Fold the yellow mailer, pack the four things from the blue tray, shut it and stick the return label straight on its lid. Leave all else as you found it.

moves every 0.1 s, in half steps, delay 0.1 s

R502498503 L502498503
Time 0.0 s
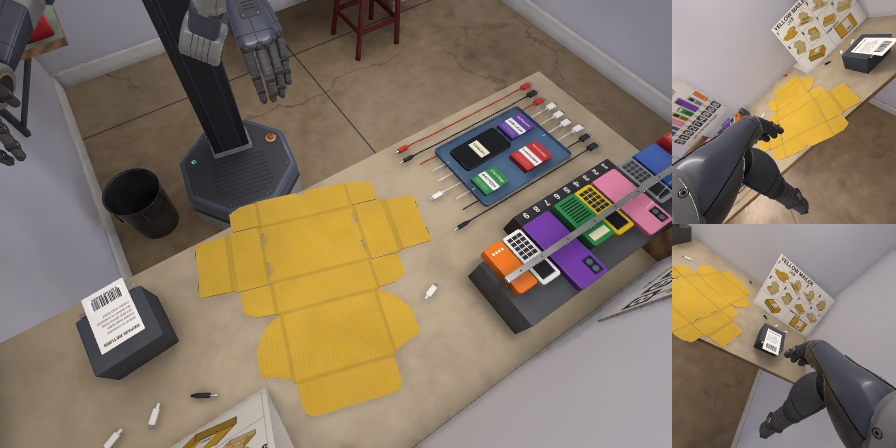C563 R378601346500600500539500408096t515488623i521606624m504606625r487607622l472604602e332615389 L465613387500600500461500592096t515512623i521394624m504394625r487393622l472396602e428627434

R509504511500498500500e497504502
R522516520497496499500e489508505
R536528532496494498500e477514509
R551540544496490498500e470512512 L499500503
R560546552495490496500e468508513
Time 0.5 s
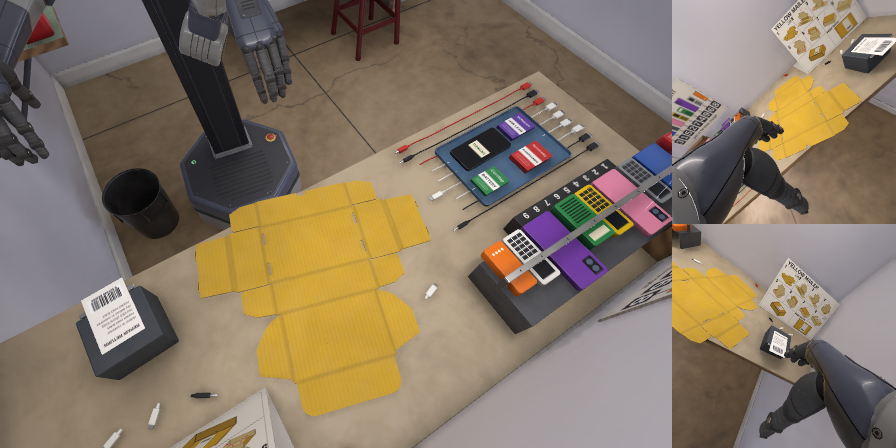C563 R386608352501600498543498410096t515488623i521606624m504606625r487607622l472604602e328617391 L465613387500600500461500592096t515512623i521394624m504394625r487393622l472396602e428627434

R562550556495488496500e470506512
R562552556495488496500e486510508
R564552554495488496500e506524506
R567552555495488496500e521534504
R565552556495488496500e526538505
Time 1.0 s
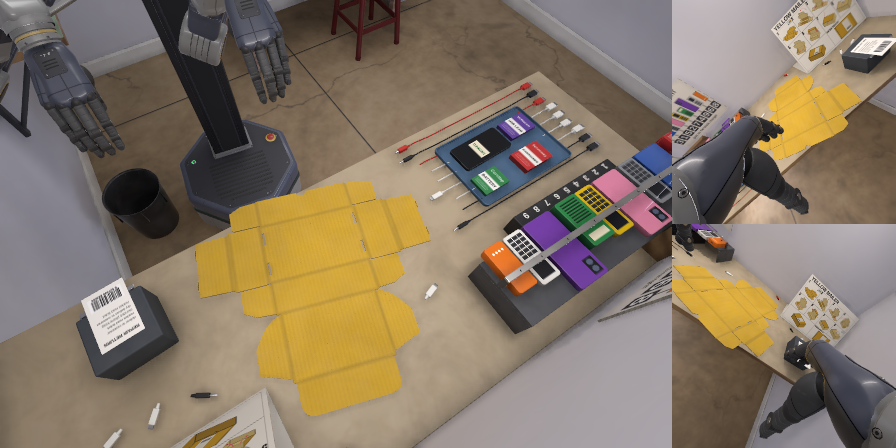C563 R403622366505600493553492416096t515488623i521606624m504606625r487607622l472604602e326622393 L465613387500600500461500592096t515512623i521394624m504394625r487393622l472396602e428627434

R564552554495488496500e528538507
R564550554495488496500
R562550556495488496500
R562552556495488496500
R564552554495488496500
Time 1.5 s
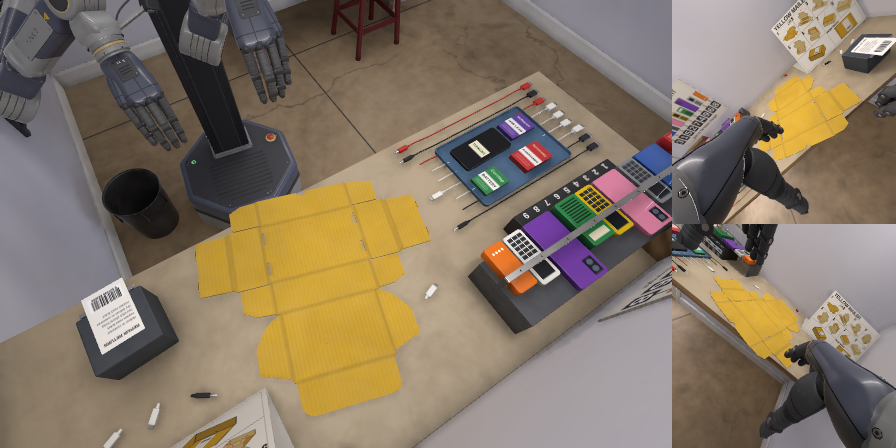C563 R421637380509599489562486423096t515488623i521606624m504606625r487607622l472604602e335632395 L465613387500600500461500592096t515512623i521394624m504394625r487393622l472396602e428627434

R564552554495488496500
R561550554495488496500
R560548552495488496500
R551542544495490496500
R538532535496492498500
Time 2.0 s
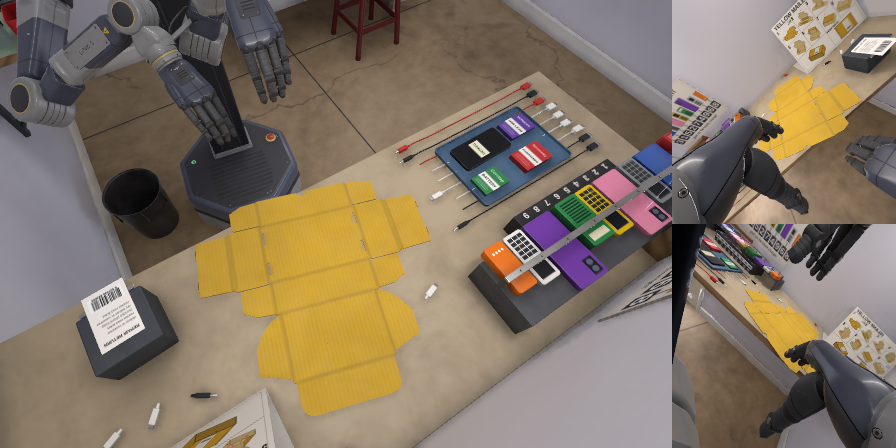C563 R437650394514598486569480431096t515488623i521606624m504606625r487607622l472604602e344640398 L465613387500600500461500592096t515512623i521394624m504394625r487393622l472396602e428627434

R523518521
R508506509
hold
hold
hold
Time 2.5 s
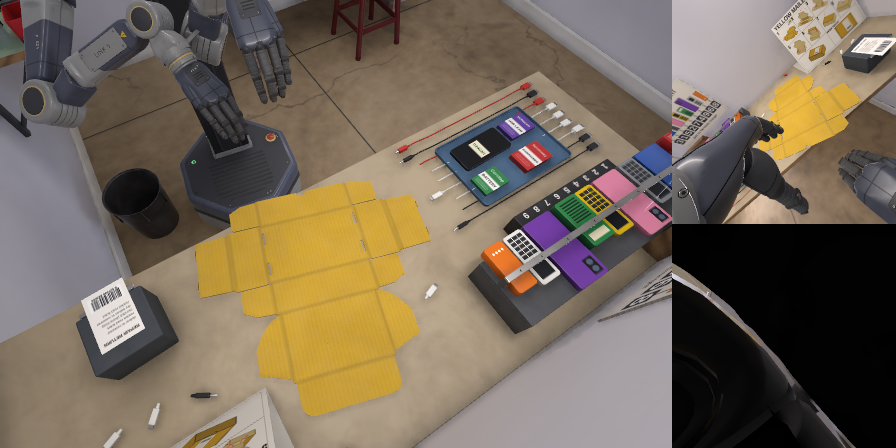C563 R440653396515598486570480432096t515488623i521606624m504606625r487607622l472604602e346641399 L465613387500600500461500592096t515512623i521394624m504394625r487393622l472396602e428627434

hold
hold
R502498503
hold
R499498503
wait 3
L504496500497500499500
L510488494493498497500e517502497
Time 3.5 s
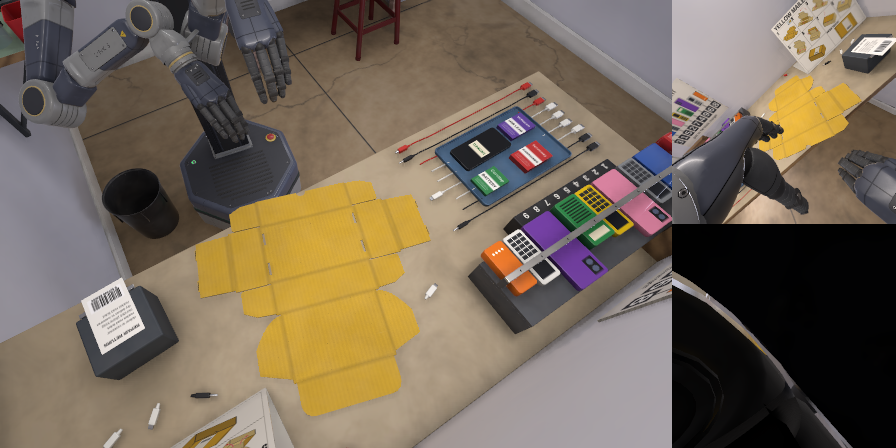C563 R440653397515598486570480432096t515488623i521606624m504606625r487607622l472604602e347641399 L465613387500600500461500592096t515512623i521394624m504394625r487393622l472396602e428627434

L518478487490498492500e532504494
L525472480486498490500e543506494
L531464474481498488500e555508494
L534460467479498485500e566510497
L535462465478498483500e577510499
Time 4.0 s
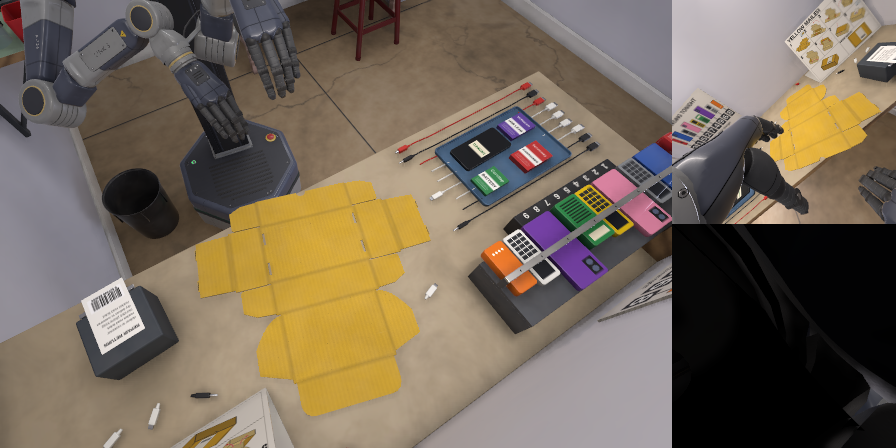C563 R440653397515598486570480432096t515488623i521606624m504606625r487607622l472604602e347641399 L472606380509599488460515590096t515512623i521394624m504394625r487393622l472396602e441629433

L532466464480500482500e586512506
L531476462482502485500e593512513
L529490463485504488500e596514523
L527508467489504490500e596514530
L526526470492506495500e594512538
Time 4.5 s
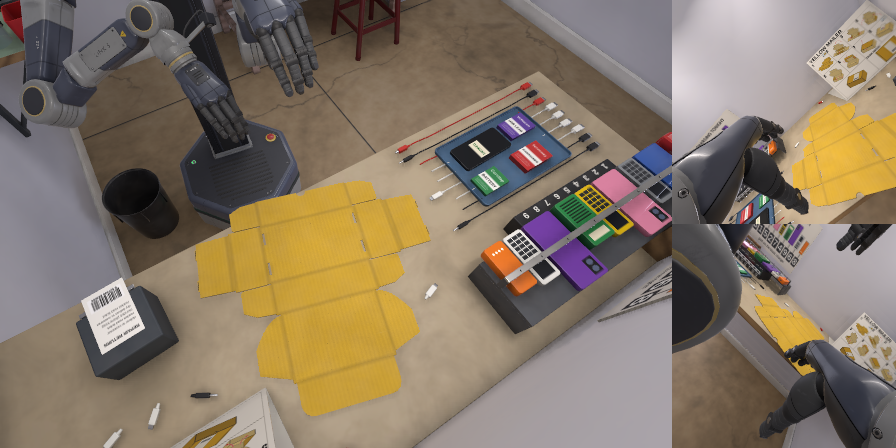C563 R441653397515598486570480432096t515488623i521606624m504606625r487607622l472604602e347641399 L481599369523593472465535587096t515512623i521394624m504394625r487393622l472396602e466631437

L525544473497506499500e591512545
L526560482502504503500e584510549
L526572489505504509500e575508553
L526576496507502512500e566506553
L526576505508500514500e557504550
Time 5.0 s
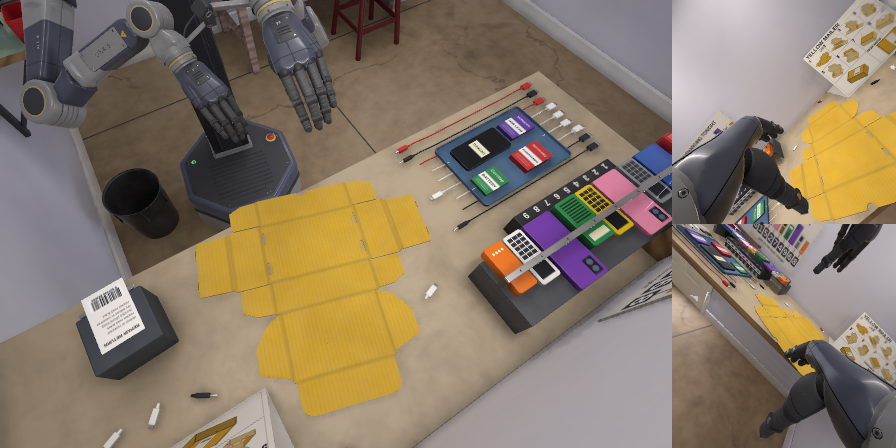C563 R441653397515598486570480432096t515488623i521606624m504606625r487607622l472604602e347641399 L488615363520594473468533589096t515512623i521394624m504394625r487393622l472396602e488633450

L524572509509498515500e544504545
L519560512507498515500e535502537
L515546512505498511500e525502529
L508532509504498507500e516500518
L503516505
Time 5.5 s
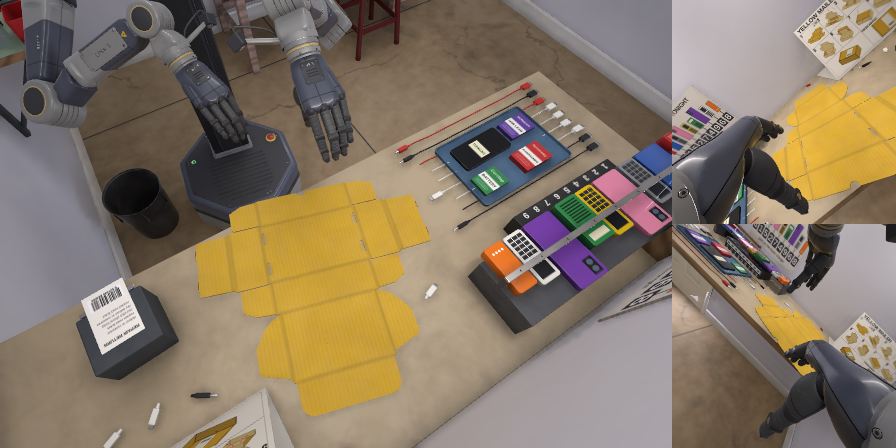C563 R441653397514598486570480432096t515488623i521606624m504606625r487607622l472604602e347641399 L493632365509598480463522590096t515512623i521394624m504394625r487393622l472396602e497634460

L501502502501500502500
L498498501
hold
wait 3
L498496504
L496496505
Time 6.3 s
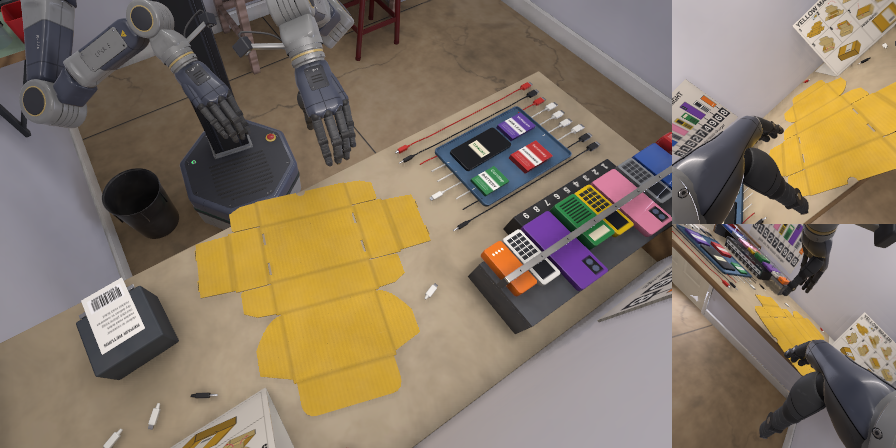C563 R441653397514598486570480432096t515488623i521606624m504606625r487607622l472604602e347641399 L494633366508598481462521590096t515512623i521394624m504394625r487393622l472396602e497634460

hold
hold
hold
B504499501
B512496504
B522492509
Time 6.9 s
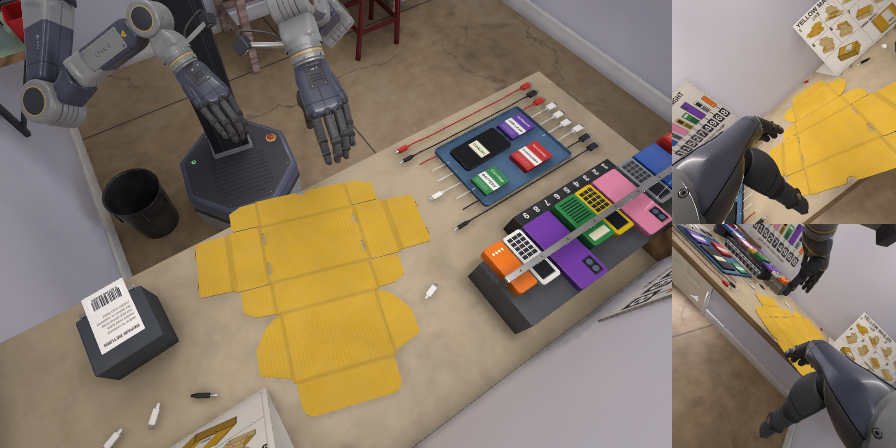C563 R441652396515598486571479432096t515488623i521606624m504606625r487607622l472604602e347641397 L494633365508598481462521590096t515512623i521394624m504394625r487393622l472396602e497634458

B532489512
B540487514
B546485517
B550484519
B552484519
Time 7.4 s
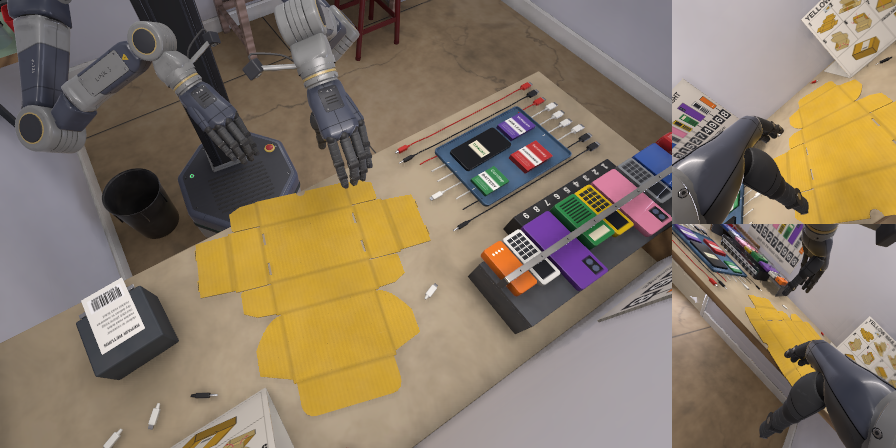C563 R448653377515598487574480436096t515488623i521606624m504606625r487607622l472604602e356641371 L503633349509598482457521588096t515512623i521394624m504394625r487393622l472396602e502634441

B552484519
B551484519
B547484518
B541486515
B534489513
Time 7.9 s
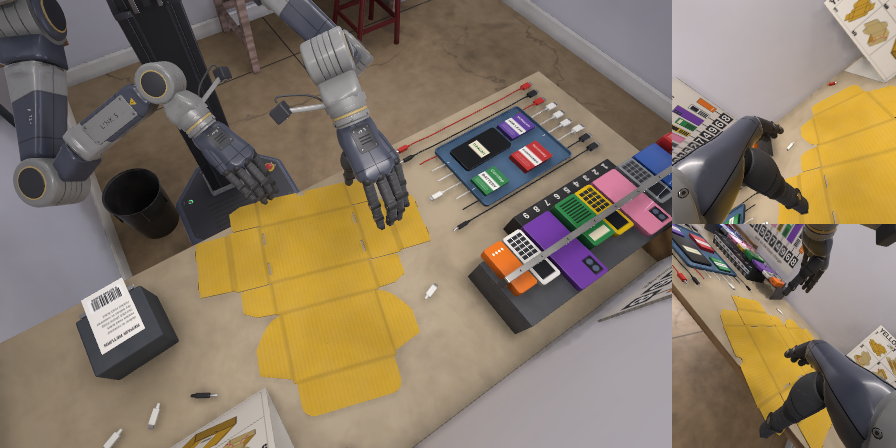C563 R460653352516598488578480441096t515488623i521606624m504606625r487607622l472604602e367641341 L516633328510598482451520585096t515512623i521394624m504394625r487393622l472396602e508635422

B526492510
B516495506
B507498502
hold
hold
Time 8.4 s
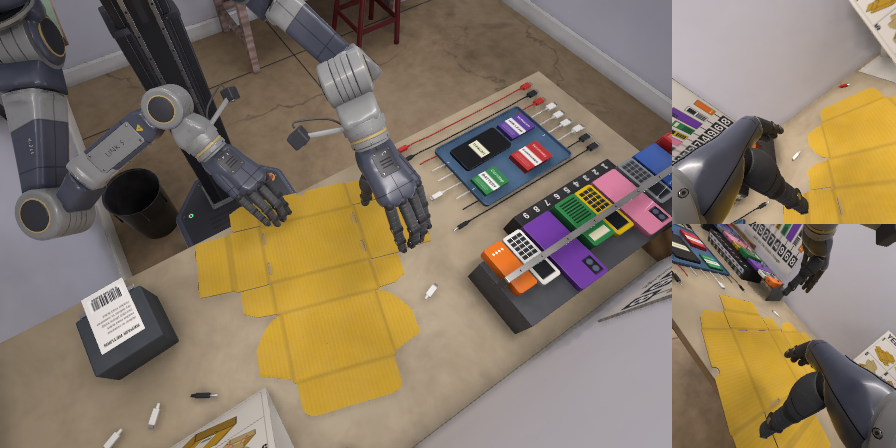C563 R465653344516598488580480443096t515488623i521606624m504606625r487607622l472604602e372641332 L522633322511598483449521583096t515512623i521394624m504394625r487393622l472396602e511635416

hold
hold
hold
hold
hold
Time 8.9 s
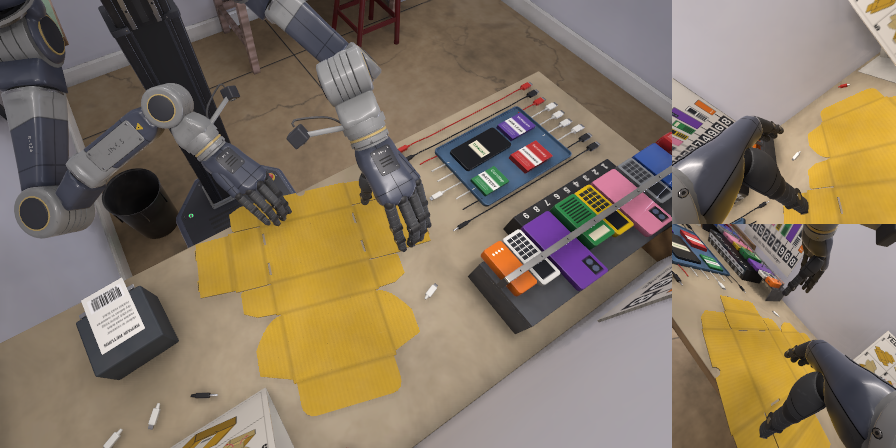C563 R465653344516598488580480443096t515488623i521606624m504606625r487607622l472604602e372641333 L522633322511598483449521583096t515512623i521394624m504394625r487393622l472396602e511634416

hold
hold
hold
Rt517509502i501507497m500503500r500501500
Rt548539497i502520490m500516497r499508497l499502499
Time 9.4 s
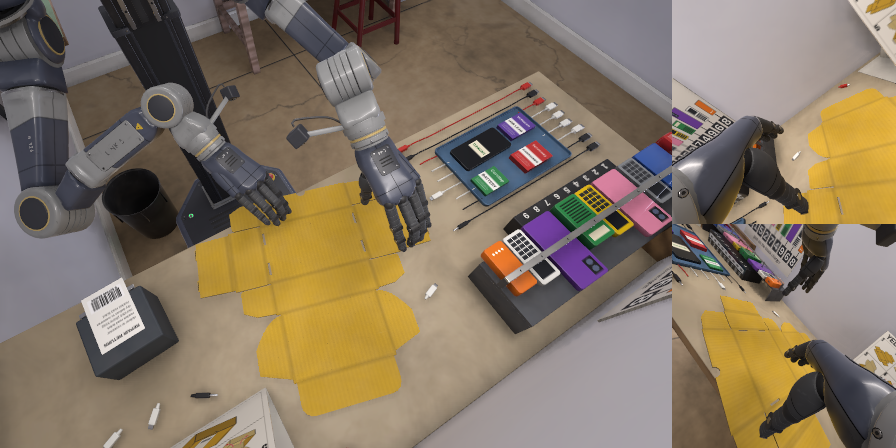C563 R465653344516598488580480443096t519489624i521607624m504607625r487607622l472604602e371641333 L522633322511598482449521583096t515512623i521394624m504394625r487393622l472396602e511634416

Rt559569479i504529482m500529491r498521491l496506496
Rt537587459i505530476m500537482r497525486l492512490
Rt498578456m500529481r496526482l491514488
Rt481548471l492513487
Rt481522488m501507493r498510490
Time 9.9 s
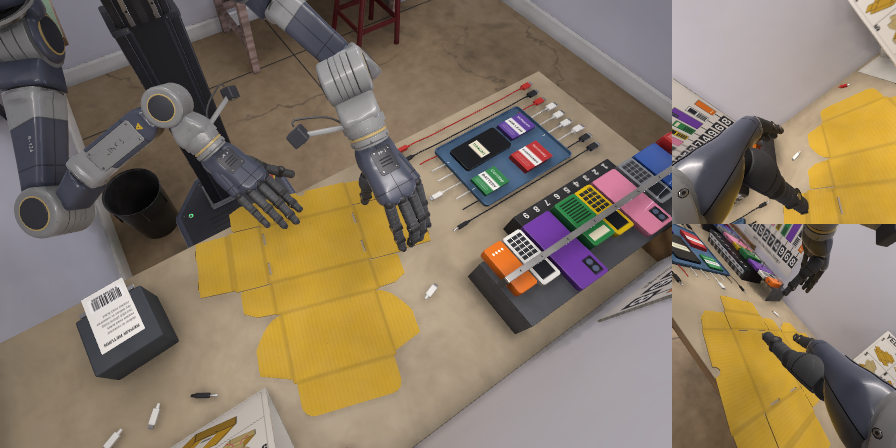C563 R465653344516598488580480443034t568596578i526640602m504651605r483641602l462619591e372641333 L522633322511598482449521583096t515512623i521394624m504394625r487393622l472396602e511634416

Rt490507498i500504495r499504495
Rt493503500l499502497
Rt496502499r500501499 Lt517491502i501493497m500497500
Rt500501499 Lt548461497i502480490m500484497r499493498l499498499
Rt499501499 Lt559431479i504471482m500471491r498479491l496494496
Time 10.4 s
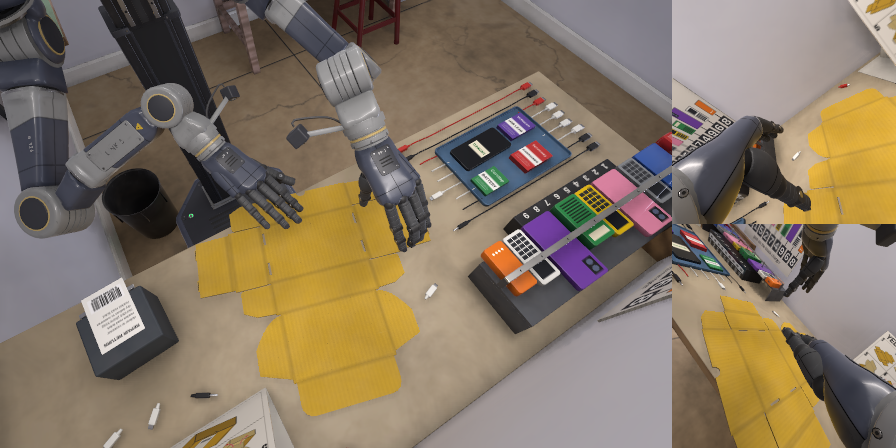C563 R465653344516598488580480443029t556603575i526641601m505654602r482645597l460621588e371641333 L522633322511598482449521583096t537501625i522387621m504388625r487391621l472395602e511634416

Lt537413459i505470476m500463482r497474486l492488490
Rt500500499 Lt498422456m500471481r496473481l491486488
Rt500500499 Lt481452471m500486489l492487487
Lt483480489i500497497m501494494r499494495l496495494
Lt490494498i499506504m501501501r500501501l498499498
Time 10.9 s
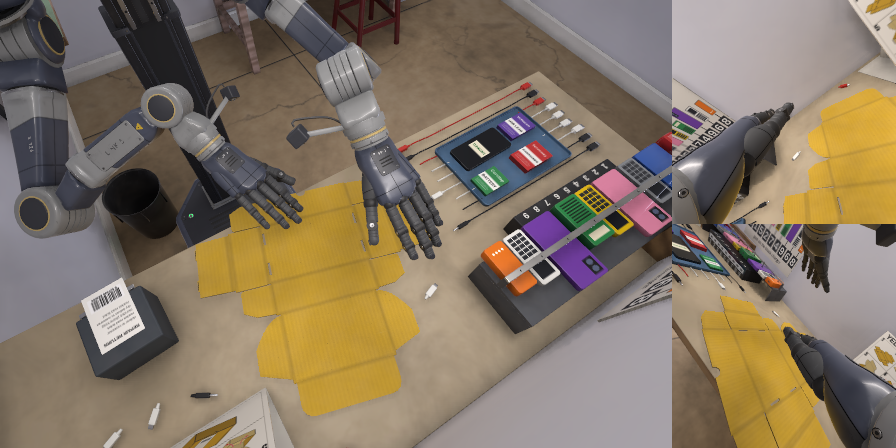C563 R465653344516598488580480443028t556604574i526641601m505654602r482645597l460621588e371641333 L522633322511598482449521583031t562400576i526360601m504349605r483358601l461380589e511634416

Lt498499500i498528513m500519512r501511508l500503502
Rt500500501 Lt502503502i497549508m500546515r502533513l502515507
Lt504504503i498548497m500555504r503551506l505534506
Lt504505503m500542494r503546496l506543498
Lt503502501m500521493r501526493
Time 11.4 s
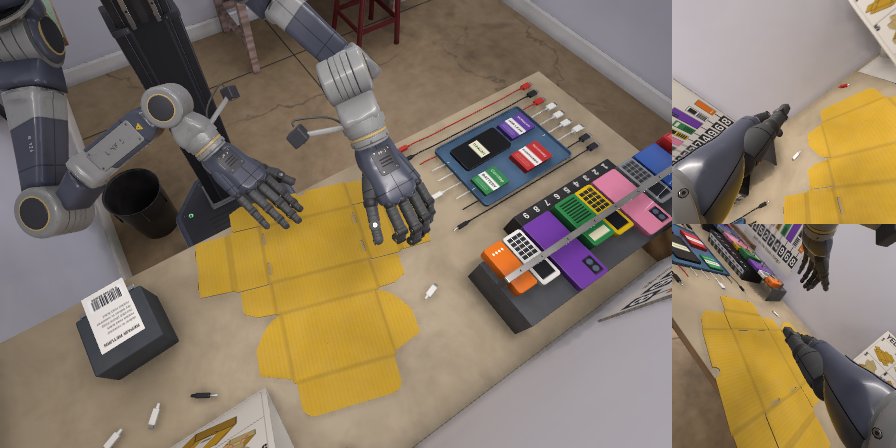C563 R465653344516598488580480443028t556604575i526641601m505654602r482645597l460621588e371641333 L522633322511598482449521583000t563403579i523417607m505407614r486411611l466417598e511634416

Lt502502501i500503498m500509497
Lr500504498l501504497
R500502500 L498500501
R509516499 L500504496l500502498
R521534499 L501510490
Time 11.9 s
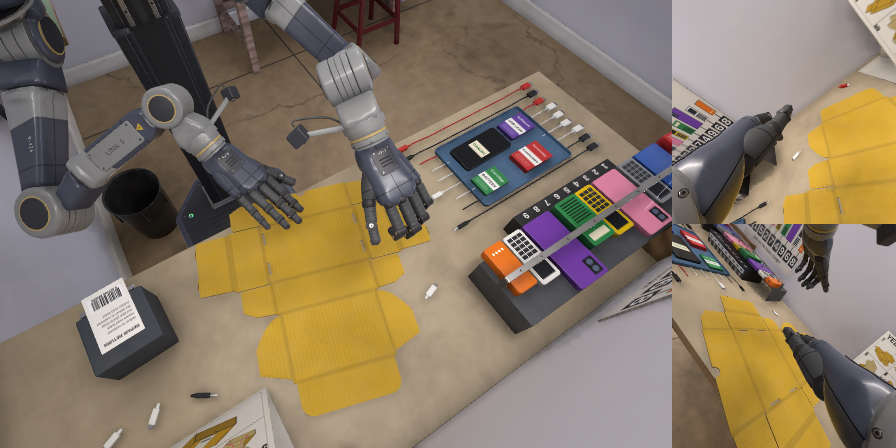C563 R466654344516598488580480443028t556604575i526641601m505654602r482645597l460621588e372642333 L522634321511598482449521583000t565405580i523419605m505416611r487421606l469431591e511635416

R537554499 L503516486
R545570496 L506520482
R546578495e512518516 L507526477
R545578496499498498500e512516516 L506528475
R531568497e506518517 L507532472
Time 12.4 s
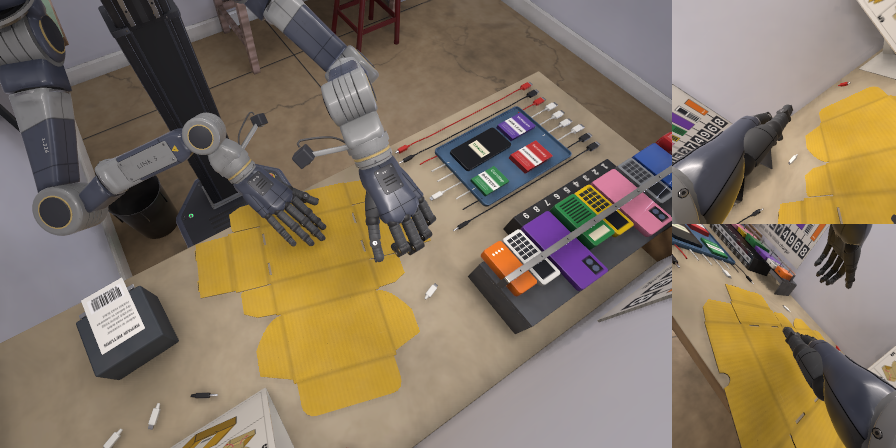C563 R477673343516598488580480444028t556604575i526641601m505654602r482645597l460621588e375647337 L524640316511598483449520584000t565405580i523419605m505416611r487421606l468432591e509636414

R514558501e498518515 L509534469
R503542501 L508534467
R498526501 L508532467
R498520501 L509532469
R497518502 L509534469
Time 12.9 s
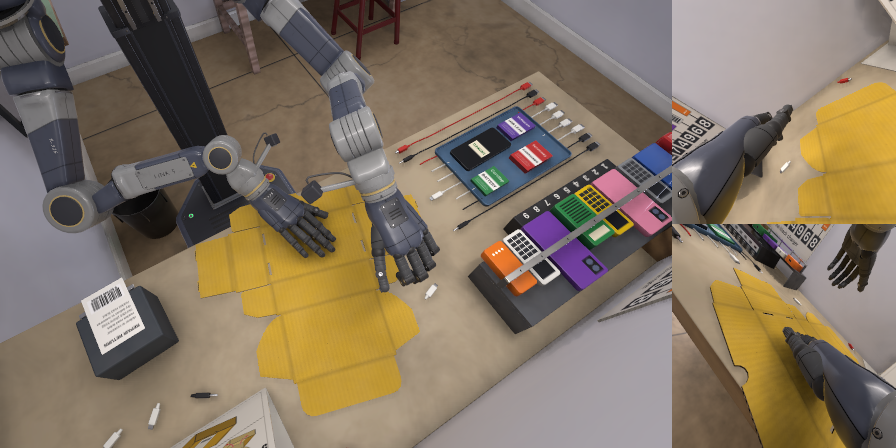C563 R480683343517598488580479444029t556604575i526642599m505655601r482645597l460621588e374651341 L526650306511598483449520584000t565405580i523419605m505416611r487421606l468432591e506636410

R487514513500494500500i501502497m500501499 L509536469
R477510524501486502500 L508536467
R470506535502482503500m500499501e470500497 L508534467
R466504540502480503500i502500499m500498502e469498496 L509532469
R465504543502480503500i502497502r500499502e467498497 L508532471
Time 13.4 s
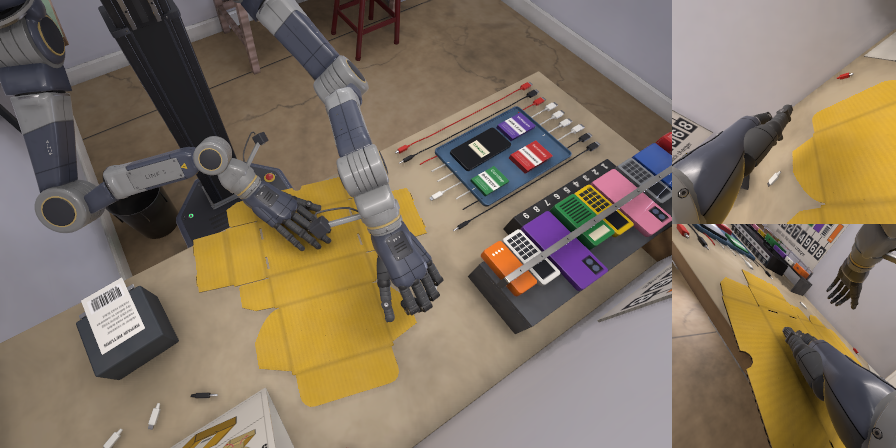C563 R474685348520597489586477454031t556604575i526644596m504656598r482646596l460621588e367652342 L529660297511598483449520584000t565405580i523419605m505416611r487421606l468432591e503634404

R465504543502480503500i502500499m500497503r501498502 L508530474
R464504541503478505500i502500498m500495505 L507524477
R464506541503478505500i502500497r500499501 L505520481
R468506539500480504500i502500497r500499502 L505516485
R472506534500482504500i501500497m501496504 L503512489
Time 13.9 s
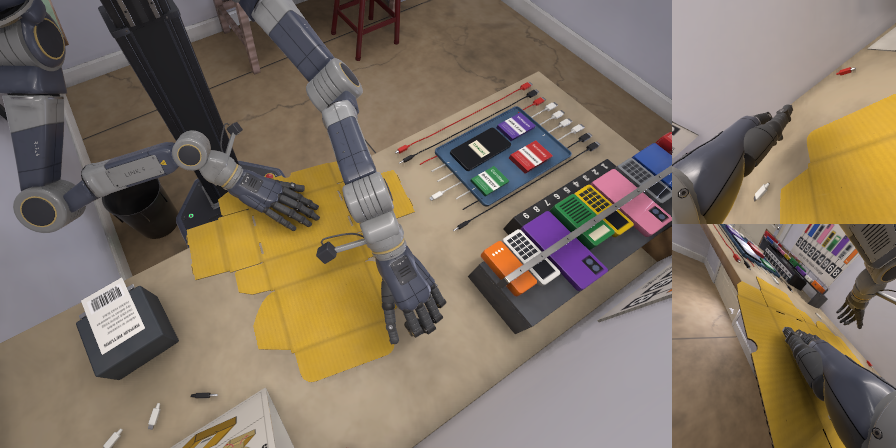C563 R466685359522597493593477470031t556604575i528644595m503655599r482646596l460621588e357652342 L531667290511598483449520584000t565405580i523419605m505416611r487421606l468432591e499631399

R482504520m502495506 L502506496
Ri499501500m503494507r501499501
Ri499501501r501499502
Ri499500502m503494507r501499501
Ri499498503
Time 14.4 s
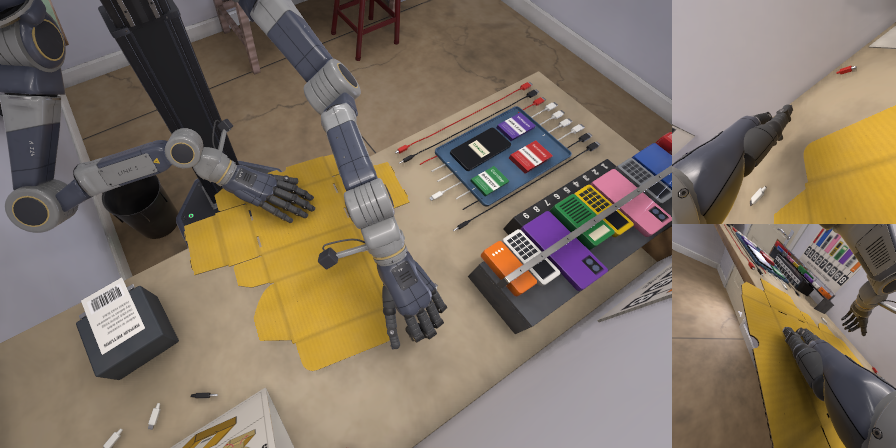C563 R464684361522597494594477474031t556604575i528645594m503655599r482646597l460621588e355652342 L532668290511598482449521583000t565405580i523419605m505416611r487421606l468432591e499631398

Rr501497503
R495506503503490505500m503494507r501499501
R487508498501478506500m503494507
R481508495500470504500m503494508r501499500e481442453 L498498501
R480508494501468506500r501499500
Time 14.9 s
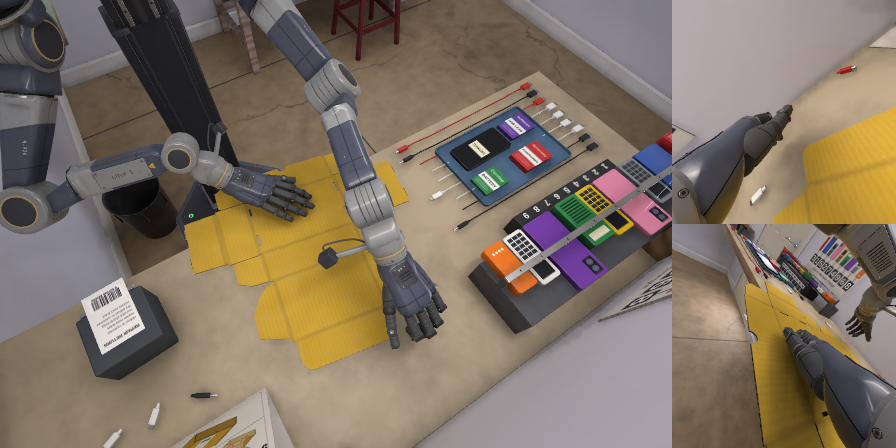C563 R462684360523597496596477487030t556604575i527644596m504655601r482644598l460621588e352645337 L531668290511598483449521583000t565405580i523419605m505416611r487421606l468432591e499631398

R482508494501476506500m502494507r501499499
R490508499503488505500m502493508
Rm502493507r501500498
Rm502489511r501500498
Rm502493507r500501500
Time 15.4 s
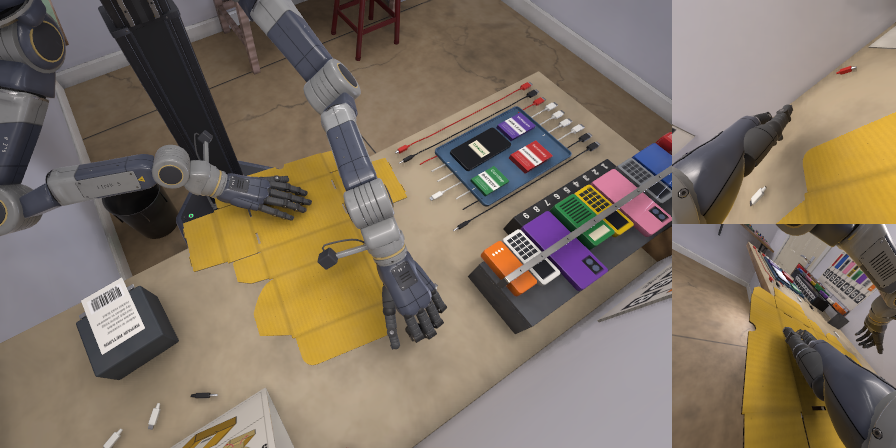C563 R461684359524597499597476497030t556604575i527643596m504654602r483644596l460621588e349639332 L531668290511598482449521583000t565405580i523419605m505416611r487421606l468432591e499631398

R495500503m502489510
R495484503m502494505r499500501
R491470508500502507500m502495503
R485466521501506509500
R475470539501514509500m499503495
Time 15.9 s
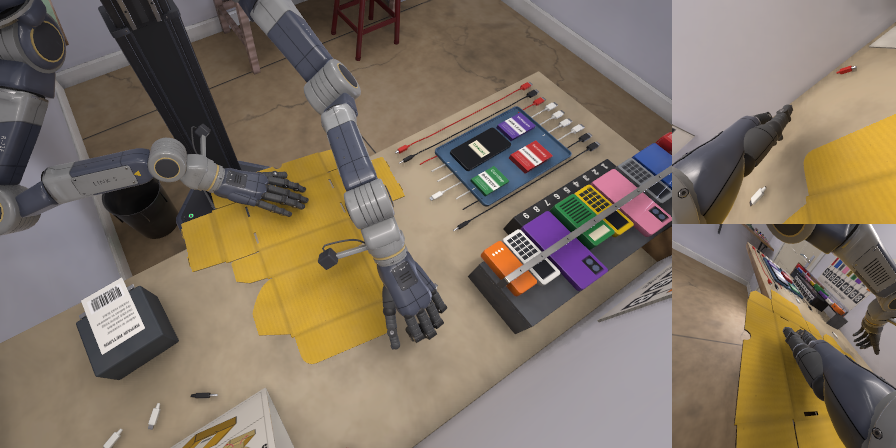C563 R459679361521598499598479495026t556604575i527643596m506646609r482645597l460621587e350637331 L532668289511598483449521583000t565405580i523419605m505416611r487421606l468432591e499631398

R461482559501524509500m498506494e516542526
R452492572502532511500m498504497e525556536
R450496575502534511500m499503498e535558542
R453500569502530511500m500502498
R460506557501526509500
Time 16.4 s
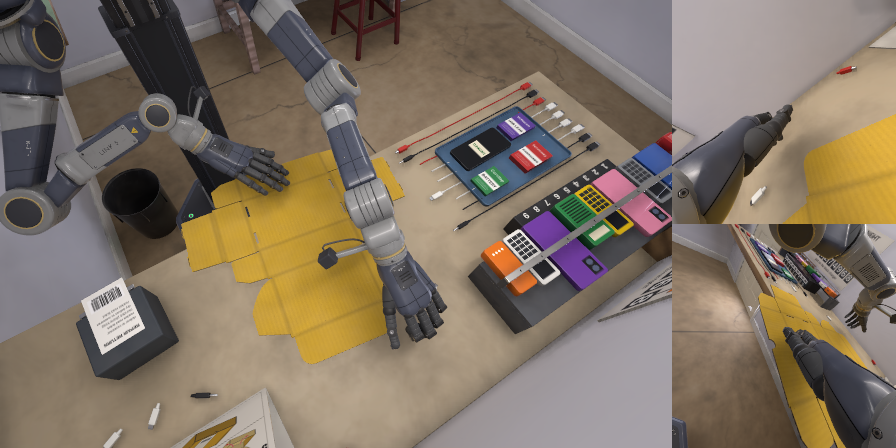C563 R447676378512599497594488468029t556604575i527643596m504653603r482645597l460621587e357651341 L532668290511598482449521583000t565405580i523419605m505416611r487421606l468432591e499631398

R471512541500518507500
R486516523500508504500
R495520508
R498520501
R498518501
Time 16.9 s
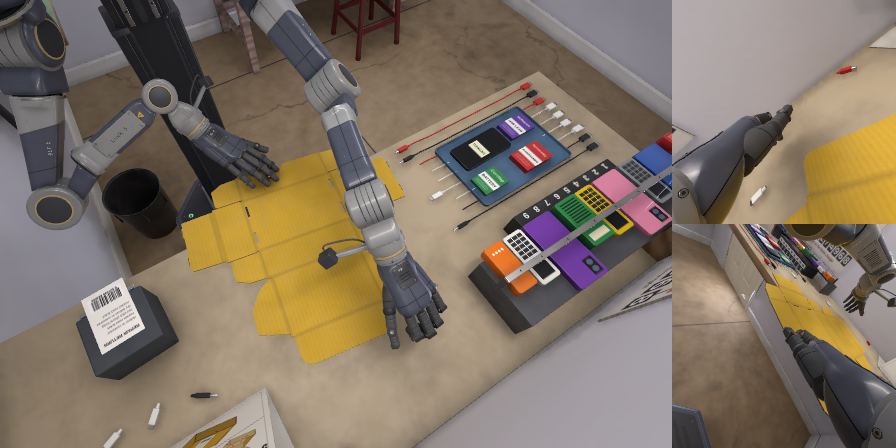C563 R443680383508600497591491460030t556604575i527643596m505654601r482645597l460622587e359655345 L532668289511598482449521583000t565405580i523419605m505416611r487421606l468432591e499631398

R498518501
R500514500m499499502
hold
Rm499498502
Rm499500500l500500499
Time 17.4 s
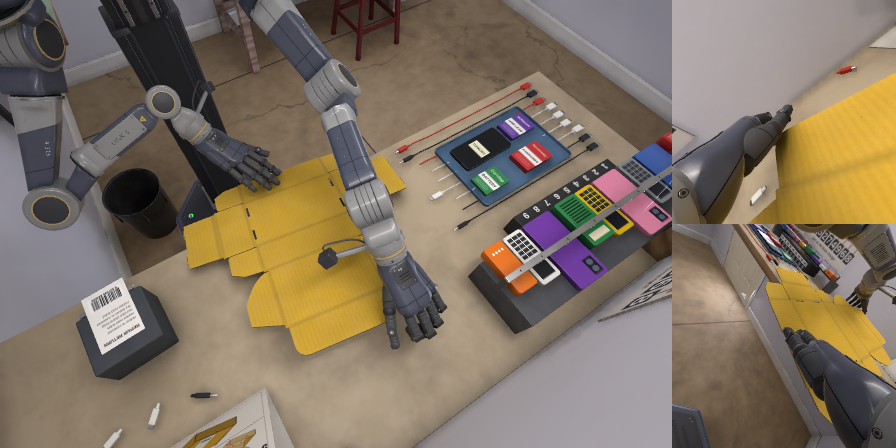C563 R443683383509600497591491460030t556604575i527643596m504654602r482645597l460622587e358655344 L532668290511598482449521583000t565405580i523419605m505416611r487421606l468432591e499631398

hold
Rm500499501 L490498499500502500500
R498502501m500499501l500500499 L474498492500508500500
Rl499503496 L459498487500516500500
Rm500497502 L451498485498520501500
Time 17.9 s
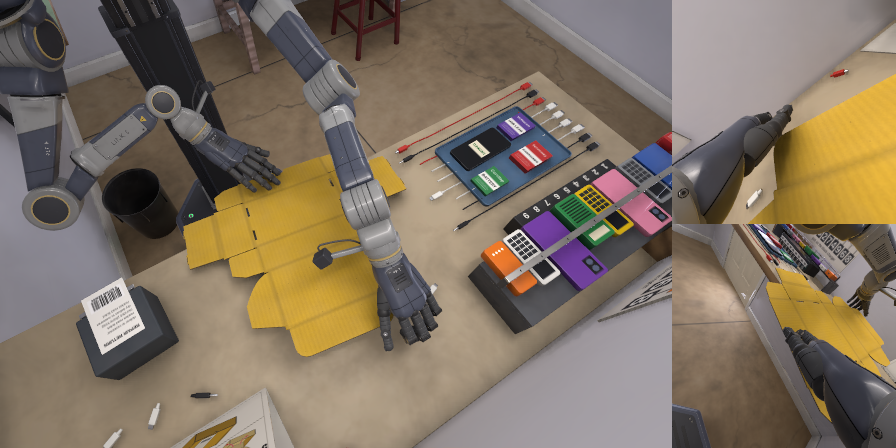C563 R443683383509600497591491460030t556604575i527643596m504655600r482645597l461619590e358655344 L527668288510598482454520587000t565405580i523419605m505416611r487421606l468432591e498631397

Rm500497503 L452498494498518501500
Rm499497504 L459498514500512500500e506516517
Rm499498503 L468500529500506500500
Rm499497504 L478500537
R499492503 L485494533
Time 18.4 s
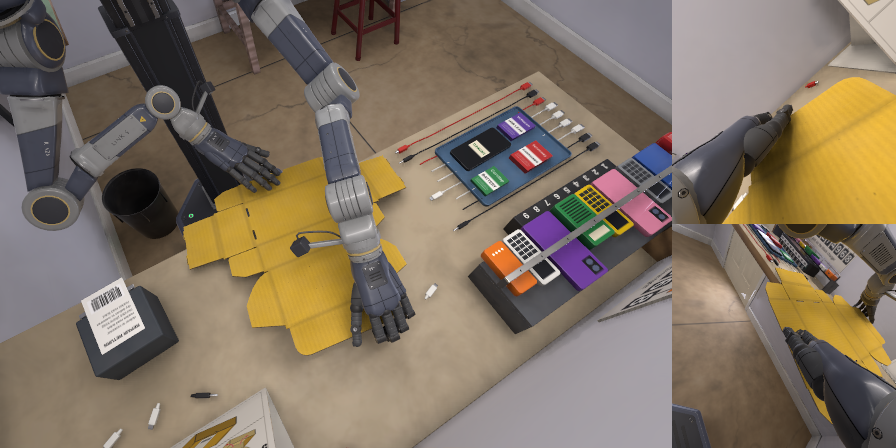C563 R443683383509600497591491460030t556604575i527643596m504654601r482645597l460620589e358655344 L517668291508598480463521590000t565405580i523419605m505416611r487421606l468432591e499637403

R499480503m500496503 L492486521
R500470500m499498501 L496484512
R500466500m500502498
R507472489498506497500
R521488466495514491500m501502498e502498499
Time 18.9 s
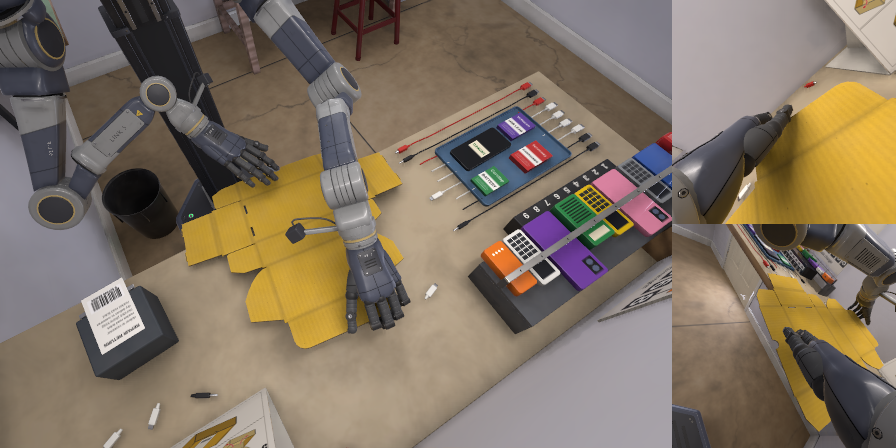C563 R444676382509599496590490459029t556604575i527643596m504653603r482645597l460620588e361656346 L516666294508598481463521590000t565405580i523419605m505416611r487421606l468432591e500639405

R534504448493522485500e492496498
R541512437492528479500e488500503
R537520442493524481500
R528526457494518487500
R516528476496512490500
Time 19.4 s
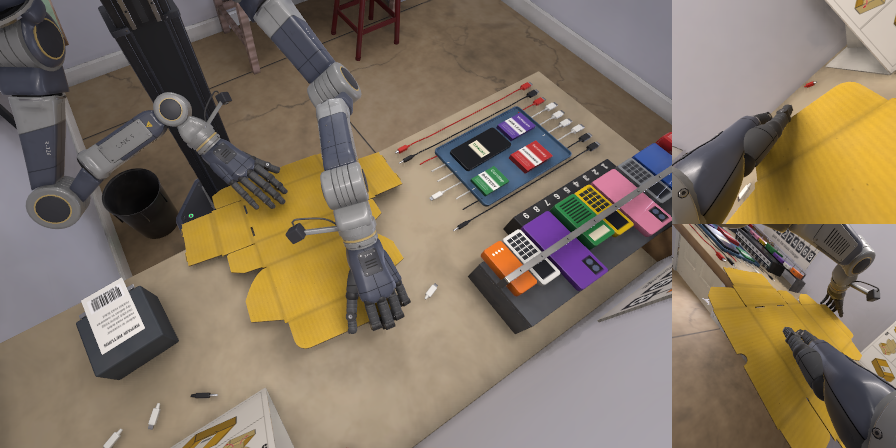C563 R454680367521597487578475442029t556604575i527643596m505653602r482645597l460620588e358656347 L516666294508598481463521590000t565405580i523419605m505416611r487421606l468432591e500638405

R505526492
R500524500
R498526501
R498530501r500500501
R498532501i500499501l500502497
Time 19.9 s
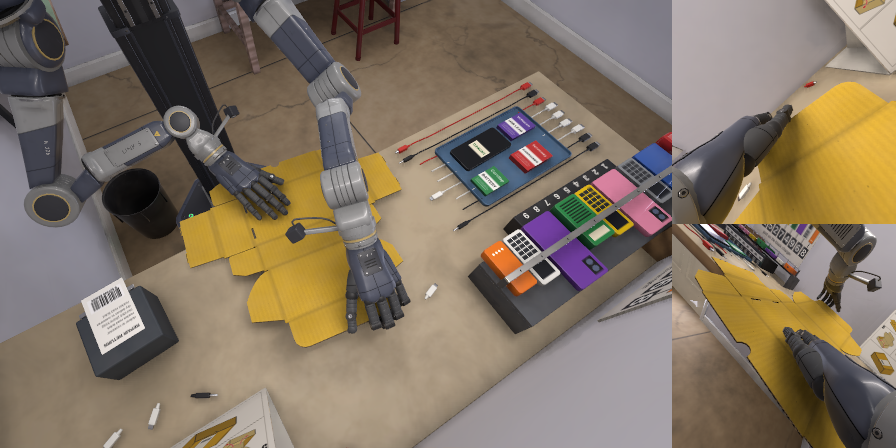C563 R455686366525596484575471441031t556604575i527644595m505656598r482647595l460622587e356657348 L516666294508598481463521590000t565405580i523420605m505416611r487421606l468432591e500638405

R497530502i500499502m499497504l500502498
Ri500499502l500501498
Rm499494508l500499500
Ri500496505m499494507r500496506l500497502
Rm500494508r500495506l500499500
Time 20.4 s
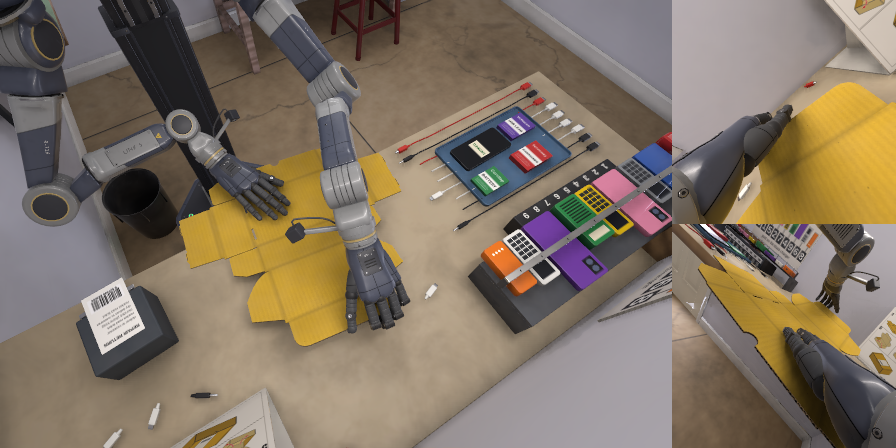C563 R455688366527595482574468442033t556604575i527647593m504658596r482649592l460624584e355657348 L516666294508598481463521590000t565405580i523420605m505416611r487421606l468432591e500638405

Ri500495506m500492510r500494507l500496503
Ri500495506r500494507l499499499
Ri500494507r500493507l499499498 L502500499i500500499
Rm499493509r500493507l499501497
Ri500494507m499492509r500493507l500499498
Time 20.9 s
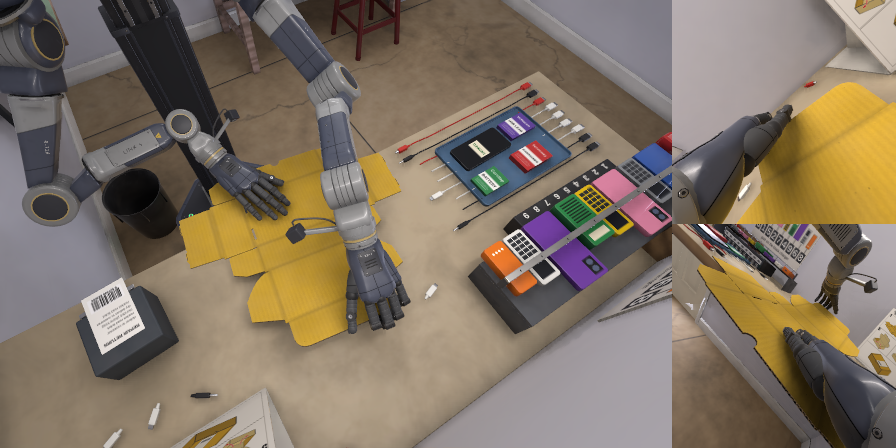C563 R455688365528594482574467442032t556604575i527645595m504657598r482647594l460623584e355657348 L516666294508598481463521591000t565405580i523420604m505416611r487421606l468432591e500638405

Rr500492508l500501498
Ri500493508m499491510r500493507l500501500
Rm499490510r500493507 L499498503
Rm500489511l500500502 L491494515
Rm500488513r500492508l500499502 L483486529499498498500i500500501
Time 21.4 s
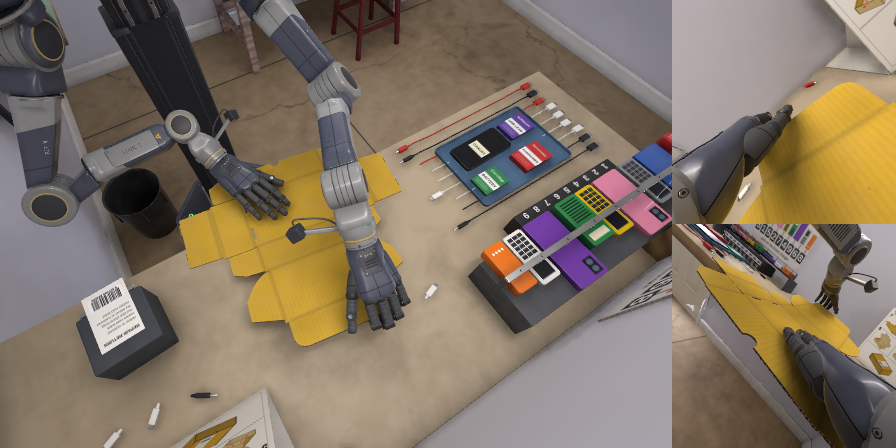C563 R455687365528594482574467442032t556604575i527645595m504656598r482647594l460624583e355657348 L515665295508598481463521590000t565405580i523419604m505416611r487421606l468432591e500639406

Rm500489512 L484462531
Ri500493507r500492509 L484440531i500503500
Ri500493507m499487513r500491509 L480424540i500505500r500502499
Ri500493507r500491510 L477418550i500505500e522486512
Rm499486514 L473420559i500505500r501503499e524486516
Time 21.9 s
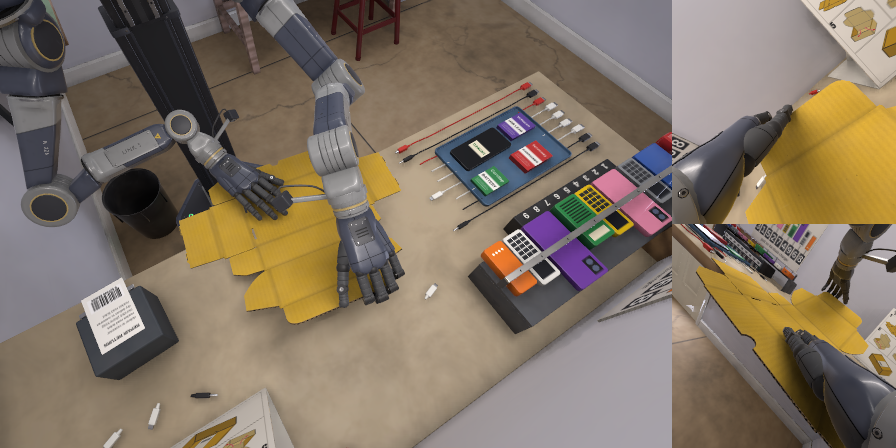C563 R455687365529594482574466442030t556604575i527644596m504655600r482645596l460623585e355657347 L511649305508598480462522590000t565405580i523419605m505416611r486421606l468432591e504638409

Ri500493507r500491510 L472424564502502499500
L470430570503504501500i500503499
Rm500486514r501491510 L471438574501508502500i500502499
Ri500493507r501491510 L469446580500512500500i500501499
L468454585502516499500r500501500
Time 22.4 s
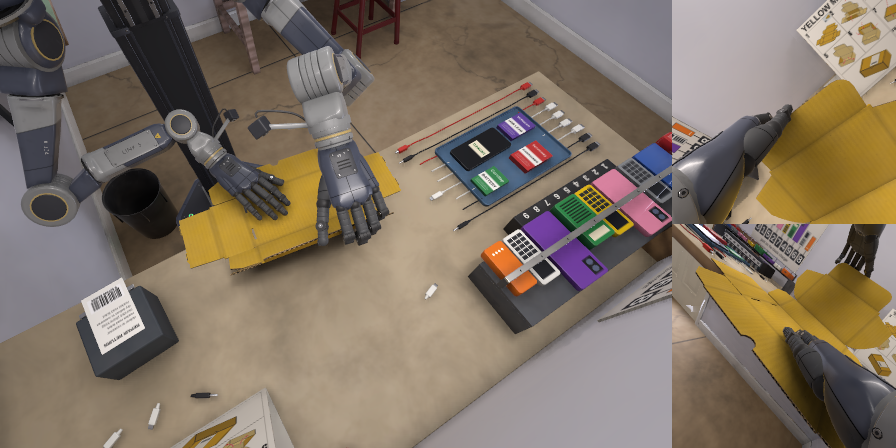C563 R455687365529594482574466442030t556604575i527643597m505654601r482645597l460623585e355657348 L503631325507598479467522592000t565404580i523421605m505416611r487423605l468432591e508638415

Rm499486514 L468464590502520499500i500500499e518504536
L468474593503524501500t499500500r500499500e516508542
Ri499493507m499485514r500491509 L469486594503526501500e509516546
L471496593503530501500
L471508591506532501500t500500501
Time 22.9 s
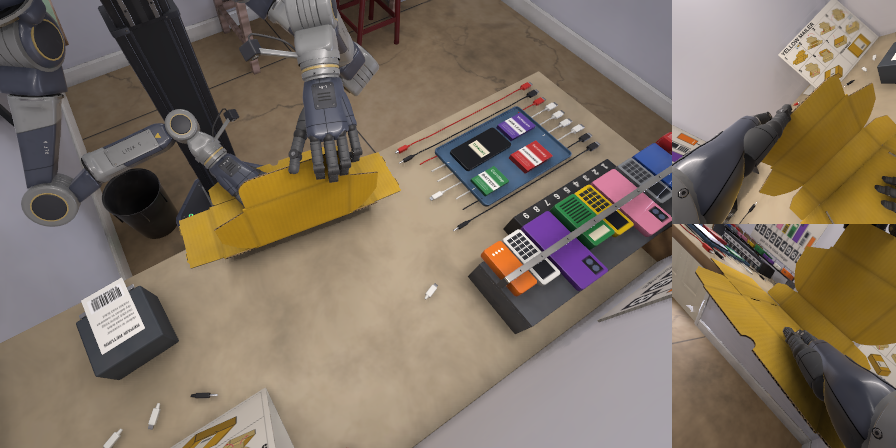C563 R455687365529594481574466442029t556604575i527642598m505654601r482645598l460623585e355657348 L494624350503598478489522597000t564404579i523420604m505416611r487422605l468432591e511642427

Rr500491509 L475518586507534500500
L478532575507536500500
L482546563507538500500i500500501
L488562550509536499500
Rm499485514 L493576535511532498500
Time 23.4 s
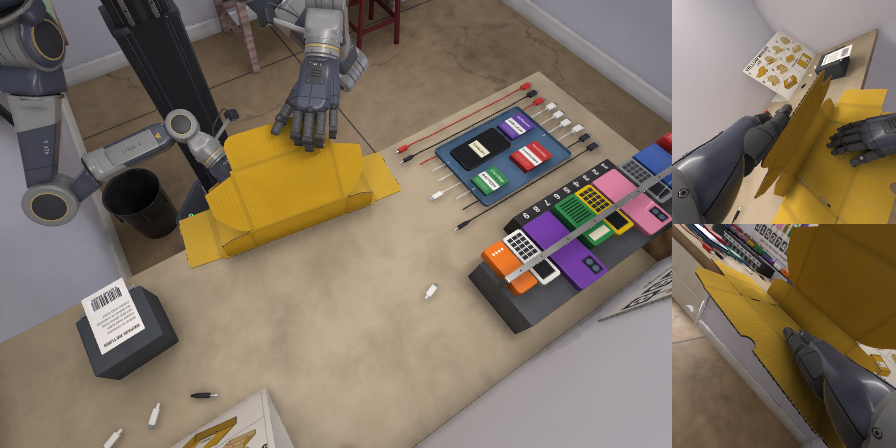C563 R456687365529594481574466442029t556604575i527642598m504654602r482645598l460623585e355657348 L488635370497599484522516596000t564404580i523420605m505416611r487422605l468432591e504653441

L498582515512522497500
L502582499514510496500
Ri500494507 L506574482514504496500e474518511
L511566472510500496500i500499500e483510506
Ri500495506 L513558468508496498500
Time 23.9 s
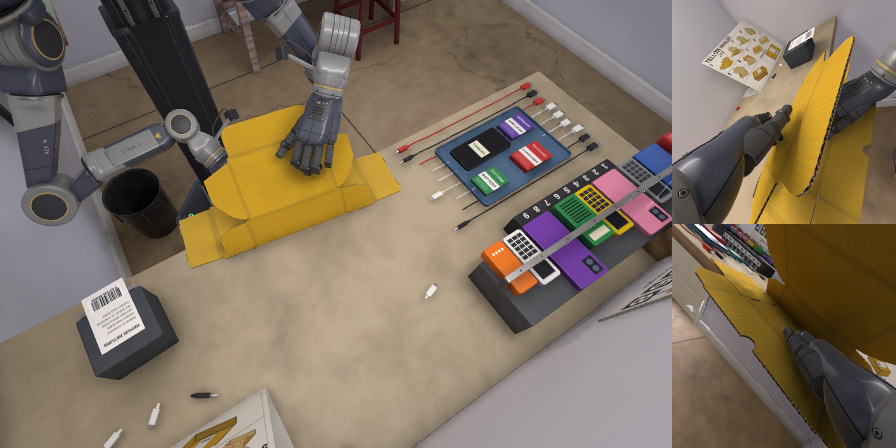C563 R456687365529594481574466442029t556604575i527643598m504654602r482645598l460623585e355657348 L489656369499600495533505594000t564404580i523420605m505416611r487422605l468432591e494661446

Rm500485514 L512552469505492497500
Ri500495505r501491508 L509548473505490497500
L507542477503488498500
L506538482502488499500
Rr501491509 L504536488502490499500i500499502m500498501
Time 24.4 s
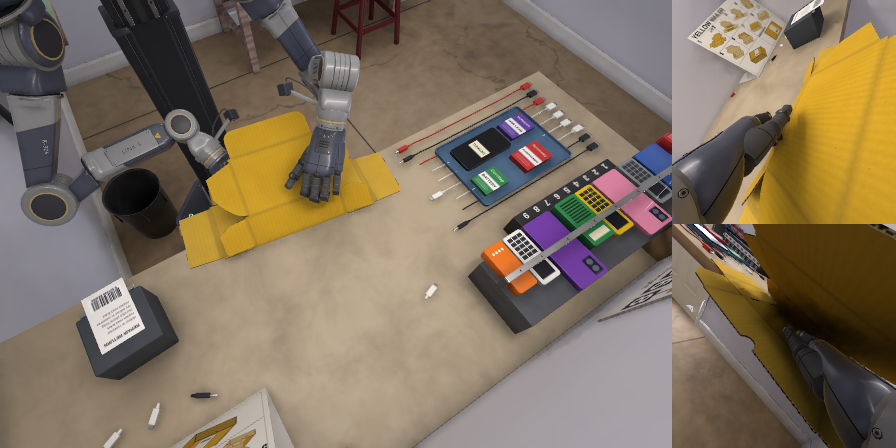C563 R455687365529594481574466442029t556604575i527643598m505654601r482645597l460623585e355656347 L492667362500600498524502597000t564404580i523421601m505416611r487422605l468432591e490664446

Rr501490510 L500514500504500500500
R496526505m499484515 L498488513504508500500i499496506
Ri499496505r501490510 L494464525500514500500i500496506
L489444532496516500500i500499504
Ri500496504 L488428533494512501500i501501502
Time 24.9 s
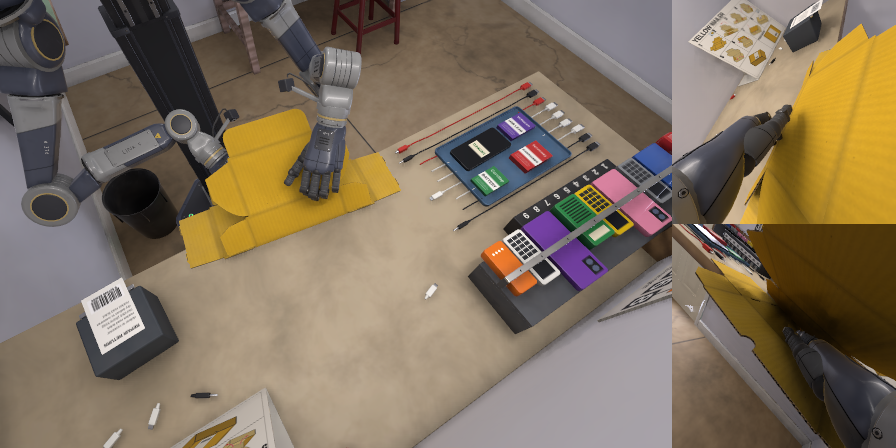C563 R456687365529594481574465442029t556604575i527643598m504654602r482645597l460623585e355657348 L491660365500600497531503595000t564404580i523417607m505416611r487422605l468432591e493662445

Ri500493507r501491510 L487422529492506502500
Ri500493506 L489420521492498502500e541470491
Ri500497503r501491509 L493418511490492504500i500501499
Ri500497503r501492508 L497418499490486504500
Ri500497503 L500422488490480504500i500501499e552450477
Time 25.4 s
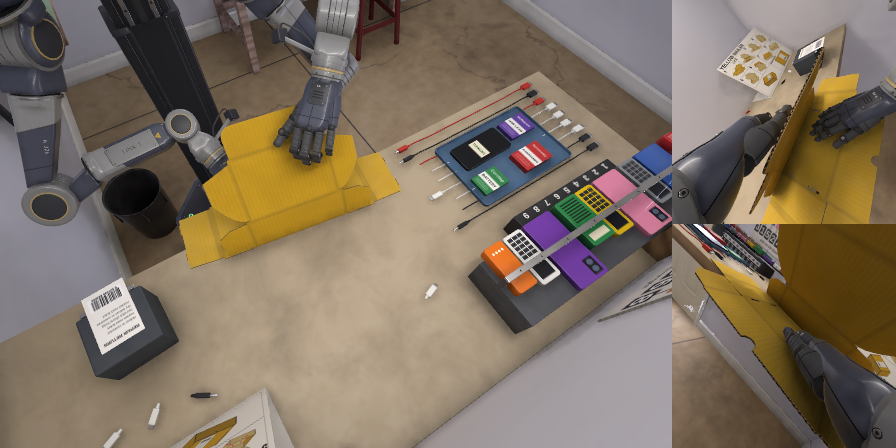C563 R456687365529594481574466442029t556604575i527643598m504654602r482645598l460623585e355657348 L489638369498599488527512596000t564404580i523419607m505416611r487422605l468432591e504654441

Ri500497503r501491509 L505428471490474504500i500501498e556440480
L512436455492468502500e547440469
L517452440493468500500e529452456
L520468429493472500500e517464455
Rr501491508 L523480427494482501500
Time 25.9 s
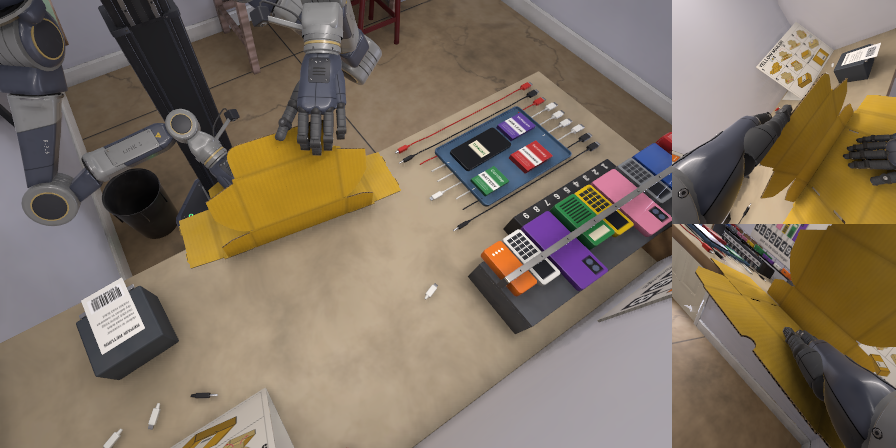C563 R456687365529594481574465442029t556604575i527643597m504654602r482645598l460623585e355657348 L492623356500598481500519598000t564404580i523420605m505416611r487422605l468432591e514639432

Ri500498503m500483515 L527488429496490500500
L527492434
Rr501491509 L525494438
L525490442499500498500
Ri500497503 L522482451
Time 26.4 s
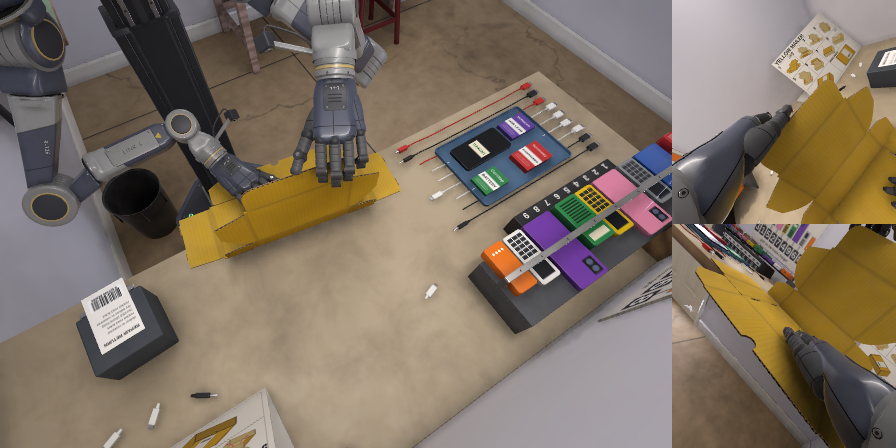C563 R456687365529594481574466442030t556604575i527643597m504654601r482645597l460623585e355657348 L500620337501598479496521598000t564404580i523420605m505416611r487422605l468432591e515633422

Rr501490510 L512464474
Rm500483516 L504446500497504499500
Ri500498502 L506454541493512500500e515486521
L509472576488520500500
L511488594485526502500
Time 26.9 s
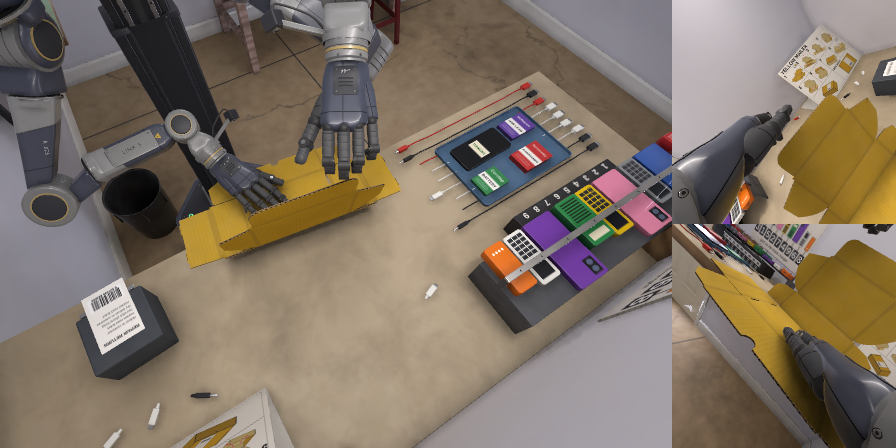C563 R455687365529594481574466442030t556604575i527643597m505654601r483645597l460623585e355657348 L502609342499597475504525597000t564404580i523420605m505416611r487422605l468432591e518628424

Ri500498502 L509498595487526501500
Rm500482516 L506502578489522502500
L503504555494516501500
L502504529497510499500
Rr501490510
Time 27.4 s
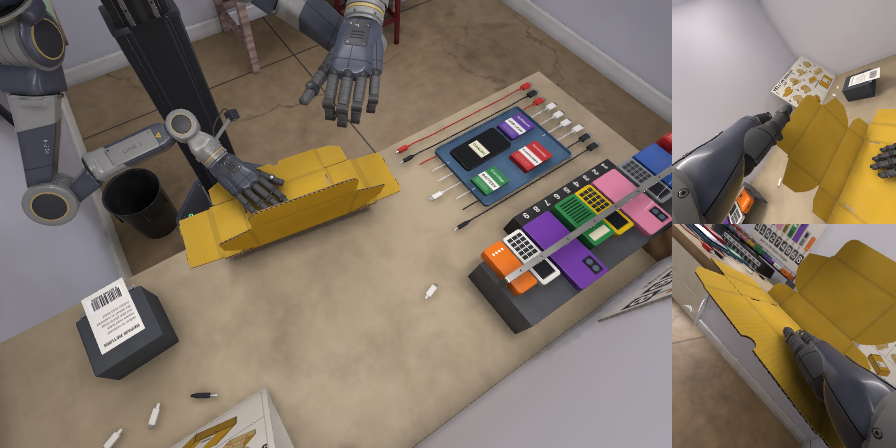C563 R456687365529594481574466442029t556604575i527643597m504654602r482645597l460623585e355657348 L504609360494594466520535592000t564404580i523420605m505416611r487422605l468432591e516638435

L498500501501500502500
hold
Rr501491510
hold
Rm500482516
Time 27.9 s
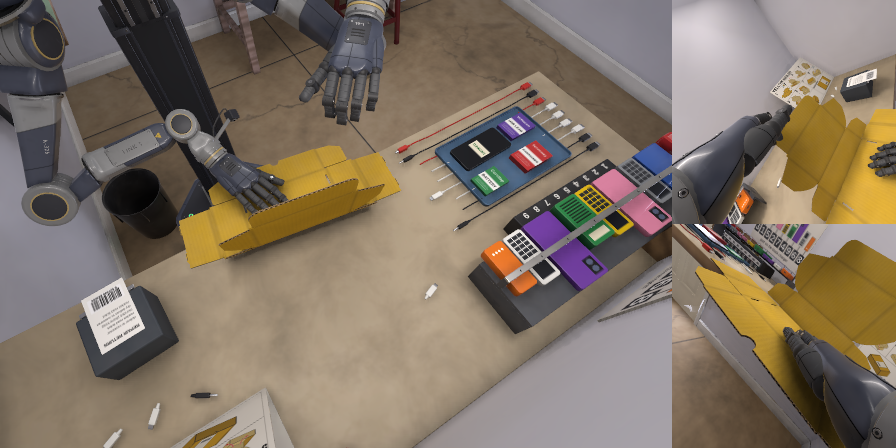C563 R456687365529594481574466442029t556604575i527643597m504654602r482645598l460623585e355657348 L504609360493594466520534592000t564404580i523420605m505416611r487422605l468432591e516638435

Rr501492509 L500502500
hold
Rr501490510
Ri500499502
Rr501491509
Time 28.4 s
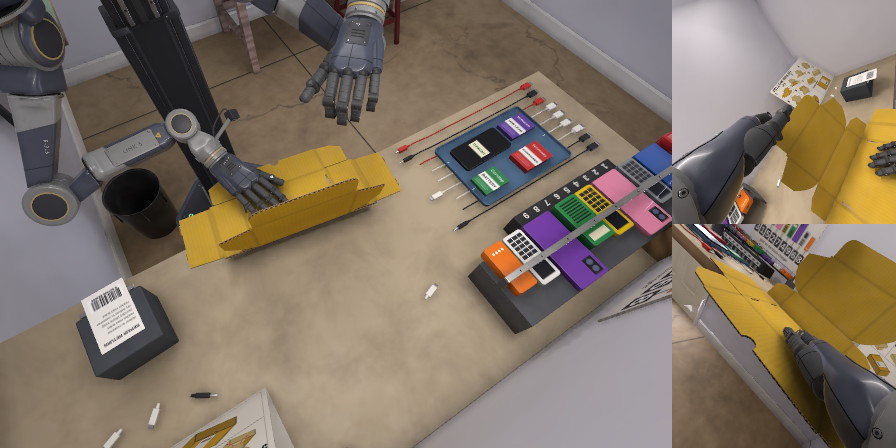C563 R456687365529594481574465442030t556604575i527643597m505654602r482645598l460623585e355657348 L504609360493594466520534592000t564404580i523420605m505416611r487422605l468432591e516638435

hold
R497524499i500497503r501492508
R501524494m499481517
R504526491r501492508
Ri499500500r501492507
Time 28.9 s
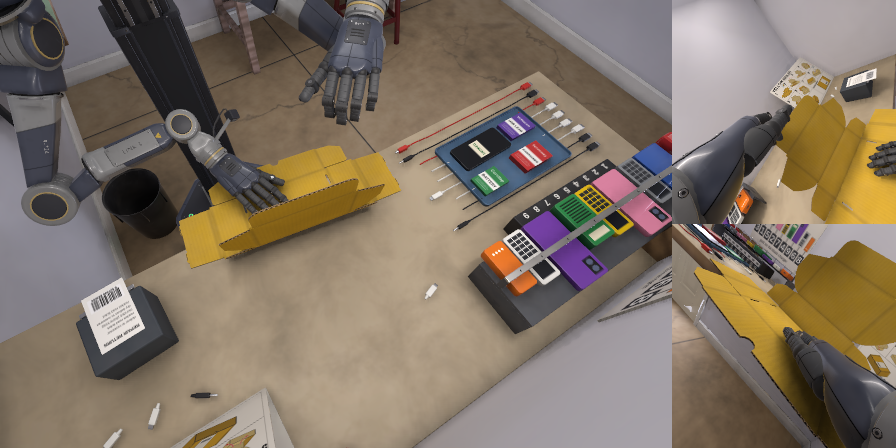C563 R456687365529594481574465442028t556604575i527642599m505652603r483644599l460623585e355657348 L503609360493594466520534592000t564404580i523420605m505416611r487422605l468432591e516638435

Ri499500499m499483515 L501502497
hold
Ri500500499m499484514
R496518498i500501499r500492507 L498504501502500499500
R496504498 L491508505504498500500
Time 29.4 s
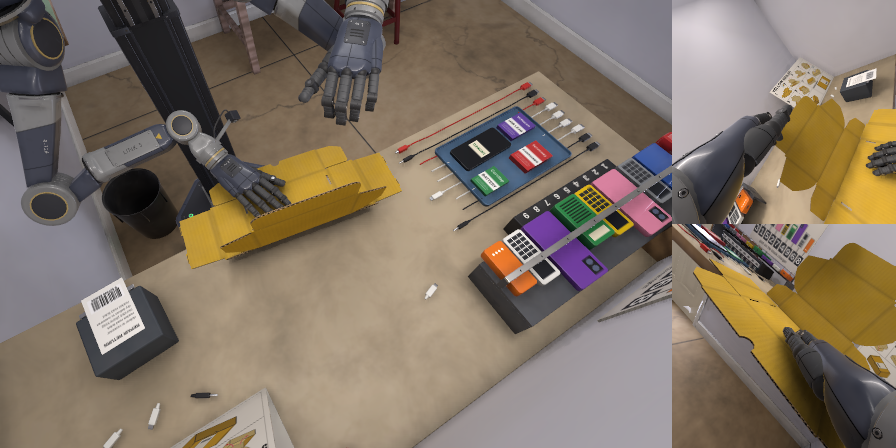C563 R456686364529594481574465442028t556604575i526643597m505652604r483643599l460623585e355657348 L503609360493594467520534592000t564404580i523420605m505416611r487422605l468432591e516638435

R498488497m498485513r500492507 L484512512507496500500
R497476499r500494506e519498493 L476514517511496498500
R485470509510496513500r500498503 L467518523512494497500e507492512
R467466527508486514500m498492507r500504497 L460520527515492498500e513486525
R452466541507478515500r499507493 L456524532518492498500e517476532
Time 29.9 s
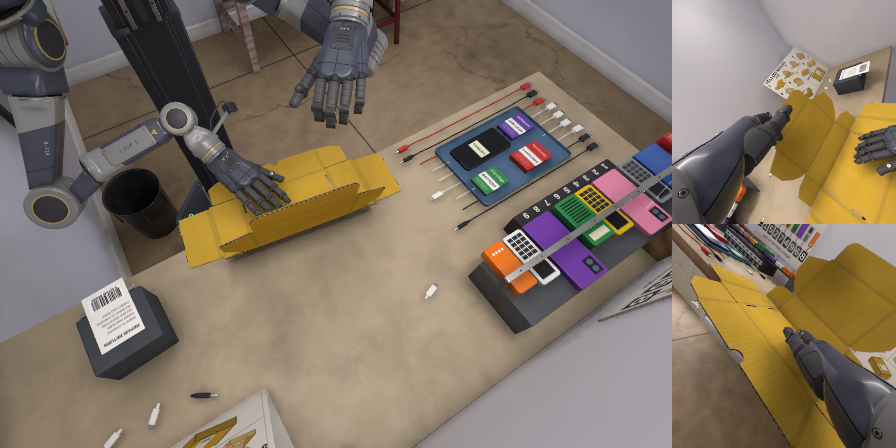C563 R453679367522597487579474444022t556604575i527643597m503638616r483637605l460623585e357655345 L497614365496597477516524596000t564404580i523420605m505416611r487422605l468432591e518637438

R443470549505474516500m501507495r499508492 L456526532518492498500e522468536
R441476553506472517500m501512489 L457526529517492497500e523464533
R441478553506470517500m501512489 L458526528517492497500e521460527
R440478551505470516500m501508492 L463524528516494499500e517460524
R440480551505470516500m501505494 L465520524514494501500e515468512
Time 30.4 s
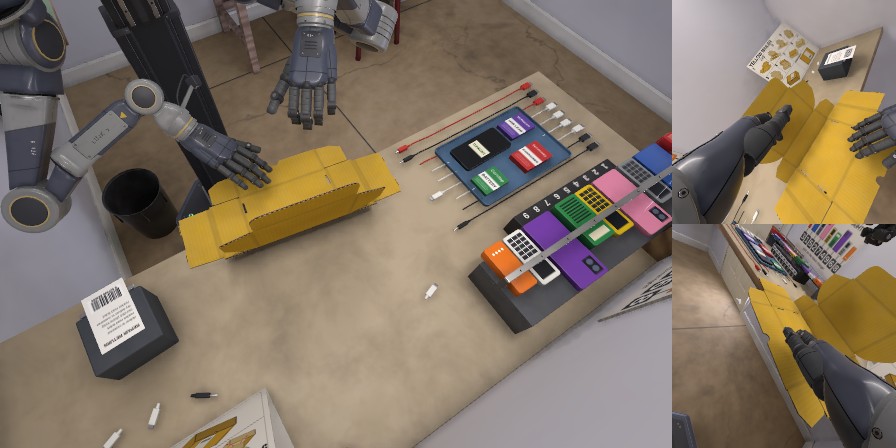C563 R437672381510599496594489467028t556604575i527643597m504650605r482645597l460623585e353649339 L486622374499600492509508599000t564404580i523420605m505416611r487422605l468432591e523627447

R447482547505474516500 L470516521511494498500e509476504
R459486537503480512500m500502498 L477514516509496499500e507480503
R474490526502486508500 L486508511506498499500e506486501
Le503494501
R497500502
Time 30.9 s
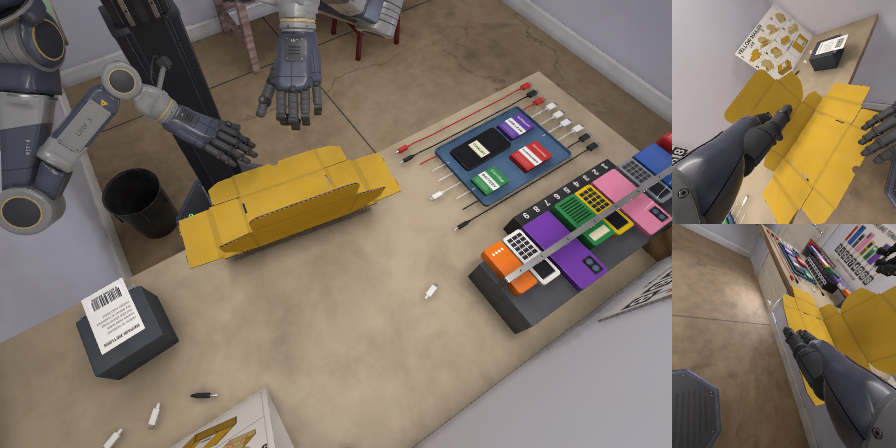C563 R428669389501600500598499483030t556604575i527643597m505654602r482645597l460623585e354647337 L481625377501600500505500600000t564404580i523420605m505416611r487422605l468432591e525622448

hold
L498500501
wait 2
L497500502
hold
L496498500
hold
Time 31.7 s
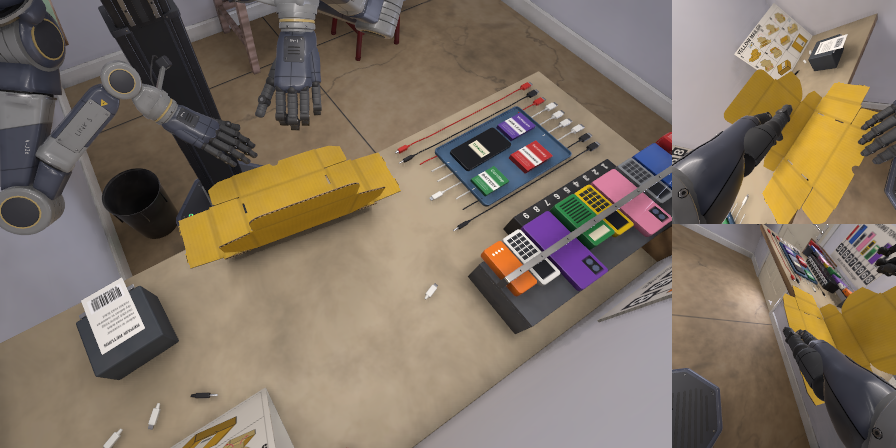C563 R428669389501600500598499482030t556604575i527643597m505654602r482645597l460623585e354646337 L481625377501600500505500600000t564404580i523420605m505416611r487422605l468432591e525622448

hold
Re500508504
Re489528528
Re478548551
Re474550565
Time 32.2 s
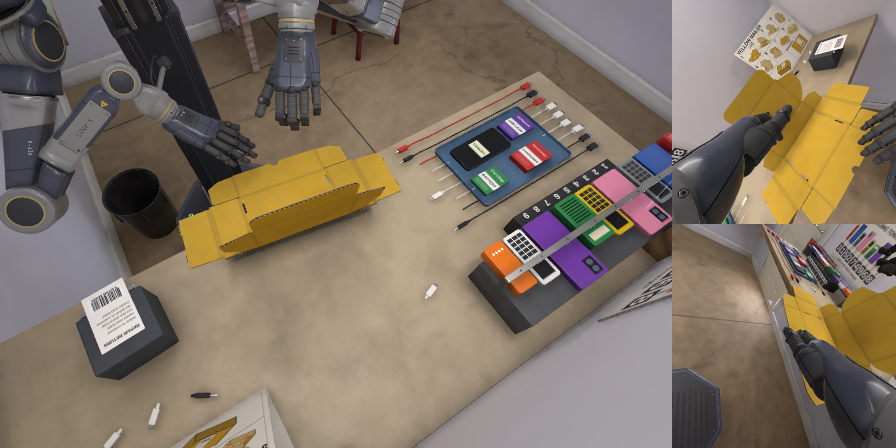C563 R428669389501600500598499482030t556604575i527643597m505654602r482645597l460623585e352652343 L481625377501600500506500600000t564404580i523420605m505416611r487422605l468432591e525622447

Re478548567
Re481542568
Re484538569
Re488532568
Re490528565
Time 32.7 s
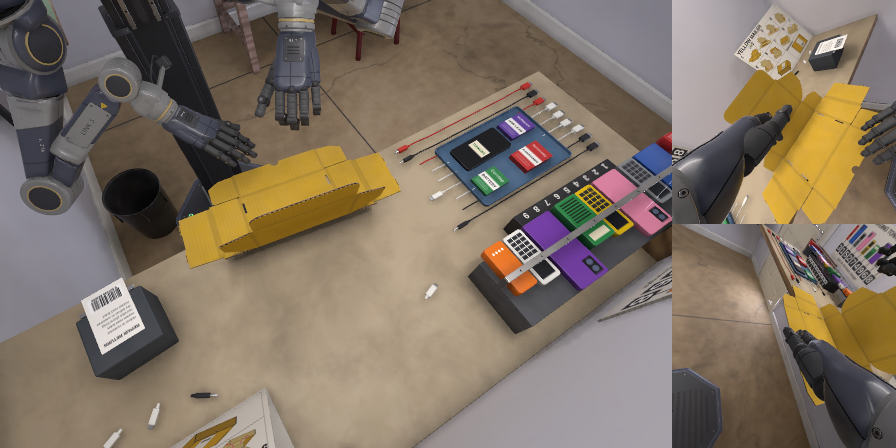C563 R428669389501600500598499482030t556604575i527643597m505654602r482645597l460623585e346664361 L481625377501600500505500600000t564404580i523420605m505416611r487422605l468432591e525622447

Re495518545
R498498501
L498500501
hold
hold
hold
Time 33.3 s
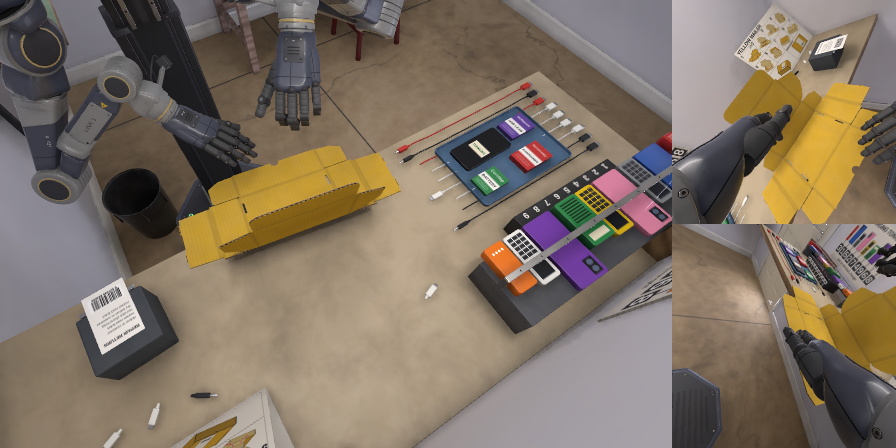C563 R428669389501600500598499482030t556604575i527643597m505654602r482645597l460623585e346666367 L481625377501600500505500600000t564404580i523420605m505416611r487422605l468432591e525622447

B498505494
B495515480
B491528463
B487539449
B485547440
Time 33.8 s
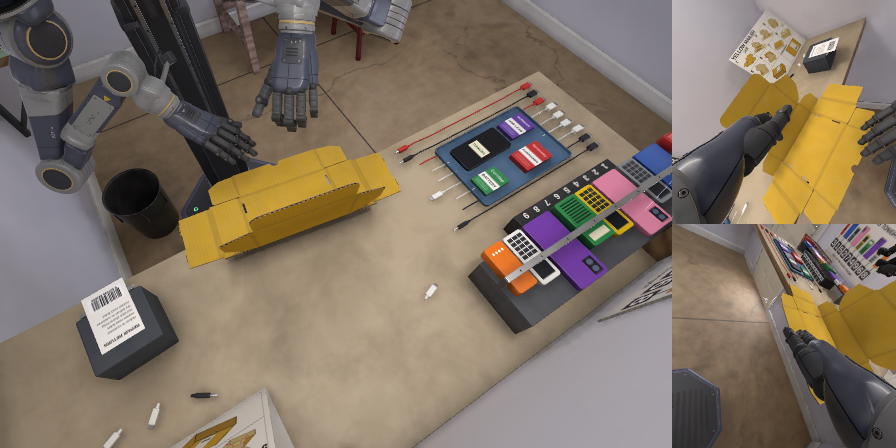C563 R429669393502600500597499475030t556604575i527643597m505654602r482645597l460623585e346666375 L481625377501600500513500599000t564404580i523420605m505416611r487422605l468432591e530622445

B485549436
L500500500501500502500 B486547438
L498500497 B487540446
B490530459
B494518476
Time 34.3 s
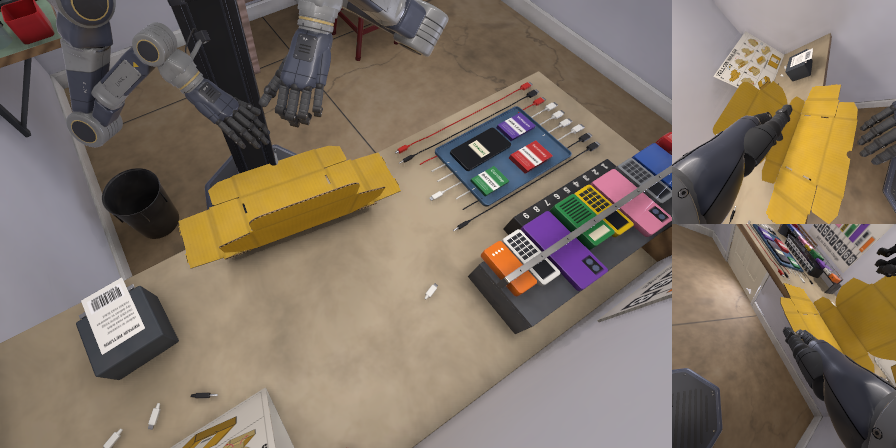C563 R438669407501600499588499453030t556604575i527643597m505654602r482645597l460623585e353666412 L485625380500600500536500593000t564404580i523420605m505416611r487422605l468432591e548622432

hold
hold
hold
R499500503
hold
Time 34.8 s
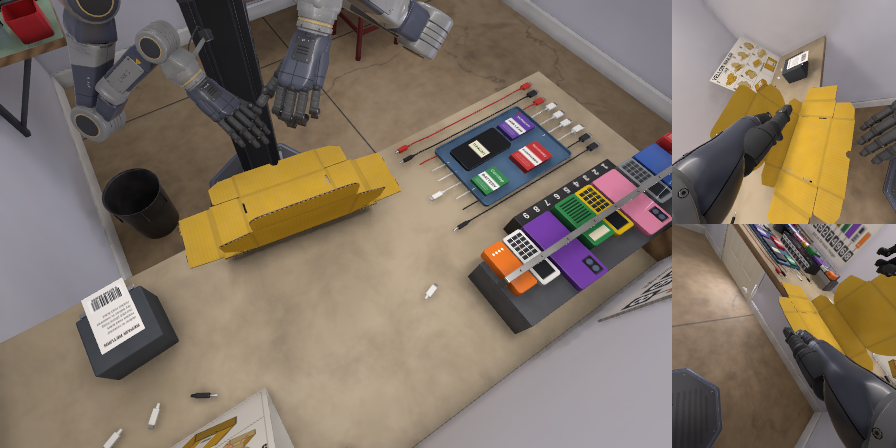C563 R438669407501600500587499451030t556604575i527643597m505654602r482645597l460623585e353666413 L484625379500600500537500593000t564404580i523420605m505416611r487422605l468432591e549622431

hold
hold
hold
hold
Lt505506504i500498505m500500501
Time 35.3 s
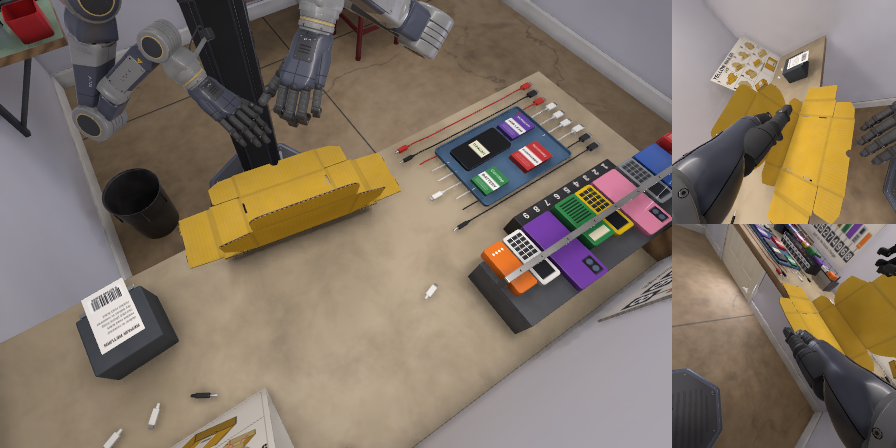C563 R438669408501600500587499452030t556604575i527643597m505654602r482645597l460623585e354666413 L484625379500600500537500593000t564404580i523420605m505416611r487422605l468432591e549622431

Lt513531520i500491514m500496505r500508498l500502500
Lt501562537i500480518m501492509r501522489l503513496
Lt466585540i500482513m501485511r502533474l507524484
Lt446576524i500489505m501486508r502529469l509525474
Lt456548507m501491504r502514477l509515475
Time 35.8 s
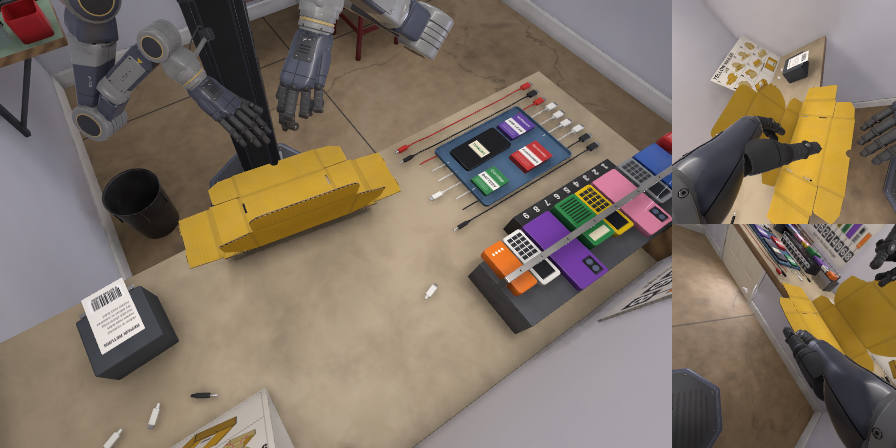C563 R438669408501600500587499452030t556604575i527643597m505654602r482645597l460623585e354666413 L484625379500600500537500593075t543489626i523397625m506400623r489455581l474456575e549622431

Lt474524497i500498500m501494502
Li500498499r501501494l502501495
Lt493504499r500501495l501500498
hold
L498500501t498498501i500503501m500502500
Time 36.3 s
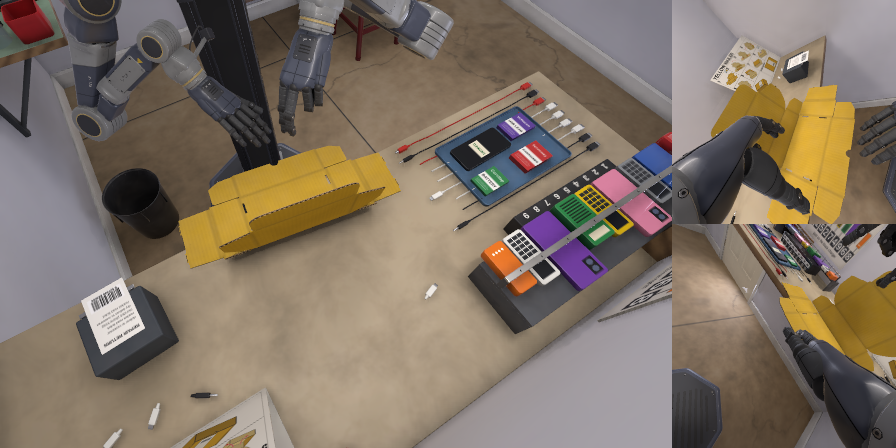C563 R438669408501600500587499452030t556604575i527643597m505654602r482645597l460623585e354666413 L485625379500600500537500593096t516513623i523395624m507394625r490460566l479461560e549622431

R498506501 L499512494t499489502i500515502m500511500
R496518500 L498528482t500486501i500516501m500512500
R492528498 L499548468t500488500i500512500m500512500
R491536496499502498500 L499564456t500490500i500503500m500512500
R493540497 L497572450t500495500i500505500m500505500
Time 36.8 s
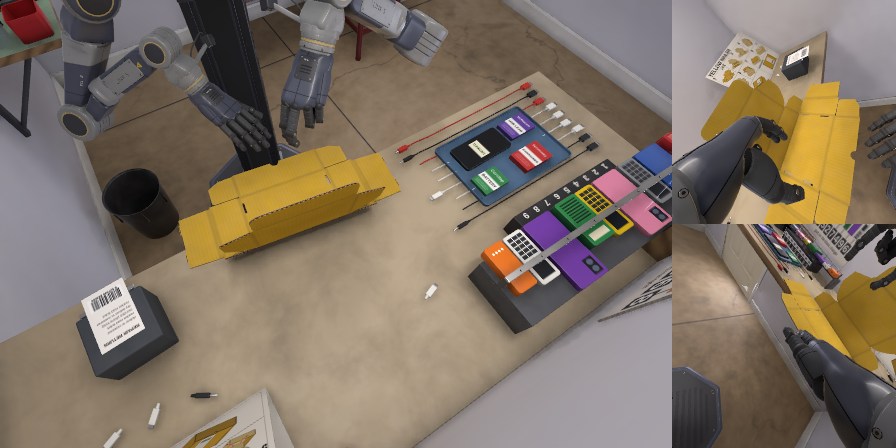C563 R437675407501600499587498451030t556604575i527643597m505654602r482645597l460623585e345661409 L485635372500600500538500593071t515496624i523412625m506410625r490460566l479461560e546630433

R494542499 L498576447t500494500m500505500e480542510
R497540502 L498578452t500493500i500502500e481538512
R497538502 L498576459t500499500i501501500m500502500
R501534497 L497570469t500494500i500504500m500504500l500500499
R505530490 L498566478t500501500i500501500m500501500l501500500
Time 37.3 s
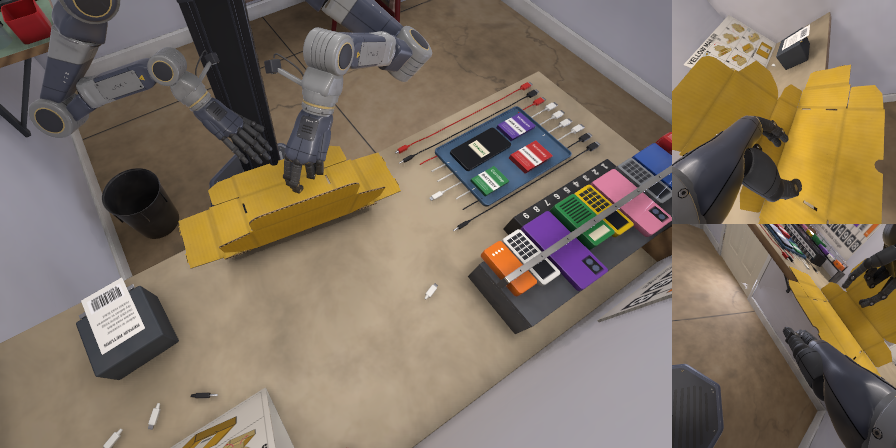C563 R436686406502600499587498451030t556604575i527643597m505654602r482645597l460623585e337655406 L484656360500600501538500593059t515490625i524416625m506415625r490460566l479461560e541640435

R508520483 L498564485
R510508478 L497560488
R510500478 L498550492e490518514
R511498477 L498536497
R509498476 L498526501
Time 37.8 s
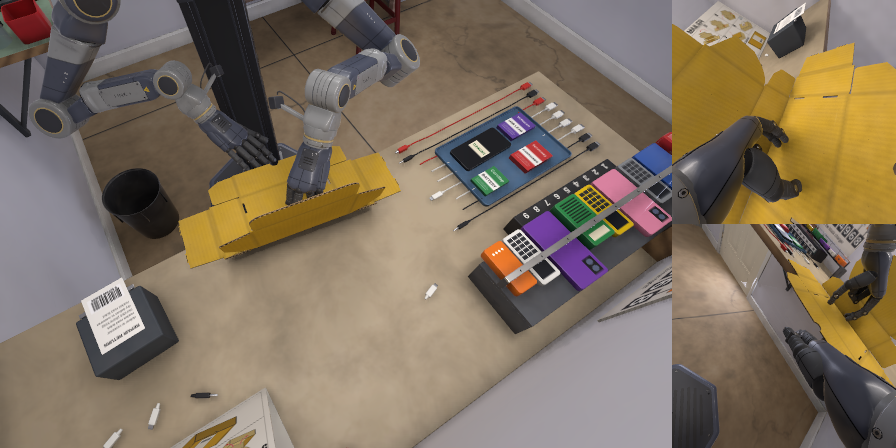C563 R439689400502600499587498451030t556604575i527643597m505654602r482645597l460623585e339656406 L483671357500600500538500593059t515490625i523416626m506416625r490460566l479461560e537647439

R508496479e509508506 L498520501
R504484488 L499518503502502499500
R501468494
R501458497 Li501499500
R502454496
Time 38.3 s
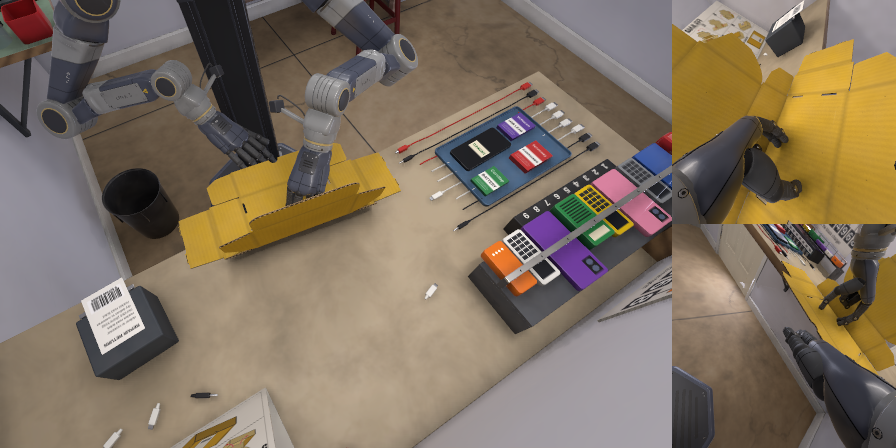C563 R440683397502600500587498451030t556604575i527643597m505654602r482645597l461621587e342658407 L483671356500600500538500593059t515491624i523416625m506416625r490460566l479461560e536647440

R503454493
R505454490 Lm500498500
R509458480
R512464474l499503497 Lm500498501
R513470468l499503496e545516496
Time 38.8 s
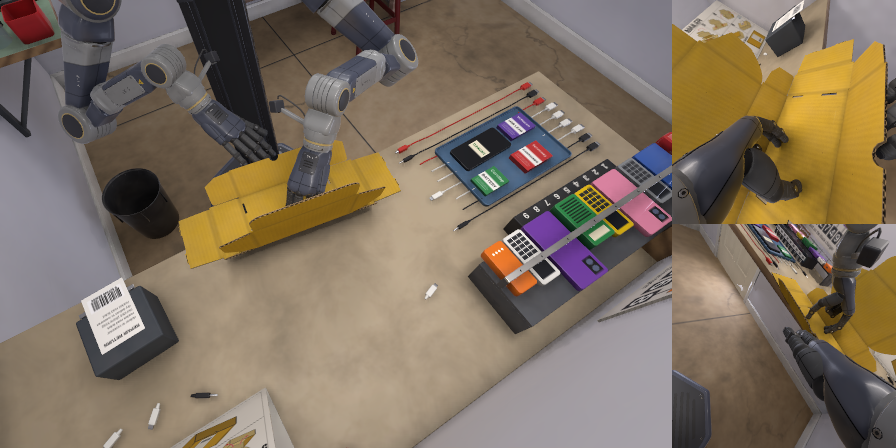C563 R442673394501600500587499451030t556604575i527643597m505654602r482645598l461620588e350663407 L483671356500600500538500593060t515491624i523416625m506416625r490460566l479461560e536647439

R516476464l499503496
R516484462l498503495
R516492457r499503496 Li501499500
R518502456r498504495l498504494
R518512456l500502497
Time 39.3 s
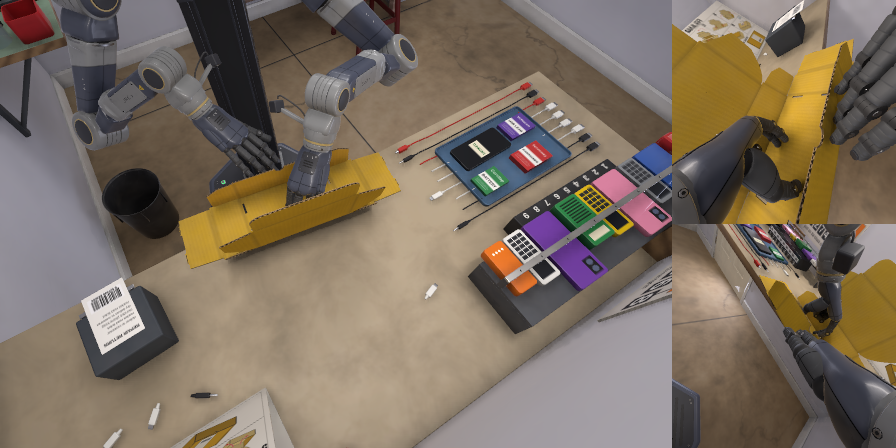C563 R446669384502600499587498451030t556604575i527643597m505654602r485640602l460622586e359664401 L483671356500600499538500593060t515491624i524416625m506416625r490460566l479461560e536647440

R516520462r496507492
R515524467r495508492l500501499 Lt500501500
R506514487r495507492
R495498510l500502498 Lt503502500
R487488529m498499501r495505494l500502498 Lt504503500m502499501
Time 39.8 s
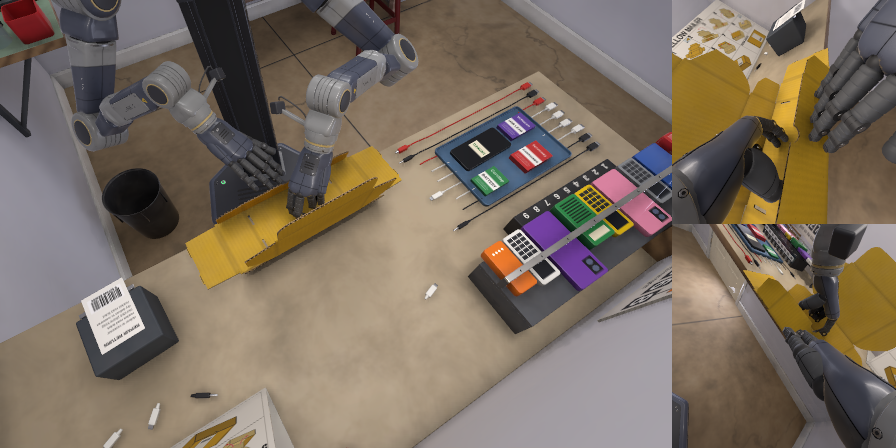C563 R448671379503600498587496451030t556604575i527643597m505654601r483645597l460623585e359664401 L484671356500600500538500593059t512489624i524415625m505415625r490460566l479461560e537647439

R482486539m499499501r496504495 Lt505503501i500501500
R480492543 Lt506503501
R479500546r499503496e489506523 L495518508t506504501
R470492542r500502497l500499501 Lt507504501i499501500
R456476532r501501499 Lt508505501
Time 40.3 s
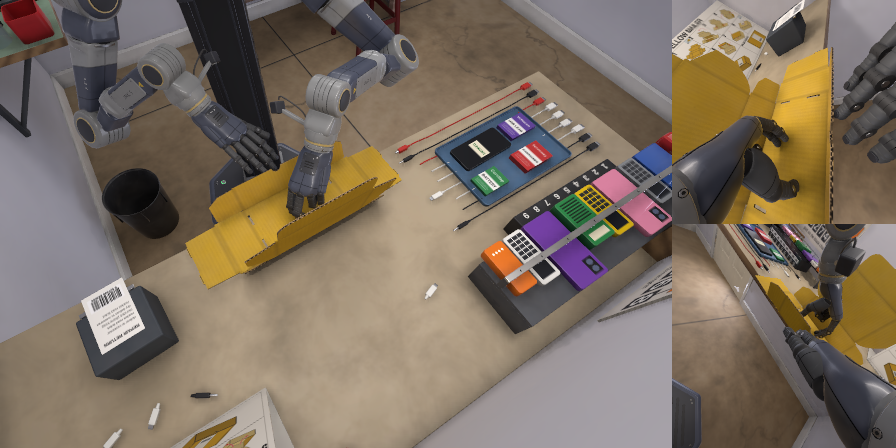C563 R442668390502600499587497451029t556604575i527643597m504653602r479649592l460624584e357665407 L484671356501600499538500593059t512489624i524415625m506415625r490460566l479461560e537647439

R442470501499496498500r502498502
R431472468497492495500r502496505 Lt509505500
R424474446498490492500r502496505 Lt509506500m501500501
R423474437496488490500 Lt510506500
R433478429498488492500
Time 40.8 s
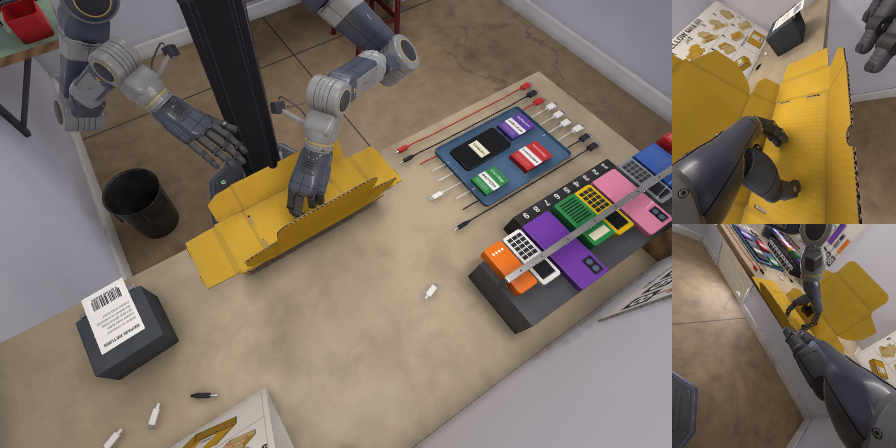C563 R424660381508600496590491458029t556604575i526643597m504653602r482645597l460623585e340660415 L484671356501600499538500592060t514491624i523416625m507415625r490460566l479461560e537647439

R442480421502490492500 Lt509505501
R457484411507490493500 Li500500501
R475490403513488494500 Lm500500501
R494494398517488494500e492454415
R504498396518488496500e503450409 Lt505505500i500499500
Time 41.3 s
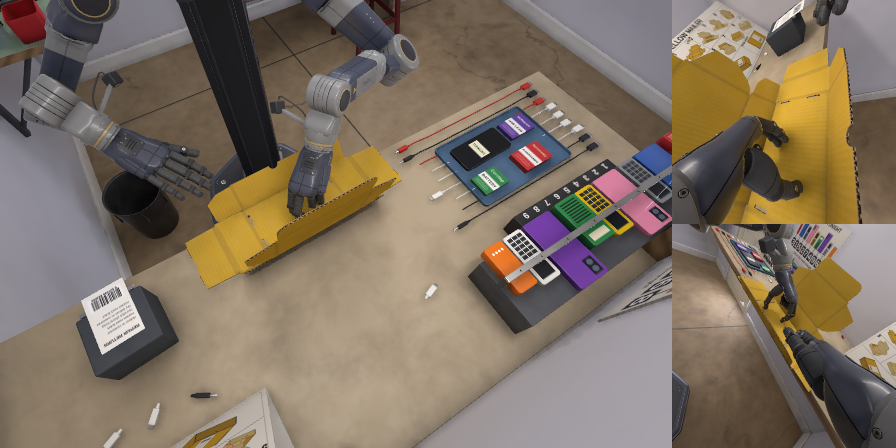C563 R414657356515599506594488467029t556604575i526643597m504653602r482645597l460623585e334650403 L484671356501600499538501592061t516492625i523416626m507416626r490460566l479461560e537647440

R508500399518490496500e515452413 Lt501496500i500501500m500503500l500500499
R508498403518492496500 Lt500489499i500504499m500506499r500500497l500500498
R505498420514492496500 Lt500484498i500507499m500508498l500500497
R503500440510494496500 Lt501486499m500506499r500500497
R502502466506498499500 Lt502489500i501505500m499500500r500500497l501499497
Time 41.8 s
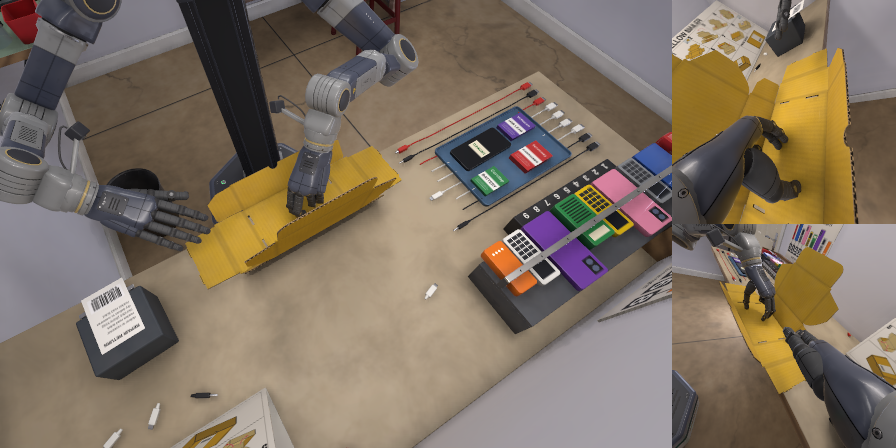C563 R416656333517596523596489474029t556604575i526643597m504653602r482645597l460623585e340639383 L484671356500600500538500593054t514489624i523417625m506423624r490460563l479461557e536647440

Lt502494500i501503500m500497501r500500497
Lt502496500i501502500m500496500r500500497l500499498
Lt501497500i500501500m500497500r500499498l500499498
L498518504t501498500m500497500l500500499
Lt501499501i501500501m500498501r500499501l500500501
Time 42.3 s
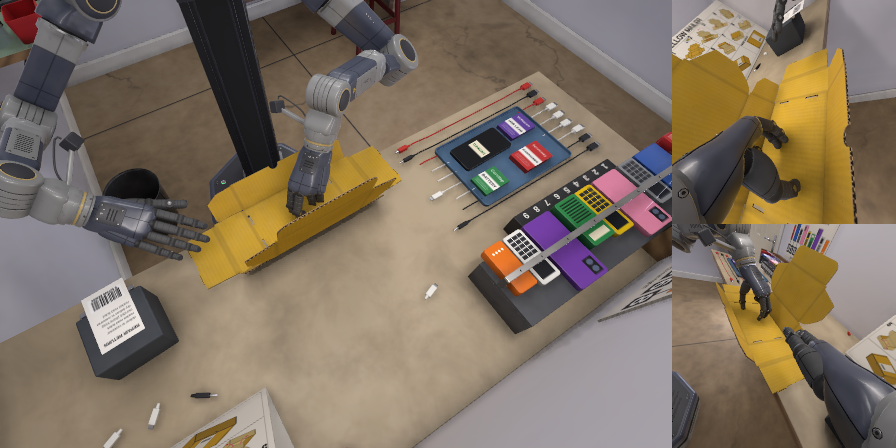C563 R416656332517596524596489474029t556604575i526643597m504653602r482645597l460623585e341638382 L483671356500600500538500593056t513489624i523418625m506418625r490459560l478460554e536647440

Lr500500502l500501502
R500502500 Lt502499501r500500503l500501503
Lt502500500i501499500m500498500
Lr500500502l501500502
Lr500500502
hold
L498518504l500500501
R497500502 L497518502 B500499503
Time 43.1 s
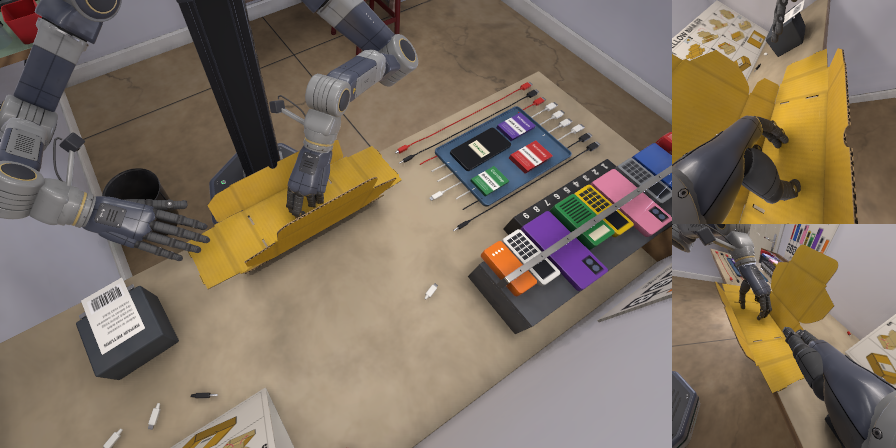C563 R416656332517596524596489473029t556604575i526643597m504653602r482645597l460623585e341638382 L484671356500600500538500593057t514490624i523418625m506417625r490459564l479460557e536647440

R492500502500502500500 L493518500500504500500r500500501 B500498506
R488500503500504500500 L488518496500506500500 B500497510
R483500503500506500500 L484518493502506499500 B500496513
R479500504500508500500 L483518492502506499500 B499495516
R476500503500508500500 L482518490501508502500 B499494518
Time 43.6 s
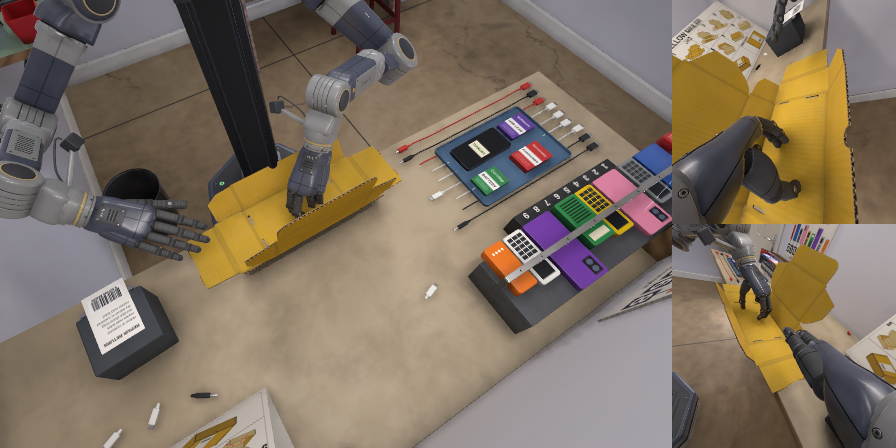C563 R416656332518596524596489473029t556604575i526643597m504653602r482645597l460623585e340640381 L483671356501600499538500593058t514490624i523418625m506417625r490459565l479460558e535646441

R474500507500508500500 L480518491501508502500 B500494520
R474500507500508500500e480502517 L478518490502510499500 B500494521
R474500504501508502500 L477518489502510499500 B499494521
R473498505500508500500 L478518488500510500500 B499493521
R474498507500508500500 L478518490500510500500 B500493521
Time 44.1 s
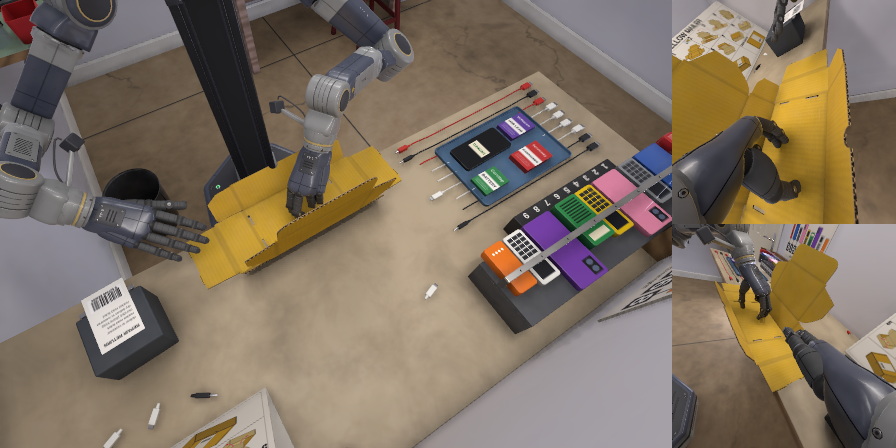C563 R416656332517596523596489473029t556604575i526643597m504653602r482645597l460623585e338642379 L483671356500600499538501592058t514490624i523418625m506417625r490459565l479460558e533645443

R475500506500508500500 L478518490503508501500 B500494520
R479502504500506500500 L480518491501508502500 B500495518
R482500504500506500500 L484518493500506500500 B499496515
R486498504500506500500 L488518496502506499500 B499496512
R489500505 L490518499 B500497509
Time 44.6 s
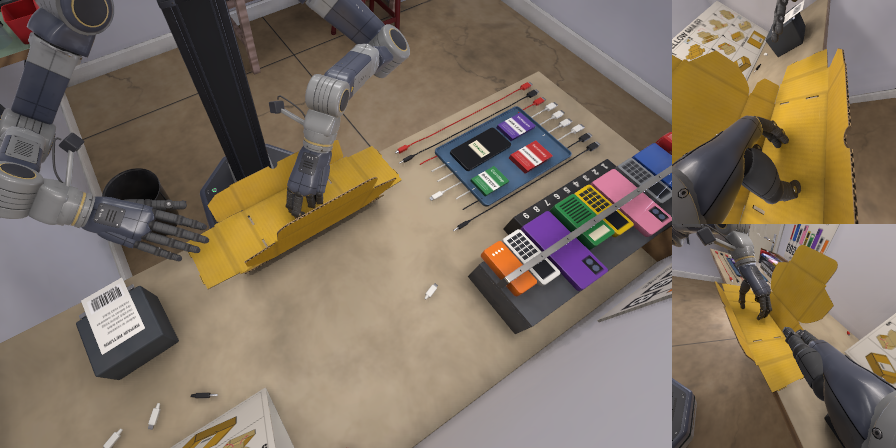C563 R416656332518596523596489473029t556604575i526643597m504653602r482645597l460623585e338644378 L483671356501600499538500592058t514490624i523418625m506417625r490459565l479460558e531644444

L491518501 B500498505
R498500501 L494518501501502502500
L498518504
hold
hold
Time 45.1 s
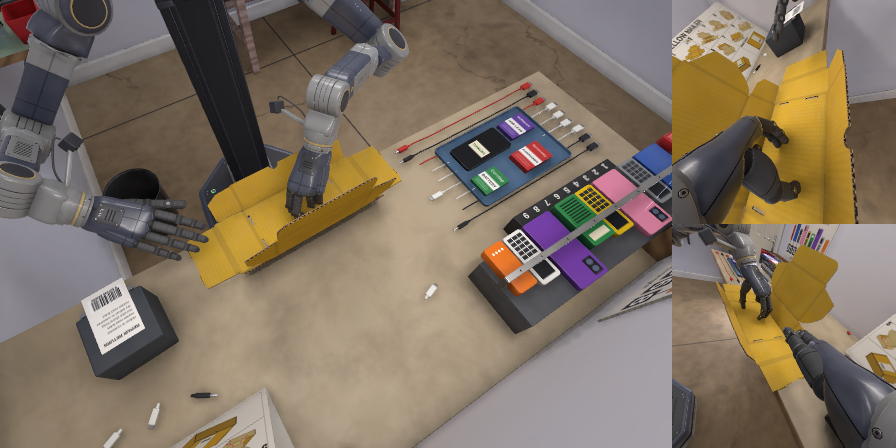C563 R416656332518596524596489474029t556604575i526643597m504653602r482645597l460623585e338644378 L483672356500600499538501592058t513491624i523418625m506417625r490459565l479460558e530644444

Ri500500501 L500500500500500500500
Rt500497503i501495506m500489510r500497503
Rt498491510i502488512m501440525r502467521l501489510 Lt501500500
Rt492484516i502477519m501398499r505415514l507449520
Rt483480515i502474517m501406454r507399471l516419494
Rt481485509i501481511m501450439r506432443l516431462 Li500499500
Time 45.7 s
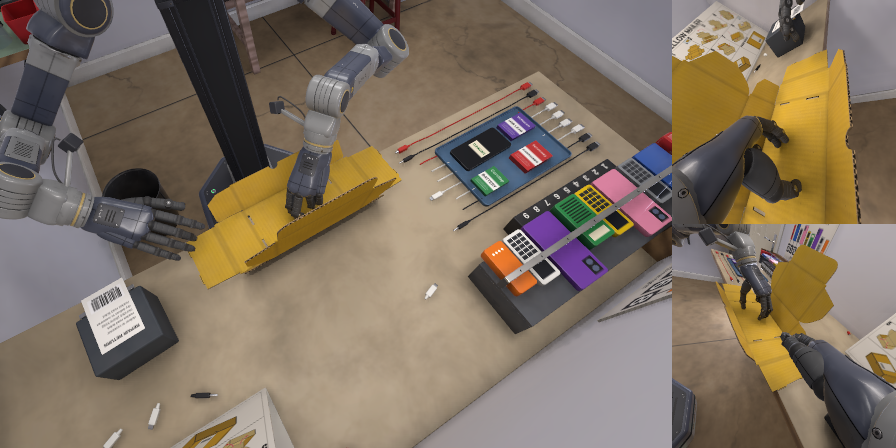C563 R416656332517596524596489474000t550592588i529626613m505567618r486581619l463589604e337644378 L483671356500600499538500592058t515490624i524417625m506416625r490459565l479460558e530644444

Rt486490505i500490505m500489465l514469452
Rt494497500i499495502l505496473
Rt498497501m500501495r500500494l501500493
R503500498t500498501r500501495l500500497
R515504482501496502500t500498501 L499506503
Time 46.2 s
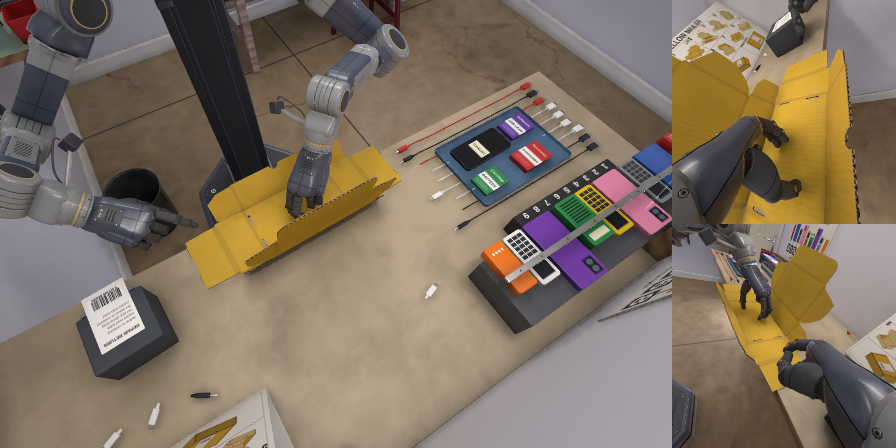C563 R416656332518596524596489474000t533579594i528609621m505540566r490537562l478537557e338644378 L483671356500600499538500592058t515490624i524417625m506416625r490459565l479460558e530644444

R531508462501490502500t500499500 L499510503
R546512441502486503500 L501514502
R557516425503482505500 L501518502
R561518420503482505500
R559520421503482505500e590440433
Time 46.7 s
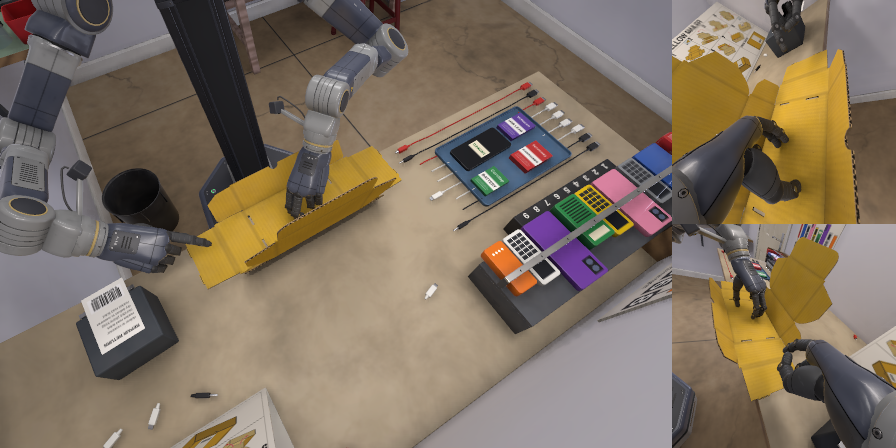C563 R426659317511595528599492485000t533578595i528609621m505541564r490538558l478537554e353634360 L483672356500600499538501592059t514491624i524417625m506417625r490459565l479460558e530644444

R554528436502486503500e588448448
R546540453499490503500
R539546479 L500518504
R535542500
R531534516499502498500
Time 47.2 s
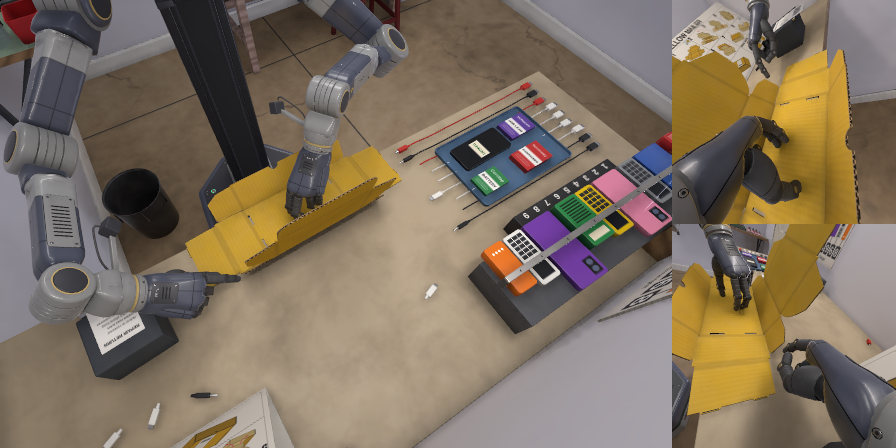C563 R439669305506595531600495495000t533578595i528609621m505541564r490538558l478537554e371627353 L483672355500600499538501592059t515491624i524417625m506417625r490459565l479460558e530644444

R527524525500504496500
R510510531499506491500
R492500536500508488500
R484494538501508486500
R483490541501508483500e449542539
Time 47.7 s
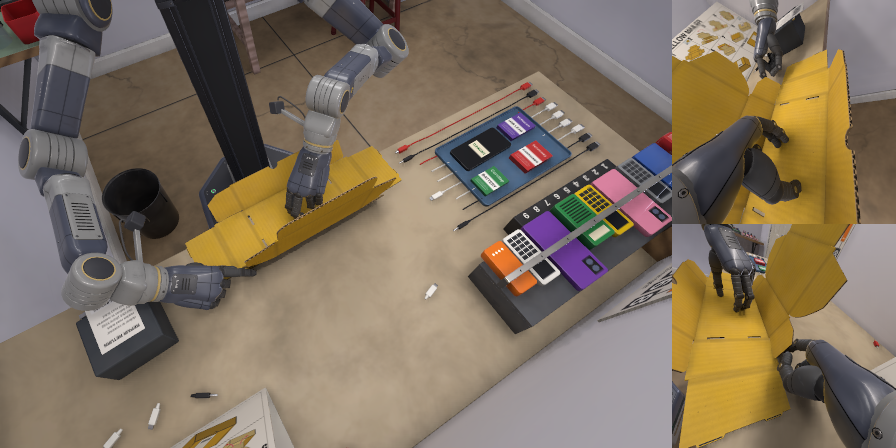C563 R442673312514594530599488490000t533578595i528610621m505541564r490538558l478537554e363637359 L483672355500600499538501592059t514491624i524417625m506417625r490459565l479460558e530644444

R490490544501506483500i501499501e456538539
R501490547501506486500
R511490545498506489500i502500500
R517490543494504494500i502501500
R525494541487506494500
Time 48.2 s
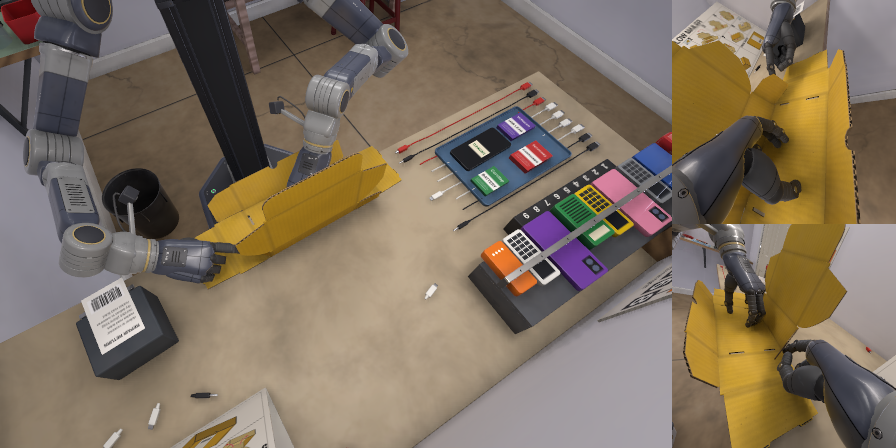C563 R442670324528592527596476484000t533578595i528608622m505541564r490538558l478537554e355647370 L483672356500600499538501592059t514491624i524417625m506417625r490459565l479460558e530644444

R532498537480510494500
R539502530475512494500i502502499
R543506520472514493500
R545510512472516493500i501503499e506526532
R544514506475518497500i500502499
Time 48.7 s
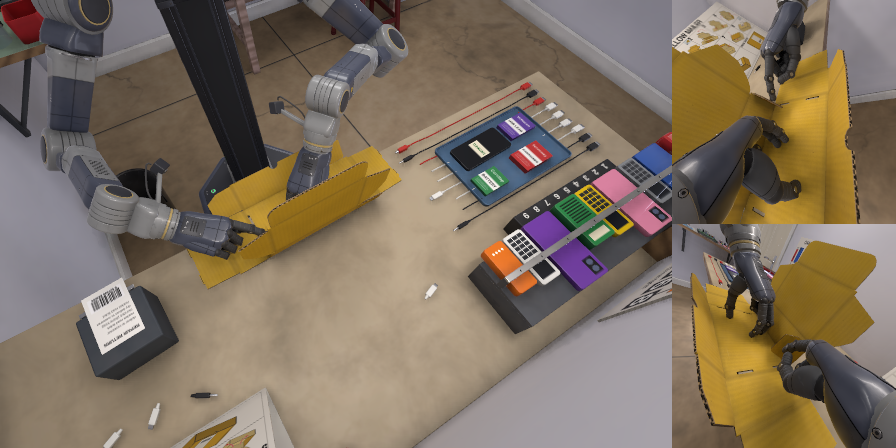C563 R452671331535594504592466479000t533578595i530610622m505541564r490538558l478537554e355656380 L483672356500600499538501592059t514491624i524417625m506417625r490459565l479460558e530644444

R541516498482514497500i500502499
R534516493492506498500i500502499
R506504494500498500500i500500499
R477486500507492500500
R458476500512490504500i499499500
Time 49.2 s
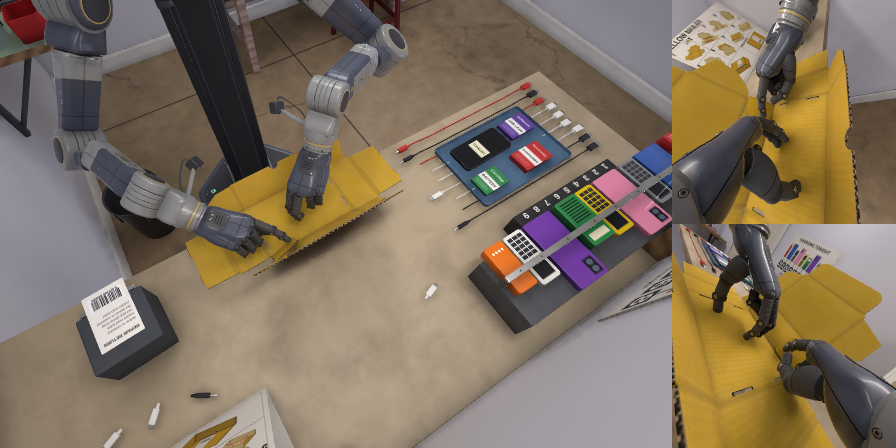C563 R459673330537593493590463477000t533578595i530611620m505541564r490538558l478537554e356657381 L483672356500600499538501592059t515490624i524417625m506417625r490459565l479460558e530644444

R453474496513492506500i499499501
R451478485509496506500
R452484480502498508500
R445490482496498509500e472486496
R435498490493494507500e467494511
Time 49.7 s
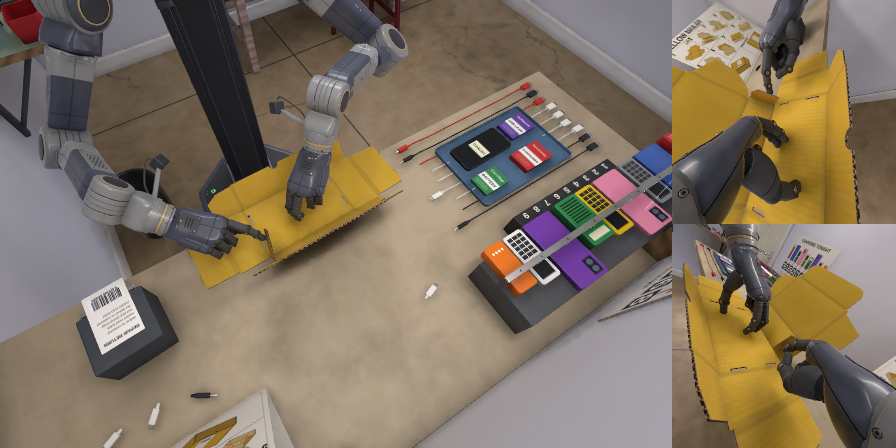C563 R445667327531595501593469479000t533578595i529610621m505541564r490538558l478537554e350653378 L483672356500600499538501592059t514490624i524417625m506417625r490459565l479460558e530644444

R420504500489486505500e464502529
R406508508486482504500e461506540
R408510526481480507500
R421510539477480509500
R455506530484486508500
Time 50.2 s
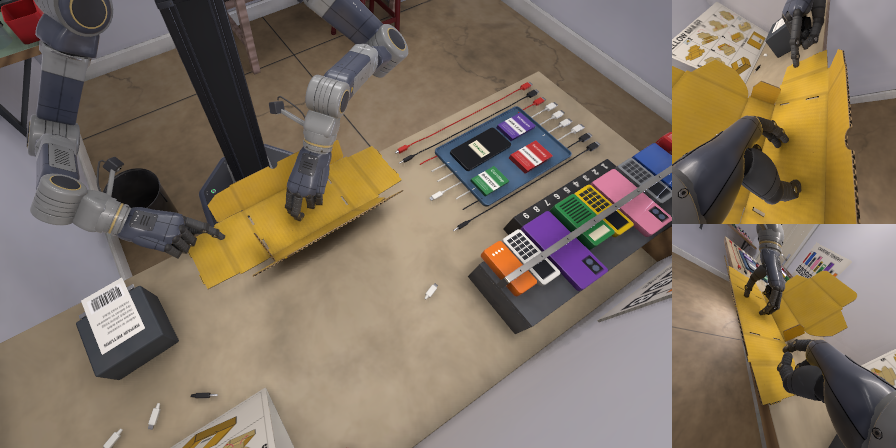C563 R422669330527596491596473497000t533578595i529610621m505541564r490538558l478537554e341656391 L483672356500600499538501592059t514491624i524417625m506417625r490459565l479460558e530644444

R486502511
hold
hold
R481502530489492505500
R468506559477486509500
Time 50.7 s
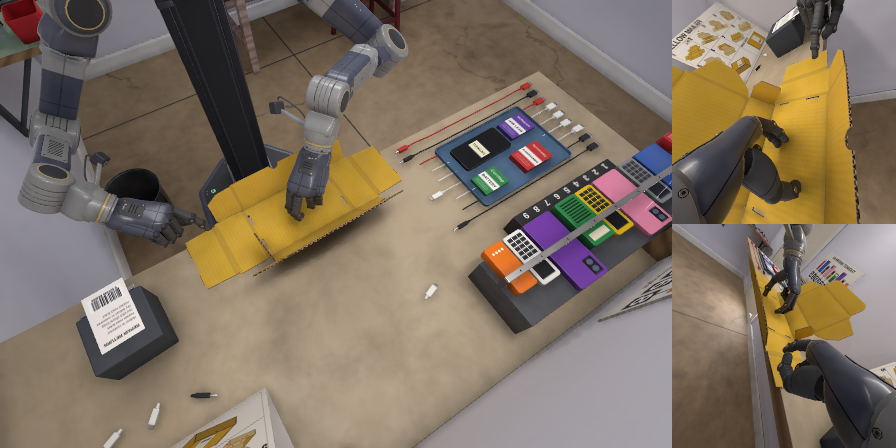C563 R418670332525596486597476503000t533578595i529610621m505541564r490538558l478537554e340657395 L483672355500600499538501592059t514491624i524417625m506417625r490459565l479460558e530644444

R483510560477488509500e497520560
R505514546485490507500e506516543
R524518532493494504500e515516524
R534516517e516512507
R531504497503500501500e506498480
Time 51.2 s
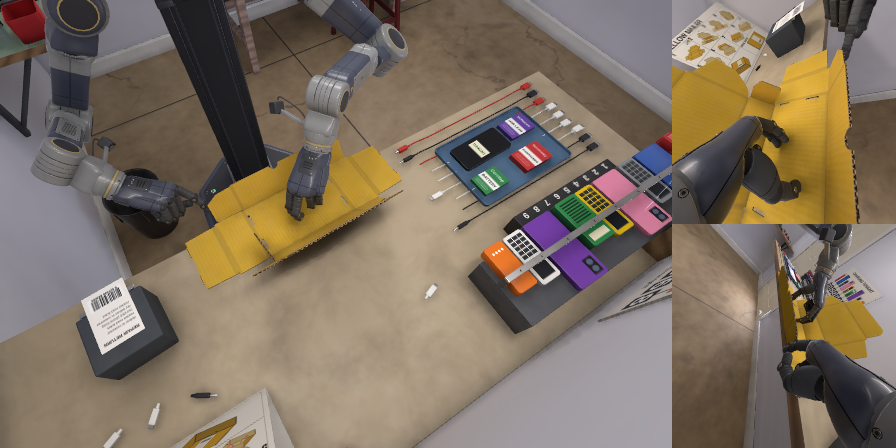C563 R417673345521594474597483515000t533578595i529610621m505541564r490538558l478537554e342662406 L483672356500600499538501592059t514490624i524417625m506417625r490459565l479460558e530644444

R526492482506498499500e498486459
R523484472512498497500e495476439
R526482470518498496500
R533482473526496496500
R537484480531494497500
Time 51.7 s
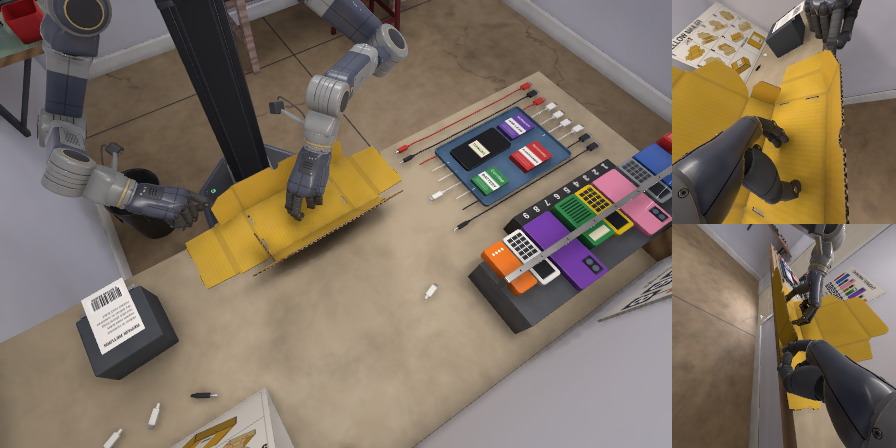C563 R424671339523596486597479515000t533578595i529609622m505541564r490538558l478537554e342656389 L483672356500600499538501592059t514491624i524417625m506417625r490459565l479460558e530644444

R539488490535492500500
R538492497536492501500
R540494504534492505500i499502499
R540496511532492506500
R538498519526492508500
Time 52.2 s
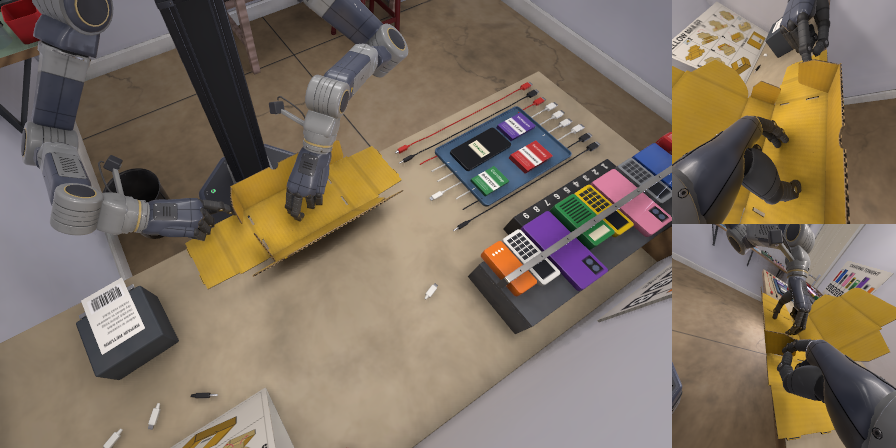C563 R435668339520596520596476515000t533578595i528608622m505541564r490538558l478537554e350648373 L483672355500600499538501592059t514491624i524417625m506417625r490459565l479460558e530644444

R533500527520492509500i500504499
R528502534512490512500e519484477
R521504539505486516500i501503499
R516508537500480519500
R511510529496478517500
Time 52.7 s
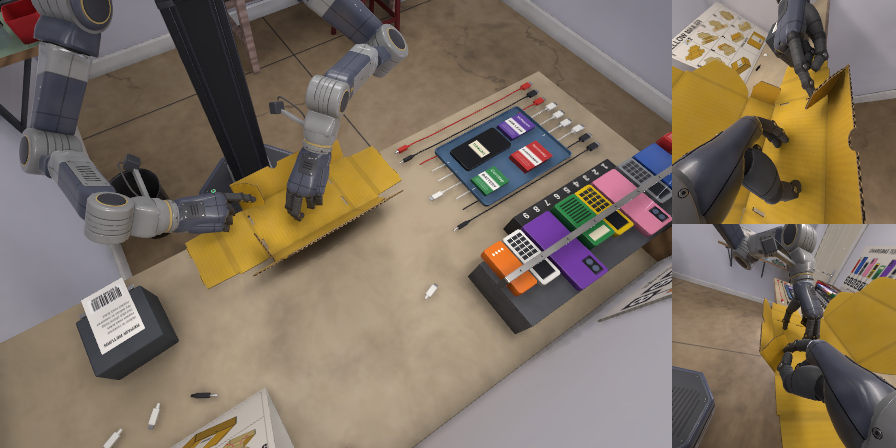C563 R442668348506594534596485523000t533578595i528611621m505541564r490538558l478537554e356643366 L483672356500600499538501592059t514491624i524417625m506417625r490459565l479460558e530644444

R500502507498496501500i501500500
R489490486501516486500
R478484476496524479500i501499500
R472484473489520479500i501498500
R466486472478516483500
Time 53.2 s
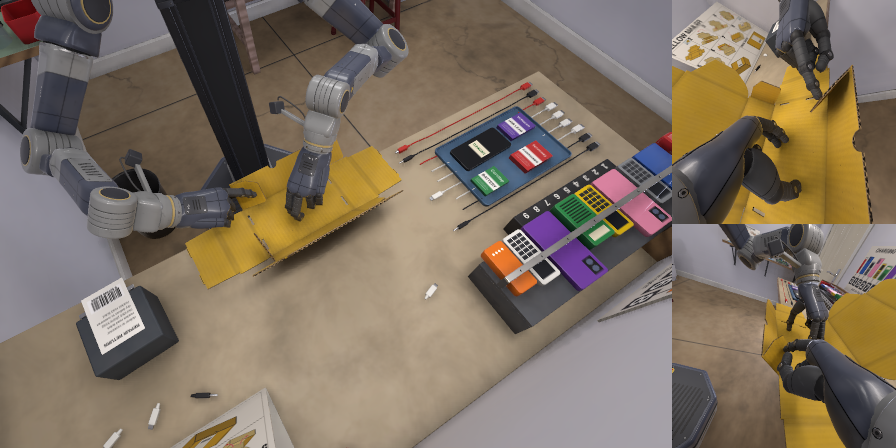C563 R440667346514594530596480518000t533578595i529611621m505541564r490538558l478537554e351648372 L483672356500600499538501592059t514491624i524417625m506417625r490459565l479460558e530644444

R460488473469512488500i500499501e460514539
R453496482474512488500e462522549
R449506487481514481500e473536566
R449512489490516473500
R448518492497516469500
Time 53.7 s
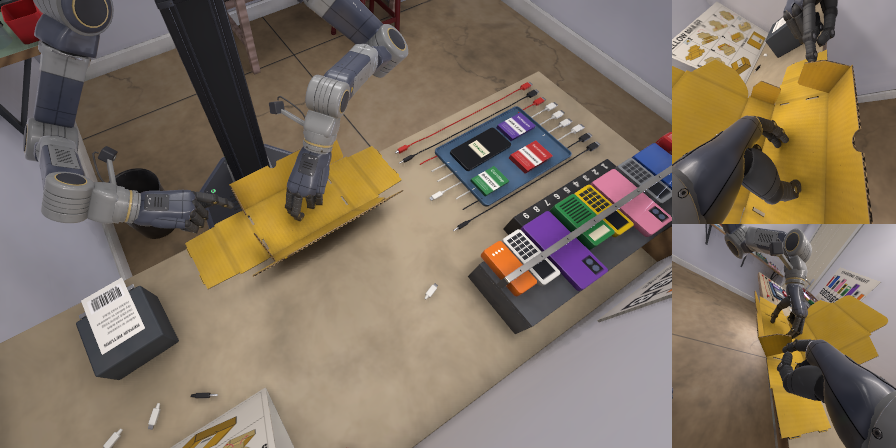C563 R428666340532594506594467510000t533578595i529610622m505541564r490538558l478537554e343656388 L483672356500600499538501592059t514491624i524417625m506417625r490459565l479460558e530644444

R452522494499514468500
R456522497498514466500
R461522501496516467500
R465522505496516467500
R471524506496514467500
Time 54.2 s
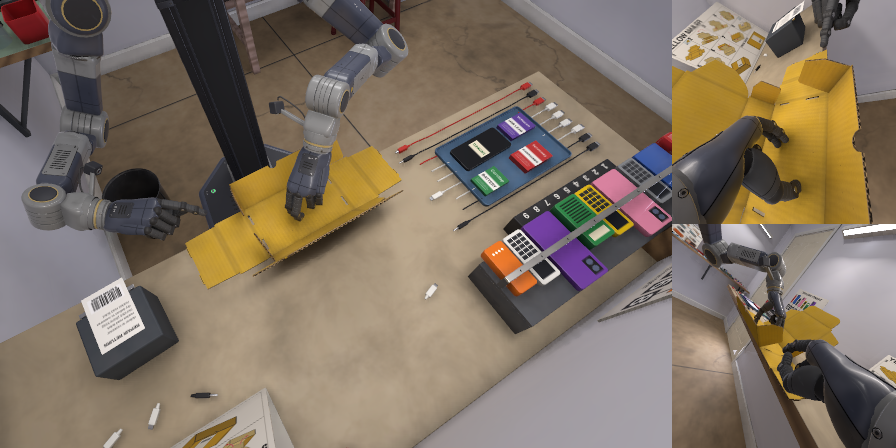C563 R416671339561579497579439498000t533578595i529610622m505541564r490538558l478537554e352668411 L483672356500600499538501592059t514490624i524417625m506417625r490459565l479460558e530644444

R474524507496514467500
R474524507496514467500
R475522506496514470500
R486514504497508480500
hold
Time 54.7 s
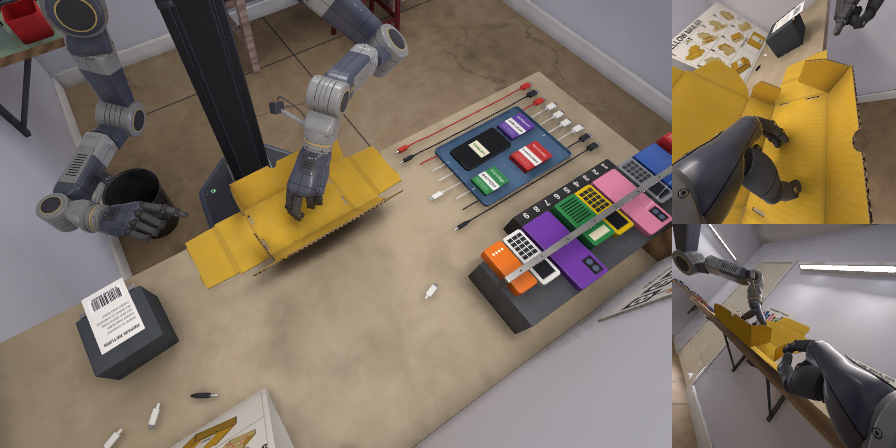C563 R410677340581557484556418492000t533578595i529610622m505541564r490538558l478537554e365672421 L483672356500600499538501592059t514490624i524417625m506417625r490459565l479460558e530644444

hold
hold
Rt500494507i498500500m500500501
Rt497472524i493498501m501500504r500500501
Rt491443531i491497502m501500506r500501503l501501501
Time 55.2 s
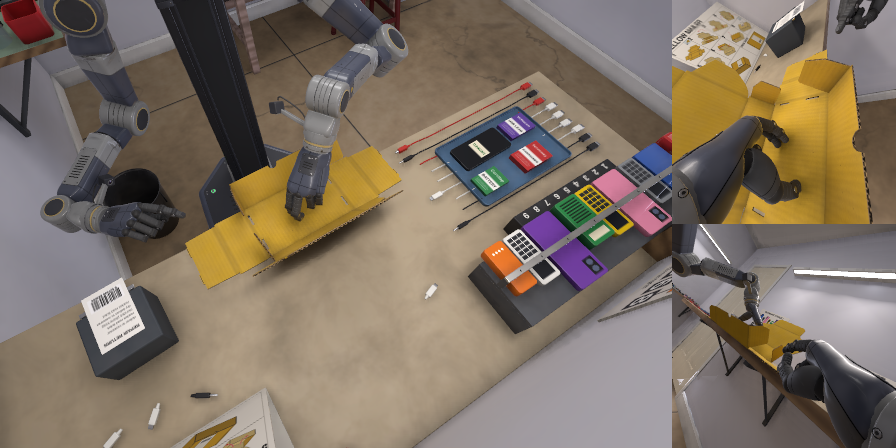C563 R410677340581556484555417492000t533574599i528610622m505541564r490538558l478537554e364672421 L483672356500600499538501592059t514491624i524417625m506417625r490459565l479460558e530644444

Rt487423520i492496502m501502508r500502506l501500502
Rt486440506i493497501m500503507l501501504
Rt490463496
Rr500500502
Ri499500500r500501501
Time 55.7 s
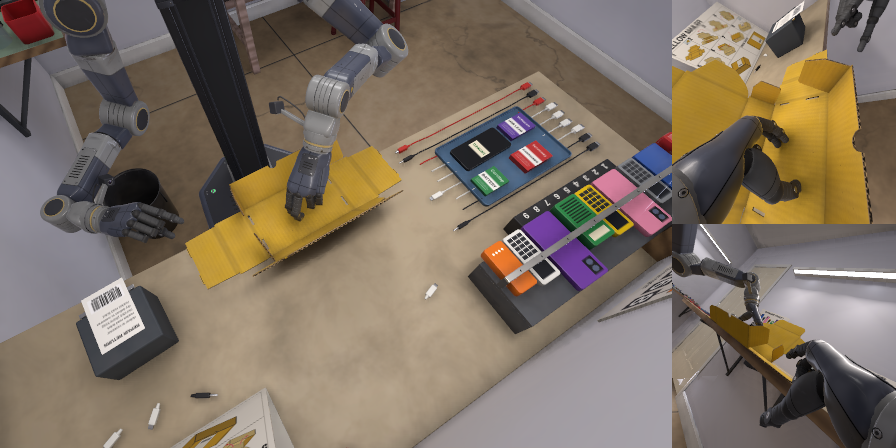C563 R410677340581556484556417492068t516492624i516606624m506543574r490540565l479538558e364672421 L483672356500600499538501592059t514491624i524417625m506417625r490459565l479460558e530644444

Rr500501501l500501501
Rt500499500
hold
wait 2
R507484489510504494500t500510502i500494502 L500498504
R513468475520508487500i500488502 L500478504t501501501i500498501m500498501l500501501
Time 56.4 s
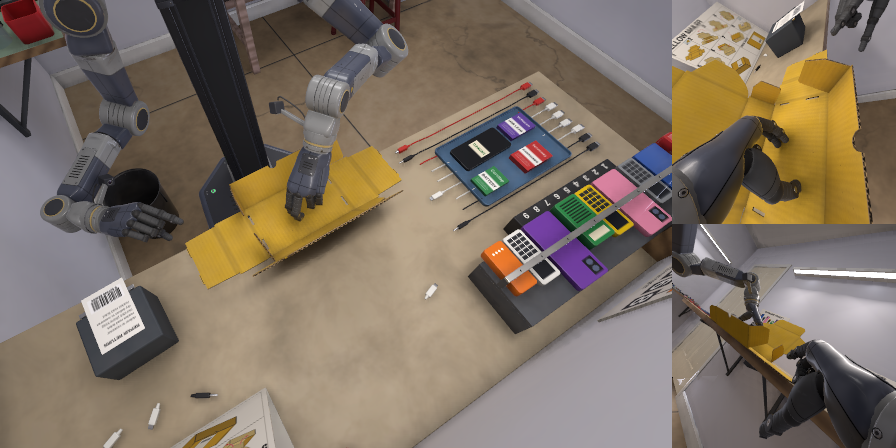C563 R410676339582556485555417491072t515488623i515606624m506543574r490540566l479539559e364672420 L483671356500600500538500592059t514490624i524417625m506416625r490459565l479460558e530644444

R517458471527510483500t500509501 L501454502t500503500i500497500m500497500r500500501
R519454470529510482500t500505500i500495500e488496491 L498438504t500504500i500497500m500497500
R518452468531512481500t500504500i500498500e486496490 L498432508498496501500
R518454468530512479500t500513501i500489501m500500498r500500498l500500498 L497434511498490501500m500499500
R520458471526510482500t500499500i499500500m500500501r499500500l501500500 L498452520497480502500i500499500e509484499
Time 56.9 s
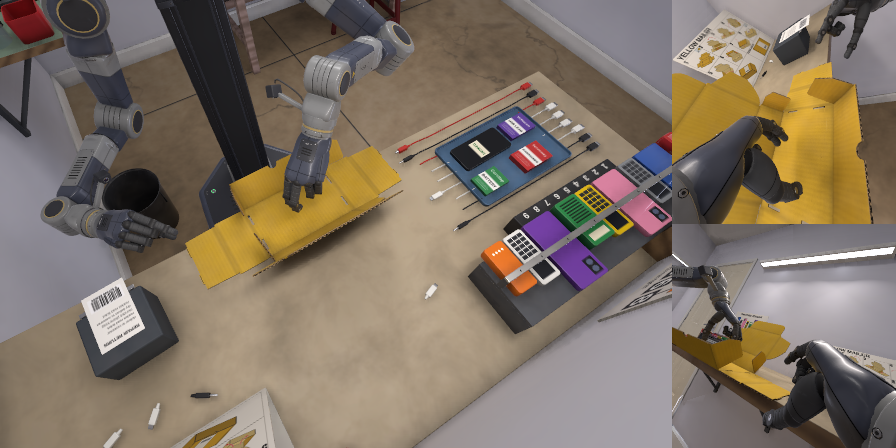C563 R415664330589545490539416463053t515501625i516593626m506543574r490540566l479539559e361672417 L483658357500600499536501593066t515494624i524413625m506413625r490460566l478461559e533638440

R516464476524510485500m500500501r500500501l500500501 L498472527493470504500e504500514
R509478488514506492500i500506499m500500501 L498488532493466504500
L497496533495466503500
R498498501499502498500 L496500531495466503500
R498500501 L497500530493466504500
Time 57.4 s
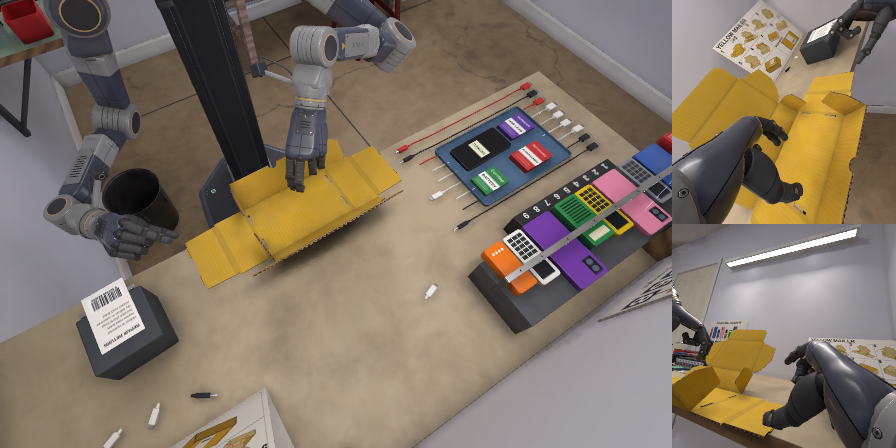C563 R419658326592539492530419450054t515499625i515594625m506543574r490540566l478539560e361671416 L483652363498600493508507599067t515494624i524412625m506413625r490460566l478461559e533641444

L498498532493466504500
L498498532493468504500
L496500531493468504500e488514503
L496500531495466503500
L497498530495466503500
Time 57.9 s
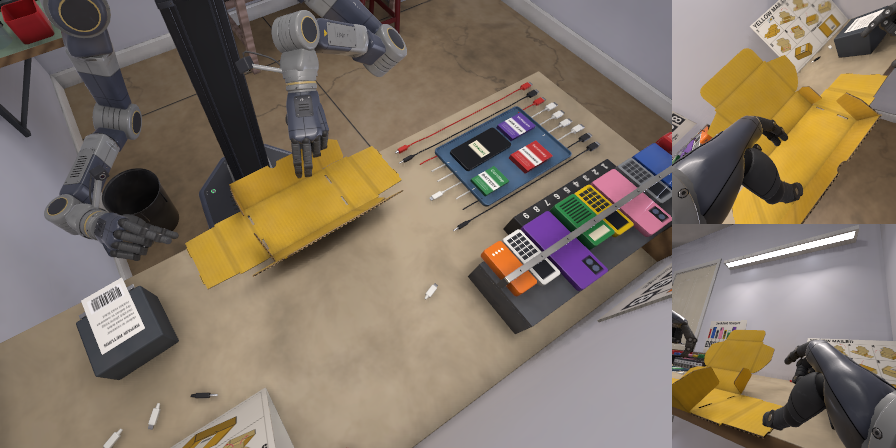C563 R418658326592538491529418450054t515499625i515594625m506543574r490540566l478539560e361671416 L482652371497599485476514596067t515494624i524412625m506413625r490460566l478461559e529646447

L497498530493466504500
L496500531493466504500
L497498530495470503500
L497498518498482501500
L497500507500494500500
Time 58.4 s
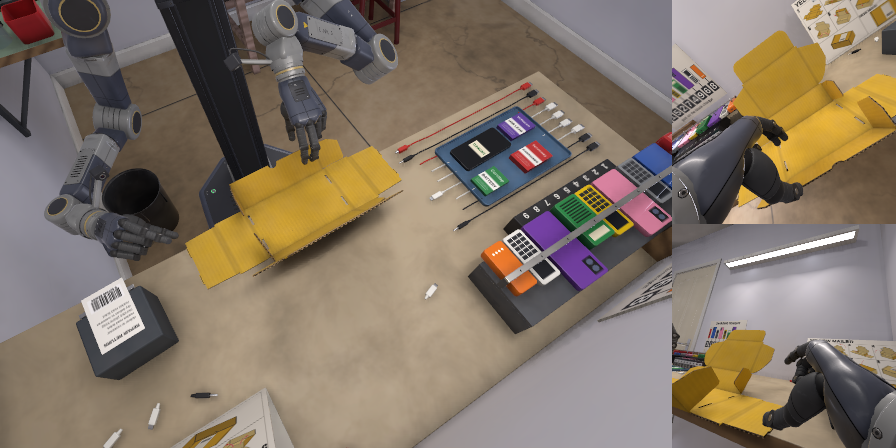C563 R418658326592538491529418450054t515499625i515594625m506543574r490540566l478539560e361671416 L481651379498598479448517583067t515494624i524412625m506413625r490460566l478461559e524651444

hold
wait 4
R499498503
hold
hold
L501512502t500494500i500504500m500504500
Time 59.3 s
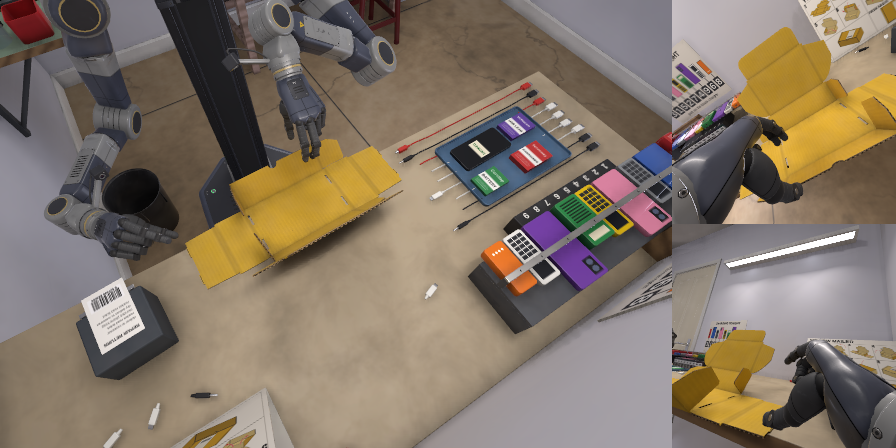C563 R418658326592538491529418450054t515499625i515594625m506543574r490540566l478539560e361671417 L481652379499598479447517583067t515494624i524412625m506413625r490460566l478461559e524651443

L501524502i500505500m500505500e503506524
L501528502t500494500m500505500
L499526503t500495500i500505500m500505500
L499528503t500495500i500505500m500505500
L501528502499500498500i500505500m500505500
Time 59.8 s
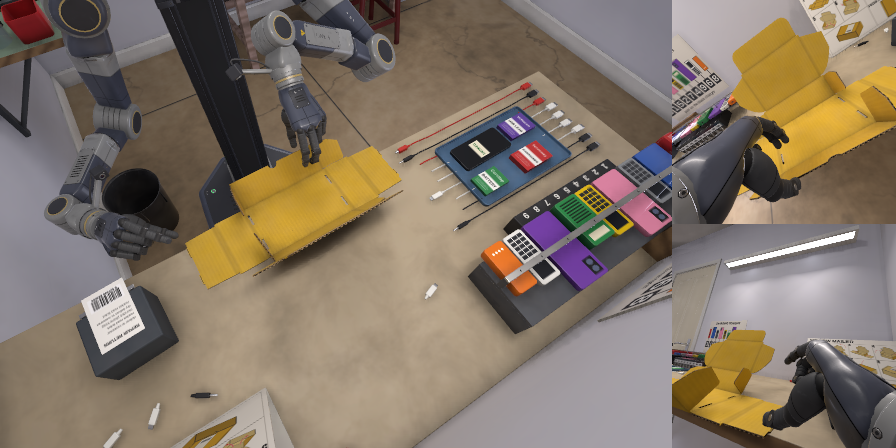C563 R418658326592538491529418450054t515499625i515594625m506543574r490540566l478539560e361671417 L481659379499598479447517583051t515486624i524420625m506420625r490460566l478461559e524653450

L501526502t500496500i500505500m500505500
L499524503t500501500i500505500m500505500
L498516501i500505500m500505500
Li500505500m500505500
Li500505500m500505500
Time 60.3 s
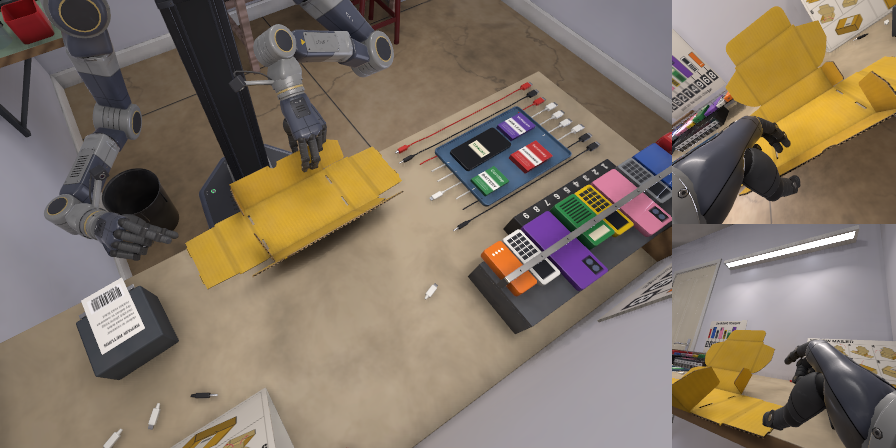C563 R418658326592538491529418450054t515499625i515594625m506543574r490540566l478539560e361671416 L481664379499598478447518583043t515486624i524428626m506428625r490460566l478461559e523654455

Li500506500m500505500
Li500506500m500505500
Li500506500m500505500
Li500506500m500505500
Li500506500m500505500
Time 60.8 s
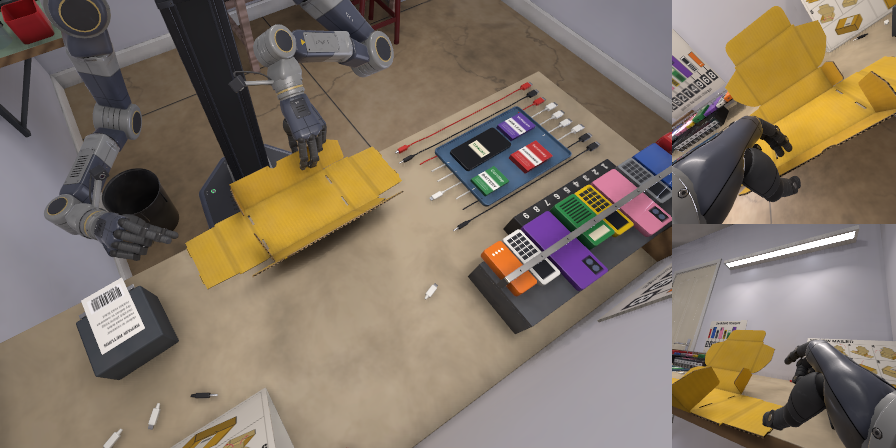C563 R418658326592538491529418450054t515499625i515594625m506543574r490540566l478539560e361671416 L481664379499598479447518583034t515486624i524437626m506436625r490460566l478461559e523654455

Li500506500m500505500
Li500506500m500505500
Li500506500m500505500
Li500506500m500505500
Li500506499m500505500
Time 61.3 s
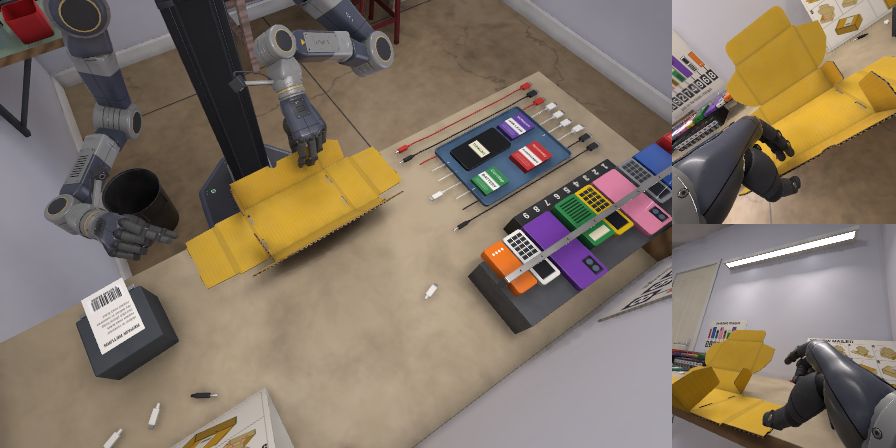C563 R418658326592538491529418450054t515499625i515594625m506543574r490540566l478539560e361671416 L481664379499598479447518583026t515486624i524446626m506444625r490460566l478461559e523654455

L503498501m500505500
L511498491500506500500t500492500i499503499m500502499
L522500479500514500500t501479497i498507497m500506496r500500498l501499499
L530500472500520500500t500491500i500500501m500502500r500500501l500500501e528474523
L532498468500522500500t501488498i499504499m500505499r500500499l500500499e530472522
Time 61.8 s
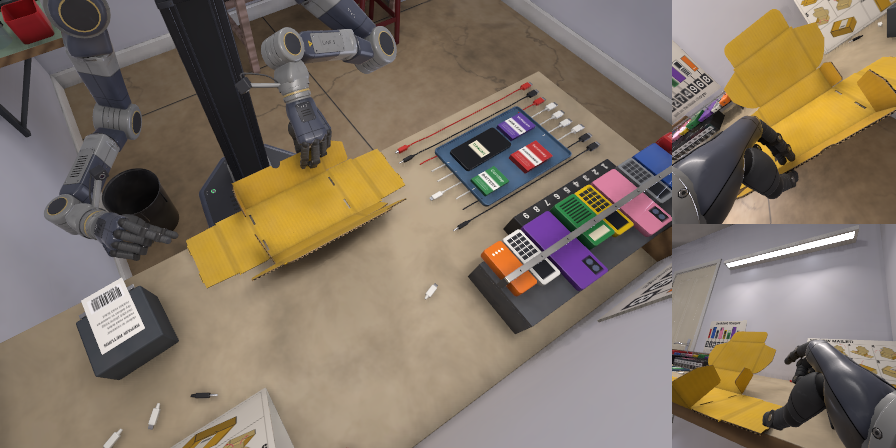C563 R418658326592538491529418450054t515499625i515594625m506543574r490540566l478539560e361672416 L485664374498598479455518587005t516472623i523453624m506451623r490460565l479461559e527651458

L531498467500520500500t502480494i497511495m499510495r500500498l500500498e525474518
L529498468500520500500t504466486i494518491m498517490e523476514
L528498469498520501500i495514493m498514492r500500497l501499497e521476511
L525498473501516502500t503466485m498513493r500500497
L518498472509508504500i495513493l501499498
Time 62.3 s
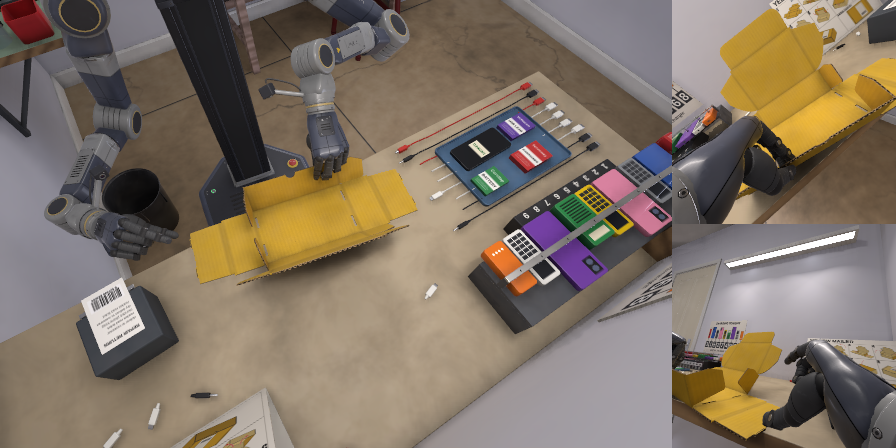C563 R418658326592538491529418450054t515499625i515594625m506543574r490540566l478539560e361672417 L493664365493598481471517594000t516468623i522456624m506456623r490460562l479460556e534644461

L509498473518502506500t503468486i495514492m498514492r500500497l500500498
L507500472522498505500l500500498
L507498472520498506500
L506502480513500506500r499499498l500499498
L503504486507500503500
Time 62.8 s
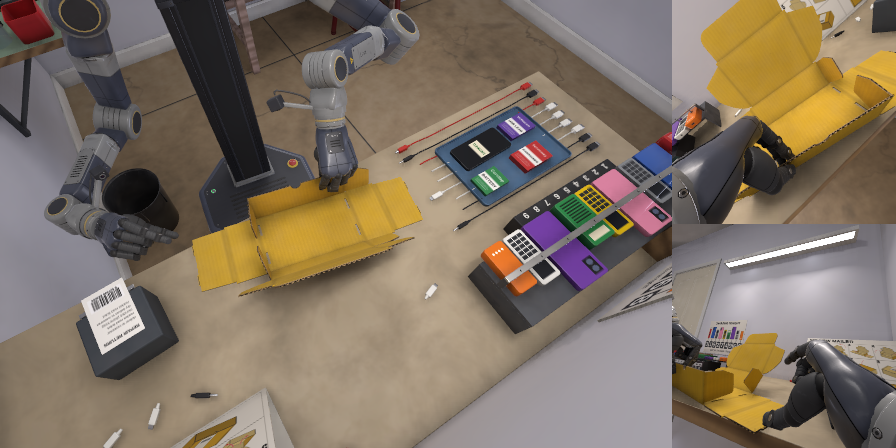C563 R418658326592538491529418450054t515499625i515594625m506543574r490540566l478539560e361672416 L496663358488599497472500596000t516468623i523456624m506456623r490459558l479460553e536637448

L502506492i495513493r500499498
L502510492
L503510493r500499499l500499499
hold
hold
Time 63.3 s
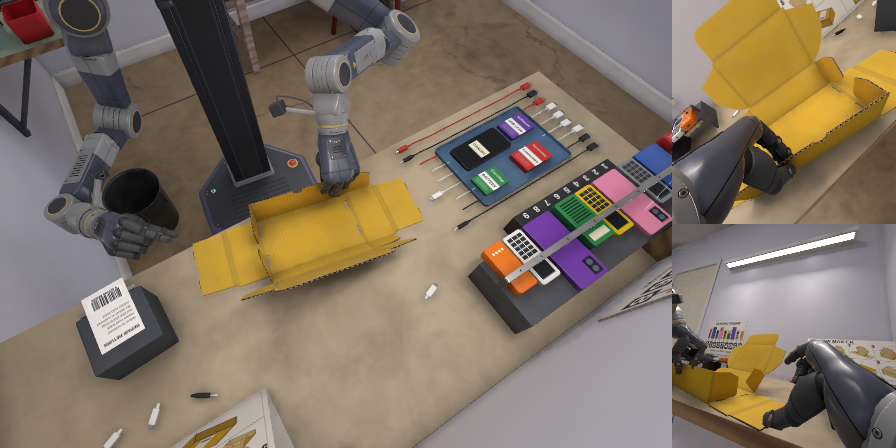C563 R418658326592538491529418450054t515499625i515594625m506543574r490540566l478539560e361671416 L496663357488599498472498596000t516468623i522455624m506457623r490458556l478458551e536637446

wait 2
L501506502
L499502503
L497502502503504501500
L497500502506508501500e505488497
L495502503506510501500
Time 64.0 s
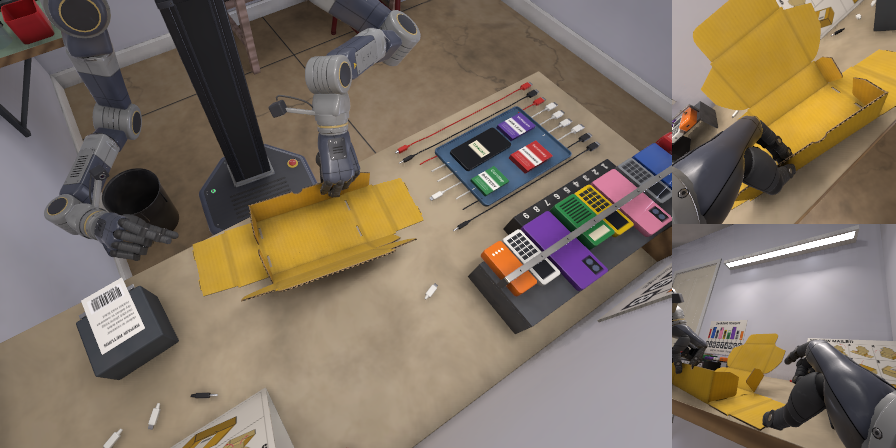C563 R418658326592538491529418450054t515499625i515594625m506543574r490540566l478539560e361671416 L496663357487599500474496596000t516468623i522455624m506456624r490458556l478458551e536635445

L493504504506508501500
L493508504504506502500
L495510503
L497510502503500501500
Lt501468486r500499499
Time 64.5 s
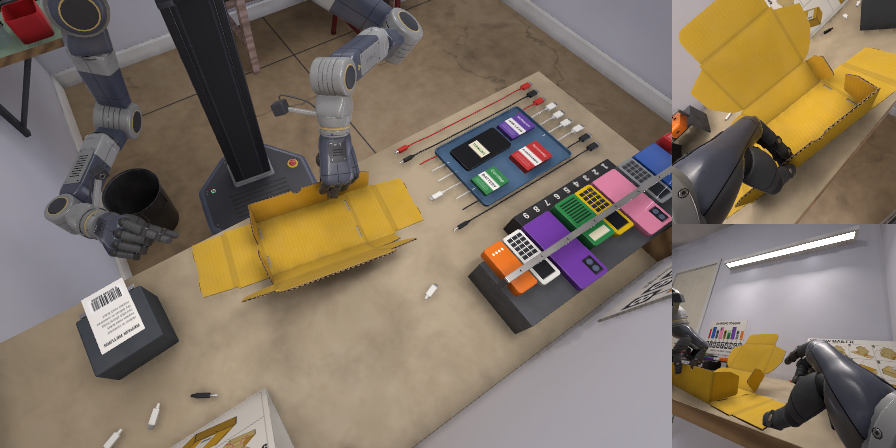C563 R418658326592538491529418450054t515499625i515594625m506543574r490540566l478539560e361671417 L495664357486599504479494598000t516468623i522455624m506457623r490458556l478458551e537634445

hold
hold
L498504504500500500500
L499498503
L498494508
L497492514500502500500
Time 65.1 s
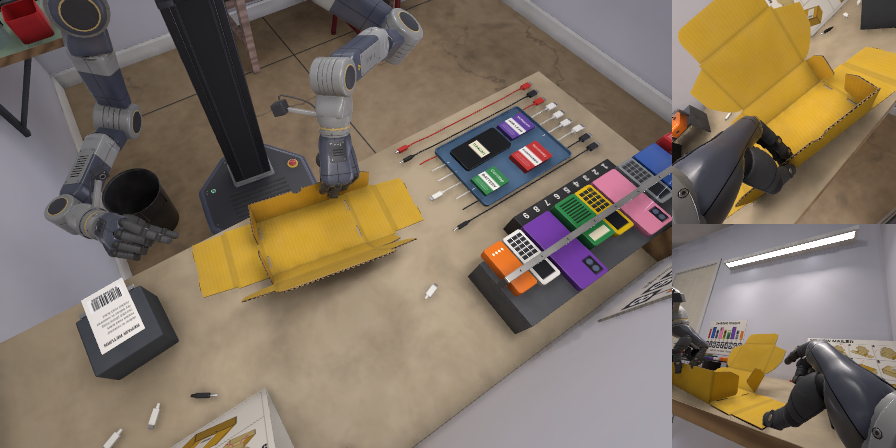C563 R418658326592538491529418450054t515499625i515594625m506543574r490540566l478539560e361671417 L495663357487599504479493597000t516468623i522455624m506456624r490457556l478458551e537634445

L496494521500504500500
L494496525500506500500
L491498527500508500500t501468485m498514490
L491500527500506500500
L492502526500506500500e504500518
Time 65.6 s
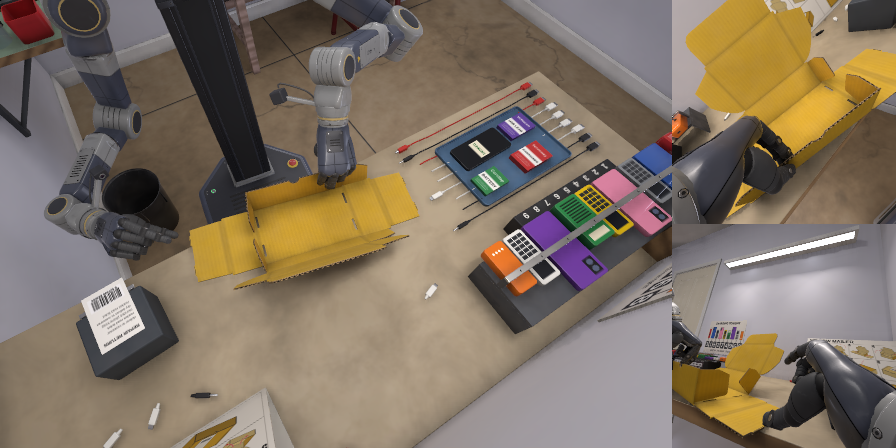C563 R418658326592538491529418450054t515499625i515594625m506543574r490540566l478539560e361671417 L494662363487599504484494598000t516468623i522455624m506456624r490457556l478458551e537636449

L495504522
L497508514
L498512504501502502500i496513493
L501510497
L503510493
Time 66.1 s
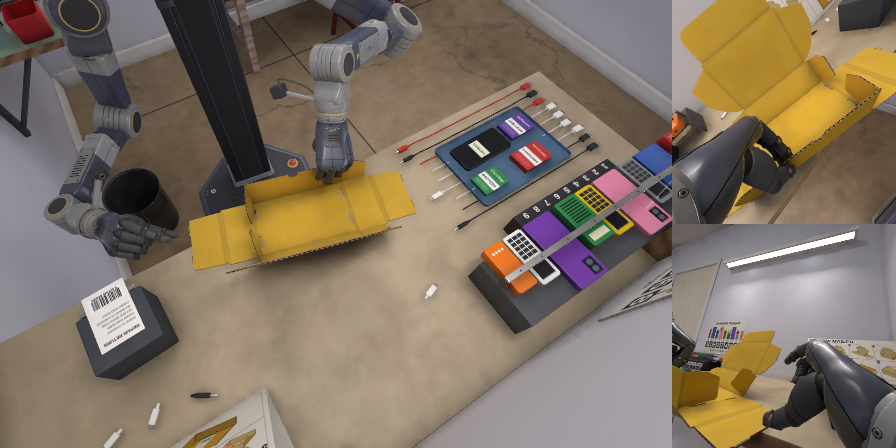C563 R418658326592538491529418450054t515499625i515594625m506543574r490540566l478539560e361671417 L493663366487599504486494599000t516468623i522455624m506456623r490457556l478458551e537636452

L503510489502500499500
L504510488
hold
L502508496
hold
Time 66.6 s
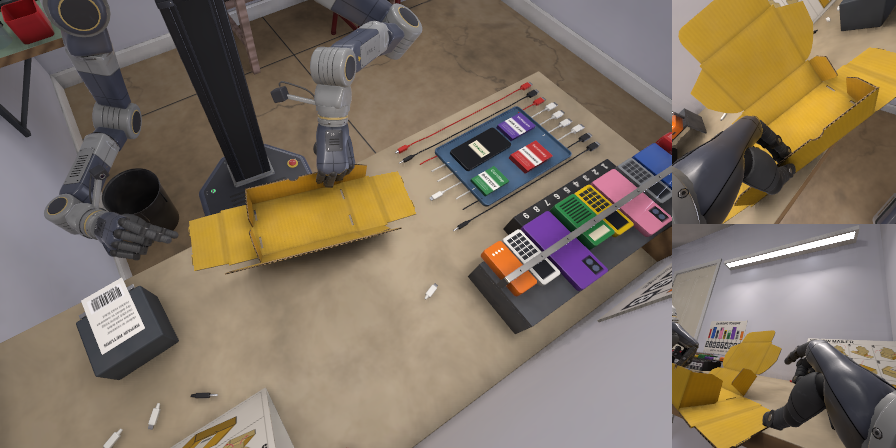C563 R418658326592538491529418450054t515499625i515594625m506543574r490540566l478539560e361671416 L494664364487599505487493599000t516467623i522455624m506457623r490457556l478458551e537636450

hold
R497516514
R495532526 Lt500469485
R496540535500502500500
R497540537
R510532531
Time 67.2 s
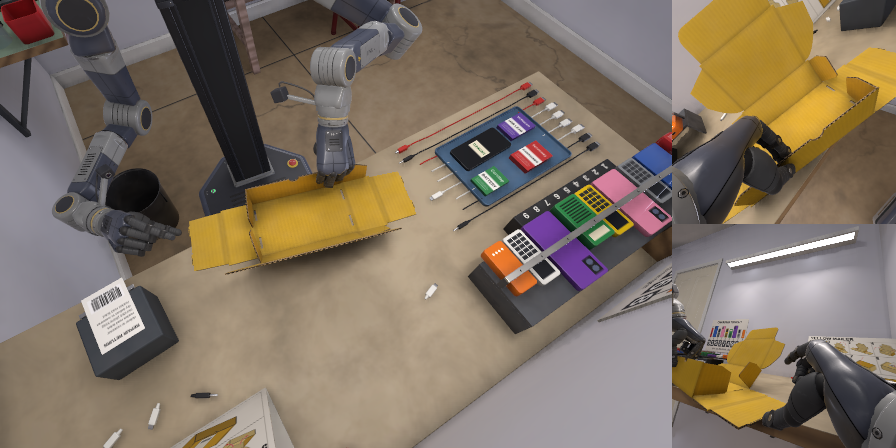C563 R417665332592538490528418450055t515499625i515594625m506543574r490540566l478539560e372673424 L494664364487599505487493599000t516467623i522455624m506457623r490457556l478458551e537636450

R525522525500500500500
R536512520
R542500514503498501500
R531482504514498496500
R513468494525496491500 Li496512494m498513491
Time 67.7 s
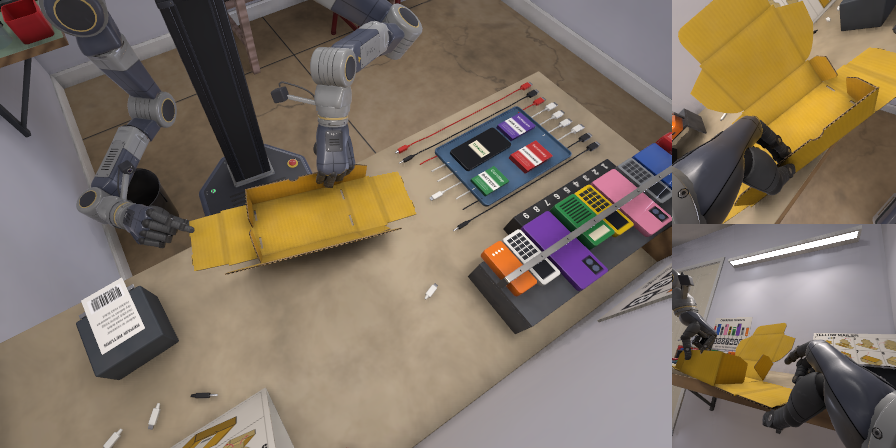C563 R426668337592538491528419448055t515499624i515594625m506543574r490540566l478539560e381673428 L494664364487599505487493599000t516467622i522455624m506457623r490457556l478458551e537636450

R504466488531496493500t500501500
R502472485535496495500
R504480483537496496500 Lt499469486i495511495
R507486481537498496500
R507488481538498497500
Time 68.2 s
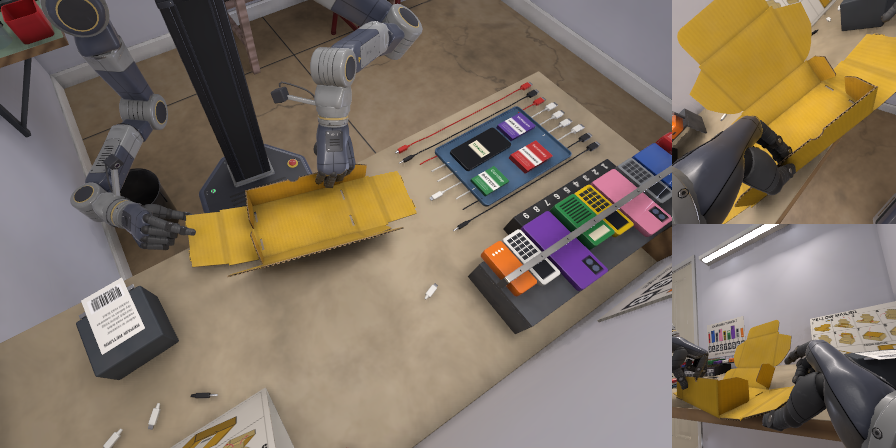C563 R427661334594533506526438426055t515498624i515594625m506543574r490540566l478539560e372673424 L494664363487599505486494599000t516468623i525455624m506457623r490457556l478458551e537636450

R508488483538498497500t500502500 Li494509496m498513492
R512490481538498500500
R516494481537498503500 Li495512494
R517496482538500505500t502502500 Li498517491m498514491
R517496482538500505500
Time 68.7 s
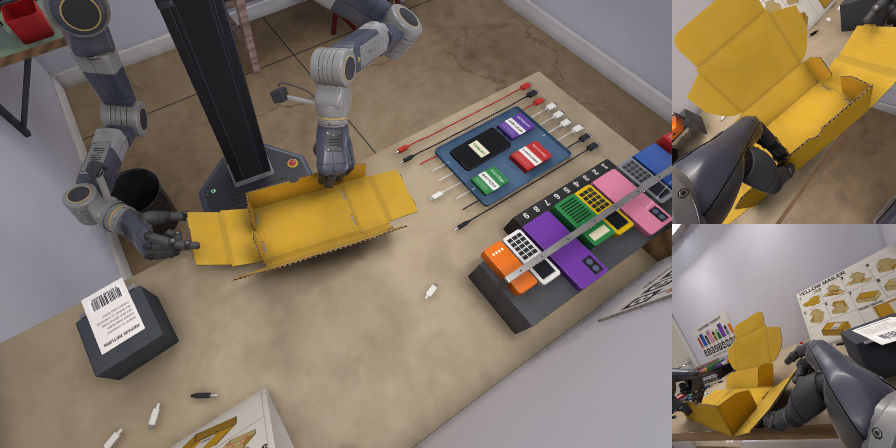C563 R431659329594529519528468410055t513499624i515594625m506543574r490540566l478539560e362671416 L494664363487599504486494599000t516467623i522454624m506457623r490457556l478458551e537636450

R518494484538500505500 Li496511494m498513491
R518496484539502506500t504502501
R519496486539504509500t508502502i498500500
R523498488539506509500t513502502 Lt498468485i496514493
R525498491540508511500t518502502i494500499
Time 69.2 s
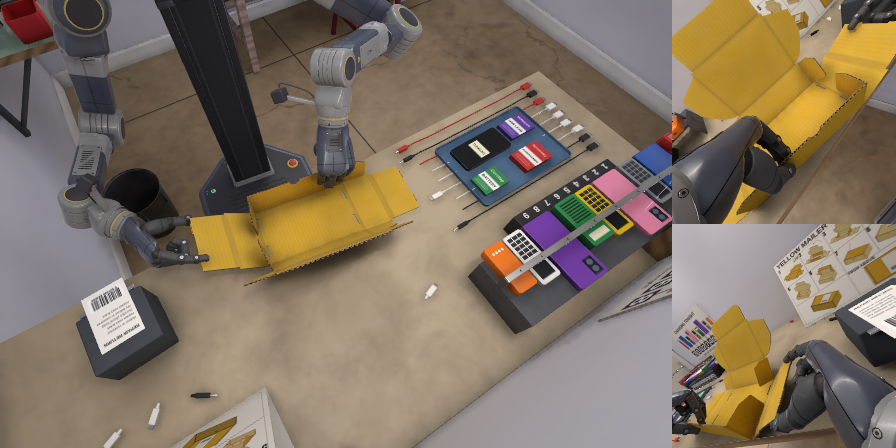C563 R435657325592527527528501404054t501500623i521594626m506543574r490540566l478539560e354667405 L494663363488599504486494599000t516468623i522454624m506457623r490457556l478458551e538636450

R528502492543508513500t520501503i493499500 Li496513494
R534504491547510516500t518505503i492495500m500500499r500500499l501500499e473470441 Li496511495m498512492
R540508489551510518500t519507504i491494500m500500497r500500497l501500497 Lt503467486i493515492m498512492
R543504490547510518500t512509502i494493500
R537496499540508515500t502496499i499505499m500500501r500500501l500500501
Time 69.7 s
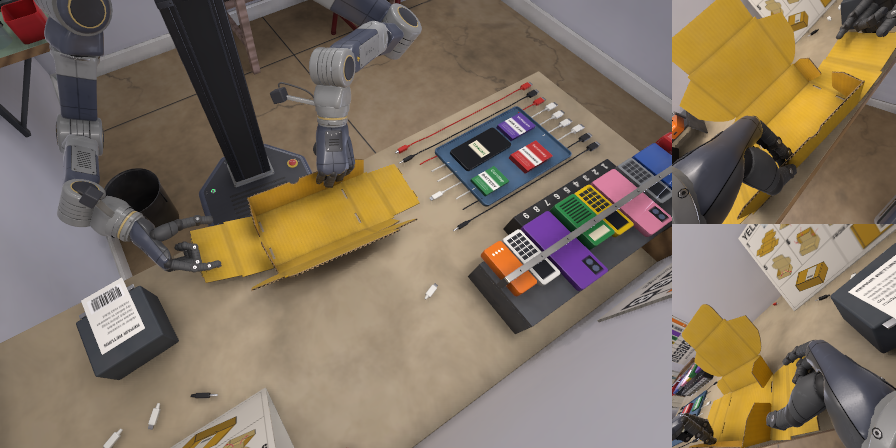C563 R442656321592527530519536409046t514504625i516588626m506543572r490541565l479539558e348660390 L494664363488599505486494599000t517469623i523455624m506459622r490457556l478458551e538636450

R528498507525504510500t501494499l500500502
Rr500500502
R511504510506500499500t500498500
Rr499500501 Lt501465484m498509493
hold
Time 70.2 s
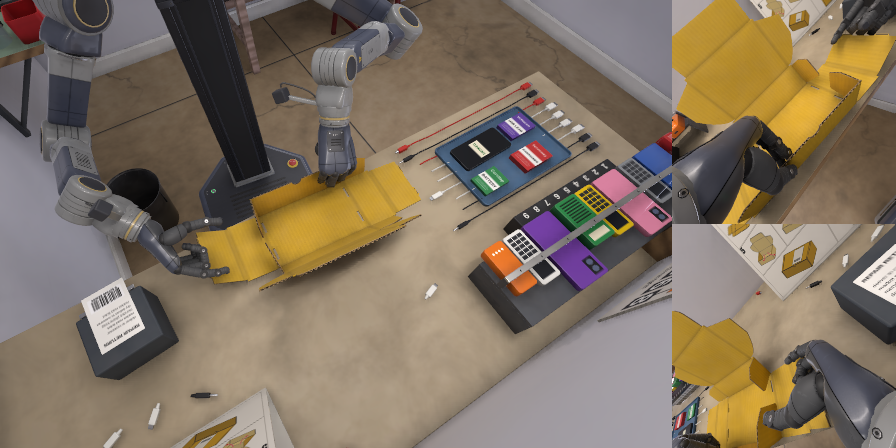C563 R445655320591529530513549414054t515499624i515594625m506543574r490540566l479539560e348656385 L495664364488599505486494599000t518470623i523456624m505460622r490457556l478458551e538636451

hold
hold
R515508505501484497500t500497500i500504500
R525510503501468497500t500489499i500511499
R528506499501462497500t500489499r501500500
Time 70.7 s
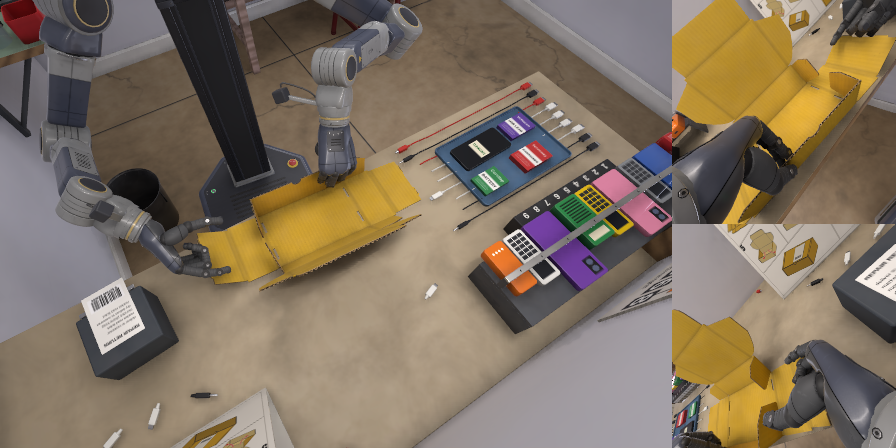C563 R447656321588529538520550416058t515497624i515597625m506543574r489540567l479539560e350654380 L494664364487599504486494599000t518470623i524456624m506459622r490457556l478458551e537636450

R524502497501464497500i500506499r501500499 Lt500466485i494513493m498510494
R524502497499464498500
R527504498499464498500
R528504497500464500500
R528504499500468500500e542460450
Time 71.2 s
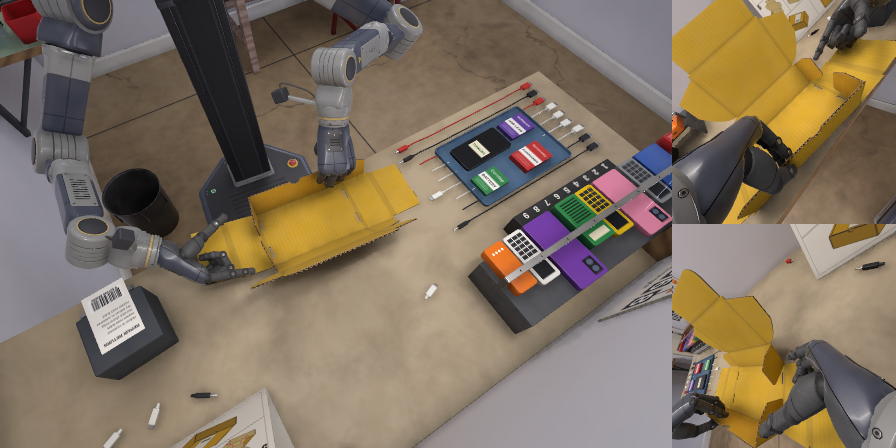C563 R454658321570527566549549428071t515488623i515604624m506543574r490540566l479539560e359645366 L494664363487599505486494599000t518470623i523456624m506459622r490457556l478458551e538636450

R517502513500482500500
R504500526
R494500532501504502500
R494500532501508502500
R496500531501508502500
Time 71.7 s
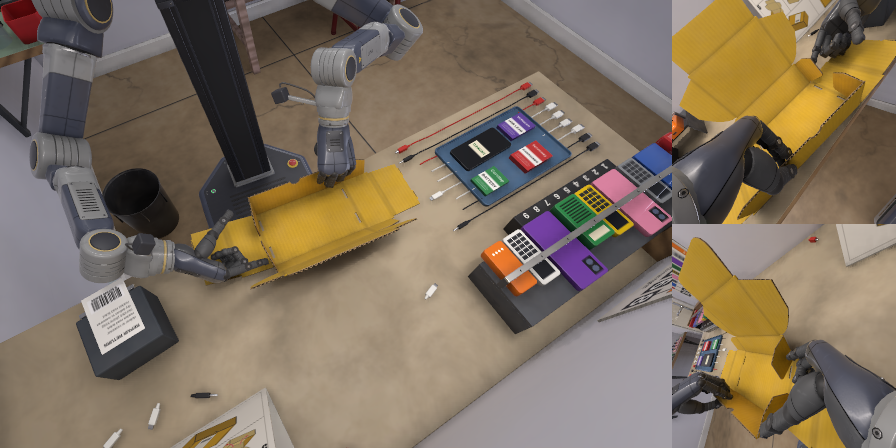C563 R457658326563527573555550433071t515488623i515604624m506543574r490540566l479539560e359646367 L494664363487599505486494599000t518469623i523455624m506459622r490457556l478458551e538636450

R495500529501510502500
R499500522507520503500
R507498515511528507500 Lt499466484
R511496510508530509500
R512496512501530513500e485500509
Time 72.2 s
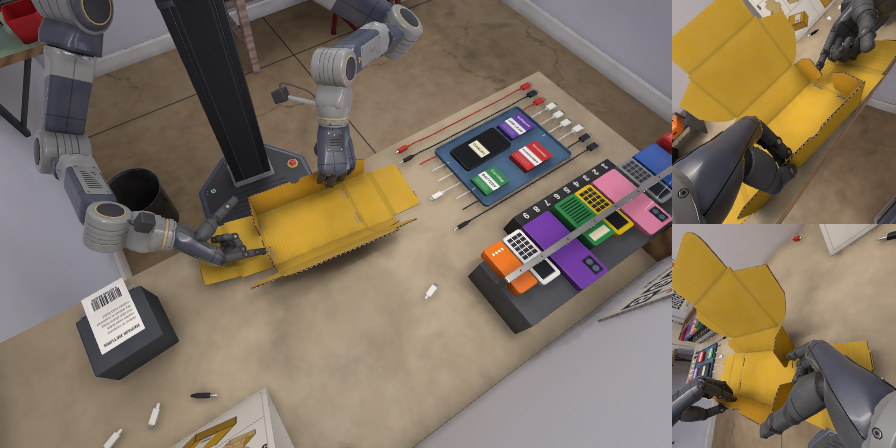C563 R457658332574527562540556427071t515488623i515604624m506543574r490540566l479539560e354651374 L494664363487599505486494599000t518469623i523455624m506459622r490457556l478458551e538636450

R513498513493528516500e485494502
R513498513485524518500
R513502513481522514500
R510506513475520509500
R507510515472518503500
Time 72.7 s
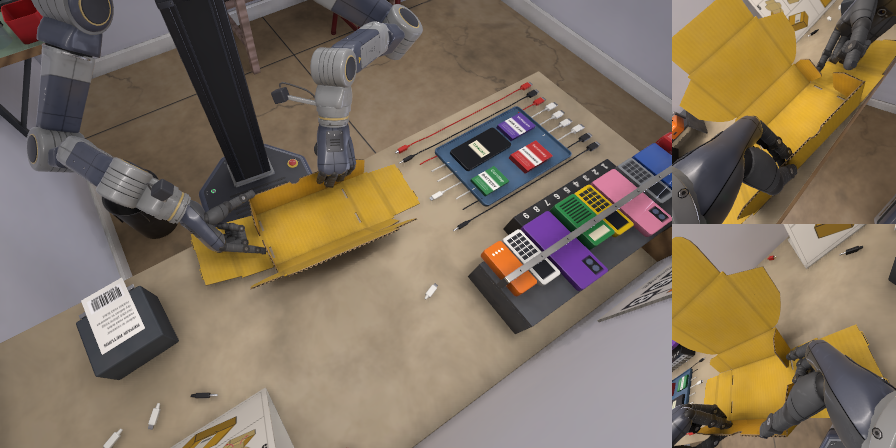C563 R461659334582543538514550414071t515488623i515604624m506543574r490540566l479539560e352652376 L494664363487599505486494599000t518469623i523455624m506459622r490457556l478458551e538636450

R506510513469514500500
R504506510481508500500 Lt498466485i495512494m498509494
hold
hold
R500500500500500500500
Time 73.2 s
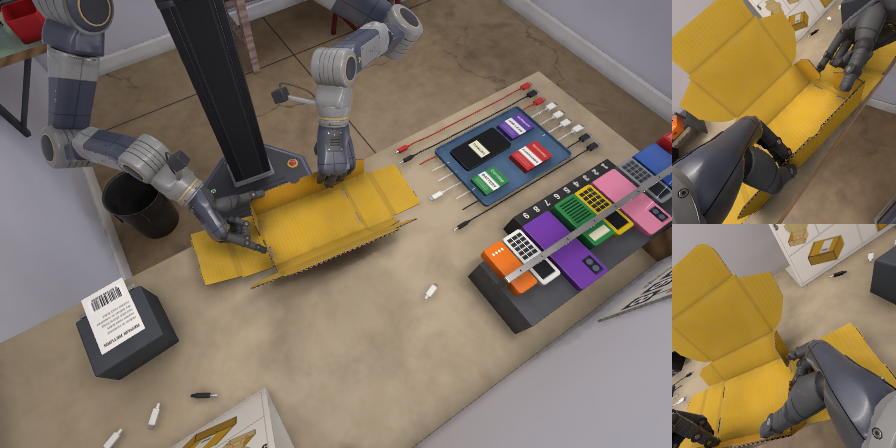C563 R462661335584549523505535407071t515488623i515604624m506543574r490540566l479539560e352656381 L494664363487599505486494599000t518469623i523455624m506459622r490457556l478458551e538636450

hold
hold
hold
hold
hold
hold
hold
Lt497466484
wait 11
Lt496466484i496511494
hold
hold
Lt496467485i496514493
hold
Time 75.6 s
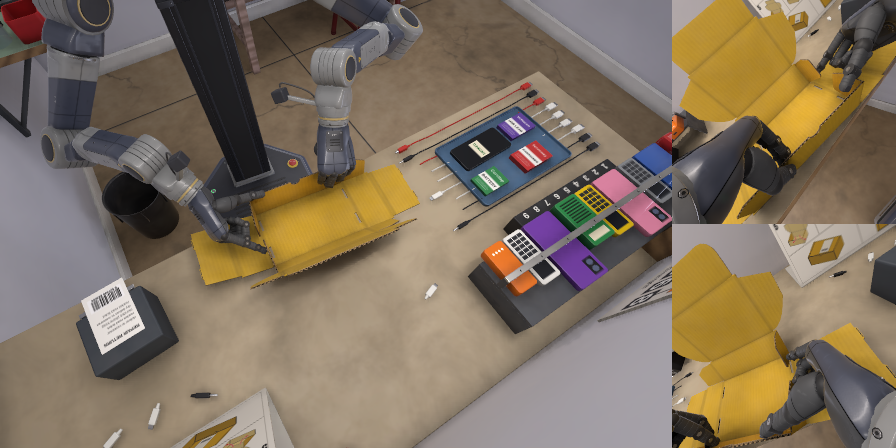C563 R462661335584549523505535406071t515488623i515604624m506543574r490540566l479539560e352656381 L494664363487599504486494599000t517469623i521455624m506458623r490457556l478458551e538636450

hold
Li496512495
hold
hold
R483486496 L498510501i496513493
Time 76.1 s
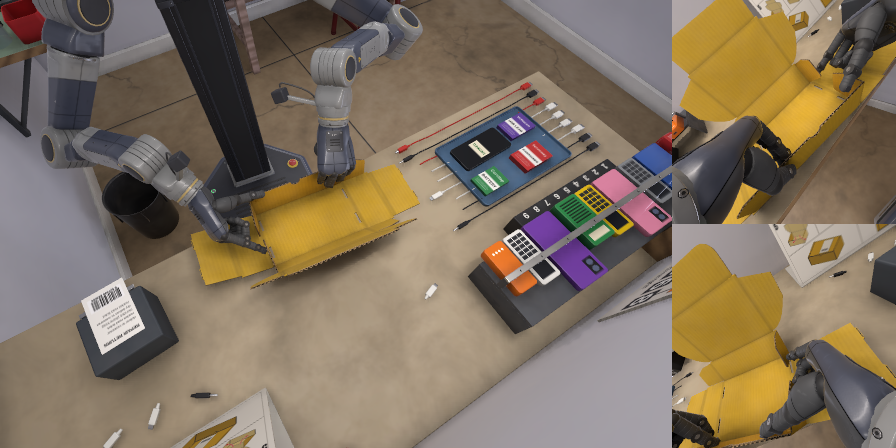C563 R462660335584549523505535406071t515488623i515604624m506543574r490540566l479539560e352656381 L494664363487599504486494599000t517469623i521455624m506458623r490457556l478458551e538636450

R469470491e477484493 L498512501
R458458486497498499500e470478493 L499514503
R453456484493498500500e468480498 L498516504i496510495
R456466482481494500500e469490510
R462478481469490500500e468498520 Lt503467486i494515492m498512492
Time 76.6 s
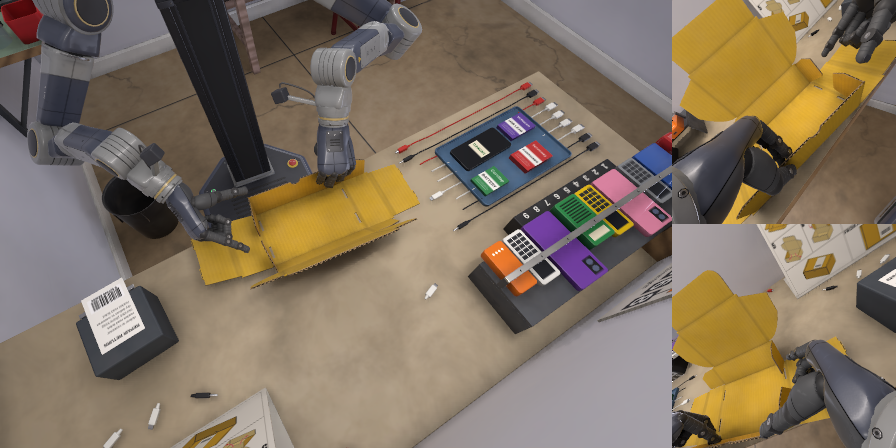C563 R453651332584550522507531405071t515488623i515604624m506543574r490540566l479539560e345652382 L494664363487599504486494599000t517469623i522455624m506458623r490457556l478458551e537636451

R467488481464488499500 L498516501i496517491
R470492481464488499500
R471492483467488499500
R471492483467488499500
R471494483464488499500
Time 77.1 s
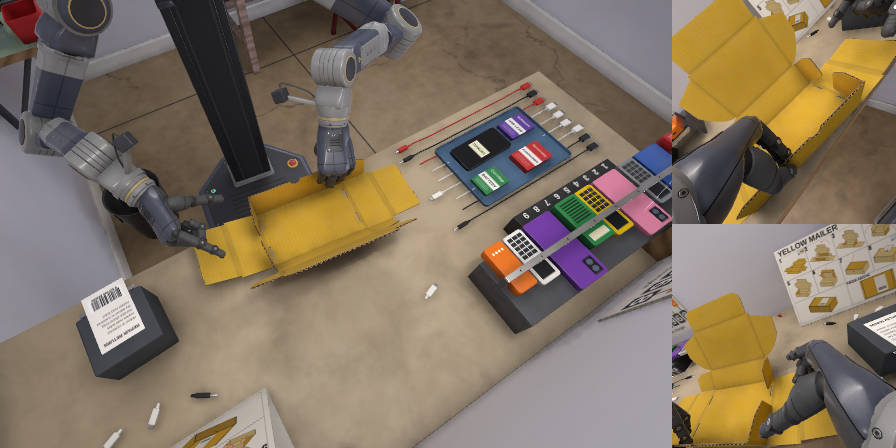C563 R444649327582555514518499402071t515488623i515604624m506543574r490540566l479539560e338652389 L494664363487599504486494599000t518469623i522456624m505459622r490457556l478458551e537636451

R471494483464490499500e471492522
R471494483464488499500e471486518
R471494483464488499500e476488515
R471494483465488500500e484496517
R471494483465488500500e495506519
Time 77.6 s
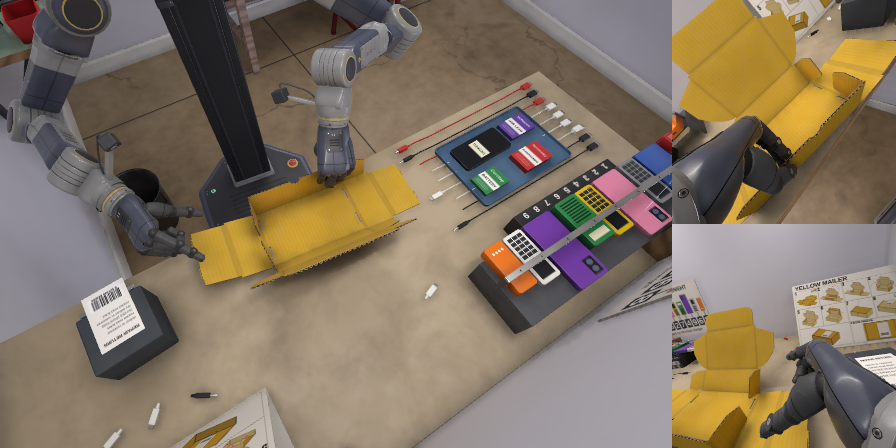C563 R436647321582558504528466410071t515488623i515604624m506543574r490540566l479539560e331650394 L494664363487599504486494599000t518470623i522456623m505459622r490457556l478458551e537636451

R471494483464488499500e509518523
R471494483464488499500
R473496484465488500500
R474496485467490499500
R485496491480494498500
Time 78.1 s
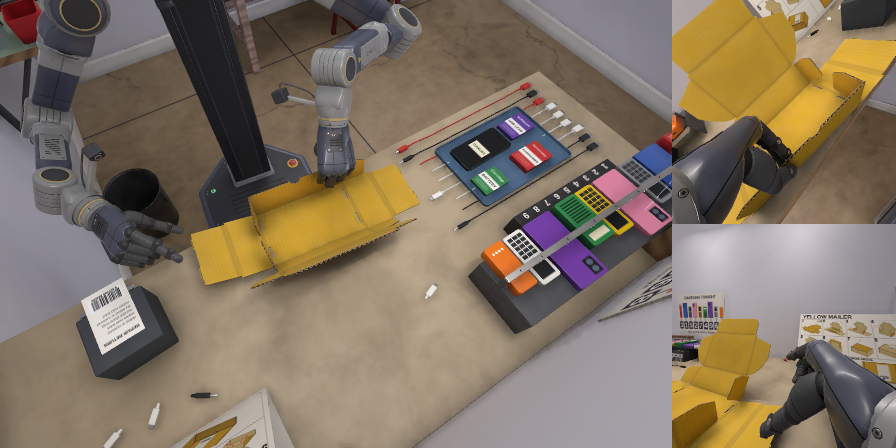C563 R428645316582557494537439430071t515488623i515604624m506543574r490540566l479539560e337657399 L494664363487599504486494599000t518470623i522456623m505459622r490457556l478458551e537636451

hold
R500500500
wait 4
R502500499
hold
hold
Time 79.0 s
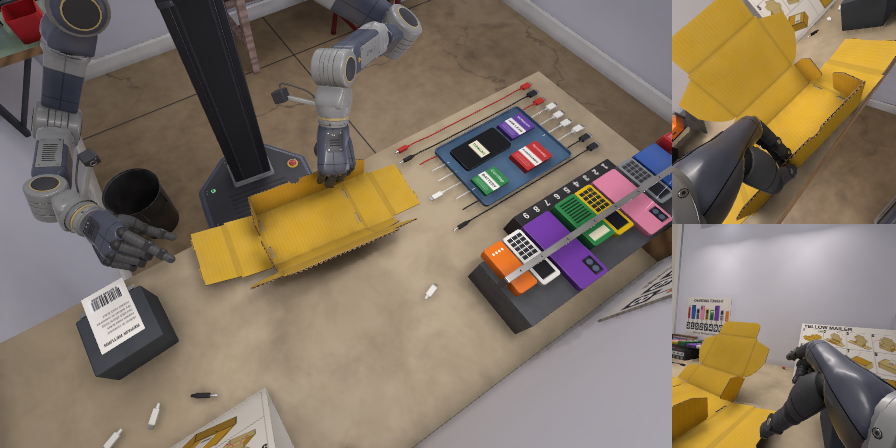C563 R426645315583556492538435434071t515488623i515604624m506543574r490540566l479539560e338657399 L494664363487599504486494599000t518470623i522456623m505459622r490457556l478458551e537636451

hold
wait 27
R501520502498500501500 L500514500
R501540502 L501514497
R503552501499498503500e515516512 L501514494
R504554500e514514510 L503514493
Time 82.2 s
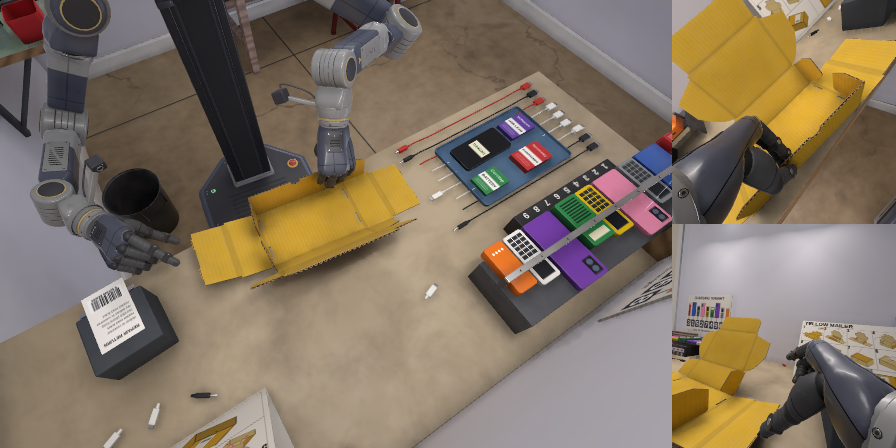C563 R427652315582557492539435435071t515488623i515604624m506543574r490540566l479539560e340660402 L494664363487599504486494599000t518470623i522456623m505460622r490457556l478458551e537636450

R514546503501500497500e526518515
R524532509500500493500e532522518
R533518508501500490500e531518512
R534506502503502489500e523512502
R531494486509506495500
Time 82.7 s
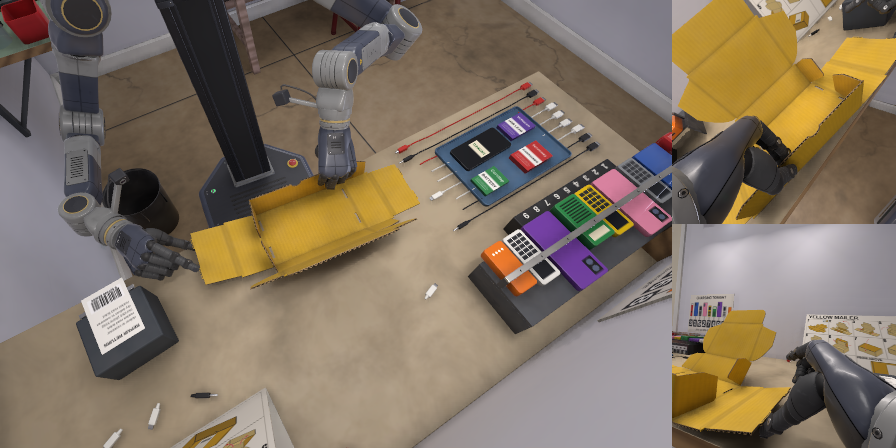C563 R433660316586551492534433434071t515488623i515604624m506543574r490540566l479539560e348665404 L494664362487599505486493599000t518470623i522456623m505460622r490457556l478458551e537636450

R526486470514510501500
R524484462522512505500
R522486463528512507500
R516486469530512503500e456438433
R512490478532512499500
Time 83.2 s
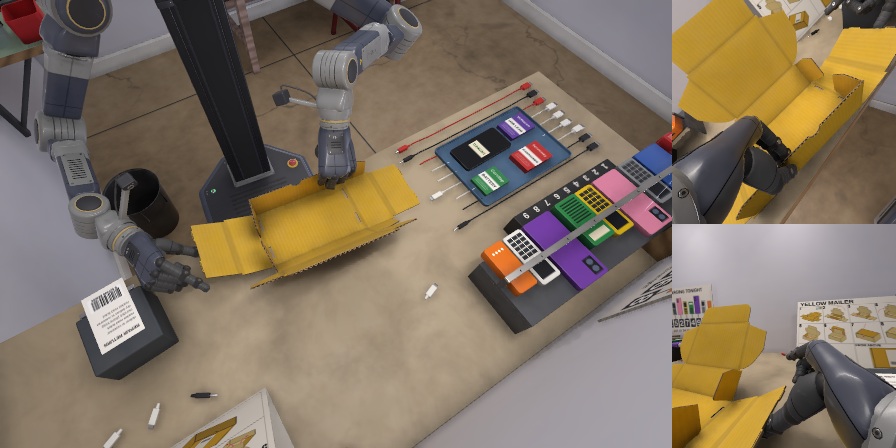C563 R440657307583555495528450418071t515488623i515604624m506543574r490540566l479539560e340654389 L494664362487599505486493599000t518470623i522456623m505460622r490457556l478458551e537636450

R507496489533514496500t501500500
R506498494534514493500
R502498496534512491500
R505500497534512491500
R509500499535508492500t501501500e497474476
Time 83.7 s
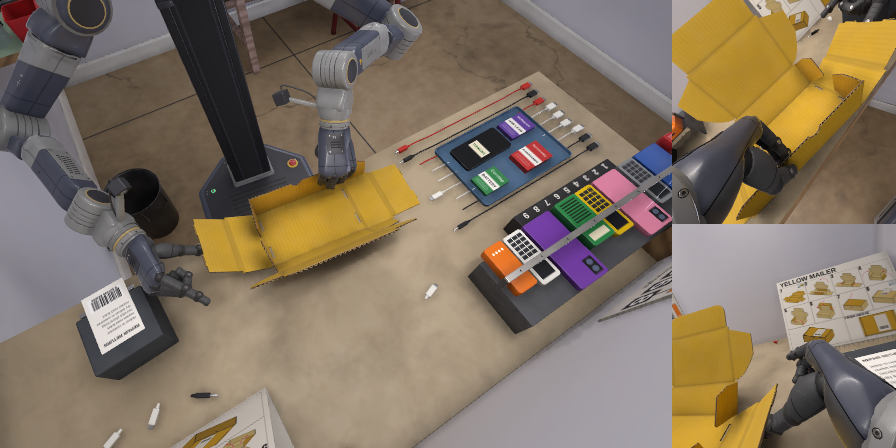C563 R441656306586550502516477404071t515487623i515604624m506543574r490540566l479539560e333641379 L494664362487599505486493599000t518470623i522456623m505460622r490457556l478458551e537636450

R512500500536504494500e502480477
R515504502536500494500e511488479
R517504504536498494500e513490480
R519504505538496493500e515492479
R519506505536494494500e517492478
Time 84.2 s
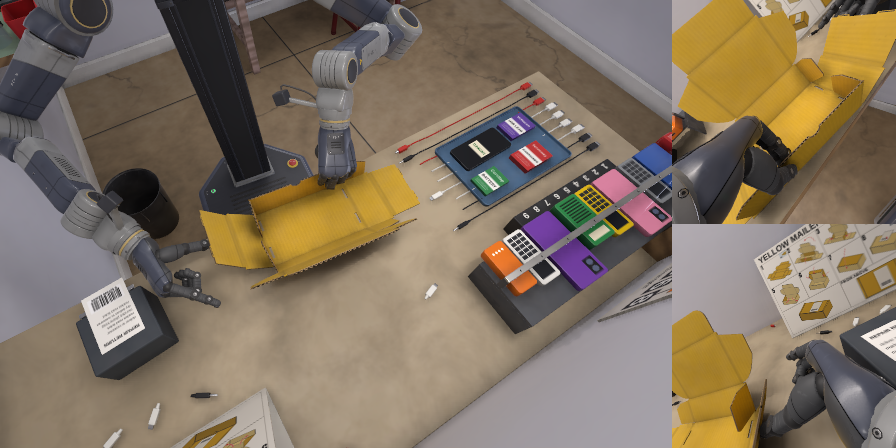C563 R445656307589541519516510402071t515488623i515604624m506543574r490540566l479539560e336637374 L494664362487599505486494599000t518470623i522456623m505460622r490457556l478458551e537636450

R525504506533492501500
R530500510532490506500t502501500
R533498512530486510500
R533498512526486512500t502503500
R521498508515492509500t502503501
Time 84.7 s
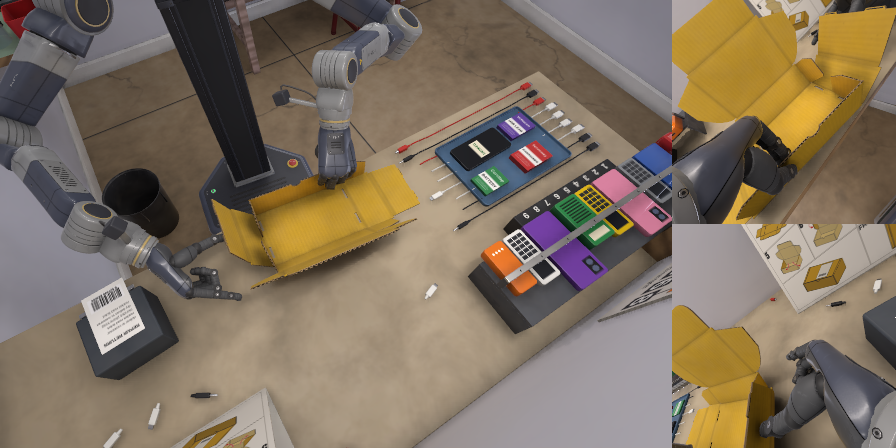C563 R453656310584537540524539411069t515489623i515604624m506543574r490540566l479539560e343631364 L494664362487599505486493599000t518470623i522456623m505460622r490457556l478458551e537636450

Rt502503501
R500500500t502503501
R500500500500500500500
Rt501501500
hold
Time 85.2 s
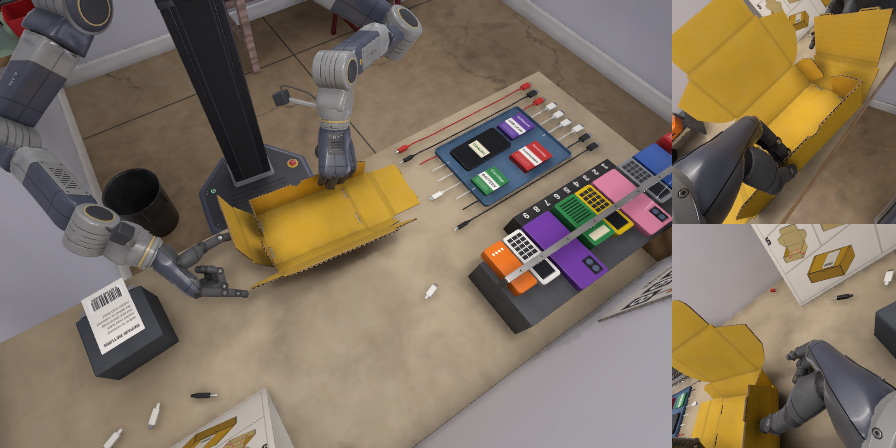C563 R454656311583538542525542413066t516493623i515604624m506543574r490540566l479539560e344630363 L494664362487599505486494599000t518469623i522456623m505460622r490457556l478458551e537636450

hold
Rt500501500
hold
Rt499500500
hold
hold
hold
Rt501500500
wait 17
R511502503506486499500
R521504504510472496500
R528504507510466494500
R526506508513466494500
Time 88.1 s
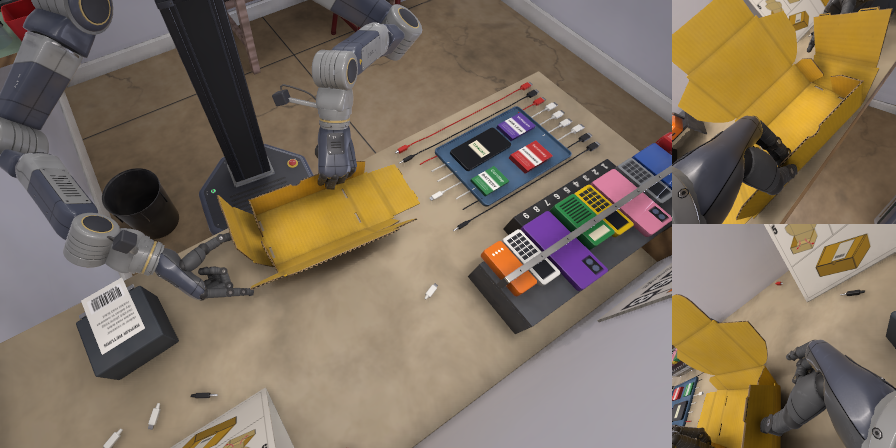C563 R456657312577534554537545419066t516492623i515604624m506543574r490540566l479539560e352631359 L494664362487599505486494599000t518470623i522456623m505460622r490457556l478458551e537636450

R528506507511466495500e568486472
R529504505505466497500
R530504503502466499500
R529504505501466502500
R518502515501480502500
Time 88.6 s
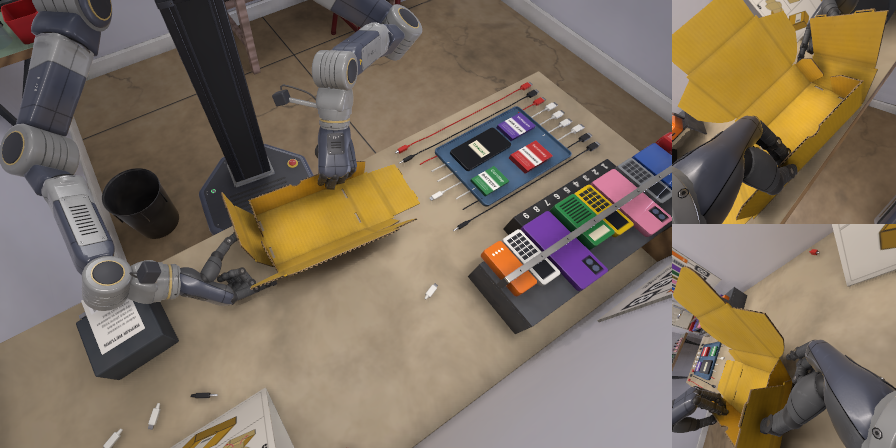C563 R463658314555527579563549439067t516492623i515604624m506543574r490540566l479539560e374626352 L494664362487599505486494599000t518470623i522456623m505460622r490457556l478458551e537636450

R505502523
R492504529499504503500
R490500530499506503500
R491500531501508502500
R493502530503508501500i500501500e459512514
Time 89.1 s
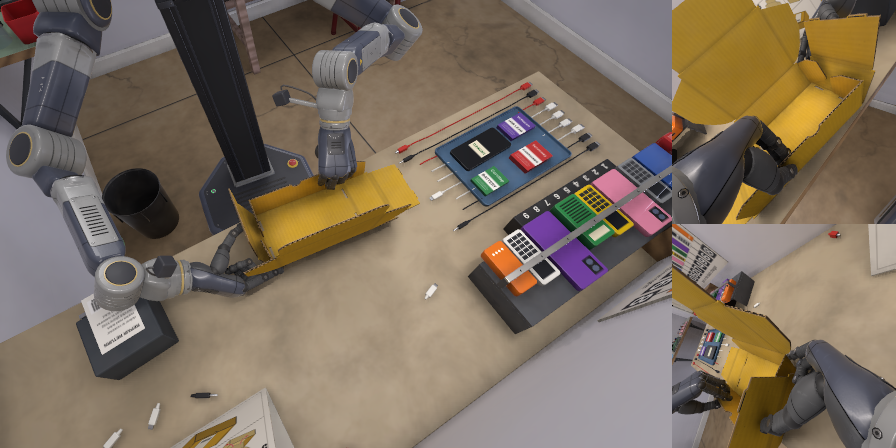C563 R463658320553528580564550441067t516492623i515605624m506543574r490540566l479539560e366630354 L494664362487599505486493599000t518469623i522456623m505460622r490457556l478458551e537636450

R495502519
R498500508
hold
Ri499498501
Ri499497501
hold
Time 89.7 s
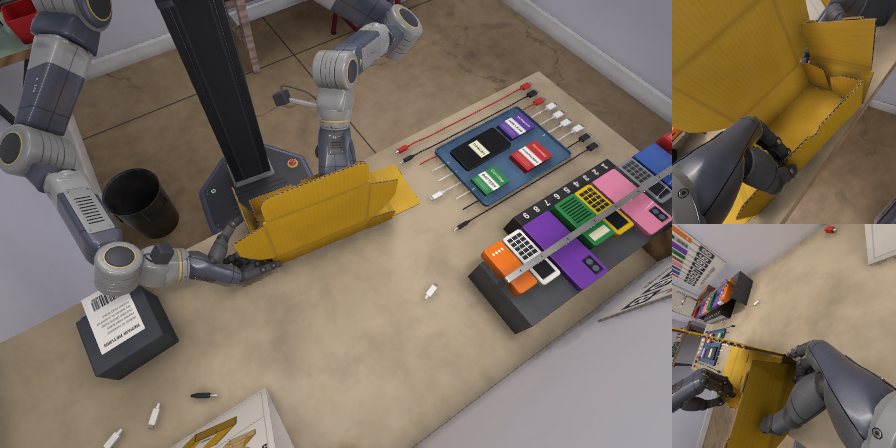C563 R462658324555527579562551440068t516492623i516608623m506543574r490540566l479539560e363630355 L494664362487599505486493599000t518469623i522456623m505460622r490457556l478458551e537636450

Ri499497501
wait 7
Ri499498501
hold
hold
hold
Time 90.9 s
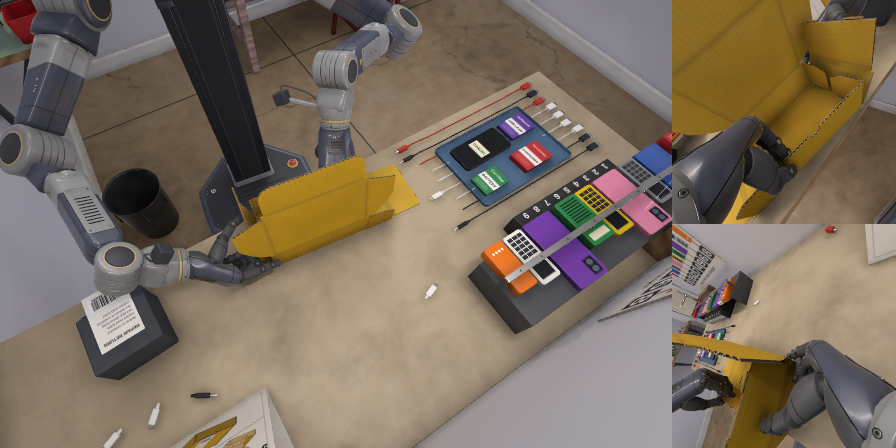C563 R462658324555527579562551440067t516492623i515606624m506543574r490540566l479539560e363630355 L494664362487599505486494599000t518469623i522456623m505460622r490457556l478458551e537636450

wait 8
Ri499497501
hold
hold
Rt501500500
hold
R500500504501506502500
R505498511506520506500i500498501
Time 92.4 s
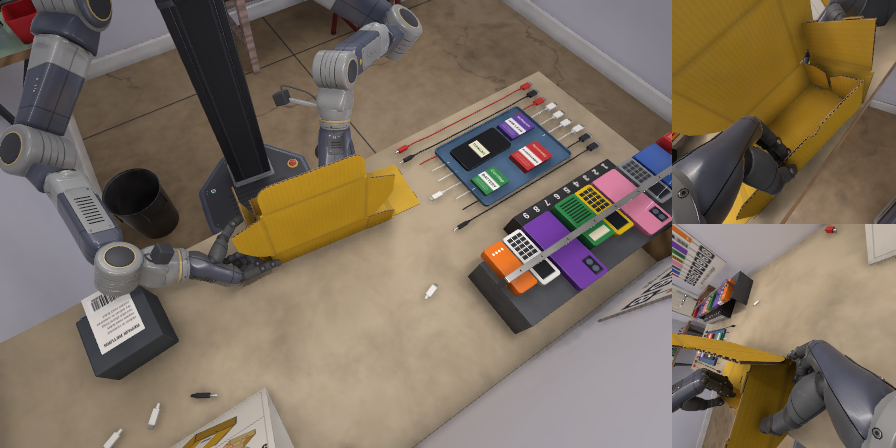C563 R462658324556527578561551439067t516492623i515605624m506543574r490540566l479539560e362630356 L494664362487599505486493599000t518470623i522456623m505460622r490457556l478458551e537636450

R509498518508530509500
R508496521506532513500
R511496521499530514500
R515498521489528516500
R515500521482524516500t502500499e478454488
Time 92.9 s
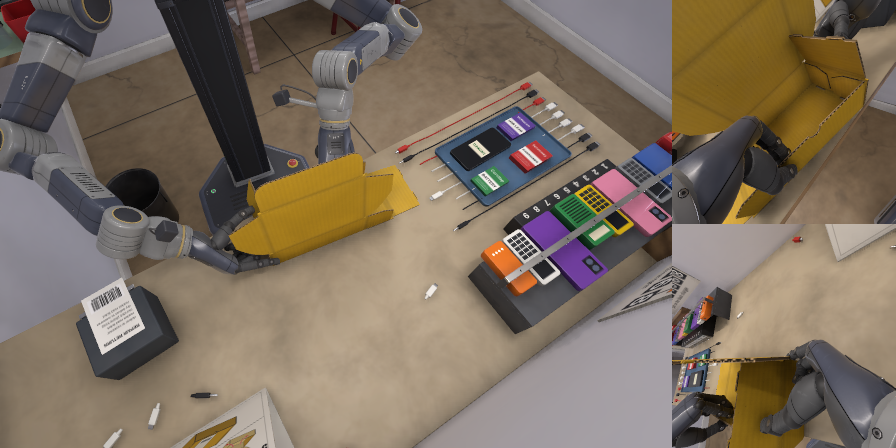C563 R465658327572535560535556425067t516492623i515605624m506543574r490540566l479539560e352628358 L494664362487599505486493599000t518470623i522456623m505460622r490457556l478458551e537636450

R514504522479522511500i499499500e479454489
R511508521474520504500t502499500e482464494
R511512521470516497500
R509512523474512495500
R507508519485506498500
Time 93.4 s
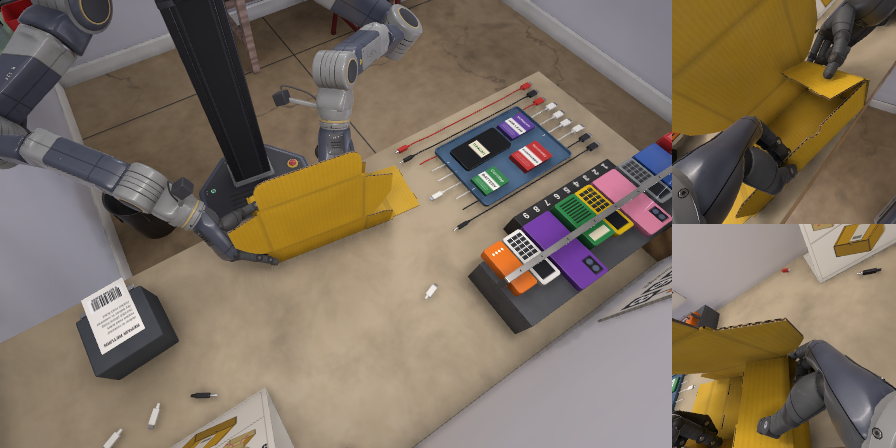C563 R467660329580549536519536409069t520491623i515606623m506543574r490540566l479539560e346621357 L494664362487599505486493599000t518470623i522456623m505460622r490457556l478458551e537636450

Rt497501500e503500498
hold
Rt496501500i500497501
Ri501496501
Rt496501500
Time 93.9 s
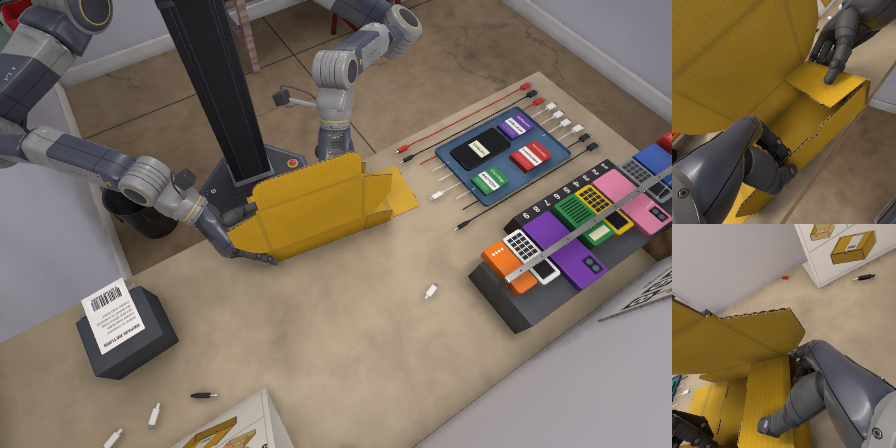C563 R467660330580549534518534408069t520491623i515607623m506543574r490540566l479539560e346620357 L494664362487599505486493599000t518470623i522457623m505460622r490457556l478458551e537636450

Rt495501500
hold
Rt495501500i501496502
Rt494501500
Rt494501500i501495502
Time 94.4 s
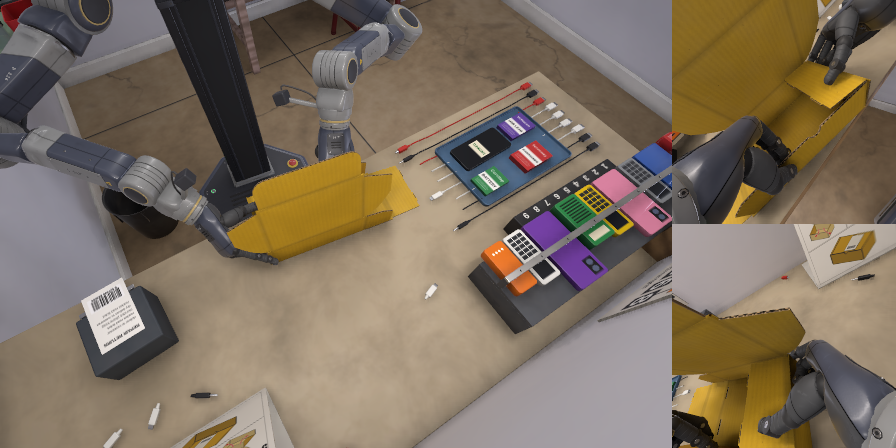C563 R467660330580549534518535408068t518491623i515607623m506543574r490540566l479539560e346620357 L494664362487599505486493599000t518470623i522456623m505460622r490457556l478458551e537636450

Rt494501500
R507502507
Rt494501500
hold
Ri500494502
Rt494501499
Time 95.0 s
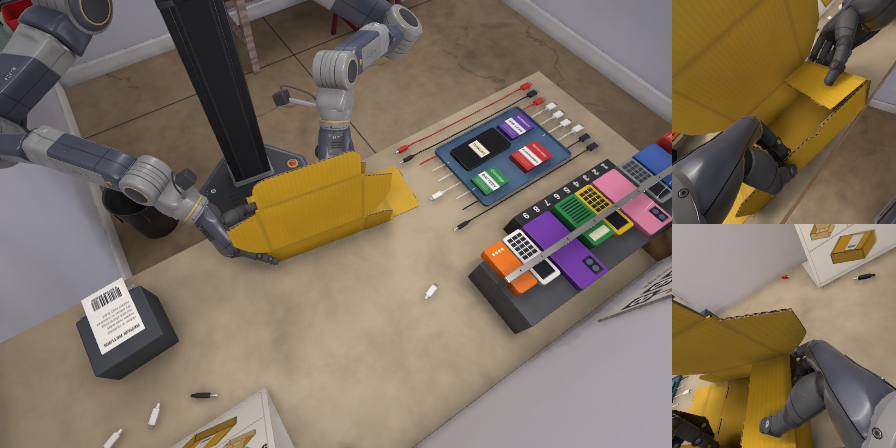C563 R467660330580549534518535408068t517492623i515607623m506543574r490540566l479539560e346620357 L494664362487599505486493599000t518470623i522456623m505460622r490457556l478458551e537636450

Ri501493502
hold
Rt494501500i501494502
hold
hold
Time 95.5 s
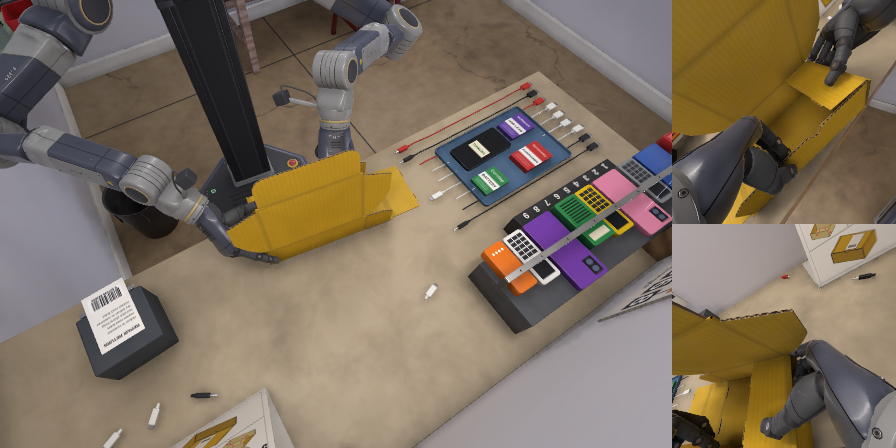C563 R468660330580549534518535408067t516492622i515606624m506543574r490540566l479539560e346620357 L494664362487599505486493599000t518470623i522456623m505460622r490457556l478458551e537636450

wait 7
Ri501494502
hold
hold
hold
Ri501493502
Ri501492502
Ri501492502
Ri501492502
Ri501492502
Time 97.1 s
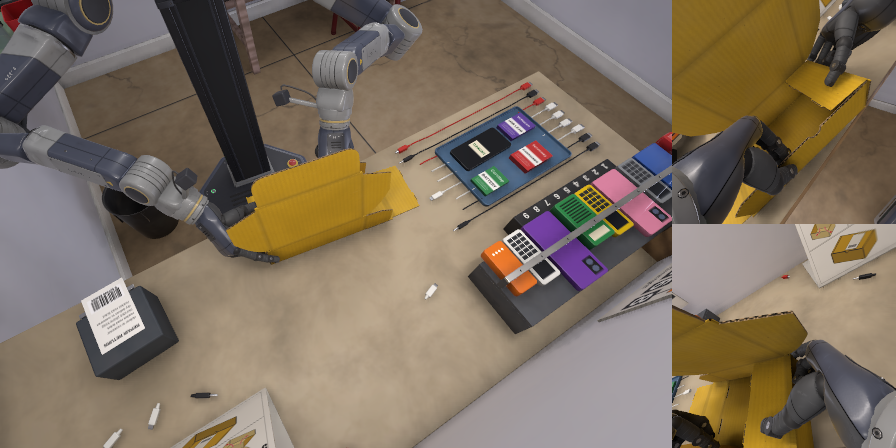C563 R468660330580549534518535408066t516492622i516603624m506543574r490540566l479539560e346620357 L494664362487599505486493599000t518470623i522456623m505460622r490457556l478458551e537636450

Ri501491502
Ri500491502
Ri500490503
hold
hold
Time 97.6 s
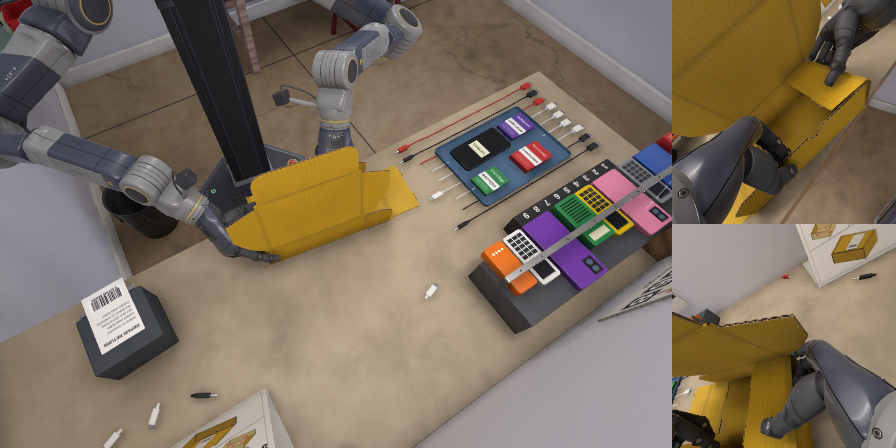C563 R468660330580549534518535408066t515491622i516601625m506543574r490540566l479539560e346620357 L494664362487599505486493599000t518470623i522457623m505460622r490457556l478458551e537636450

hold
Ri500490502
hold
Ri499491502
hold
hold
hold
Ri500490502
hold
Rt496502500
hold
hold
Ri501492502
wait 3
Rt497502501
hold
hold
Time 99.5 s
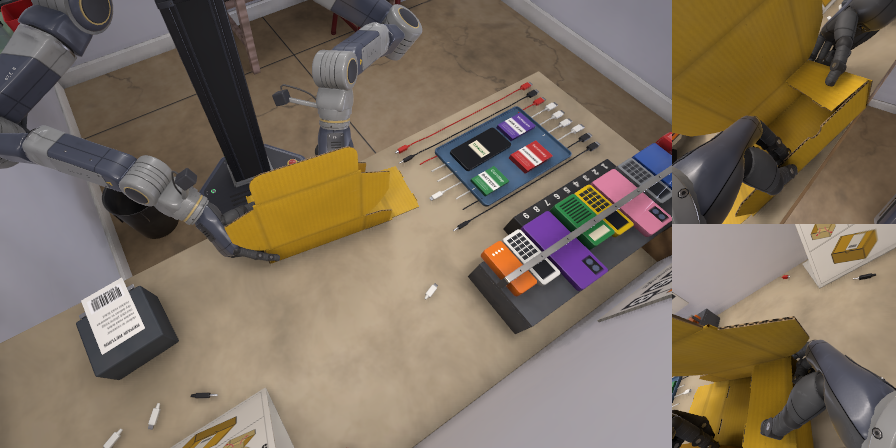C563 R468660330580549534518535408066t515490622i516600625m506543574r490540566l479539560e346620357 L494664362487599505487493599000t518470623i522457623m505460622r490457556l478458551e537636450

hold
hold
Rt497502500
hold
hold
Rt497502500
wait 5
Ri499491501
hold
hold
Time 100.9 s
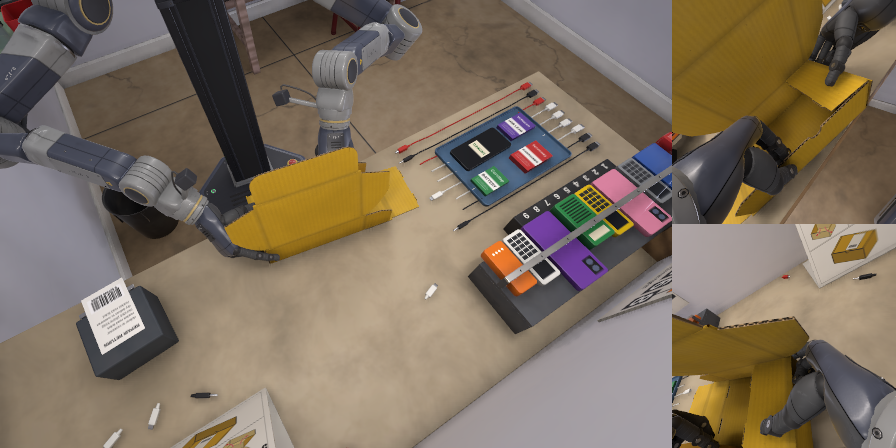C563 R468660330580549534518535408065t515491623i515598625m506543574r490540566l479539560e346620357 L494664362487599505487493599000t518470623i522457623m505460622r490457556l478458551e537636450

Rt497502500i500493502
hold
hold
R497500511491508496500
R491496512482516494500t498502501i501491502 L498512501
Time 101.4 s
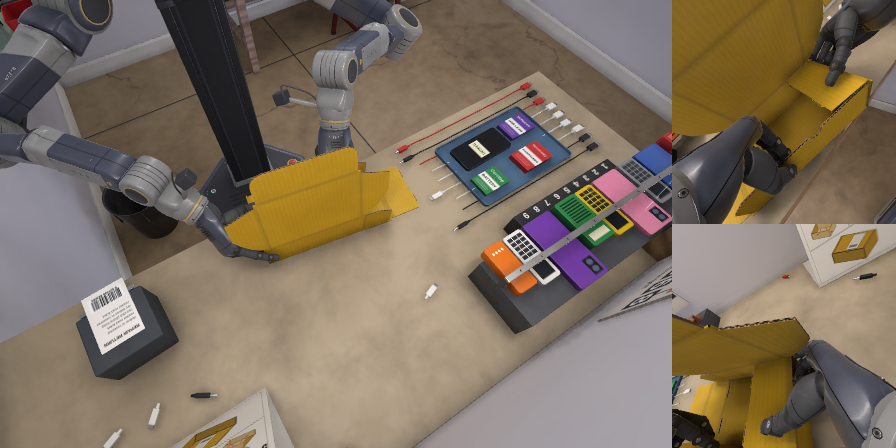C563 R467660330581549531516532407066t515491623i515600625m506543574r490540566l479539560e345622358 L494664362487599505487493599000t518470623i522457623m505460622r490457556l478458551e537636450

R490492511480520494500 L498512504
R491490508481522495500t498503501 Lt502466485i495513493
R488492507483526499500t498504500
R487494506487530501500i500496501
R487494506489530505500e522556531
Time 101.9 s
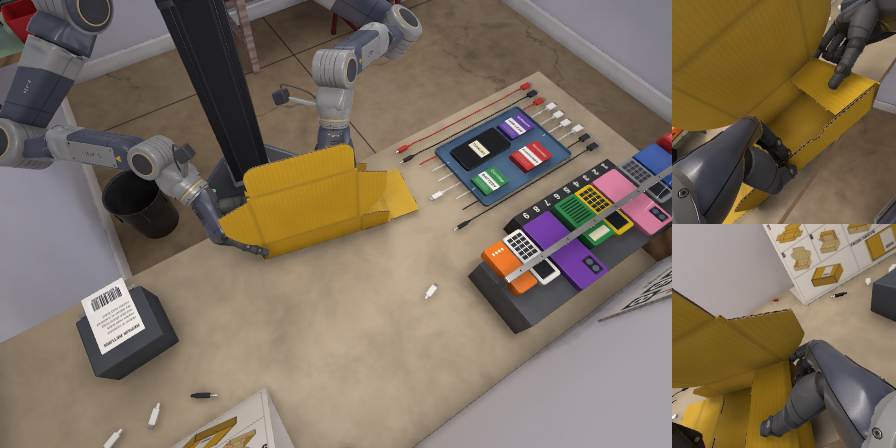C563 R464658331586550506496518402064t516490623i516596626m506543574r490540566l479539560e345641370 L494664363487599505487494599000t518470623i523457623m505460622r490457556l478458551e537636450

R487496506490528506500e524540520
R492498502493518504500i500496500
Rt497501500i500498500
R500500500
Rt497501500i500501500
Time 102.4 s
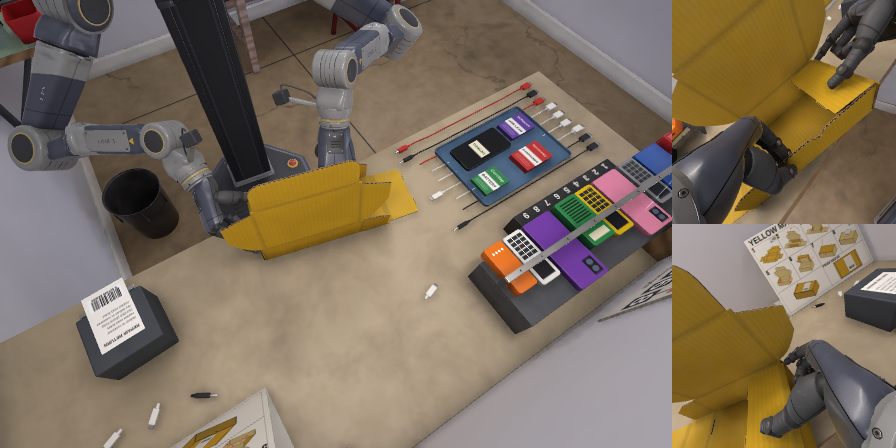C563 R462657331585553493483513402062t516491623i516594626m506543574r490540566l479539560e348646372 L494664363487599505487494599000t518470623i523457623m505460622r490457556l478458551e537636450

Ri500507499
Rt497501500i500510498
Ri500509498
hold
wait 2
Rt497501500
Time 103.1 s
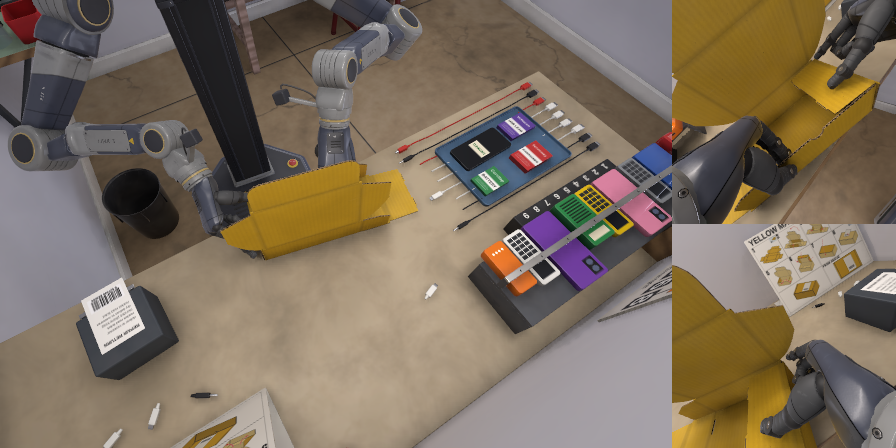C563 R462657331585553493483513402067t516491623i516604624m506543574r490540566l479539560e348646372 L494664363487599505487494599000t518470623i523457623m505460622r490457556l478458551e537636450

hold
hold
hold
hold
hold
hold
hold
Li494514492m498511492
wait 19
Lt503467485m498512491
hold
hold
hold
hold
hold
hold
hold
hold
hold
hold
hold
hold
hold
hold
Li494515491
R498500501498502504500t499515503i500493501
R496496505491508512500t499519502i499488501
R495490508488512519500t499517501i499489500
R496490509488514522500t498511500i500494499
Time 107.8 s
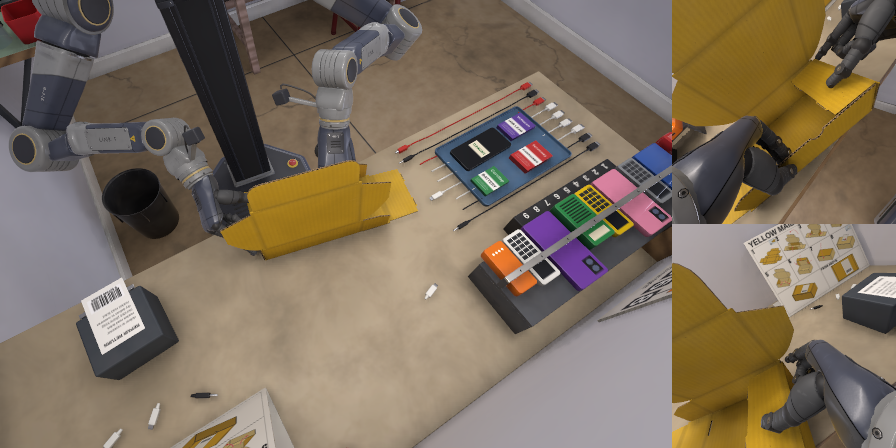C563 R461657332581558488479509403050t517503625i515593627m506543574r490540566l479539560e352646370 L494664363487599505487494599000t518469623i522457623m505459622r490457556l478458551e537636450

R498490508488514522500t497509499i500492499
R499490510488514522500t497509500i500489500e542484469
R499490510486512523500t497510500i500489500e544478468
R502490511487508525500t497510500i500488500
R504490510489506523500t498509500i500495500
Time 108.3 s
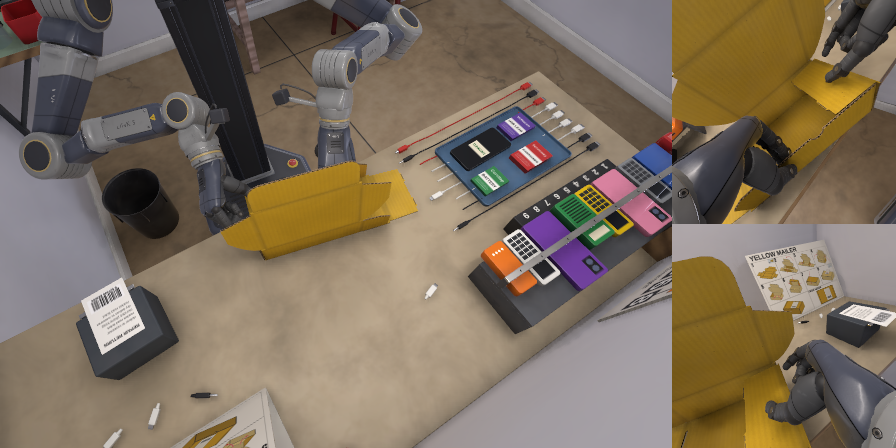C563 R460654334565570472468492406031t517515625i515579626m506543574r490540566l479539560e363642363 L494664363487599505487494599000t518469623i522457623m505460622r490457556l478458551e537636450

R504492507489504523500t498503500i500495500
R504492507487504525500t498502500i500496500
R505494509488504526500e547474478
R506496510491502524500t499511498i501487498m500500498r500500498l500500498e544474480
R509498506496498524500t500520495i503479494m500500497r500500497l500500497
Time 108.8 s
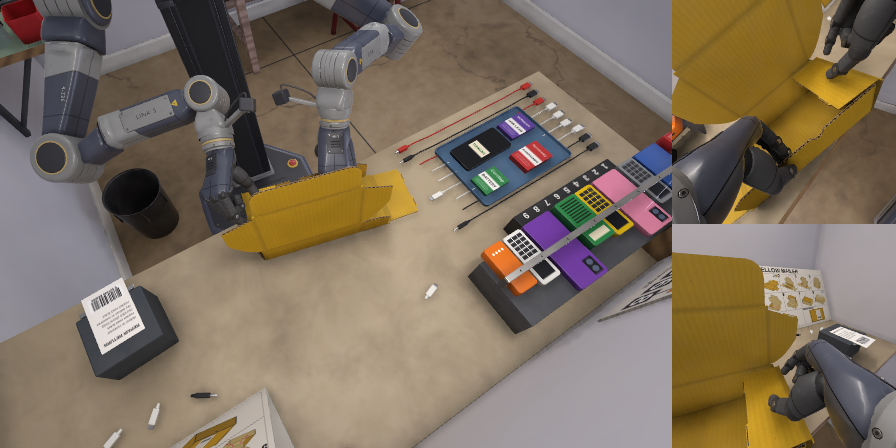C563 R461652336547580462468475409019t517523624i515571626m506543574r490540566l479539559e375636357 L494664363487599505487494599000t518469623i522457623m505460622r490457556l478458551e537636450

R509498504499492524500t498499500i500502500m500500501r500500501l500500501
R509498504502488522500t498490502l500500502
R509500504504486521500t497483503i498513503
R509504504506486522500t497485503
R509506504510486520500t496486502
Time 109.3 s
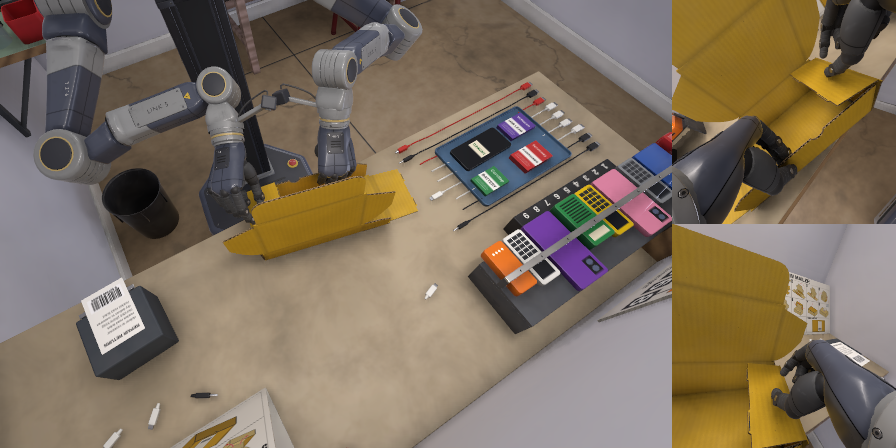C563 R463652337532588466482470406013t517528623i515570625m506543574r490540566l478539560e380631354 L494664363487599505487494599000t518469623i522457623m505460622r490457556l478458551e537636450

R508508505514486515500t496487502
R506510506519484512500t496487501e495490496
R505512504522484510500t497486501e492490495
R504514507522486510500t497486501
R505514509521486508500t497485501
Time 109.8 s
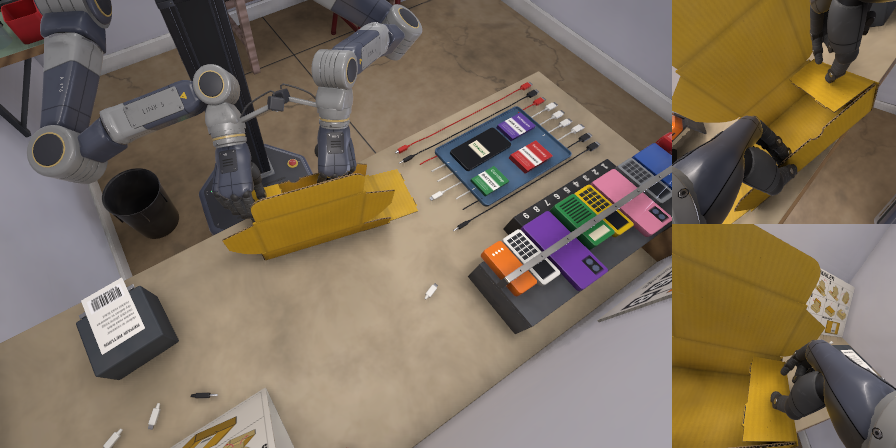C563 R464653338524596483498483401016t516526624i515571625m506543574r490540566l478539560e379627352 L494664363487599505487494599000t518469623i522457623m505460622r490457556l478458551e537636450

R505514509521486508500t497485501
R502514508522486510500t497485501
R501512509522482510500t497486501
R499508506521474508500
R497508502521470508500t500496500i500499500
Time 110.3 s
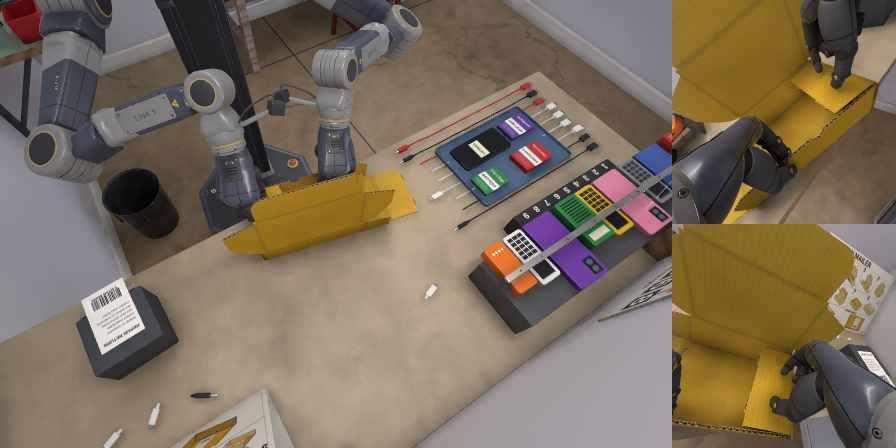C563 R465654340516599505513503401030t513513625i515572625m506543574r490540566l478539560e378626352 L494664363487599505487494599000t518469623i522457623m505459622r490457556l478458551e537636450

R497508502523468507500t503516498i502488498m500500498r500500498l500500499e482492497
R496508505523468507500t504531494i503476494m500500497r500500497l501500497
R496510505521468508500t505540488i505465487m500500497
R497504502516466507500t500496501i498509502m500500502r500500501l500500501
R497500502509464504500i496523506
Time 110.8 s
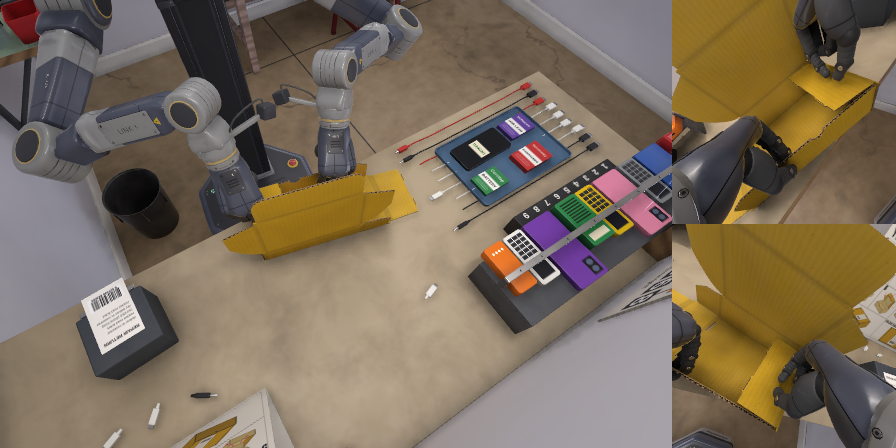C563 R464654341504596526541523412000t516540620i519549619m506543572r491540564l479539557e376624351 L494664363487599505487494599000t518470623i522457623m505460622r490457556l478458551e537636450

R497500502503462501500i496522506
R496504500501462502500i497518504
R496506500499462503500i497518503
R496508500499462503500i497518502e494494499
R496508500501464502500i497518502e494494499 Lt504467486m498513490
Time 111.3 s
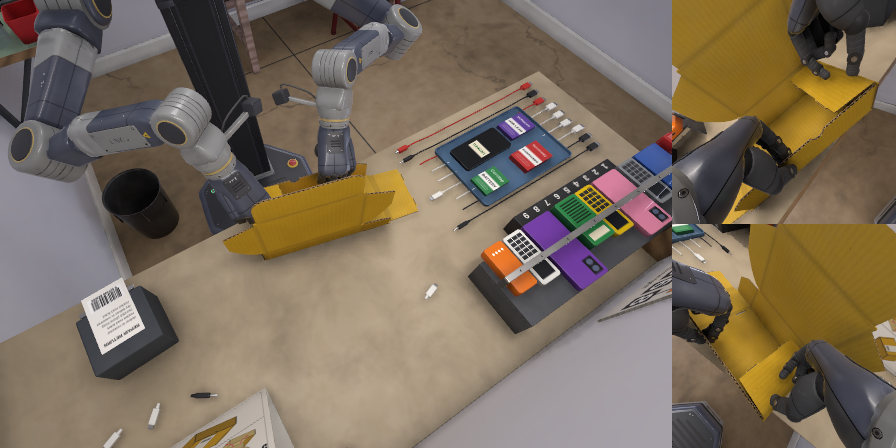C563 R462653342491596528569526433016t515522624i516564624m506543575r490540566l478539559e374623351 L494664363487599505487494599000t518469623i522457623m505459622r490457556l478458551e537636450

R496510498501464502500i497518502
R497510499498462501500t500501500i497518502
R497510499497462499500i498518502
R499512498497462499500i498518501
R500514500498462501500
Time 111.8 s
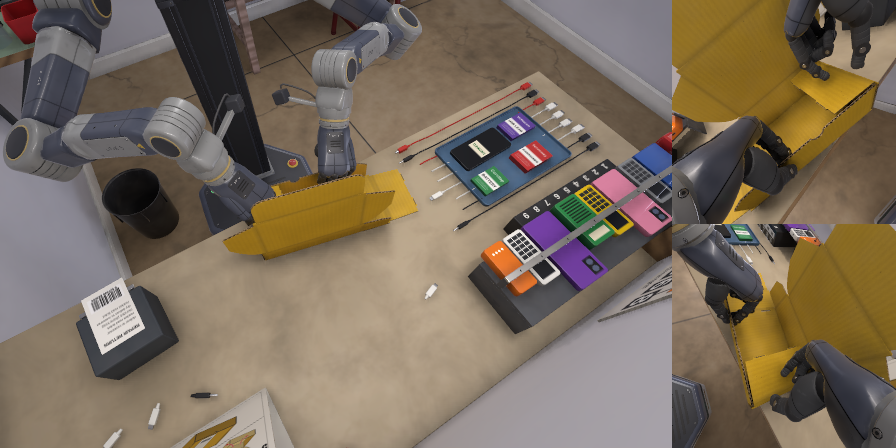C563 R461653342483596521589524461018t515523624i515569625m506543575r490540566l478539559e374623351 L494664363487599505487494599000t518470623i522457623m505460622r490457556l478458551e537636450

R498514501498462497500i499518501
R498516501496464490500
R497518502496468486500e482520509
R498522504496468486500e480522510
R498528504494470487500
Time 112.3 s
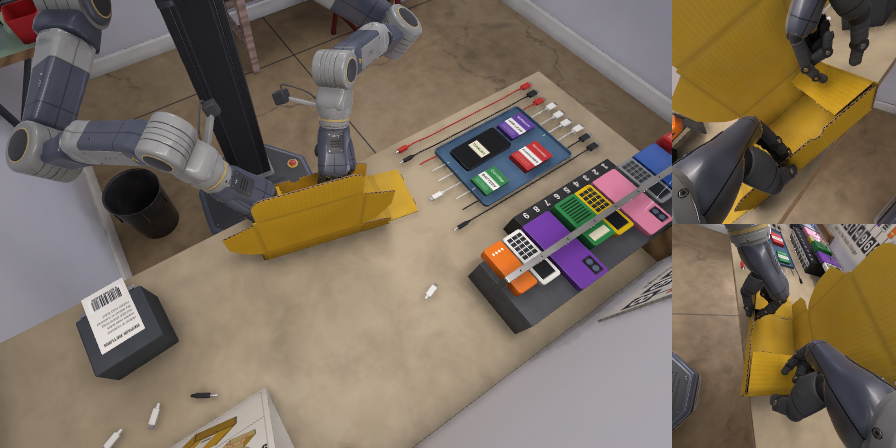C563 R461654341486598511599515491021t515523624i514574625m506543575r490540566l478539559e371626352 L494664363487599505487494599000t518470623i522457623m505460622r490457556l478458551e537636450

R498534504495474489500i500511501
R498536504494476494500i500505501
R498538504492478502500i501498501
R500540504491480512500i501493500
R504532502489484523500i501490500
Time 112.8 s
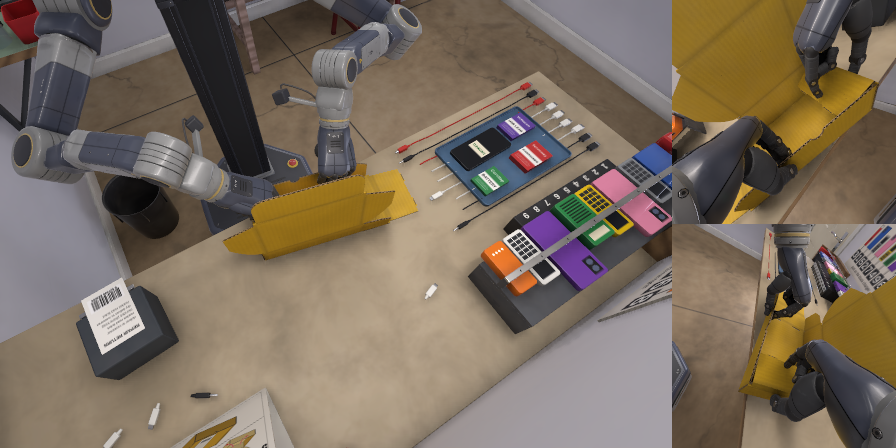C563 R461661342491600502599508515027t515522624i514585627m506543575r490540566l478539559e371630354 L494664363487599505487494599000t518470623i522457623m505460622r490457556l478458551e537636450

R501528502488488526500i502489500
R497526502493494519500i502488500
Rt500505500i503487500
Ri503485499
Rt500508500i504483499
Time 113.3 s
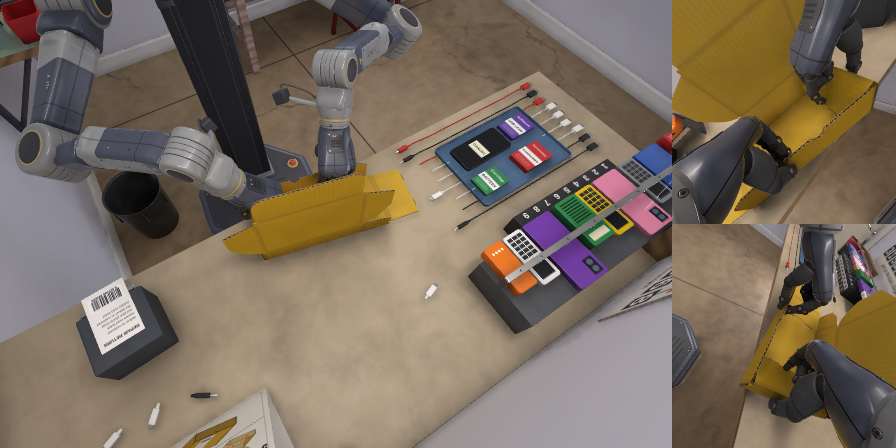C563 R463662342482598494596519521029t515518625i513581626m506543574r490540566l478539559e375627352 L494664363487599504487494599000t518469623i522457623m505459622r490457556l478458551e537636450

R490520499502502503500t500499499i504491499
R490516499505500492500t500499499
R492510498507500481500t500499499i504491499e471526513
R496502500507500477500t500499499
R497498502505500481500
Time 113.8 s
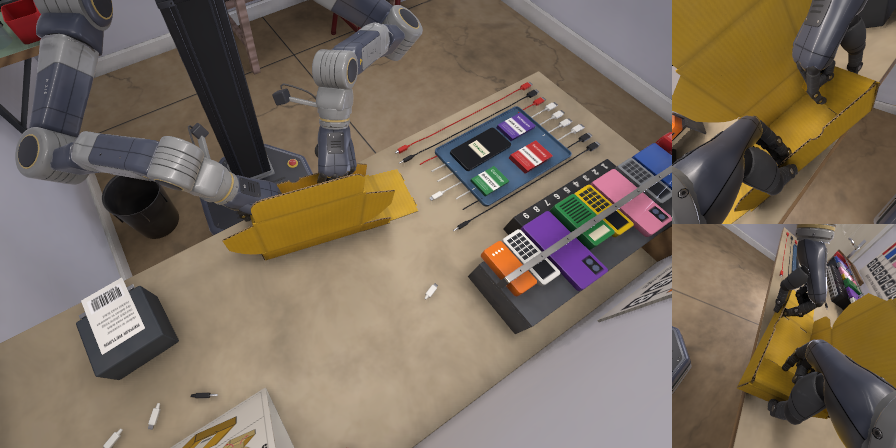C563 R463663342496600498598504521030t515515624i517577625m506543574r490540566l478539559e369632355 L494664363487599505487493599000t518470623i522457623m505460622r490457556l478458551e537636450

hold
R498500501502500499500t500501500i500496499
Ri500497499
Rt500502501i499498500
Ri499499500
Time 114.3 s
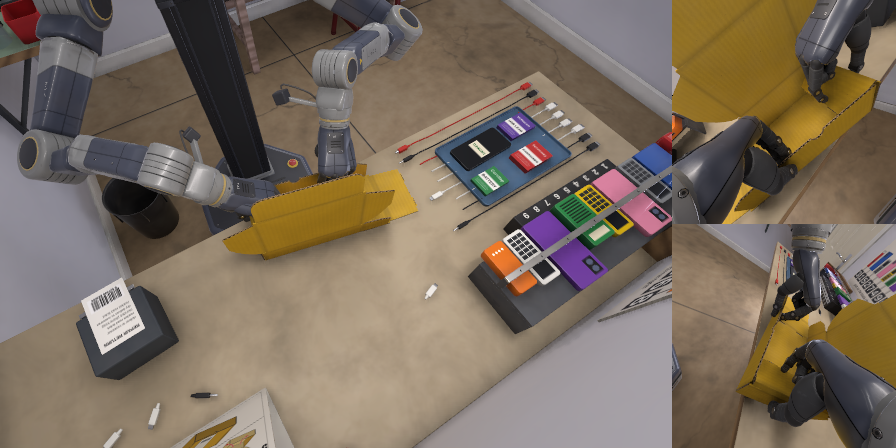C563 R463663342500600500598500522031t514514624i516576625m506543574r490540566l478539559e368634356 L494664363487599505487494599000t518469623i522457623m505460622r490457556l478458551e537636450

Ri499500500
R497502499499500506500t501509499i500492499m500500499
R497506499496500517500t501508499i500493499m500500498r500500499l501500499
R497510499496500524500i500492499m500500497r500500498l501500498
R496512500496500524500i500492499
R492516498495500522500t501506499i500493499
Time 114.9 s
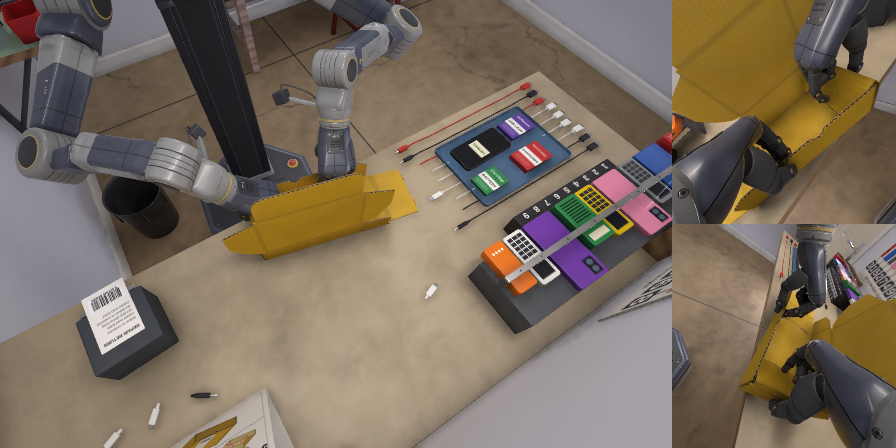C563 R462663342488599497597512522027t514517624i515575625m506543572r491540564l479539558e373629353 L494664363487599505487494599000t518469623i522457623m505459622r490457556l478458551e537636450

R491518496496500521500m500500499r499501499
R488520496497500518500i501493500l500500499
R485524495498500515500
R482526494
R480526494
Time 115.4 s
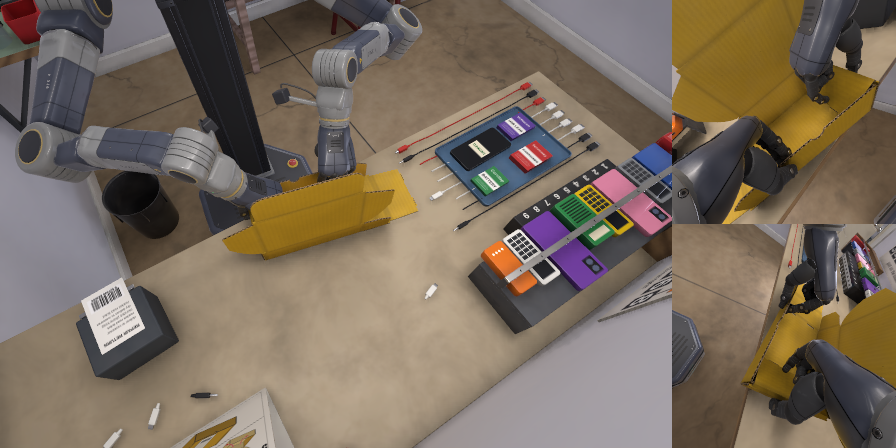C563 R462663342479598494595522522027t514518624i514577625m506543571r490541563l479539557e376626352 L494664363487599504487494599000t518469623i522457623m505459622r490457556l478458551e537636450

R479528492499502510500
R479528492
R477528493
R477528493
R479528492
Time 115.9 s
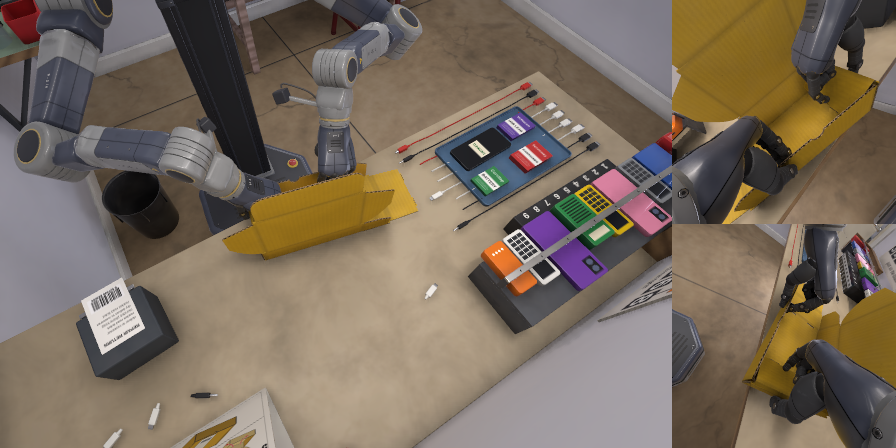C563 R461662342480598494595521522026t515521623i514580625m506543571r490541563l479539557e374626352 L494664363487599504487494599000t518470623i522457623m505459622r490457556l478458551e537636450

hold
hold
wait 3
R484524493502502503500
R490518495505502492500t500498501i501492500m500500501r500500501l500500501
R493514497504500488500t500494501i501496500m500500503r500500502l500500502e479518511
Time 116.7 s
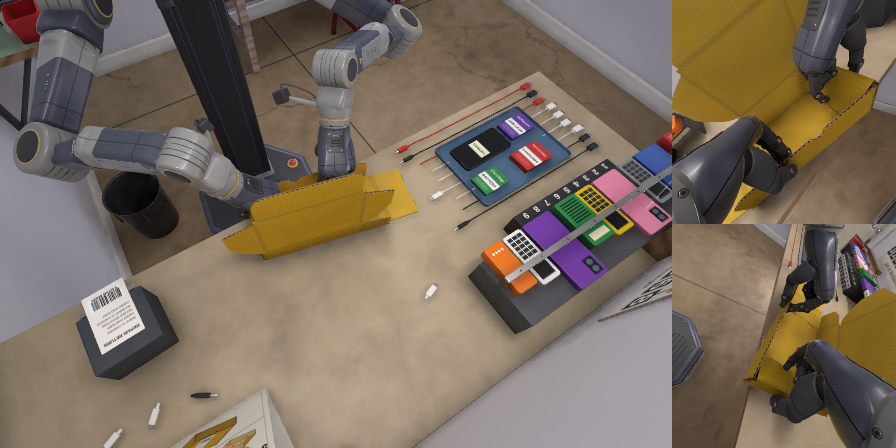C563 R461663342483598496596518522025t515522623i514581625m506543571r490541563l479539557e372629353 L494664363487599504487494599000t518470623i522457623m505459622r490457556l478458551e537636450

R497508499505500485500t500493501i501499500
R504500502504500483500m500500502r500500502l500500502
R507496503504502483500t500497500 L498512501
R504496502503500489500r500499501
R501498502501500494500
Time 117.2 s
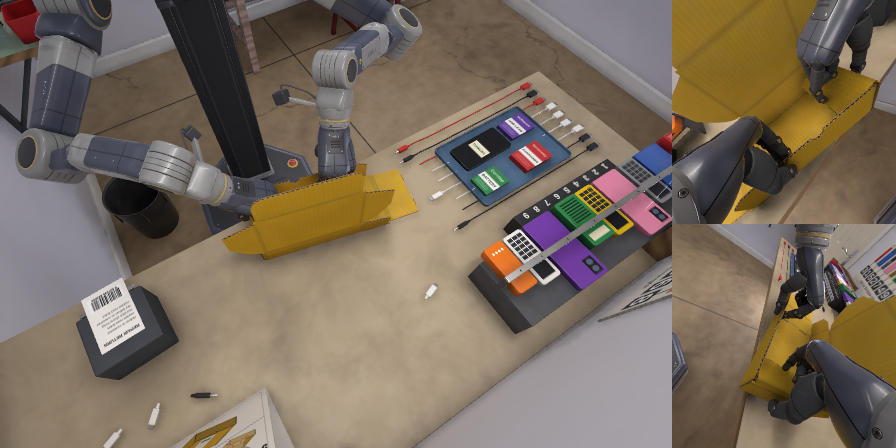C563 R462663342499600500598501522032t515515624i515580625m506543574r490541566l478539560e368634356 L494664363487599505487494599000t518470623i522457623m505460622r490457556l478458551e537636450

Ri500499501
hold
hold
hold
R498502501
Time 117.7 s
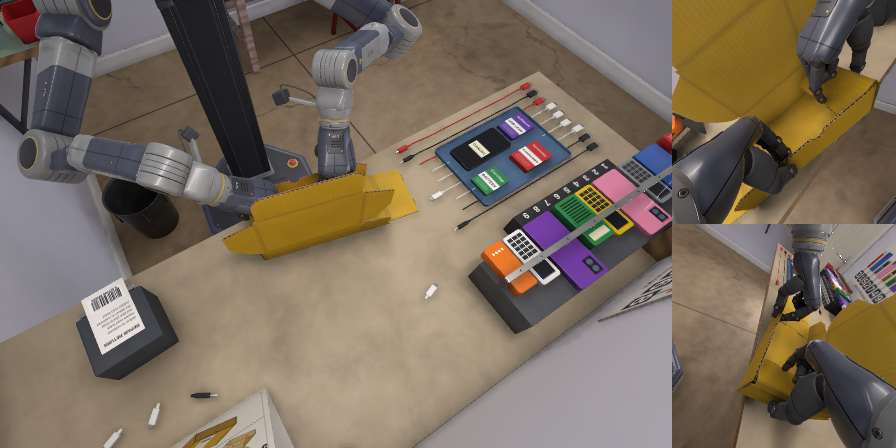C563 R462662342500600500598500522032t515514624i515579626m506543574r490540566l478539560e368634357 L494664363487599505487494599000t518470623i522457623m505460622r490457556l478458551e537636450

R498504501
Ri500500499
hold
hold
hold
R500504500497500511500t500505500
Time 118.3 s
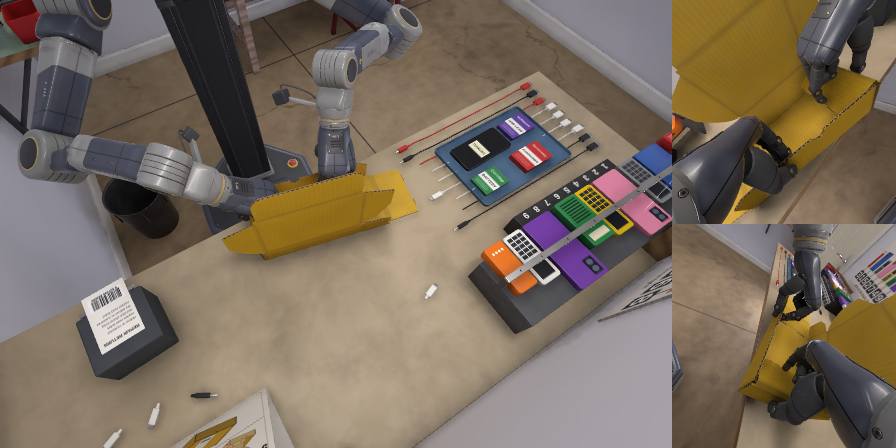C563 R462663342500600500598500522032t515514624i515579625m506543574r490540566l478539560e368634357 L494664363487599505487494599000t518470623i522457623m505460622r490457556l478458551e537636450

R500508500496500524500
R498510501495500526500t500505500
R497512499493500523500t501506499i501492500
R494512499494500520500m500500499r500501498l501500499
R492512498496500517500m500500498l501500498
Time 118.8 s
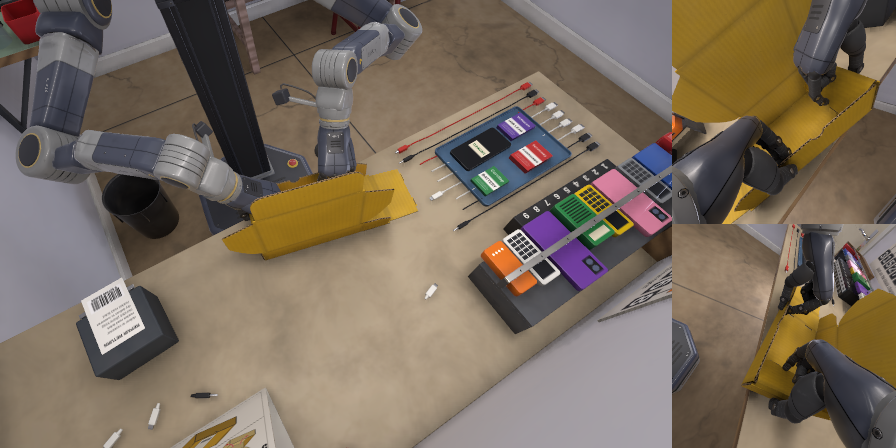C563 R462664342482598496596518521027t515518624i515578625m506543574r490540566l478539560e375627353 L494664363487599505487494599000t518470623i522457623m505459622r490457556l478458551e537636450

R489514497498500513500r500500498
R486516497499500510500t500503500m500500498r500500498l500500498
R485516498
R483516496
R481518495i501491500
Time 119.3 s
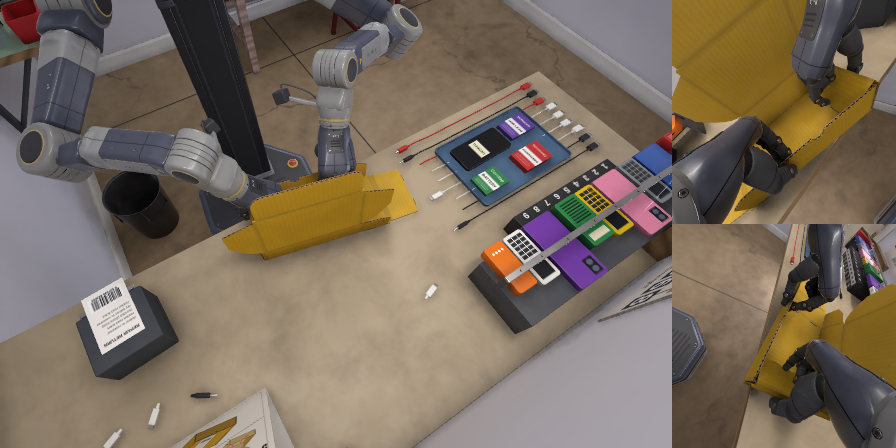C563 R461664342477597494595524521027t515520624i515580625m506543571r490540563l478539557e376626352 L494664363487599504487494599000t518470623i522457623m505459622r490457556l478458551e537636450

R481518495t501503499i501492500
R481518495
R481518495e493496497
Rt500501500
hold
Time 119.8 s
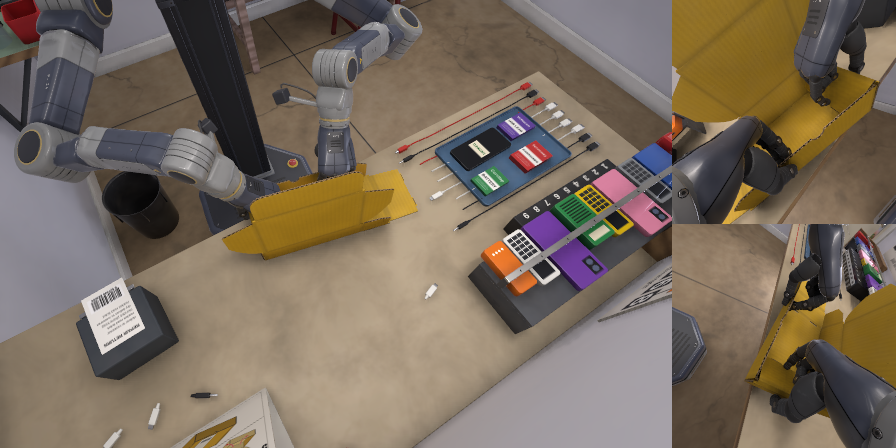C563 R460664342478597494595523522026t515522623i514583625m506543571r490540563l478539557e374626352 L494664363487599504487494599000t518470623i522457623m505459622r490457556l478458551e537636450

hold
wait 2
R488512496502500499500t500499500
R492508498504500488500t500496500i502492500m500500501r500500501l501500501
R497504499506502482500t500493501i501496501m500500503r500500502l500500502
R500498500506502482500t500492501i501498501
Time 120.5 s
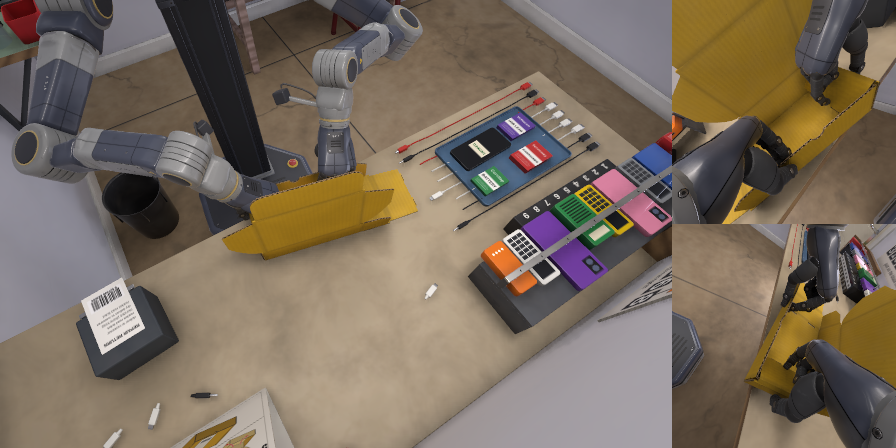C563 R460664342483598496596517522026t515521624i514582625m506543571r490540563l479539557e372628353 L494664363487599504487494599000t518470623i522457623m505460622r490457556l478458551e537636450

R506492501505500481500i501497500r500500502l500500502
R507492503505500481500
R505494504502500487500 Lt502467486i494516491
Ri500498500
hold
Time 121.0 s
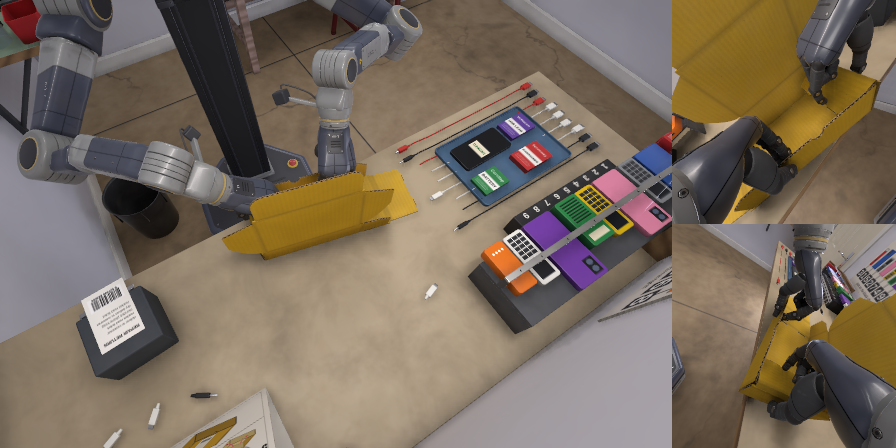C563 R462662343500600499598501522033t515513625i515580625m506543574r490540566l478539560e368634356 L494664363487599505487494599000t518470623i522457623m505460622r490457556l478458551e537636450

hold
R500500500502500499500t500505500i499500500
R499502498503500501500t500508499i500493499
R499506498499500510500i501492499m500500499r500500499l501500499
R500510500495500522500t500509499i501490499m500500498r500500498l501500498
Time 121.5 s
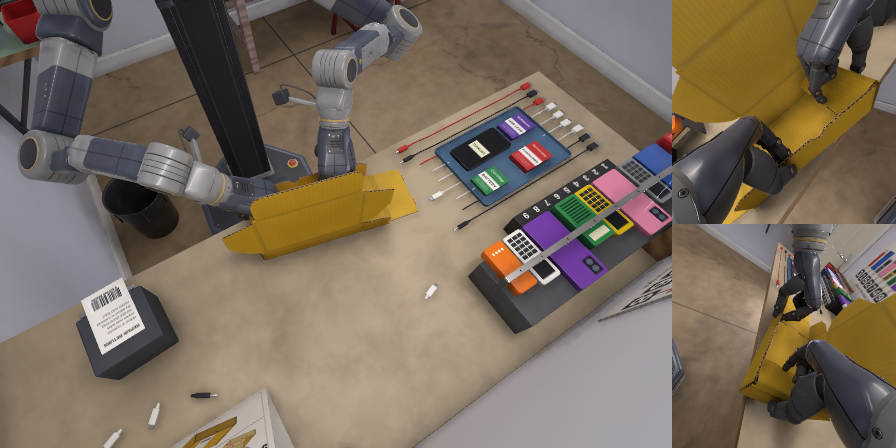C563 R462663342497600500598503522029t515516624i515576625m506543574r490540566l479539559e369633356 L494664363487599505487494599000t518470623i522457623m505460622r490457556l478458551e537636450

R498512501494500525500t500510499i501491500m500500497r500500497l500500497
R497512499495500522500t500511499i501491499m500500497
R494512499495498519500t500512499i501490499r500501498
R493514500496500517500t500507499i501494499
R490516499498500513500t500506499i501495500e509486495
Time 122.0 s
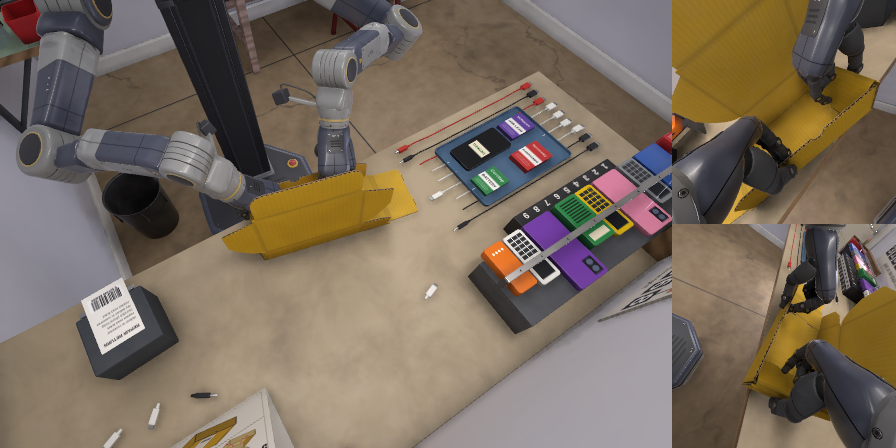C563 R462664342479598495595521521025t515519624i515574625m506543570r490541562l478539557e375627352 L494664363487599504487494599000t518470623i522457623m505460622r490457556l478458551e537636450

R487518498499500510500
R486518497
R483518496
R483518496
R481520495r500500501
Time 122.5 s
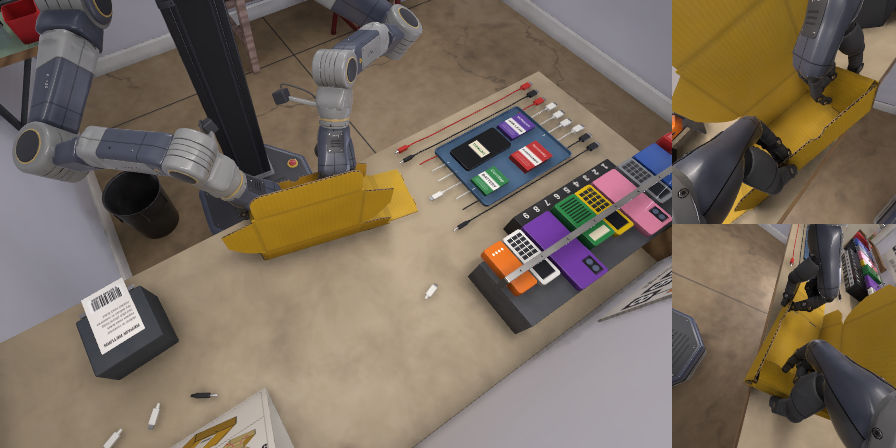C563 R461664342478597494595522522024t515521624i515577625m506543570r490541562l478539557e375626352 L494664363487599504487494599000t518470623i522457623m505460622r490457556l478458551e537636450

hold
R482518494501500509500
Rt500502500
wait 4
R488518496 Lt501483495i497508496m499507496
R491518496 Lt500499500i500499500m500501500
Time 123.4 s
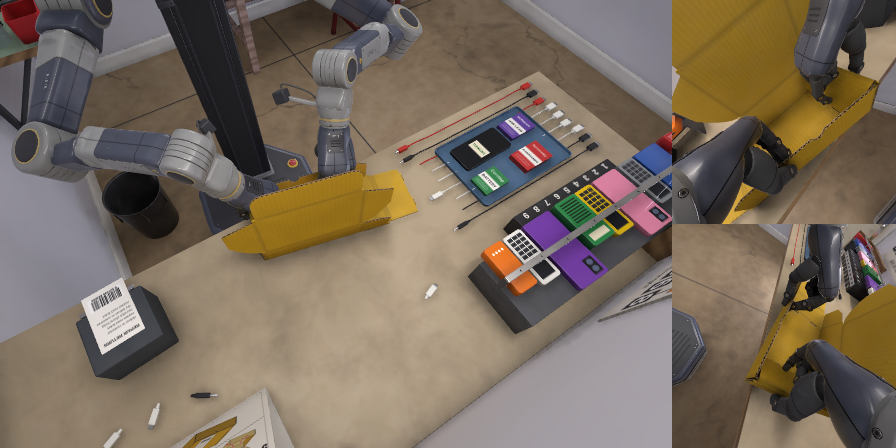C563 R460664342478597495595522522023t515523624i514579625m506543570r490541563l478539557e374626352 L494664363487599504487494599000t518470623i522457623m505460622r490457556l478458551e537636450

R493516497 L500510500t500501500m500498500
R494514499 Lt500501499i501497501m500496500
L500500500t499502499i500496501m500495500
L500494500t499505500i501488502m500486502r500501502l500501501
L500492500t497514500i501476502m501475503r500503503l501503503
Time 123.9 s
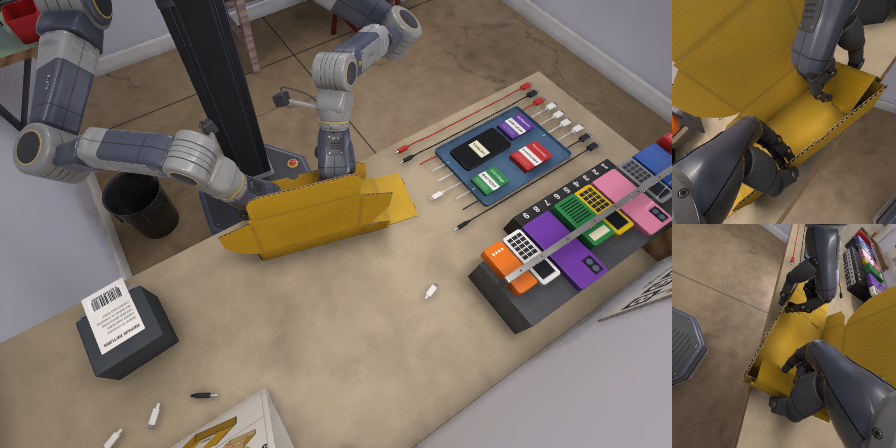C563 R461664342477597495595524522024t516520624i515576625m506543570r490541563l478539557e375625352 L494665363487599505486493599005t518474623i523454624m505455621r490457556l478458551e537636450

L498494501498500501500t498519501i501470502m501473503r500502506l500501504
L497494502t498515501i500480501m501476502r500501504l500501503
Lt499506501i500486500m500484501l500499504
L498496501t499498500i500493499r500500502l501501504
L498494501t500495500l501501504
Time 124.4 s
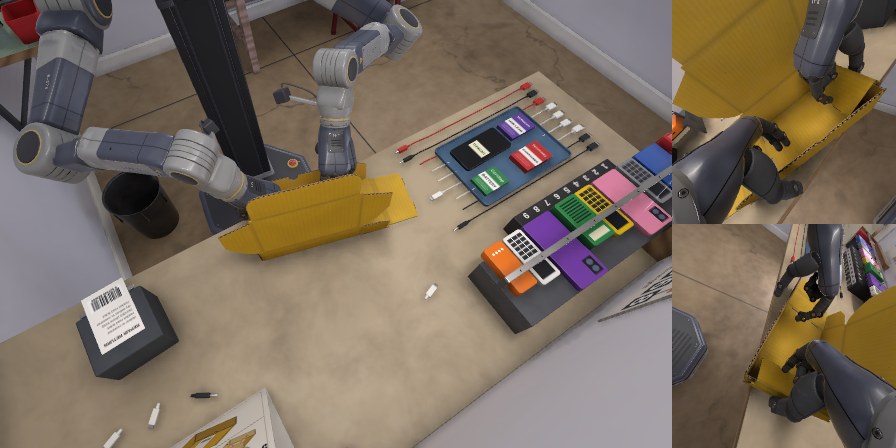C563 R461664342477597495595524522024t516520624i515576625m506543570r490541563l478539557e375625352 L494664363486599504486494599057t515493625i524421626m506420625r490460561l478460556e537636451

L498486501r500500502
L497476499t500498500r500500502
L497458499r500500502e512474485
L506444501498504501500r500500502
L535452507495514503500
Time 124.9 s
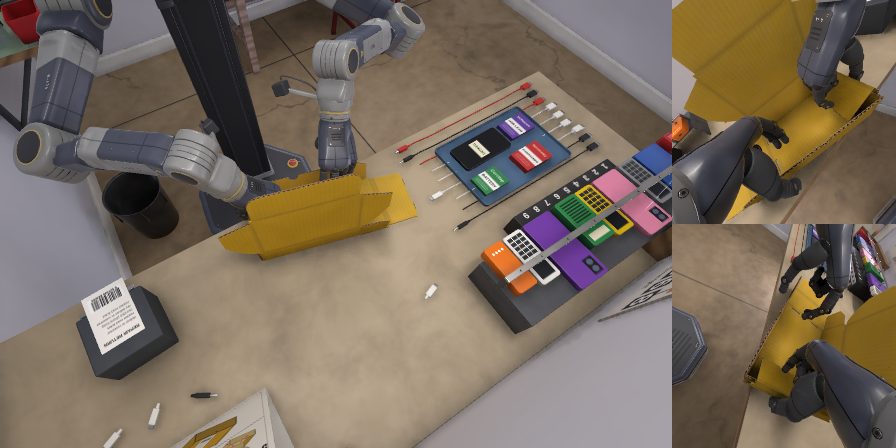C563 R461664342477597495595524522025t516520624i515576625m506543570r490541563l478539557e375625352 L495657363486599504487494599055t515488624i524418625m506418625r490460565l479461560e540631449

L567470513491524508500
L587488515487528510500
L595500517486530511500
L595506517484534512500e491520550
L595506517483534510500e495510529
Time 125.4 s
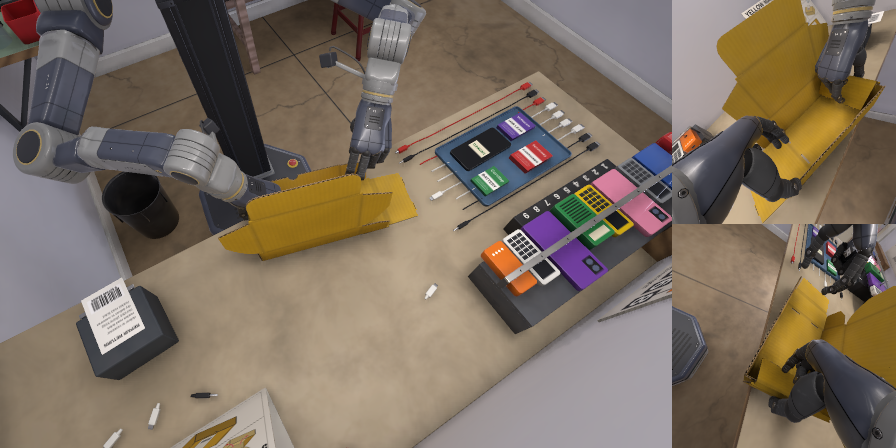C563 R461664342477597495595524522025t516520624i515576625m506543570r490541563l478539557e375625352 L515651367478598498511505599055t515488624i524418625m506418625r490460566l479461560e539635464

L595504517485532509500
L589504515486532508500
L573504511488528507500
L553504510491520505500
L528502507497510502500
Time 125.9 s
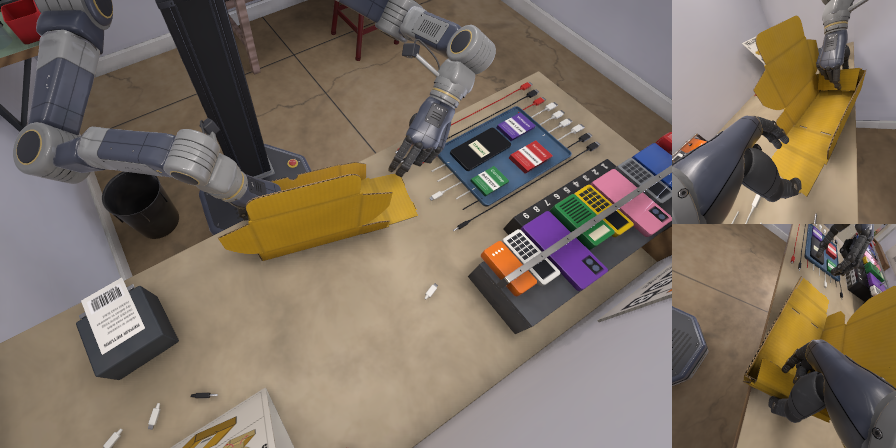C563 R461664342476597495595524522025t516520624i515575625m506543570r490541563l478539557e375625352 L538653370468594493537520591055t515488624i524418625m506418625r490460566l479461560e540635463

hold
L497498499
hold
Li500499500
Lt516494501i501489500m500495501r500500501
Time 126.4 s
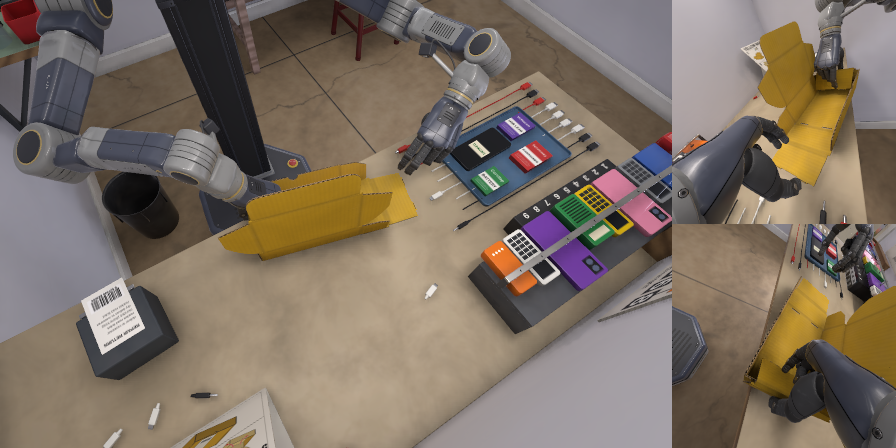C563 R461664342477597495595524522025t516520624i515576625m506543570r490541563l478539557e375625352 L541653371467594493539521590055t515488624i524418625m506418625r490460566l479461560e540634463

Lt542470493i502471495m500480502r499500517l500501504
Lt553447477i502451481m499455496r496473548l496493529
Lt536432460i502454475m498442481r492422546l488459544
Lt502435455i501473482m498453476r493403515l478425524
Lt485458471i500490492r496425483l484426496
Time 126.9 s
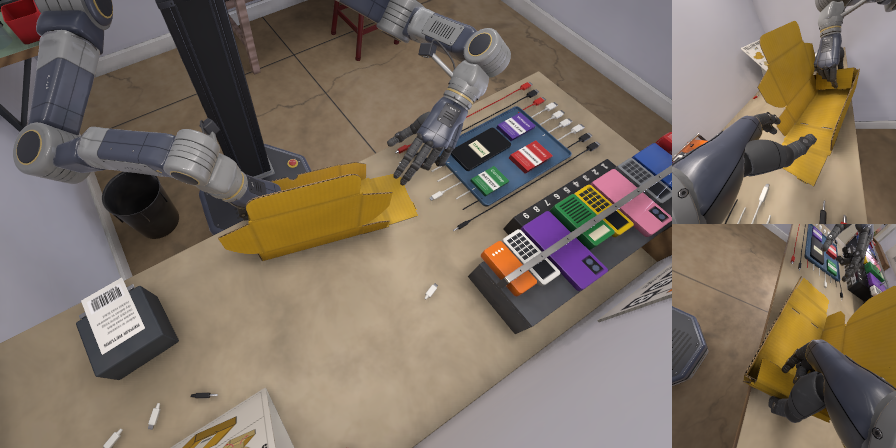C563 R461664342476597495595524522025t516520624i515576625m506543570r490541563l478539557e375625352 L541653371467594493539521590048t575427595i526365605m505363616r484409621l468440601e540634463

Lt488485490i500495495m500496496r500476488l494466490
Lt495499503i501501500m500508507r501496497l499491493
Lt495508511i502509508m500553522r502528516l501506504
Lt487514515i503516513m501597498r505577507l508541511
Lt477518514i502523515m501594456r507596467l517574490
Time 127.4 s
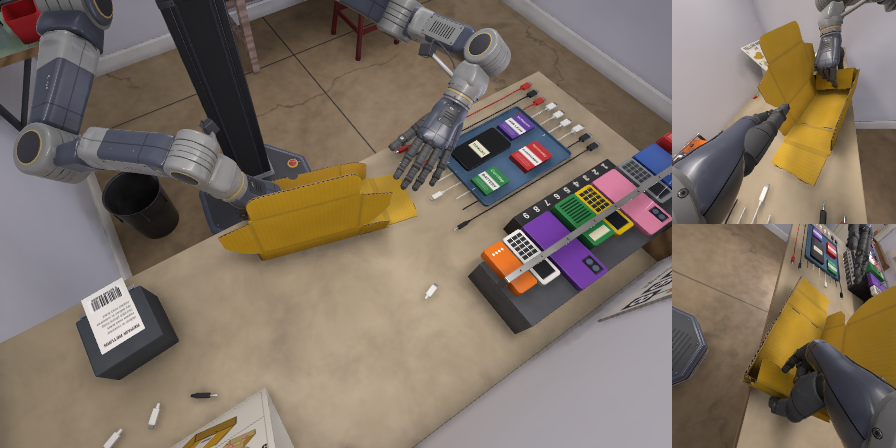C563 R461664342476597495595524522025t516520624i515576625m506543570r490541563l478539557e375625352 L541653371467594493539521590013t559404583i528367608m504384625r484379615l459389595e540634463

Lt477515507m500553442r505566441l517567460
Lr502521450l515532455
Lt495502499i500502500l506504473
Lt499502501i500499499m500500494l500499491
L498500497t500502500m500499495r500500498l500498497
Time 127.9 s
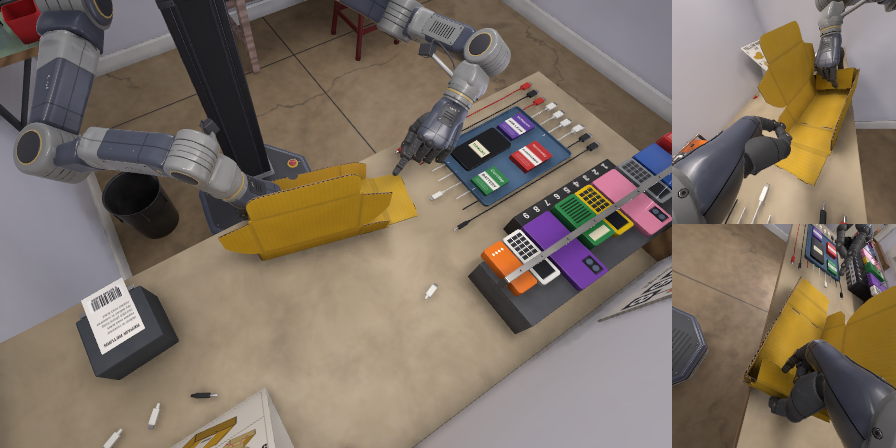C563 R461664342476597495595524522025t516520624i515576625m506543570r490541563l478539557e375625352 L541653371467594493539521590000t533420594i528392623m505460568r490463561l479463558e540634463

L502510480501502502500t500501500i500498498r500500498l500500498
L508522460502504503500t500501500i501496498
L514534439501504506500i501496498e504478434
L519544425501506506500l500500499
L515550425502506503500
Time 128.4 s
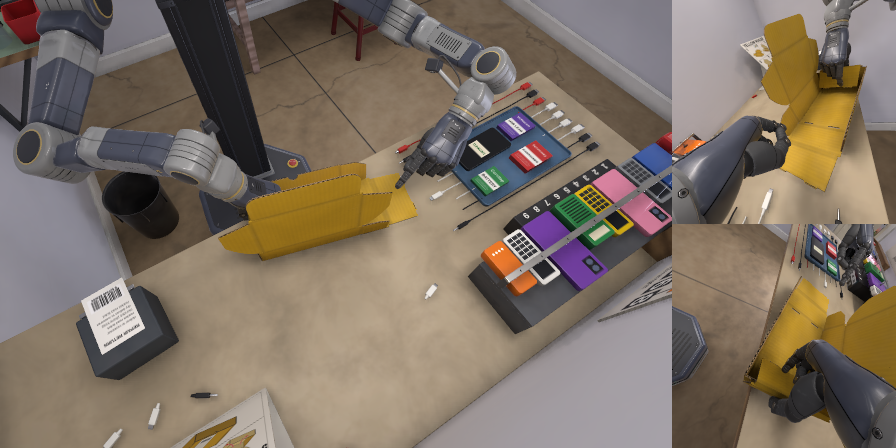C563 R461664342476597495595524522025t516520624i515576625m506543570r490541563l478539557e375625352 L544659361463593495541521589000t533422594i529394624m505459564r490463559l478463555e540630448

L504554434502504503500i500496498
L491552451
L480548468
L468532482
L458516493
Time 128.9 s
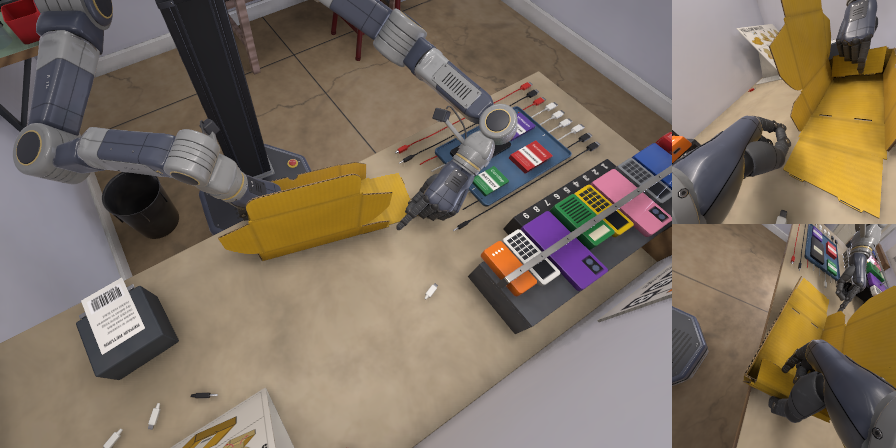C563 R461664342476597495595524522025t516520624i515575625m506543570r490541563l478539557e375625352 L543672347460592497543521588000t533422595i528394624m505459564r490463558l478463554e536628434

L464504506499502498500
L474498518500506500500
L478494530498508501500e507508526
L481494538497510502500i501496498
L475492536497510502500i501496497
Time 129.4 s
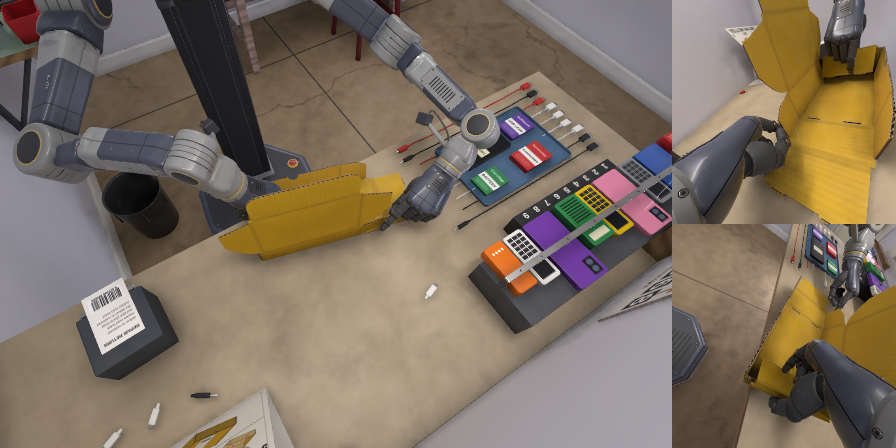C563 R461664342476597495595524522025t515519624i515575625m506543570r490541563l478539557e375625352 L535673351461592498547522586000t533422595i528394624m505459564r490463558l478463554e536634442

L465492531497508502500i501496497
L458494523494504499500i502495496
L454496517492500495500
L450498507488494491500i502496495
L450500498483490487500i502496496
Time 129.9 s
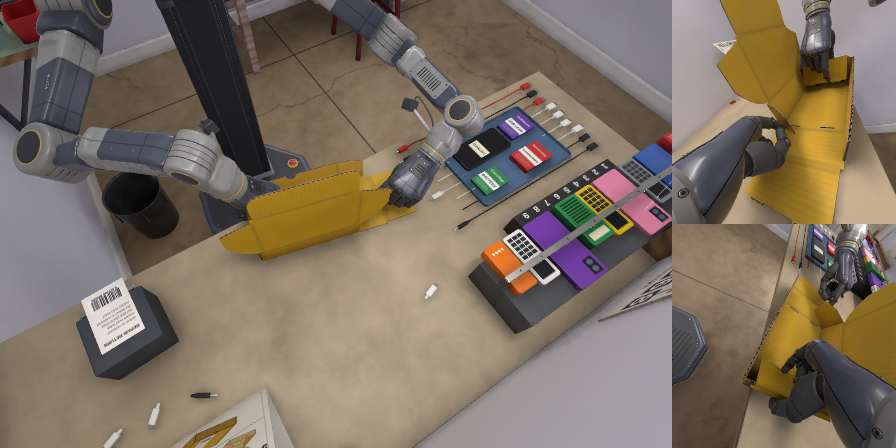C563 R461664342476597495594524522025t515518624i515574625m506543570r490541563l478539557e375625352 L525672357462592494550526583000t533422595i528391621m505459564r490463558l478463554e533643453

L452502490479488485500i502496497e476536538
L456504482478486483500i502493496
L461504475478484483500i501498499
L465504470481482484500i501500500
L475506466486488490500i500501502
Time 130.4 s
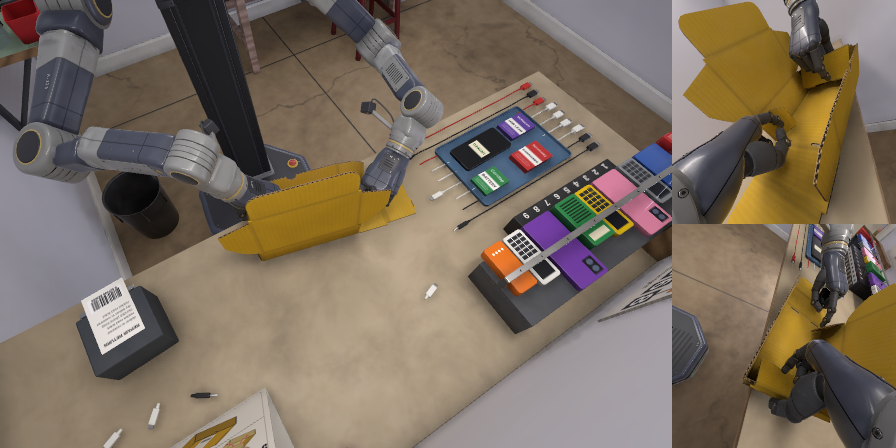C563 R461664342476597495594525522025t515518624i515574625m506543570r490541563l478539557e375625352 L514673352479593472543535583000t533422595i530387618m505459564r490463558l478463554e525653460

L486506469492494495500i500501502
L500500496501502502500
L513492525506508506500i499500501
L526484538510510505500
L533482538512508504500i499499500
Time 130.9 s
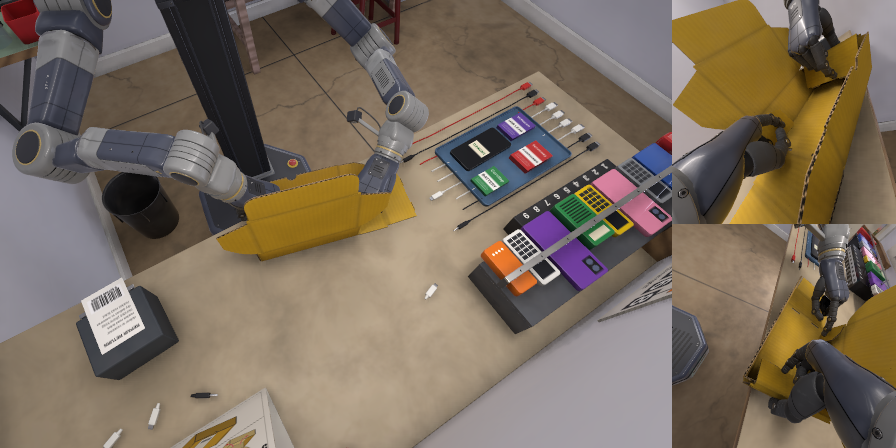C563 R460664342476597495595525522025t515518624i515574625m506543570r490541563l478539557e375625352 L514673351479593470543536583000t533422595i530389620m505459564r490463558l478463554e526652460

L539484532510504501500i499501501e528474507
L545486527508502498500
L549490531505504492500
L552494538500506488500
L560496555496514486500
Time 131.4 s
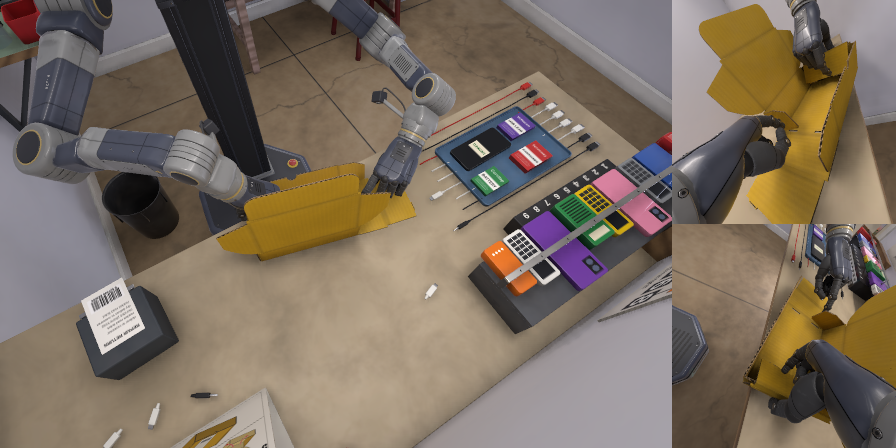C563 R460664342476597495595525521025t515518624i515574625m506543570r490541563l478539557e375625352 L527670360481595477548529583000t533422595i529390621m505459564r490463558l478463554e531647464

L561496568492520484500e508488535
L541498578492522479500
L515502582491520475500
L494504581491520470500
L477504573491518470500e464524560
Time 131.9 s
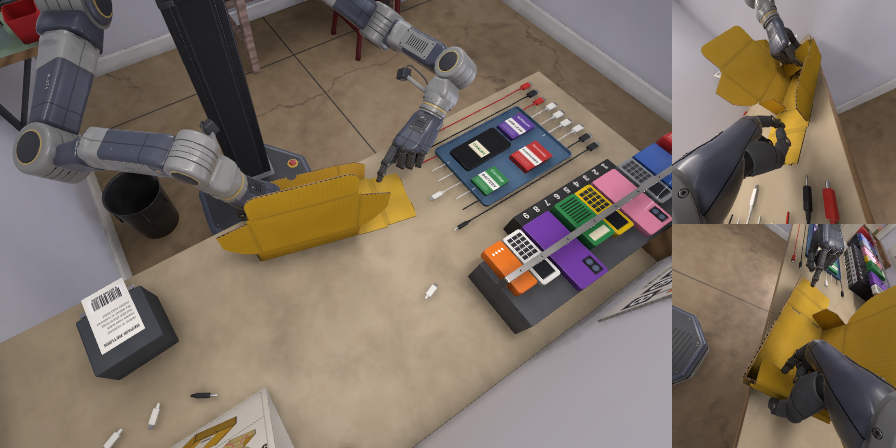C563 R461664342476597495594525521025t515518624i515574625m506543570r490541563l478539557e375625352 L538670380495596472566524571000t533422595i529390621m505459564r490463558l478463554e528649478

L465506545494512478500e467522542
L458508512495508489500e476518517
L458508489499504494500
Rt498506499 L461506479
L474502485
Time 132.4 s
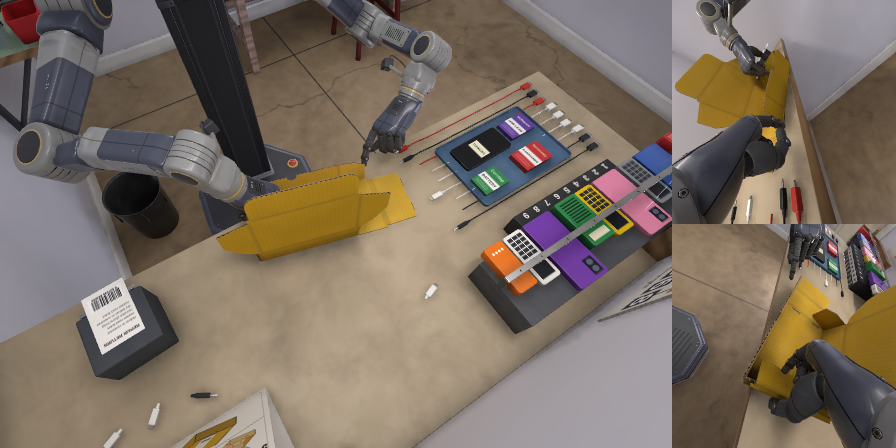C563 R460664342476597495594525521025t515518624i515574625m506543570r490541563l478539557e375625352 L529672386507594467575517564000t533422595i529390621m505459564r490463558l478463554e521654483

hold
hold
hold
L508498483500502504500
L516496464502502508500
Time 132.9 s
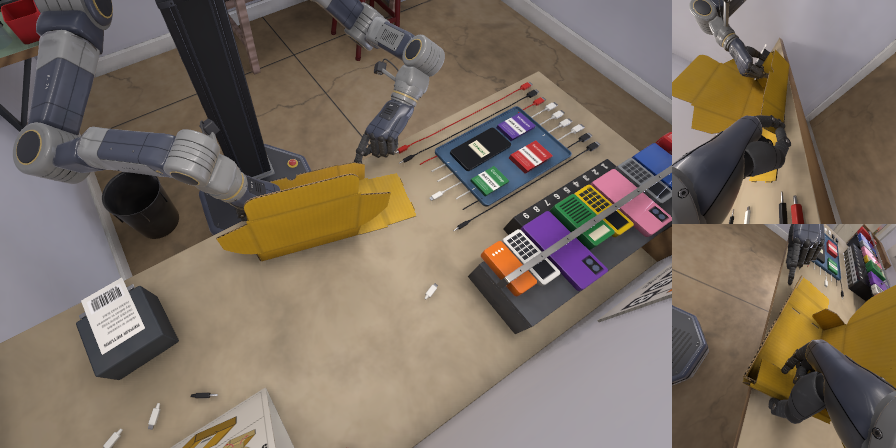C563 R460664342476597495595525521025t515518624i515574625m506543570r490541563l478539557e375625352 L528672383505594467575518563000t533422595i529390621m505459564r490463558l478463554e523653481

L512496455507502512500
L505496455510504517500
L496498455515506521500
L490498457519506523500
L481498462522506524500
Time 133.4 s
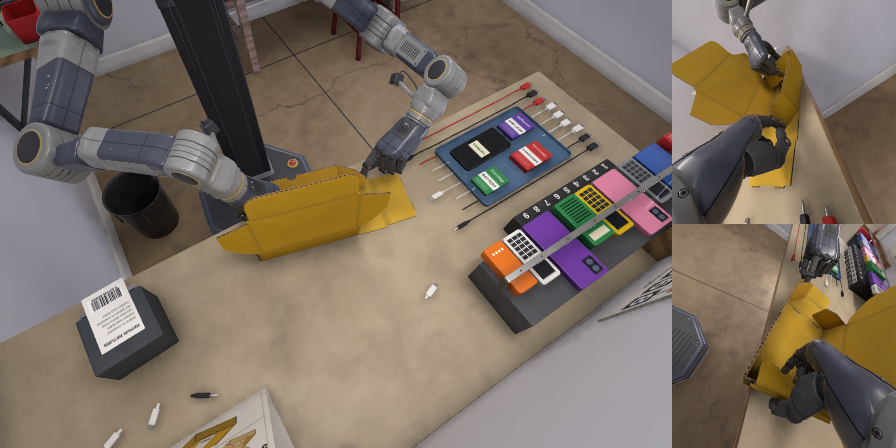C563 R461664342476597495595525521025t515518624i515574625m506543570r490541563l478539557e375625352 L529671371487597479575523562000t533422595i529391622m505459564r490463558l478463554e533645465

L476498465524506523500e523466434
L470500471525508522500e517466436
L466500476526508519500i500498499
L460498485523508514500
L457496491520508509500i500497499
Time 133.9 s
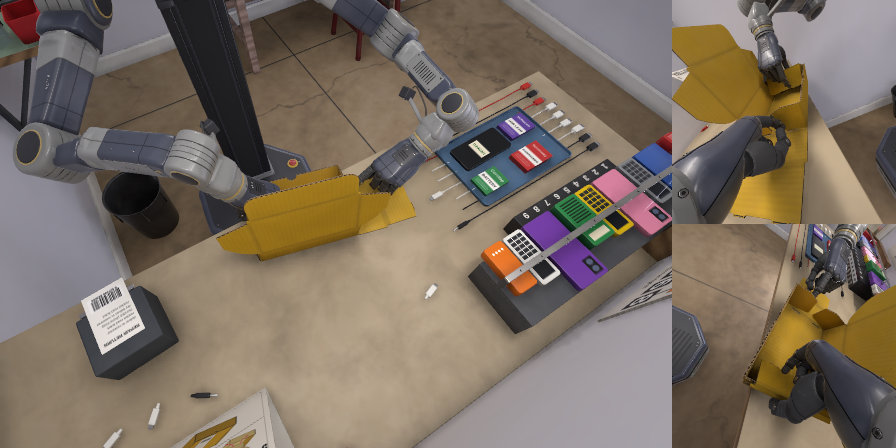C563 R461664342476597495595525521025t515518624i515574625m506543570r490541563l478539557e375625352 L520671365468595504575523562000t533422595i528392622m505459564r490463558l478463554e536638449

L456494501517510501500
L456492508515516493500i501497499
L459490514512522485500
L469492514509520485500
L493496507502502499500i502499499
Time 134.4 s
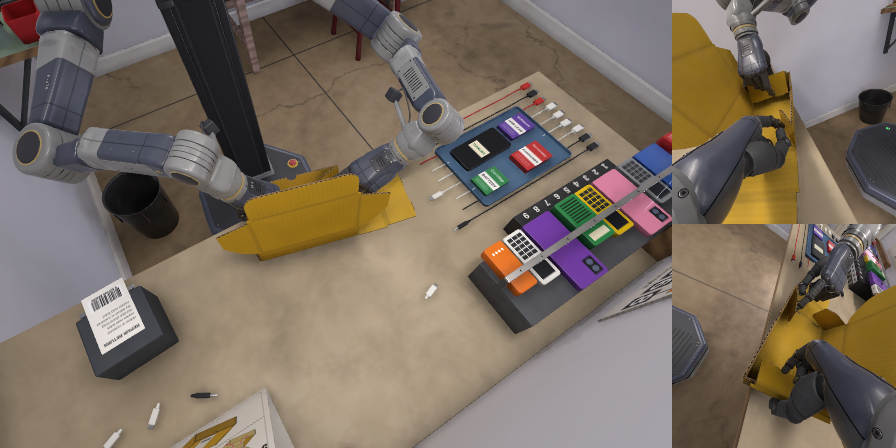C563 R460664342476597495595525521025t515518624i515574625m506543570r490541563l478539557e375625352 L510670368476595521584509553000t533422595i528389621m505459564r490463558l478463554e536634443

L517500494490484511500
L534500491481478512500i501500500e500516531
L542496495477480505500i501501500
L544494503474484495500i500501501
L544492510473488486500i500501501
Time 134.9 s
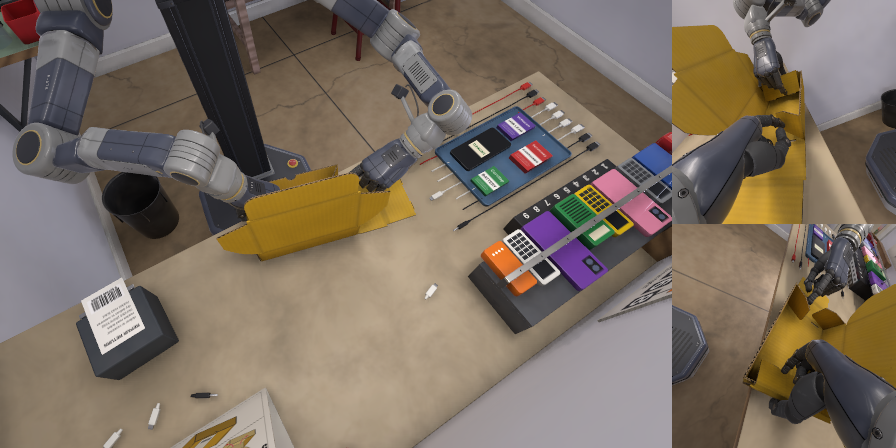C563 R460664342476597495594525521025t514518624i515573625m506543570r490541563l478539557e375625352 L519669366470595500574523563000t533422595i530389621m505459564r490463558l478463554e536639452

L544490522473488486500i499501501
L542492533474484495500
L539494540476480507500e478534563
L536496539482478516500
L525496525493478523500
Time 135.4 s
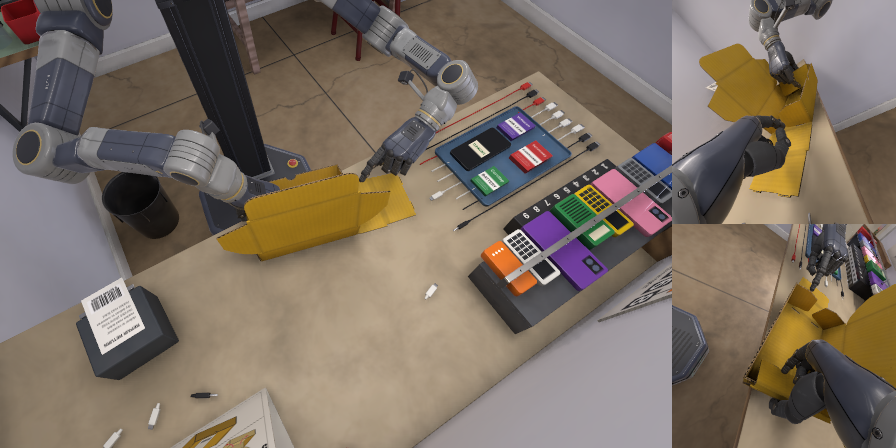C563 R460664342476597495594525521025t514518624i515573625m506543570r490541563l478539557e375625352 L531667373472592474563538568000t533422595i529390622m505459564r490463558l478463554e531647468

L511494507502478527500
L499494491511478529500
L491494482515480528500
L488494477517482527500
L490494476517482527500
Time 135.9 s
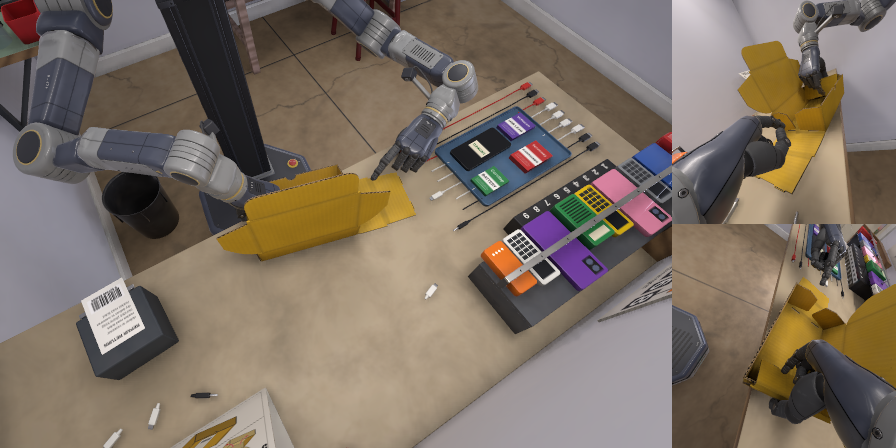C563 R460664342476597495594525521025t514518624i515573625m506543570r490541563l478539557e375625352 L530665371454585475537544582000t533422595i529390622m505459564r490463558l478463554e528650468

L490494476517482527500
L488494477517482527500
L489494479517482527500e504496491
L489494479517482527500
L488496477517482527500
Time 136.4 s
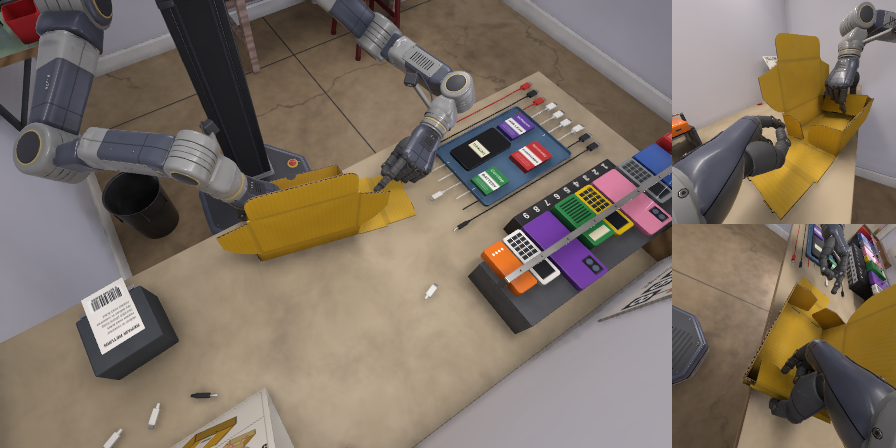C563 R460664342476597495594525521025t514518624i515573625m506543570r490541563l478539557e375625352 L527664365436574479511536593000t533422595i529390622m505459564r490463558l478463554e529650465

L486496478517482527500
L489496479518482526500
L489496479518484526500
L489496479517482527500
L487496480517482527500
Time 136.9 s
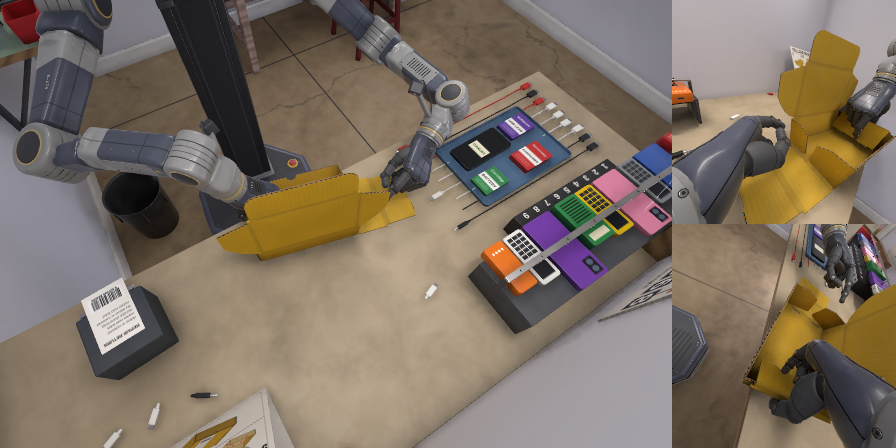C563 R460664342476597495594525521025t514518624i515573625m506543570r490541563l478539557e375625352 L524662358422559479488519597000t533422595i529390622m505459564r490463558l478463554e528651463

L486496478517482527500e502500496
L487496480516484526500
L493496488509490515500
L495498496503496505500
Rt500507499
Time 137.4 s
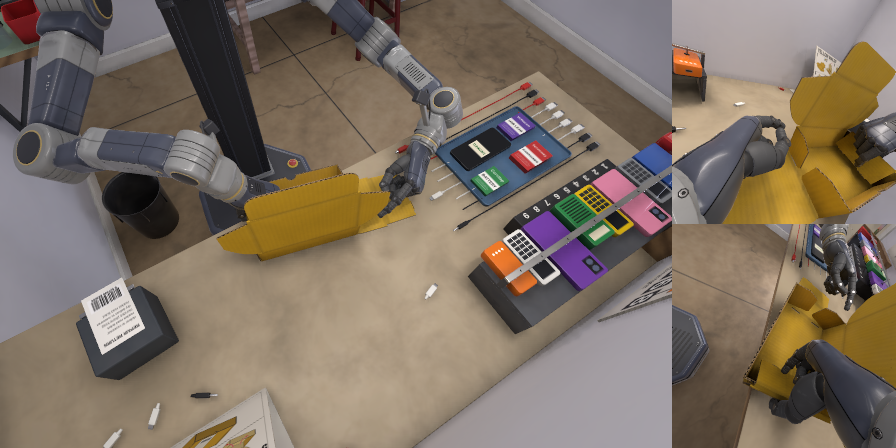C563 R460664342476597495594525521025t514518624i515573625m506543570r490541563l478539557e375625352 L522661354415547475475505597000t533422595i529390622m505459564r490463558l478463554e528651462

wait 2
L498498501t500508510i499497498m500500505r500500501
Lt499536528i497490494m500492528r500500516l501502504
Lt490583528i494485490m499462549r498480546l500497530
Lt485599504i494486489m499427541r496434553l495463550
Lt489574488i496490491m499420515r497415529l490420530
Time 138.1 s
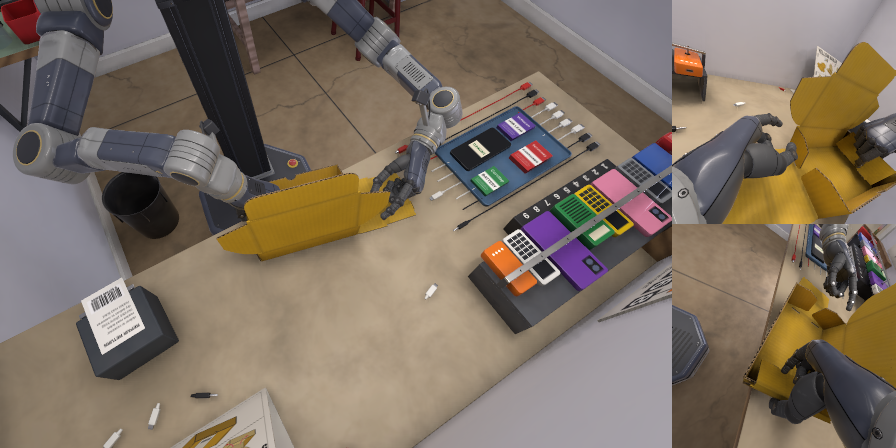C563 R460664342476597495594525521025t515518624i515573625m506543570r490541563l478539557e375625352 L522661354415547475474505597054t529477627i524378614m505440606r489456593l480464574e528651462

Lt491540480i498494495m500447495r500434502l490420501
Lt496514489l495449479
Lt497505495m500493496r501486493l500483485
Lr500491495l502494493
Lt500501498
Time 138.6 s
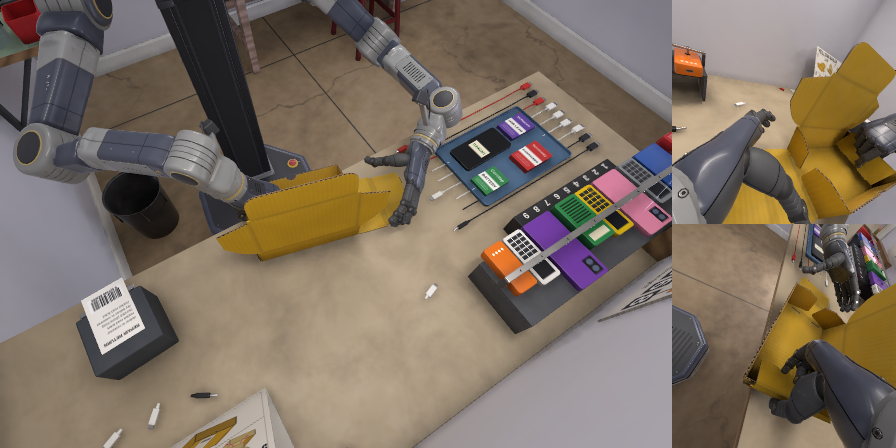C563 R460664342476597495594525521025t515518624i515573625m506543570r490541563l478539557e375625352 L522661354415547475474505597096t516536609i521370607m504370608r488373607l469377586e528651462

Li504501503m500504506r497505506l494501501
Li504497499r497504505
Li503496498m500505506r497502504l495503503
Li501494495m500504505r499497499l499502502
Li501495497m500502504r499496499
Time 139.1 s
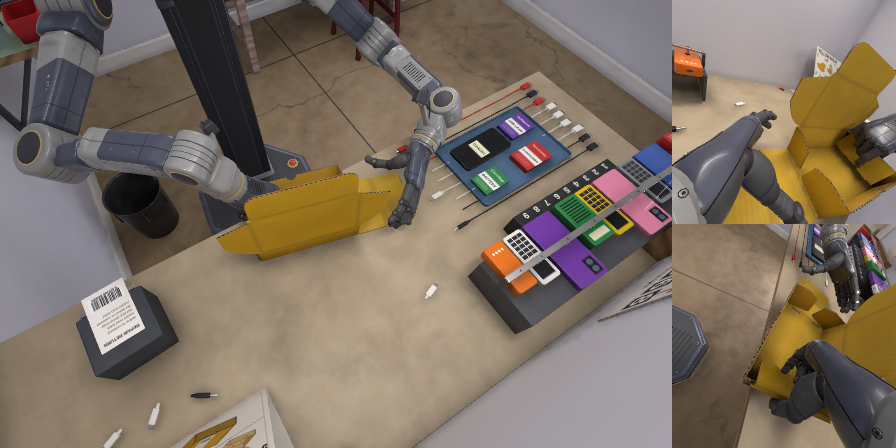C563 R460664342476597495594525521025t515518624i515573625m506543570r490541563l478539557e375625352 L522661354415547475475505597096t517537607i525367606m504374615r484373610l463379588e528651462

Li501496497m500499502r500495498
Li501497498m500496500r500496498
Lm500495499r500495497
Li500499499m500495499r499496497
Lm500495499r499496498
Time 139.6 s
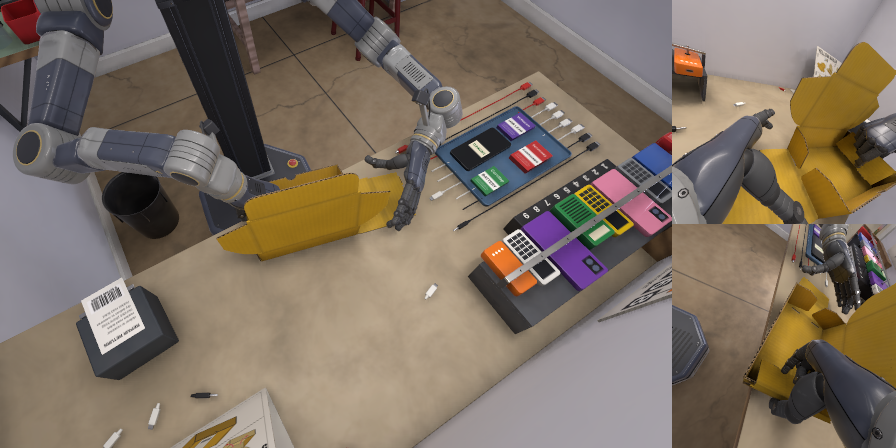C563 R460664342476597495594525521025t515518624i515573625m506543570r490541563l478539557e375625352 L522661354415547475475505597096t517537607i526360602m504371617r484365606l463380589e528651462

Lm500495499r500497498
Lm500495499r500497498
Lm500495498
L496500500m500495497
L481506500501498494500m500495497
L466512498503496489500m500496498
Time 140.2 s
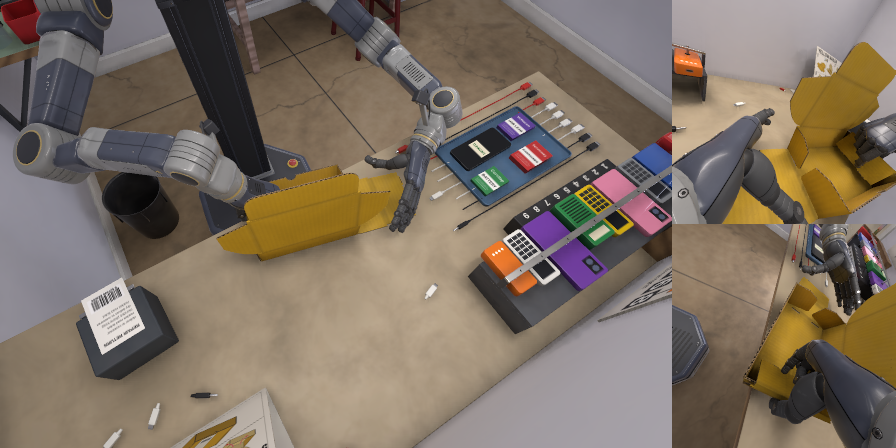C563 R460664342476597495594525521025t515518624i515573625m506543570r490541563l478539557e375625352 L521661354416548475474505597096t517537606i526360602m504361613r483360603l463380589e527652463

L456516494503496489500
L454516493502496487500
L456514494501496490500
L462510495502498492500
L468506494e498500501
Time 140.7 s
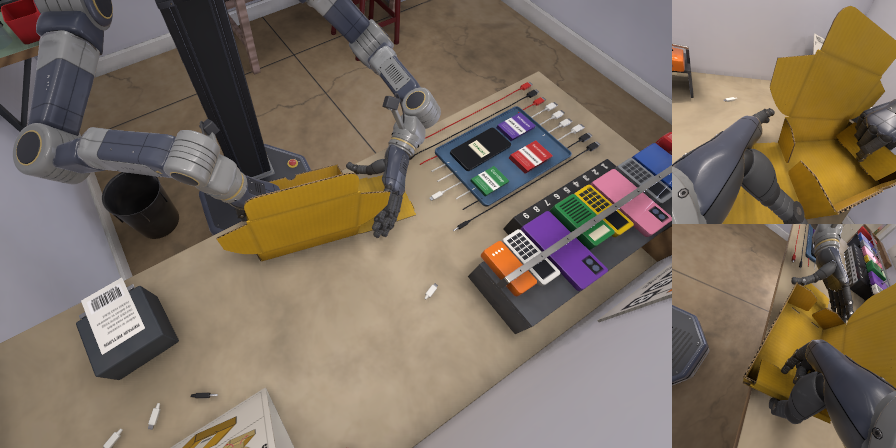C563 R460664342476597495594525521025t515518624i515574625m506543570r490541563l478539557e375625352 L510666353422556473471506596096t517537606i526360602m504358612r483360603l463380589e523655465

L475502494e499498498
L478502495e496502498
L478502495e496504498
L486502497
hold
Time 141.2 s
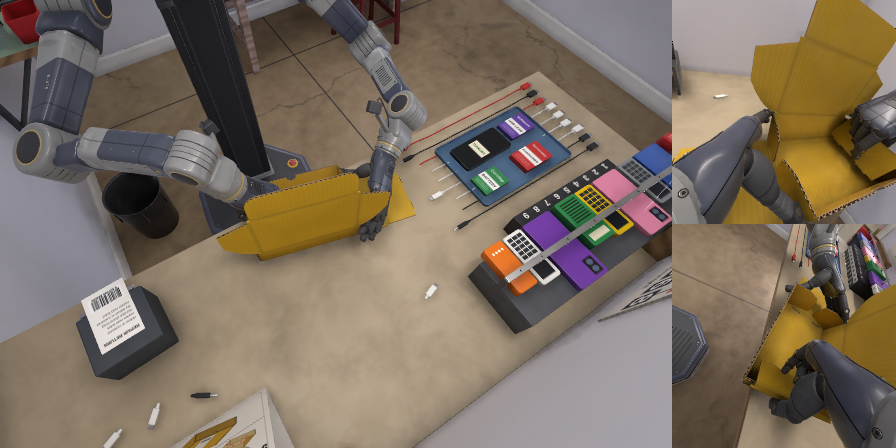C563 R460664342476597495594525521025t514518624i515573625m506543570r490541563l478539557e375625352 L505667351423558474472506596096t516537606i526360601m504358612r483360603l463380589e523655465

Rt501509499i501495499 Li500501501
Rt501511499i501494499r500500499 L493500500i501502501
Rt501508499i501495499 Lt499499500i497518514m500524511r504524515l507500500
Rt500503500i500498500r500500499 Li495519513m500541513r504530517l508501501
Rt500499500i500501500r500500501 Li496514510r503525513
Rt500499500i500503501r500500501 Li499510506m500512502l502503503
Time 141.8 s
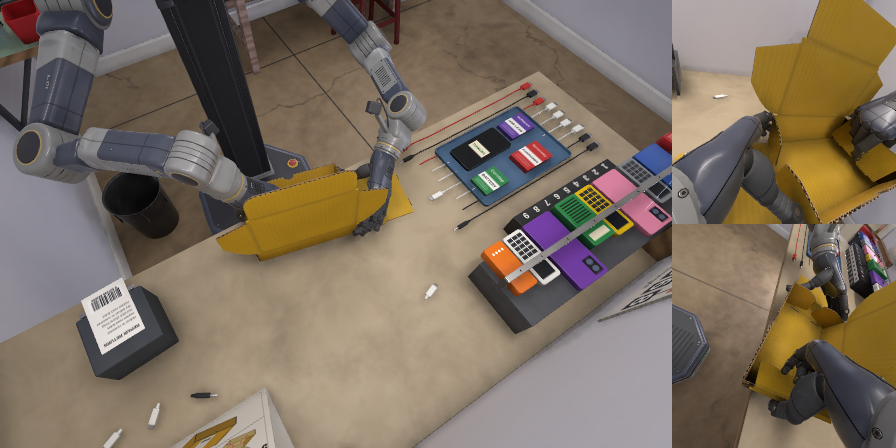C563 R460665342475597495594525522028t514515624i516573625m506543570r490541562l478539557e375625352 L505667351423558473471506596096t515537606i521376613m504392624r487388619l471380589e523655465

Rt501500500i500503500 Lt500495505i500507504m500503501l501510509
Lt501490507i500509504m500504501l501513511
Lt501486509i500510504m500506501
Ri499501500 Lt501489507i500508503
Rt500503500 Lt501488506i500508504m500506501r500504501l500504503
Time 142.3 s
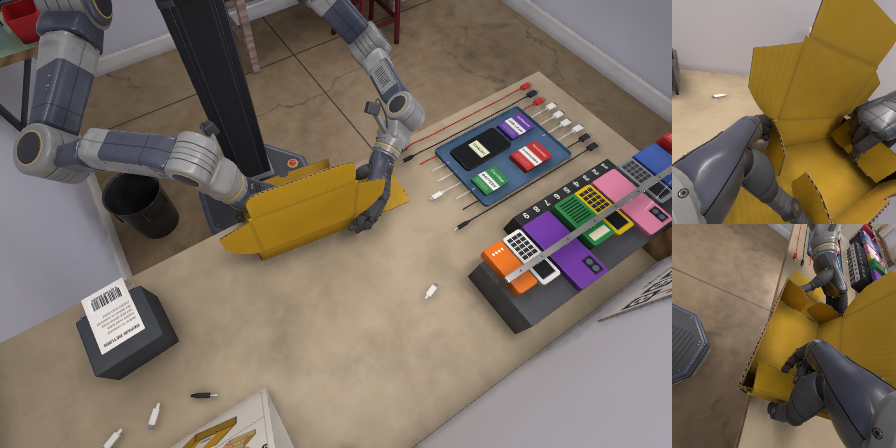C563 R460665342475597495594526522032t514512624i516575625m506543570r490541563l478539557e375625352 L504667351423557473471506596096t515524616i520387618m504397625r487391620l472394601e523655465

R500498500501502494500 Lt500488505i500509505m500508500r500507501l500505503
R499494498502504487500t501504500 Lt501489505i501509505m500508500r500507501l500505503
R499492498502504485500t501505500i500500501 Lt501490504i501509504m500507500r500506500l500504502
R499490498503502486500i500498500m500500504r500499503l501500503 Lt501491503i501508504m500506500r500505500l500504502
R500490500503502486500t501509499i501493499m500500502r500500501l501500501 Lt500488503i500513505m500511499r500510500l500508504
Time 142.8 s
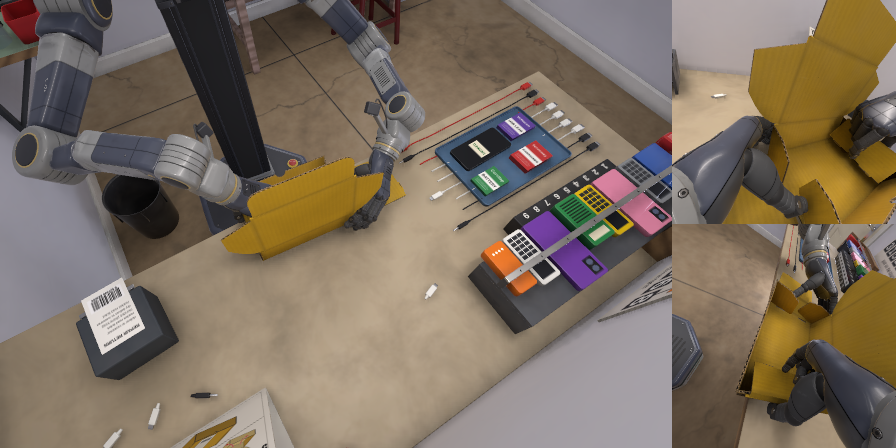C563 R460664341484599497597517520033t515512624i515576625m506543571r490541564l479539557e372628353 L504667351423557473471506596091t516508622i520398624m504407625r487400621l472400605e523656465

R502490499502502487500t500512499i501492499m500500497r500500497l501501498 Lt500487503i500512504m500510499r500510500l500508504
Rm500500497r500500497 Lt500491502
R501496502501500497500t500508499i500499500m500500497r500500497 Lt500489503i501512499m500510500r500508500l501508502
Rt500506499i500502500m500500497r500500497l500500498 Lt500491503m500509500r500510500l501510501
Rt500504500i500502500m500501498r500501498 Lt500492502i500507498m500508500
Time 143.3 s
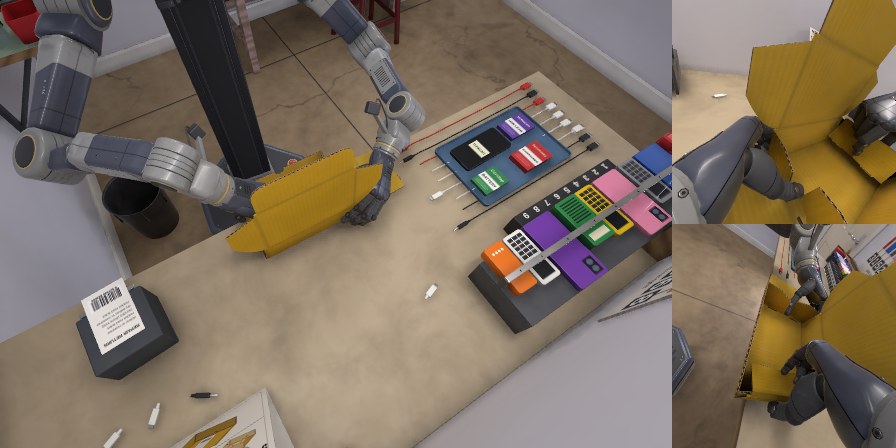C563 R461663341490599498598511519028t515514624i516572625m506543568r490541561l479540555e370630354 L504667351423557473471506596064t516495627i521414627m503419625r487415621l473414610e522656465

Rt500503500i500502500m500501500r500501500l499500500 Lt499490501r500505500
Rt499501500m500500502r500500502l500500502 Lt499488501m501508499
Rm500500503 Lt498489500i500505500m501509499l500501500
Rt499500500i499501500r500499502l501500502 Lr500501500
Rm500500502r500500502
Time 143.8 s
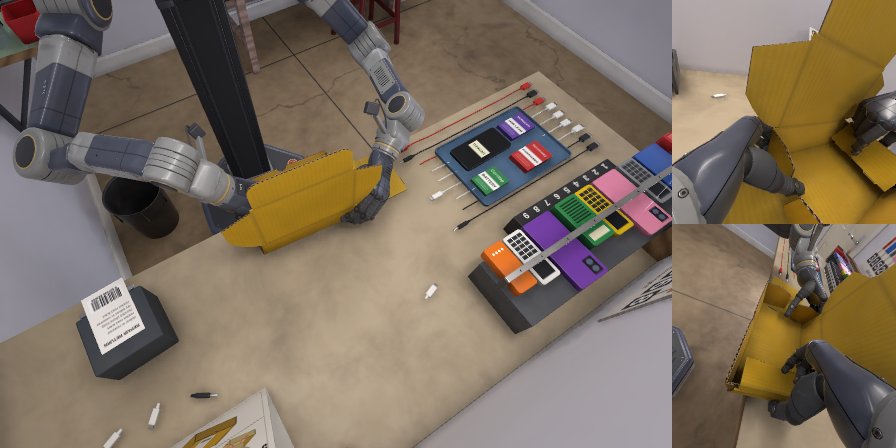C563 R461663341490599498598511519029t515515624i515574625m506544570r490541562l479540556e370630354 L504667351423557473471506596061t516493627i520414626m504419625r487420621l473418609e522656465

Rm500500502l500499502 Lt498490500i501507500m501510498r500502500l500501500
Ri500501501
Rt500501500r500500501
Rt501501500i500503500m500500503r499500502l500500502
Ri500503500 L501498502500498500500t498493500i500504500m500507499l500501500
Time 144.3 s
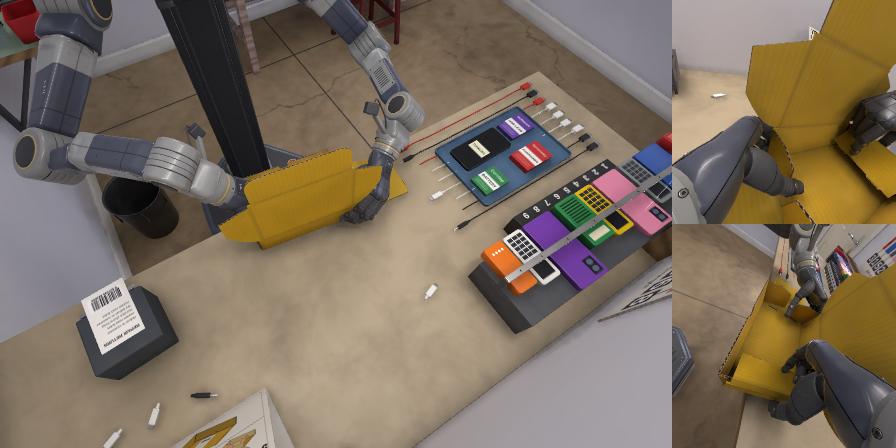C563 R461663341490599498598511519030t514515624i515576625m506544572r490541564l478539558e370630354 L504667351423557473471506596059t516492627i521416626m504420625r487422621l473419609e522656465

Ri500503500 L504496502500492500500t499498500i500501500m500502500l500501500
Rr500499501 L507494503500484500500t500501500i500499500m500499500r500499500l500499500
L509492504503480501500t500502501i500497500m500497500r500497500l500497500
L512490504505482504500t500504501i500496500m500496500r500496500l500496500
L515484505510486513500t500505500i500494500m500495500r500494500l500494500
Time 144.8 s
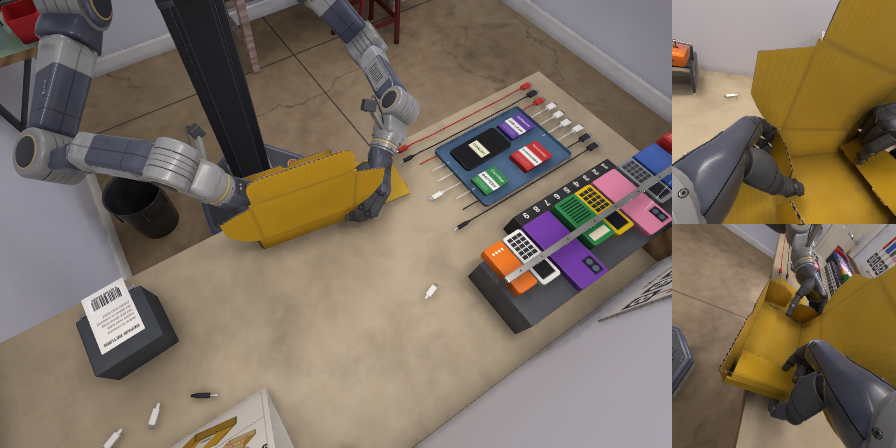C563 R461663341490599498598511519031t515515624i515579625m506544574r490540566l478539560e370630354 L506666351426557464458503591065t516495627i521413626m504417626r487419621l473417609e520657468

Ri500499500 L517476504517490520500t500519494i500483499m500478500r500479500l500485496
L517472504521492522500t499525491i500476494m500472496r500475498l500475489
Ri500498500 L513474506519494523500t498524489i500479493m500479496r500475495l501481491e531472490
L507478507517496520500t497514493i500490494m500486494r500484495l500489494
L501482509518496517500t500504498i500493496r500490496l499493495
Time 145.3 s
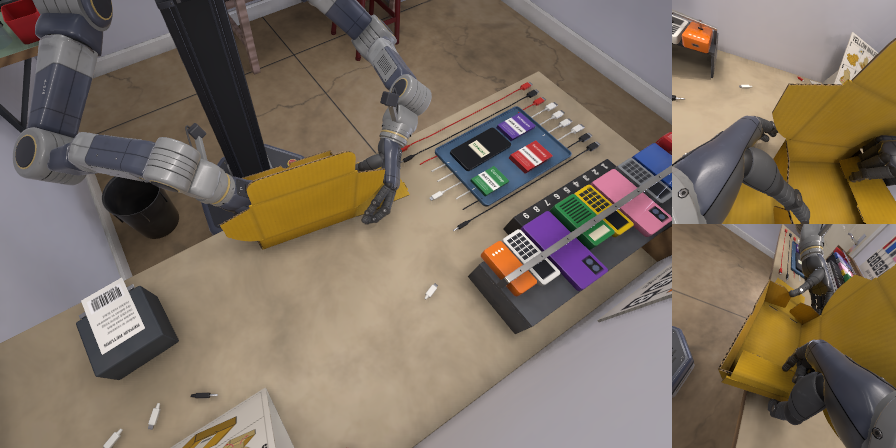C563 R461663341490599498598511519031t515515624i515578625m506544574r490540566l478539560e370630354 L510659352418547467453479586096t514524616i521388622m504388622r487388618l473391599e527651467

L493486511514498515500t501498501i500497497m500496498
L490492514510500513500
L487498513505502509500l500499499
L486500511500504504500
Ri500498500 L485502509
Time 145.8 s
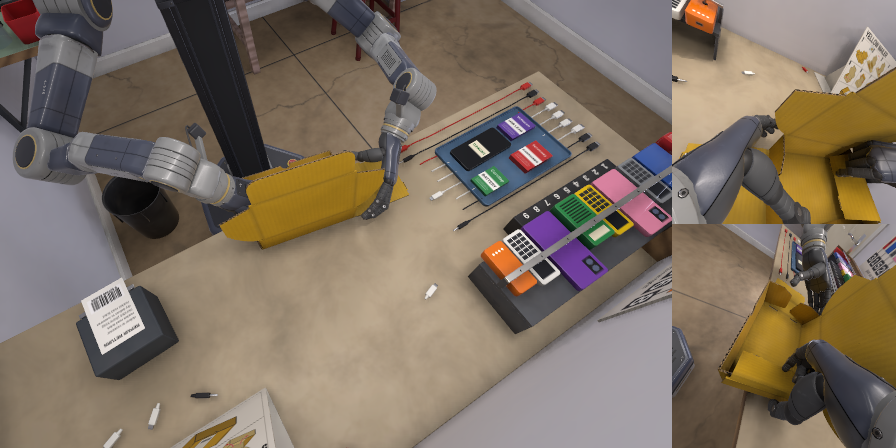C563 R461663341490599498598511519030t515515624i515578625m506544574r490540566l478539560e370630354 L508658355414541471456467584096t515522617i521385619m504384620r487383616l472387596e528651467

L485504509
L486506508497500499500
L488506507
L490504506496502498500
L491502505494502499500
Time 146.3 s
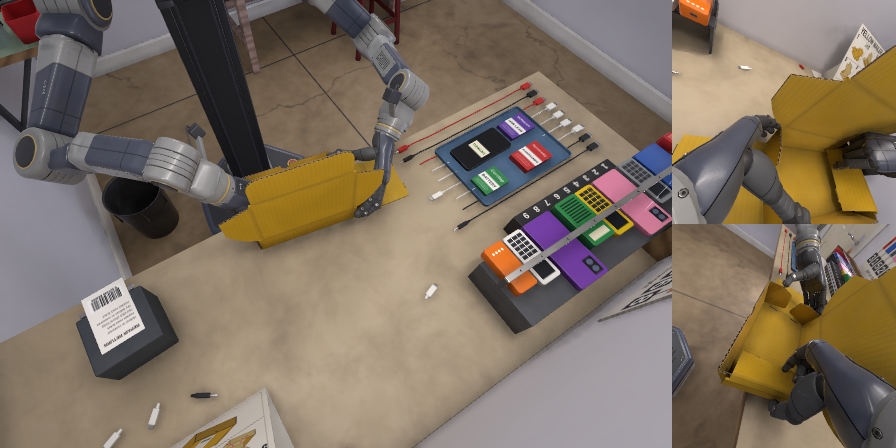C563 R461663341490599498598511519030t515515624i515577625m506544574r490540566l478539560e370630354 L505659357414541471457469585096t515522617i521385619m504384620r487383616l472387596e525653469

L495502503497502499500
hold
Ri501501499
hold
R498500504497500499500i500501500 L498498501497502499500
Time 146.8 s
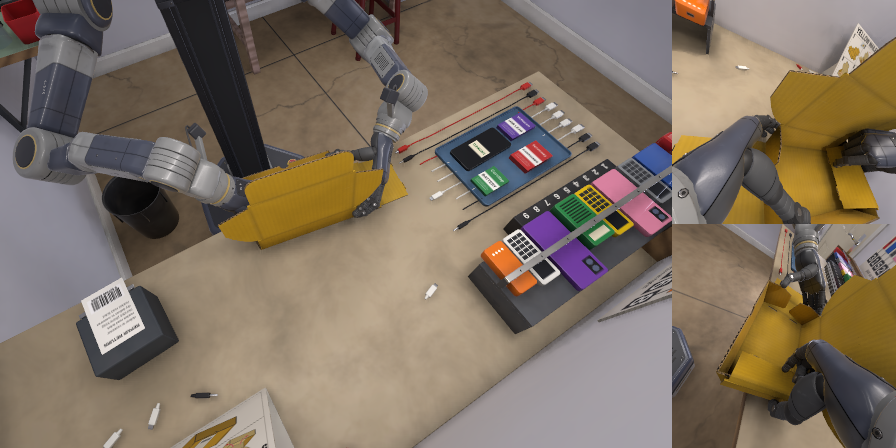C563 R461663341490599498598511519030t515515624i516577625m506544574r490540566l478539560e370630354 L504659357413541471458470586096t515522617i521385618m504384620r487383616l472387596e524654469

R497500507483498496500 L496496500489512497500
R498500508471496495500 L493498500482518494500
R498500508464496494500e479502504 L493502500485514495500
R497502507466496495500 L496508500
R499500506481498495500t500502500 L497510502
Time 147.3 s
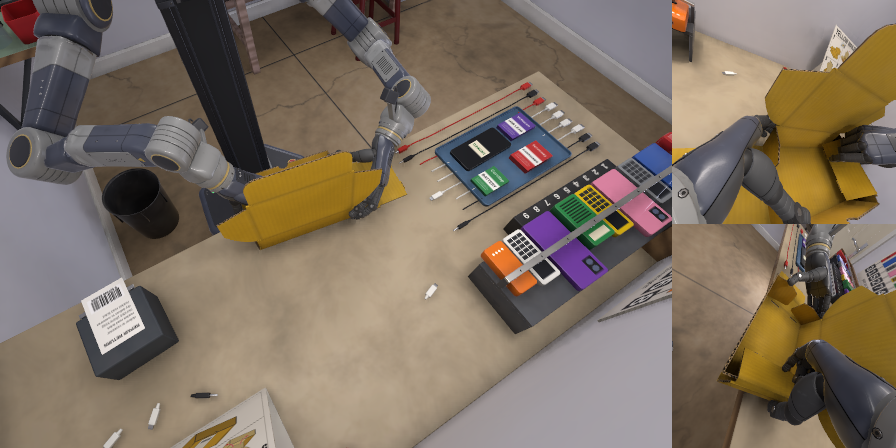C563 R461663341494596474597511519032t515514624i515578625m506544574r490540566l478539560e365631355 L503660357412541476466480592096t515522617i521384618m504384620r487383616l472387596e523655468

L498510501
Lt501500500
Rt500503500
hold
Rt500504500
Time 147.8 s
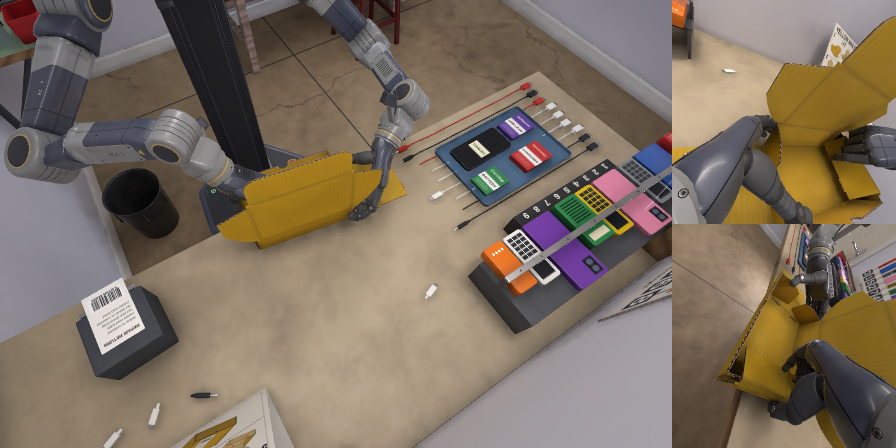C563 R461663341495596472598511519031t515514624i515578625m506544574r490540566l478539560e365632356 L503662357412541476466480592096t518522617i521384618m504384620r487383616l472387596e522656468

Lt498499500
Lt497495503i500505503m500505503r500504503l500505504
Rt501504500i500500501 Lt497488506i500512506m500512505r500511506l500510507
L499500503t498489506i500502501m500512505r500512505l500510507
L499500503497502499500t498493504i500497498m500504503r500505503l500504503
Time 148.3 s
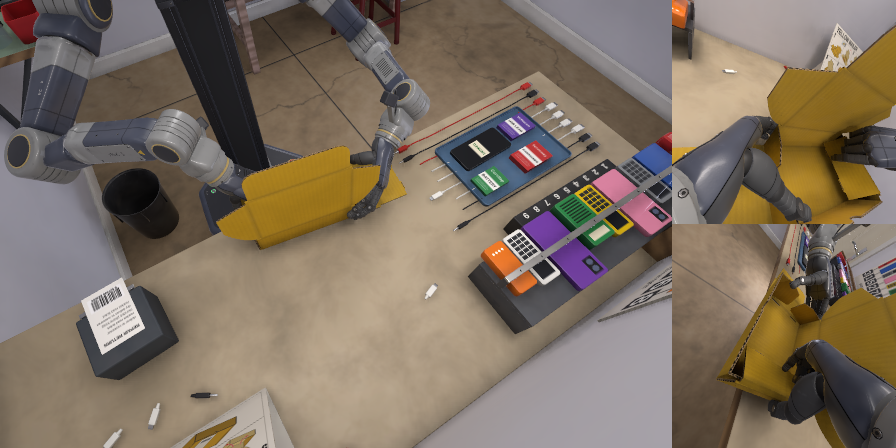C563 R461663341495596472598511519030t515516625i515579626m506544574r490540566l478539560e365632356 L504661357412541476466480592096t517515622i521391622m504393624r487392621l472395602e522656468

Ri500499500 L498502501t498495502m500496499r500498500l500502501
L500500500t499492502i500506503m500501500r500502501e506494499
Ri500498499 Lt500477504i500516506m500507501l500501501
L501498502t501461503i499524507m500514502r500506501
L499500503t501467501r500505501l500501501
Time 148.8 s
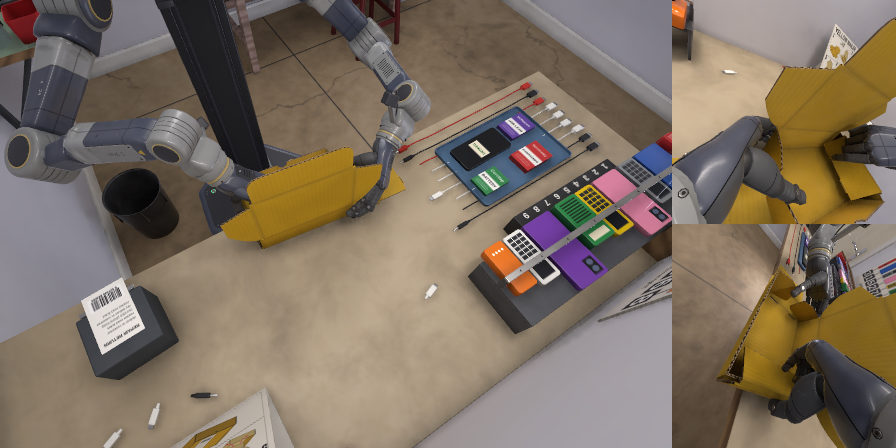C563 R461663341495596472598511519029t515517625i515578626m506544574r490540566l478539560e365632356 L504662357412541476466481592085t515497626i521397624m504397625r487395622l472397603e523655468

Rt501502500 L501500502497502499500t500519497i500497501m500498500r500501500
Ri499499500 Lt499534496i501491499
Rt501501499 Lt499534494i501491498r500498499
Lt499511497i500498499
Lt500501500
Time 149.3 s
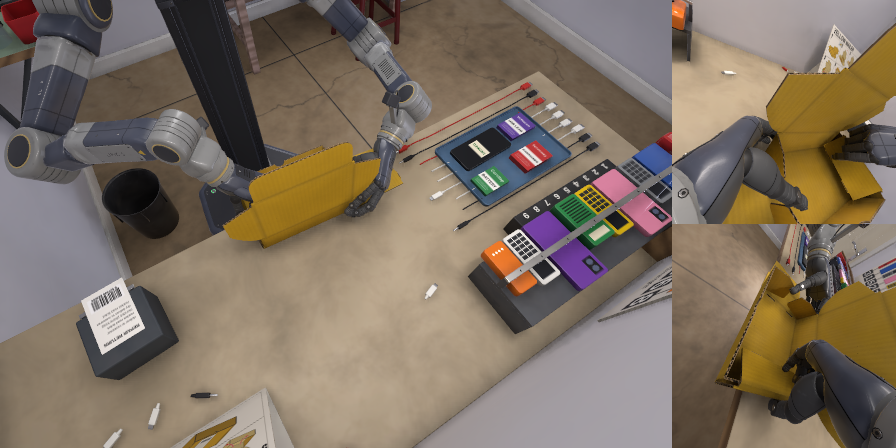C563 R461663341495596472598511519029t515516624i514578625m506544574r490540566l478539560e365632356 L504662357412541477467482593096t515512623i521398626m504398626r487397622l472398604e523655468

Rt501501500 Lt500497501
Ri500499500
L501496502i501496499
Ri501499500 L512490504i501495498
L525484506
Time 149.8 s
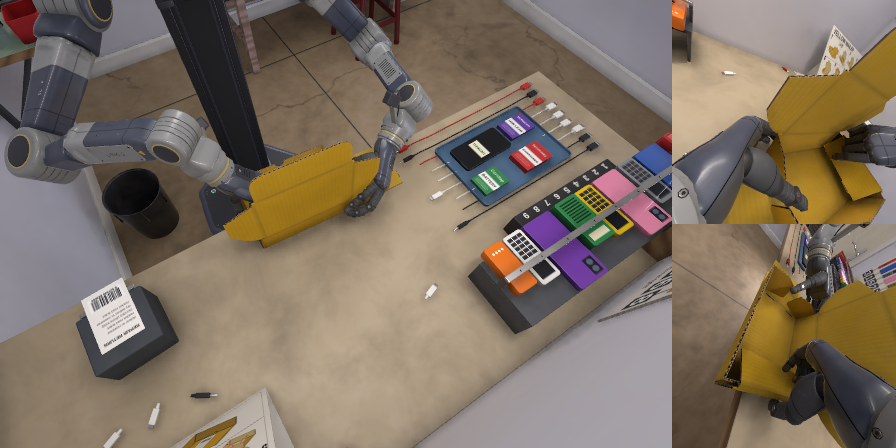C563 R461663341495596472598511519030t515516624i515578625m506544574r490540566l478539560e365632356 L506661357412541477467482593096t515509624i521399626m504398626r487396622l472398604e523655468

L533478508i500498500
L537476510
L545474512
Rt501501501 L551472513
L546474514
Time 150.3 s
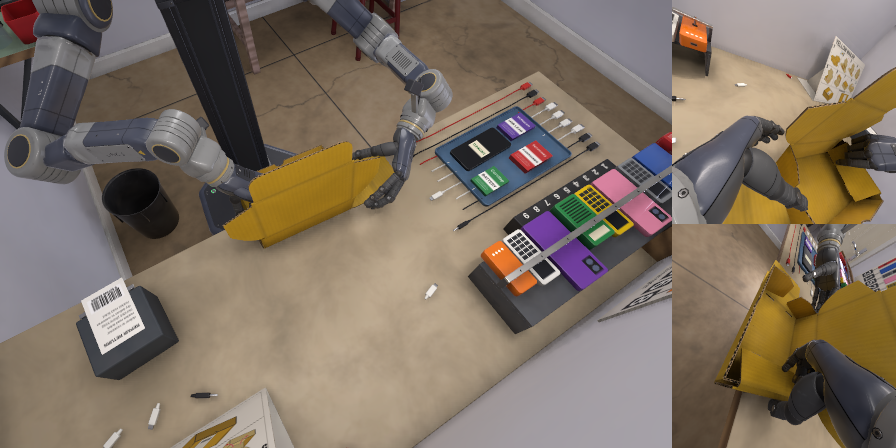C563 R461663341495596472598511519030t515516624i515578625m506544574r490540566l478539560e365632356 L517655360412541476467482593096t515509624i521397625m504398626r487396621l472398604e528650468

L535480511e519478500
L519488507
Rt500501500
hold
Rt500501499
Ri499499500
Li499500500m500508500r500503500
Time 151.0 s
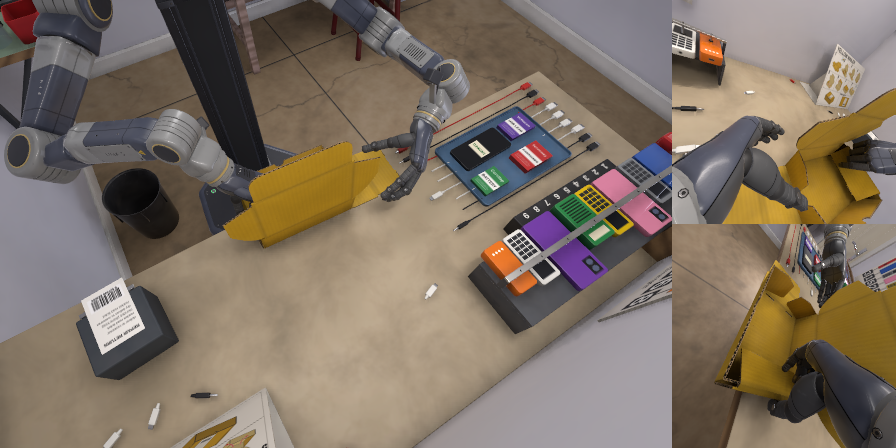C563 R461663341495596472598511519030t515516624i515578625m506544574r490540566l478539560e365632356 L523652361412541476467482593096t515509624i521397625m504398626r487396621l472398604e530648468

Lt500501500i497499500m500534491r500524499l501510504
Ri500499500 Lt500502499i495498499m501553469r501553482l504539503
Lt500503499i495498499m502545453r502556457l507559481
Rt500501500 Lm502522461r503536452l506548456
Lm501506480r501511468l503522457
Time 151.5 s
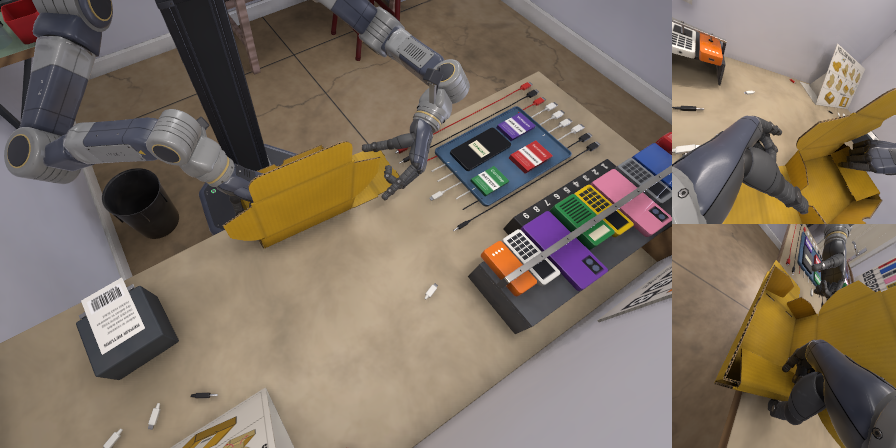C563 R461663341495596472598511519030t515516624i515578625m506544574r490540566l478539560e365632356 L522652361412541476467482593072t515512623i515394624m506455581r489459582l478459586e530648468

Lm500501494r501501488l500502475
Ri501499500 Lr500500496l500500494
L494496506t500490501i500504501m500500499r500499496l500499497
L487490520t500483502i500511502r500499496
L477484540t500485501i500511501
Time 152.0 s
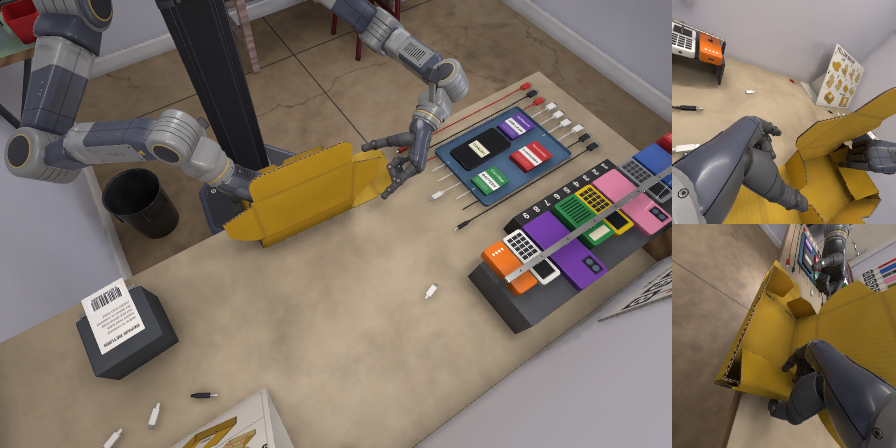C563 R461663341495596472598511519030t515516624i515577625m506544574r490540566l478539560e365632356 L521652363412541477467482593060t515503624i515400625m506456575r490460567l478461560e530648469

L469478557t500488500i500513500r500500499
L460474565500502496500t500488500i500511500e478514549
L453472553498508485500t500487500i500512500e491502539
L449472536496514474500t500488500i500512500
Ri499500500 L453476515494516468500t500490500i500512500
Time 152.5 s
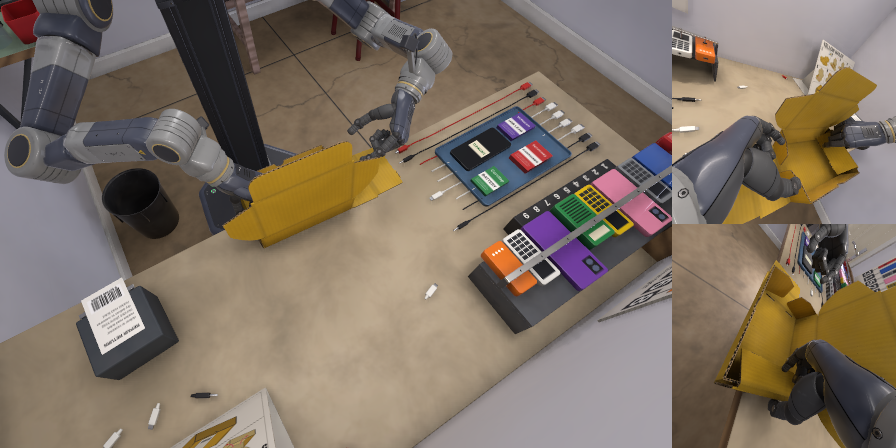C563 R461663342495596472598511519030t515516624i515577625m506544574r490540566l478539560e365632356 L511645377416550480470488595030t515483625i515420625m506456575r490460566l478461560e526651480

L459482502494516468500t500492500i500511500
L460484496494516468500t501493499i501509499m500500499r500500499l501500499
L460484496492516468500t500499500i500503500r500501500
L458484497492516468500t500494499i500507499r500500499
L456486497493514466500t501483495i502518495m500500497r500500498l500500498
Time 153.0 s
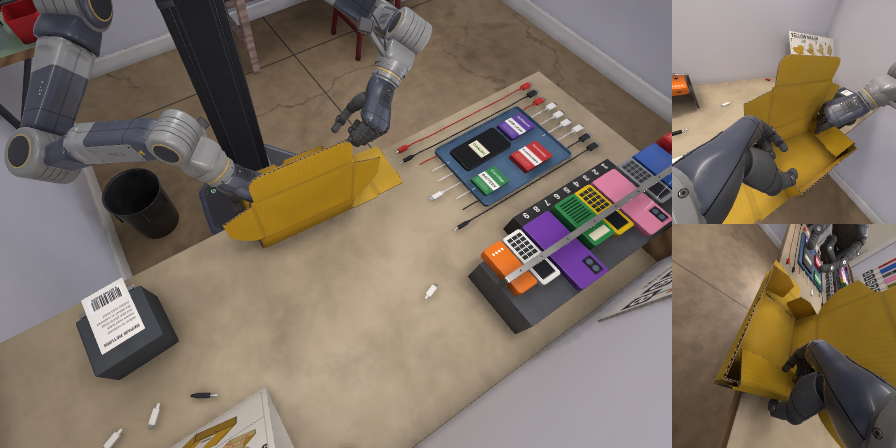C563 R461663341495596472598511519030t515516624i515578625m506544574r490540566l478539560e365632356 L501642376432573487483501598016t515475624i516432625m506457574r490460566l479461559e531645477

L450490495493512466500t500495499i500505499m500500501r500499500l500501500e527472479
Ri501500500 L442494493492506468500t500506501i499493501r500500501l500500501e521474477
L434504492491498470500t499511503i498488503e512486474
L428510490489492474500
Rt500501501 L428516490487486480500
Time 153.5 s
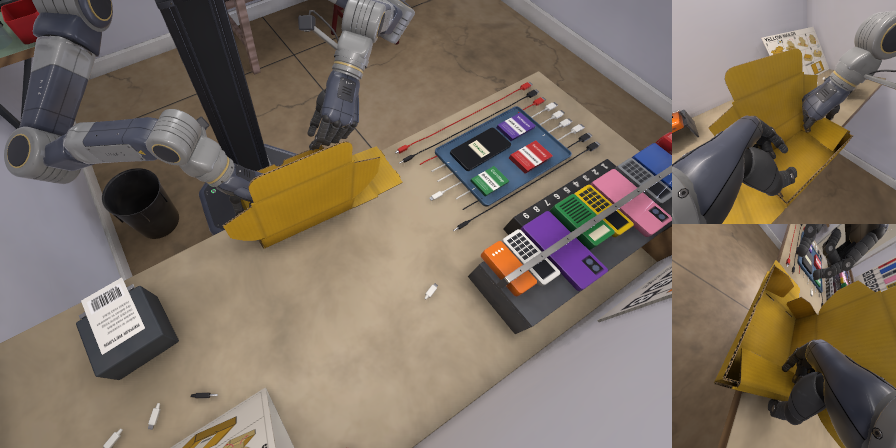C563 R461663341495596472598511519030t515516624i515578625m506544574r490540566l478539560e365632356 L485643374456588483487513598015t515474624i515432625m506456575r490460566l479461560e536640470

L430518489488480484500
L432520488488478484500
L436520488489480486500
Ri500499500 L445522487491484489500e472526440
Rt500501499 L456526485493488493500e474522455
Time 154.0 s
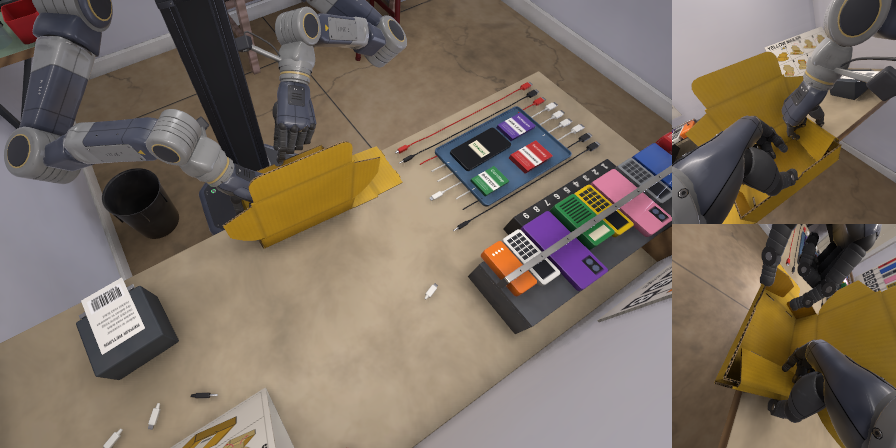C563 R461663341495596472598511519030t515516625i515578625m506544574r490540566l478539560e365632356 L468649370472591468473525593016t515475625i515431625m506456575r490460566l479461560e529648454

Rt500500499 L467528485495494496500
L475528487
L481528488499500498500
Ri499499500 L484524489
L485520491
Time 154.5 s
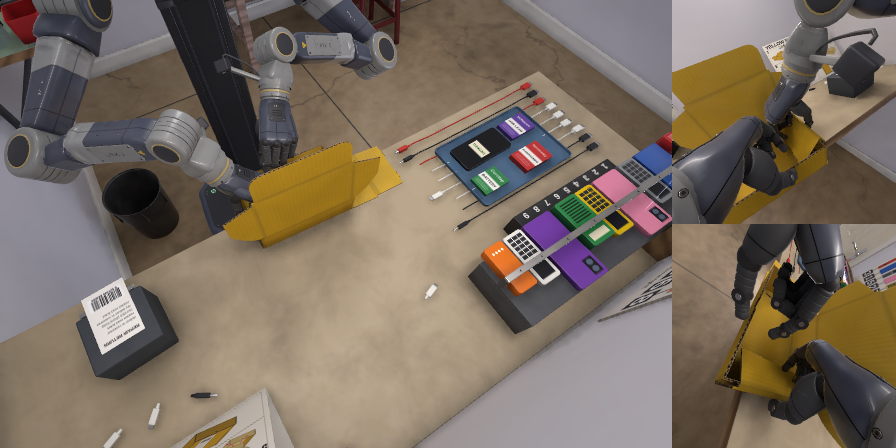C563 R461663341495596472598511519030t515516624i515578625m506544574r490540566l478539560e365632356 L462656366475590465471528592016t515475625i515431625m506456575r490460566l479461560e524652450

L486518490
L489516490
L490512492
L490512492
L490512492
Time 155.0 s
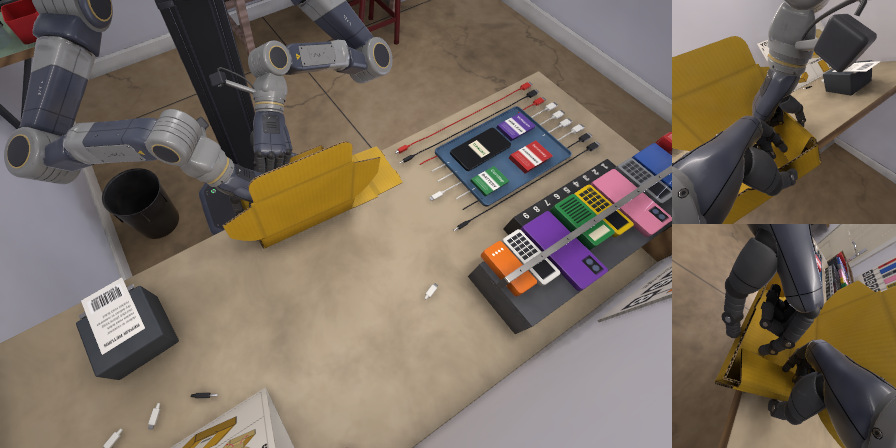C563 R461663341495596472598511519030t515516624i514578625m506544574r490540566l478539560e365632356 L459661363475590465471528592016t515475625i515431625m506456575r490460566l479461560e522654448

Ri501499500 L490514492
L490512492e496500490
Le500498493
L497502499
hold
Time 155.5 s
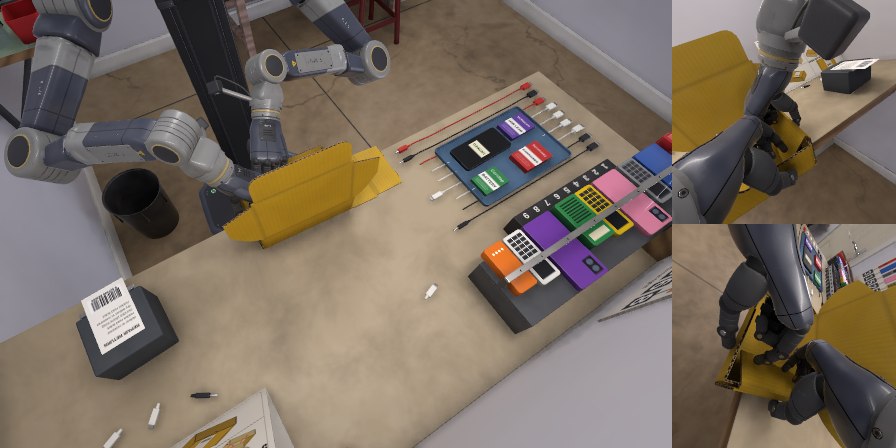C563 R461663341495596472598511519030t515515624i515577625m506544574r490540566l478539560e365632356 L457663361475590465471528592016t515475625i515432625m506456575r490460566l479461560e521655447

Ri500501500
R498498501501500497500
R497494499507508489500
R495492496514514477500
R494490494515516472500
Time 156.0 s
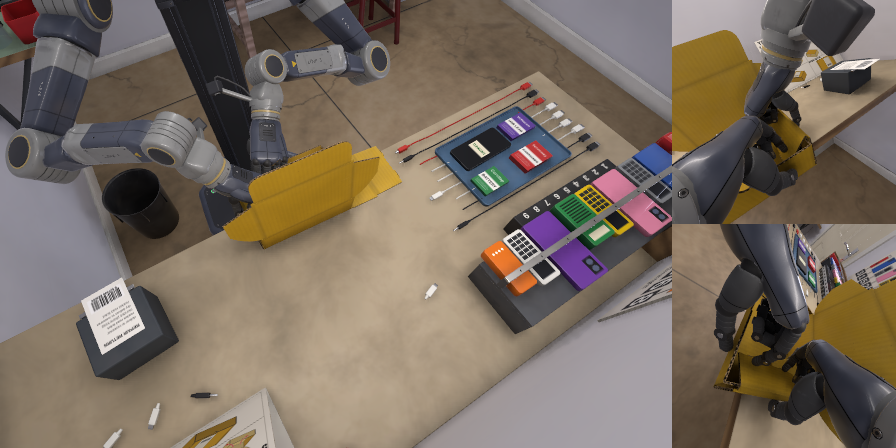C563 R461662341502597477599501514030t515515624i515578625m506544574r490540566l478539560e362635358 L457663361475590465471528592016t515475625i515431625m506456575r490460566l479461560e521655447

R494490494515516472500t501501500
R495492496514518470500e471538537
R492492495512518469500e472540543
R491492496510516470500
R492494495510516470500
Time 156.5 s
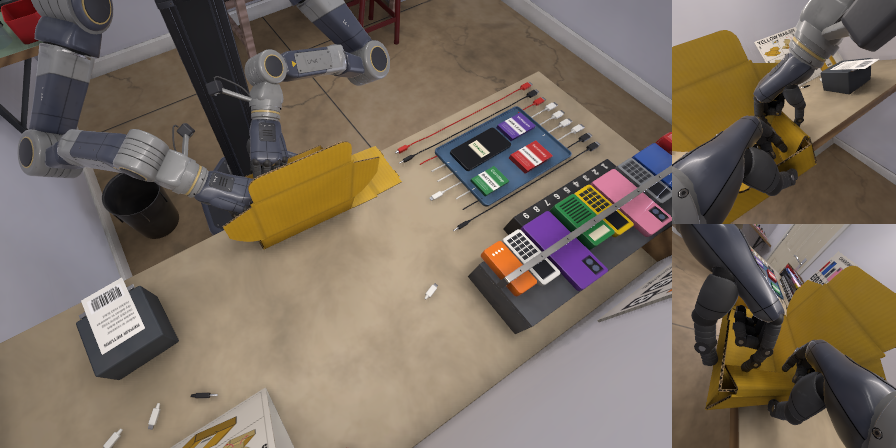C563 R460660340527595487596473497030t515515624i515578625m506544574r490540566l478539560e354647370 L457663361475590465471528592016t515475625i515431625m506456575r490460566l479461560e521655447

R492494495509518469500
R491494496509518469500t500501500
R492494498509516469500
R492494498510516470500
R491496496511520472500
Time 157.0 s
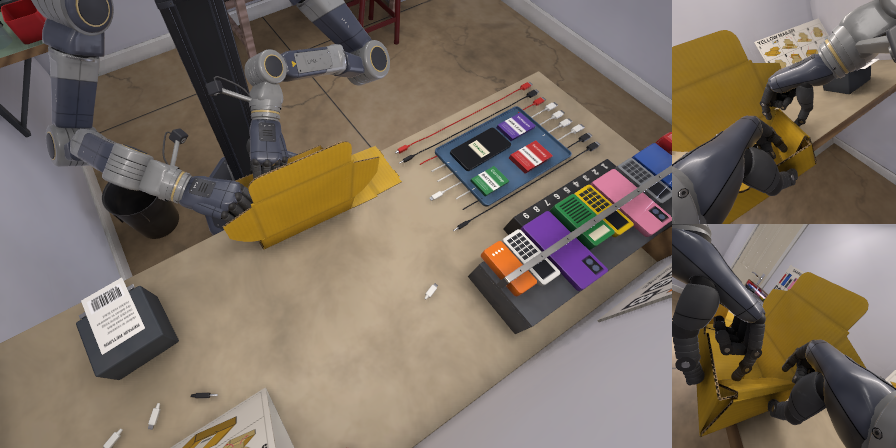C563 R458658338552585489582447478031t515515624i515578625m506544574r490540566l478539560e352660388 L457663361475590465471528592016t515475625i515431625m506456575r490460566l479461560e521655447

R491498496510522475500 Li500500501
R491498496511524477500
R491500496514524477500e524528565
R491500496514524477500e529526567
R491500496514524477500
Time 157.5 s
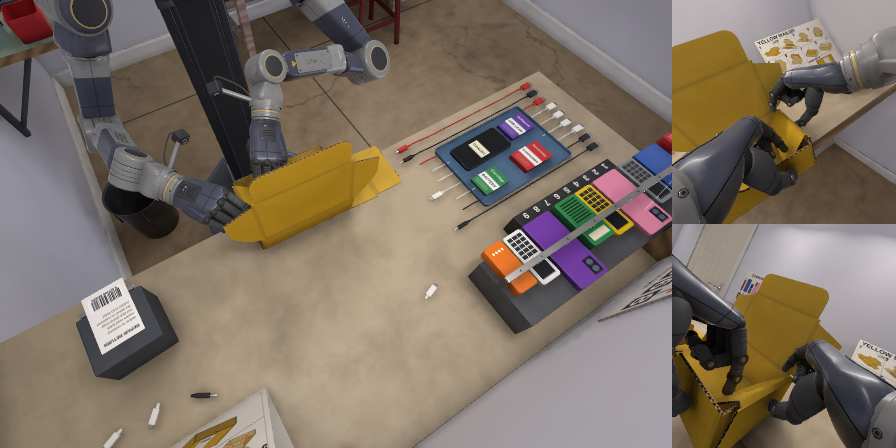C563 R456658336567572485561434455030t515515624i515578625m506544574r490540566l478539560e359669407 L457663361475590465471528592016t515475625i515431626m506457574r490460566l479461560e521655447

R492500495516524481500 Li500500499
R492500495521522485500t501502500
R492502495526522489500
R494504494527522490500
R495504496528520492500 Li499501500
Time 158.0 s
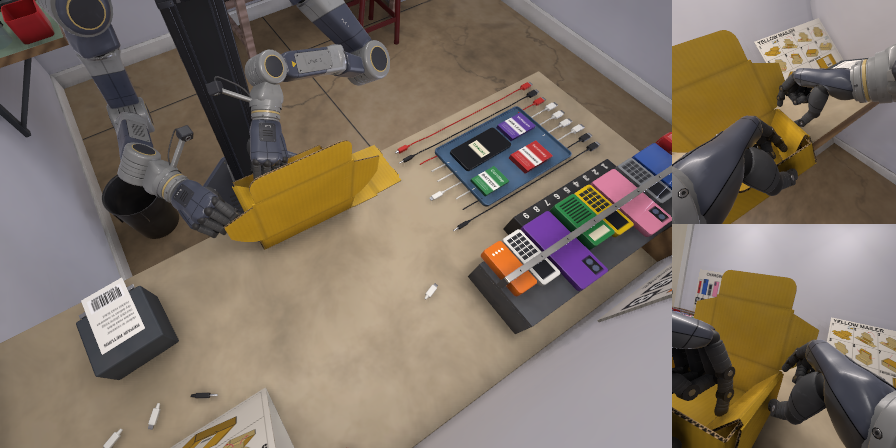C563 R455658334574566484539439430030t514516624i515578625m506544574r490540566l478539560e370673420 L457663361475590465471528592017t515475625i515431625m506456575r490460566l479461560e521655447

R495504496528520492500
R494504494528522492500
R492504495525520491500
R496502498516512495500 Li500501500
R498500501t502500500
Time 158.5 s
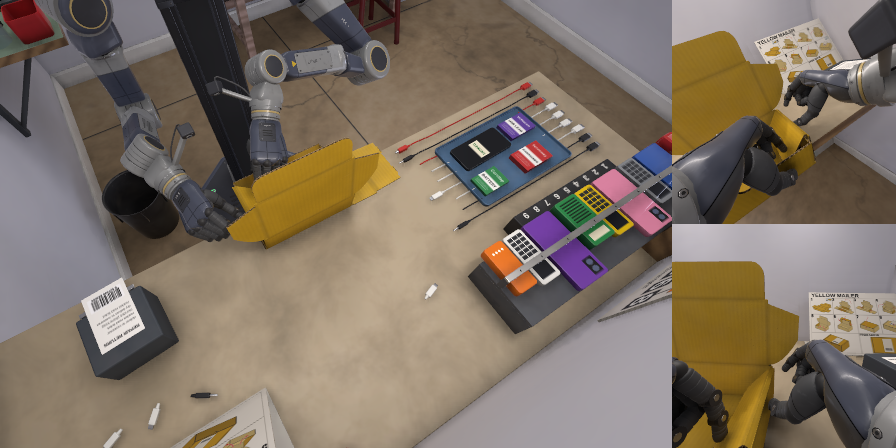C563 R454659333575564486522456413029t515517624i515578625m506544574r490540566l478539560e372673422 L457663361475590465471528592017t515475625i514431625m506457575r490460566l479461560e521655447

hold
hold
Rt502499501 Li501501500
hold
R500498504
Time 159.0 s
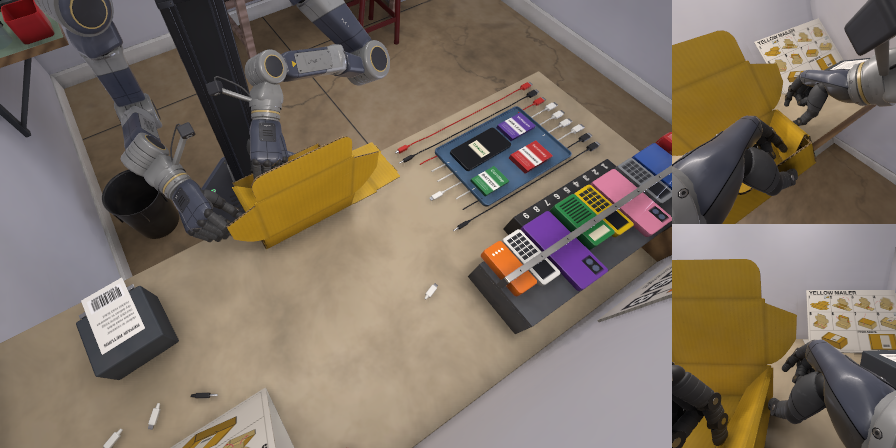C563 R454659333575564486522456413029t515517625i515578625m506544574r490540566l478539560e372673422 L457663361475590465471528592016t515475625i515431625m506457574r490460566l479461560e521655447

Rt501498500
R500498504
hold
hold
R500500500502498499500t502497500
R501502494513494499500t502487499i500509500
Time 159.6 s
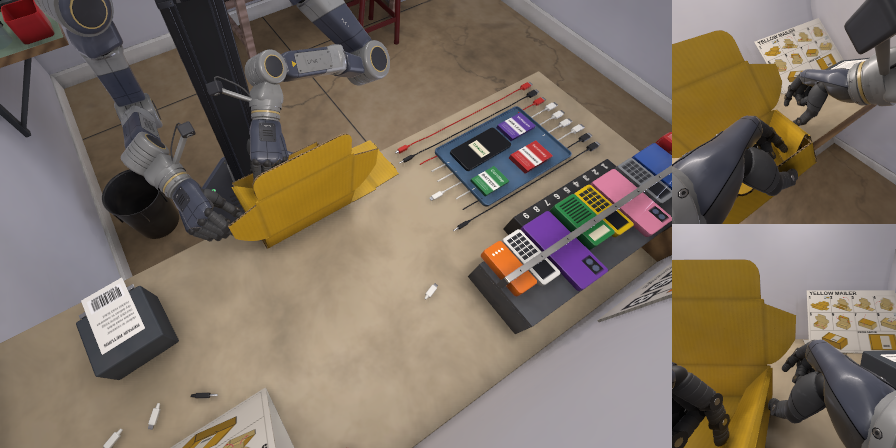C563 R454659333576564487522456413029t515516625i515578625m506544574r490540566l478539560e372673422 L457663361475590465471528592016t515476625i515432625m506457574r490460566l479461560e521655447

R504504488526488496500t503479499i500515500 Li500500499
R505506485532486494500t503478498
R504508488534486493500t503483498e458478425
R505508490534488493500t503490498e466476434 Li500499500
R506508491532488494500t503495499 Lt500495499i500500501m500500499
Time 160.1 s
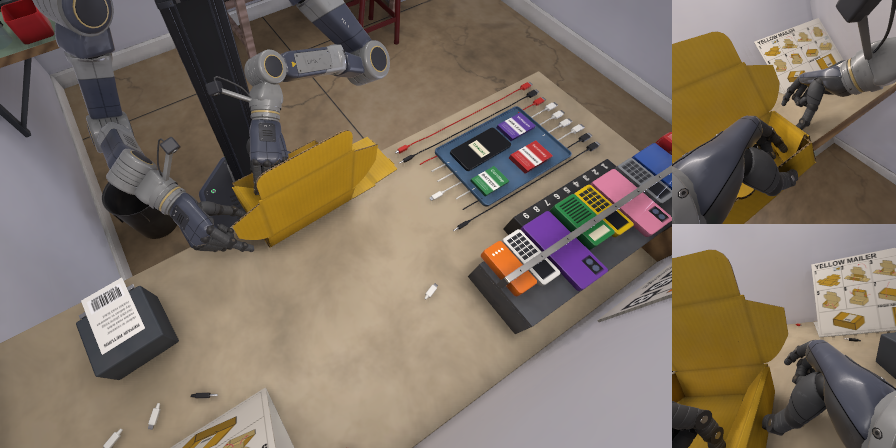C563 R455661330578561514532481407060t515493623i515593625m506544574r490540566l478539560e359668401 L457663361475590465471528592017t515476625i515432624m506456575r490460566l479461560e521655447

R508510490529484494500t504498500 Lt501491498i501505500m500500497r500500498l500500498
R509512492528480492500t505501501 Lt501487497i501509498r500500497l501500497
R510512494524476493500t503503501 Lt500491498i501507498m500500497r500500497
R512510497519472493500t501504501 Lt500495499i500503499m500500497r500500497l501499497
R514506503514470496500t500504501 Lt499500500i500498501m500500497r500500497
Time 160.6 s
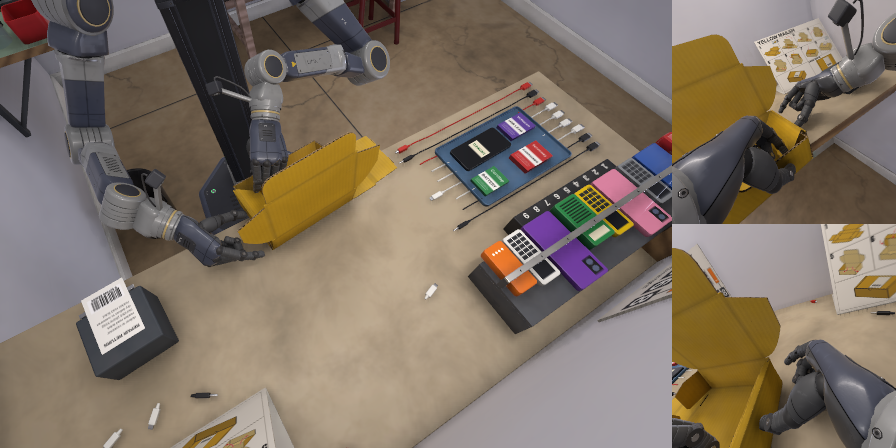C563 R458664329575549544551501414058t518495624i515593625m506544574r490540566l478539560e357661387 L457663361475590465471528592005t516467623i516438623m506456570r490460563l479461556e521655447

R516504507510468496500t499505501 Lt499502501i499497501m500500497l500500498
R516504507505466497500t498504500 Lt499505501i499496501r500499499l500500499
R516504507502468496500t498504500 Lt500508501i499493501m500500506r500499504l500501505
R510500505501480497500 Lt500506501i499493502
Li499494502
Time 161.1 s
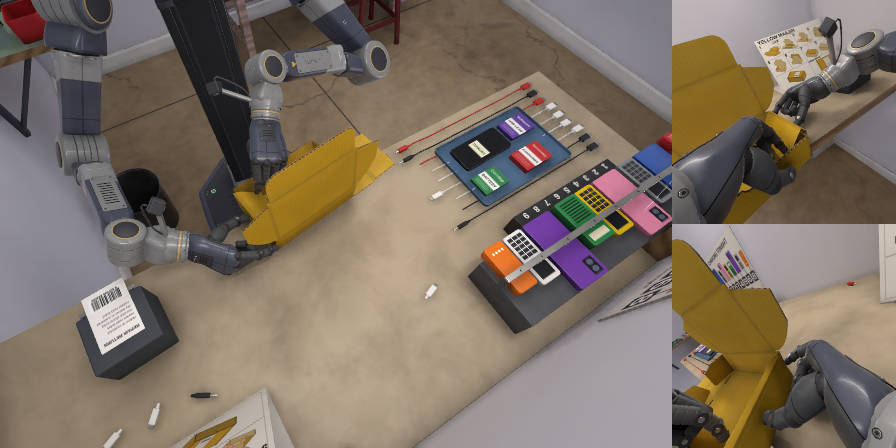C563 R461665331561544566572503431053t515501624i515594625m506544574r490540566l478539560e362655375 L457663361475590465471528592015t515474624i515432625m506457573r490459564l479461559e521655447

Lr500500502l500500501
Li500498500
Rt500496500i500503500 Lt500503500i500497500r500501501
R500498500501500502500t500487499i500512498 L502500496502494503500t500510500i500488499
R502498499500502504500t500485498 L504498491502490508500i500487499
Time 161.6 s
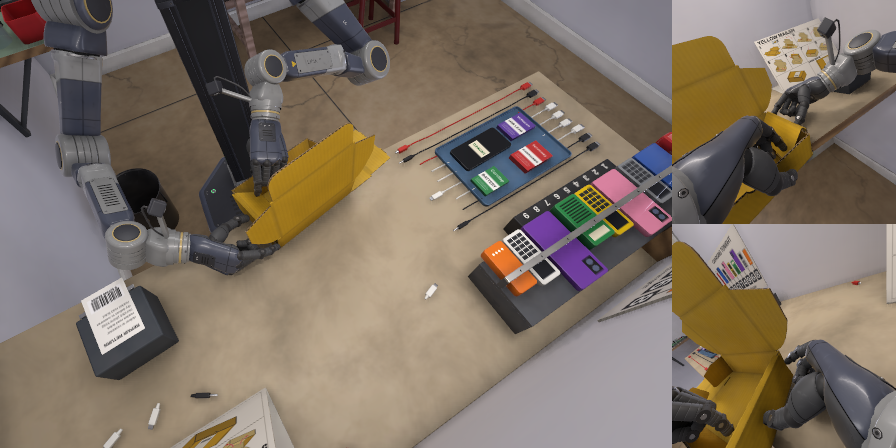C563 R461665331560544566573504431060t515496624i515598625m506544574r490540566l478539560e362655375 L457663360475590465469527591022t515478625i515426626m506456574r490460566l479461560e520655447

R502498499501502506500t500491498i500507499 L504498491502488511500i500489499
R502496499501502506500 L505500492504488510500
R501496502500502504500t500501500 L504502491502488508500
R501498502500502504500 L504500491502488508500i500501500
R501498502501500506500t501501501 L502500496504488510500i501502500
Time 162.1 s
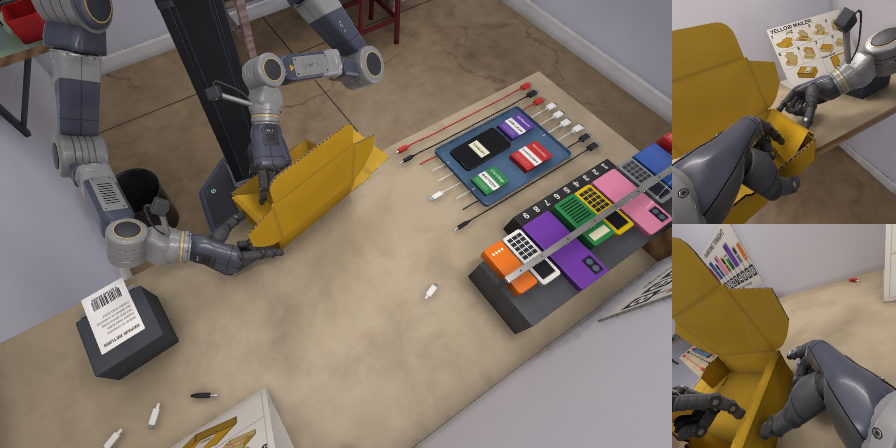C563 R462664331559546566571508430072t514488622i515605624m506544574r490540566l478539560e362653373 L458663357471589464457521588034t515485625i515416625m506456574r490460566l479461560e516657445

Rt502501501 L501502497504488510500i501503500
R504498502500496504500e499486484 L502504496504488510500i500503500
R505498504498490504500 L503504498502488508500i500503500
R506498506499486503500t503501500 L502502499500492504500i500503501
R507498507501486502500
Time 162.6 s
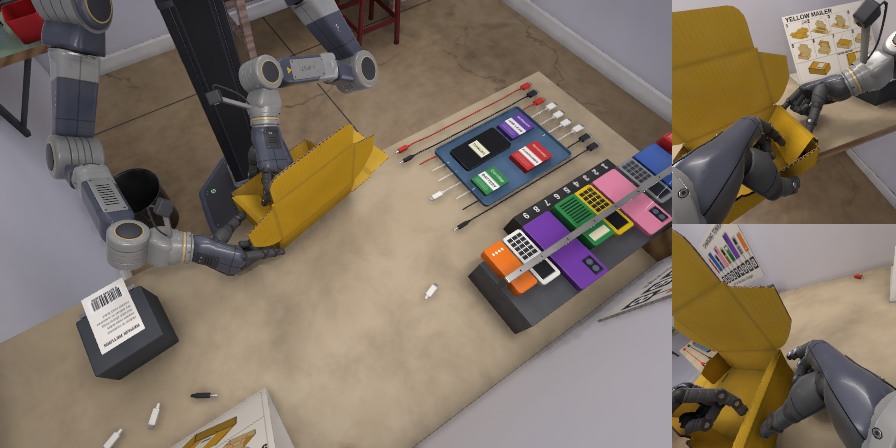C563 R462664331553549570575511435071t514488623i515605624m506544574r490540566l478539560e363650369 L459664356468587463447516583032t515485624i515420625m506456574r490460566l479461560e513659444

R507498507499488503500
R506498506498488501500 Li499501500
R503498505500492500500t502501501
hold
Li500501500
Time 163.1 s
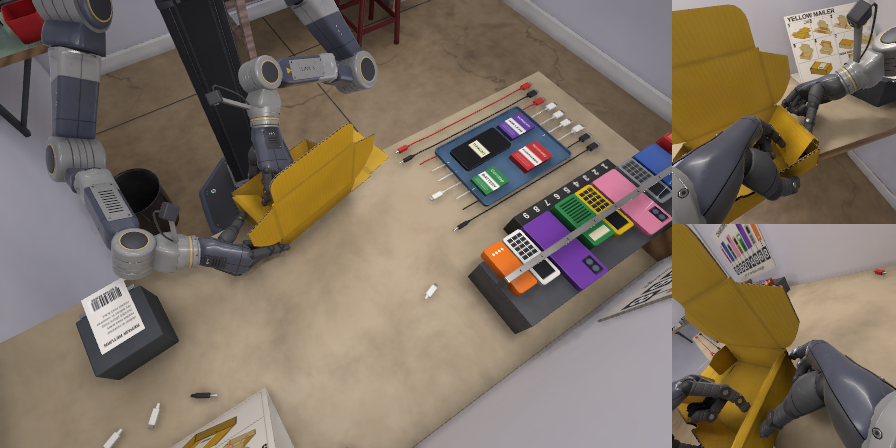C563 R463664332546549574581511442071t515488623i515605624m506544574r490540566l478539560e366647366 L459664356468587463447516583031t515485625i515421626m506456574r490460566l479461560e513659444

hold
Rt501505501 Lt500497500i500504500
R498498504t500505501 L499500503499500503500t501494499i501507499m500500499r500500499l500500499
R497498507500498500500t500503501 L499500503499500506500t501486498i502515498m500500497r500500497l500500498
R495500508t500504501i500499500 L500500500t502480496i503521496l501500497
R497498507499498498500t500518503i500484504m500500498r500501499l501500499 L502500496498498504500t500502501i500496501m500500501r500500501l500500501e503496501
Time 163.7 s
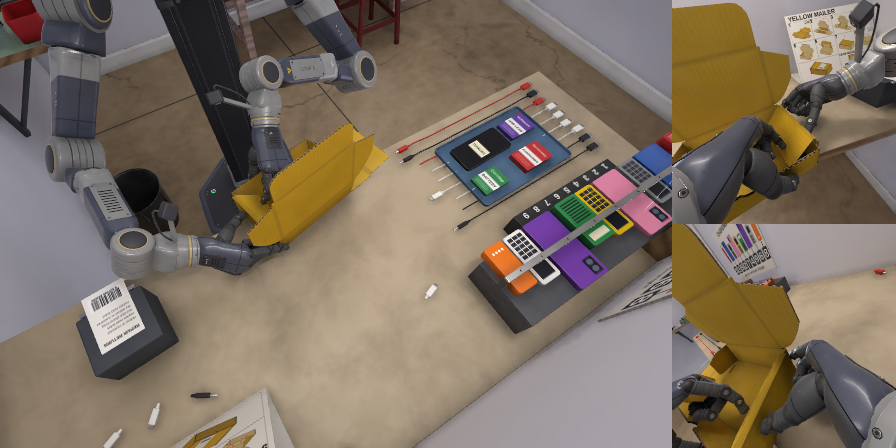C563 R463664333546549574581511443069t515491624i515607623m506544574r490540566l478539560e366648366 L458664357466586463446515583020t515479624i516431624m506456572r490460564l479461558e513660446

R498500508499496498500t501533502i501467505m500500497r500500497l501500497 L506498494498496504500t500506501i499487502l500500502
R500500507499496498500t503541500i502459504m500500497 L506498494498498504500t500509501i498482502
R500500507499496498500t503529499i502468502m500500497r500500497l501500497 L506500494498498504500t501503500i499488500
R504500510t504518496m500500497r500500497l501500497 L506500491498498504500t501497500i499492500
R505502511502496499500t505521492i502469493m500500497 L506500491498498504500t502493500i500498500
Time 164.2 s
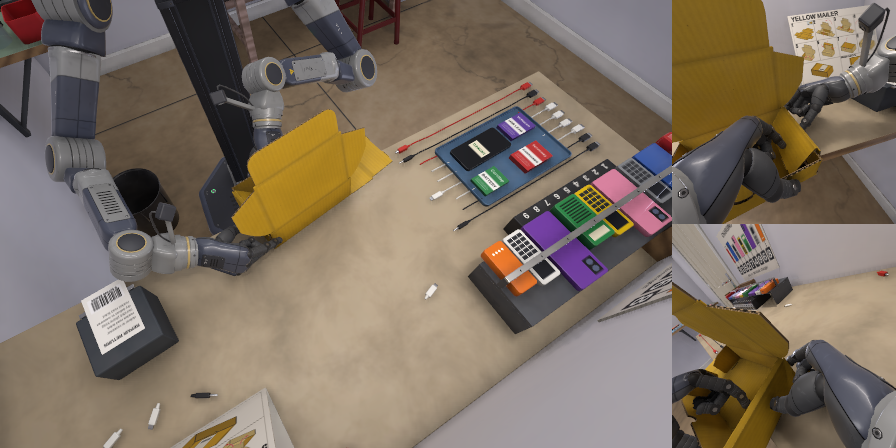C563 R462664332545549575582510444027t512523627i515587628m506544570r490540562l479539556e366647366 L459664355464585461444514582038t514492624i515421625m506456574r490460566l478461560e513660447

R505500511502496499500t505512495i502477495m500500497r500500497l500500498 L506500491498496504500t502481499i501513499m500500499r500500499l500500499
R505500511500494500500t505504498i501484496m500500497r500501497l500500498 L508500490498496504500t503466495i503526495m500500497r500500497l501500497
Rt504496500i500495498m500500497l500500498 L506500491496498505500t506453489i505536489
R503502512t504492501i500496499m500500497r500501498l500501498 Lt507454487i505528489m500500497r500500497l501499497
R502502515502498499500t504490502i501493500r500501499l500501499 L509496492t506464490i501511496m500500497r500500497l501499497
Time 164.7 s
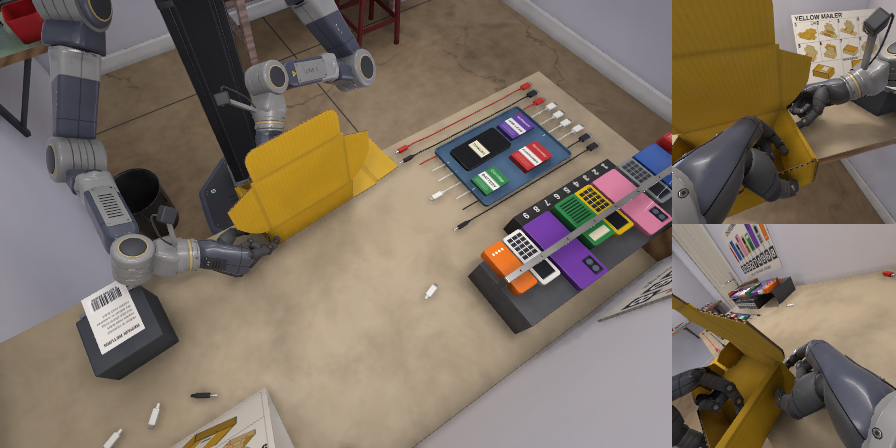C563 R463664332543549576584509446020t512530622i514587625m506544566r490541558l479539553e368646365 L459664355460583460443512582010t512479624i518451618m506456571r490460563l479461557e512661449

Rt503493502i502488501m500500501r500501500l500501501 Lt504481495i498492505m500500497
Rt502495502m500500503r500501502l500500502 L512496493t503490498i496483508m500500497r500500497l500500498
Rt501496501i501486501m500500504r500500503l500500503 Lt502494499i497482507m500500497l500500498
Rm500500504r500499503l501499503 Lt502496500i498486505m500500497r499500497l500500498
R498502513t501498500i501487501m500500503r500499503 Lt502496500i499489503m500500497r499499498l500499498
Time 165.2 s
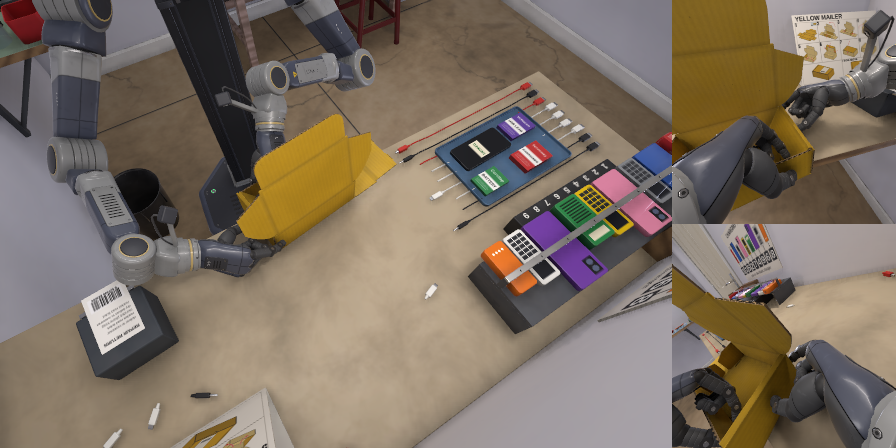C563 R463664332544549576584509446033t514520624i514594625m506544568r490541560l478540555e368647365 L459664354460582460443512581014t514478624i517442622m507456566r491460559l479460553e512661449

Rt502498500m500500503r500500503l501500502 Lt501496500i499492502m500499499l500499499
Rl500500502 Lt500499500i499493499m500500501r500500501l501500500
Rm500500502r500500502 Li499493499m500500501r500501501
Li499493498
L505498497500498500500i499493498
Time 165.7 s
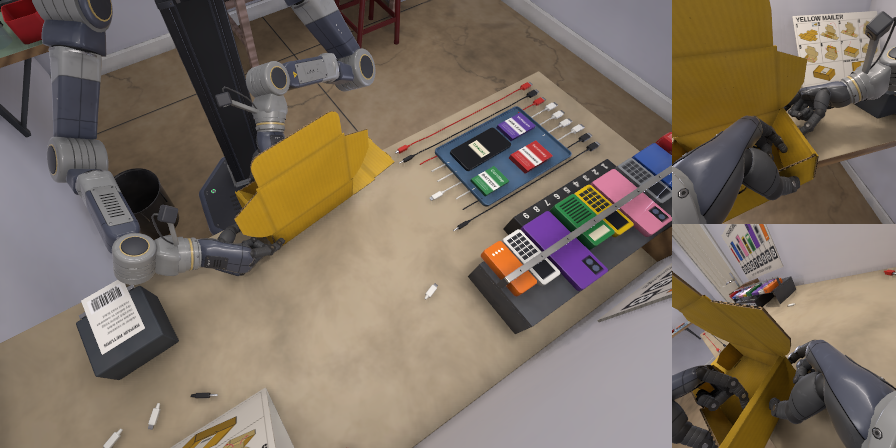C563 R463664333543548576584509446035t514517624i514590625m506544572r490541564l479539558e367647365 L460664354461582459443513581028t514487625i515431623m507456565r490460559l479460552e512661449

Li499493498
Rm500500501l500500501 Li499491499
Li499491500
Rt501500500
hold
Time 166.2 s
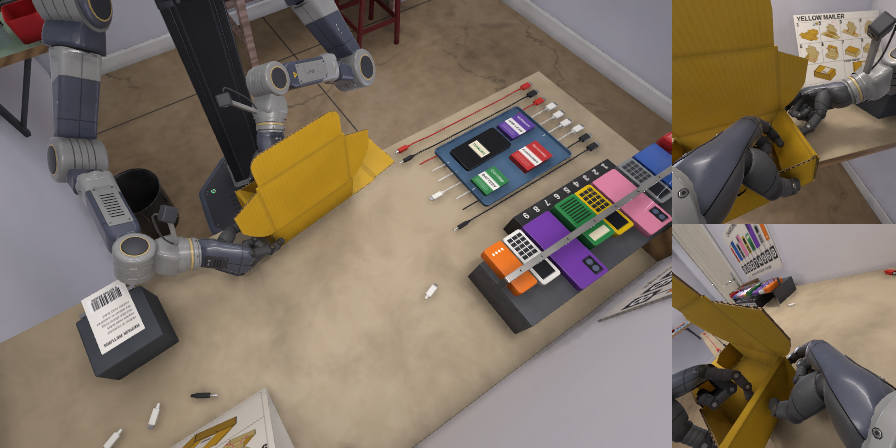C563 R463664333543548576584509446035t514517624i514590625m506544573r490541564l478539559e367647365 L460664354460582459442512581035t514488625i514419621m507456565r490460559l479460552e512661448

hold
Rr500500501 L503500498502504503500
L504502495506510510500
L503504493509514511500
L503504493509514511500
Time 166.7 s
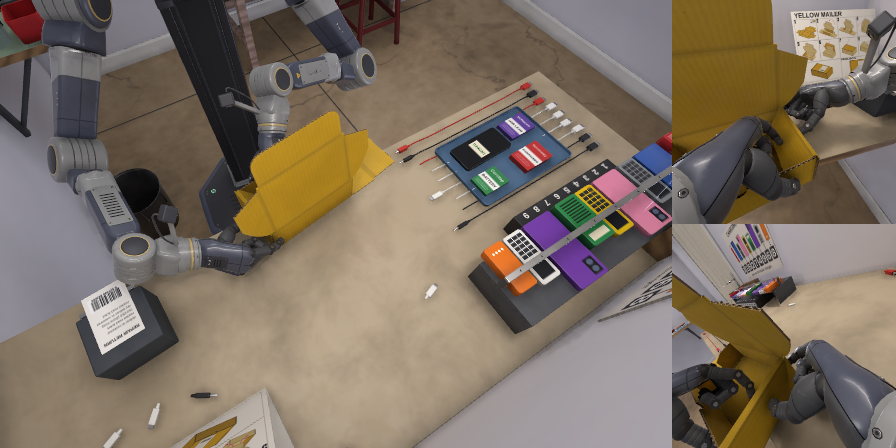C563 R463664333543548576584509446035t514517624i514590625m506544573r490541565l478539559e367647365 L459664353454582465446507584036t514488625i513417621m507456565r490460559l479460552e514660448

Ri501492500 L503504493507514512500
L503504493507514512500
L503504493507514512500
L502504492507514512500e522482494
L502504492506516510500
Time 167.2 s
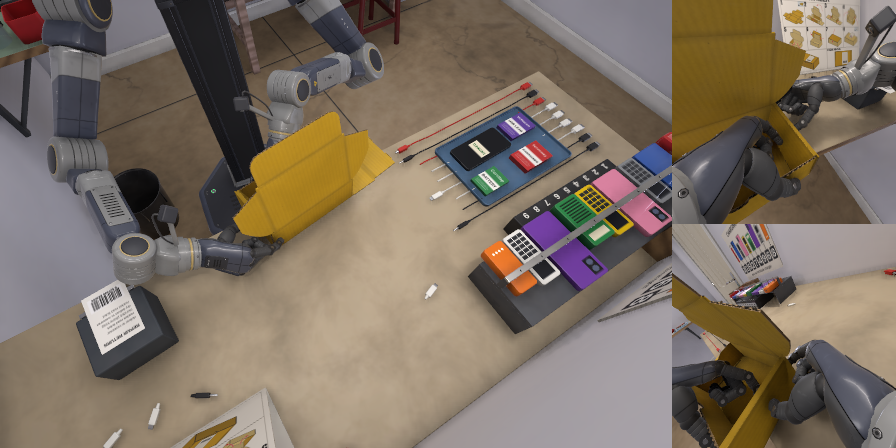C563 R463664333543548576584509446035t514517624i513590625m506544573r490541565l478539559e367647365 L459665353441578478458494591036t514488625i513417621m507456565r490460559l479460552e519656448

L502504492506518510500
L502504492505518509500
L502504492505516509500t499493500
L502502492501510506500
L503502493
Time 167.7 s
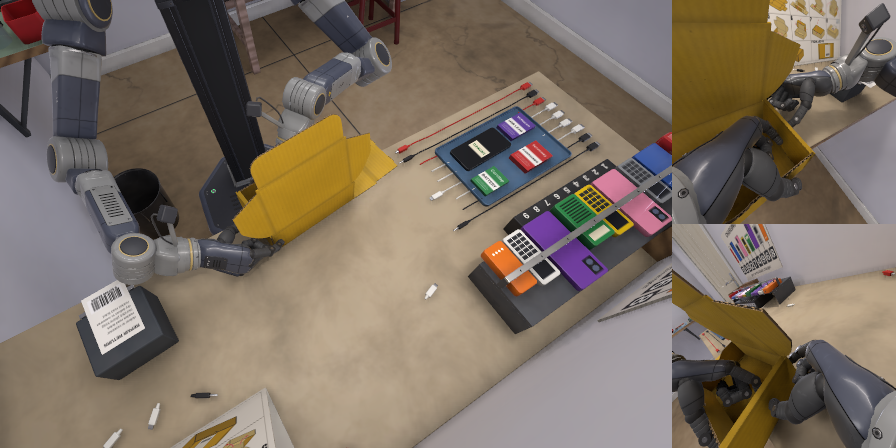C563 R463664332544549576584509446036t514517624i513592624m506544573r490541565l478539559e367647365 L457666352433574491473487595038t516489625i513417621m507456565r490460559l479460552e522653446

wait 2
Rt500498501i502491502
Rt500490501i502498502m500500501
Rt500481501i502504502r500500501l500500501
Rt500481500i502505501
Rt501487499i502502501
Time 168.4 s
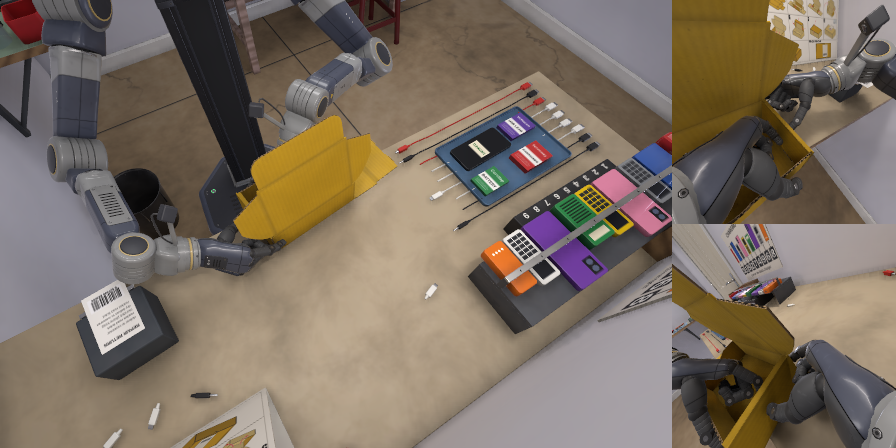C563 R463664333544548576584509446054t514503626i514600625m506544574r490541566l478539559e367647366 L458666352433573491473487595035t517486625i513417621m507456565r490460559l479460552e522653446

Lt497496500i500499500
R501500502 L502502499500502500500t497497500
R502498496i501496501
R498498492500500500500i501495501 Lt497497500
R488496488498506501500
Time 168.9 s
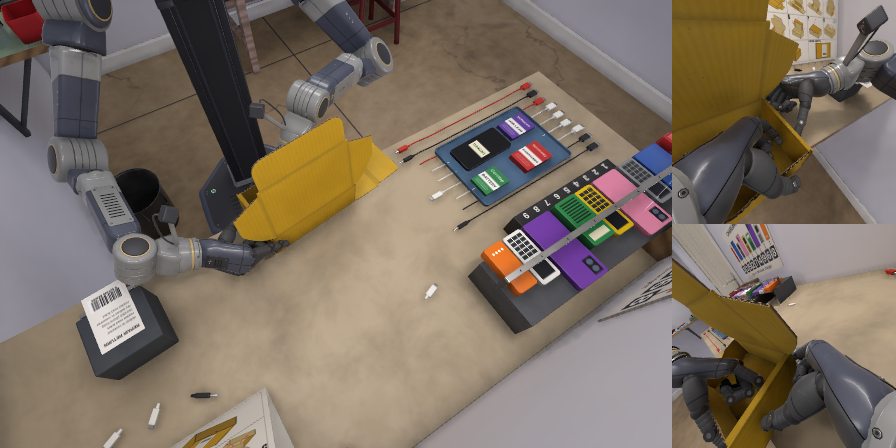C563 R463664332543548576584509447062t515494625i515599626m506544574r490541566l478539560e368646365 L458666352433574491473487596033t515485625i513417621m507456565r490460559l479460552e522653446

R477492486497512499500 L500502500
R469488484496514500500i501501499
R464480492489512502500i501503498
R465470508482506504500i501505497e459500514
R470464523475500506500i500507496e460496511
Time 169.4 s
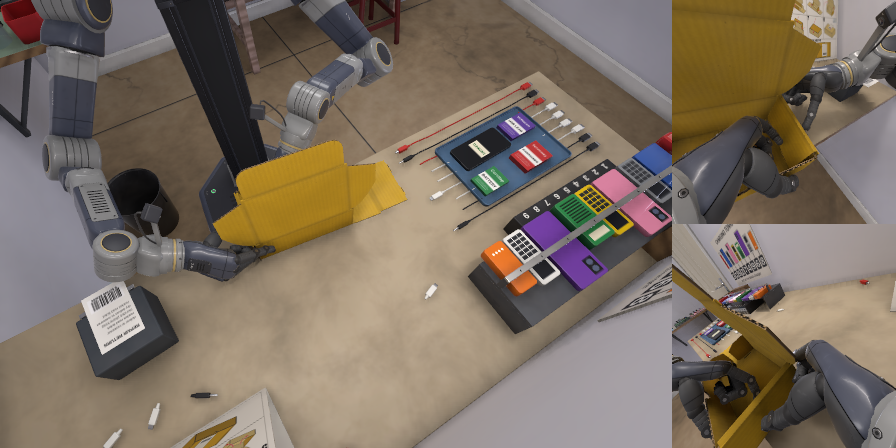C563 R456661328550554568578506438060t515494624i516595627m506544574r490541566l478539560e360648368 L458666351433574491474487596032t513483625i513416621m507456565r490460559l479460552e522653446

R472462531472494508500i500507496e465492508 Lt500499500i500501500
R478464537475490513500 Li500502501
R486468539477486519500i500502500
R493474542479482523500i500498502
R496478547481482526500i500493503m499499500
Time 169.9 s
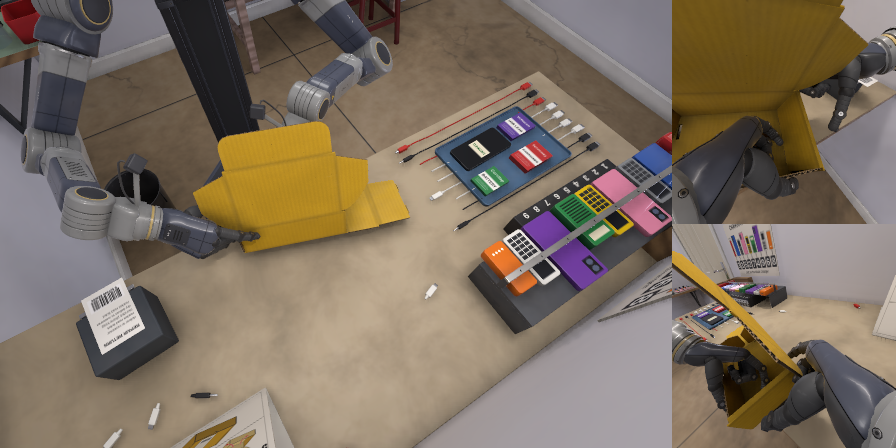C563 R450652335538574555581501442068t515494624i515610621m507544575r490541566l478539560e352643367 L458666352433573491474487596036t511488625i513418622m507456565r490460559l479460552e522653447

R500486549487484520500i501488505
R502502553494486513500i501482506m499498499 Lt505490501
R503512547i501477508 Lt504488501
R507514538502490508500i501472509
Ri501468510m500498498
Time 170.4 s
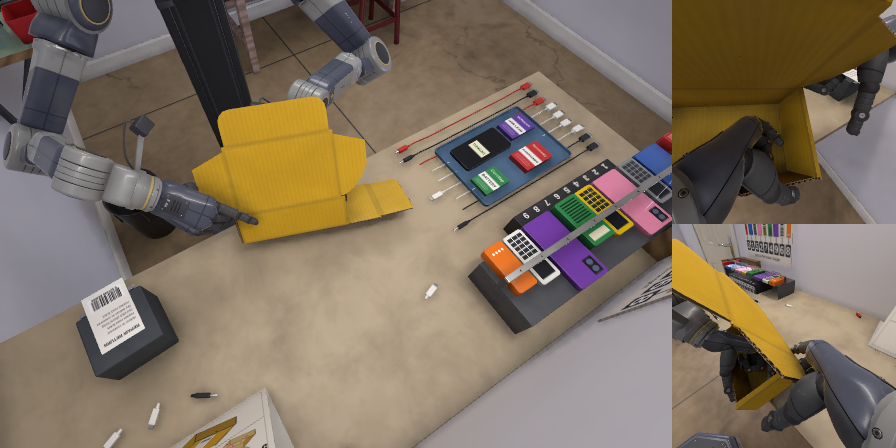C563 R447649341529583548583503445072t515494624i514618618m506544576r490541566l478539560e351640366 L457666353433573491474488596045t508498624i514420622m507456565r490460559l479460552e522654448

Ri501464510
Ri502461510
Rt500505501i502472509m499500499
Rt500508502i501479508m500500498r500500498l501500499
R509520530i501482507m500500497l501500498
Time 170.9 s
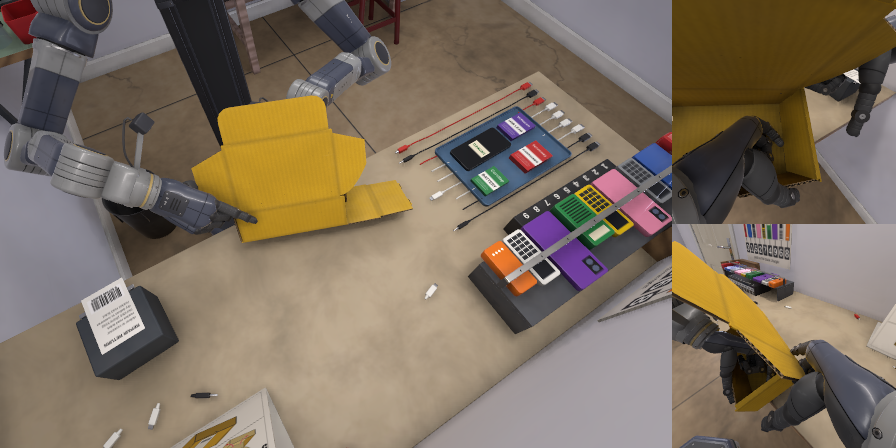C563 R448649340530583547583502444069t515496625i514616619m506544575r490541566l478539560e350641366 L457666353433573491474488596045t508498624i514420622m507456565r490460559l479460552e522654448

R509518525509488511500r500500498
R509518518512488512500i502482508r500500498l500500498
R509520511515488512500m500499497
R509520504519490512500e519480477
R507518496521492511500 Lt503485501
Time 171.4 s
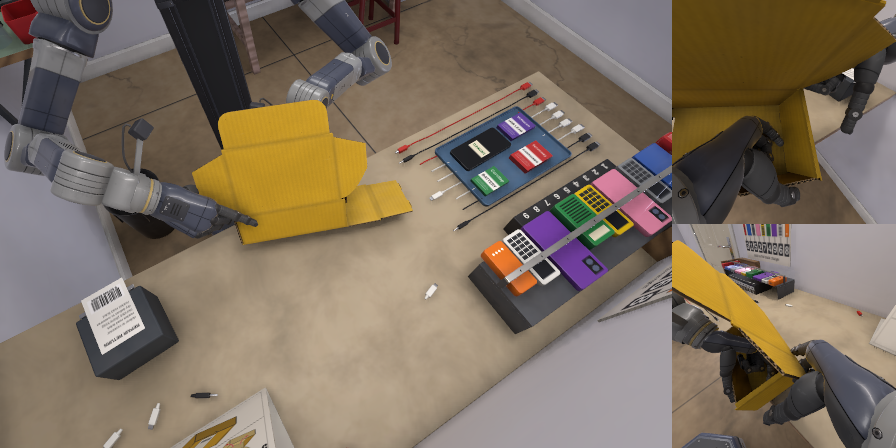C563 R448650339529580553583506445065t514501626i514617619m507545573r490541563l479539557e352639364 L458666352433573491474488596044t510496624i513419622m507456565r490460559l479460552e522653447

R505518490522492510500 Lt501487501i500501500
R505518485524494509500 Li501502500
R504518479524496509500
R503518475524496509500
R503518475521498508500t501503500i500489504
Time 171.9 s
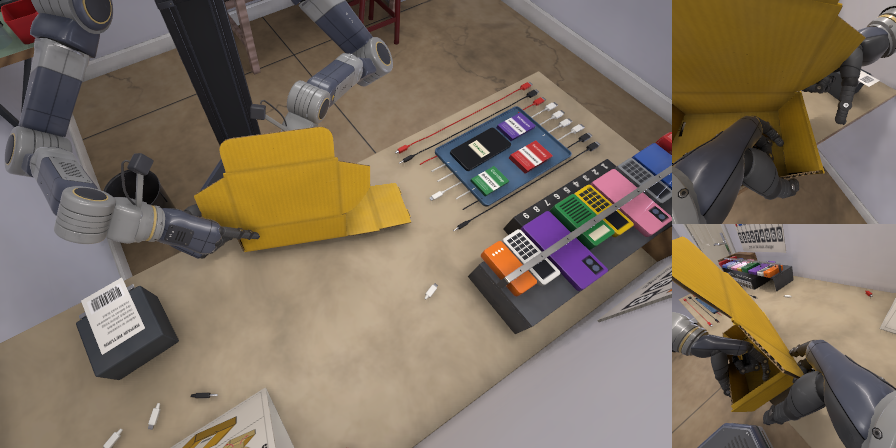C563 R448653332525570567583520448060t515501626i515610622m507543571r491541563l479539557e358636360 L458666352433574491473487595032t511486625i514421622m507456565r490460559l479460552e522653446

R501516476520498506500 Li501499500
R500516477519500505500
R501516478515500505500t500502500i500493503 Li501501500
R499510484511500503500t500501499i501492502 Li501502500
R499504491t500490498i501498500m499500504r500500502l500500502 Lt500498500
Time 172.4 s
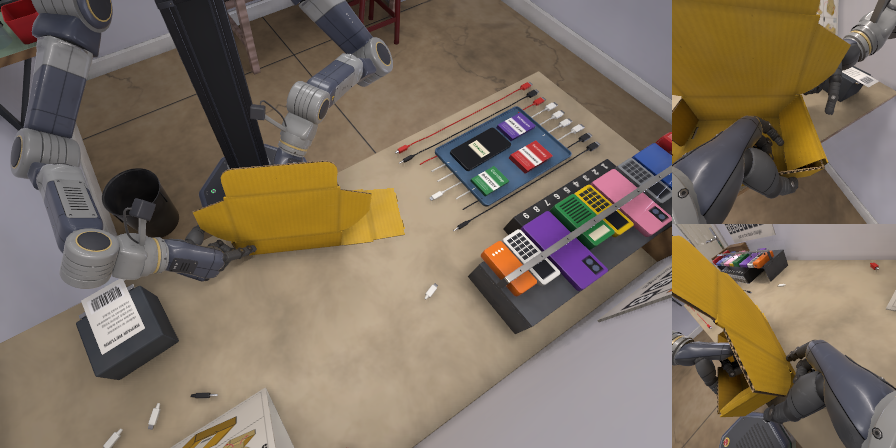C563 R448657326522558578582532453052t515505626i514600625m507543571r491541563l479539557e365632356 L458666351433574491474487596032t511484625i514419622m507456565r490460559l479460552e522653446

R497502495503500501500
R491500494i500505498
R485500491i500505498r500500502l500500501
R481498488i500505498
R478496488 Li500502500
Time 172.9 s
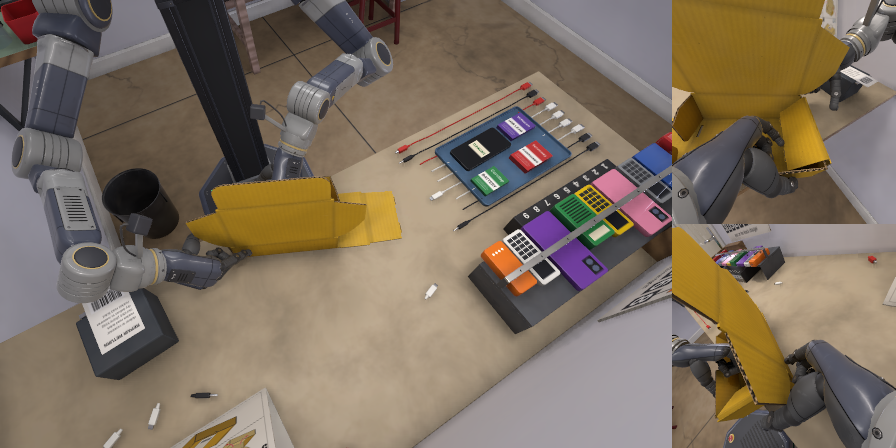C563 R446658323522557579582533453060t515495624i515596627m506543574r491540566l479539559e366631355 L458666351433573491474487596031t511484625i515420622m507456565r490460559l479460552e522653446

R474494488i500504499 Li500503501
R469492491 Li500504501
R467490492e485488498 Li500504501
R475492494 Li500504500
R487494498 Li500504500
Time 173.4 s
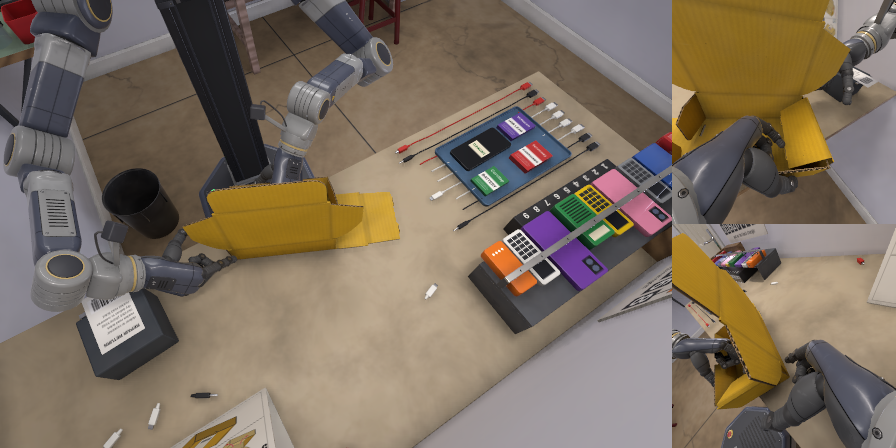C563 R438656320522557579582533453061t516495624i515598626m506543574r491540566l478539559e363629355 L458666351433573491474487596029t511483625i515424623m507456565r490460559l479460552e522653446

hold
hold
Lt500498500i500501500
R501506506498508497500t500506500i500496499
R502514508496520490500i500494499
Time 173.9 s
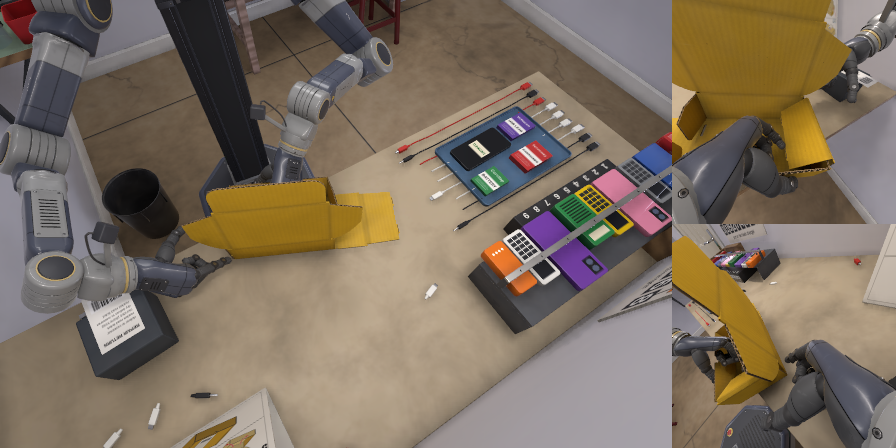C563 R438656320524557578581532451059t516496624i515597626m506543574r491540566l478539559e361630356 L458666351433573491474487596028t511484625i514425623m507456565r490460559l479460552e522653446

R504518510495528484500i500499499
R505520511494530483500t499501500i499501500
R507520515493530485500t500506501i500495501m500500499r500500499
R508518516494532487500t500501500i500497500m501500500r499500500
R509516518496532486500t500506500i500495500m500500499r500500499e477554561
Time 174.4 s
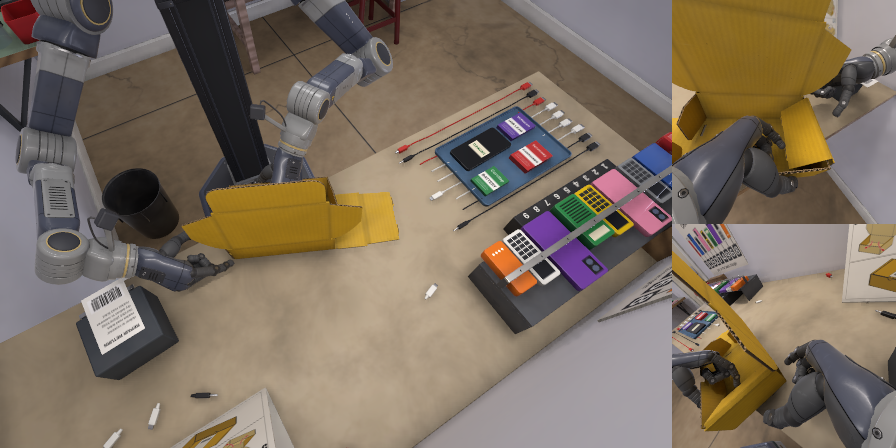C563 R441662322553555564568518429048t515503625i515590626m506544574r490540566l478539559e352646370 L458666351433573492474487596028t511484625i514425623m507456565r490460559l479460552e522653446

R512514519496532486500t500514500i500488501m500500497r500500497l500500498e485550563
R513512520497530488500t500498500i500501500m500500501r500500501l501500500e493548565
R513510520495528489500i500505499m500500501r500500501e501546563
R512508519495526491500l500500501e504540556
R510504517497522495500
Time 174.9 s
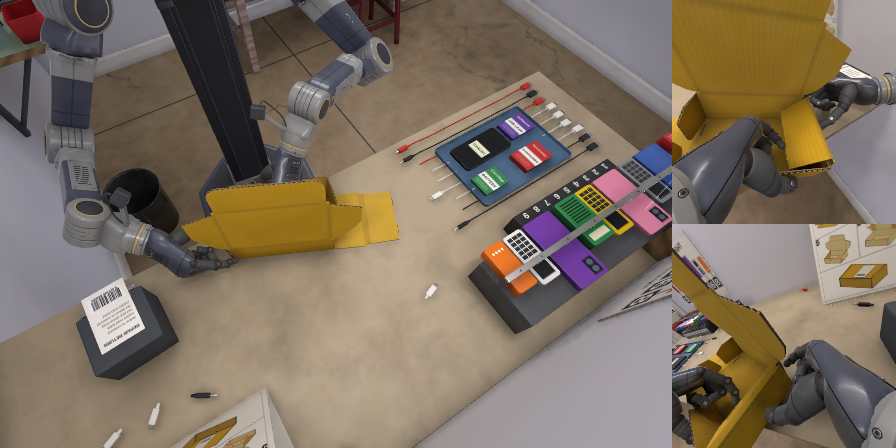C563 R445665326574551544547509412049t515503625i515591625m506543574r490540566l479539559e350659388 L458666351433573491474487596028t511484625i514425623m507456565r490460559l479460552e522653446

R508500514499514498500
hold
hold
hold
hold
Lt500499500i499492500
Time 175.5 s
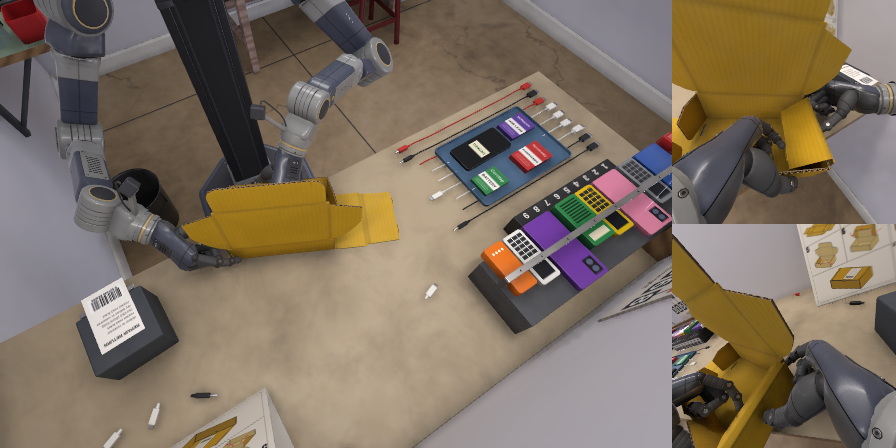C563 R446665327577550539541508409051t515502625i515592625m506543574r490540566l478539559e351662391 L458666351433573492474487596028t511484626i514425623m507456565r490460559l479460552e522653446

Lt500501500i498485500
Lt500501500i498485500
Lt501500500i498488499
Lt500499500i499496500
Li500501500
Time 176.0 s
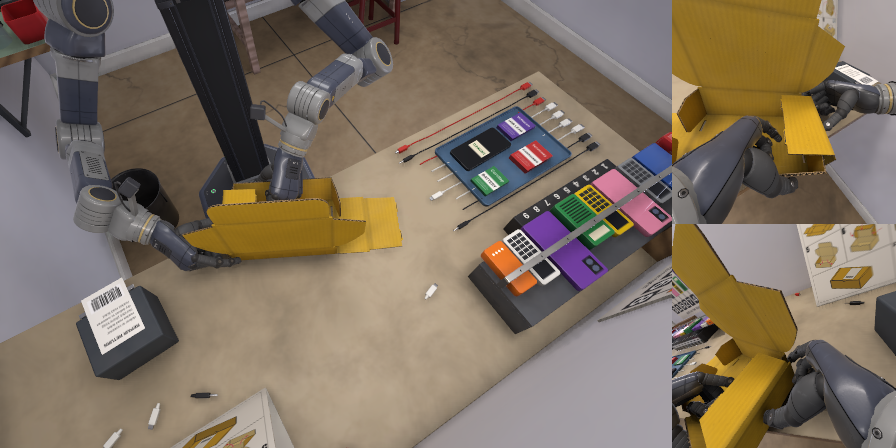C563 R446665327577550539541508409052t515501625i515593625m506543574r490540566l478539559e351662391 L458666351433573492474487596038t511484625i512407623m507456565r490460559l479460552e522653446

hold
Ri500498501
hold
Rt500501499
Rt500503500i500496500
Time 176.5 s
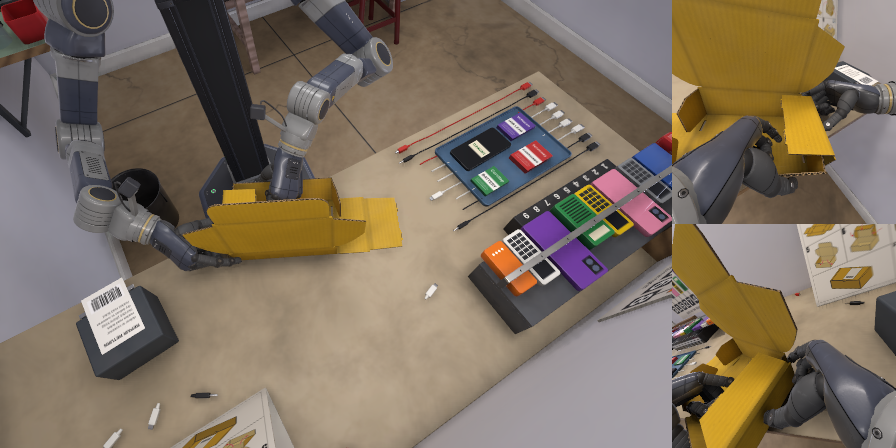C563 R446665327577550539541508409052t515501624i515593626m506543574r490540566l478539559e351662391 L458666351433573491474487596037t510484625i512409623m507456565r490460559l479460552e522653446

Rt501510501i501489501m500500498r500500498l501500498
Rt501516501i501483500m500500497r500500497
Rt501511501i501488501m500500497l501500497
Rt501505500i500494500m500500497r500500497
Rt501502499i500497499m500500497r500500497l500500498
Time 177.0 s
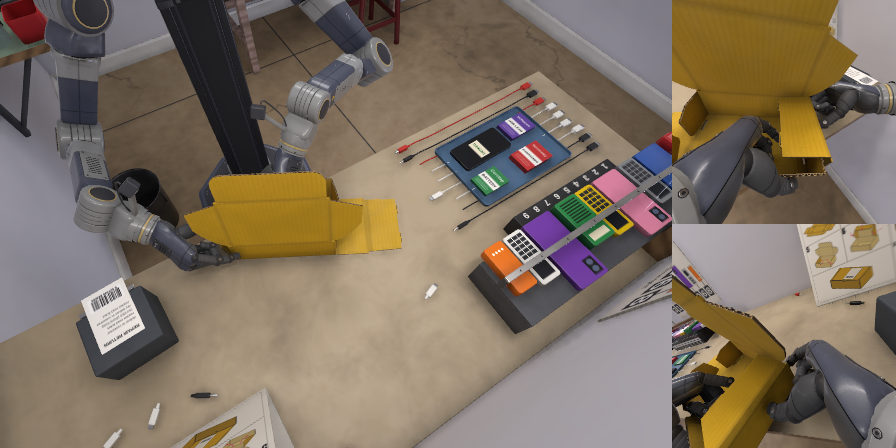C563 R446665327577550539541508409036t514512625i515583626m506544570r490540562l479539556e351662391 L458666351433573491474487596037t510485625i512409623m507456565r490460559l479460552e522653446

Rt501499499i500499499m500500497r500500497l500500498 L501496502500498493500
Ri500500499r500501498l500501498 L506492501500492477500
Rt501502500i500497500r499501500l500501500 L508488502496488467500
Rt501502500i500497500m500500501r499501502l500500501 L507486503493488466500e507478470
Ri500497500m500500503l500499502 L505484504487488468500e505484478
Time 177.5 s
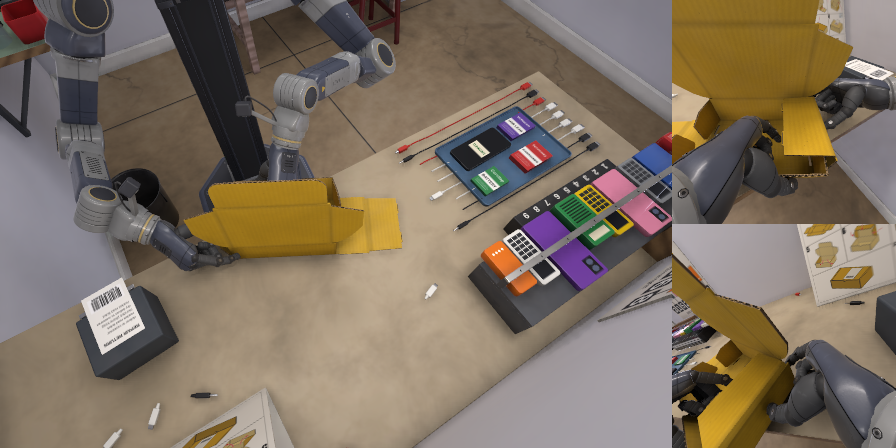C563 R446665327577550540541508409037t515511624i515583626m506544568r490541561l479540555e351661391 L460665351450585485466496594038t510486625i512409623m507456565r490460559l479460553e524649441

Rt500501500i500498500r500500502l500499502 L501484506478490471500e498500492
Rm500500503r500499502 L498484508474492474500
Rl501500502 L496482509473492475500
L494482509471494476500
Ri500498500m500500501r500500501 L494484509469498479500t501495500
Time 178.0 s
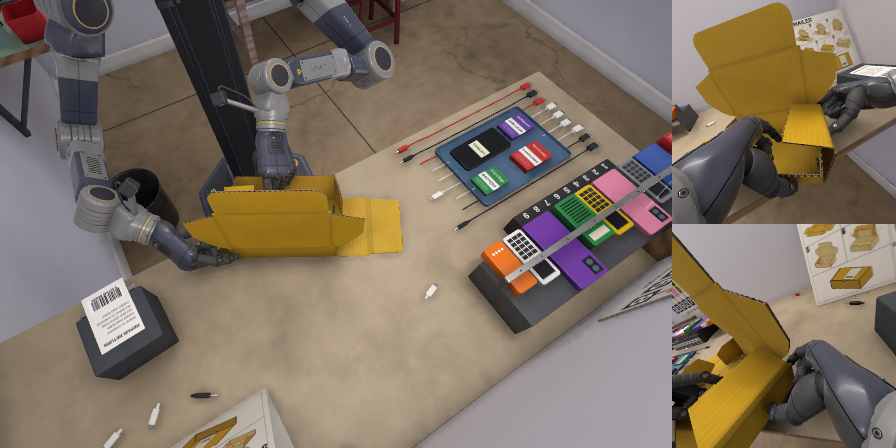C563 R446665327577550539541508409037t515512624i515584626m506543572r490540563l479539558e351662391 L461660352474588461461527588040t509488625i512409623m507456565r490460559l479460553e522652441

Rt501500500 L492484510468504482500e500512531
Rr500500501 L492486510468510487500e507506538
L490490506475518494500t502497500e520494540
L489496502487530501500
L489500497496536505500
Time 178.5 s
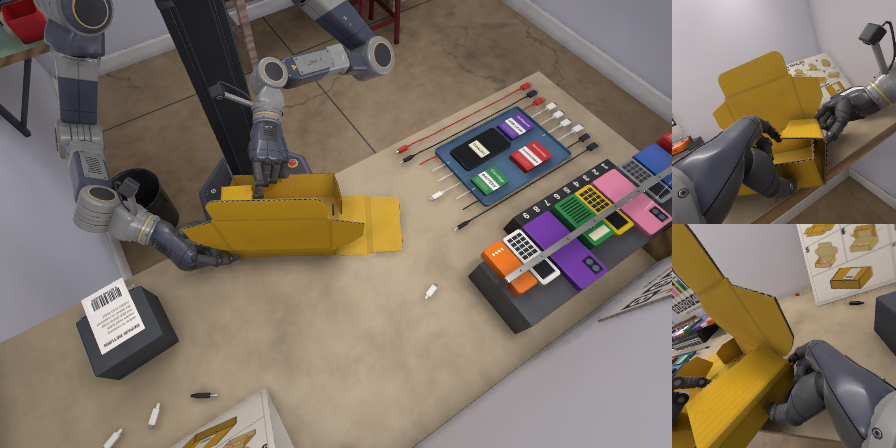C563 R446665327577550539541508409037t515511624i515584625m506543572r490540565l479539558e351661391 L458657353474579445477550583039t509486625i512409623m507456565r490460559l479460552e526651450

Rm500500501 L490502495501536509500
Rt501500500 L492500495500528507500i500501500
L496498500500514504500
Li500502500
hold
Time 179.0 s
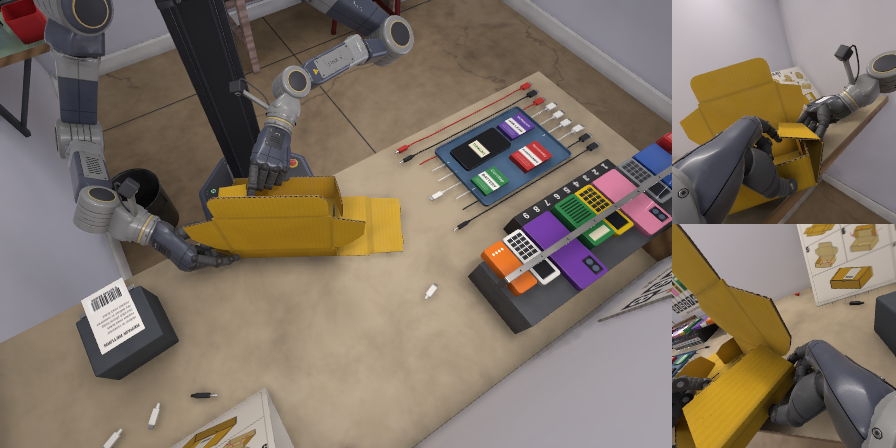C563 R446665327577550540541508409038t512510624i515585625m506543573r490540565l479539558e351661391 L456657352460578451491549587039t509486625i512410623m507456565r490460558l479460552e534642451

hold
Li500502501
Lt499500500i500501502
Lt499500500i499485497
Lt500499500i499484497
Lt501499500i499484496
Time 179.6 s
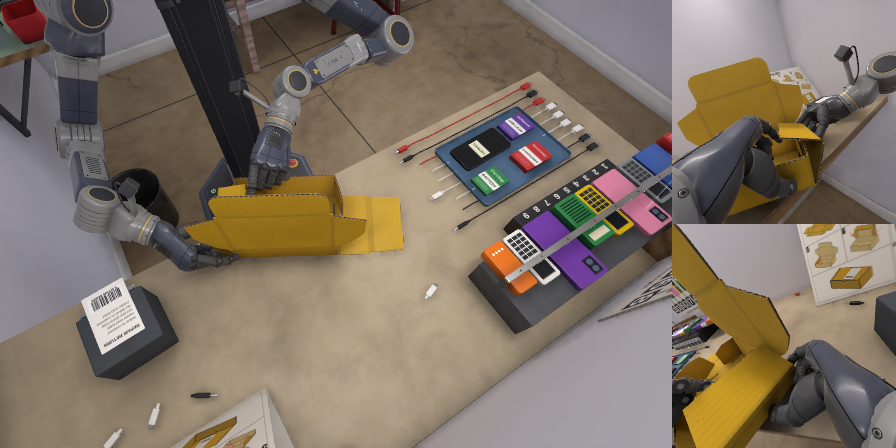C563 R446665327577550540541508409038t512510624i515584625m506543573r490540565l479539558e351661391 L456657352460578452491549587043t508488625i511403623m507456565r490460559l479460552e534642451

Li499485495
Li499486494
Li499490495
Li500494497
Li500497499
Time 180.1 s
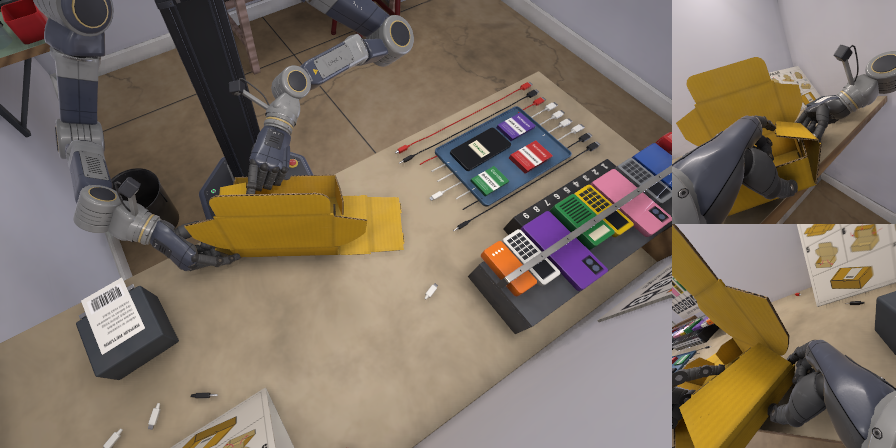C563 R446665327577550539541508409038t513510624i515584625m506543573r490540565l479539558e351661391 L456657352460578452491549587054t508488625i510381615m507456565r490460559l479460552e533642451

hold
Li500498499
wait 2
Rt503510500i506490499l500500501
Rt503511500
Rt503509500
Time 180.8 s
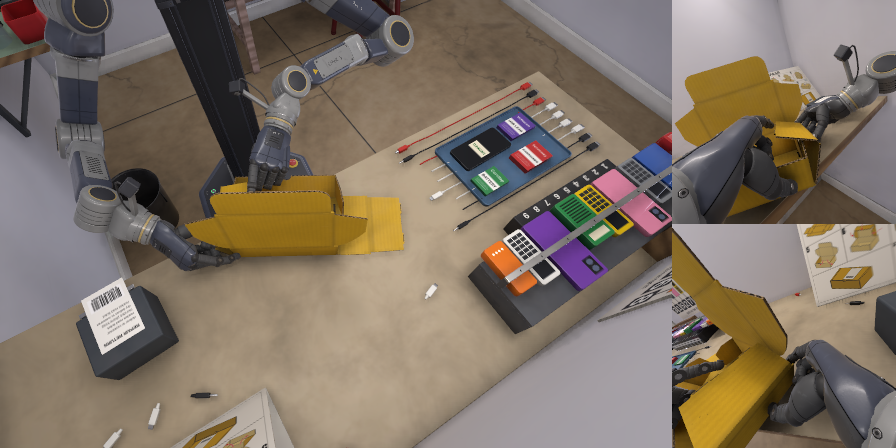C563 R446665327577550539541508409032t514515624i520581625m506543573r490540565l479539559e351661391 L456657352460578452491549587058t508489625i510377613m507456565r490460559l479460552e533642451

Rt503504501
Rt503502501i499493500
Rt503501500
hold
hold
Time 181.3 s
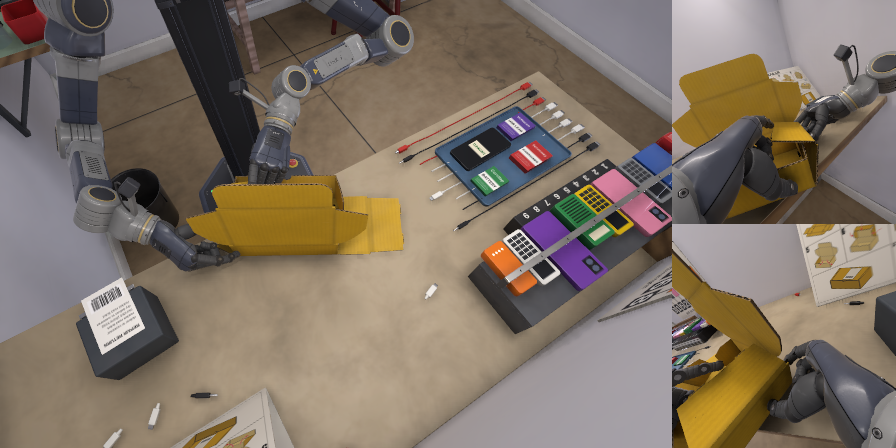C563 R446665327577550539541508409031t515515625i520580625m506543573r490540565l479539559e351661391 L456657352460578452491549587058t508490625i510377613m507456565r490460559l479460552e534642451

hold
R501500506496500500500 L501502506
R500500507493500500500 L502504511
R500500507492500498500 L501504513
R501498506492500498500 L501504516
R501500506491500501500 L503502517
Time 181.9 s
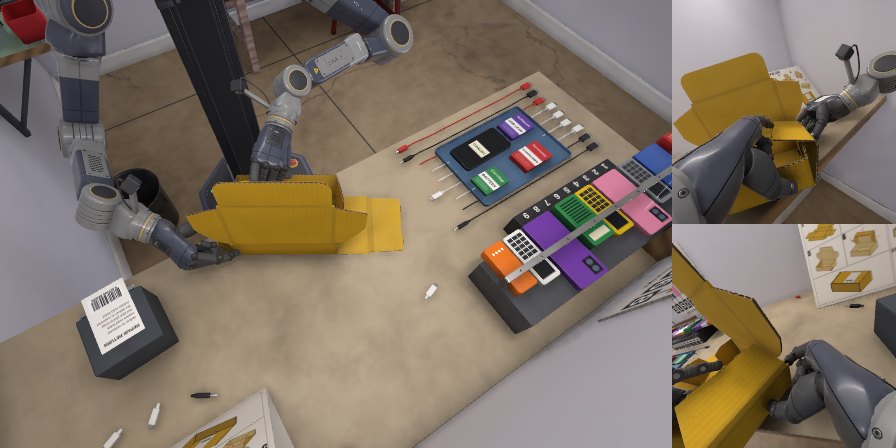C563 R446665328577552537541503409031t516515625i520578625m506543573r490540565l479539559e352663394 L456658355460578452491549587057t509489625i510377613m507456565r490460559l479460552e533643454

R499500506491500501500 L506500517
R499500506493500500500 L506498517
R499500506493500500500t501504500i500498500 L508498516501500497500
R500500504490500499500t501505500i500499500 L506498510511500491500
R500500504492500498500t501505500 L503496505518498487500e529444444
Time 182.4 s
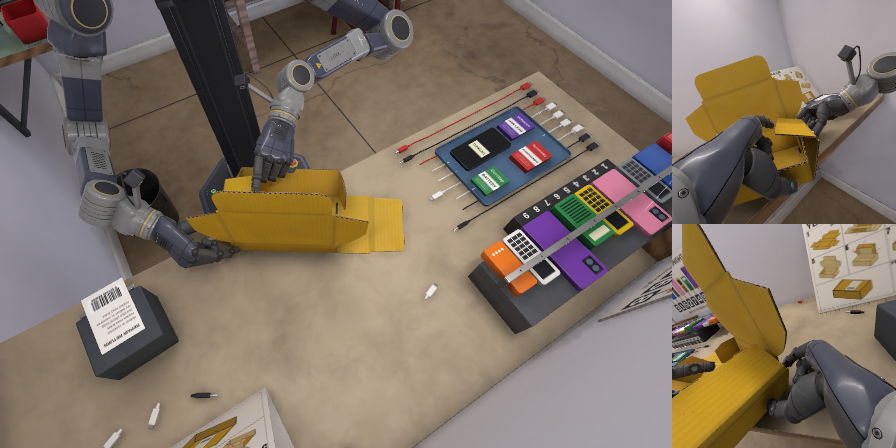C563 R446666328577554533541496409028t517517625i520576625m506543573r490540565l479539559e353664397 L458658359461579452492548587056t509487625i510377613m507456565r490460559l479460552e536640456

R499500503496500500500 L499496503513498490500
hold
hold
hold
L501498502
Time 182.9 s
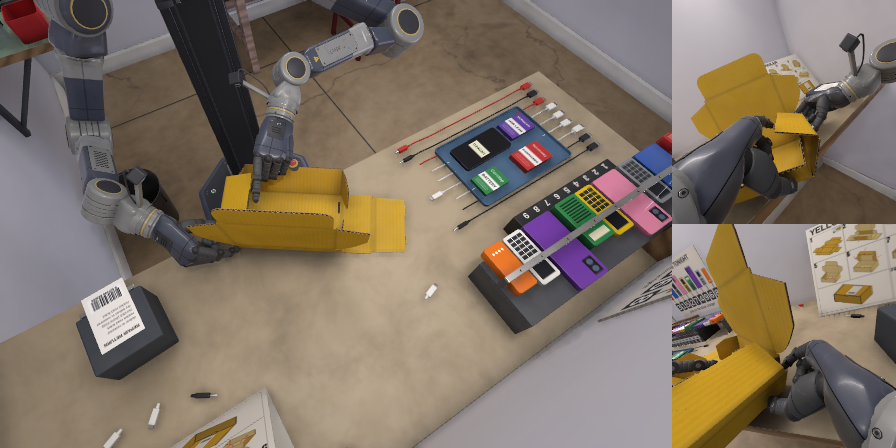C563 R446666329577555531541493409025t517520625i520576625m506543573r490540565l479539559e353665398 L459658359467585458494542591055t509487625i510377613m507456565r490460559l479460552e538635450

hold
hold
R498498501
hold
hold
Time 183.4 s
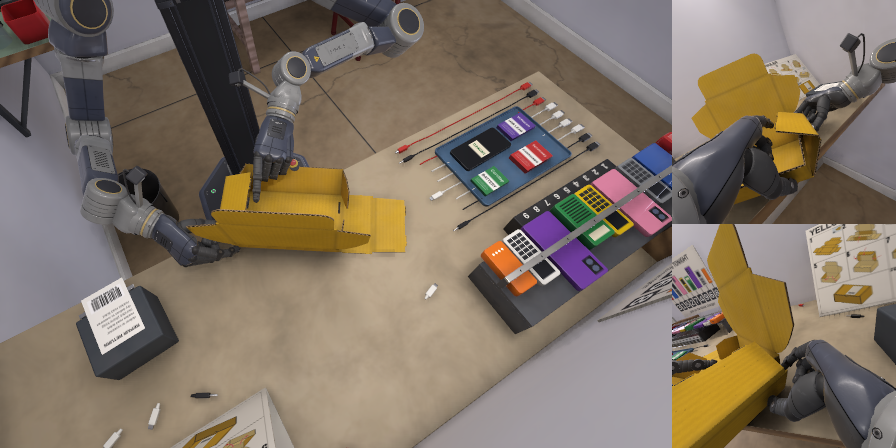C563 R446666329577555531541493409025t517520625i520576625m506543573r490540565l479539559e353665398 L459658359467585458493542591055t509487625i510377613m507456565r490460559l479460552e538635450

hold
Rt498483500i500515500
Rt497474499i499516500
Rt497476498i499516499
Rt499491498i500508499
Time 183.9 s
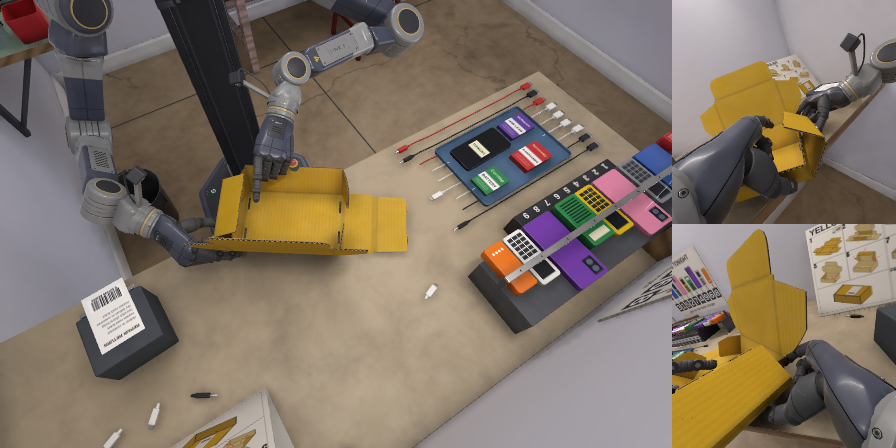C563 R446666328577555531541493409055t515498624i519592625m506543573r490540565l479539559e353665398 L459658359467585458493542590055t509487625i510377613m507456565r490460559l479460552e538635450

Rt500503500i500502500
Rt500506501
Ri500498500
hold
Rt501501500i500499500
Rt501501500
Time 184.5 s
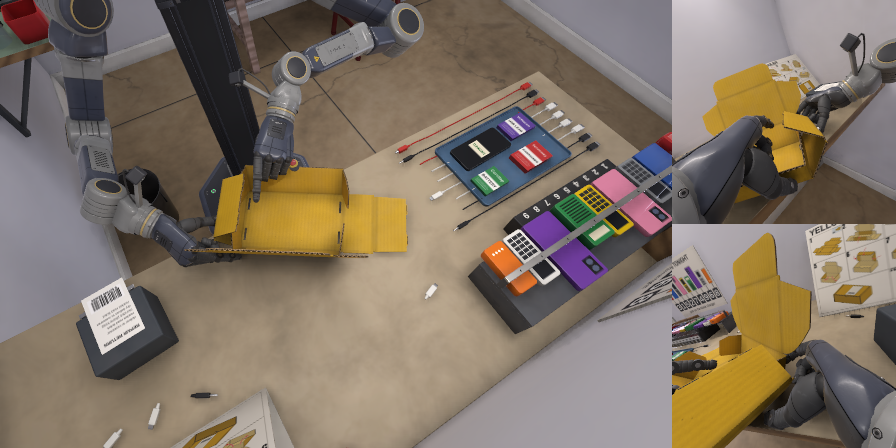C563 R446666329577555531541493409051t515502624i519593625m506543573r490540565l479539559e353665398 L459658359467585458493542590055t509487625i510377613m507456565r490460559l479460552e538635450

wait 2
L501500509
L504502514
L505504516
L503504517
Ri501500500 L505502516499502498500i502500501
L509502515496504498500i507501502
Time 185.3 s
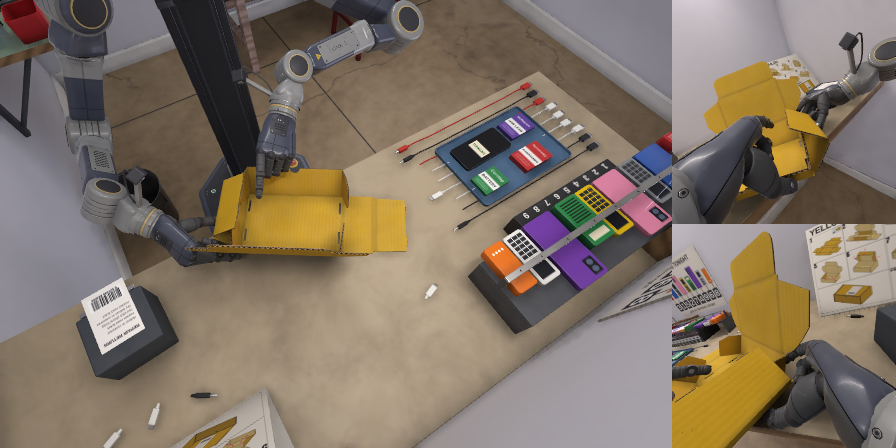C563 R446666329577555531541493409051t515502624i519593625m506543573r490540565l479539559e353665398 L460659362466584458494542590055t509487625i510377613m507456565r490460559l479460552e539635455

L515500517493506497500i509501502
L518498517491508496500i509500501
L518498517491508496500i506500501
L515500517491506496500i503501501
L508500509i502500500
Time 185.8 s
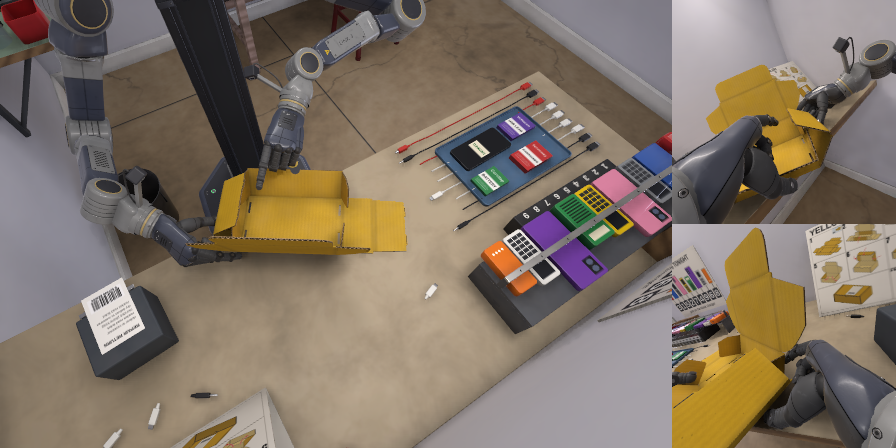C563 R446666329577555531541493409051t515502624i520593625m506543573r490540565l479539559e353665398 L464659366467582454500549587055t509486625i522377615m507456565r490460559l479460552e540633466

L502500503
Li501499500
hold
L498498501
R502500499503496498500 L496498498499500506500
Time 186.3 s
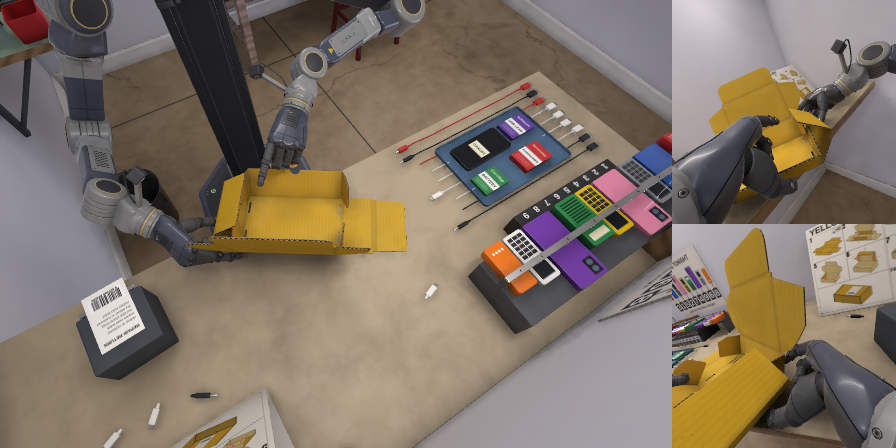C563 R446666328577555531541493409051t515502624i520593625m506543573r490540565l479539559e353665397 L465659367467582453501550587055t509486625i523377616m507456565r490460559l479460552e540633467

R504502495506490494500 L494496494496498509500
R506502494507488493500 L493498493496494512500
R504500495506488494500 L492498491496494512500
R501498502503494498500 L495498489
R501498509503502501500 L498498489
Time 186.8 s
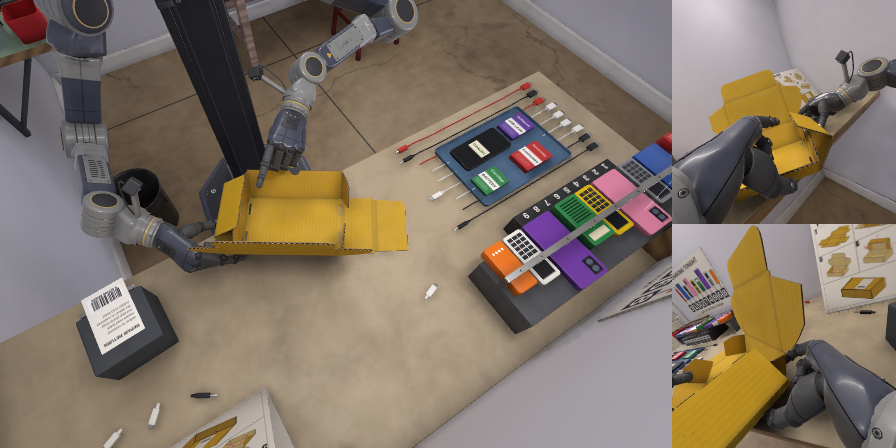C563 R447666327576550541549496413051t515502624i520593625m506543573r490540565l479539559e352663392 L463658364461577450494552585055t509486625i523377616m507456565r490460559l479460552e536640469

R501500513503504501500 L498500489
R502498515502504499500 L500500488
R501498513503504501500 L499500487
R501498513501504502500i500499501 L499498487498500501500
R501500513501504502500 L499498487
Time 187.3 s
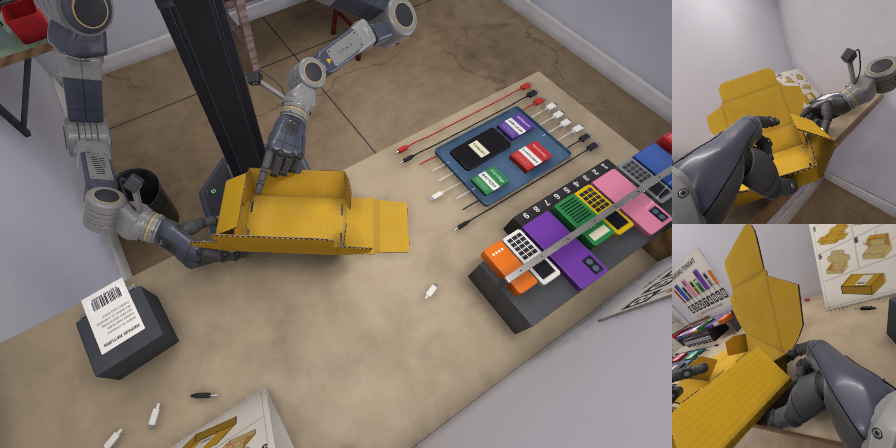C563 R447666330578550539546498411052t515502624i520594625m506543573r490540565l479539559e353664396 L463658360461577450494552585056t509488625i523377616m507456565r490460559l479460552e536640465

R501500513503504501500i501497501e497504511 L500500488
R501500513503504501500i501495501e497502511 L500500488
R501500513501504502500i501494500e501504513 L499498487
R501498513501504502500i500494500e503506512 L499500487
R502500515501504502500i499496499e503506512 L499500487
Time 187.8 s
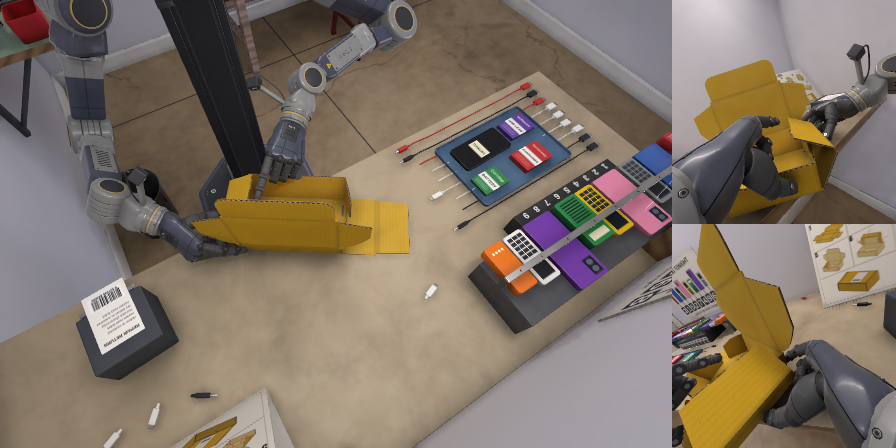C563 R448666333579550536541500409051t515502624i521592626m506543573r490540565l479539559e353666400 L463658357461577450494553585058t509489625i523377616m507456565r490460559l479460552e536640461

R502500515503504501500i498497499 L499498487497500499500
R501500513503504501500i497499499 L499500487
R503500512501506502500i497500500
R505500509503510501500i498499501
R505500509503512501500i501494502
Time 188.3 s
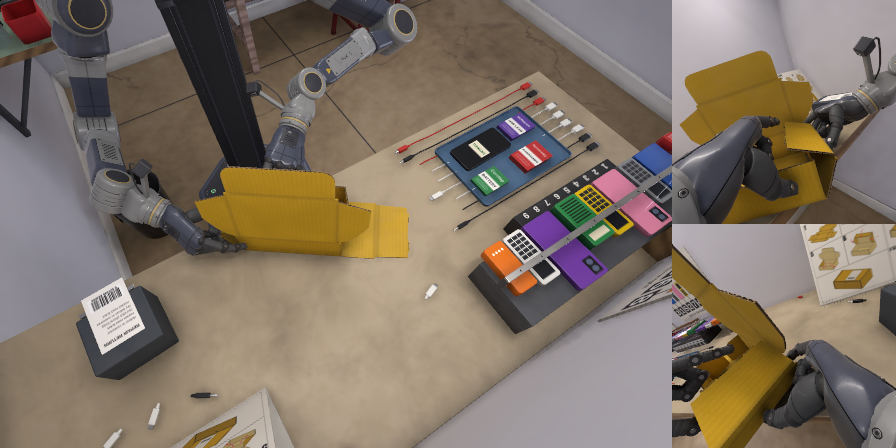C563 R448666335581550532536502407052t515502624i518594624m506544573r490540565l479539559e355668405 L463658354461577449494553585059t509490625i523377616m507456565r490460559l479460552e536640459

R505500509501514502500i503493503
R507498507501514502500i505493502
R508498509503512501500t500500501i505491502
R505498509502506499500i503491501
Ri501494500
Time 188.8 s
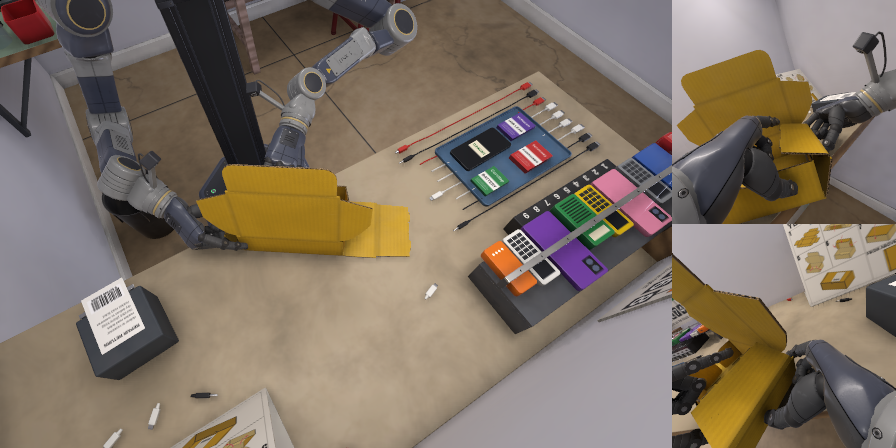C563 R449666336584550522524504403052t514501625i523594626m506544573r490540565l479539559e360670411 L463658354461577449494553585059t508491625i523377616m507456565r490460559l479460552e536640459

Rt501502500i497498499
Rt502503499i494500499
R503500505
Rt502499499i500497500
R502500503500500500500t502497500i503494501
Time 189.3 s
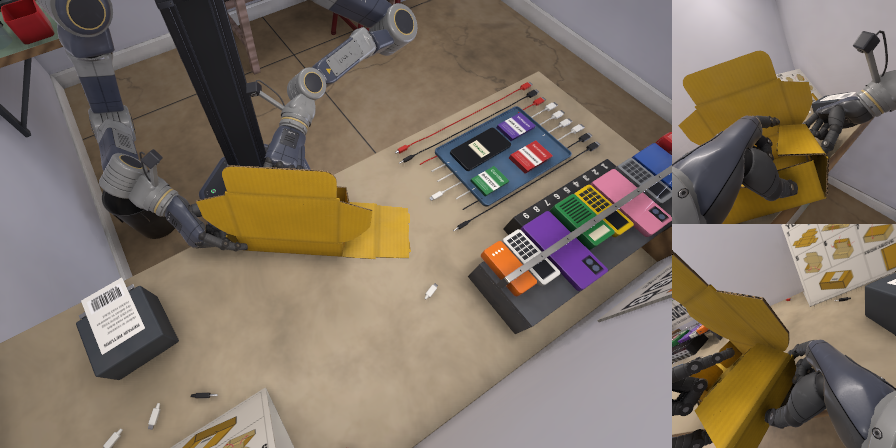C563 R450666336584550523524504403051t513504624i518596625m506544573r490540565l479539559e360670411 L463658354461577449494553585058t508490625i523377616m507456565r490460559l479460552e536640459

R502500503500506500500t502496501i504490501 L497498502496500500500
R504500507500510500500t503496501i504488501 L495498503494500501500
R505498509500510500500i503487501 L493500504494500501500
R506498510500510500500t503501500i500488501 L490500504493500500500
R508500509500512500500 L490500504493500500500
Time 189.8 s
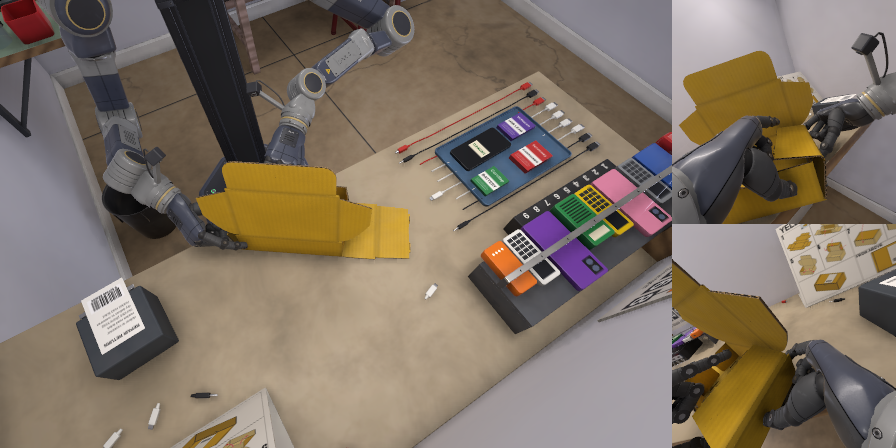C563 R450666336585550516517504401054t514499625i523591625m506544573r490540565l479539559e364672416 L463658354461575446494556583059t507491625i523377616m507456565r490460559l479460552e534644461

R509500511500512500500 L492500502494500501500
R508500509500510500500 L494500501
R508500509500510500500 L494500501497500502500
R508500509499512498500
R508500509499512498500
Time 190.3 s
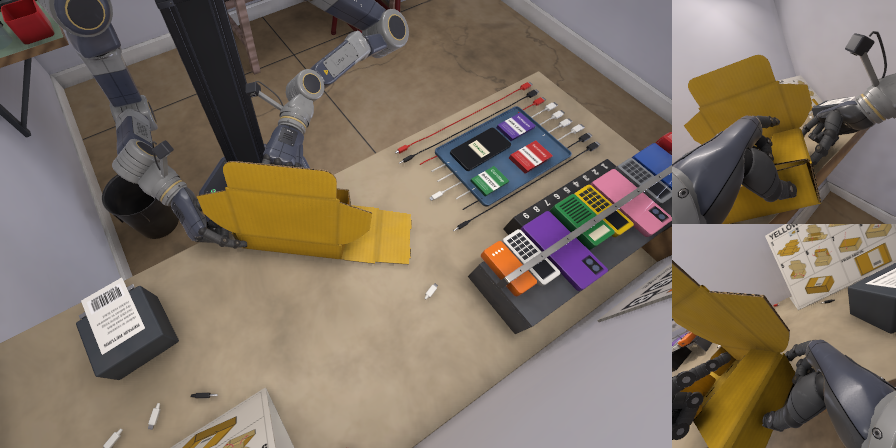C563 R451666337586550507506504400053t514498624i522590626m506544573r490540565l479539559e373673424 L462658354461573444494559581060t505492625i523377616m507456565r490460559l479460552e532646463

Rt503504500i497504499
R506500506500502500500t503508501i495507499
Rt504510501i494508499
Rt503508501i496503500
Rt502504500i499495500
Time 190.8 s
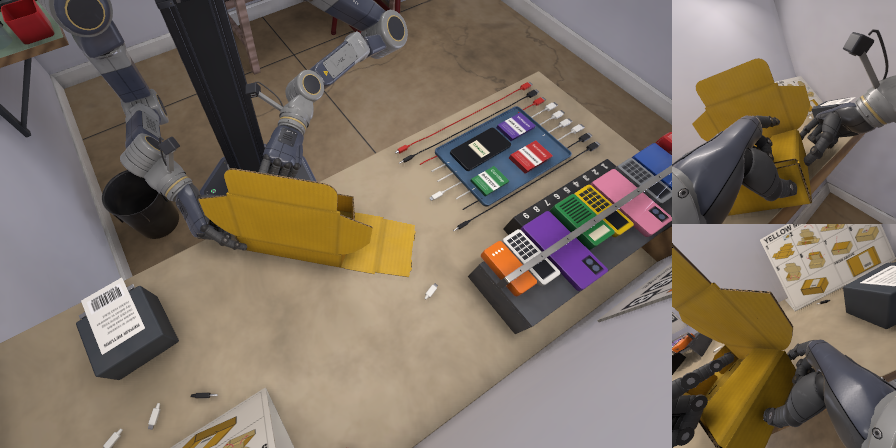C563 R452666337587550503502504400051t516506625i517600624m506544573r490540565l479539559e375673426 L462658354461573444494559581058t507489625i523377616m507456565r490460559l479460552e531647463

Rt501497500i503490502 L498498501
R498500501 L497498499502500499500
L497502495512494493500
Rt500494499 L498504492525488487500e526458428
Rt499492499 L496504490531488486500
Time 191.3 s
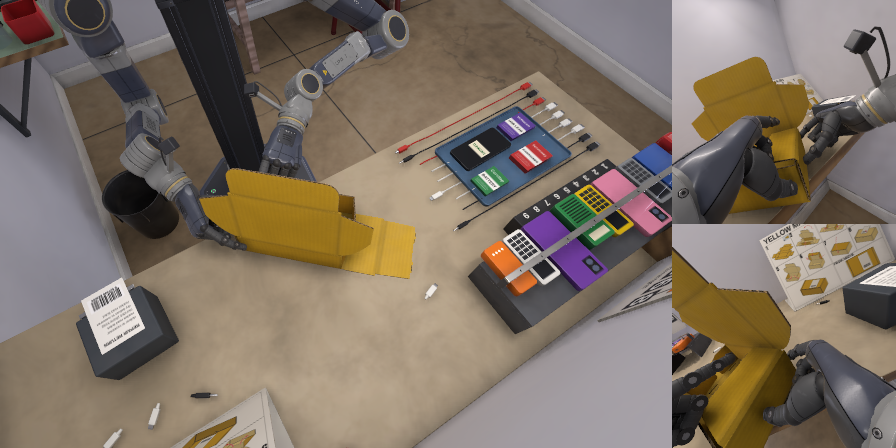C563 R452666337587550503501504400051t517504625i519597625m506544573r490540565l479539559e375673426 L462659354465578448493553584058t508490625i523377616m507456565r490460559l479460552e535642456

L495504489531488486500
L495506489532490487500
Rt500500499 L496506490534492491500
Rt501504500 L496508490536494494500
L499512491538496497500
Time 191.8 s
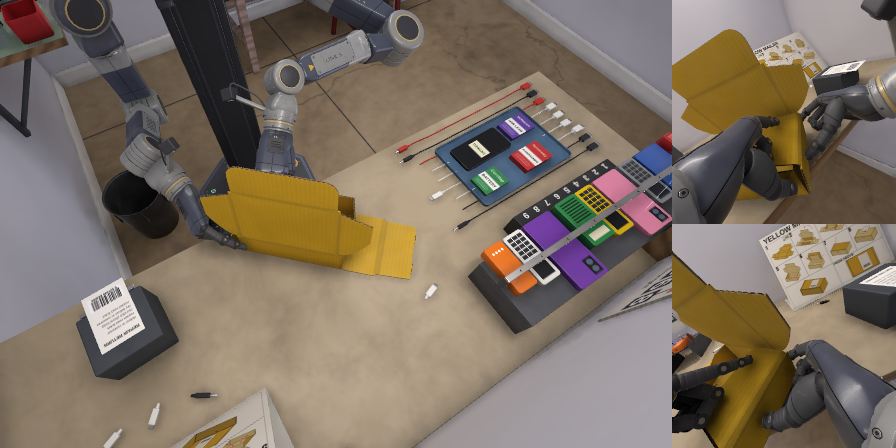C563 R452666337587550503501504400058t515497624i519596625m506544573r490540565l479539559e375673426 L462661352477592469490529595058t508490625i523377616m507456565r490460559l479460552e536631437

L500512493537502503500e496454455
L500510493533504508500i500497498e498464471
L500504496520502506500i499495496
Li499494495
R500498504500500500500 Li500494495
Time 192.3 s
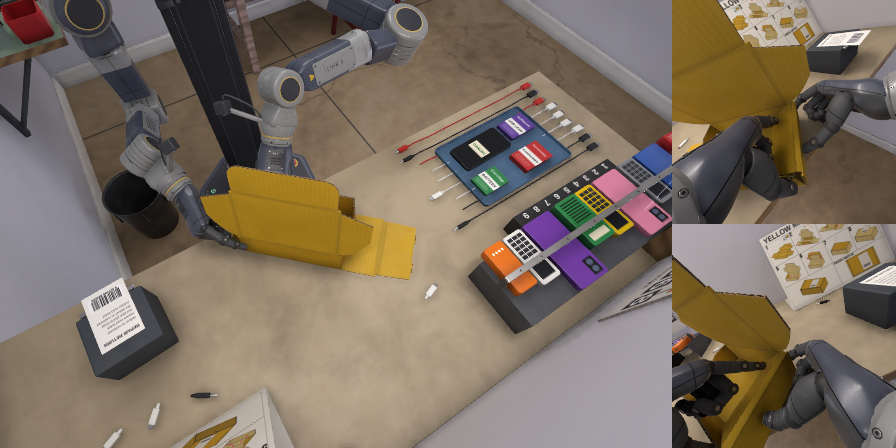C563 R452666337587550503501504400055t515500624i519596625m506544573r490540565l479539559e375673426 L462664351474597498490499599060t508490625i523374614m507456565r490460559l479460552e535621427

hold
Li502495496
L498500501i503496497
R499500503 Li502500500
Li499512507
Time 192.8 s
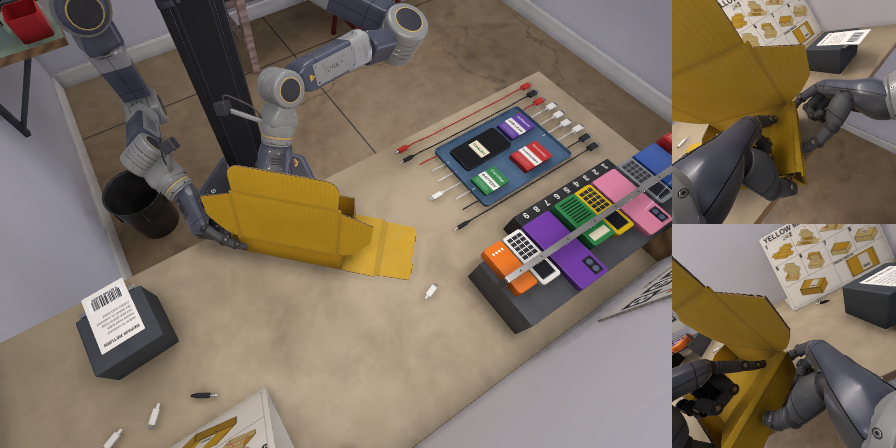C563 R452666337587550503501504400055t515500624i519596625m506544573r490540565l479539559e375673426 L462664351474597498490499599062t508490625i524371611m507456565r490460559l479460552e535621427

Li498514508
Li498514508
Rt501502501 Li499515507
Rt501504502 Li500515506
Rt501506502 Li500515506
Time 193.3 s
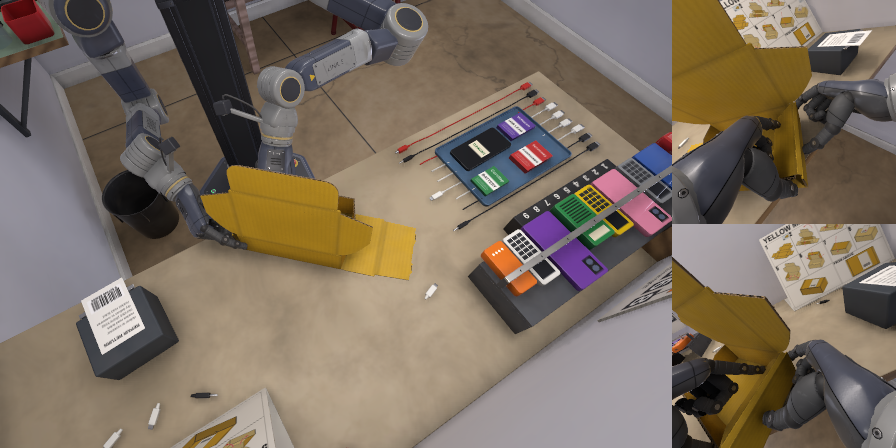C563 R452666337587550503501504400054t516500624i519595626m506544573r490540565l479539559e376673426 L462663351474597497489500599057t508492625i522384620m507456565r490460559l479460552e535621427

Rt502507501 L498504504503502501500i501515506
Rt502508500 L496504505i502516505
Rt502508499
hold
L493504504
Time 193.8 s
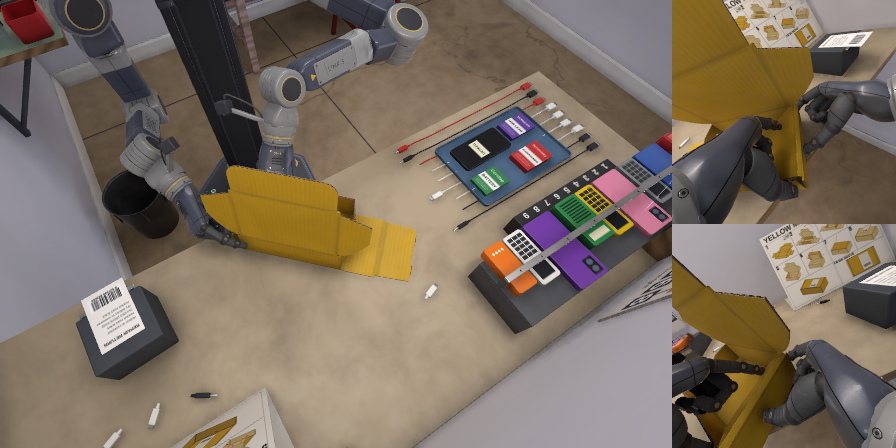C563 R452666337587550503502504400050t515504625i519594626m506544573r490540565l479539559e376673426 L462663351474596497489501599057t508494625i522388621m507456565r490460559l479460552e535621428

hold
hold
L493506504508508505500
L493508504511512510500
L492512502510514513500
L492514502512514512500
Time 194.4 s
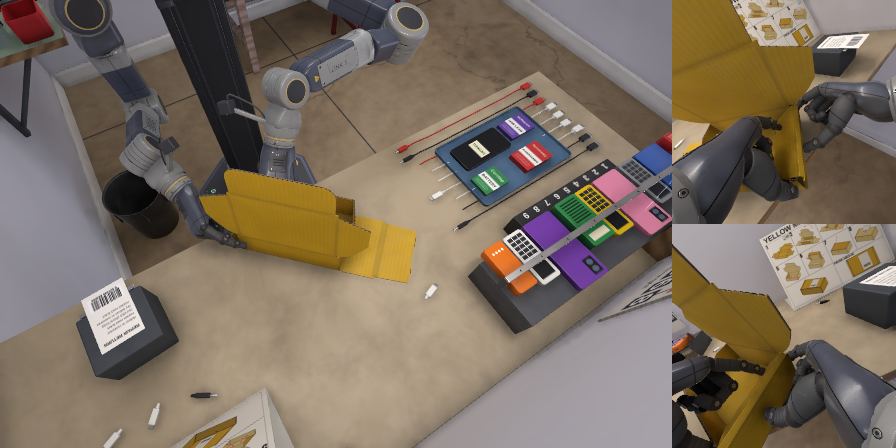C563 R452666337586550503502504400049t515505624i519594626m506544573r490540565l479539559e376673426 L462663351469595500493498600057t508494625i522387621m507456565r490460559l479460552e536622429

L489514502514516510500
R501500502 L488516503514516510500
L486518504514516510500
L487520506515518509500e494502490
Rt501496501 L485522507515520509500e495498489
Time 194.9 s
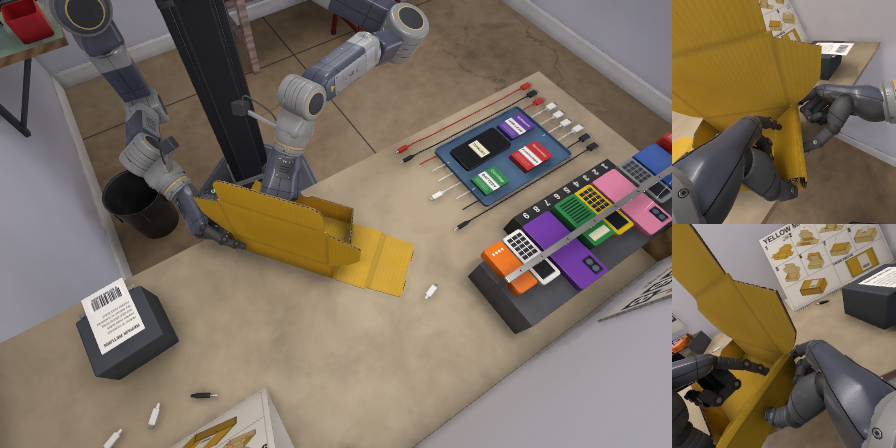C563 R451666337586550503501504400050t514505624i518596625m506544573r490540565l479539559e376673426 L462663350460591507504494600057t507493625i522387620m507456565r490460559l479460552e536623431

Rt501493501 L481524507515520509500e492504486
Rt501493501 L481524507517516504500e488504481
Rt501495500 L479526508517514501500
Rt501500500 L479530508519512500500
Rt502505499 L480530510520512497500
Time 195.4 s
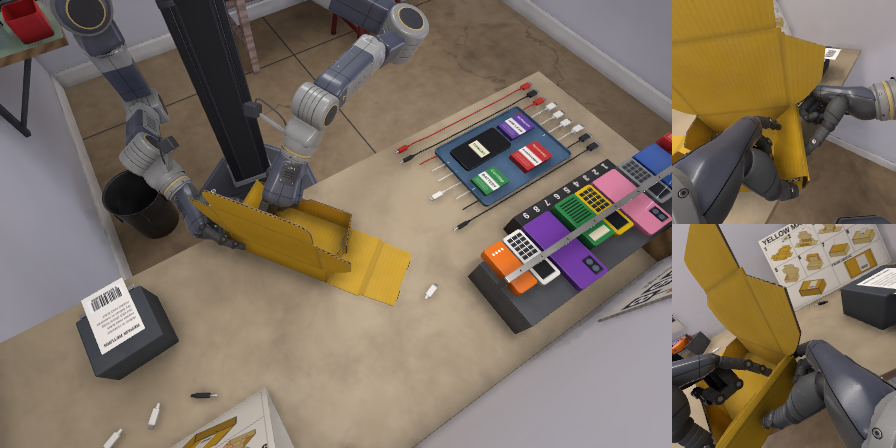C563 R451666337586550502500504400058t514497625i518596625m506543573r490540565l479539559e376673426 L462664350454588513512492599057t508493625i521387620m507456565r490460559l479460552e536624431

hold
hold
hold
hold
L483524510510506494500
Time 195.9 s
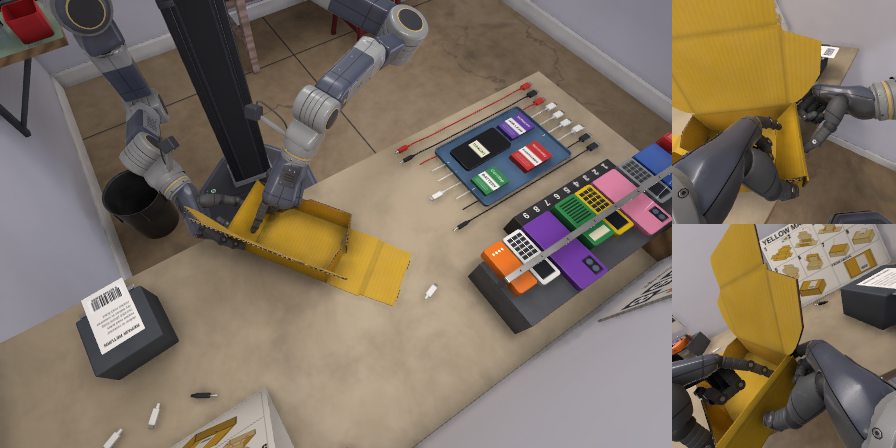C563 R451666337586550502500503400055t515500624i518596625m506544573r490540565l479539559e376673426 L462664350454588515513490599057t509493625i522387620m507456565r490460559l479460552e536624430

L485520509504504491500
L488514507501504490500
L490510506499502491500
L491506505498500492500
L495502503494500494500
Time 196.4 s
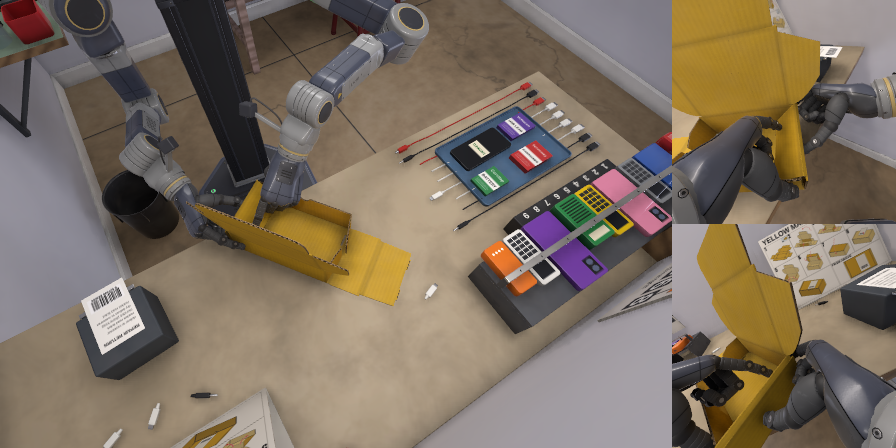C563 R451666337587550502500504400055t515500624i518596625m506543573r490540565l479539559e376673426 L462664349459591507509496600057t508494625i522389621m507456565r490460559l479460552e537624432

L496502505490500492500i501512504
L496504505486498492500t501491500i501510503
L497506507482496490500e501510513
Rt501504502 L497508507479494489500
Rt502505502 L497506502486496492500
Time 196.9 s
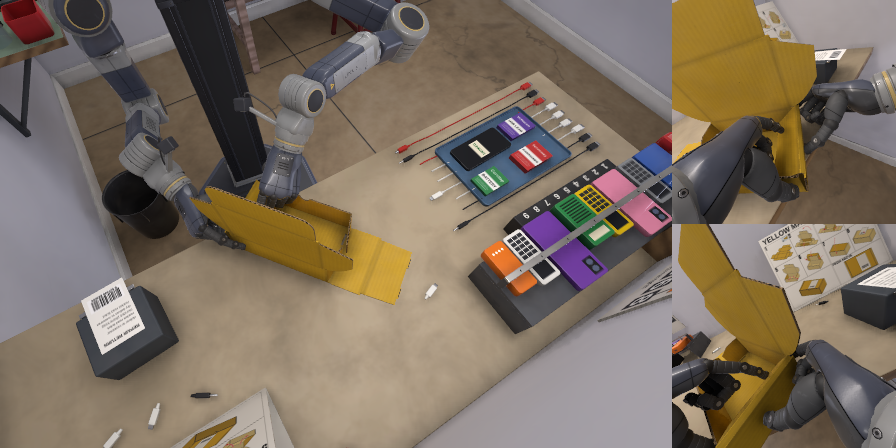C563 R451666337587550503501504400055t515500624i519596625m506544573r490540565l479539559e376673426 L462664350467594491505511599053t509494625i523396624m507456565r490460559l479460552e537626435

Rt503507502
Rt503508501 L497504499
hold
Rt503507499i502494500
Rt504520499i503490501
Rt504525499
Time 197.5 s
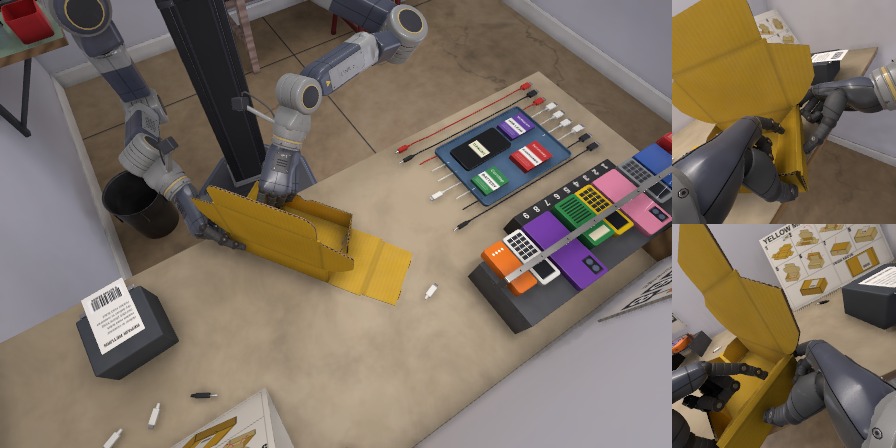C563 R452666337587550503502504400052t515503625i520598625m506544573r490540565l479539559e375673426 L462664350468594489504513599052t508493624i523397624m507456565r490460559l479460552e537627436

Rt504522500
Rt505515500i500488502
Rt506510500
Rt506509500
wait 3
R506498506500504500500 L495502503498498501500
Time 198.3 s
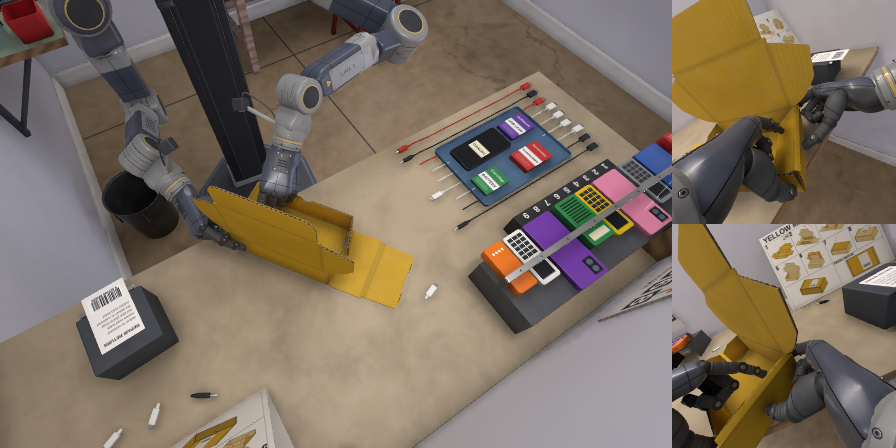C563 R451666337586550504502504400045t515511626i521598625m506544573r490540565l479539559e375673426 L463664349468594489504513599051t506492624i523396624m507456565r490460559l479460552e537627436

R506498506500508500500 L494502506496496500500
R509498506499510498500 L494502506496494500500
R509500506499512498500 L493502504496492500500
R508500505500512500500 L491500505496492500500
R508500505500510500500 L491500505496494500500
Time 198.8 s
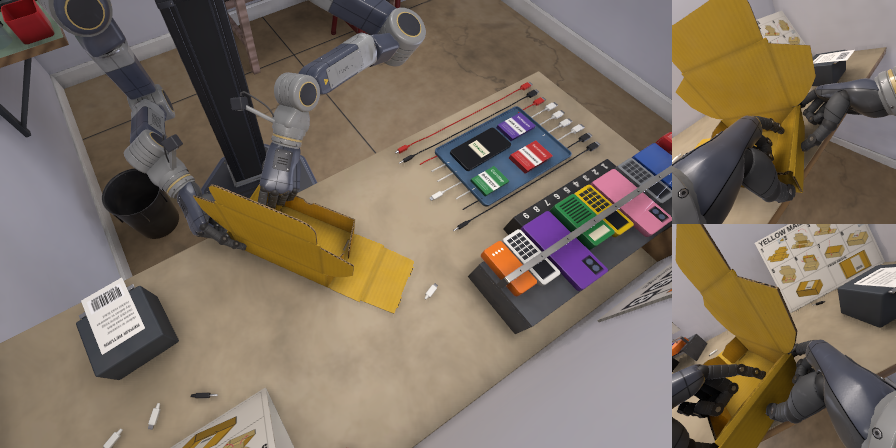C563 R452666337586550497495504400045t515511626i522597625m506544573r490540565l479539559e381673431 L463664350469594484498516599050t504492624i523396624m507456565r490460559l479460552e536631437

R509500506499510498500 L491500505497494499500
R509500506501512497500 L491498505497494499500e496508498
R509500506500512500500e532494525 L491498505498496501500e499504498
R509498506500510500500e531492523 L492500502
Rt505508500 Li502505501
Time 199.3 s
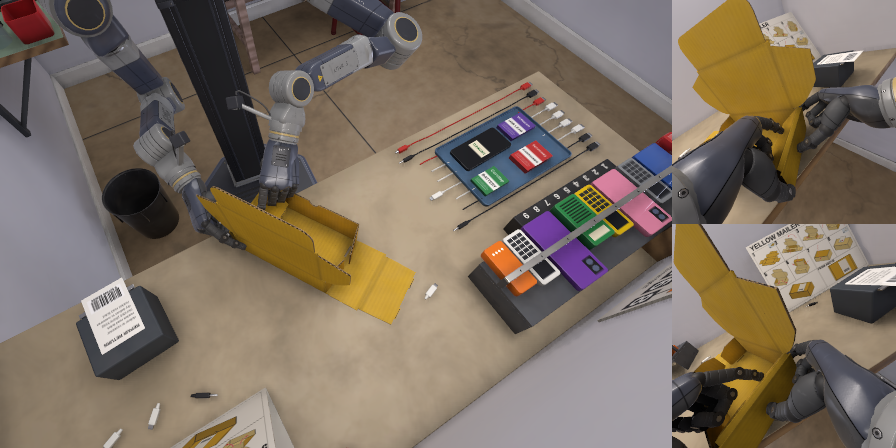C563 R453666337586550490486504401041t516513626i521595626m506544573r490540565l479539559e387671437 L463664350470593480493519598047t508488625i522397624m507456565r490460559l479460552e535633438

Li501507502
Rt504509499 Li501509502
Li501511502
R502500503t500489498i500499499
Rt499489498
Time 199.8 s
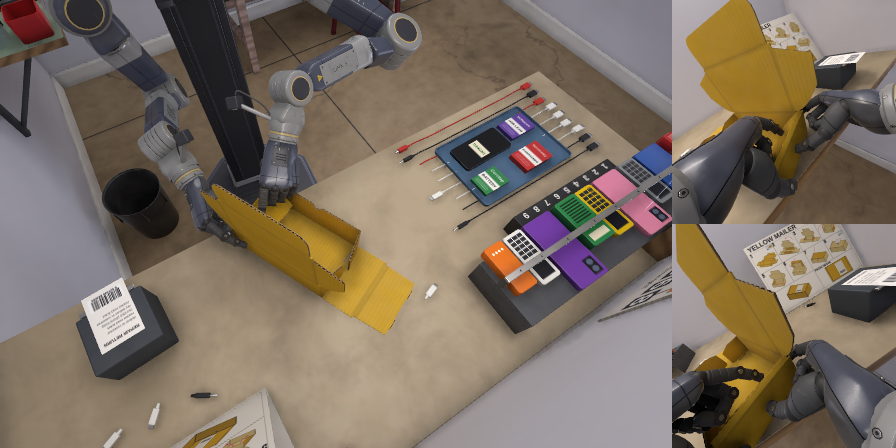C563 R454666338586550488484504401041t516512625i521593626m506544573r490540565l479539559e388671437 L463664350470593479492519598043t509486625i521401625m507456565r490460559l479460552e535633438

Rt497490498
Rt497494499 Li501507501
Li500509501
Rt501498500 Li500511501
Rt503500501
Rt503502501i500500501
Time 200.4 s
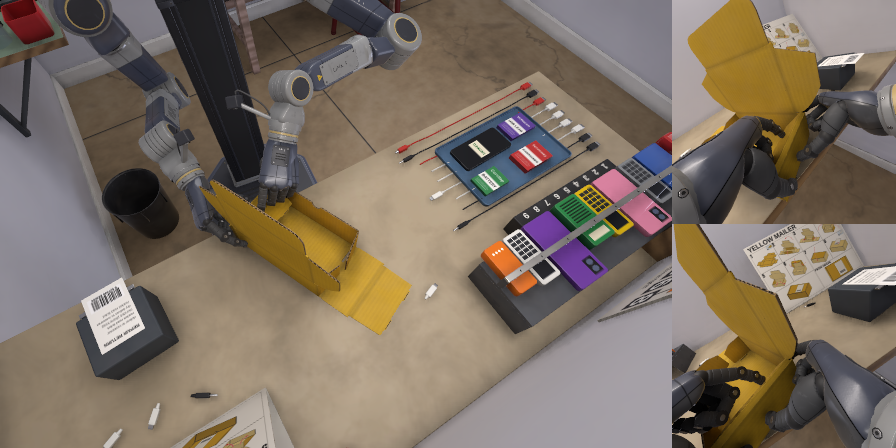C563 R454666338586550488484504401052t514501623i521593625m506543573r490540565l479539559e388671437 L462663350470593479492520598040t510486625i521405625m507456565r490460559l479460552e535633438

Rt502503501
Rt501504500 Li501509501
Rt501506500
Rt500507500
Rt500508501
Rt500508501 Lt500509501i500497501
Lt499510502i500499501
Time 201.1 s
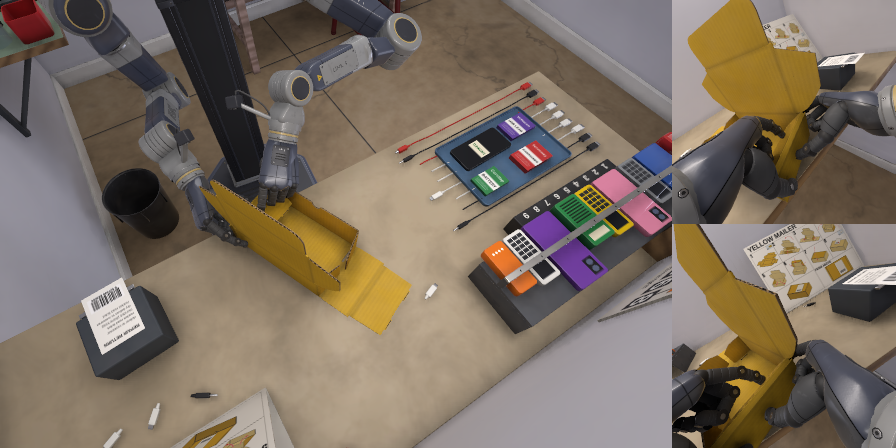C563 R454666338586550489484504401048t515505625i521594626m506544573r490540565l479539559e388671437 L462663350470593479492520598043t510488625i521404625m507456565r490460559l479460552e535633438

Li500498500
Rt499496499i500498499 Lt498513498i500496500
Rt498495499 Lt499509498i501496499
Rt498496499i500496500 Lt500506499i502498500
Ri500495500 Lt500501500i503495498
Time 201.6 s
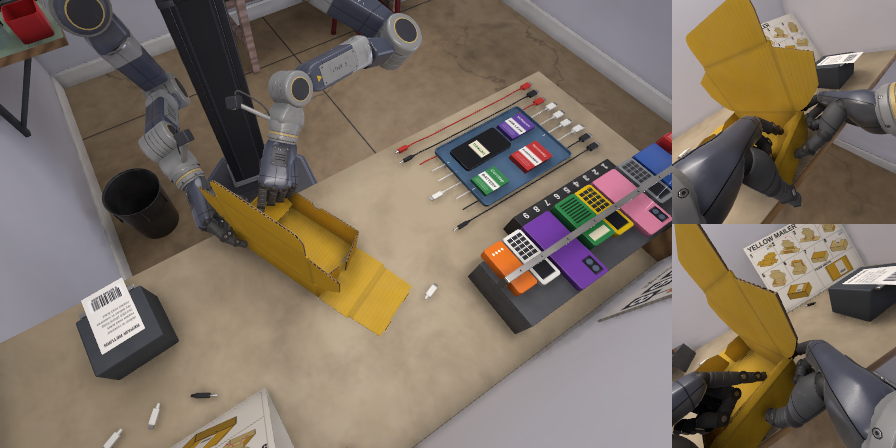C563 R454666338586550488484504401050t513503624i521594625m506543573r490540565l479539559e388671437 L462664350470593480493519598063t508504625i521397625m507456565r490460559l479460552e535633438

Ri500496501 Li503493498
Rt501501500
Ri500497502 Li501493497
Rt501502501 Li500494497
Ri500500501 Li498497498
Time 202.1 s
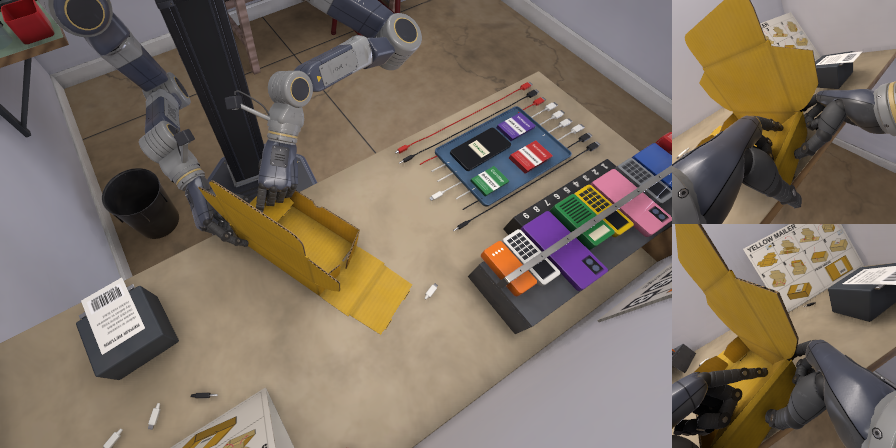C563 R454666338586550488484504401049t513503624i521591626m506543573r490540565l479539559e388671437 L462664350470593480493519598067t508504625i523387621m507456565r490460559l479460552e535633437

Ri499503499
Ri499505498 Li498500500
Rt500502499i500506497 Li499499499
Rt499503499 Li499499499
Rt499503499i501500500 Li499498499
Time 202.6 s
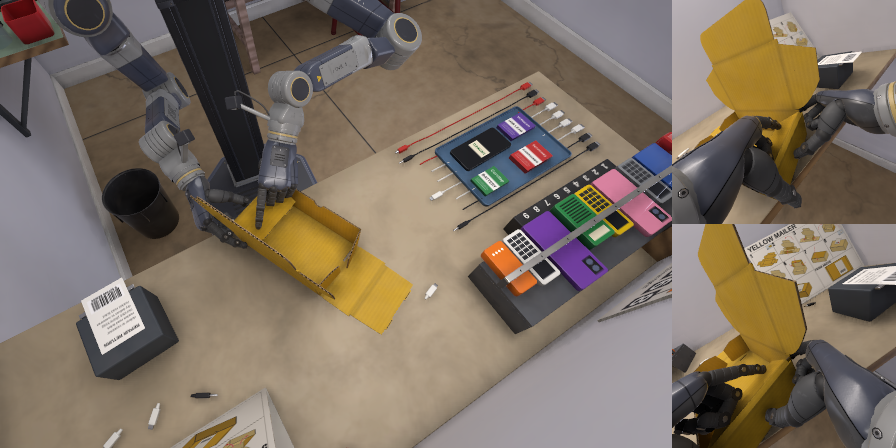C563 R454666338586550488484504401050t513505624i521597624m506543573r490540565l479539559e388671437 L462664350470593480493519598068t508504625i521385619m507456565r490460559l479460552e535633437

Rt499502499i501497501 Li499498499
Rt499500500i500496502 Li499499499
Rt499498501i500496502 Li499499499
Rt501498501i500494502 Lt498511496
Ri500492501 Lt497519493
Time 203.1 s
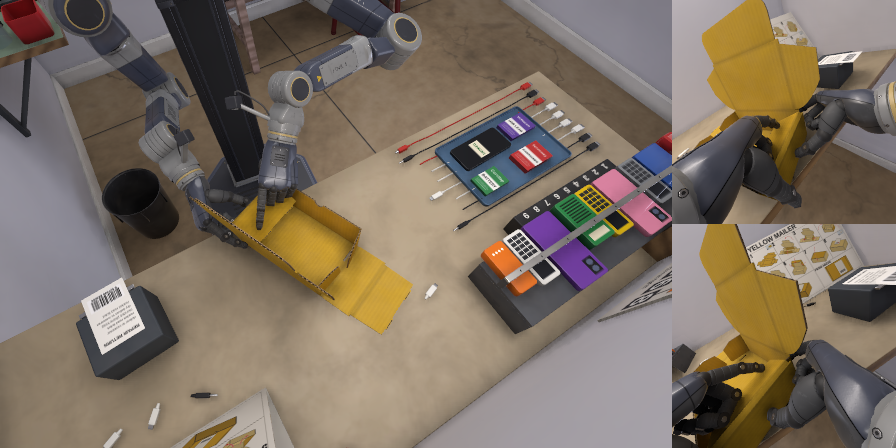C563 R454666338586550488484504401049t512505624i521594626m506543573r490540565l479539559e388671437 L462664350470593480493518598072t507506624i520383618m507456565r490460559l479460552e535633437

Ri499492500
Rt501500500i499496499
Ri499500499 Li500500499
Rt501502500i500504499 Lt500502499
Rt500503500i501507499
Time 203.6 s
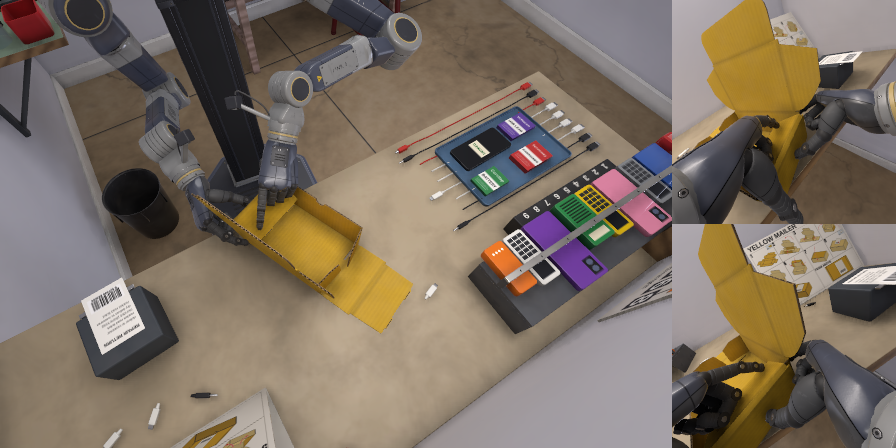C563 R454666338586550489484504401048t513504624i520591625m506543573r490540565l479539559e388671437 L462664350470593480493518598088t505522618i520383617m507456565r490460559l479460552e535633437

Rt500504501i501505500
Rt499504500i500501500
Ri500498501
Rt498503500
Rt498501500
Rt499499500
Rt500498500 L498500501500500496500
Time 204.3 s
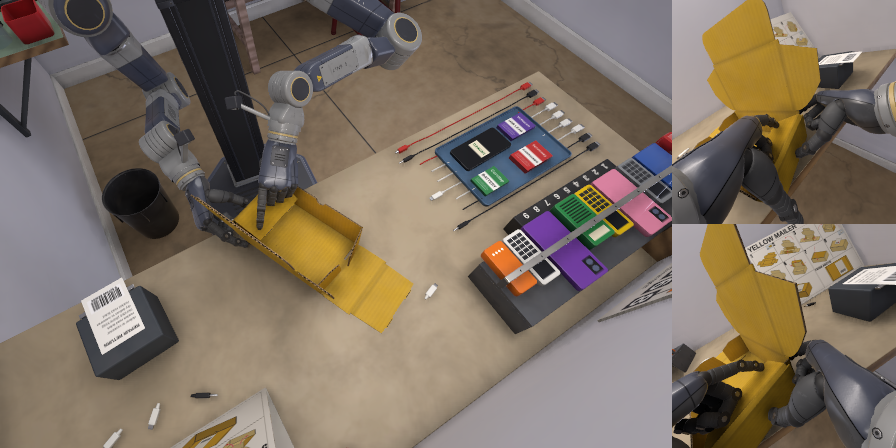C563 R454666338586550488484504401047t510506624i521594626m506543573r490540565l479539559e388671437 L462664350470593480493518598089t505523617i520382617m507456565r490460559l479460552e535633437

Rt501497500 L497498502501500483500
Rt503498500 L495496503503500470500i499499500
Rt503499500 L495496503504500465500i499499499
L497496502505500462500e486456438
Rt502501500 L497494502505500462500i500499499
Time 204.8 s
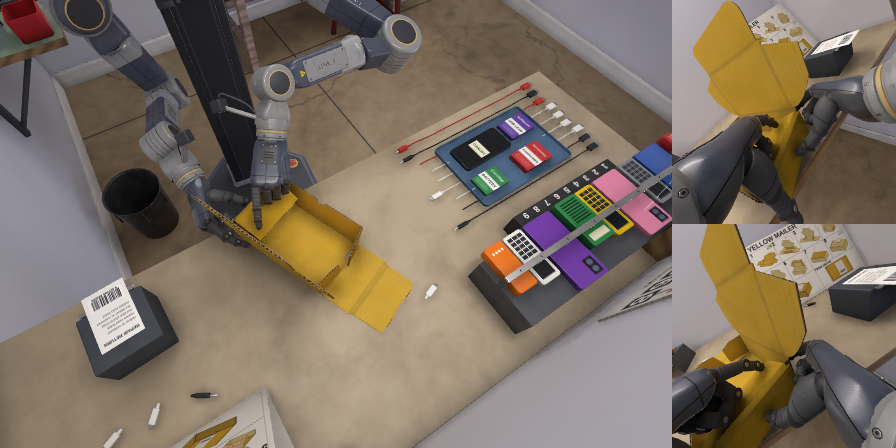C563 R454666338586550488484504401050t512504624i521594626m506543573r490540565l479539559e388671437 L462664351492598482497517598090t505523617i519381616m507456565r490460559l479460552e533628429

Rt501502500 L498494504504502465500i499499499
Rt501503500 L499496503505506471500i499499499
L504496502508514479500i499499498
Rt500502501 L511494503510522494500
L515494502512528509500
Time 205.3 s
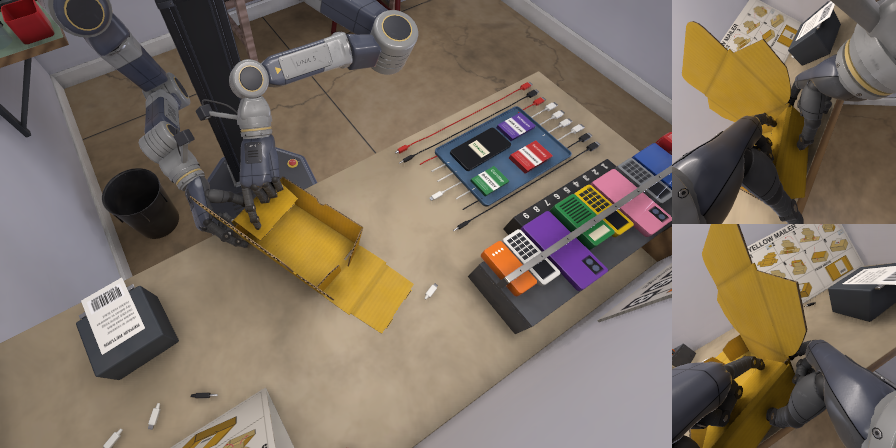C563 R454666338586550488484504401048t512505624i521594626m506543573r490540565l479539559e388671437 L464662351516598488511510599091t505523617i517378613m507456565r490460559l479460552e530618418

Rt500500501 L517494501512532516500
L518494498512532516500i500500499
Rt500499499 L517496497510532517500e528486537
Rt500502499 L516498495510532520500e520494532
Rt500505499 L516500495509532518500
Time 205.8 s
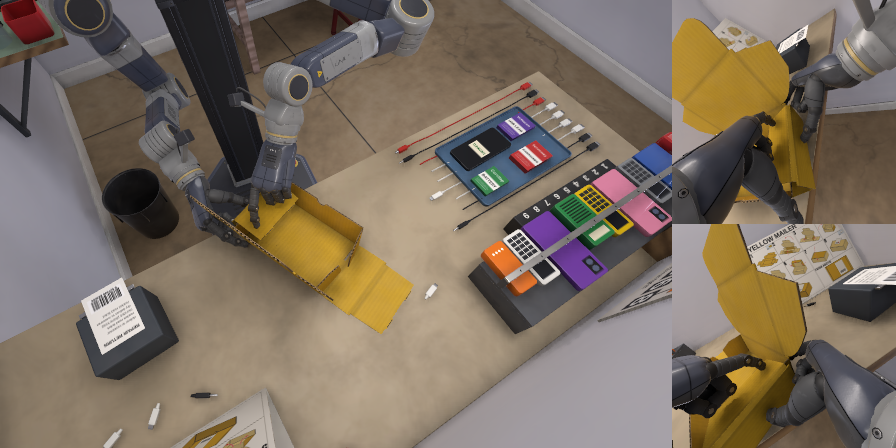C563 R454666338586550488484504401048t512505624i521594626m506543573r490540565l479539559e388671437 L469662350498600497539504592091t505523617i516377611m507456565r490460559l479460552e538615429

Rt501502499 L515500493509532518500
Rt501499500 L514502492509532518500
Rt500497500 L513502490506532517500
Rt499494501 L511502491506534517500
Rt499493500 L509504492505530516500
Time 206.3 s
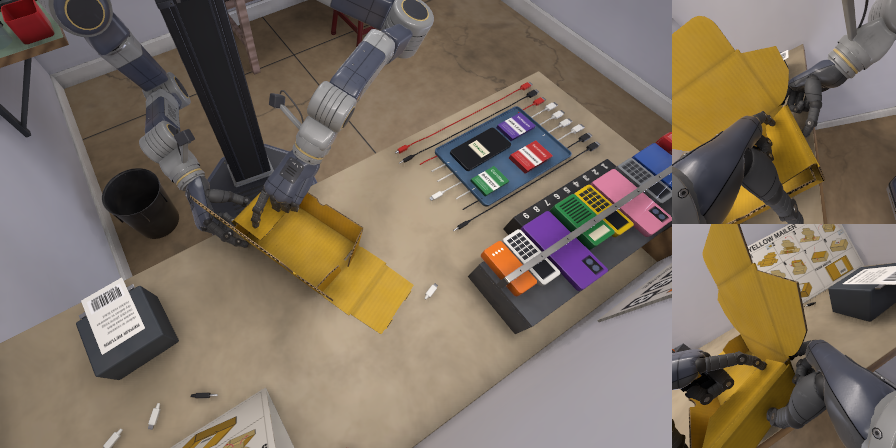C563 R454666338586550488484504401050t512504624i521594626m506543573r490540565l479539559e388671437 L472662348482598507564507576091t505523617i516377611m507456565r490460559l479460552e537621431

Rt501498500 L505502497502518508500i500499500
Rt502503500 L501500502501506502500
hold
Rt502505500 Li500501500
Rt502507501 Li499500499
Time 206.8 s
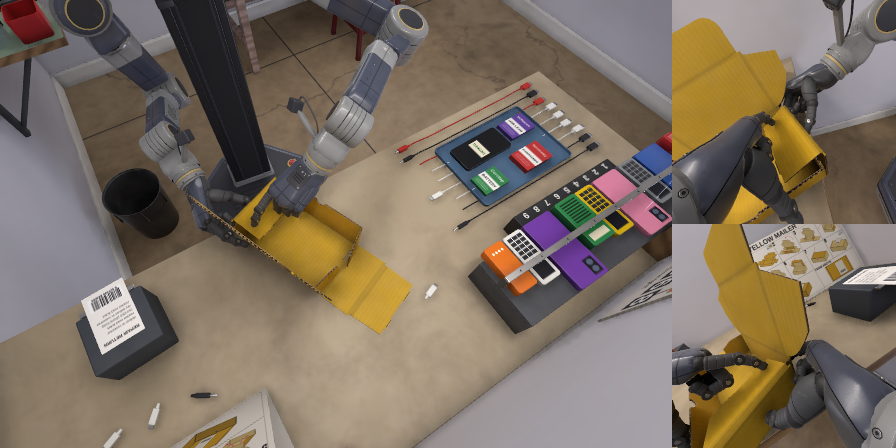C563 R454666338586550488484504401050t512503624i521594626m506543573r490540565l479539559e388671438 L473662348478597510570509571092t505523617i516376611m507456565r490460559l479460552e536623429

R498498501t503495501i494502500m500500501r500500501l500500501 L498498501
R498496501506500499500t503492500 L500494500496502505500i499499499
R498494504513500499500t503491500r500500501 L504490500494502509500i500499498
R496494505515500498500t502496499e497506476 L506488499492502510500i499499498
R497494507515500498500t500501500 L504490500493502507500
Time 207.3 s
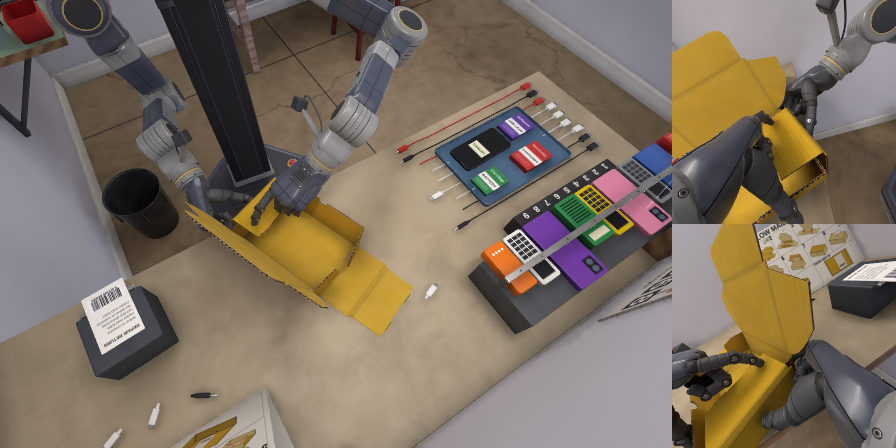C563 R454665338586550492484512402059t516496625i515596625m506543574r490540566l478539560e387672434 L474661347473596506570515570093t505523617i514375608m507456565r490460559l479460552e536626431

Rt499506501i500495501l501500499 L503492501496502505500t502500500
Rt500513502i501487502m500500497r500500497l501500497 Lt504499501
Rt500516501i500483501 Lt506498501
Ri501486501m500500497r500500497l501500497 Lt507497502
Ri501490500m500500497r500500497l501500498 L497500502t508496502
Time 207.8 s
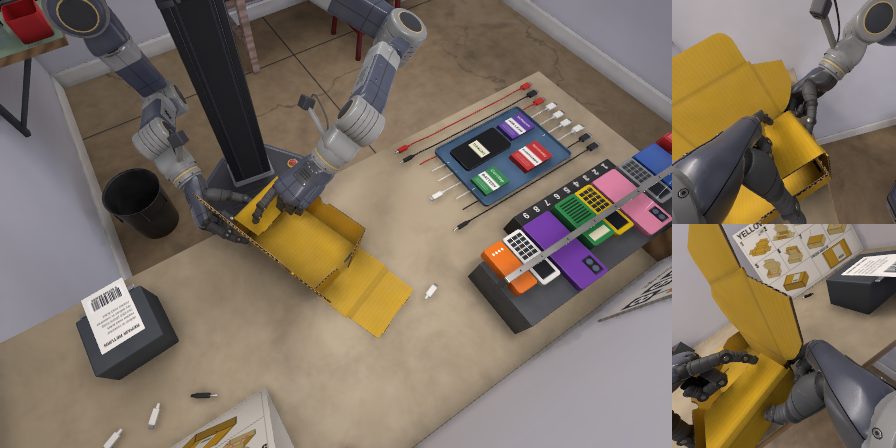C563 R454664339586550494484516402040t514509626i515585627m506544571r490540563l479539557e387672432 L474660347471596505570518569094t511524617i514375608m507456565r490460559l479460552e536627432

Rt501502499i500496499m500500497l500500498
Rt501499499i500499499m500500497r500500497l500500498
Rm500500497l500500498 Lt496505497i509505506
Rt501502500i500497500r500501498l500501498 Lt491506496
Rt501502500i500497500r500502500l500501500 Lt490506497i507510507
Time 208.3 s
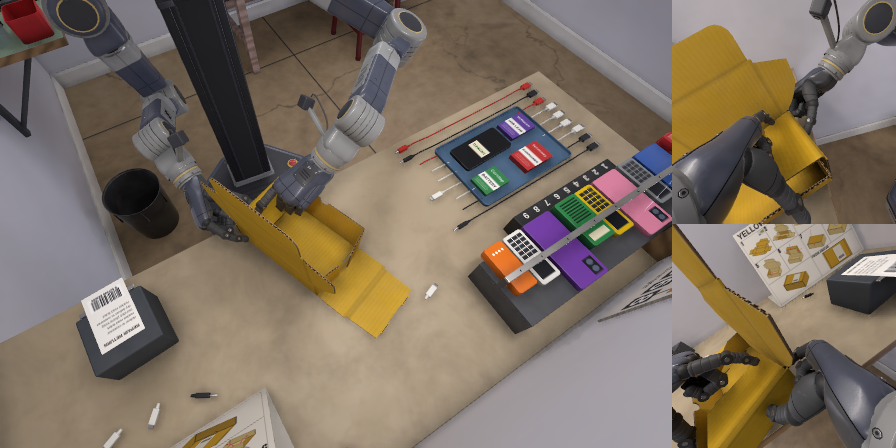C563 R454665339586550494485516402040t514509625i515585626m506544567r490540559l479540554e387672432 L474660347471596505570518569095t511527615i521378612m507456565r490460559l479460552e536626432

Rt501501500i500498500m500500501r500501501 Lt494502499i503512506
Rm500500503r500500502l500500502 Lt498494503i501512505
Rr500500503l500499502 Lt500487506i500511505
Rt501500500i500499500m500500503l501499502 Lt502480507i500511504
Rm500500503r500500502l501499502 Li500512504
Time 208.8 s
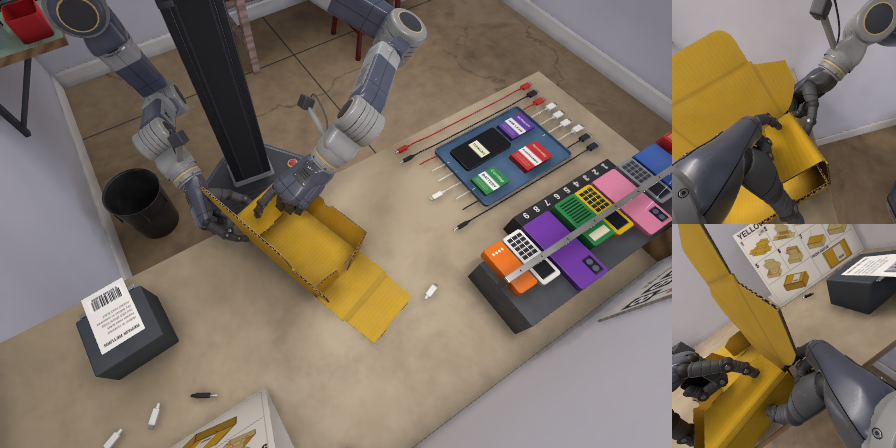C563 R454664339586550494484516402039t514510625i515585626m506544569r490541562l478540556e387672432 L474659347471596504570518569081t506519619i524391619m507456565r490460559l479460552e536627432

Ri500499500 Lt502487504i499513504
R499500503r500499502l500500502 Li499512503
Rm500500501 Li498512503
Rt501499500 Li498512502
Li499512502
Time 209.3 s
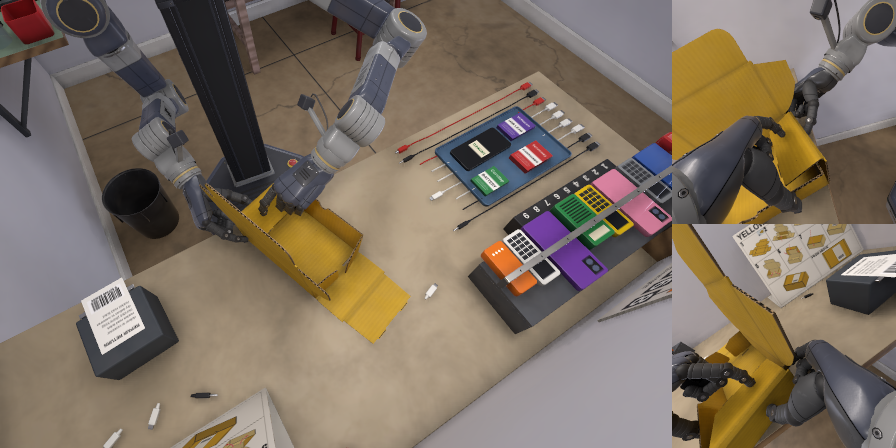C563 R454664339586550494484516402040t515509625i515585626m506543572r490540564l479539558e387672432 L474659347471596504570518569063t508509622i522407624m507456565r490460559l479460552e536627432

Li500513501
Rm500500501 Li501513501
hold
hold
hold
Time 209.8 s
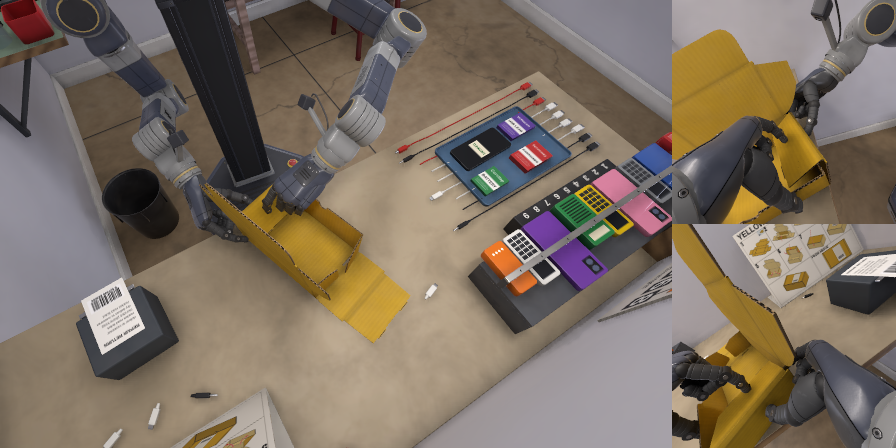C563 R454664339586550494484516402041t515508625i515585626m506543573r490540565l479539558e387672432 L474659347471595504570519569058t509509623i522417625m507456565r490460559l479460552e536627432

hold
Rt500504500i501495500
Rt500507500i501492500m500500497r500501498l500500498
Rr500500497
Rt501506500i501492500m500500497l501500498
Rt501506499i500493499m500500497r500500497l501501498
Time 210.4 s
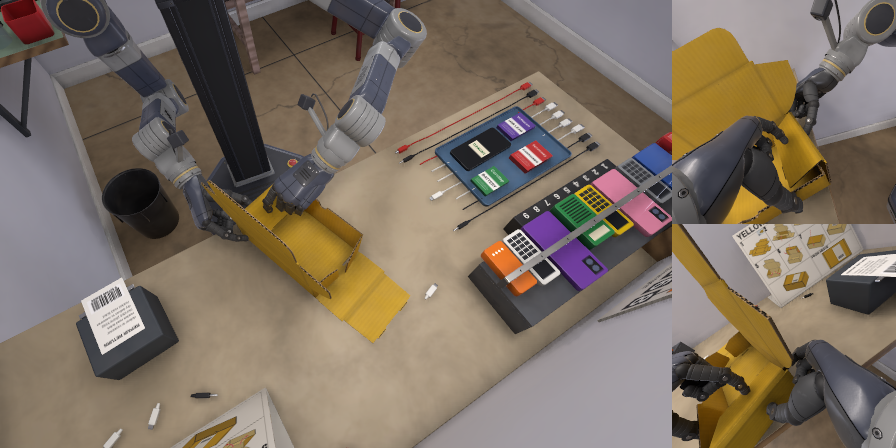C563 R454664339586550494484516402036t514512625i515582626m506543570r490540562l479539557e387672432 L474659347471596504570518569056t508509623i522419625m507456565r490460559l479460552e536627432

Rt501507499i500493499m500500497 Li500504500
Rt501507499i500493499l500501498 Li500505500
Rt502507500i501492500r499501499 Li500506500
Rm500501499 Li500505500
Rt502506500i501491499
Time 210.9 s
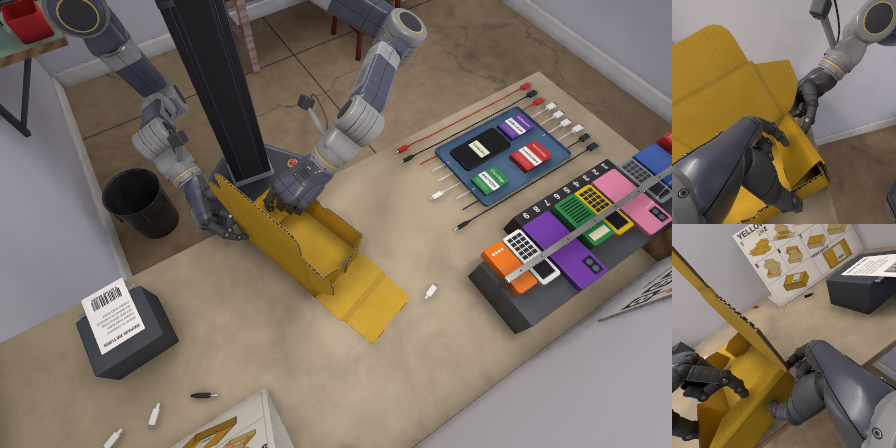C563 R454665339586550494485516402031t514515624i515579626m506544567r490541560l479541554e387672432 L474660347471596505570518569053t508509623i522425625m507456565r490460559l479460552e536626432

hold
Lt504483502i499507500
Lt504479502i499507500
Lt504482501
Lt501490500i500501500
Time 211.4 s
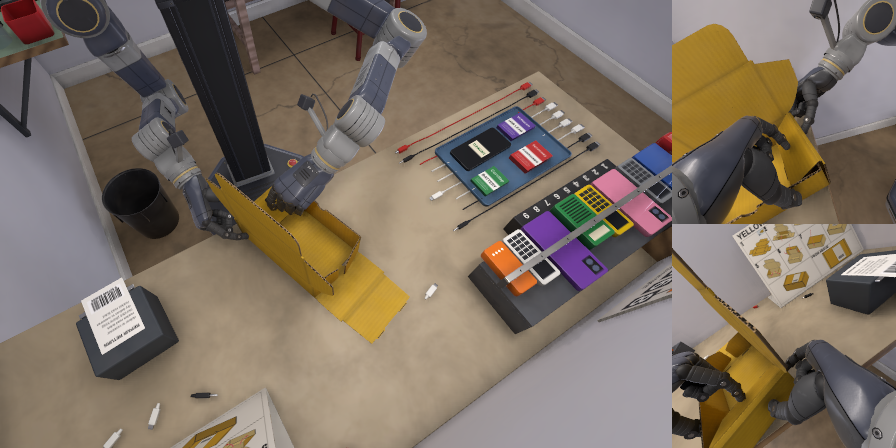C563 R454665338586550494485516402031t514515624i515578625m506544567r490541559l479541554e387672432 L474660347471596505570518569038t510497624i521432625m507456565r490460559l479460552e536627432

Lt500494500i501498500
Lt499495500i501496501
Lt499495500i501496501
hold
hold
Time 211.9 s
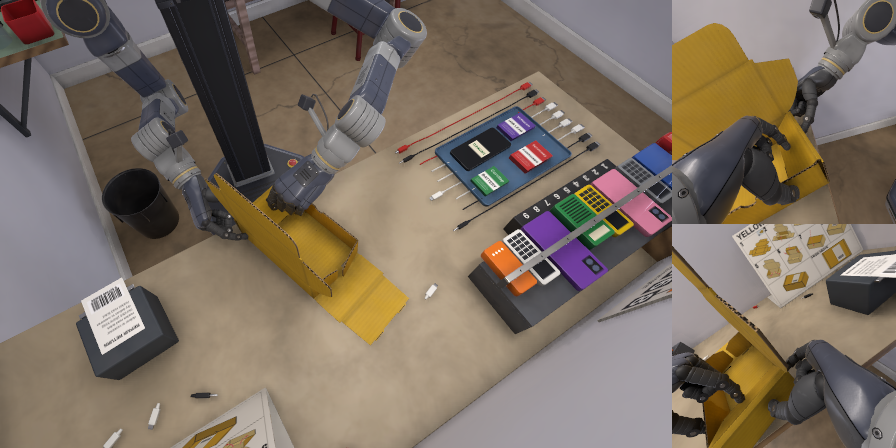C563 R454664338586550494484516402031t515516624i515578625m506544567r490541559l479541554e387672432 L475660347471596505570518569038t509496624i522430626m507456565r490460559l479460552e536627432

hold
R503500505503508501500 L494498501498496501500
R506498506504516502500 L494498501499494503500
R509498506504520502500 L495498503500492504500
R508498505504520502500 L495498503500492504500e505498509
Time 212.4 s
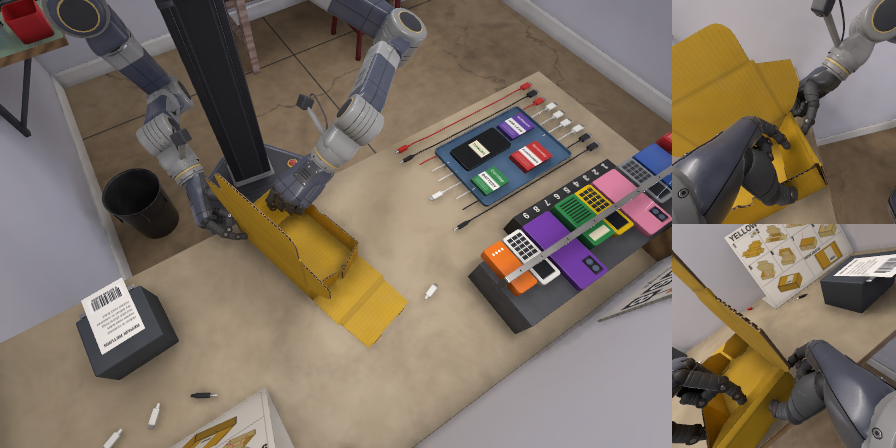C563 R454664338585551487475518405030t513516624i515578625m506544566r490541559l479541554e393670436 L474660347470595503567519572039t506496623i522429626m507456565r490460559l479460552e536627433

L495498503499494503500
R504500502500504500500t502507499i500492499
hold
hold
hold
L492504498514500492500
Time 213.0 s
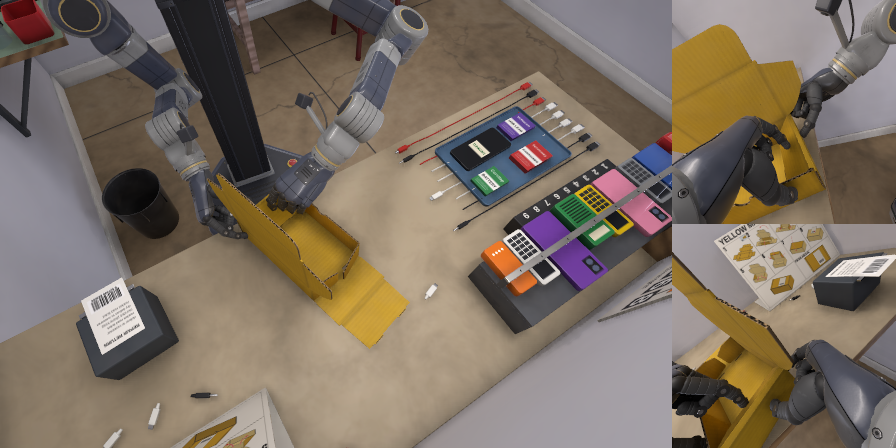C563 R455664338584552483470518406029t512517624i515577625m506544566r490541559l479541554e396669439 L474660347469595502565520573039t506496623i522429626m507456565r490460559l479460552e537627435

L490510495527500483500
R501500502 L490514495531504481500
L489512497530510484500
L489510502528518485500
L489510505525522487500
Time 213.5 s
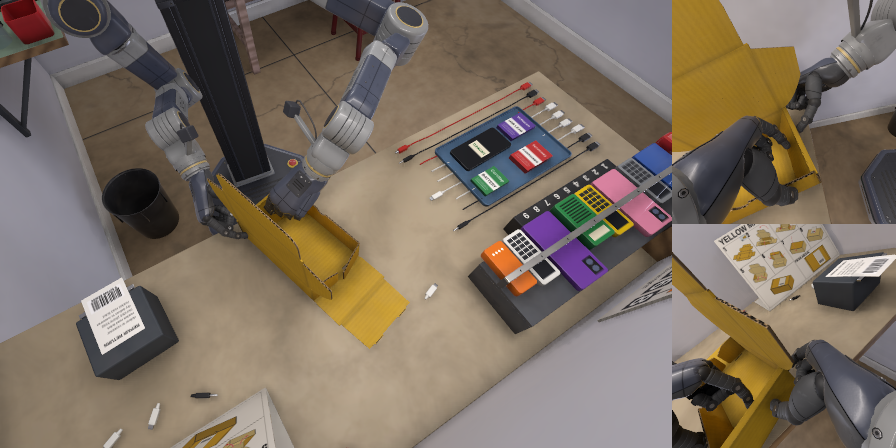C563 R455664338584552483470518406029t512517624i515577625m506544566r490541559l479541554e396669439 L474662347483595526570493571039t507496623i522428626m507456565r490460559l479460552e532616420

L487508510519528493500
L488504512513530494500
L489506509511524491500
L491508508509516488500
L491510508508512486500e479484478
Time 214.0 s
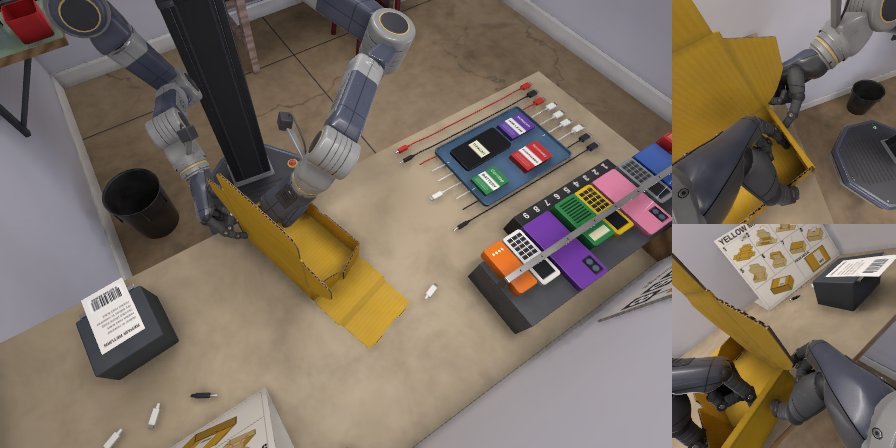C563 R455664338584552483470518406029t512517624i515577625m506544566r490541559l479541554e396669439 L473664349499591542582476552039t509496623i521429626m507456565r490460559l479460552e524613410

L492512510507510484500i501498500e481484481
Lt498495500e487492487
hold
L491506505i502496501
hold
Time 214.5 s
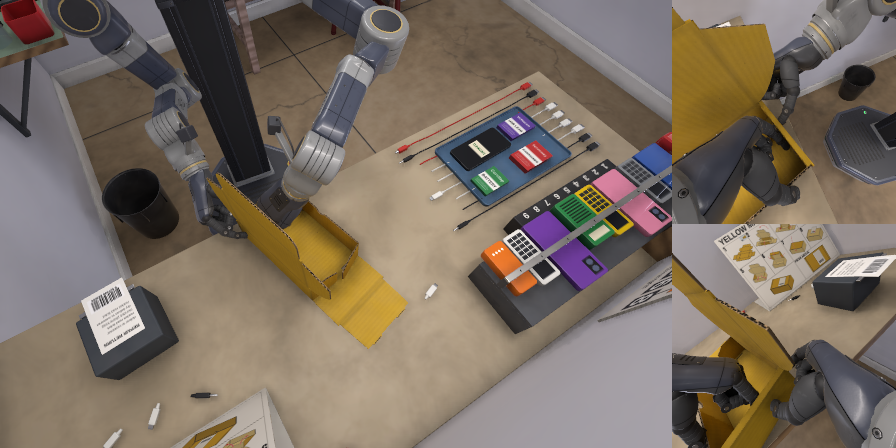C563 R455664339584552483470518406029t512517624i514577625m506544566r490541559l479541554e396669439 L473665350508589544582468548038t509496623i521430626m507456565r490460559l479460552e522610408

L491504505500500500500
L494500501496488505500
L497496495492476510500
L500492493488474515500i501498500
L504488495484478519500i500504500
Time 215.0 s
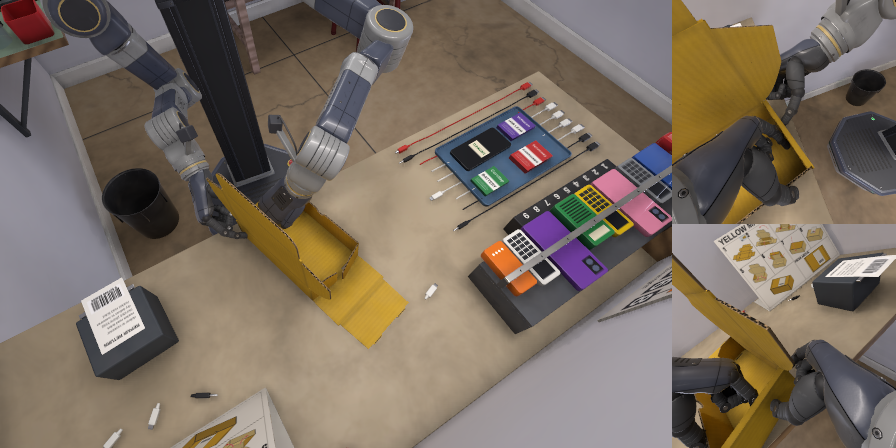C563 R455664338584552483470518406029t512517624i514577625m506544566r490541559l479541554e396669439 L473665349499591541576474559039t508496623i522428627m507456565r490460559l479460552e527613413

L504486500478484525500t501496500i500507499e536530551
L504484502475492527500i499507499e531536554
L503484505474496530500e523544552
L502484508474498530500i500499501e515550552
L504484507475498527500
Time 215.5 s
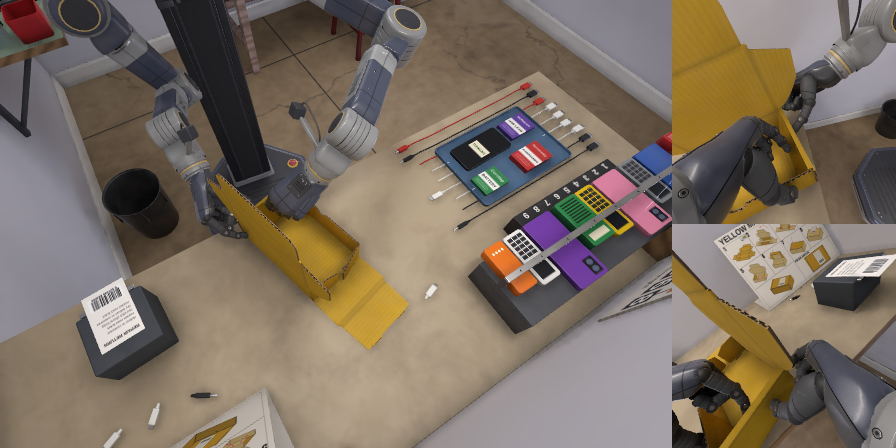C563 R455664338584552483470518406028t512517624i515577625m506544566r490541559l479541554e396669439 L474661348473594520572506569034t508495623i521436625m507456565r490460559l479460552e535623428

L504486507475500527500
L502488508476506529500
L502488511477514528500
L501490513479518527500
L500492512481520526500
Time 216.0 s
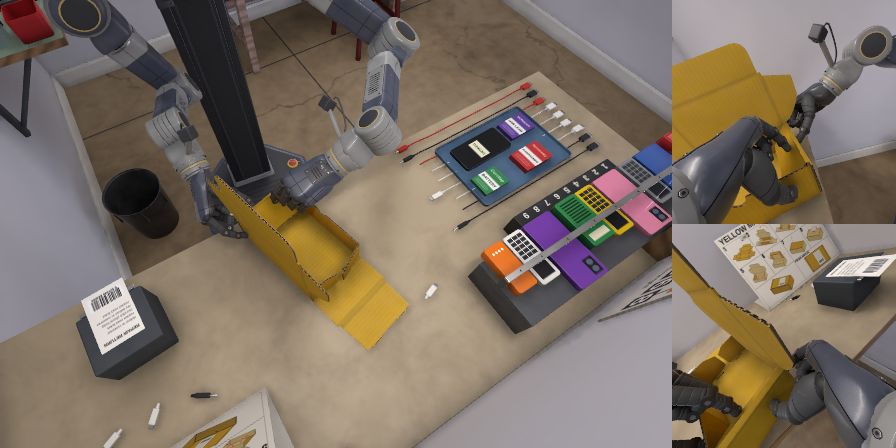C563 R455664339584552483470518406028t513518624i515577625m506544566r490541559l479541554e396669439 L475657349450586502570539560035t508494623i521433627m507456565r490460559l479460552e532637437

L497494511485526518500
L495496510491532508500
L492498510494536501500e491474451
L492500510498534497500
L491506505500520493500
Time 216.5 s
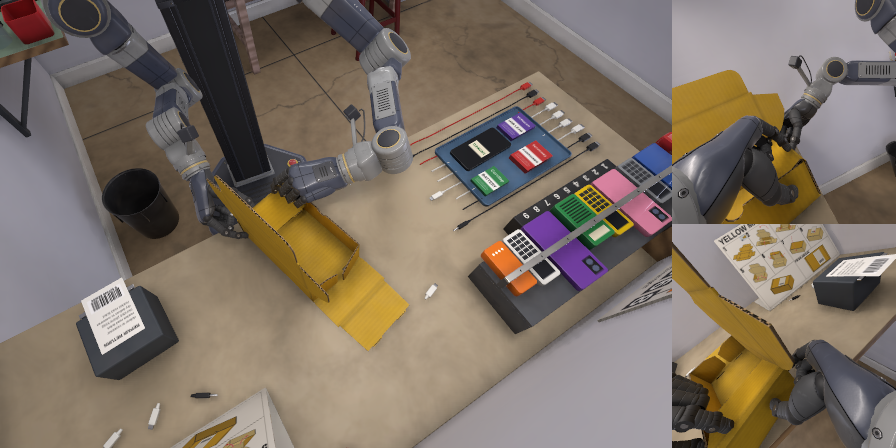C563 R455664338584552483470518406028t513518624i515577625m506544567r490541559l479541554e396669439 L474656352442581508578552536035t508494623i521433627m507456565r490460559l479460552e529635429

L492510502501506490500
L494512501502498487500
L493514500501496486500
L494516499501496486500t500498500
L496518498502494487500i499503500
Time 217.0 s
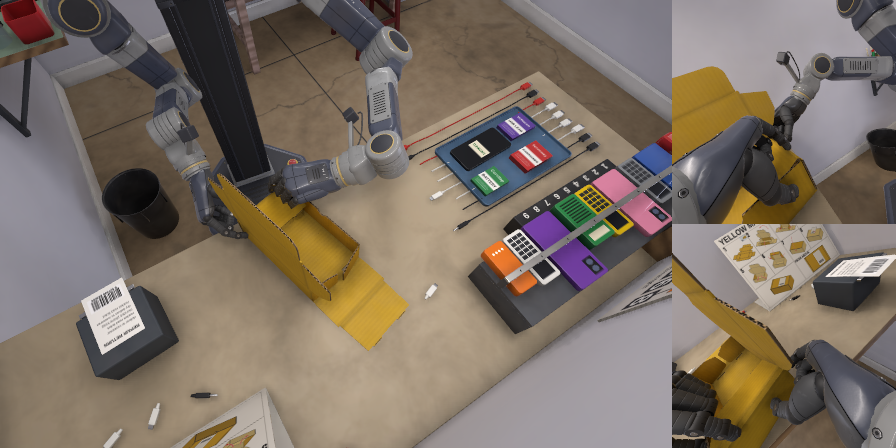C563 R455664339584552483470518406026t512519624i515577625m506544566r490541559l479541554e396669439 L473658353450586511583544533036t509494623i522431627m507456565r490460559l479460552e529634428

L496518498502496492500t500499500
Rt502504500i501492499
Rt501504500i501492500 Li499504500
Li499506499
Lt499498500i499507499
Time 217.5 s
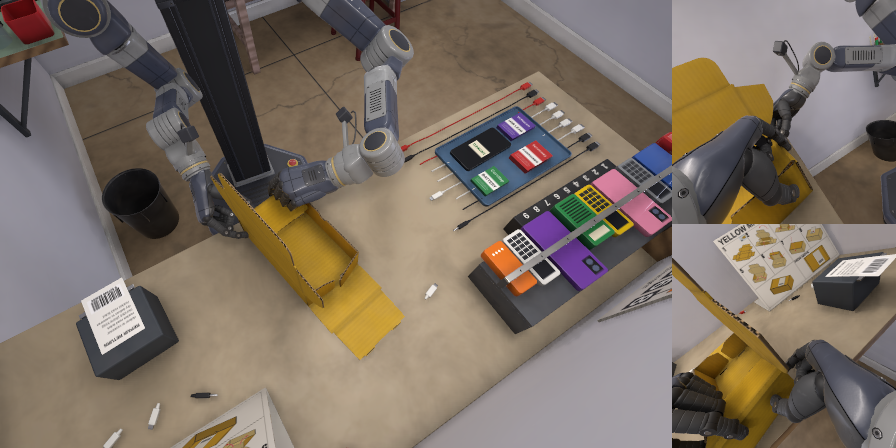C563 R455664338584552483469518407021t514523624i515575626m506544566r490541559l479541554e396669439 L473660352454588511585540535035t509495623i522433627m507456565r490460559l479460552e529634428

Rm500500499r500501499l500500499
Rt501500500i501495499
Rt501499500i501496499m500500501r500501500l501500500 L503498501500506512500
Rt501498500i500497499m500499502r500500502l501499502 L507494503500512526500
Rt501498501i500498500m500499503r500499503 L508492502499514533500
Rt501498501m500499503l500499502 L508490502498510532500
Rt500499500r500499502l500500502 L506492501497496525500
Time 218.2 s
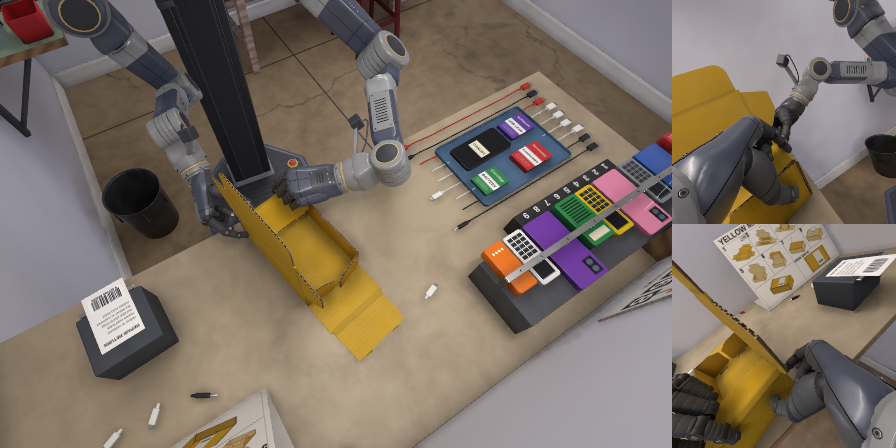C563 R455664338584552483470518406023t515521624i515575625m506543568r490541561l479540555e397669439 L474659353440578515578555528034t509495623i521436627m507456565r490460559l479460552e526636425

L504494500497480518500e505526535
Rt500499500m500500501 L506494499497470514500i500501500
Rr500500501 L508494498499466510500
Ri500498500m500500504r500500502l501499503 L504498495501466502500
L501500494502466496500
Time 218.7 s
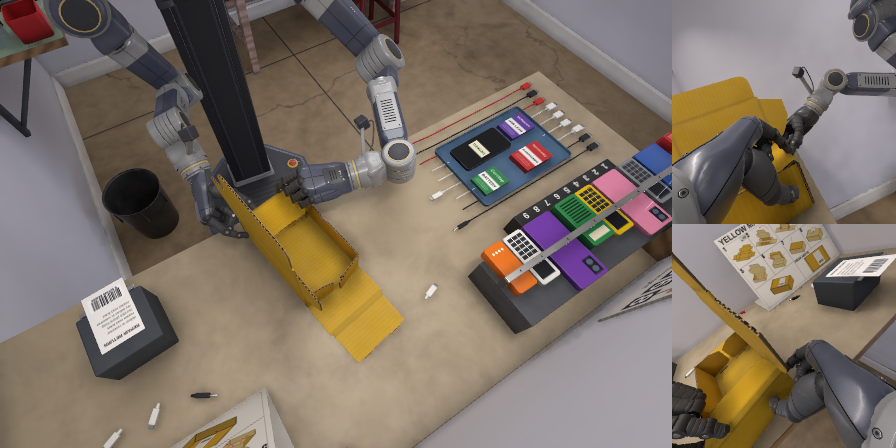C563 R455664338584552483470518406025t515520624i515576626m506543571r490541563l479540557e397669439 L476657351428570498562565543034t509495623i521436627m507456565r490460559l479460552e527645438

Ri500497500r500500502l500500502 L500500496503466493500
Rr500500502 L500500496503466493500e502516548
Ri500496499 L500500496503466493500
Ri500495499 L498500497503468493500
L496498498501480494500
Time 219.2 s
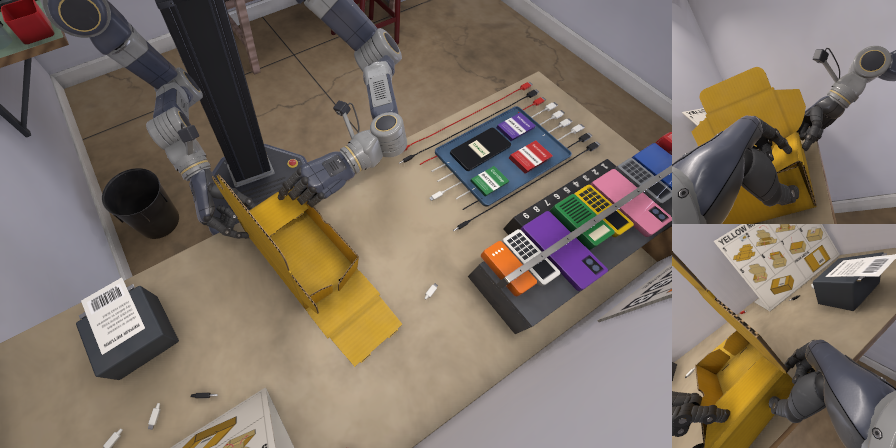C563 R455664338584552483470518406025t515519624i515577625m506543574r490540566l478539560e396669439 L477657349437574478549560563034t508495623i521437627m507456565r490460559l479460552e527650451

Ri500494499
hold
hold
Ri501494500 Li500514496m499502505
Li500515495m499499508
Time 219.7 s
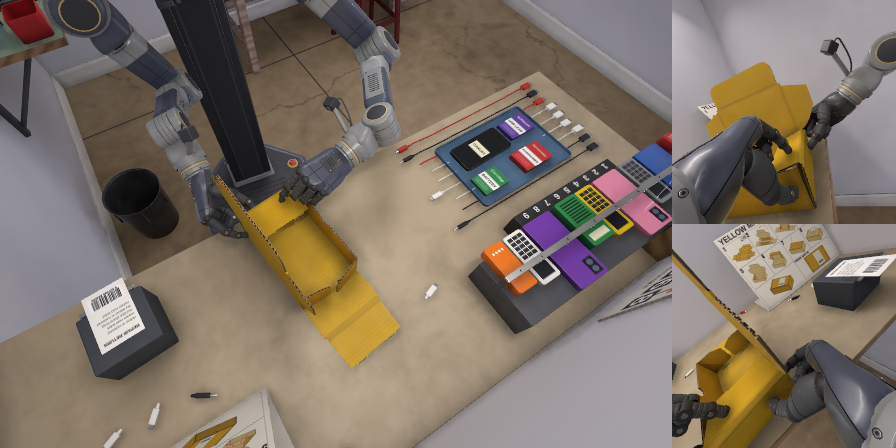C563 R455664338584552483470518406025t515519624i514576625m506543574r490540566l478539560e396669439 L477657349439575475546559566033t508495623i521438627m507456565r490460559l479460552e527650452

Li500511496m499499508
Rt501501500i501494499 Lt501496500i499500500m500498508
Li500495502m500498508
Ri501494499 Lt501497500m500497509
Li500506497m500496509
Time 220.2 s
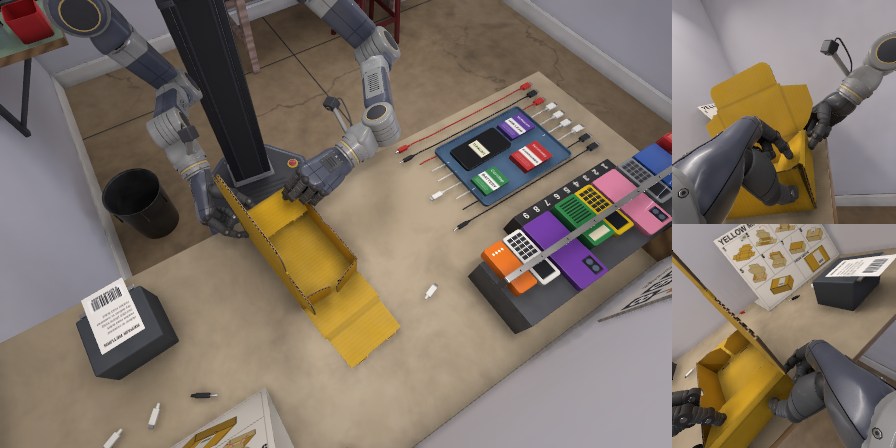C563 R455664338584552483470518406026t515518624i515575625m506543574r490540566l478539560e396669439 L477657349439575475546559566030t508495623i521445625m506455579r490460559l479460552e527650452

Rt501502500 Li499510496m499495509
Ri501493500 Lm499495508
Li500504499m500494508
Rt501503500 Li500499500m500493508
Ri500494499 Lm501494507
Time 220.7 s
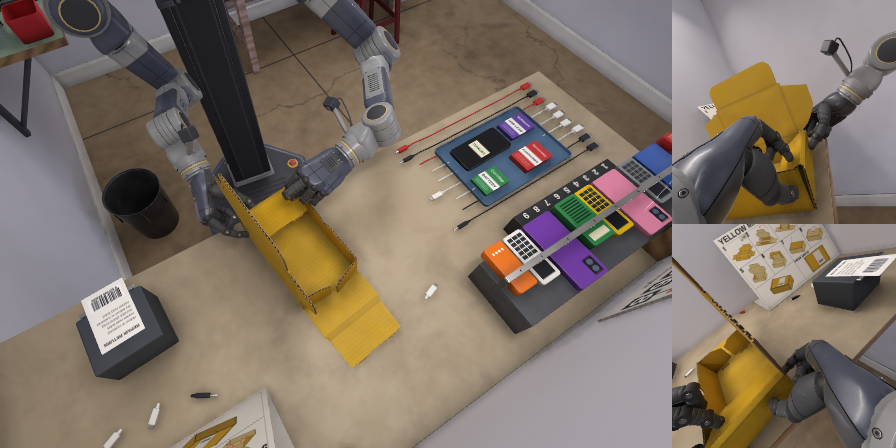C563 R455664338584552483470518406026t515518625i516574626m506543574r490540566l478539560e396669439 L477657349439575475546559566031t508495623i521452623m505447593r490460559l479460552e527650452

Lt500497500i500498501m500496506
Lm500498505
hold
hold
R498500501t501504499 L498498501500500500500
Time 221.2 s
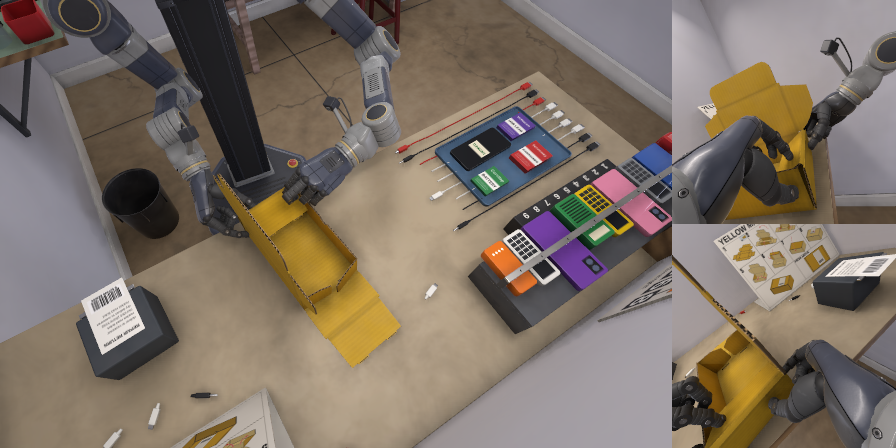C563 R455664338584552483470518406025t515518625i515574626m506543574r490540566l478539560e396669439 L477657349439575475546559566035t508495624i521450624m505442602r490460559l479460552e527650452

hold
Li500502499m500499505
Ri500494499 Li500504498
Lm499498505
L497500502m499498504
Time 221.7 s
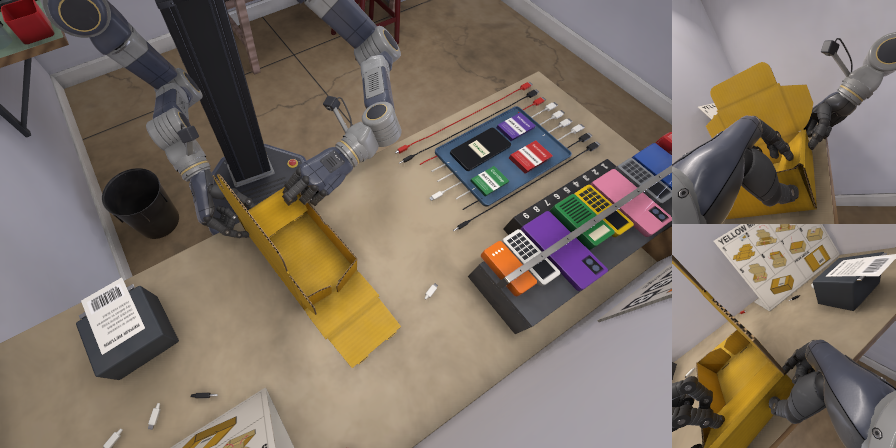C563 R455664338584552483470518406024t515519624i515574625m506543574r490540566l478539560e396669439 L478657349439575475546559566034t508495624i521451623m505440607r490460559l479460552e527650452

L496500505498500504500i499502500m500498504
L495500508494500506500m500498504
Ri501495499 L494500509495500508500i500501500m500498504
Rt502504500 L494500509495500508500
L494500509495500508500
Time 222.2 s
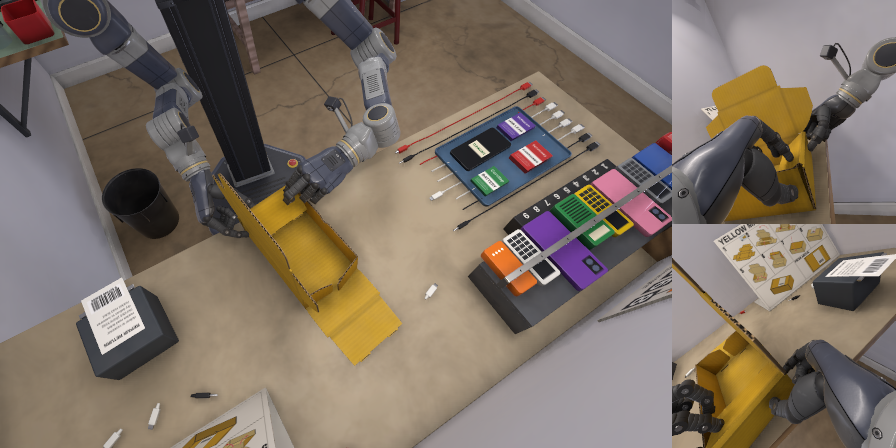C563 R455664338584552483470518406024t514519624i515574625m506543574r490540566l478539560e396669439 L477657350436571472542564564036t507495623i521451623m504437614r490460559l479460552e524653454

R499498503 L494500509495500508500
Ri500495499 L494500509495500508500
L494500509495498508500
L493500507495498508500
Rt503502500i500496499 L493500507497500507500
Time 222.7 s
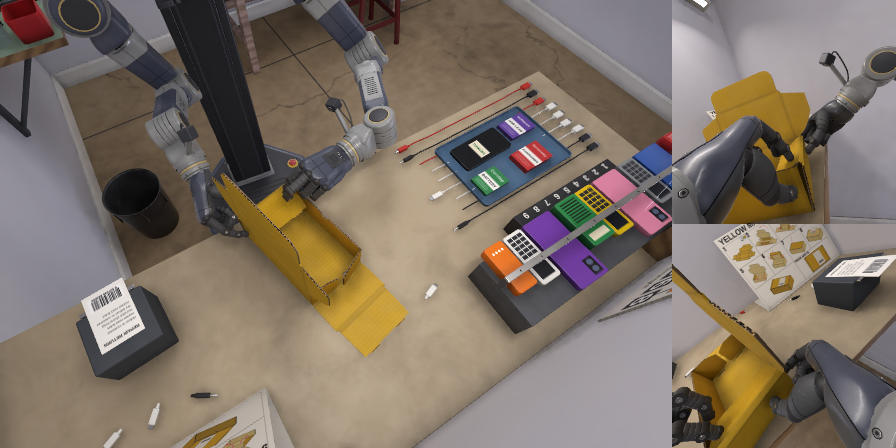C563 R455664338584552483470518406022t514521624i515574625m506543574r490540566l478539560e396669439 L476657352432566468537569562035t507495623i521451623m504437614r490460559l479460552e520657457

Rt504501500 Li500502499m500497504
L497500502498500501500
Ri500496500 Lm500497504
Rt504500501 Lm500497504
L494500501i499502498m500501503
Li499503497m500496504
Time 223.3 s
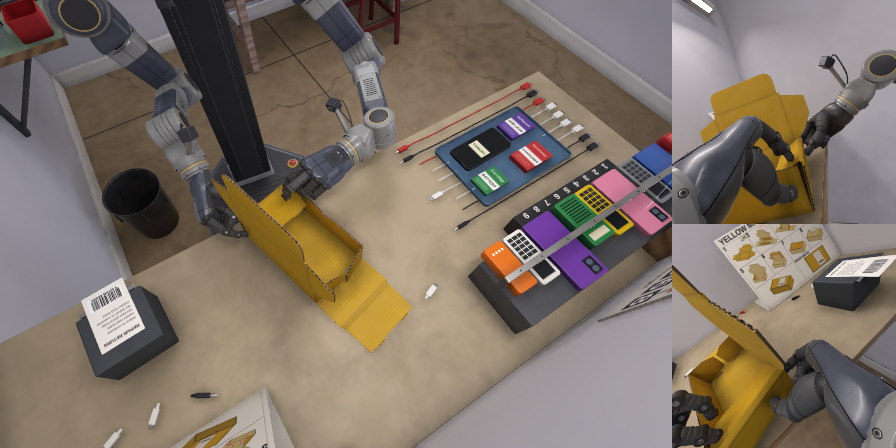C563 R455664338584552483470518406022t514521624i515574625m506543574r490540566l478539560e396669439 L476657352431564467536570562037t507494623i521452623m504432620r490460559l479460552e519658458

Rt504499500i500497500 Li499503498m500495503
Li500501499m500494504
hold
Rt504499500
hold
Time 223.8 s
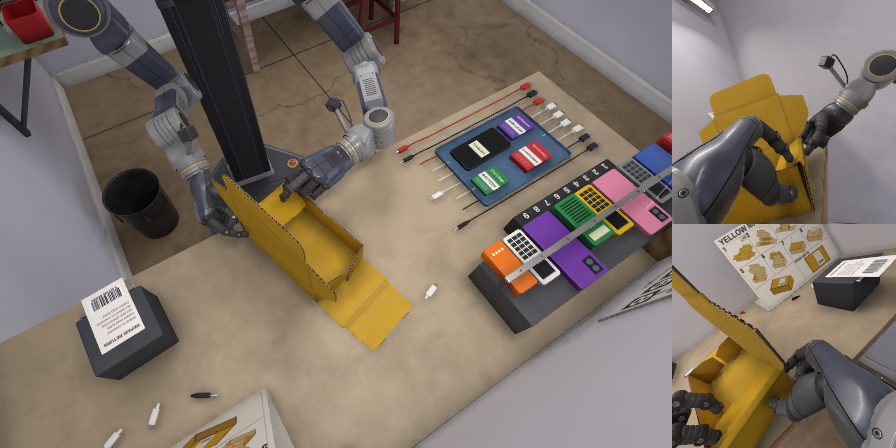C563 R455664338584552483470518406024t516519624i515574626m506543574r490540566l478539560e396669439 L476657352431564467536570562040t507494623i521453621m504426626r490460559l479460552e519658458

hold
Rt503499500
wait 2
L494498499
L493496497
Rt502500500 L492494495
L492492495
Ri501496499 L491492494
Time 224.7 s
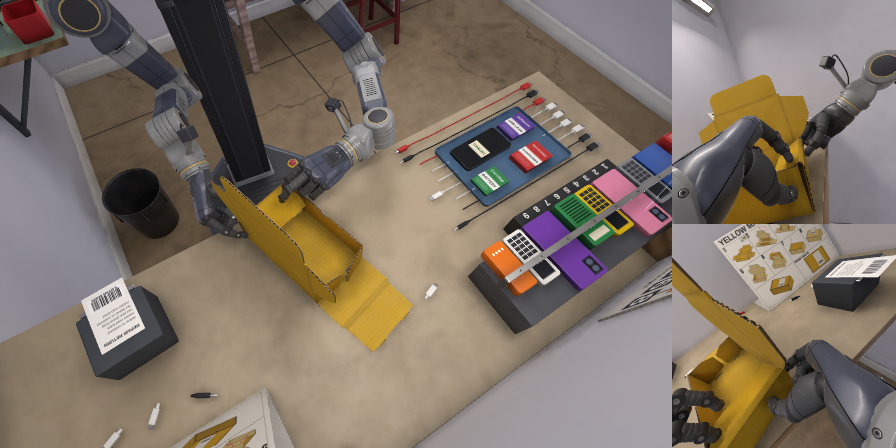C563 R455664338584552483470518406025t516519624i515575626m506543574r490540566l478539560e396669439 L476656351431564468536570562040t507495623i521453621m504426626r490460559l479460552e519658457

Rt501500500 L491492494
Ri501494499 L490492495
L491494496
Rt499500500 L492496498
Ri501491499
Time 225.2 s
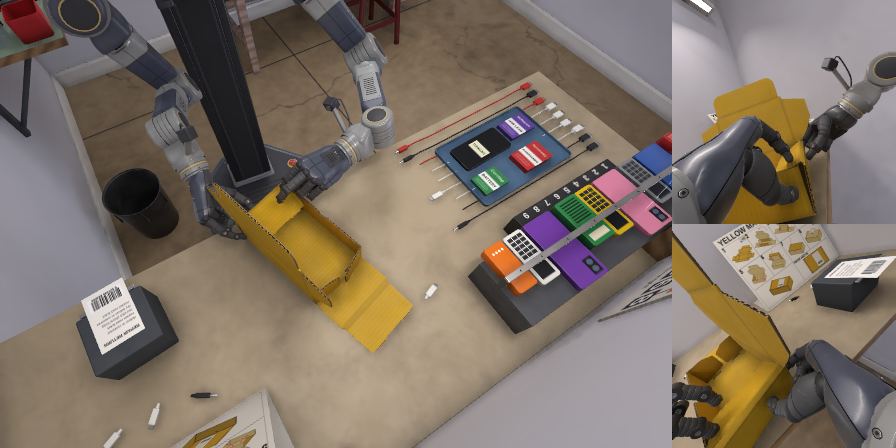C563 R454664338584552482469518407026t517519624i515578625m506543574r490540566l478539560e396669439 L475655350431565468536570562041t508496623i521453621m504426626r490460559l479460552e520657456

Ri501490499
Rt499500500
Ri501489499
Ri501488499
R505500504500502500500
R506500506500504500500i501488499
R507500507503506501500 L494500499
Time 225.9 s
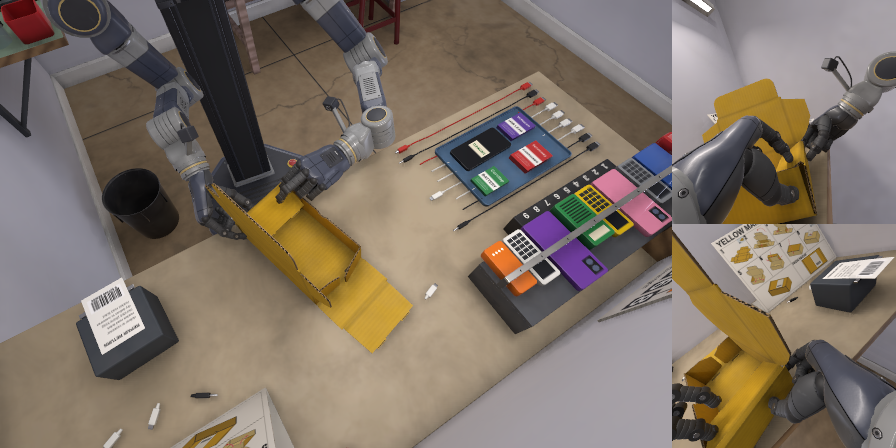C563 R454664338583552480467517407026t515519624i515576626m506543574r490540566l478539560e397668440 L475654350431565468536570562041t508496623i521453621m504426626r490460559l479460552e520657456

R508500505503506501500i501488498
R508500505501506502500t500501500i501487498
R509500506500506500500
R509500506502506499500
R508500505503506501500t502502500
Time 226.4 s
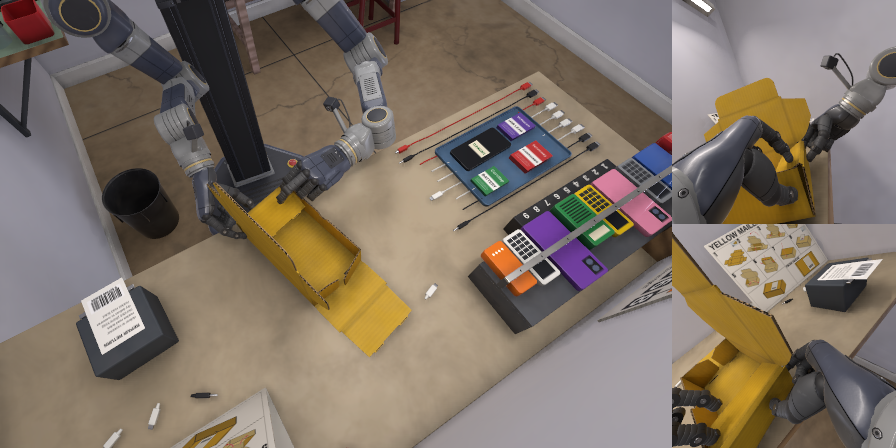C563 R455664338581553475460518410026t513518624i515576625m506543574r490540566l478539560e402666443 L475655350431565467536570562042t506497623i521453621m504426626r490460559l479460552e520657455

R508500505i501487498
Rt504503500
hold
Rt505503501i502486498
Lt501507500
Rt506504501 Lt500513499
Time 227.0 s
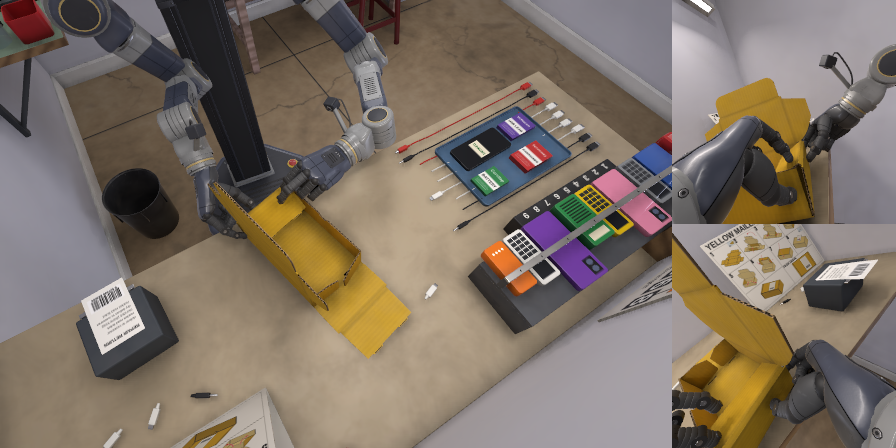C563 R455664338580554474459518411026t513518625i515575626m506543574r490540566l478539560e403666443 L476654350431565467536570562042t505497623i521453621m504426626r490460559l479460552e520657455

Rt506504500 Lt499515498
Rt507506499 Lt500510498
Rt506507499 Lt501499501
Rt505507499i500493498 Lt502492502
Rt505507499i500494498
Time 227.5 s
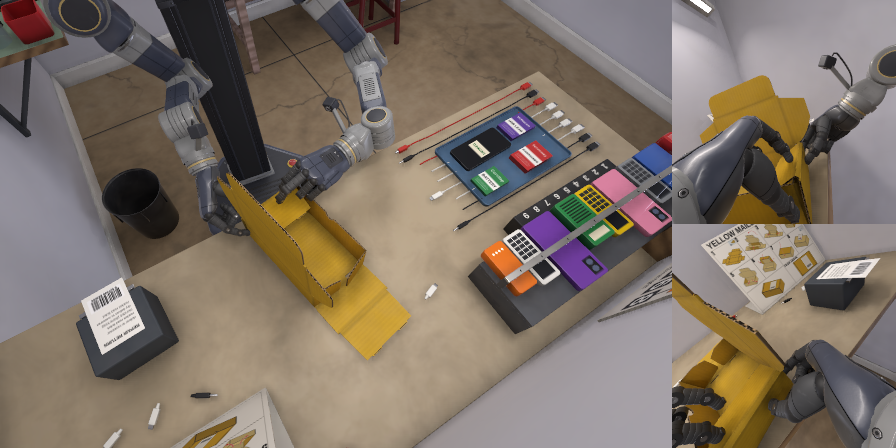C563 R456664338580554475459518410024t515517625i516570625m506543574r490540566l478539560e403665443 L475654350431564468536570562060t502515620i521453621m504426626r490460559l479460552e520657455

Rt505507499
Ri500494499
Ri500494499
Rt504506499
Ri500494499
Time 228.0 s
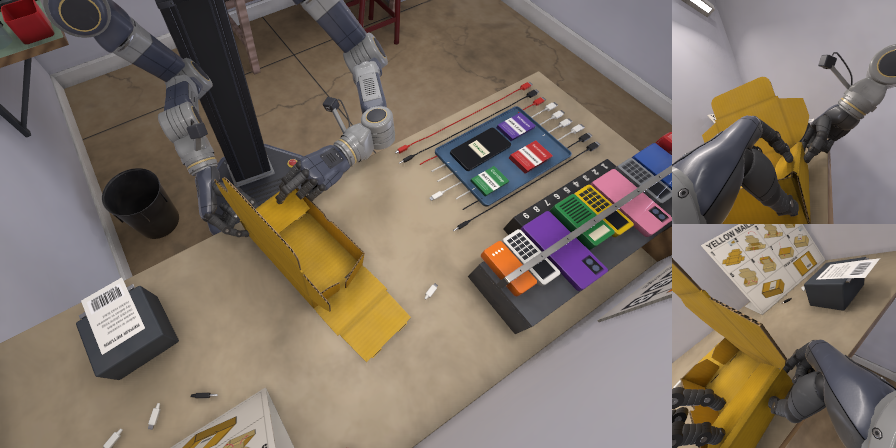C563 R456664338580554475459518410023t516519624i515573625m506543574r490540566l478539560e403666443 L475655350431565467536570562054t502509621i521453621m504426626r490460559l479460552e520657455

hold
Ri500494499 L496500500502500503500
L498502497509500511500
L502504492518502517500e508490486
Rt503504500 L505506490523502521500
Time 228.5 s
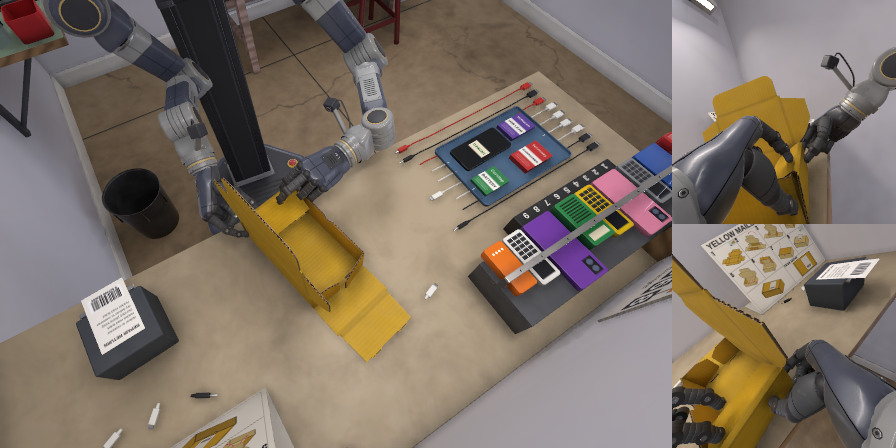C563 R456664338580554475459518410023t515520624i515574625m506543574r490540566l478539560e403665443 L475655349428562471533569565054t502509621i521453621m504426626r490460559l479460552e521656454

L505506490523500521500
Rt504503500 L501504494514498515500
Ri500494500
hold
Rt504502500
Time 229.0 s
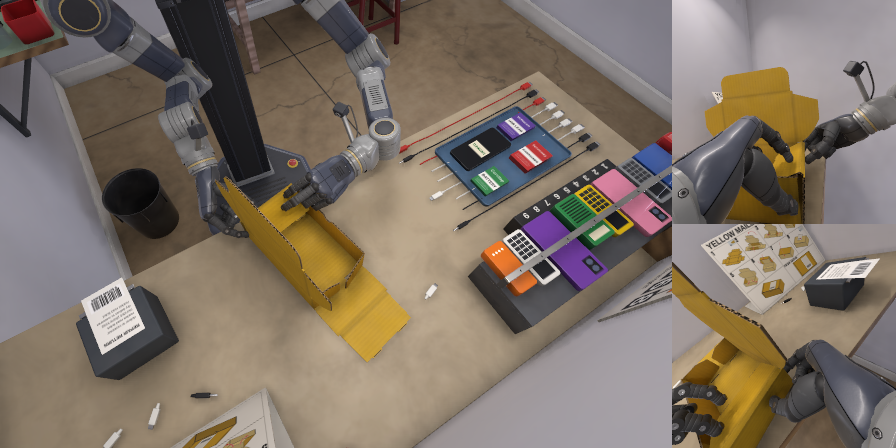C563 R456664338580554475459518410023t515521624i515574626m506543574r490540566l478539560e403665443 L477656348421557478525563574054t502509621i521453621m504426626r490460559l479460552e521655452

Ri501494499 Li499504497
Li499507496
Rt504501500 Li499508495
Li500506495
Rt503501500
Ri500495499 Li499502497
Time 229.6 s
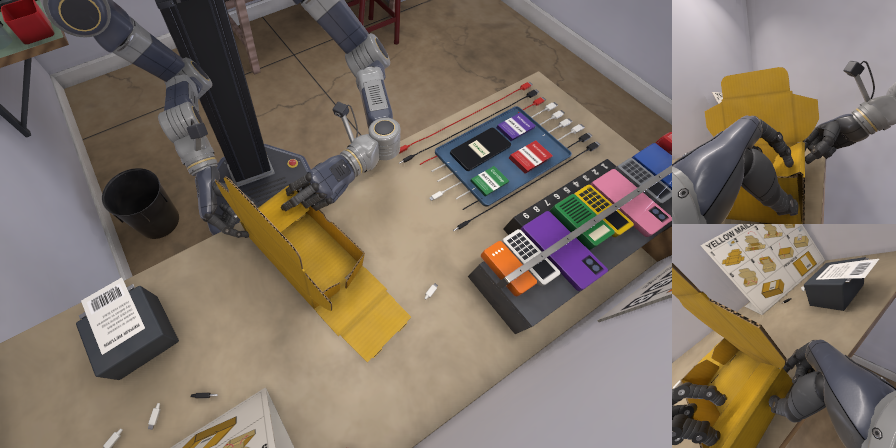C563 R456664338580554474459518411023t516521624i515574626m506543574r490540566l478539560e403665443 L477656348421557478525563574049t502509621i520463614m504426626r490460559l479460552e521655452

Rt503500500 Li500502496
Li500502496
Ri500495499 Li500502496
Rt503500500 Li500503496
Li499502496
Li500502496
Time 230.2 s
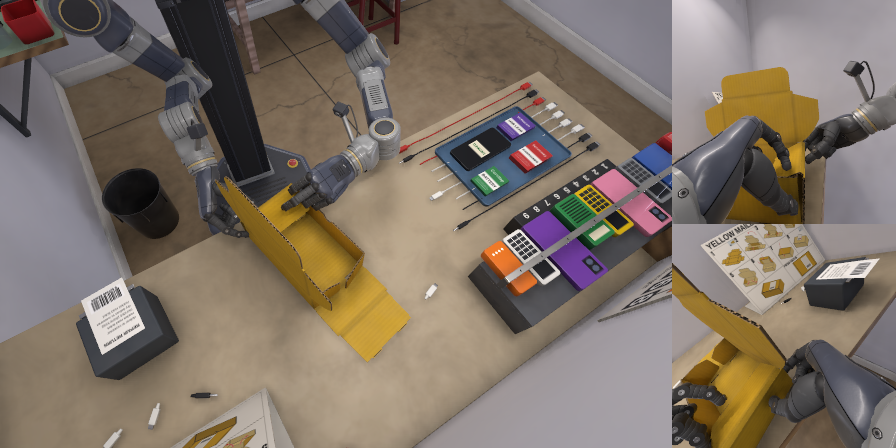C563 R456664338580554475459518411023t515520624i515574625m506543574r490540566l478539560e403665443 L477656348421557478525563574047t502509621i519468606m504426626r490460559l479460552e521655452

Rt503499500i500496499 Li500501496
Li500501496
Li500501496
Rt502499500 Li500501496
Li500501496
Ri500496500 Li500501496
Rt502500501 Li500501496
L496500500502500499500i500500496
Ri500496500 L490502499505500485500i500500496
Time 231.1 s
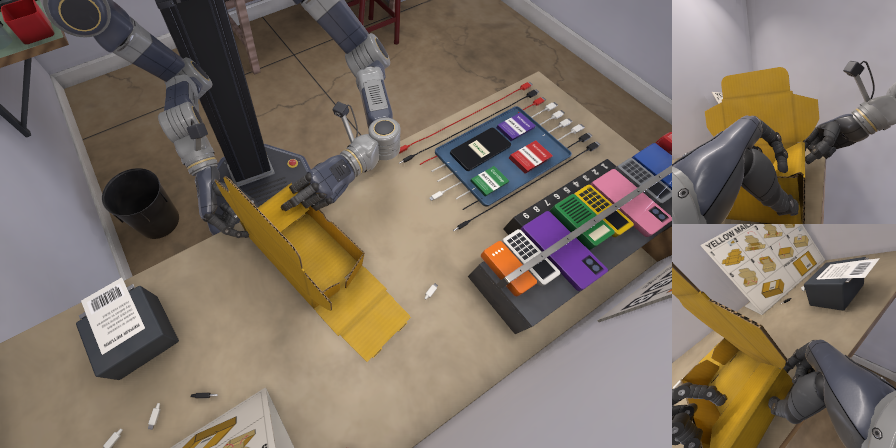C563 R456664338580554474459518411024t515519624i515574625m506543574r490540566l478539560e403665443 L477656348421557479525563574045t502509621i519471594m504426626r490460559l479460552e522655452

L483504496509500473500i500500496e535466488
L482506494512500467500i500500496
L483508496513500464500i500500496
L483508496515502467500i500500496
L483510496519504470500i500500496
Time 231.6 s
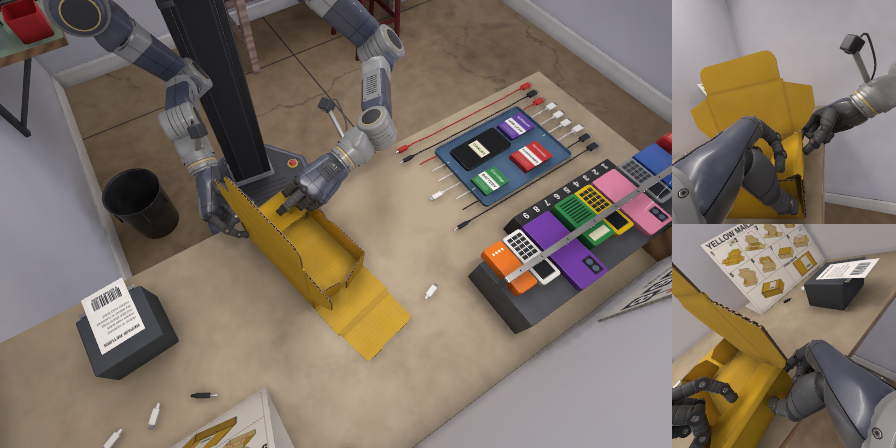C563 R456664338580554474459518411024t515519625i515574626m506543574r490540566l478539560e403665443 L474659347439578486541546579045t503509622i519470588m504426626r490460559l479460552e532643447

Rt501500499 L487510494522506475500i500499496
L489510493524510478500i500499496e516438443
L493508493519520481500i500499496m499499499
Rt499500500i501496499 L497504495514530484500i500499496
L498504497510534486500i500499496m499498500
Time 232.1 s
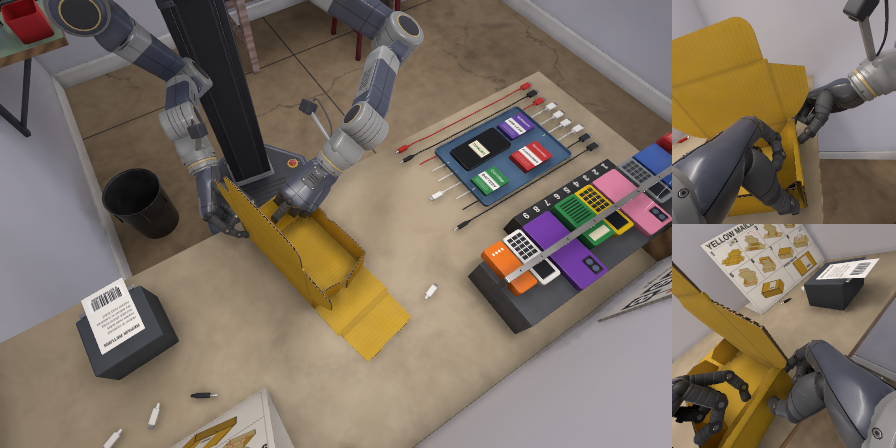C563 R456664338580554474459518411024t516519624i515574626m506543574r490540566l478539560e403665444 L473661346457590508558520579046t504509622i519469581m504426624r490460559l479460552e535629432

L498502497510534489500t500497501i500499496m500498502
L497502499506522494500i500498496m501500503
hold
hold
Ri500498500
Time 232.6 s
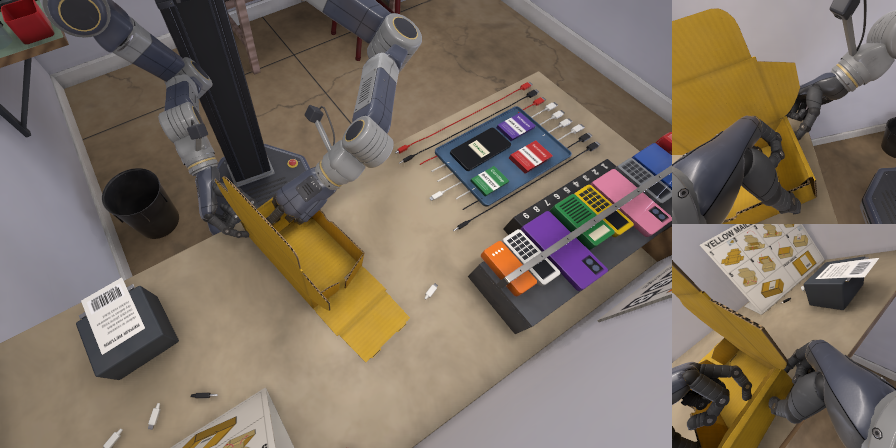C563 R456664338580554474459518411024t515519624i515573625m506543574r490540566l478539560e403665444 L474661345465592519572513568047t505509622i519467575m504427625r490460559l479460552e532625425

hold
Rt500495500i500503500
Rt500487500i500511500
Rt500487500i500513500
Rt501491500 Lt499498500i501498496m500500499
Ri500503500 L497504502502502499500t499499500
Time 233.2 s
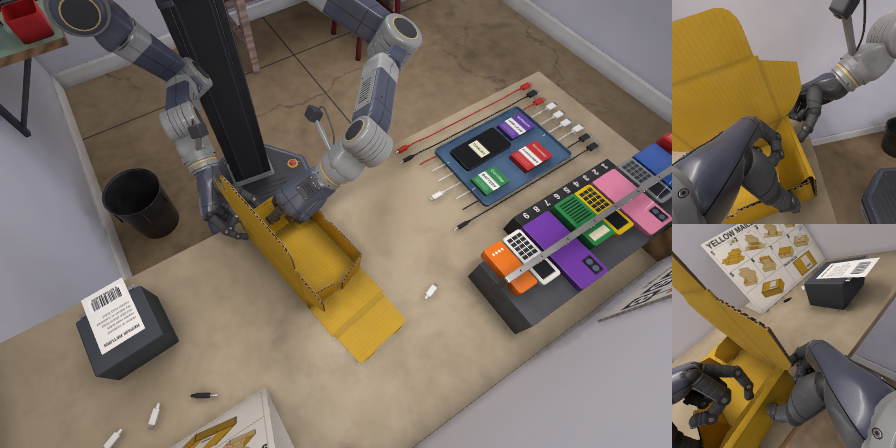C563 R456664338580554475459519411041t514507624i515585625m506543574r490540566l478539560e404665444 L474661345465592519572513568046t505508623i519467575m504426626r490460559l479460552e532625425

Rt500501500i500499500 Lt499498500i500498496m499500498
Rt500502500 Lt499497500i500498496
R498500497498494497500 Li500498497m499501500
R499500494497488495500 Lt499497500i500497497m500501502
R497500495497486495500t500501500 L498500501
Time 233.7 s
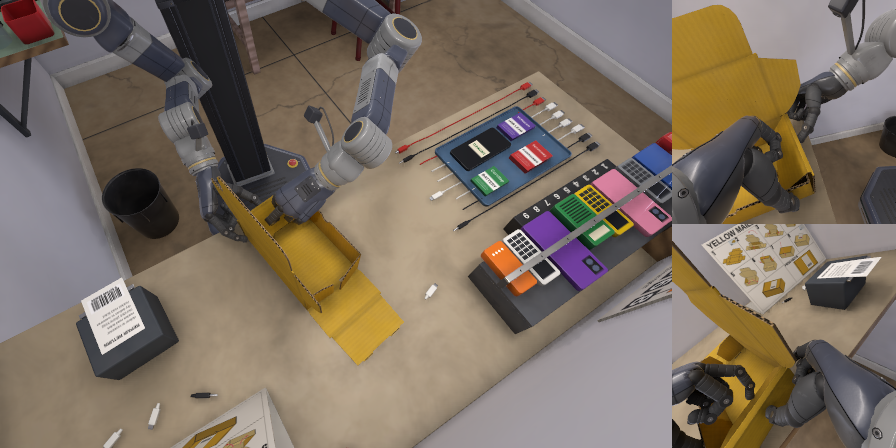C563 R456664338582553477462518409042t515507624i515585625m506543574r490540566l478539560e401667441 L474661345466592520573513568046t505506622i520463568m503426624r490460559l479460552e532625425

R498498497497484495500t501502500
R499498494497484495500
R499500494497486495500
R500500496497486495500t500501500
R500500496497484495500
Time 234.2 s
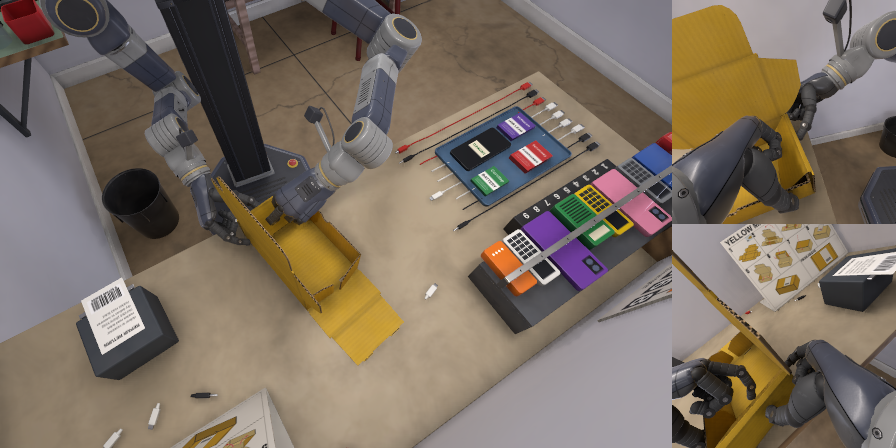C563 R457664336587548487476517404041t515508624i515585625m506543574r490540566l478539560e394670435 L474661345465592520573513568046t504505622i520461566m503426626r490460559l479460552e532625425

R500500496499484494500
R500500496499486494500m500501501
R500500496497486495500
R500500496497486495500
R501498497498490497500
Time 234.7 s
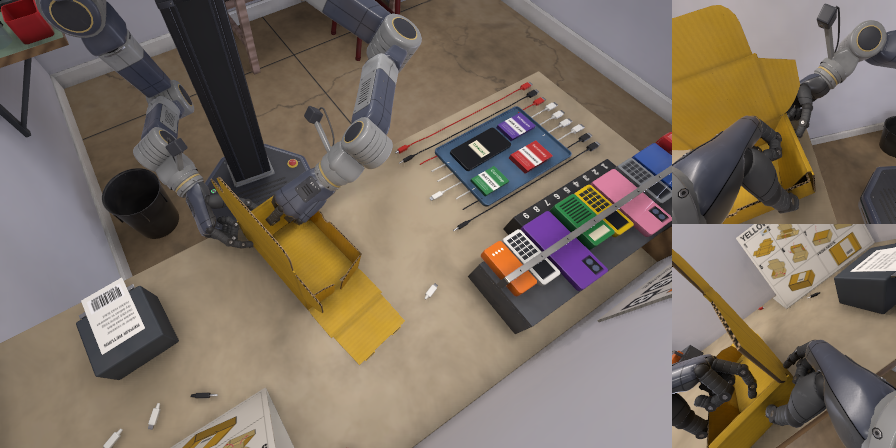C563 R457664335590544499491516402041t515508624i515585625m506544574r490540566l478539560e392671430 L474661345465592520573513568046t504505622i520461566m503426626r490460559l479460552e532625425

hold
Rm500500501
hold
Rt500504500i500495500 Li501499499m501500500
Rt500505500i500494500 L499498503497500502500t500498500m502499499
Rt500501500i500499500 L499496503494500506500t499497500
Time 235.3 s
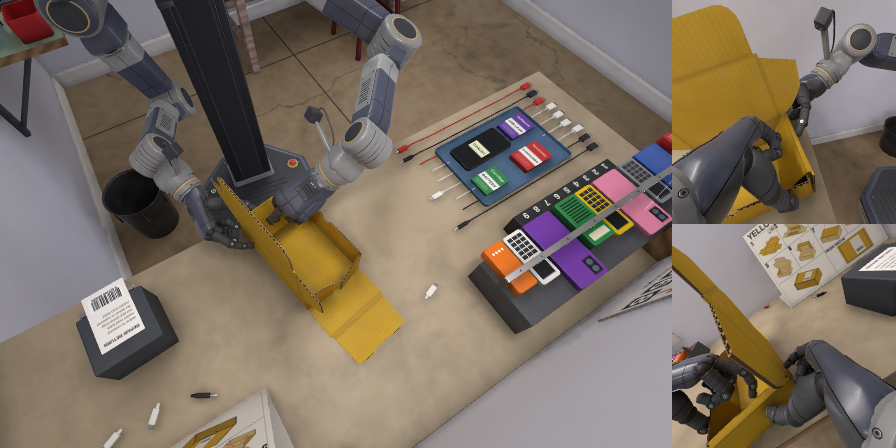C563 R457664335590543501494515401040t514509624i515584625m506544575r490540566l478539560e393671429 L474661345465592520573513568046t505505622i520461566m504426625r490460559l479460552e532625425

Rt501506500i501495500m500500499r500500499l500500499 L499494503494498509500t499496500i500499499
Rt501508500i501493500m500500497r500500497l500500498 L498494501494498509500
Ri501492500l501500497 L498494501491498508500i500499499m499500501
Ri501492500m500500497r500500497 L498494501491498508500i500499499m499501501
Ri501491500m500500497r500500497l500501498 L498494501493498507500i500499499m498502501
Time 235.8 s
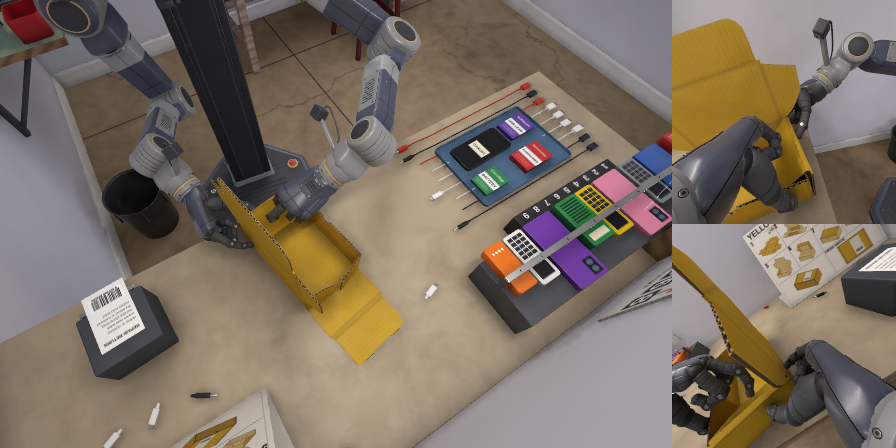C563 R457664335590543501494515401038t514511624i515584625m506544572r490540563l479539557e393671429 L474660345458590513570523567046t504503622i520459564m504425625r490460559l479460552e532630429

Rm500500497r500501498 L498494501493498507500t500497500m499501500
Rl500500499 Le502502503
Lm501499500
L497498499
hold
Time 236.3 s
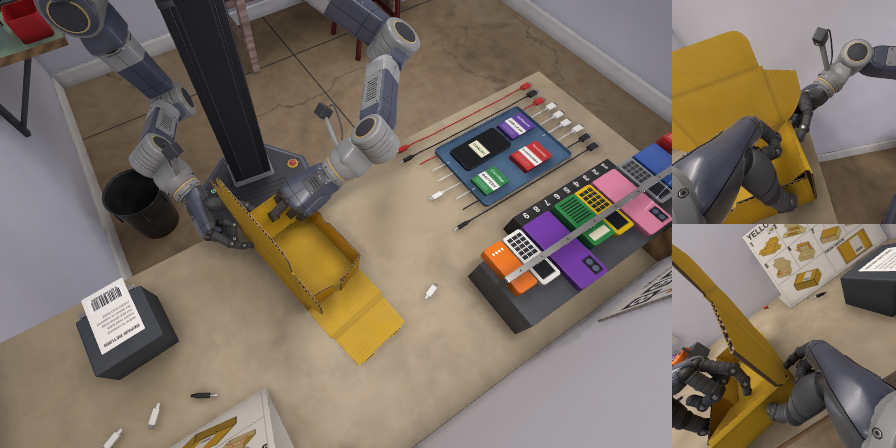C563 R457664334590543501494515401037t515511624i515584625m506544569r490541561l478540555e393671429 L474659345455589509568528567046t504503622i520458564m504426626r490460559l479460552e533631431

R500500504
hold
hold
R502498503500506500500e515496509 L497498502
R503498505501510502500e520494518 L495500503
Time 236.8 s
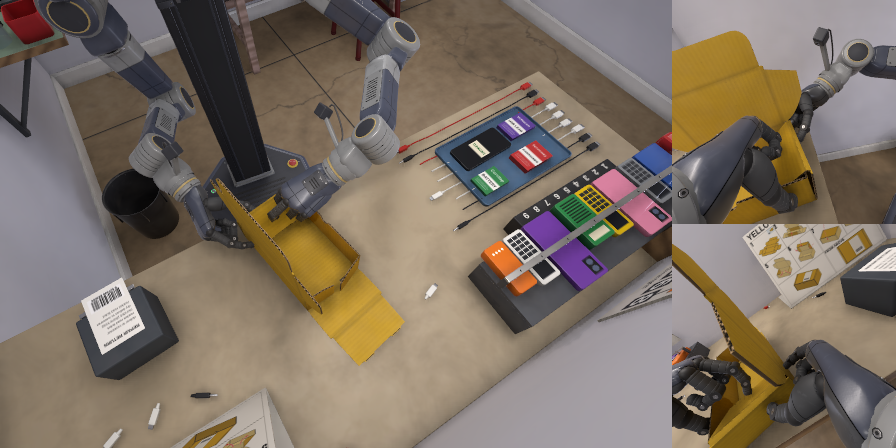C563 R457664334590543499492515401037t514512624i515583625m506544569r490541561l478540555e394671430 L474659345455589509568528567046t503503622i520458564m504426626r490460559l479460552e533631431

R506498506501510502500e523492519
R505500504501512502500e524490520 L495498503m500500499
R505500504499512503500 L493498504
R505500504499512503500t503505500m500500499r500500499 L493500504m500501499
R507500503501512502500 L493500504
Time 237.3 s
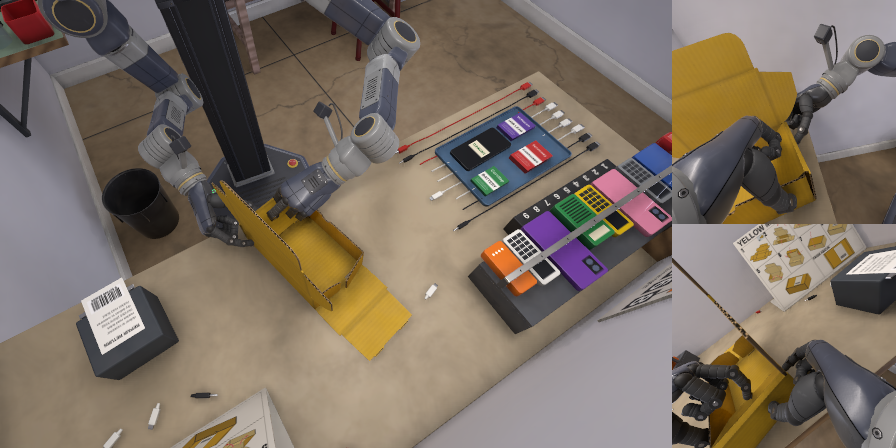C563 R458664335589545490481515403032t514514624i516579626m506544569r490541561l479540555e398669435 L474659346455589509568528567046t502503622i520458564m504426624r490460559l479460552e533631431

R507500503501512502500 Lm499501501
Rt501507500i500492499
L492500502501502502500
Ri500492499 L492500502
Rt502507499l500501499
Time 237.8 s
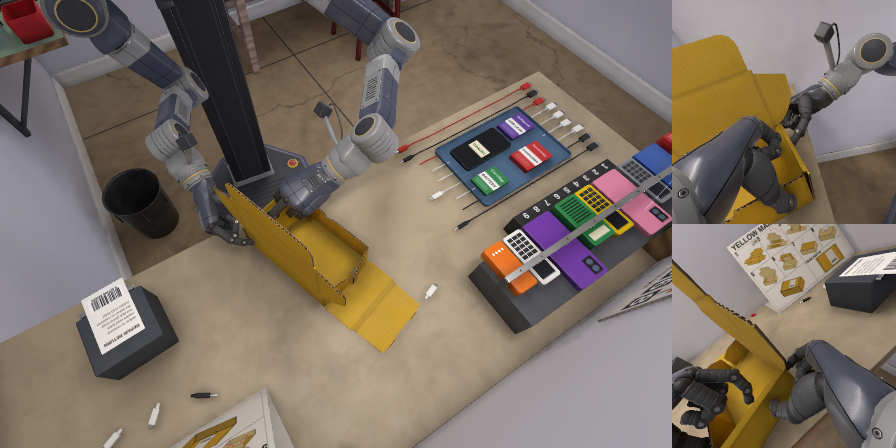C563 R458663335588546486477515404029t513517624i515578625m506544568r490541560l478540555e401668438 L473659346454589509569528567045t502503622i520458564m503428625r490460559l479460552e533631431

Ri501492499m500500499 Lt500499500m500496500
Rt502506499i501493499m500500498r500501498l500501498 Lt500499500m500494501
Rt502504500i500494500m500500499r500501499l501500499 Lt500499500m500494501
Rt502503500i500496500l501500500 Lt501499500m501493501
Rt502502500m500500502r500499502l501499502 Lm501493501
Ri500497500m500500503l500499502 Lm501493501
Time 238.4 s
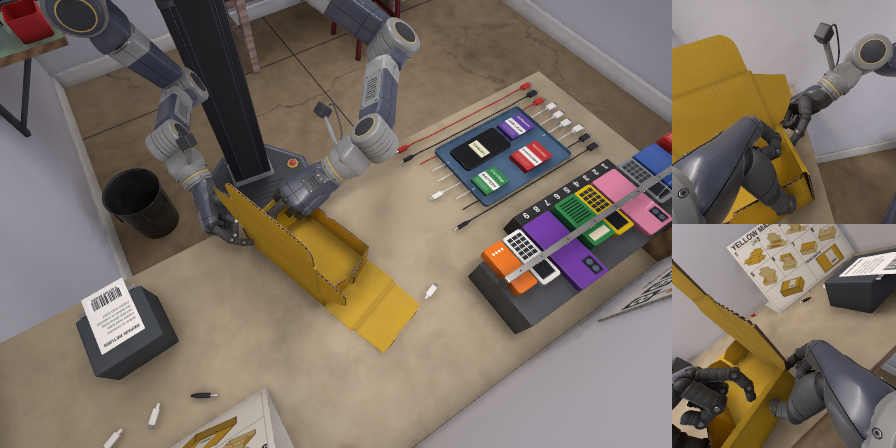C563 R458663334588546486476515404029t513517624i515578626m506544567r490542560l479540554e401668438 L473659346454588509569528567051t502505621i520458564m503421626r490460559l479460552e533631431

Rt502501500r500499503l500499502 Lm501493501
Rm500500502l500500502
Rm500500502r500500502
Rt502500500i500498499
Rm500500502r500500501l500500501
Ri500498500
Rt502504500i501494500
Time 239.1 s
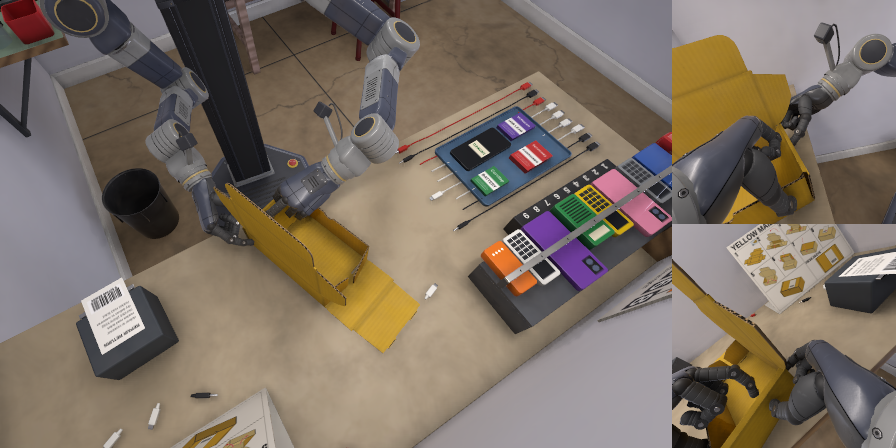C563 R458664334588546486476515404030t513516624i515578625m506544572r490541564l478540558e401668438 L473659346454588509568529567053t502505621i520458564m504416626r490460559l479460552e533631431

Rt502507500i501491500m500500497r500500498l500500498 Lm498490498
R499500503i501491499r500500497 L495498503498502501500m496490498
R498500501m500500497l501501498 L496498505495504503500m495491498
R497500499t502504500i500494499m500500497r499500497l501501498 L498498504495504503500m497494499
R497500499t502503500i500496500r499501498 L498496504495504503500m501500500
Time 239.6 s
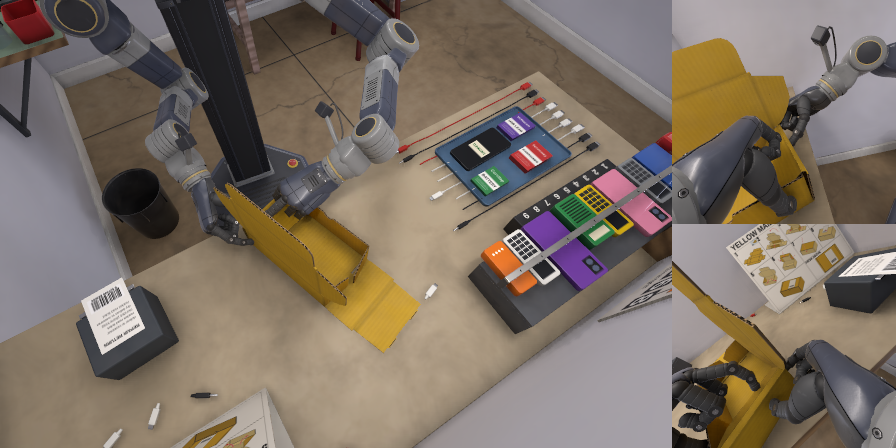C563 R458664334588546486476515404028t513517624i515577625m506544568r490541560l479540555e401668437 L473659346453588508569531565059t502505621i520458564m499404624r490460559l479460552e532632432

R497500499t502502500i500497500m501500500r500501500 L498496504495504503500m503503501
R497500499t502501500i500498500m500500502r500500502l500499501 L498496504496504505500m503504501
R498500501500506500500m500500503l500499502 Lm501503501
R501500502500510500500t501500500r500499502l500499502 L498500501501498502500
R504500502499512498500i500498500m500500502r500500502l500500502 L498500501500496500500m500501500
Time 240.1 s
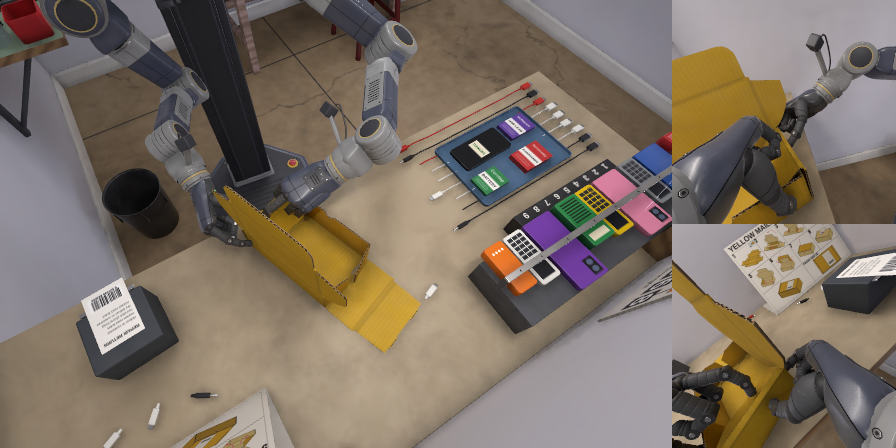C563 R457664334587546483474515405028t514517624i515577626m506544569r490541561l478540556e402668438 L473658347451587507570535562057t502505621i520458564m502408625r490460559l479460552e532634432

R504500502499512498500m500500502r500500502 L498500501500496500500
R502500503i500499500 Lm501501500
Rt502500500r500500501l501500501 Lm501502500
Rm500500501 Lm502502501
Rr500500501
hold
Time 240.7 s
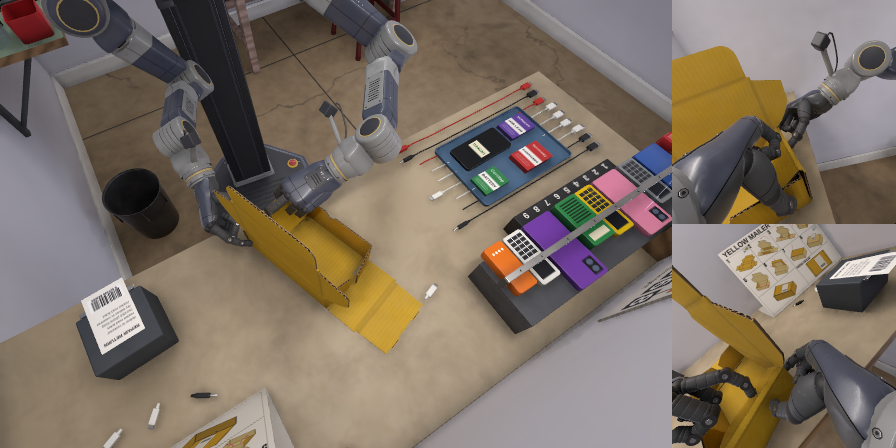C563 R458664334586545478468515406029t513517624i515577626m506544572r490541564l479540558e405665442 L474658346450587505568535564057t502505621i520458564m503408625r490460559l479460552e532634433

R500500500t502499500i500500499m500500501l500499501
R499500498i500501499r500500501 L494500501502500499500
R499500498t502498500i500502500m500500502r500500502l500500501 L493502500506500494500
Rl500500501 L494504499509498492500
R501500502500504500500 L493508497511498491500
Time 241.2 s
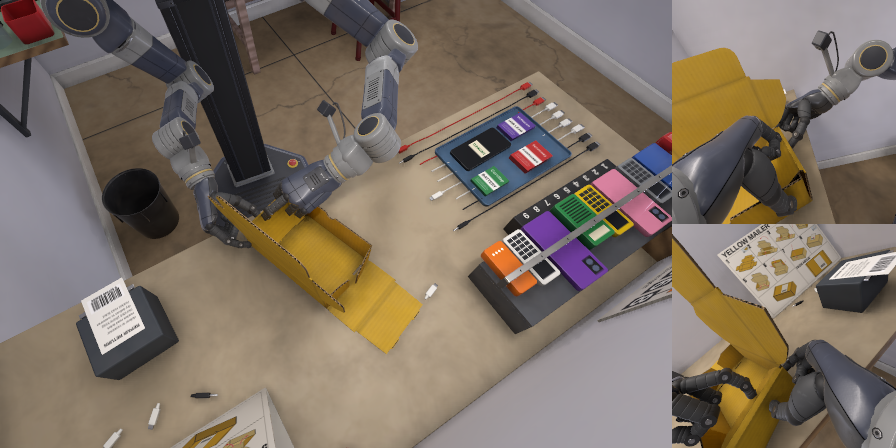C563 R458664333586545478468515406032t513515624i515580625m506544574r490541566l479539559e405666441 L473658346452588507568532566057t502505621i520458564m504409626r490460559l479460552e532633432

R503500501500506500500t503499501 L493508497512498488500
R504500502500506500500i500499500 L492510498512498488500m497499500
R501500502502506499500t503500501 L489510497512500488500m495498499
R501500502t504500500i500498500 L491508496512500488500m495497499
R501500502500502500500 L492508498512500488500m498498500
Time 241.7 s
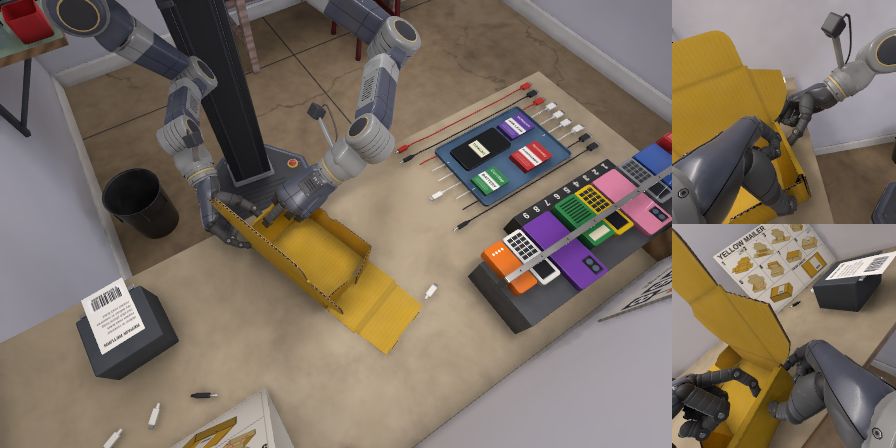C563 R458664333585546475464516408033t514514625i515580625m506544574r490541566l479539560e408664443 L473660345460591515569519570057t502505621i520458564m499407624r490460559l479460552e532628428

Rt504500500 Lm502499501
Rt504500500 Lm506501501
hold
Ri500497500
Rt504501500 L494500501
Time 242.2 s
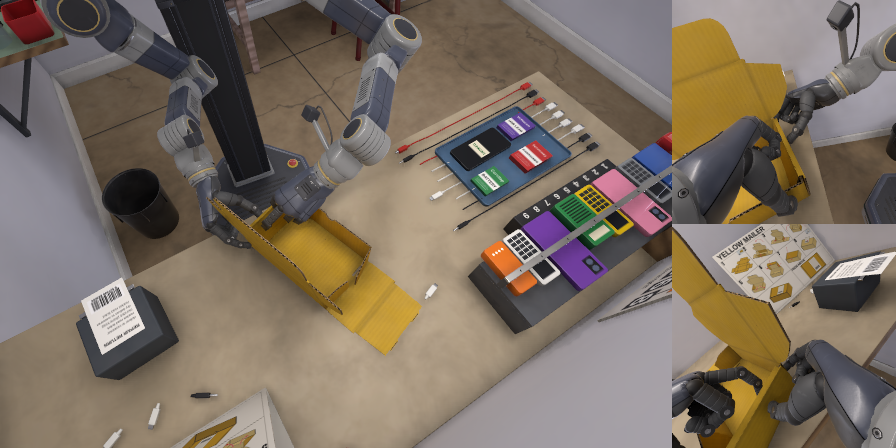C563 R458664333585546474464515408033t514513624i515580626m506544574r490541566l479539560e408664444 L473661345463591518569514571058t503505621i520458564m502406625r490460559l479460552e532626426

Rt505501500 L494500501502502499500m500503500
Ri501497500 L490504504507506493500m500504500e496478479
R503498501500504500500t505502501 L488510503514508484500m500505500
Rt504502500 L489510505515512482500m501505500
R504498502501504497500 L490510506513514483500
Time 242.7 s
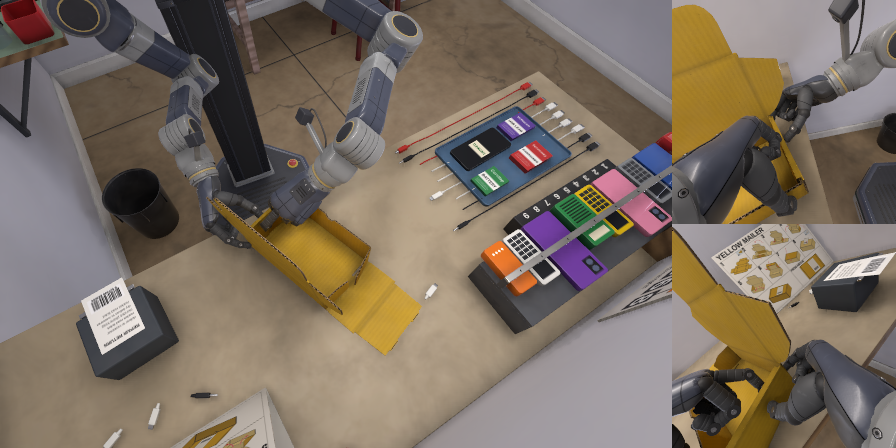C563 R458664333584546473463515408033t515513625i515579626m506544574r490541566l479539560e409663444 L472662345472592526573502568056t502505621i520458564m501411625r490460559l479460552e531621421

R504498502501506497500 L491512508509510485500m502500501
Rt505503500 L492512510508506486500
Rt505504500i500498499 L495514510507506489500
R503500501500502500500 L495514510506504491500
Rt506505500 L495514510506504494500m502495500
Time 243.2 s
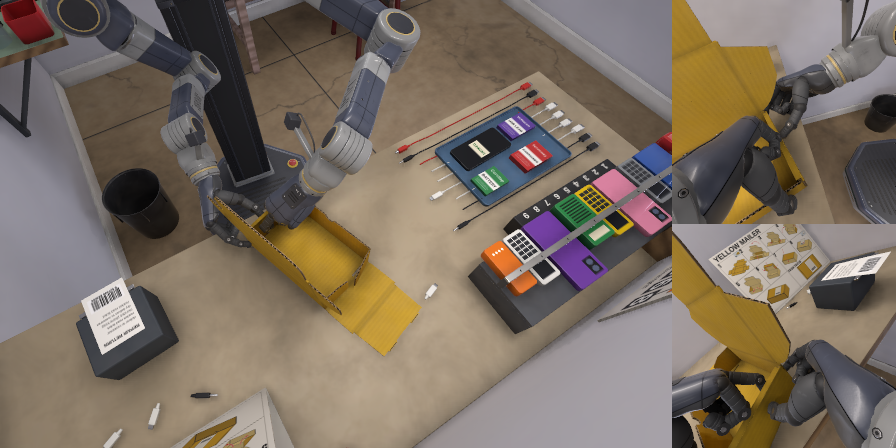C563 R458664333584546472461516409033t514513624i515579625m506544574r490541566l479539560e410662445 L472664346484593532575491565055t503504621i520458564m501411625r490460559l479460552e529617417

L495514510m503493500
Ri499498500 Li501499500m504491500
Rt506506500 Lm505489500
Rt507506500 Li501498499m506488500
Lm507487499
Rt507506500
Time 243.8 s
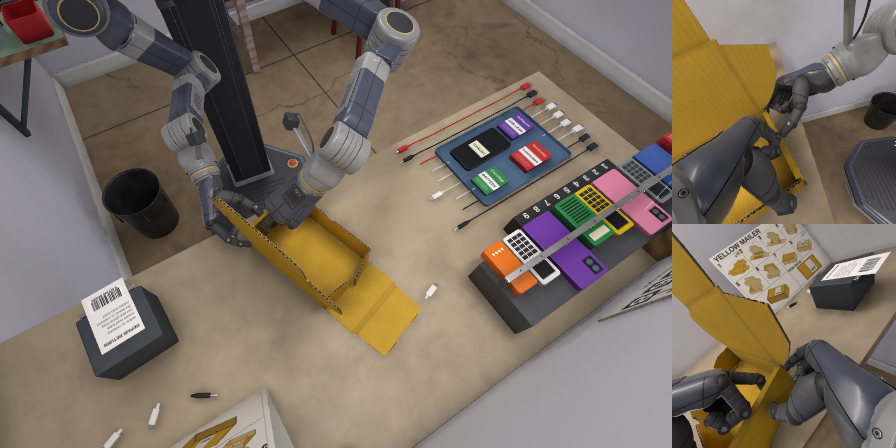C563 R458664334584546472461516409033t514513624i514579625m506544574r490541566l479539560e410662445 L473664346485593533575490565056t503504621i521457563m502409625r490460559l479460552e529617416

Lm501499500
Rt508507501i501499501 L492514510504504500500
L493510507504498500500m500500501
L496504505502492499500
L499500503499488498500m501498502
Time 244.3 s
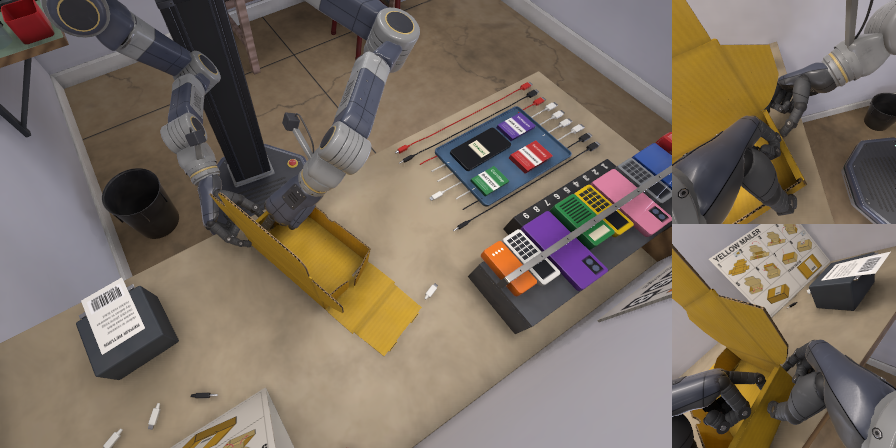C563 R458664334584546472461516409032t515514625i515578626m506544574r490541566l479539560e410662445 L473664346483593533573490567056t503504621i522457562m502409625r490460559l479460552e530617417

Rt507506499 L502496499497486499500
L502492499496484500500m502498500
Ri500499499 L503488501493484500500m502498499e516494518
Rt501502499 L503492501494488499500m501499497e512492512
Rt498500500 L500496500m500501497
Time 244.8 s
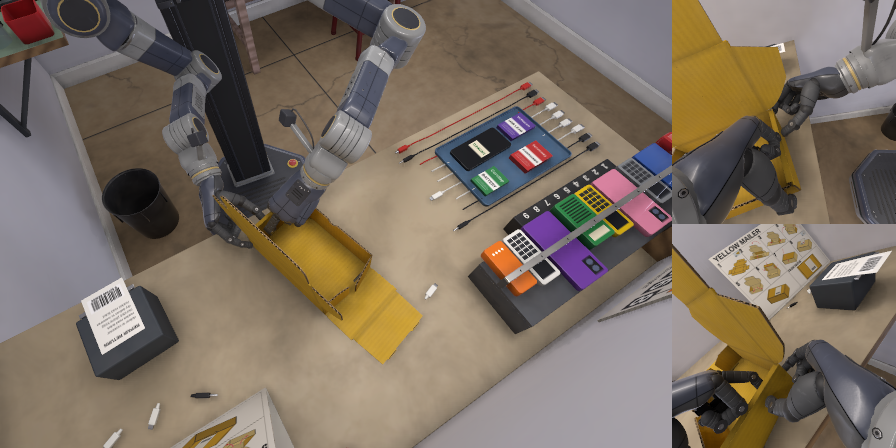C563 R459664333584546471460516410026t521519624i515578625m506544574r490541566l479539560e411662446 L474662345479594526563493577057t503503621i522456563m504407626r490460559l479460552e533616422

Rt495496500i500501500 Lm500501500
Rt495495500
Rt496496500
L504498500
L512496497
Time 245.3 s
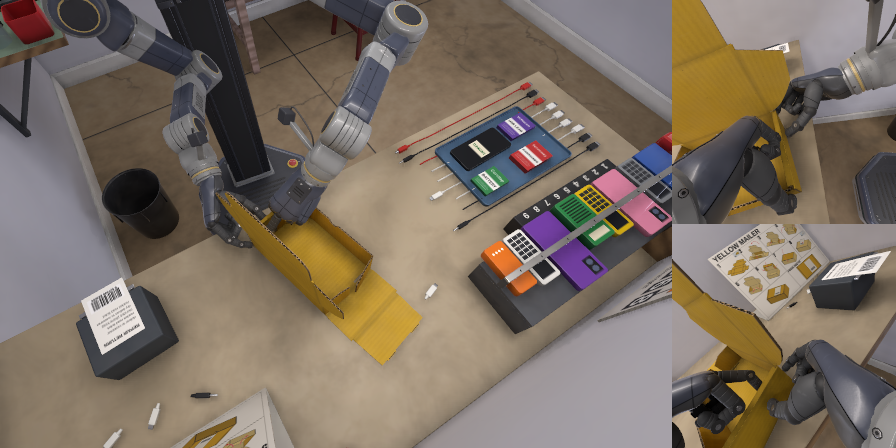C563 R459664333584546471460516410031t516515624i515579625m506544574r490541566l479539560e411661446 L474662345479594525562493578057t503503621i522456563m504408625r490460559l479460552e533616422

R498498501 L515494493
L514494489
L515494486
L516494488
L507496493
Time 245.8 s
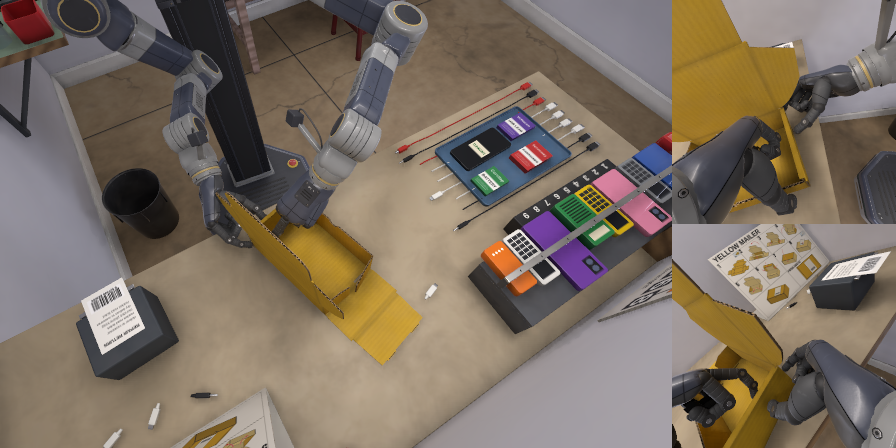C563 R459664333584546471460516410031t515515624i515579625m506544574r490541566l479539560e411661446 L479661342479594525562493578057t503503621i522456563m504408625r490460559l479460552e533616420

hold
hold
hold
Li500503504
Lt503502501i499507525m501498500
Lt507504502i500490552m501493501r500500502l500500501
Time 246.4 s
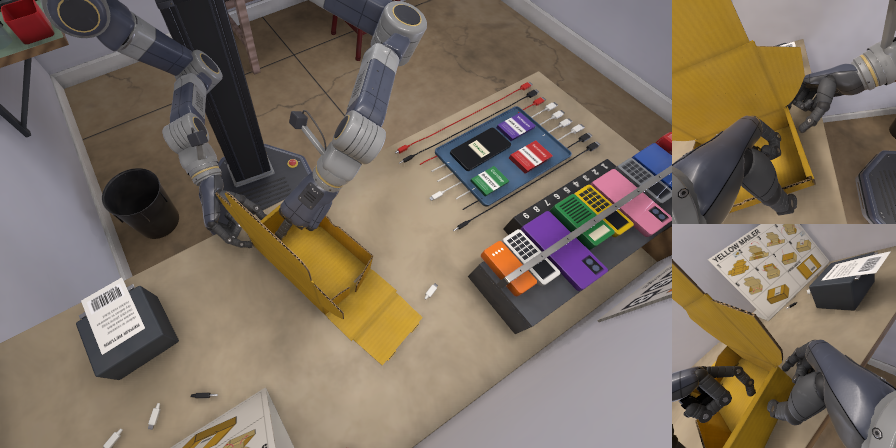C563 R459664333584546471460516410031t515515624i515579625m506544574r490541566l479539560e411661446 L479661341479594525562493578055t503504621i521462571m504407625r490460559l479460552e532615420

Lt510507502i502452557m502489501r500500504l500500503
Lt509506501i503434534m502489500r500501504l500501503
Lt506504500i502454509r500499505l500501506
Li501477497l500501504
Li500492498r500500502l500500503
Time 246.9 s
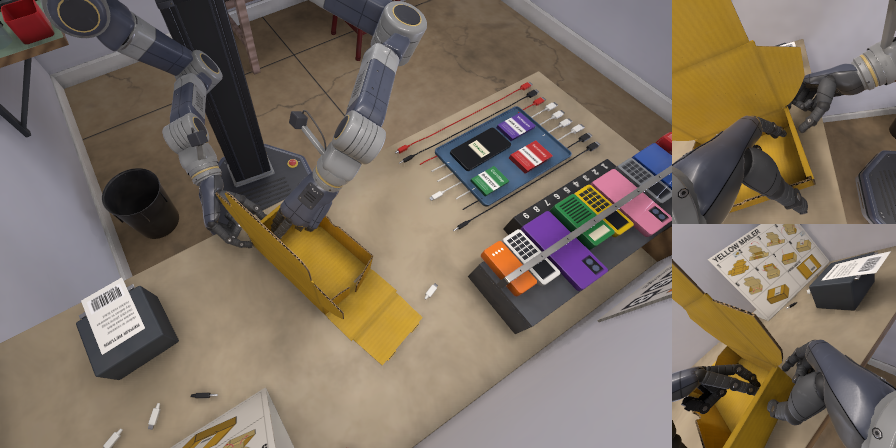C563 R459664333584546471460516410031t515515624i515579625m506544574r490541566l479539560e411661446 L479661341479594525562493578096t515512623i524399626m506394625r490460565l479461559e532615420

Li500495498r500500501
R489498502 L504500502497502499500t500492501i500508500m500508500
R478498502 L514500503493504497500t500489502i500514501m500512500
R464498506 L522500505488504496500t500486501i500514501m500512500
R452496511 L528502507484506493500t500488500i500512500m500512500
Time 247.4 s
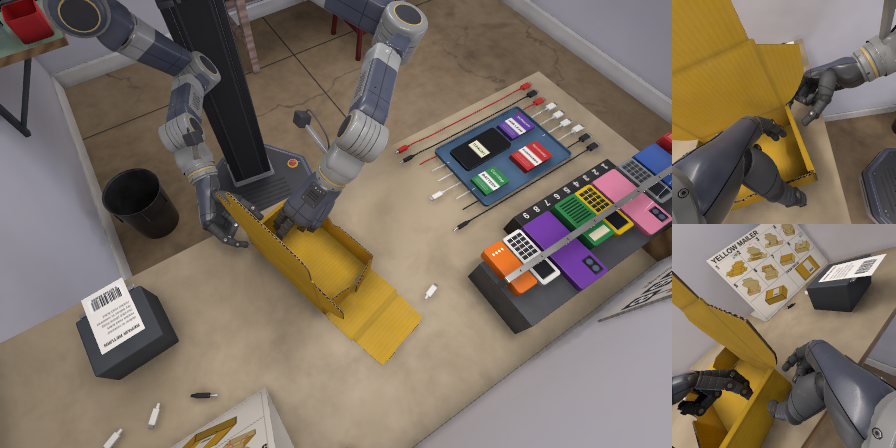C563 R454664333584546471460516410031t515515624i515579625m506544574r490541566l479539560e408663446 L482661341481596521564496577079t515501625i524409626m506405625r490460566l479461559e534616422

R448488515 L532502506484508493500t500490500i500511500m500512500e515502524
R447476514 L534502505484508493500t500489500i500511500m500512500
R451468509 L529502505484506493500t500489500i500512500m500512500
R464470506 L525502506485506495500t500490500i500512500m500512500
R477478505 L517502504491504496500t500491500i500513500m500512500
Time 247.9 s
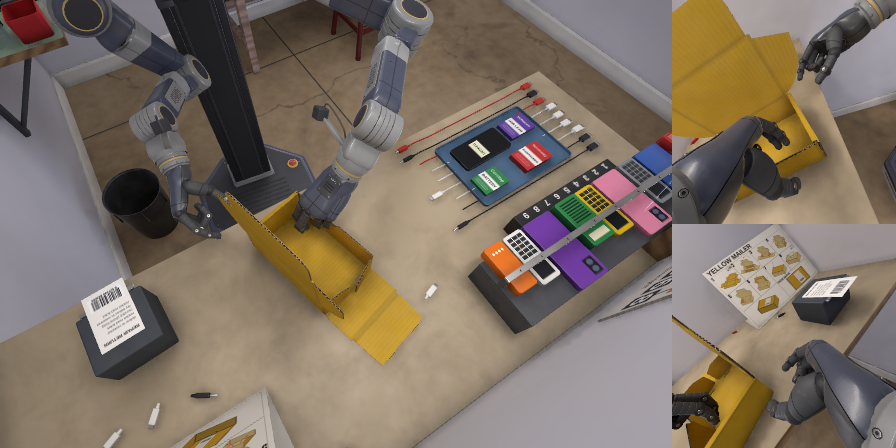C563 R442658336584546471460516410031t515515624i515579625m506544574r490541566l479539560e402665446 L491662342488599507569503573043t515484625i524427626m506424626r490460566l479461559e537618429

L507500503t500490500i500506500m500511500
Lt500490500i500505500m500506500
R498500501 Lt500498499i500504499m500502499
Lt501487496i499509497m500508497r500500498l500500498
Lt500497499i500502499m500502499r500500501l501500500
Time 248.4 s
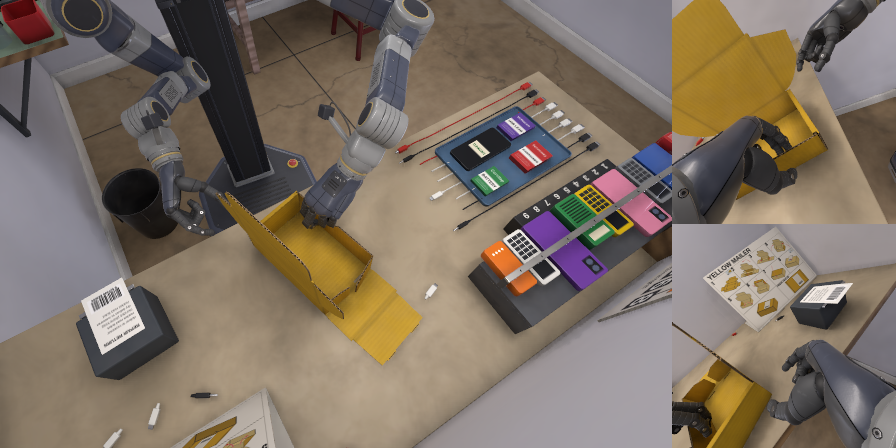C563 R441656336584546471460516410031t515515624i515579625m506544574r490541566l479539560e402666445 L492662342488599506569504572020t515472624i523438625m506436624r490460565l478461559e538619430

R496500500498498501500t500496500i500504500 Lt501489498i500504499m500505499r500500499l501500499
R486500497492490510500t500495500i500506500 L497498499t499502502i501500502m500502502r500500501l500500501
R476500491488482519500t500495500 L493498497t499500501
R471500487486478523500 Lt499500502i500502501m500503501l500500501
R468502487487476525500 L493500497t500497501i500505500m500505500
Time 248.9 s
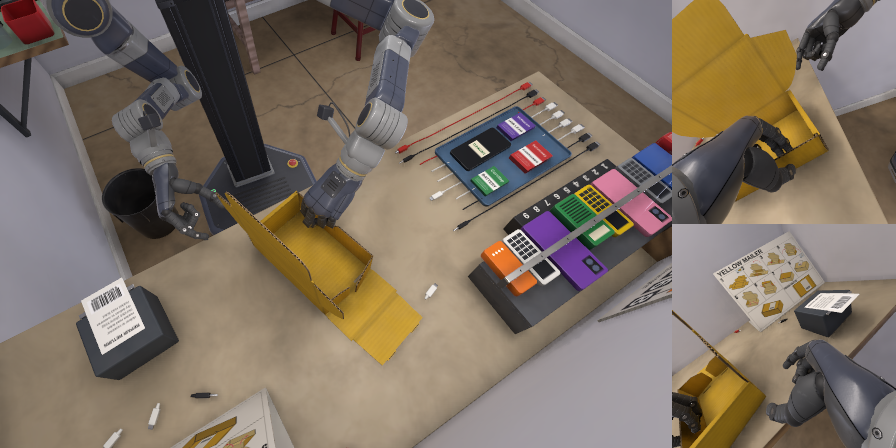C563 R437657335581554476470504405039t515510624i515584625m506544574r490541566l479539560e392670438 L492662342488599506569503572012t515468624i524441626m506441626r490460566l479461559e537618430

R470502490487476525500 Lt500496500i500506500m500505500
R469500491487478525500 Lt500494500i500506500m500505500
R467500492489478523500 Lt500494500i500505500m500505500
R465500493490476525500 Lt500495500
R464498494490476525500 Lt501490496i498506497m500504497
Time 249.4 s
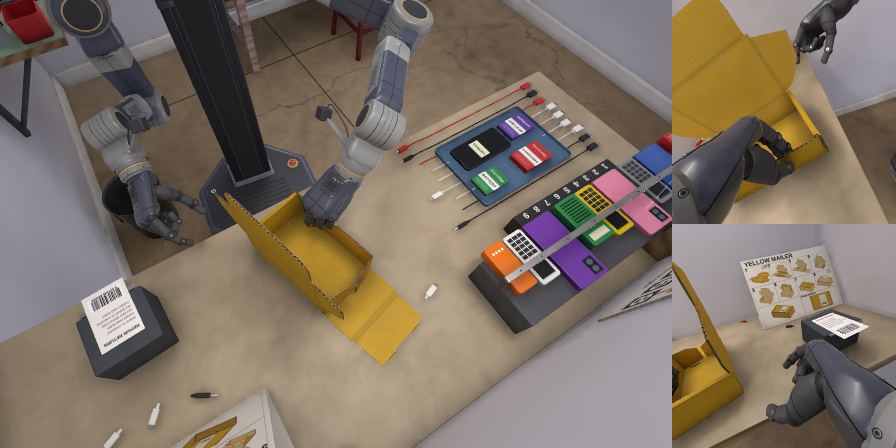C563 R428658332570570487493489401040t515509624i515585625m506544574r490541566l479539560e373673424 L491662341488599506569504572000t515463625i524447626m506447626r490460566l479461560e537618429

R465494496490476525500 L497500502t503477489i496512494m499510493r500500497l500500498
R466494498490476525500 L481498512t505465481i495518491m498516490l501500497
R464494499491476527500 L463496520500496500500t505465481i495518491r500500497
R461492501492478526500 L448498523500488500500i496519491m498516491r500500497l501499497e506494510
R462488503492478526500e436470457 L442498520500480500500r500500497e506488506
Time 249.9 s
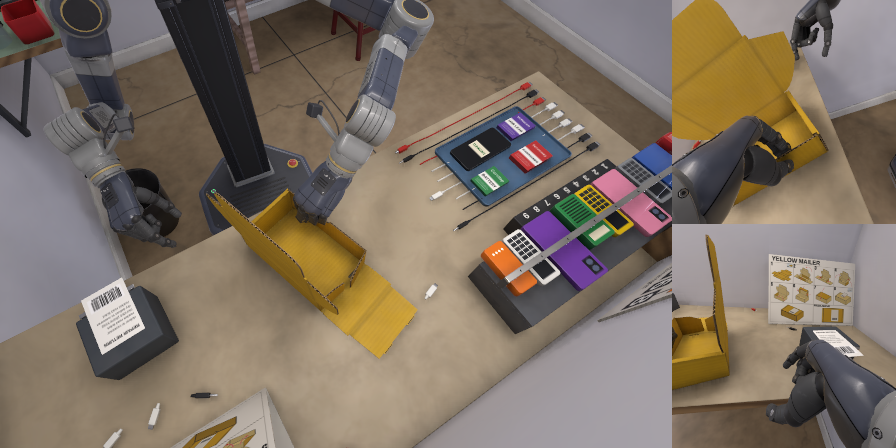C563 R417657331553585494519481404040t515509624i515585625m506544574r490541566l479539560e355669412 L484662344488599506566503575000t515460624i524449625m507448625r490460562l479461556e538618431

R462488503492476526500e436468457 L447498514500472500500r500500497l500500498e507486503
R460488504493476528500e442466459 L456498508500466500500r500500497l500500498
R461486505495476526500e446464463 L464498506498464501500
R460484508495476526500e450462465 L469498503498462501500m498516490r500499497l500499498
R460482511495478526500e453460466 L472500503500462500500
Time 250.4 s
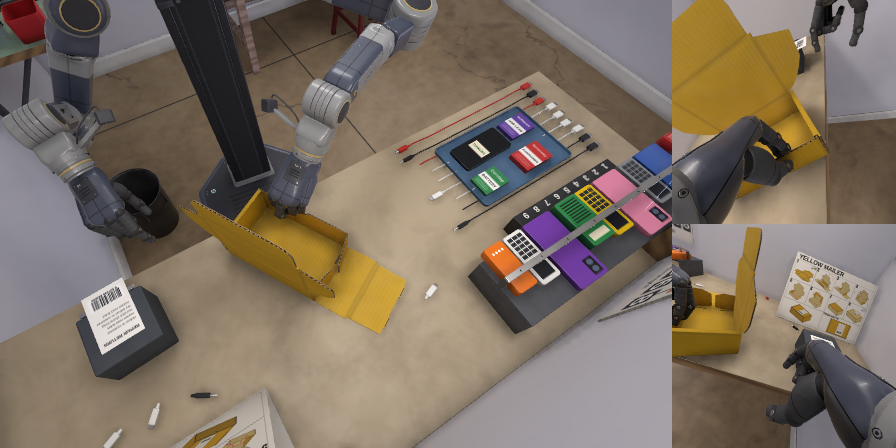C563 R406654332531595498544484412040t515509624i515585625m506544574r490541566l479539560e340660402 L473662346487599501539504592000t514460624i523449625m507448625r490460558l479460553e539614430

R460480511495478526500e457458468 L472498501500464500500
R460480511498476527500 L474498500500464500500r499499499l500499499
R461478512500476526500 L476500499500462500500
R465478515500478526500 L476500496500462500500
R469480514499480524500 L478498495500462500500i496517491r500498499
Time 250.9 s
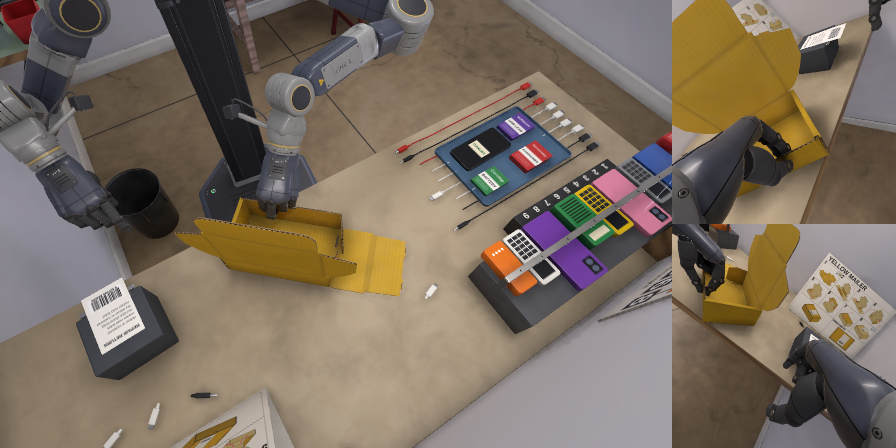C563 R394649335506600500565496424040t515509624i515585625m506544574r490541566l479539560e329648394 L466662345488599497506504600000t514460624i523449625m506448625r490458556l478458551e535614423

R480488510499488514500 L481498495500462500500
L481500495500464500500
L481500495500464500500
L484498493500462500500e463500459
L486498492500462500500i495515492m498517489e461498460
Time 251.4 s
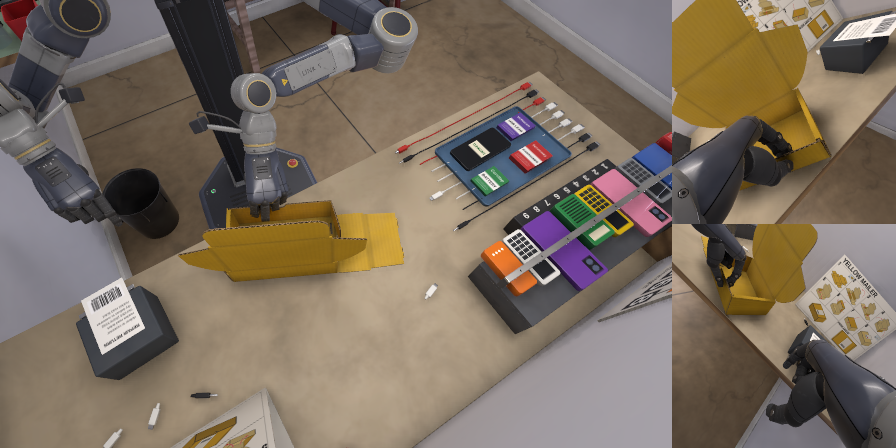C563 R391647336500600500569500428040t515509624i515585625m506544574r490541566l479539560e327645393 L461662343489599493471504596000t514460624i524450625m507448625r490457556l478458551e526616413

R501498502 L488498491500464500500e461500463
L488500491500464500500e456502463
L489500490500464500500e455502465
L491498489500464500500e454502467
L493498488500462500500e453502470
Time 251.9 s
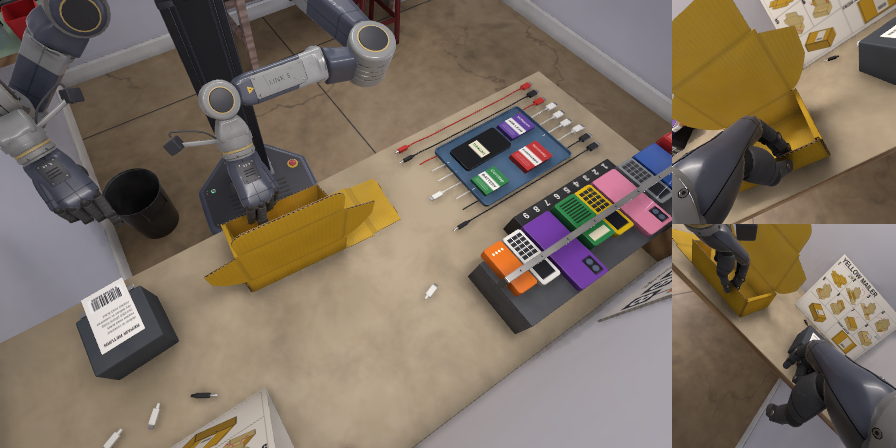C563 R391647336500600500569500428040t515509624i515585625m506544574r490541566l479539560e327645392 L457662339492599490440504580000t514460624i523449625m506448625r490457556l478458551e515616403

L493498488500462500500e453504473
L494500490500466500500e458502477
L497500495500480500500
hold
hold
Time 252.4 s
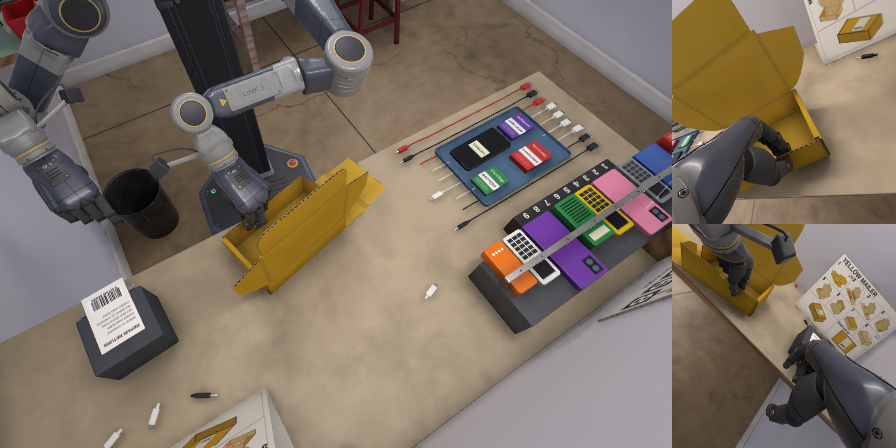C563 R391647336500600500569500428040t515509624i515585625m506544574r490541566l479539560e327645392 L456662336495599488423504564000t514460624i523449625m506448625r490457556l478458551e506616399

hold
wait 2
L502498503
L504498502
L504498502
hold
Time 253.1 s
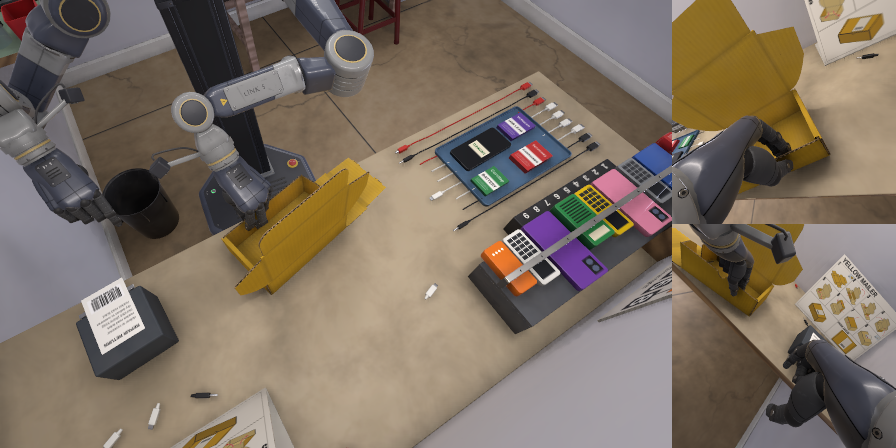C563 R391647336500600500569500428040t515509624i515585625m506544574r490541566l479539560e327645392 L457662336495599488423504564000t514460624i523449625m506448625r490457556l478458551e506616399

hold
L500500504500494500500
L500500504500488500500
L499500503498488501500
L501500502498488501500
L501500502500492500500
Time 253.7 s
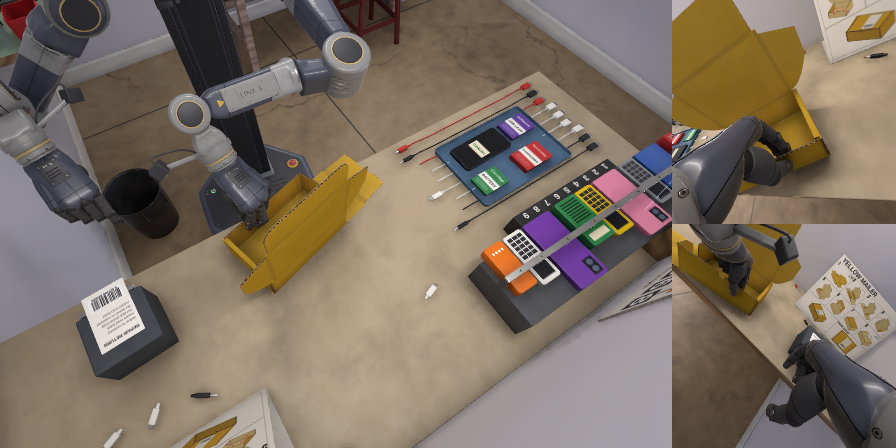C563 R391647336500600500569500428040t515509624i515585625m506544574r490541566l479539560e327645392 L456662337495599488419504559000t514460624i523449625m506448625r490457556l478458551e505617398

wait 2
L502498503
hold
Lt507466481i496516492
Lt503482493i498508497m499509496
R500496504 L501496502t499500500i499500500m500501500
L501494502t499501500i500499500m500499500
R500494504 L499494503t500502500i500497500m500497500
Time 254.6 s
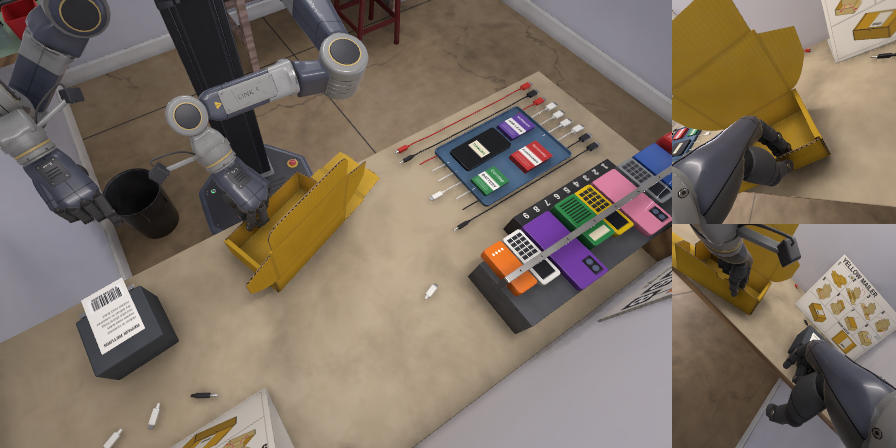C563 R391647336500600500569500428040t515509624i515585625m506544574r490541566l479539560e327645392 L457662336496599488417504556000t514462624i523448625m506447625r490457556l478458551e504617398

R499494506 L500484504t500503499i500496499m500496499
R500494507 L500464504t501507500i499491500m500492500r500501502l500501502
R500494504 L502450503500506500500t501515500i500484500m500484500r500504503l500501504e507472496
R500494504 L502446508499514498500t501521501i500478501m500480501r500501505l500501503e517470501
R500494504 L503456512497524499500t500517500i501481500m500482500r500501503l501501505e530478510
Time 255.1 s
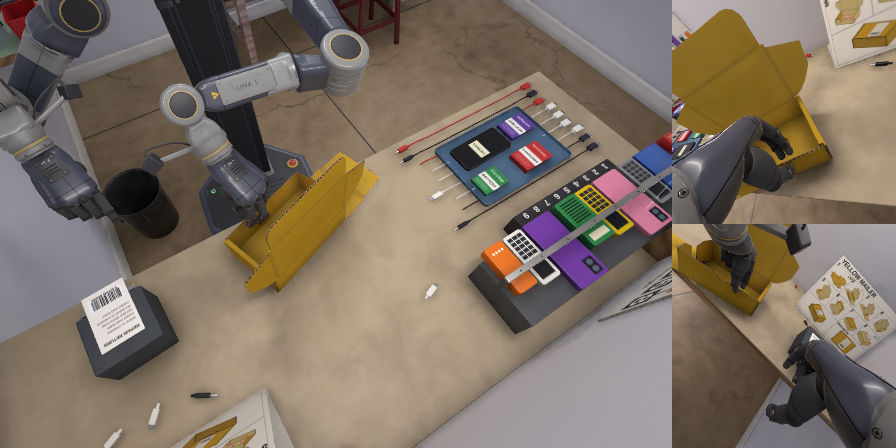C563 R391646337500600500569500428040t515509624i515585625m506544574r490541566l479539560e326644392 L457654337496599488419504559024t515473624i523435625m506433625r490459558l478460554e505612397

R500492507 L502476515497532499500t500510500r500499505l501501504e539488518
R500492507 L504492514497536499500l501501504
R500494504 L502498515496536498500i500499500l500500502
R500494504 L502498515496536498500r500500502l500500501
R500494504 L503496517497538499500
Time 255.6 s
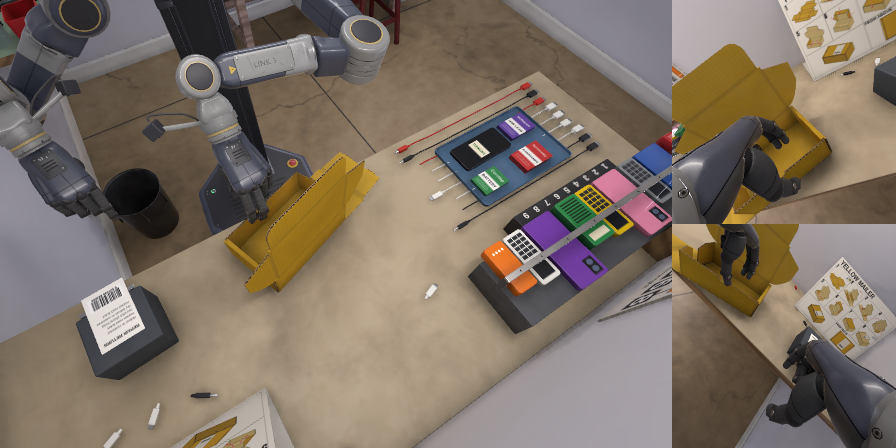C563 R390644338500600500569500428040t515509624i515585625m506544574r490541566l479539560e326643392 L457649340493599486441507580053t515487624i524419625m506419625r490459564l479461559e516611403

R500494504 L503496517497538499500e541500531
R500496504 L503496517497536499500r500501501e542498533
R499496506 L502496515497536499500e536498532
L502498515496538498500
L503498517494538499500
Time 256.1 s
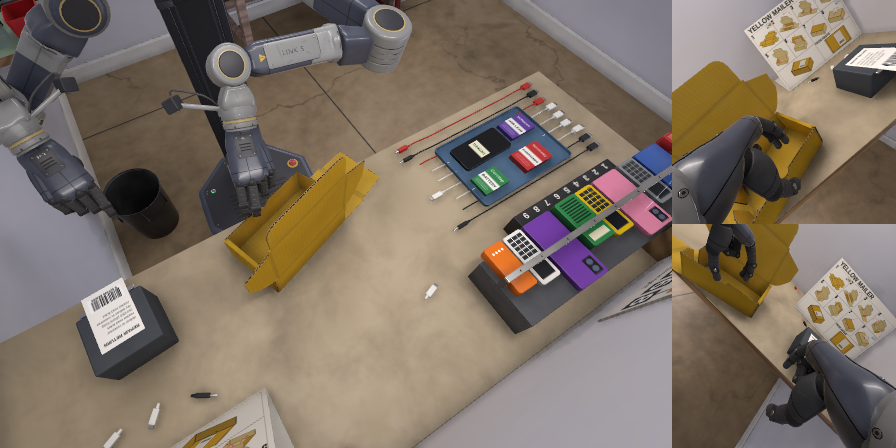C563 R390643338500600500569500428040t515509624i515585625m506544574r490541566l479539560e326643392 L457649344490599487473510596053t515487624i524419625m506419625r490460566l478461559e527611412

L503498517496536500500
L504496514497536499500
L502496515497538499500e529496536
L502496515497538499500
L502496515496536498500
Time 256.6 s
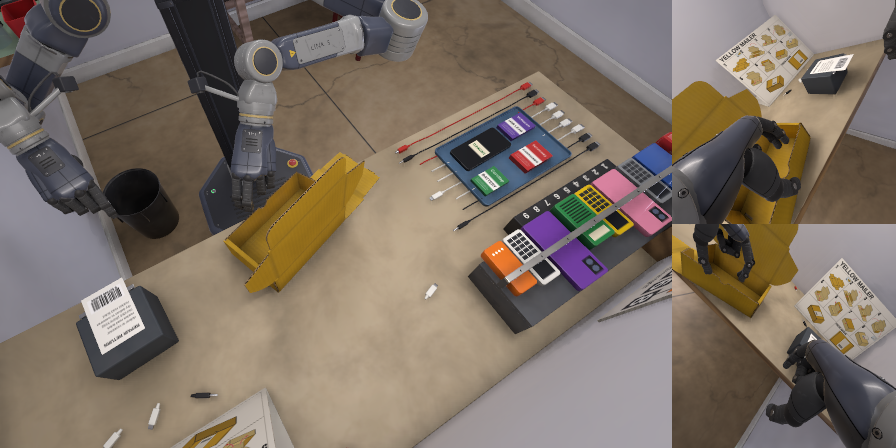C563 R390643338500600500569500428040t515509624i515585625m506544574r490541566l479539560e326643392 L458648348487598488509513599053t515487624i524419625m506419625r490460566l478461559e535611422

L502496515497536499500
L505498516497536499500
L504496514497536499500
L502496515496538498500
L502496515494538499500e512496519
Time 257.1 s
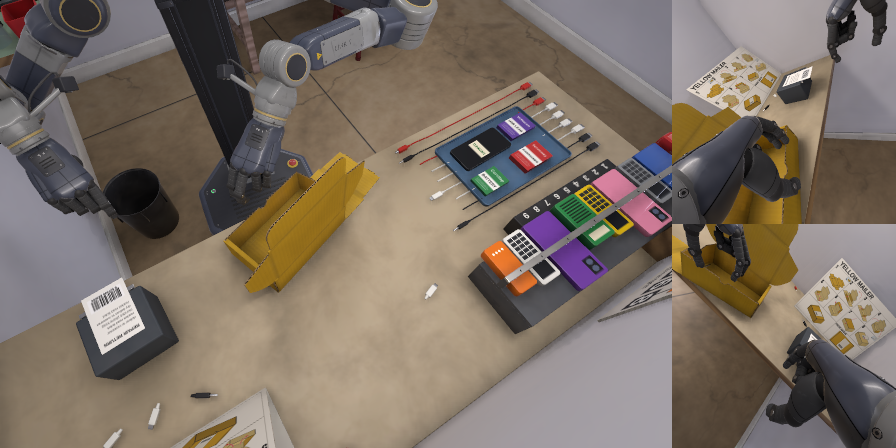C563 R390643338500600500569500428040t515509624i515585625m506544574r490541566l479539560e326643392 L458647351484598490542516589053t515487624i524419625m506419625r490460566l478461559e539611429

L503498517496536500500e508504516
L504502521492534502500
L505506527485530507500
L507510534477522512500
L506512536471512518500
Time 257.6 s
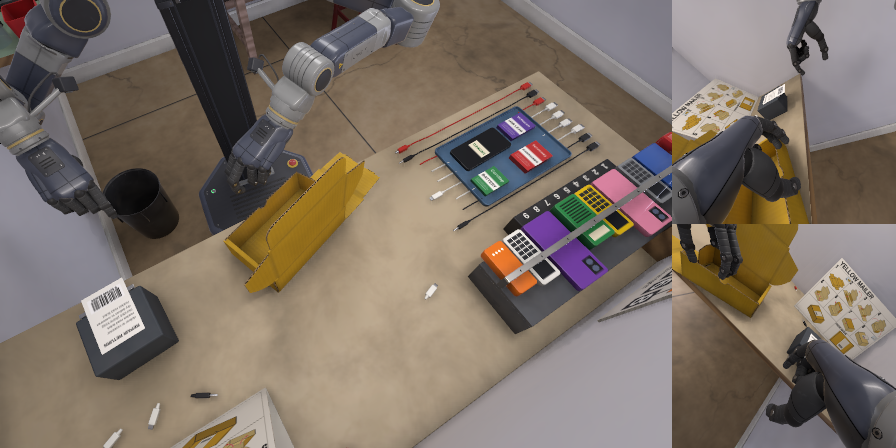C563 R390643338500600500569500428040t515509624i515585625m506544574r490541566l479539560e326643392 L459648356478597486566525570053t515487624i524419625m506419625r490460566l478461559e541620439

L507516538471504522500
L506518536473498524500e479586600
L506518536471496522500e464584602
L506518536471498522500
L505520535471498522500
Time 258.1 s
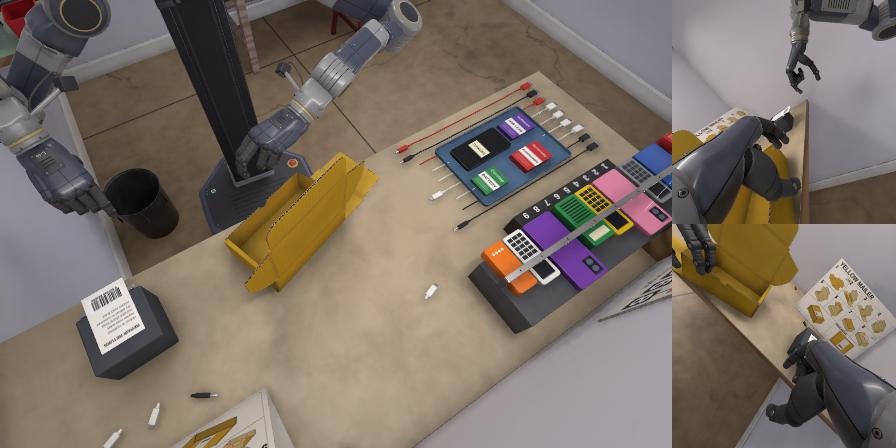C563 R390643338500600500569500428040t515509624i515585625m506544574r490541566l479539560e326643392 L460652365459582461559557558053t515487624i524419625m506419625r490460566l478461559e533644467

L505520535471498522500
L505520535471498522500
L504520533471498522500e392554569
L503514524477498516500e431526545
L503508512
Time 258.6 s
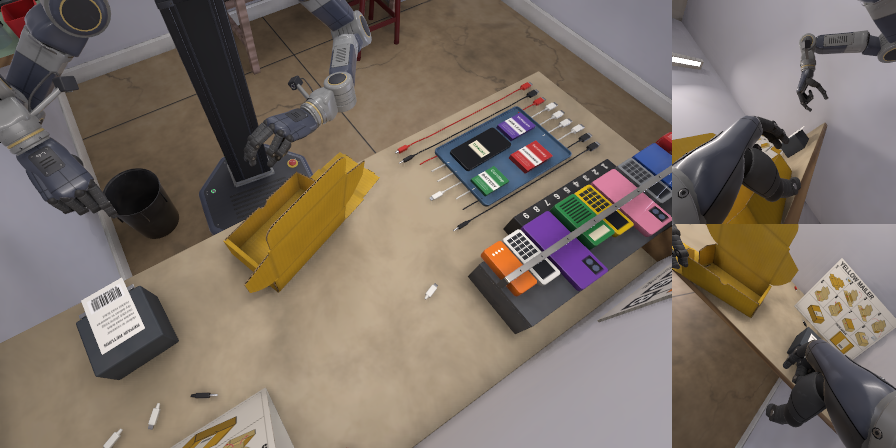C563 R390643338500600500569500428040t515509624i515585625m506544574r490541566l479539560e326643392 L461656373445558440541582540053t515487624i524419625m506419625r490460566l478461559e506662488

hold
hold
hold
hold
hold
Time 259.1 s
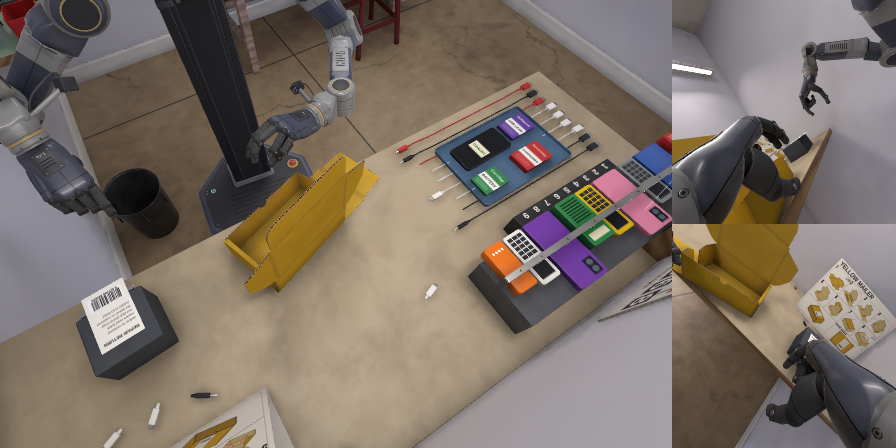C563 R390643338500600500569500428040t515509624i515585625m506544574r490541566l479539560e326643392 L461657373444556439541583539053t515487624i524419625m506419625r490460566l478461559e506662488

L500500504
R502498503
L499500503
hold
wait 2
B500498506
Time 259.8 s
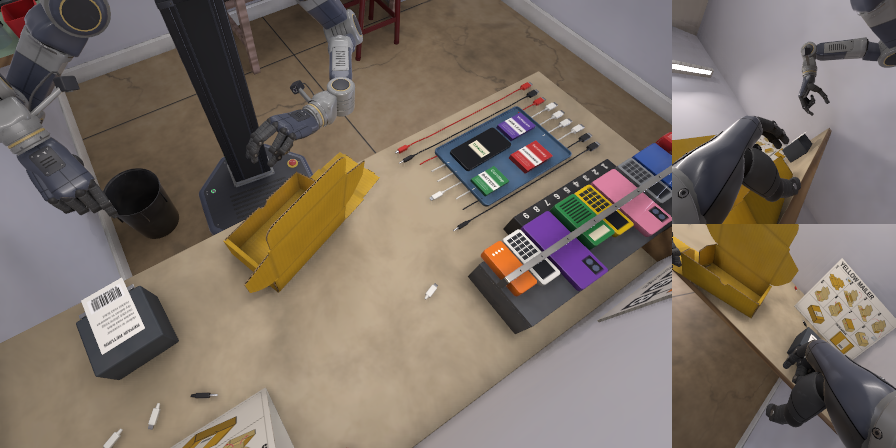C563 R390643338500600500569500428040t515509624i515585625m506544574r490541566l479539560e326643391 L461657374444556439541583539053t515487624i524419625m506419625r490460566l478461559e506662488

B500495516
B500490527
B500486537
B500483547
B501481556
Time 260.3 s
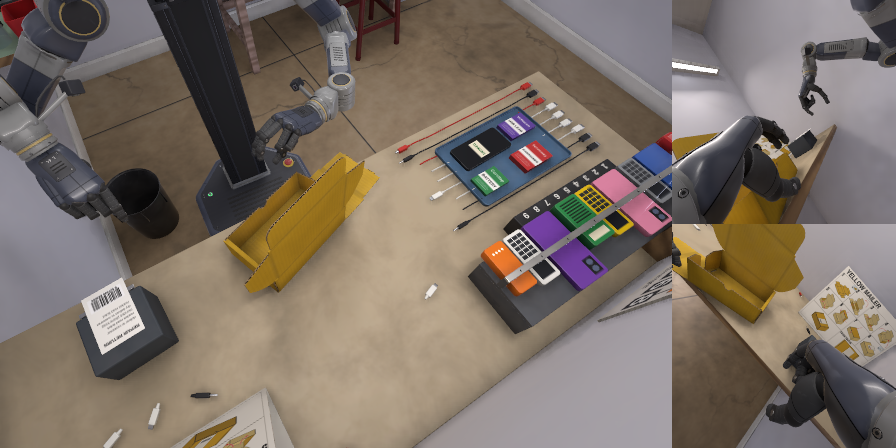C563 R398643334500600500576500435040t515509624i515585625m506544574r490541566l479539560e329643379 L465657376450556434537583543053t515487624i524419625m506419625r490460566l478461559e497662496

B501478563
B501476569
R498500501 B502474574
B502473577
B501473578
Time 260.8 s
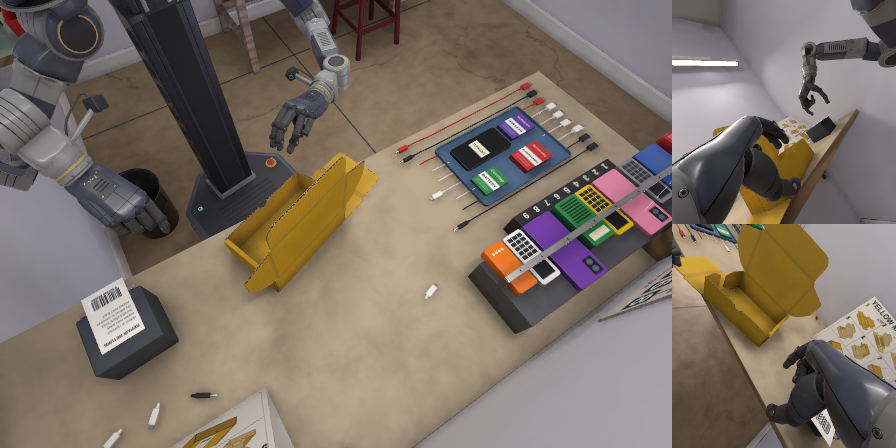C563 R420643327500600500590500456040t515509624i515585625m506544574r490541566l479539560e343643351 L474657384469556423525583551053t515487624i524419625m506419625r490460566l478461559e474662509

B501473577
B502474575
B502475571
B501477566
B500479560
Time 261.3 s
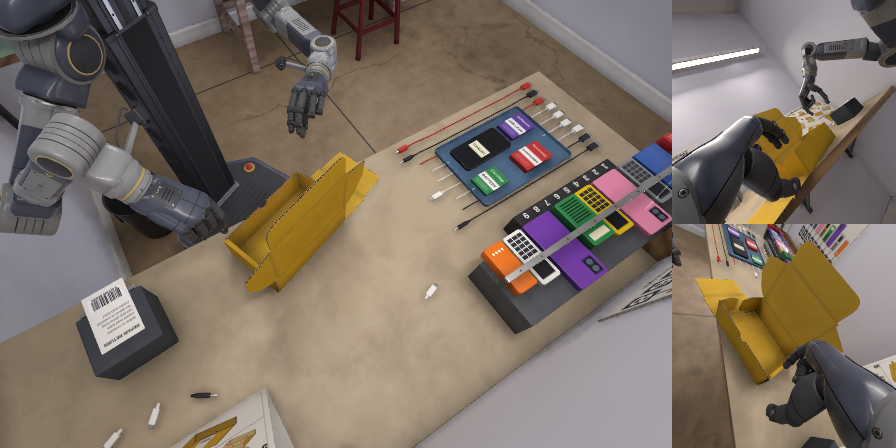C563 R446643325500600500599500483040t515509624i515585625m506544574r490541566l479539560e364643328 L481657396491556418509583556053t515487624i524419625m506419625r490460566l478461559e446662515

B500482552
L498498504 B501485542
B501489532
B500493521
B500497510
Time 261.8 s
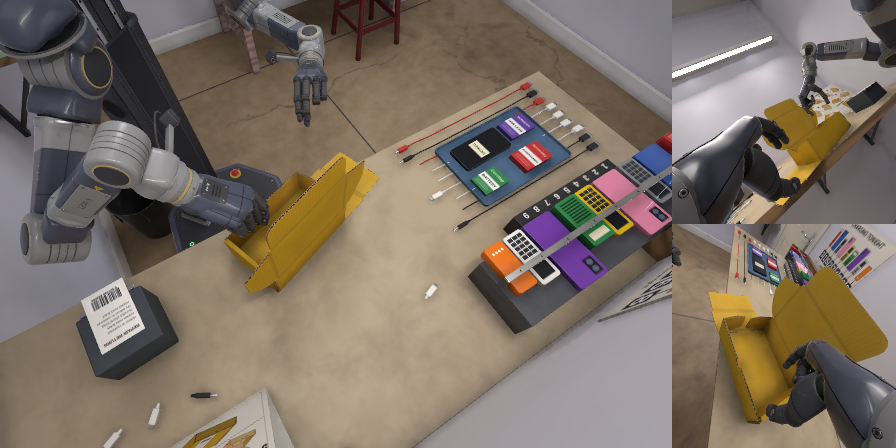C563 R460644328500600500600500500040t515509624i515585625m506544574r490541566l479539560e378643318 L483657403505556418500583556053t515487624i524419625m506419625r490460566l478461559e432662515

hold
hold
hold
hold
Li500499500
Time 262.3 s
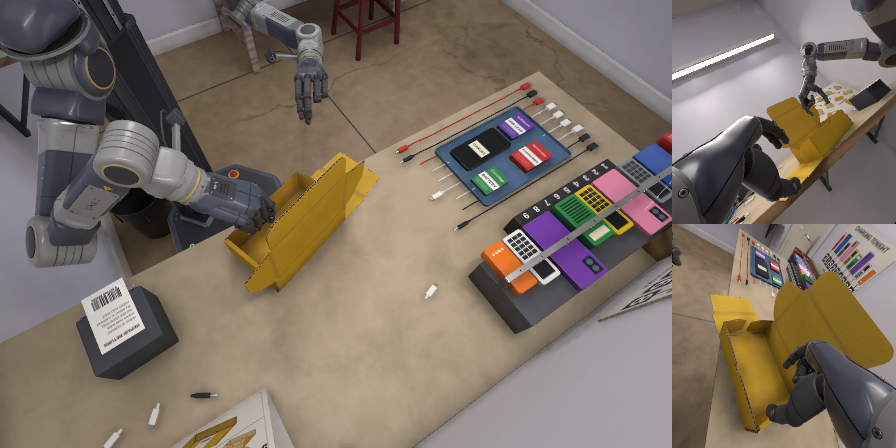C563 R461643328500600500600500501040t515509624i515585625m506544574r490541566l479539560e378643318 L484657404506556418499583556053t515487624i524419625m506419625r490460566l478461559e431662516

Lt500504501i498495501m499507497
Lt500512501i496486501m499525485
Lt500520499i494483500m499534466
Lt501520498i494484498m500527460
Li495489498m501512471
Lt500506499i497493498
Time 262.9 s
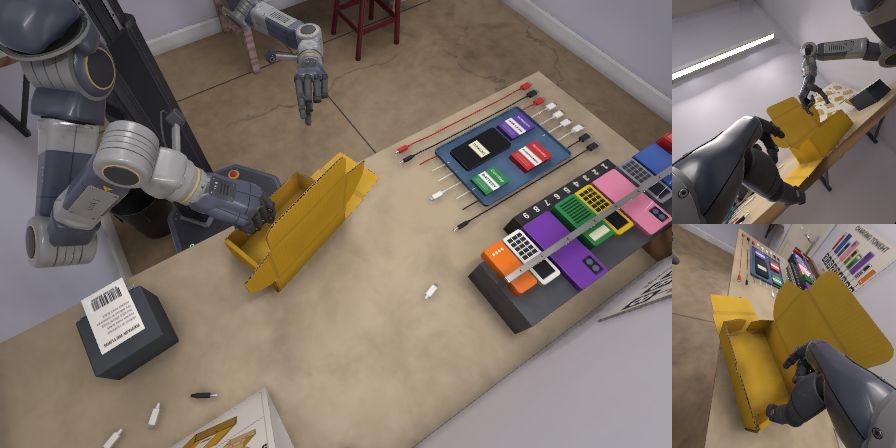C563 R461643328500600500600500501040t515509624i515585625m506544574r490541566l479539560e378643318 L484657404506556418499583556067t515509624i517399625m505455586r490460566l478461559e431662515

Lm501501493
Lm500500495
R501504502 L498502501t500494502i500506502m500500496
R510518501500498500500 L503510501t500489501i500512502e504500500
R521534499 L510518501t500485501i500512501e508498502
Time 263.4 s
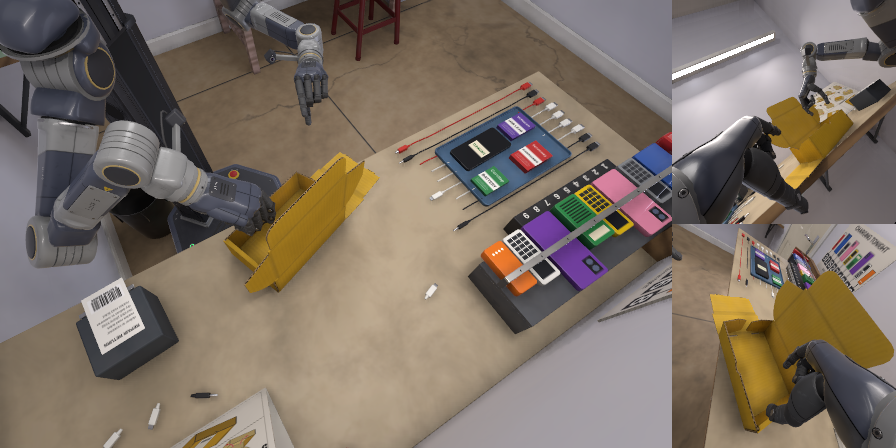C563 R462644328500600500600500501040t515509624i515585625m506544574r490541566l479539560e378644318 L484657404506556418500583556067t515509624i515398625m506457575r490460566l478461559e431662515

R528552499500498500500 L514528501t500489500i500511500e510498501
R528562499 L516536499500498500500t500490500i500510500e505506492
R522564501499498498500 L521542499t500497500i500501500e500512481
R516562499 L522548498t500488500i500511500m500500498r500500499l500500499e499516475
R513560502 L522552498499498498500t500496500i500503500m500499500r499500500l501500500e498516471
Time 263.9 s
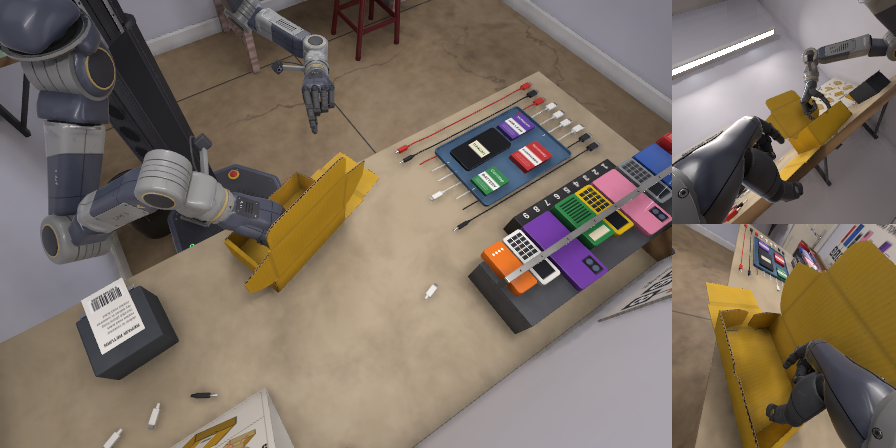C563 R469660328500600500600500503040t515509624i515585625m506544574r490541566l479539560e378652326 L489667403507556418499583556043t515493625i515412626m506457574r490460566l478461559e433664512

R510554501 L522550498i500503500m500500501r500500501
R506540501 L520546497495498496500t500494499i500507499m500500501r500499500
R503530501 L516544495492498491500t500502500i500500499r501500500
R500522500 L510540494490496487500t500494499i500507499m500500499
R498518501 L507538493490496487500t500502500i500497500m500500499
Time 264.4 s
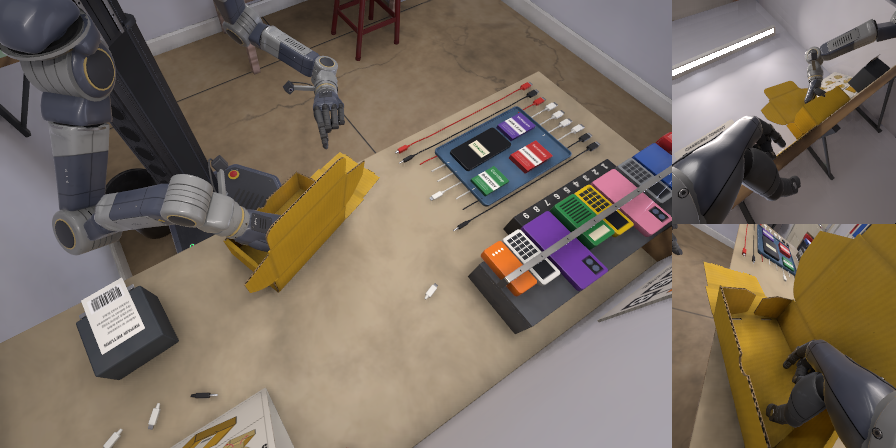C563 R471671328500600500600500503040t515509624i515584625m506544574r490541566l479539560e377657332 L495680402511552415502585552033t515486624i515421625m506456574r490460566l479461559e430669501

L509536492489498486500m500500501r499500500
L508534490490498487500m500500501
R497518499t501501501i500500501 L505530490493498488500
L507522489495498491500
L512508478
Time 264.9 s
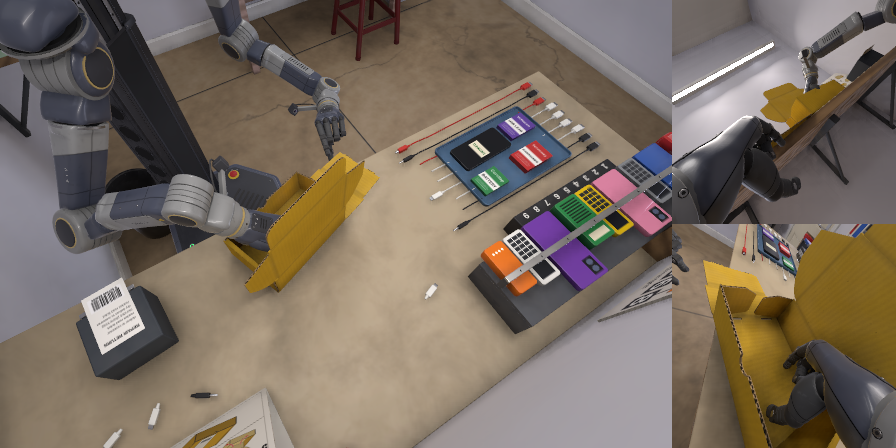C563 R471671328501600499600500503040t515509624i515584625m506544574r490541566l479539560e378657332 L497689400519541411511589544034t515487624i515419625m506456575r490460566l479461559e430671492

L519500467
Rt501502500i500499500 L524496462
Rt501506500i501494500m500500498r500500498l500500499 L522492463
Rt501511499i501489499m500500497r500500497l501500497 L515480472
Rt501513499i501488499m500500497 L508472483
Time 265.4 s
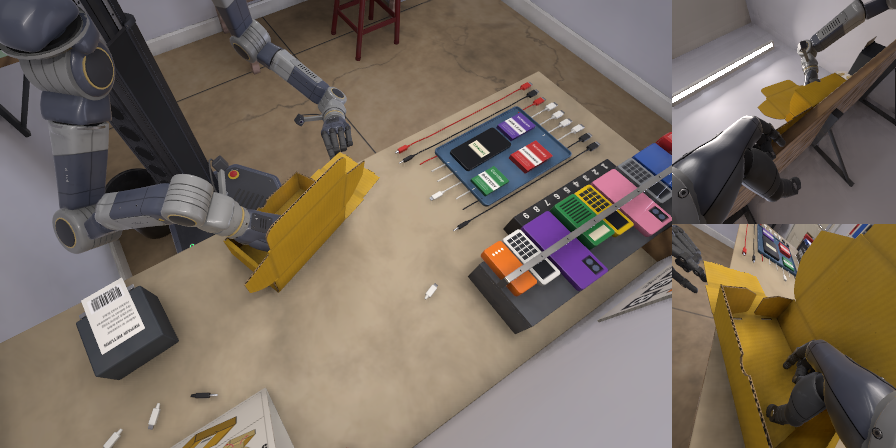C563 R471671328501600499600499503040t514509624i515584626m506544573r490541565l478539559e377657332 L502688391519541411512589543034t515487624i515419625m506456575r490460566l479461559e440670492

Rt501511499i501490499m500500497r500500497l501501497 L503466493
Rt501509500i501494500m500500497r500500497l501501497 L501462497
Rt501506500i501498500m500500497r500500497 L501454494503502501500e509494515
Rt500504500i500499500m500500497r500500497l500500498 L502448492505506504500e525488525
Rt500503500i500500501r500501498l499501499 L499444487510506508500i500500501e535484530
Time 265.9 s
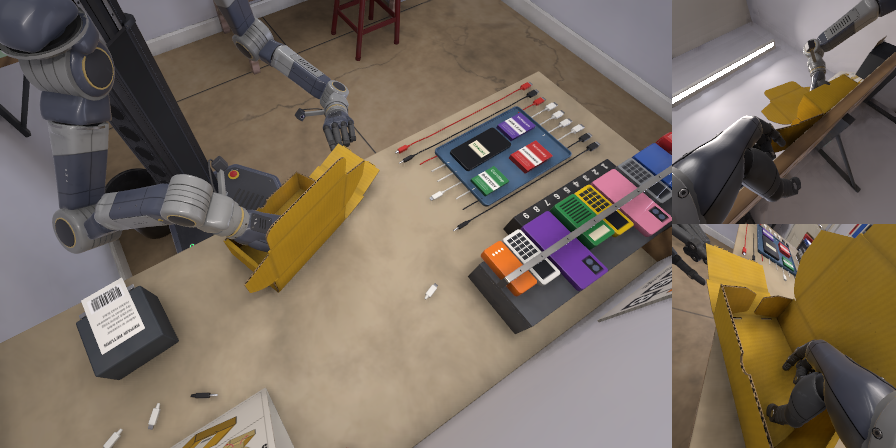C563 R471671328501600499600499503038t515510624i515581625m506544568r490541561l479540555e377657332 L503677389518542411512589545034t515487624i515420625m506456575r490460566l479461559e443669495

Ri500501500m500499500r500501500l500500501 L493442481515506509500e543478532
Rt500502501m500500502r500500502l500500502 L491442477518508510500e556472534
Ri500502500m500500503r500500503 L486446473518508510500i500499500e567462532
Rm500500503l500500502 L484450470518504510500e577452530
Rr500500502 L482452467521504511500i500498499e590438527
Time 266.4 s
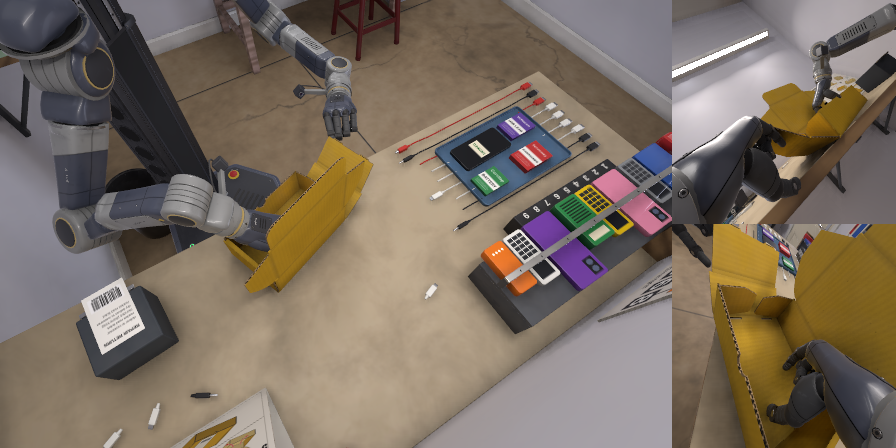C563 R471671328500600499600500503038t514509624i515580625m506544570r490541562l478540556e378657332 L500663384507557418507582557034t515487624i515420626m506456575r490460566l479461559e460659504

Ri500503501m500500502l500499502 L476456461522504510500e602422517
Rt501501500r500499502 L474462457521506508500e607402502
L473468456523506507500e608386485
Ri500503500m500500501 L473472453522506505500i500498500e602374468
L472478451521506504500e587372451
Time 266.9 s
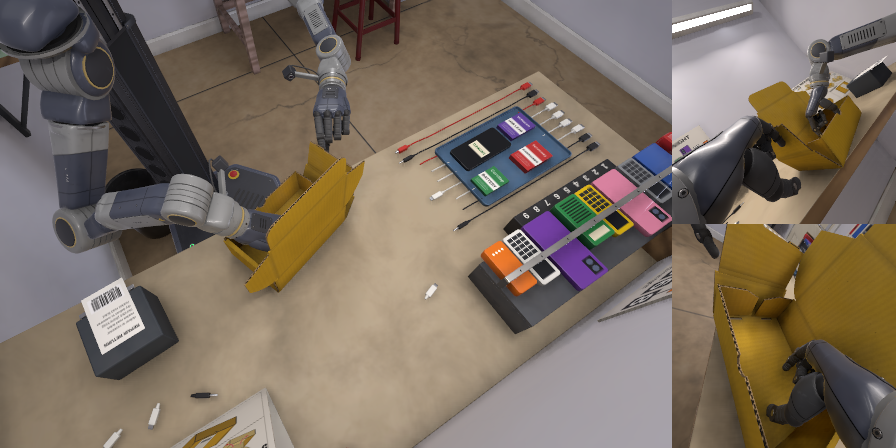C563 R471671328501600499600499503038t514509624i515580625m506544572r491540564l478539558e377657332 L493653374499573432505568573034t515487624i515420625m506456575r490460566l479461559e489631502

Rl501500501 L473486453521508504500e565384438
L477492455519510500500
L482498459518514498500i500498500
L484508463521518496500
L489516467526522496500i500496501
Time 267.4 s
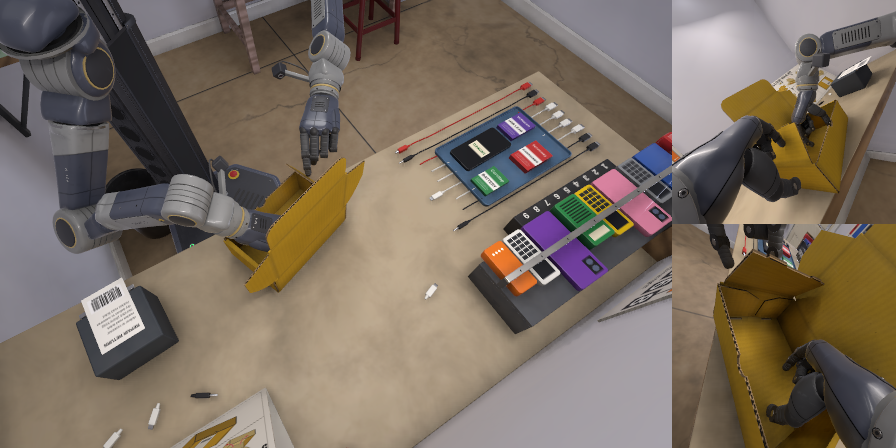C563 R471671328500600499600500503038t514509624i515580625m506543573r491540565l479539559e377657332 L487651363492585447513553584034t515487624i515421625m506456575r490460566l479461559e500609485

L496520470525526494500
L504524472522526494500i500496501
L512524474517524494500
L513522475516522492500i500499500e497496438
L508520479520520490500
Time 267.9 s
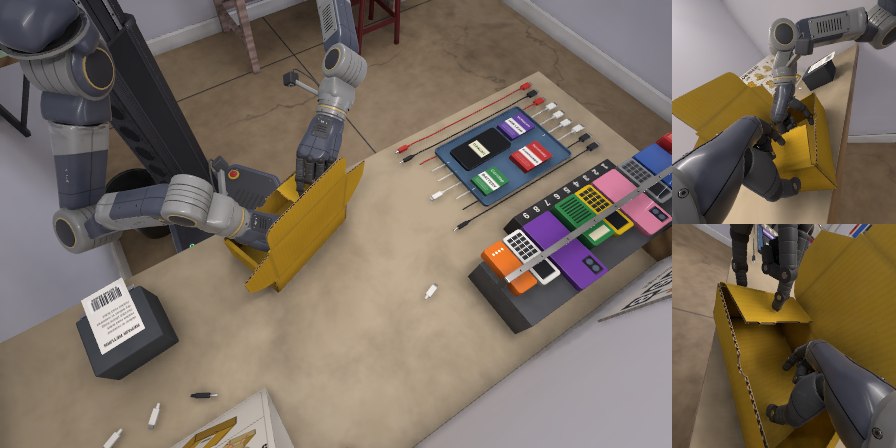C563 R471671328500600499600500503038t515509624i515580625m506543573r491540565l479539559e377657332 L487657356487594468535535587036t515487624i515416626m506456575r490460566l479461559e501609468

L497516480523520488500i500502499
L490514483527520486500
L487512487525518487500i500502500
L493508493514510492500
Lt500501500
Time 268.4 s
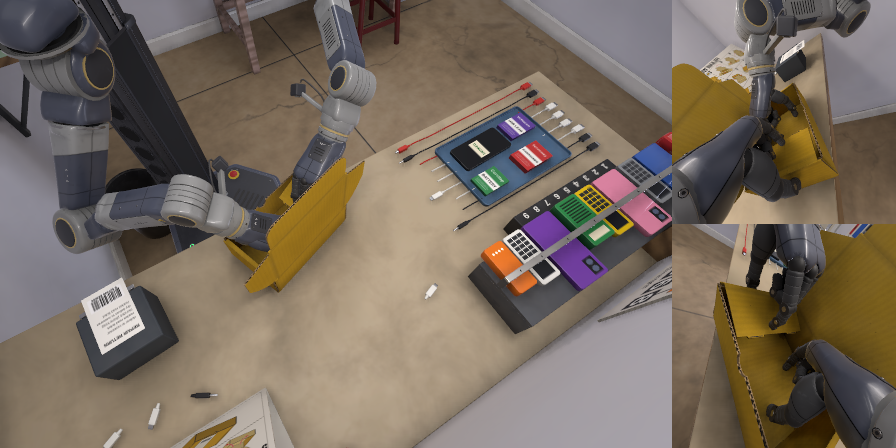C563 R471671328501600499600500503038t515509624i515580625m506543573r491540565l479539559e377657332 L486661352494599490554512584036t515489624i515418625m506456575r490460566l479461559e498603453

Lt500495500i500504500m500500499
Lt501490499i501508499m500500497r500500497l500500498
L500502500503500498500t501483498i502516498
L497506499512500493500t502471494i503526494m500500497r500500497l500500497
L494510499520502487500t503463490i504532490m500500497r500500497e490466464
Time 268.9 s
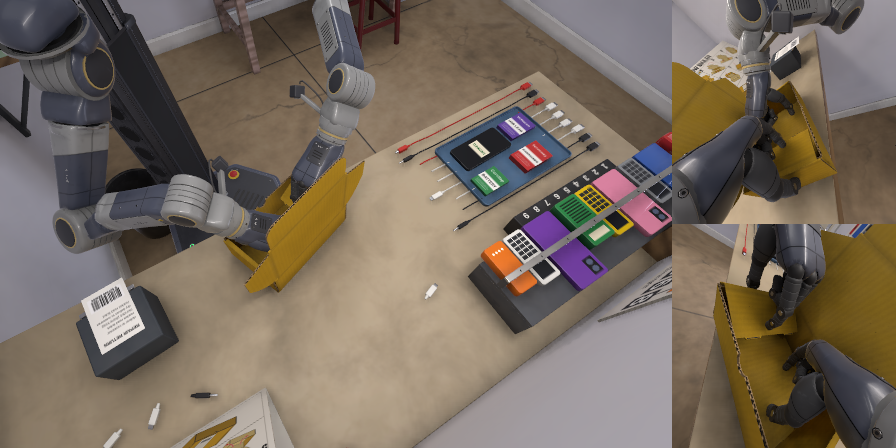C563 R471671328500600499600500503038t515509624i515580625m506543573r491540565l479539559e377657332 L487661353496600493554508584028t515485624i516428625m506456572r490460563l479461558e498601451

L493512497524502485500t504464489i503523492m500500497l501499498
L492512495522500486500t504460486i502518493m500500497r500500497l501499498
L491510494520500487500t504461485i501512495m500500497l501499498
L491512494519502488500i501513495m500500497r500499497l500500498
L493516497517500490500m500500497r500499497l500500498
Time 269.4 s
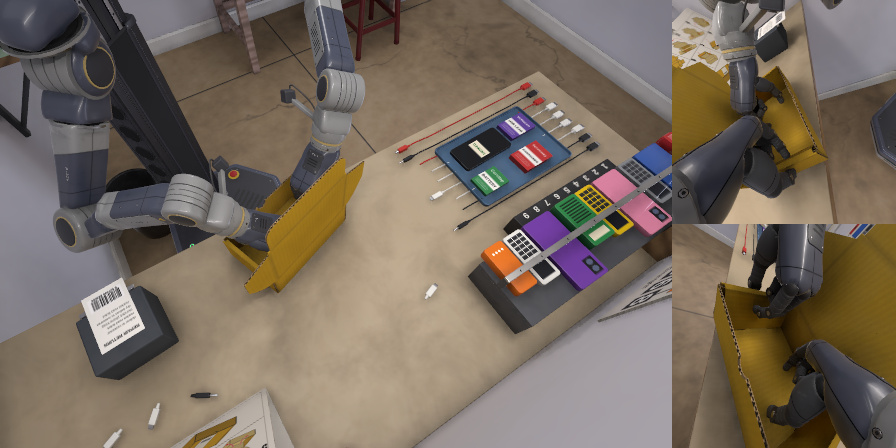C563 R471671328501600499600499503039t513508624i514581625m506543573r491540565l479539559e377657332 L488663354509599513554484583007t514473623i517447620m506456567r490460560l479460554e494594442

L497518499514500492500t506463484m500500497l500500498
L499520503509500495500r500499498l500499498
L501520506507500496500t505465485i503517492m500499498
L504522510
L505522511r500498499
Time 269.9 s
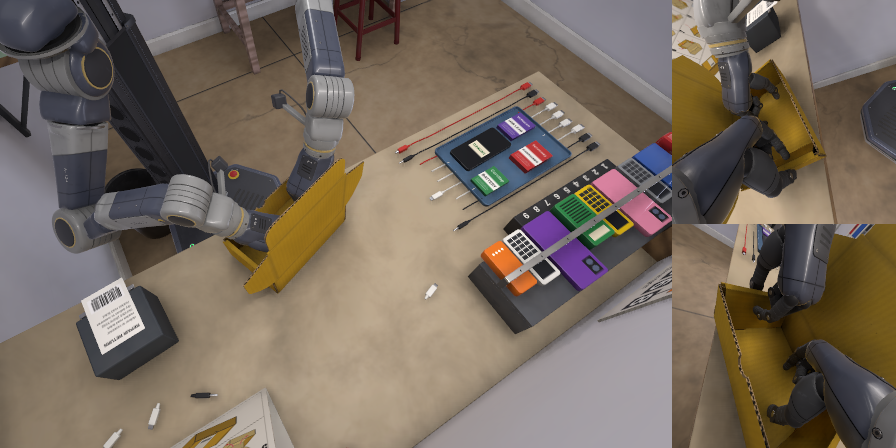C563 R471671328501600499600500503038t514509624i515582625m506543573r491540565l479539559e377657332 L488663354514597520553476581008t514474624i518447620m506456563r490459556l478459551e492592439

L504522514
L506522517
L507522519
L507522519
hold
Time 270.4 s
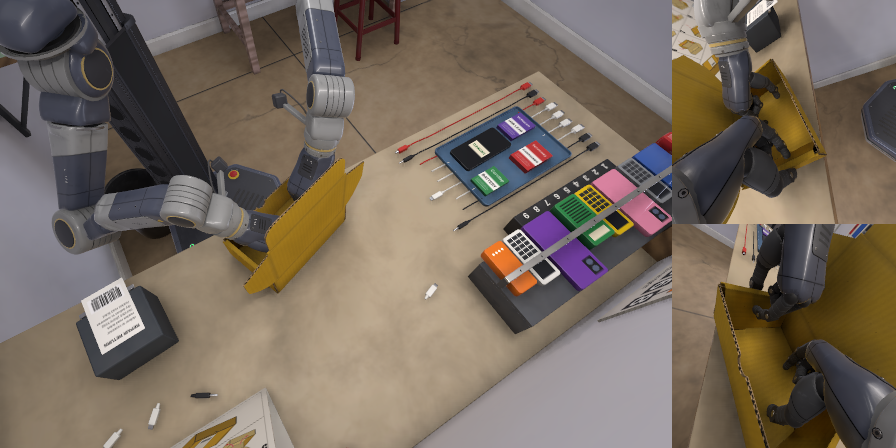C563 R471671328501600499600499503038t514509624i515582625m506543573r491540565l479539559e377657332 L488663354514597519553477582007t515473623i519446620m506455563r490457556l478459551e493592440

hold
hold
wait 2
L503522512506500501500t504468488i502518492
L500520507t502477493i500510497m500501503r500502502l500501501e496504493
L501520506504500500500t501492499i498495503m500500505r500502506l501501503e496500493
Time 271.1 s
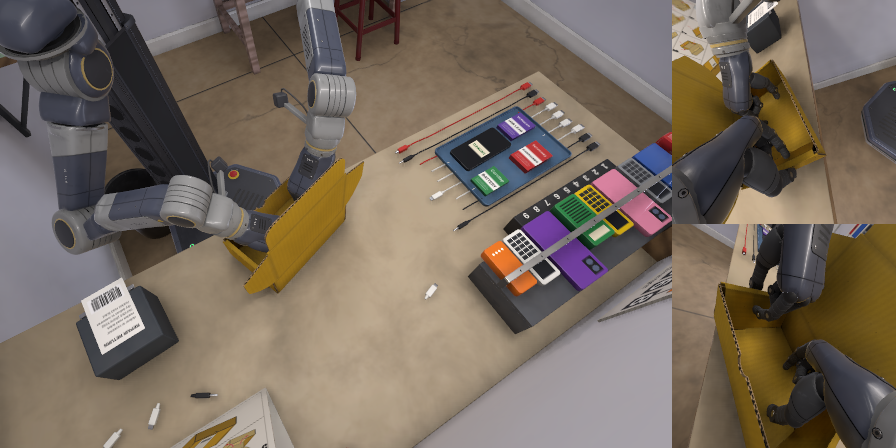C563 R471671328501600499600500503038t514509624i515582625m506543573r491540565l479539559e378657332 L488663355513597519553478582007t514473624i517445621m506456563r490457556l478459551e493592440

Lt501501501i498487505m500501510r500503507l500501505
Li498486505r500501507l500501504
L501510502t501503501i499490503
Li500495501m500500502r500500502l500500502
Lt501500500i500498500r500500502
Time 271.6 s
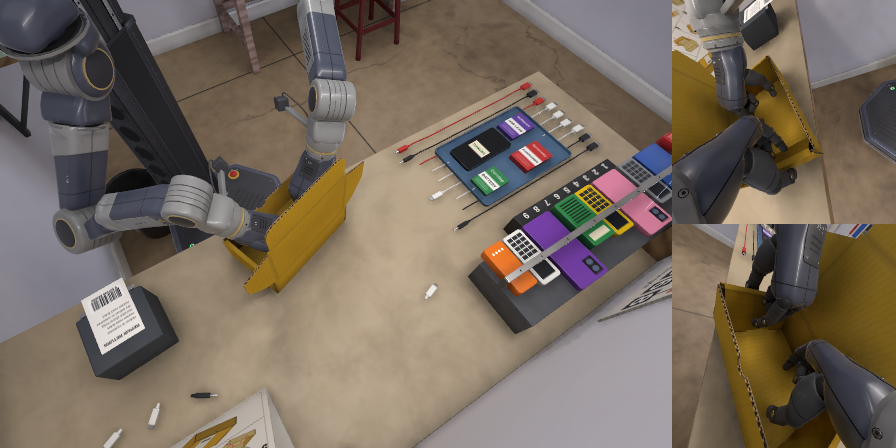C563 R471671328501600499600499503039t514508624i515581625m506543573r491540565l479539559e377657332 L488665355513597520553476581017t515475625i515429626m506457573r490460565l478460557e492593439

Li499500499l501500502
Li500502499l501501502
Lt500495500
L501500502t500495500
L503500505t499499500
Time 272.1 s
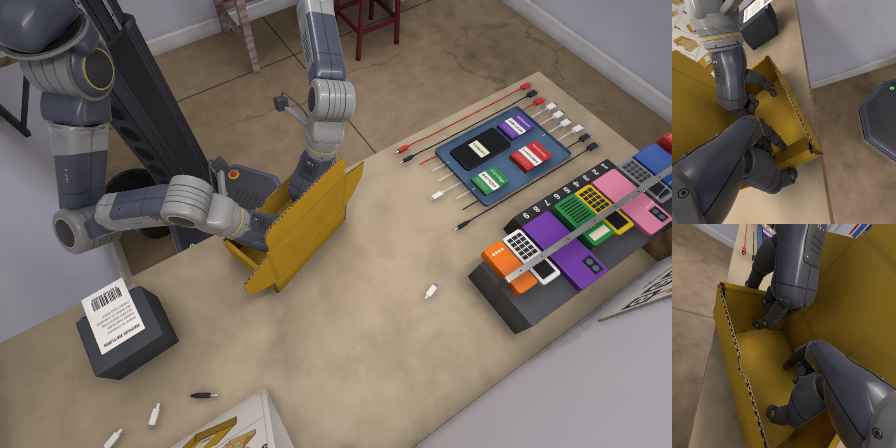C563 R471671328501600499600499503039t514508624i515581625m506543573r491540565l479539559e377657332 L488665355513597520553476581015t515472625i515428626m507457574r490460566l479461559e492592439

L503500505t501486496i502516496m500500499r500500498l500500499
L505500504t502477491i504526492m500500497r500500497l500500498
L504500507t502482493i503520494l500500497
L503498505t501482493i502517495m500500497r500500497
L503500505t501482493i502519494m500500497r500500497l501499498
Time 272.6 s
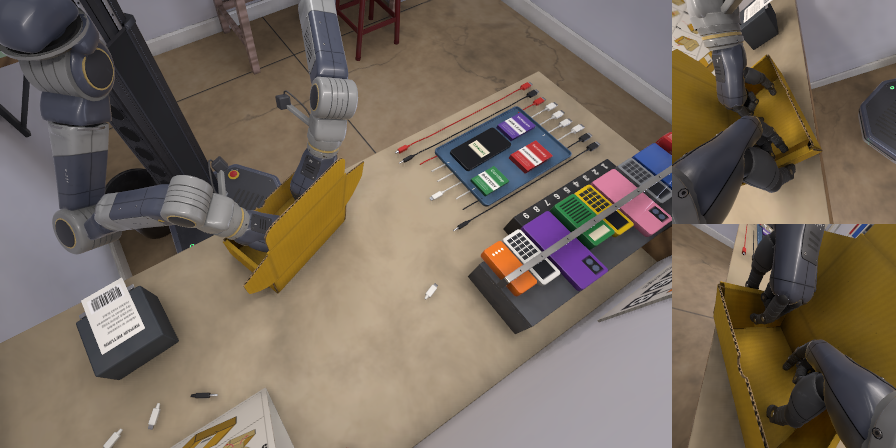C563 R471671328501600499600499503039t514508624i515581625m506543573r491540565l479539559e377657332 L489665356513597520553476581006t516466623i516434624m507457571r491460563l479461556e493592441

Lt502481493i503520493m500500497l501499498
Lt502480493i503522493m500500497r499499498l500499498
hold
Lt502479492i503524492m500499498r500499498l500499499
L502500503t503478491i504525491r500499498l500499499
Lt503477490i504526490m500499499l500499499
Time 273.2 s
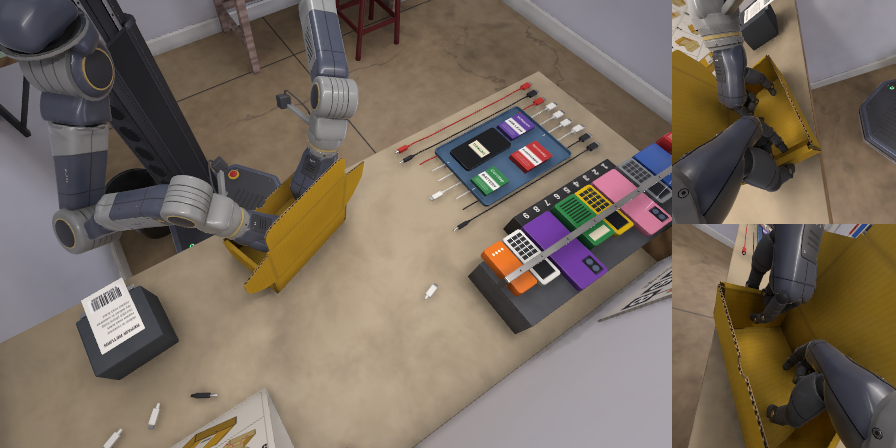C563 R471671328501600499600499503039t514508624i515581625m506543573r491540565l479539559e377657332 L489665356513597519553477581006t516466623i517434625m507456566r490459559l479459554e493593441

Lt503476489i503527489m500500499r500499498l500500499
L500500504500500500500
L503498505491500505500t503474488i504528488m500500499
L504494507483500510500t504472488i505529488l500500499
L503492505478500514500t504472487i505527488m500500499r499499499
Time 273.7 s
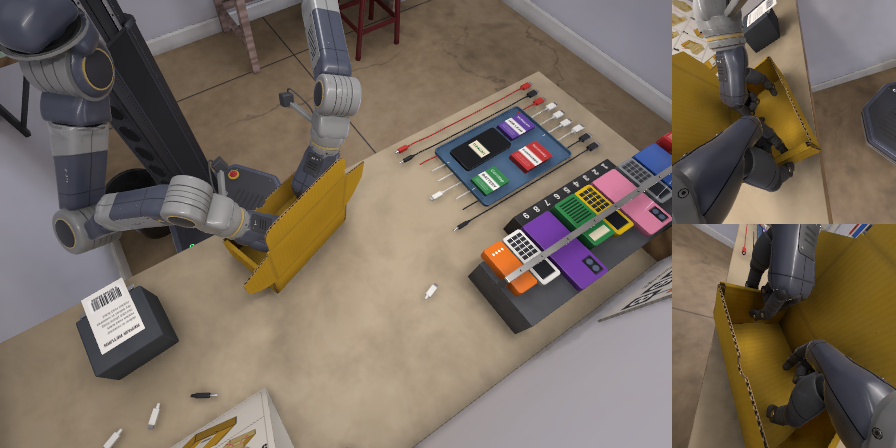C563 R471671328501600499600499503039t514508624i515581625m506543573r491540565l479539559e377657332 L489665357509599513554484583000t516463622i517440623m507455564r490458558l478459552e495595445

L503492505479500515500t504471486i504526488
L501492506481500514500t504469484i503525488
L502492503483500510500t505468483l500499499e510520531
L501492502490500506500t505467483i504525488r500500499e505508516
Li504526487e501502506
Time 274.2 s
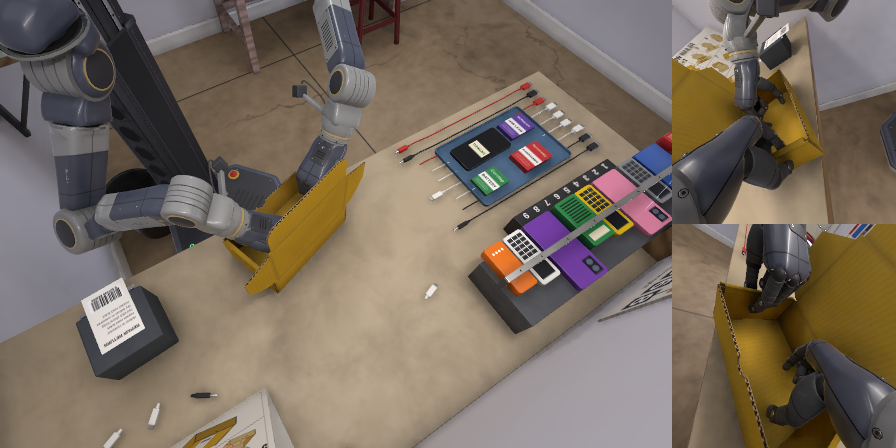C563 R471671328500600499600500503039t514508624i515581625m506543573r491540565l479539559e377657332 L489665357499600498555502583000t516461623i517443624m507455563r489457557l478458551e499600454

Li504527486m500500499
L499494498498500501500
hold
hold
L497502499505500497500t505471485i504525487
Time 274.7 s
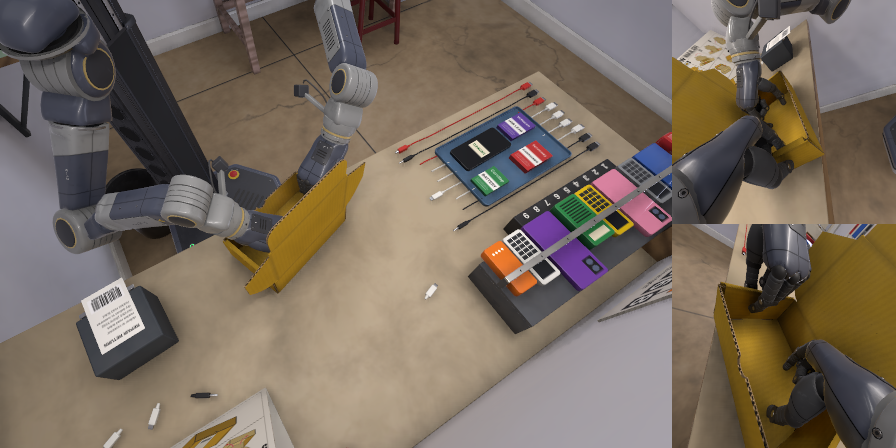C563 R471671328501600499600499503039t514508624i515581625m506543573r491540565l479539559e377657332 L490664357498600497555503583000t516461623i517443624m507455562r490457556l478458551e499601454

L496512498510500494500t504477490i502519492
L496518498514500492500t504481492i502515494
L498526497514500492500t504484494i502511496
L498532497515500491500t504486495i502509497
L496538498515500491500t501487496i501509497
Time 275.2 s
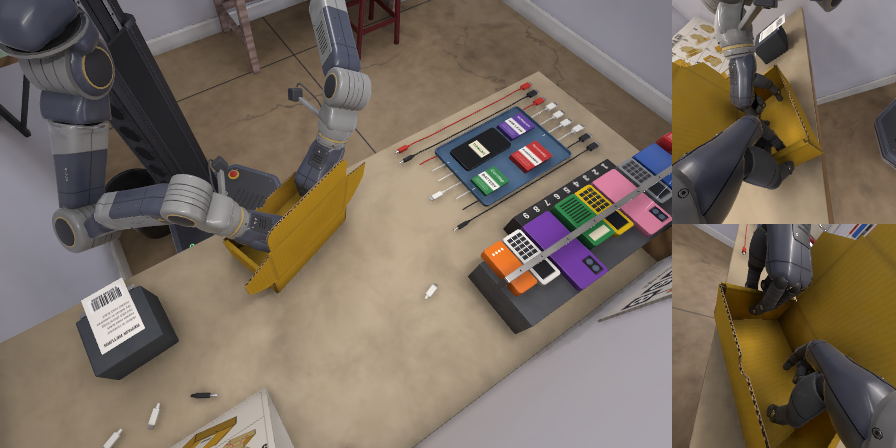C563 R471671328500600499600500503038t513509624i514582625m506543573r491540565l479539559e377657332 L489665357504600506555493583000t516463623i517444623m507455561r490457556l478458551e497598449

L498536501t501487496i501508497
Lt501487496i501506498
Lt501486496i501504499
Lt501487496
L500528504i500503499
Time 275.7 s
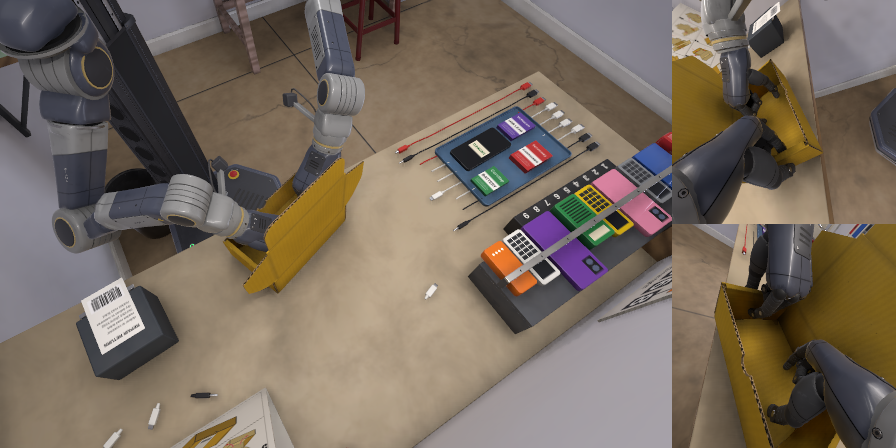C563 R471671328500600499600500503038t513509624i514582625m506543573r491540565l479539559e377657332 L489667356508599510554487583000t515466624i517446623m507455559r490457556l478458551e496597446

hold
hold
Lt501487496
L500526504t500490497i500502499m500500502
L500520504t500497499i500501500m500500501e500506500
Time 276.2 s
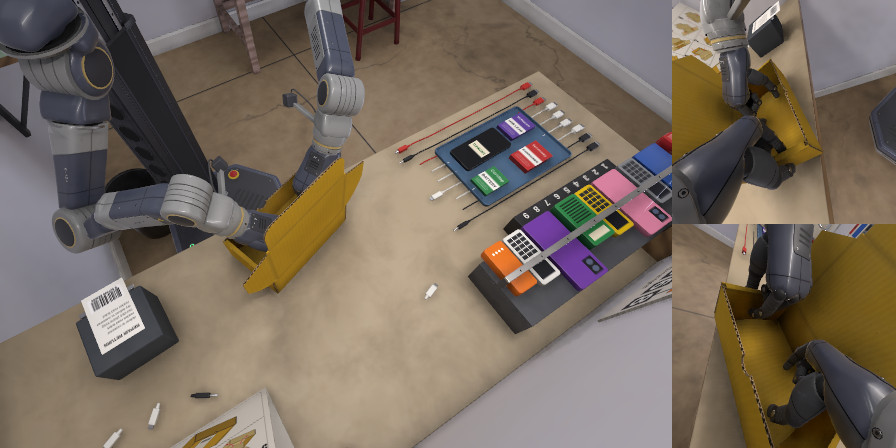C563 R471671328500600499600500503038t513509624i514582625m506543573r491540565l479539559e377657332 L489667356508599510554487583001t515466624i517446623m507455559r490457556l478458551e496597445

L499512503500500504500t500501500i500499500e499500503
L498504501498500504500t500502500i500498500m500500501
L498498501498500504500t501502500i500496500
L498496501t501503500i500495501
L500496500498500501500t500509500i499490502m500502506r500500503l501502502
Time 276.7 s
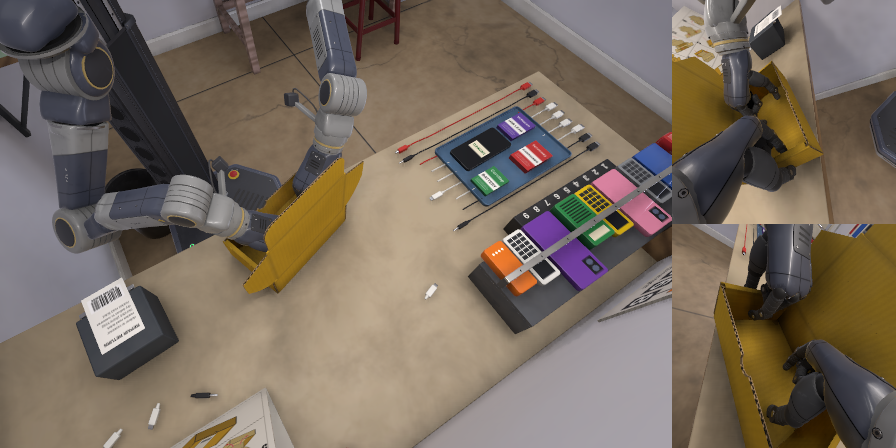C563 R471671328501600499600500503039t514508624i515581625m506543573r491540565l479539559e377657332 L489666356506599509555489583007t515470625i517442623m507455559r490457556l478458551e496596446

L501482502497500502500i499490502m500503508r500501504l500501503
L502466503495500503500t500505499i499492501m500501509r500502507l501502506
L502452503493500504500t500501500i499495501m499499508r500501504l501501503
L503446505491500505500m499500506r500499503l501502503
L503450505491500505500m500500502r500500502l501501503e506482517
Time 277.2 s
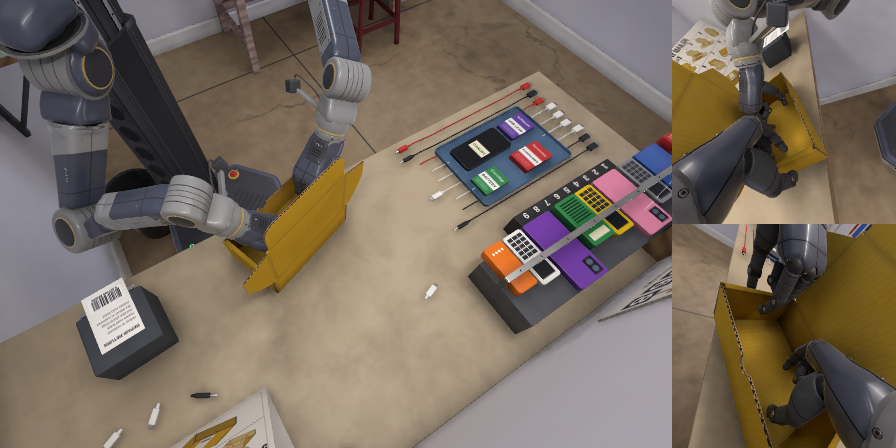C563 R471671328501600499600500503039t514509624i515581625m506543573r491540565l479539559e377657332 L489656356503600503555496584019t515477625i515430626m506457572r490459563l479461556e498594451

L502460503494500506500m500500502r500500502e503484512
L501476502
L500492500498500501500m500500502r500501501l500499501
Lr500501501
hold
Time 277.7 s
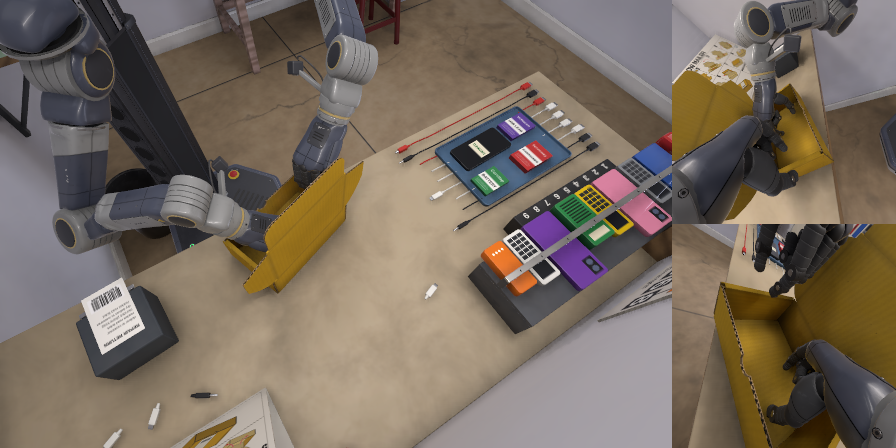C563 R471671328501600499600500503039t514509624i515581625m506543573r491540565l479539559e377657332 L489650357500600500555500584019t515477625i515430626m506457574r490460566l479461559e498592453

Lr500500501
hold
L502502499
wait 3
R498508501 L513498518500494500500
R498498501 L526494538500486500500
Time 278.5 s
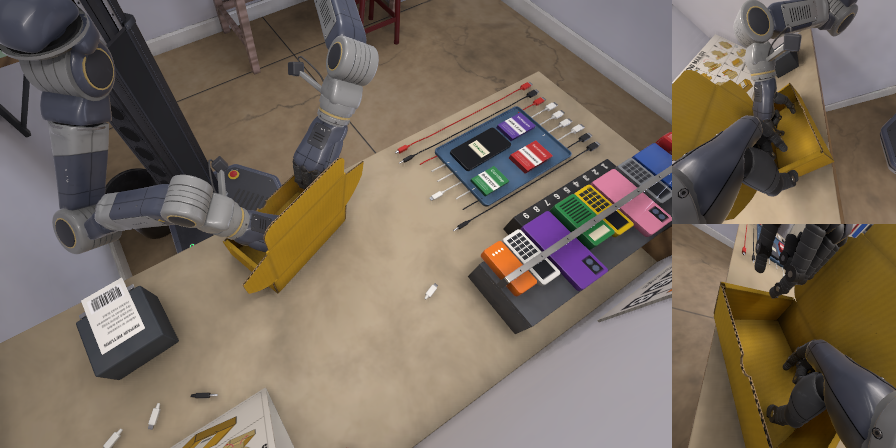C563 R471671328500600499600500503039t514509624i515582625m506543573r491540565l479539559e378657332 L490651357500600500554500584019t515477625i515430626m506457574r490460566l479461560e498592454

R497484502 L541490559500478500500e513480567
R493470504 L549488576500472500500e511474583
R490458504t500499500i500502500m500500502r500500502l500500501 L552486585500468500500e506474590
R487452501 L555486586500466500500e501478589
R487452501i500501500 L557486585500466500500e495478583
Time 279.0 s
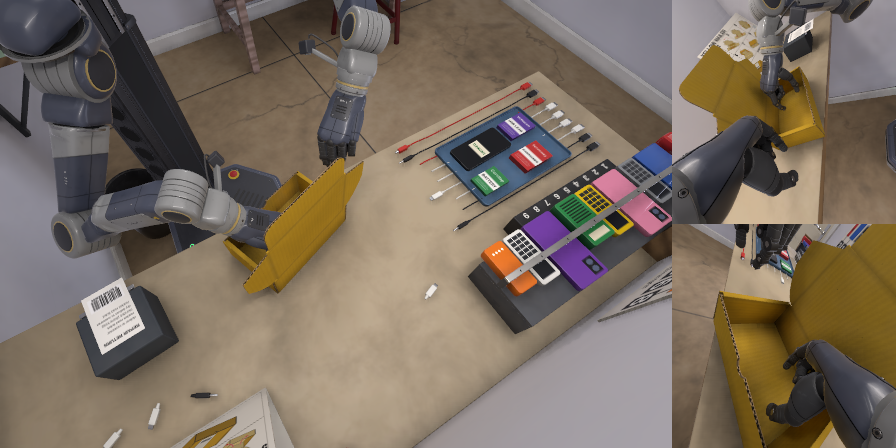C563 R470665327500600500600500503039t515510624i515584625m506543574r491540566l479539559e378654327 L503648375500600500532500595019t515477625i515430626m506457574r490460566l479461560e501585477

R488454500 L557488585500468500500e488476580
R486454497 L558488586500468500500e483476576
R481452493 L558488586500466500500e480480571
R472454485503500501500 L558486586500466500500e477482566
R462458472 L557486585500468500500e478494563
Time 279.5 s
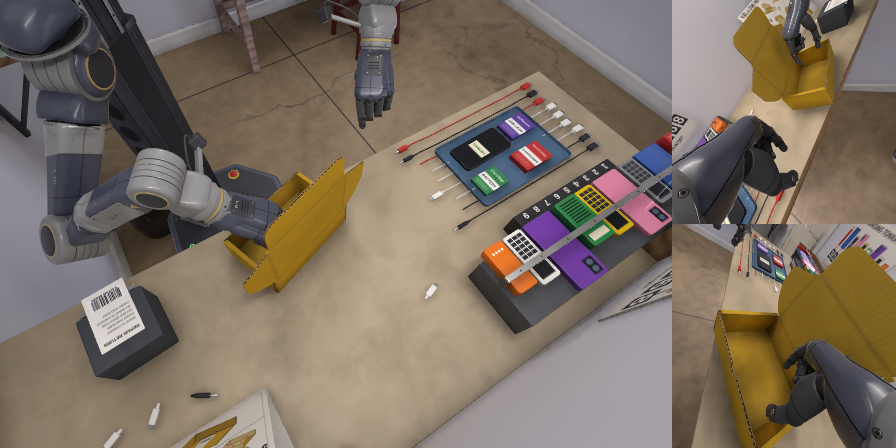C563 R466652326500600500600500503040t515509624i515584625m506543575r491540566l479539560e378647321 L519644398500600500500500600019t515477625i515430626m506457574r490460566l479461560e496579498

R454464460 L556488583500468500500e481518564
R448472454503500501500 L557488585500468500500e479530562
R447476453 L558488586500466500500e478530556
R447474453503502501500 L557486585501466502500e477518547
R447474453503502501500 L557486585502468499500e481520538
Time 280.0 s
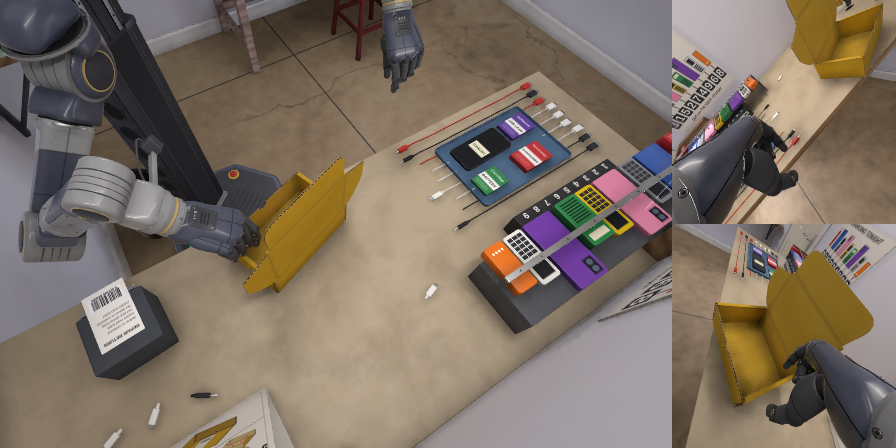C563 R453643314500600502600500503040t515509624i515584625m506543575r491540566l479539560e370643320 L535641421500600499469501595019t515477625i515430626m506457574r490460566l479461560e489584515

R446476451503500501500 L557488585502468499500
R446476451503500501500 L557488585500466500500
R447474453503500501500e474476495 L559486584500466500500
R447474453503500501500 L557486585502468499500e485510521
R446474451503502501500 L557486585502468499500e489512516
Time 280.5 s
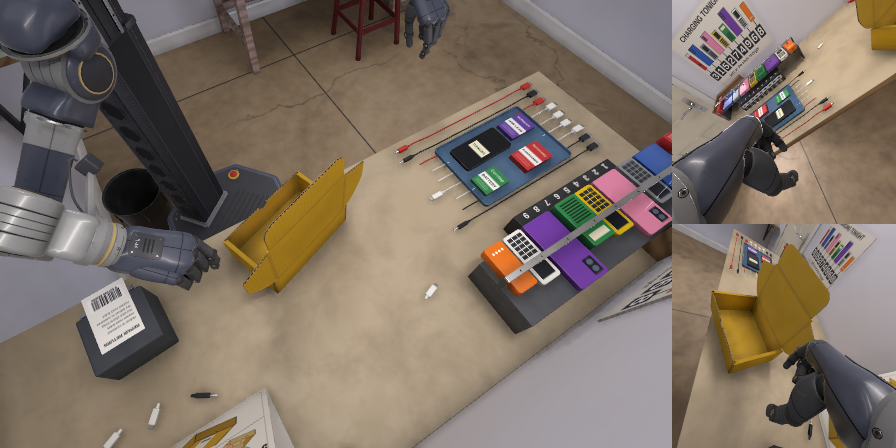C563 R438636301500600505600500502040t515509624i515584625m506543575r491540566l479539560e363638319 L552637444500600500441500581019t515477625i515430626m506457574r490460566l479461560e484586523

R447474453503502501500 L557488585500466500500e490500511
R447476453503500501500 L556486583500466500500e493494507
R452478457503500501500 L555486581500468500500e497492502
R458480462 L553488578502470499500e501492497
R465484470 L542490564502476499500e502496496
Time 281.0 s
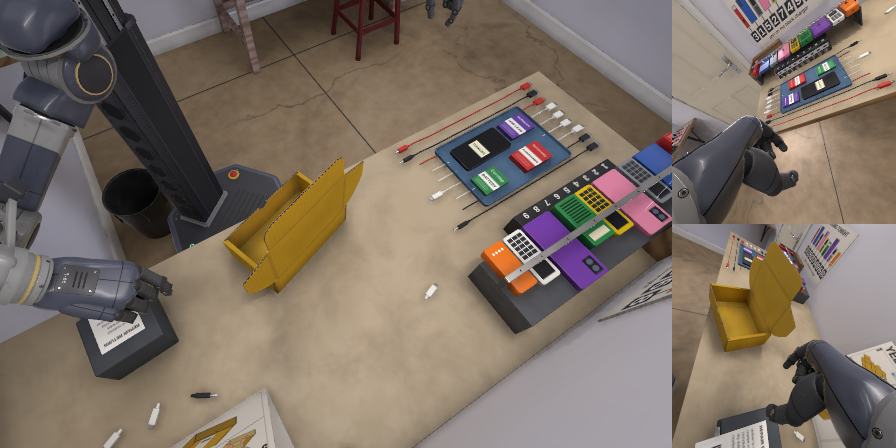C563 R425629288500600508600500501040t515509624i515584625m506543575r491540566l479539560e358631318 L568634467500600500419500559019t515477625i515430626m506457574r490460566l479461560e482585525

R475488478502500499500 L530492545500482500500e503494493
R486492490 L515496524e504498495
hold
L498498501
hold
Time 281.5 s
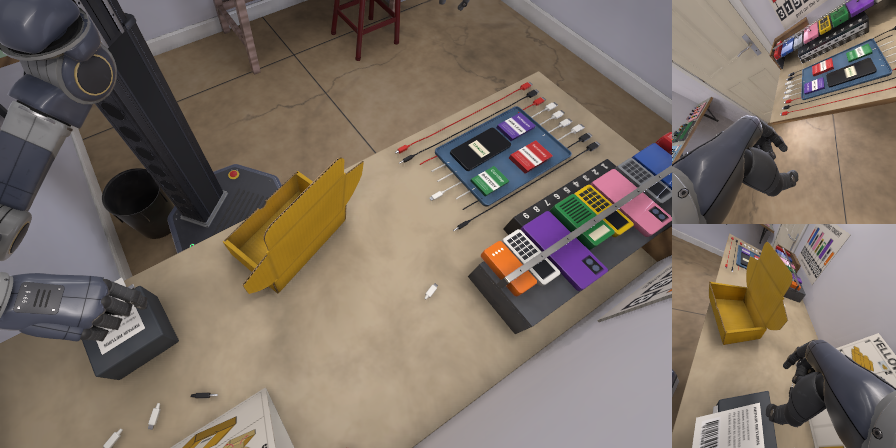C563 R420627284500600509600499501040t515509624i515584625m506543575r491540566l479539560e357629317 L573633475499600500413500549019t515477625i515430626m506457574r490460566l479461560e482585524

R498500501
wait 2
R498502501 L497496502
hold
L498498501
R498498501
hold
Le500508500
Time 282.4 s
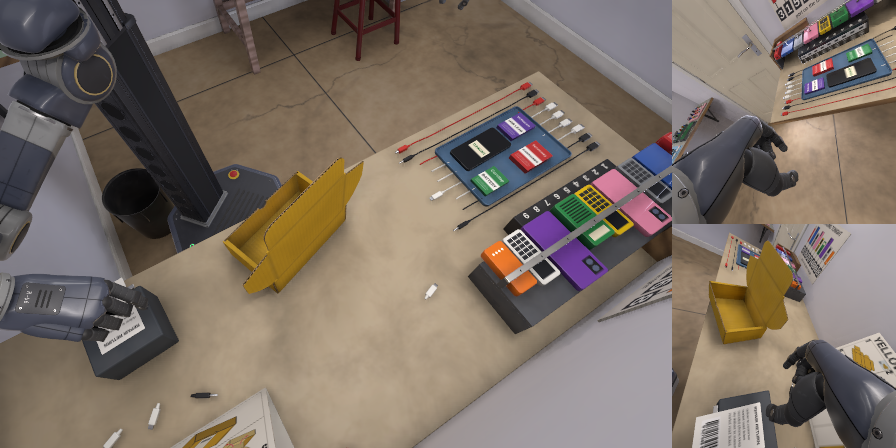C563 R420628284500600509600500501040t515509624i515584625m506543575r491540566l479539560e357629317 L573632475500600500413500550019t515477625i515430626m506457574r490460566l479461560e482585524

Le506532501
Le506546501
Le510552496
Re502502499 Le509552495
Re500500500 Le509550492
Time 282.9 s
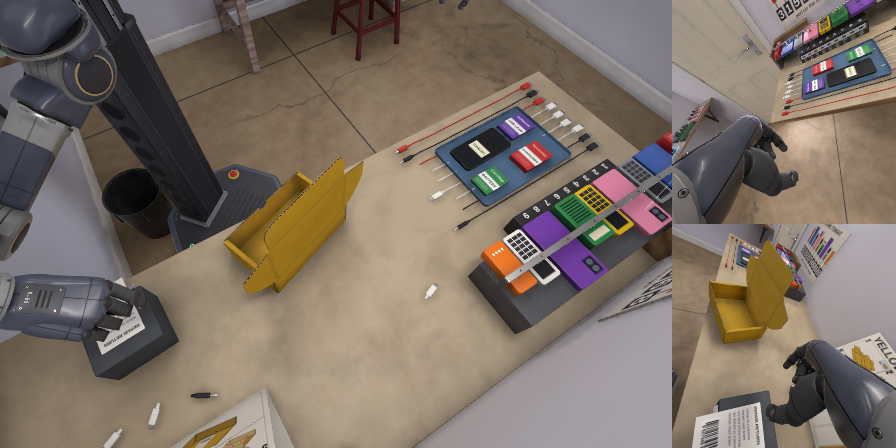C563 R420628284500600509600500501040t515509624i515584625m506543575r491540566l479539560e357629317 L573632475500600500413500550019t515477625i515430626m506457574r490460566l479461560e483593524

Le510546486
hold
hold
hold
hold
B501503496
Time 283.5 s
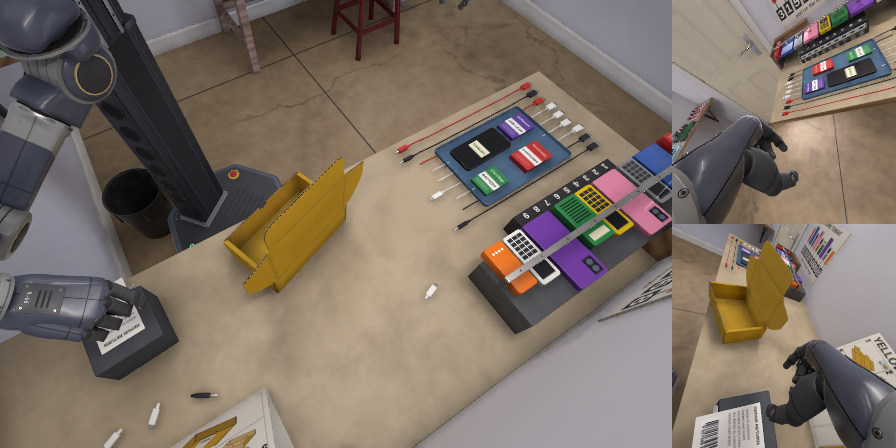C563 R420628284500600509600500501040t515509624i515584625m506543575r491540566l479539560e357629317 L573632475500600500413500550019t515477625i515430626m506457574r490460566l479461560e485602523

B504512485
B508524470
B513534456
R505494509498500501500 B517543445
B519549436
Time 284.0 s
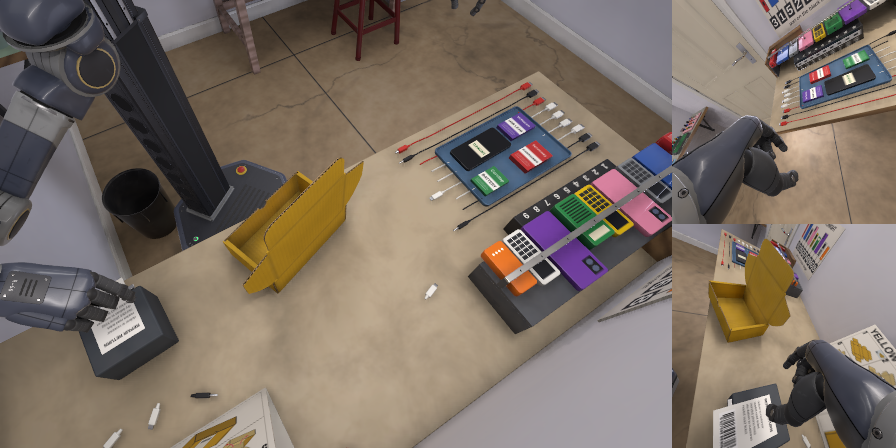C563 R412628291501600509600499491040t515509624i515584625m506543575r491540566l479539560e353629334 L585632465500600500419500558019t515477625i515430626m506457574r490460566l479461560e506602521

B521553430
B522554429
B521553431
B519549435
B517543443
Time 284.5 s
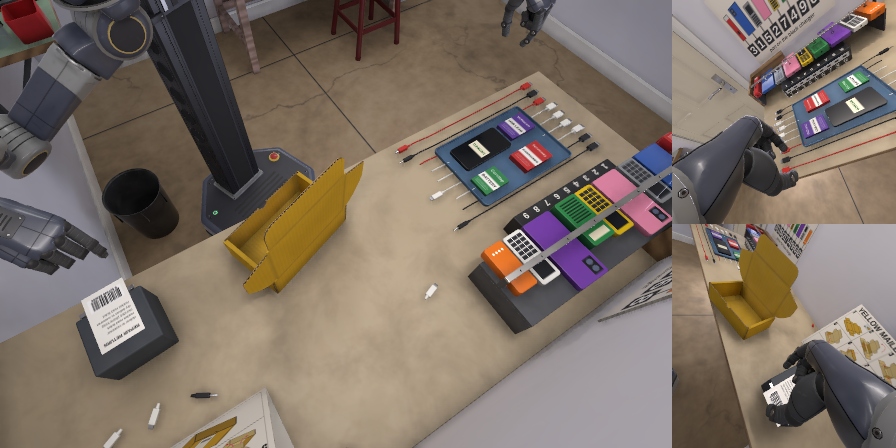C563 R397628312503600508594500465040t515509624i515584625m506543575r491540566l479539560e350629369 L609633435499600500437500578019t515477625i515430626m506457574r490460566l479461560e547602510

B513534455
R494502499 B509524468
B505513483
hold
hold
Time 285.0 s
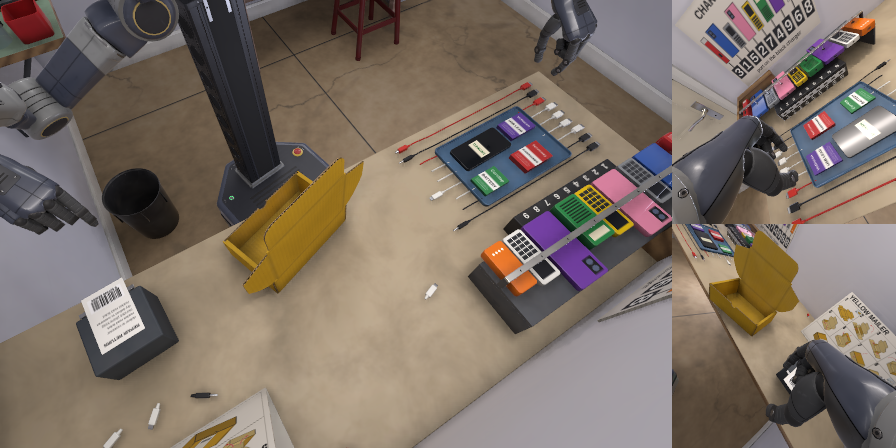C563 R392627324504600507588500453040t515509624i515584625m506543575r491540566l479539560e352629383 L618633419499600500447499585019t515477625i515430626m506457574r490460566l479461560e562602503

hold
hold
hold
hold
Lt500503501i500495501m500500505
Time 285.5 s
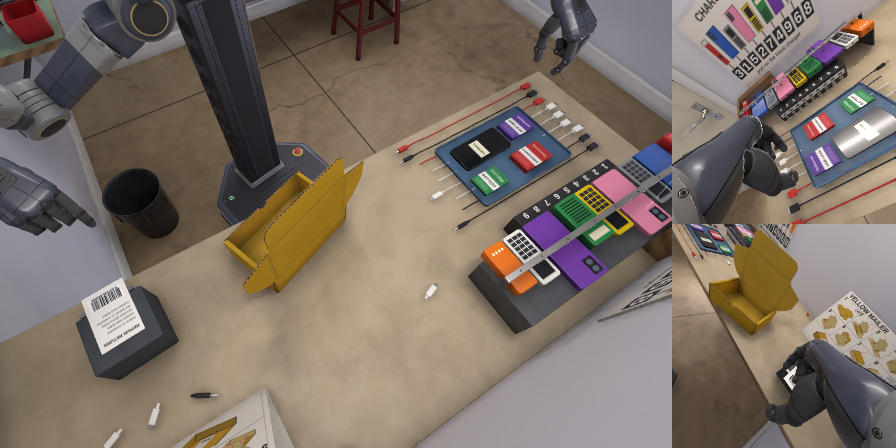C563 R392628323504600508589500454040t515509624i515584625m506543575r491540566l479539560e352629382 L617632419500600500447500585019t515477625i515430626m506457574r490460566l479461560e562602503

Lt500514502i500483502m499496521r500502512l501502505
Lt500526500i501473500m497475542r499492538l501500525
Lt500529497i504476498m496452543r495457553l497477546
L499498503t500521496i506482496m499444527r498434540l492442538
Lm501461509r499451517l493441517
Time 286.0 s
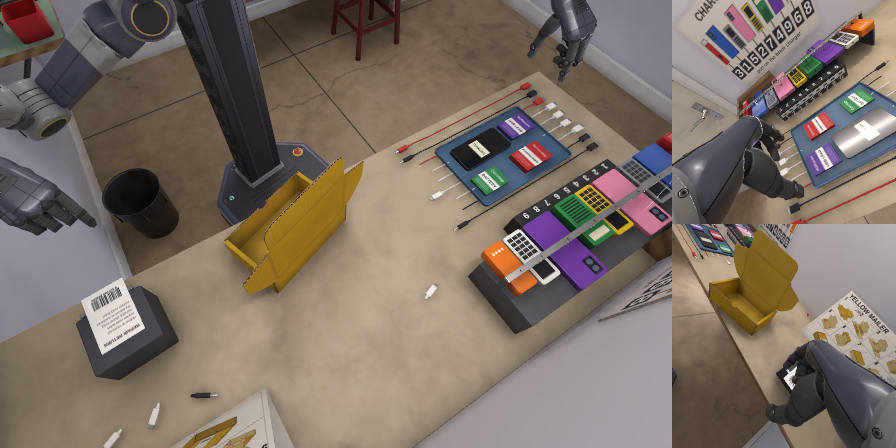C563 R392628323504600508589500454040t515509624i515584625m506543575r491540566l479539560e352629382 L617632419500600500447500585078t515505625i518401626m503423622r487437617l478451599e562602503

Lm501481501r501472500l496461497
Lt500502500r500490498l499484494
Li500499500m500498499l500493496
hold
hold
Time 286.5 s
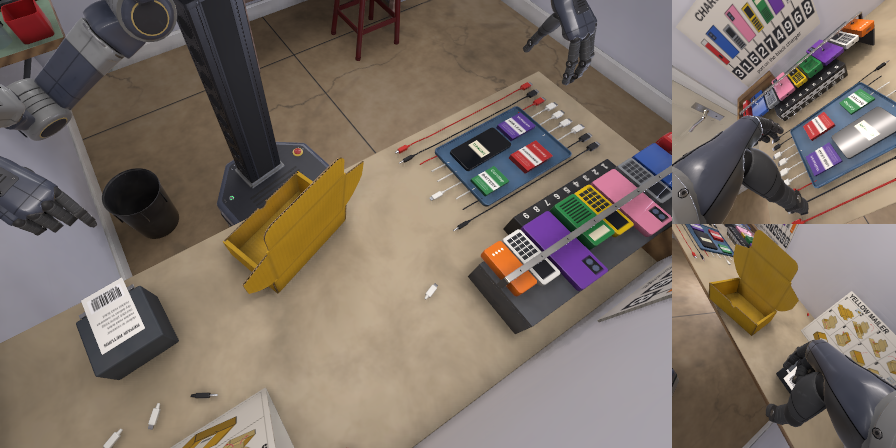C563 R392628323504600508589500454040t515509624i515584625m506543575r491540566l479539560e352629382 L617632419500600500447500585096t515513623i521394624m504394625r487394622l472397603e562602503

L486508490t500494501i500510501m500506500r500505500l500505503
L470520474t500488501m500512500r500511500
L453532458t500492501i500508501m500506500r500510500l500505502
L444538448t500494500i500504500m500505500r500504500l500502501
L438542442500498500500t500496501i500504501r500502500e502512480
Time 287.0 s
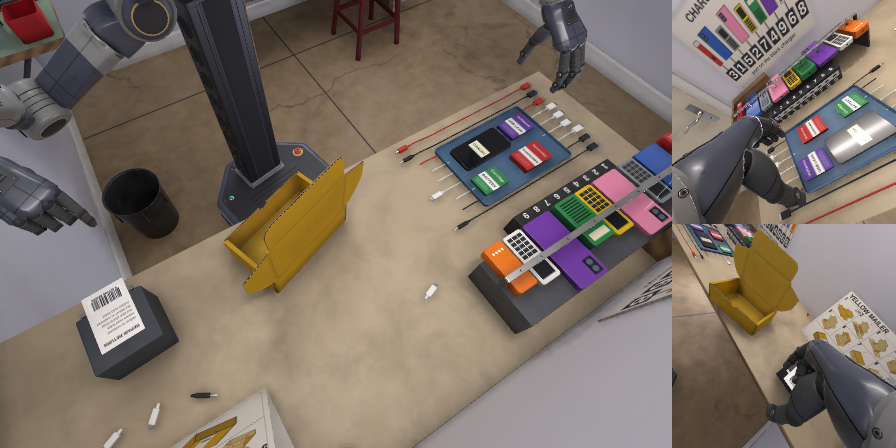C563 R392628323504600508589500454040t515509624i515584625m506543575r491540566l479539560e352629382 L610638412500600500447500585084t515503624i521404625m504403625r487404622l473405607e562606501

L435544441t500491501i500506501m500503500
L435544441t500499500i500499500
L440542445t500502499i500498499
L452532457e501510471
L464524468t500502500i500499500e501504478
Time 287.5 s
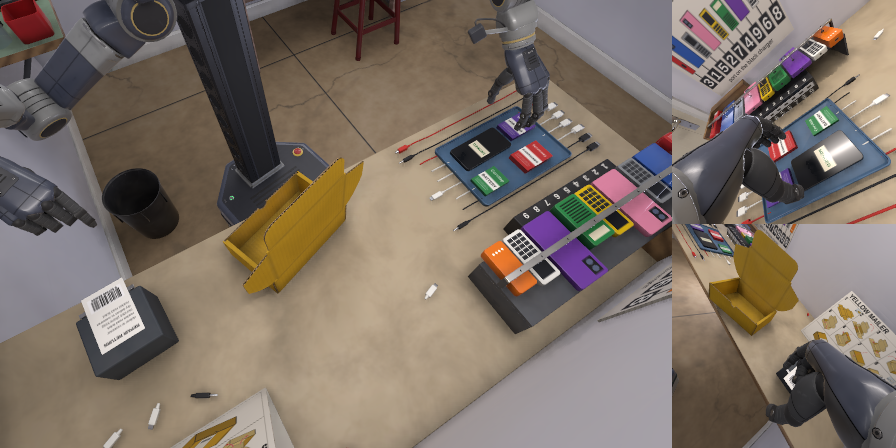C563 R392628323504600508589500454040t515509624i515584625m506543575r491540566l479539560e352629382 L593650395499600501446499584078t515499624i521406625m504406625r487405622l472404607e562609493

L482510485499498498500
hold
hold
hold
L499518503t500498500i500503500m500503500r500503500l500502501
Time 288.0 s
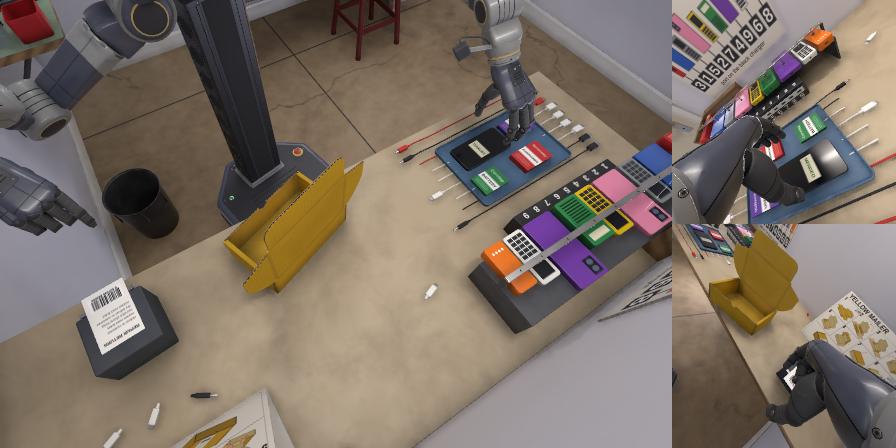C563 R392628323504600508589500454040t515509624i515584625m506543575r491540566l479539560e352629382 L590652392500600500446500584080t515500625i521406625m504406625r487405622l472404607e562610492

L498540501498500501500t500494500m500502500
L499558503t500498500m500502500
L500564504t500493500i500504500m500503500
L498556504t500501500i500501500m500501500e494524501
L497544502t500502500i500499500
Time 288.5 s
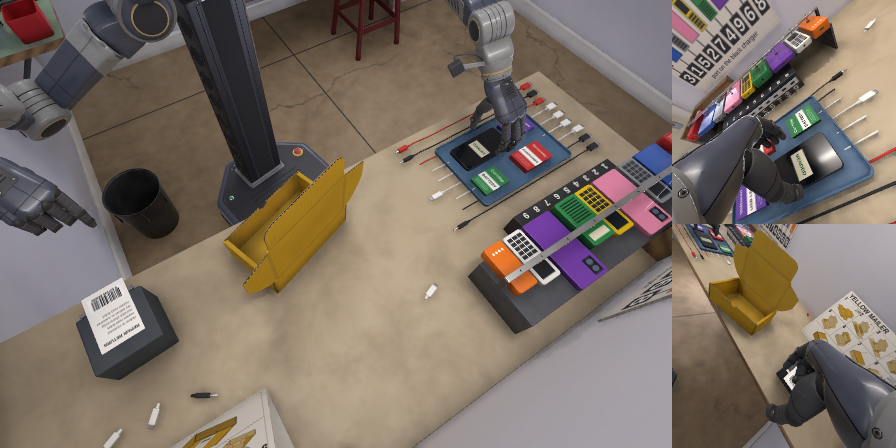C563 R392628323504600508589500454040t515509624i515584625m506543575r491540566l479539560e352629382 L589665392500600500446500584070t515495625i521410625m504409625r487408622l472406608e561617492

L498534501m500499500
L499530503
L501516502
L499508503
hold
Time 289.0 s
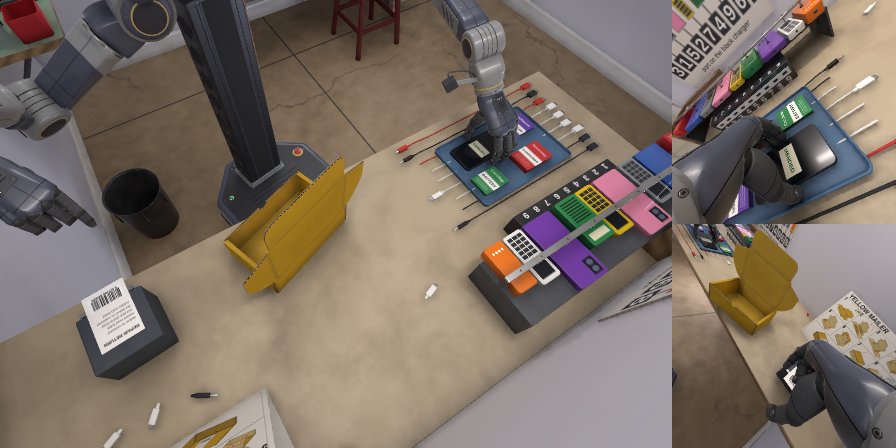C563 R391628323504600508589500454040t515509624i515584625m506543575r491540566l479539560e352629382 L589671392500600499446500584074t515498625i521408625m504409625r487408622l472406608e560620492

Lm500499501
Lt501496500i500504500m500504501r500504500l500504501
Li500505500m500505501
Li500505500r500505500l500504501
Lt500495500i500505500m500505500r500505500l500507501
Lt500494500i500505500m500505500r500505500
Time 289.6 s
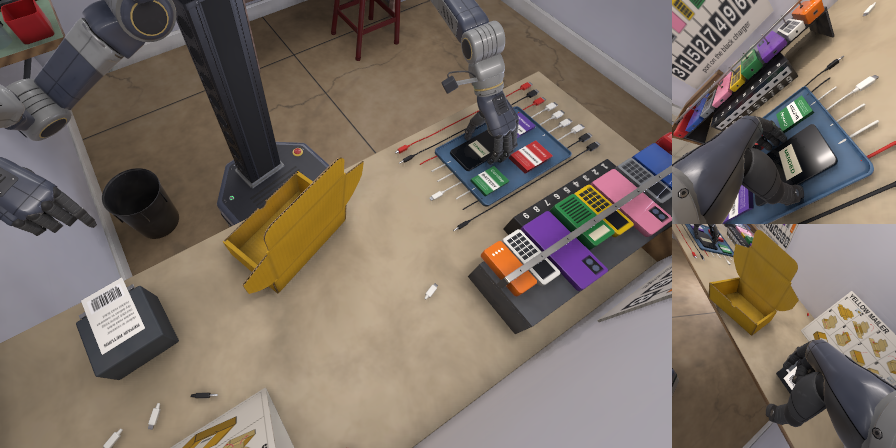C563 R391628323504600508589500454040t515509624i515584625m506543575r491540566l479539560e352629382 L589671392500600499446501584070t515498624i521414625m504411625r487414622l472413609e560620492

Lt500499500i500505500m500505500r500505500l500505500
Li500499500m500505500r500500499l500504500
Li500499500m500505500r500499500l500504500
Lm500505500l500504500
Lt500497500i500501500m500500501l500499500
Lt501489501i500505500m500502500r500501500
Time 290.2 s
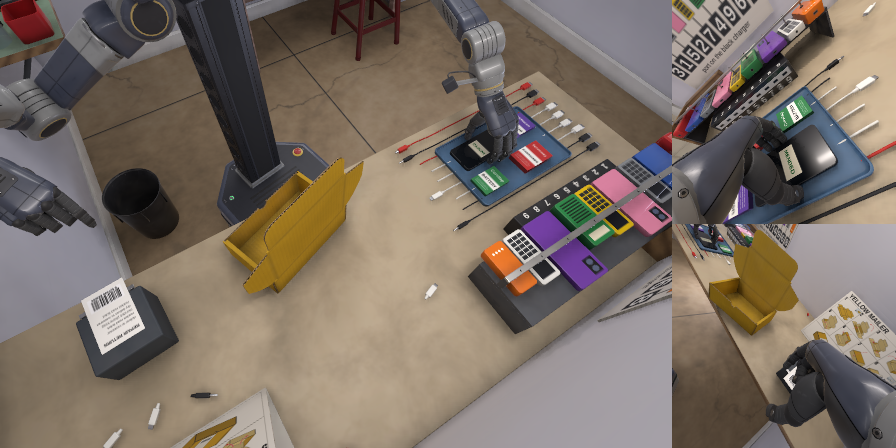C563 R391628323504600508589500454040t515509624i515584625m506543575r491540566l479539560e352629382 L589671392500600499446501584068t515498624i521415625m504415625r487415622l472420609e560620492

Lt501481500i500509500m500504500r500502500
Lt501476499i500511499m500506499r500503500
hold
L500504504i500512499m500507499l500501500
L500486504t501477499r500503500
L500460504
L497428502e510462501
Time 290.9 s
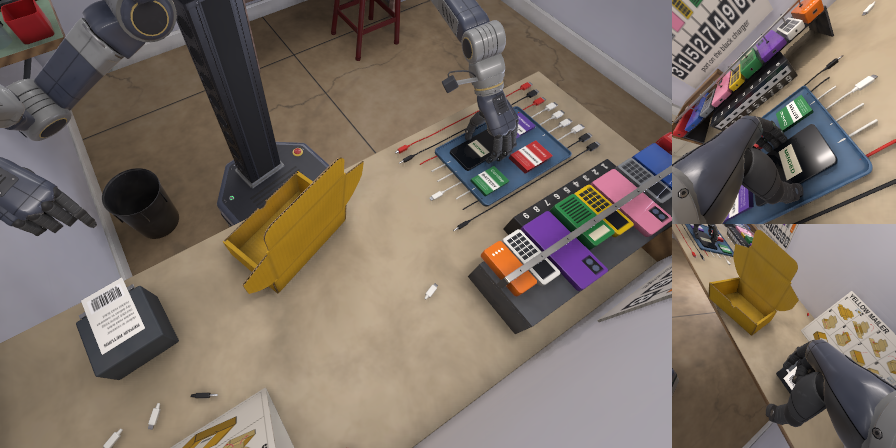C563 R392628323504600508589500454040t515509624i515584625m506543575r491540566l479539560e352629382 L589670392500600500446500584064t515495624i521416625m504415625r487416622l472419609e560619492

L488412500e512450500
L466414495499498498500
L439430488497496499500
L416456481496494498500
L403482480498494497500
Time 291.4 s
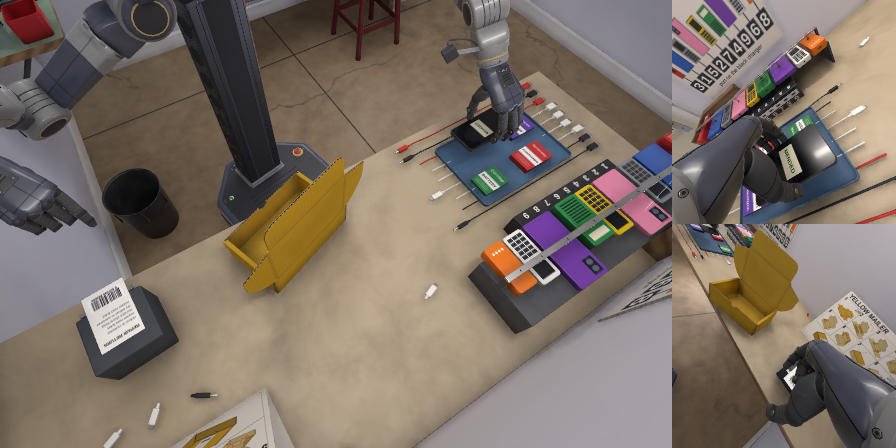C563 R392628323504600508589500454040t515509624i515584625m506543575r491540566l479539560e352629382 L580650390501600498444502583064t515495624i521416625m504415625r487416622l472420609e562609491

L395492478496494498500e502490468
L394494476495494496500
L395494478495494496500
L393496479496496498500
L393496479496496498500e491496433
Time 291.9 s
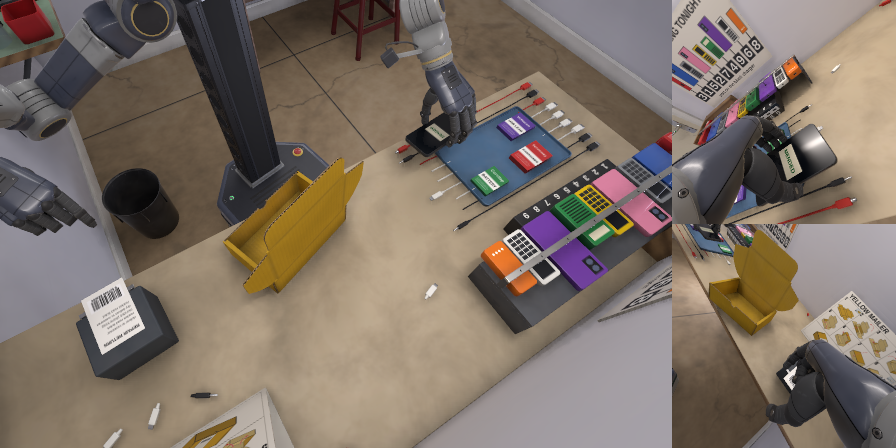C563 R391628323504600508589500454040t515509624i515584625m506543575r491540566l479539560e352629382 L551648383505600494439508579064t515495624i521416625m504415625r487416622l472420609e562609479

L395496478496494498500e486488420
L395494478496494498500
L395494478496494498500
L395494478495494496500e460496405
L395496478495494496500e449496402
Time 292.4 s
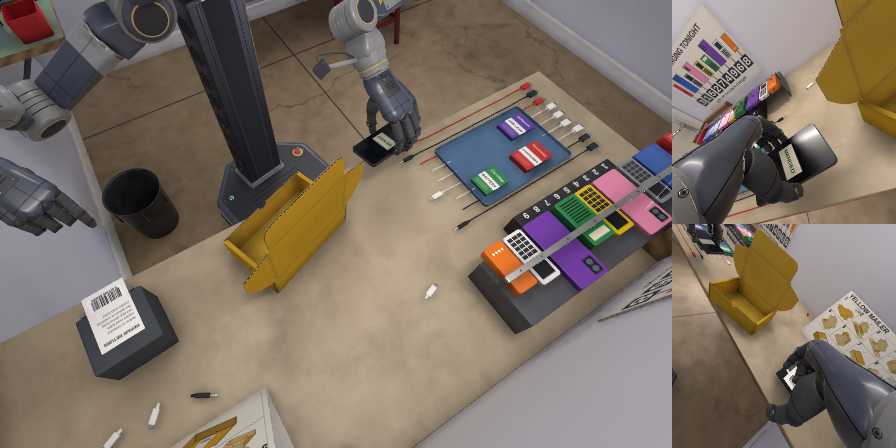C563 R391628323504600508589500454040t515509624i515584625m506543575r491540566l479539560e352629382 L522647377508599491435512575064t515495624i521416625m504415625r487416622l472420609e555607455

L395494478496494498500e441494405
L395494478496494498500e431494407
L395494478495496496500e423498413
L395496478496496498500e416498420
L399496473496494498500e411496428
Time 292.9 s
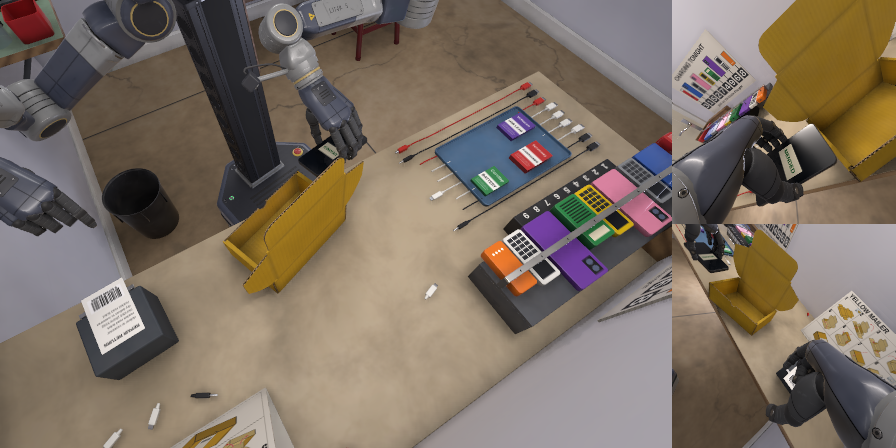C563 R391628323504600508589500454040t515509624i515584625m506543575r491540566l479539560e352629383 L493646370512598487432518571064t515495624i521416625m504415625r487416622l472420609e535606431

L406496462496494498500e407498437
L429500438e413494450
L455506415e426492464
L477510401501500502500t499478498r501503500e437492473
L489514401503500505500
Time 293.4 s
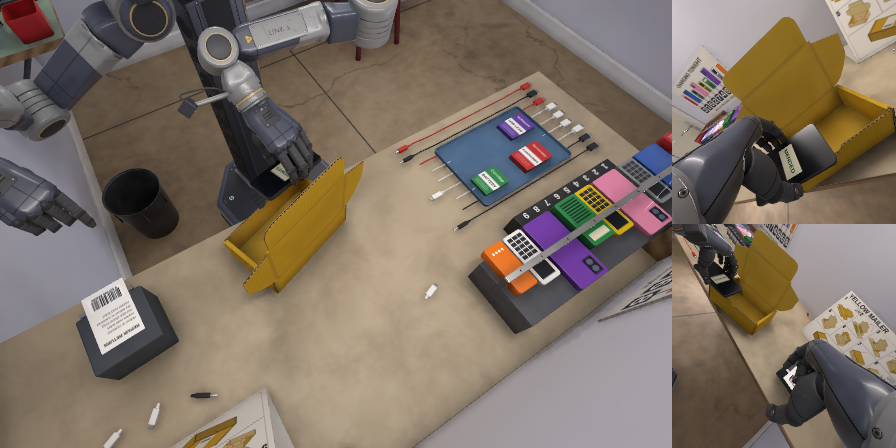C563 R391628323504600508589500454040t515509624i515584625m506543575r491540566l479539560e352629382 L473647352514598487430519568064t515495624i521416625m504415625r487416622l472420609e513604418

L496530418505500509500
L501546441506502510500
L506558468509502511500
L509564488510500513500
L508562498510500513500
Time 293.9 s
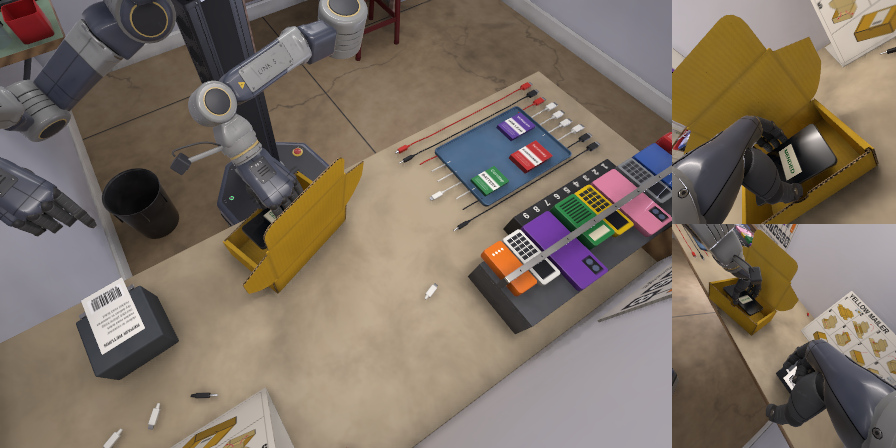C563 R391628323504600508589500454040t515509624i515584625m506543575r491540566l479539560e352629382 L472659335506600495428508569064t514495624i521416625m504415625r488416622l472420609e503610416

L506554499506502510500e497518502
L503542501503502505500
L504530502501500502500t501478499
L499514503
hold
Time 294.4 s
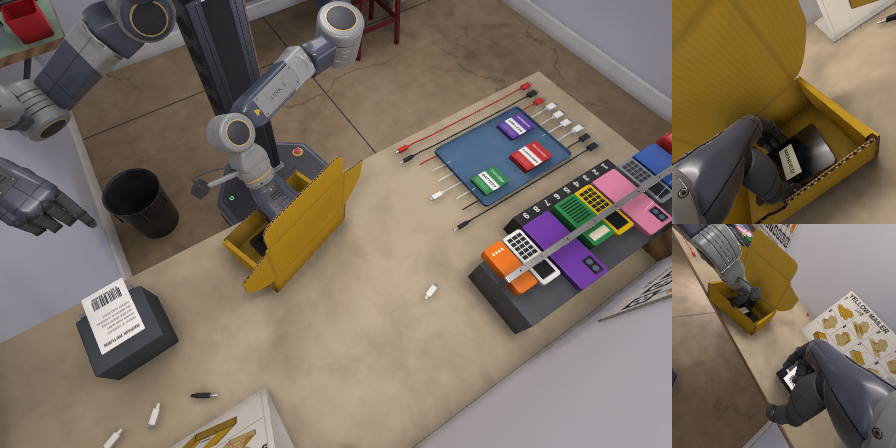C563 R391628323504600508589500454040t515509624i515584625m506543575r491540566l479539560e352629382 L473672335500600500428500570064t514495624i521416625m504415625r488416622l472420609e502614417

hold
L502498503
Lt501483500i499509500m501505500r500502500
Lt500494500i500503500m500502500r500501500
Lt500501500i500499500m500499500r500499500l500499500
Lt500502500i500498500m500498500r500498500l500497500
Lt500503500i500497500m500496500r500496500l500496500
Lt500504500i500496500m500495500r500495500
Lt500504500i500493500m500493500r500493500l501491499
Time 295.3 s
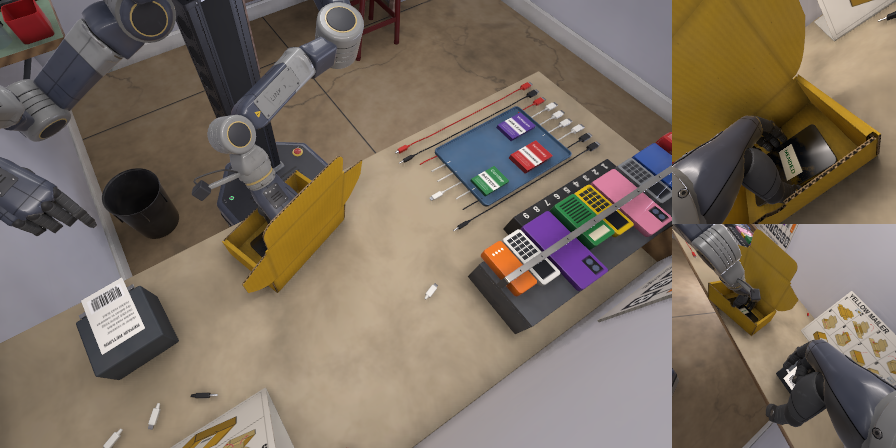C563 R391628323504600508589500454040t515509624i515584625m506543575r491540566l479539560e352629382 L473671335500600500428500570071t515498624i521413625m504412625r488412622l472416609e503614417

Lt500504500i500495500m500494500
Lm500497500
Ll500497499
L499496503t500499500i500501500m500501500
L498478504496500498500t501492500i500504500m500503500
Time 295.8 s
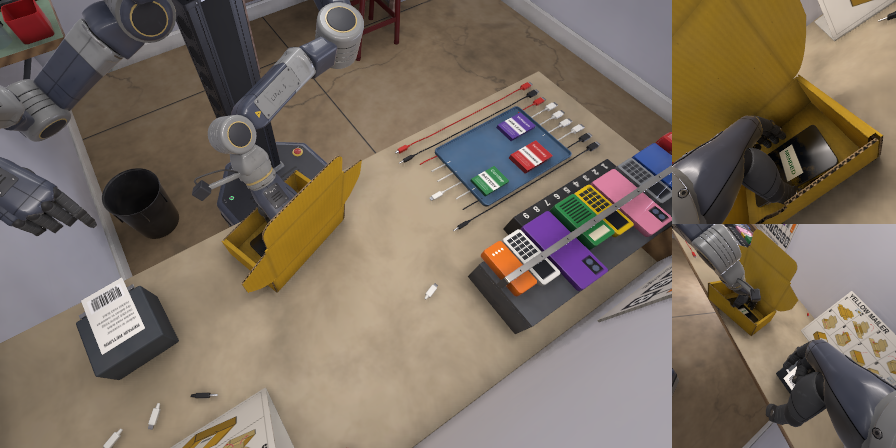C563 R391628323504600508589500454040t515509624i515584625m506543575r491540566l479539560e352629382 L473671335500600500428500570080t515502625i521408625m504406625r488407622l473407608e503614417

L497454507493500493500t501485501i500508501m500505500
L495432508488498488500t501483500i500508500m500505500
L496420512487498487500t500505499i500496499m500498500
L496418528488500488500i500493499e518462498
L500428549491500489500i500493500
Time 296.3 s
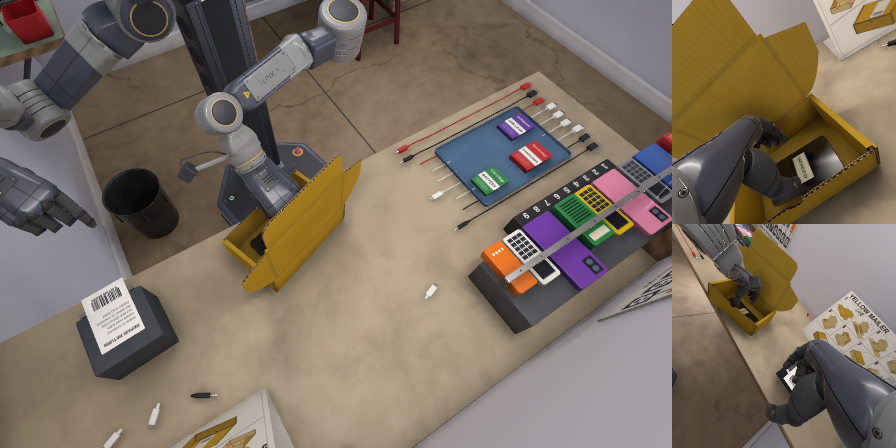C563 R391628323504600508589500454040t515509624i515584625m506543575r491540566l479539560e352629382 L472656336508599491428512569066t516492625i521412625m504409625r488407622l472406607e506607416

L507452576492500491500
L510476597
L519488603499500498500e559502523
L530490599501500497500e558500525
L557496578502502499500e572504538
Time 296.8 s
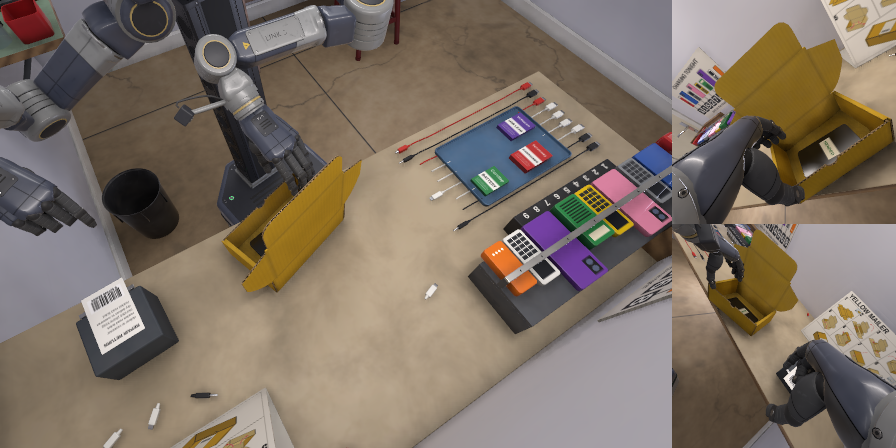C563 R392628323504600508589500454040t515509624i515584625m506543575r491540566l479539560e352629382 L476646358514598485430521568077t515499624i521407625m504407625r488407622l472406607e521605421

L584502552506504501500e583506550
L600504532507504503500e587502561
L602504521504506502500
L605504518504506502500
L605504518504504502500e566500577
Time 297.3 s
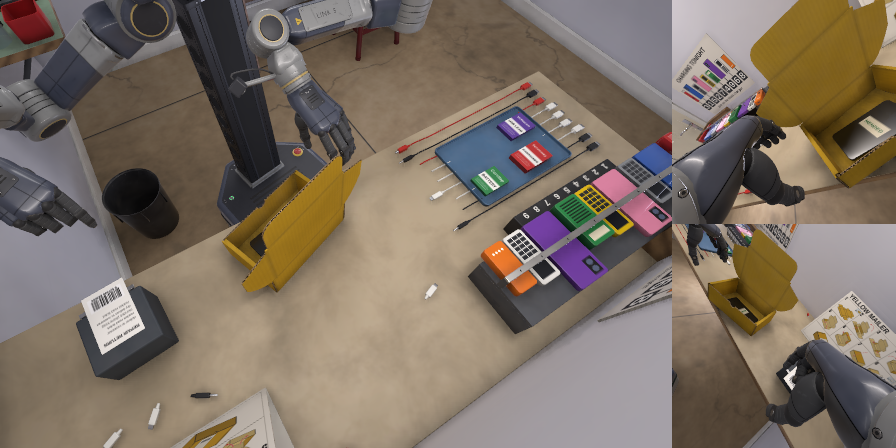C563 R392628323504600508589500454040t515509624i515584625m506543575r491540566l479539560e352629382 L500646369512598487433518572077t515499624i521407625m504407625r488407622l472406607e544607439

L602504517504504502500
L602504517504506502500
L605504518504506502500
L605504518502504503500e535502580
L602504517502504503500e529496574
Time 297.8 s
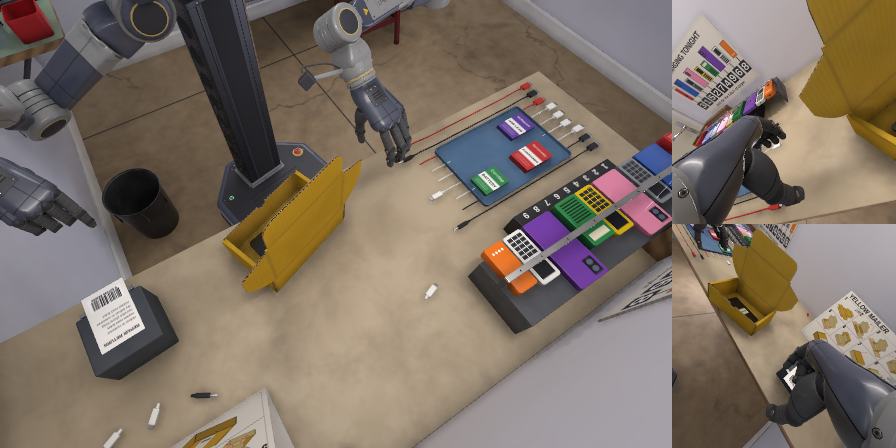C563 R392628323504600508589500454040t515509624i515584625m506543575r491540566l479539560e352629383 L528648373509599491436513575077t515499624i521407625m504407625r488407622l472406607e558607462

L602502517504504502500e522500566
L605502518504504502500e517506565
L605502518501506502500e511500556
L605504518501506502500
L605504518502504503500
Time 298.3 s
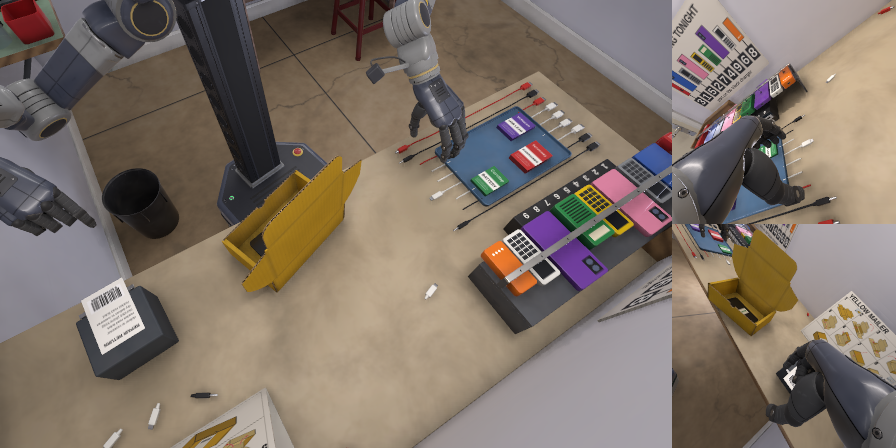C563 R391628323504600508589500454040t515509624i515584625m506543575r491540566l479539560e352629382 L554649377506600493439509579077t515499624i521407625m504407625r488407622l472406607e562607476

L602504517504504502500
L602504517503506501500e502498522
L602504517501506502500e502496511
L605502518502504503500
L602502517504504502500
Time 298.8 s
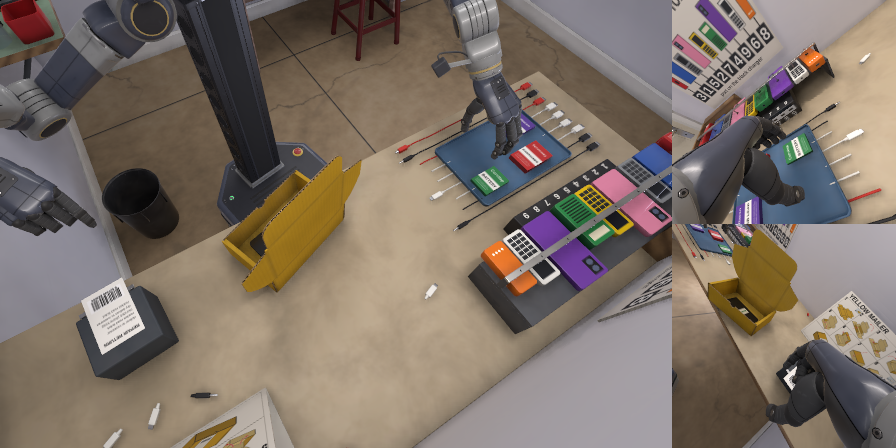C563 R391628323504600508589500454040t515509624i515584625m506543575r491540566l479539560e352629382 L585650381502600496443504582077t515499624i521407625m504407625r488407622l472406607e562608483

L602504517503504501500
L599504516503506501500
L594504515503506501500
L577502514
L556500510500502500500
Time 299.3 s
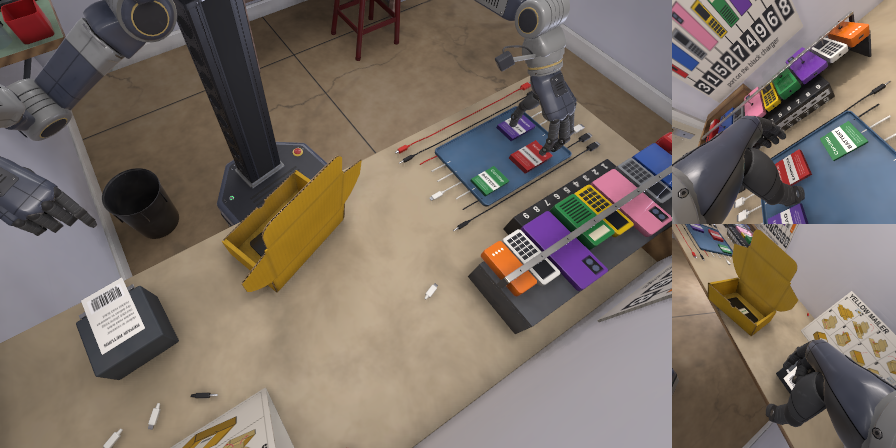C563 R392628323504600508589500454040t515509624i515584625m506543575r491540566l479539560e352629382 L612652385500600499447500585077t515499624i521407625m504407625r488407622l472406607e561608475

L530498507
hold
hold
hold
L499518503t500494500i500504500m500504500r500503500l500504501e501502494
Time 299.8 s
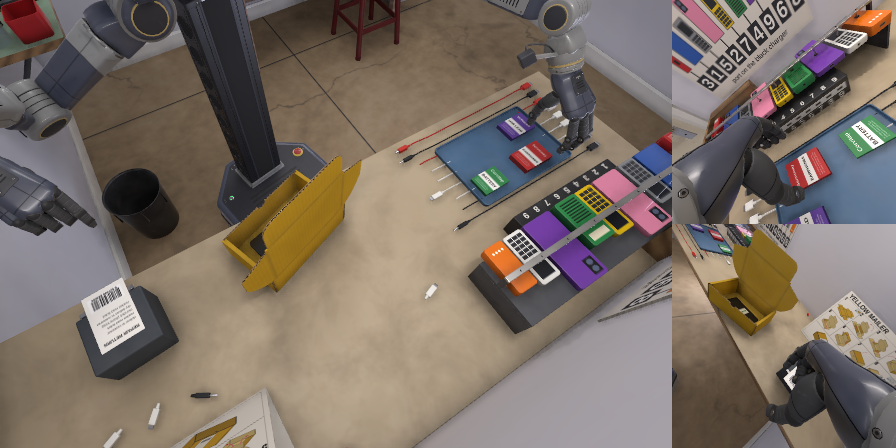C563 R392628323504600508589500454040t515509624i515584625m506543575r491540566l479539560e352629382 L618652386500600499447501585077t515499624i521407625m504407625r488407622l472406607e561608472

L499540503i500505500m500505500r500504500l500504502
L501556502500500500500m500505500r500504500l500504501
L501564502t500495500m500501500r500504500
L499558503t499500500i500501500m500501500
L499544503i500501500
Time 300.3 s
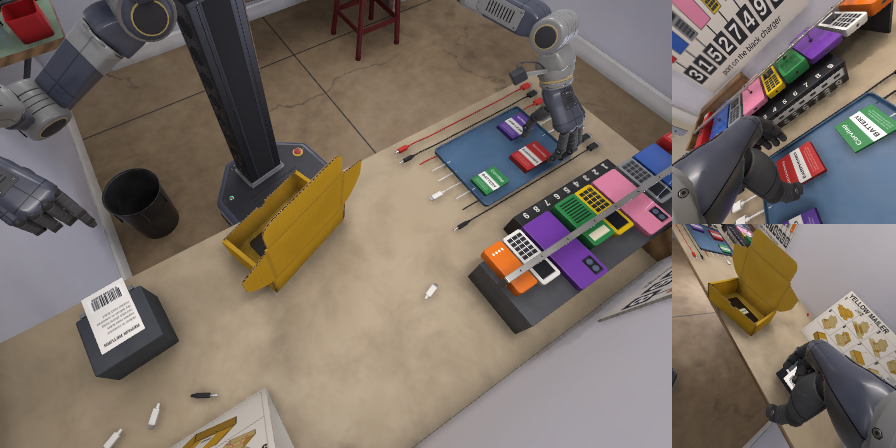C563 R392628323504600508589500454040t515509624i515584625m506543575r491540566l479539560e352629383 L618665386500600500447500585065t515492624i521412625m504412625r488412622l473411609e559614471

L499534503
L499528503
L499518503
hold
Lt500499501
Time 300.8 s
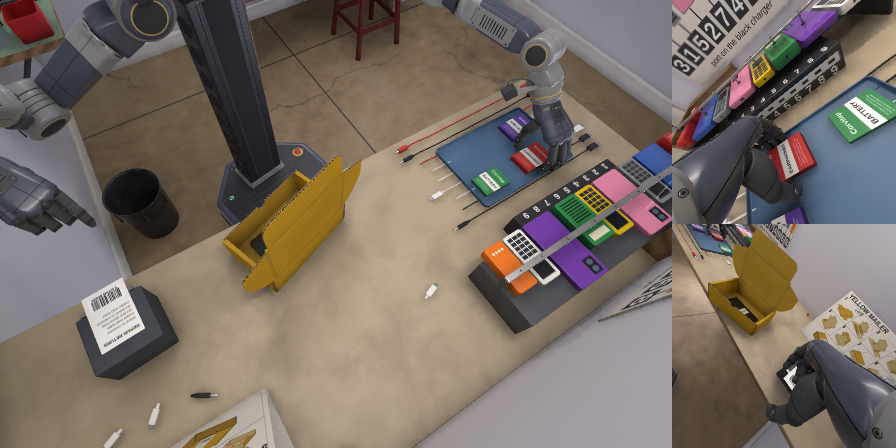C563 R391628323504600508589500454040t515509624i515584625m506543575r491540566l479539560e352629383 L618671386500600499447501585065t515494624i521413625m504414625r488413622l473411609e558617470

Lm500499501
Lt501494501i500504500m500504501r500504500l500506500
Lt500495500i500505500m500505500
Lt500496500i500505500r500505500l500506500
Li500505500m500505500r500505500l500506500
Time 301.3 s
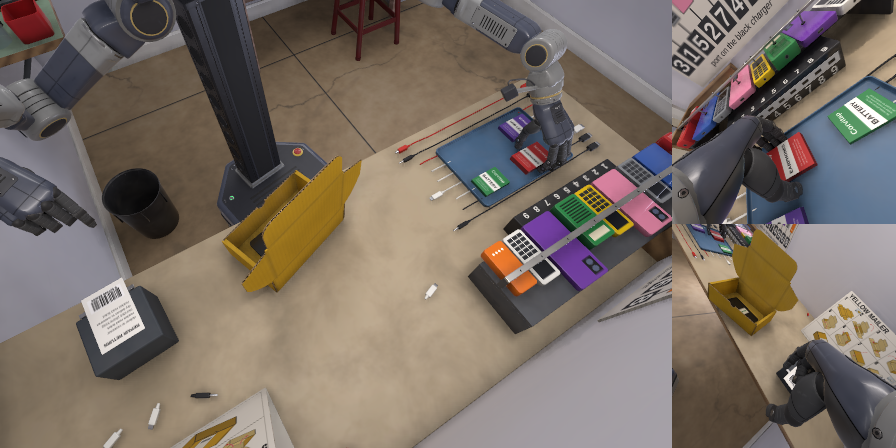C563 R391628323504600508589500454040t515509624i515584625m506543575r491540566l479539560e352629382 L618671386500600500447500585061t515493625i521417625m504417625r488416622l473417609e558617470

Lt500496500i500505500m500505500r500505500l500506500
Lm500505500r500505500l500506500
Li500505500m500505500r500505500l500506500
Lt501495500i500505500m500505500r500505500l500506500
Li500505500m500505500r500506500l500505500
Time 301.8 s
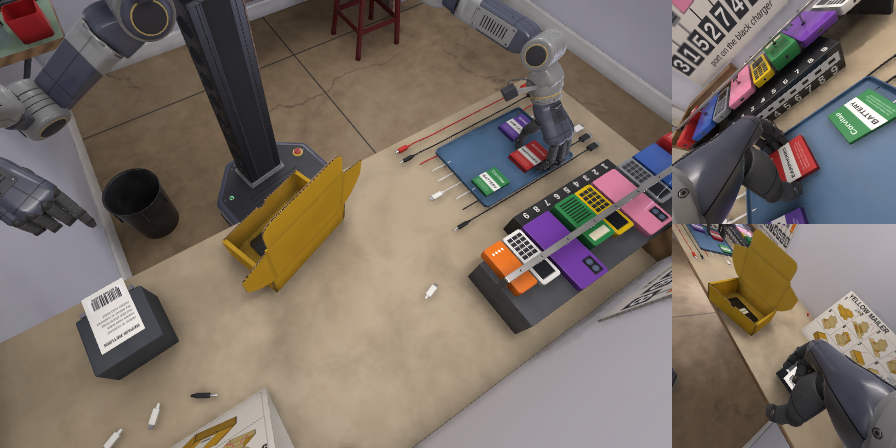C563 R391628323504600508589500454040t515509624i515584625m506543575r491540566l479539560e352629382 L618671385500600499447501585056t515493624i521421626m504423625r488424622l473426609e558617470

Lt500499500i500505500m500499500r500501500l500505500
Li500505500l500505500
Li500505500l500505500
Li500506500l500505500
Ll500505500
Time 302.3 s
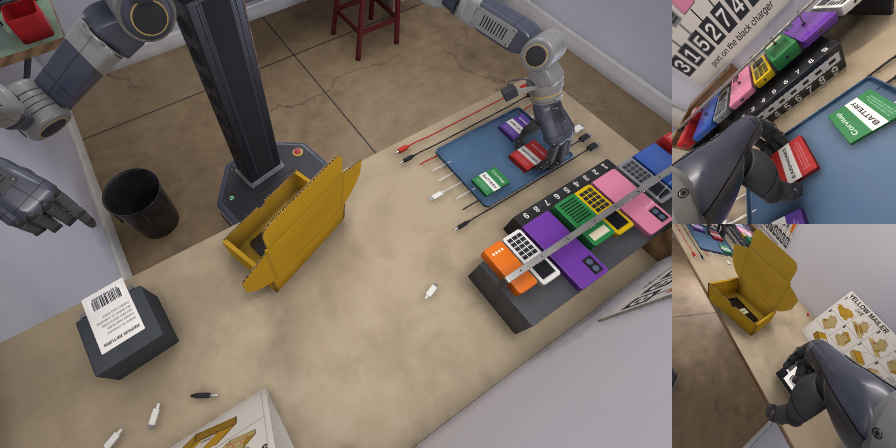C563 R391628323504600508589500454040t515509624i515584625m506543575r491540566l479539560e352629382 L618671385500600499447501585055t515494624i521424626m504423625r488425622l472434609e558617470

Li500506500l500505500
Lt501493500i500504499m500501500r500502499l500491500
Lt501485499i500508498m500503499
Lt501477498i500511498m500505499r500503499
Lt501477498i500511498
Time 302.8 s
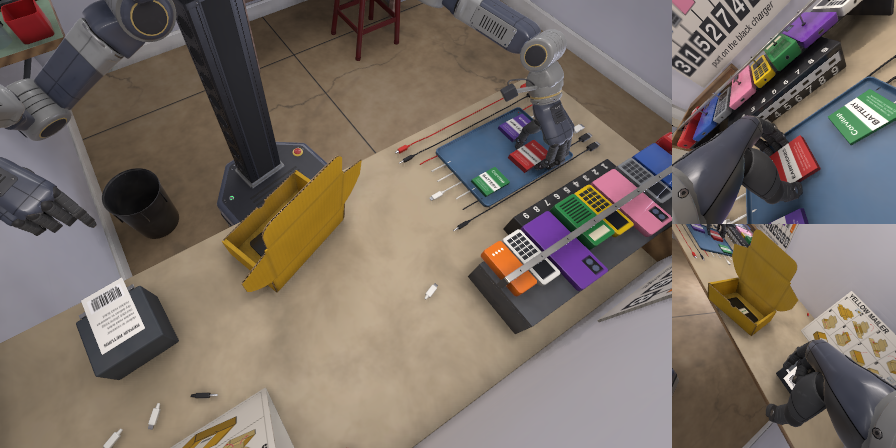C563 R391628323504600508589500454040t515509624i515584625m506543575r491540566l479539560e352629382 L618671386500600499447501585052t515492624i521426625m504425625r488426621l472429609e558617470

Lt501476497i500514497m500506499l500501500
L499506503l500502500
L498486504
L498462504e509476506
L497430502
L489414502
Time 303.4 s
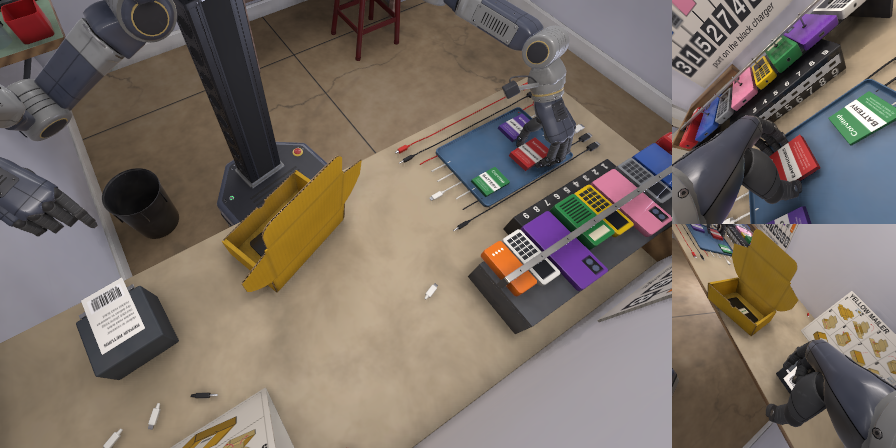C563 R392628323504600508589500454040t515509624i515584625m506543575r491540566l479539560e352629382 L618666386500600500447500585050t515491624i521426625m504426625r488426621l472430609e560612472

L466416498499498498500
L440430495499496498500
L416458493497496499500e510480539
L399482489497496499500
L394494488496494498500
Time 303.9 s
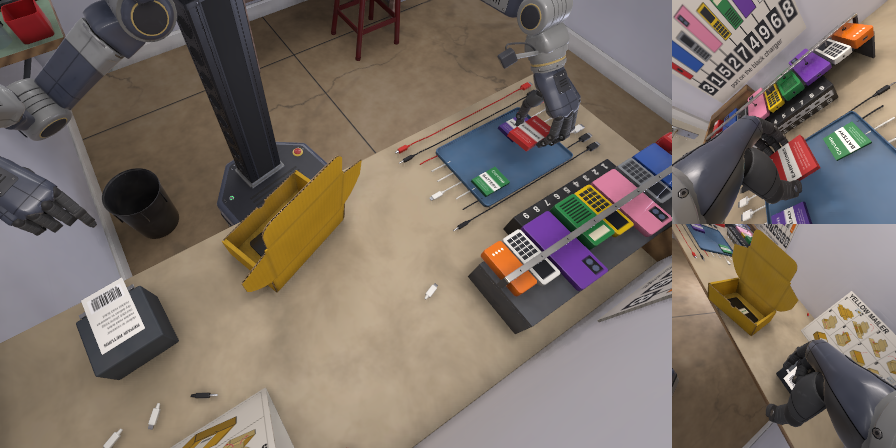C563 R392628323504600508589500454040t515509624i515584625m506543575r491540566l479539560e352629382 L603649384501600498445502583050t515491624i521426625m504426625r488426621l472430609e562606481

L391496487496494498500
L391498487497496499500
L391498487497496499500e500492493
L393496486496494498500
L393496486496494498500
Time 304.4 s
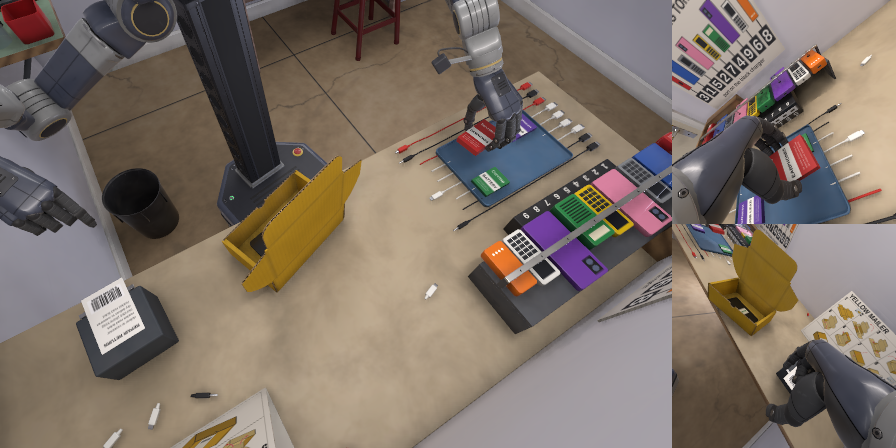C563 R392628323504600508589500454040t515509624i515584625m506543575r491540566l479539560e352629382 L577648380504600495441506581050t515491624i522426625m504426625r488426621l472430609e563606483

L391496487497494499500
L392496489497494499500e494496457
L394496488496496498500e491492447
L394496488496496498500e484496437
L391496487497494499500e479498428
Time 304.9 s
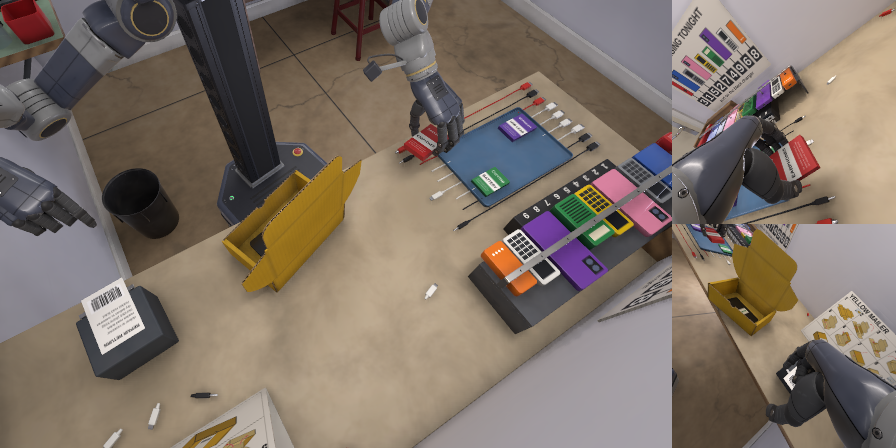C563 R392628323504600508589500454040t515509624i515584625m506543575r491540566l479539560e352629383 L544647376508599491437512577050t515491624i522426625m504426625r488426621l472430609e560605469

L391498487497494499500e475492421
L394498488498494497500
L394494488498494497500
L394494488496496498500
L392498489496496498500e438496414
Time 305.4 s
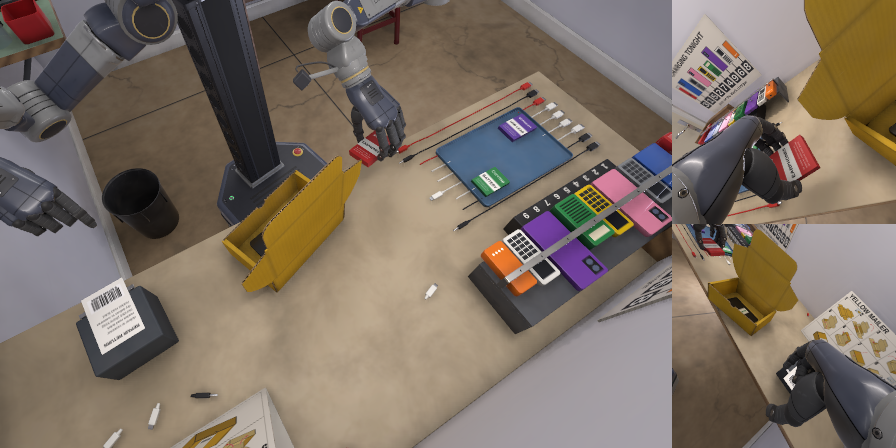C563 R391628323504600508589500454040t515509624i515584625m506543575r491540566l479539560e352629382 L515646371511599489433515573050t515491624i522426625m504426625r488426621l472430609e550605446

L394496488496494498500
L394496488496494498500
L393498486496496498500
L397496481497496499500e407496433
L412500460499496498500e409492443
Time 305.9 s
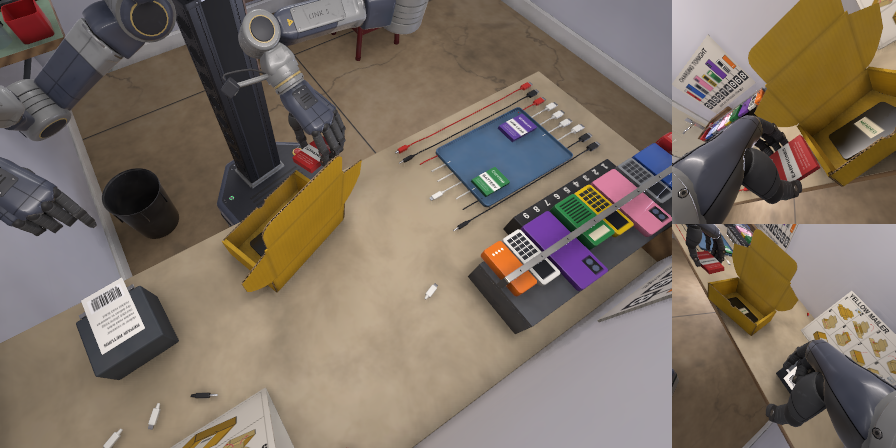C563 R391628323504600508589500454040t515509624i515584625m506543575r491540566l479539560e352629382 L485646367514598486430519569050t515491624i522426625m504426625r488426621l472430609e528604425

L433504433500496500500e413494455
L460508412e429496469
L482512403500500504500t500477498i499514498m500506499e439500477
L496522406504502507500e447504483
L499534418505502509500
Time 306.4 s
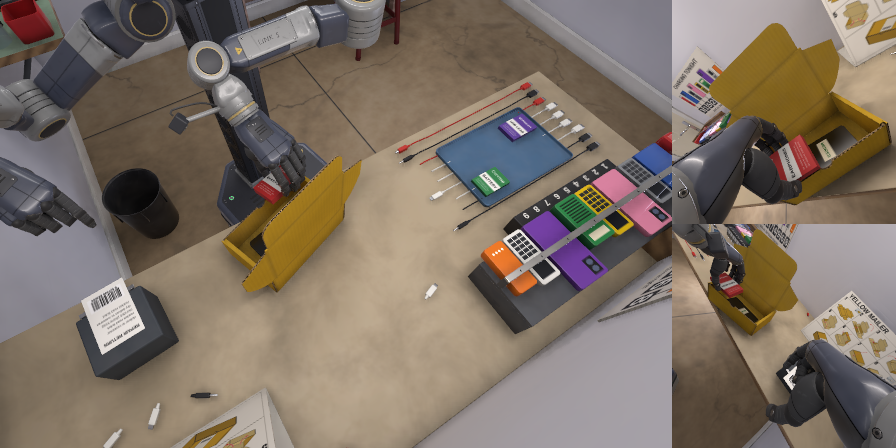C563 R391628323504600508589500454040t515509624i515584625m506543575r491540566l479539560e352629382 L472648345513598488428517567050t515491624i521426626m504426625r488426621l472430609e508604416

L502548447507502512500
L506558475511502514500
L509562492511500514500
L510556496507500512500
L507544500504500507500
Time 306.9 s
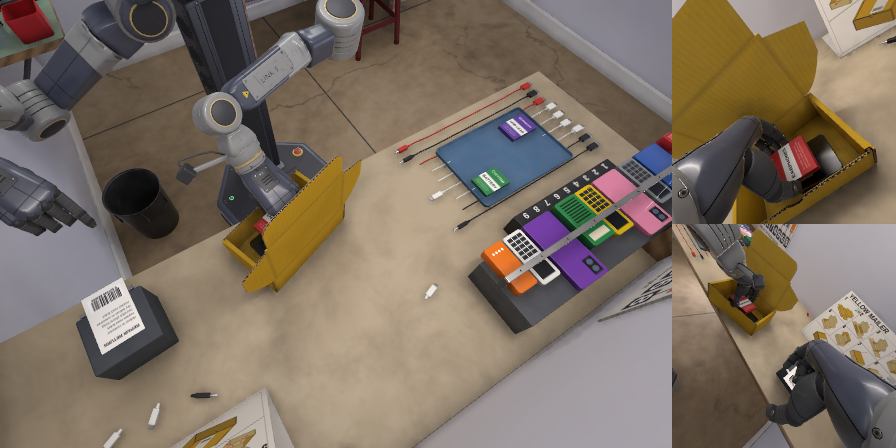C563 R391628323504600508589500454040t515509624i515584625m506543575r491540566l479539560e352629382 L472663335502600499427502568050t515491625i521426626m504426625r488426621l472430609e502611416

L504530502
L499514503
hold
hold
hold
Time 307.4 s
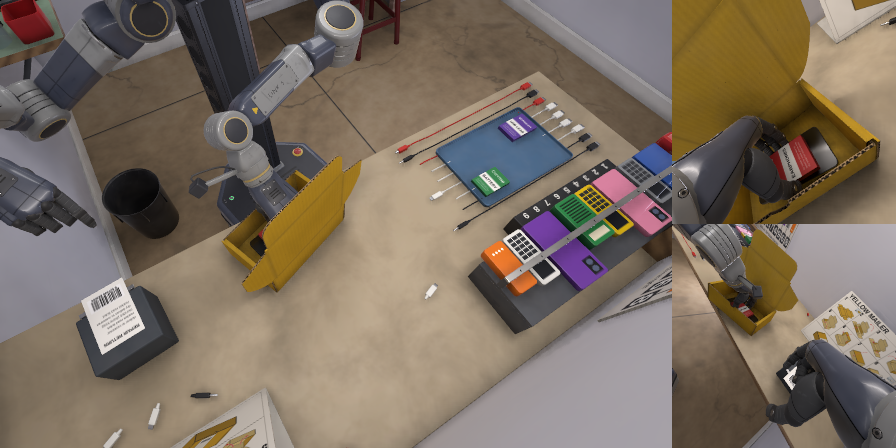C563 R391628323504600508589500454040t515509624i515584625m506543575r491540566l479539560e352629382 L472669335500600500427500568050t515491625i521426626m504426625r488426621l472430609e502613416

hold
Lt500483498i499510498m501505499r500502500
Lt500494500i500503500m500502500r500501500
Lt500501500i500499500m500499500r500499500l500499500
Lt500502500i500498500m500498500r500498500l500497500
Lt500503500i500497500m500496500r500496500l500496500
Lt500503500i500496500m500496500r500495500l500495500
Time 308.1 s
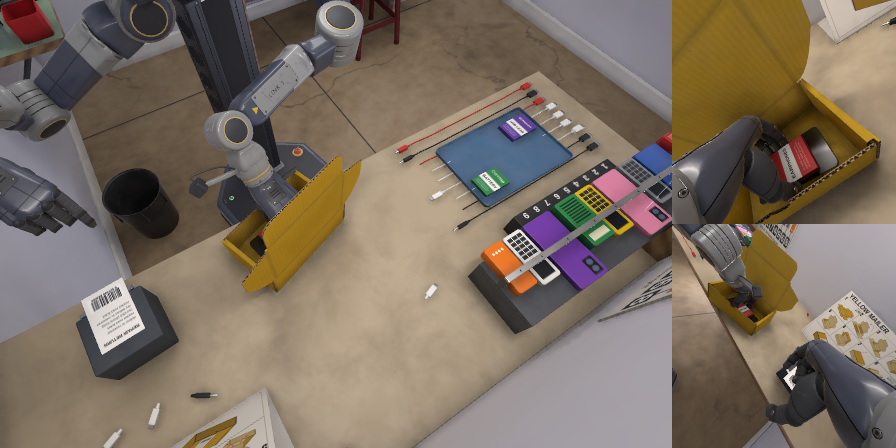C563 R391628323504600508589500454040t515509624i515584625m506543575r491540566l479539560e352629382 L473669335500600500427500568055t515494625i521424626m504424625r487424622l472428609e502613416

Li500491500m500493500r500492500l500487500
Lt500498500i500493499l501490500
Lt500495500i500496499
Ll500497500
L499494503
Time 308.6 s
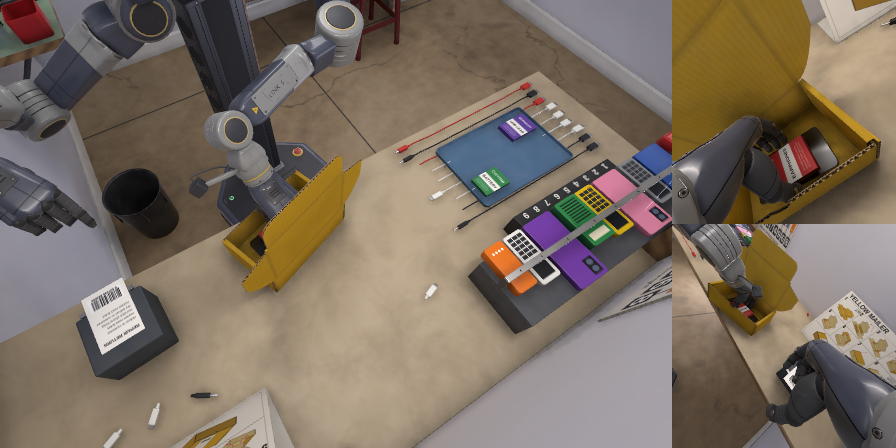C563 R391628323504600508589500454040t515509624i515584625m506543575r491540566l479539560e352629382 L473669335500600500427500568062t515493625i521416625m504417625r487416622l473416609e502613416

L499476506495500496500i500501500e500486496
L497454507492500491500t500499500e502474496
L495434510490500487500e502468496
L493420516487500487500e504464495
L496426540487500487500
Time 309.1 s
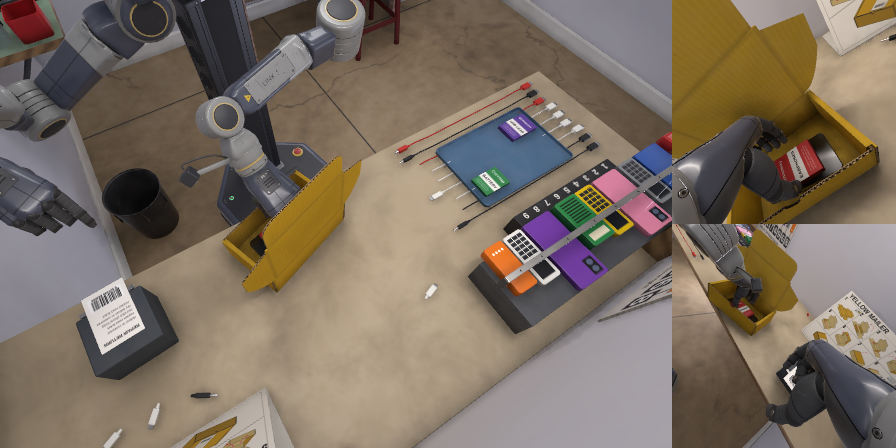C563 R391628323504600508589500454040t515509624i515584625m506543575r491540566l479539560e352629382 L472658336507600493427510568060t515491625i521416625m504416625r487416622l472414609e504606416

L503444569491500489500
L507464592493500493500
L511480601e556496519
L525490602499500498500e556498522
L543492593502502499500e563504529
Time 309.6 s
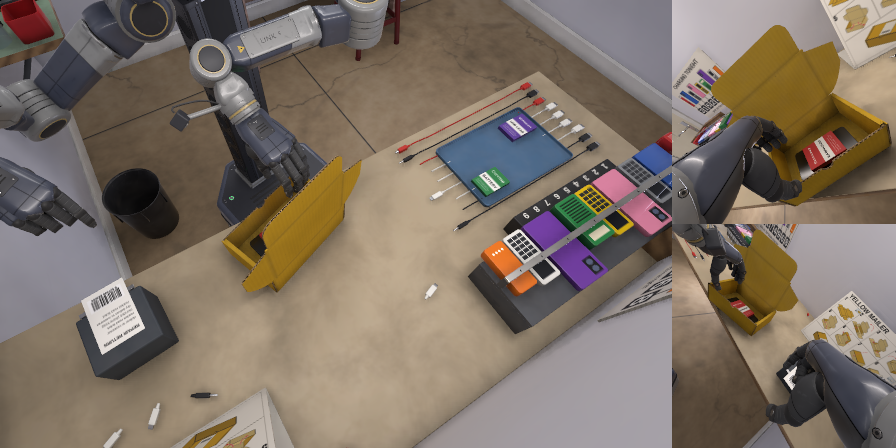C563 R392628323504600508589500454040t515509624i515584625m506543575r491540566l479539560e352629382 L474646356514598485429520567059t515491625i521416625m504416625r487416622l472414609e519603420

L567498574e581506544
L587502554506504501500e586504555
L598504541507506503500e589502568
L599506535505506504500e585502577
L601504534504504502500e576500582
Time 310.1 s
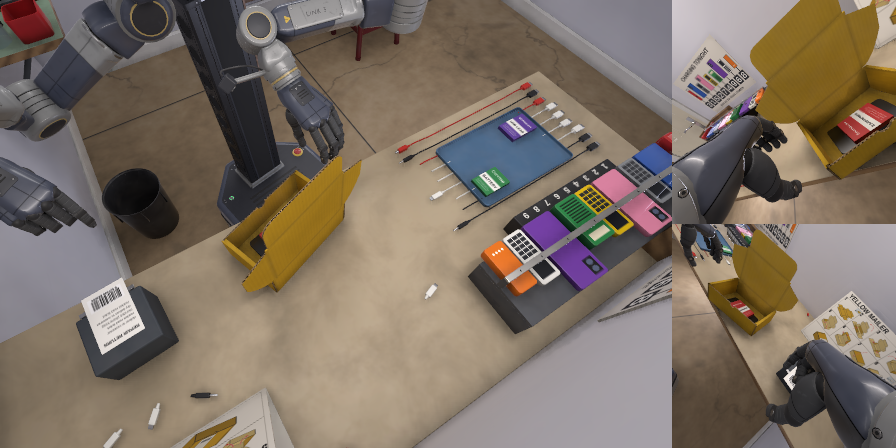C563 R392628323504600508589500454040t515509624i515584625m506543575r491540566l479539560e352629382 L495646372512598487431518570059t515491625i521416625m504416625r487416622l472414609e542604437

L601504534504504502500e569502589
L601504534504506502500e562502596
L601504534504506502500e552506600
L599504535504504502500e543506600
L599504535502504503500e535500603
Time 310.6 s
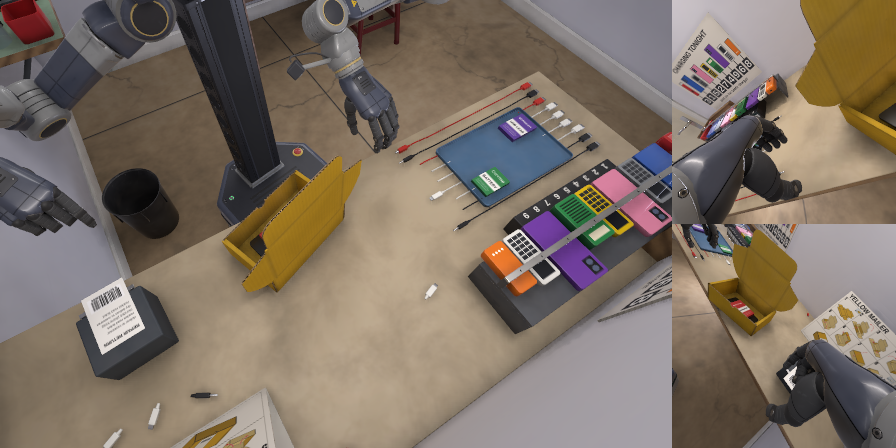C563 R392628323504600508589500454040t515509624i515584625m506543575r491540566l479539560e352629382 L523648381509599490434514574059t515491625i521416625m504416625r487416622l472414609e559605464

L600502532502506503500
L601502534504506502500
L601504534504504502500e510504588
L601504534501504502500e504498582
L598504533501506502500
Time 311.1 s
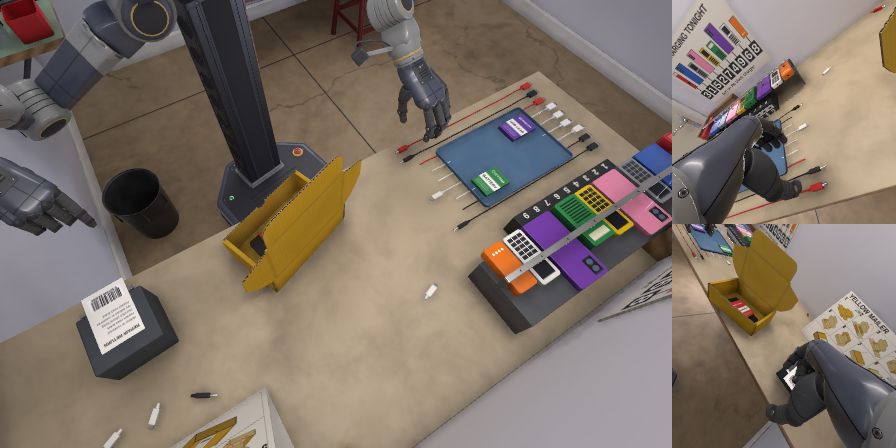C563 R392628323504600508589500454040t515509624i515584625m506543575r491540566l479539560e352629383 L550649390506600493438509578059t515491625i521416625m504416625r487416622l472414609e563606489

L599502535504506502500
L601502534504504502500
L600504532504504502500e495500538
L600504532502506503500e496498531
R499498503 L601502534501506502500e496500521
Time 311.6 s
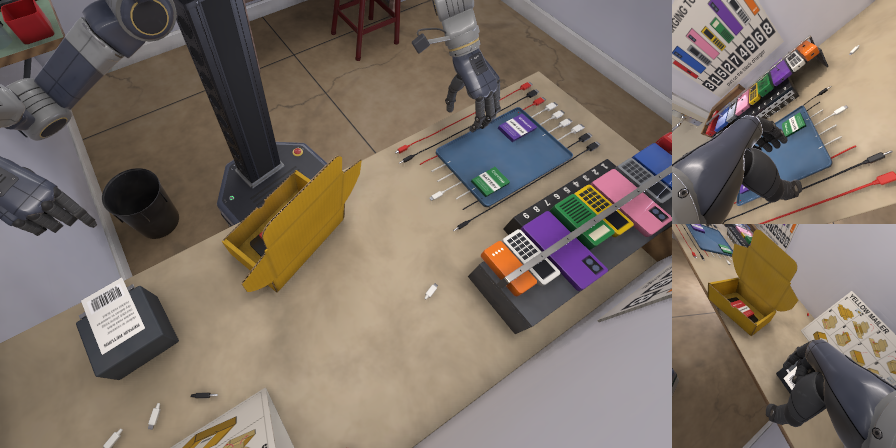C563 R392628323504600508589500454040t515509624i515584625m506543575r491540566l479539560e352629382 L578650399503600496442505581059t515491625i521416625m504416625r487416622l472414609e562606502

L601502534503504501500e497504511
L598504533503504501500e500502500
L595504533504506502500
L592502530
L572502526503504501500
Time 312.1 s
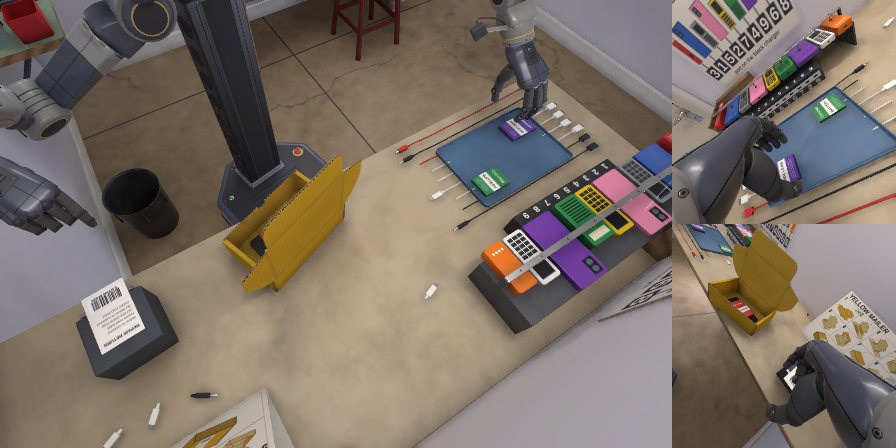C563 R392628323504600508589500454040t515509624i515584625m506543575r491540566l479539560e352629382 L605651407500600499446501584059t515491625i521416625m504416625r487416622l472414609e562607502

L551502518
L528500511500502500500
hold
hold
hold
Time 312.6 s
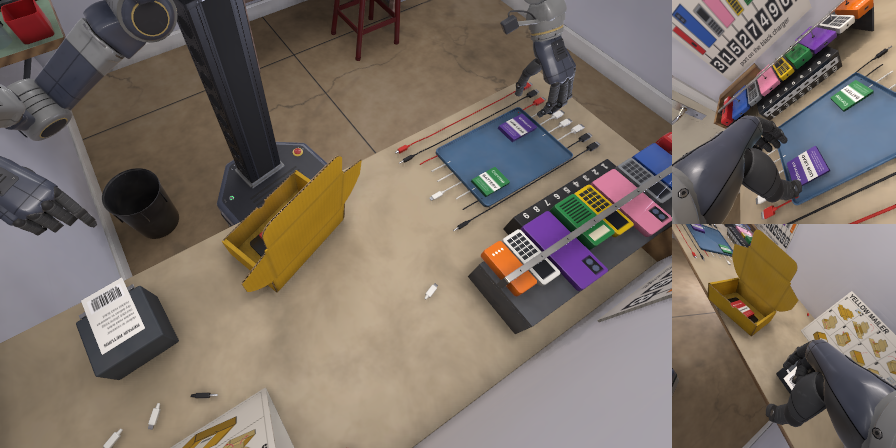C563 R392628323504600508589500454040t515509624i515584625m506543575r491540566l479539560e352629382 L615652410499600499447500585059t515491625i521416625m504416625r487416622l472414609e562608499

L500518500t500501500i500498500m500498500r500498500l500498500
L502540499502500499500
L501558497e496524493
L503564498e496522493
L502556499499498498500e496524493
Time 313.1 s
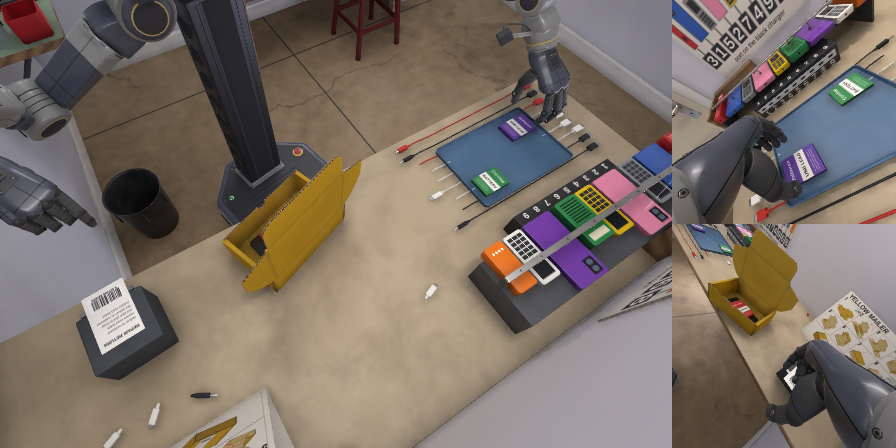C563 R392628323504600508589500454040t515509624i515584625m506543575r491540566l479539560e352629382 L615662410500600500447500585062t515491625i521415625m504415625r487414622l472412609e561613498

L500542500
L498534501
L499530503
L499516503
L498510504
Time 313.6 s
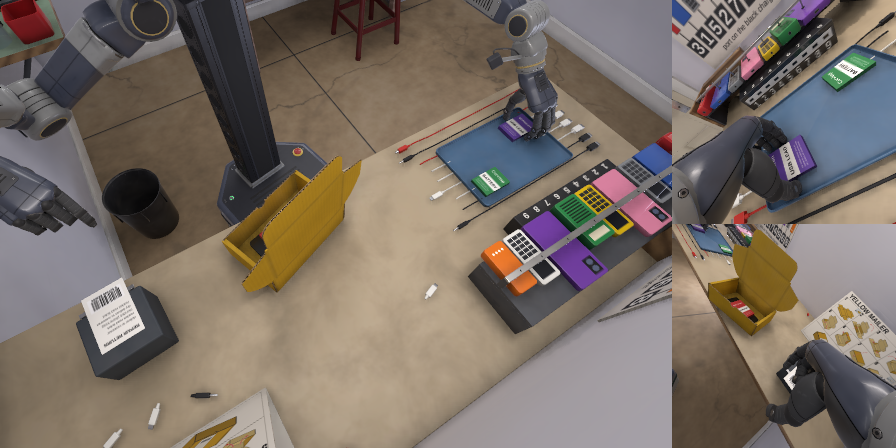C563 R391628323504600508589500454040t515509624i515584625m506543575r491540566l479539560e352629383 L616671409501600500447501585063t515492624i521415625m504415625r487414622l472412609e560617497

hold
hold
Lt500495500i500505500m500505500r500505500l500505500
hold
Li500505500r500505500l500504500
Li500505500m500505500r500505500l500504500
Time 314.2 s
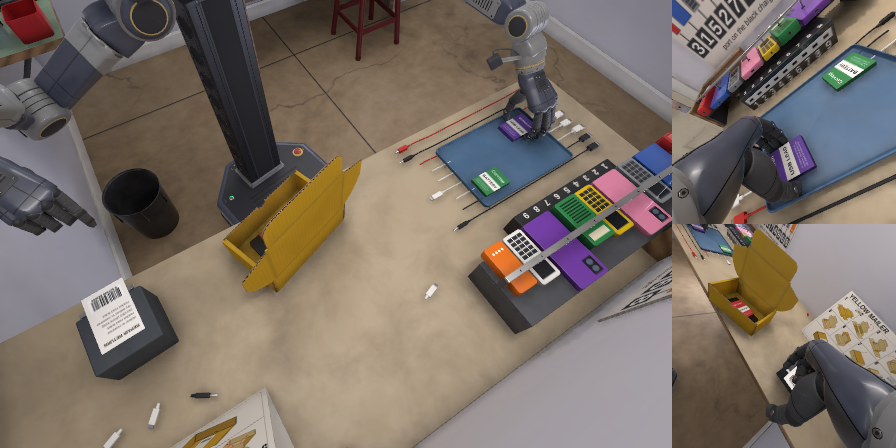C563 R391628323504600508589500454040t515509624i515584625m506543575r491540566l479539560e352629382 L616671409501600500447500585058t514492624i521419625m504418625r487418622l472417609e560617497

Li500505500m500505500r500505500l500504500
Lt501499500i500505500m500505500r500505500l500504500
Li500505500m500505500r500505500l500504500
Li500505500m500505500r500505500l500504500
Li500505500r500501500l500504500
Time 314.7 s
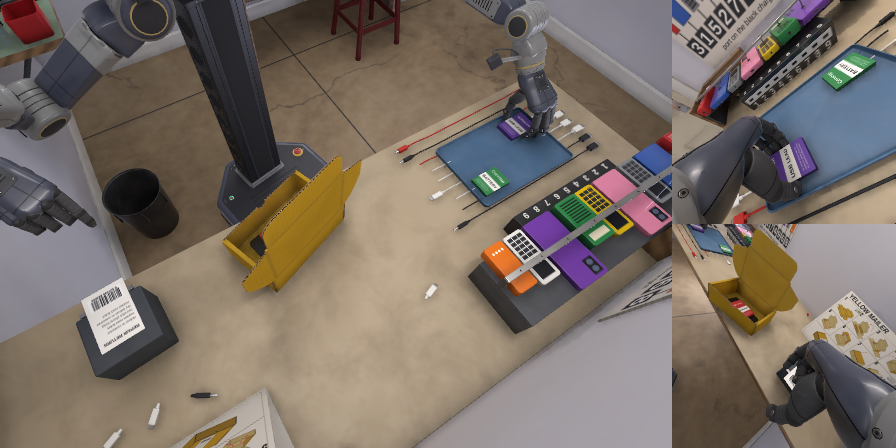C563 R391628323504600508589500454040t515509624i515584625m506543575r491540566l479539560e352629382 L616671409501600500447500585053t515493624i521425625m504424625r487425622l472423609e560617497

Li500505500m500504500r500499500l500504500
Li500505500m500505500l500505500
Lt501495500i500502500m500501500r500501500
Lt501486500i500506499m500501500
Lt501478498i500509498m500503499r500503499
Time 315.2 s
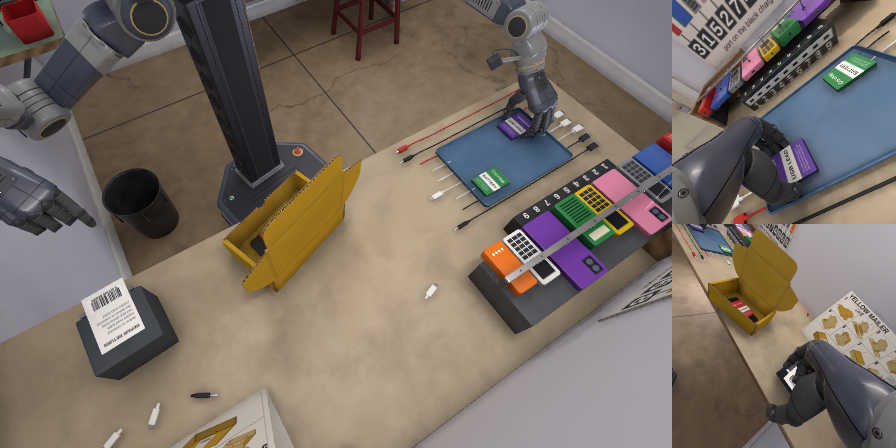C563 R391628323504600508589500454040t515509624i515584625m506543575r491540566l479539560e352629382 L616671409501600499447501585051t515493624i521426626m504427625r487426622l472429609e560617497

Lt501476497i500511497m500505498r500503499
L499510503t501476497i500513497m500507498l500502500
L499498503m500508498
L499476503
L498444501
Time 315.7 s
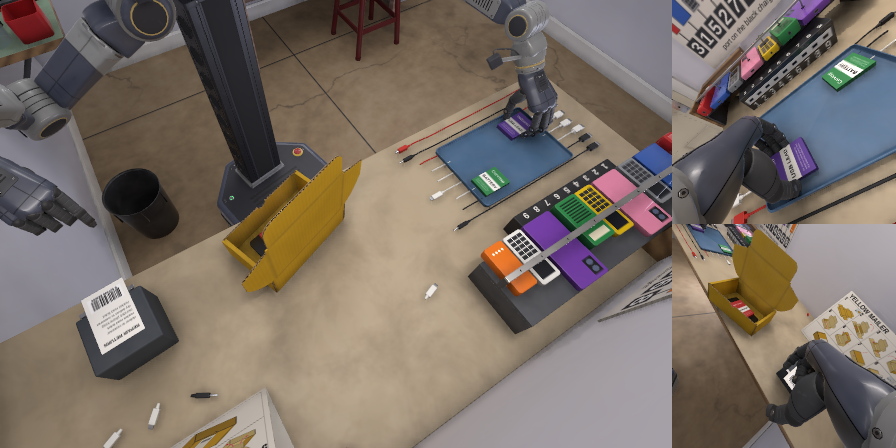C563 R392628323504600508589500454040t515509624i515584625m506543575r491540566l479539560e352629382 L616670409500600500447500585048t515490624i521427625m504427625r487426621l472431609e560616497

L494418501e511456503
L479414496e508450509
L455424488499498498500
L430444482499496498500
L412472475497496499500
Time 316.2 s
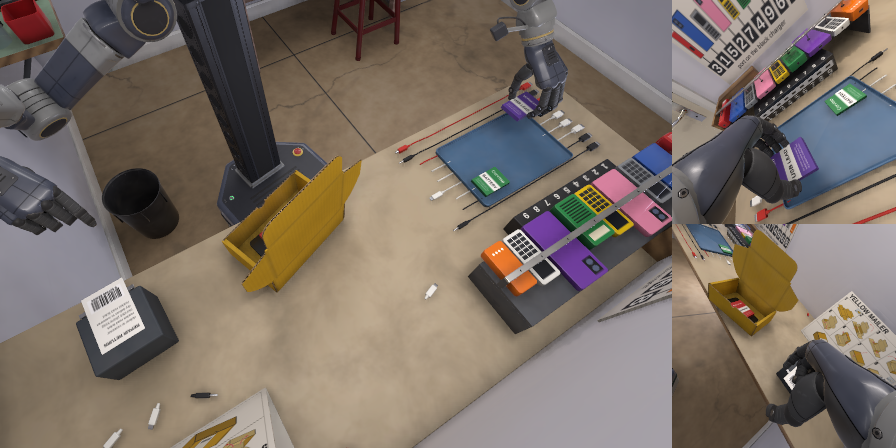C563 R392628323504600508589500454040t515509624i515584625m506543575r491540566l479539560e352629382 L607650406502600499445501584048t515490624i521427625m504427625r487426621l472431609e562606501

L401490472496496498500e499490510
L397496470496494498500e500488504
L397496470496494498500e503492489
L397498470497496499500e504496476
L397498470497496499500e505496466
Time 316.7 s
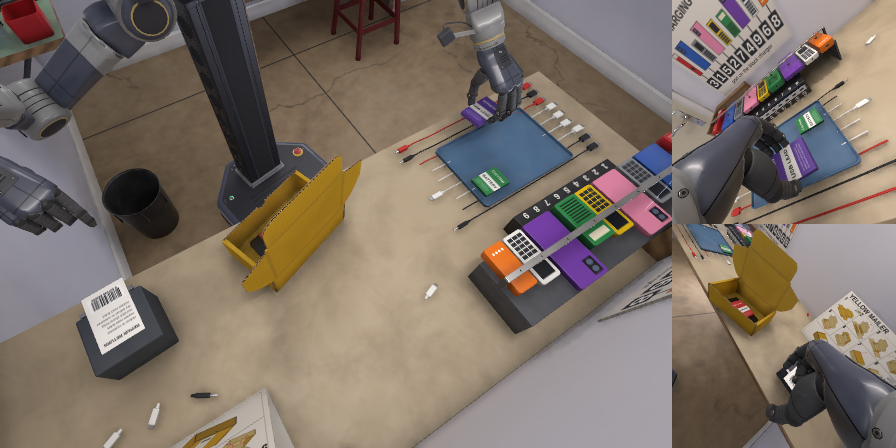C563 R391628323504600508589500454040t515509624i515584625m506543575r491540566l479539560e352629382 L579648398504600496442506581048t515490624i521427625m504427625r487426621l472431609e562604500

L398498471496494498500e504498457
L398496471496494498500e505496450
L397498470496494498500e503496437
L397498470496494498500e502498431
L397496470496496498500e497500422
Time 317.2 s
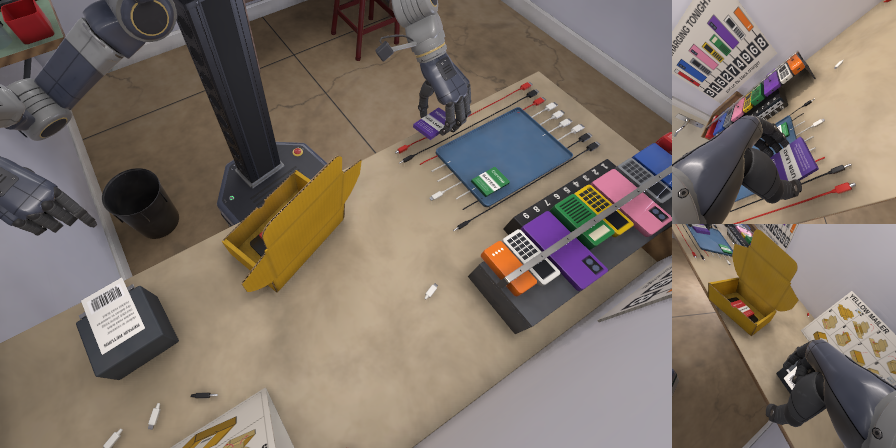C563 R391628323504600508589500454040t515509624i515584625m506543575r491540566l479539560e352629382 L551648389507599493437510577048t515490624i521427625m504427625r487426621l472431609e563603486

L398498471497496499500e489496410
L398498471497494499500
L398496471496494498500
L398496471496496498500e461498395
L396498472498496497500e454498395
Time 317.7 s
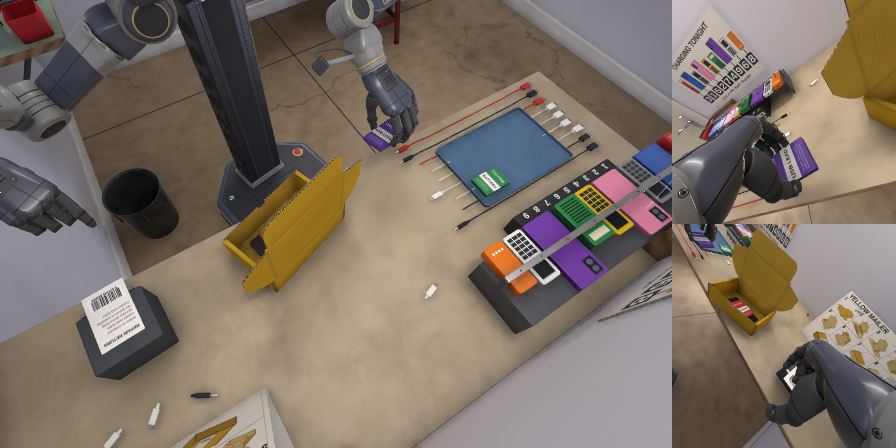C563 R391628323504600508589500454040t515509624i515584625m506543575r491540566l479539560e352629382 L525647381510599490434514574048t515490624i521427625m504427625r487426621l472431609e559603465

L398498471498494497500e445496395
L398498471496494498500e437500402
L398494471496496498500e427502409
L398496471496496498500t499477497m501507498e416502413
L398498471496494498500e411500421
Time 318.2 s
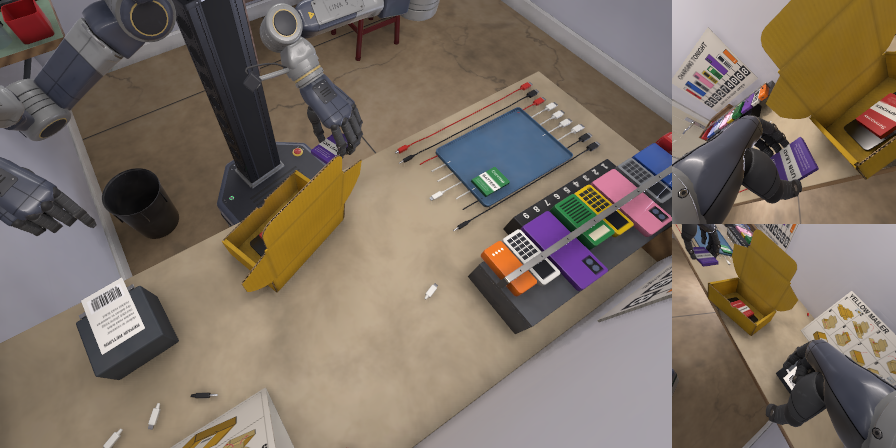C563 R391628323504600508589500454040t515509624i515584625m506543575r491540566l479539560e352629383 L494647371513598488431518570048t515490624i521427625m504427625r487426621l472431609e538602433

L402498464e409502432
L410500452497496499500e405500441
L431504434e416498455
L459508415e429502469
L481510404502500503500e439500477
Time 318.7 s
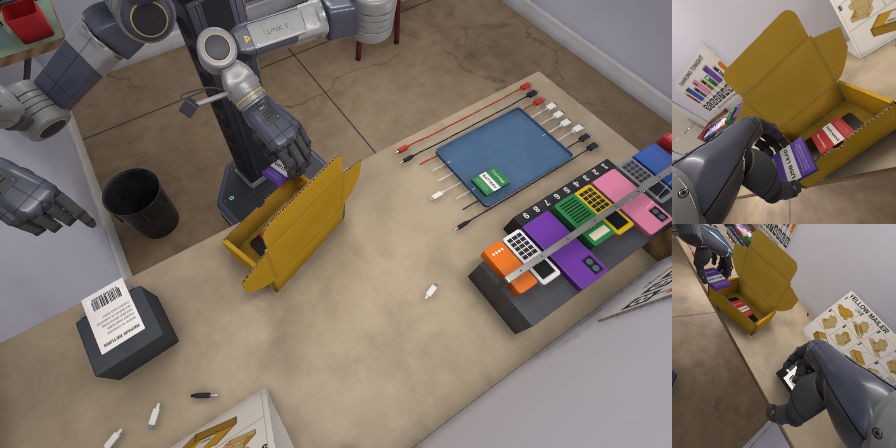C563 R391628323504600508589500454040t515509624i515584625m506543575r491540566l479539560e352629382 L473648355515598487429520567048t514490624i521428625m504427625r487426621l472431609e515602419

L490514400503500505500e439504481
L499526414505500509500e447508486
L504546441508502514500t501477497i499512498
L508556467512502516500
L510556486512500516500
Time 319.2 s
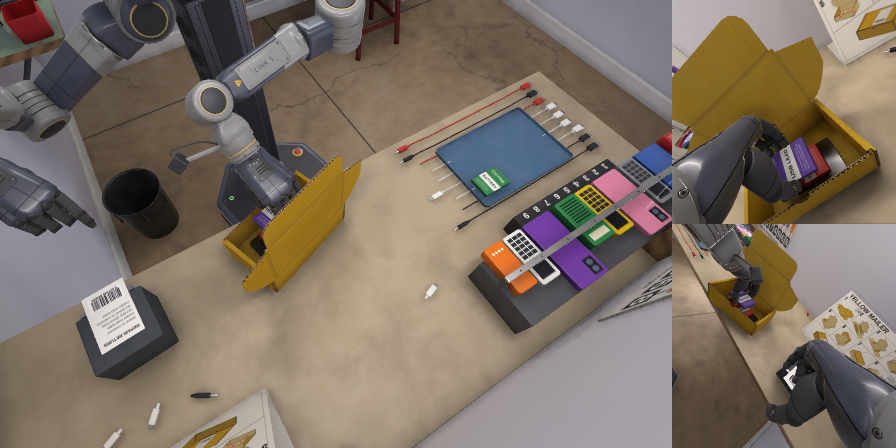C563 R391628323504600508589500454040t515509624i515584625m506543575r491540566l479539560e352629382 L472658335506600496427507568048t514490624i521427625m504427625r487426621l472431609e502606415

L510548496507500512500
L504536500
L501522502
L499508503500500500500
hold
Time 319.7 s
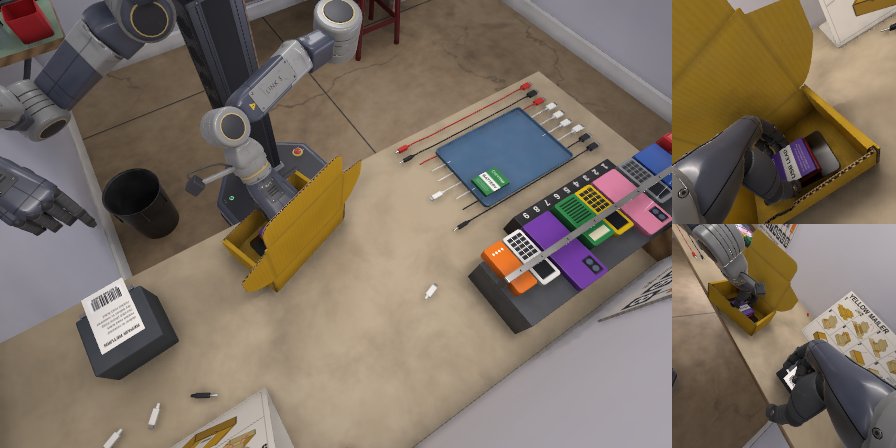C563 R391628323504600508589500454040t515509624i515584625m506543575r491540566l479539560e352629382 L473666334501600500427501568048t514490624i521427625m504427625r487426621l472431609e502610416

hold
Lt501483498i500509498m500506498r501501500
Lt500494500i500503500m500502500r500501500
Lt500501500i500499500m500499500r500499500l500499500
Lt500502500i500498500m500498500r500498500l500497500
Lt500503500i500497500m500496500r500496500l500496500
Lt500503500i500496500m500496500r500495500l500495500
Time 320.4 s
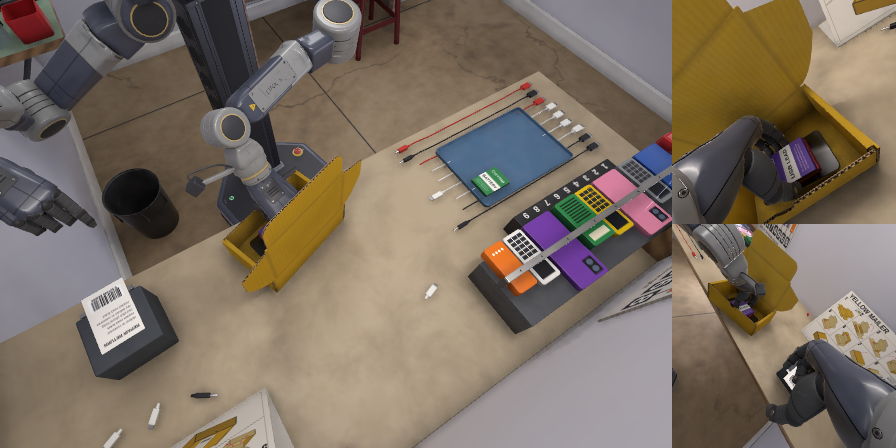C563 R391628323504600508589500454040t515509624i515584625m506543575r491540566l479539560e352629382 L472666334500600500427500568054t514493624i521425626m504424625r488424621l472429609e501610416

Li500490500m500492500r500492500l501490500
Lt501498500i500490499l501489500
Lt501495500i500495500
Ll500495500
L500494504i500502500l500497500
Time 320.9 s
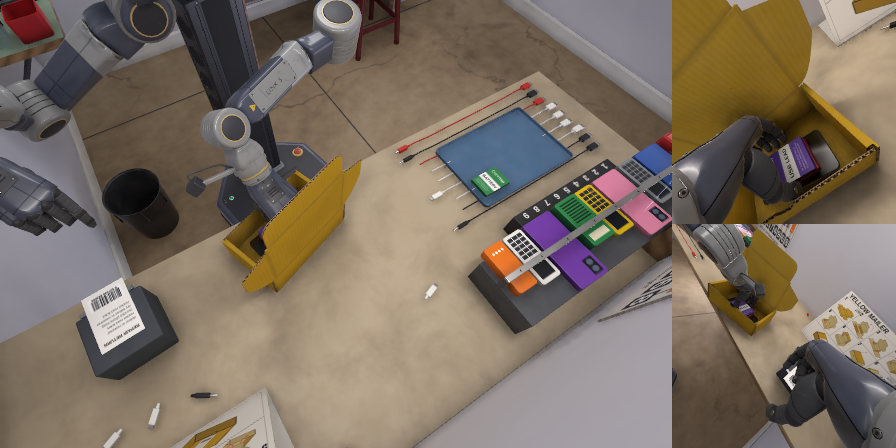C563 R391628323504600508589500454040t515509624i515584625m506543575r491540566l479539560e352629382 L472667335500600500427500568061t515491624i521415625m504417625r488416621l473416610e501610416

L499476506495500496500i500501500
L495454508489500490500t500499500
L495434515486500485500e504464495
L496424528485500483500
L501440558487500487500
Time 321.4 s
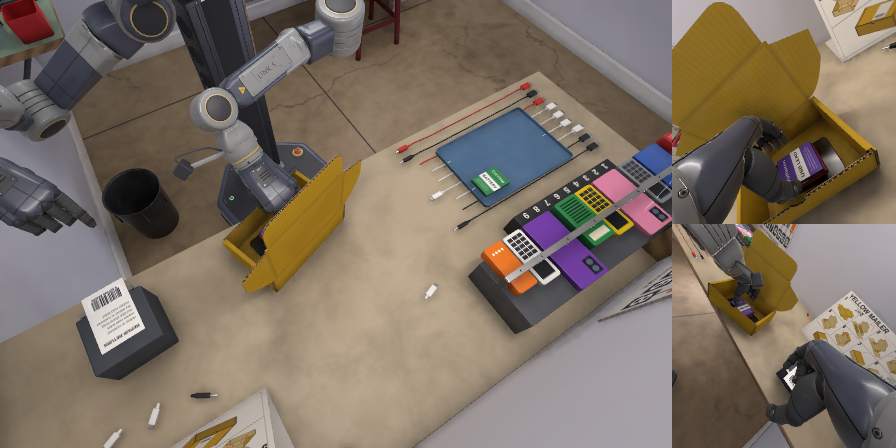C563 R391628323504600508589500454040t515509624i515584625m506543575r491540566l479539560e352629382 L472653337510599491428514568059t515490624i521416625m504417625r488416621l473414610e504604416

L504462587493500493500
L510476600497500495500
L518484602e555498520
L542492587502502499500e567498529
L568496564503504501500e582498541
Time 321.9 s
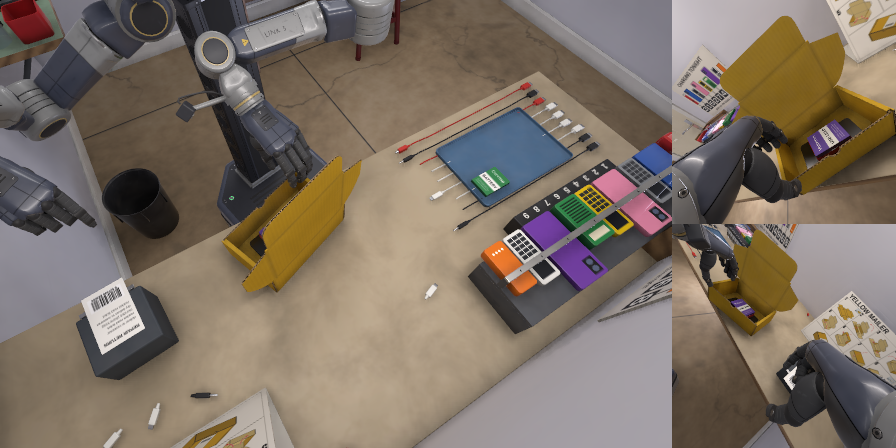C563 R391628323504600508589500454040t515509624i515584625m506543575r491540566l479539560e352629383 L477647361515598486429520568059t515490624i521416625m504417625r488416621l473414610e521602421

L590502536504504502500e585502551
L603504514507506503500e583502559
L606506508507508503500e577498563
L605504506505506504500e574496570
L604504504505506504500
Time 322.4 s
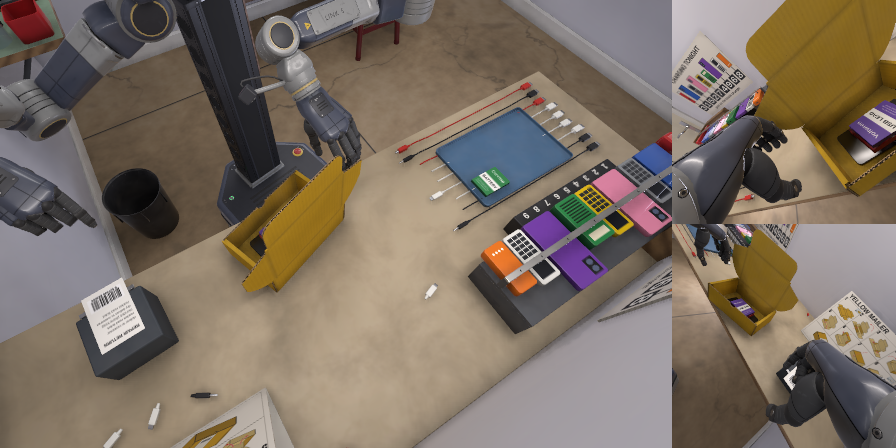C563 R392628323504600508589500454040t515509624i515584625m506543575r491540566l479539560e352629382 L504648366511599490433515572059t515490624i521416625m504417625r488416621l473414610e543602438

L604502504504508502500
L605504506504508502500
L606504505502506503500e539502567
L606504505502506503500e533500564
L605504506504506502500e527502559
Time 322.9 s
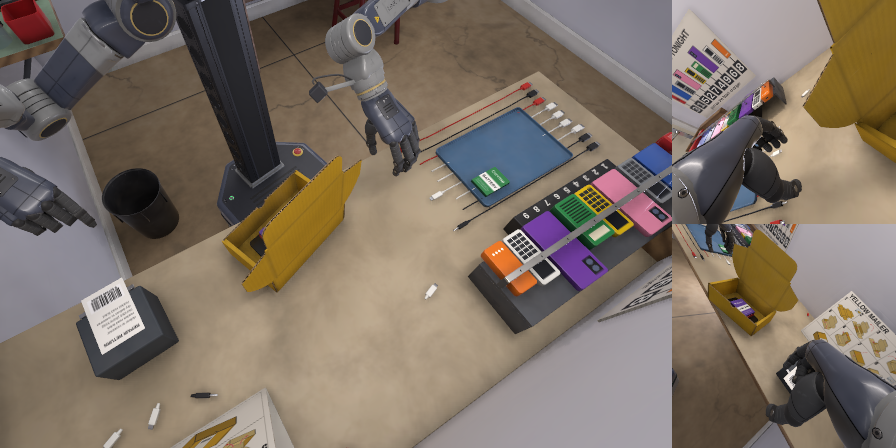C563 R391628323504600508589500454040t515509624i515584625m506543575r491540566l479539560e352629383 L533649366507599493438510577059t515490624i521416625m504417625r488416621l473414610e556603457

L604504504504506502500e519500547
L604502504502506503500e516504544
L604502504502506503500e512504539
L605504506505508504500
L606504505504508502500
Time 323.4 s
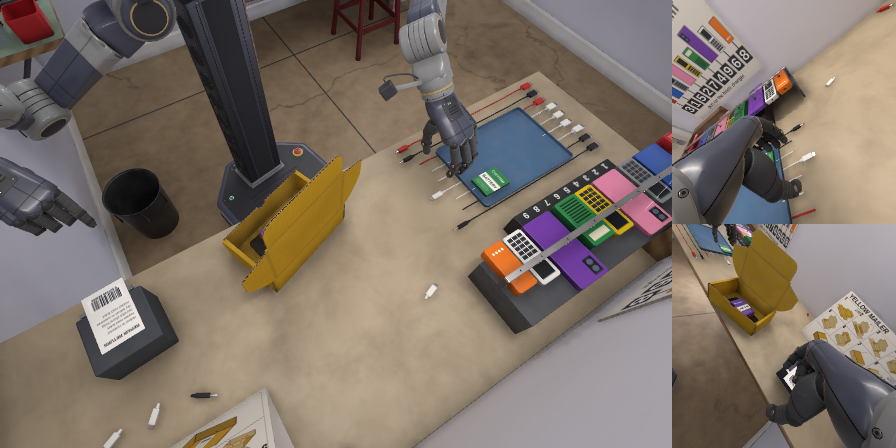C563 R391628323504600508589500454040t515509624i515584625m506543575r491540566l479539560e352629383 L561651367503600497442505582059t515490624i521416625m504417625r488416621l473414610e560604468

L604502504502506503500
L601504504504506502500
L595504505504506502500e497498488
L576502505501506502500
L557500505500504500500
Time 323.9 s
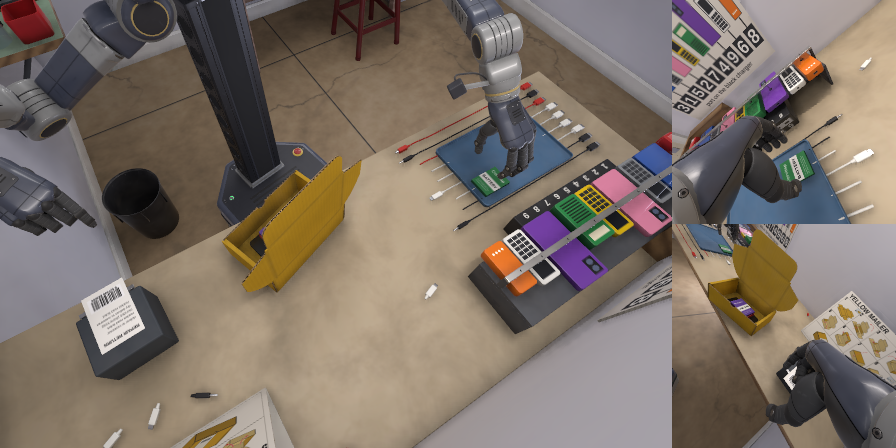C563 R392628323504600508589500454040t515509624i515584625m506543575r491540566l479539560e352629382 L587652368500600500447500585059t515490624i521416625m504417625r488416621l473414610e560605468

L528500504
hold
hold
L501518502t500501500i500499500m500499500r500499500l500499500
L504540502
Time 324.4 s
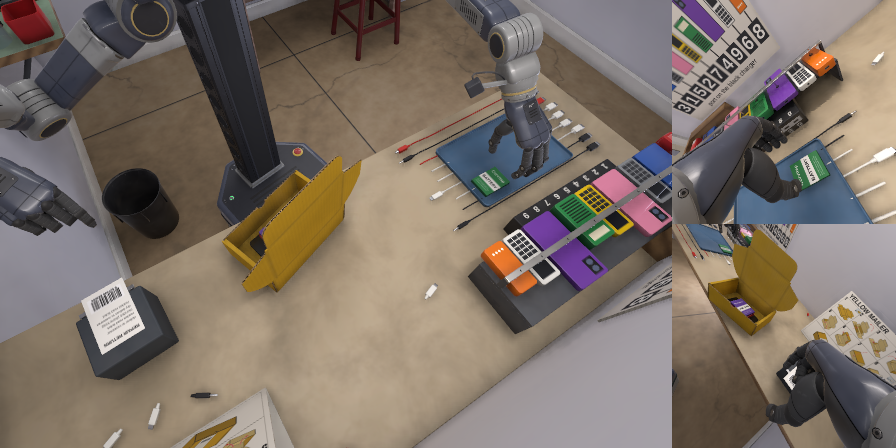C563 R391628323504600508589500454040t515509624i515584625m506543575r491540566l479539560e352629382 L591653368500600500448500585059t515490624i521416625m504416625r488416621l473414609e560606467

L503558505500502500500r500499500
L503562505
L503556505500500500500
L502544503e494518494
L499536503e497510495
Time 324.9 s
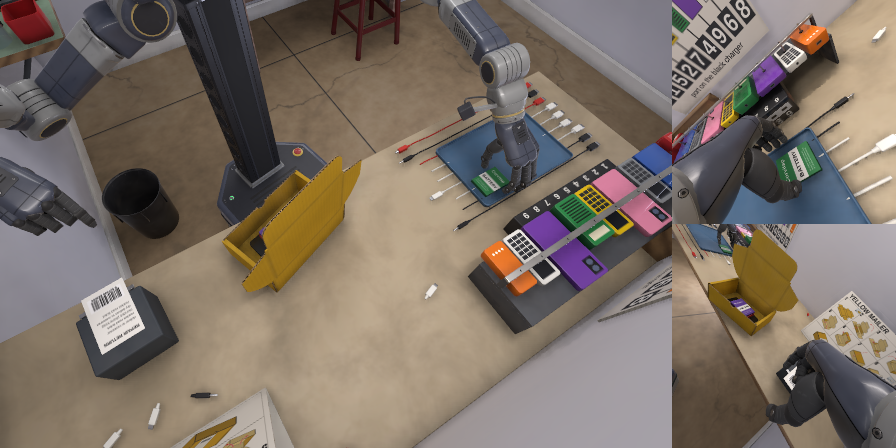C563 R392628323504600508589500454040t515509624i515584625m506543575r491540566l479539560e352629383 L592669368500600500449500586060t515491624i521416625m504416625r487415621l473413610e558614467

L499528503
L499516503
hold
Lm500499500
hold
Lt500495500i500504500m500503500r500504500l500503500
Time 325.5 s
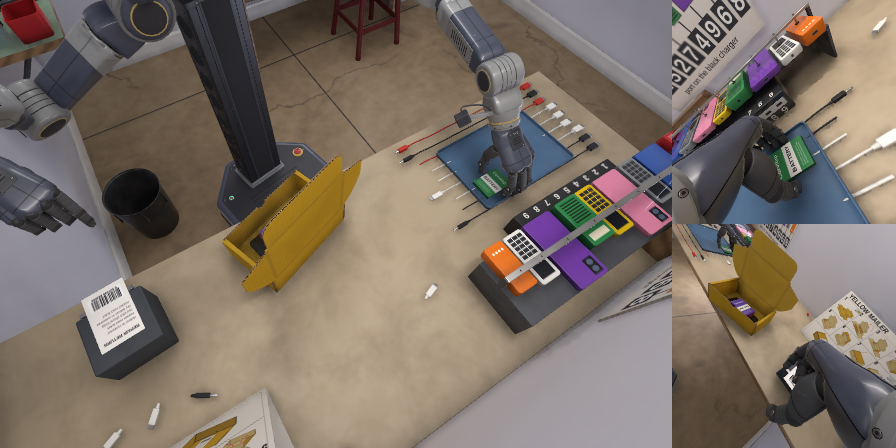C563 R391628323504600508589500454040t515509624i515584625m506543575r491540566l479539560e352629382 L592671368500600500449500586060t515491624i521416625m504416625r487415621l473413610e558615466

Lt500494500i500505500m500504500r500505500l500504500
Lm500505500r500505500
Li500505500m500505500r500505500l500503500
Li500505500m500505500r500505500l500503500
Lt500494500i500505500m500504500r500505500l500503500
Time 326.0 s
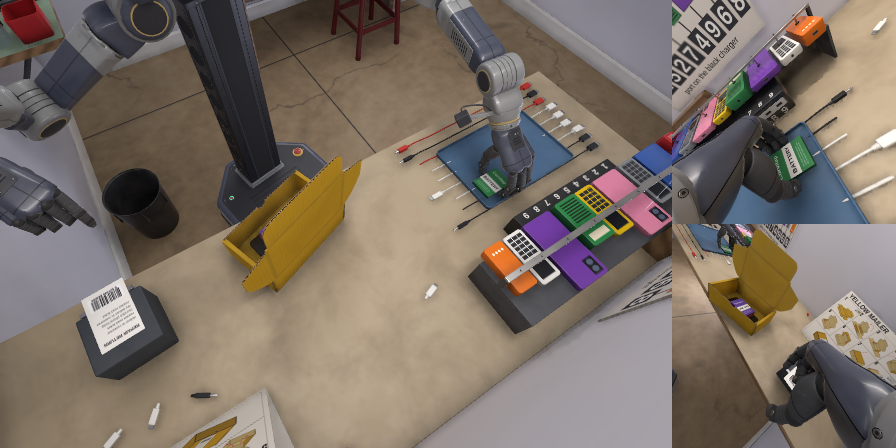C563 R391628323504600508589500454040t515509624i515584625m506543575r491540566l479539560e352629382 L592671368500600500449500586054t515489624i521418625m504423625r488423621l473419610e558615466

Lt500499500i500505500m500504500r500505500l500503500
Li500505500m500499500r500505500l500503500
Li500505500m500499500r500505500l500503500
L499512506i500505500r500499500l500503500
Li500505500l500503500
Li500505500l500504500
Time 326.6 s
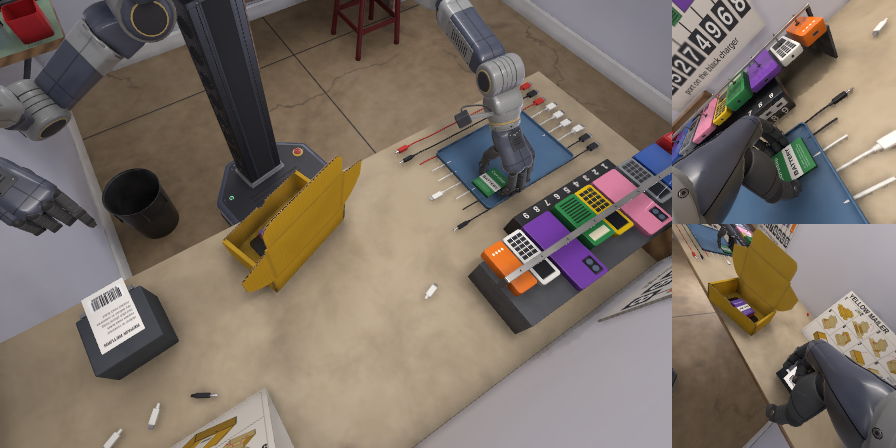C563 R391628323504600508589500454040t515509624i515584625m506543575r491540566l479539560e352629382 L592671367501600499449501586053t514490624i521421626m504423625r487427622l473424610e558615466

hold
Li500506500l500504500
Ll500504500
Ll500505500
Li500506499l500505500
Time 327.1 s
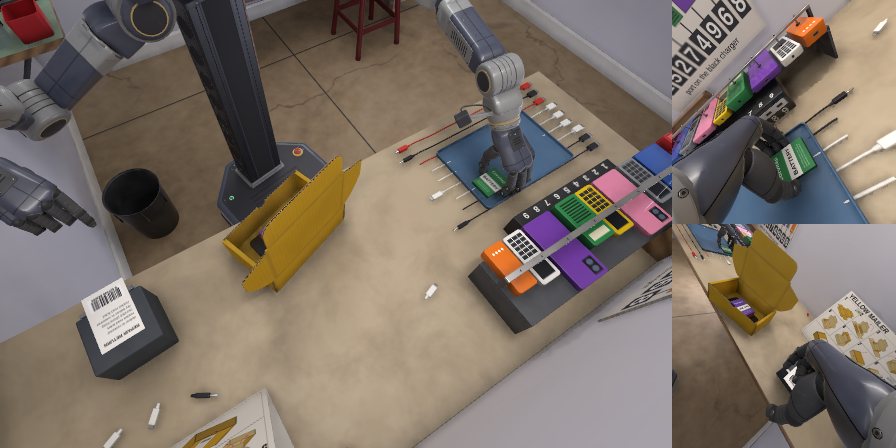C563 R391628323504600508589500454040t515509624i515584625m506543575r491540566l479539560e352629382 L592671367501600499449501586052t514490624i521423626m504423625r487426622l472431610e558615466

Li500506499l500506500
Ll500506500
Lt501491500i500503500m500502500r500501500l500493500
Lt501483499i500507499m500504499r500502500
Lt502476497i500511498m500505499
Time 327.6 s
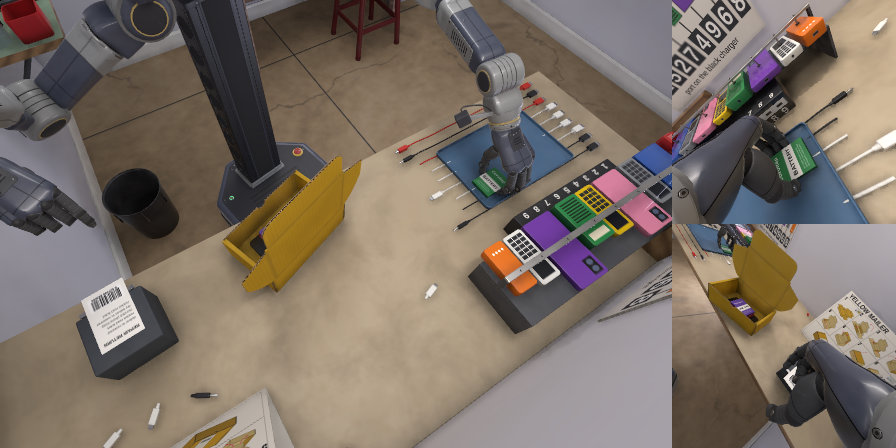C563 R391628323504600508589500454040t515509624i515584625m506543575r491540566l479539560e352629382 L592671368500600499449501586049t515488624i521425625m504425625r487426622l472430610e558615466

Lr500503499
Lt502477497i500513498m500506499l500501500
L500508504
L500488504
L499464503
L497432502
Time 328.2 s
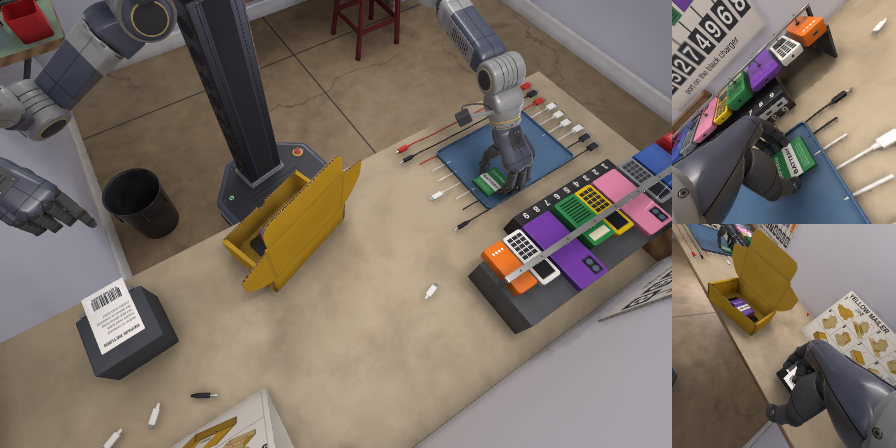C563 R392628323504600508589500454040t515509624i515584625m506543575r491540566l479539560e352629382 L592668368500600500449500586047t515486625i521425626m504425625r487427621l472429610e558613466

L488412503
L464416503499498498500e509456506
L440430502497496499500t500479496i499514497m500507498r500501500e508458514
L417458502496494498500
L400484501496494498500
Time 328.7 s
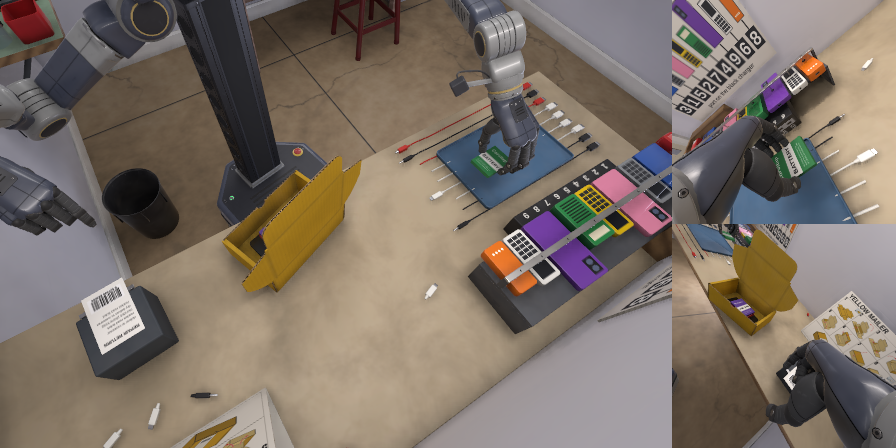C563 R391628323504600508589500454040t515509624i515584625m506543575r491540566l479539560e352629383 L580650368502600498446503584047t515486624i521425625m504425625r487428621l472429610e561604470

L391494499496494498500
L392496501496492498500
L392496501496492498500e493492474
L391496499496492498500e491488466
L392496501496492498500e486494459
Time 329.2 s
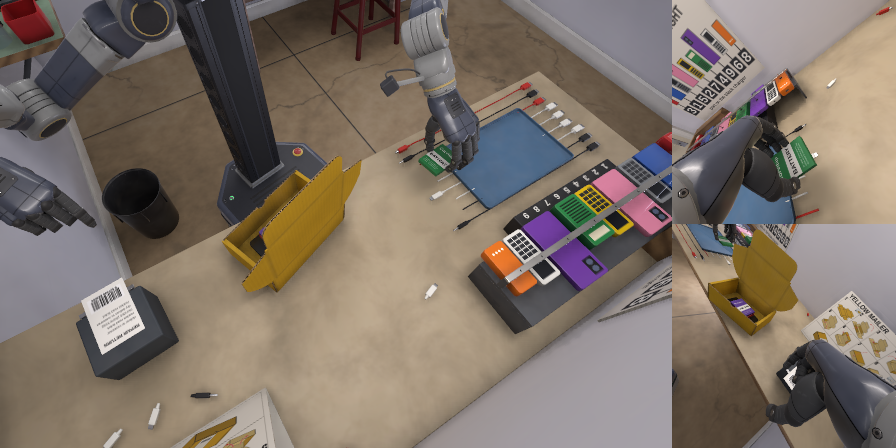C563 R391628323504600508589500454040t515509624i515584625m506543575r491540566l479539560e352629382 L550648367506600494440508580047t514487624i521425625m504425625r487428621l472429610e560602466

L392496501496494498500e482498452
L392498501496494498500e475496440
L392498501496492498500e468498433
L392496501496492498500e462496427
L392496501495494496500e454494425
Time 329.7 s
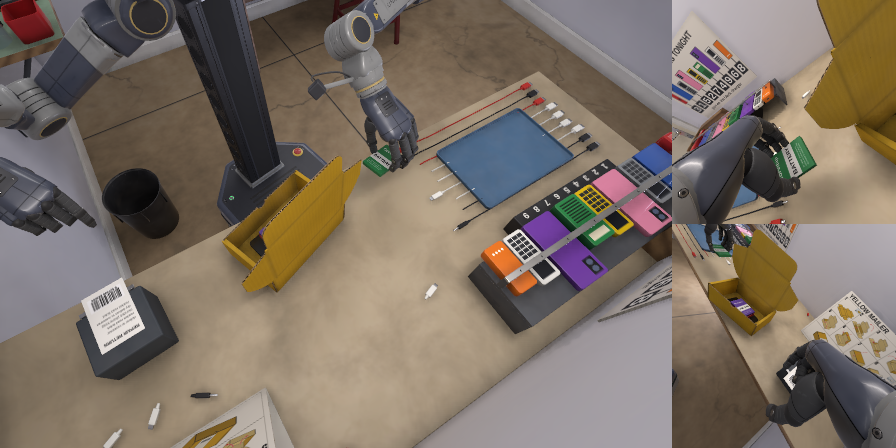C563 R391628323504600508589500454040t515509624i515584625m506543575r491540566l479539560e352629382 L520648366509599491435513575047t514487624i521425625m504425625r487428621l472429610e552601450

L392496501497494495500e446496423
L392494501496492498500
L392498501496492498500
L393496498496494498500
L394496492496494498500e409498432
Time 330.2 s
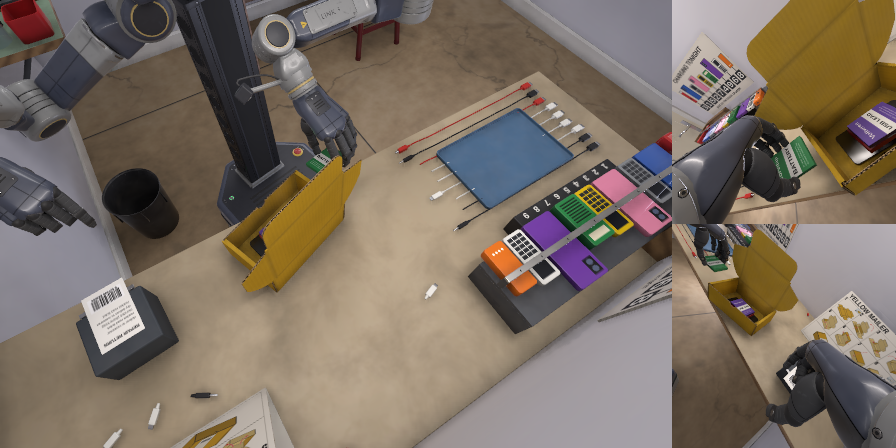C563 R391628323504600508589500454040t515509624i515584625m506543575r491540566l479539560e352629382 L491647366513598488431518570047t514487624i521425625m504425625r487428621l472429610e534602429

L401498484496492498500e407498440
L422502454e415500454
L448508424500498500500e421502464
L475510405501500502500e432502474
L490514400503500505500e438500479
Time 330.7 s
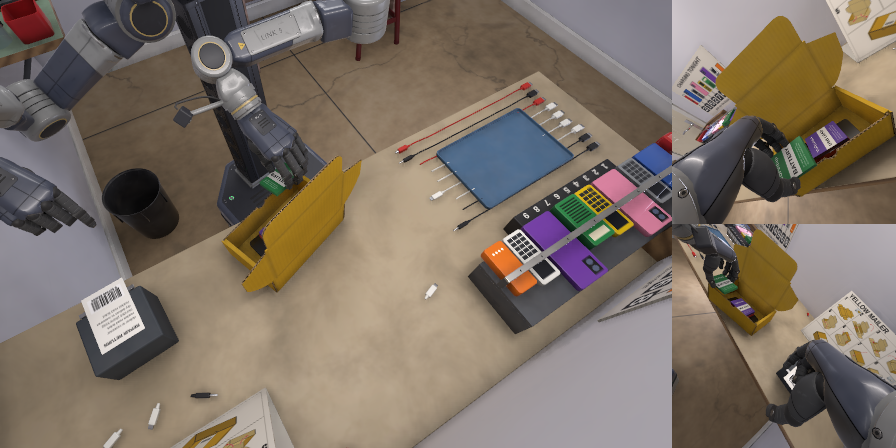C563 R391628323504600508589500454040t515509624i515584625m506543575r491540566l479539560e352629382 L472648350515598488428519567047t514487624i521425625m504425625r487428621l472429610e511602417

L500528416506500510500
L504540434510502513500
L507548463512502516500
L509552485512500516500
L510542496507500512500
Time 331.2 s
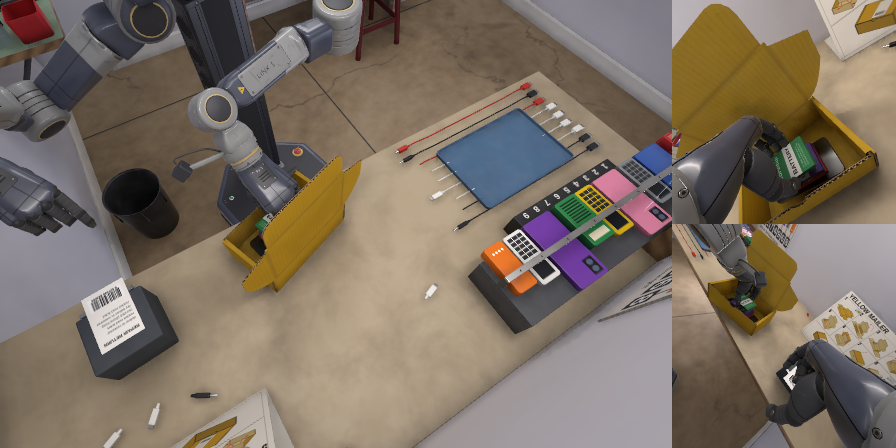C563 R391628323504600508589500454040t515509624i515584625m506543575r491540566l479539560e352629382 L472660335503600499427503568047t514487624i521425625m504425625r487428621l472429610e502606415

L504530502
L502514503
L500506504501500502500
hold
Lt500478496r501500501
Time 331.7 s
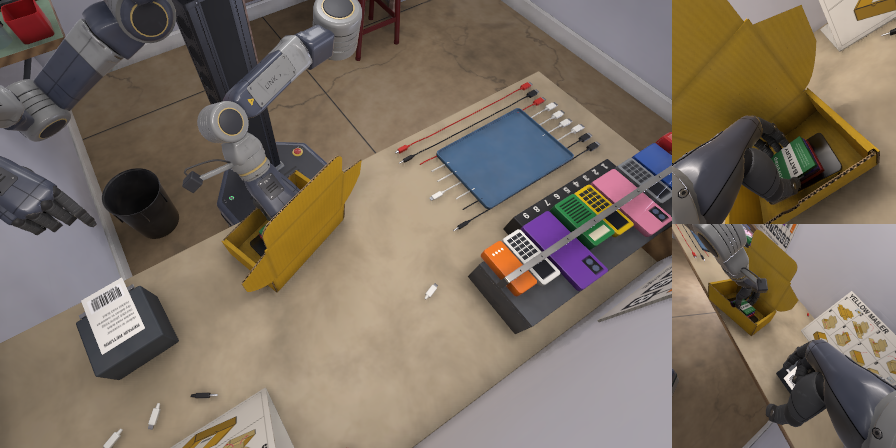C563 R391628323504600508589500454040t515509624i515584625m506543575r491540566l479539560e352629382 L472663335501600500427500568047t514487624i521425625m504425625r487428621l472429610e502608415

L500506504500500500500t500483498i500510499m500505499r500500501
L500500504499500498500t500494500i500503500m500502500
L499488506496500498500t500501500i500499500m500499500r500500499l500499500
L495466508490500492500t500502500i500498500m500498500r500499499l500497500
L493444511486500485500t500503500i500497500m500497500r500497499l500496500e501470497
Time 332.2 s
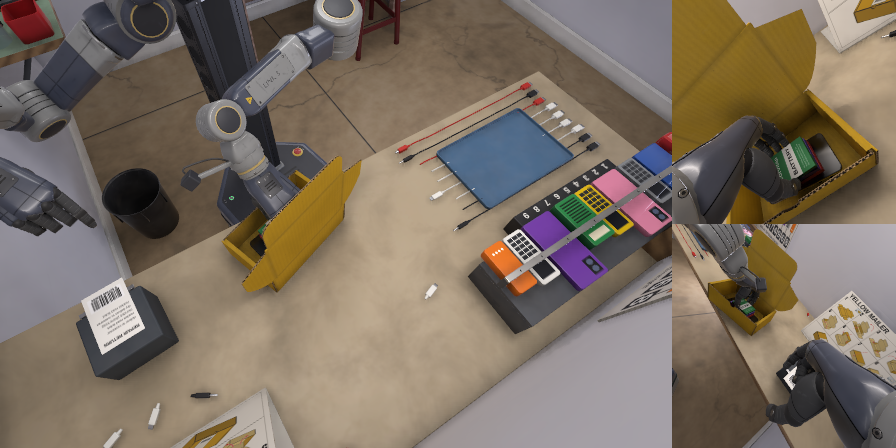C563 R392628323504600508589500454040t515509624i515584625m506543575r491540566l479539560e352629382 L472660335504600497427505568051t514489624i521423626m504424625r487426621l472428610e502607415

L491440512486500485500t500504500i500496500m500496500r500496500l500495500e498466497
L494450509488500488500t500503500i500494500m500493500r500491501l501490500
L496472505493500493500t501500500
Ll500494499
Lr500498500l500496499
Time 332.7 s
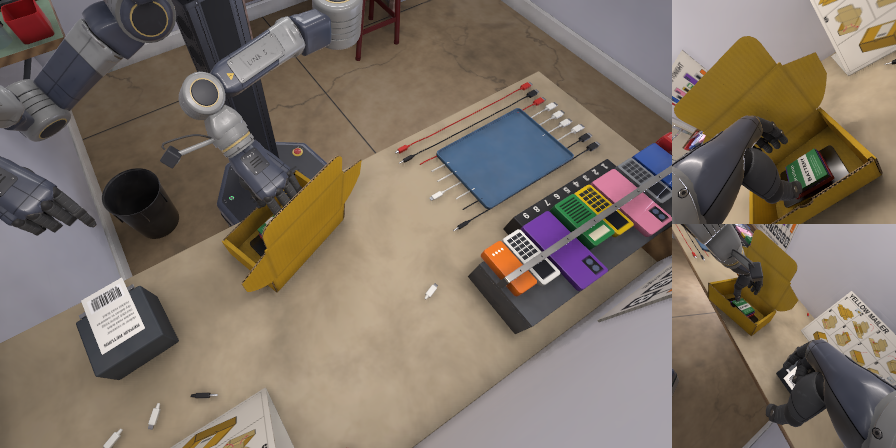C563 R391628323504600508589500454040t515509624i515584625m506543575r491540566l479539560e352629382 L471650336513598488428518567060t515492624i521417626m504416625r487417621l473417610e502602415

Lt500499500i500499500
Lt500499500l500498500
R503498501
R509496492504504500500
R520494478509508499500
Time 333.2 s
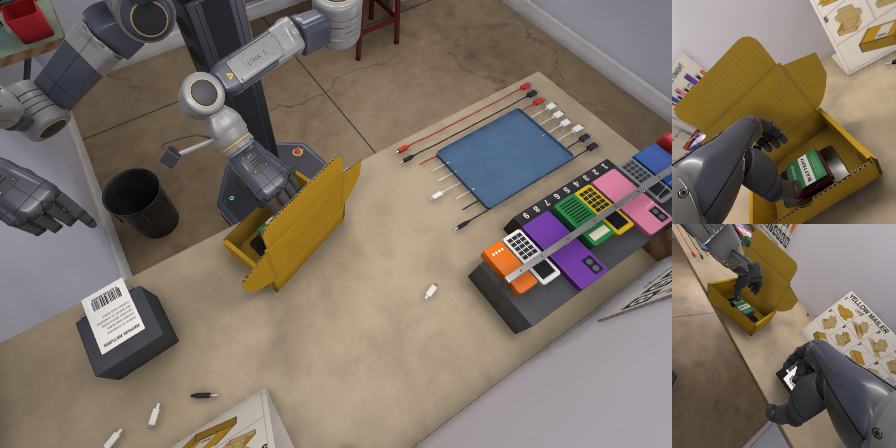C563 R392628322505599509588500452040t515509624i515584625m506543575r491540566l479539560e352628381 L471650336513598488428518567059t515490624i521416626m504416625r487416621l473413609e502602415

R530492465511510498500e523486458
R543490455513512499500e533484447
R556490449518516498500e541476437
R570488445521518499500e551474434
R583486444522520501500e562468429
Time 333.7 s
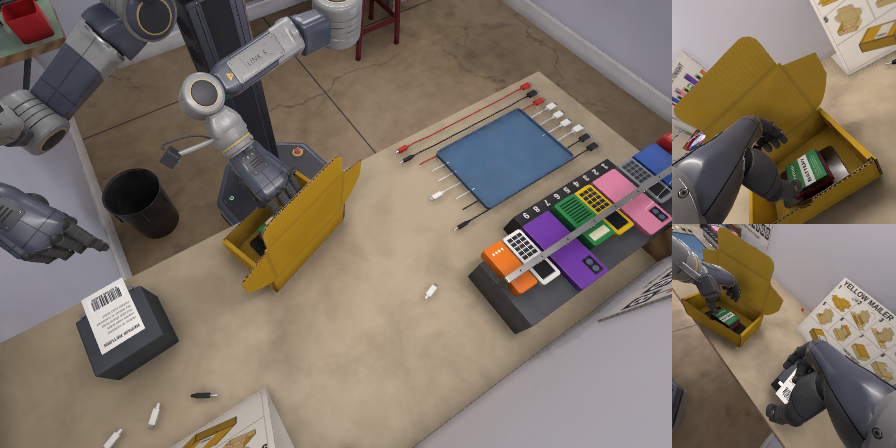C563 R405625309508597524581508442040t515509624i515584625m506543575r491540566l479539560e362623366 L471650336513598488428518567059t515490624i521416626m504416625r487416621l473413609e502602415

R596484446523520502500e572466430
R606484451523522502500e581466434
R613484459523522502500e588468441
R616486466522520505500e591462449
R615488476520520506500e592466459
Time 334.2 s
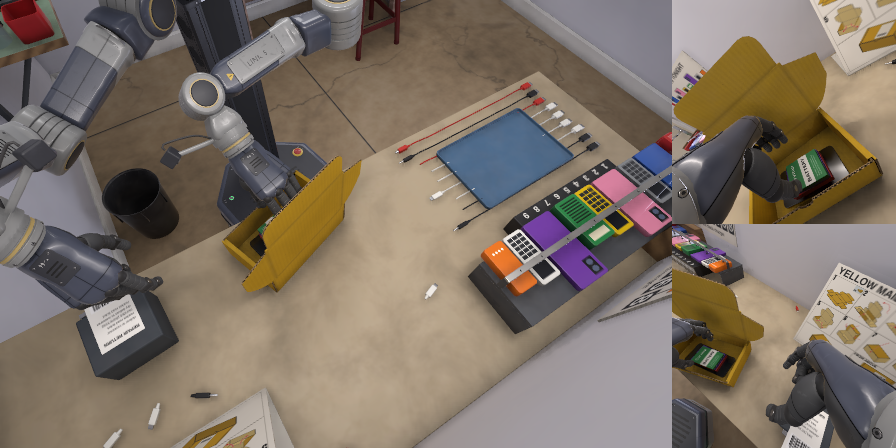C563 R435621296512589544568525431040t515509624i515584625m506543575r491540566l479539560e384613349 L471650336513598488428518567059t515490624i521416626m504416625r487416621l473413609e502602415

R609488487518520506500e588468467
R601490496515516505500e580472477
R586490503512514504500e570478485
R569492505509512504500e556482491
R549496507507508503500e545488493
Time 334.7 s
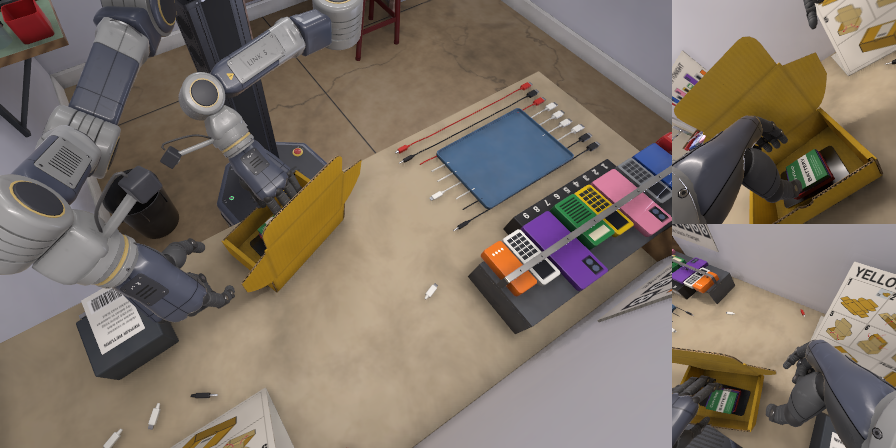C563 R461619295515582555556539427040t515509624i515584625m506543575r491540566l479539560e404606344 L471650336513598488428518567059t515490624i521416626m504416625r487416621l473413609e502601415

R530496507504504502500e528490497
hold
hold
hold
hold
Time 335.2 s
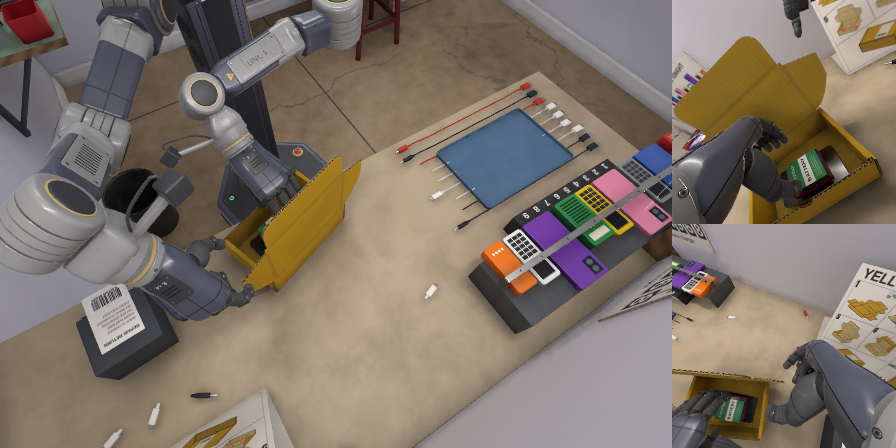C563 R464619295515582556554541426040t515509624i515584625m506543575r491540566l479539560e407605343 L471650336513598488428518567059t515490624i521416626m504416625r487416621l473413609e502602415

hold
hold
R500498504
R501498506
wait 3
B497495505
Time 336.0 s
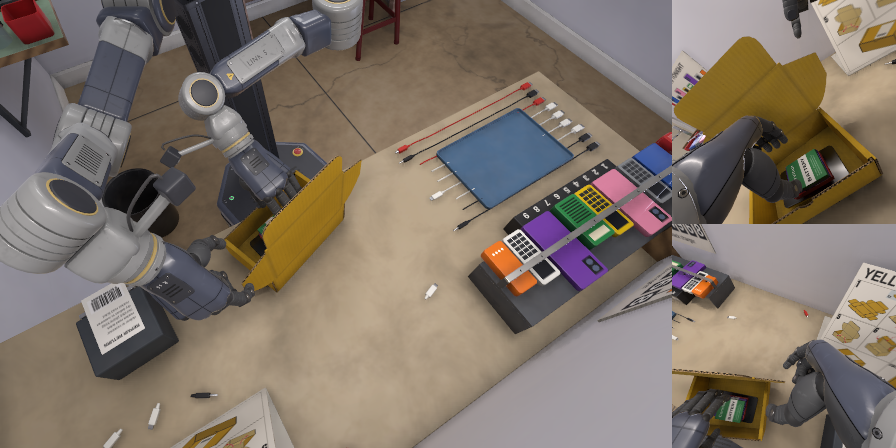C563 R465619295515582556554540426040t515509624i515584625m506543575r491540566l479539560e407605343 L471650336513598488428518567059t515490624i521416626m504416625r487416621l473413609e502602415

B491484516
R495496503 B483471528
B477461538
B474453545
B472449549
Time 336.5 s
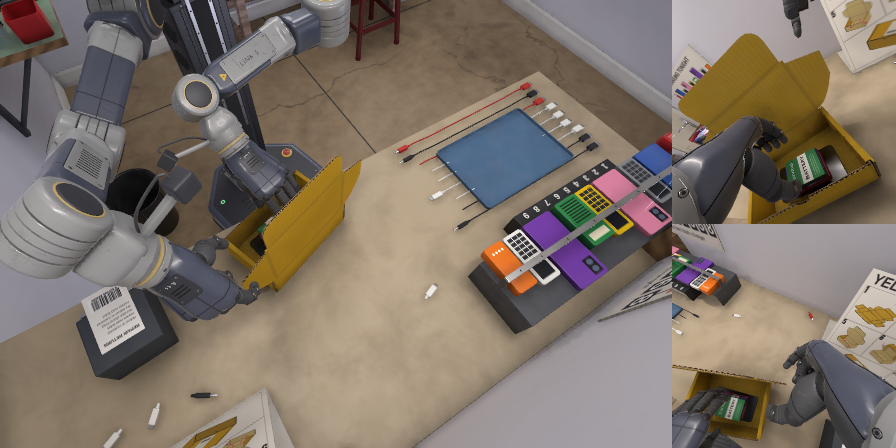C563 R465618296510582557561540432040t515509624i515584625m506543575r491540566l479539560e403605336 L468650336514598489422518560059t515490624i521416626m504416625r487416621l473413609e489602418

B472450549
B475455545
B479462538
B484473527
R504498507500500500500 B491486515
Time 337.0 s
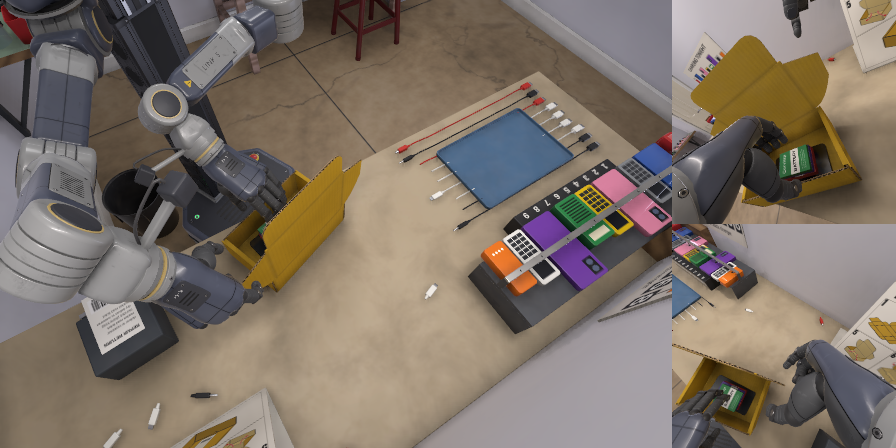C563 R466619295500582558572540443040t515509624i515584625m506543575r491540566l479539560e399605326 L462650335516598492413518546059t515490624i521416626m504416625r487416621l473413609e471602420

R502498508
hold
hold
hold
hold
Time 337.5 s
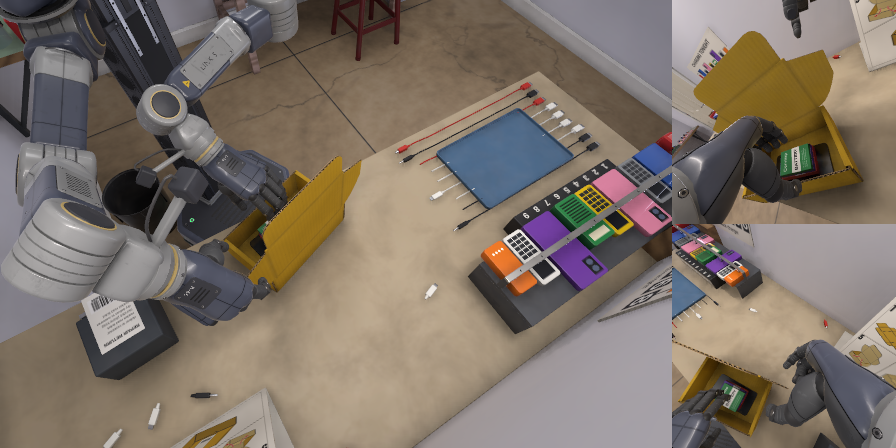C563 R468619296499582558572541444040t515509624i515584625m506543575r491540566l479539560e399605326 L463650336516598492412517544059t515490624i521416626m504416625r487416621l473413609e470602421

hold
hold
hold
R500498504 L515486517499502506500
L530472529498506513500
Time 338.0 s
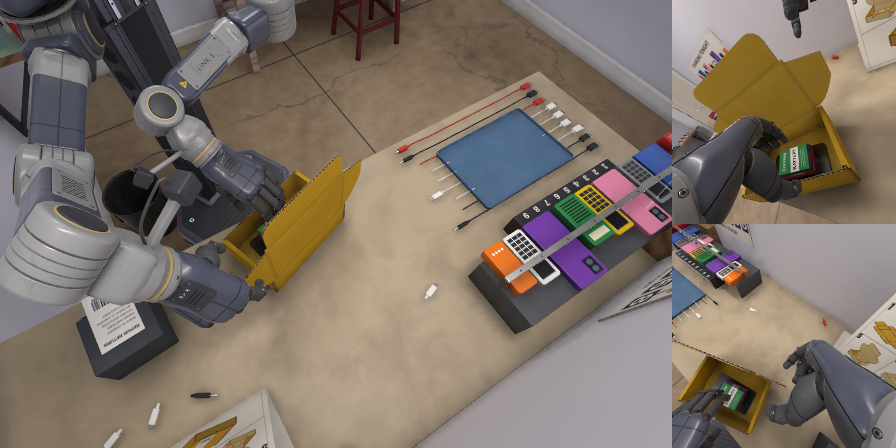C563 R467619295499581558572541444040t515509624i515584625m506543575r491540566l479539560e399605326 L462650336515599492412517545059t515490624i521416626m504416625r487416621l473413609e472601422

L547458542498508520500
L556450552497510525500
L563444557496512528500e588486577
L567442560496512528500
L567440560497512530500
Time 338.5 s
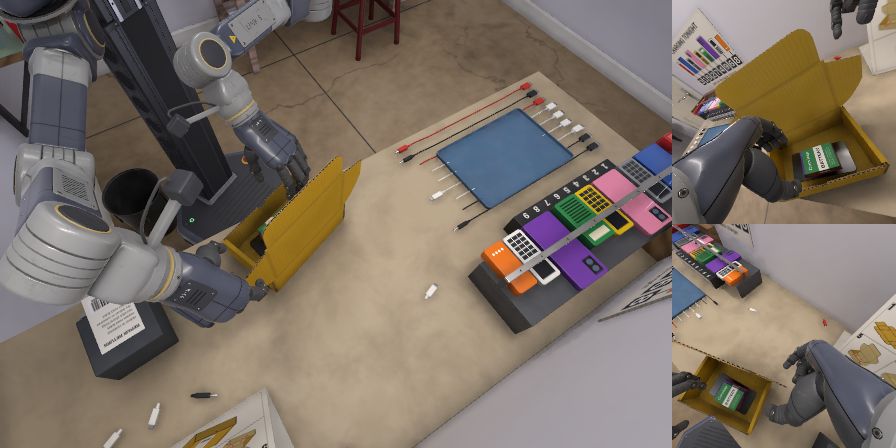C563 R467619295499581558572541444040t515509624i515584625m506543575r491540566l479539560e399605326 L476637348493599489415500553059t515490624i521416626m504416625r487416621l473413609e495598440

L566442558497512530500
L569444547497508533500
L571448536498504534500e525500544
L571456520499500536500e513492520
L570464504500496535500e501490497
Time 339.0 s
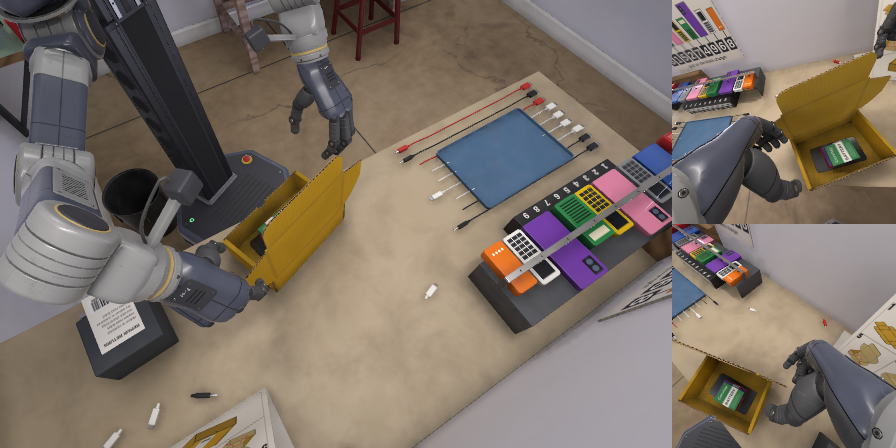C563 R467619295499581558572540444040t515509624i515584625m506543575r491540566l479539560e399606326 L494622360463592488423477559059t515490624i521416626m504416625r487416621l473413609e504599455

Re503496501 L573474488500496531500e489484479
L569484479500496526500
L556498477499496514500
L540508478
L520508487
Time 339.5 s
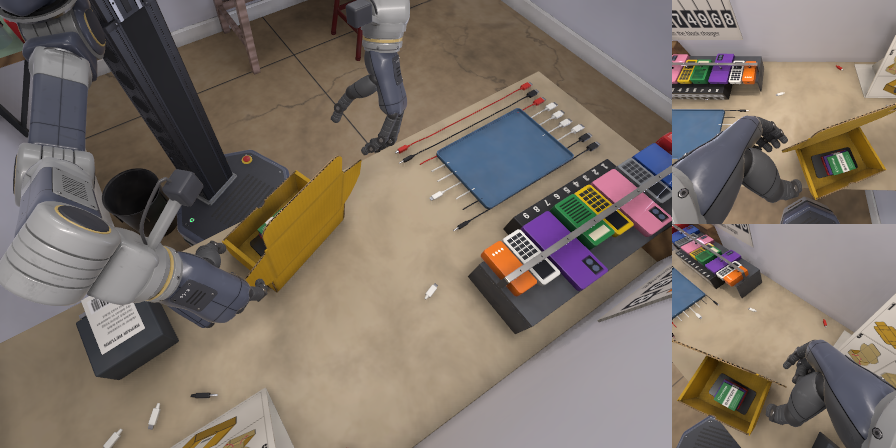C563 R467619295499581558572541444040t515509624i515584625m506543575r491540566l479539560e398605326 L511618355443581487428459557059t515490624i521416626m504416625r487416621l473413609e500594447

hold
hold
hold
hold
L499500503
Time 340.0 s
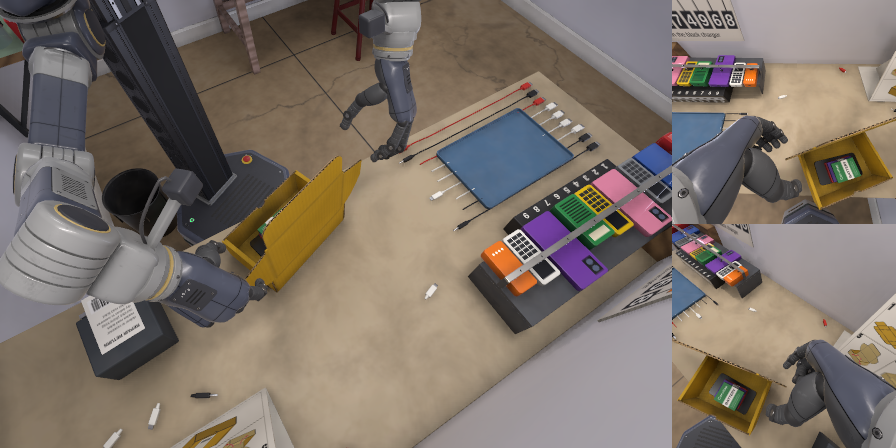C563 R467619295499581558572541444040t515509624i515584625m506543575r491540566l479539560e398605326 L513619354444582486428460556059t515490624i521416626m504416625r487416621l473413609e499594447

hold
Le491516482
Le486528478
Re507498500 Le484526477
Le485520479
Le484518477
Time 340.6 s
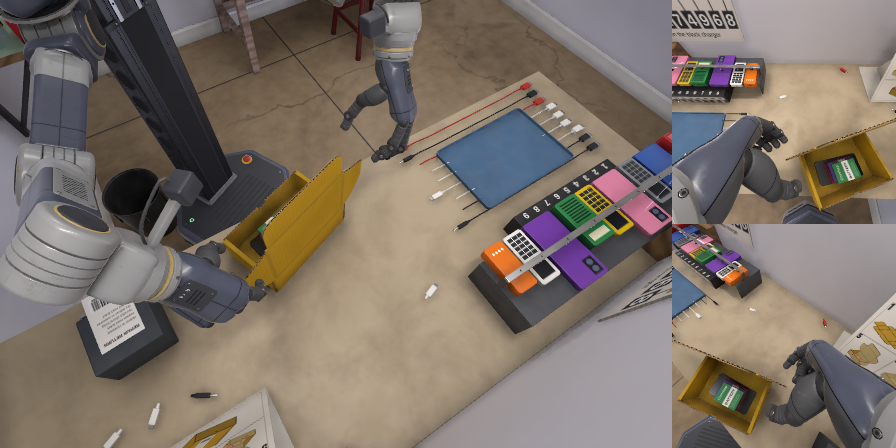C563 R467618295499581558572541444040t515509624i515584625m506543575r491540566l479539560e399605326 L513618354444581486428460556059t515490624i521416626m504416625r487416621l473413609e497600443

Le481520477
Le480516475
Le477514474
Le477512474
hold
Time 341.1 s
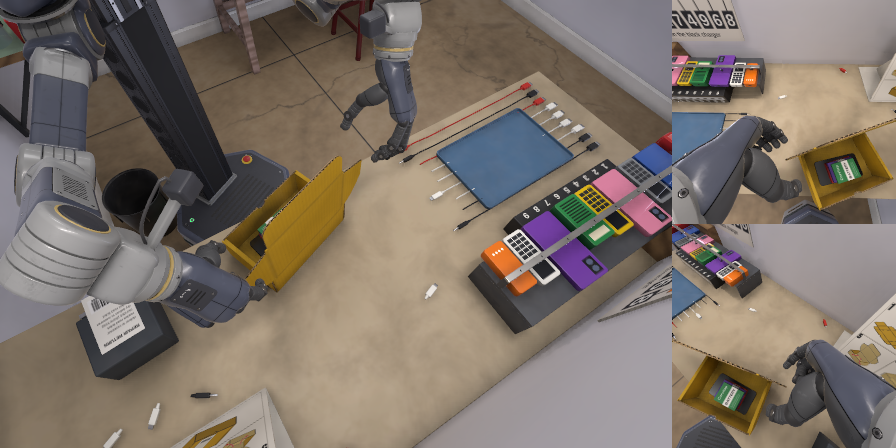C563 R467619295499581558572540444040t515509624i515584625m506543575r491540566l479539560e399606326 L513619354444581486428460556059t515490624i521416626m504416625r487416621l473413609e491606437

hold
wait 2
Ri500501500
Rt500496501i501506501m499501510r499500503l500500501
Rt500488501i503513501m498509530r499500521l501497511
Rt500483499i505517499m498536546r497523548l499507536
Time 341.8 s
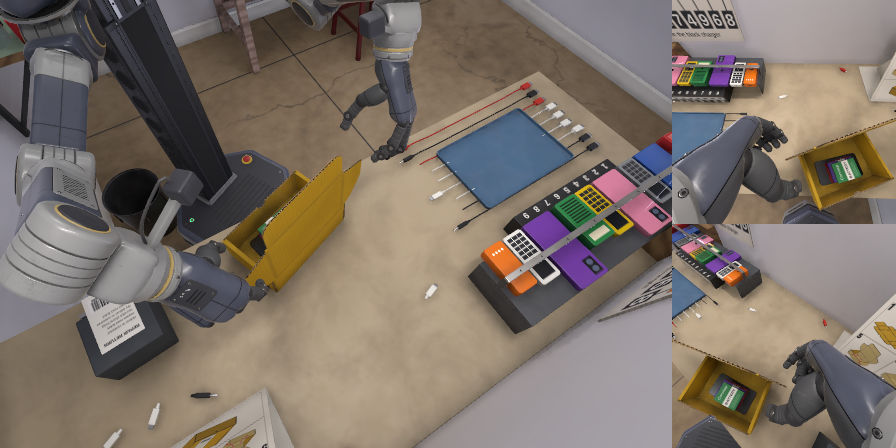C563 R467619295499581558572540444045t515506625i515589626m506543581r490540569l479539561e399606326 L513619354444582486428460556059t515490624i521416626m504416625r487416621l473413609e491606436

Rt500484498i505511499m498558538r496556550l494538547
Ri503508498m500551518r498559531l491565529
Rm500527503r500539507l494553507
Rm500510499r501519498l499528493
Rl501510495
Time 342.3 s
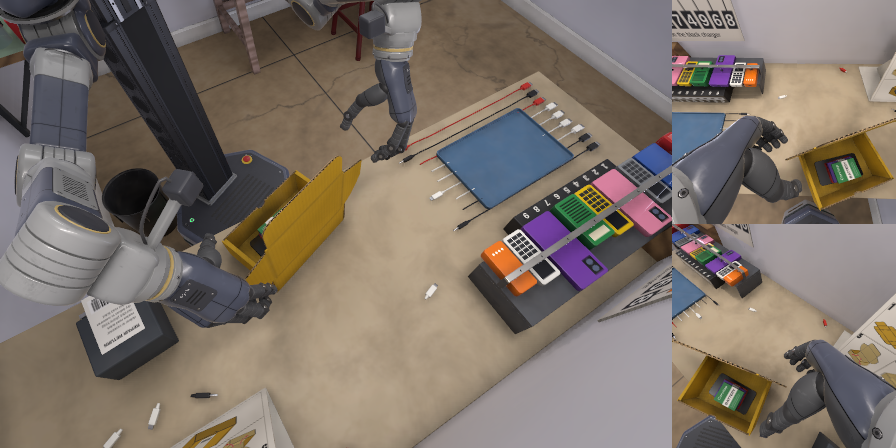C563 R467619295499581558572541444096t515488623i521603625m504603626r487599623l471598606e399606326 L513619354444582486428460556059t515490624i521416626m504416625r487416621l473413609e491606436

Rl500505497
Rr500502500
hold
hold
hold
Rl500499501
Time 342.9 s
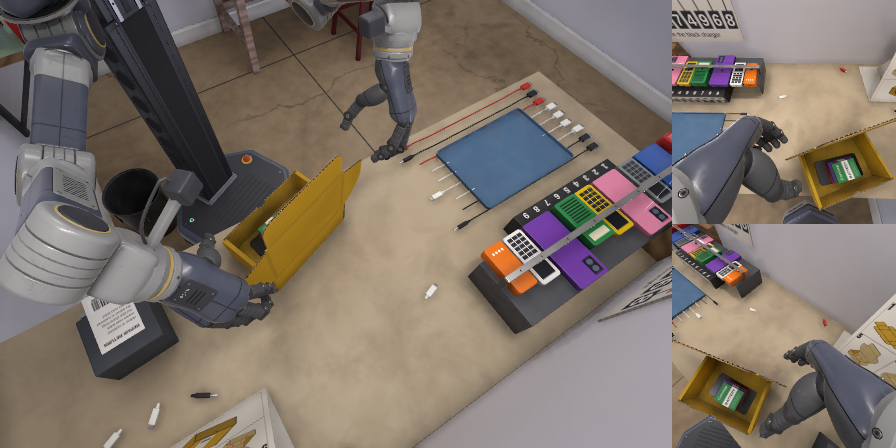C563 R467619295499581558572541444096t515488623i521602625m504606625r487607622l472604602e399606326 L513619354444582486428460556059t515490624i521416626m504416625r487416621l473413609e491606436

hold
Rl501500500
Rl500501500
hold
hold
hold
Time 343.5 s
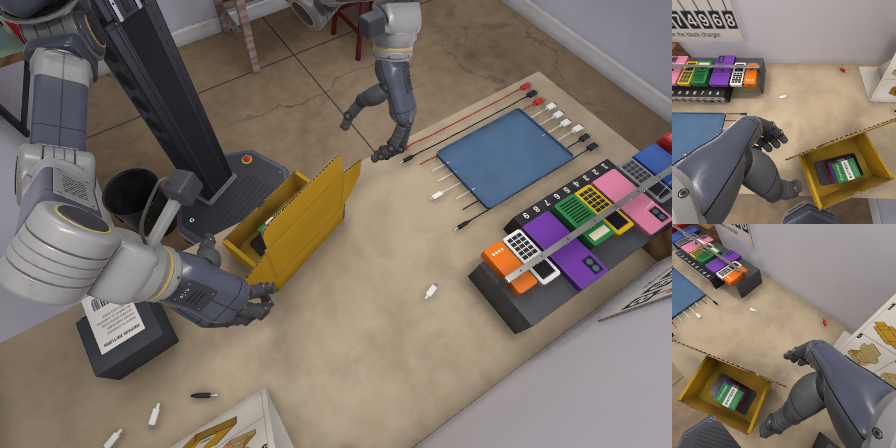C563 R467619295499581558572541444096t515488623i521602625m504606625r487607622l472604602e399606326 L513619354444582486428460556059t515490624i521416626m504416625r487416621l473413609e491606436

hold
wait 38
R502516508500502500500t500512501i500494500m500492500r500492500l501495503 L493516493500502500500t500492500i500507500m500508500r500508500l500508500
R507534515500504500500t500516501i500490500m500487500r500488500l501491505 L487532482t500488500i500511500m500512500r500512500l500512500
R508542516500504500500t500514501i500489500m500488500r500489500 L485540479501502502500t500488500i500511500m500512500r500512500l500512500
R510540517t500512500i501490499m500488500r500489500l500491504 L484540482500502500500t500490500i500513500m500512500r500512500l500512500
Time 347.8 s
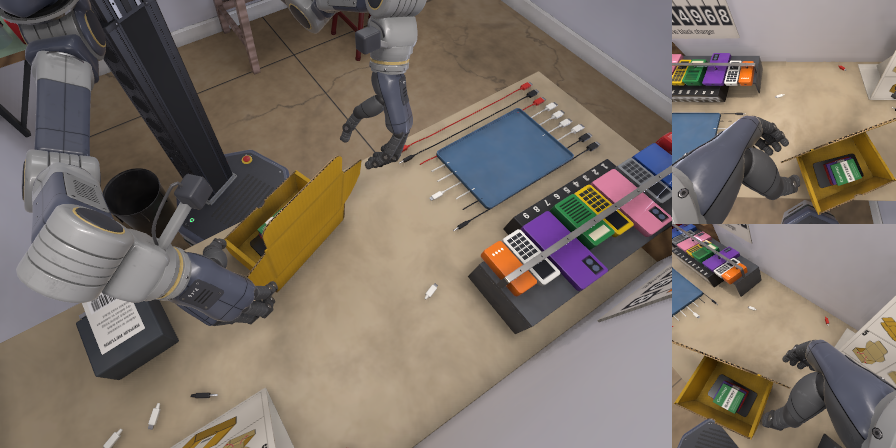C563 R468625297500581558571541443076t515503624i520592626m504594625r487596622l472597606e398611326 L511624350443581487429459557039t515480624i521426626m504427625r487427622l473425609e489607435

R510536520t500513500i501489500m500488500r500489500l500490503 L484538486500502500500t500490500i500513500m500512500r500511500l500511500
R510530520t500513500i500488500m500488500r500489500l500489502 L486532490t500490500i500507500m500505500r500505500l500505500
R506518513t500511500i500487500m500488500r500489500l500488501 L491518496t500496500i500505500m500504500r500504500l500504500
Rt500509500i500488500m500488500r500488500l500489500 Lt500499500m500501500
Rt500509500i500488500m500488500r500488500l500489500 Lt500496499i500504499m500503500
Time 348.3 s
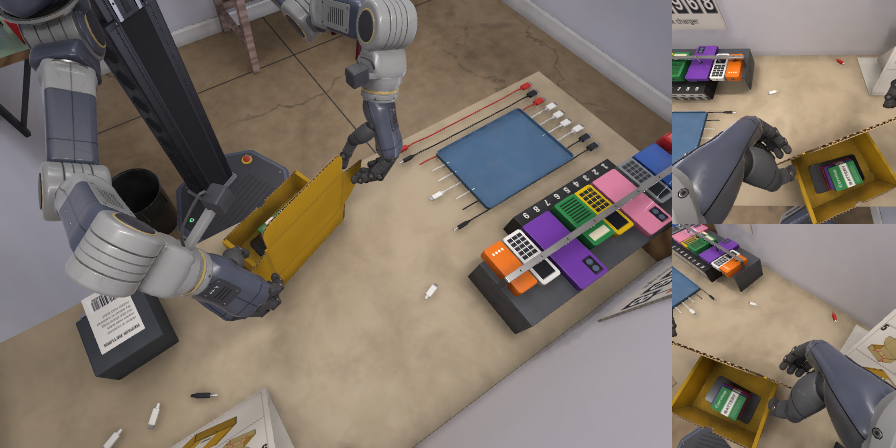C563 R470632300500581558571541443040t515520625i521574625m504575625r487578622l472579610e398617328 L508632347443581488429459558017t515470625i521438626m504437626r487437622l472436609e487611434

Rt500509500i500488500m500488500r500488500l500489500 Lt500498500i500500499m500501500
Rt500510500i500495500m500490500r500488500l500489500
Rt500504500i500495500m500495500r500494500l500495500
Rt500504500m500497500r500495500l500496500
Rt500505498i500495499m500498499
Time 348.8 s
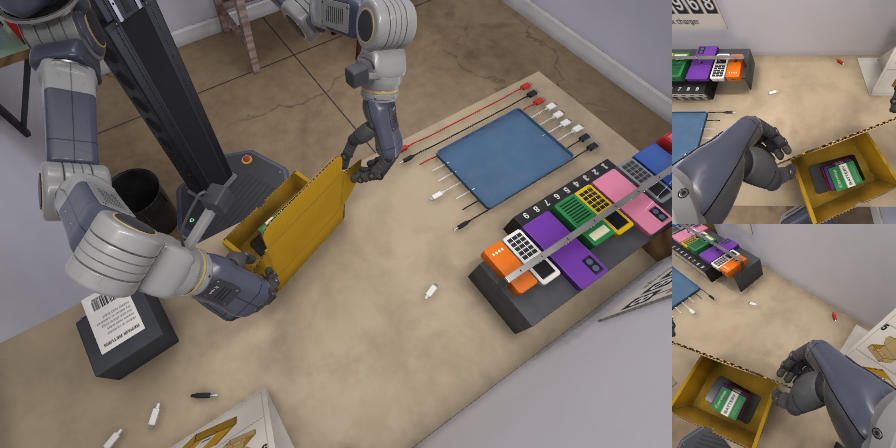C563 R470632300500581558571541443017t515530625i521562626m504562625r487564622l472566610e398617328 L508631347443581488429459558015t515468625i521438625m504439626r487438622l472436609e487611434

Rt500502500i500499500m500499500 L499498506
hold
hold
hold
R497500502t500505500i500494500m500495500r500494500l500494500 L497502502t500495500i500504501m500506500r500505500l500505500
R496502500500502500500 L496504500
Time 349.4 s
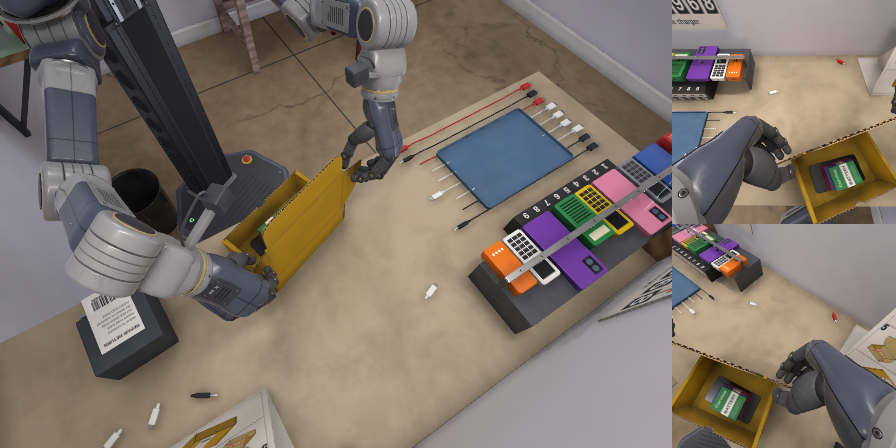C563 R470632300500581558571541443012t515533625i521560626m504560625r487560622l472563610e397617328 L508632347443581488429459558013t515467625i521439625m504440626r487439622l472437609e487611434

R496502500t500506500i500494500m500495500r500494499l501494500 Lt500494500i500505500m500506500r500505500l500506500
Rt500505500i500494500m500495500r500498499l501494500 Lt500495500i500507500m500506500r500505500l500506500
Rt500500499i500495500m500495500l500494500 Lt500500499i500507499m500501499r500505500l500506500
Rt500506498i500497499m500499499l500494499 Lt500496499i500503499m500502499r500501500l501506500
Rt502518493i499493496m501497497r500498499 Lt501485495i499505497m501504498r501502499
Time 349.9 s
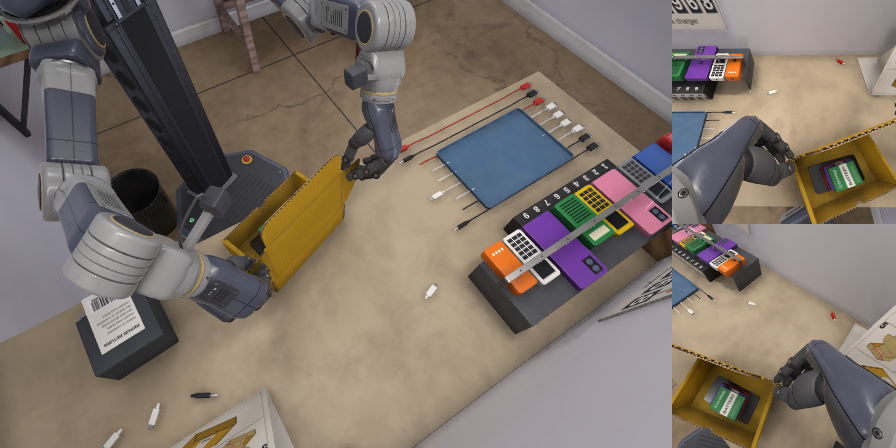C563 R470632300501581558571541442003t515535625i521553626m504555626r487556622l472554610e397618328 L508632347443581488429459558004t515465625i521448626m504445626r487445622l472446609e487612434

R498498504500502500500t503528488i499489494m501495496r501497499 L498498504499498498500t502475490i499508495m501506497r501503499
R493498507497516499500t503529487i499486493m501492496 L492498510498484497500t503470487i499513494m501509496r501505498
R487498513495530496500t503526488r501496499e469528503 L488498515496468498500t503473488i499514494
R484496517497536495500i497485493 L484498517495462496500m500509496
R484496517497538495500r500496498 L484498517495462496500t503475488
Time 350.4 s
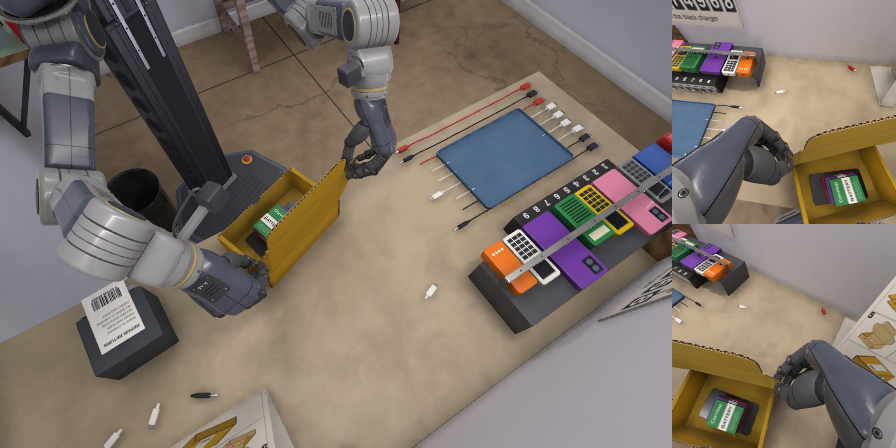C563 R468632301511583555562538431000t516540624i523553625m505555625r488556621l472551609e393622328 L507632348448582478420462546000t515460624i520447625m504446626r488446622l473449609e488617436

R486498516497538495500 L485498514496462498500
R488500515497538495500 L486500511496462498500
R488500515499538494500 L483500510496462498500
R489502516499538494500 L483502510496462498500
R490502518500538496500 L482502509493462497500
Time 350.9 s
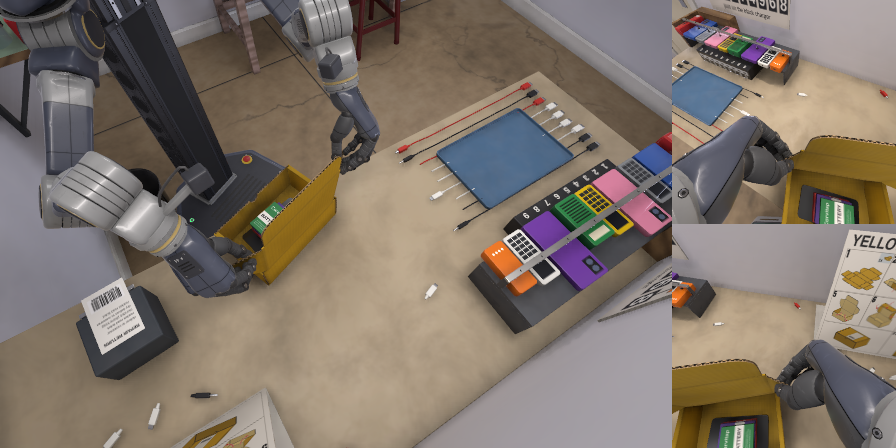C563 R466632304536583543532532411000t515540624i517552625m505554624r488555620l472551609e385633332 L503632350465583456406467513000t515460624i519447625m503446625r488446621l473449609e485628438

R490504518500538496500r500498499e488524512 L482504509493462497500
R493506519500538493500 L483506506494462499500
R494506518500538493500 L482506504493462500500
R495508519501538494500 L482508504493462500500
R497508518503538493500 L482508502493462500500
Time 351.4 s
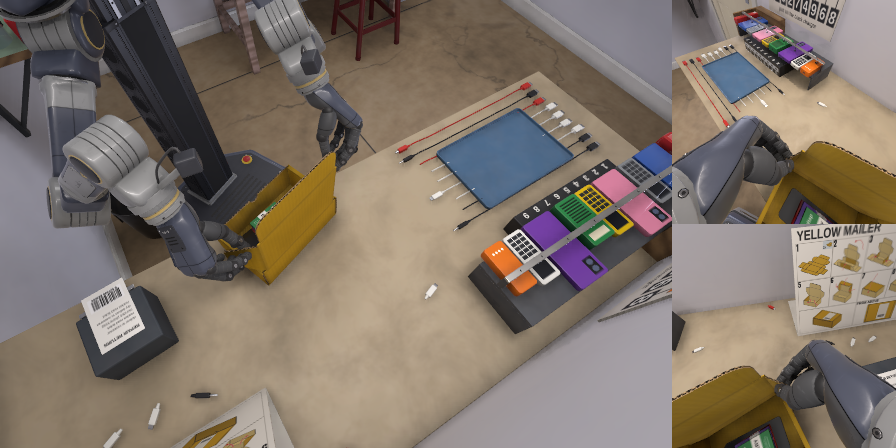C563 R464632308554580525500529404000t515540624i517552625m505554624r487555620l472551609e384640336 L499632351486580441406470481000t516461624i519448625m503447625r488447621l473449609e480633437

R500510519502536492500 L482508502493462500500t502474488r500501500
R502510518502536492500 L483510499491464501500
R503510520505538492500i503485494r501499500e514514510 L483510499491464501500
R504512518505538492500e514512510 L485512498492462502500
R504512518502536492500t503526488i500487494e517514513 L485512495489462502500
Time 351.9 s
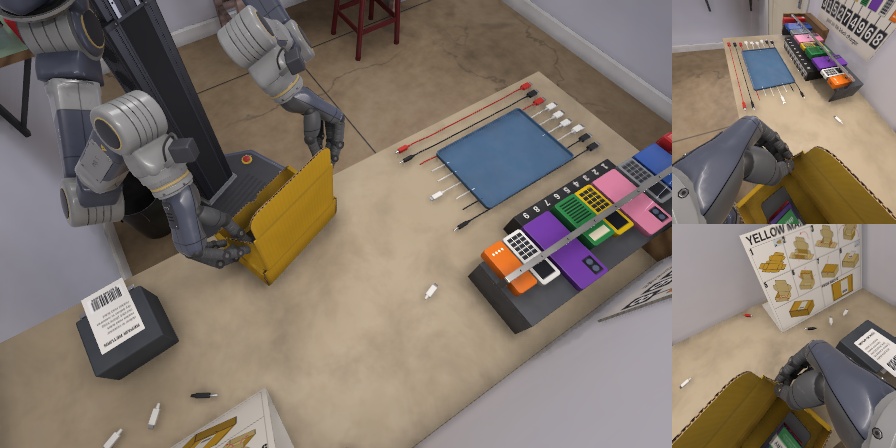C563 R463633311566575503469532410000t515539624i525551625m505555624r488555620l472551609e386644339 L496632351510575435418469452000t515461624i519448625m503446625r488447621l473449609e473633432

R504510518502532492500t503527488i495493497m499493497r500499500e521512511 L485512495489466502500
R507508515504520495500 L490510495494480501500
Ri498489495
R507508503503500501500
hold
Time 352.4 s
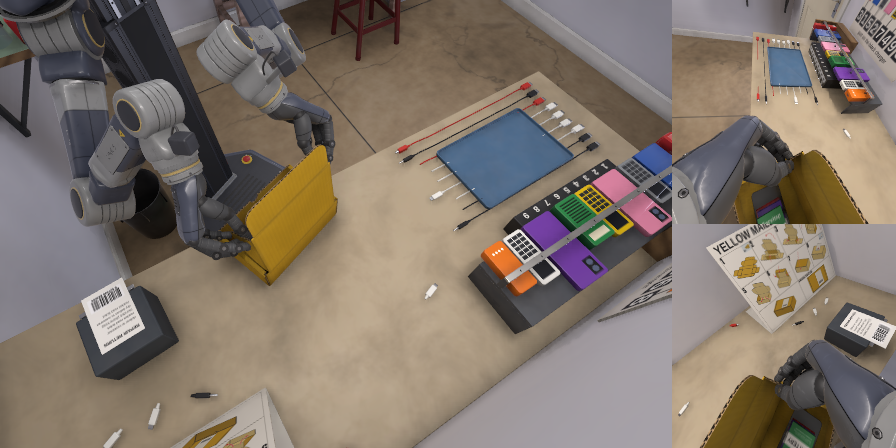C563 R463633312569572492455534417000t513540624i521552625m503556625r488556621l472551609e389645340 L494633351521572434427467440000t515461624i519448625m503446625r488447621l473449609e470633430

hold
R497510511504496502500 L489510505501500506500
R490514518504494502500t506526488r500497499 L481512512501498506500
R485520521496494493500 L476518515492500495500
R483524522487496482500 L474522516483502484500
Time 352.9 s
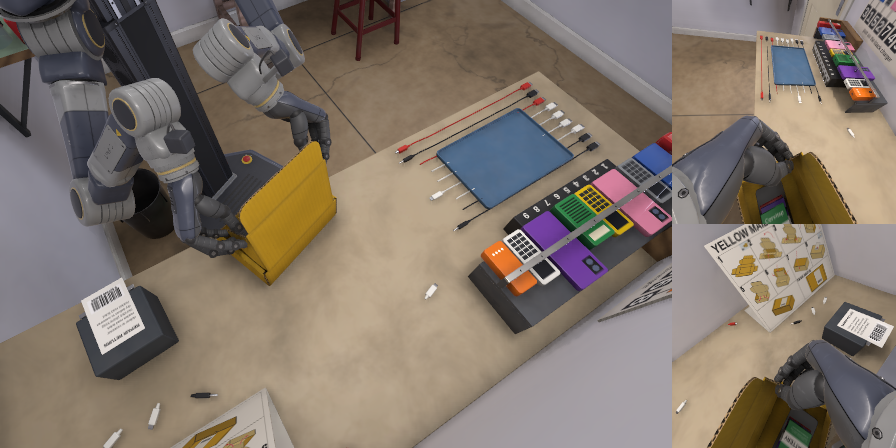C563 R460634314571570492458533416000t513540624i521551625m503556625r488557621l472551609e386649343 L492634353523571434428467439000t514461624i519448625m504445626r488446622l473449609e469636431

R483528522485498479500 L473526517480502479500i500512495r500504498
R485528521486498481500 L476526515482502478500
R488528519491498485500 L477528512488502484500e497536533
R492526517495498491500t507526488m501491496e472534557 L480526510493502493500
R497520511 L487520506497502499500
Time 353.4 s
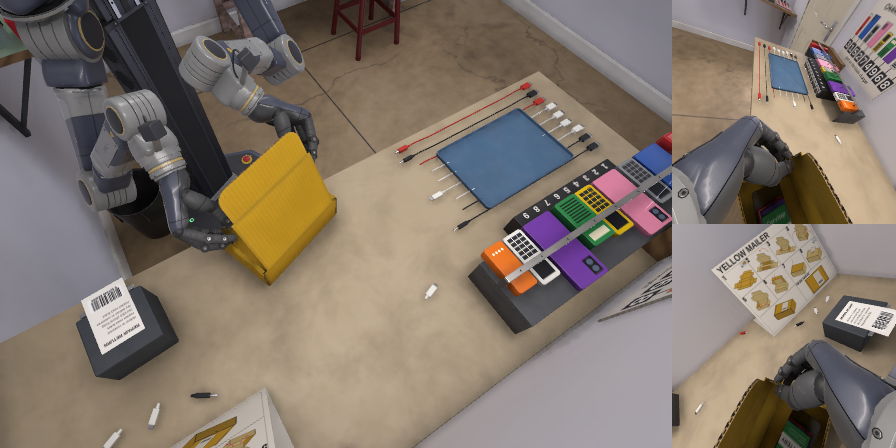C563 R455638318582555483463528412000t513540624i521551625m503556625r487557621l472551609e375663361 L486638358535555424422472444000t514461624i519448625m503445626r487446621l473449609e468647439

R504514507
hold
Rt508526488
R507510503 L497510499
R502516508500496500500 L490518504500504500500
R497522511499496498500 L485528507497504495500e485528521
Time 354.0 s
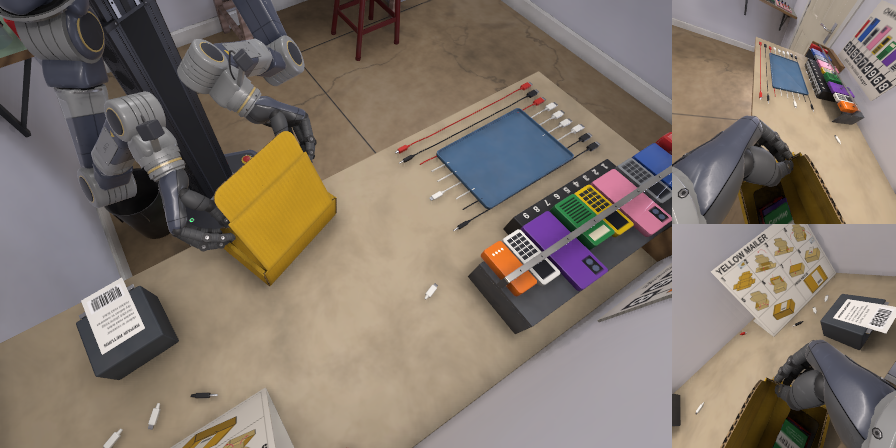C563 R454639319582554482463528411000t514540624i522552625m504556625r487557621l472551609e374665364 L485638358535554424422472444000t514461624i519448625m503445626r487446621l473449609e467648441

R495524515499496498500 L486532508494504494500e479534527
R497524514498498497500 L491534505495506496500e482534528
R498524513498500497500 L506534499498510497500
R502524511498502497500 L520530490500512500500
R510522508498506497500t509526488m501490495 L526522484501512502500t505473488i501511495m501510495r501503499
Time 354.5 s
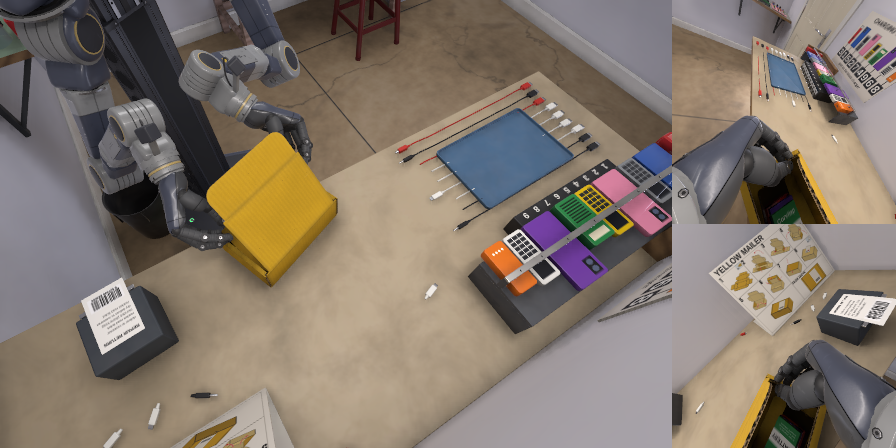C563 R452643321584550480463526411000t514539624i522552625m504556625r488556621l472551609e373671380 L484644360536547420418475449000t513461624i519448625m503445626r487446621l473449609e464655447

R515518505499510498500 L526516484501514502500
R518514503500512500500 L526512484501514502500
R523510502503512501500 L526508484501512502500t505473488i498508497
R517508501 L515506491
hold
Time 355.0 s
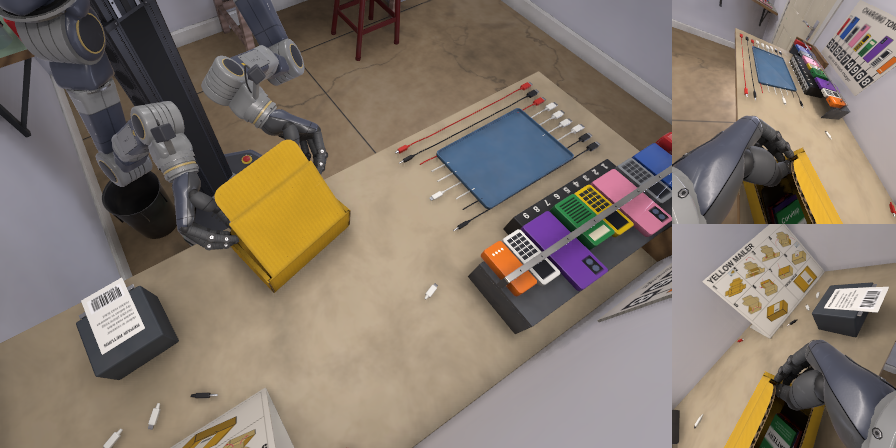C563 R455645321583547469454525415000t515539624i522552625m505555625r488555621l472551609e375671380 L491645356529547416414475456000t514461624i521448625m504445626r488446622l473449609e467656450

Li499510496
R505506504501498502500
L499504498
hold
Lt504480492i500508497m501508496r500503499
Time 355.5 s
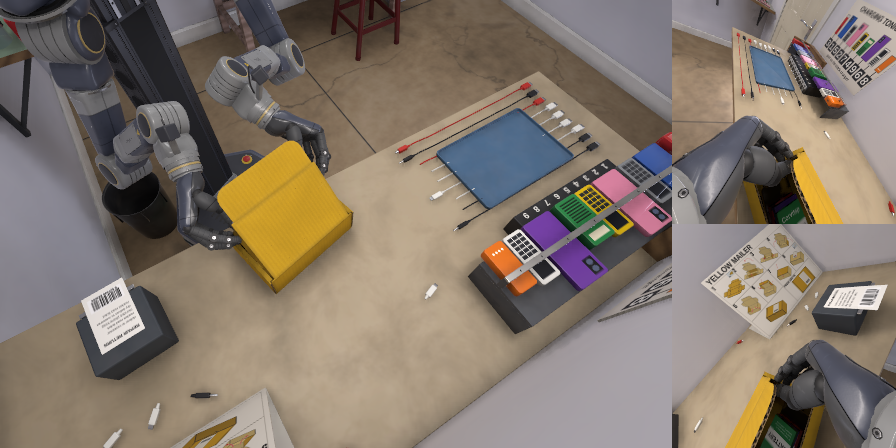C563 R456645321583546468453525415000t515539624i522552625m505555625r488555621l472551609e375671380 L491645356529547416414475456000t514461624i521448625m504445626r488446622l473449609e467656450

R502506503 Lt501493498i500503499m500503499r500501500
Lt500501500i500499500m500499500r500499500l500499500
Lt500502500i500498500m500497500r500498500l500497500
R502506503 L497502499t500502500i500496500m500496500r500496500l500496500
L500496507t500504500i500496500m500495500r500495500l500495500
R500506504 L496488517t500511500i500487500m500488500r500486500l500485500
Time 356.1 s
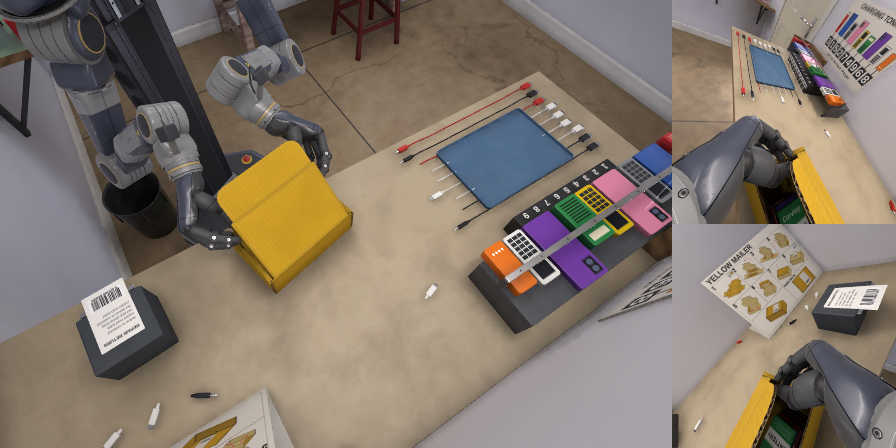C563 R456646321583546468453525415000t515539624i522552625m505555625r488555621l472551609e375671381 L491646356527547416413474457008t514465624i521443625m504441626r487442622l473445609e467656450

L486480527t500513500i499484500m500487499r501489499l500485500
L474476537t501510500i500488501r500490500
L471472548m500496500r500495500l500492500
R501506502 L474468556502502499500
Rt509527488i498489496m500490495 L482466555504504491500e508504516
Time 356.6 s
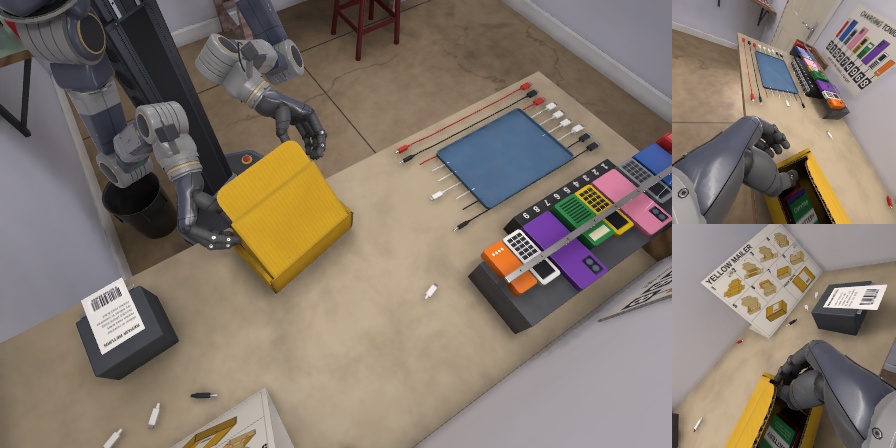C563 R455646321583546469454525415000t515539624i522552625m505555625r488555621l472551609e375671382 L485639367527548416413475458034t515477624i521428626m504428625r488428622l473427610e466658453

L488468550507508481500
L489476528512510474500
L487482506512512469500
R501506502 L486486492511512468500
L485488491513512468500
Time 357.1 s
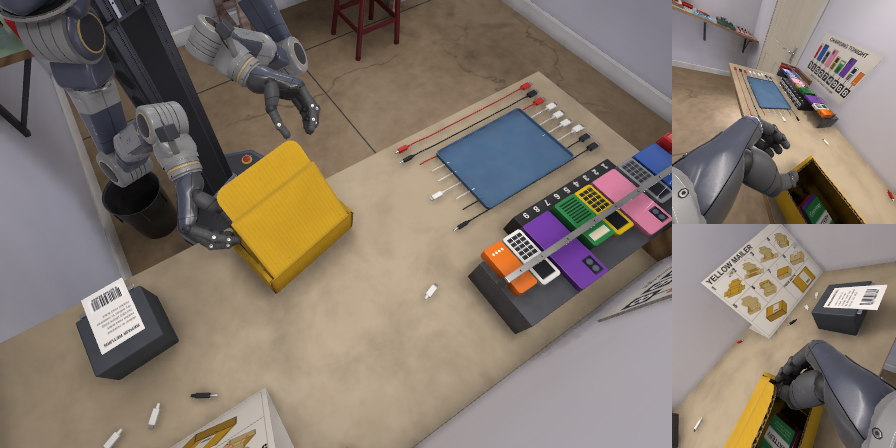C563 R455646321583546468454525415000t516539624i520552625m504555625r488555620l472551609e375671382 L482633372531549418406500465034t515478624i521428626m504428626r488428622l473427610e468659456

L485488491513512468500
L486488492512512469500
L486488492512512469500
L486488492511512468500e517494508
L485488491511514468500
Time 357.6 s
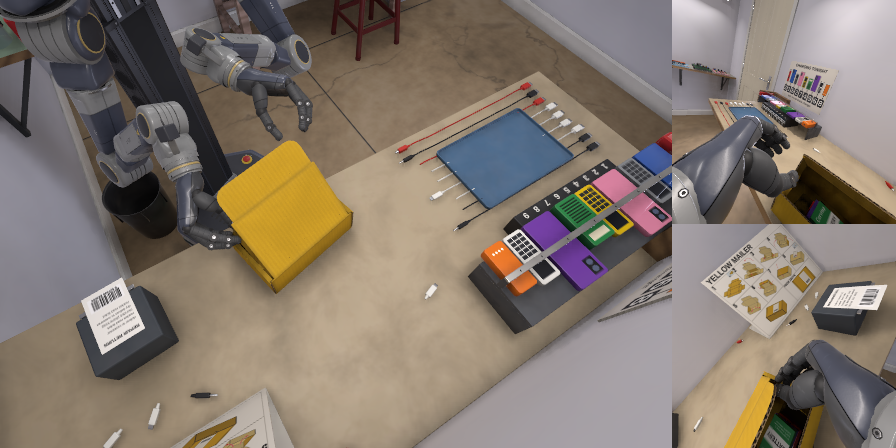C563 R455646321583546468454525415000t516539624i520552625m504555625r488555620l472551609e375671382 L478629370536548420408532478034t515478624i521428626m504428626r488428622l473427610e471658458

L486490492512514469500
L486490492512512469500
L486488492512512469500
L485488491513512468500
L485488491513512468500
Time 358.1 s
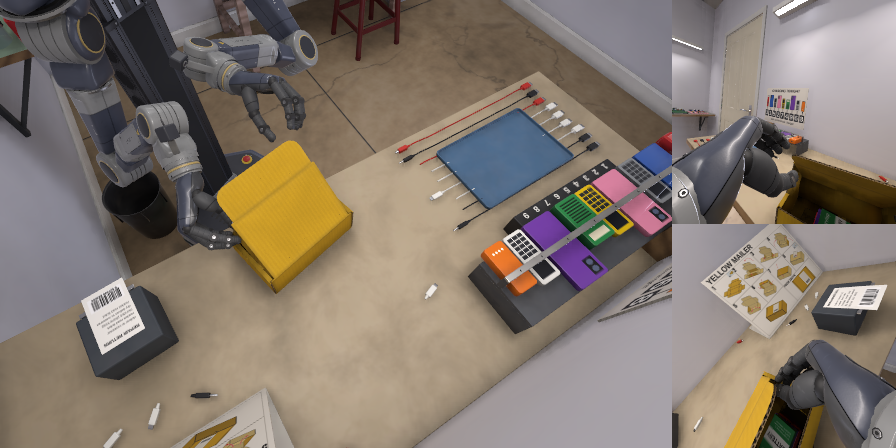C563 R455646321583546468454525415000t516539624i520553625m504555625r488555620l472551609e375671382 L474626367541547421420560494034t515478624i521428626m504428626r488428622l473427610e475656460

L486490492512514469500e524488509
L486490492512514469500
L486488492512512469500
L484488493512512469500
L484490493512514469500
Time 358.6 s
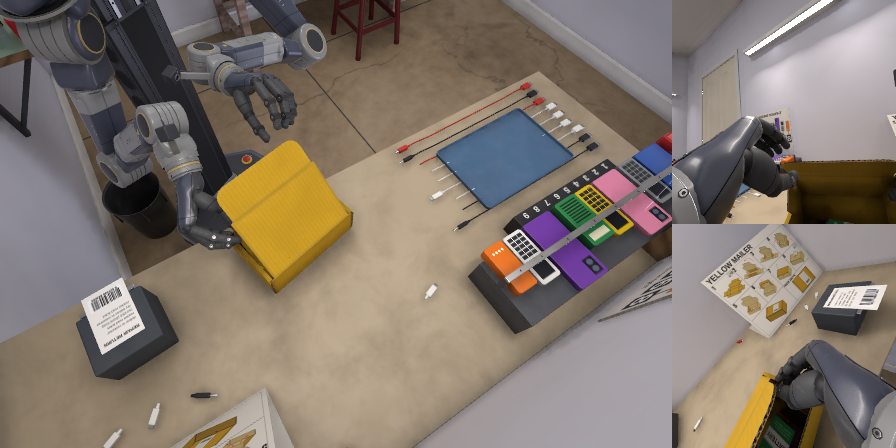C563 R455646321583547468454525415000t516539624i520553625m504555625r488555620l472551609e375671382 L471623364545543422442581511034t515478624i521428626m504428626r488428622l473427610e481653462

L486490492512514469500
L486488492512512469500
L486488492512512469500e528474504
Rt507527488i500488495m500490494 L492492495507508481500
hold
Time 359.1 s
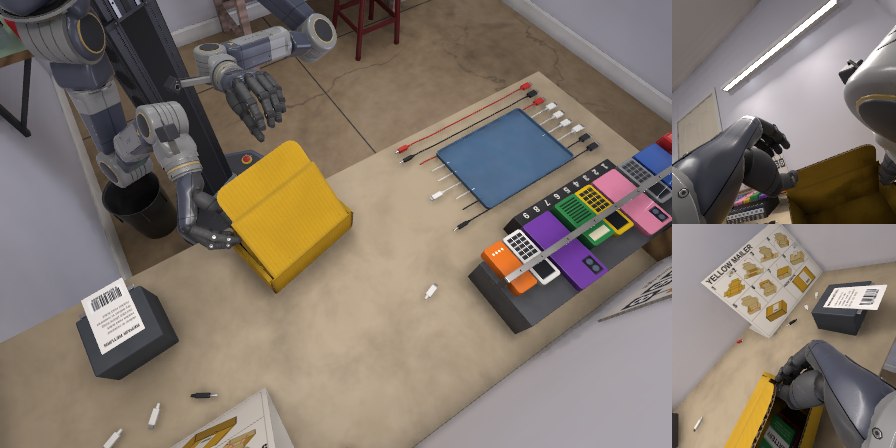C563 R455646321583547468454525415000t516539624i521552625m504555625r488555620l472551609e375671382 L468621362547539421467591525034t515478624i521428626m504428626r488428622l473427610e488648463

hold
Ri498490495m501491495r500499500
hold
hold
L498500501
hold
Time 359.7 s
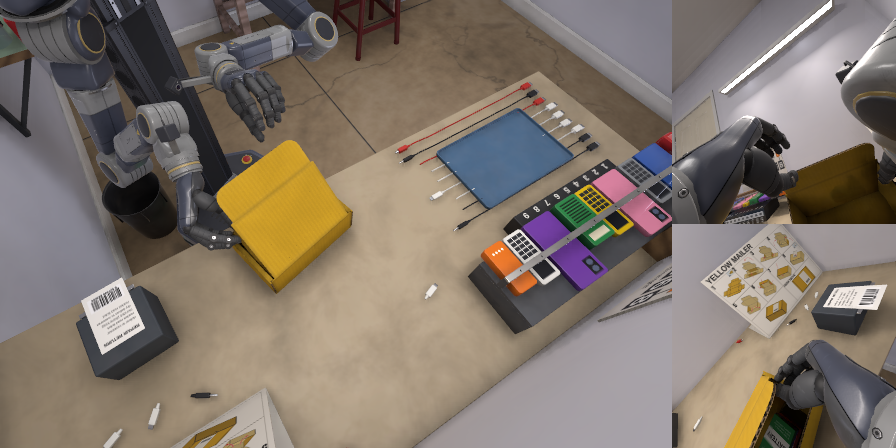C563 R455646321583547469454525415000t517539624i522553625m503555624r488554620l472551609e375671382 L467621362547539421466591525034t515478624i521428626m504428626r488428622l473427610e487648463

L500500500
hold
Rt505526488
hold
L501504497t500497499i500503499m500501499r500504500l500504500
L505510490t501488498i499508498m500504499
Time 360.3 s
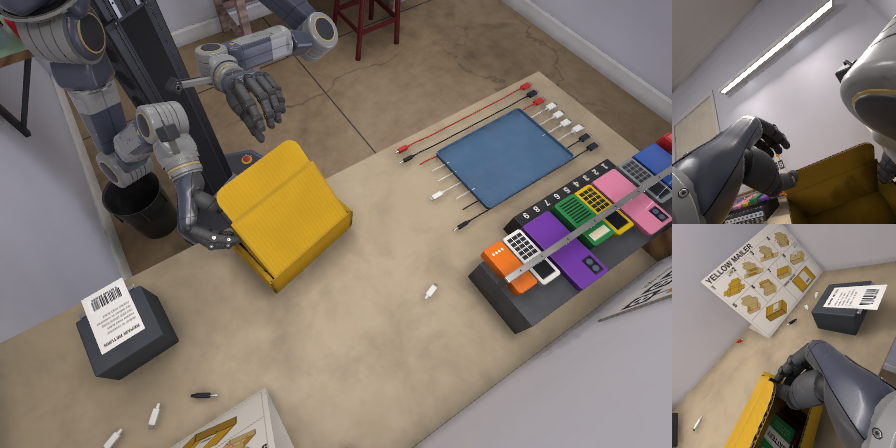C563 R455646321583547469454525415000t517539624i522553625m503555624r488554620l472551609e375671382 L468621361547539421466591525033t515477624i521429626m504429625r488429622l473427610e487648463

L511516484t500497500i500503500m500501500
L512518481t501490498i500506499m500503500
L512520481t499503501i500499501
L512520481t500496499i500502499
Rt504526488 L512518481t499505501i500497500
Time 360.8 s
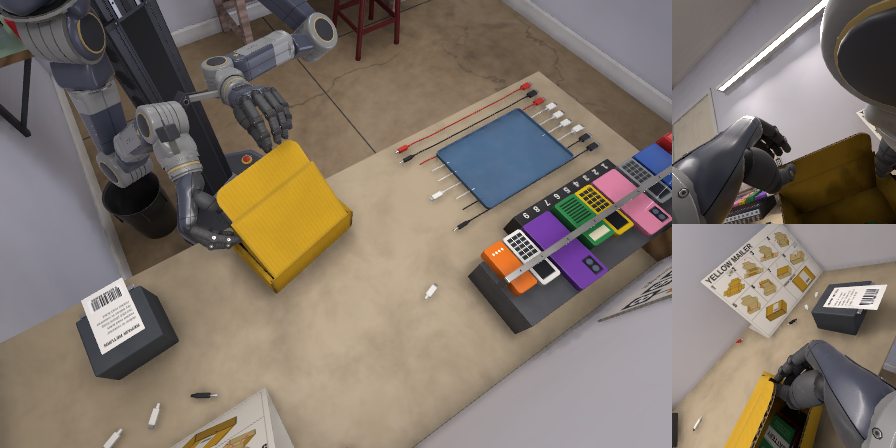C563 R455646321583547469454525415000t517539624i522553625m503555624r488554620l472551609e375671382 L471627356547539421466591525021t516470623i521434625m504432625r488432622l473430610e487648463

L511518484
L509512488i500498501
hold
L500500500
hold
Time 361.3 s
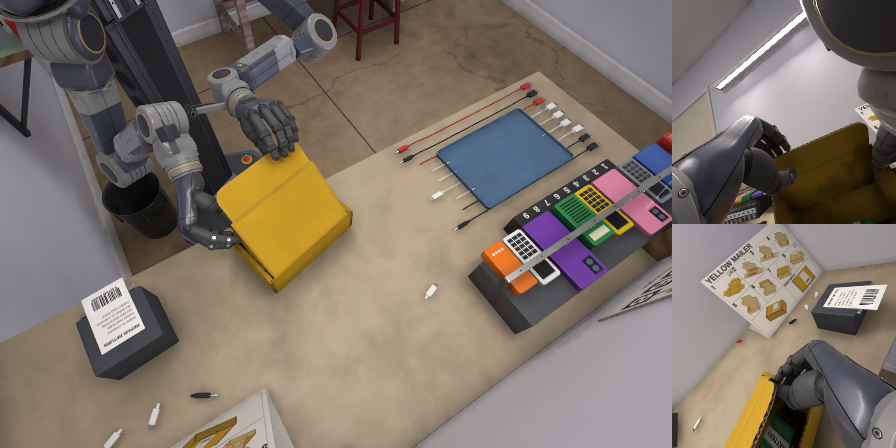C563 R455646321583547469454525415000t516539624i522553625m503555624r488554621l472551609e375671382 L473629353547539421466591525025t515473624i521433625m504433625r488432622l473430610e487648463

hold
Lt500496501i500505500m500504501r500505500l500505500
hold
Lt500496500i500505500m500505500r500505500l500506500
Rt503526488r500498499 Lt500494500i500506500m500506500r500505500l500506500
Li500505500m500506500r500505500l500506500
Lt500495500i500506500m500505500r500505500l500506500
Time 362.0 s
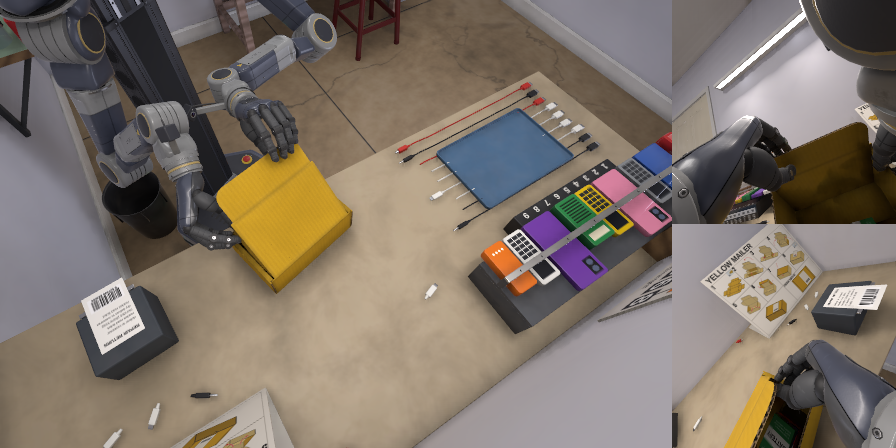C563 R455646321583547469454525415000t516539624i522553625m503555624r488554620l472551609e375671382 L473630353547539421466591525012t515467625i521440626m504440626r488439622l472439610e487648463

Lt500495500i500506500m500506500r500505500l500506500
Lt500495500i500506500m500506500r500505500l500506500
Lt500495500i500505500m500506500r500505500l500501499
Lt501493497i500504498m500501498r500507500l501503499
Lt502485494i499507497m500501498
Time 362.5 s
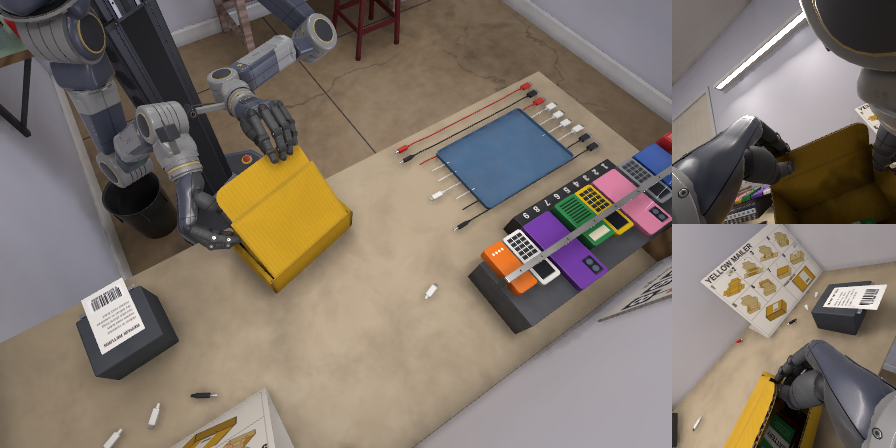C563 R455646321583547469454525415000t516539624i522553625m503555624r487554620l472551609e375671382 L473629353547539421466591525001t515463626i521447626m504447626r488446622l472444610e487648463

Lt502479491i499509495m501503497r500504498l501502499
Lr501505498l500502499
Lt502479492i499509496m500504498
Lt502480492r501505498l500501500
Lm500504499l501502500
hold
Rt501514495i499494498m501495498r500499500
Rt500499500i500499500m500499500r500499500 L499498503
Rt500499500i500502500m500502500r500502500l500502500
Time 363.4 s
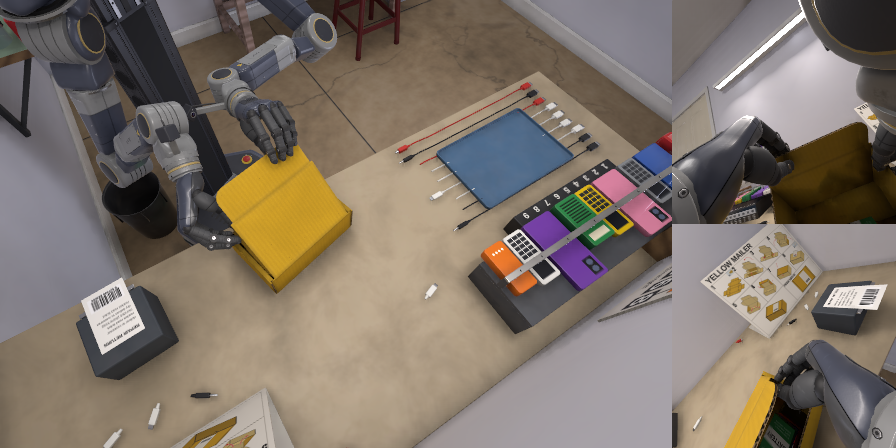C563 R455646321583547469454525415001t516538624i522553625m503555624r487554621l472551609e375671382 L473630353547540421467591526000t515461624i521448625m504448625r487448623l472445610e487648463

Rt500498500i500503500m500503500r500503500l500503500
Rt500497500i500504500m500505500r500505500l500505500
R502502503500498500500t500492500i500509500m500509500r500505500l500508500 Lm500503498r501506497l500502499
Rt500489500i500512500m500512501r500512500l499512501
R499498503m500508501r500511501l500513500
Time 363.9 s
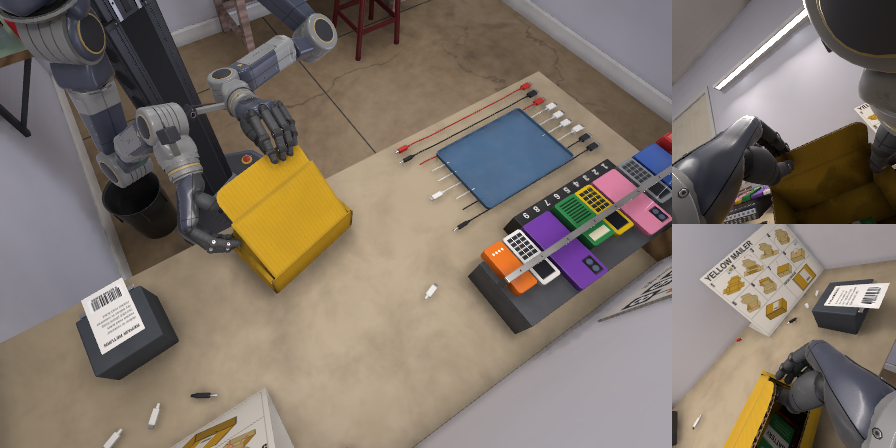C563 R456647321583547470455526415019t516530625i522563625m503565625r487562621l472560609e375671382 L473629353547540421467591526000t515461624i521448625m504448625r487448622l472445609e487648463

Rr500507501l500509500
Ri499502500m501500500l501506500
hold
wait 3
R494496501
R486488504
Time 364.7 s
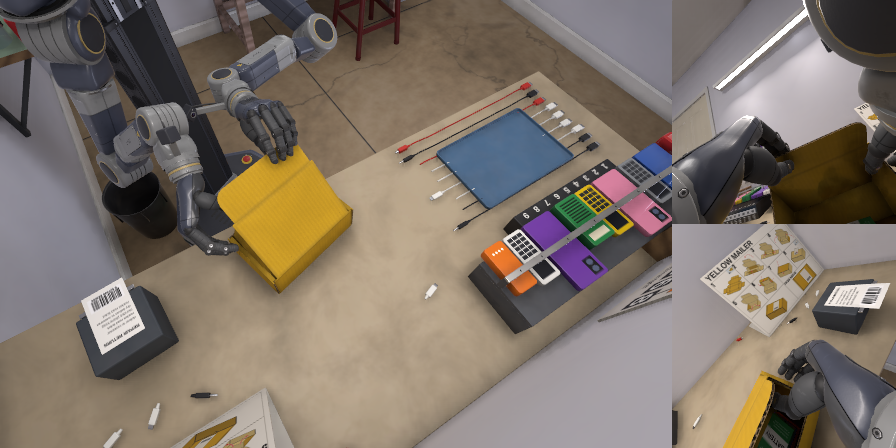C563 R456647321583547470455526415028t516525624i521568625m504568625r487569621l473571609e375671382 L473630353547540421467591526000t515461624i521448625m504448624r487448622l472445609e487648463

R475480513 Lm500502499r501506497l499501500
R468476524
R460474515
R452474483e486496492
R456480459495494503500e480492479
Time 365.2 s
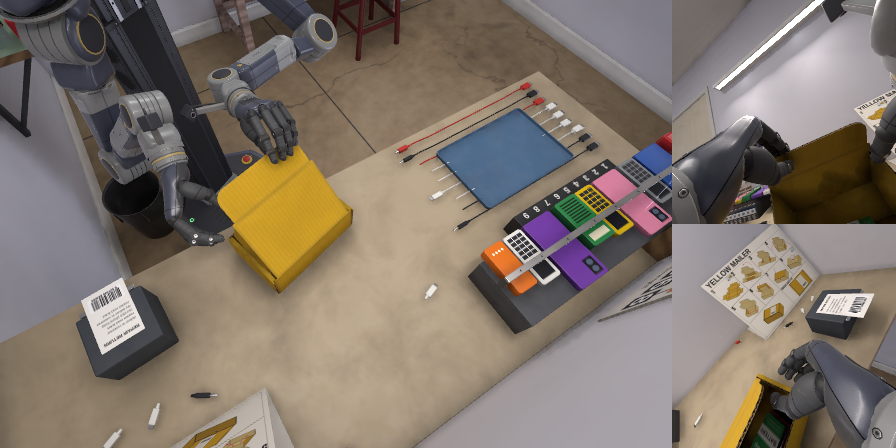C563 R447641323583547470455526415028t516525624i521568625m504568625r487569621l473571609e374672384 L473630353547539421467591526000t515461624i521448625m504447625r487448622l471445609e487648463

R470484451491484508500e478492476 Lt502480492r502507497l501502500
R488490458486476511500e480492475
R502492473482472513500e481492481 Le503496498
R512494485482470513500 Ll500503499
R516494488482470513500
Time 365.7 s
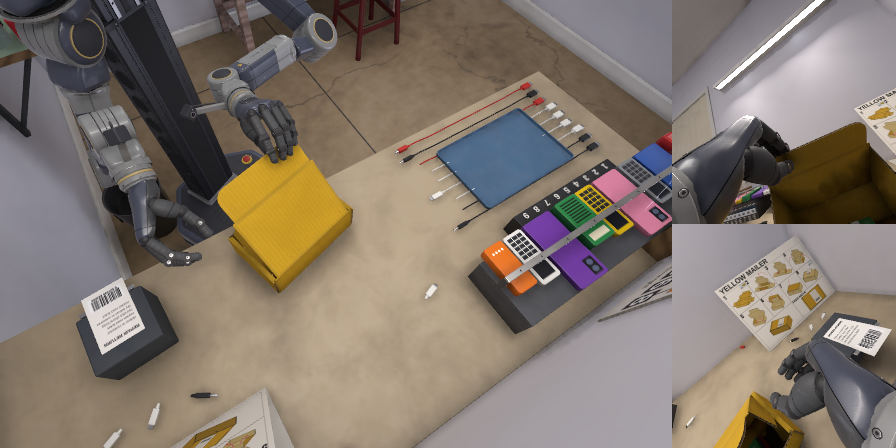C563 R443638313583552481470512405028t516525624i521568625m504568625r487569621l473571609e368669378 L473629353547539421467591526000t515461624i521448625m504447625r488448622l471446610e487648463

R514496489481472514500
R514494489481472514500
R516494488482470513500
R516496488482470513500
R514496489482472513500
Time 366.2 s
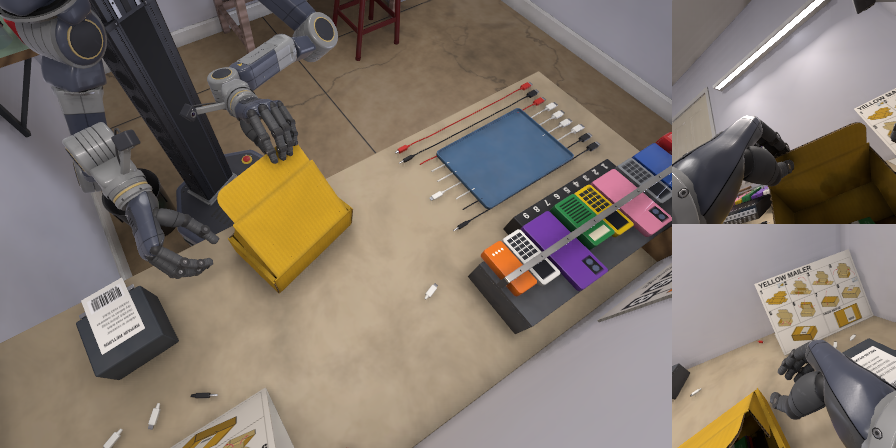C563 R448638309579561494498493400028t516525624i521568625m504568625r487569621l473571609e363665370 L473629353547540421467591526000t515461624i521448625m504447625r488448622l471446610e487648463

R515494491482472513500e474472457
R517492490482470513500e474468455 Lt501480492m501501500r501507496l501503499
R516494488482470513500e481468458
R517494490482472513500
R517494490482472513500
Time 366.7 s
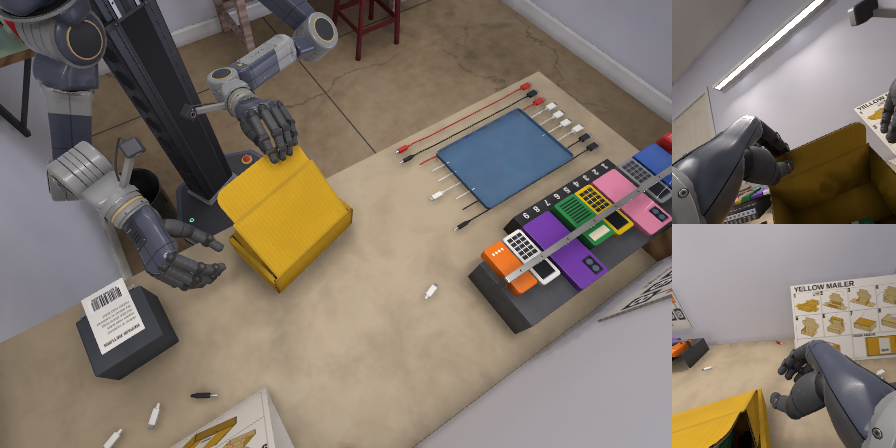C563 R452637306570571504528478406028t516525624i521568625m504568625r487569621l473571609e357657359 L473629353547540421467591526000t515461624i521448625m504447625r487448622l471446610e487648463

R515494491482470513500
R515494491482470513500
R517494490482470513500
R517494490482472513500
R518494491482472513500
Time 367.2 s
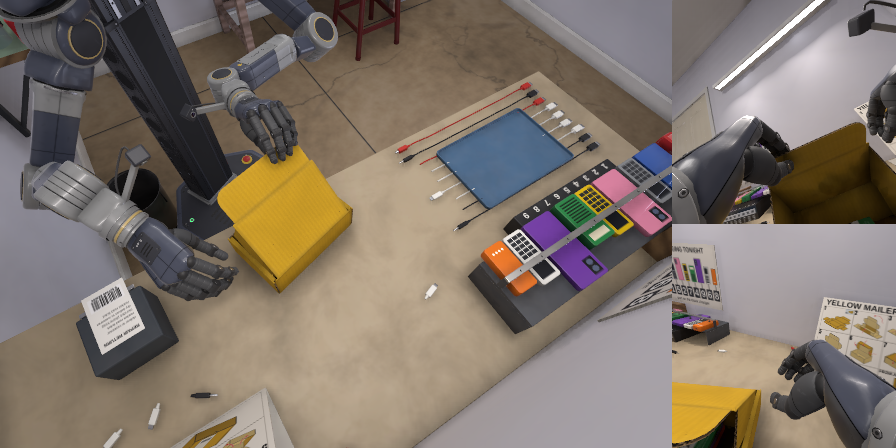C563 R456636303558581510556470423028t516525624i521568625m504568625r487569621l473571609e356648348 L473629353547540421467591526000t515461624i521448625m504447625r487448622l471446610e487648463

R518494491482470513500
R518494491482470513500e508460464 Li500508497l502503499
R515496491481472514500e511460465
R516496492481472514500e518464468
R519494493482470513500e523466469
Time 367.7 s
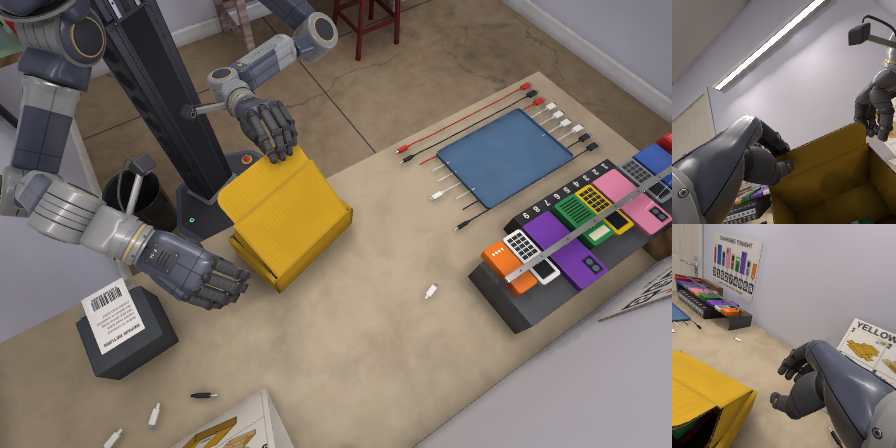C563 R461636299543590510579468447028t516525624i521568625m504568625r487569621l473571609e359637338 L473630353547540421467591526000t515461624i521448625m504447625r487448622l472446610e487648463

R519496493484470512500e527466472 Ll501502499
R521498496484470512500e528468473
R523500500483468510500
R524502504485468509500 Lt502481493
R528502507487468510500
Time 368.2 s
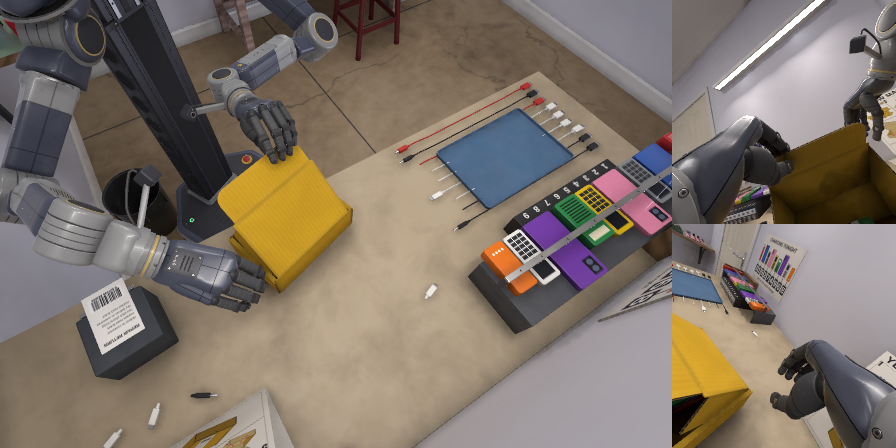C563 R466636297530595506594472478028t516525624i521568625m504568625r487569621l473571609e367629331 L473630353547540421467591526000t515461624i521448625m504447625r487448622l472446609e487648463

R530504510487466510500
R532506513489466509500
R533508515490466506500
R534508517490466506500
R535510518491466508500
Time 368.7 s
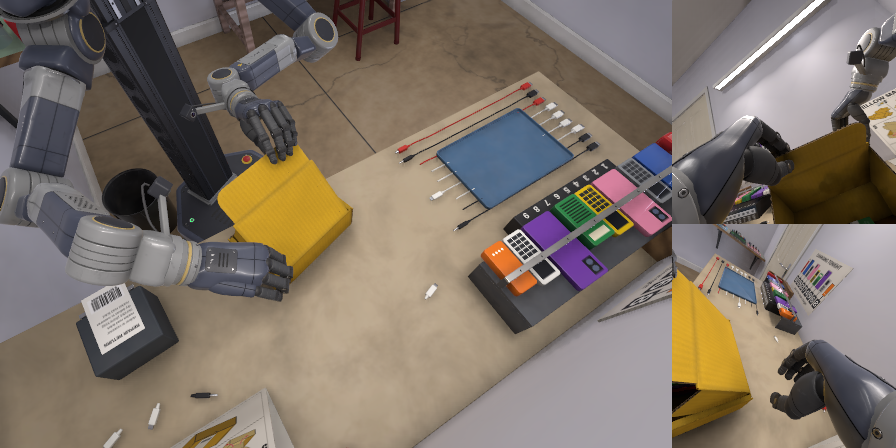C563 R475638300520598504597479512028t516525624i521568625m504568625r487569621l473571609e380623327 L473629353547540421467591526000t515461624i521448625m504447625r487448622l472446609e487648463

R539510521493464507500e557470493
R537510522493464507500
R536510520490464506500
R537514522490466506500
R541522529493466507500
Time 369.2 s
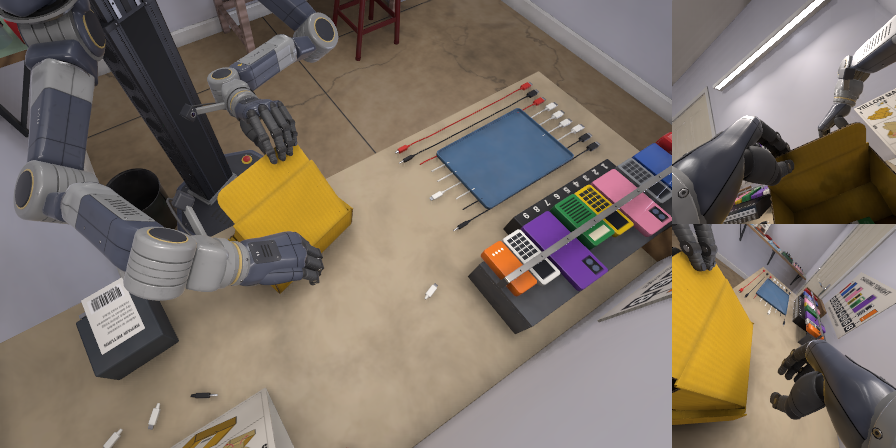C563 R485642305512599502588488546028t516525624i521568625m504568625r487569621l473571609e396616327 L473629353547540421467591526000t515461624i521448625m504447625r487448622l472446609e487648463

R546530537493466507500
R547540542494474506500 Lr502508496
R541548543497486502500
R532550544498494501500 Lr501507496
R526548545e510524513
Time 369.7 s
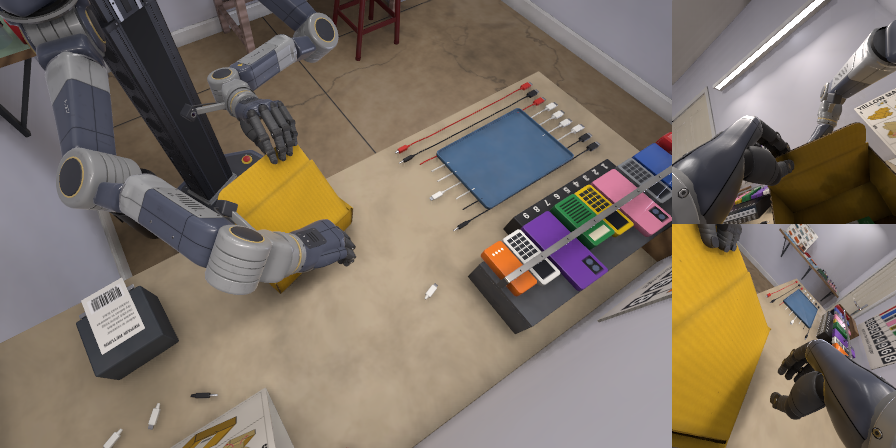C563 R497653314507600500575494565028t516525624i521568625m504568625r487569621l473571609e410617332 L473630353547540421467591526000t515461624i522448625m505447625r488448621l472446609e487648462

R515538543
R501524537
R494512525
hold
hold
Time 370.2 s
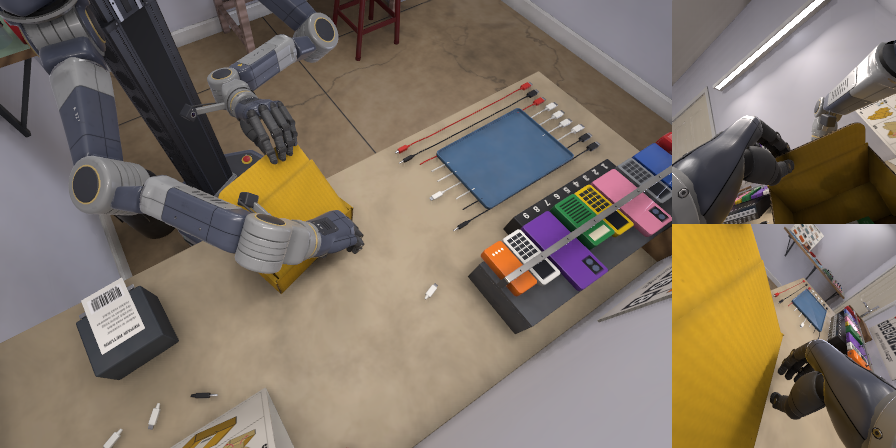C563 R499661323507600500575495566028t516525624i521568625m504568625r487569621l473571609e408622332 L473629353547540421467591526000t515461624i522448625m505447625r487448621l472446609e487648463

hold
hold
L495508503496496490500
L493518504494492483500
L491524505493492481500
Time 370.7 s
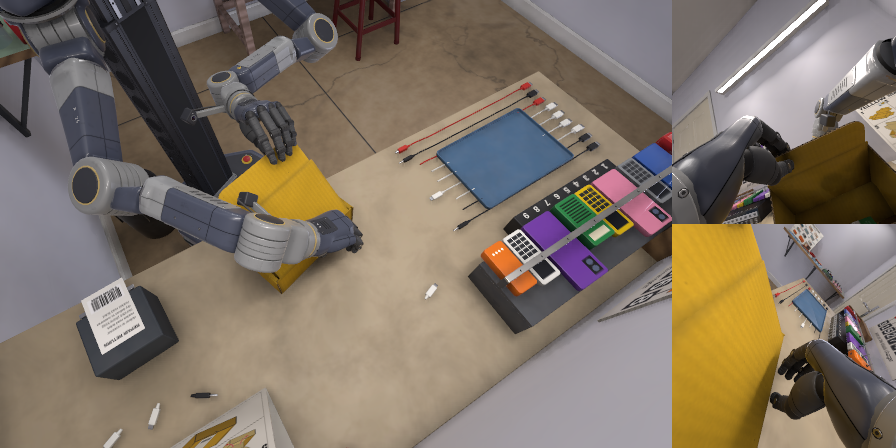C563 R499661323507600500575495566028t516525624i521568625m504568625r487569621l473571609e408622332 L472631353551535421473593523000t515460624i522447625m504447625r487448621l472446609e486648462

R499498503 L495526503493490481500
L495526503491488482500i499510496l501501500
L494526506490488483500
L498526504488488481500
L502528499487486482500
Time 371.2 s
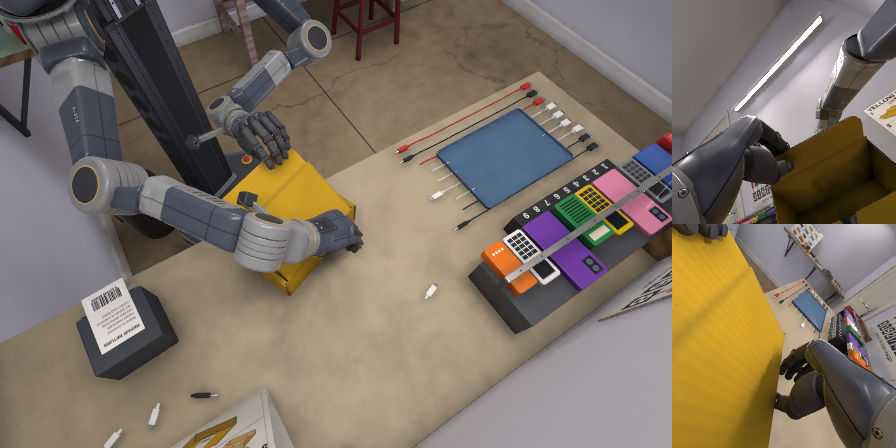C563 R499660323507600500575495566028t514526624i521568625m504568625r487569621l473571609e408622332 L470637354563518424488598513000t516460624i522447626m504447625r487448621l472446610e483651460

Rt501500500 L503528498487486487500
L506528499488488488500
Rt504499500 L510528496486488490500
L510526496488488491500t500484494i498512495m500503499l502503499
Rt507499500 L511516495492492495500
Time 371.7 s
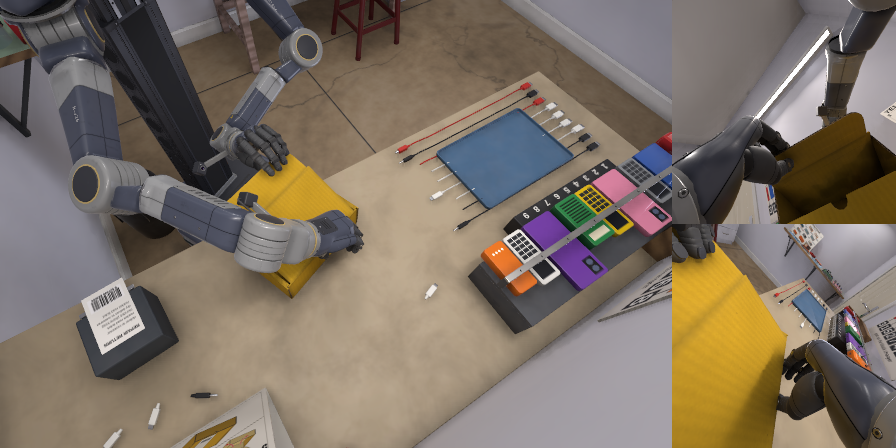C563 R499660323507600499575495566027t510526624i520568625m504568625r487569621l473571609e408621332 L470643354571501429500600501000t516459624i522446626m504446626r487446622l472444610e477652454

Rt508499501i501500500
Rt509499501 L514504496
Rt510499501
Rt511499501i501500501 L514504496498496501500t501482492i498514494m500505497r502510495
L514508496493494497500t503471485i498520490m500509496r502511494l503505498
Rt512499500 L514510496489492493500t503470484i498521490
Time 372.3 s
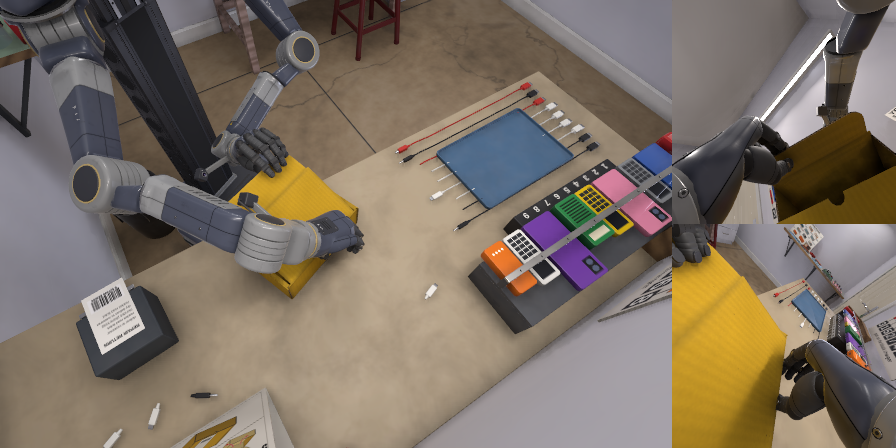C563 R499660322508600499575495566028t511525624i521568626m504568625r487569621l473571609e409621332 L470643354572497430502600498000t515458623i520447626m504446625r487446622l471444610e476652452

L514512496488492491500
Rt513500500 L516510495488492491500
L516508495490492492500t503471485r502512493
Rt514500500i500500499 L516508495491492494500t505468482m501510494r501506498l502504498
L517508494491492494500
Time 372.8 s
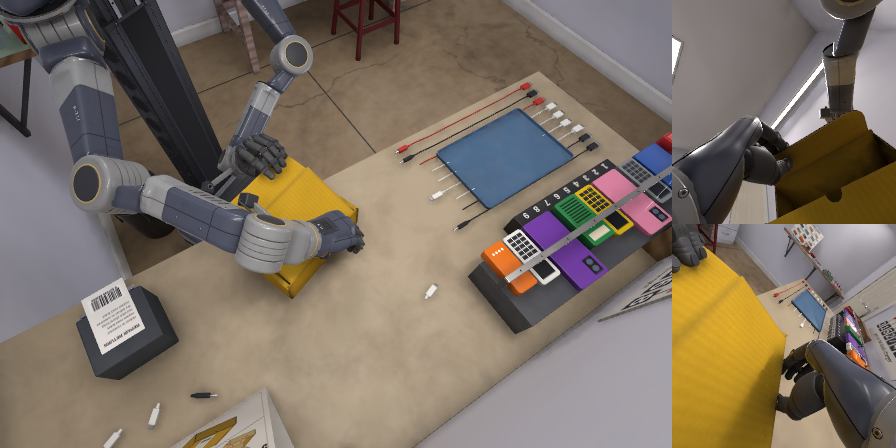C563 R499660322508600499575495566028t512525624i521568626m504568625r487569621l473571609e409621332 L470645354573483434513599489000t515457623i522446626m504446626r487445622l471443610e472652448

Rt514500500 L517508494492494495500
R494500509500502500500t515499501 L517510494492494495500
L517508494495492496500
R494502509t516500500 L516504495497494499500
L516502495498496501500
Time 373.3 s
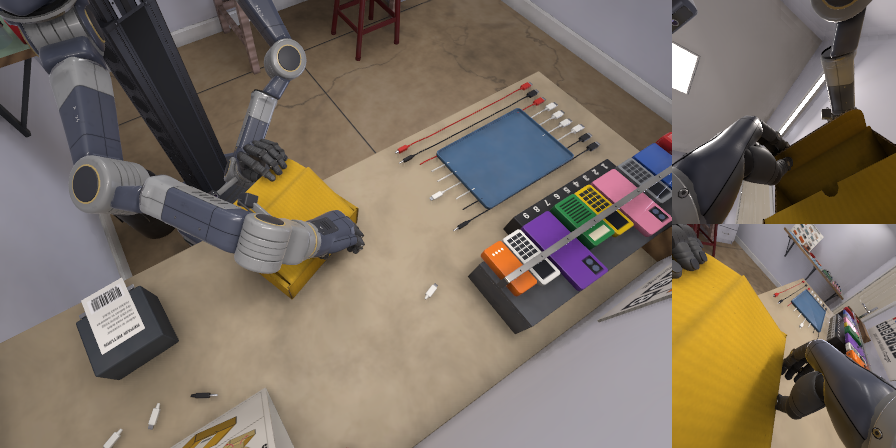C563 R499660322508600499575495566028t513525625i521568625m504568625r487569621l473571609e408621332 L470646354573475437519597484000t516457623i522446626m504445626r487444623l471443610e468651445

Rt516500500 Ll501503499
Rt517499500
hold
hold
Rt517500499
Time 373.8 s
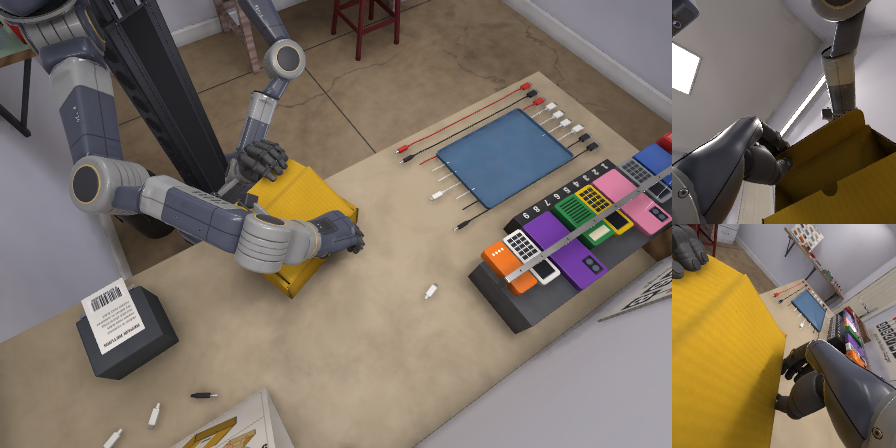C563 R499660322508600499575495566028t514525625i521568625m504568625r487569621l473571609e408621332 L470647354573474437520597483000t516457623i522446626m504445626r487444623l471443610e468651445

hold
hold
hold
Rt517501500
hold
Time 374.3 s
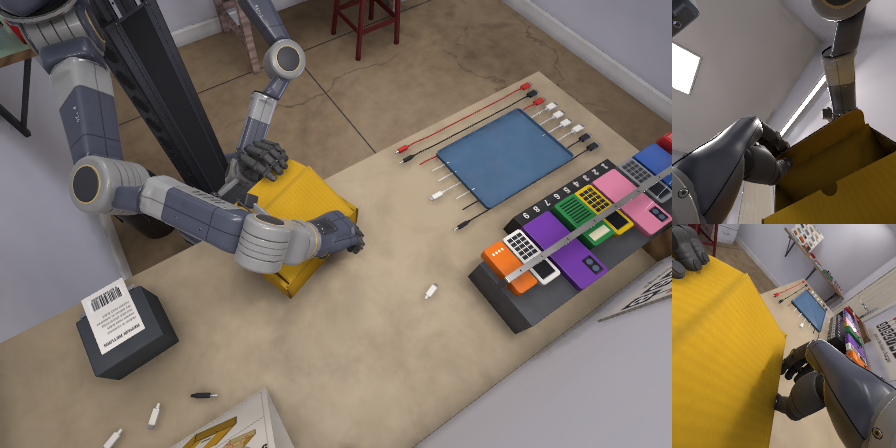C563 R499660322508600499575495566028t515525624i521568625m504568625r487569621l473571609e408621332 L470646354573474437520597483000t516457623i522446626m504445626r487445623l471444609e468651445

hold
L514504496
L516506495500496500500
R495502510 L516506492
Rt516502499 L516504492
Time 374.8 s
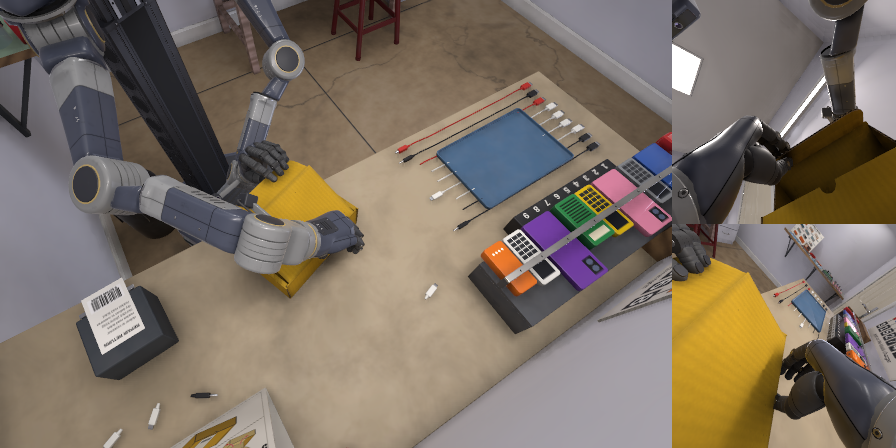C563 R499660322508600499575495566029t515525625i521568625m504568625r487569621l473571609e408621332 L471647353573473438521596483000t516457623i522446626m504445626r487445623l472445609e467651444

L516502492501498502500
L516502492
Rt515502499 L516502492
L516500492t505466481i497521490l501501500
L518500491
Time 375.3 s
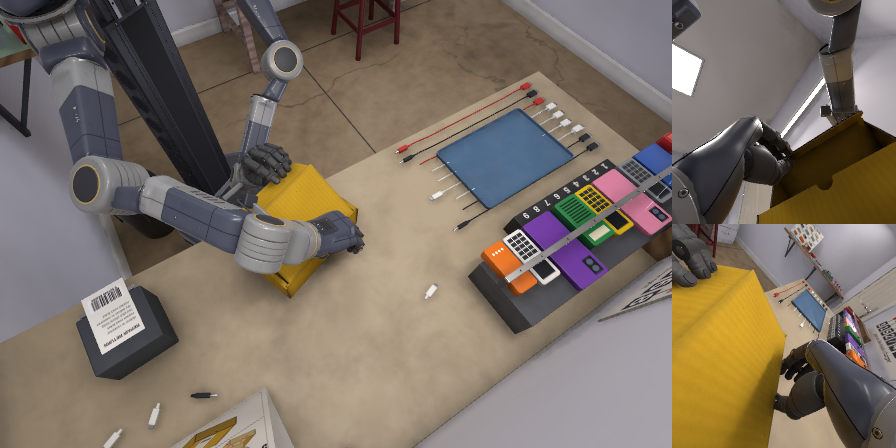C563 R499660322508600499575495566028t516525624i521568625m504568625r487569621l473571609e408621332 L472647352573472438522596482000t516458623i522446626m504445625r487445623l472446609e467651443

L518502491
L518504491
L520504490
Rt514502499 Lt505467481r501508497
hold
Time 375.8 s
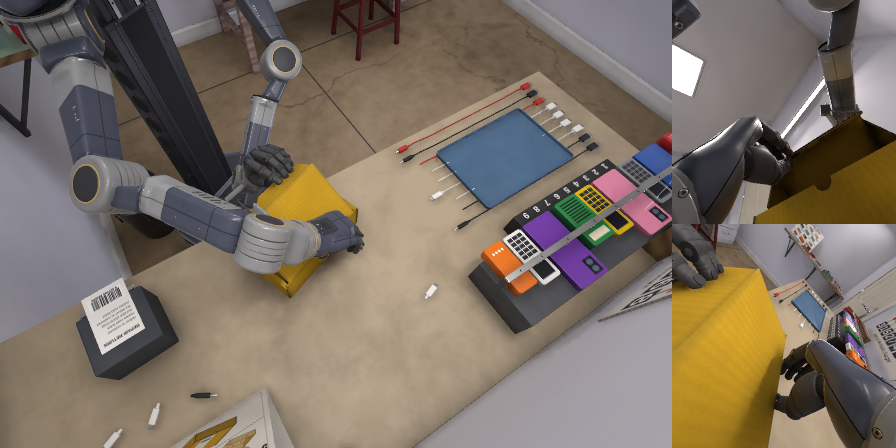C563 R499660322508600499575495566028t516525624i521568625m504568625r487569621l473571609e409621332 L473647351573471438522596482000t515458623i522445626m504444626r487445623l473447609e466650442

hold
L515508493t503477490i498515494m501508497r501505498
Rt514502500 L516510492506500506500t501494498i500504499m500502499r500501499
L516510492509500511500t500501500i500499500m500499500r500499500l500499500
L514508496515500517500t500502500i500498500m500498500r500498500l500497500
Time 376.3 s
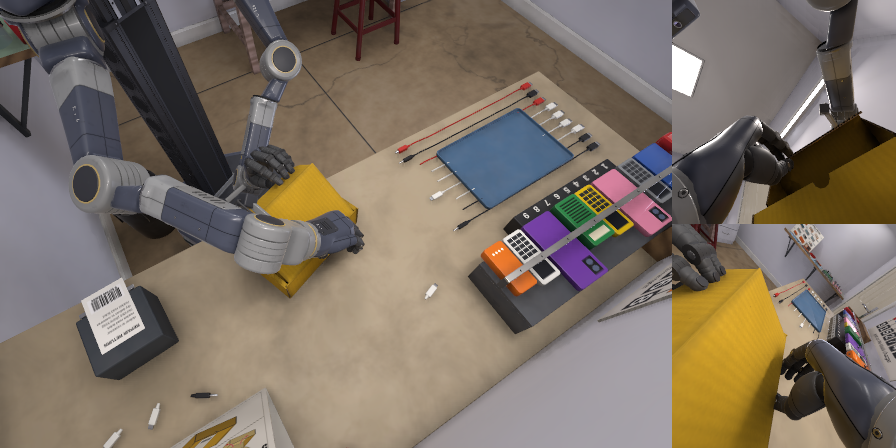C563 R499660322508600499575495566029t516525625i521568625m504568625r487569621l473571609e409621332 L474648351573474437521596484005t515461624i522442627m503441626r486443623l473447609e467650443

L511504498519500523500t500502499i500498499m500499499r501498499l500496500
L506502499522498529500t500502499i500496499m500498499r501497499l500493500
Rt511503499 L504502500525498529500t500511499i500488498m500491498r501484499l499487501e523504526
Rt510504499 L504502500525500529500t500521499i500480498m501487498r501481499l499483501
Rt509504499 L503500498524502527500t500522499i499479497m501486498r501483499l499485501
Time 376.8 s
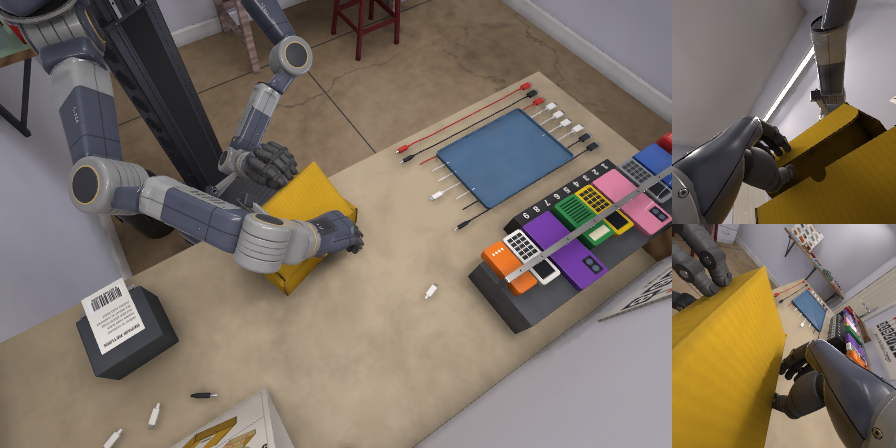C563 R499660322508600499575495566029t520525625i521568625m504568625r487569621l473571609e408622332 L475649351577503436498600503033t515475624i521428625m503426625r487427623l472432610e473652450

Rt507504499 L502500499521500527500t500512500i499485498m502486498r500492499l500487500
Rt506503499 L501504502520500525500t500507501i500499501m502491499l500492499
Rt505503499 L501508502521502522500t500507502i500505502
Rt504503500 L504510500517500520500t500501501i500505501m500500501
Rt503503500 L504514500515500517500t500496499i500509500m499504501r500501500l500499500
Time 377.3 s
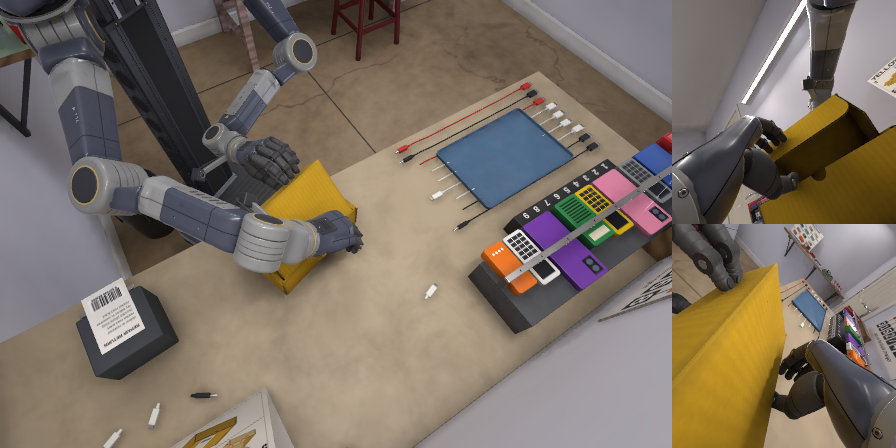C563 R499660322508600499575495566028t520525624i521568625m504568625r487569621l473571609e408622332 L475650350573529438478596519052t515480624i521413625m505412624r487419622l472419609e474654454

Rt502503500 L504516500513500513500t500496499r500501500
L504514500509500511500t501497500i500510500m499504501
Rt501503499 L504512500508500509500t501499500i500509500m500503500r500502500
L504512500t501503501m500503500
Rt501503500 L506512499505500504500t500507501m500503500r500501500
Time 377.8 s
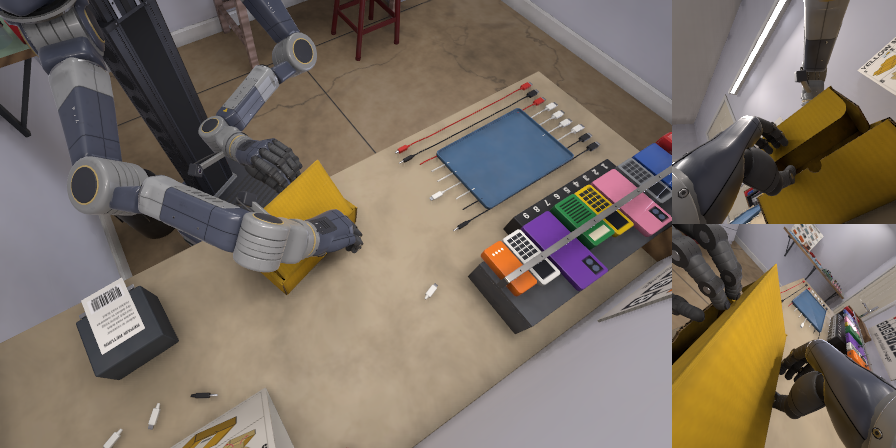C563 R499660323508600499575495566027t518526624i521568625m504568625r487569621l473571609e408622332 L475653350570539440471592526034t515469622i521424625m504417624r487421622l472418609e474654455

Rt501502500 L508512498t500510502i500501500
Rt501502500 Lt500513502i500499500
Rt501502500 L508512498t500514503r500499500
Rt500501500 Lt500515503i500498501
Lm500500501
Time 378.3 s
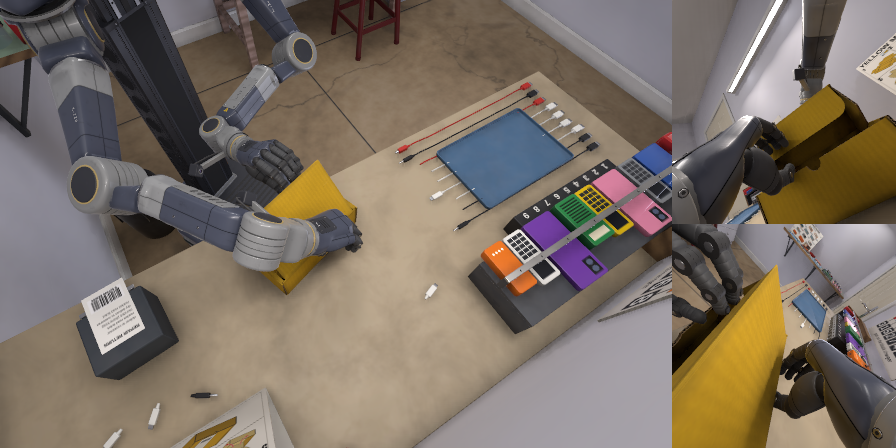C563 R499660323508600499575495566027t516527624i521568625m504568625r487569621l473571609e408622332 L475653350570540440470592526031t515468622i521424625m504419624r487421622l472418609e474654455

Lt500516503
Rt501500500 Li500498500
R501498502 Lt500517503m500501500
R503484498
R505466497
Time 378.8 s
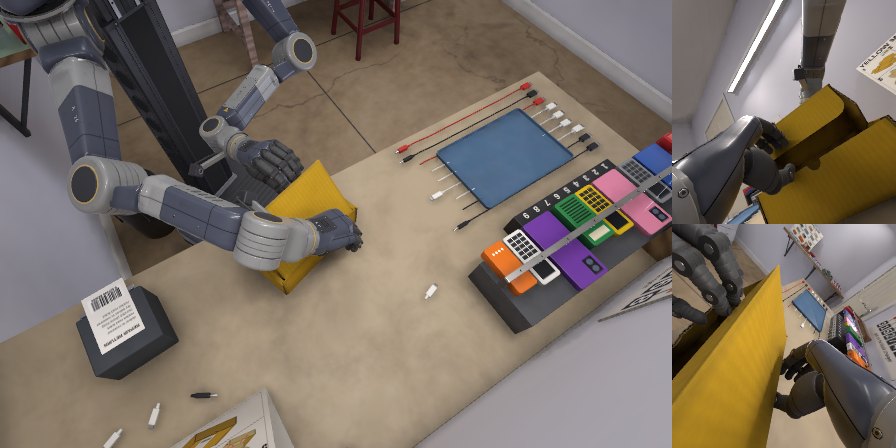C563 R499659323507600500575495565027t516526624i521568625m504568625r487569621l473571609e408621332 L476653350570540440470592527032t515468622i521422625m504420625r487420622l472418609e474654455

R499450503504498502500t500499500
R488440512507498507500t499499500
R479434520511496510500
R474436526512496512500e499466491
R471446530511496510500
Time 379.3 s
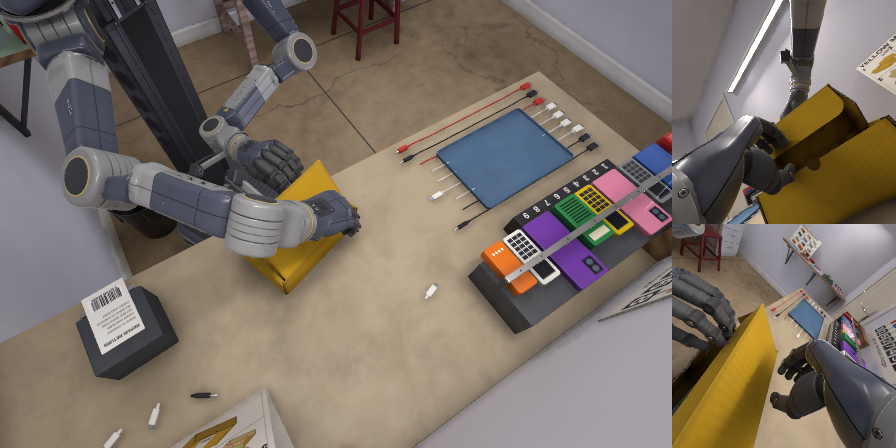C563 R495643327501600507574495567028t516526624i521568625m504568625r487569621l473571609e409613330 L476653350570540440470592526032t515468622i521421625m504420625r487420622l472418609e474654455

R469460531510498508500
R469478531
R470496528
R476508522
R483512515
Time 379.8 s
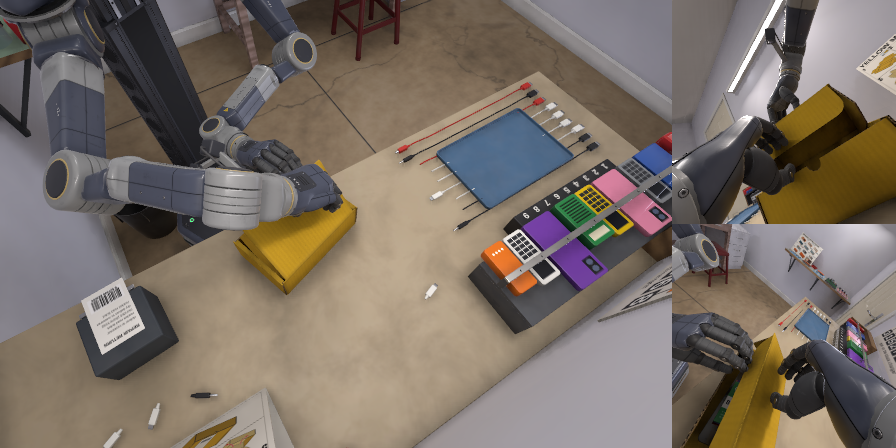C563 R487638334498599511574494567027t514526624i521568625m504568625r487569621l473571609e403616329 L476653350570540440470592527032t515468622i521422625m504420625r487420622l472418609e474654455

hold
R499506506
hold
Rt504499500
Rt504499500 Lt500508502i500501500l500507500
R499504503t505499500 L506506499499498503500t500502501i500504500m500502500r500501500
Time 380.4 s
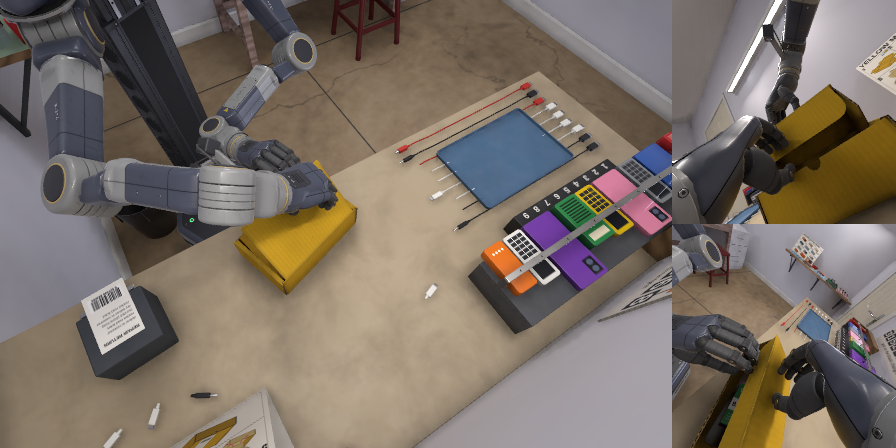C563 R486639335498599511574494567027t513526624i521568625m504568625r487569621l473571609e402617329 L476653350570540441470592527030t515467622i521424625m504421625r487420622l472420609e474654455

Rt505499501 L507502496t501495499i500508499m500504499r500502500
R498502504t505499501 L507496496499500503500t501491497i500510498m500505499r500503500l500502500
L504490500502500503500t501495499
R496500505 L502486503507500507500t499515503i500496501m500503501r500505500
R494502506 L499486503510500513500m500501502
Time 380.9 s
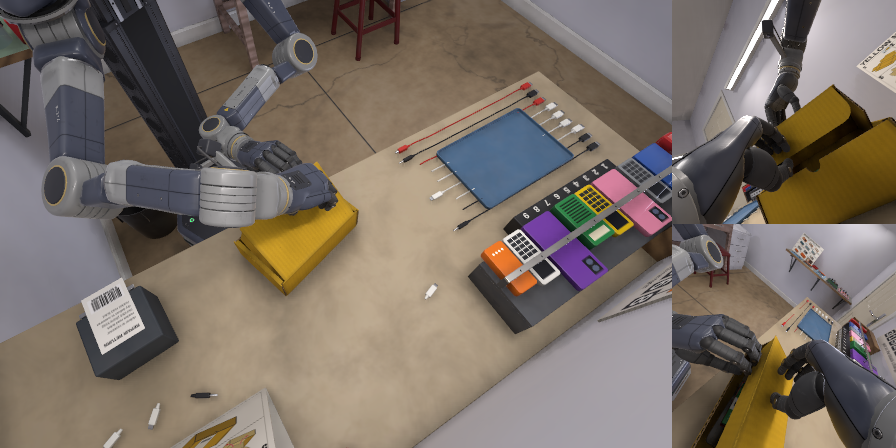C563 R486640335498599511574494568028t515525625i521568625m504568625r487569621l473571609e401617329 L476652349568544442466590529017t516464621i521434624m504429623r487424622l472425609e474654454

R493504507 L499490503513500518500m500499503
R494506509 L500492504514500519500t500506501i501493502e505492492
R494506509 L499496506516500518500t500505501
R494506509t506499500 L498498504515500517500i501494501m500497501
R494508509 L498502504511500514500t500501500i500494501
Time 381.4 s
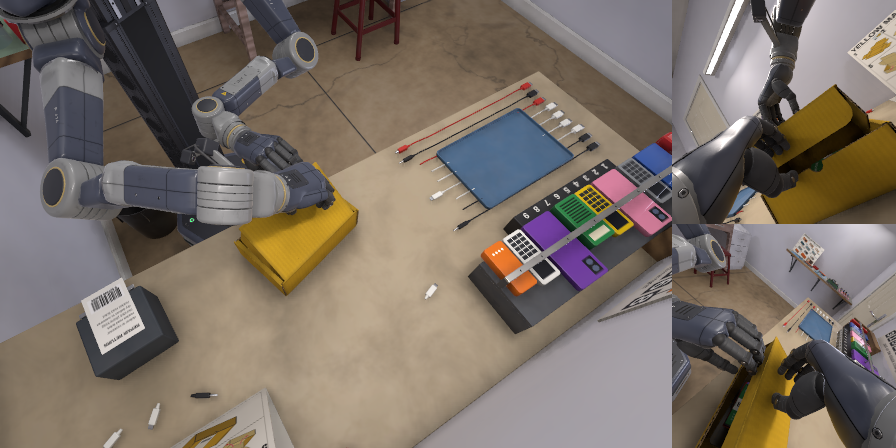C563 R485640336498599511573494568028t513526624i521568625m504568625r487569621l473571609e400619329 L475652350560562449452578540034t515479624i521429625m504430626r487427622l472425609e474653453

R494510509 L498506504508500509500
R493510507t507499500 L499510503m500497501
R493510507 L499510503501500502500m500496500
hold
Rt504499500i500501500 L501500502m500496500
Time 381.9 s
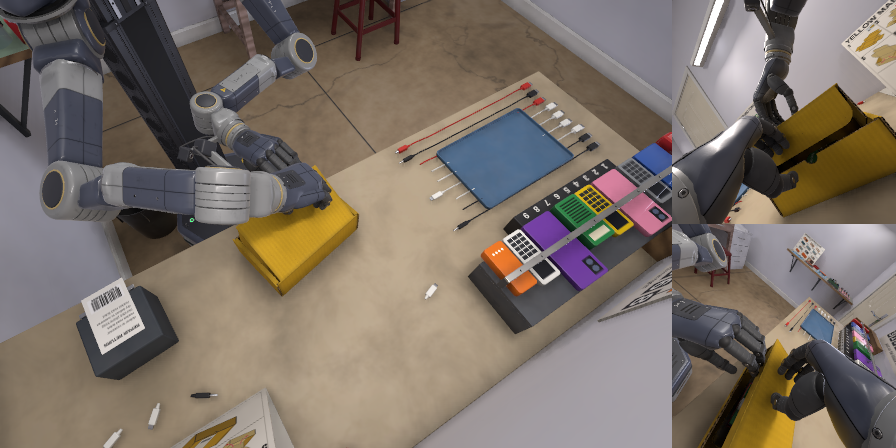C563 R483642337498599511573494568028t515525624i521568625m504568625r487569621l473571609e398620329 L474654351557566451449575543035t515479624i521427626m504429625r487427622l472425609e474654453

Rt502504500i500499500m500499500
Rt501509498i500496499m500498499 Li500498500
Rt501512498i499494499m500497499
R500508504t501509498 L501502502
R499512506t500493502i500502501m500502501e497500499 L501504502
R496514505i501505501 L500508504i501499500
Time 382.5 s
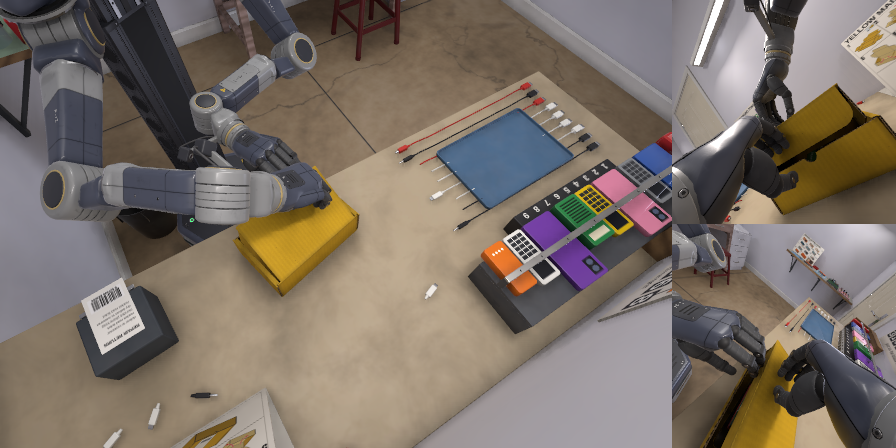C563 R483643338498599511574494567015t515534622i520564624m504566625r487569621l473571609e398621329 L474655351557567451449575543036t515479624i521427625m504429625r487427622l472425609e473654453

R494514506t500490502i501506502 L499508506m500496500
R496512505t500491501i501505501 L500506504
Rt501492501i501504501 L501500502i500498500
Rt501493502 Lm500496501
R499498503 L499498503
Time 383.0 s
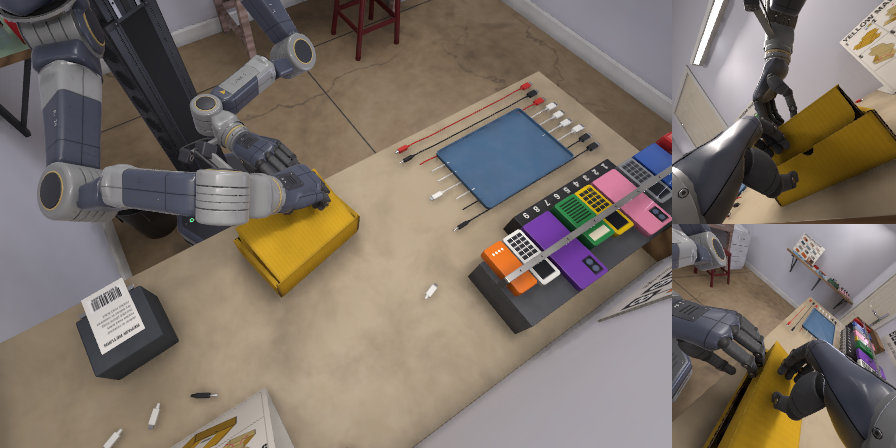C563 R483644338498599511574494567027t514526624i521569625m504568625r487569621l473571609e397621329 L473657352557567451449575543035t515478624i521428625m504429625r487427622l472425609e473655454

hold
Rt502496501i499500500
Rt502497500i499498500 Lm500499501
Rt503498500 Li499498501m500500501
R498504501 L501500502
R493510500t503499500i500499499 L502504503
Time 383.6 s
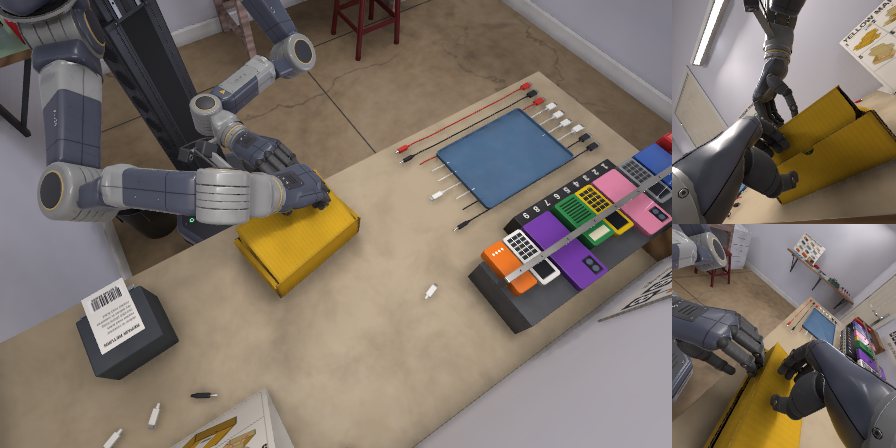C563 R483644338498599511574494568030t514523625i521569626m504568625r487569621l473571609e397621329 L473657352557566451449575543036t515478624i521429625m504426626r487427622l472425609e473655454

R487516498t503499500 L503508505m500500499
R487516501 L500508504i500497500m500500499
R490516504 L497504507
R494514506501500502500 L490498511500500500500i501496501
R496514505 L485494518i501495501
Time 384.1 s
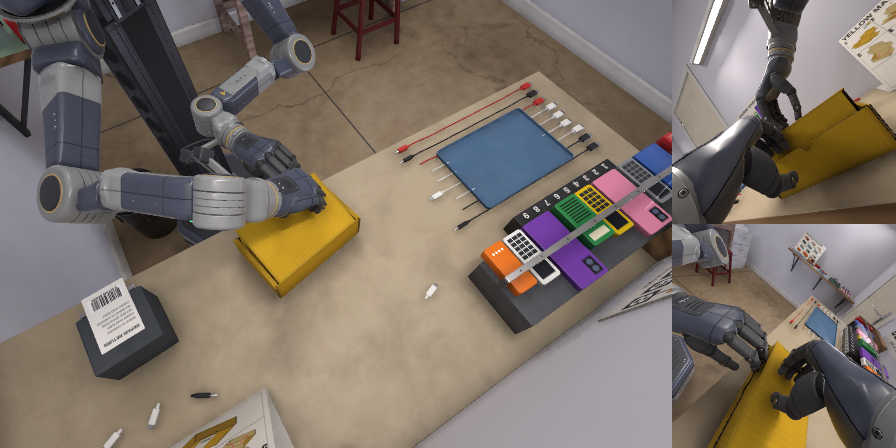C563 R481648338497599511573495568028t516525624i521568625m504568625r487569621l473571609e395624329 L472658354557567452449575543036t515478624i521427626m504427625r487427622l472425609e472656456

R496514505500500500500 L479490527i500499500m500501500
R495514508 L476484534i500502499
R495514508 L478476537
R494516506t501498501 L484472538i500502500
R496518505 L488474533
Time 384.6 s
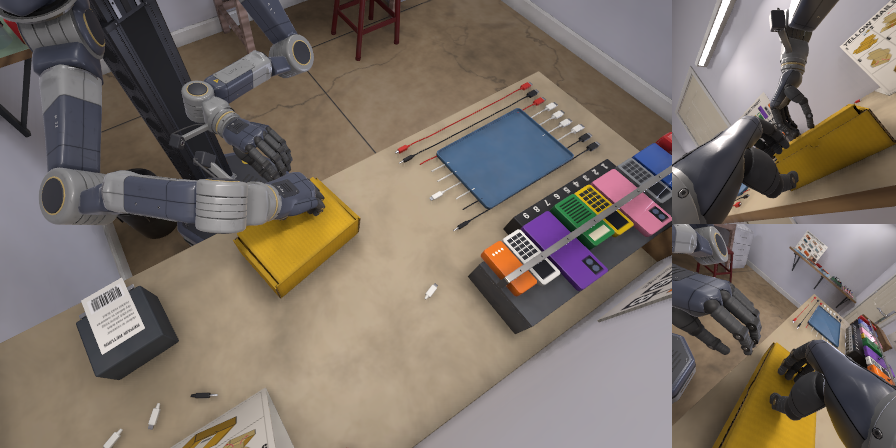C563 R480652339497599511573495568029t516524624i521568625m504568625r487569621l473571609e394626330 L467653362557567451449575543036t515478624i521428625m504428625r487427622l472425609e471659459

R498516504t500499501 L491478524e507498503
Rt500499500 L497488514
hold
Rt500499500 L499498503
L499498503
R499502503t499500500
R499506503
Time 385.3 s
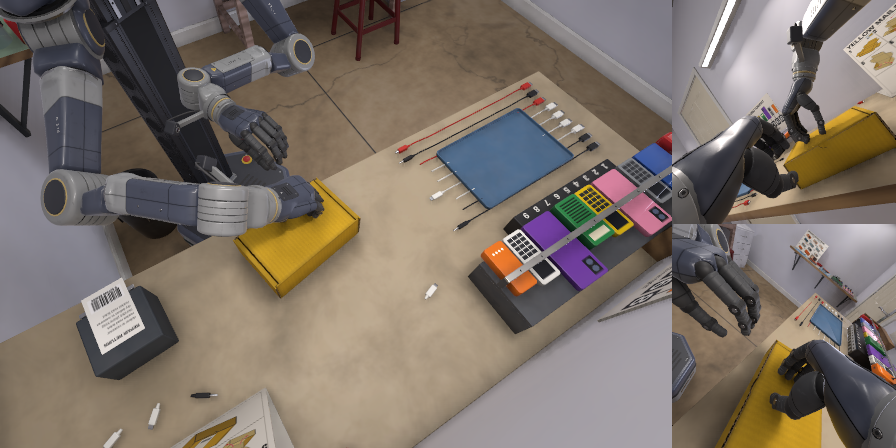C563 R479654339497599511573495568029t516524625i521568625m504568625r487569621l473571609e393628330 L466650365557567452449574543035t515478624i521428626m504428625r487427622l472425609e472658460

R499508503
R499510503
R499510503
R499510503t499501500
R501512502
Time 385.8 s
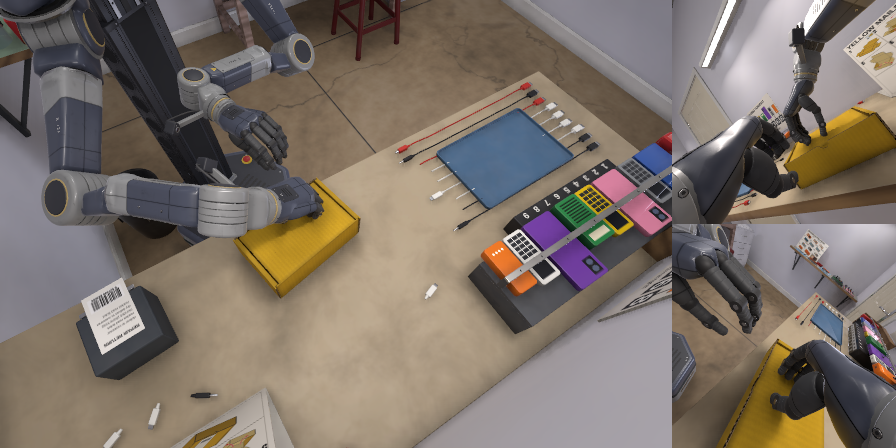C563 R479655339497599511573495568028t515525624i521568625m504568625r487569621l473571609e393628331 L466650365557567452449575543035t515478624i521428626m504428625r487427622l472425609e472658460

R501514502
hold
hold
R501510502t500499500i500501500m500501500l500501500 L512490516
R501506502 L524480532
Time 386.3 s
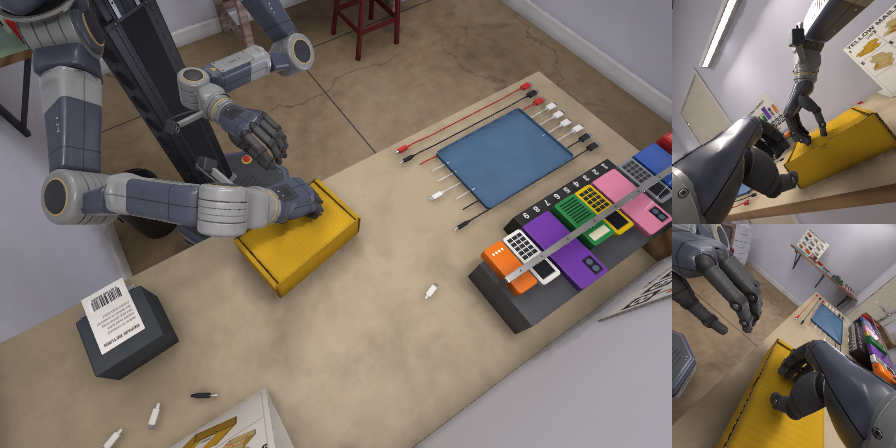C563 R479655339497599510574495568028t515525624i521569625m504568625r487569621l473571609e393628331 L467650366557567452449575543035t515478624i521428626m504428625r487427622l472425609e472659461

R502502503 L532474541
R500498504t499498500 L537472548
R499494503 L540476557504504502500e516508561
R499490503t498499500e500490496 L545482566510510505500e514510580
R499486503t499500500 L552490573516514507500e483522602
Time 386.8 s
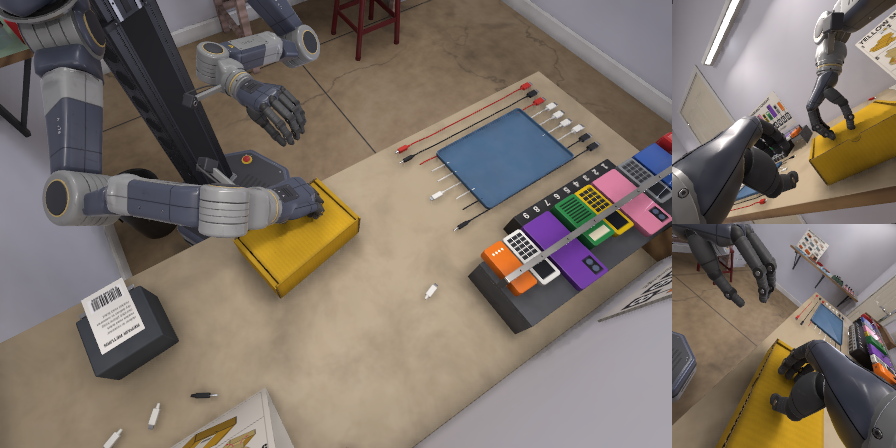C563 R480654339497599511573495568030t515523624i521569625m504569625r487569621l473572609e393628330 L478644380553570452449572548035t515478624i521428626m504428625r487427622l472425609e476662477

R499486503t500501500 L555496579517518508500e451532610
R499486503 L557496580518520510500e464516602
R499486503 L557496580518520510500e506486593
R499488503 L559498581518520510500e536460600
R499488503 L561502584521522511500e546440608
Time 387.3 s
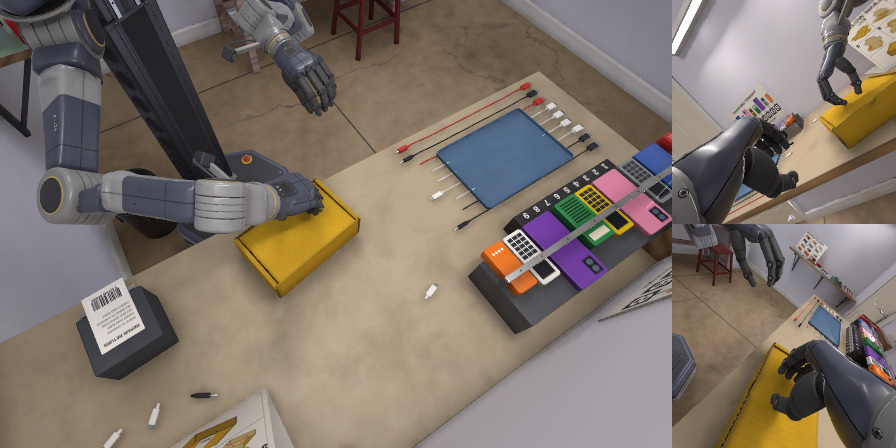C563 R479651339497599511574494568030t515524624i521569625m504569625r487569621l473572609e393626330 L492643401538581456455558568035t515478624i521428626m504428625r487427622l472425609e473662505

R499486503 L562502586522524512500e544422614
R499486503 L560500585523524514500e535406614
R498486501 L558500586521522515500e523398606
R498488501 L559500584520522513500
R498488501 L559500584520522513500
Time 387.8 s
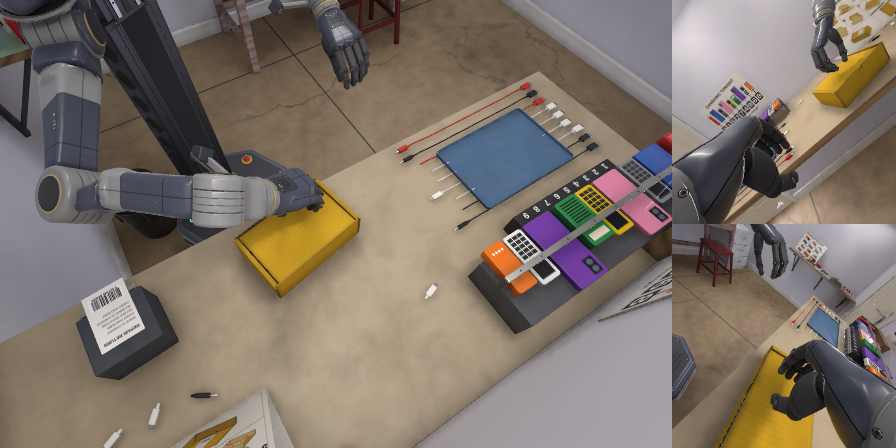C563 R480648339497599511574495568030t515524624i521569625m504569625r487569621l473572609e394624329 L509644425520593468466537586035t515478624i521428626m504428625r487427622l472425609e480637535

R498488501 L558500582520522513500
R498488501 L557500580520524513500
R498490501 L554498577519524512500
R498492501 L547498565517520508500
R497492499 L535500549514514508500
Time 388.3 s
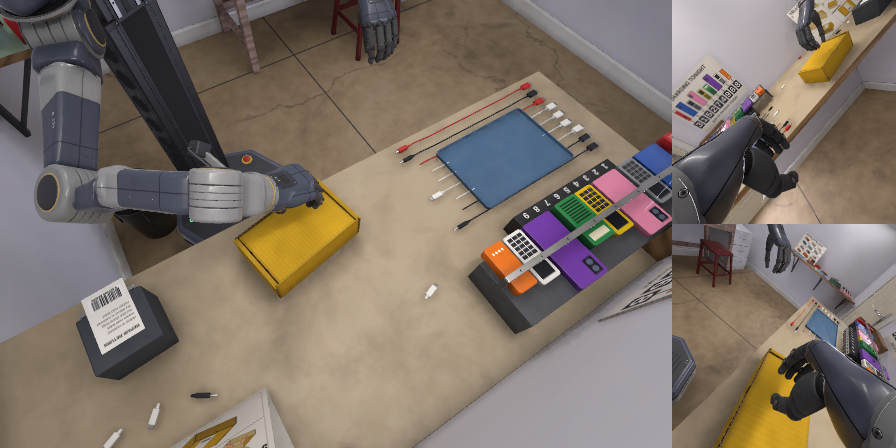C563 R480645339497599511574495568030t515524624i521569625m504569625r487569621l473572609e394623329 L525644446505598482482518597035t515478624i521428626m504428625r487427622l472425609e481624543

R497492499 L519500531508508505500
L506498513504504502500
hold
L497500499
R498500501
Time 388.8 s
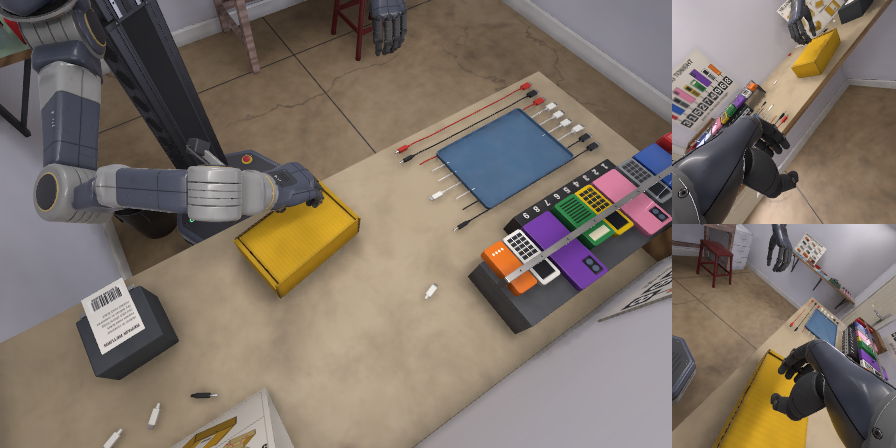C563 R480644339497599511573495568030t515524624i521569625m504569625r487569621l473572609e394622328 L527644451502599486486514598035t515478624i521428626m504428625r487427622l472425609e482623542

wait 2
R497500499
L496500500
R497500499 Le501494502
L497498499
hold
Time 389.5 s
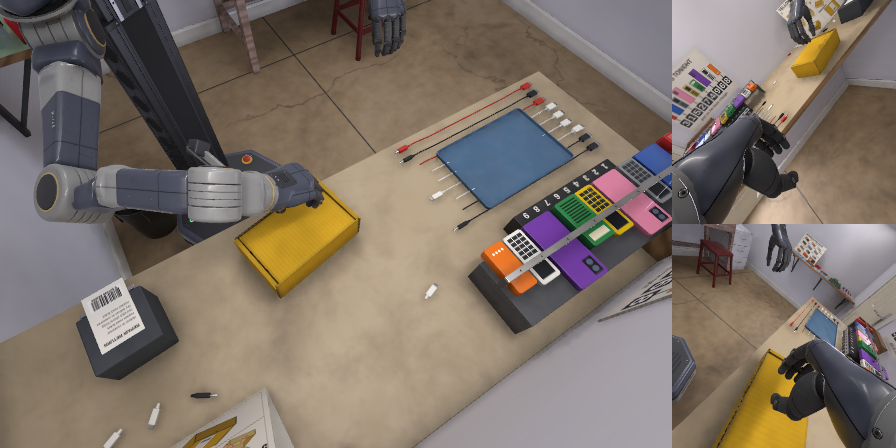C563 R480644339497599511574495568030t515524624i521569625m504569625r487569621l473572609e394622329 L527644450502599486486514598035t515478624i521428626m504428625r487427622l472425609e482622542

B500500499
B500503494
B501508485
B502513475
B502518465
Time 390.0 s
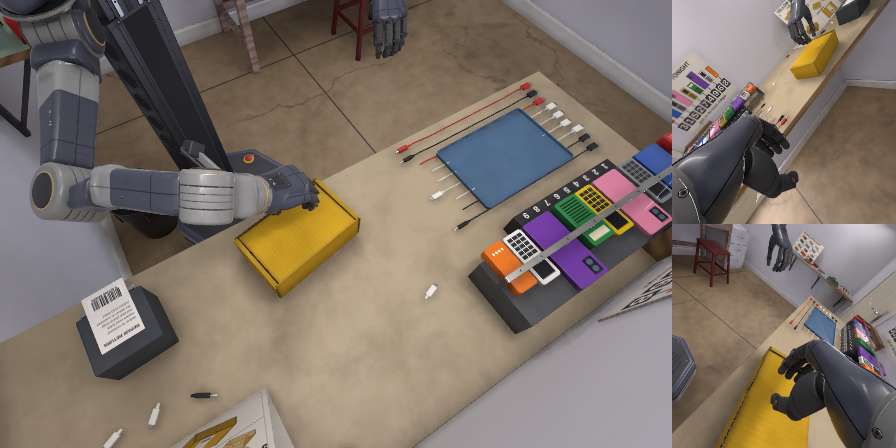C563 R476644337498599511576494564030t515524624i521569625m504569625r487569621l473572609e391622331 L528644447501599486490514599035t515478624i521428626m504428625r487427622l472425609e488622541

B503523456
L499500503 B504527447
B504531440
B505534434
B506536429
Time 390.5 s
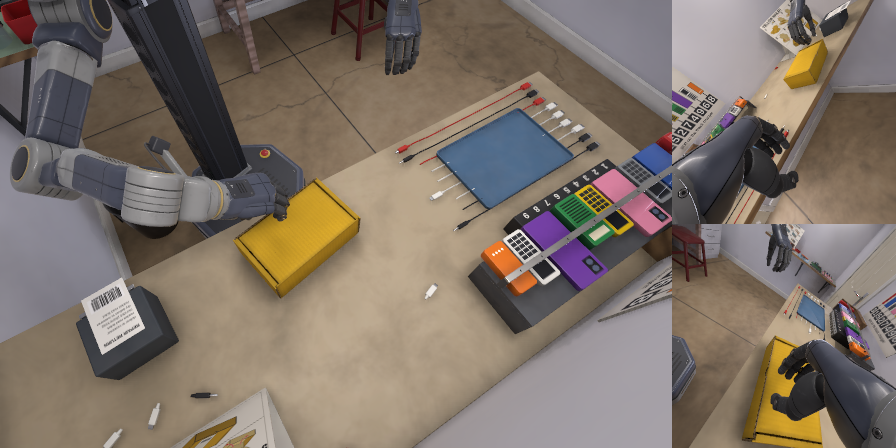C563 R461644334500599512588495547030t515524624i521569625m504569625r487569621l473572609e376622345 L535644430498599486511514598035t515478624i521428626m504428625r487427622l472425609e515622530

B506538425
B506540422
B507540421
B507540421
B506539423
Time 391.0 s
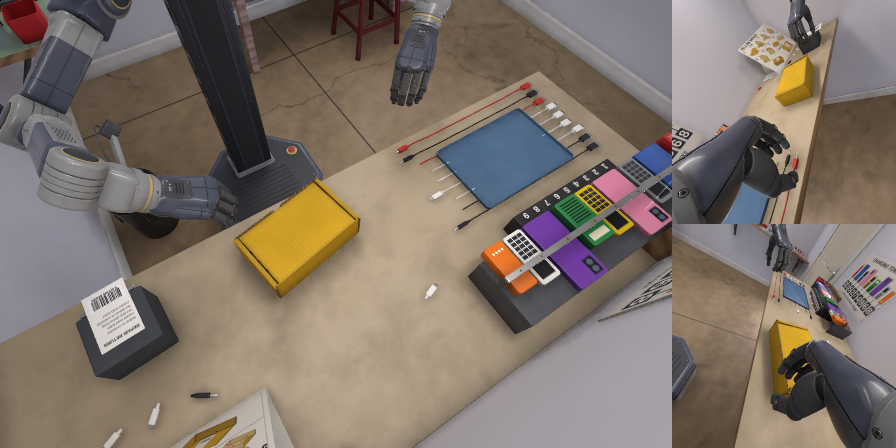C563 R441644334503599511597495522030t515524624i521569625m504569625r487569621l473572609e363622365 L537644407494599487536514592035t515478624i521428626m504428625r487427622l472425609e541622512

B506538425
B506536429
B505533435
B504530442
B503526449
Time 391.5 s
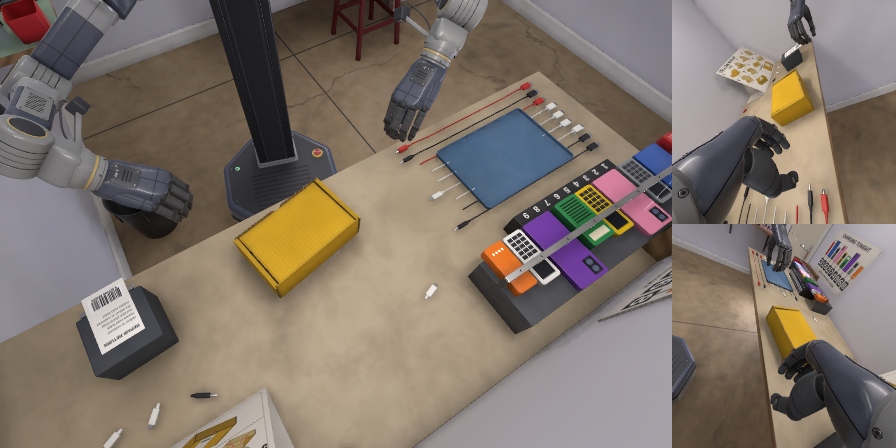C563 R420644340506599510600495493030t515524624i521569625m504569625r487569621l473572609e354623395 L533645382491599490561514578035t515478624i521428626m504428625r487427622l472425609e569622478

B503522456
B502517465
B501513475
B501508486
hold
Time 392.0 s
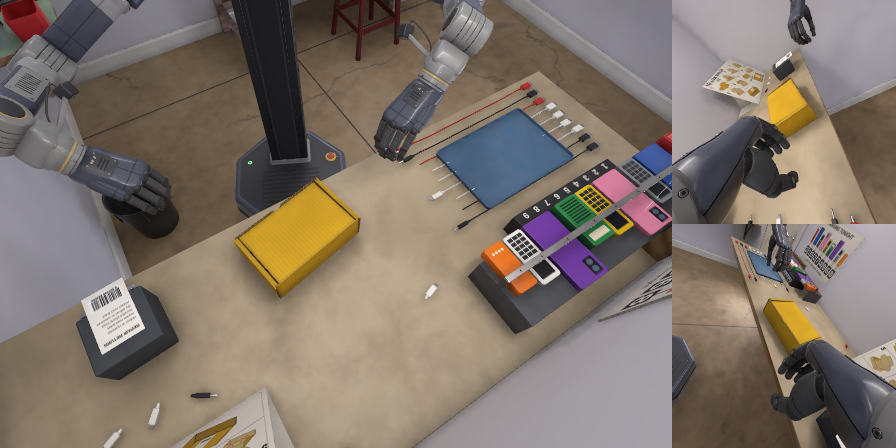C563 R412644344507599509598495481030t515524624i521569625m504569625r487569621l473572609e353623407 L530644373490599491570514570035t515478624i521428626m504428625r487427622l472425609e577622463

hold
hold
hold
hold
R487498494492510491500
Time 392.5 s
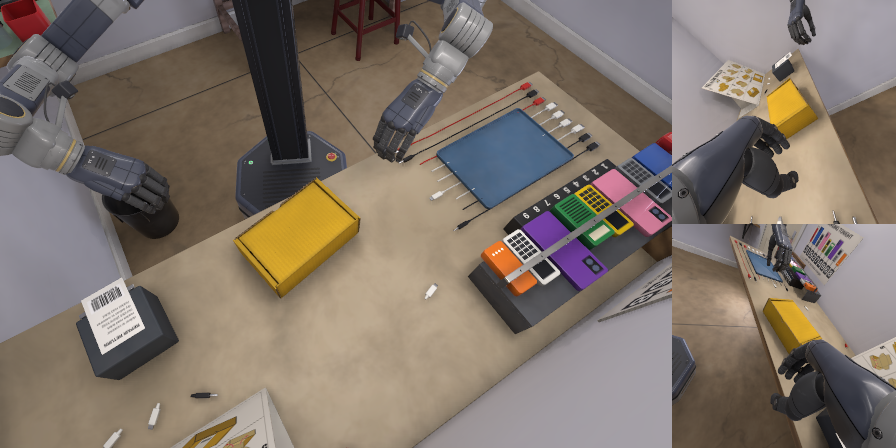C563 R412644344507599509598495481030t515524624i521569625m504569625r487569621l473572609e353622406 L529644373490599491570514570035t515478624i521428626m504428625r487427622l472425609e577622463

R472500485485518483500
R464500480483522480500
R463500478482524478500
R464498480481524477500
R466500479482524478500
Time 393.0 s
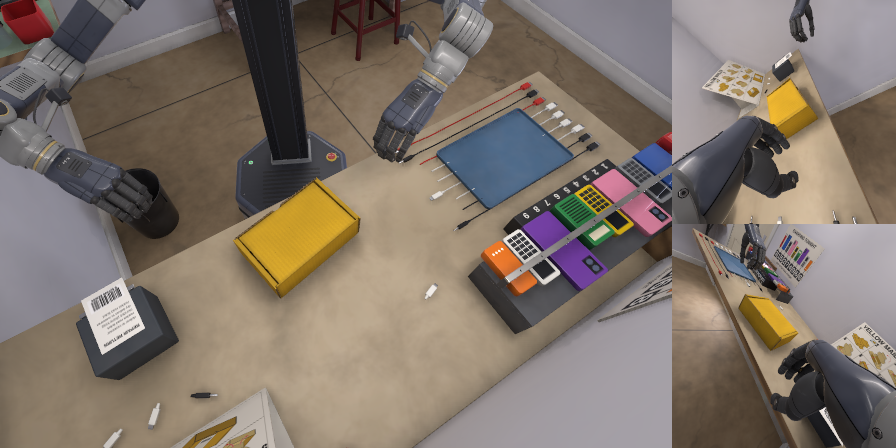C563 R404644338526596490589472464030t515524624i521569625m504569625r487569621l473572609e349633417 L529644373490599491570514570035t515478624i521428626m504428625r487427622l472425609e577622463

R466500479482524478500
R466502479482524478500
R467502481482522478500e506538536
R467500481482522478500
R467502481482524478500
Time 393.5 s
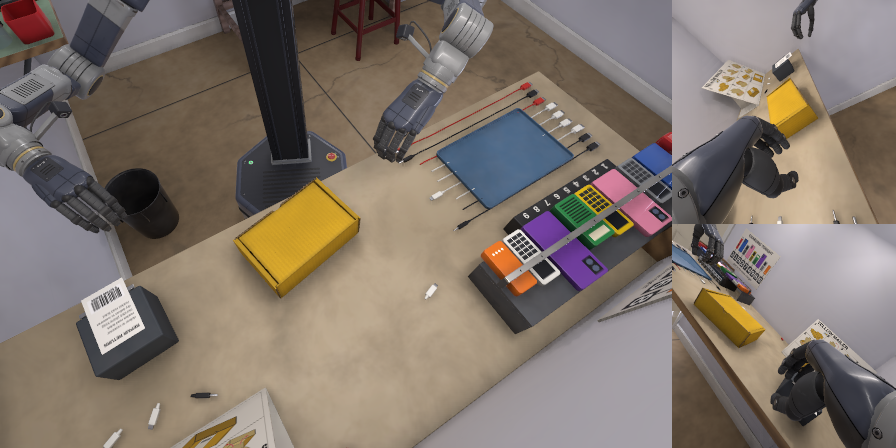C563 R395644331540586467572448453030t515524624i521569625m504569625r487569621l473572609e350644427 L529644373490599491570514570035t515478624i521428626m504428625r487427622l472425609e577622463

R467502481482524478500
R467502481482524478500
R466502479482524478500
R469502479480524479500
R469502479480524479500
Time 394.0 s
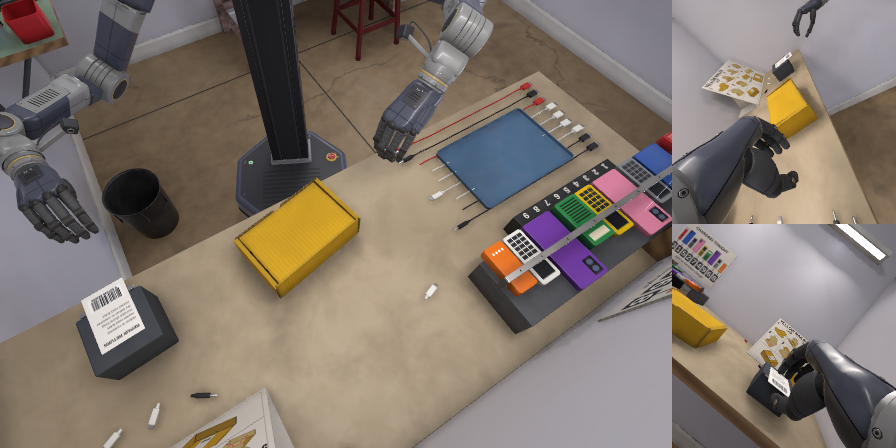C563 R386645323546569444547427450030t515524624i521569625m504569625r487569621l473572609e358655434 L529644373490599491570514570035t515478624i521428626m504428625r487427622l472425609e577622463

R471502480483522480500
R472502482484520482500
R484502489491512489500
R494500499497504495500
hold
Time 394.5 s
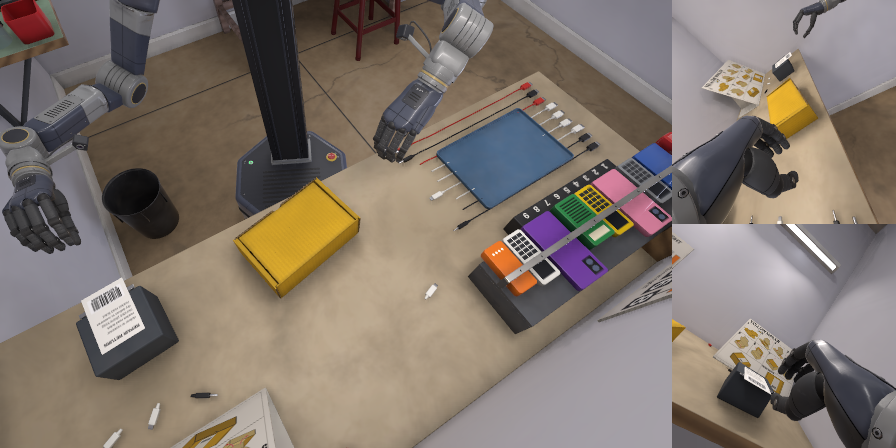C563 R381645319545556431531417453030t515524624i521569625m504569625r487569621l473572609e365660436 L529644373490599491570514570035t515478624i521428626m504428625r487427622l472425609e577622463

hold
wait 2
Lt504498501i500496500m500499501
Lt529484498i501477499m500486503r500495501l500499500
Lt548464485i503455492m500461502r499475501l497491499
Lt546446468i505440476m500442492r497454495l492474493
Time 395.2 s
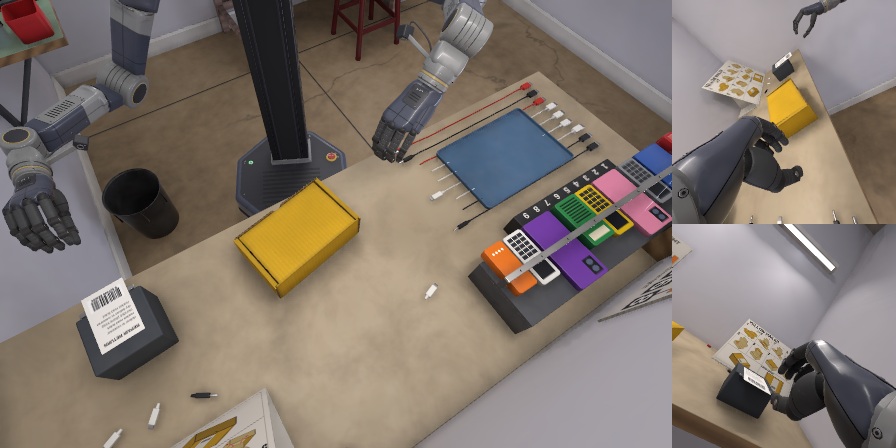C563 R381645319546556430530417453030t515524624i521569625m504569625r487569621l473572609e365660436 L529644373490599491570514570041t544464622i522404625m504411629r487419623l472423609e577622463

Lt519439457i504454474m500441478r496443481l490464486
Lt494451463i503478483m501464480r497460480l492467482
Li501493493r498480486
Lt490490493i501496496m500492493r499490491l499492493
Lt494497500r499493493l499495494
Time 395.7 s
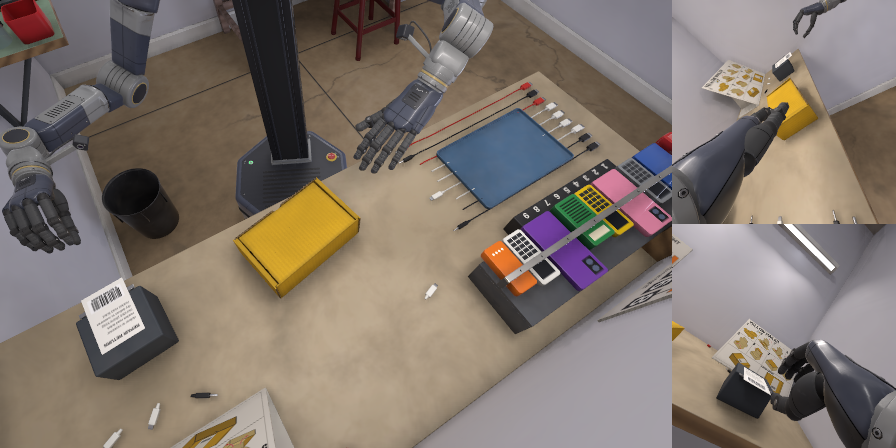C563 R381645319546556430530417453030t515524624i521569625m504569625r487569621l473572609e365660436 L529644373490599491570514570028t559398575i527358599m505352607r483360602l461381590e577622463

R504506495 Lm500495495l499496495
R513516483497498499500 Lr500498498
R522526470496496498500 Lt499499499
R526534465496496498500
R526534463494496499500 Lt501500499
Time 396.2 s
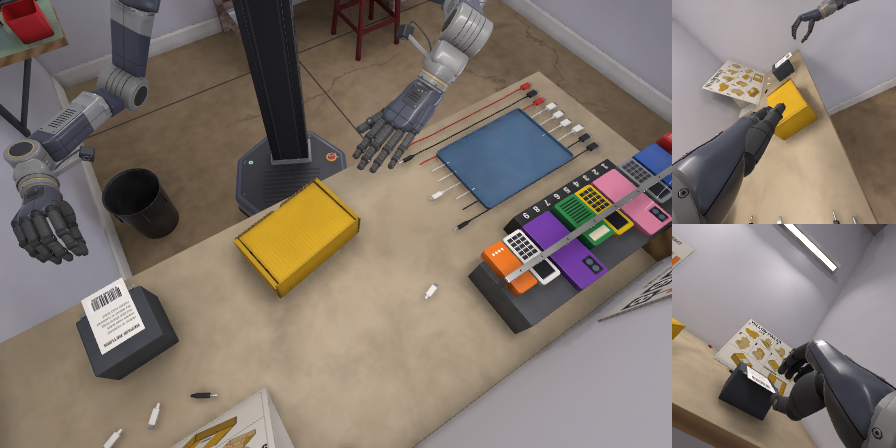C563 R385650313548553430530416456030t515524624i521569625m504569625r487569621l473572609e367660431 L529644372490599491570514570030t556396575i527356597m504347602r482355597l460377585e577622463

R527528464493496497500
R527520464492498495500e512488467 Lt499500500
R526516465492500495500 Lt499500500
R522510470495500496500
R520504476496500498500
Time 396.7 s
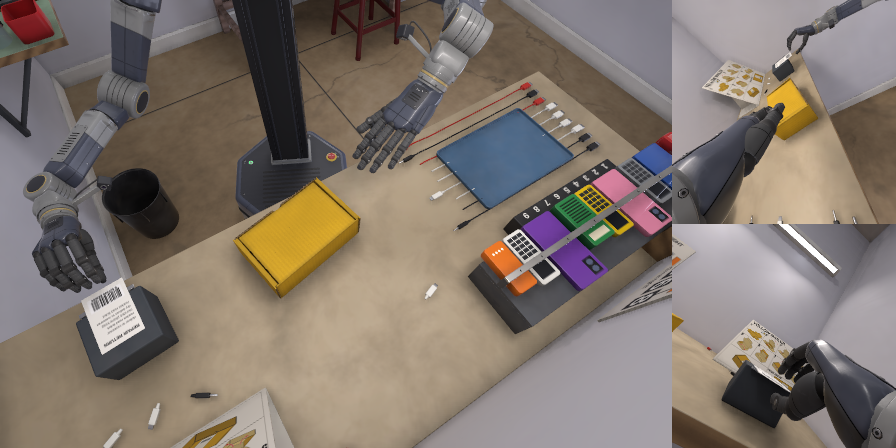C563 R392656303552548429528412462030t515524624i521569625m504569625r487569621l473572609e371657422 L529644373490599491570514570030t555396574i527356597m504347602r482355598l460377585e577622463

R517502478
R515502479497500499500
R512500485
R506500494
hold
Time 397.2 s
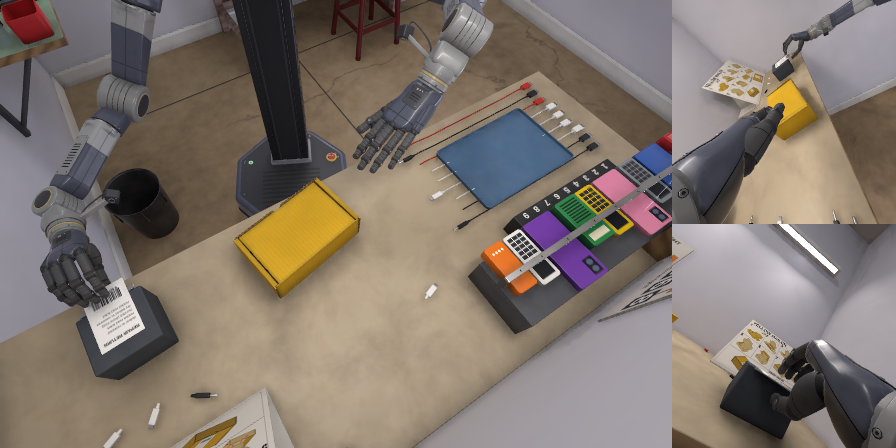C563 R396657298552546428527411463030t515524624i521569625m504569625r487569621l473572609e374655417 L529644372490599491570514570030t555396574i527356597m504347602r482355598l460377585e577622463

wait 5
R498498504
hold
hold
hold
Rt500504500i500496500m500495500r500495500l500495500
hold
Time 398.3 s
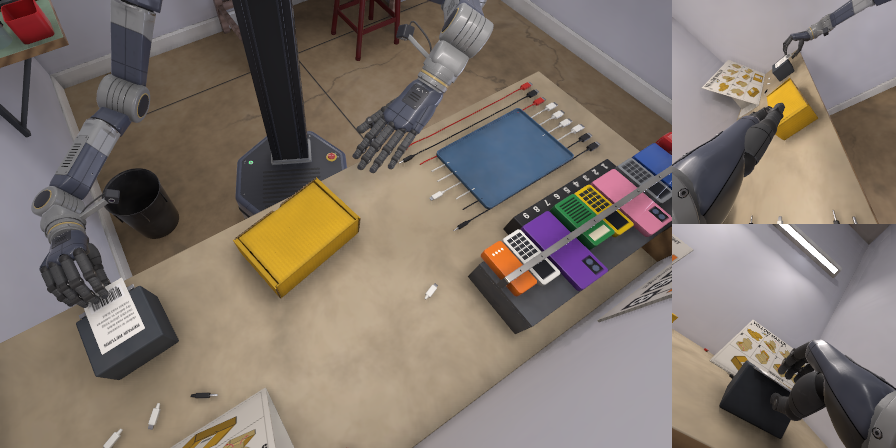C563 R396656298552546428527411463029t515524624i521569625m504569625r487569621l473572609e374655418 L529644373490599491570514570030t555396574i527356597m504347602r482355598l460377585e577622463

Rt500504500m500495500r500495500l500495500
Rt500504500i500496500m500495500r500495500l500495500
Rm500495500r500495500l500495500
Rt500503500i500496500m500495500r500495500l500495500
Rt500504500i500496500m500495500r500495500l500494500
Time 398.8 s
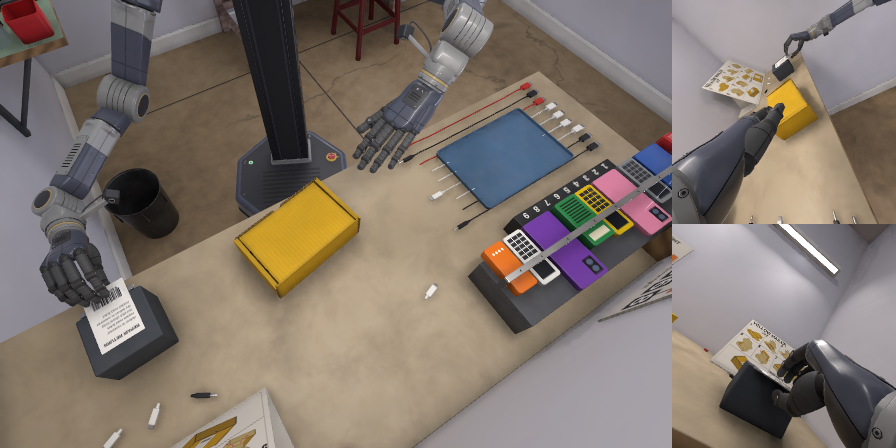C563 R396656298552546428527411463016t515531624i521563625m504560625r487560622l472563609e374655418 L529644373490599491570514570030t555396574i527356597m504347602r482355598l460377585e577622463

Rt500504500i500496500m500495500r500495500l500494500
Rt500504500i500496500m500495500r500495500l500494500
Rt500504500i500496500m500494499r500495500l500495500
Rt500504500i500496500m500500499r500496500
Rt500504500i500496500
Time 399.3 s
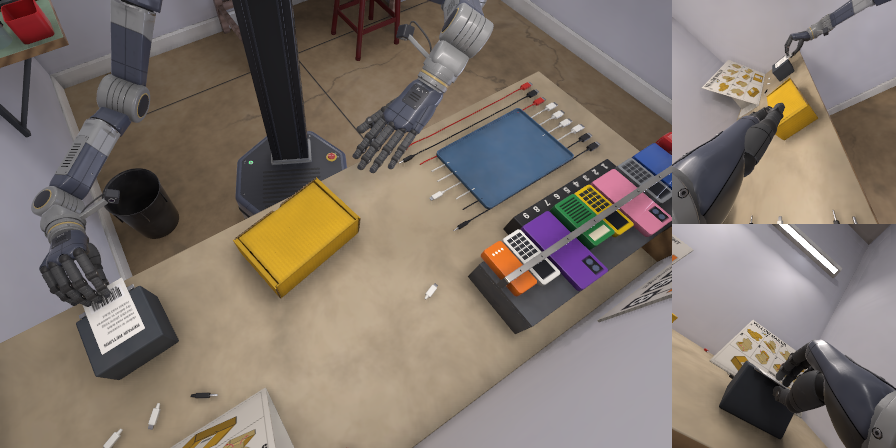C563 R396656298552546428527411463004t515536624i521557625m504554626r487553622l472554610e373655418 L529644373490599491570514570030t555396574i527356597m504347602r482355598l460377585e577622463

Rt500504500i500495500
Rt500501500i500498500l500499500
Rt501507497i500497498m500498499r501498499
R500500500t502515494i499493496m500496498r501497499
Rt502519492i499490496m500495498r501496498
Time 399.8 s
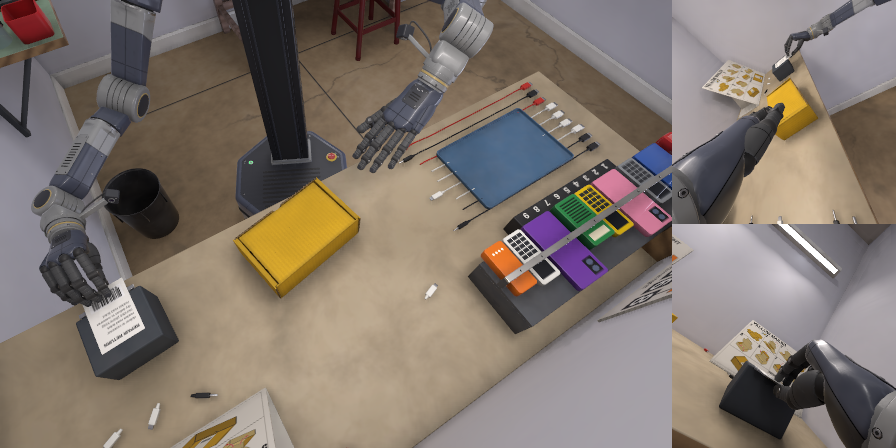C563 R396656298552546428527411463001t515539624i521555625m504555625r487552622l472552609e374655417 L529644373490599491570514570030t555396574i527356597m504347602r482355598l460377585e577622463

Ri499490496m500495498
Rt502516494
hold
hold
hold
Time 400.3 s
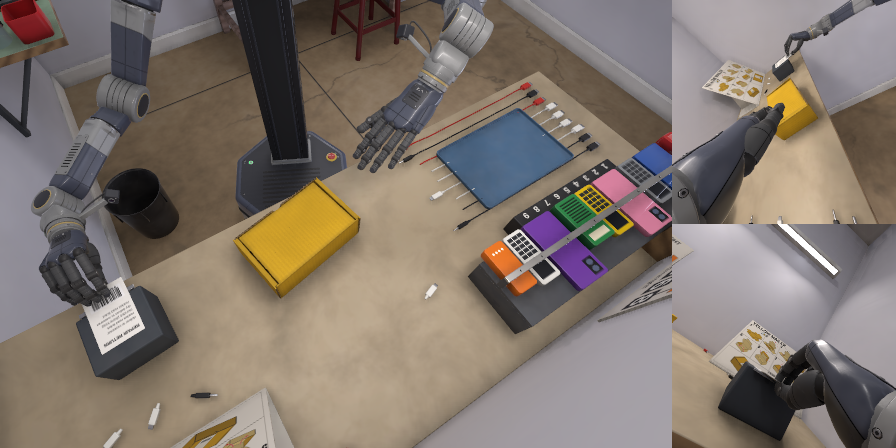C563 R396656298552545428527411464000t515542623i520554625m504554624r488552622l472552609e374655417 L529644373490599491570514570030t555396574i527356597m504347602r482355598l460377585e577622463

Ri500490496
hold
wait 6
R499496503501500497500
R499484503498500497500
R499474506497500495500
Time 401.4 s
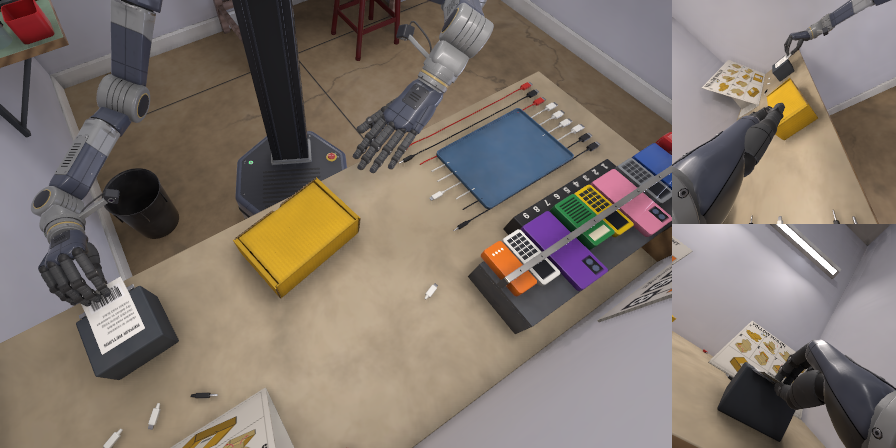C563 R396655298552544427526410464000t515542623i521553625m504554624r488552622l472552609e374655417 L529644372490599491570514570030t555396574i527356597m504347602r482355598l460377585e577622463

R497468507497500495500
R495462510495502496500
R495454510492502495500t501513495i499490496m501495498l500499500
R493450511491500494500
R491446515490498492500e490498504
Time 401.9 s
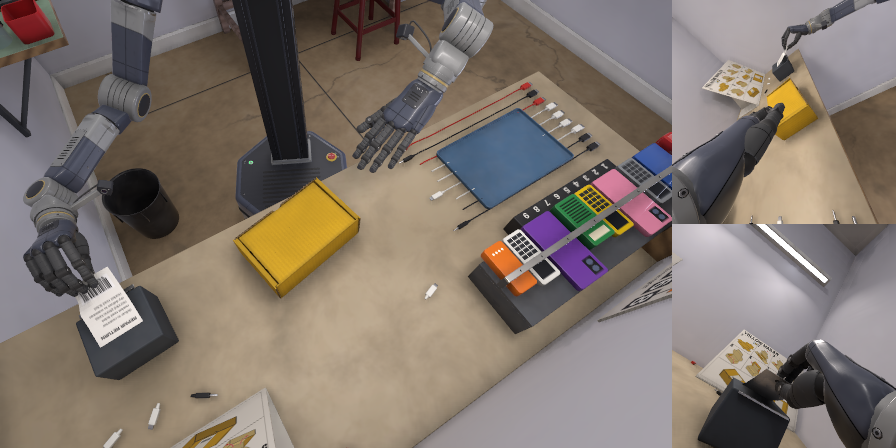C563 R395644300554538425522407469000t515543623i521553625m505554625r488549620l472552609e373656419 L529644373490599491570514570030t555396574i527356597m504347602r482355598l460377585e577622463

R491446515490500492500e489498505
R490452514491500494500
R495468510
R496486505497500499500
R499496503
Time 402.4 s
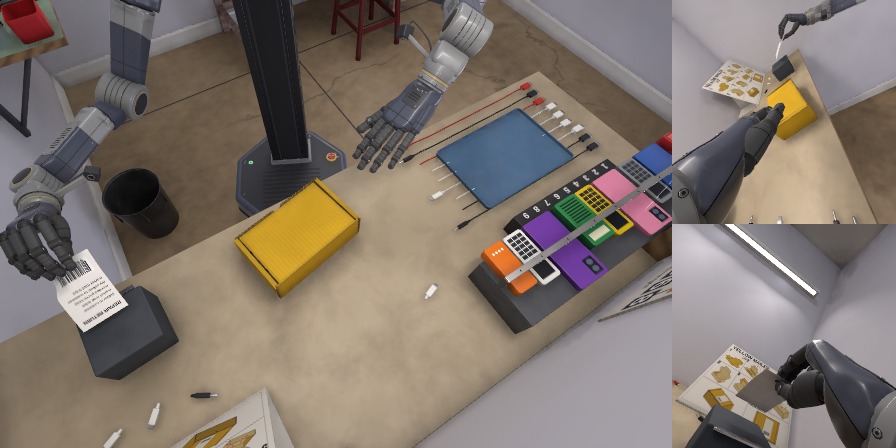C563 R393634302555531423518405475000t515543623i521553625m505554625r488549620l472551609e372656420 L529644373490599491570514570030t555396574i527356597m504347602r482355598l460377585e577622463

hold
hold
R521498511499500498500
R543498520499498498500
R566500530497498499500
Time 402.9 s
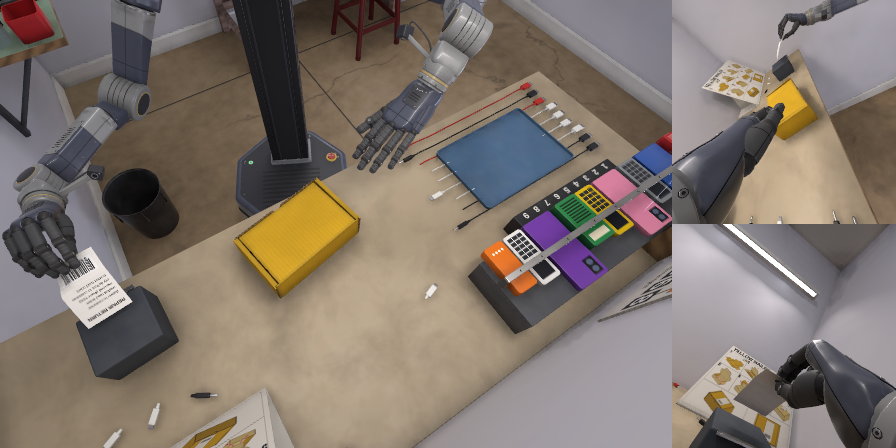C563 R397634304556530423517405475000t515543623i521553625m505554625r488549620l472551609e374658422 L529644373490599491570514570030t555396574i527356597m504347602r482355598l460377585e577622463

R581500537496496498500m500494497
R593500541496496498500
R595500543496496498500e531526531
R595500543496496498500e528522530
R595500543496496498500e531520528
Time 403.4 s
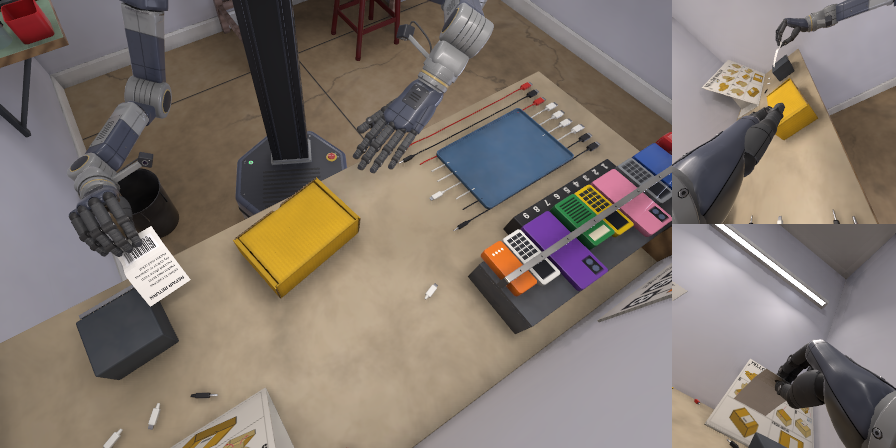C563 R422634314559527424516404479000t515543623i521553625m505554625r488549620l472551609e383666431 L529644373490599491570514570030t555396574i527356597m504347602r482355598l460377585e577622463

R596500542496496498500
R595500543498494497500
R593500541498494497500
R593500541496496498500
R592502542496496498500
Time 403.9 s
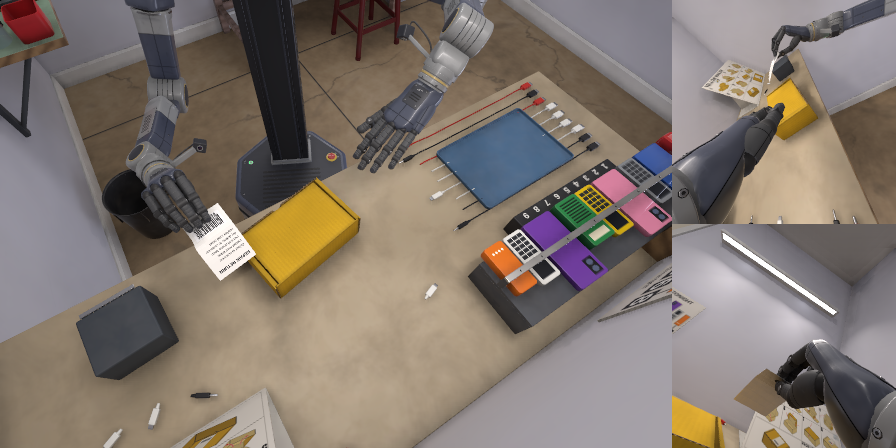C563 R449634325563524426515403482000t515543623i521553625m505554625r488549620l472551609e392670437 L530644373490599491570514570030t555396574i527356597m504347602r482355598l460377585e577622463

R586504541495496496500
R577514537
R566526535496498498500
R553532529496498498500
R542534523498500497500
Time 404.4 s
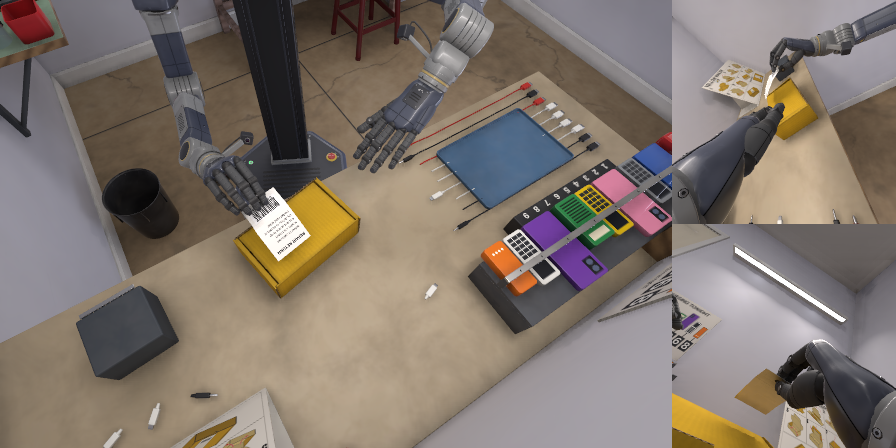C563 R470639335565519427513402486000t515543623i521553625m505554625r488549620l472551609e400672442 L530644373490599491570514570030t555396574i527356597m504347602r482355598l460377585e577622463

R533534519498500497500
R525532518496500498500
R514518510t501512495m500493496
hold
hold
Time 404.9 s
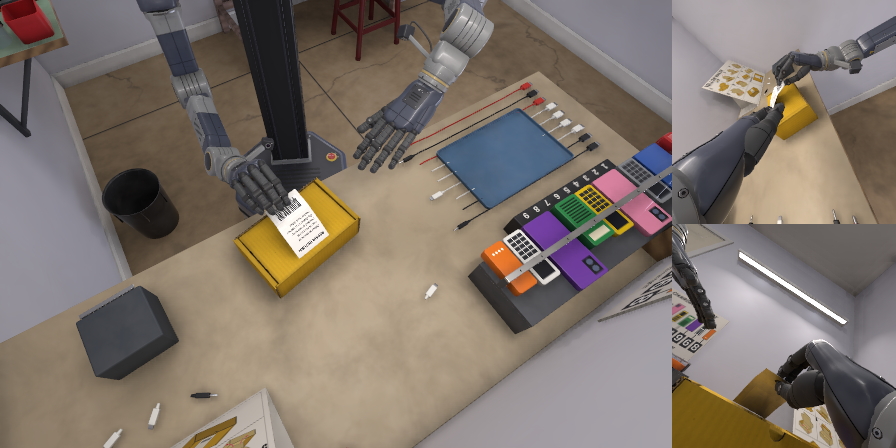C563 R476645338565517426511401487000t515543623i521553625m504553624r488549620l472551609e403672445 L530644373490599491570514570030t555396574i527356597m504347602r482355598l460377585e577622463

hold
R500502500503498501500 L487504487
R503506498504498502500e509500499 L477512470
R502510499507500507500e508500505 L467518454
R498512504512500512500 L463520443
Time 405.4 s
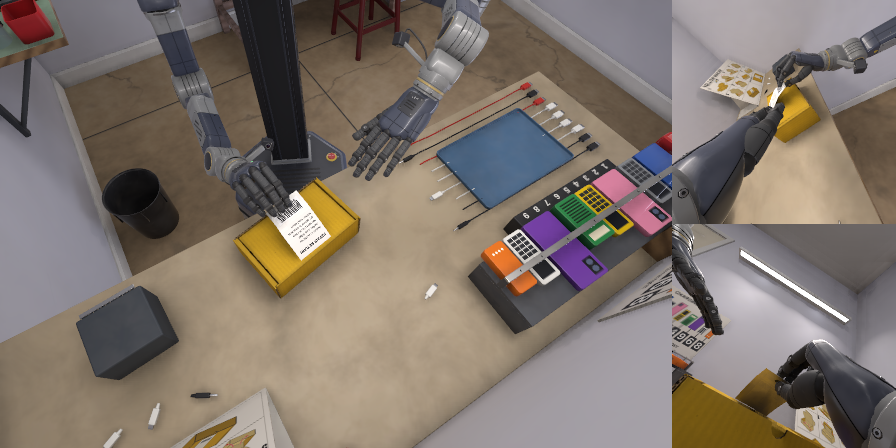C563 R477647338565521427514402484000t515543623i521553625m504553624r488549620l472551609e404672445 L525647366490599491570514570030t555396574i527356597m505347602r482355598l460377585e576622457

R494512506516500514500 L458522439
R494510506518500515500 L456522440
R496508505519500516500 L458522444e482498441
R495508503517500516500 L460522450497500499500e482498448
R495504503511500510500 L459522457
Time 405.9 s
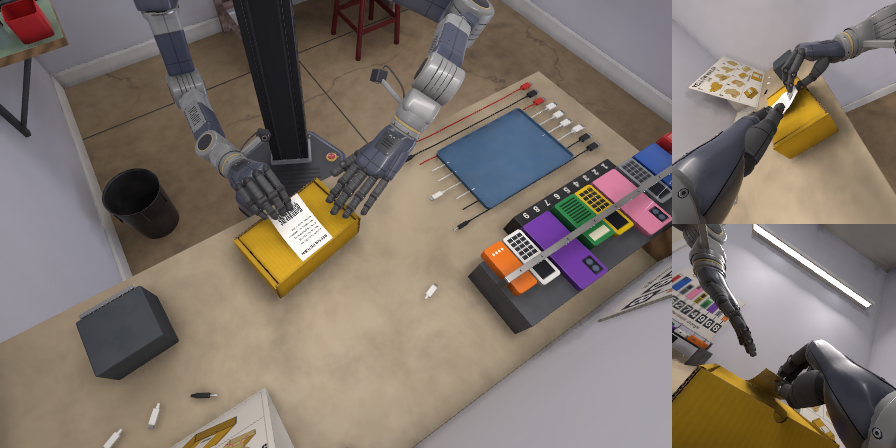C563 R476651338561542432528409469000t515543623i521553625m504553624r488549620l472551609e398672444 L515654350490599491570513570030t555396574i527356597m505347602r482355598l460377585e571622440

L459522464
L462520469
L468516475
R498498501 L482508485
L492500495
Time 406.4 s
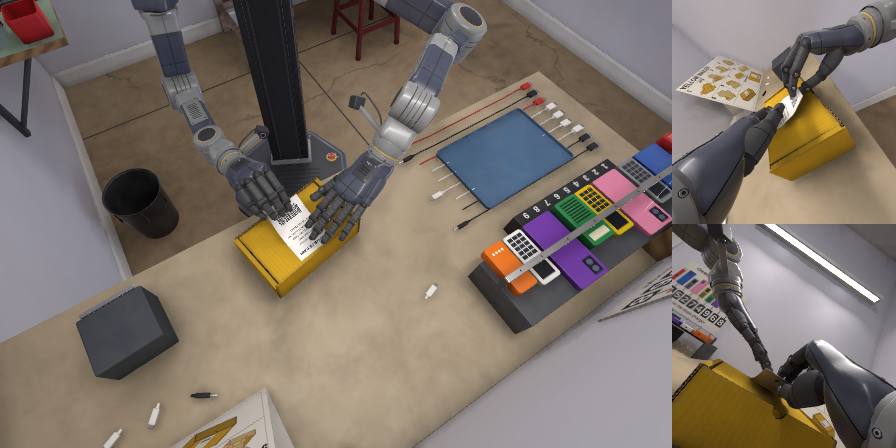C563 R476652339560544433530410467000t515543623i521553625m504553624r488549620l472551609e397672444 L506659342490599491570514570030t555396574i527356597m505347602r482355598l460377585e566623431

hold
hold
hold
hold
Rt501511496i499489495 L497508502
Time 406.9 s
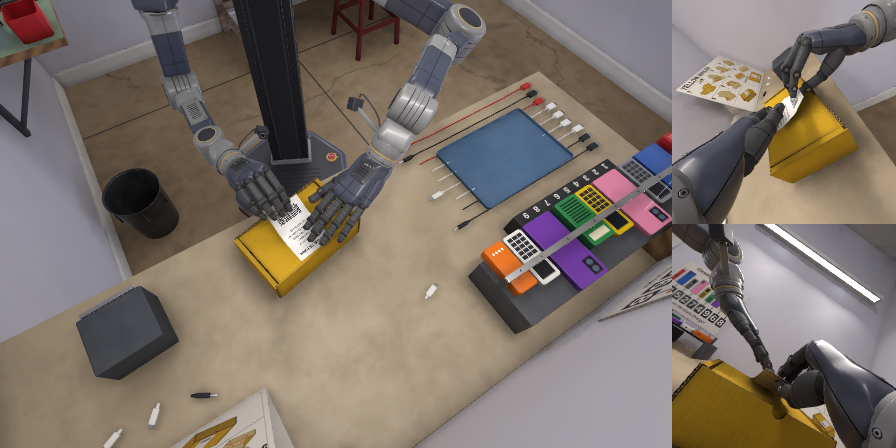C563 R476652339560544433530410467000t515543623i521553625m504553624r488549620l472551609e397672444 L506659342490599490570514570030t555396574i527356597m505347602r482355598l460377585e566624431

L497518502
L497522502
L497522502e497506499
L497522502
L498520501
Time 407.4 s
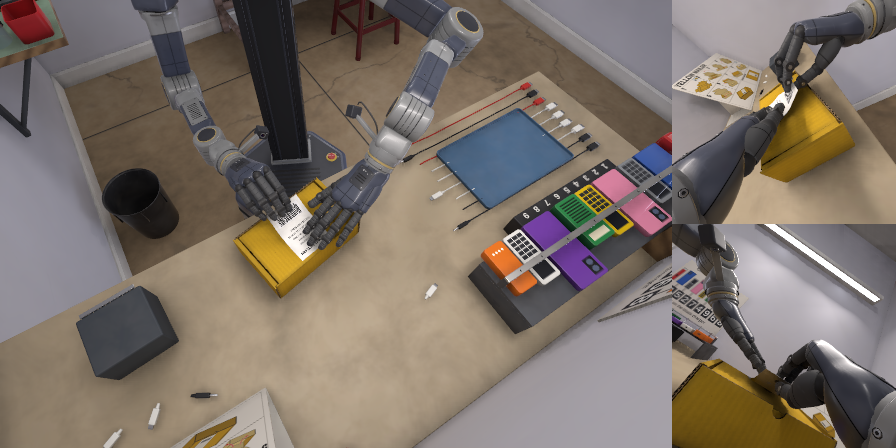C563 R476652339560544433530410467000t515542623i522553625m504553624r488549620l472551609e397672444 L505665342490599490570514570030t555396574i527356597m505347602r482355598l460377585e566626432

L498512501
hold
hold
Lm499502503
Rt501509497i499492497m500495498
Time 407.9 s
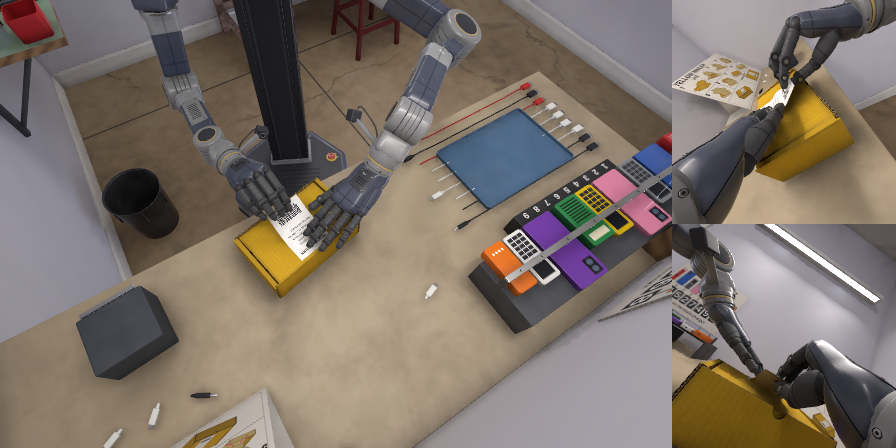C563 R476651339560544433530410467000t515542623i522553625m504553624r488549620l472551609e397672444 L505666342489599489570515569031t555396574i527356597m505345599r482355597l460377585e565627432

Rt500503499i499497499m500498499 Lm499503504
R500496500t500499500i500501500m500501500r500501500l500501500 Lm499504505
R500494500499502498500t500498500i500502500m500502500r500503500l500503500 Lm498504505
R500494500t500497500i501503500m500504500r500504500l500504500
R500494500500500500500t500495500i500504500m500505500r500505500l500505500
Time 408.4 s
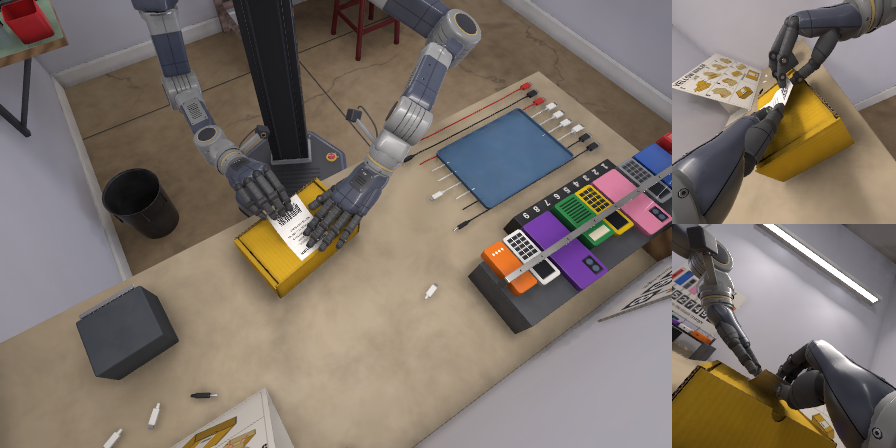C563 R476651338560544433529410467000t515540623i522555625m504555624r488551620l472554609e397672443 L505666342489599489570515569031t555396574i527356597m505345600r482355598l460377585e565627432

R500492500t500492500i500506500m500506500r500509501l500509500 Lm499503504
Rt500491501i499506501m500504501r500509501
R498496504t500492501m500503501r499507501l500507500 Lm499503503
R494498509t500494501 Lm499505505
R487500513
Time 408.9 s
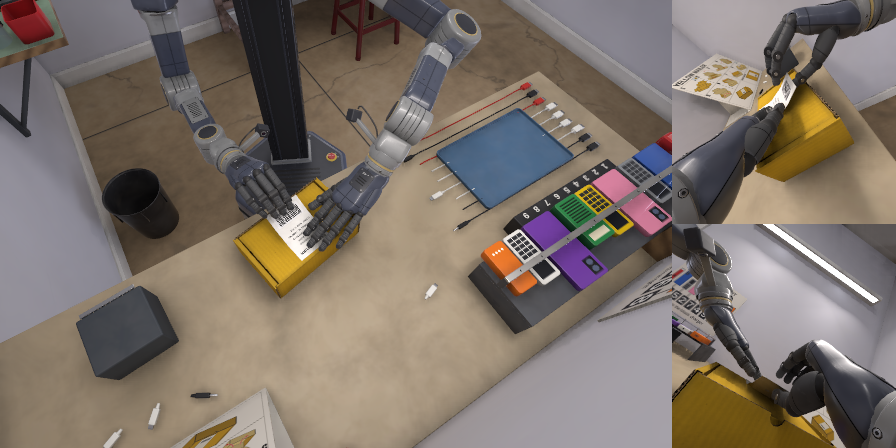C563 R476650339560544433529410467018t515528625i521562626m504562625r487562621l472564609e396672443 L505666341489599489570516569030t555396574i527356597m505346601r482355598l460377585e565627432

R484498517r500501500l501501500 Lm498505505
R483498518t500501500 Lm497503503
R480498522501500502500t500503500 Lm495503503
R475496525504500502500t500504499 Lm494503502
R473496528504500502500t500504499 L501506502505498497500m493503502
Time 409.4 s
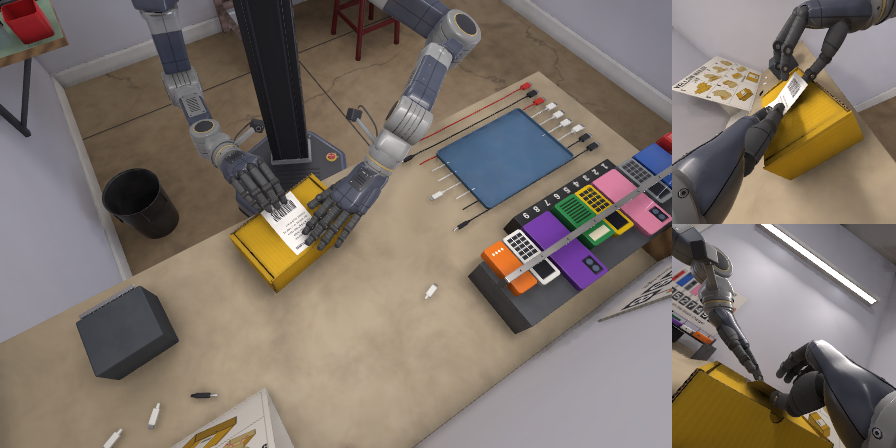C563 R472650343559545433530411466019t515528625i521562626m504562625r487563621l473565609e396673449 L505665342488599488571517569030t555396574i527356597m507347603r482355598l460377585e565628432

R475496527504500502500t500504499 Lm493502501
R484498517 Lm493502500
Lm494501498
Rt499501500 Lm495500497
Lm497499497
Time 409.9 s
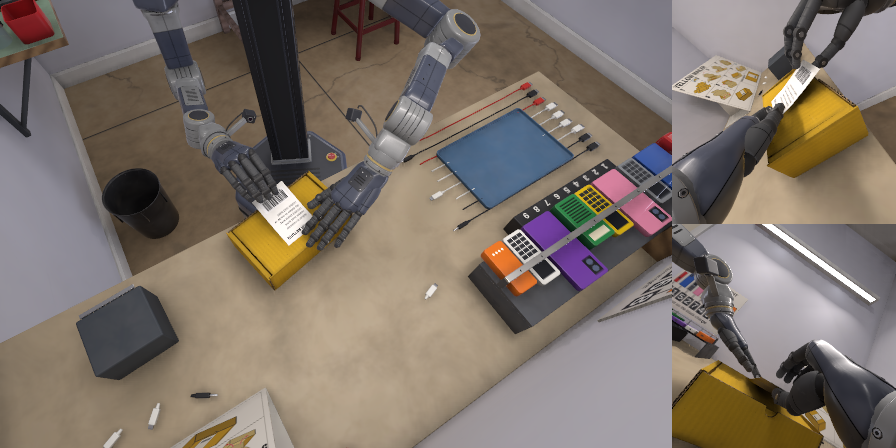C563 R468650347559547434531412464015t515532624i521562626m504562625r487563621l473565609e397673454 L505666342489599489571515569030t555396574i527356596m500347601r482355598l460377585e565628432

Li499499499m499501498
R498498504 Li499499499m503502503
Rt500504500i500494500m500496500r500496500l500496500 Lm505502504
R498502504498500501500t501505500m500495500l500495500 L498498501i499501501m504499501
R498504504t501505500i500493499m500495500r500495500l500495500 Li499501500m504501502
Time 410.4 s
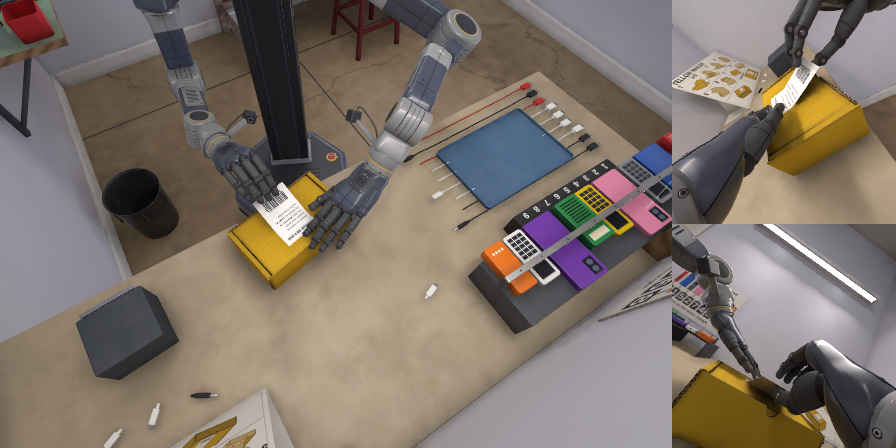C563 R468650347559547434531412465008t514535624i521558626m504559625r487560621l473562609e397673454 L505666342490599490570514570031t555396574i527355595m502347601r482355598l460377585e565627432

R498504504t501504500i500493499m500495500r500495500l500494500 Li500501500m504501502
R498504504t500504500i500494500m500495500r500495500l500494500 Li500502502m504501502
R497504502t500499500m500495500r500495500l500494500 Lm503501501
R497502502t501502499i499499499m500500499r500493500l500494500 L497498502m504500501
Rt501508497i499497498m500500499 L497486502
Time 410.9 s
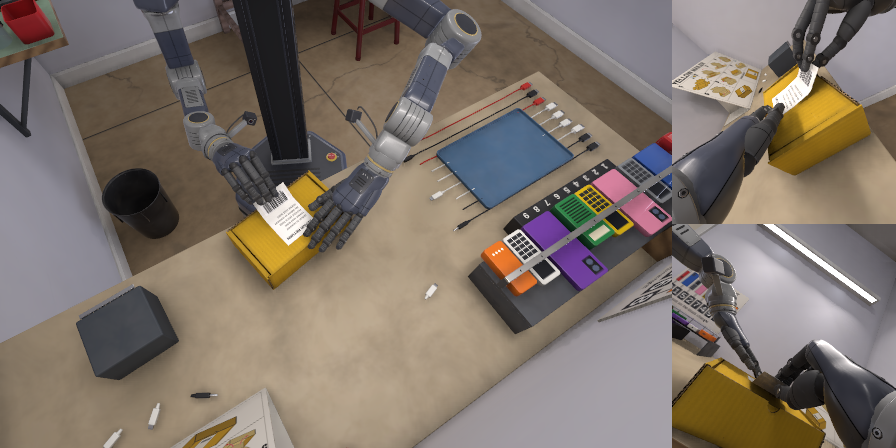C563 R468651347559547434531412465000t515537624i521551626m504552625r487552622l472553610e397673455 L505666342489599490570514570030t555396574i527356596m504347602r482355598l460377585e565627432

Rt502514495i499495497m500499498 L499472506
Rt502515495i500496497 L503468517m502499499
Rt501515495i500494497m500497499r500498500l500498500 L510472531m498498498
L515476543500498500500
R499498503497498499500t501511496i499491496m500496499 L516482549e521492539
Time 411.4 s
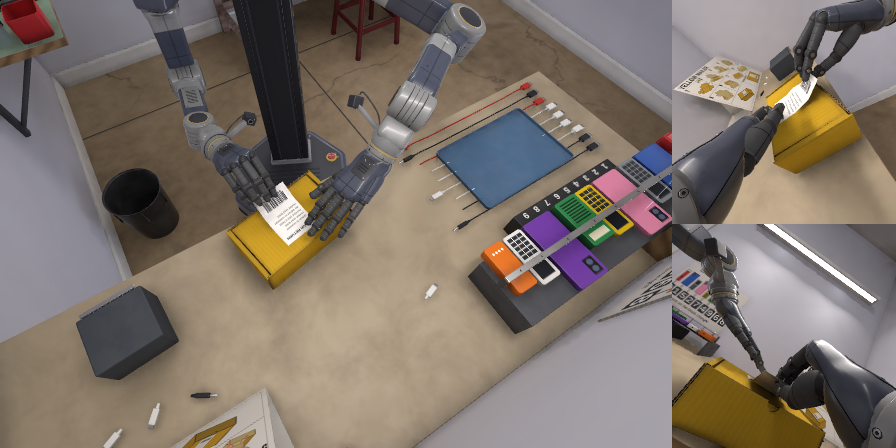C563 R468651347559547434531412465000t515541623i521552626m504553624r487547622l472549610e397673455 L507659347490599490570514570030t555396574i527357597m505346601r482355598l460377585e569625436

R501494502491498494500 L515486552500498500500
R500488500488500488500 L515486552
R500486500487500487500 L514486545
R502484499484500486500 L510488536502498499500
R502482499484500486500 L505492520
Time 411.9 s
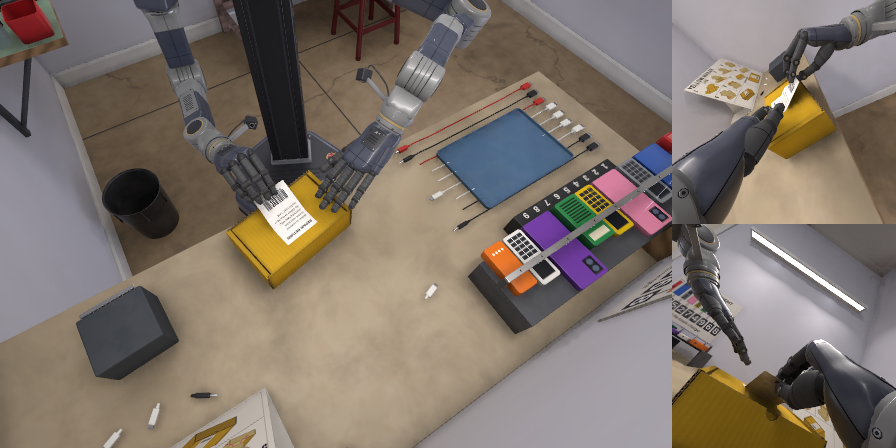C563 R469648346563534430523406475000t515541623i521551625m504552625r487547622l472549610e398673455 L511656360490599490569514571030t555396574i527357597m505346602r482355598l460377585e573625448

R500482500485500488500 L501496509
R500482500485500488500
R500482500488500488500
R498486501493500493500
Rt500510497i500492497m501495497
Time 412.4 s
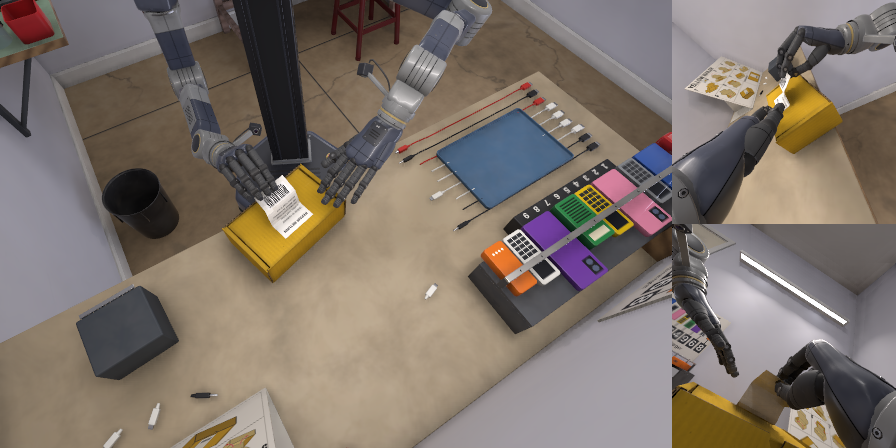C563 R469643346565520427513402486000t515541623i521551625m504553625r487547622l472549610e398673453 L512655361491599490569514571030t555396574i527357597m505346602r482355598l460377585e573625448

hold
R498500501
hold
R501504502507498507500
R503508501516496514500
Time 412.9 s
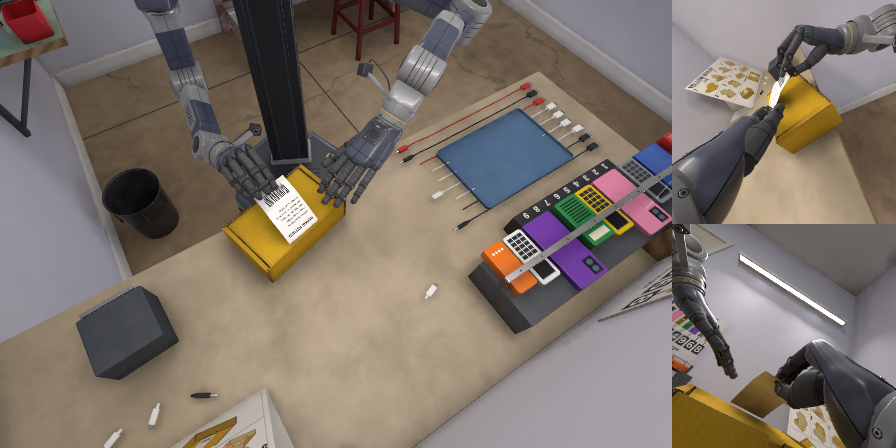C563 R470644346566522428516403484000t515541624i522551625m505552625r487547622l472549610e398673453 L512655360491599490569514571030t555396574i527357597m505346602r482355598l460377585e573625448

R498508501516496514500
R493508504513498513500
R491508505512498512500
R491508505511496510500
R493504504
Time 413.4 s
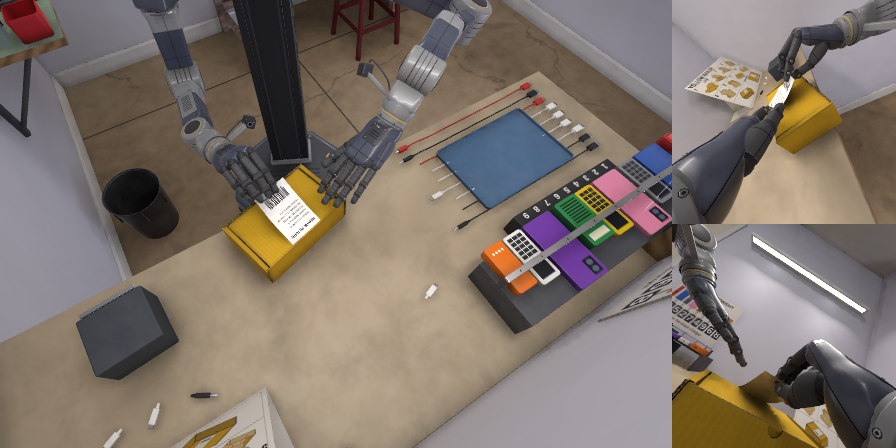C563 R469647346564539434528408472000t515541624i522551625m505552625r487547622l472549610e396673453 L512655361491599490569514571030t555396574i527357597m505346602r482355598l460377585e573625448

hold
R498500501502500499500
hold
hold
R496502505501500502500 L484494493501498490500
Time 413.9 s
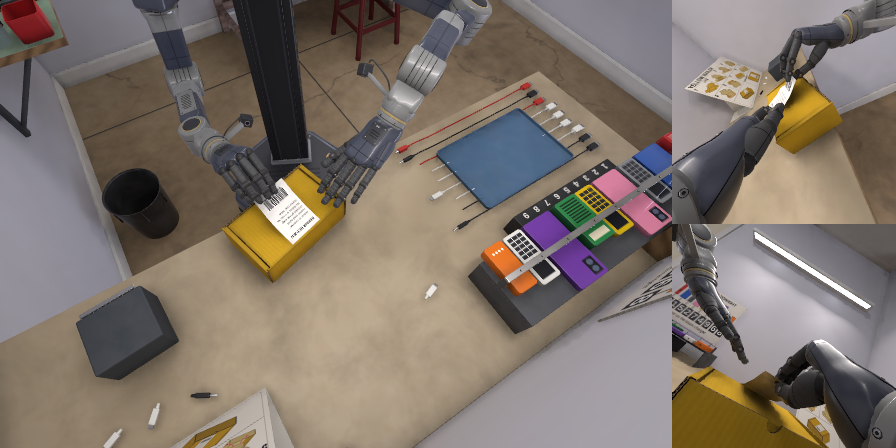C563 R468648346564540434528408471000t515541624i522551625m505552625r487547622l472549610e396673453 L512655360491599490569514571030t555396574i527357597m505346602r482355598l460377585e573625448

R495508508502500503500t501510496i498493497m500494497 L470490486502496480500
R494510506502500503500 L461488482503496475500e495440435
R493508504502500503500 L461488482504494472500e486440428
R494508506505500504500 L461494479501494476500e476456430
R494508506505500504500 L463504478501496483500e472472440
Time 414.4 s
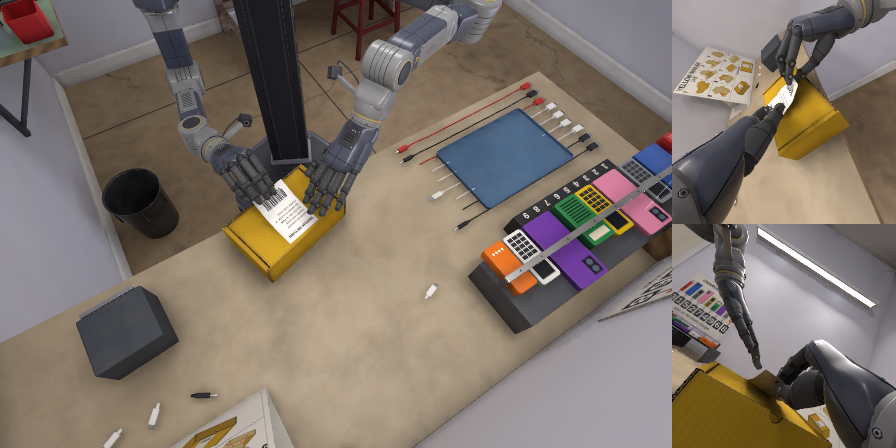C563 R467650348562544436531410469000t515541624i520552625m505551624r487547622l472549610e396673455 L503653355513599493566497575030t555396574i527357597m505346602r482355598l460377585e570612431

L471514480501498490500
L481518484
L490518492
L496516500
R499500503 L499514503
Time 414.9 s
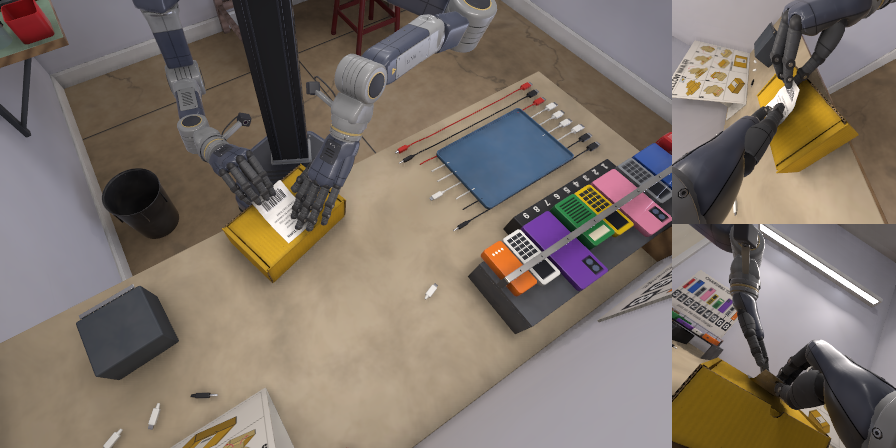C563 R467651348562546436532411468000t515541624i520552625m504551624r487547622l472549610e396673455 L499658351517598494565493575030t555396574i527357597m505346602r482355598l460377585e566612425

L499514503
L498514501
L498516501m500501501
L499518503m500501501
L499520503
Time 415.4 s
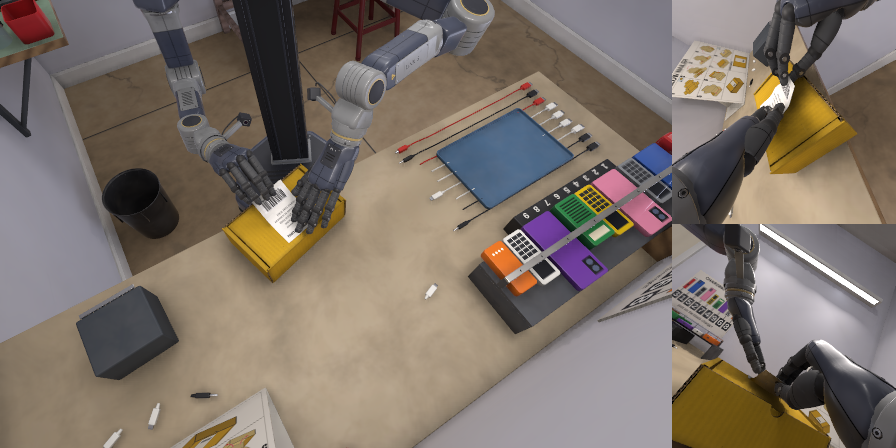C563 R467651348562545436532411468000t515541624i520552625m504551624r487547622l472549610e397673455 L499661351516598492566496575031t555396574i526356596m504345600r482355598l460377585e566615426

Lm500502502
L501514502
hold
L501512502507500493500m501503503
Li501502502m501504503
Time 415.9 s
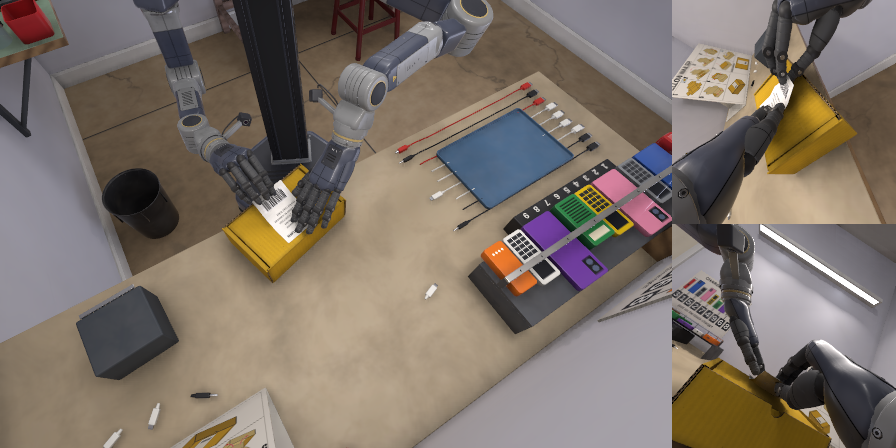C563 R467651348562545436532411468000t515541624i520551625m504552624r487547622l472549610e396673455 L499662351514598490566498575031t555396574i526356595m504344599r482355598l460377585e567616427

Rt500510496m500494496 Li501502503m501504503
Lm502503501
R499500498
Lm502502500
Li501502503m501505504
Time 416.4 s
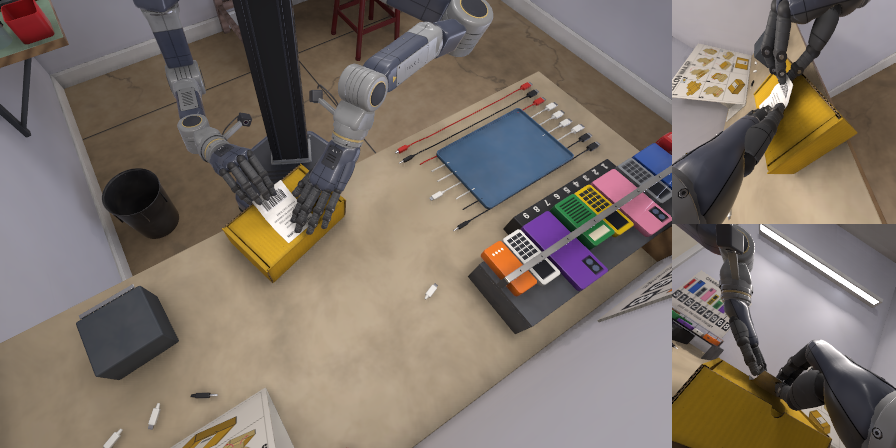C563 R467651348562546436532411468000t515540623i520551625m504551624r487547622l472549610e396673455 L499662351515598490566498575032t555396574i526355595m504344597r482355598l460377585e567616427

Lm501504504
Lm501504505
Rt500505499i500497499m500497499 Lm501504506
R499498498t499500500i500499500m500499500 Li502504505m501505507
R499498498502500499500t500499500i500502500m500502500r500502500l500502500
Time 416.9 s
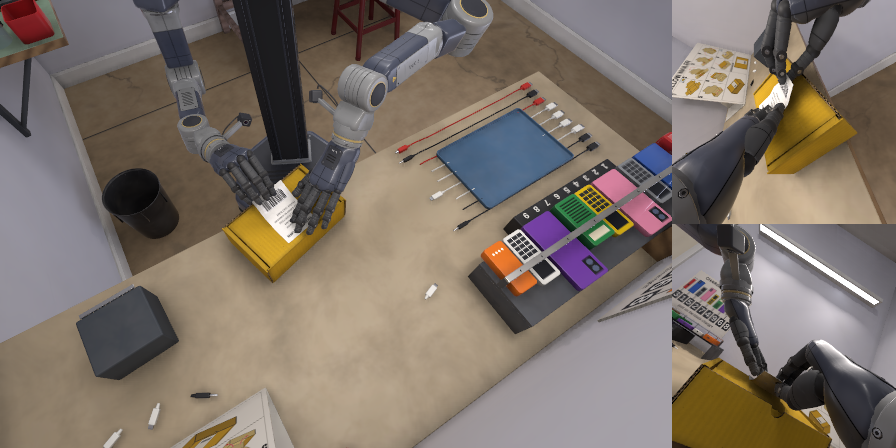C563 R467651348562546436532411468000t515540624i520552625m504552624r487547622l472549610e396673455 L499662351515598491566497575032t555396574i527354595m504344597r482355598l460377585e567616427

R499498498t500497500i500503500m500503500r500503500l500503500 Li502505505m501506507
R501496497t500496500i500504500m500504500r500505500l500504500 Lm501506507
R501494497501500502500t500494500i500508500m500506500r500508500l500508500 Lm501506508
R503494498505500504500t499493500m500506501r500512500l500510500 Li501505505
R503492498510500508500t499493500r500508500e486496478 Li501506506m501506508
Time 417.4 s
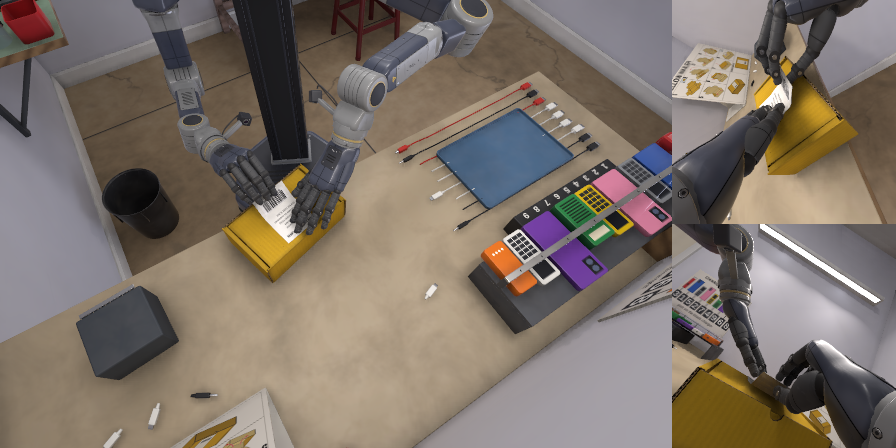C563 R468650347561548437533412466010t515533624i520559625m504559624r487556621l472558609e396673453 L499662351515598490566498575031t555396574i527356595m504344599r482355598l460377585e567616427

R503492498514498515500t499494500i501502500r500506500l500506500 Lm501505507
R501494497519500519500m500501500 Lm501506508
R501496497523500521500t500498501m500501500 Li501506506m502507508
R501498497524500523500 Lm502506507
R501498497524502523500t501501501 Li501506506
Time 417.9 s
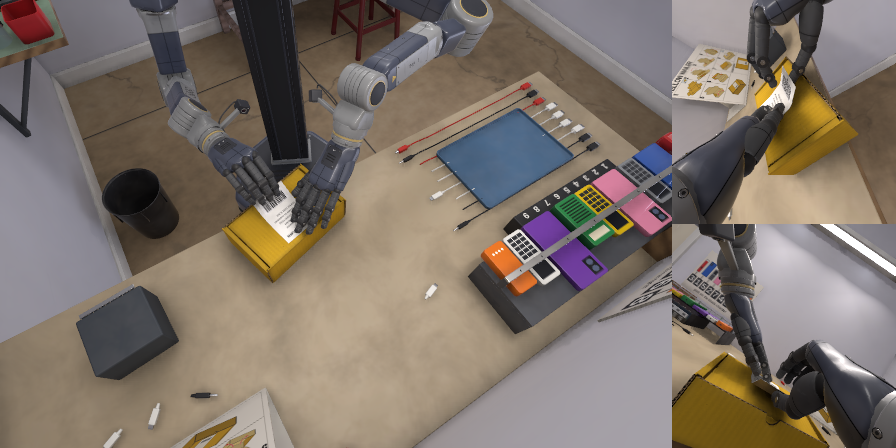C563 R468650347553566447546425453018t515527624i521561625m504561625r487562621l472563609e393672445 L499662351514598490566498575031t555396574i527357596m504345600r482355598l460377585e567616427

R499498498524502523500 Li501506506
R497496499522500520500t500502500
R497496499518500517500t500502500
R495498503514500515500 Li500506507m501506507
R494496506511500510500t499501499 Lm501507507
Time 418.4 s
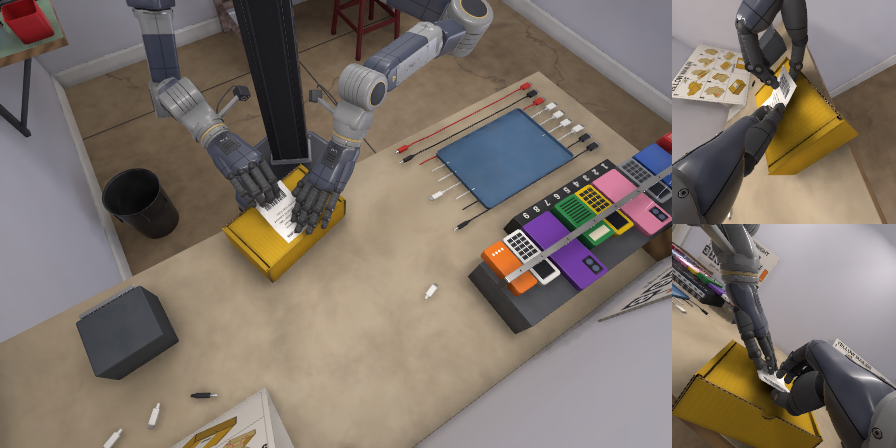C563 R468650347537585462559447439015t516531625i521561625m504561625r487562621l472564609e393667429 L499662351514598490566498575031t555396574i527357597m505345600r482355598l460377585e567616427

R491494508506500506500
R490494511t499498500 Li500505505m501508507
R492498510t500501500 Li500504505m501509509
R493498507
R494498506t500501500 Lm502507508
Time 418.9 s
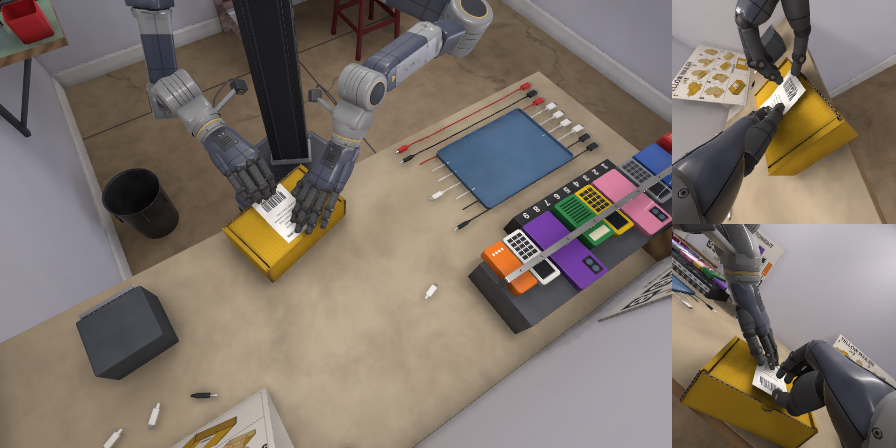C563 R465649349535587464560450438014t515532624i521561625m504561625r487562621l472564609e393667429 L499662351514598490566498575030t555396574i526357597m504346600r482355598l460377585e567616427

Li501503504m502508508
Li501505505m502509509
R498500501 Li501506506
Lm502510510
R496498493503500501500 Li501503503
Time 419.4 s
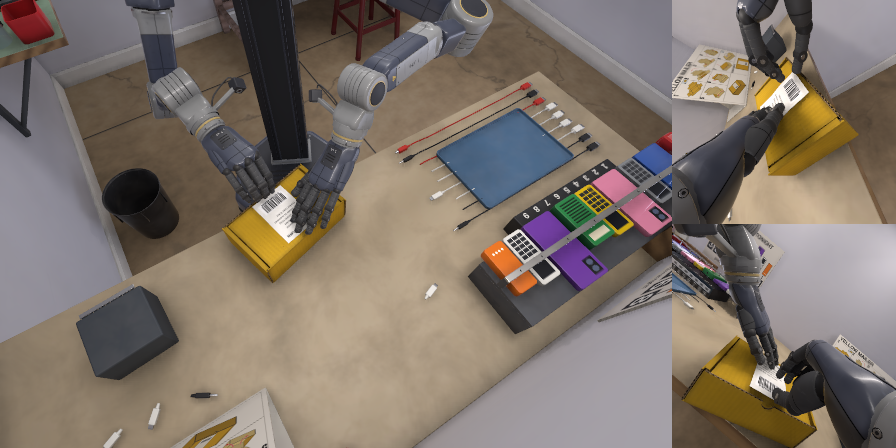C563 R465649349535587464560450438014t515532624i521561625m504561625r487562621l472564609e392667429 L499662351514598490566498575030t555396574i527357598m504346601r482355598l460377585e567616427

R490496476508500502500 L501514506510500496500i501503503m502510510
R484494463514500503500
R481492458518500506500 L501514506508500498500
R482496455517498508500 L501514506509500499500m502510511
R485502453518498510500 L501512506509500499500
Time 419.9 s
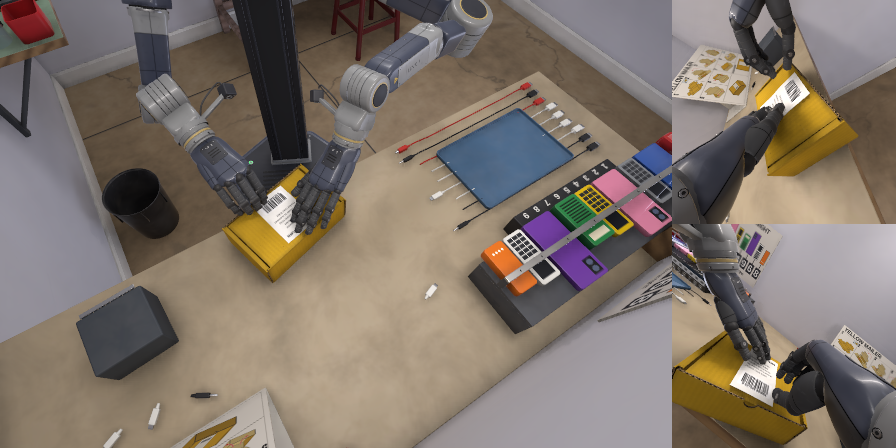C563 R461649340531592476563461433014t515532624i521561625m504561625r487562621l472564609e391660417 L498662351511599490566500575030t555396574i527357598m504346601r482355598l460377585e567617428

R489508452518500515500 L501512506508500498500
R492512453517502516500 L501512506509500499500i501502502
R495514465513502513500 L500512507509500499500
R497518483507500507500 L500512507507500500500
R498520497502500503500 Li501501501
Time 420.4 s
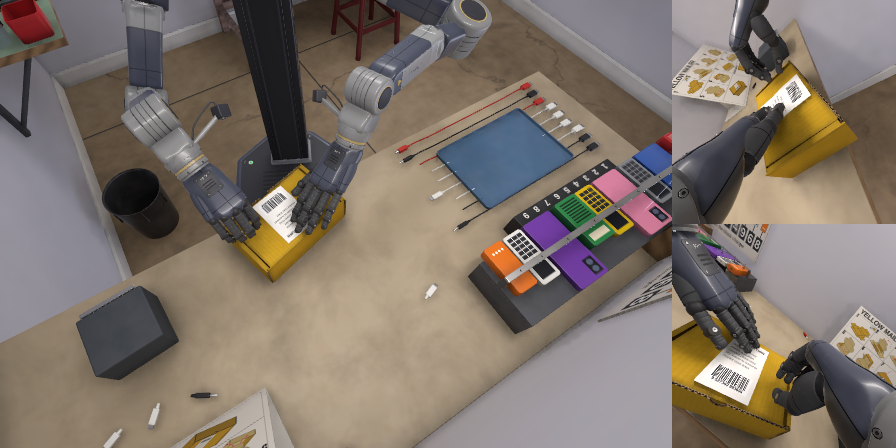C563 R459652330520597489566478428014t515532624i521561625m504561625r487562621l472564609e392651405 L498662351506599491566503575029t555396574i527358598m504346602r482355598l460377585e567619430

R498520501501500502500 L499510506506500499500
R498514501501500502500 L493510511507500500500m503510510e499494494
L481512523507502500500i501500500m503510510
L471512532506502501500
L465512535506502501500i500499499
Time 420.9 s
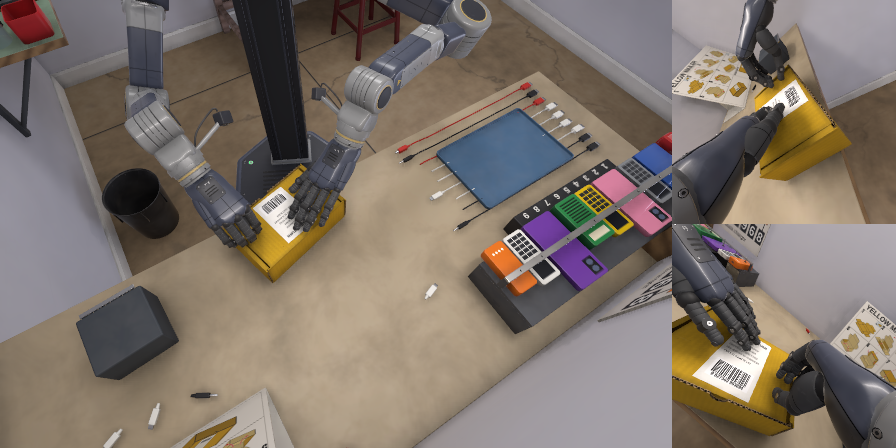C563 R459655330519598490567480428013t515533624i521561625m504561625r487562621l472564609e392651406 L495663354502600491565505576029t555396574i528358598m502347602r482355598l460377585e568620431

L465512535506502501500m506509510
Rt499499501 L465512535506504501500i499499499
L464512536504504502500m507508509
L464512536
L475510536504502500500m507508508
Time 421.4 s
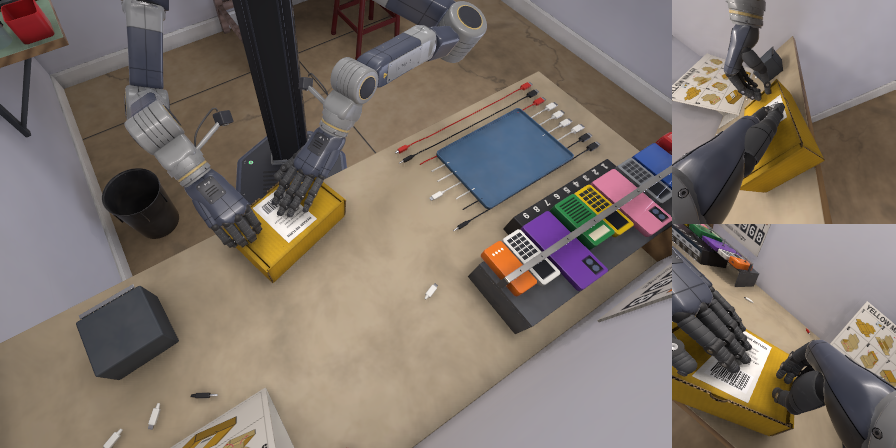C563 R459655330519598490567480428013t515533624i521561625m504561625r487562621l472564609e392651406 L486664363498599490565509576029t555396574i527357597m503348604r482355598l460377585e567624433

L496510540e509498515
L517510532506502499500m506507507
L529510517m504507506
Rt498498500 L535508500m502506506
L536508482m501506505
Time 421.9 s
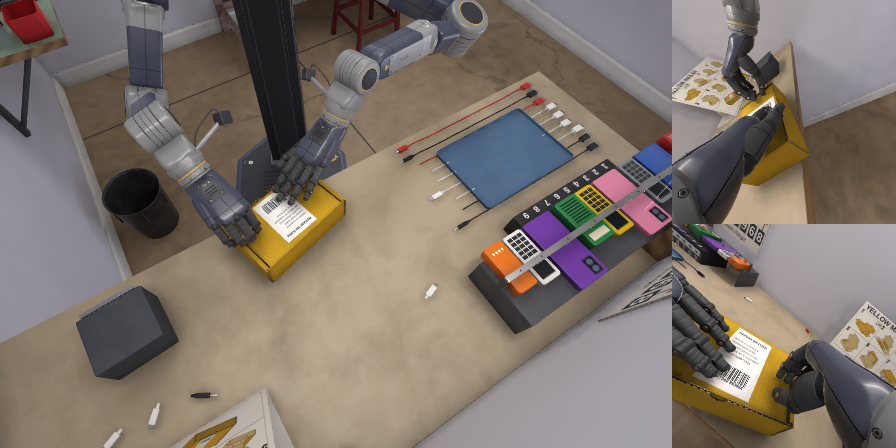C563 R459655330519598490566480428013t516533624i521561625m504561625r487562621l472564609e392651406 L489664367496599490566511575029t555396574i527357597m513349604r482355598l460377585e570625440

L539508471m497506505
L541508468m495505504
Rt498496501 L538508467m493504503
L534508467m491503502
L517508466m491502501e492486472
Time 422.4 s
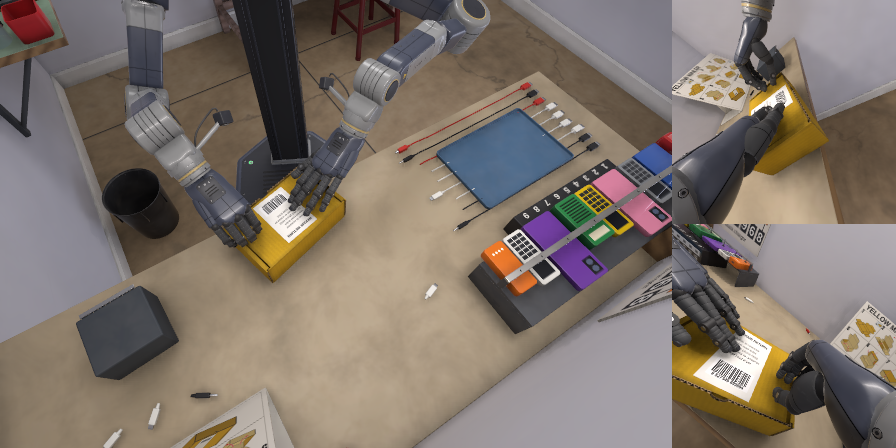C563 R459655330519598490566479428013t515533624i521561625m504561625r487562621l472564609e392651406 L498664359496599490566510574029t555396574i527357597m513347602r482355598l460377585e571624440

Rt498496501 L493506466m492503502e486484459
L477504467m492502501r500499499
L470504467m492501501r500499498
L468504475m492500500r500501500
L466504490m494505506
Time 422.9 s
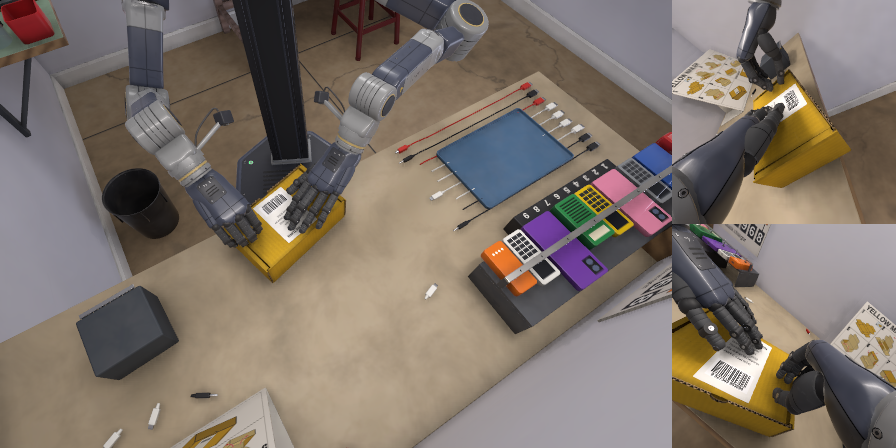C563 R459655330519598490567480428013t515533624i521561625m504561625r487562621l472564609e392651406 L493665351496600491566509575030t555396574i527357597m501345599r482355598l460377585e566622430

L465504508m497506507r501504504
L463504523m498505506r501499498
L463506532m500502503r501498497
L463508535m501503504r501497496e493496488
L463506535m504504505r501498496e494494487
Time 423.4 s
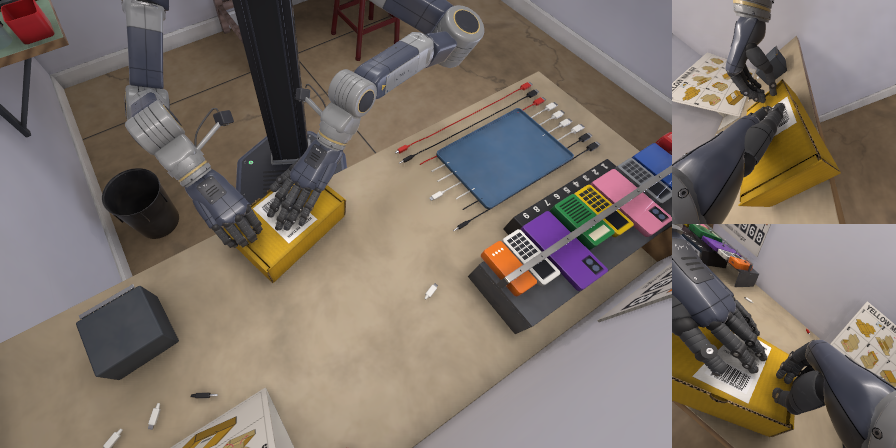C563 R459655330519598490566480428013t515533624i521561625m504561625r487562621l472564609e392651406 L484665356497600491565509576030t555396574i527357597m495347600r482356599l460377585e564623427

L464504534m505504505r502498496
Rt499496500 L474504526m506504506r501498495
L488504515m506504505r501498495
L495504508m507505507r500499497
Rt498496501 Lm508505506r499500501
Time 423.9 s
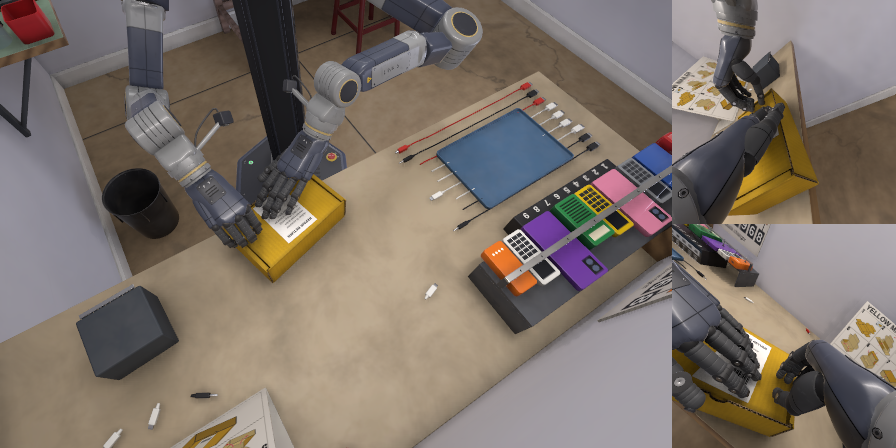C563 R459655330519598490566480428014t515532624i521561625m504561625r487562621l472564609e392651406 L479665360497600491565509576030t555396574i527357597m498346601r483355595l460377585e564623426

Lm508505506r499502504
R502506499 L500504500m509505506r499501502
R509506492 L507506493m509505506
R515508486 L514506489m508506506
R517510482 L517506485
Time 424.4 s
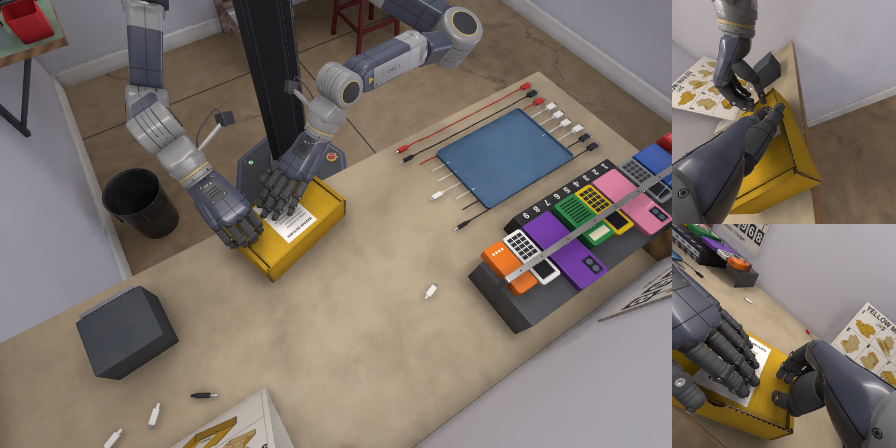C563 R460654329519598490567480428019t514526625i521561625m504561625r487562621l472564609e393650404 L480665359496599491565510575030t555396574i527357597m508346602r482355597l460377585e564623427

R519512481t500503500 L517506482m503506506
R519512481t500505500 L520506483m499505505
R520514483t500506499 L522506482m495505505
R520514483 L523504481m493505506
R516512488t500503499 L518504487m493505506
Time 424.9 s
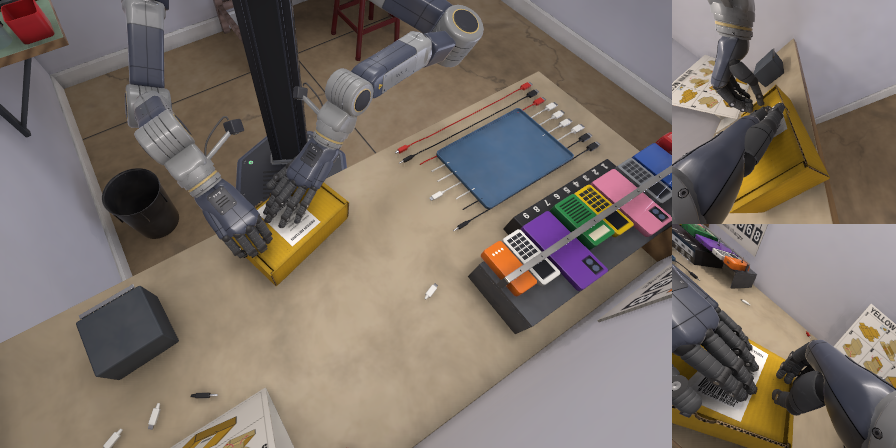C563 R465655324519598490567480428014t515532624i521561625m504561625r487562621l472564609e397646401 L485665354496600491566509575030t555396574i527357597m512347601r482355597l460377585e564623427

Rt500501500 Lm493506507
L504504500m494506507
Lm496506507
Rt500498501 Lm495506507
R501500502t500487501i500509500m500509500r500509500l500509500 L504494500m494506507
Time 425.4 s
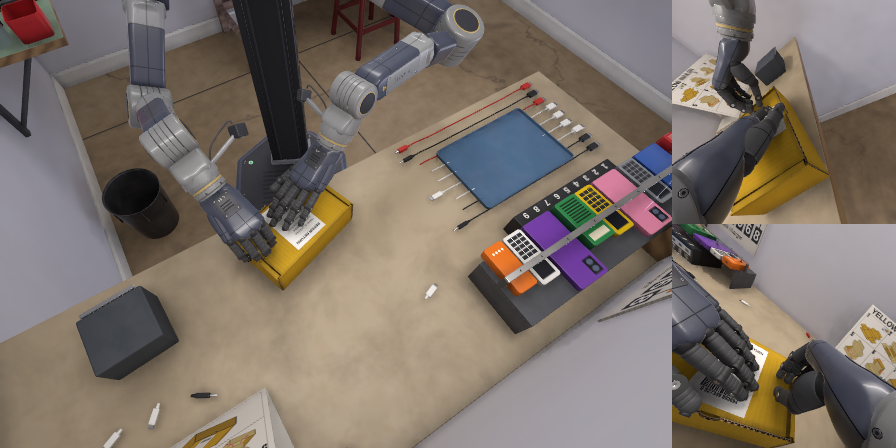C563 R466655323519598490566480428011t515535624i521561625m504561625r487562621l472564609e397646401 L486665354496600491566509574030t555396574i527357597m509346601r482355597l460377585e565622428

R501486502t500475501i500518500m500517500r500514500l501514500e495488491 L504476500e502476487
R498468501t501466499i500521500m500516500r500519500l500517500 L510456508m494505505e510468496
R490450504t501479499m500515500r500515500l501513500 L517444524502496499500m497501501e516472511
R474446507498502497500t500495499 L535446542498492501500m501496495e528478537
R452450506495502496500t499504500l500505499 L553458559499488503500m502495495e538490566
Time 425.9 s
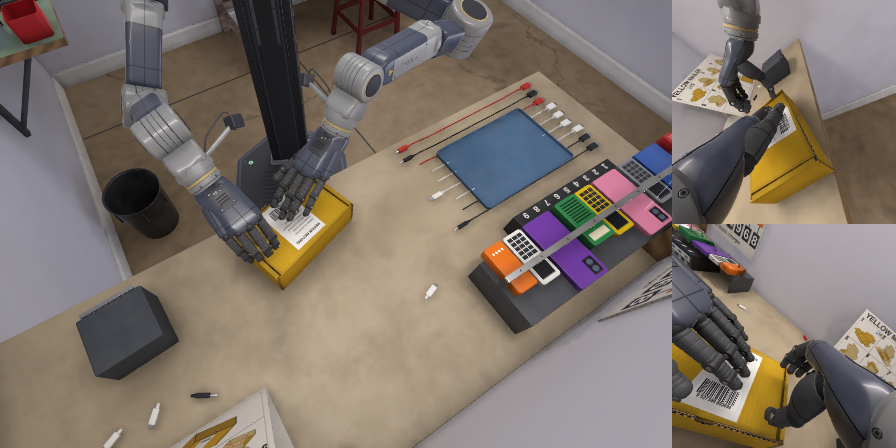C563 R464646323520597489566479428063t515505624i521583625m504583625r487584622l473584610e395642398 L491654358497600491563509577028t555396574i527357597m502351606r482355597l460377585e569616431

R439458507494504494500 L564466569499486503500m502496496e541496585
R431462507494504494500 L566468570498484504500m501498498e535498596
R427462507495504496500l500501500 L566470570499484503500e529500600
R424462507494504494500 L566470570499486503500e520502605
R427464507494504494500 L566470570499486503500e512500608
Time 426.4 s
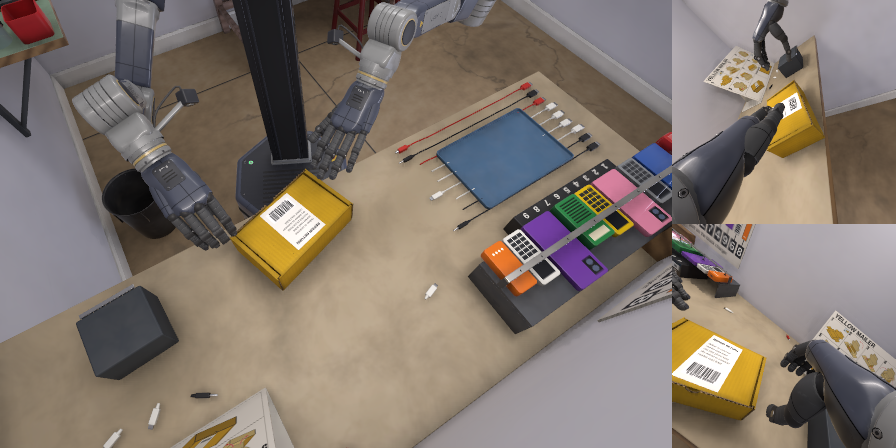C563 R446635324524596483562471427060t515509624i521584625m504585625r487585621l472587609e386644401 L509645376495599488552512585030t555396574i527357597m504346602r482355597l460377585e578616459

R431466507495504496500 L566470570499486503500e503502611
R442470505495502496500 L557474561499488503500e494502597
R455476504496502498500 L545478550499490503500
R471486502 L529486532501494502500
R487494501499500498500 L513494513
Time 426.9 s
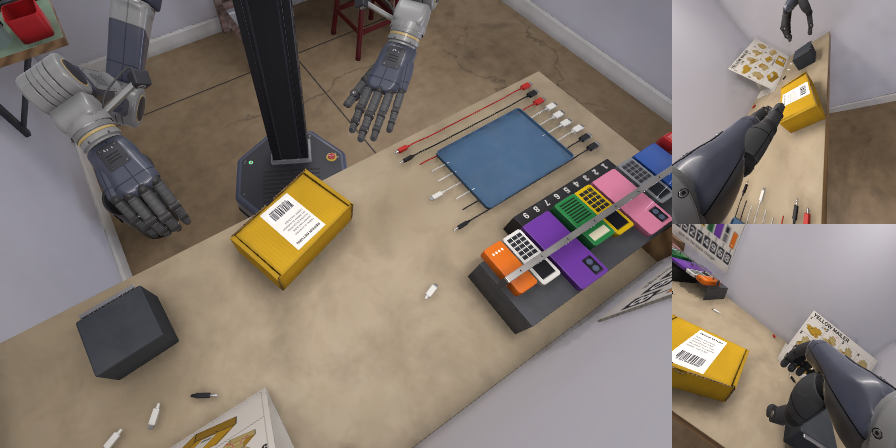C563 R432628325526594478559467427060t515509624i521584625m504585625r487585621l473587609e380644403 L523639391494599487542515590030t555396574i527357597m504346602r482355597l460377585e577617483

hold
hold
R499498503
hold
hold
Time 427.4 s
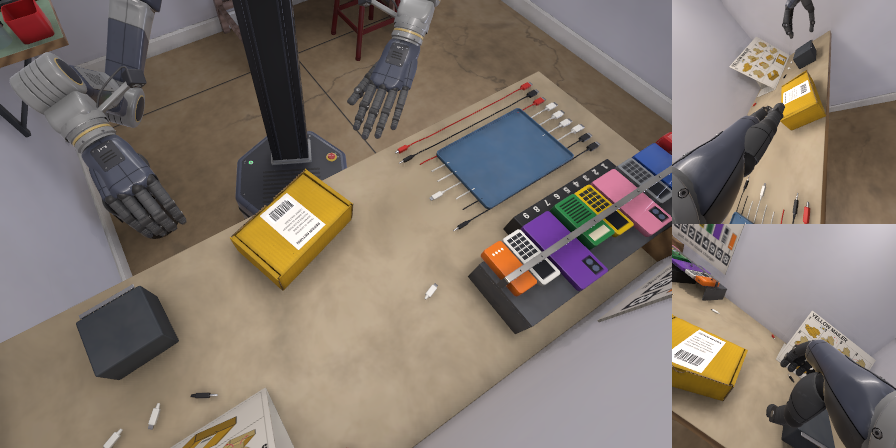C563 R432628325527594478559466427060t515509624i521584625m504585625r487585621l473587609e380644403 L523639391494599487542514590030t555396574i527357597m504346602r482355597l460377585e577617483

R499498506
hold
hold
hold
hold
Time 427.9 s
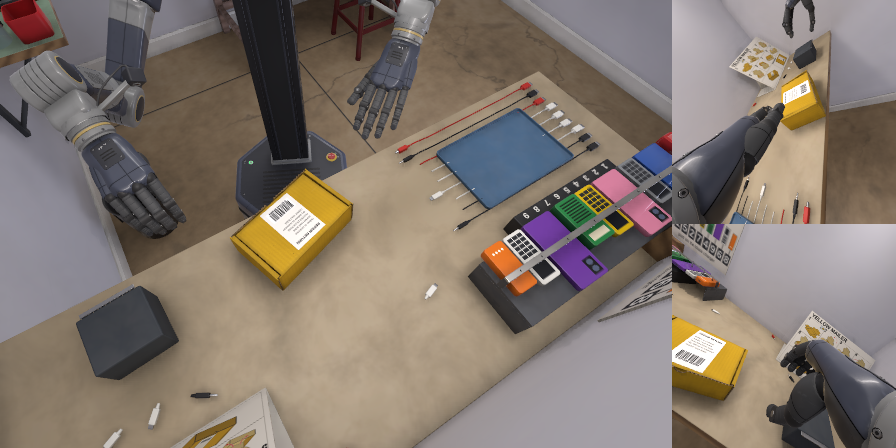C563 R432628325527594478559466427060t515509624i521584625m504585625r487585621l473587609e380644403 L523639391494599487542514590030t555396574i527357597m504346602r482355597l460377585e577617483

hold
hold
hold
hold
hold
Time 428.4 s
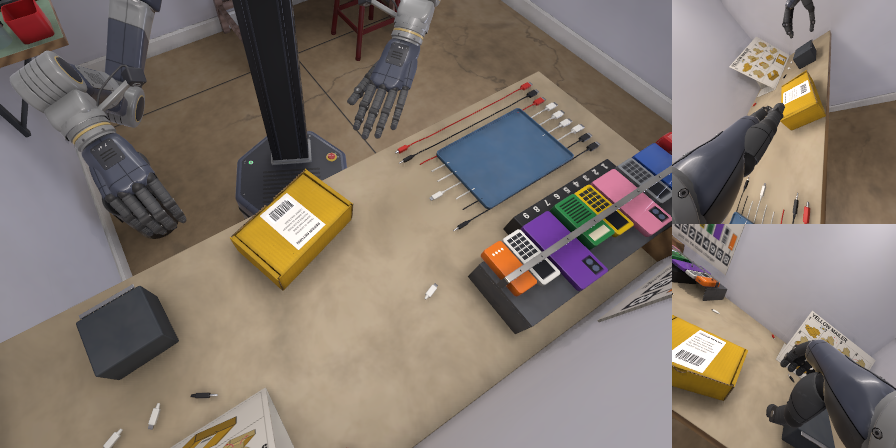C563 R432628325527594478559466427060t514509624i521584625m504585625r487585621l473587609e380644403 L523639391494599487542514590030t555396574i527357597m504346602r482355597l460377585e577617483

done
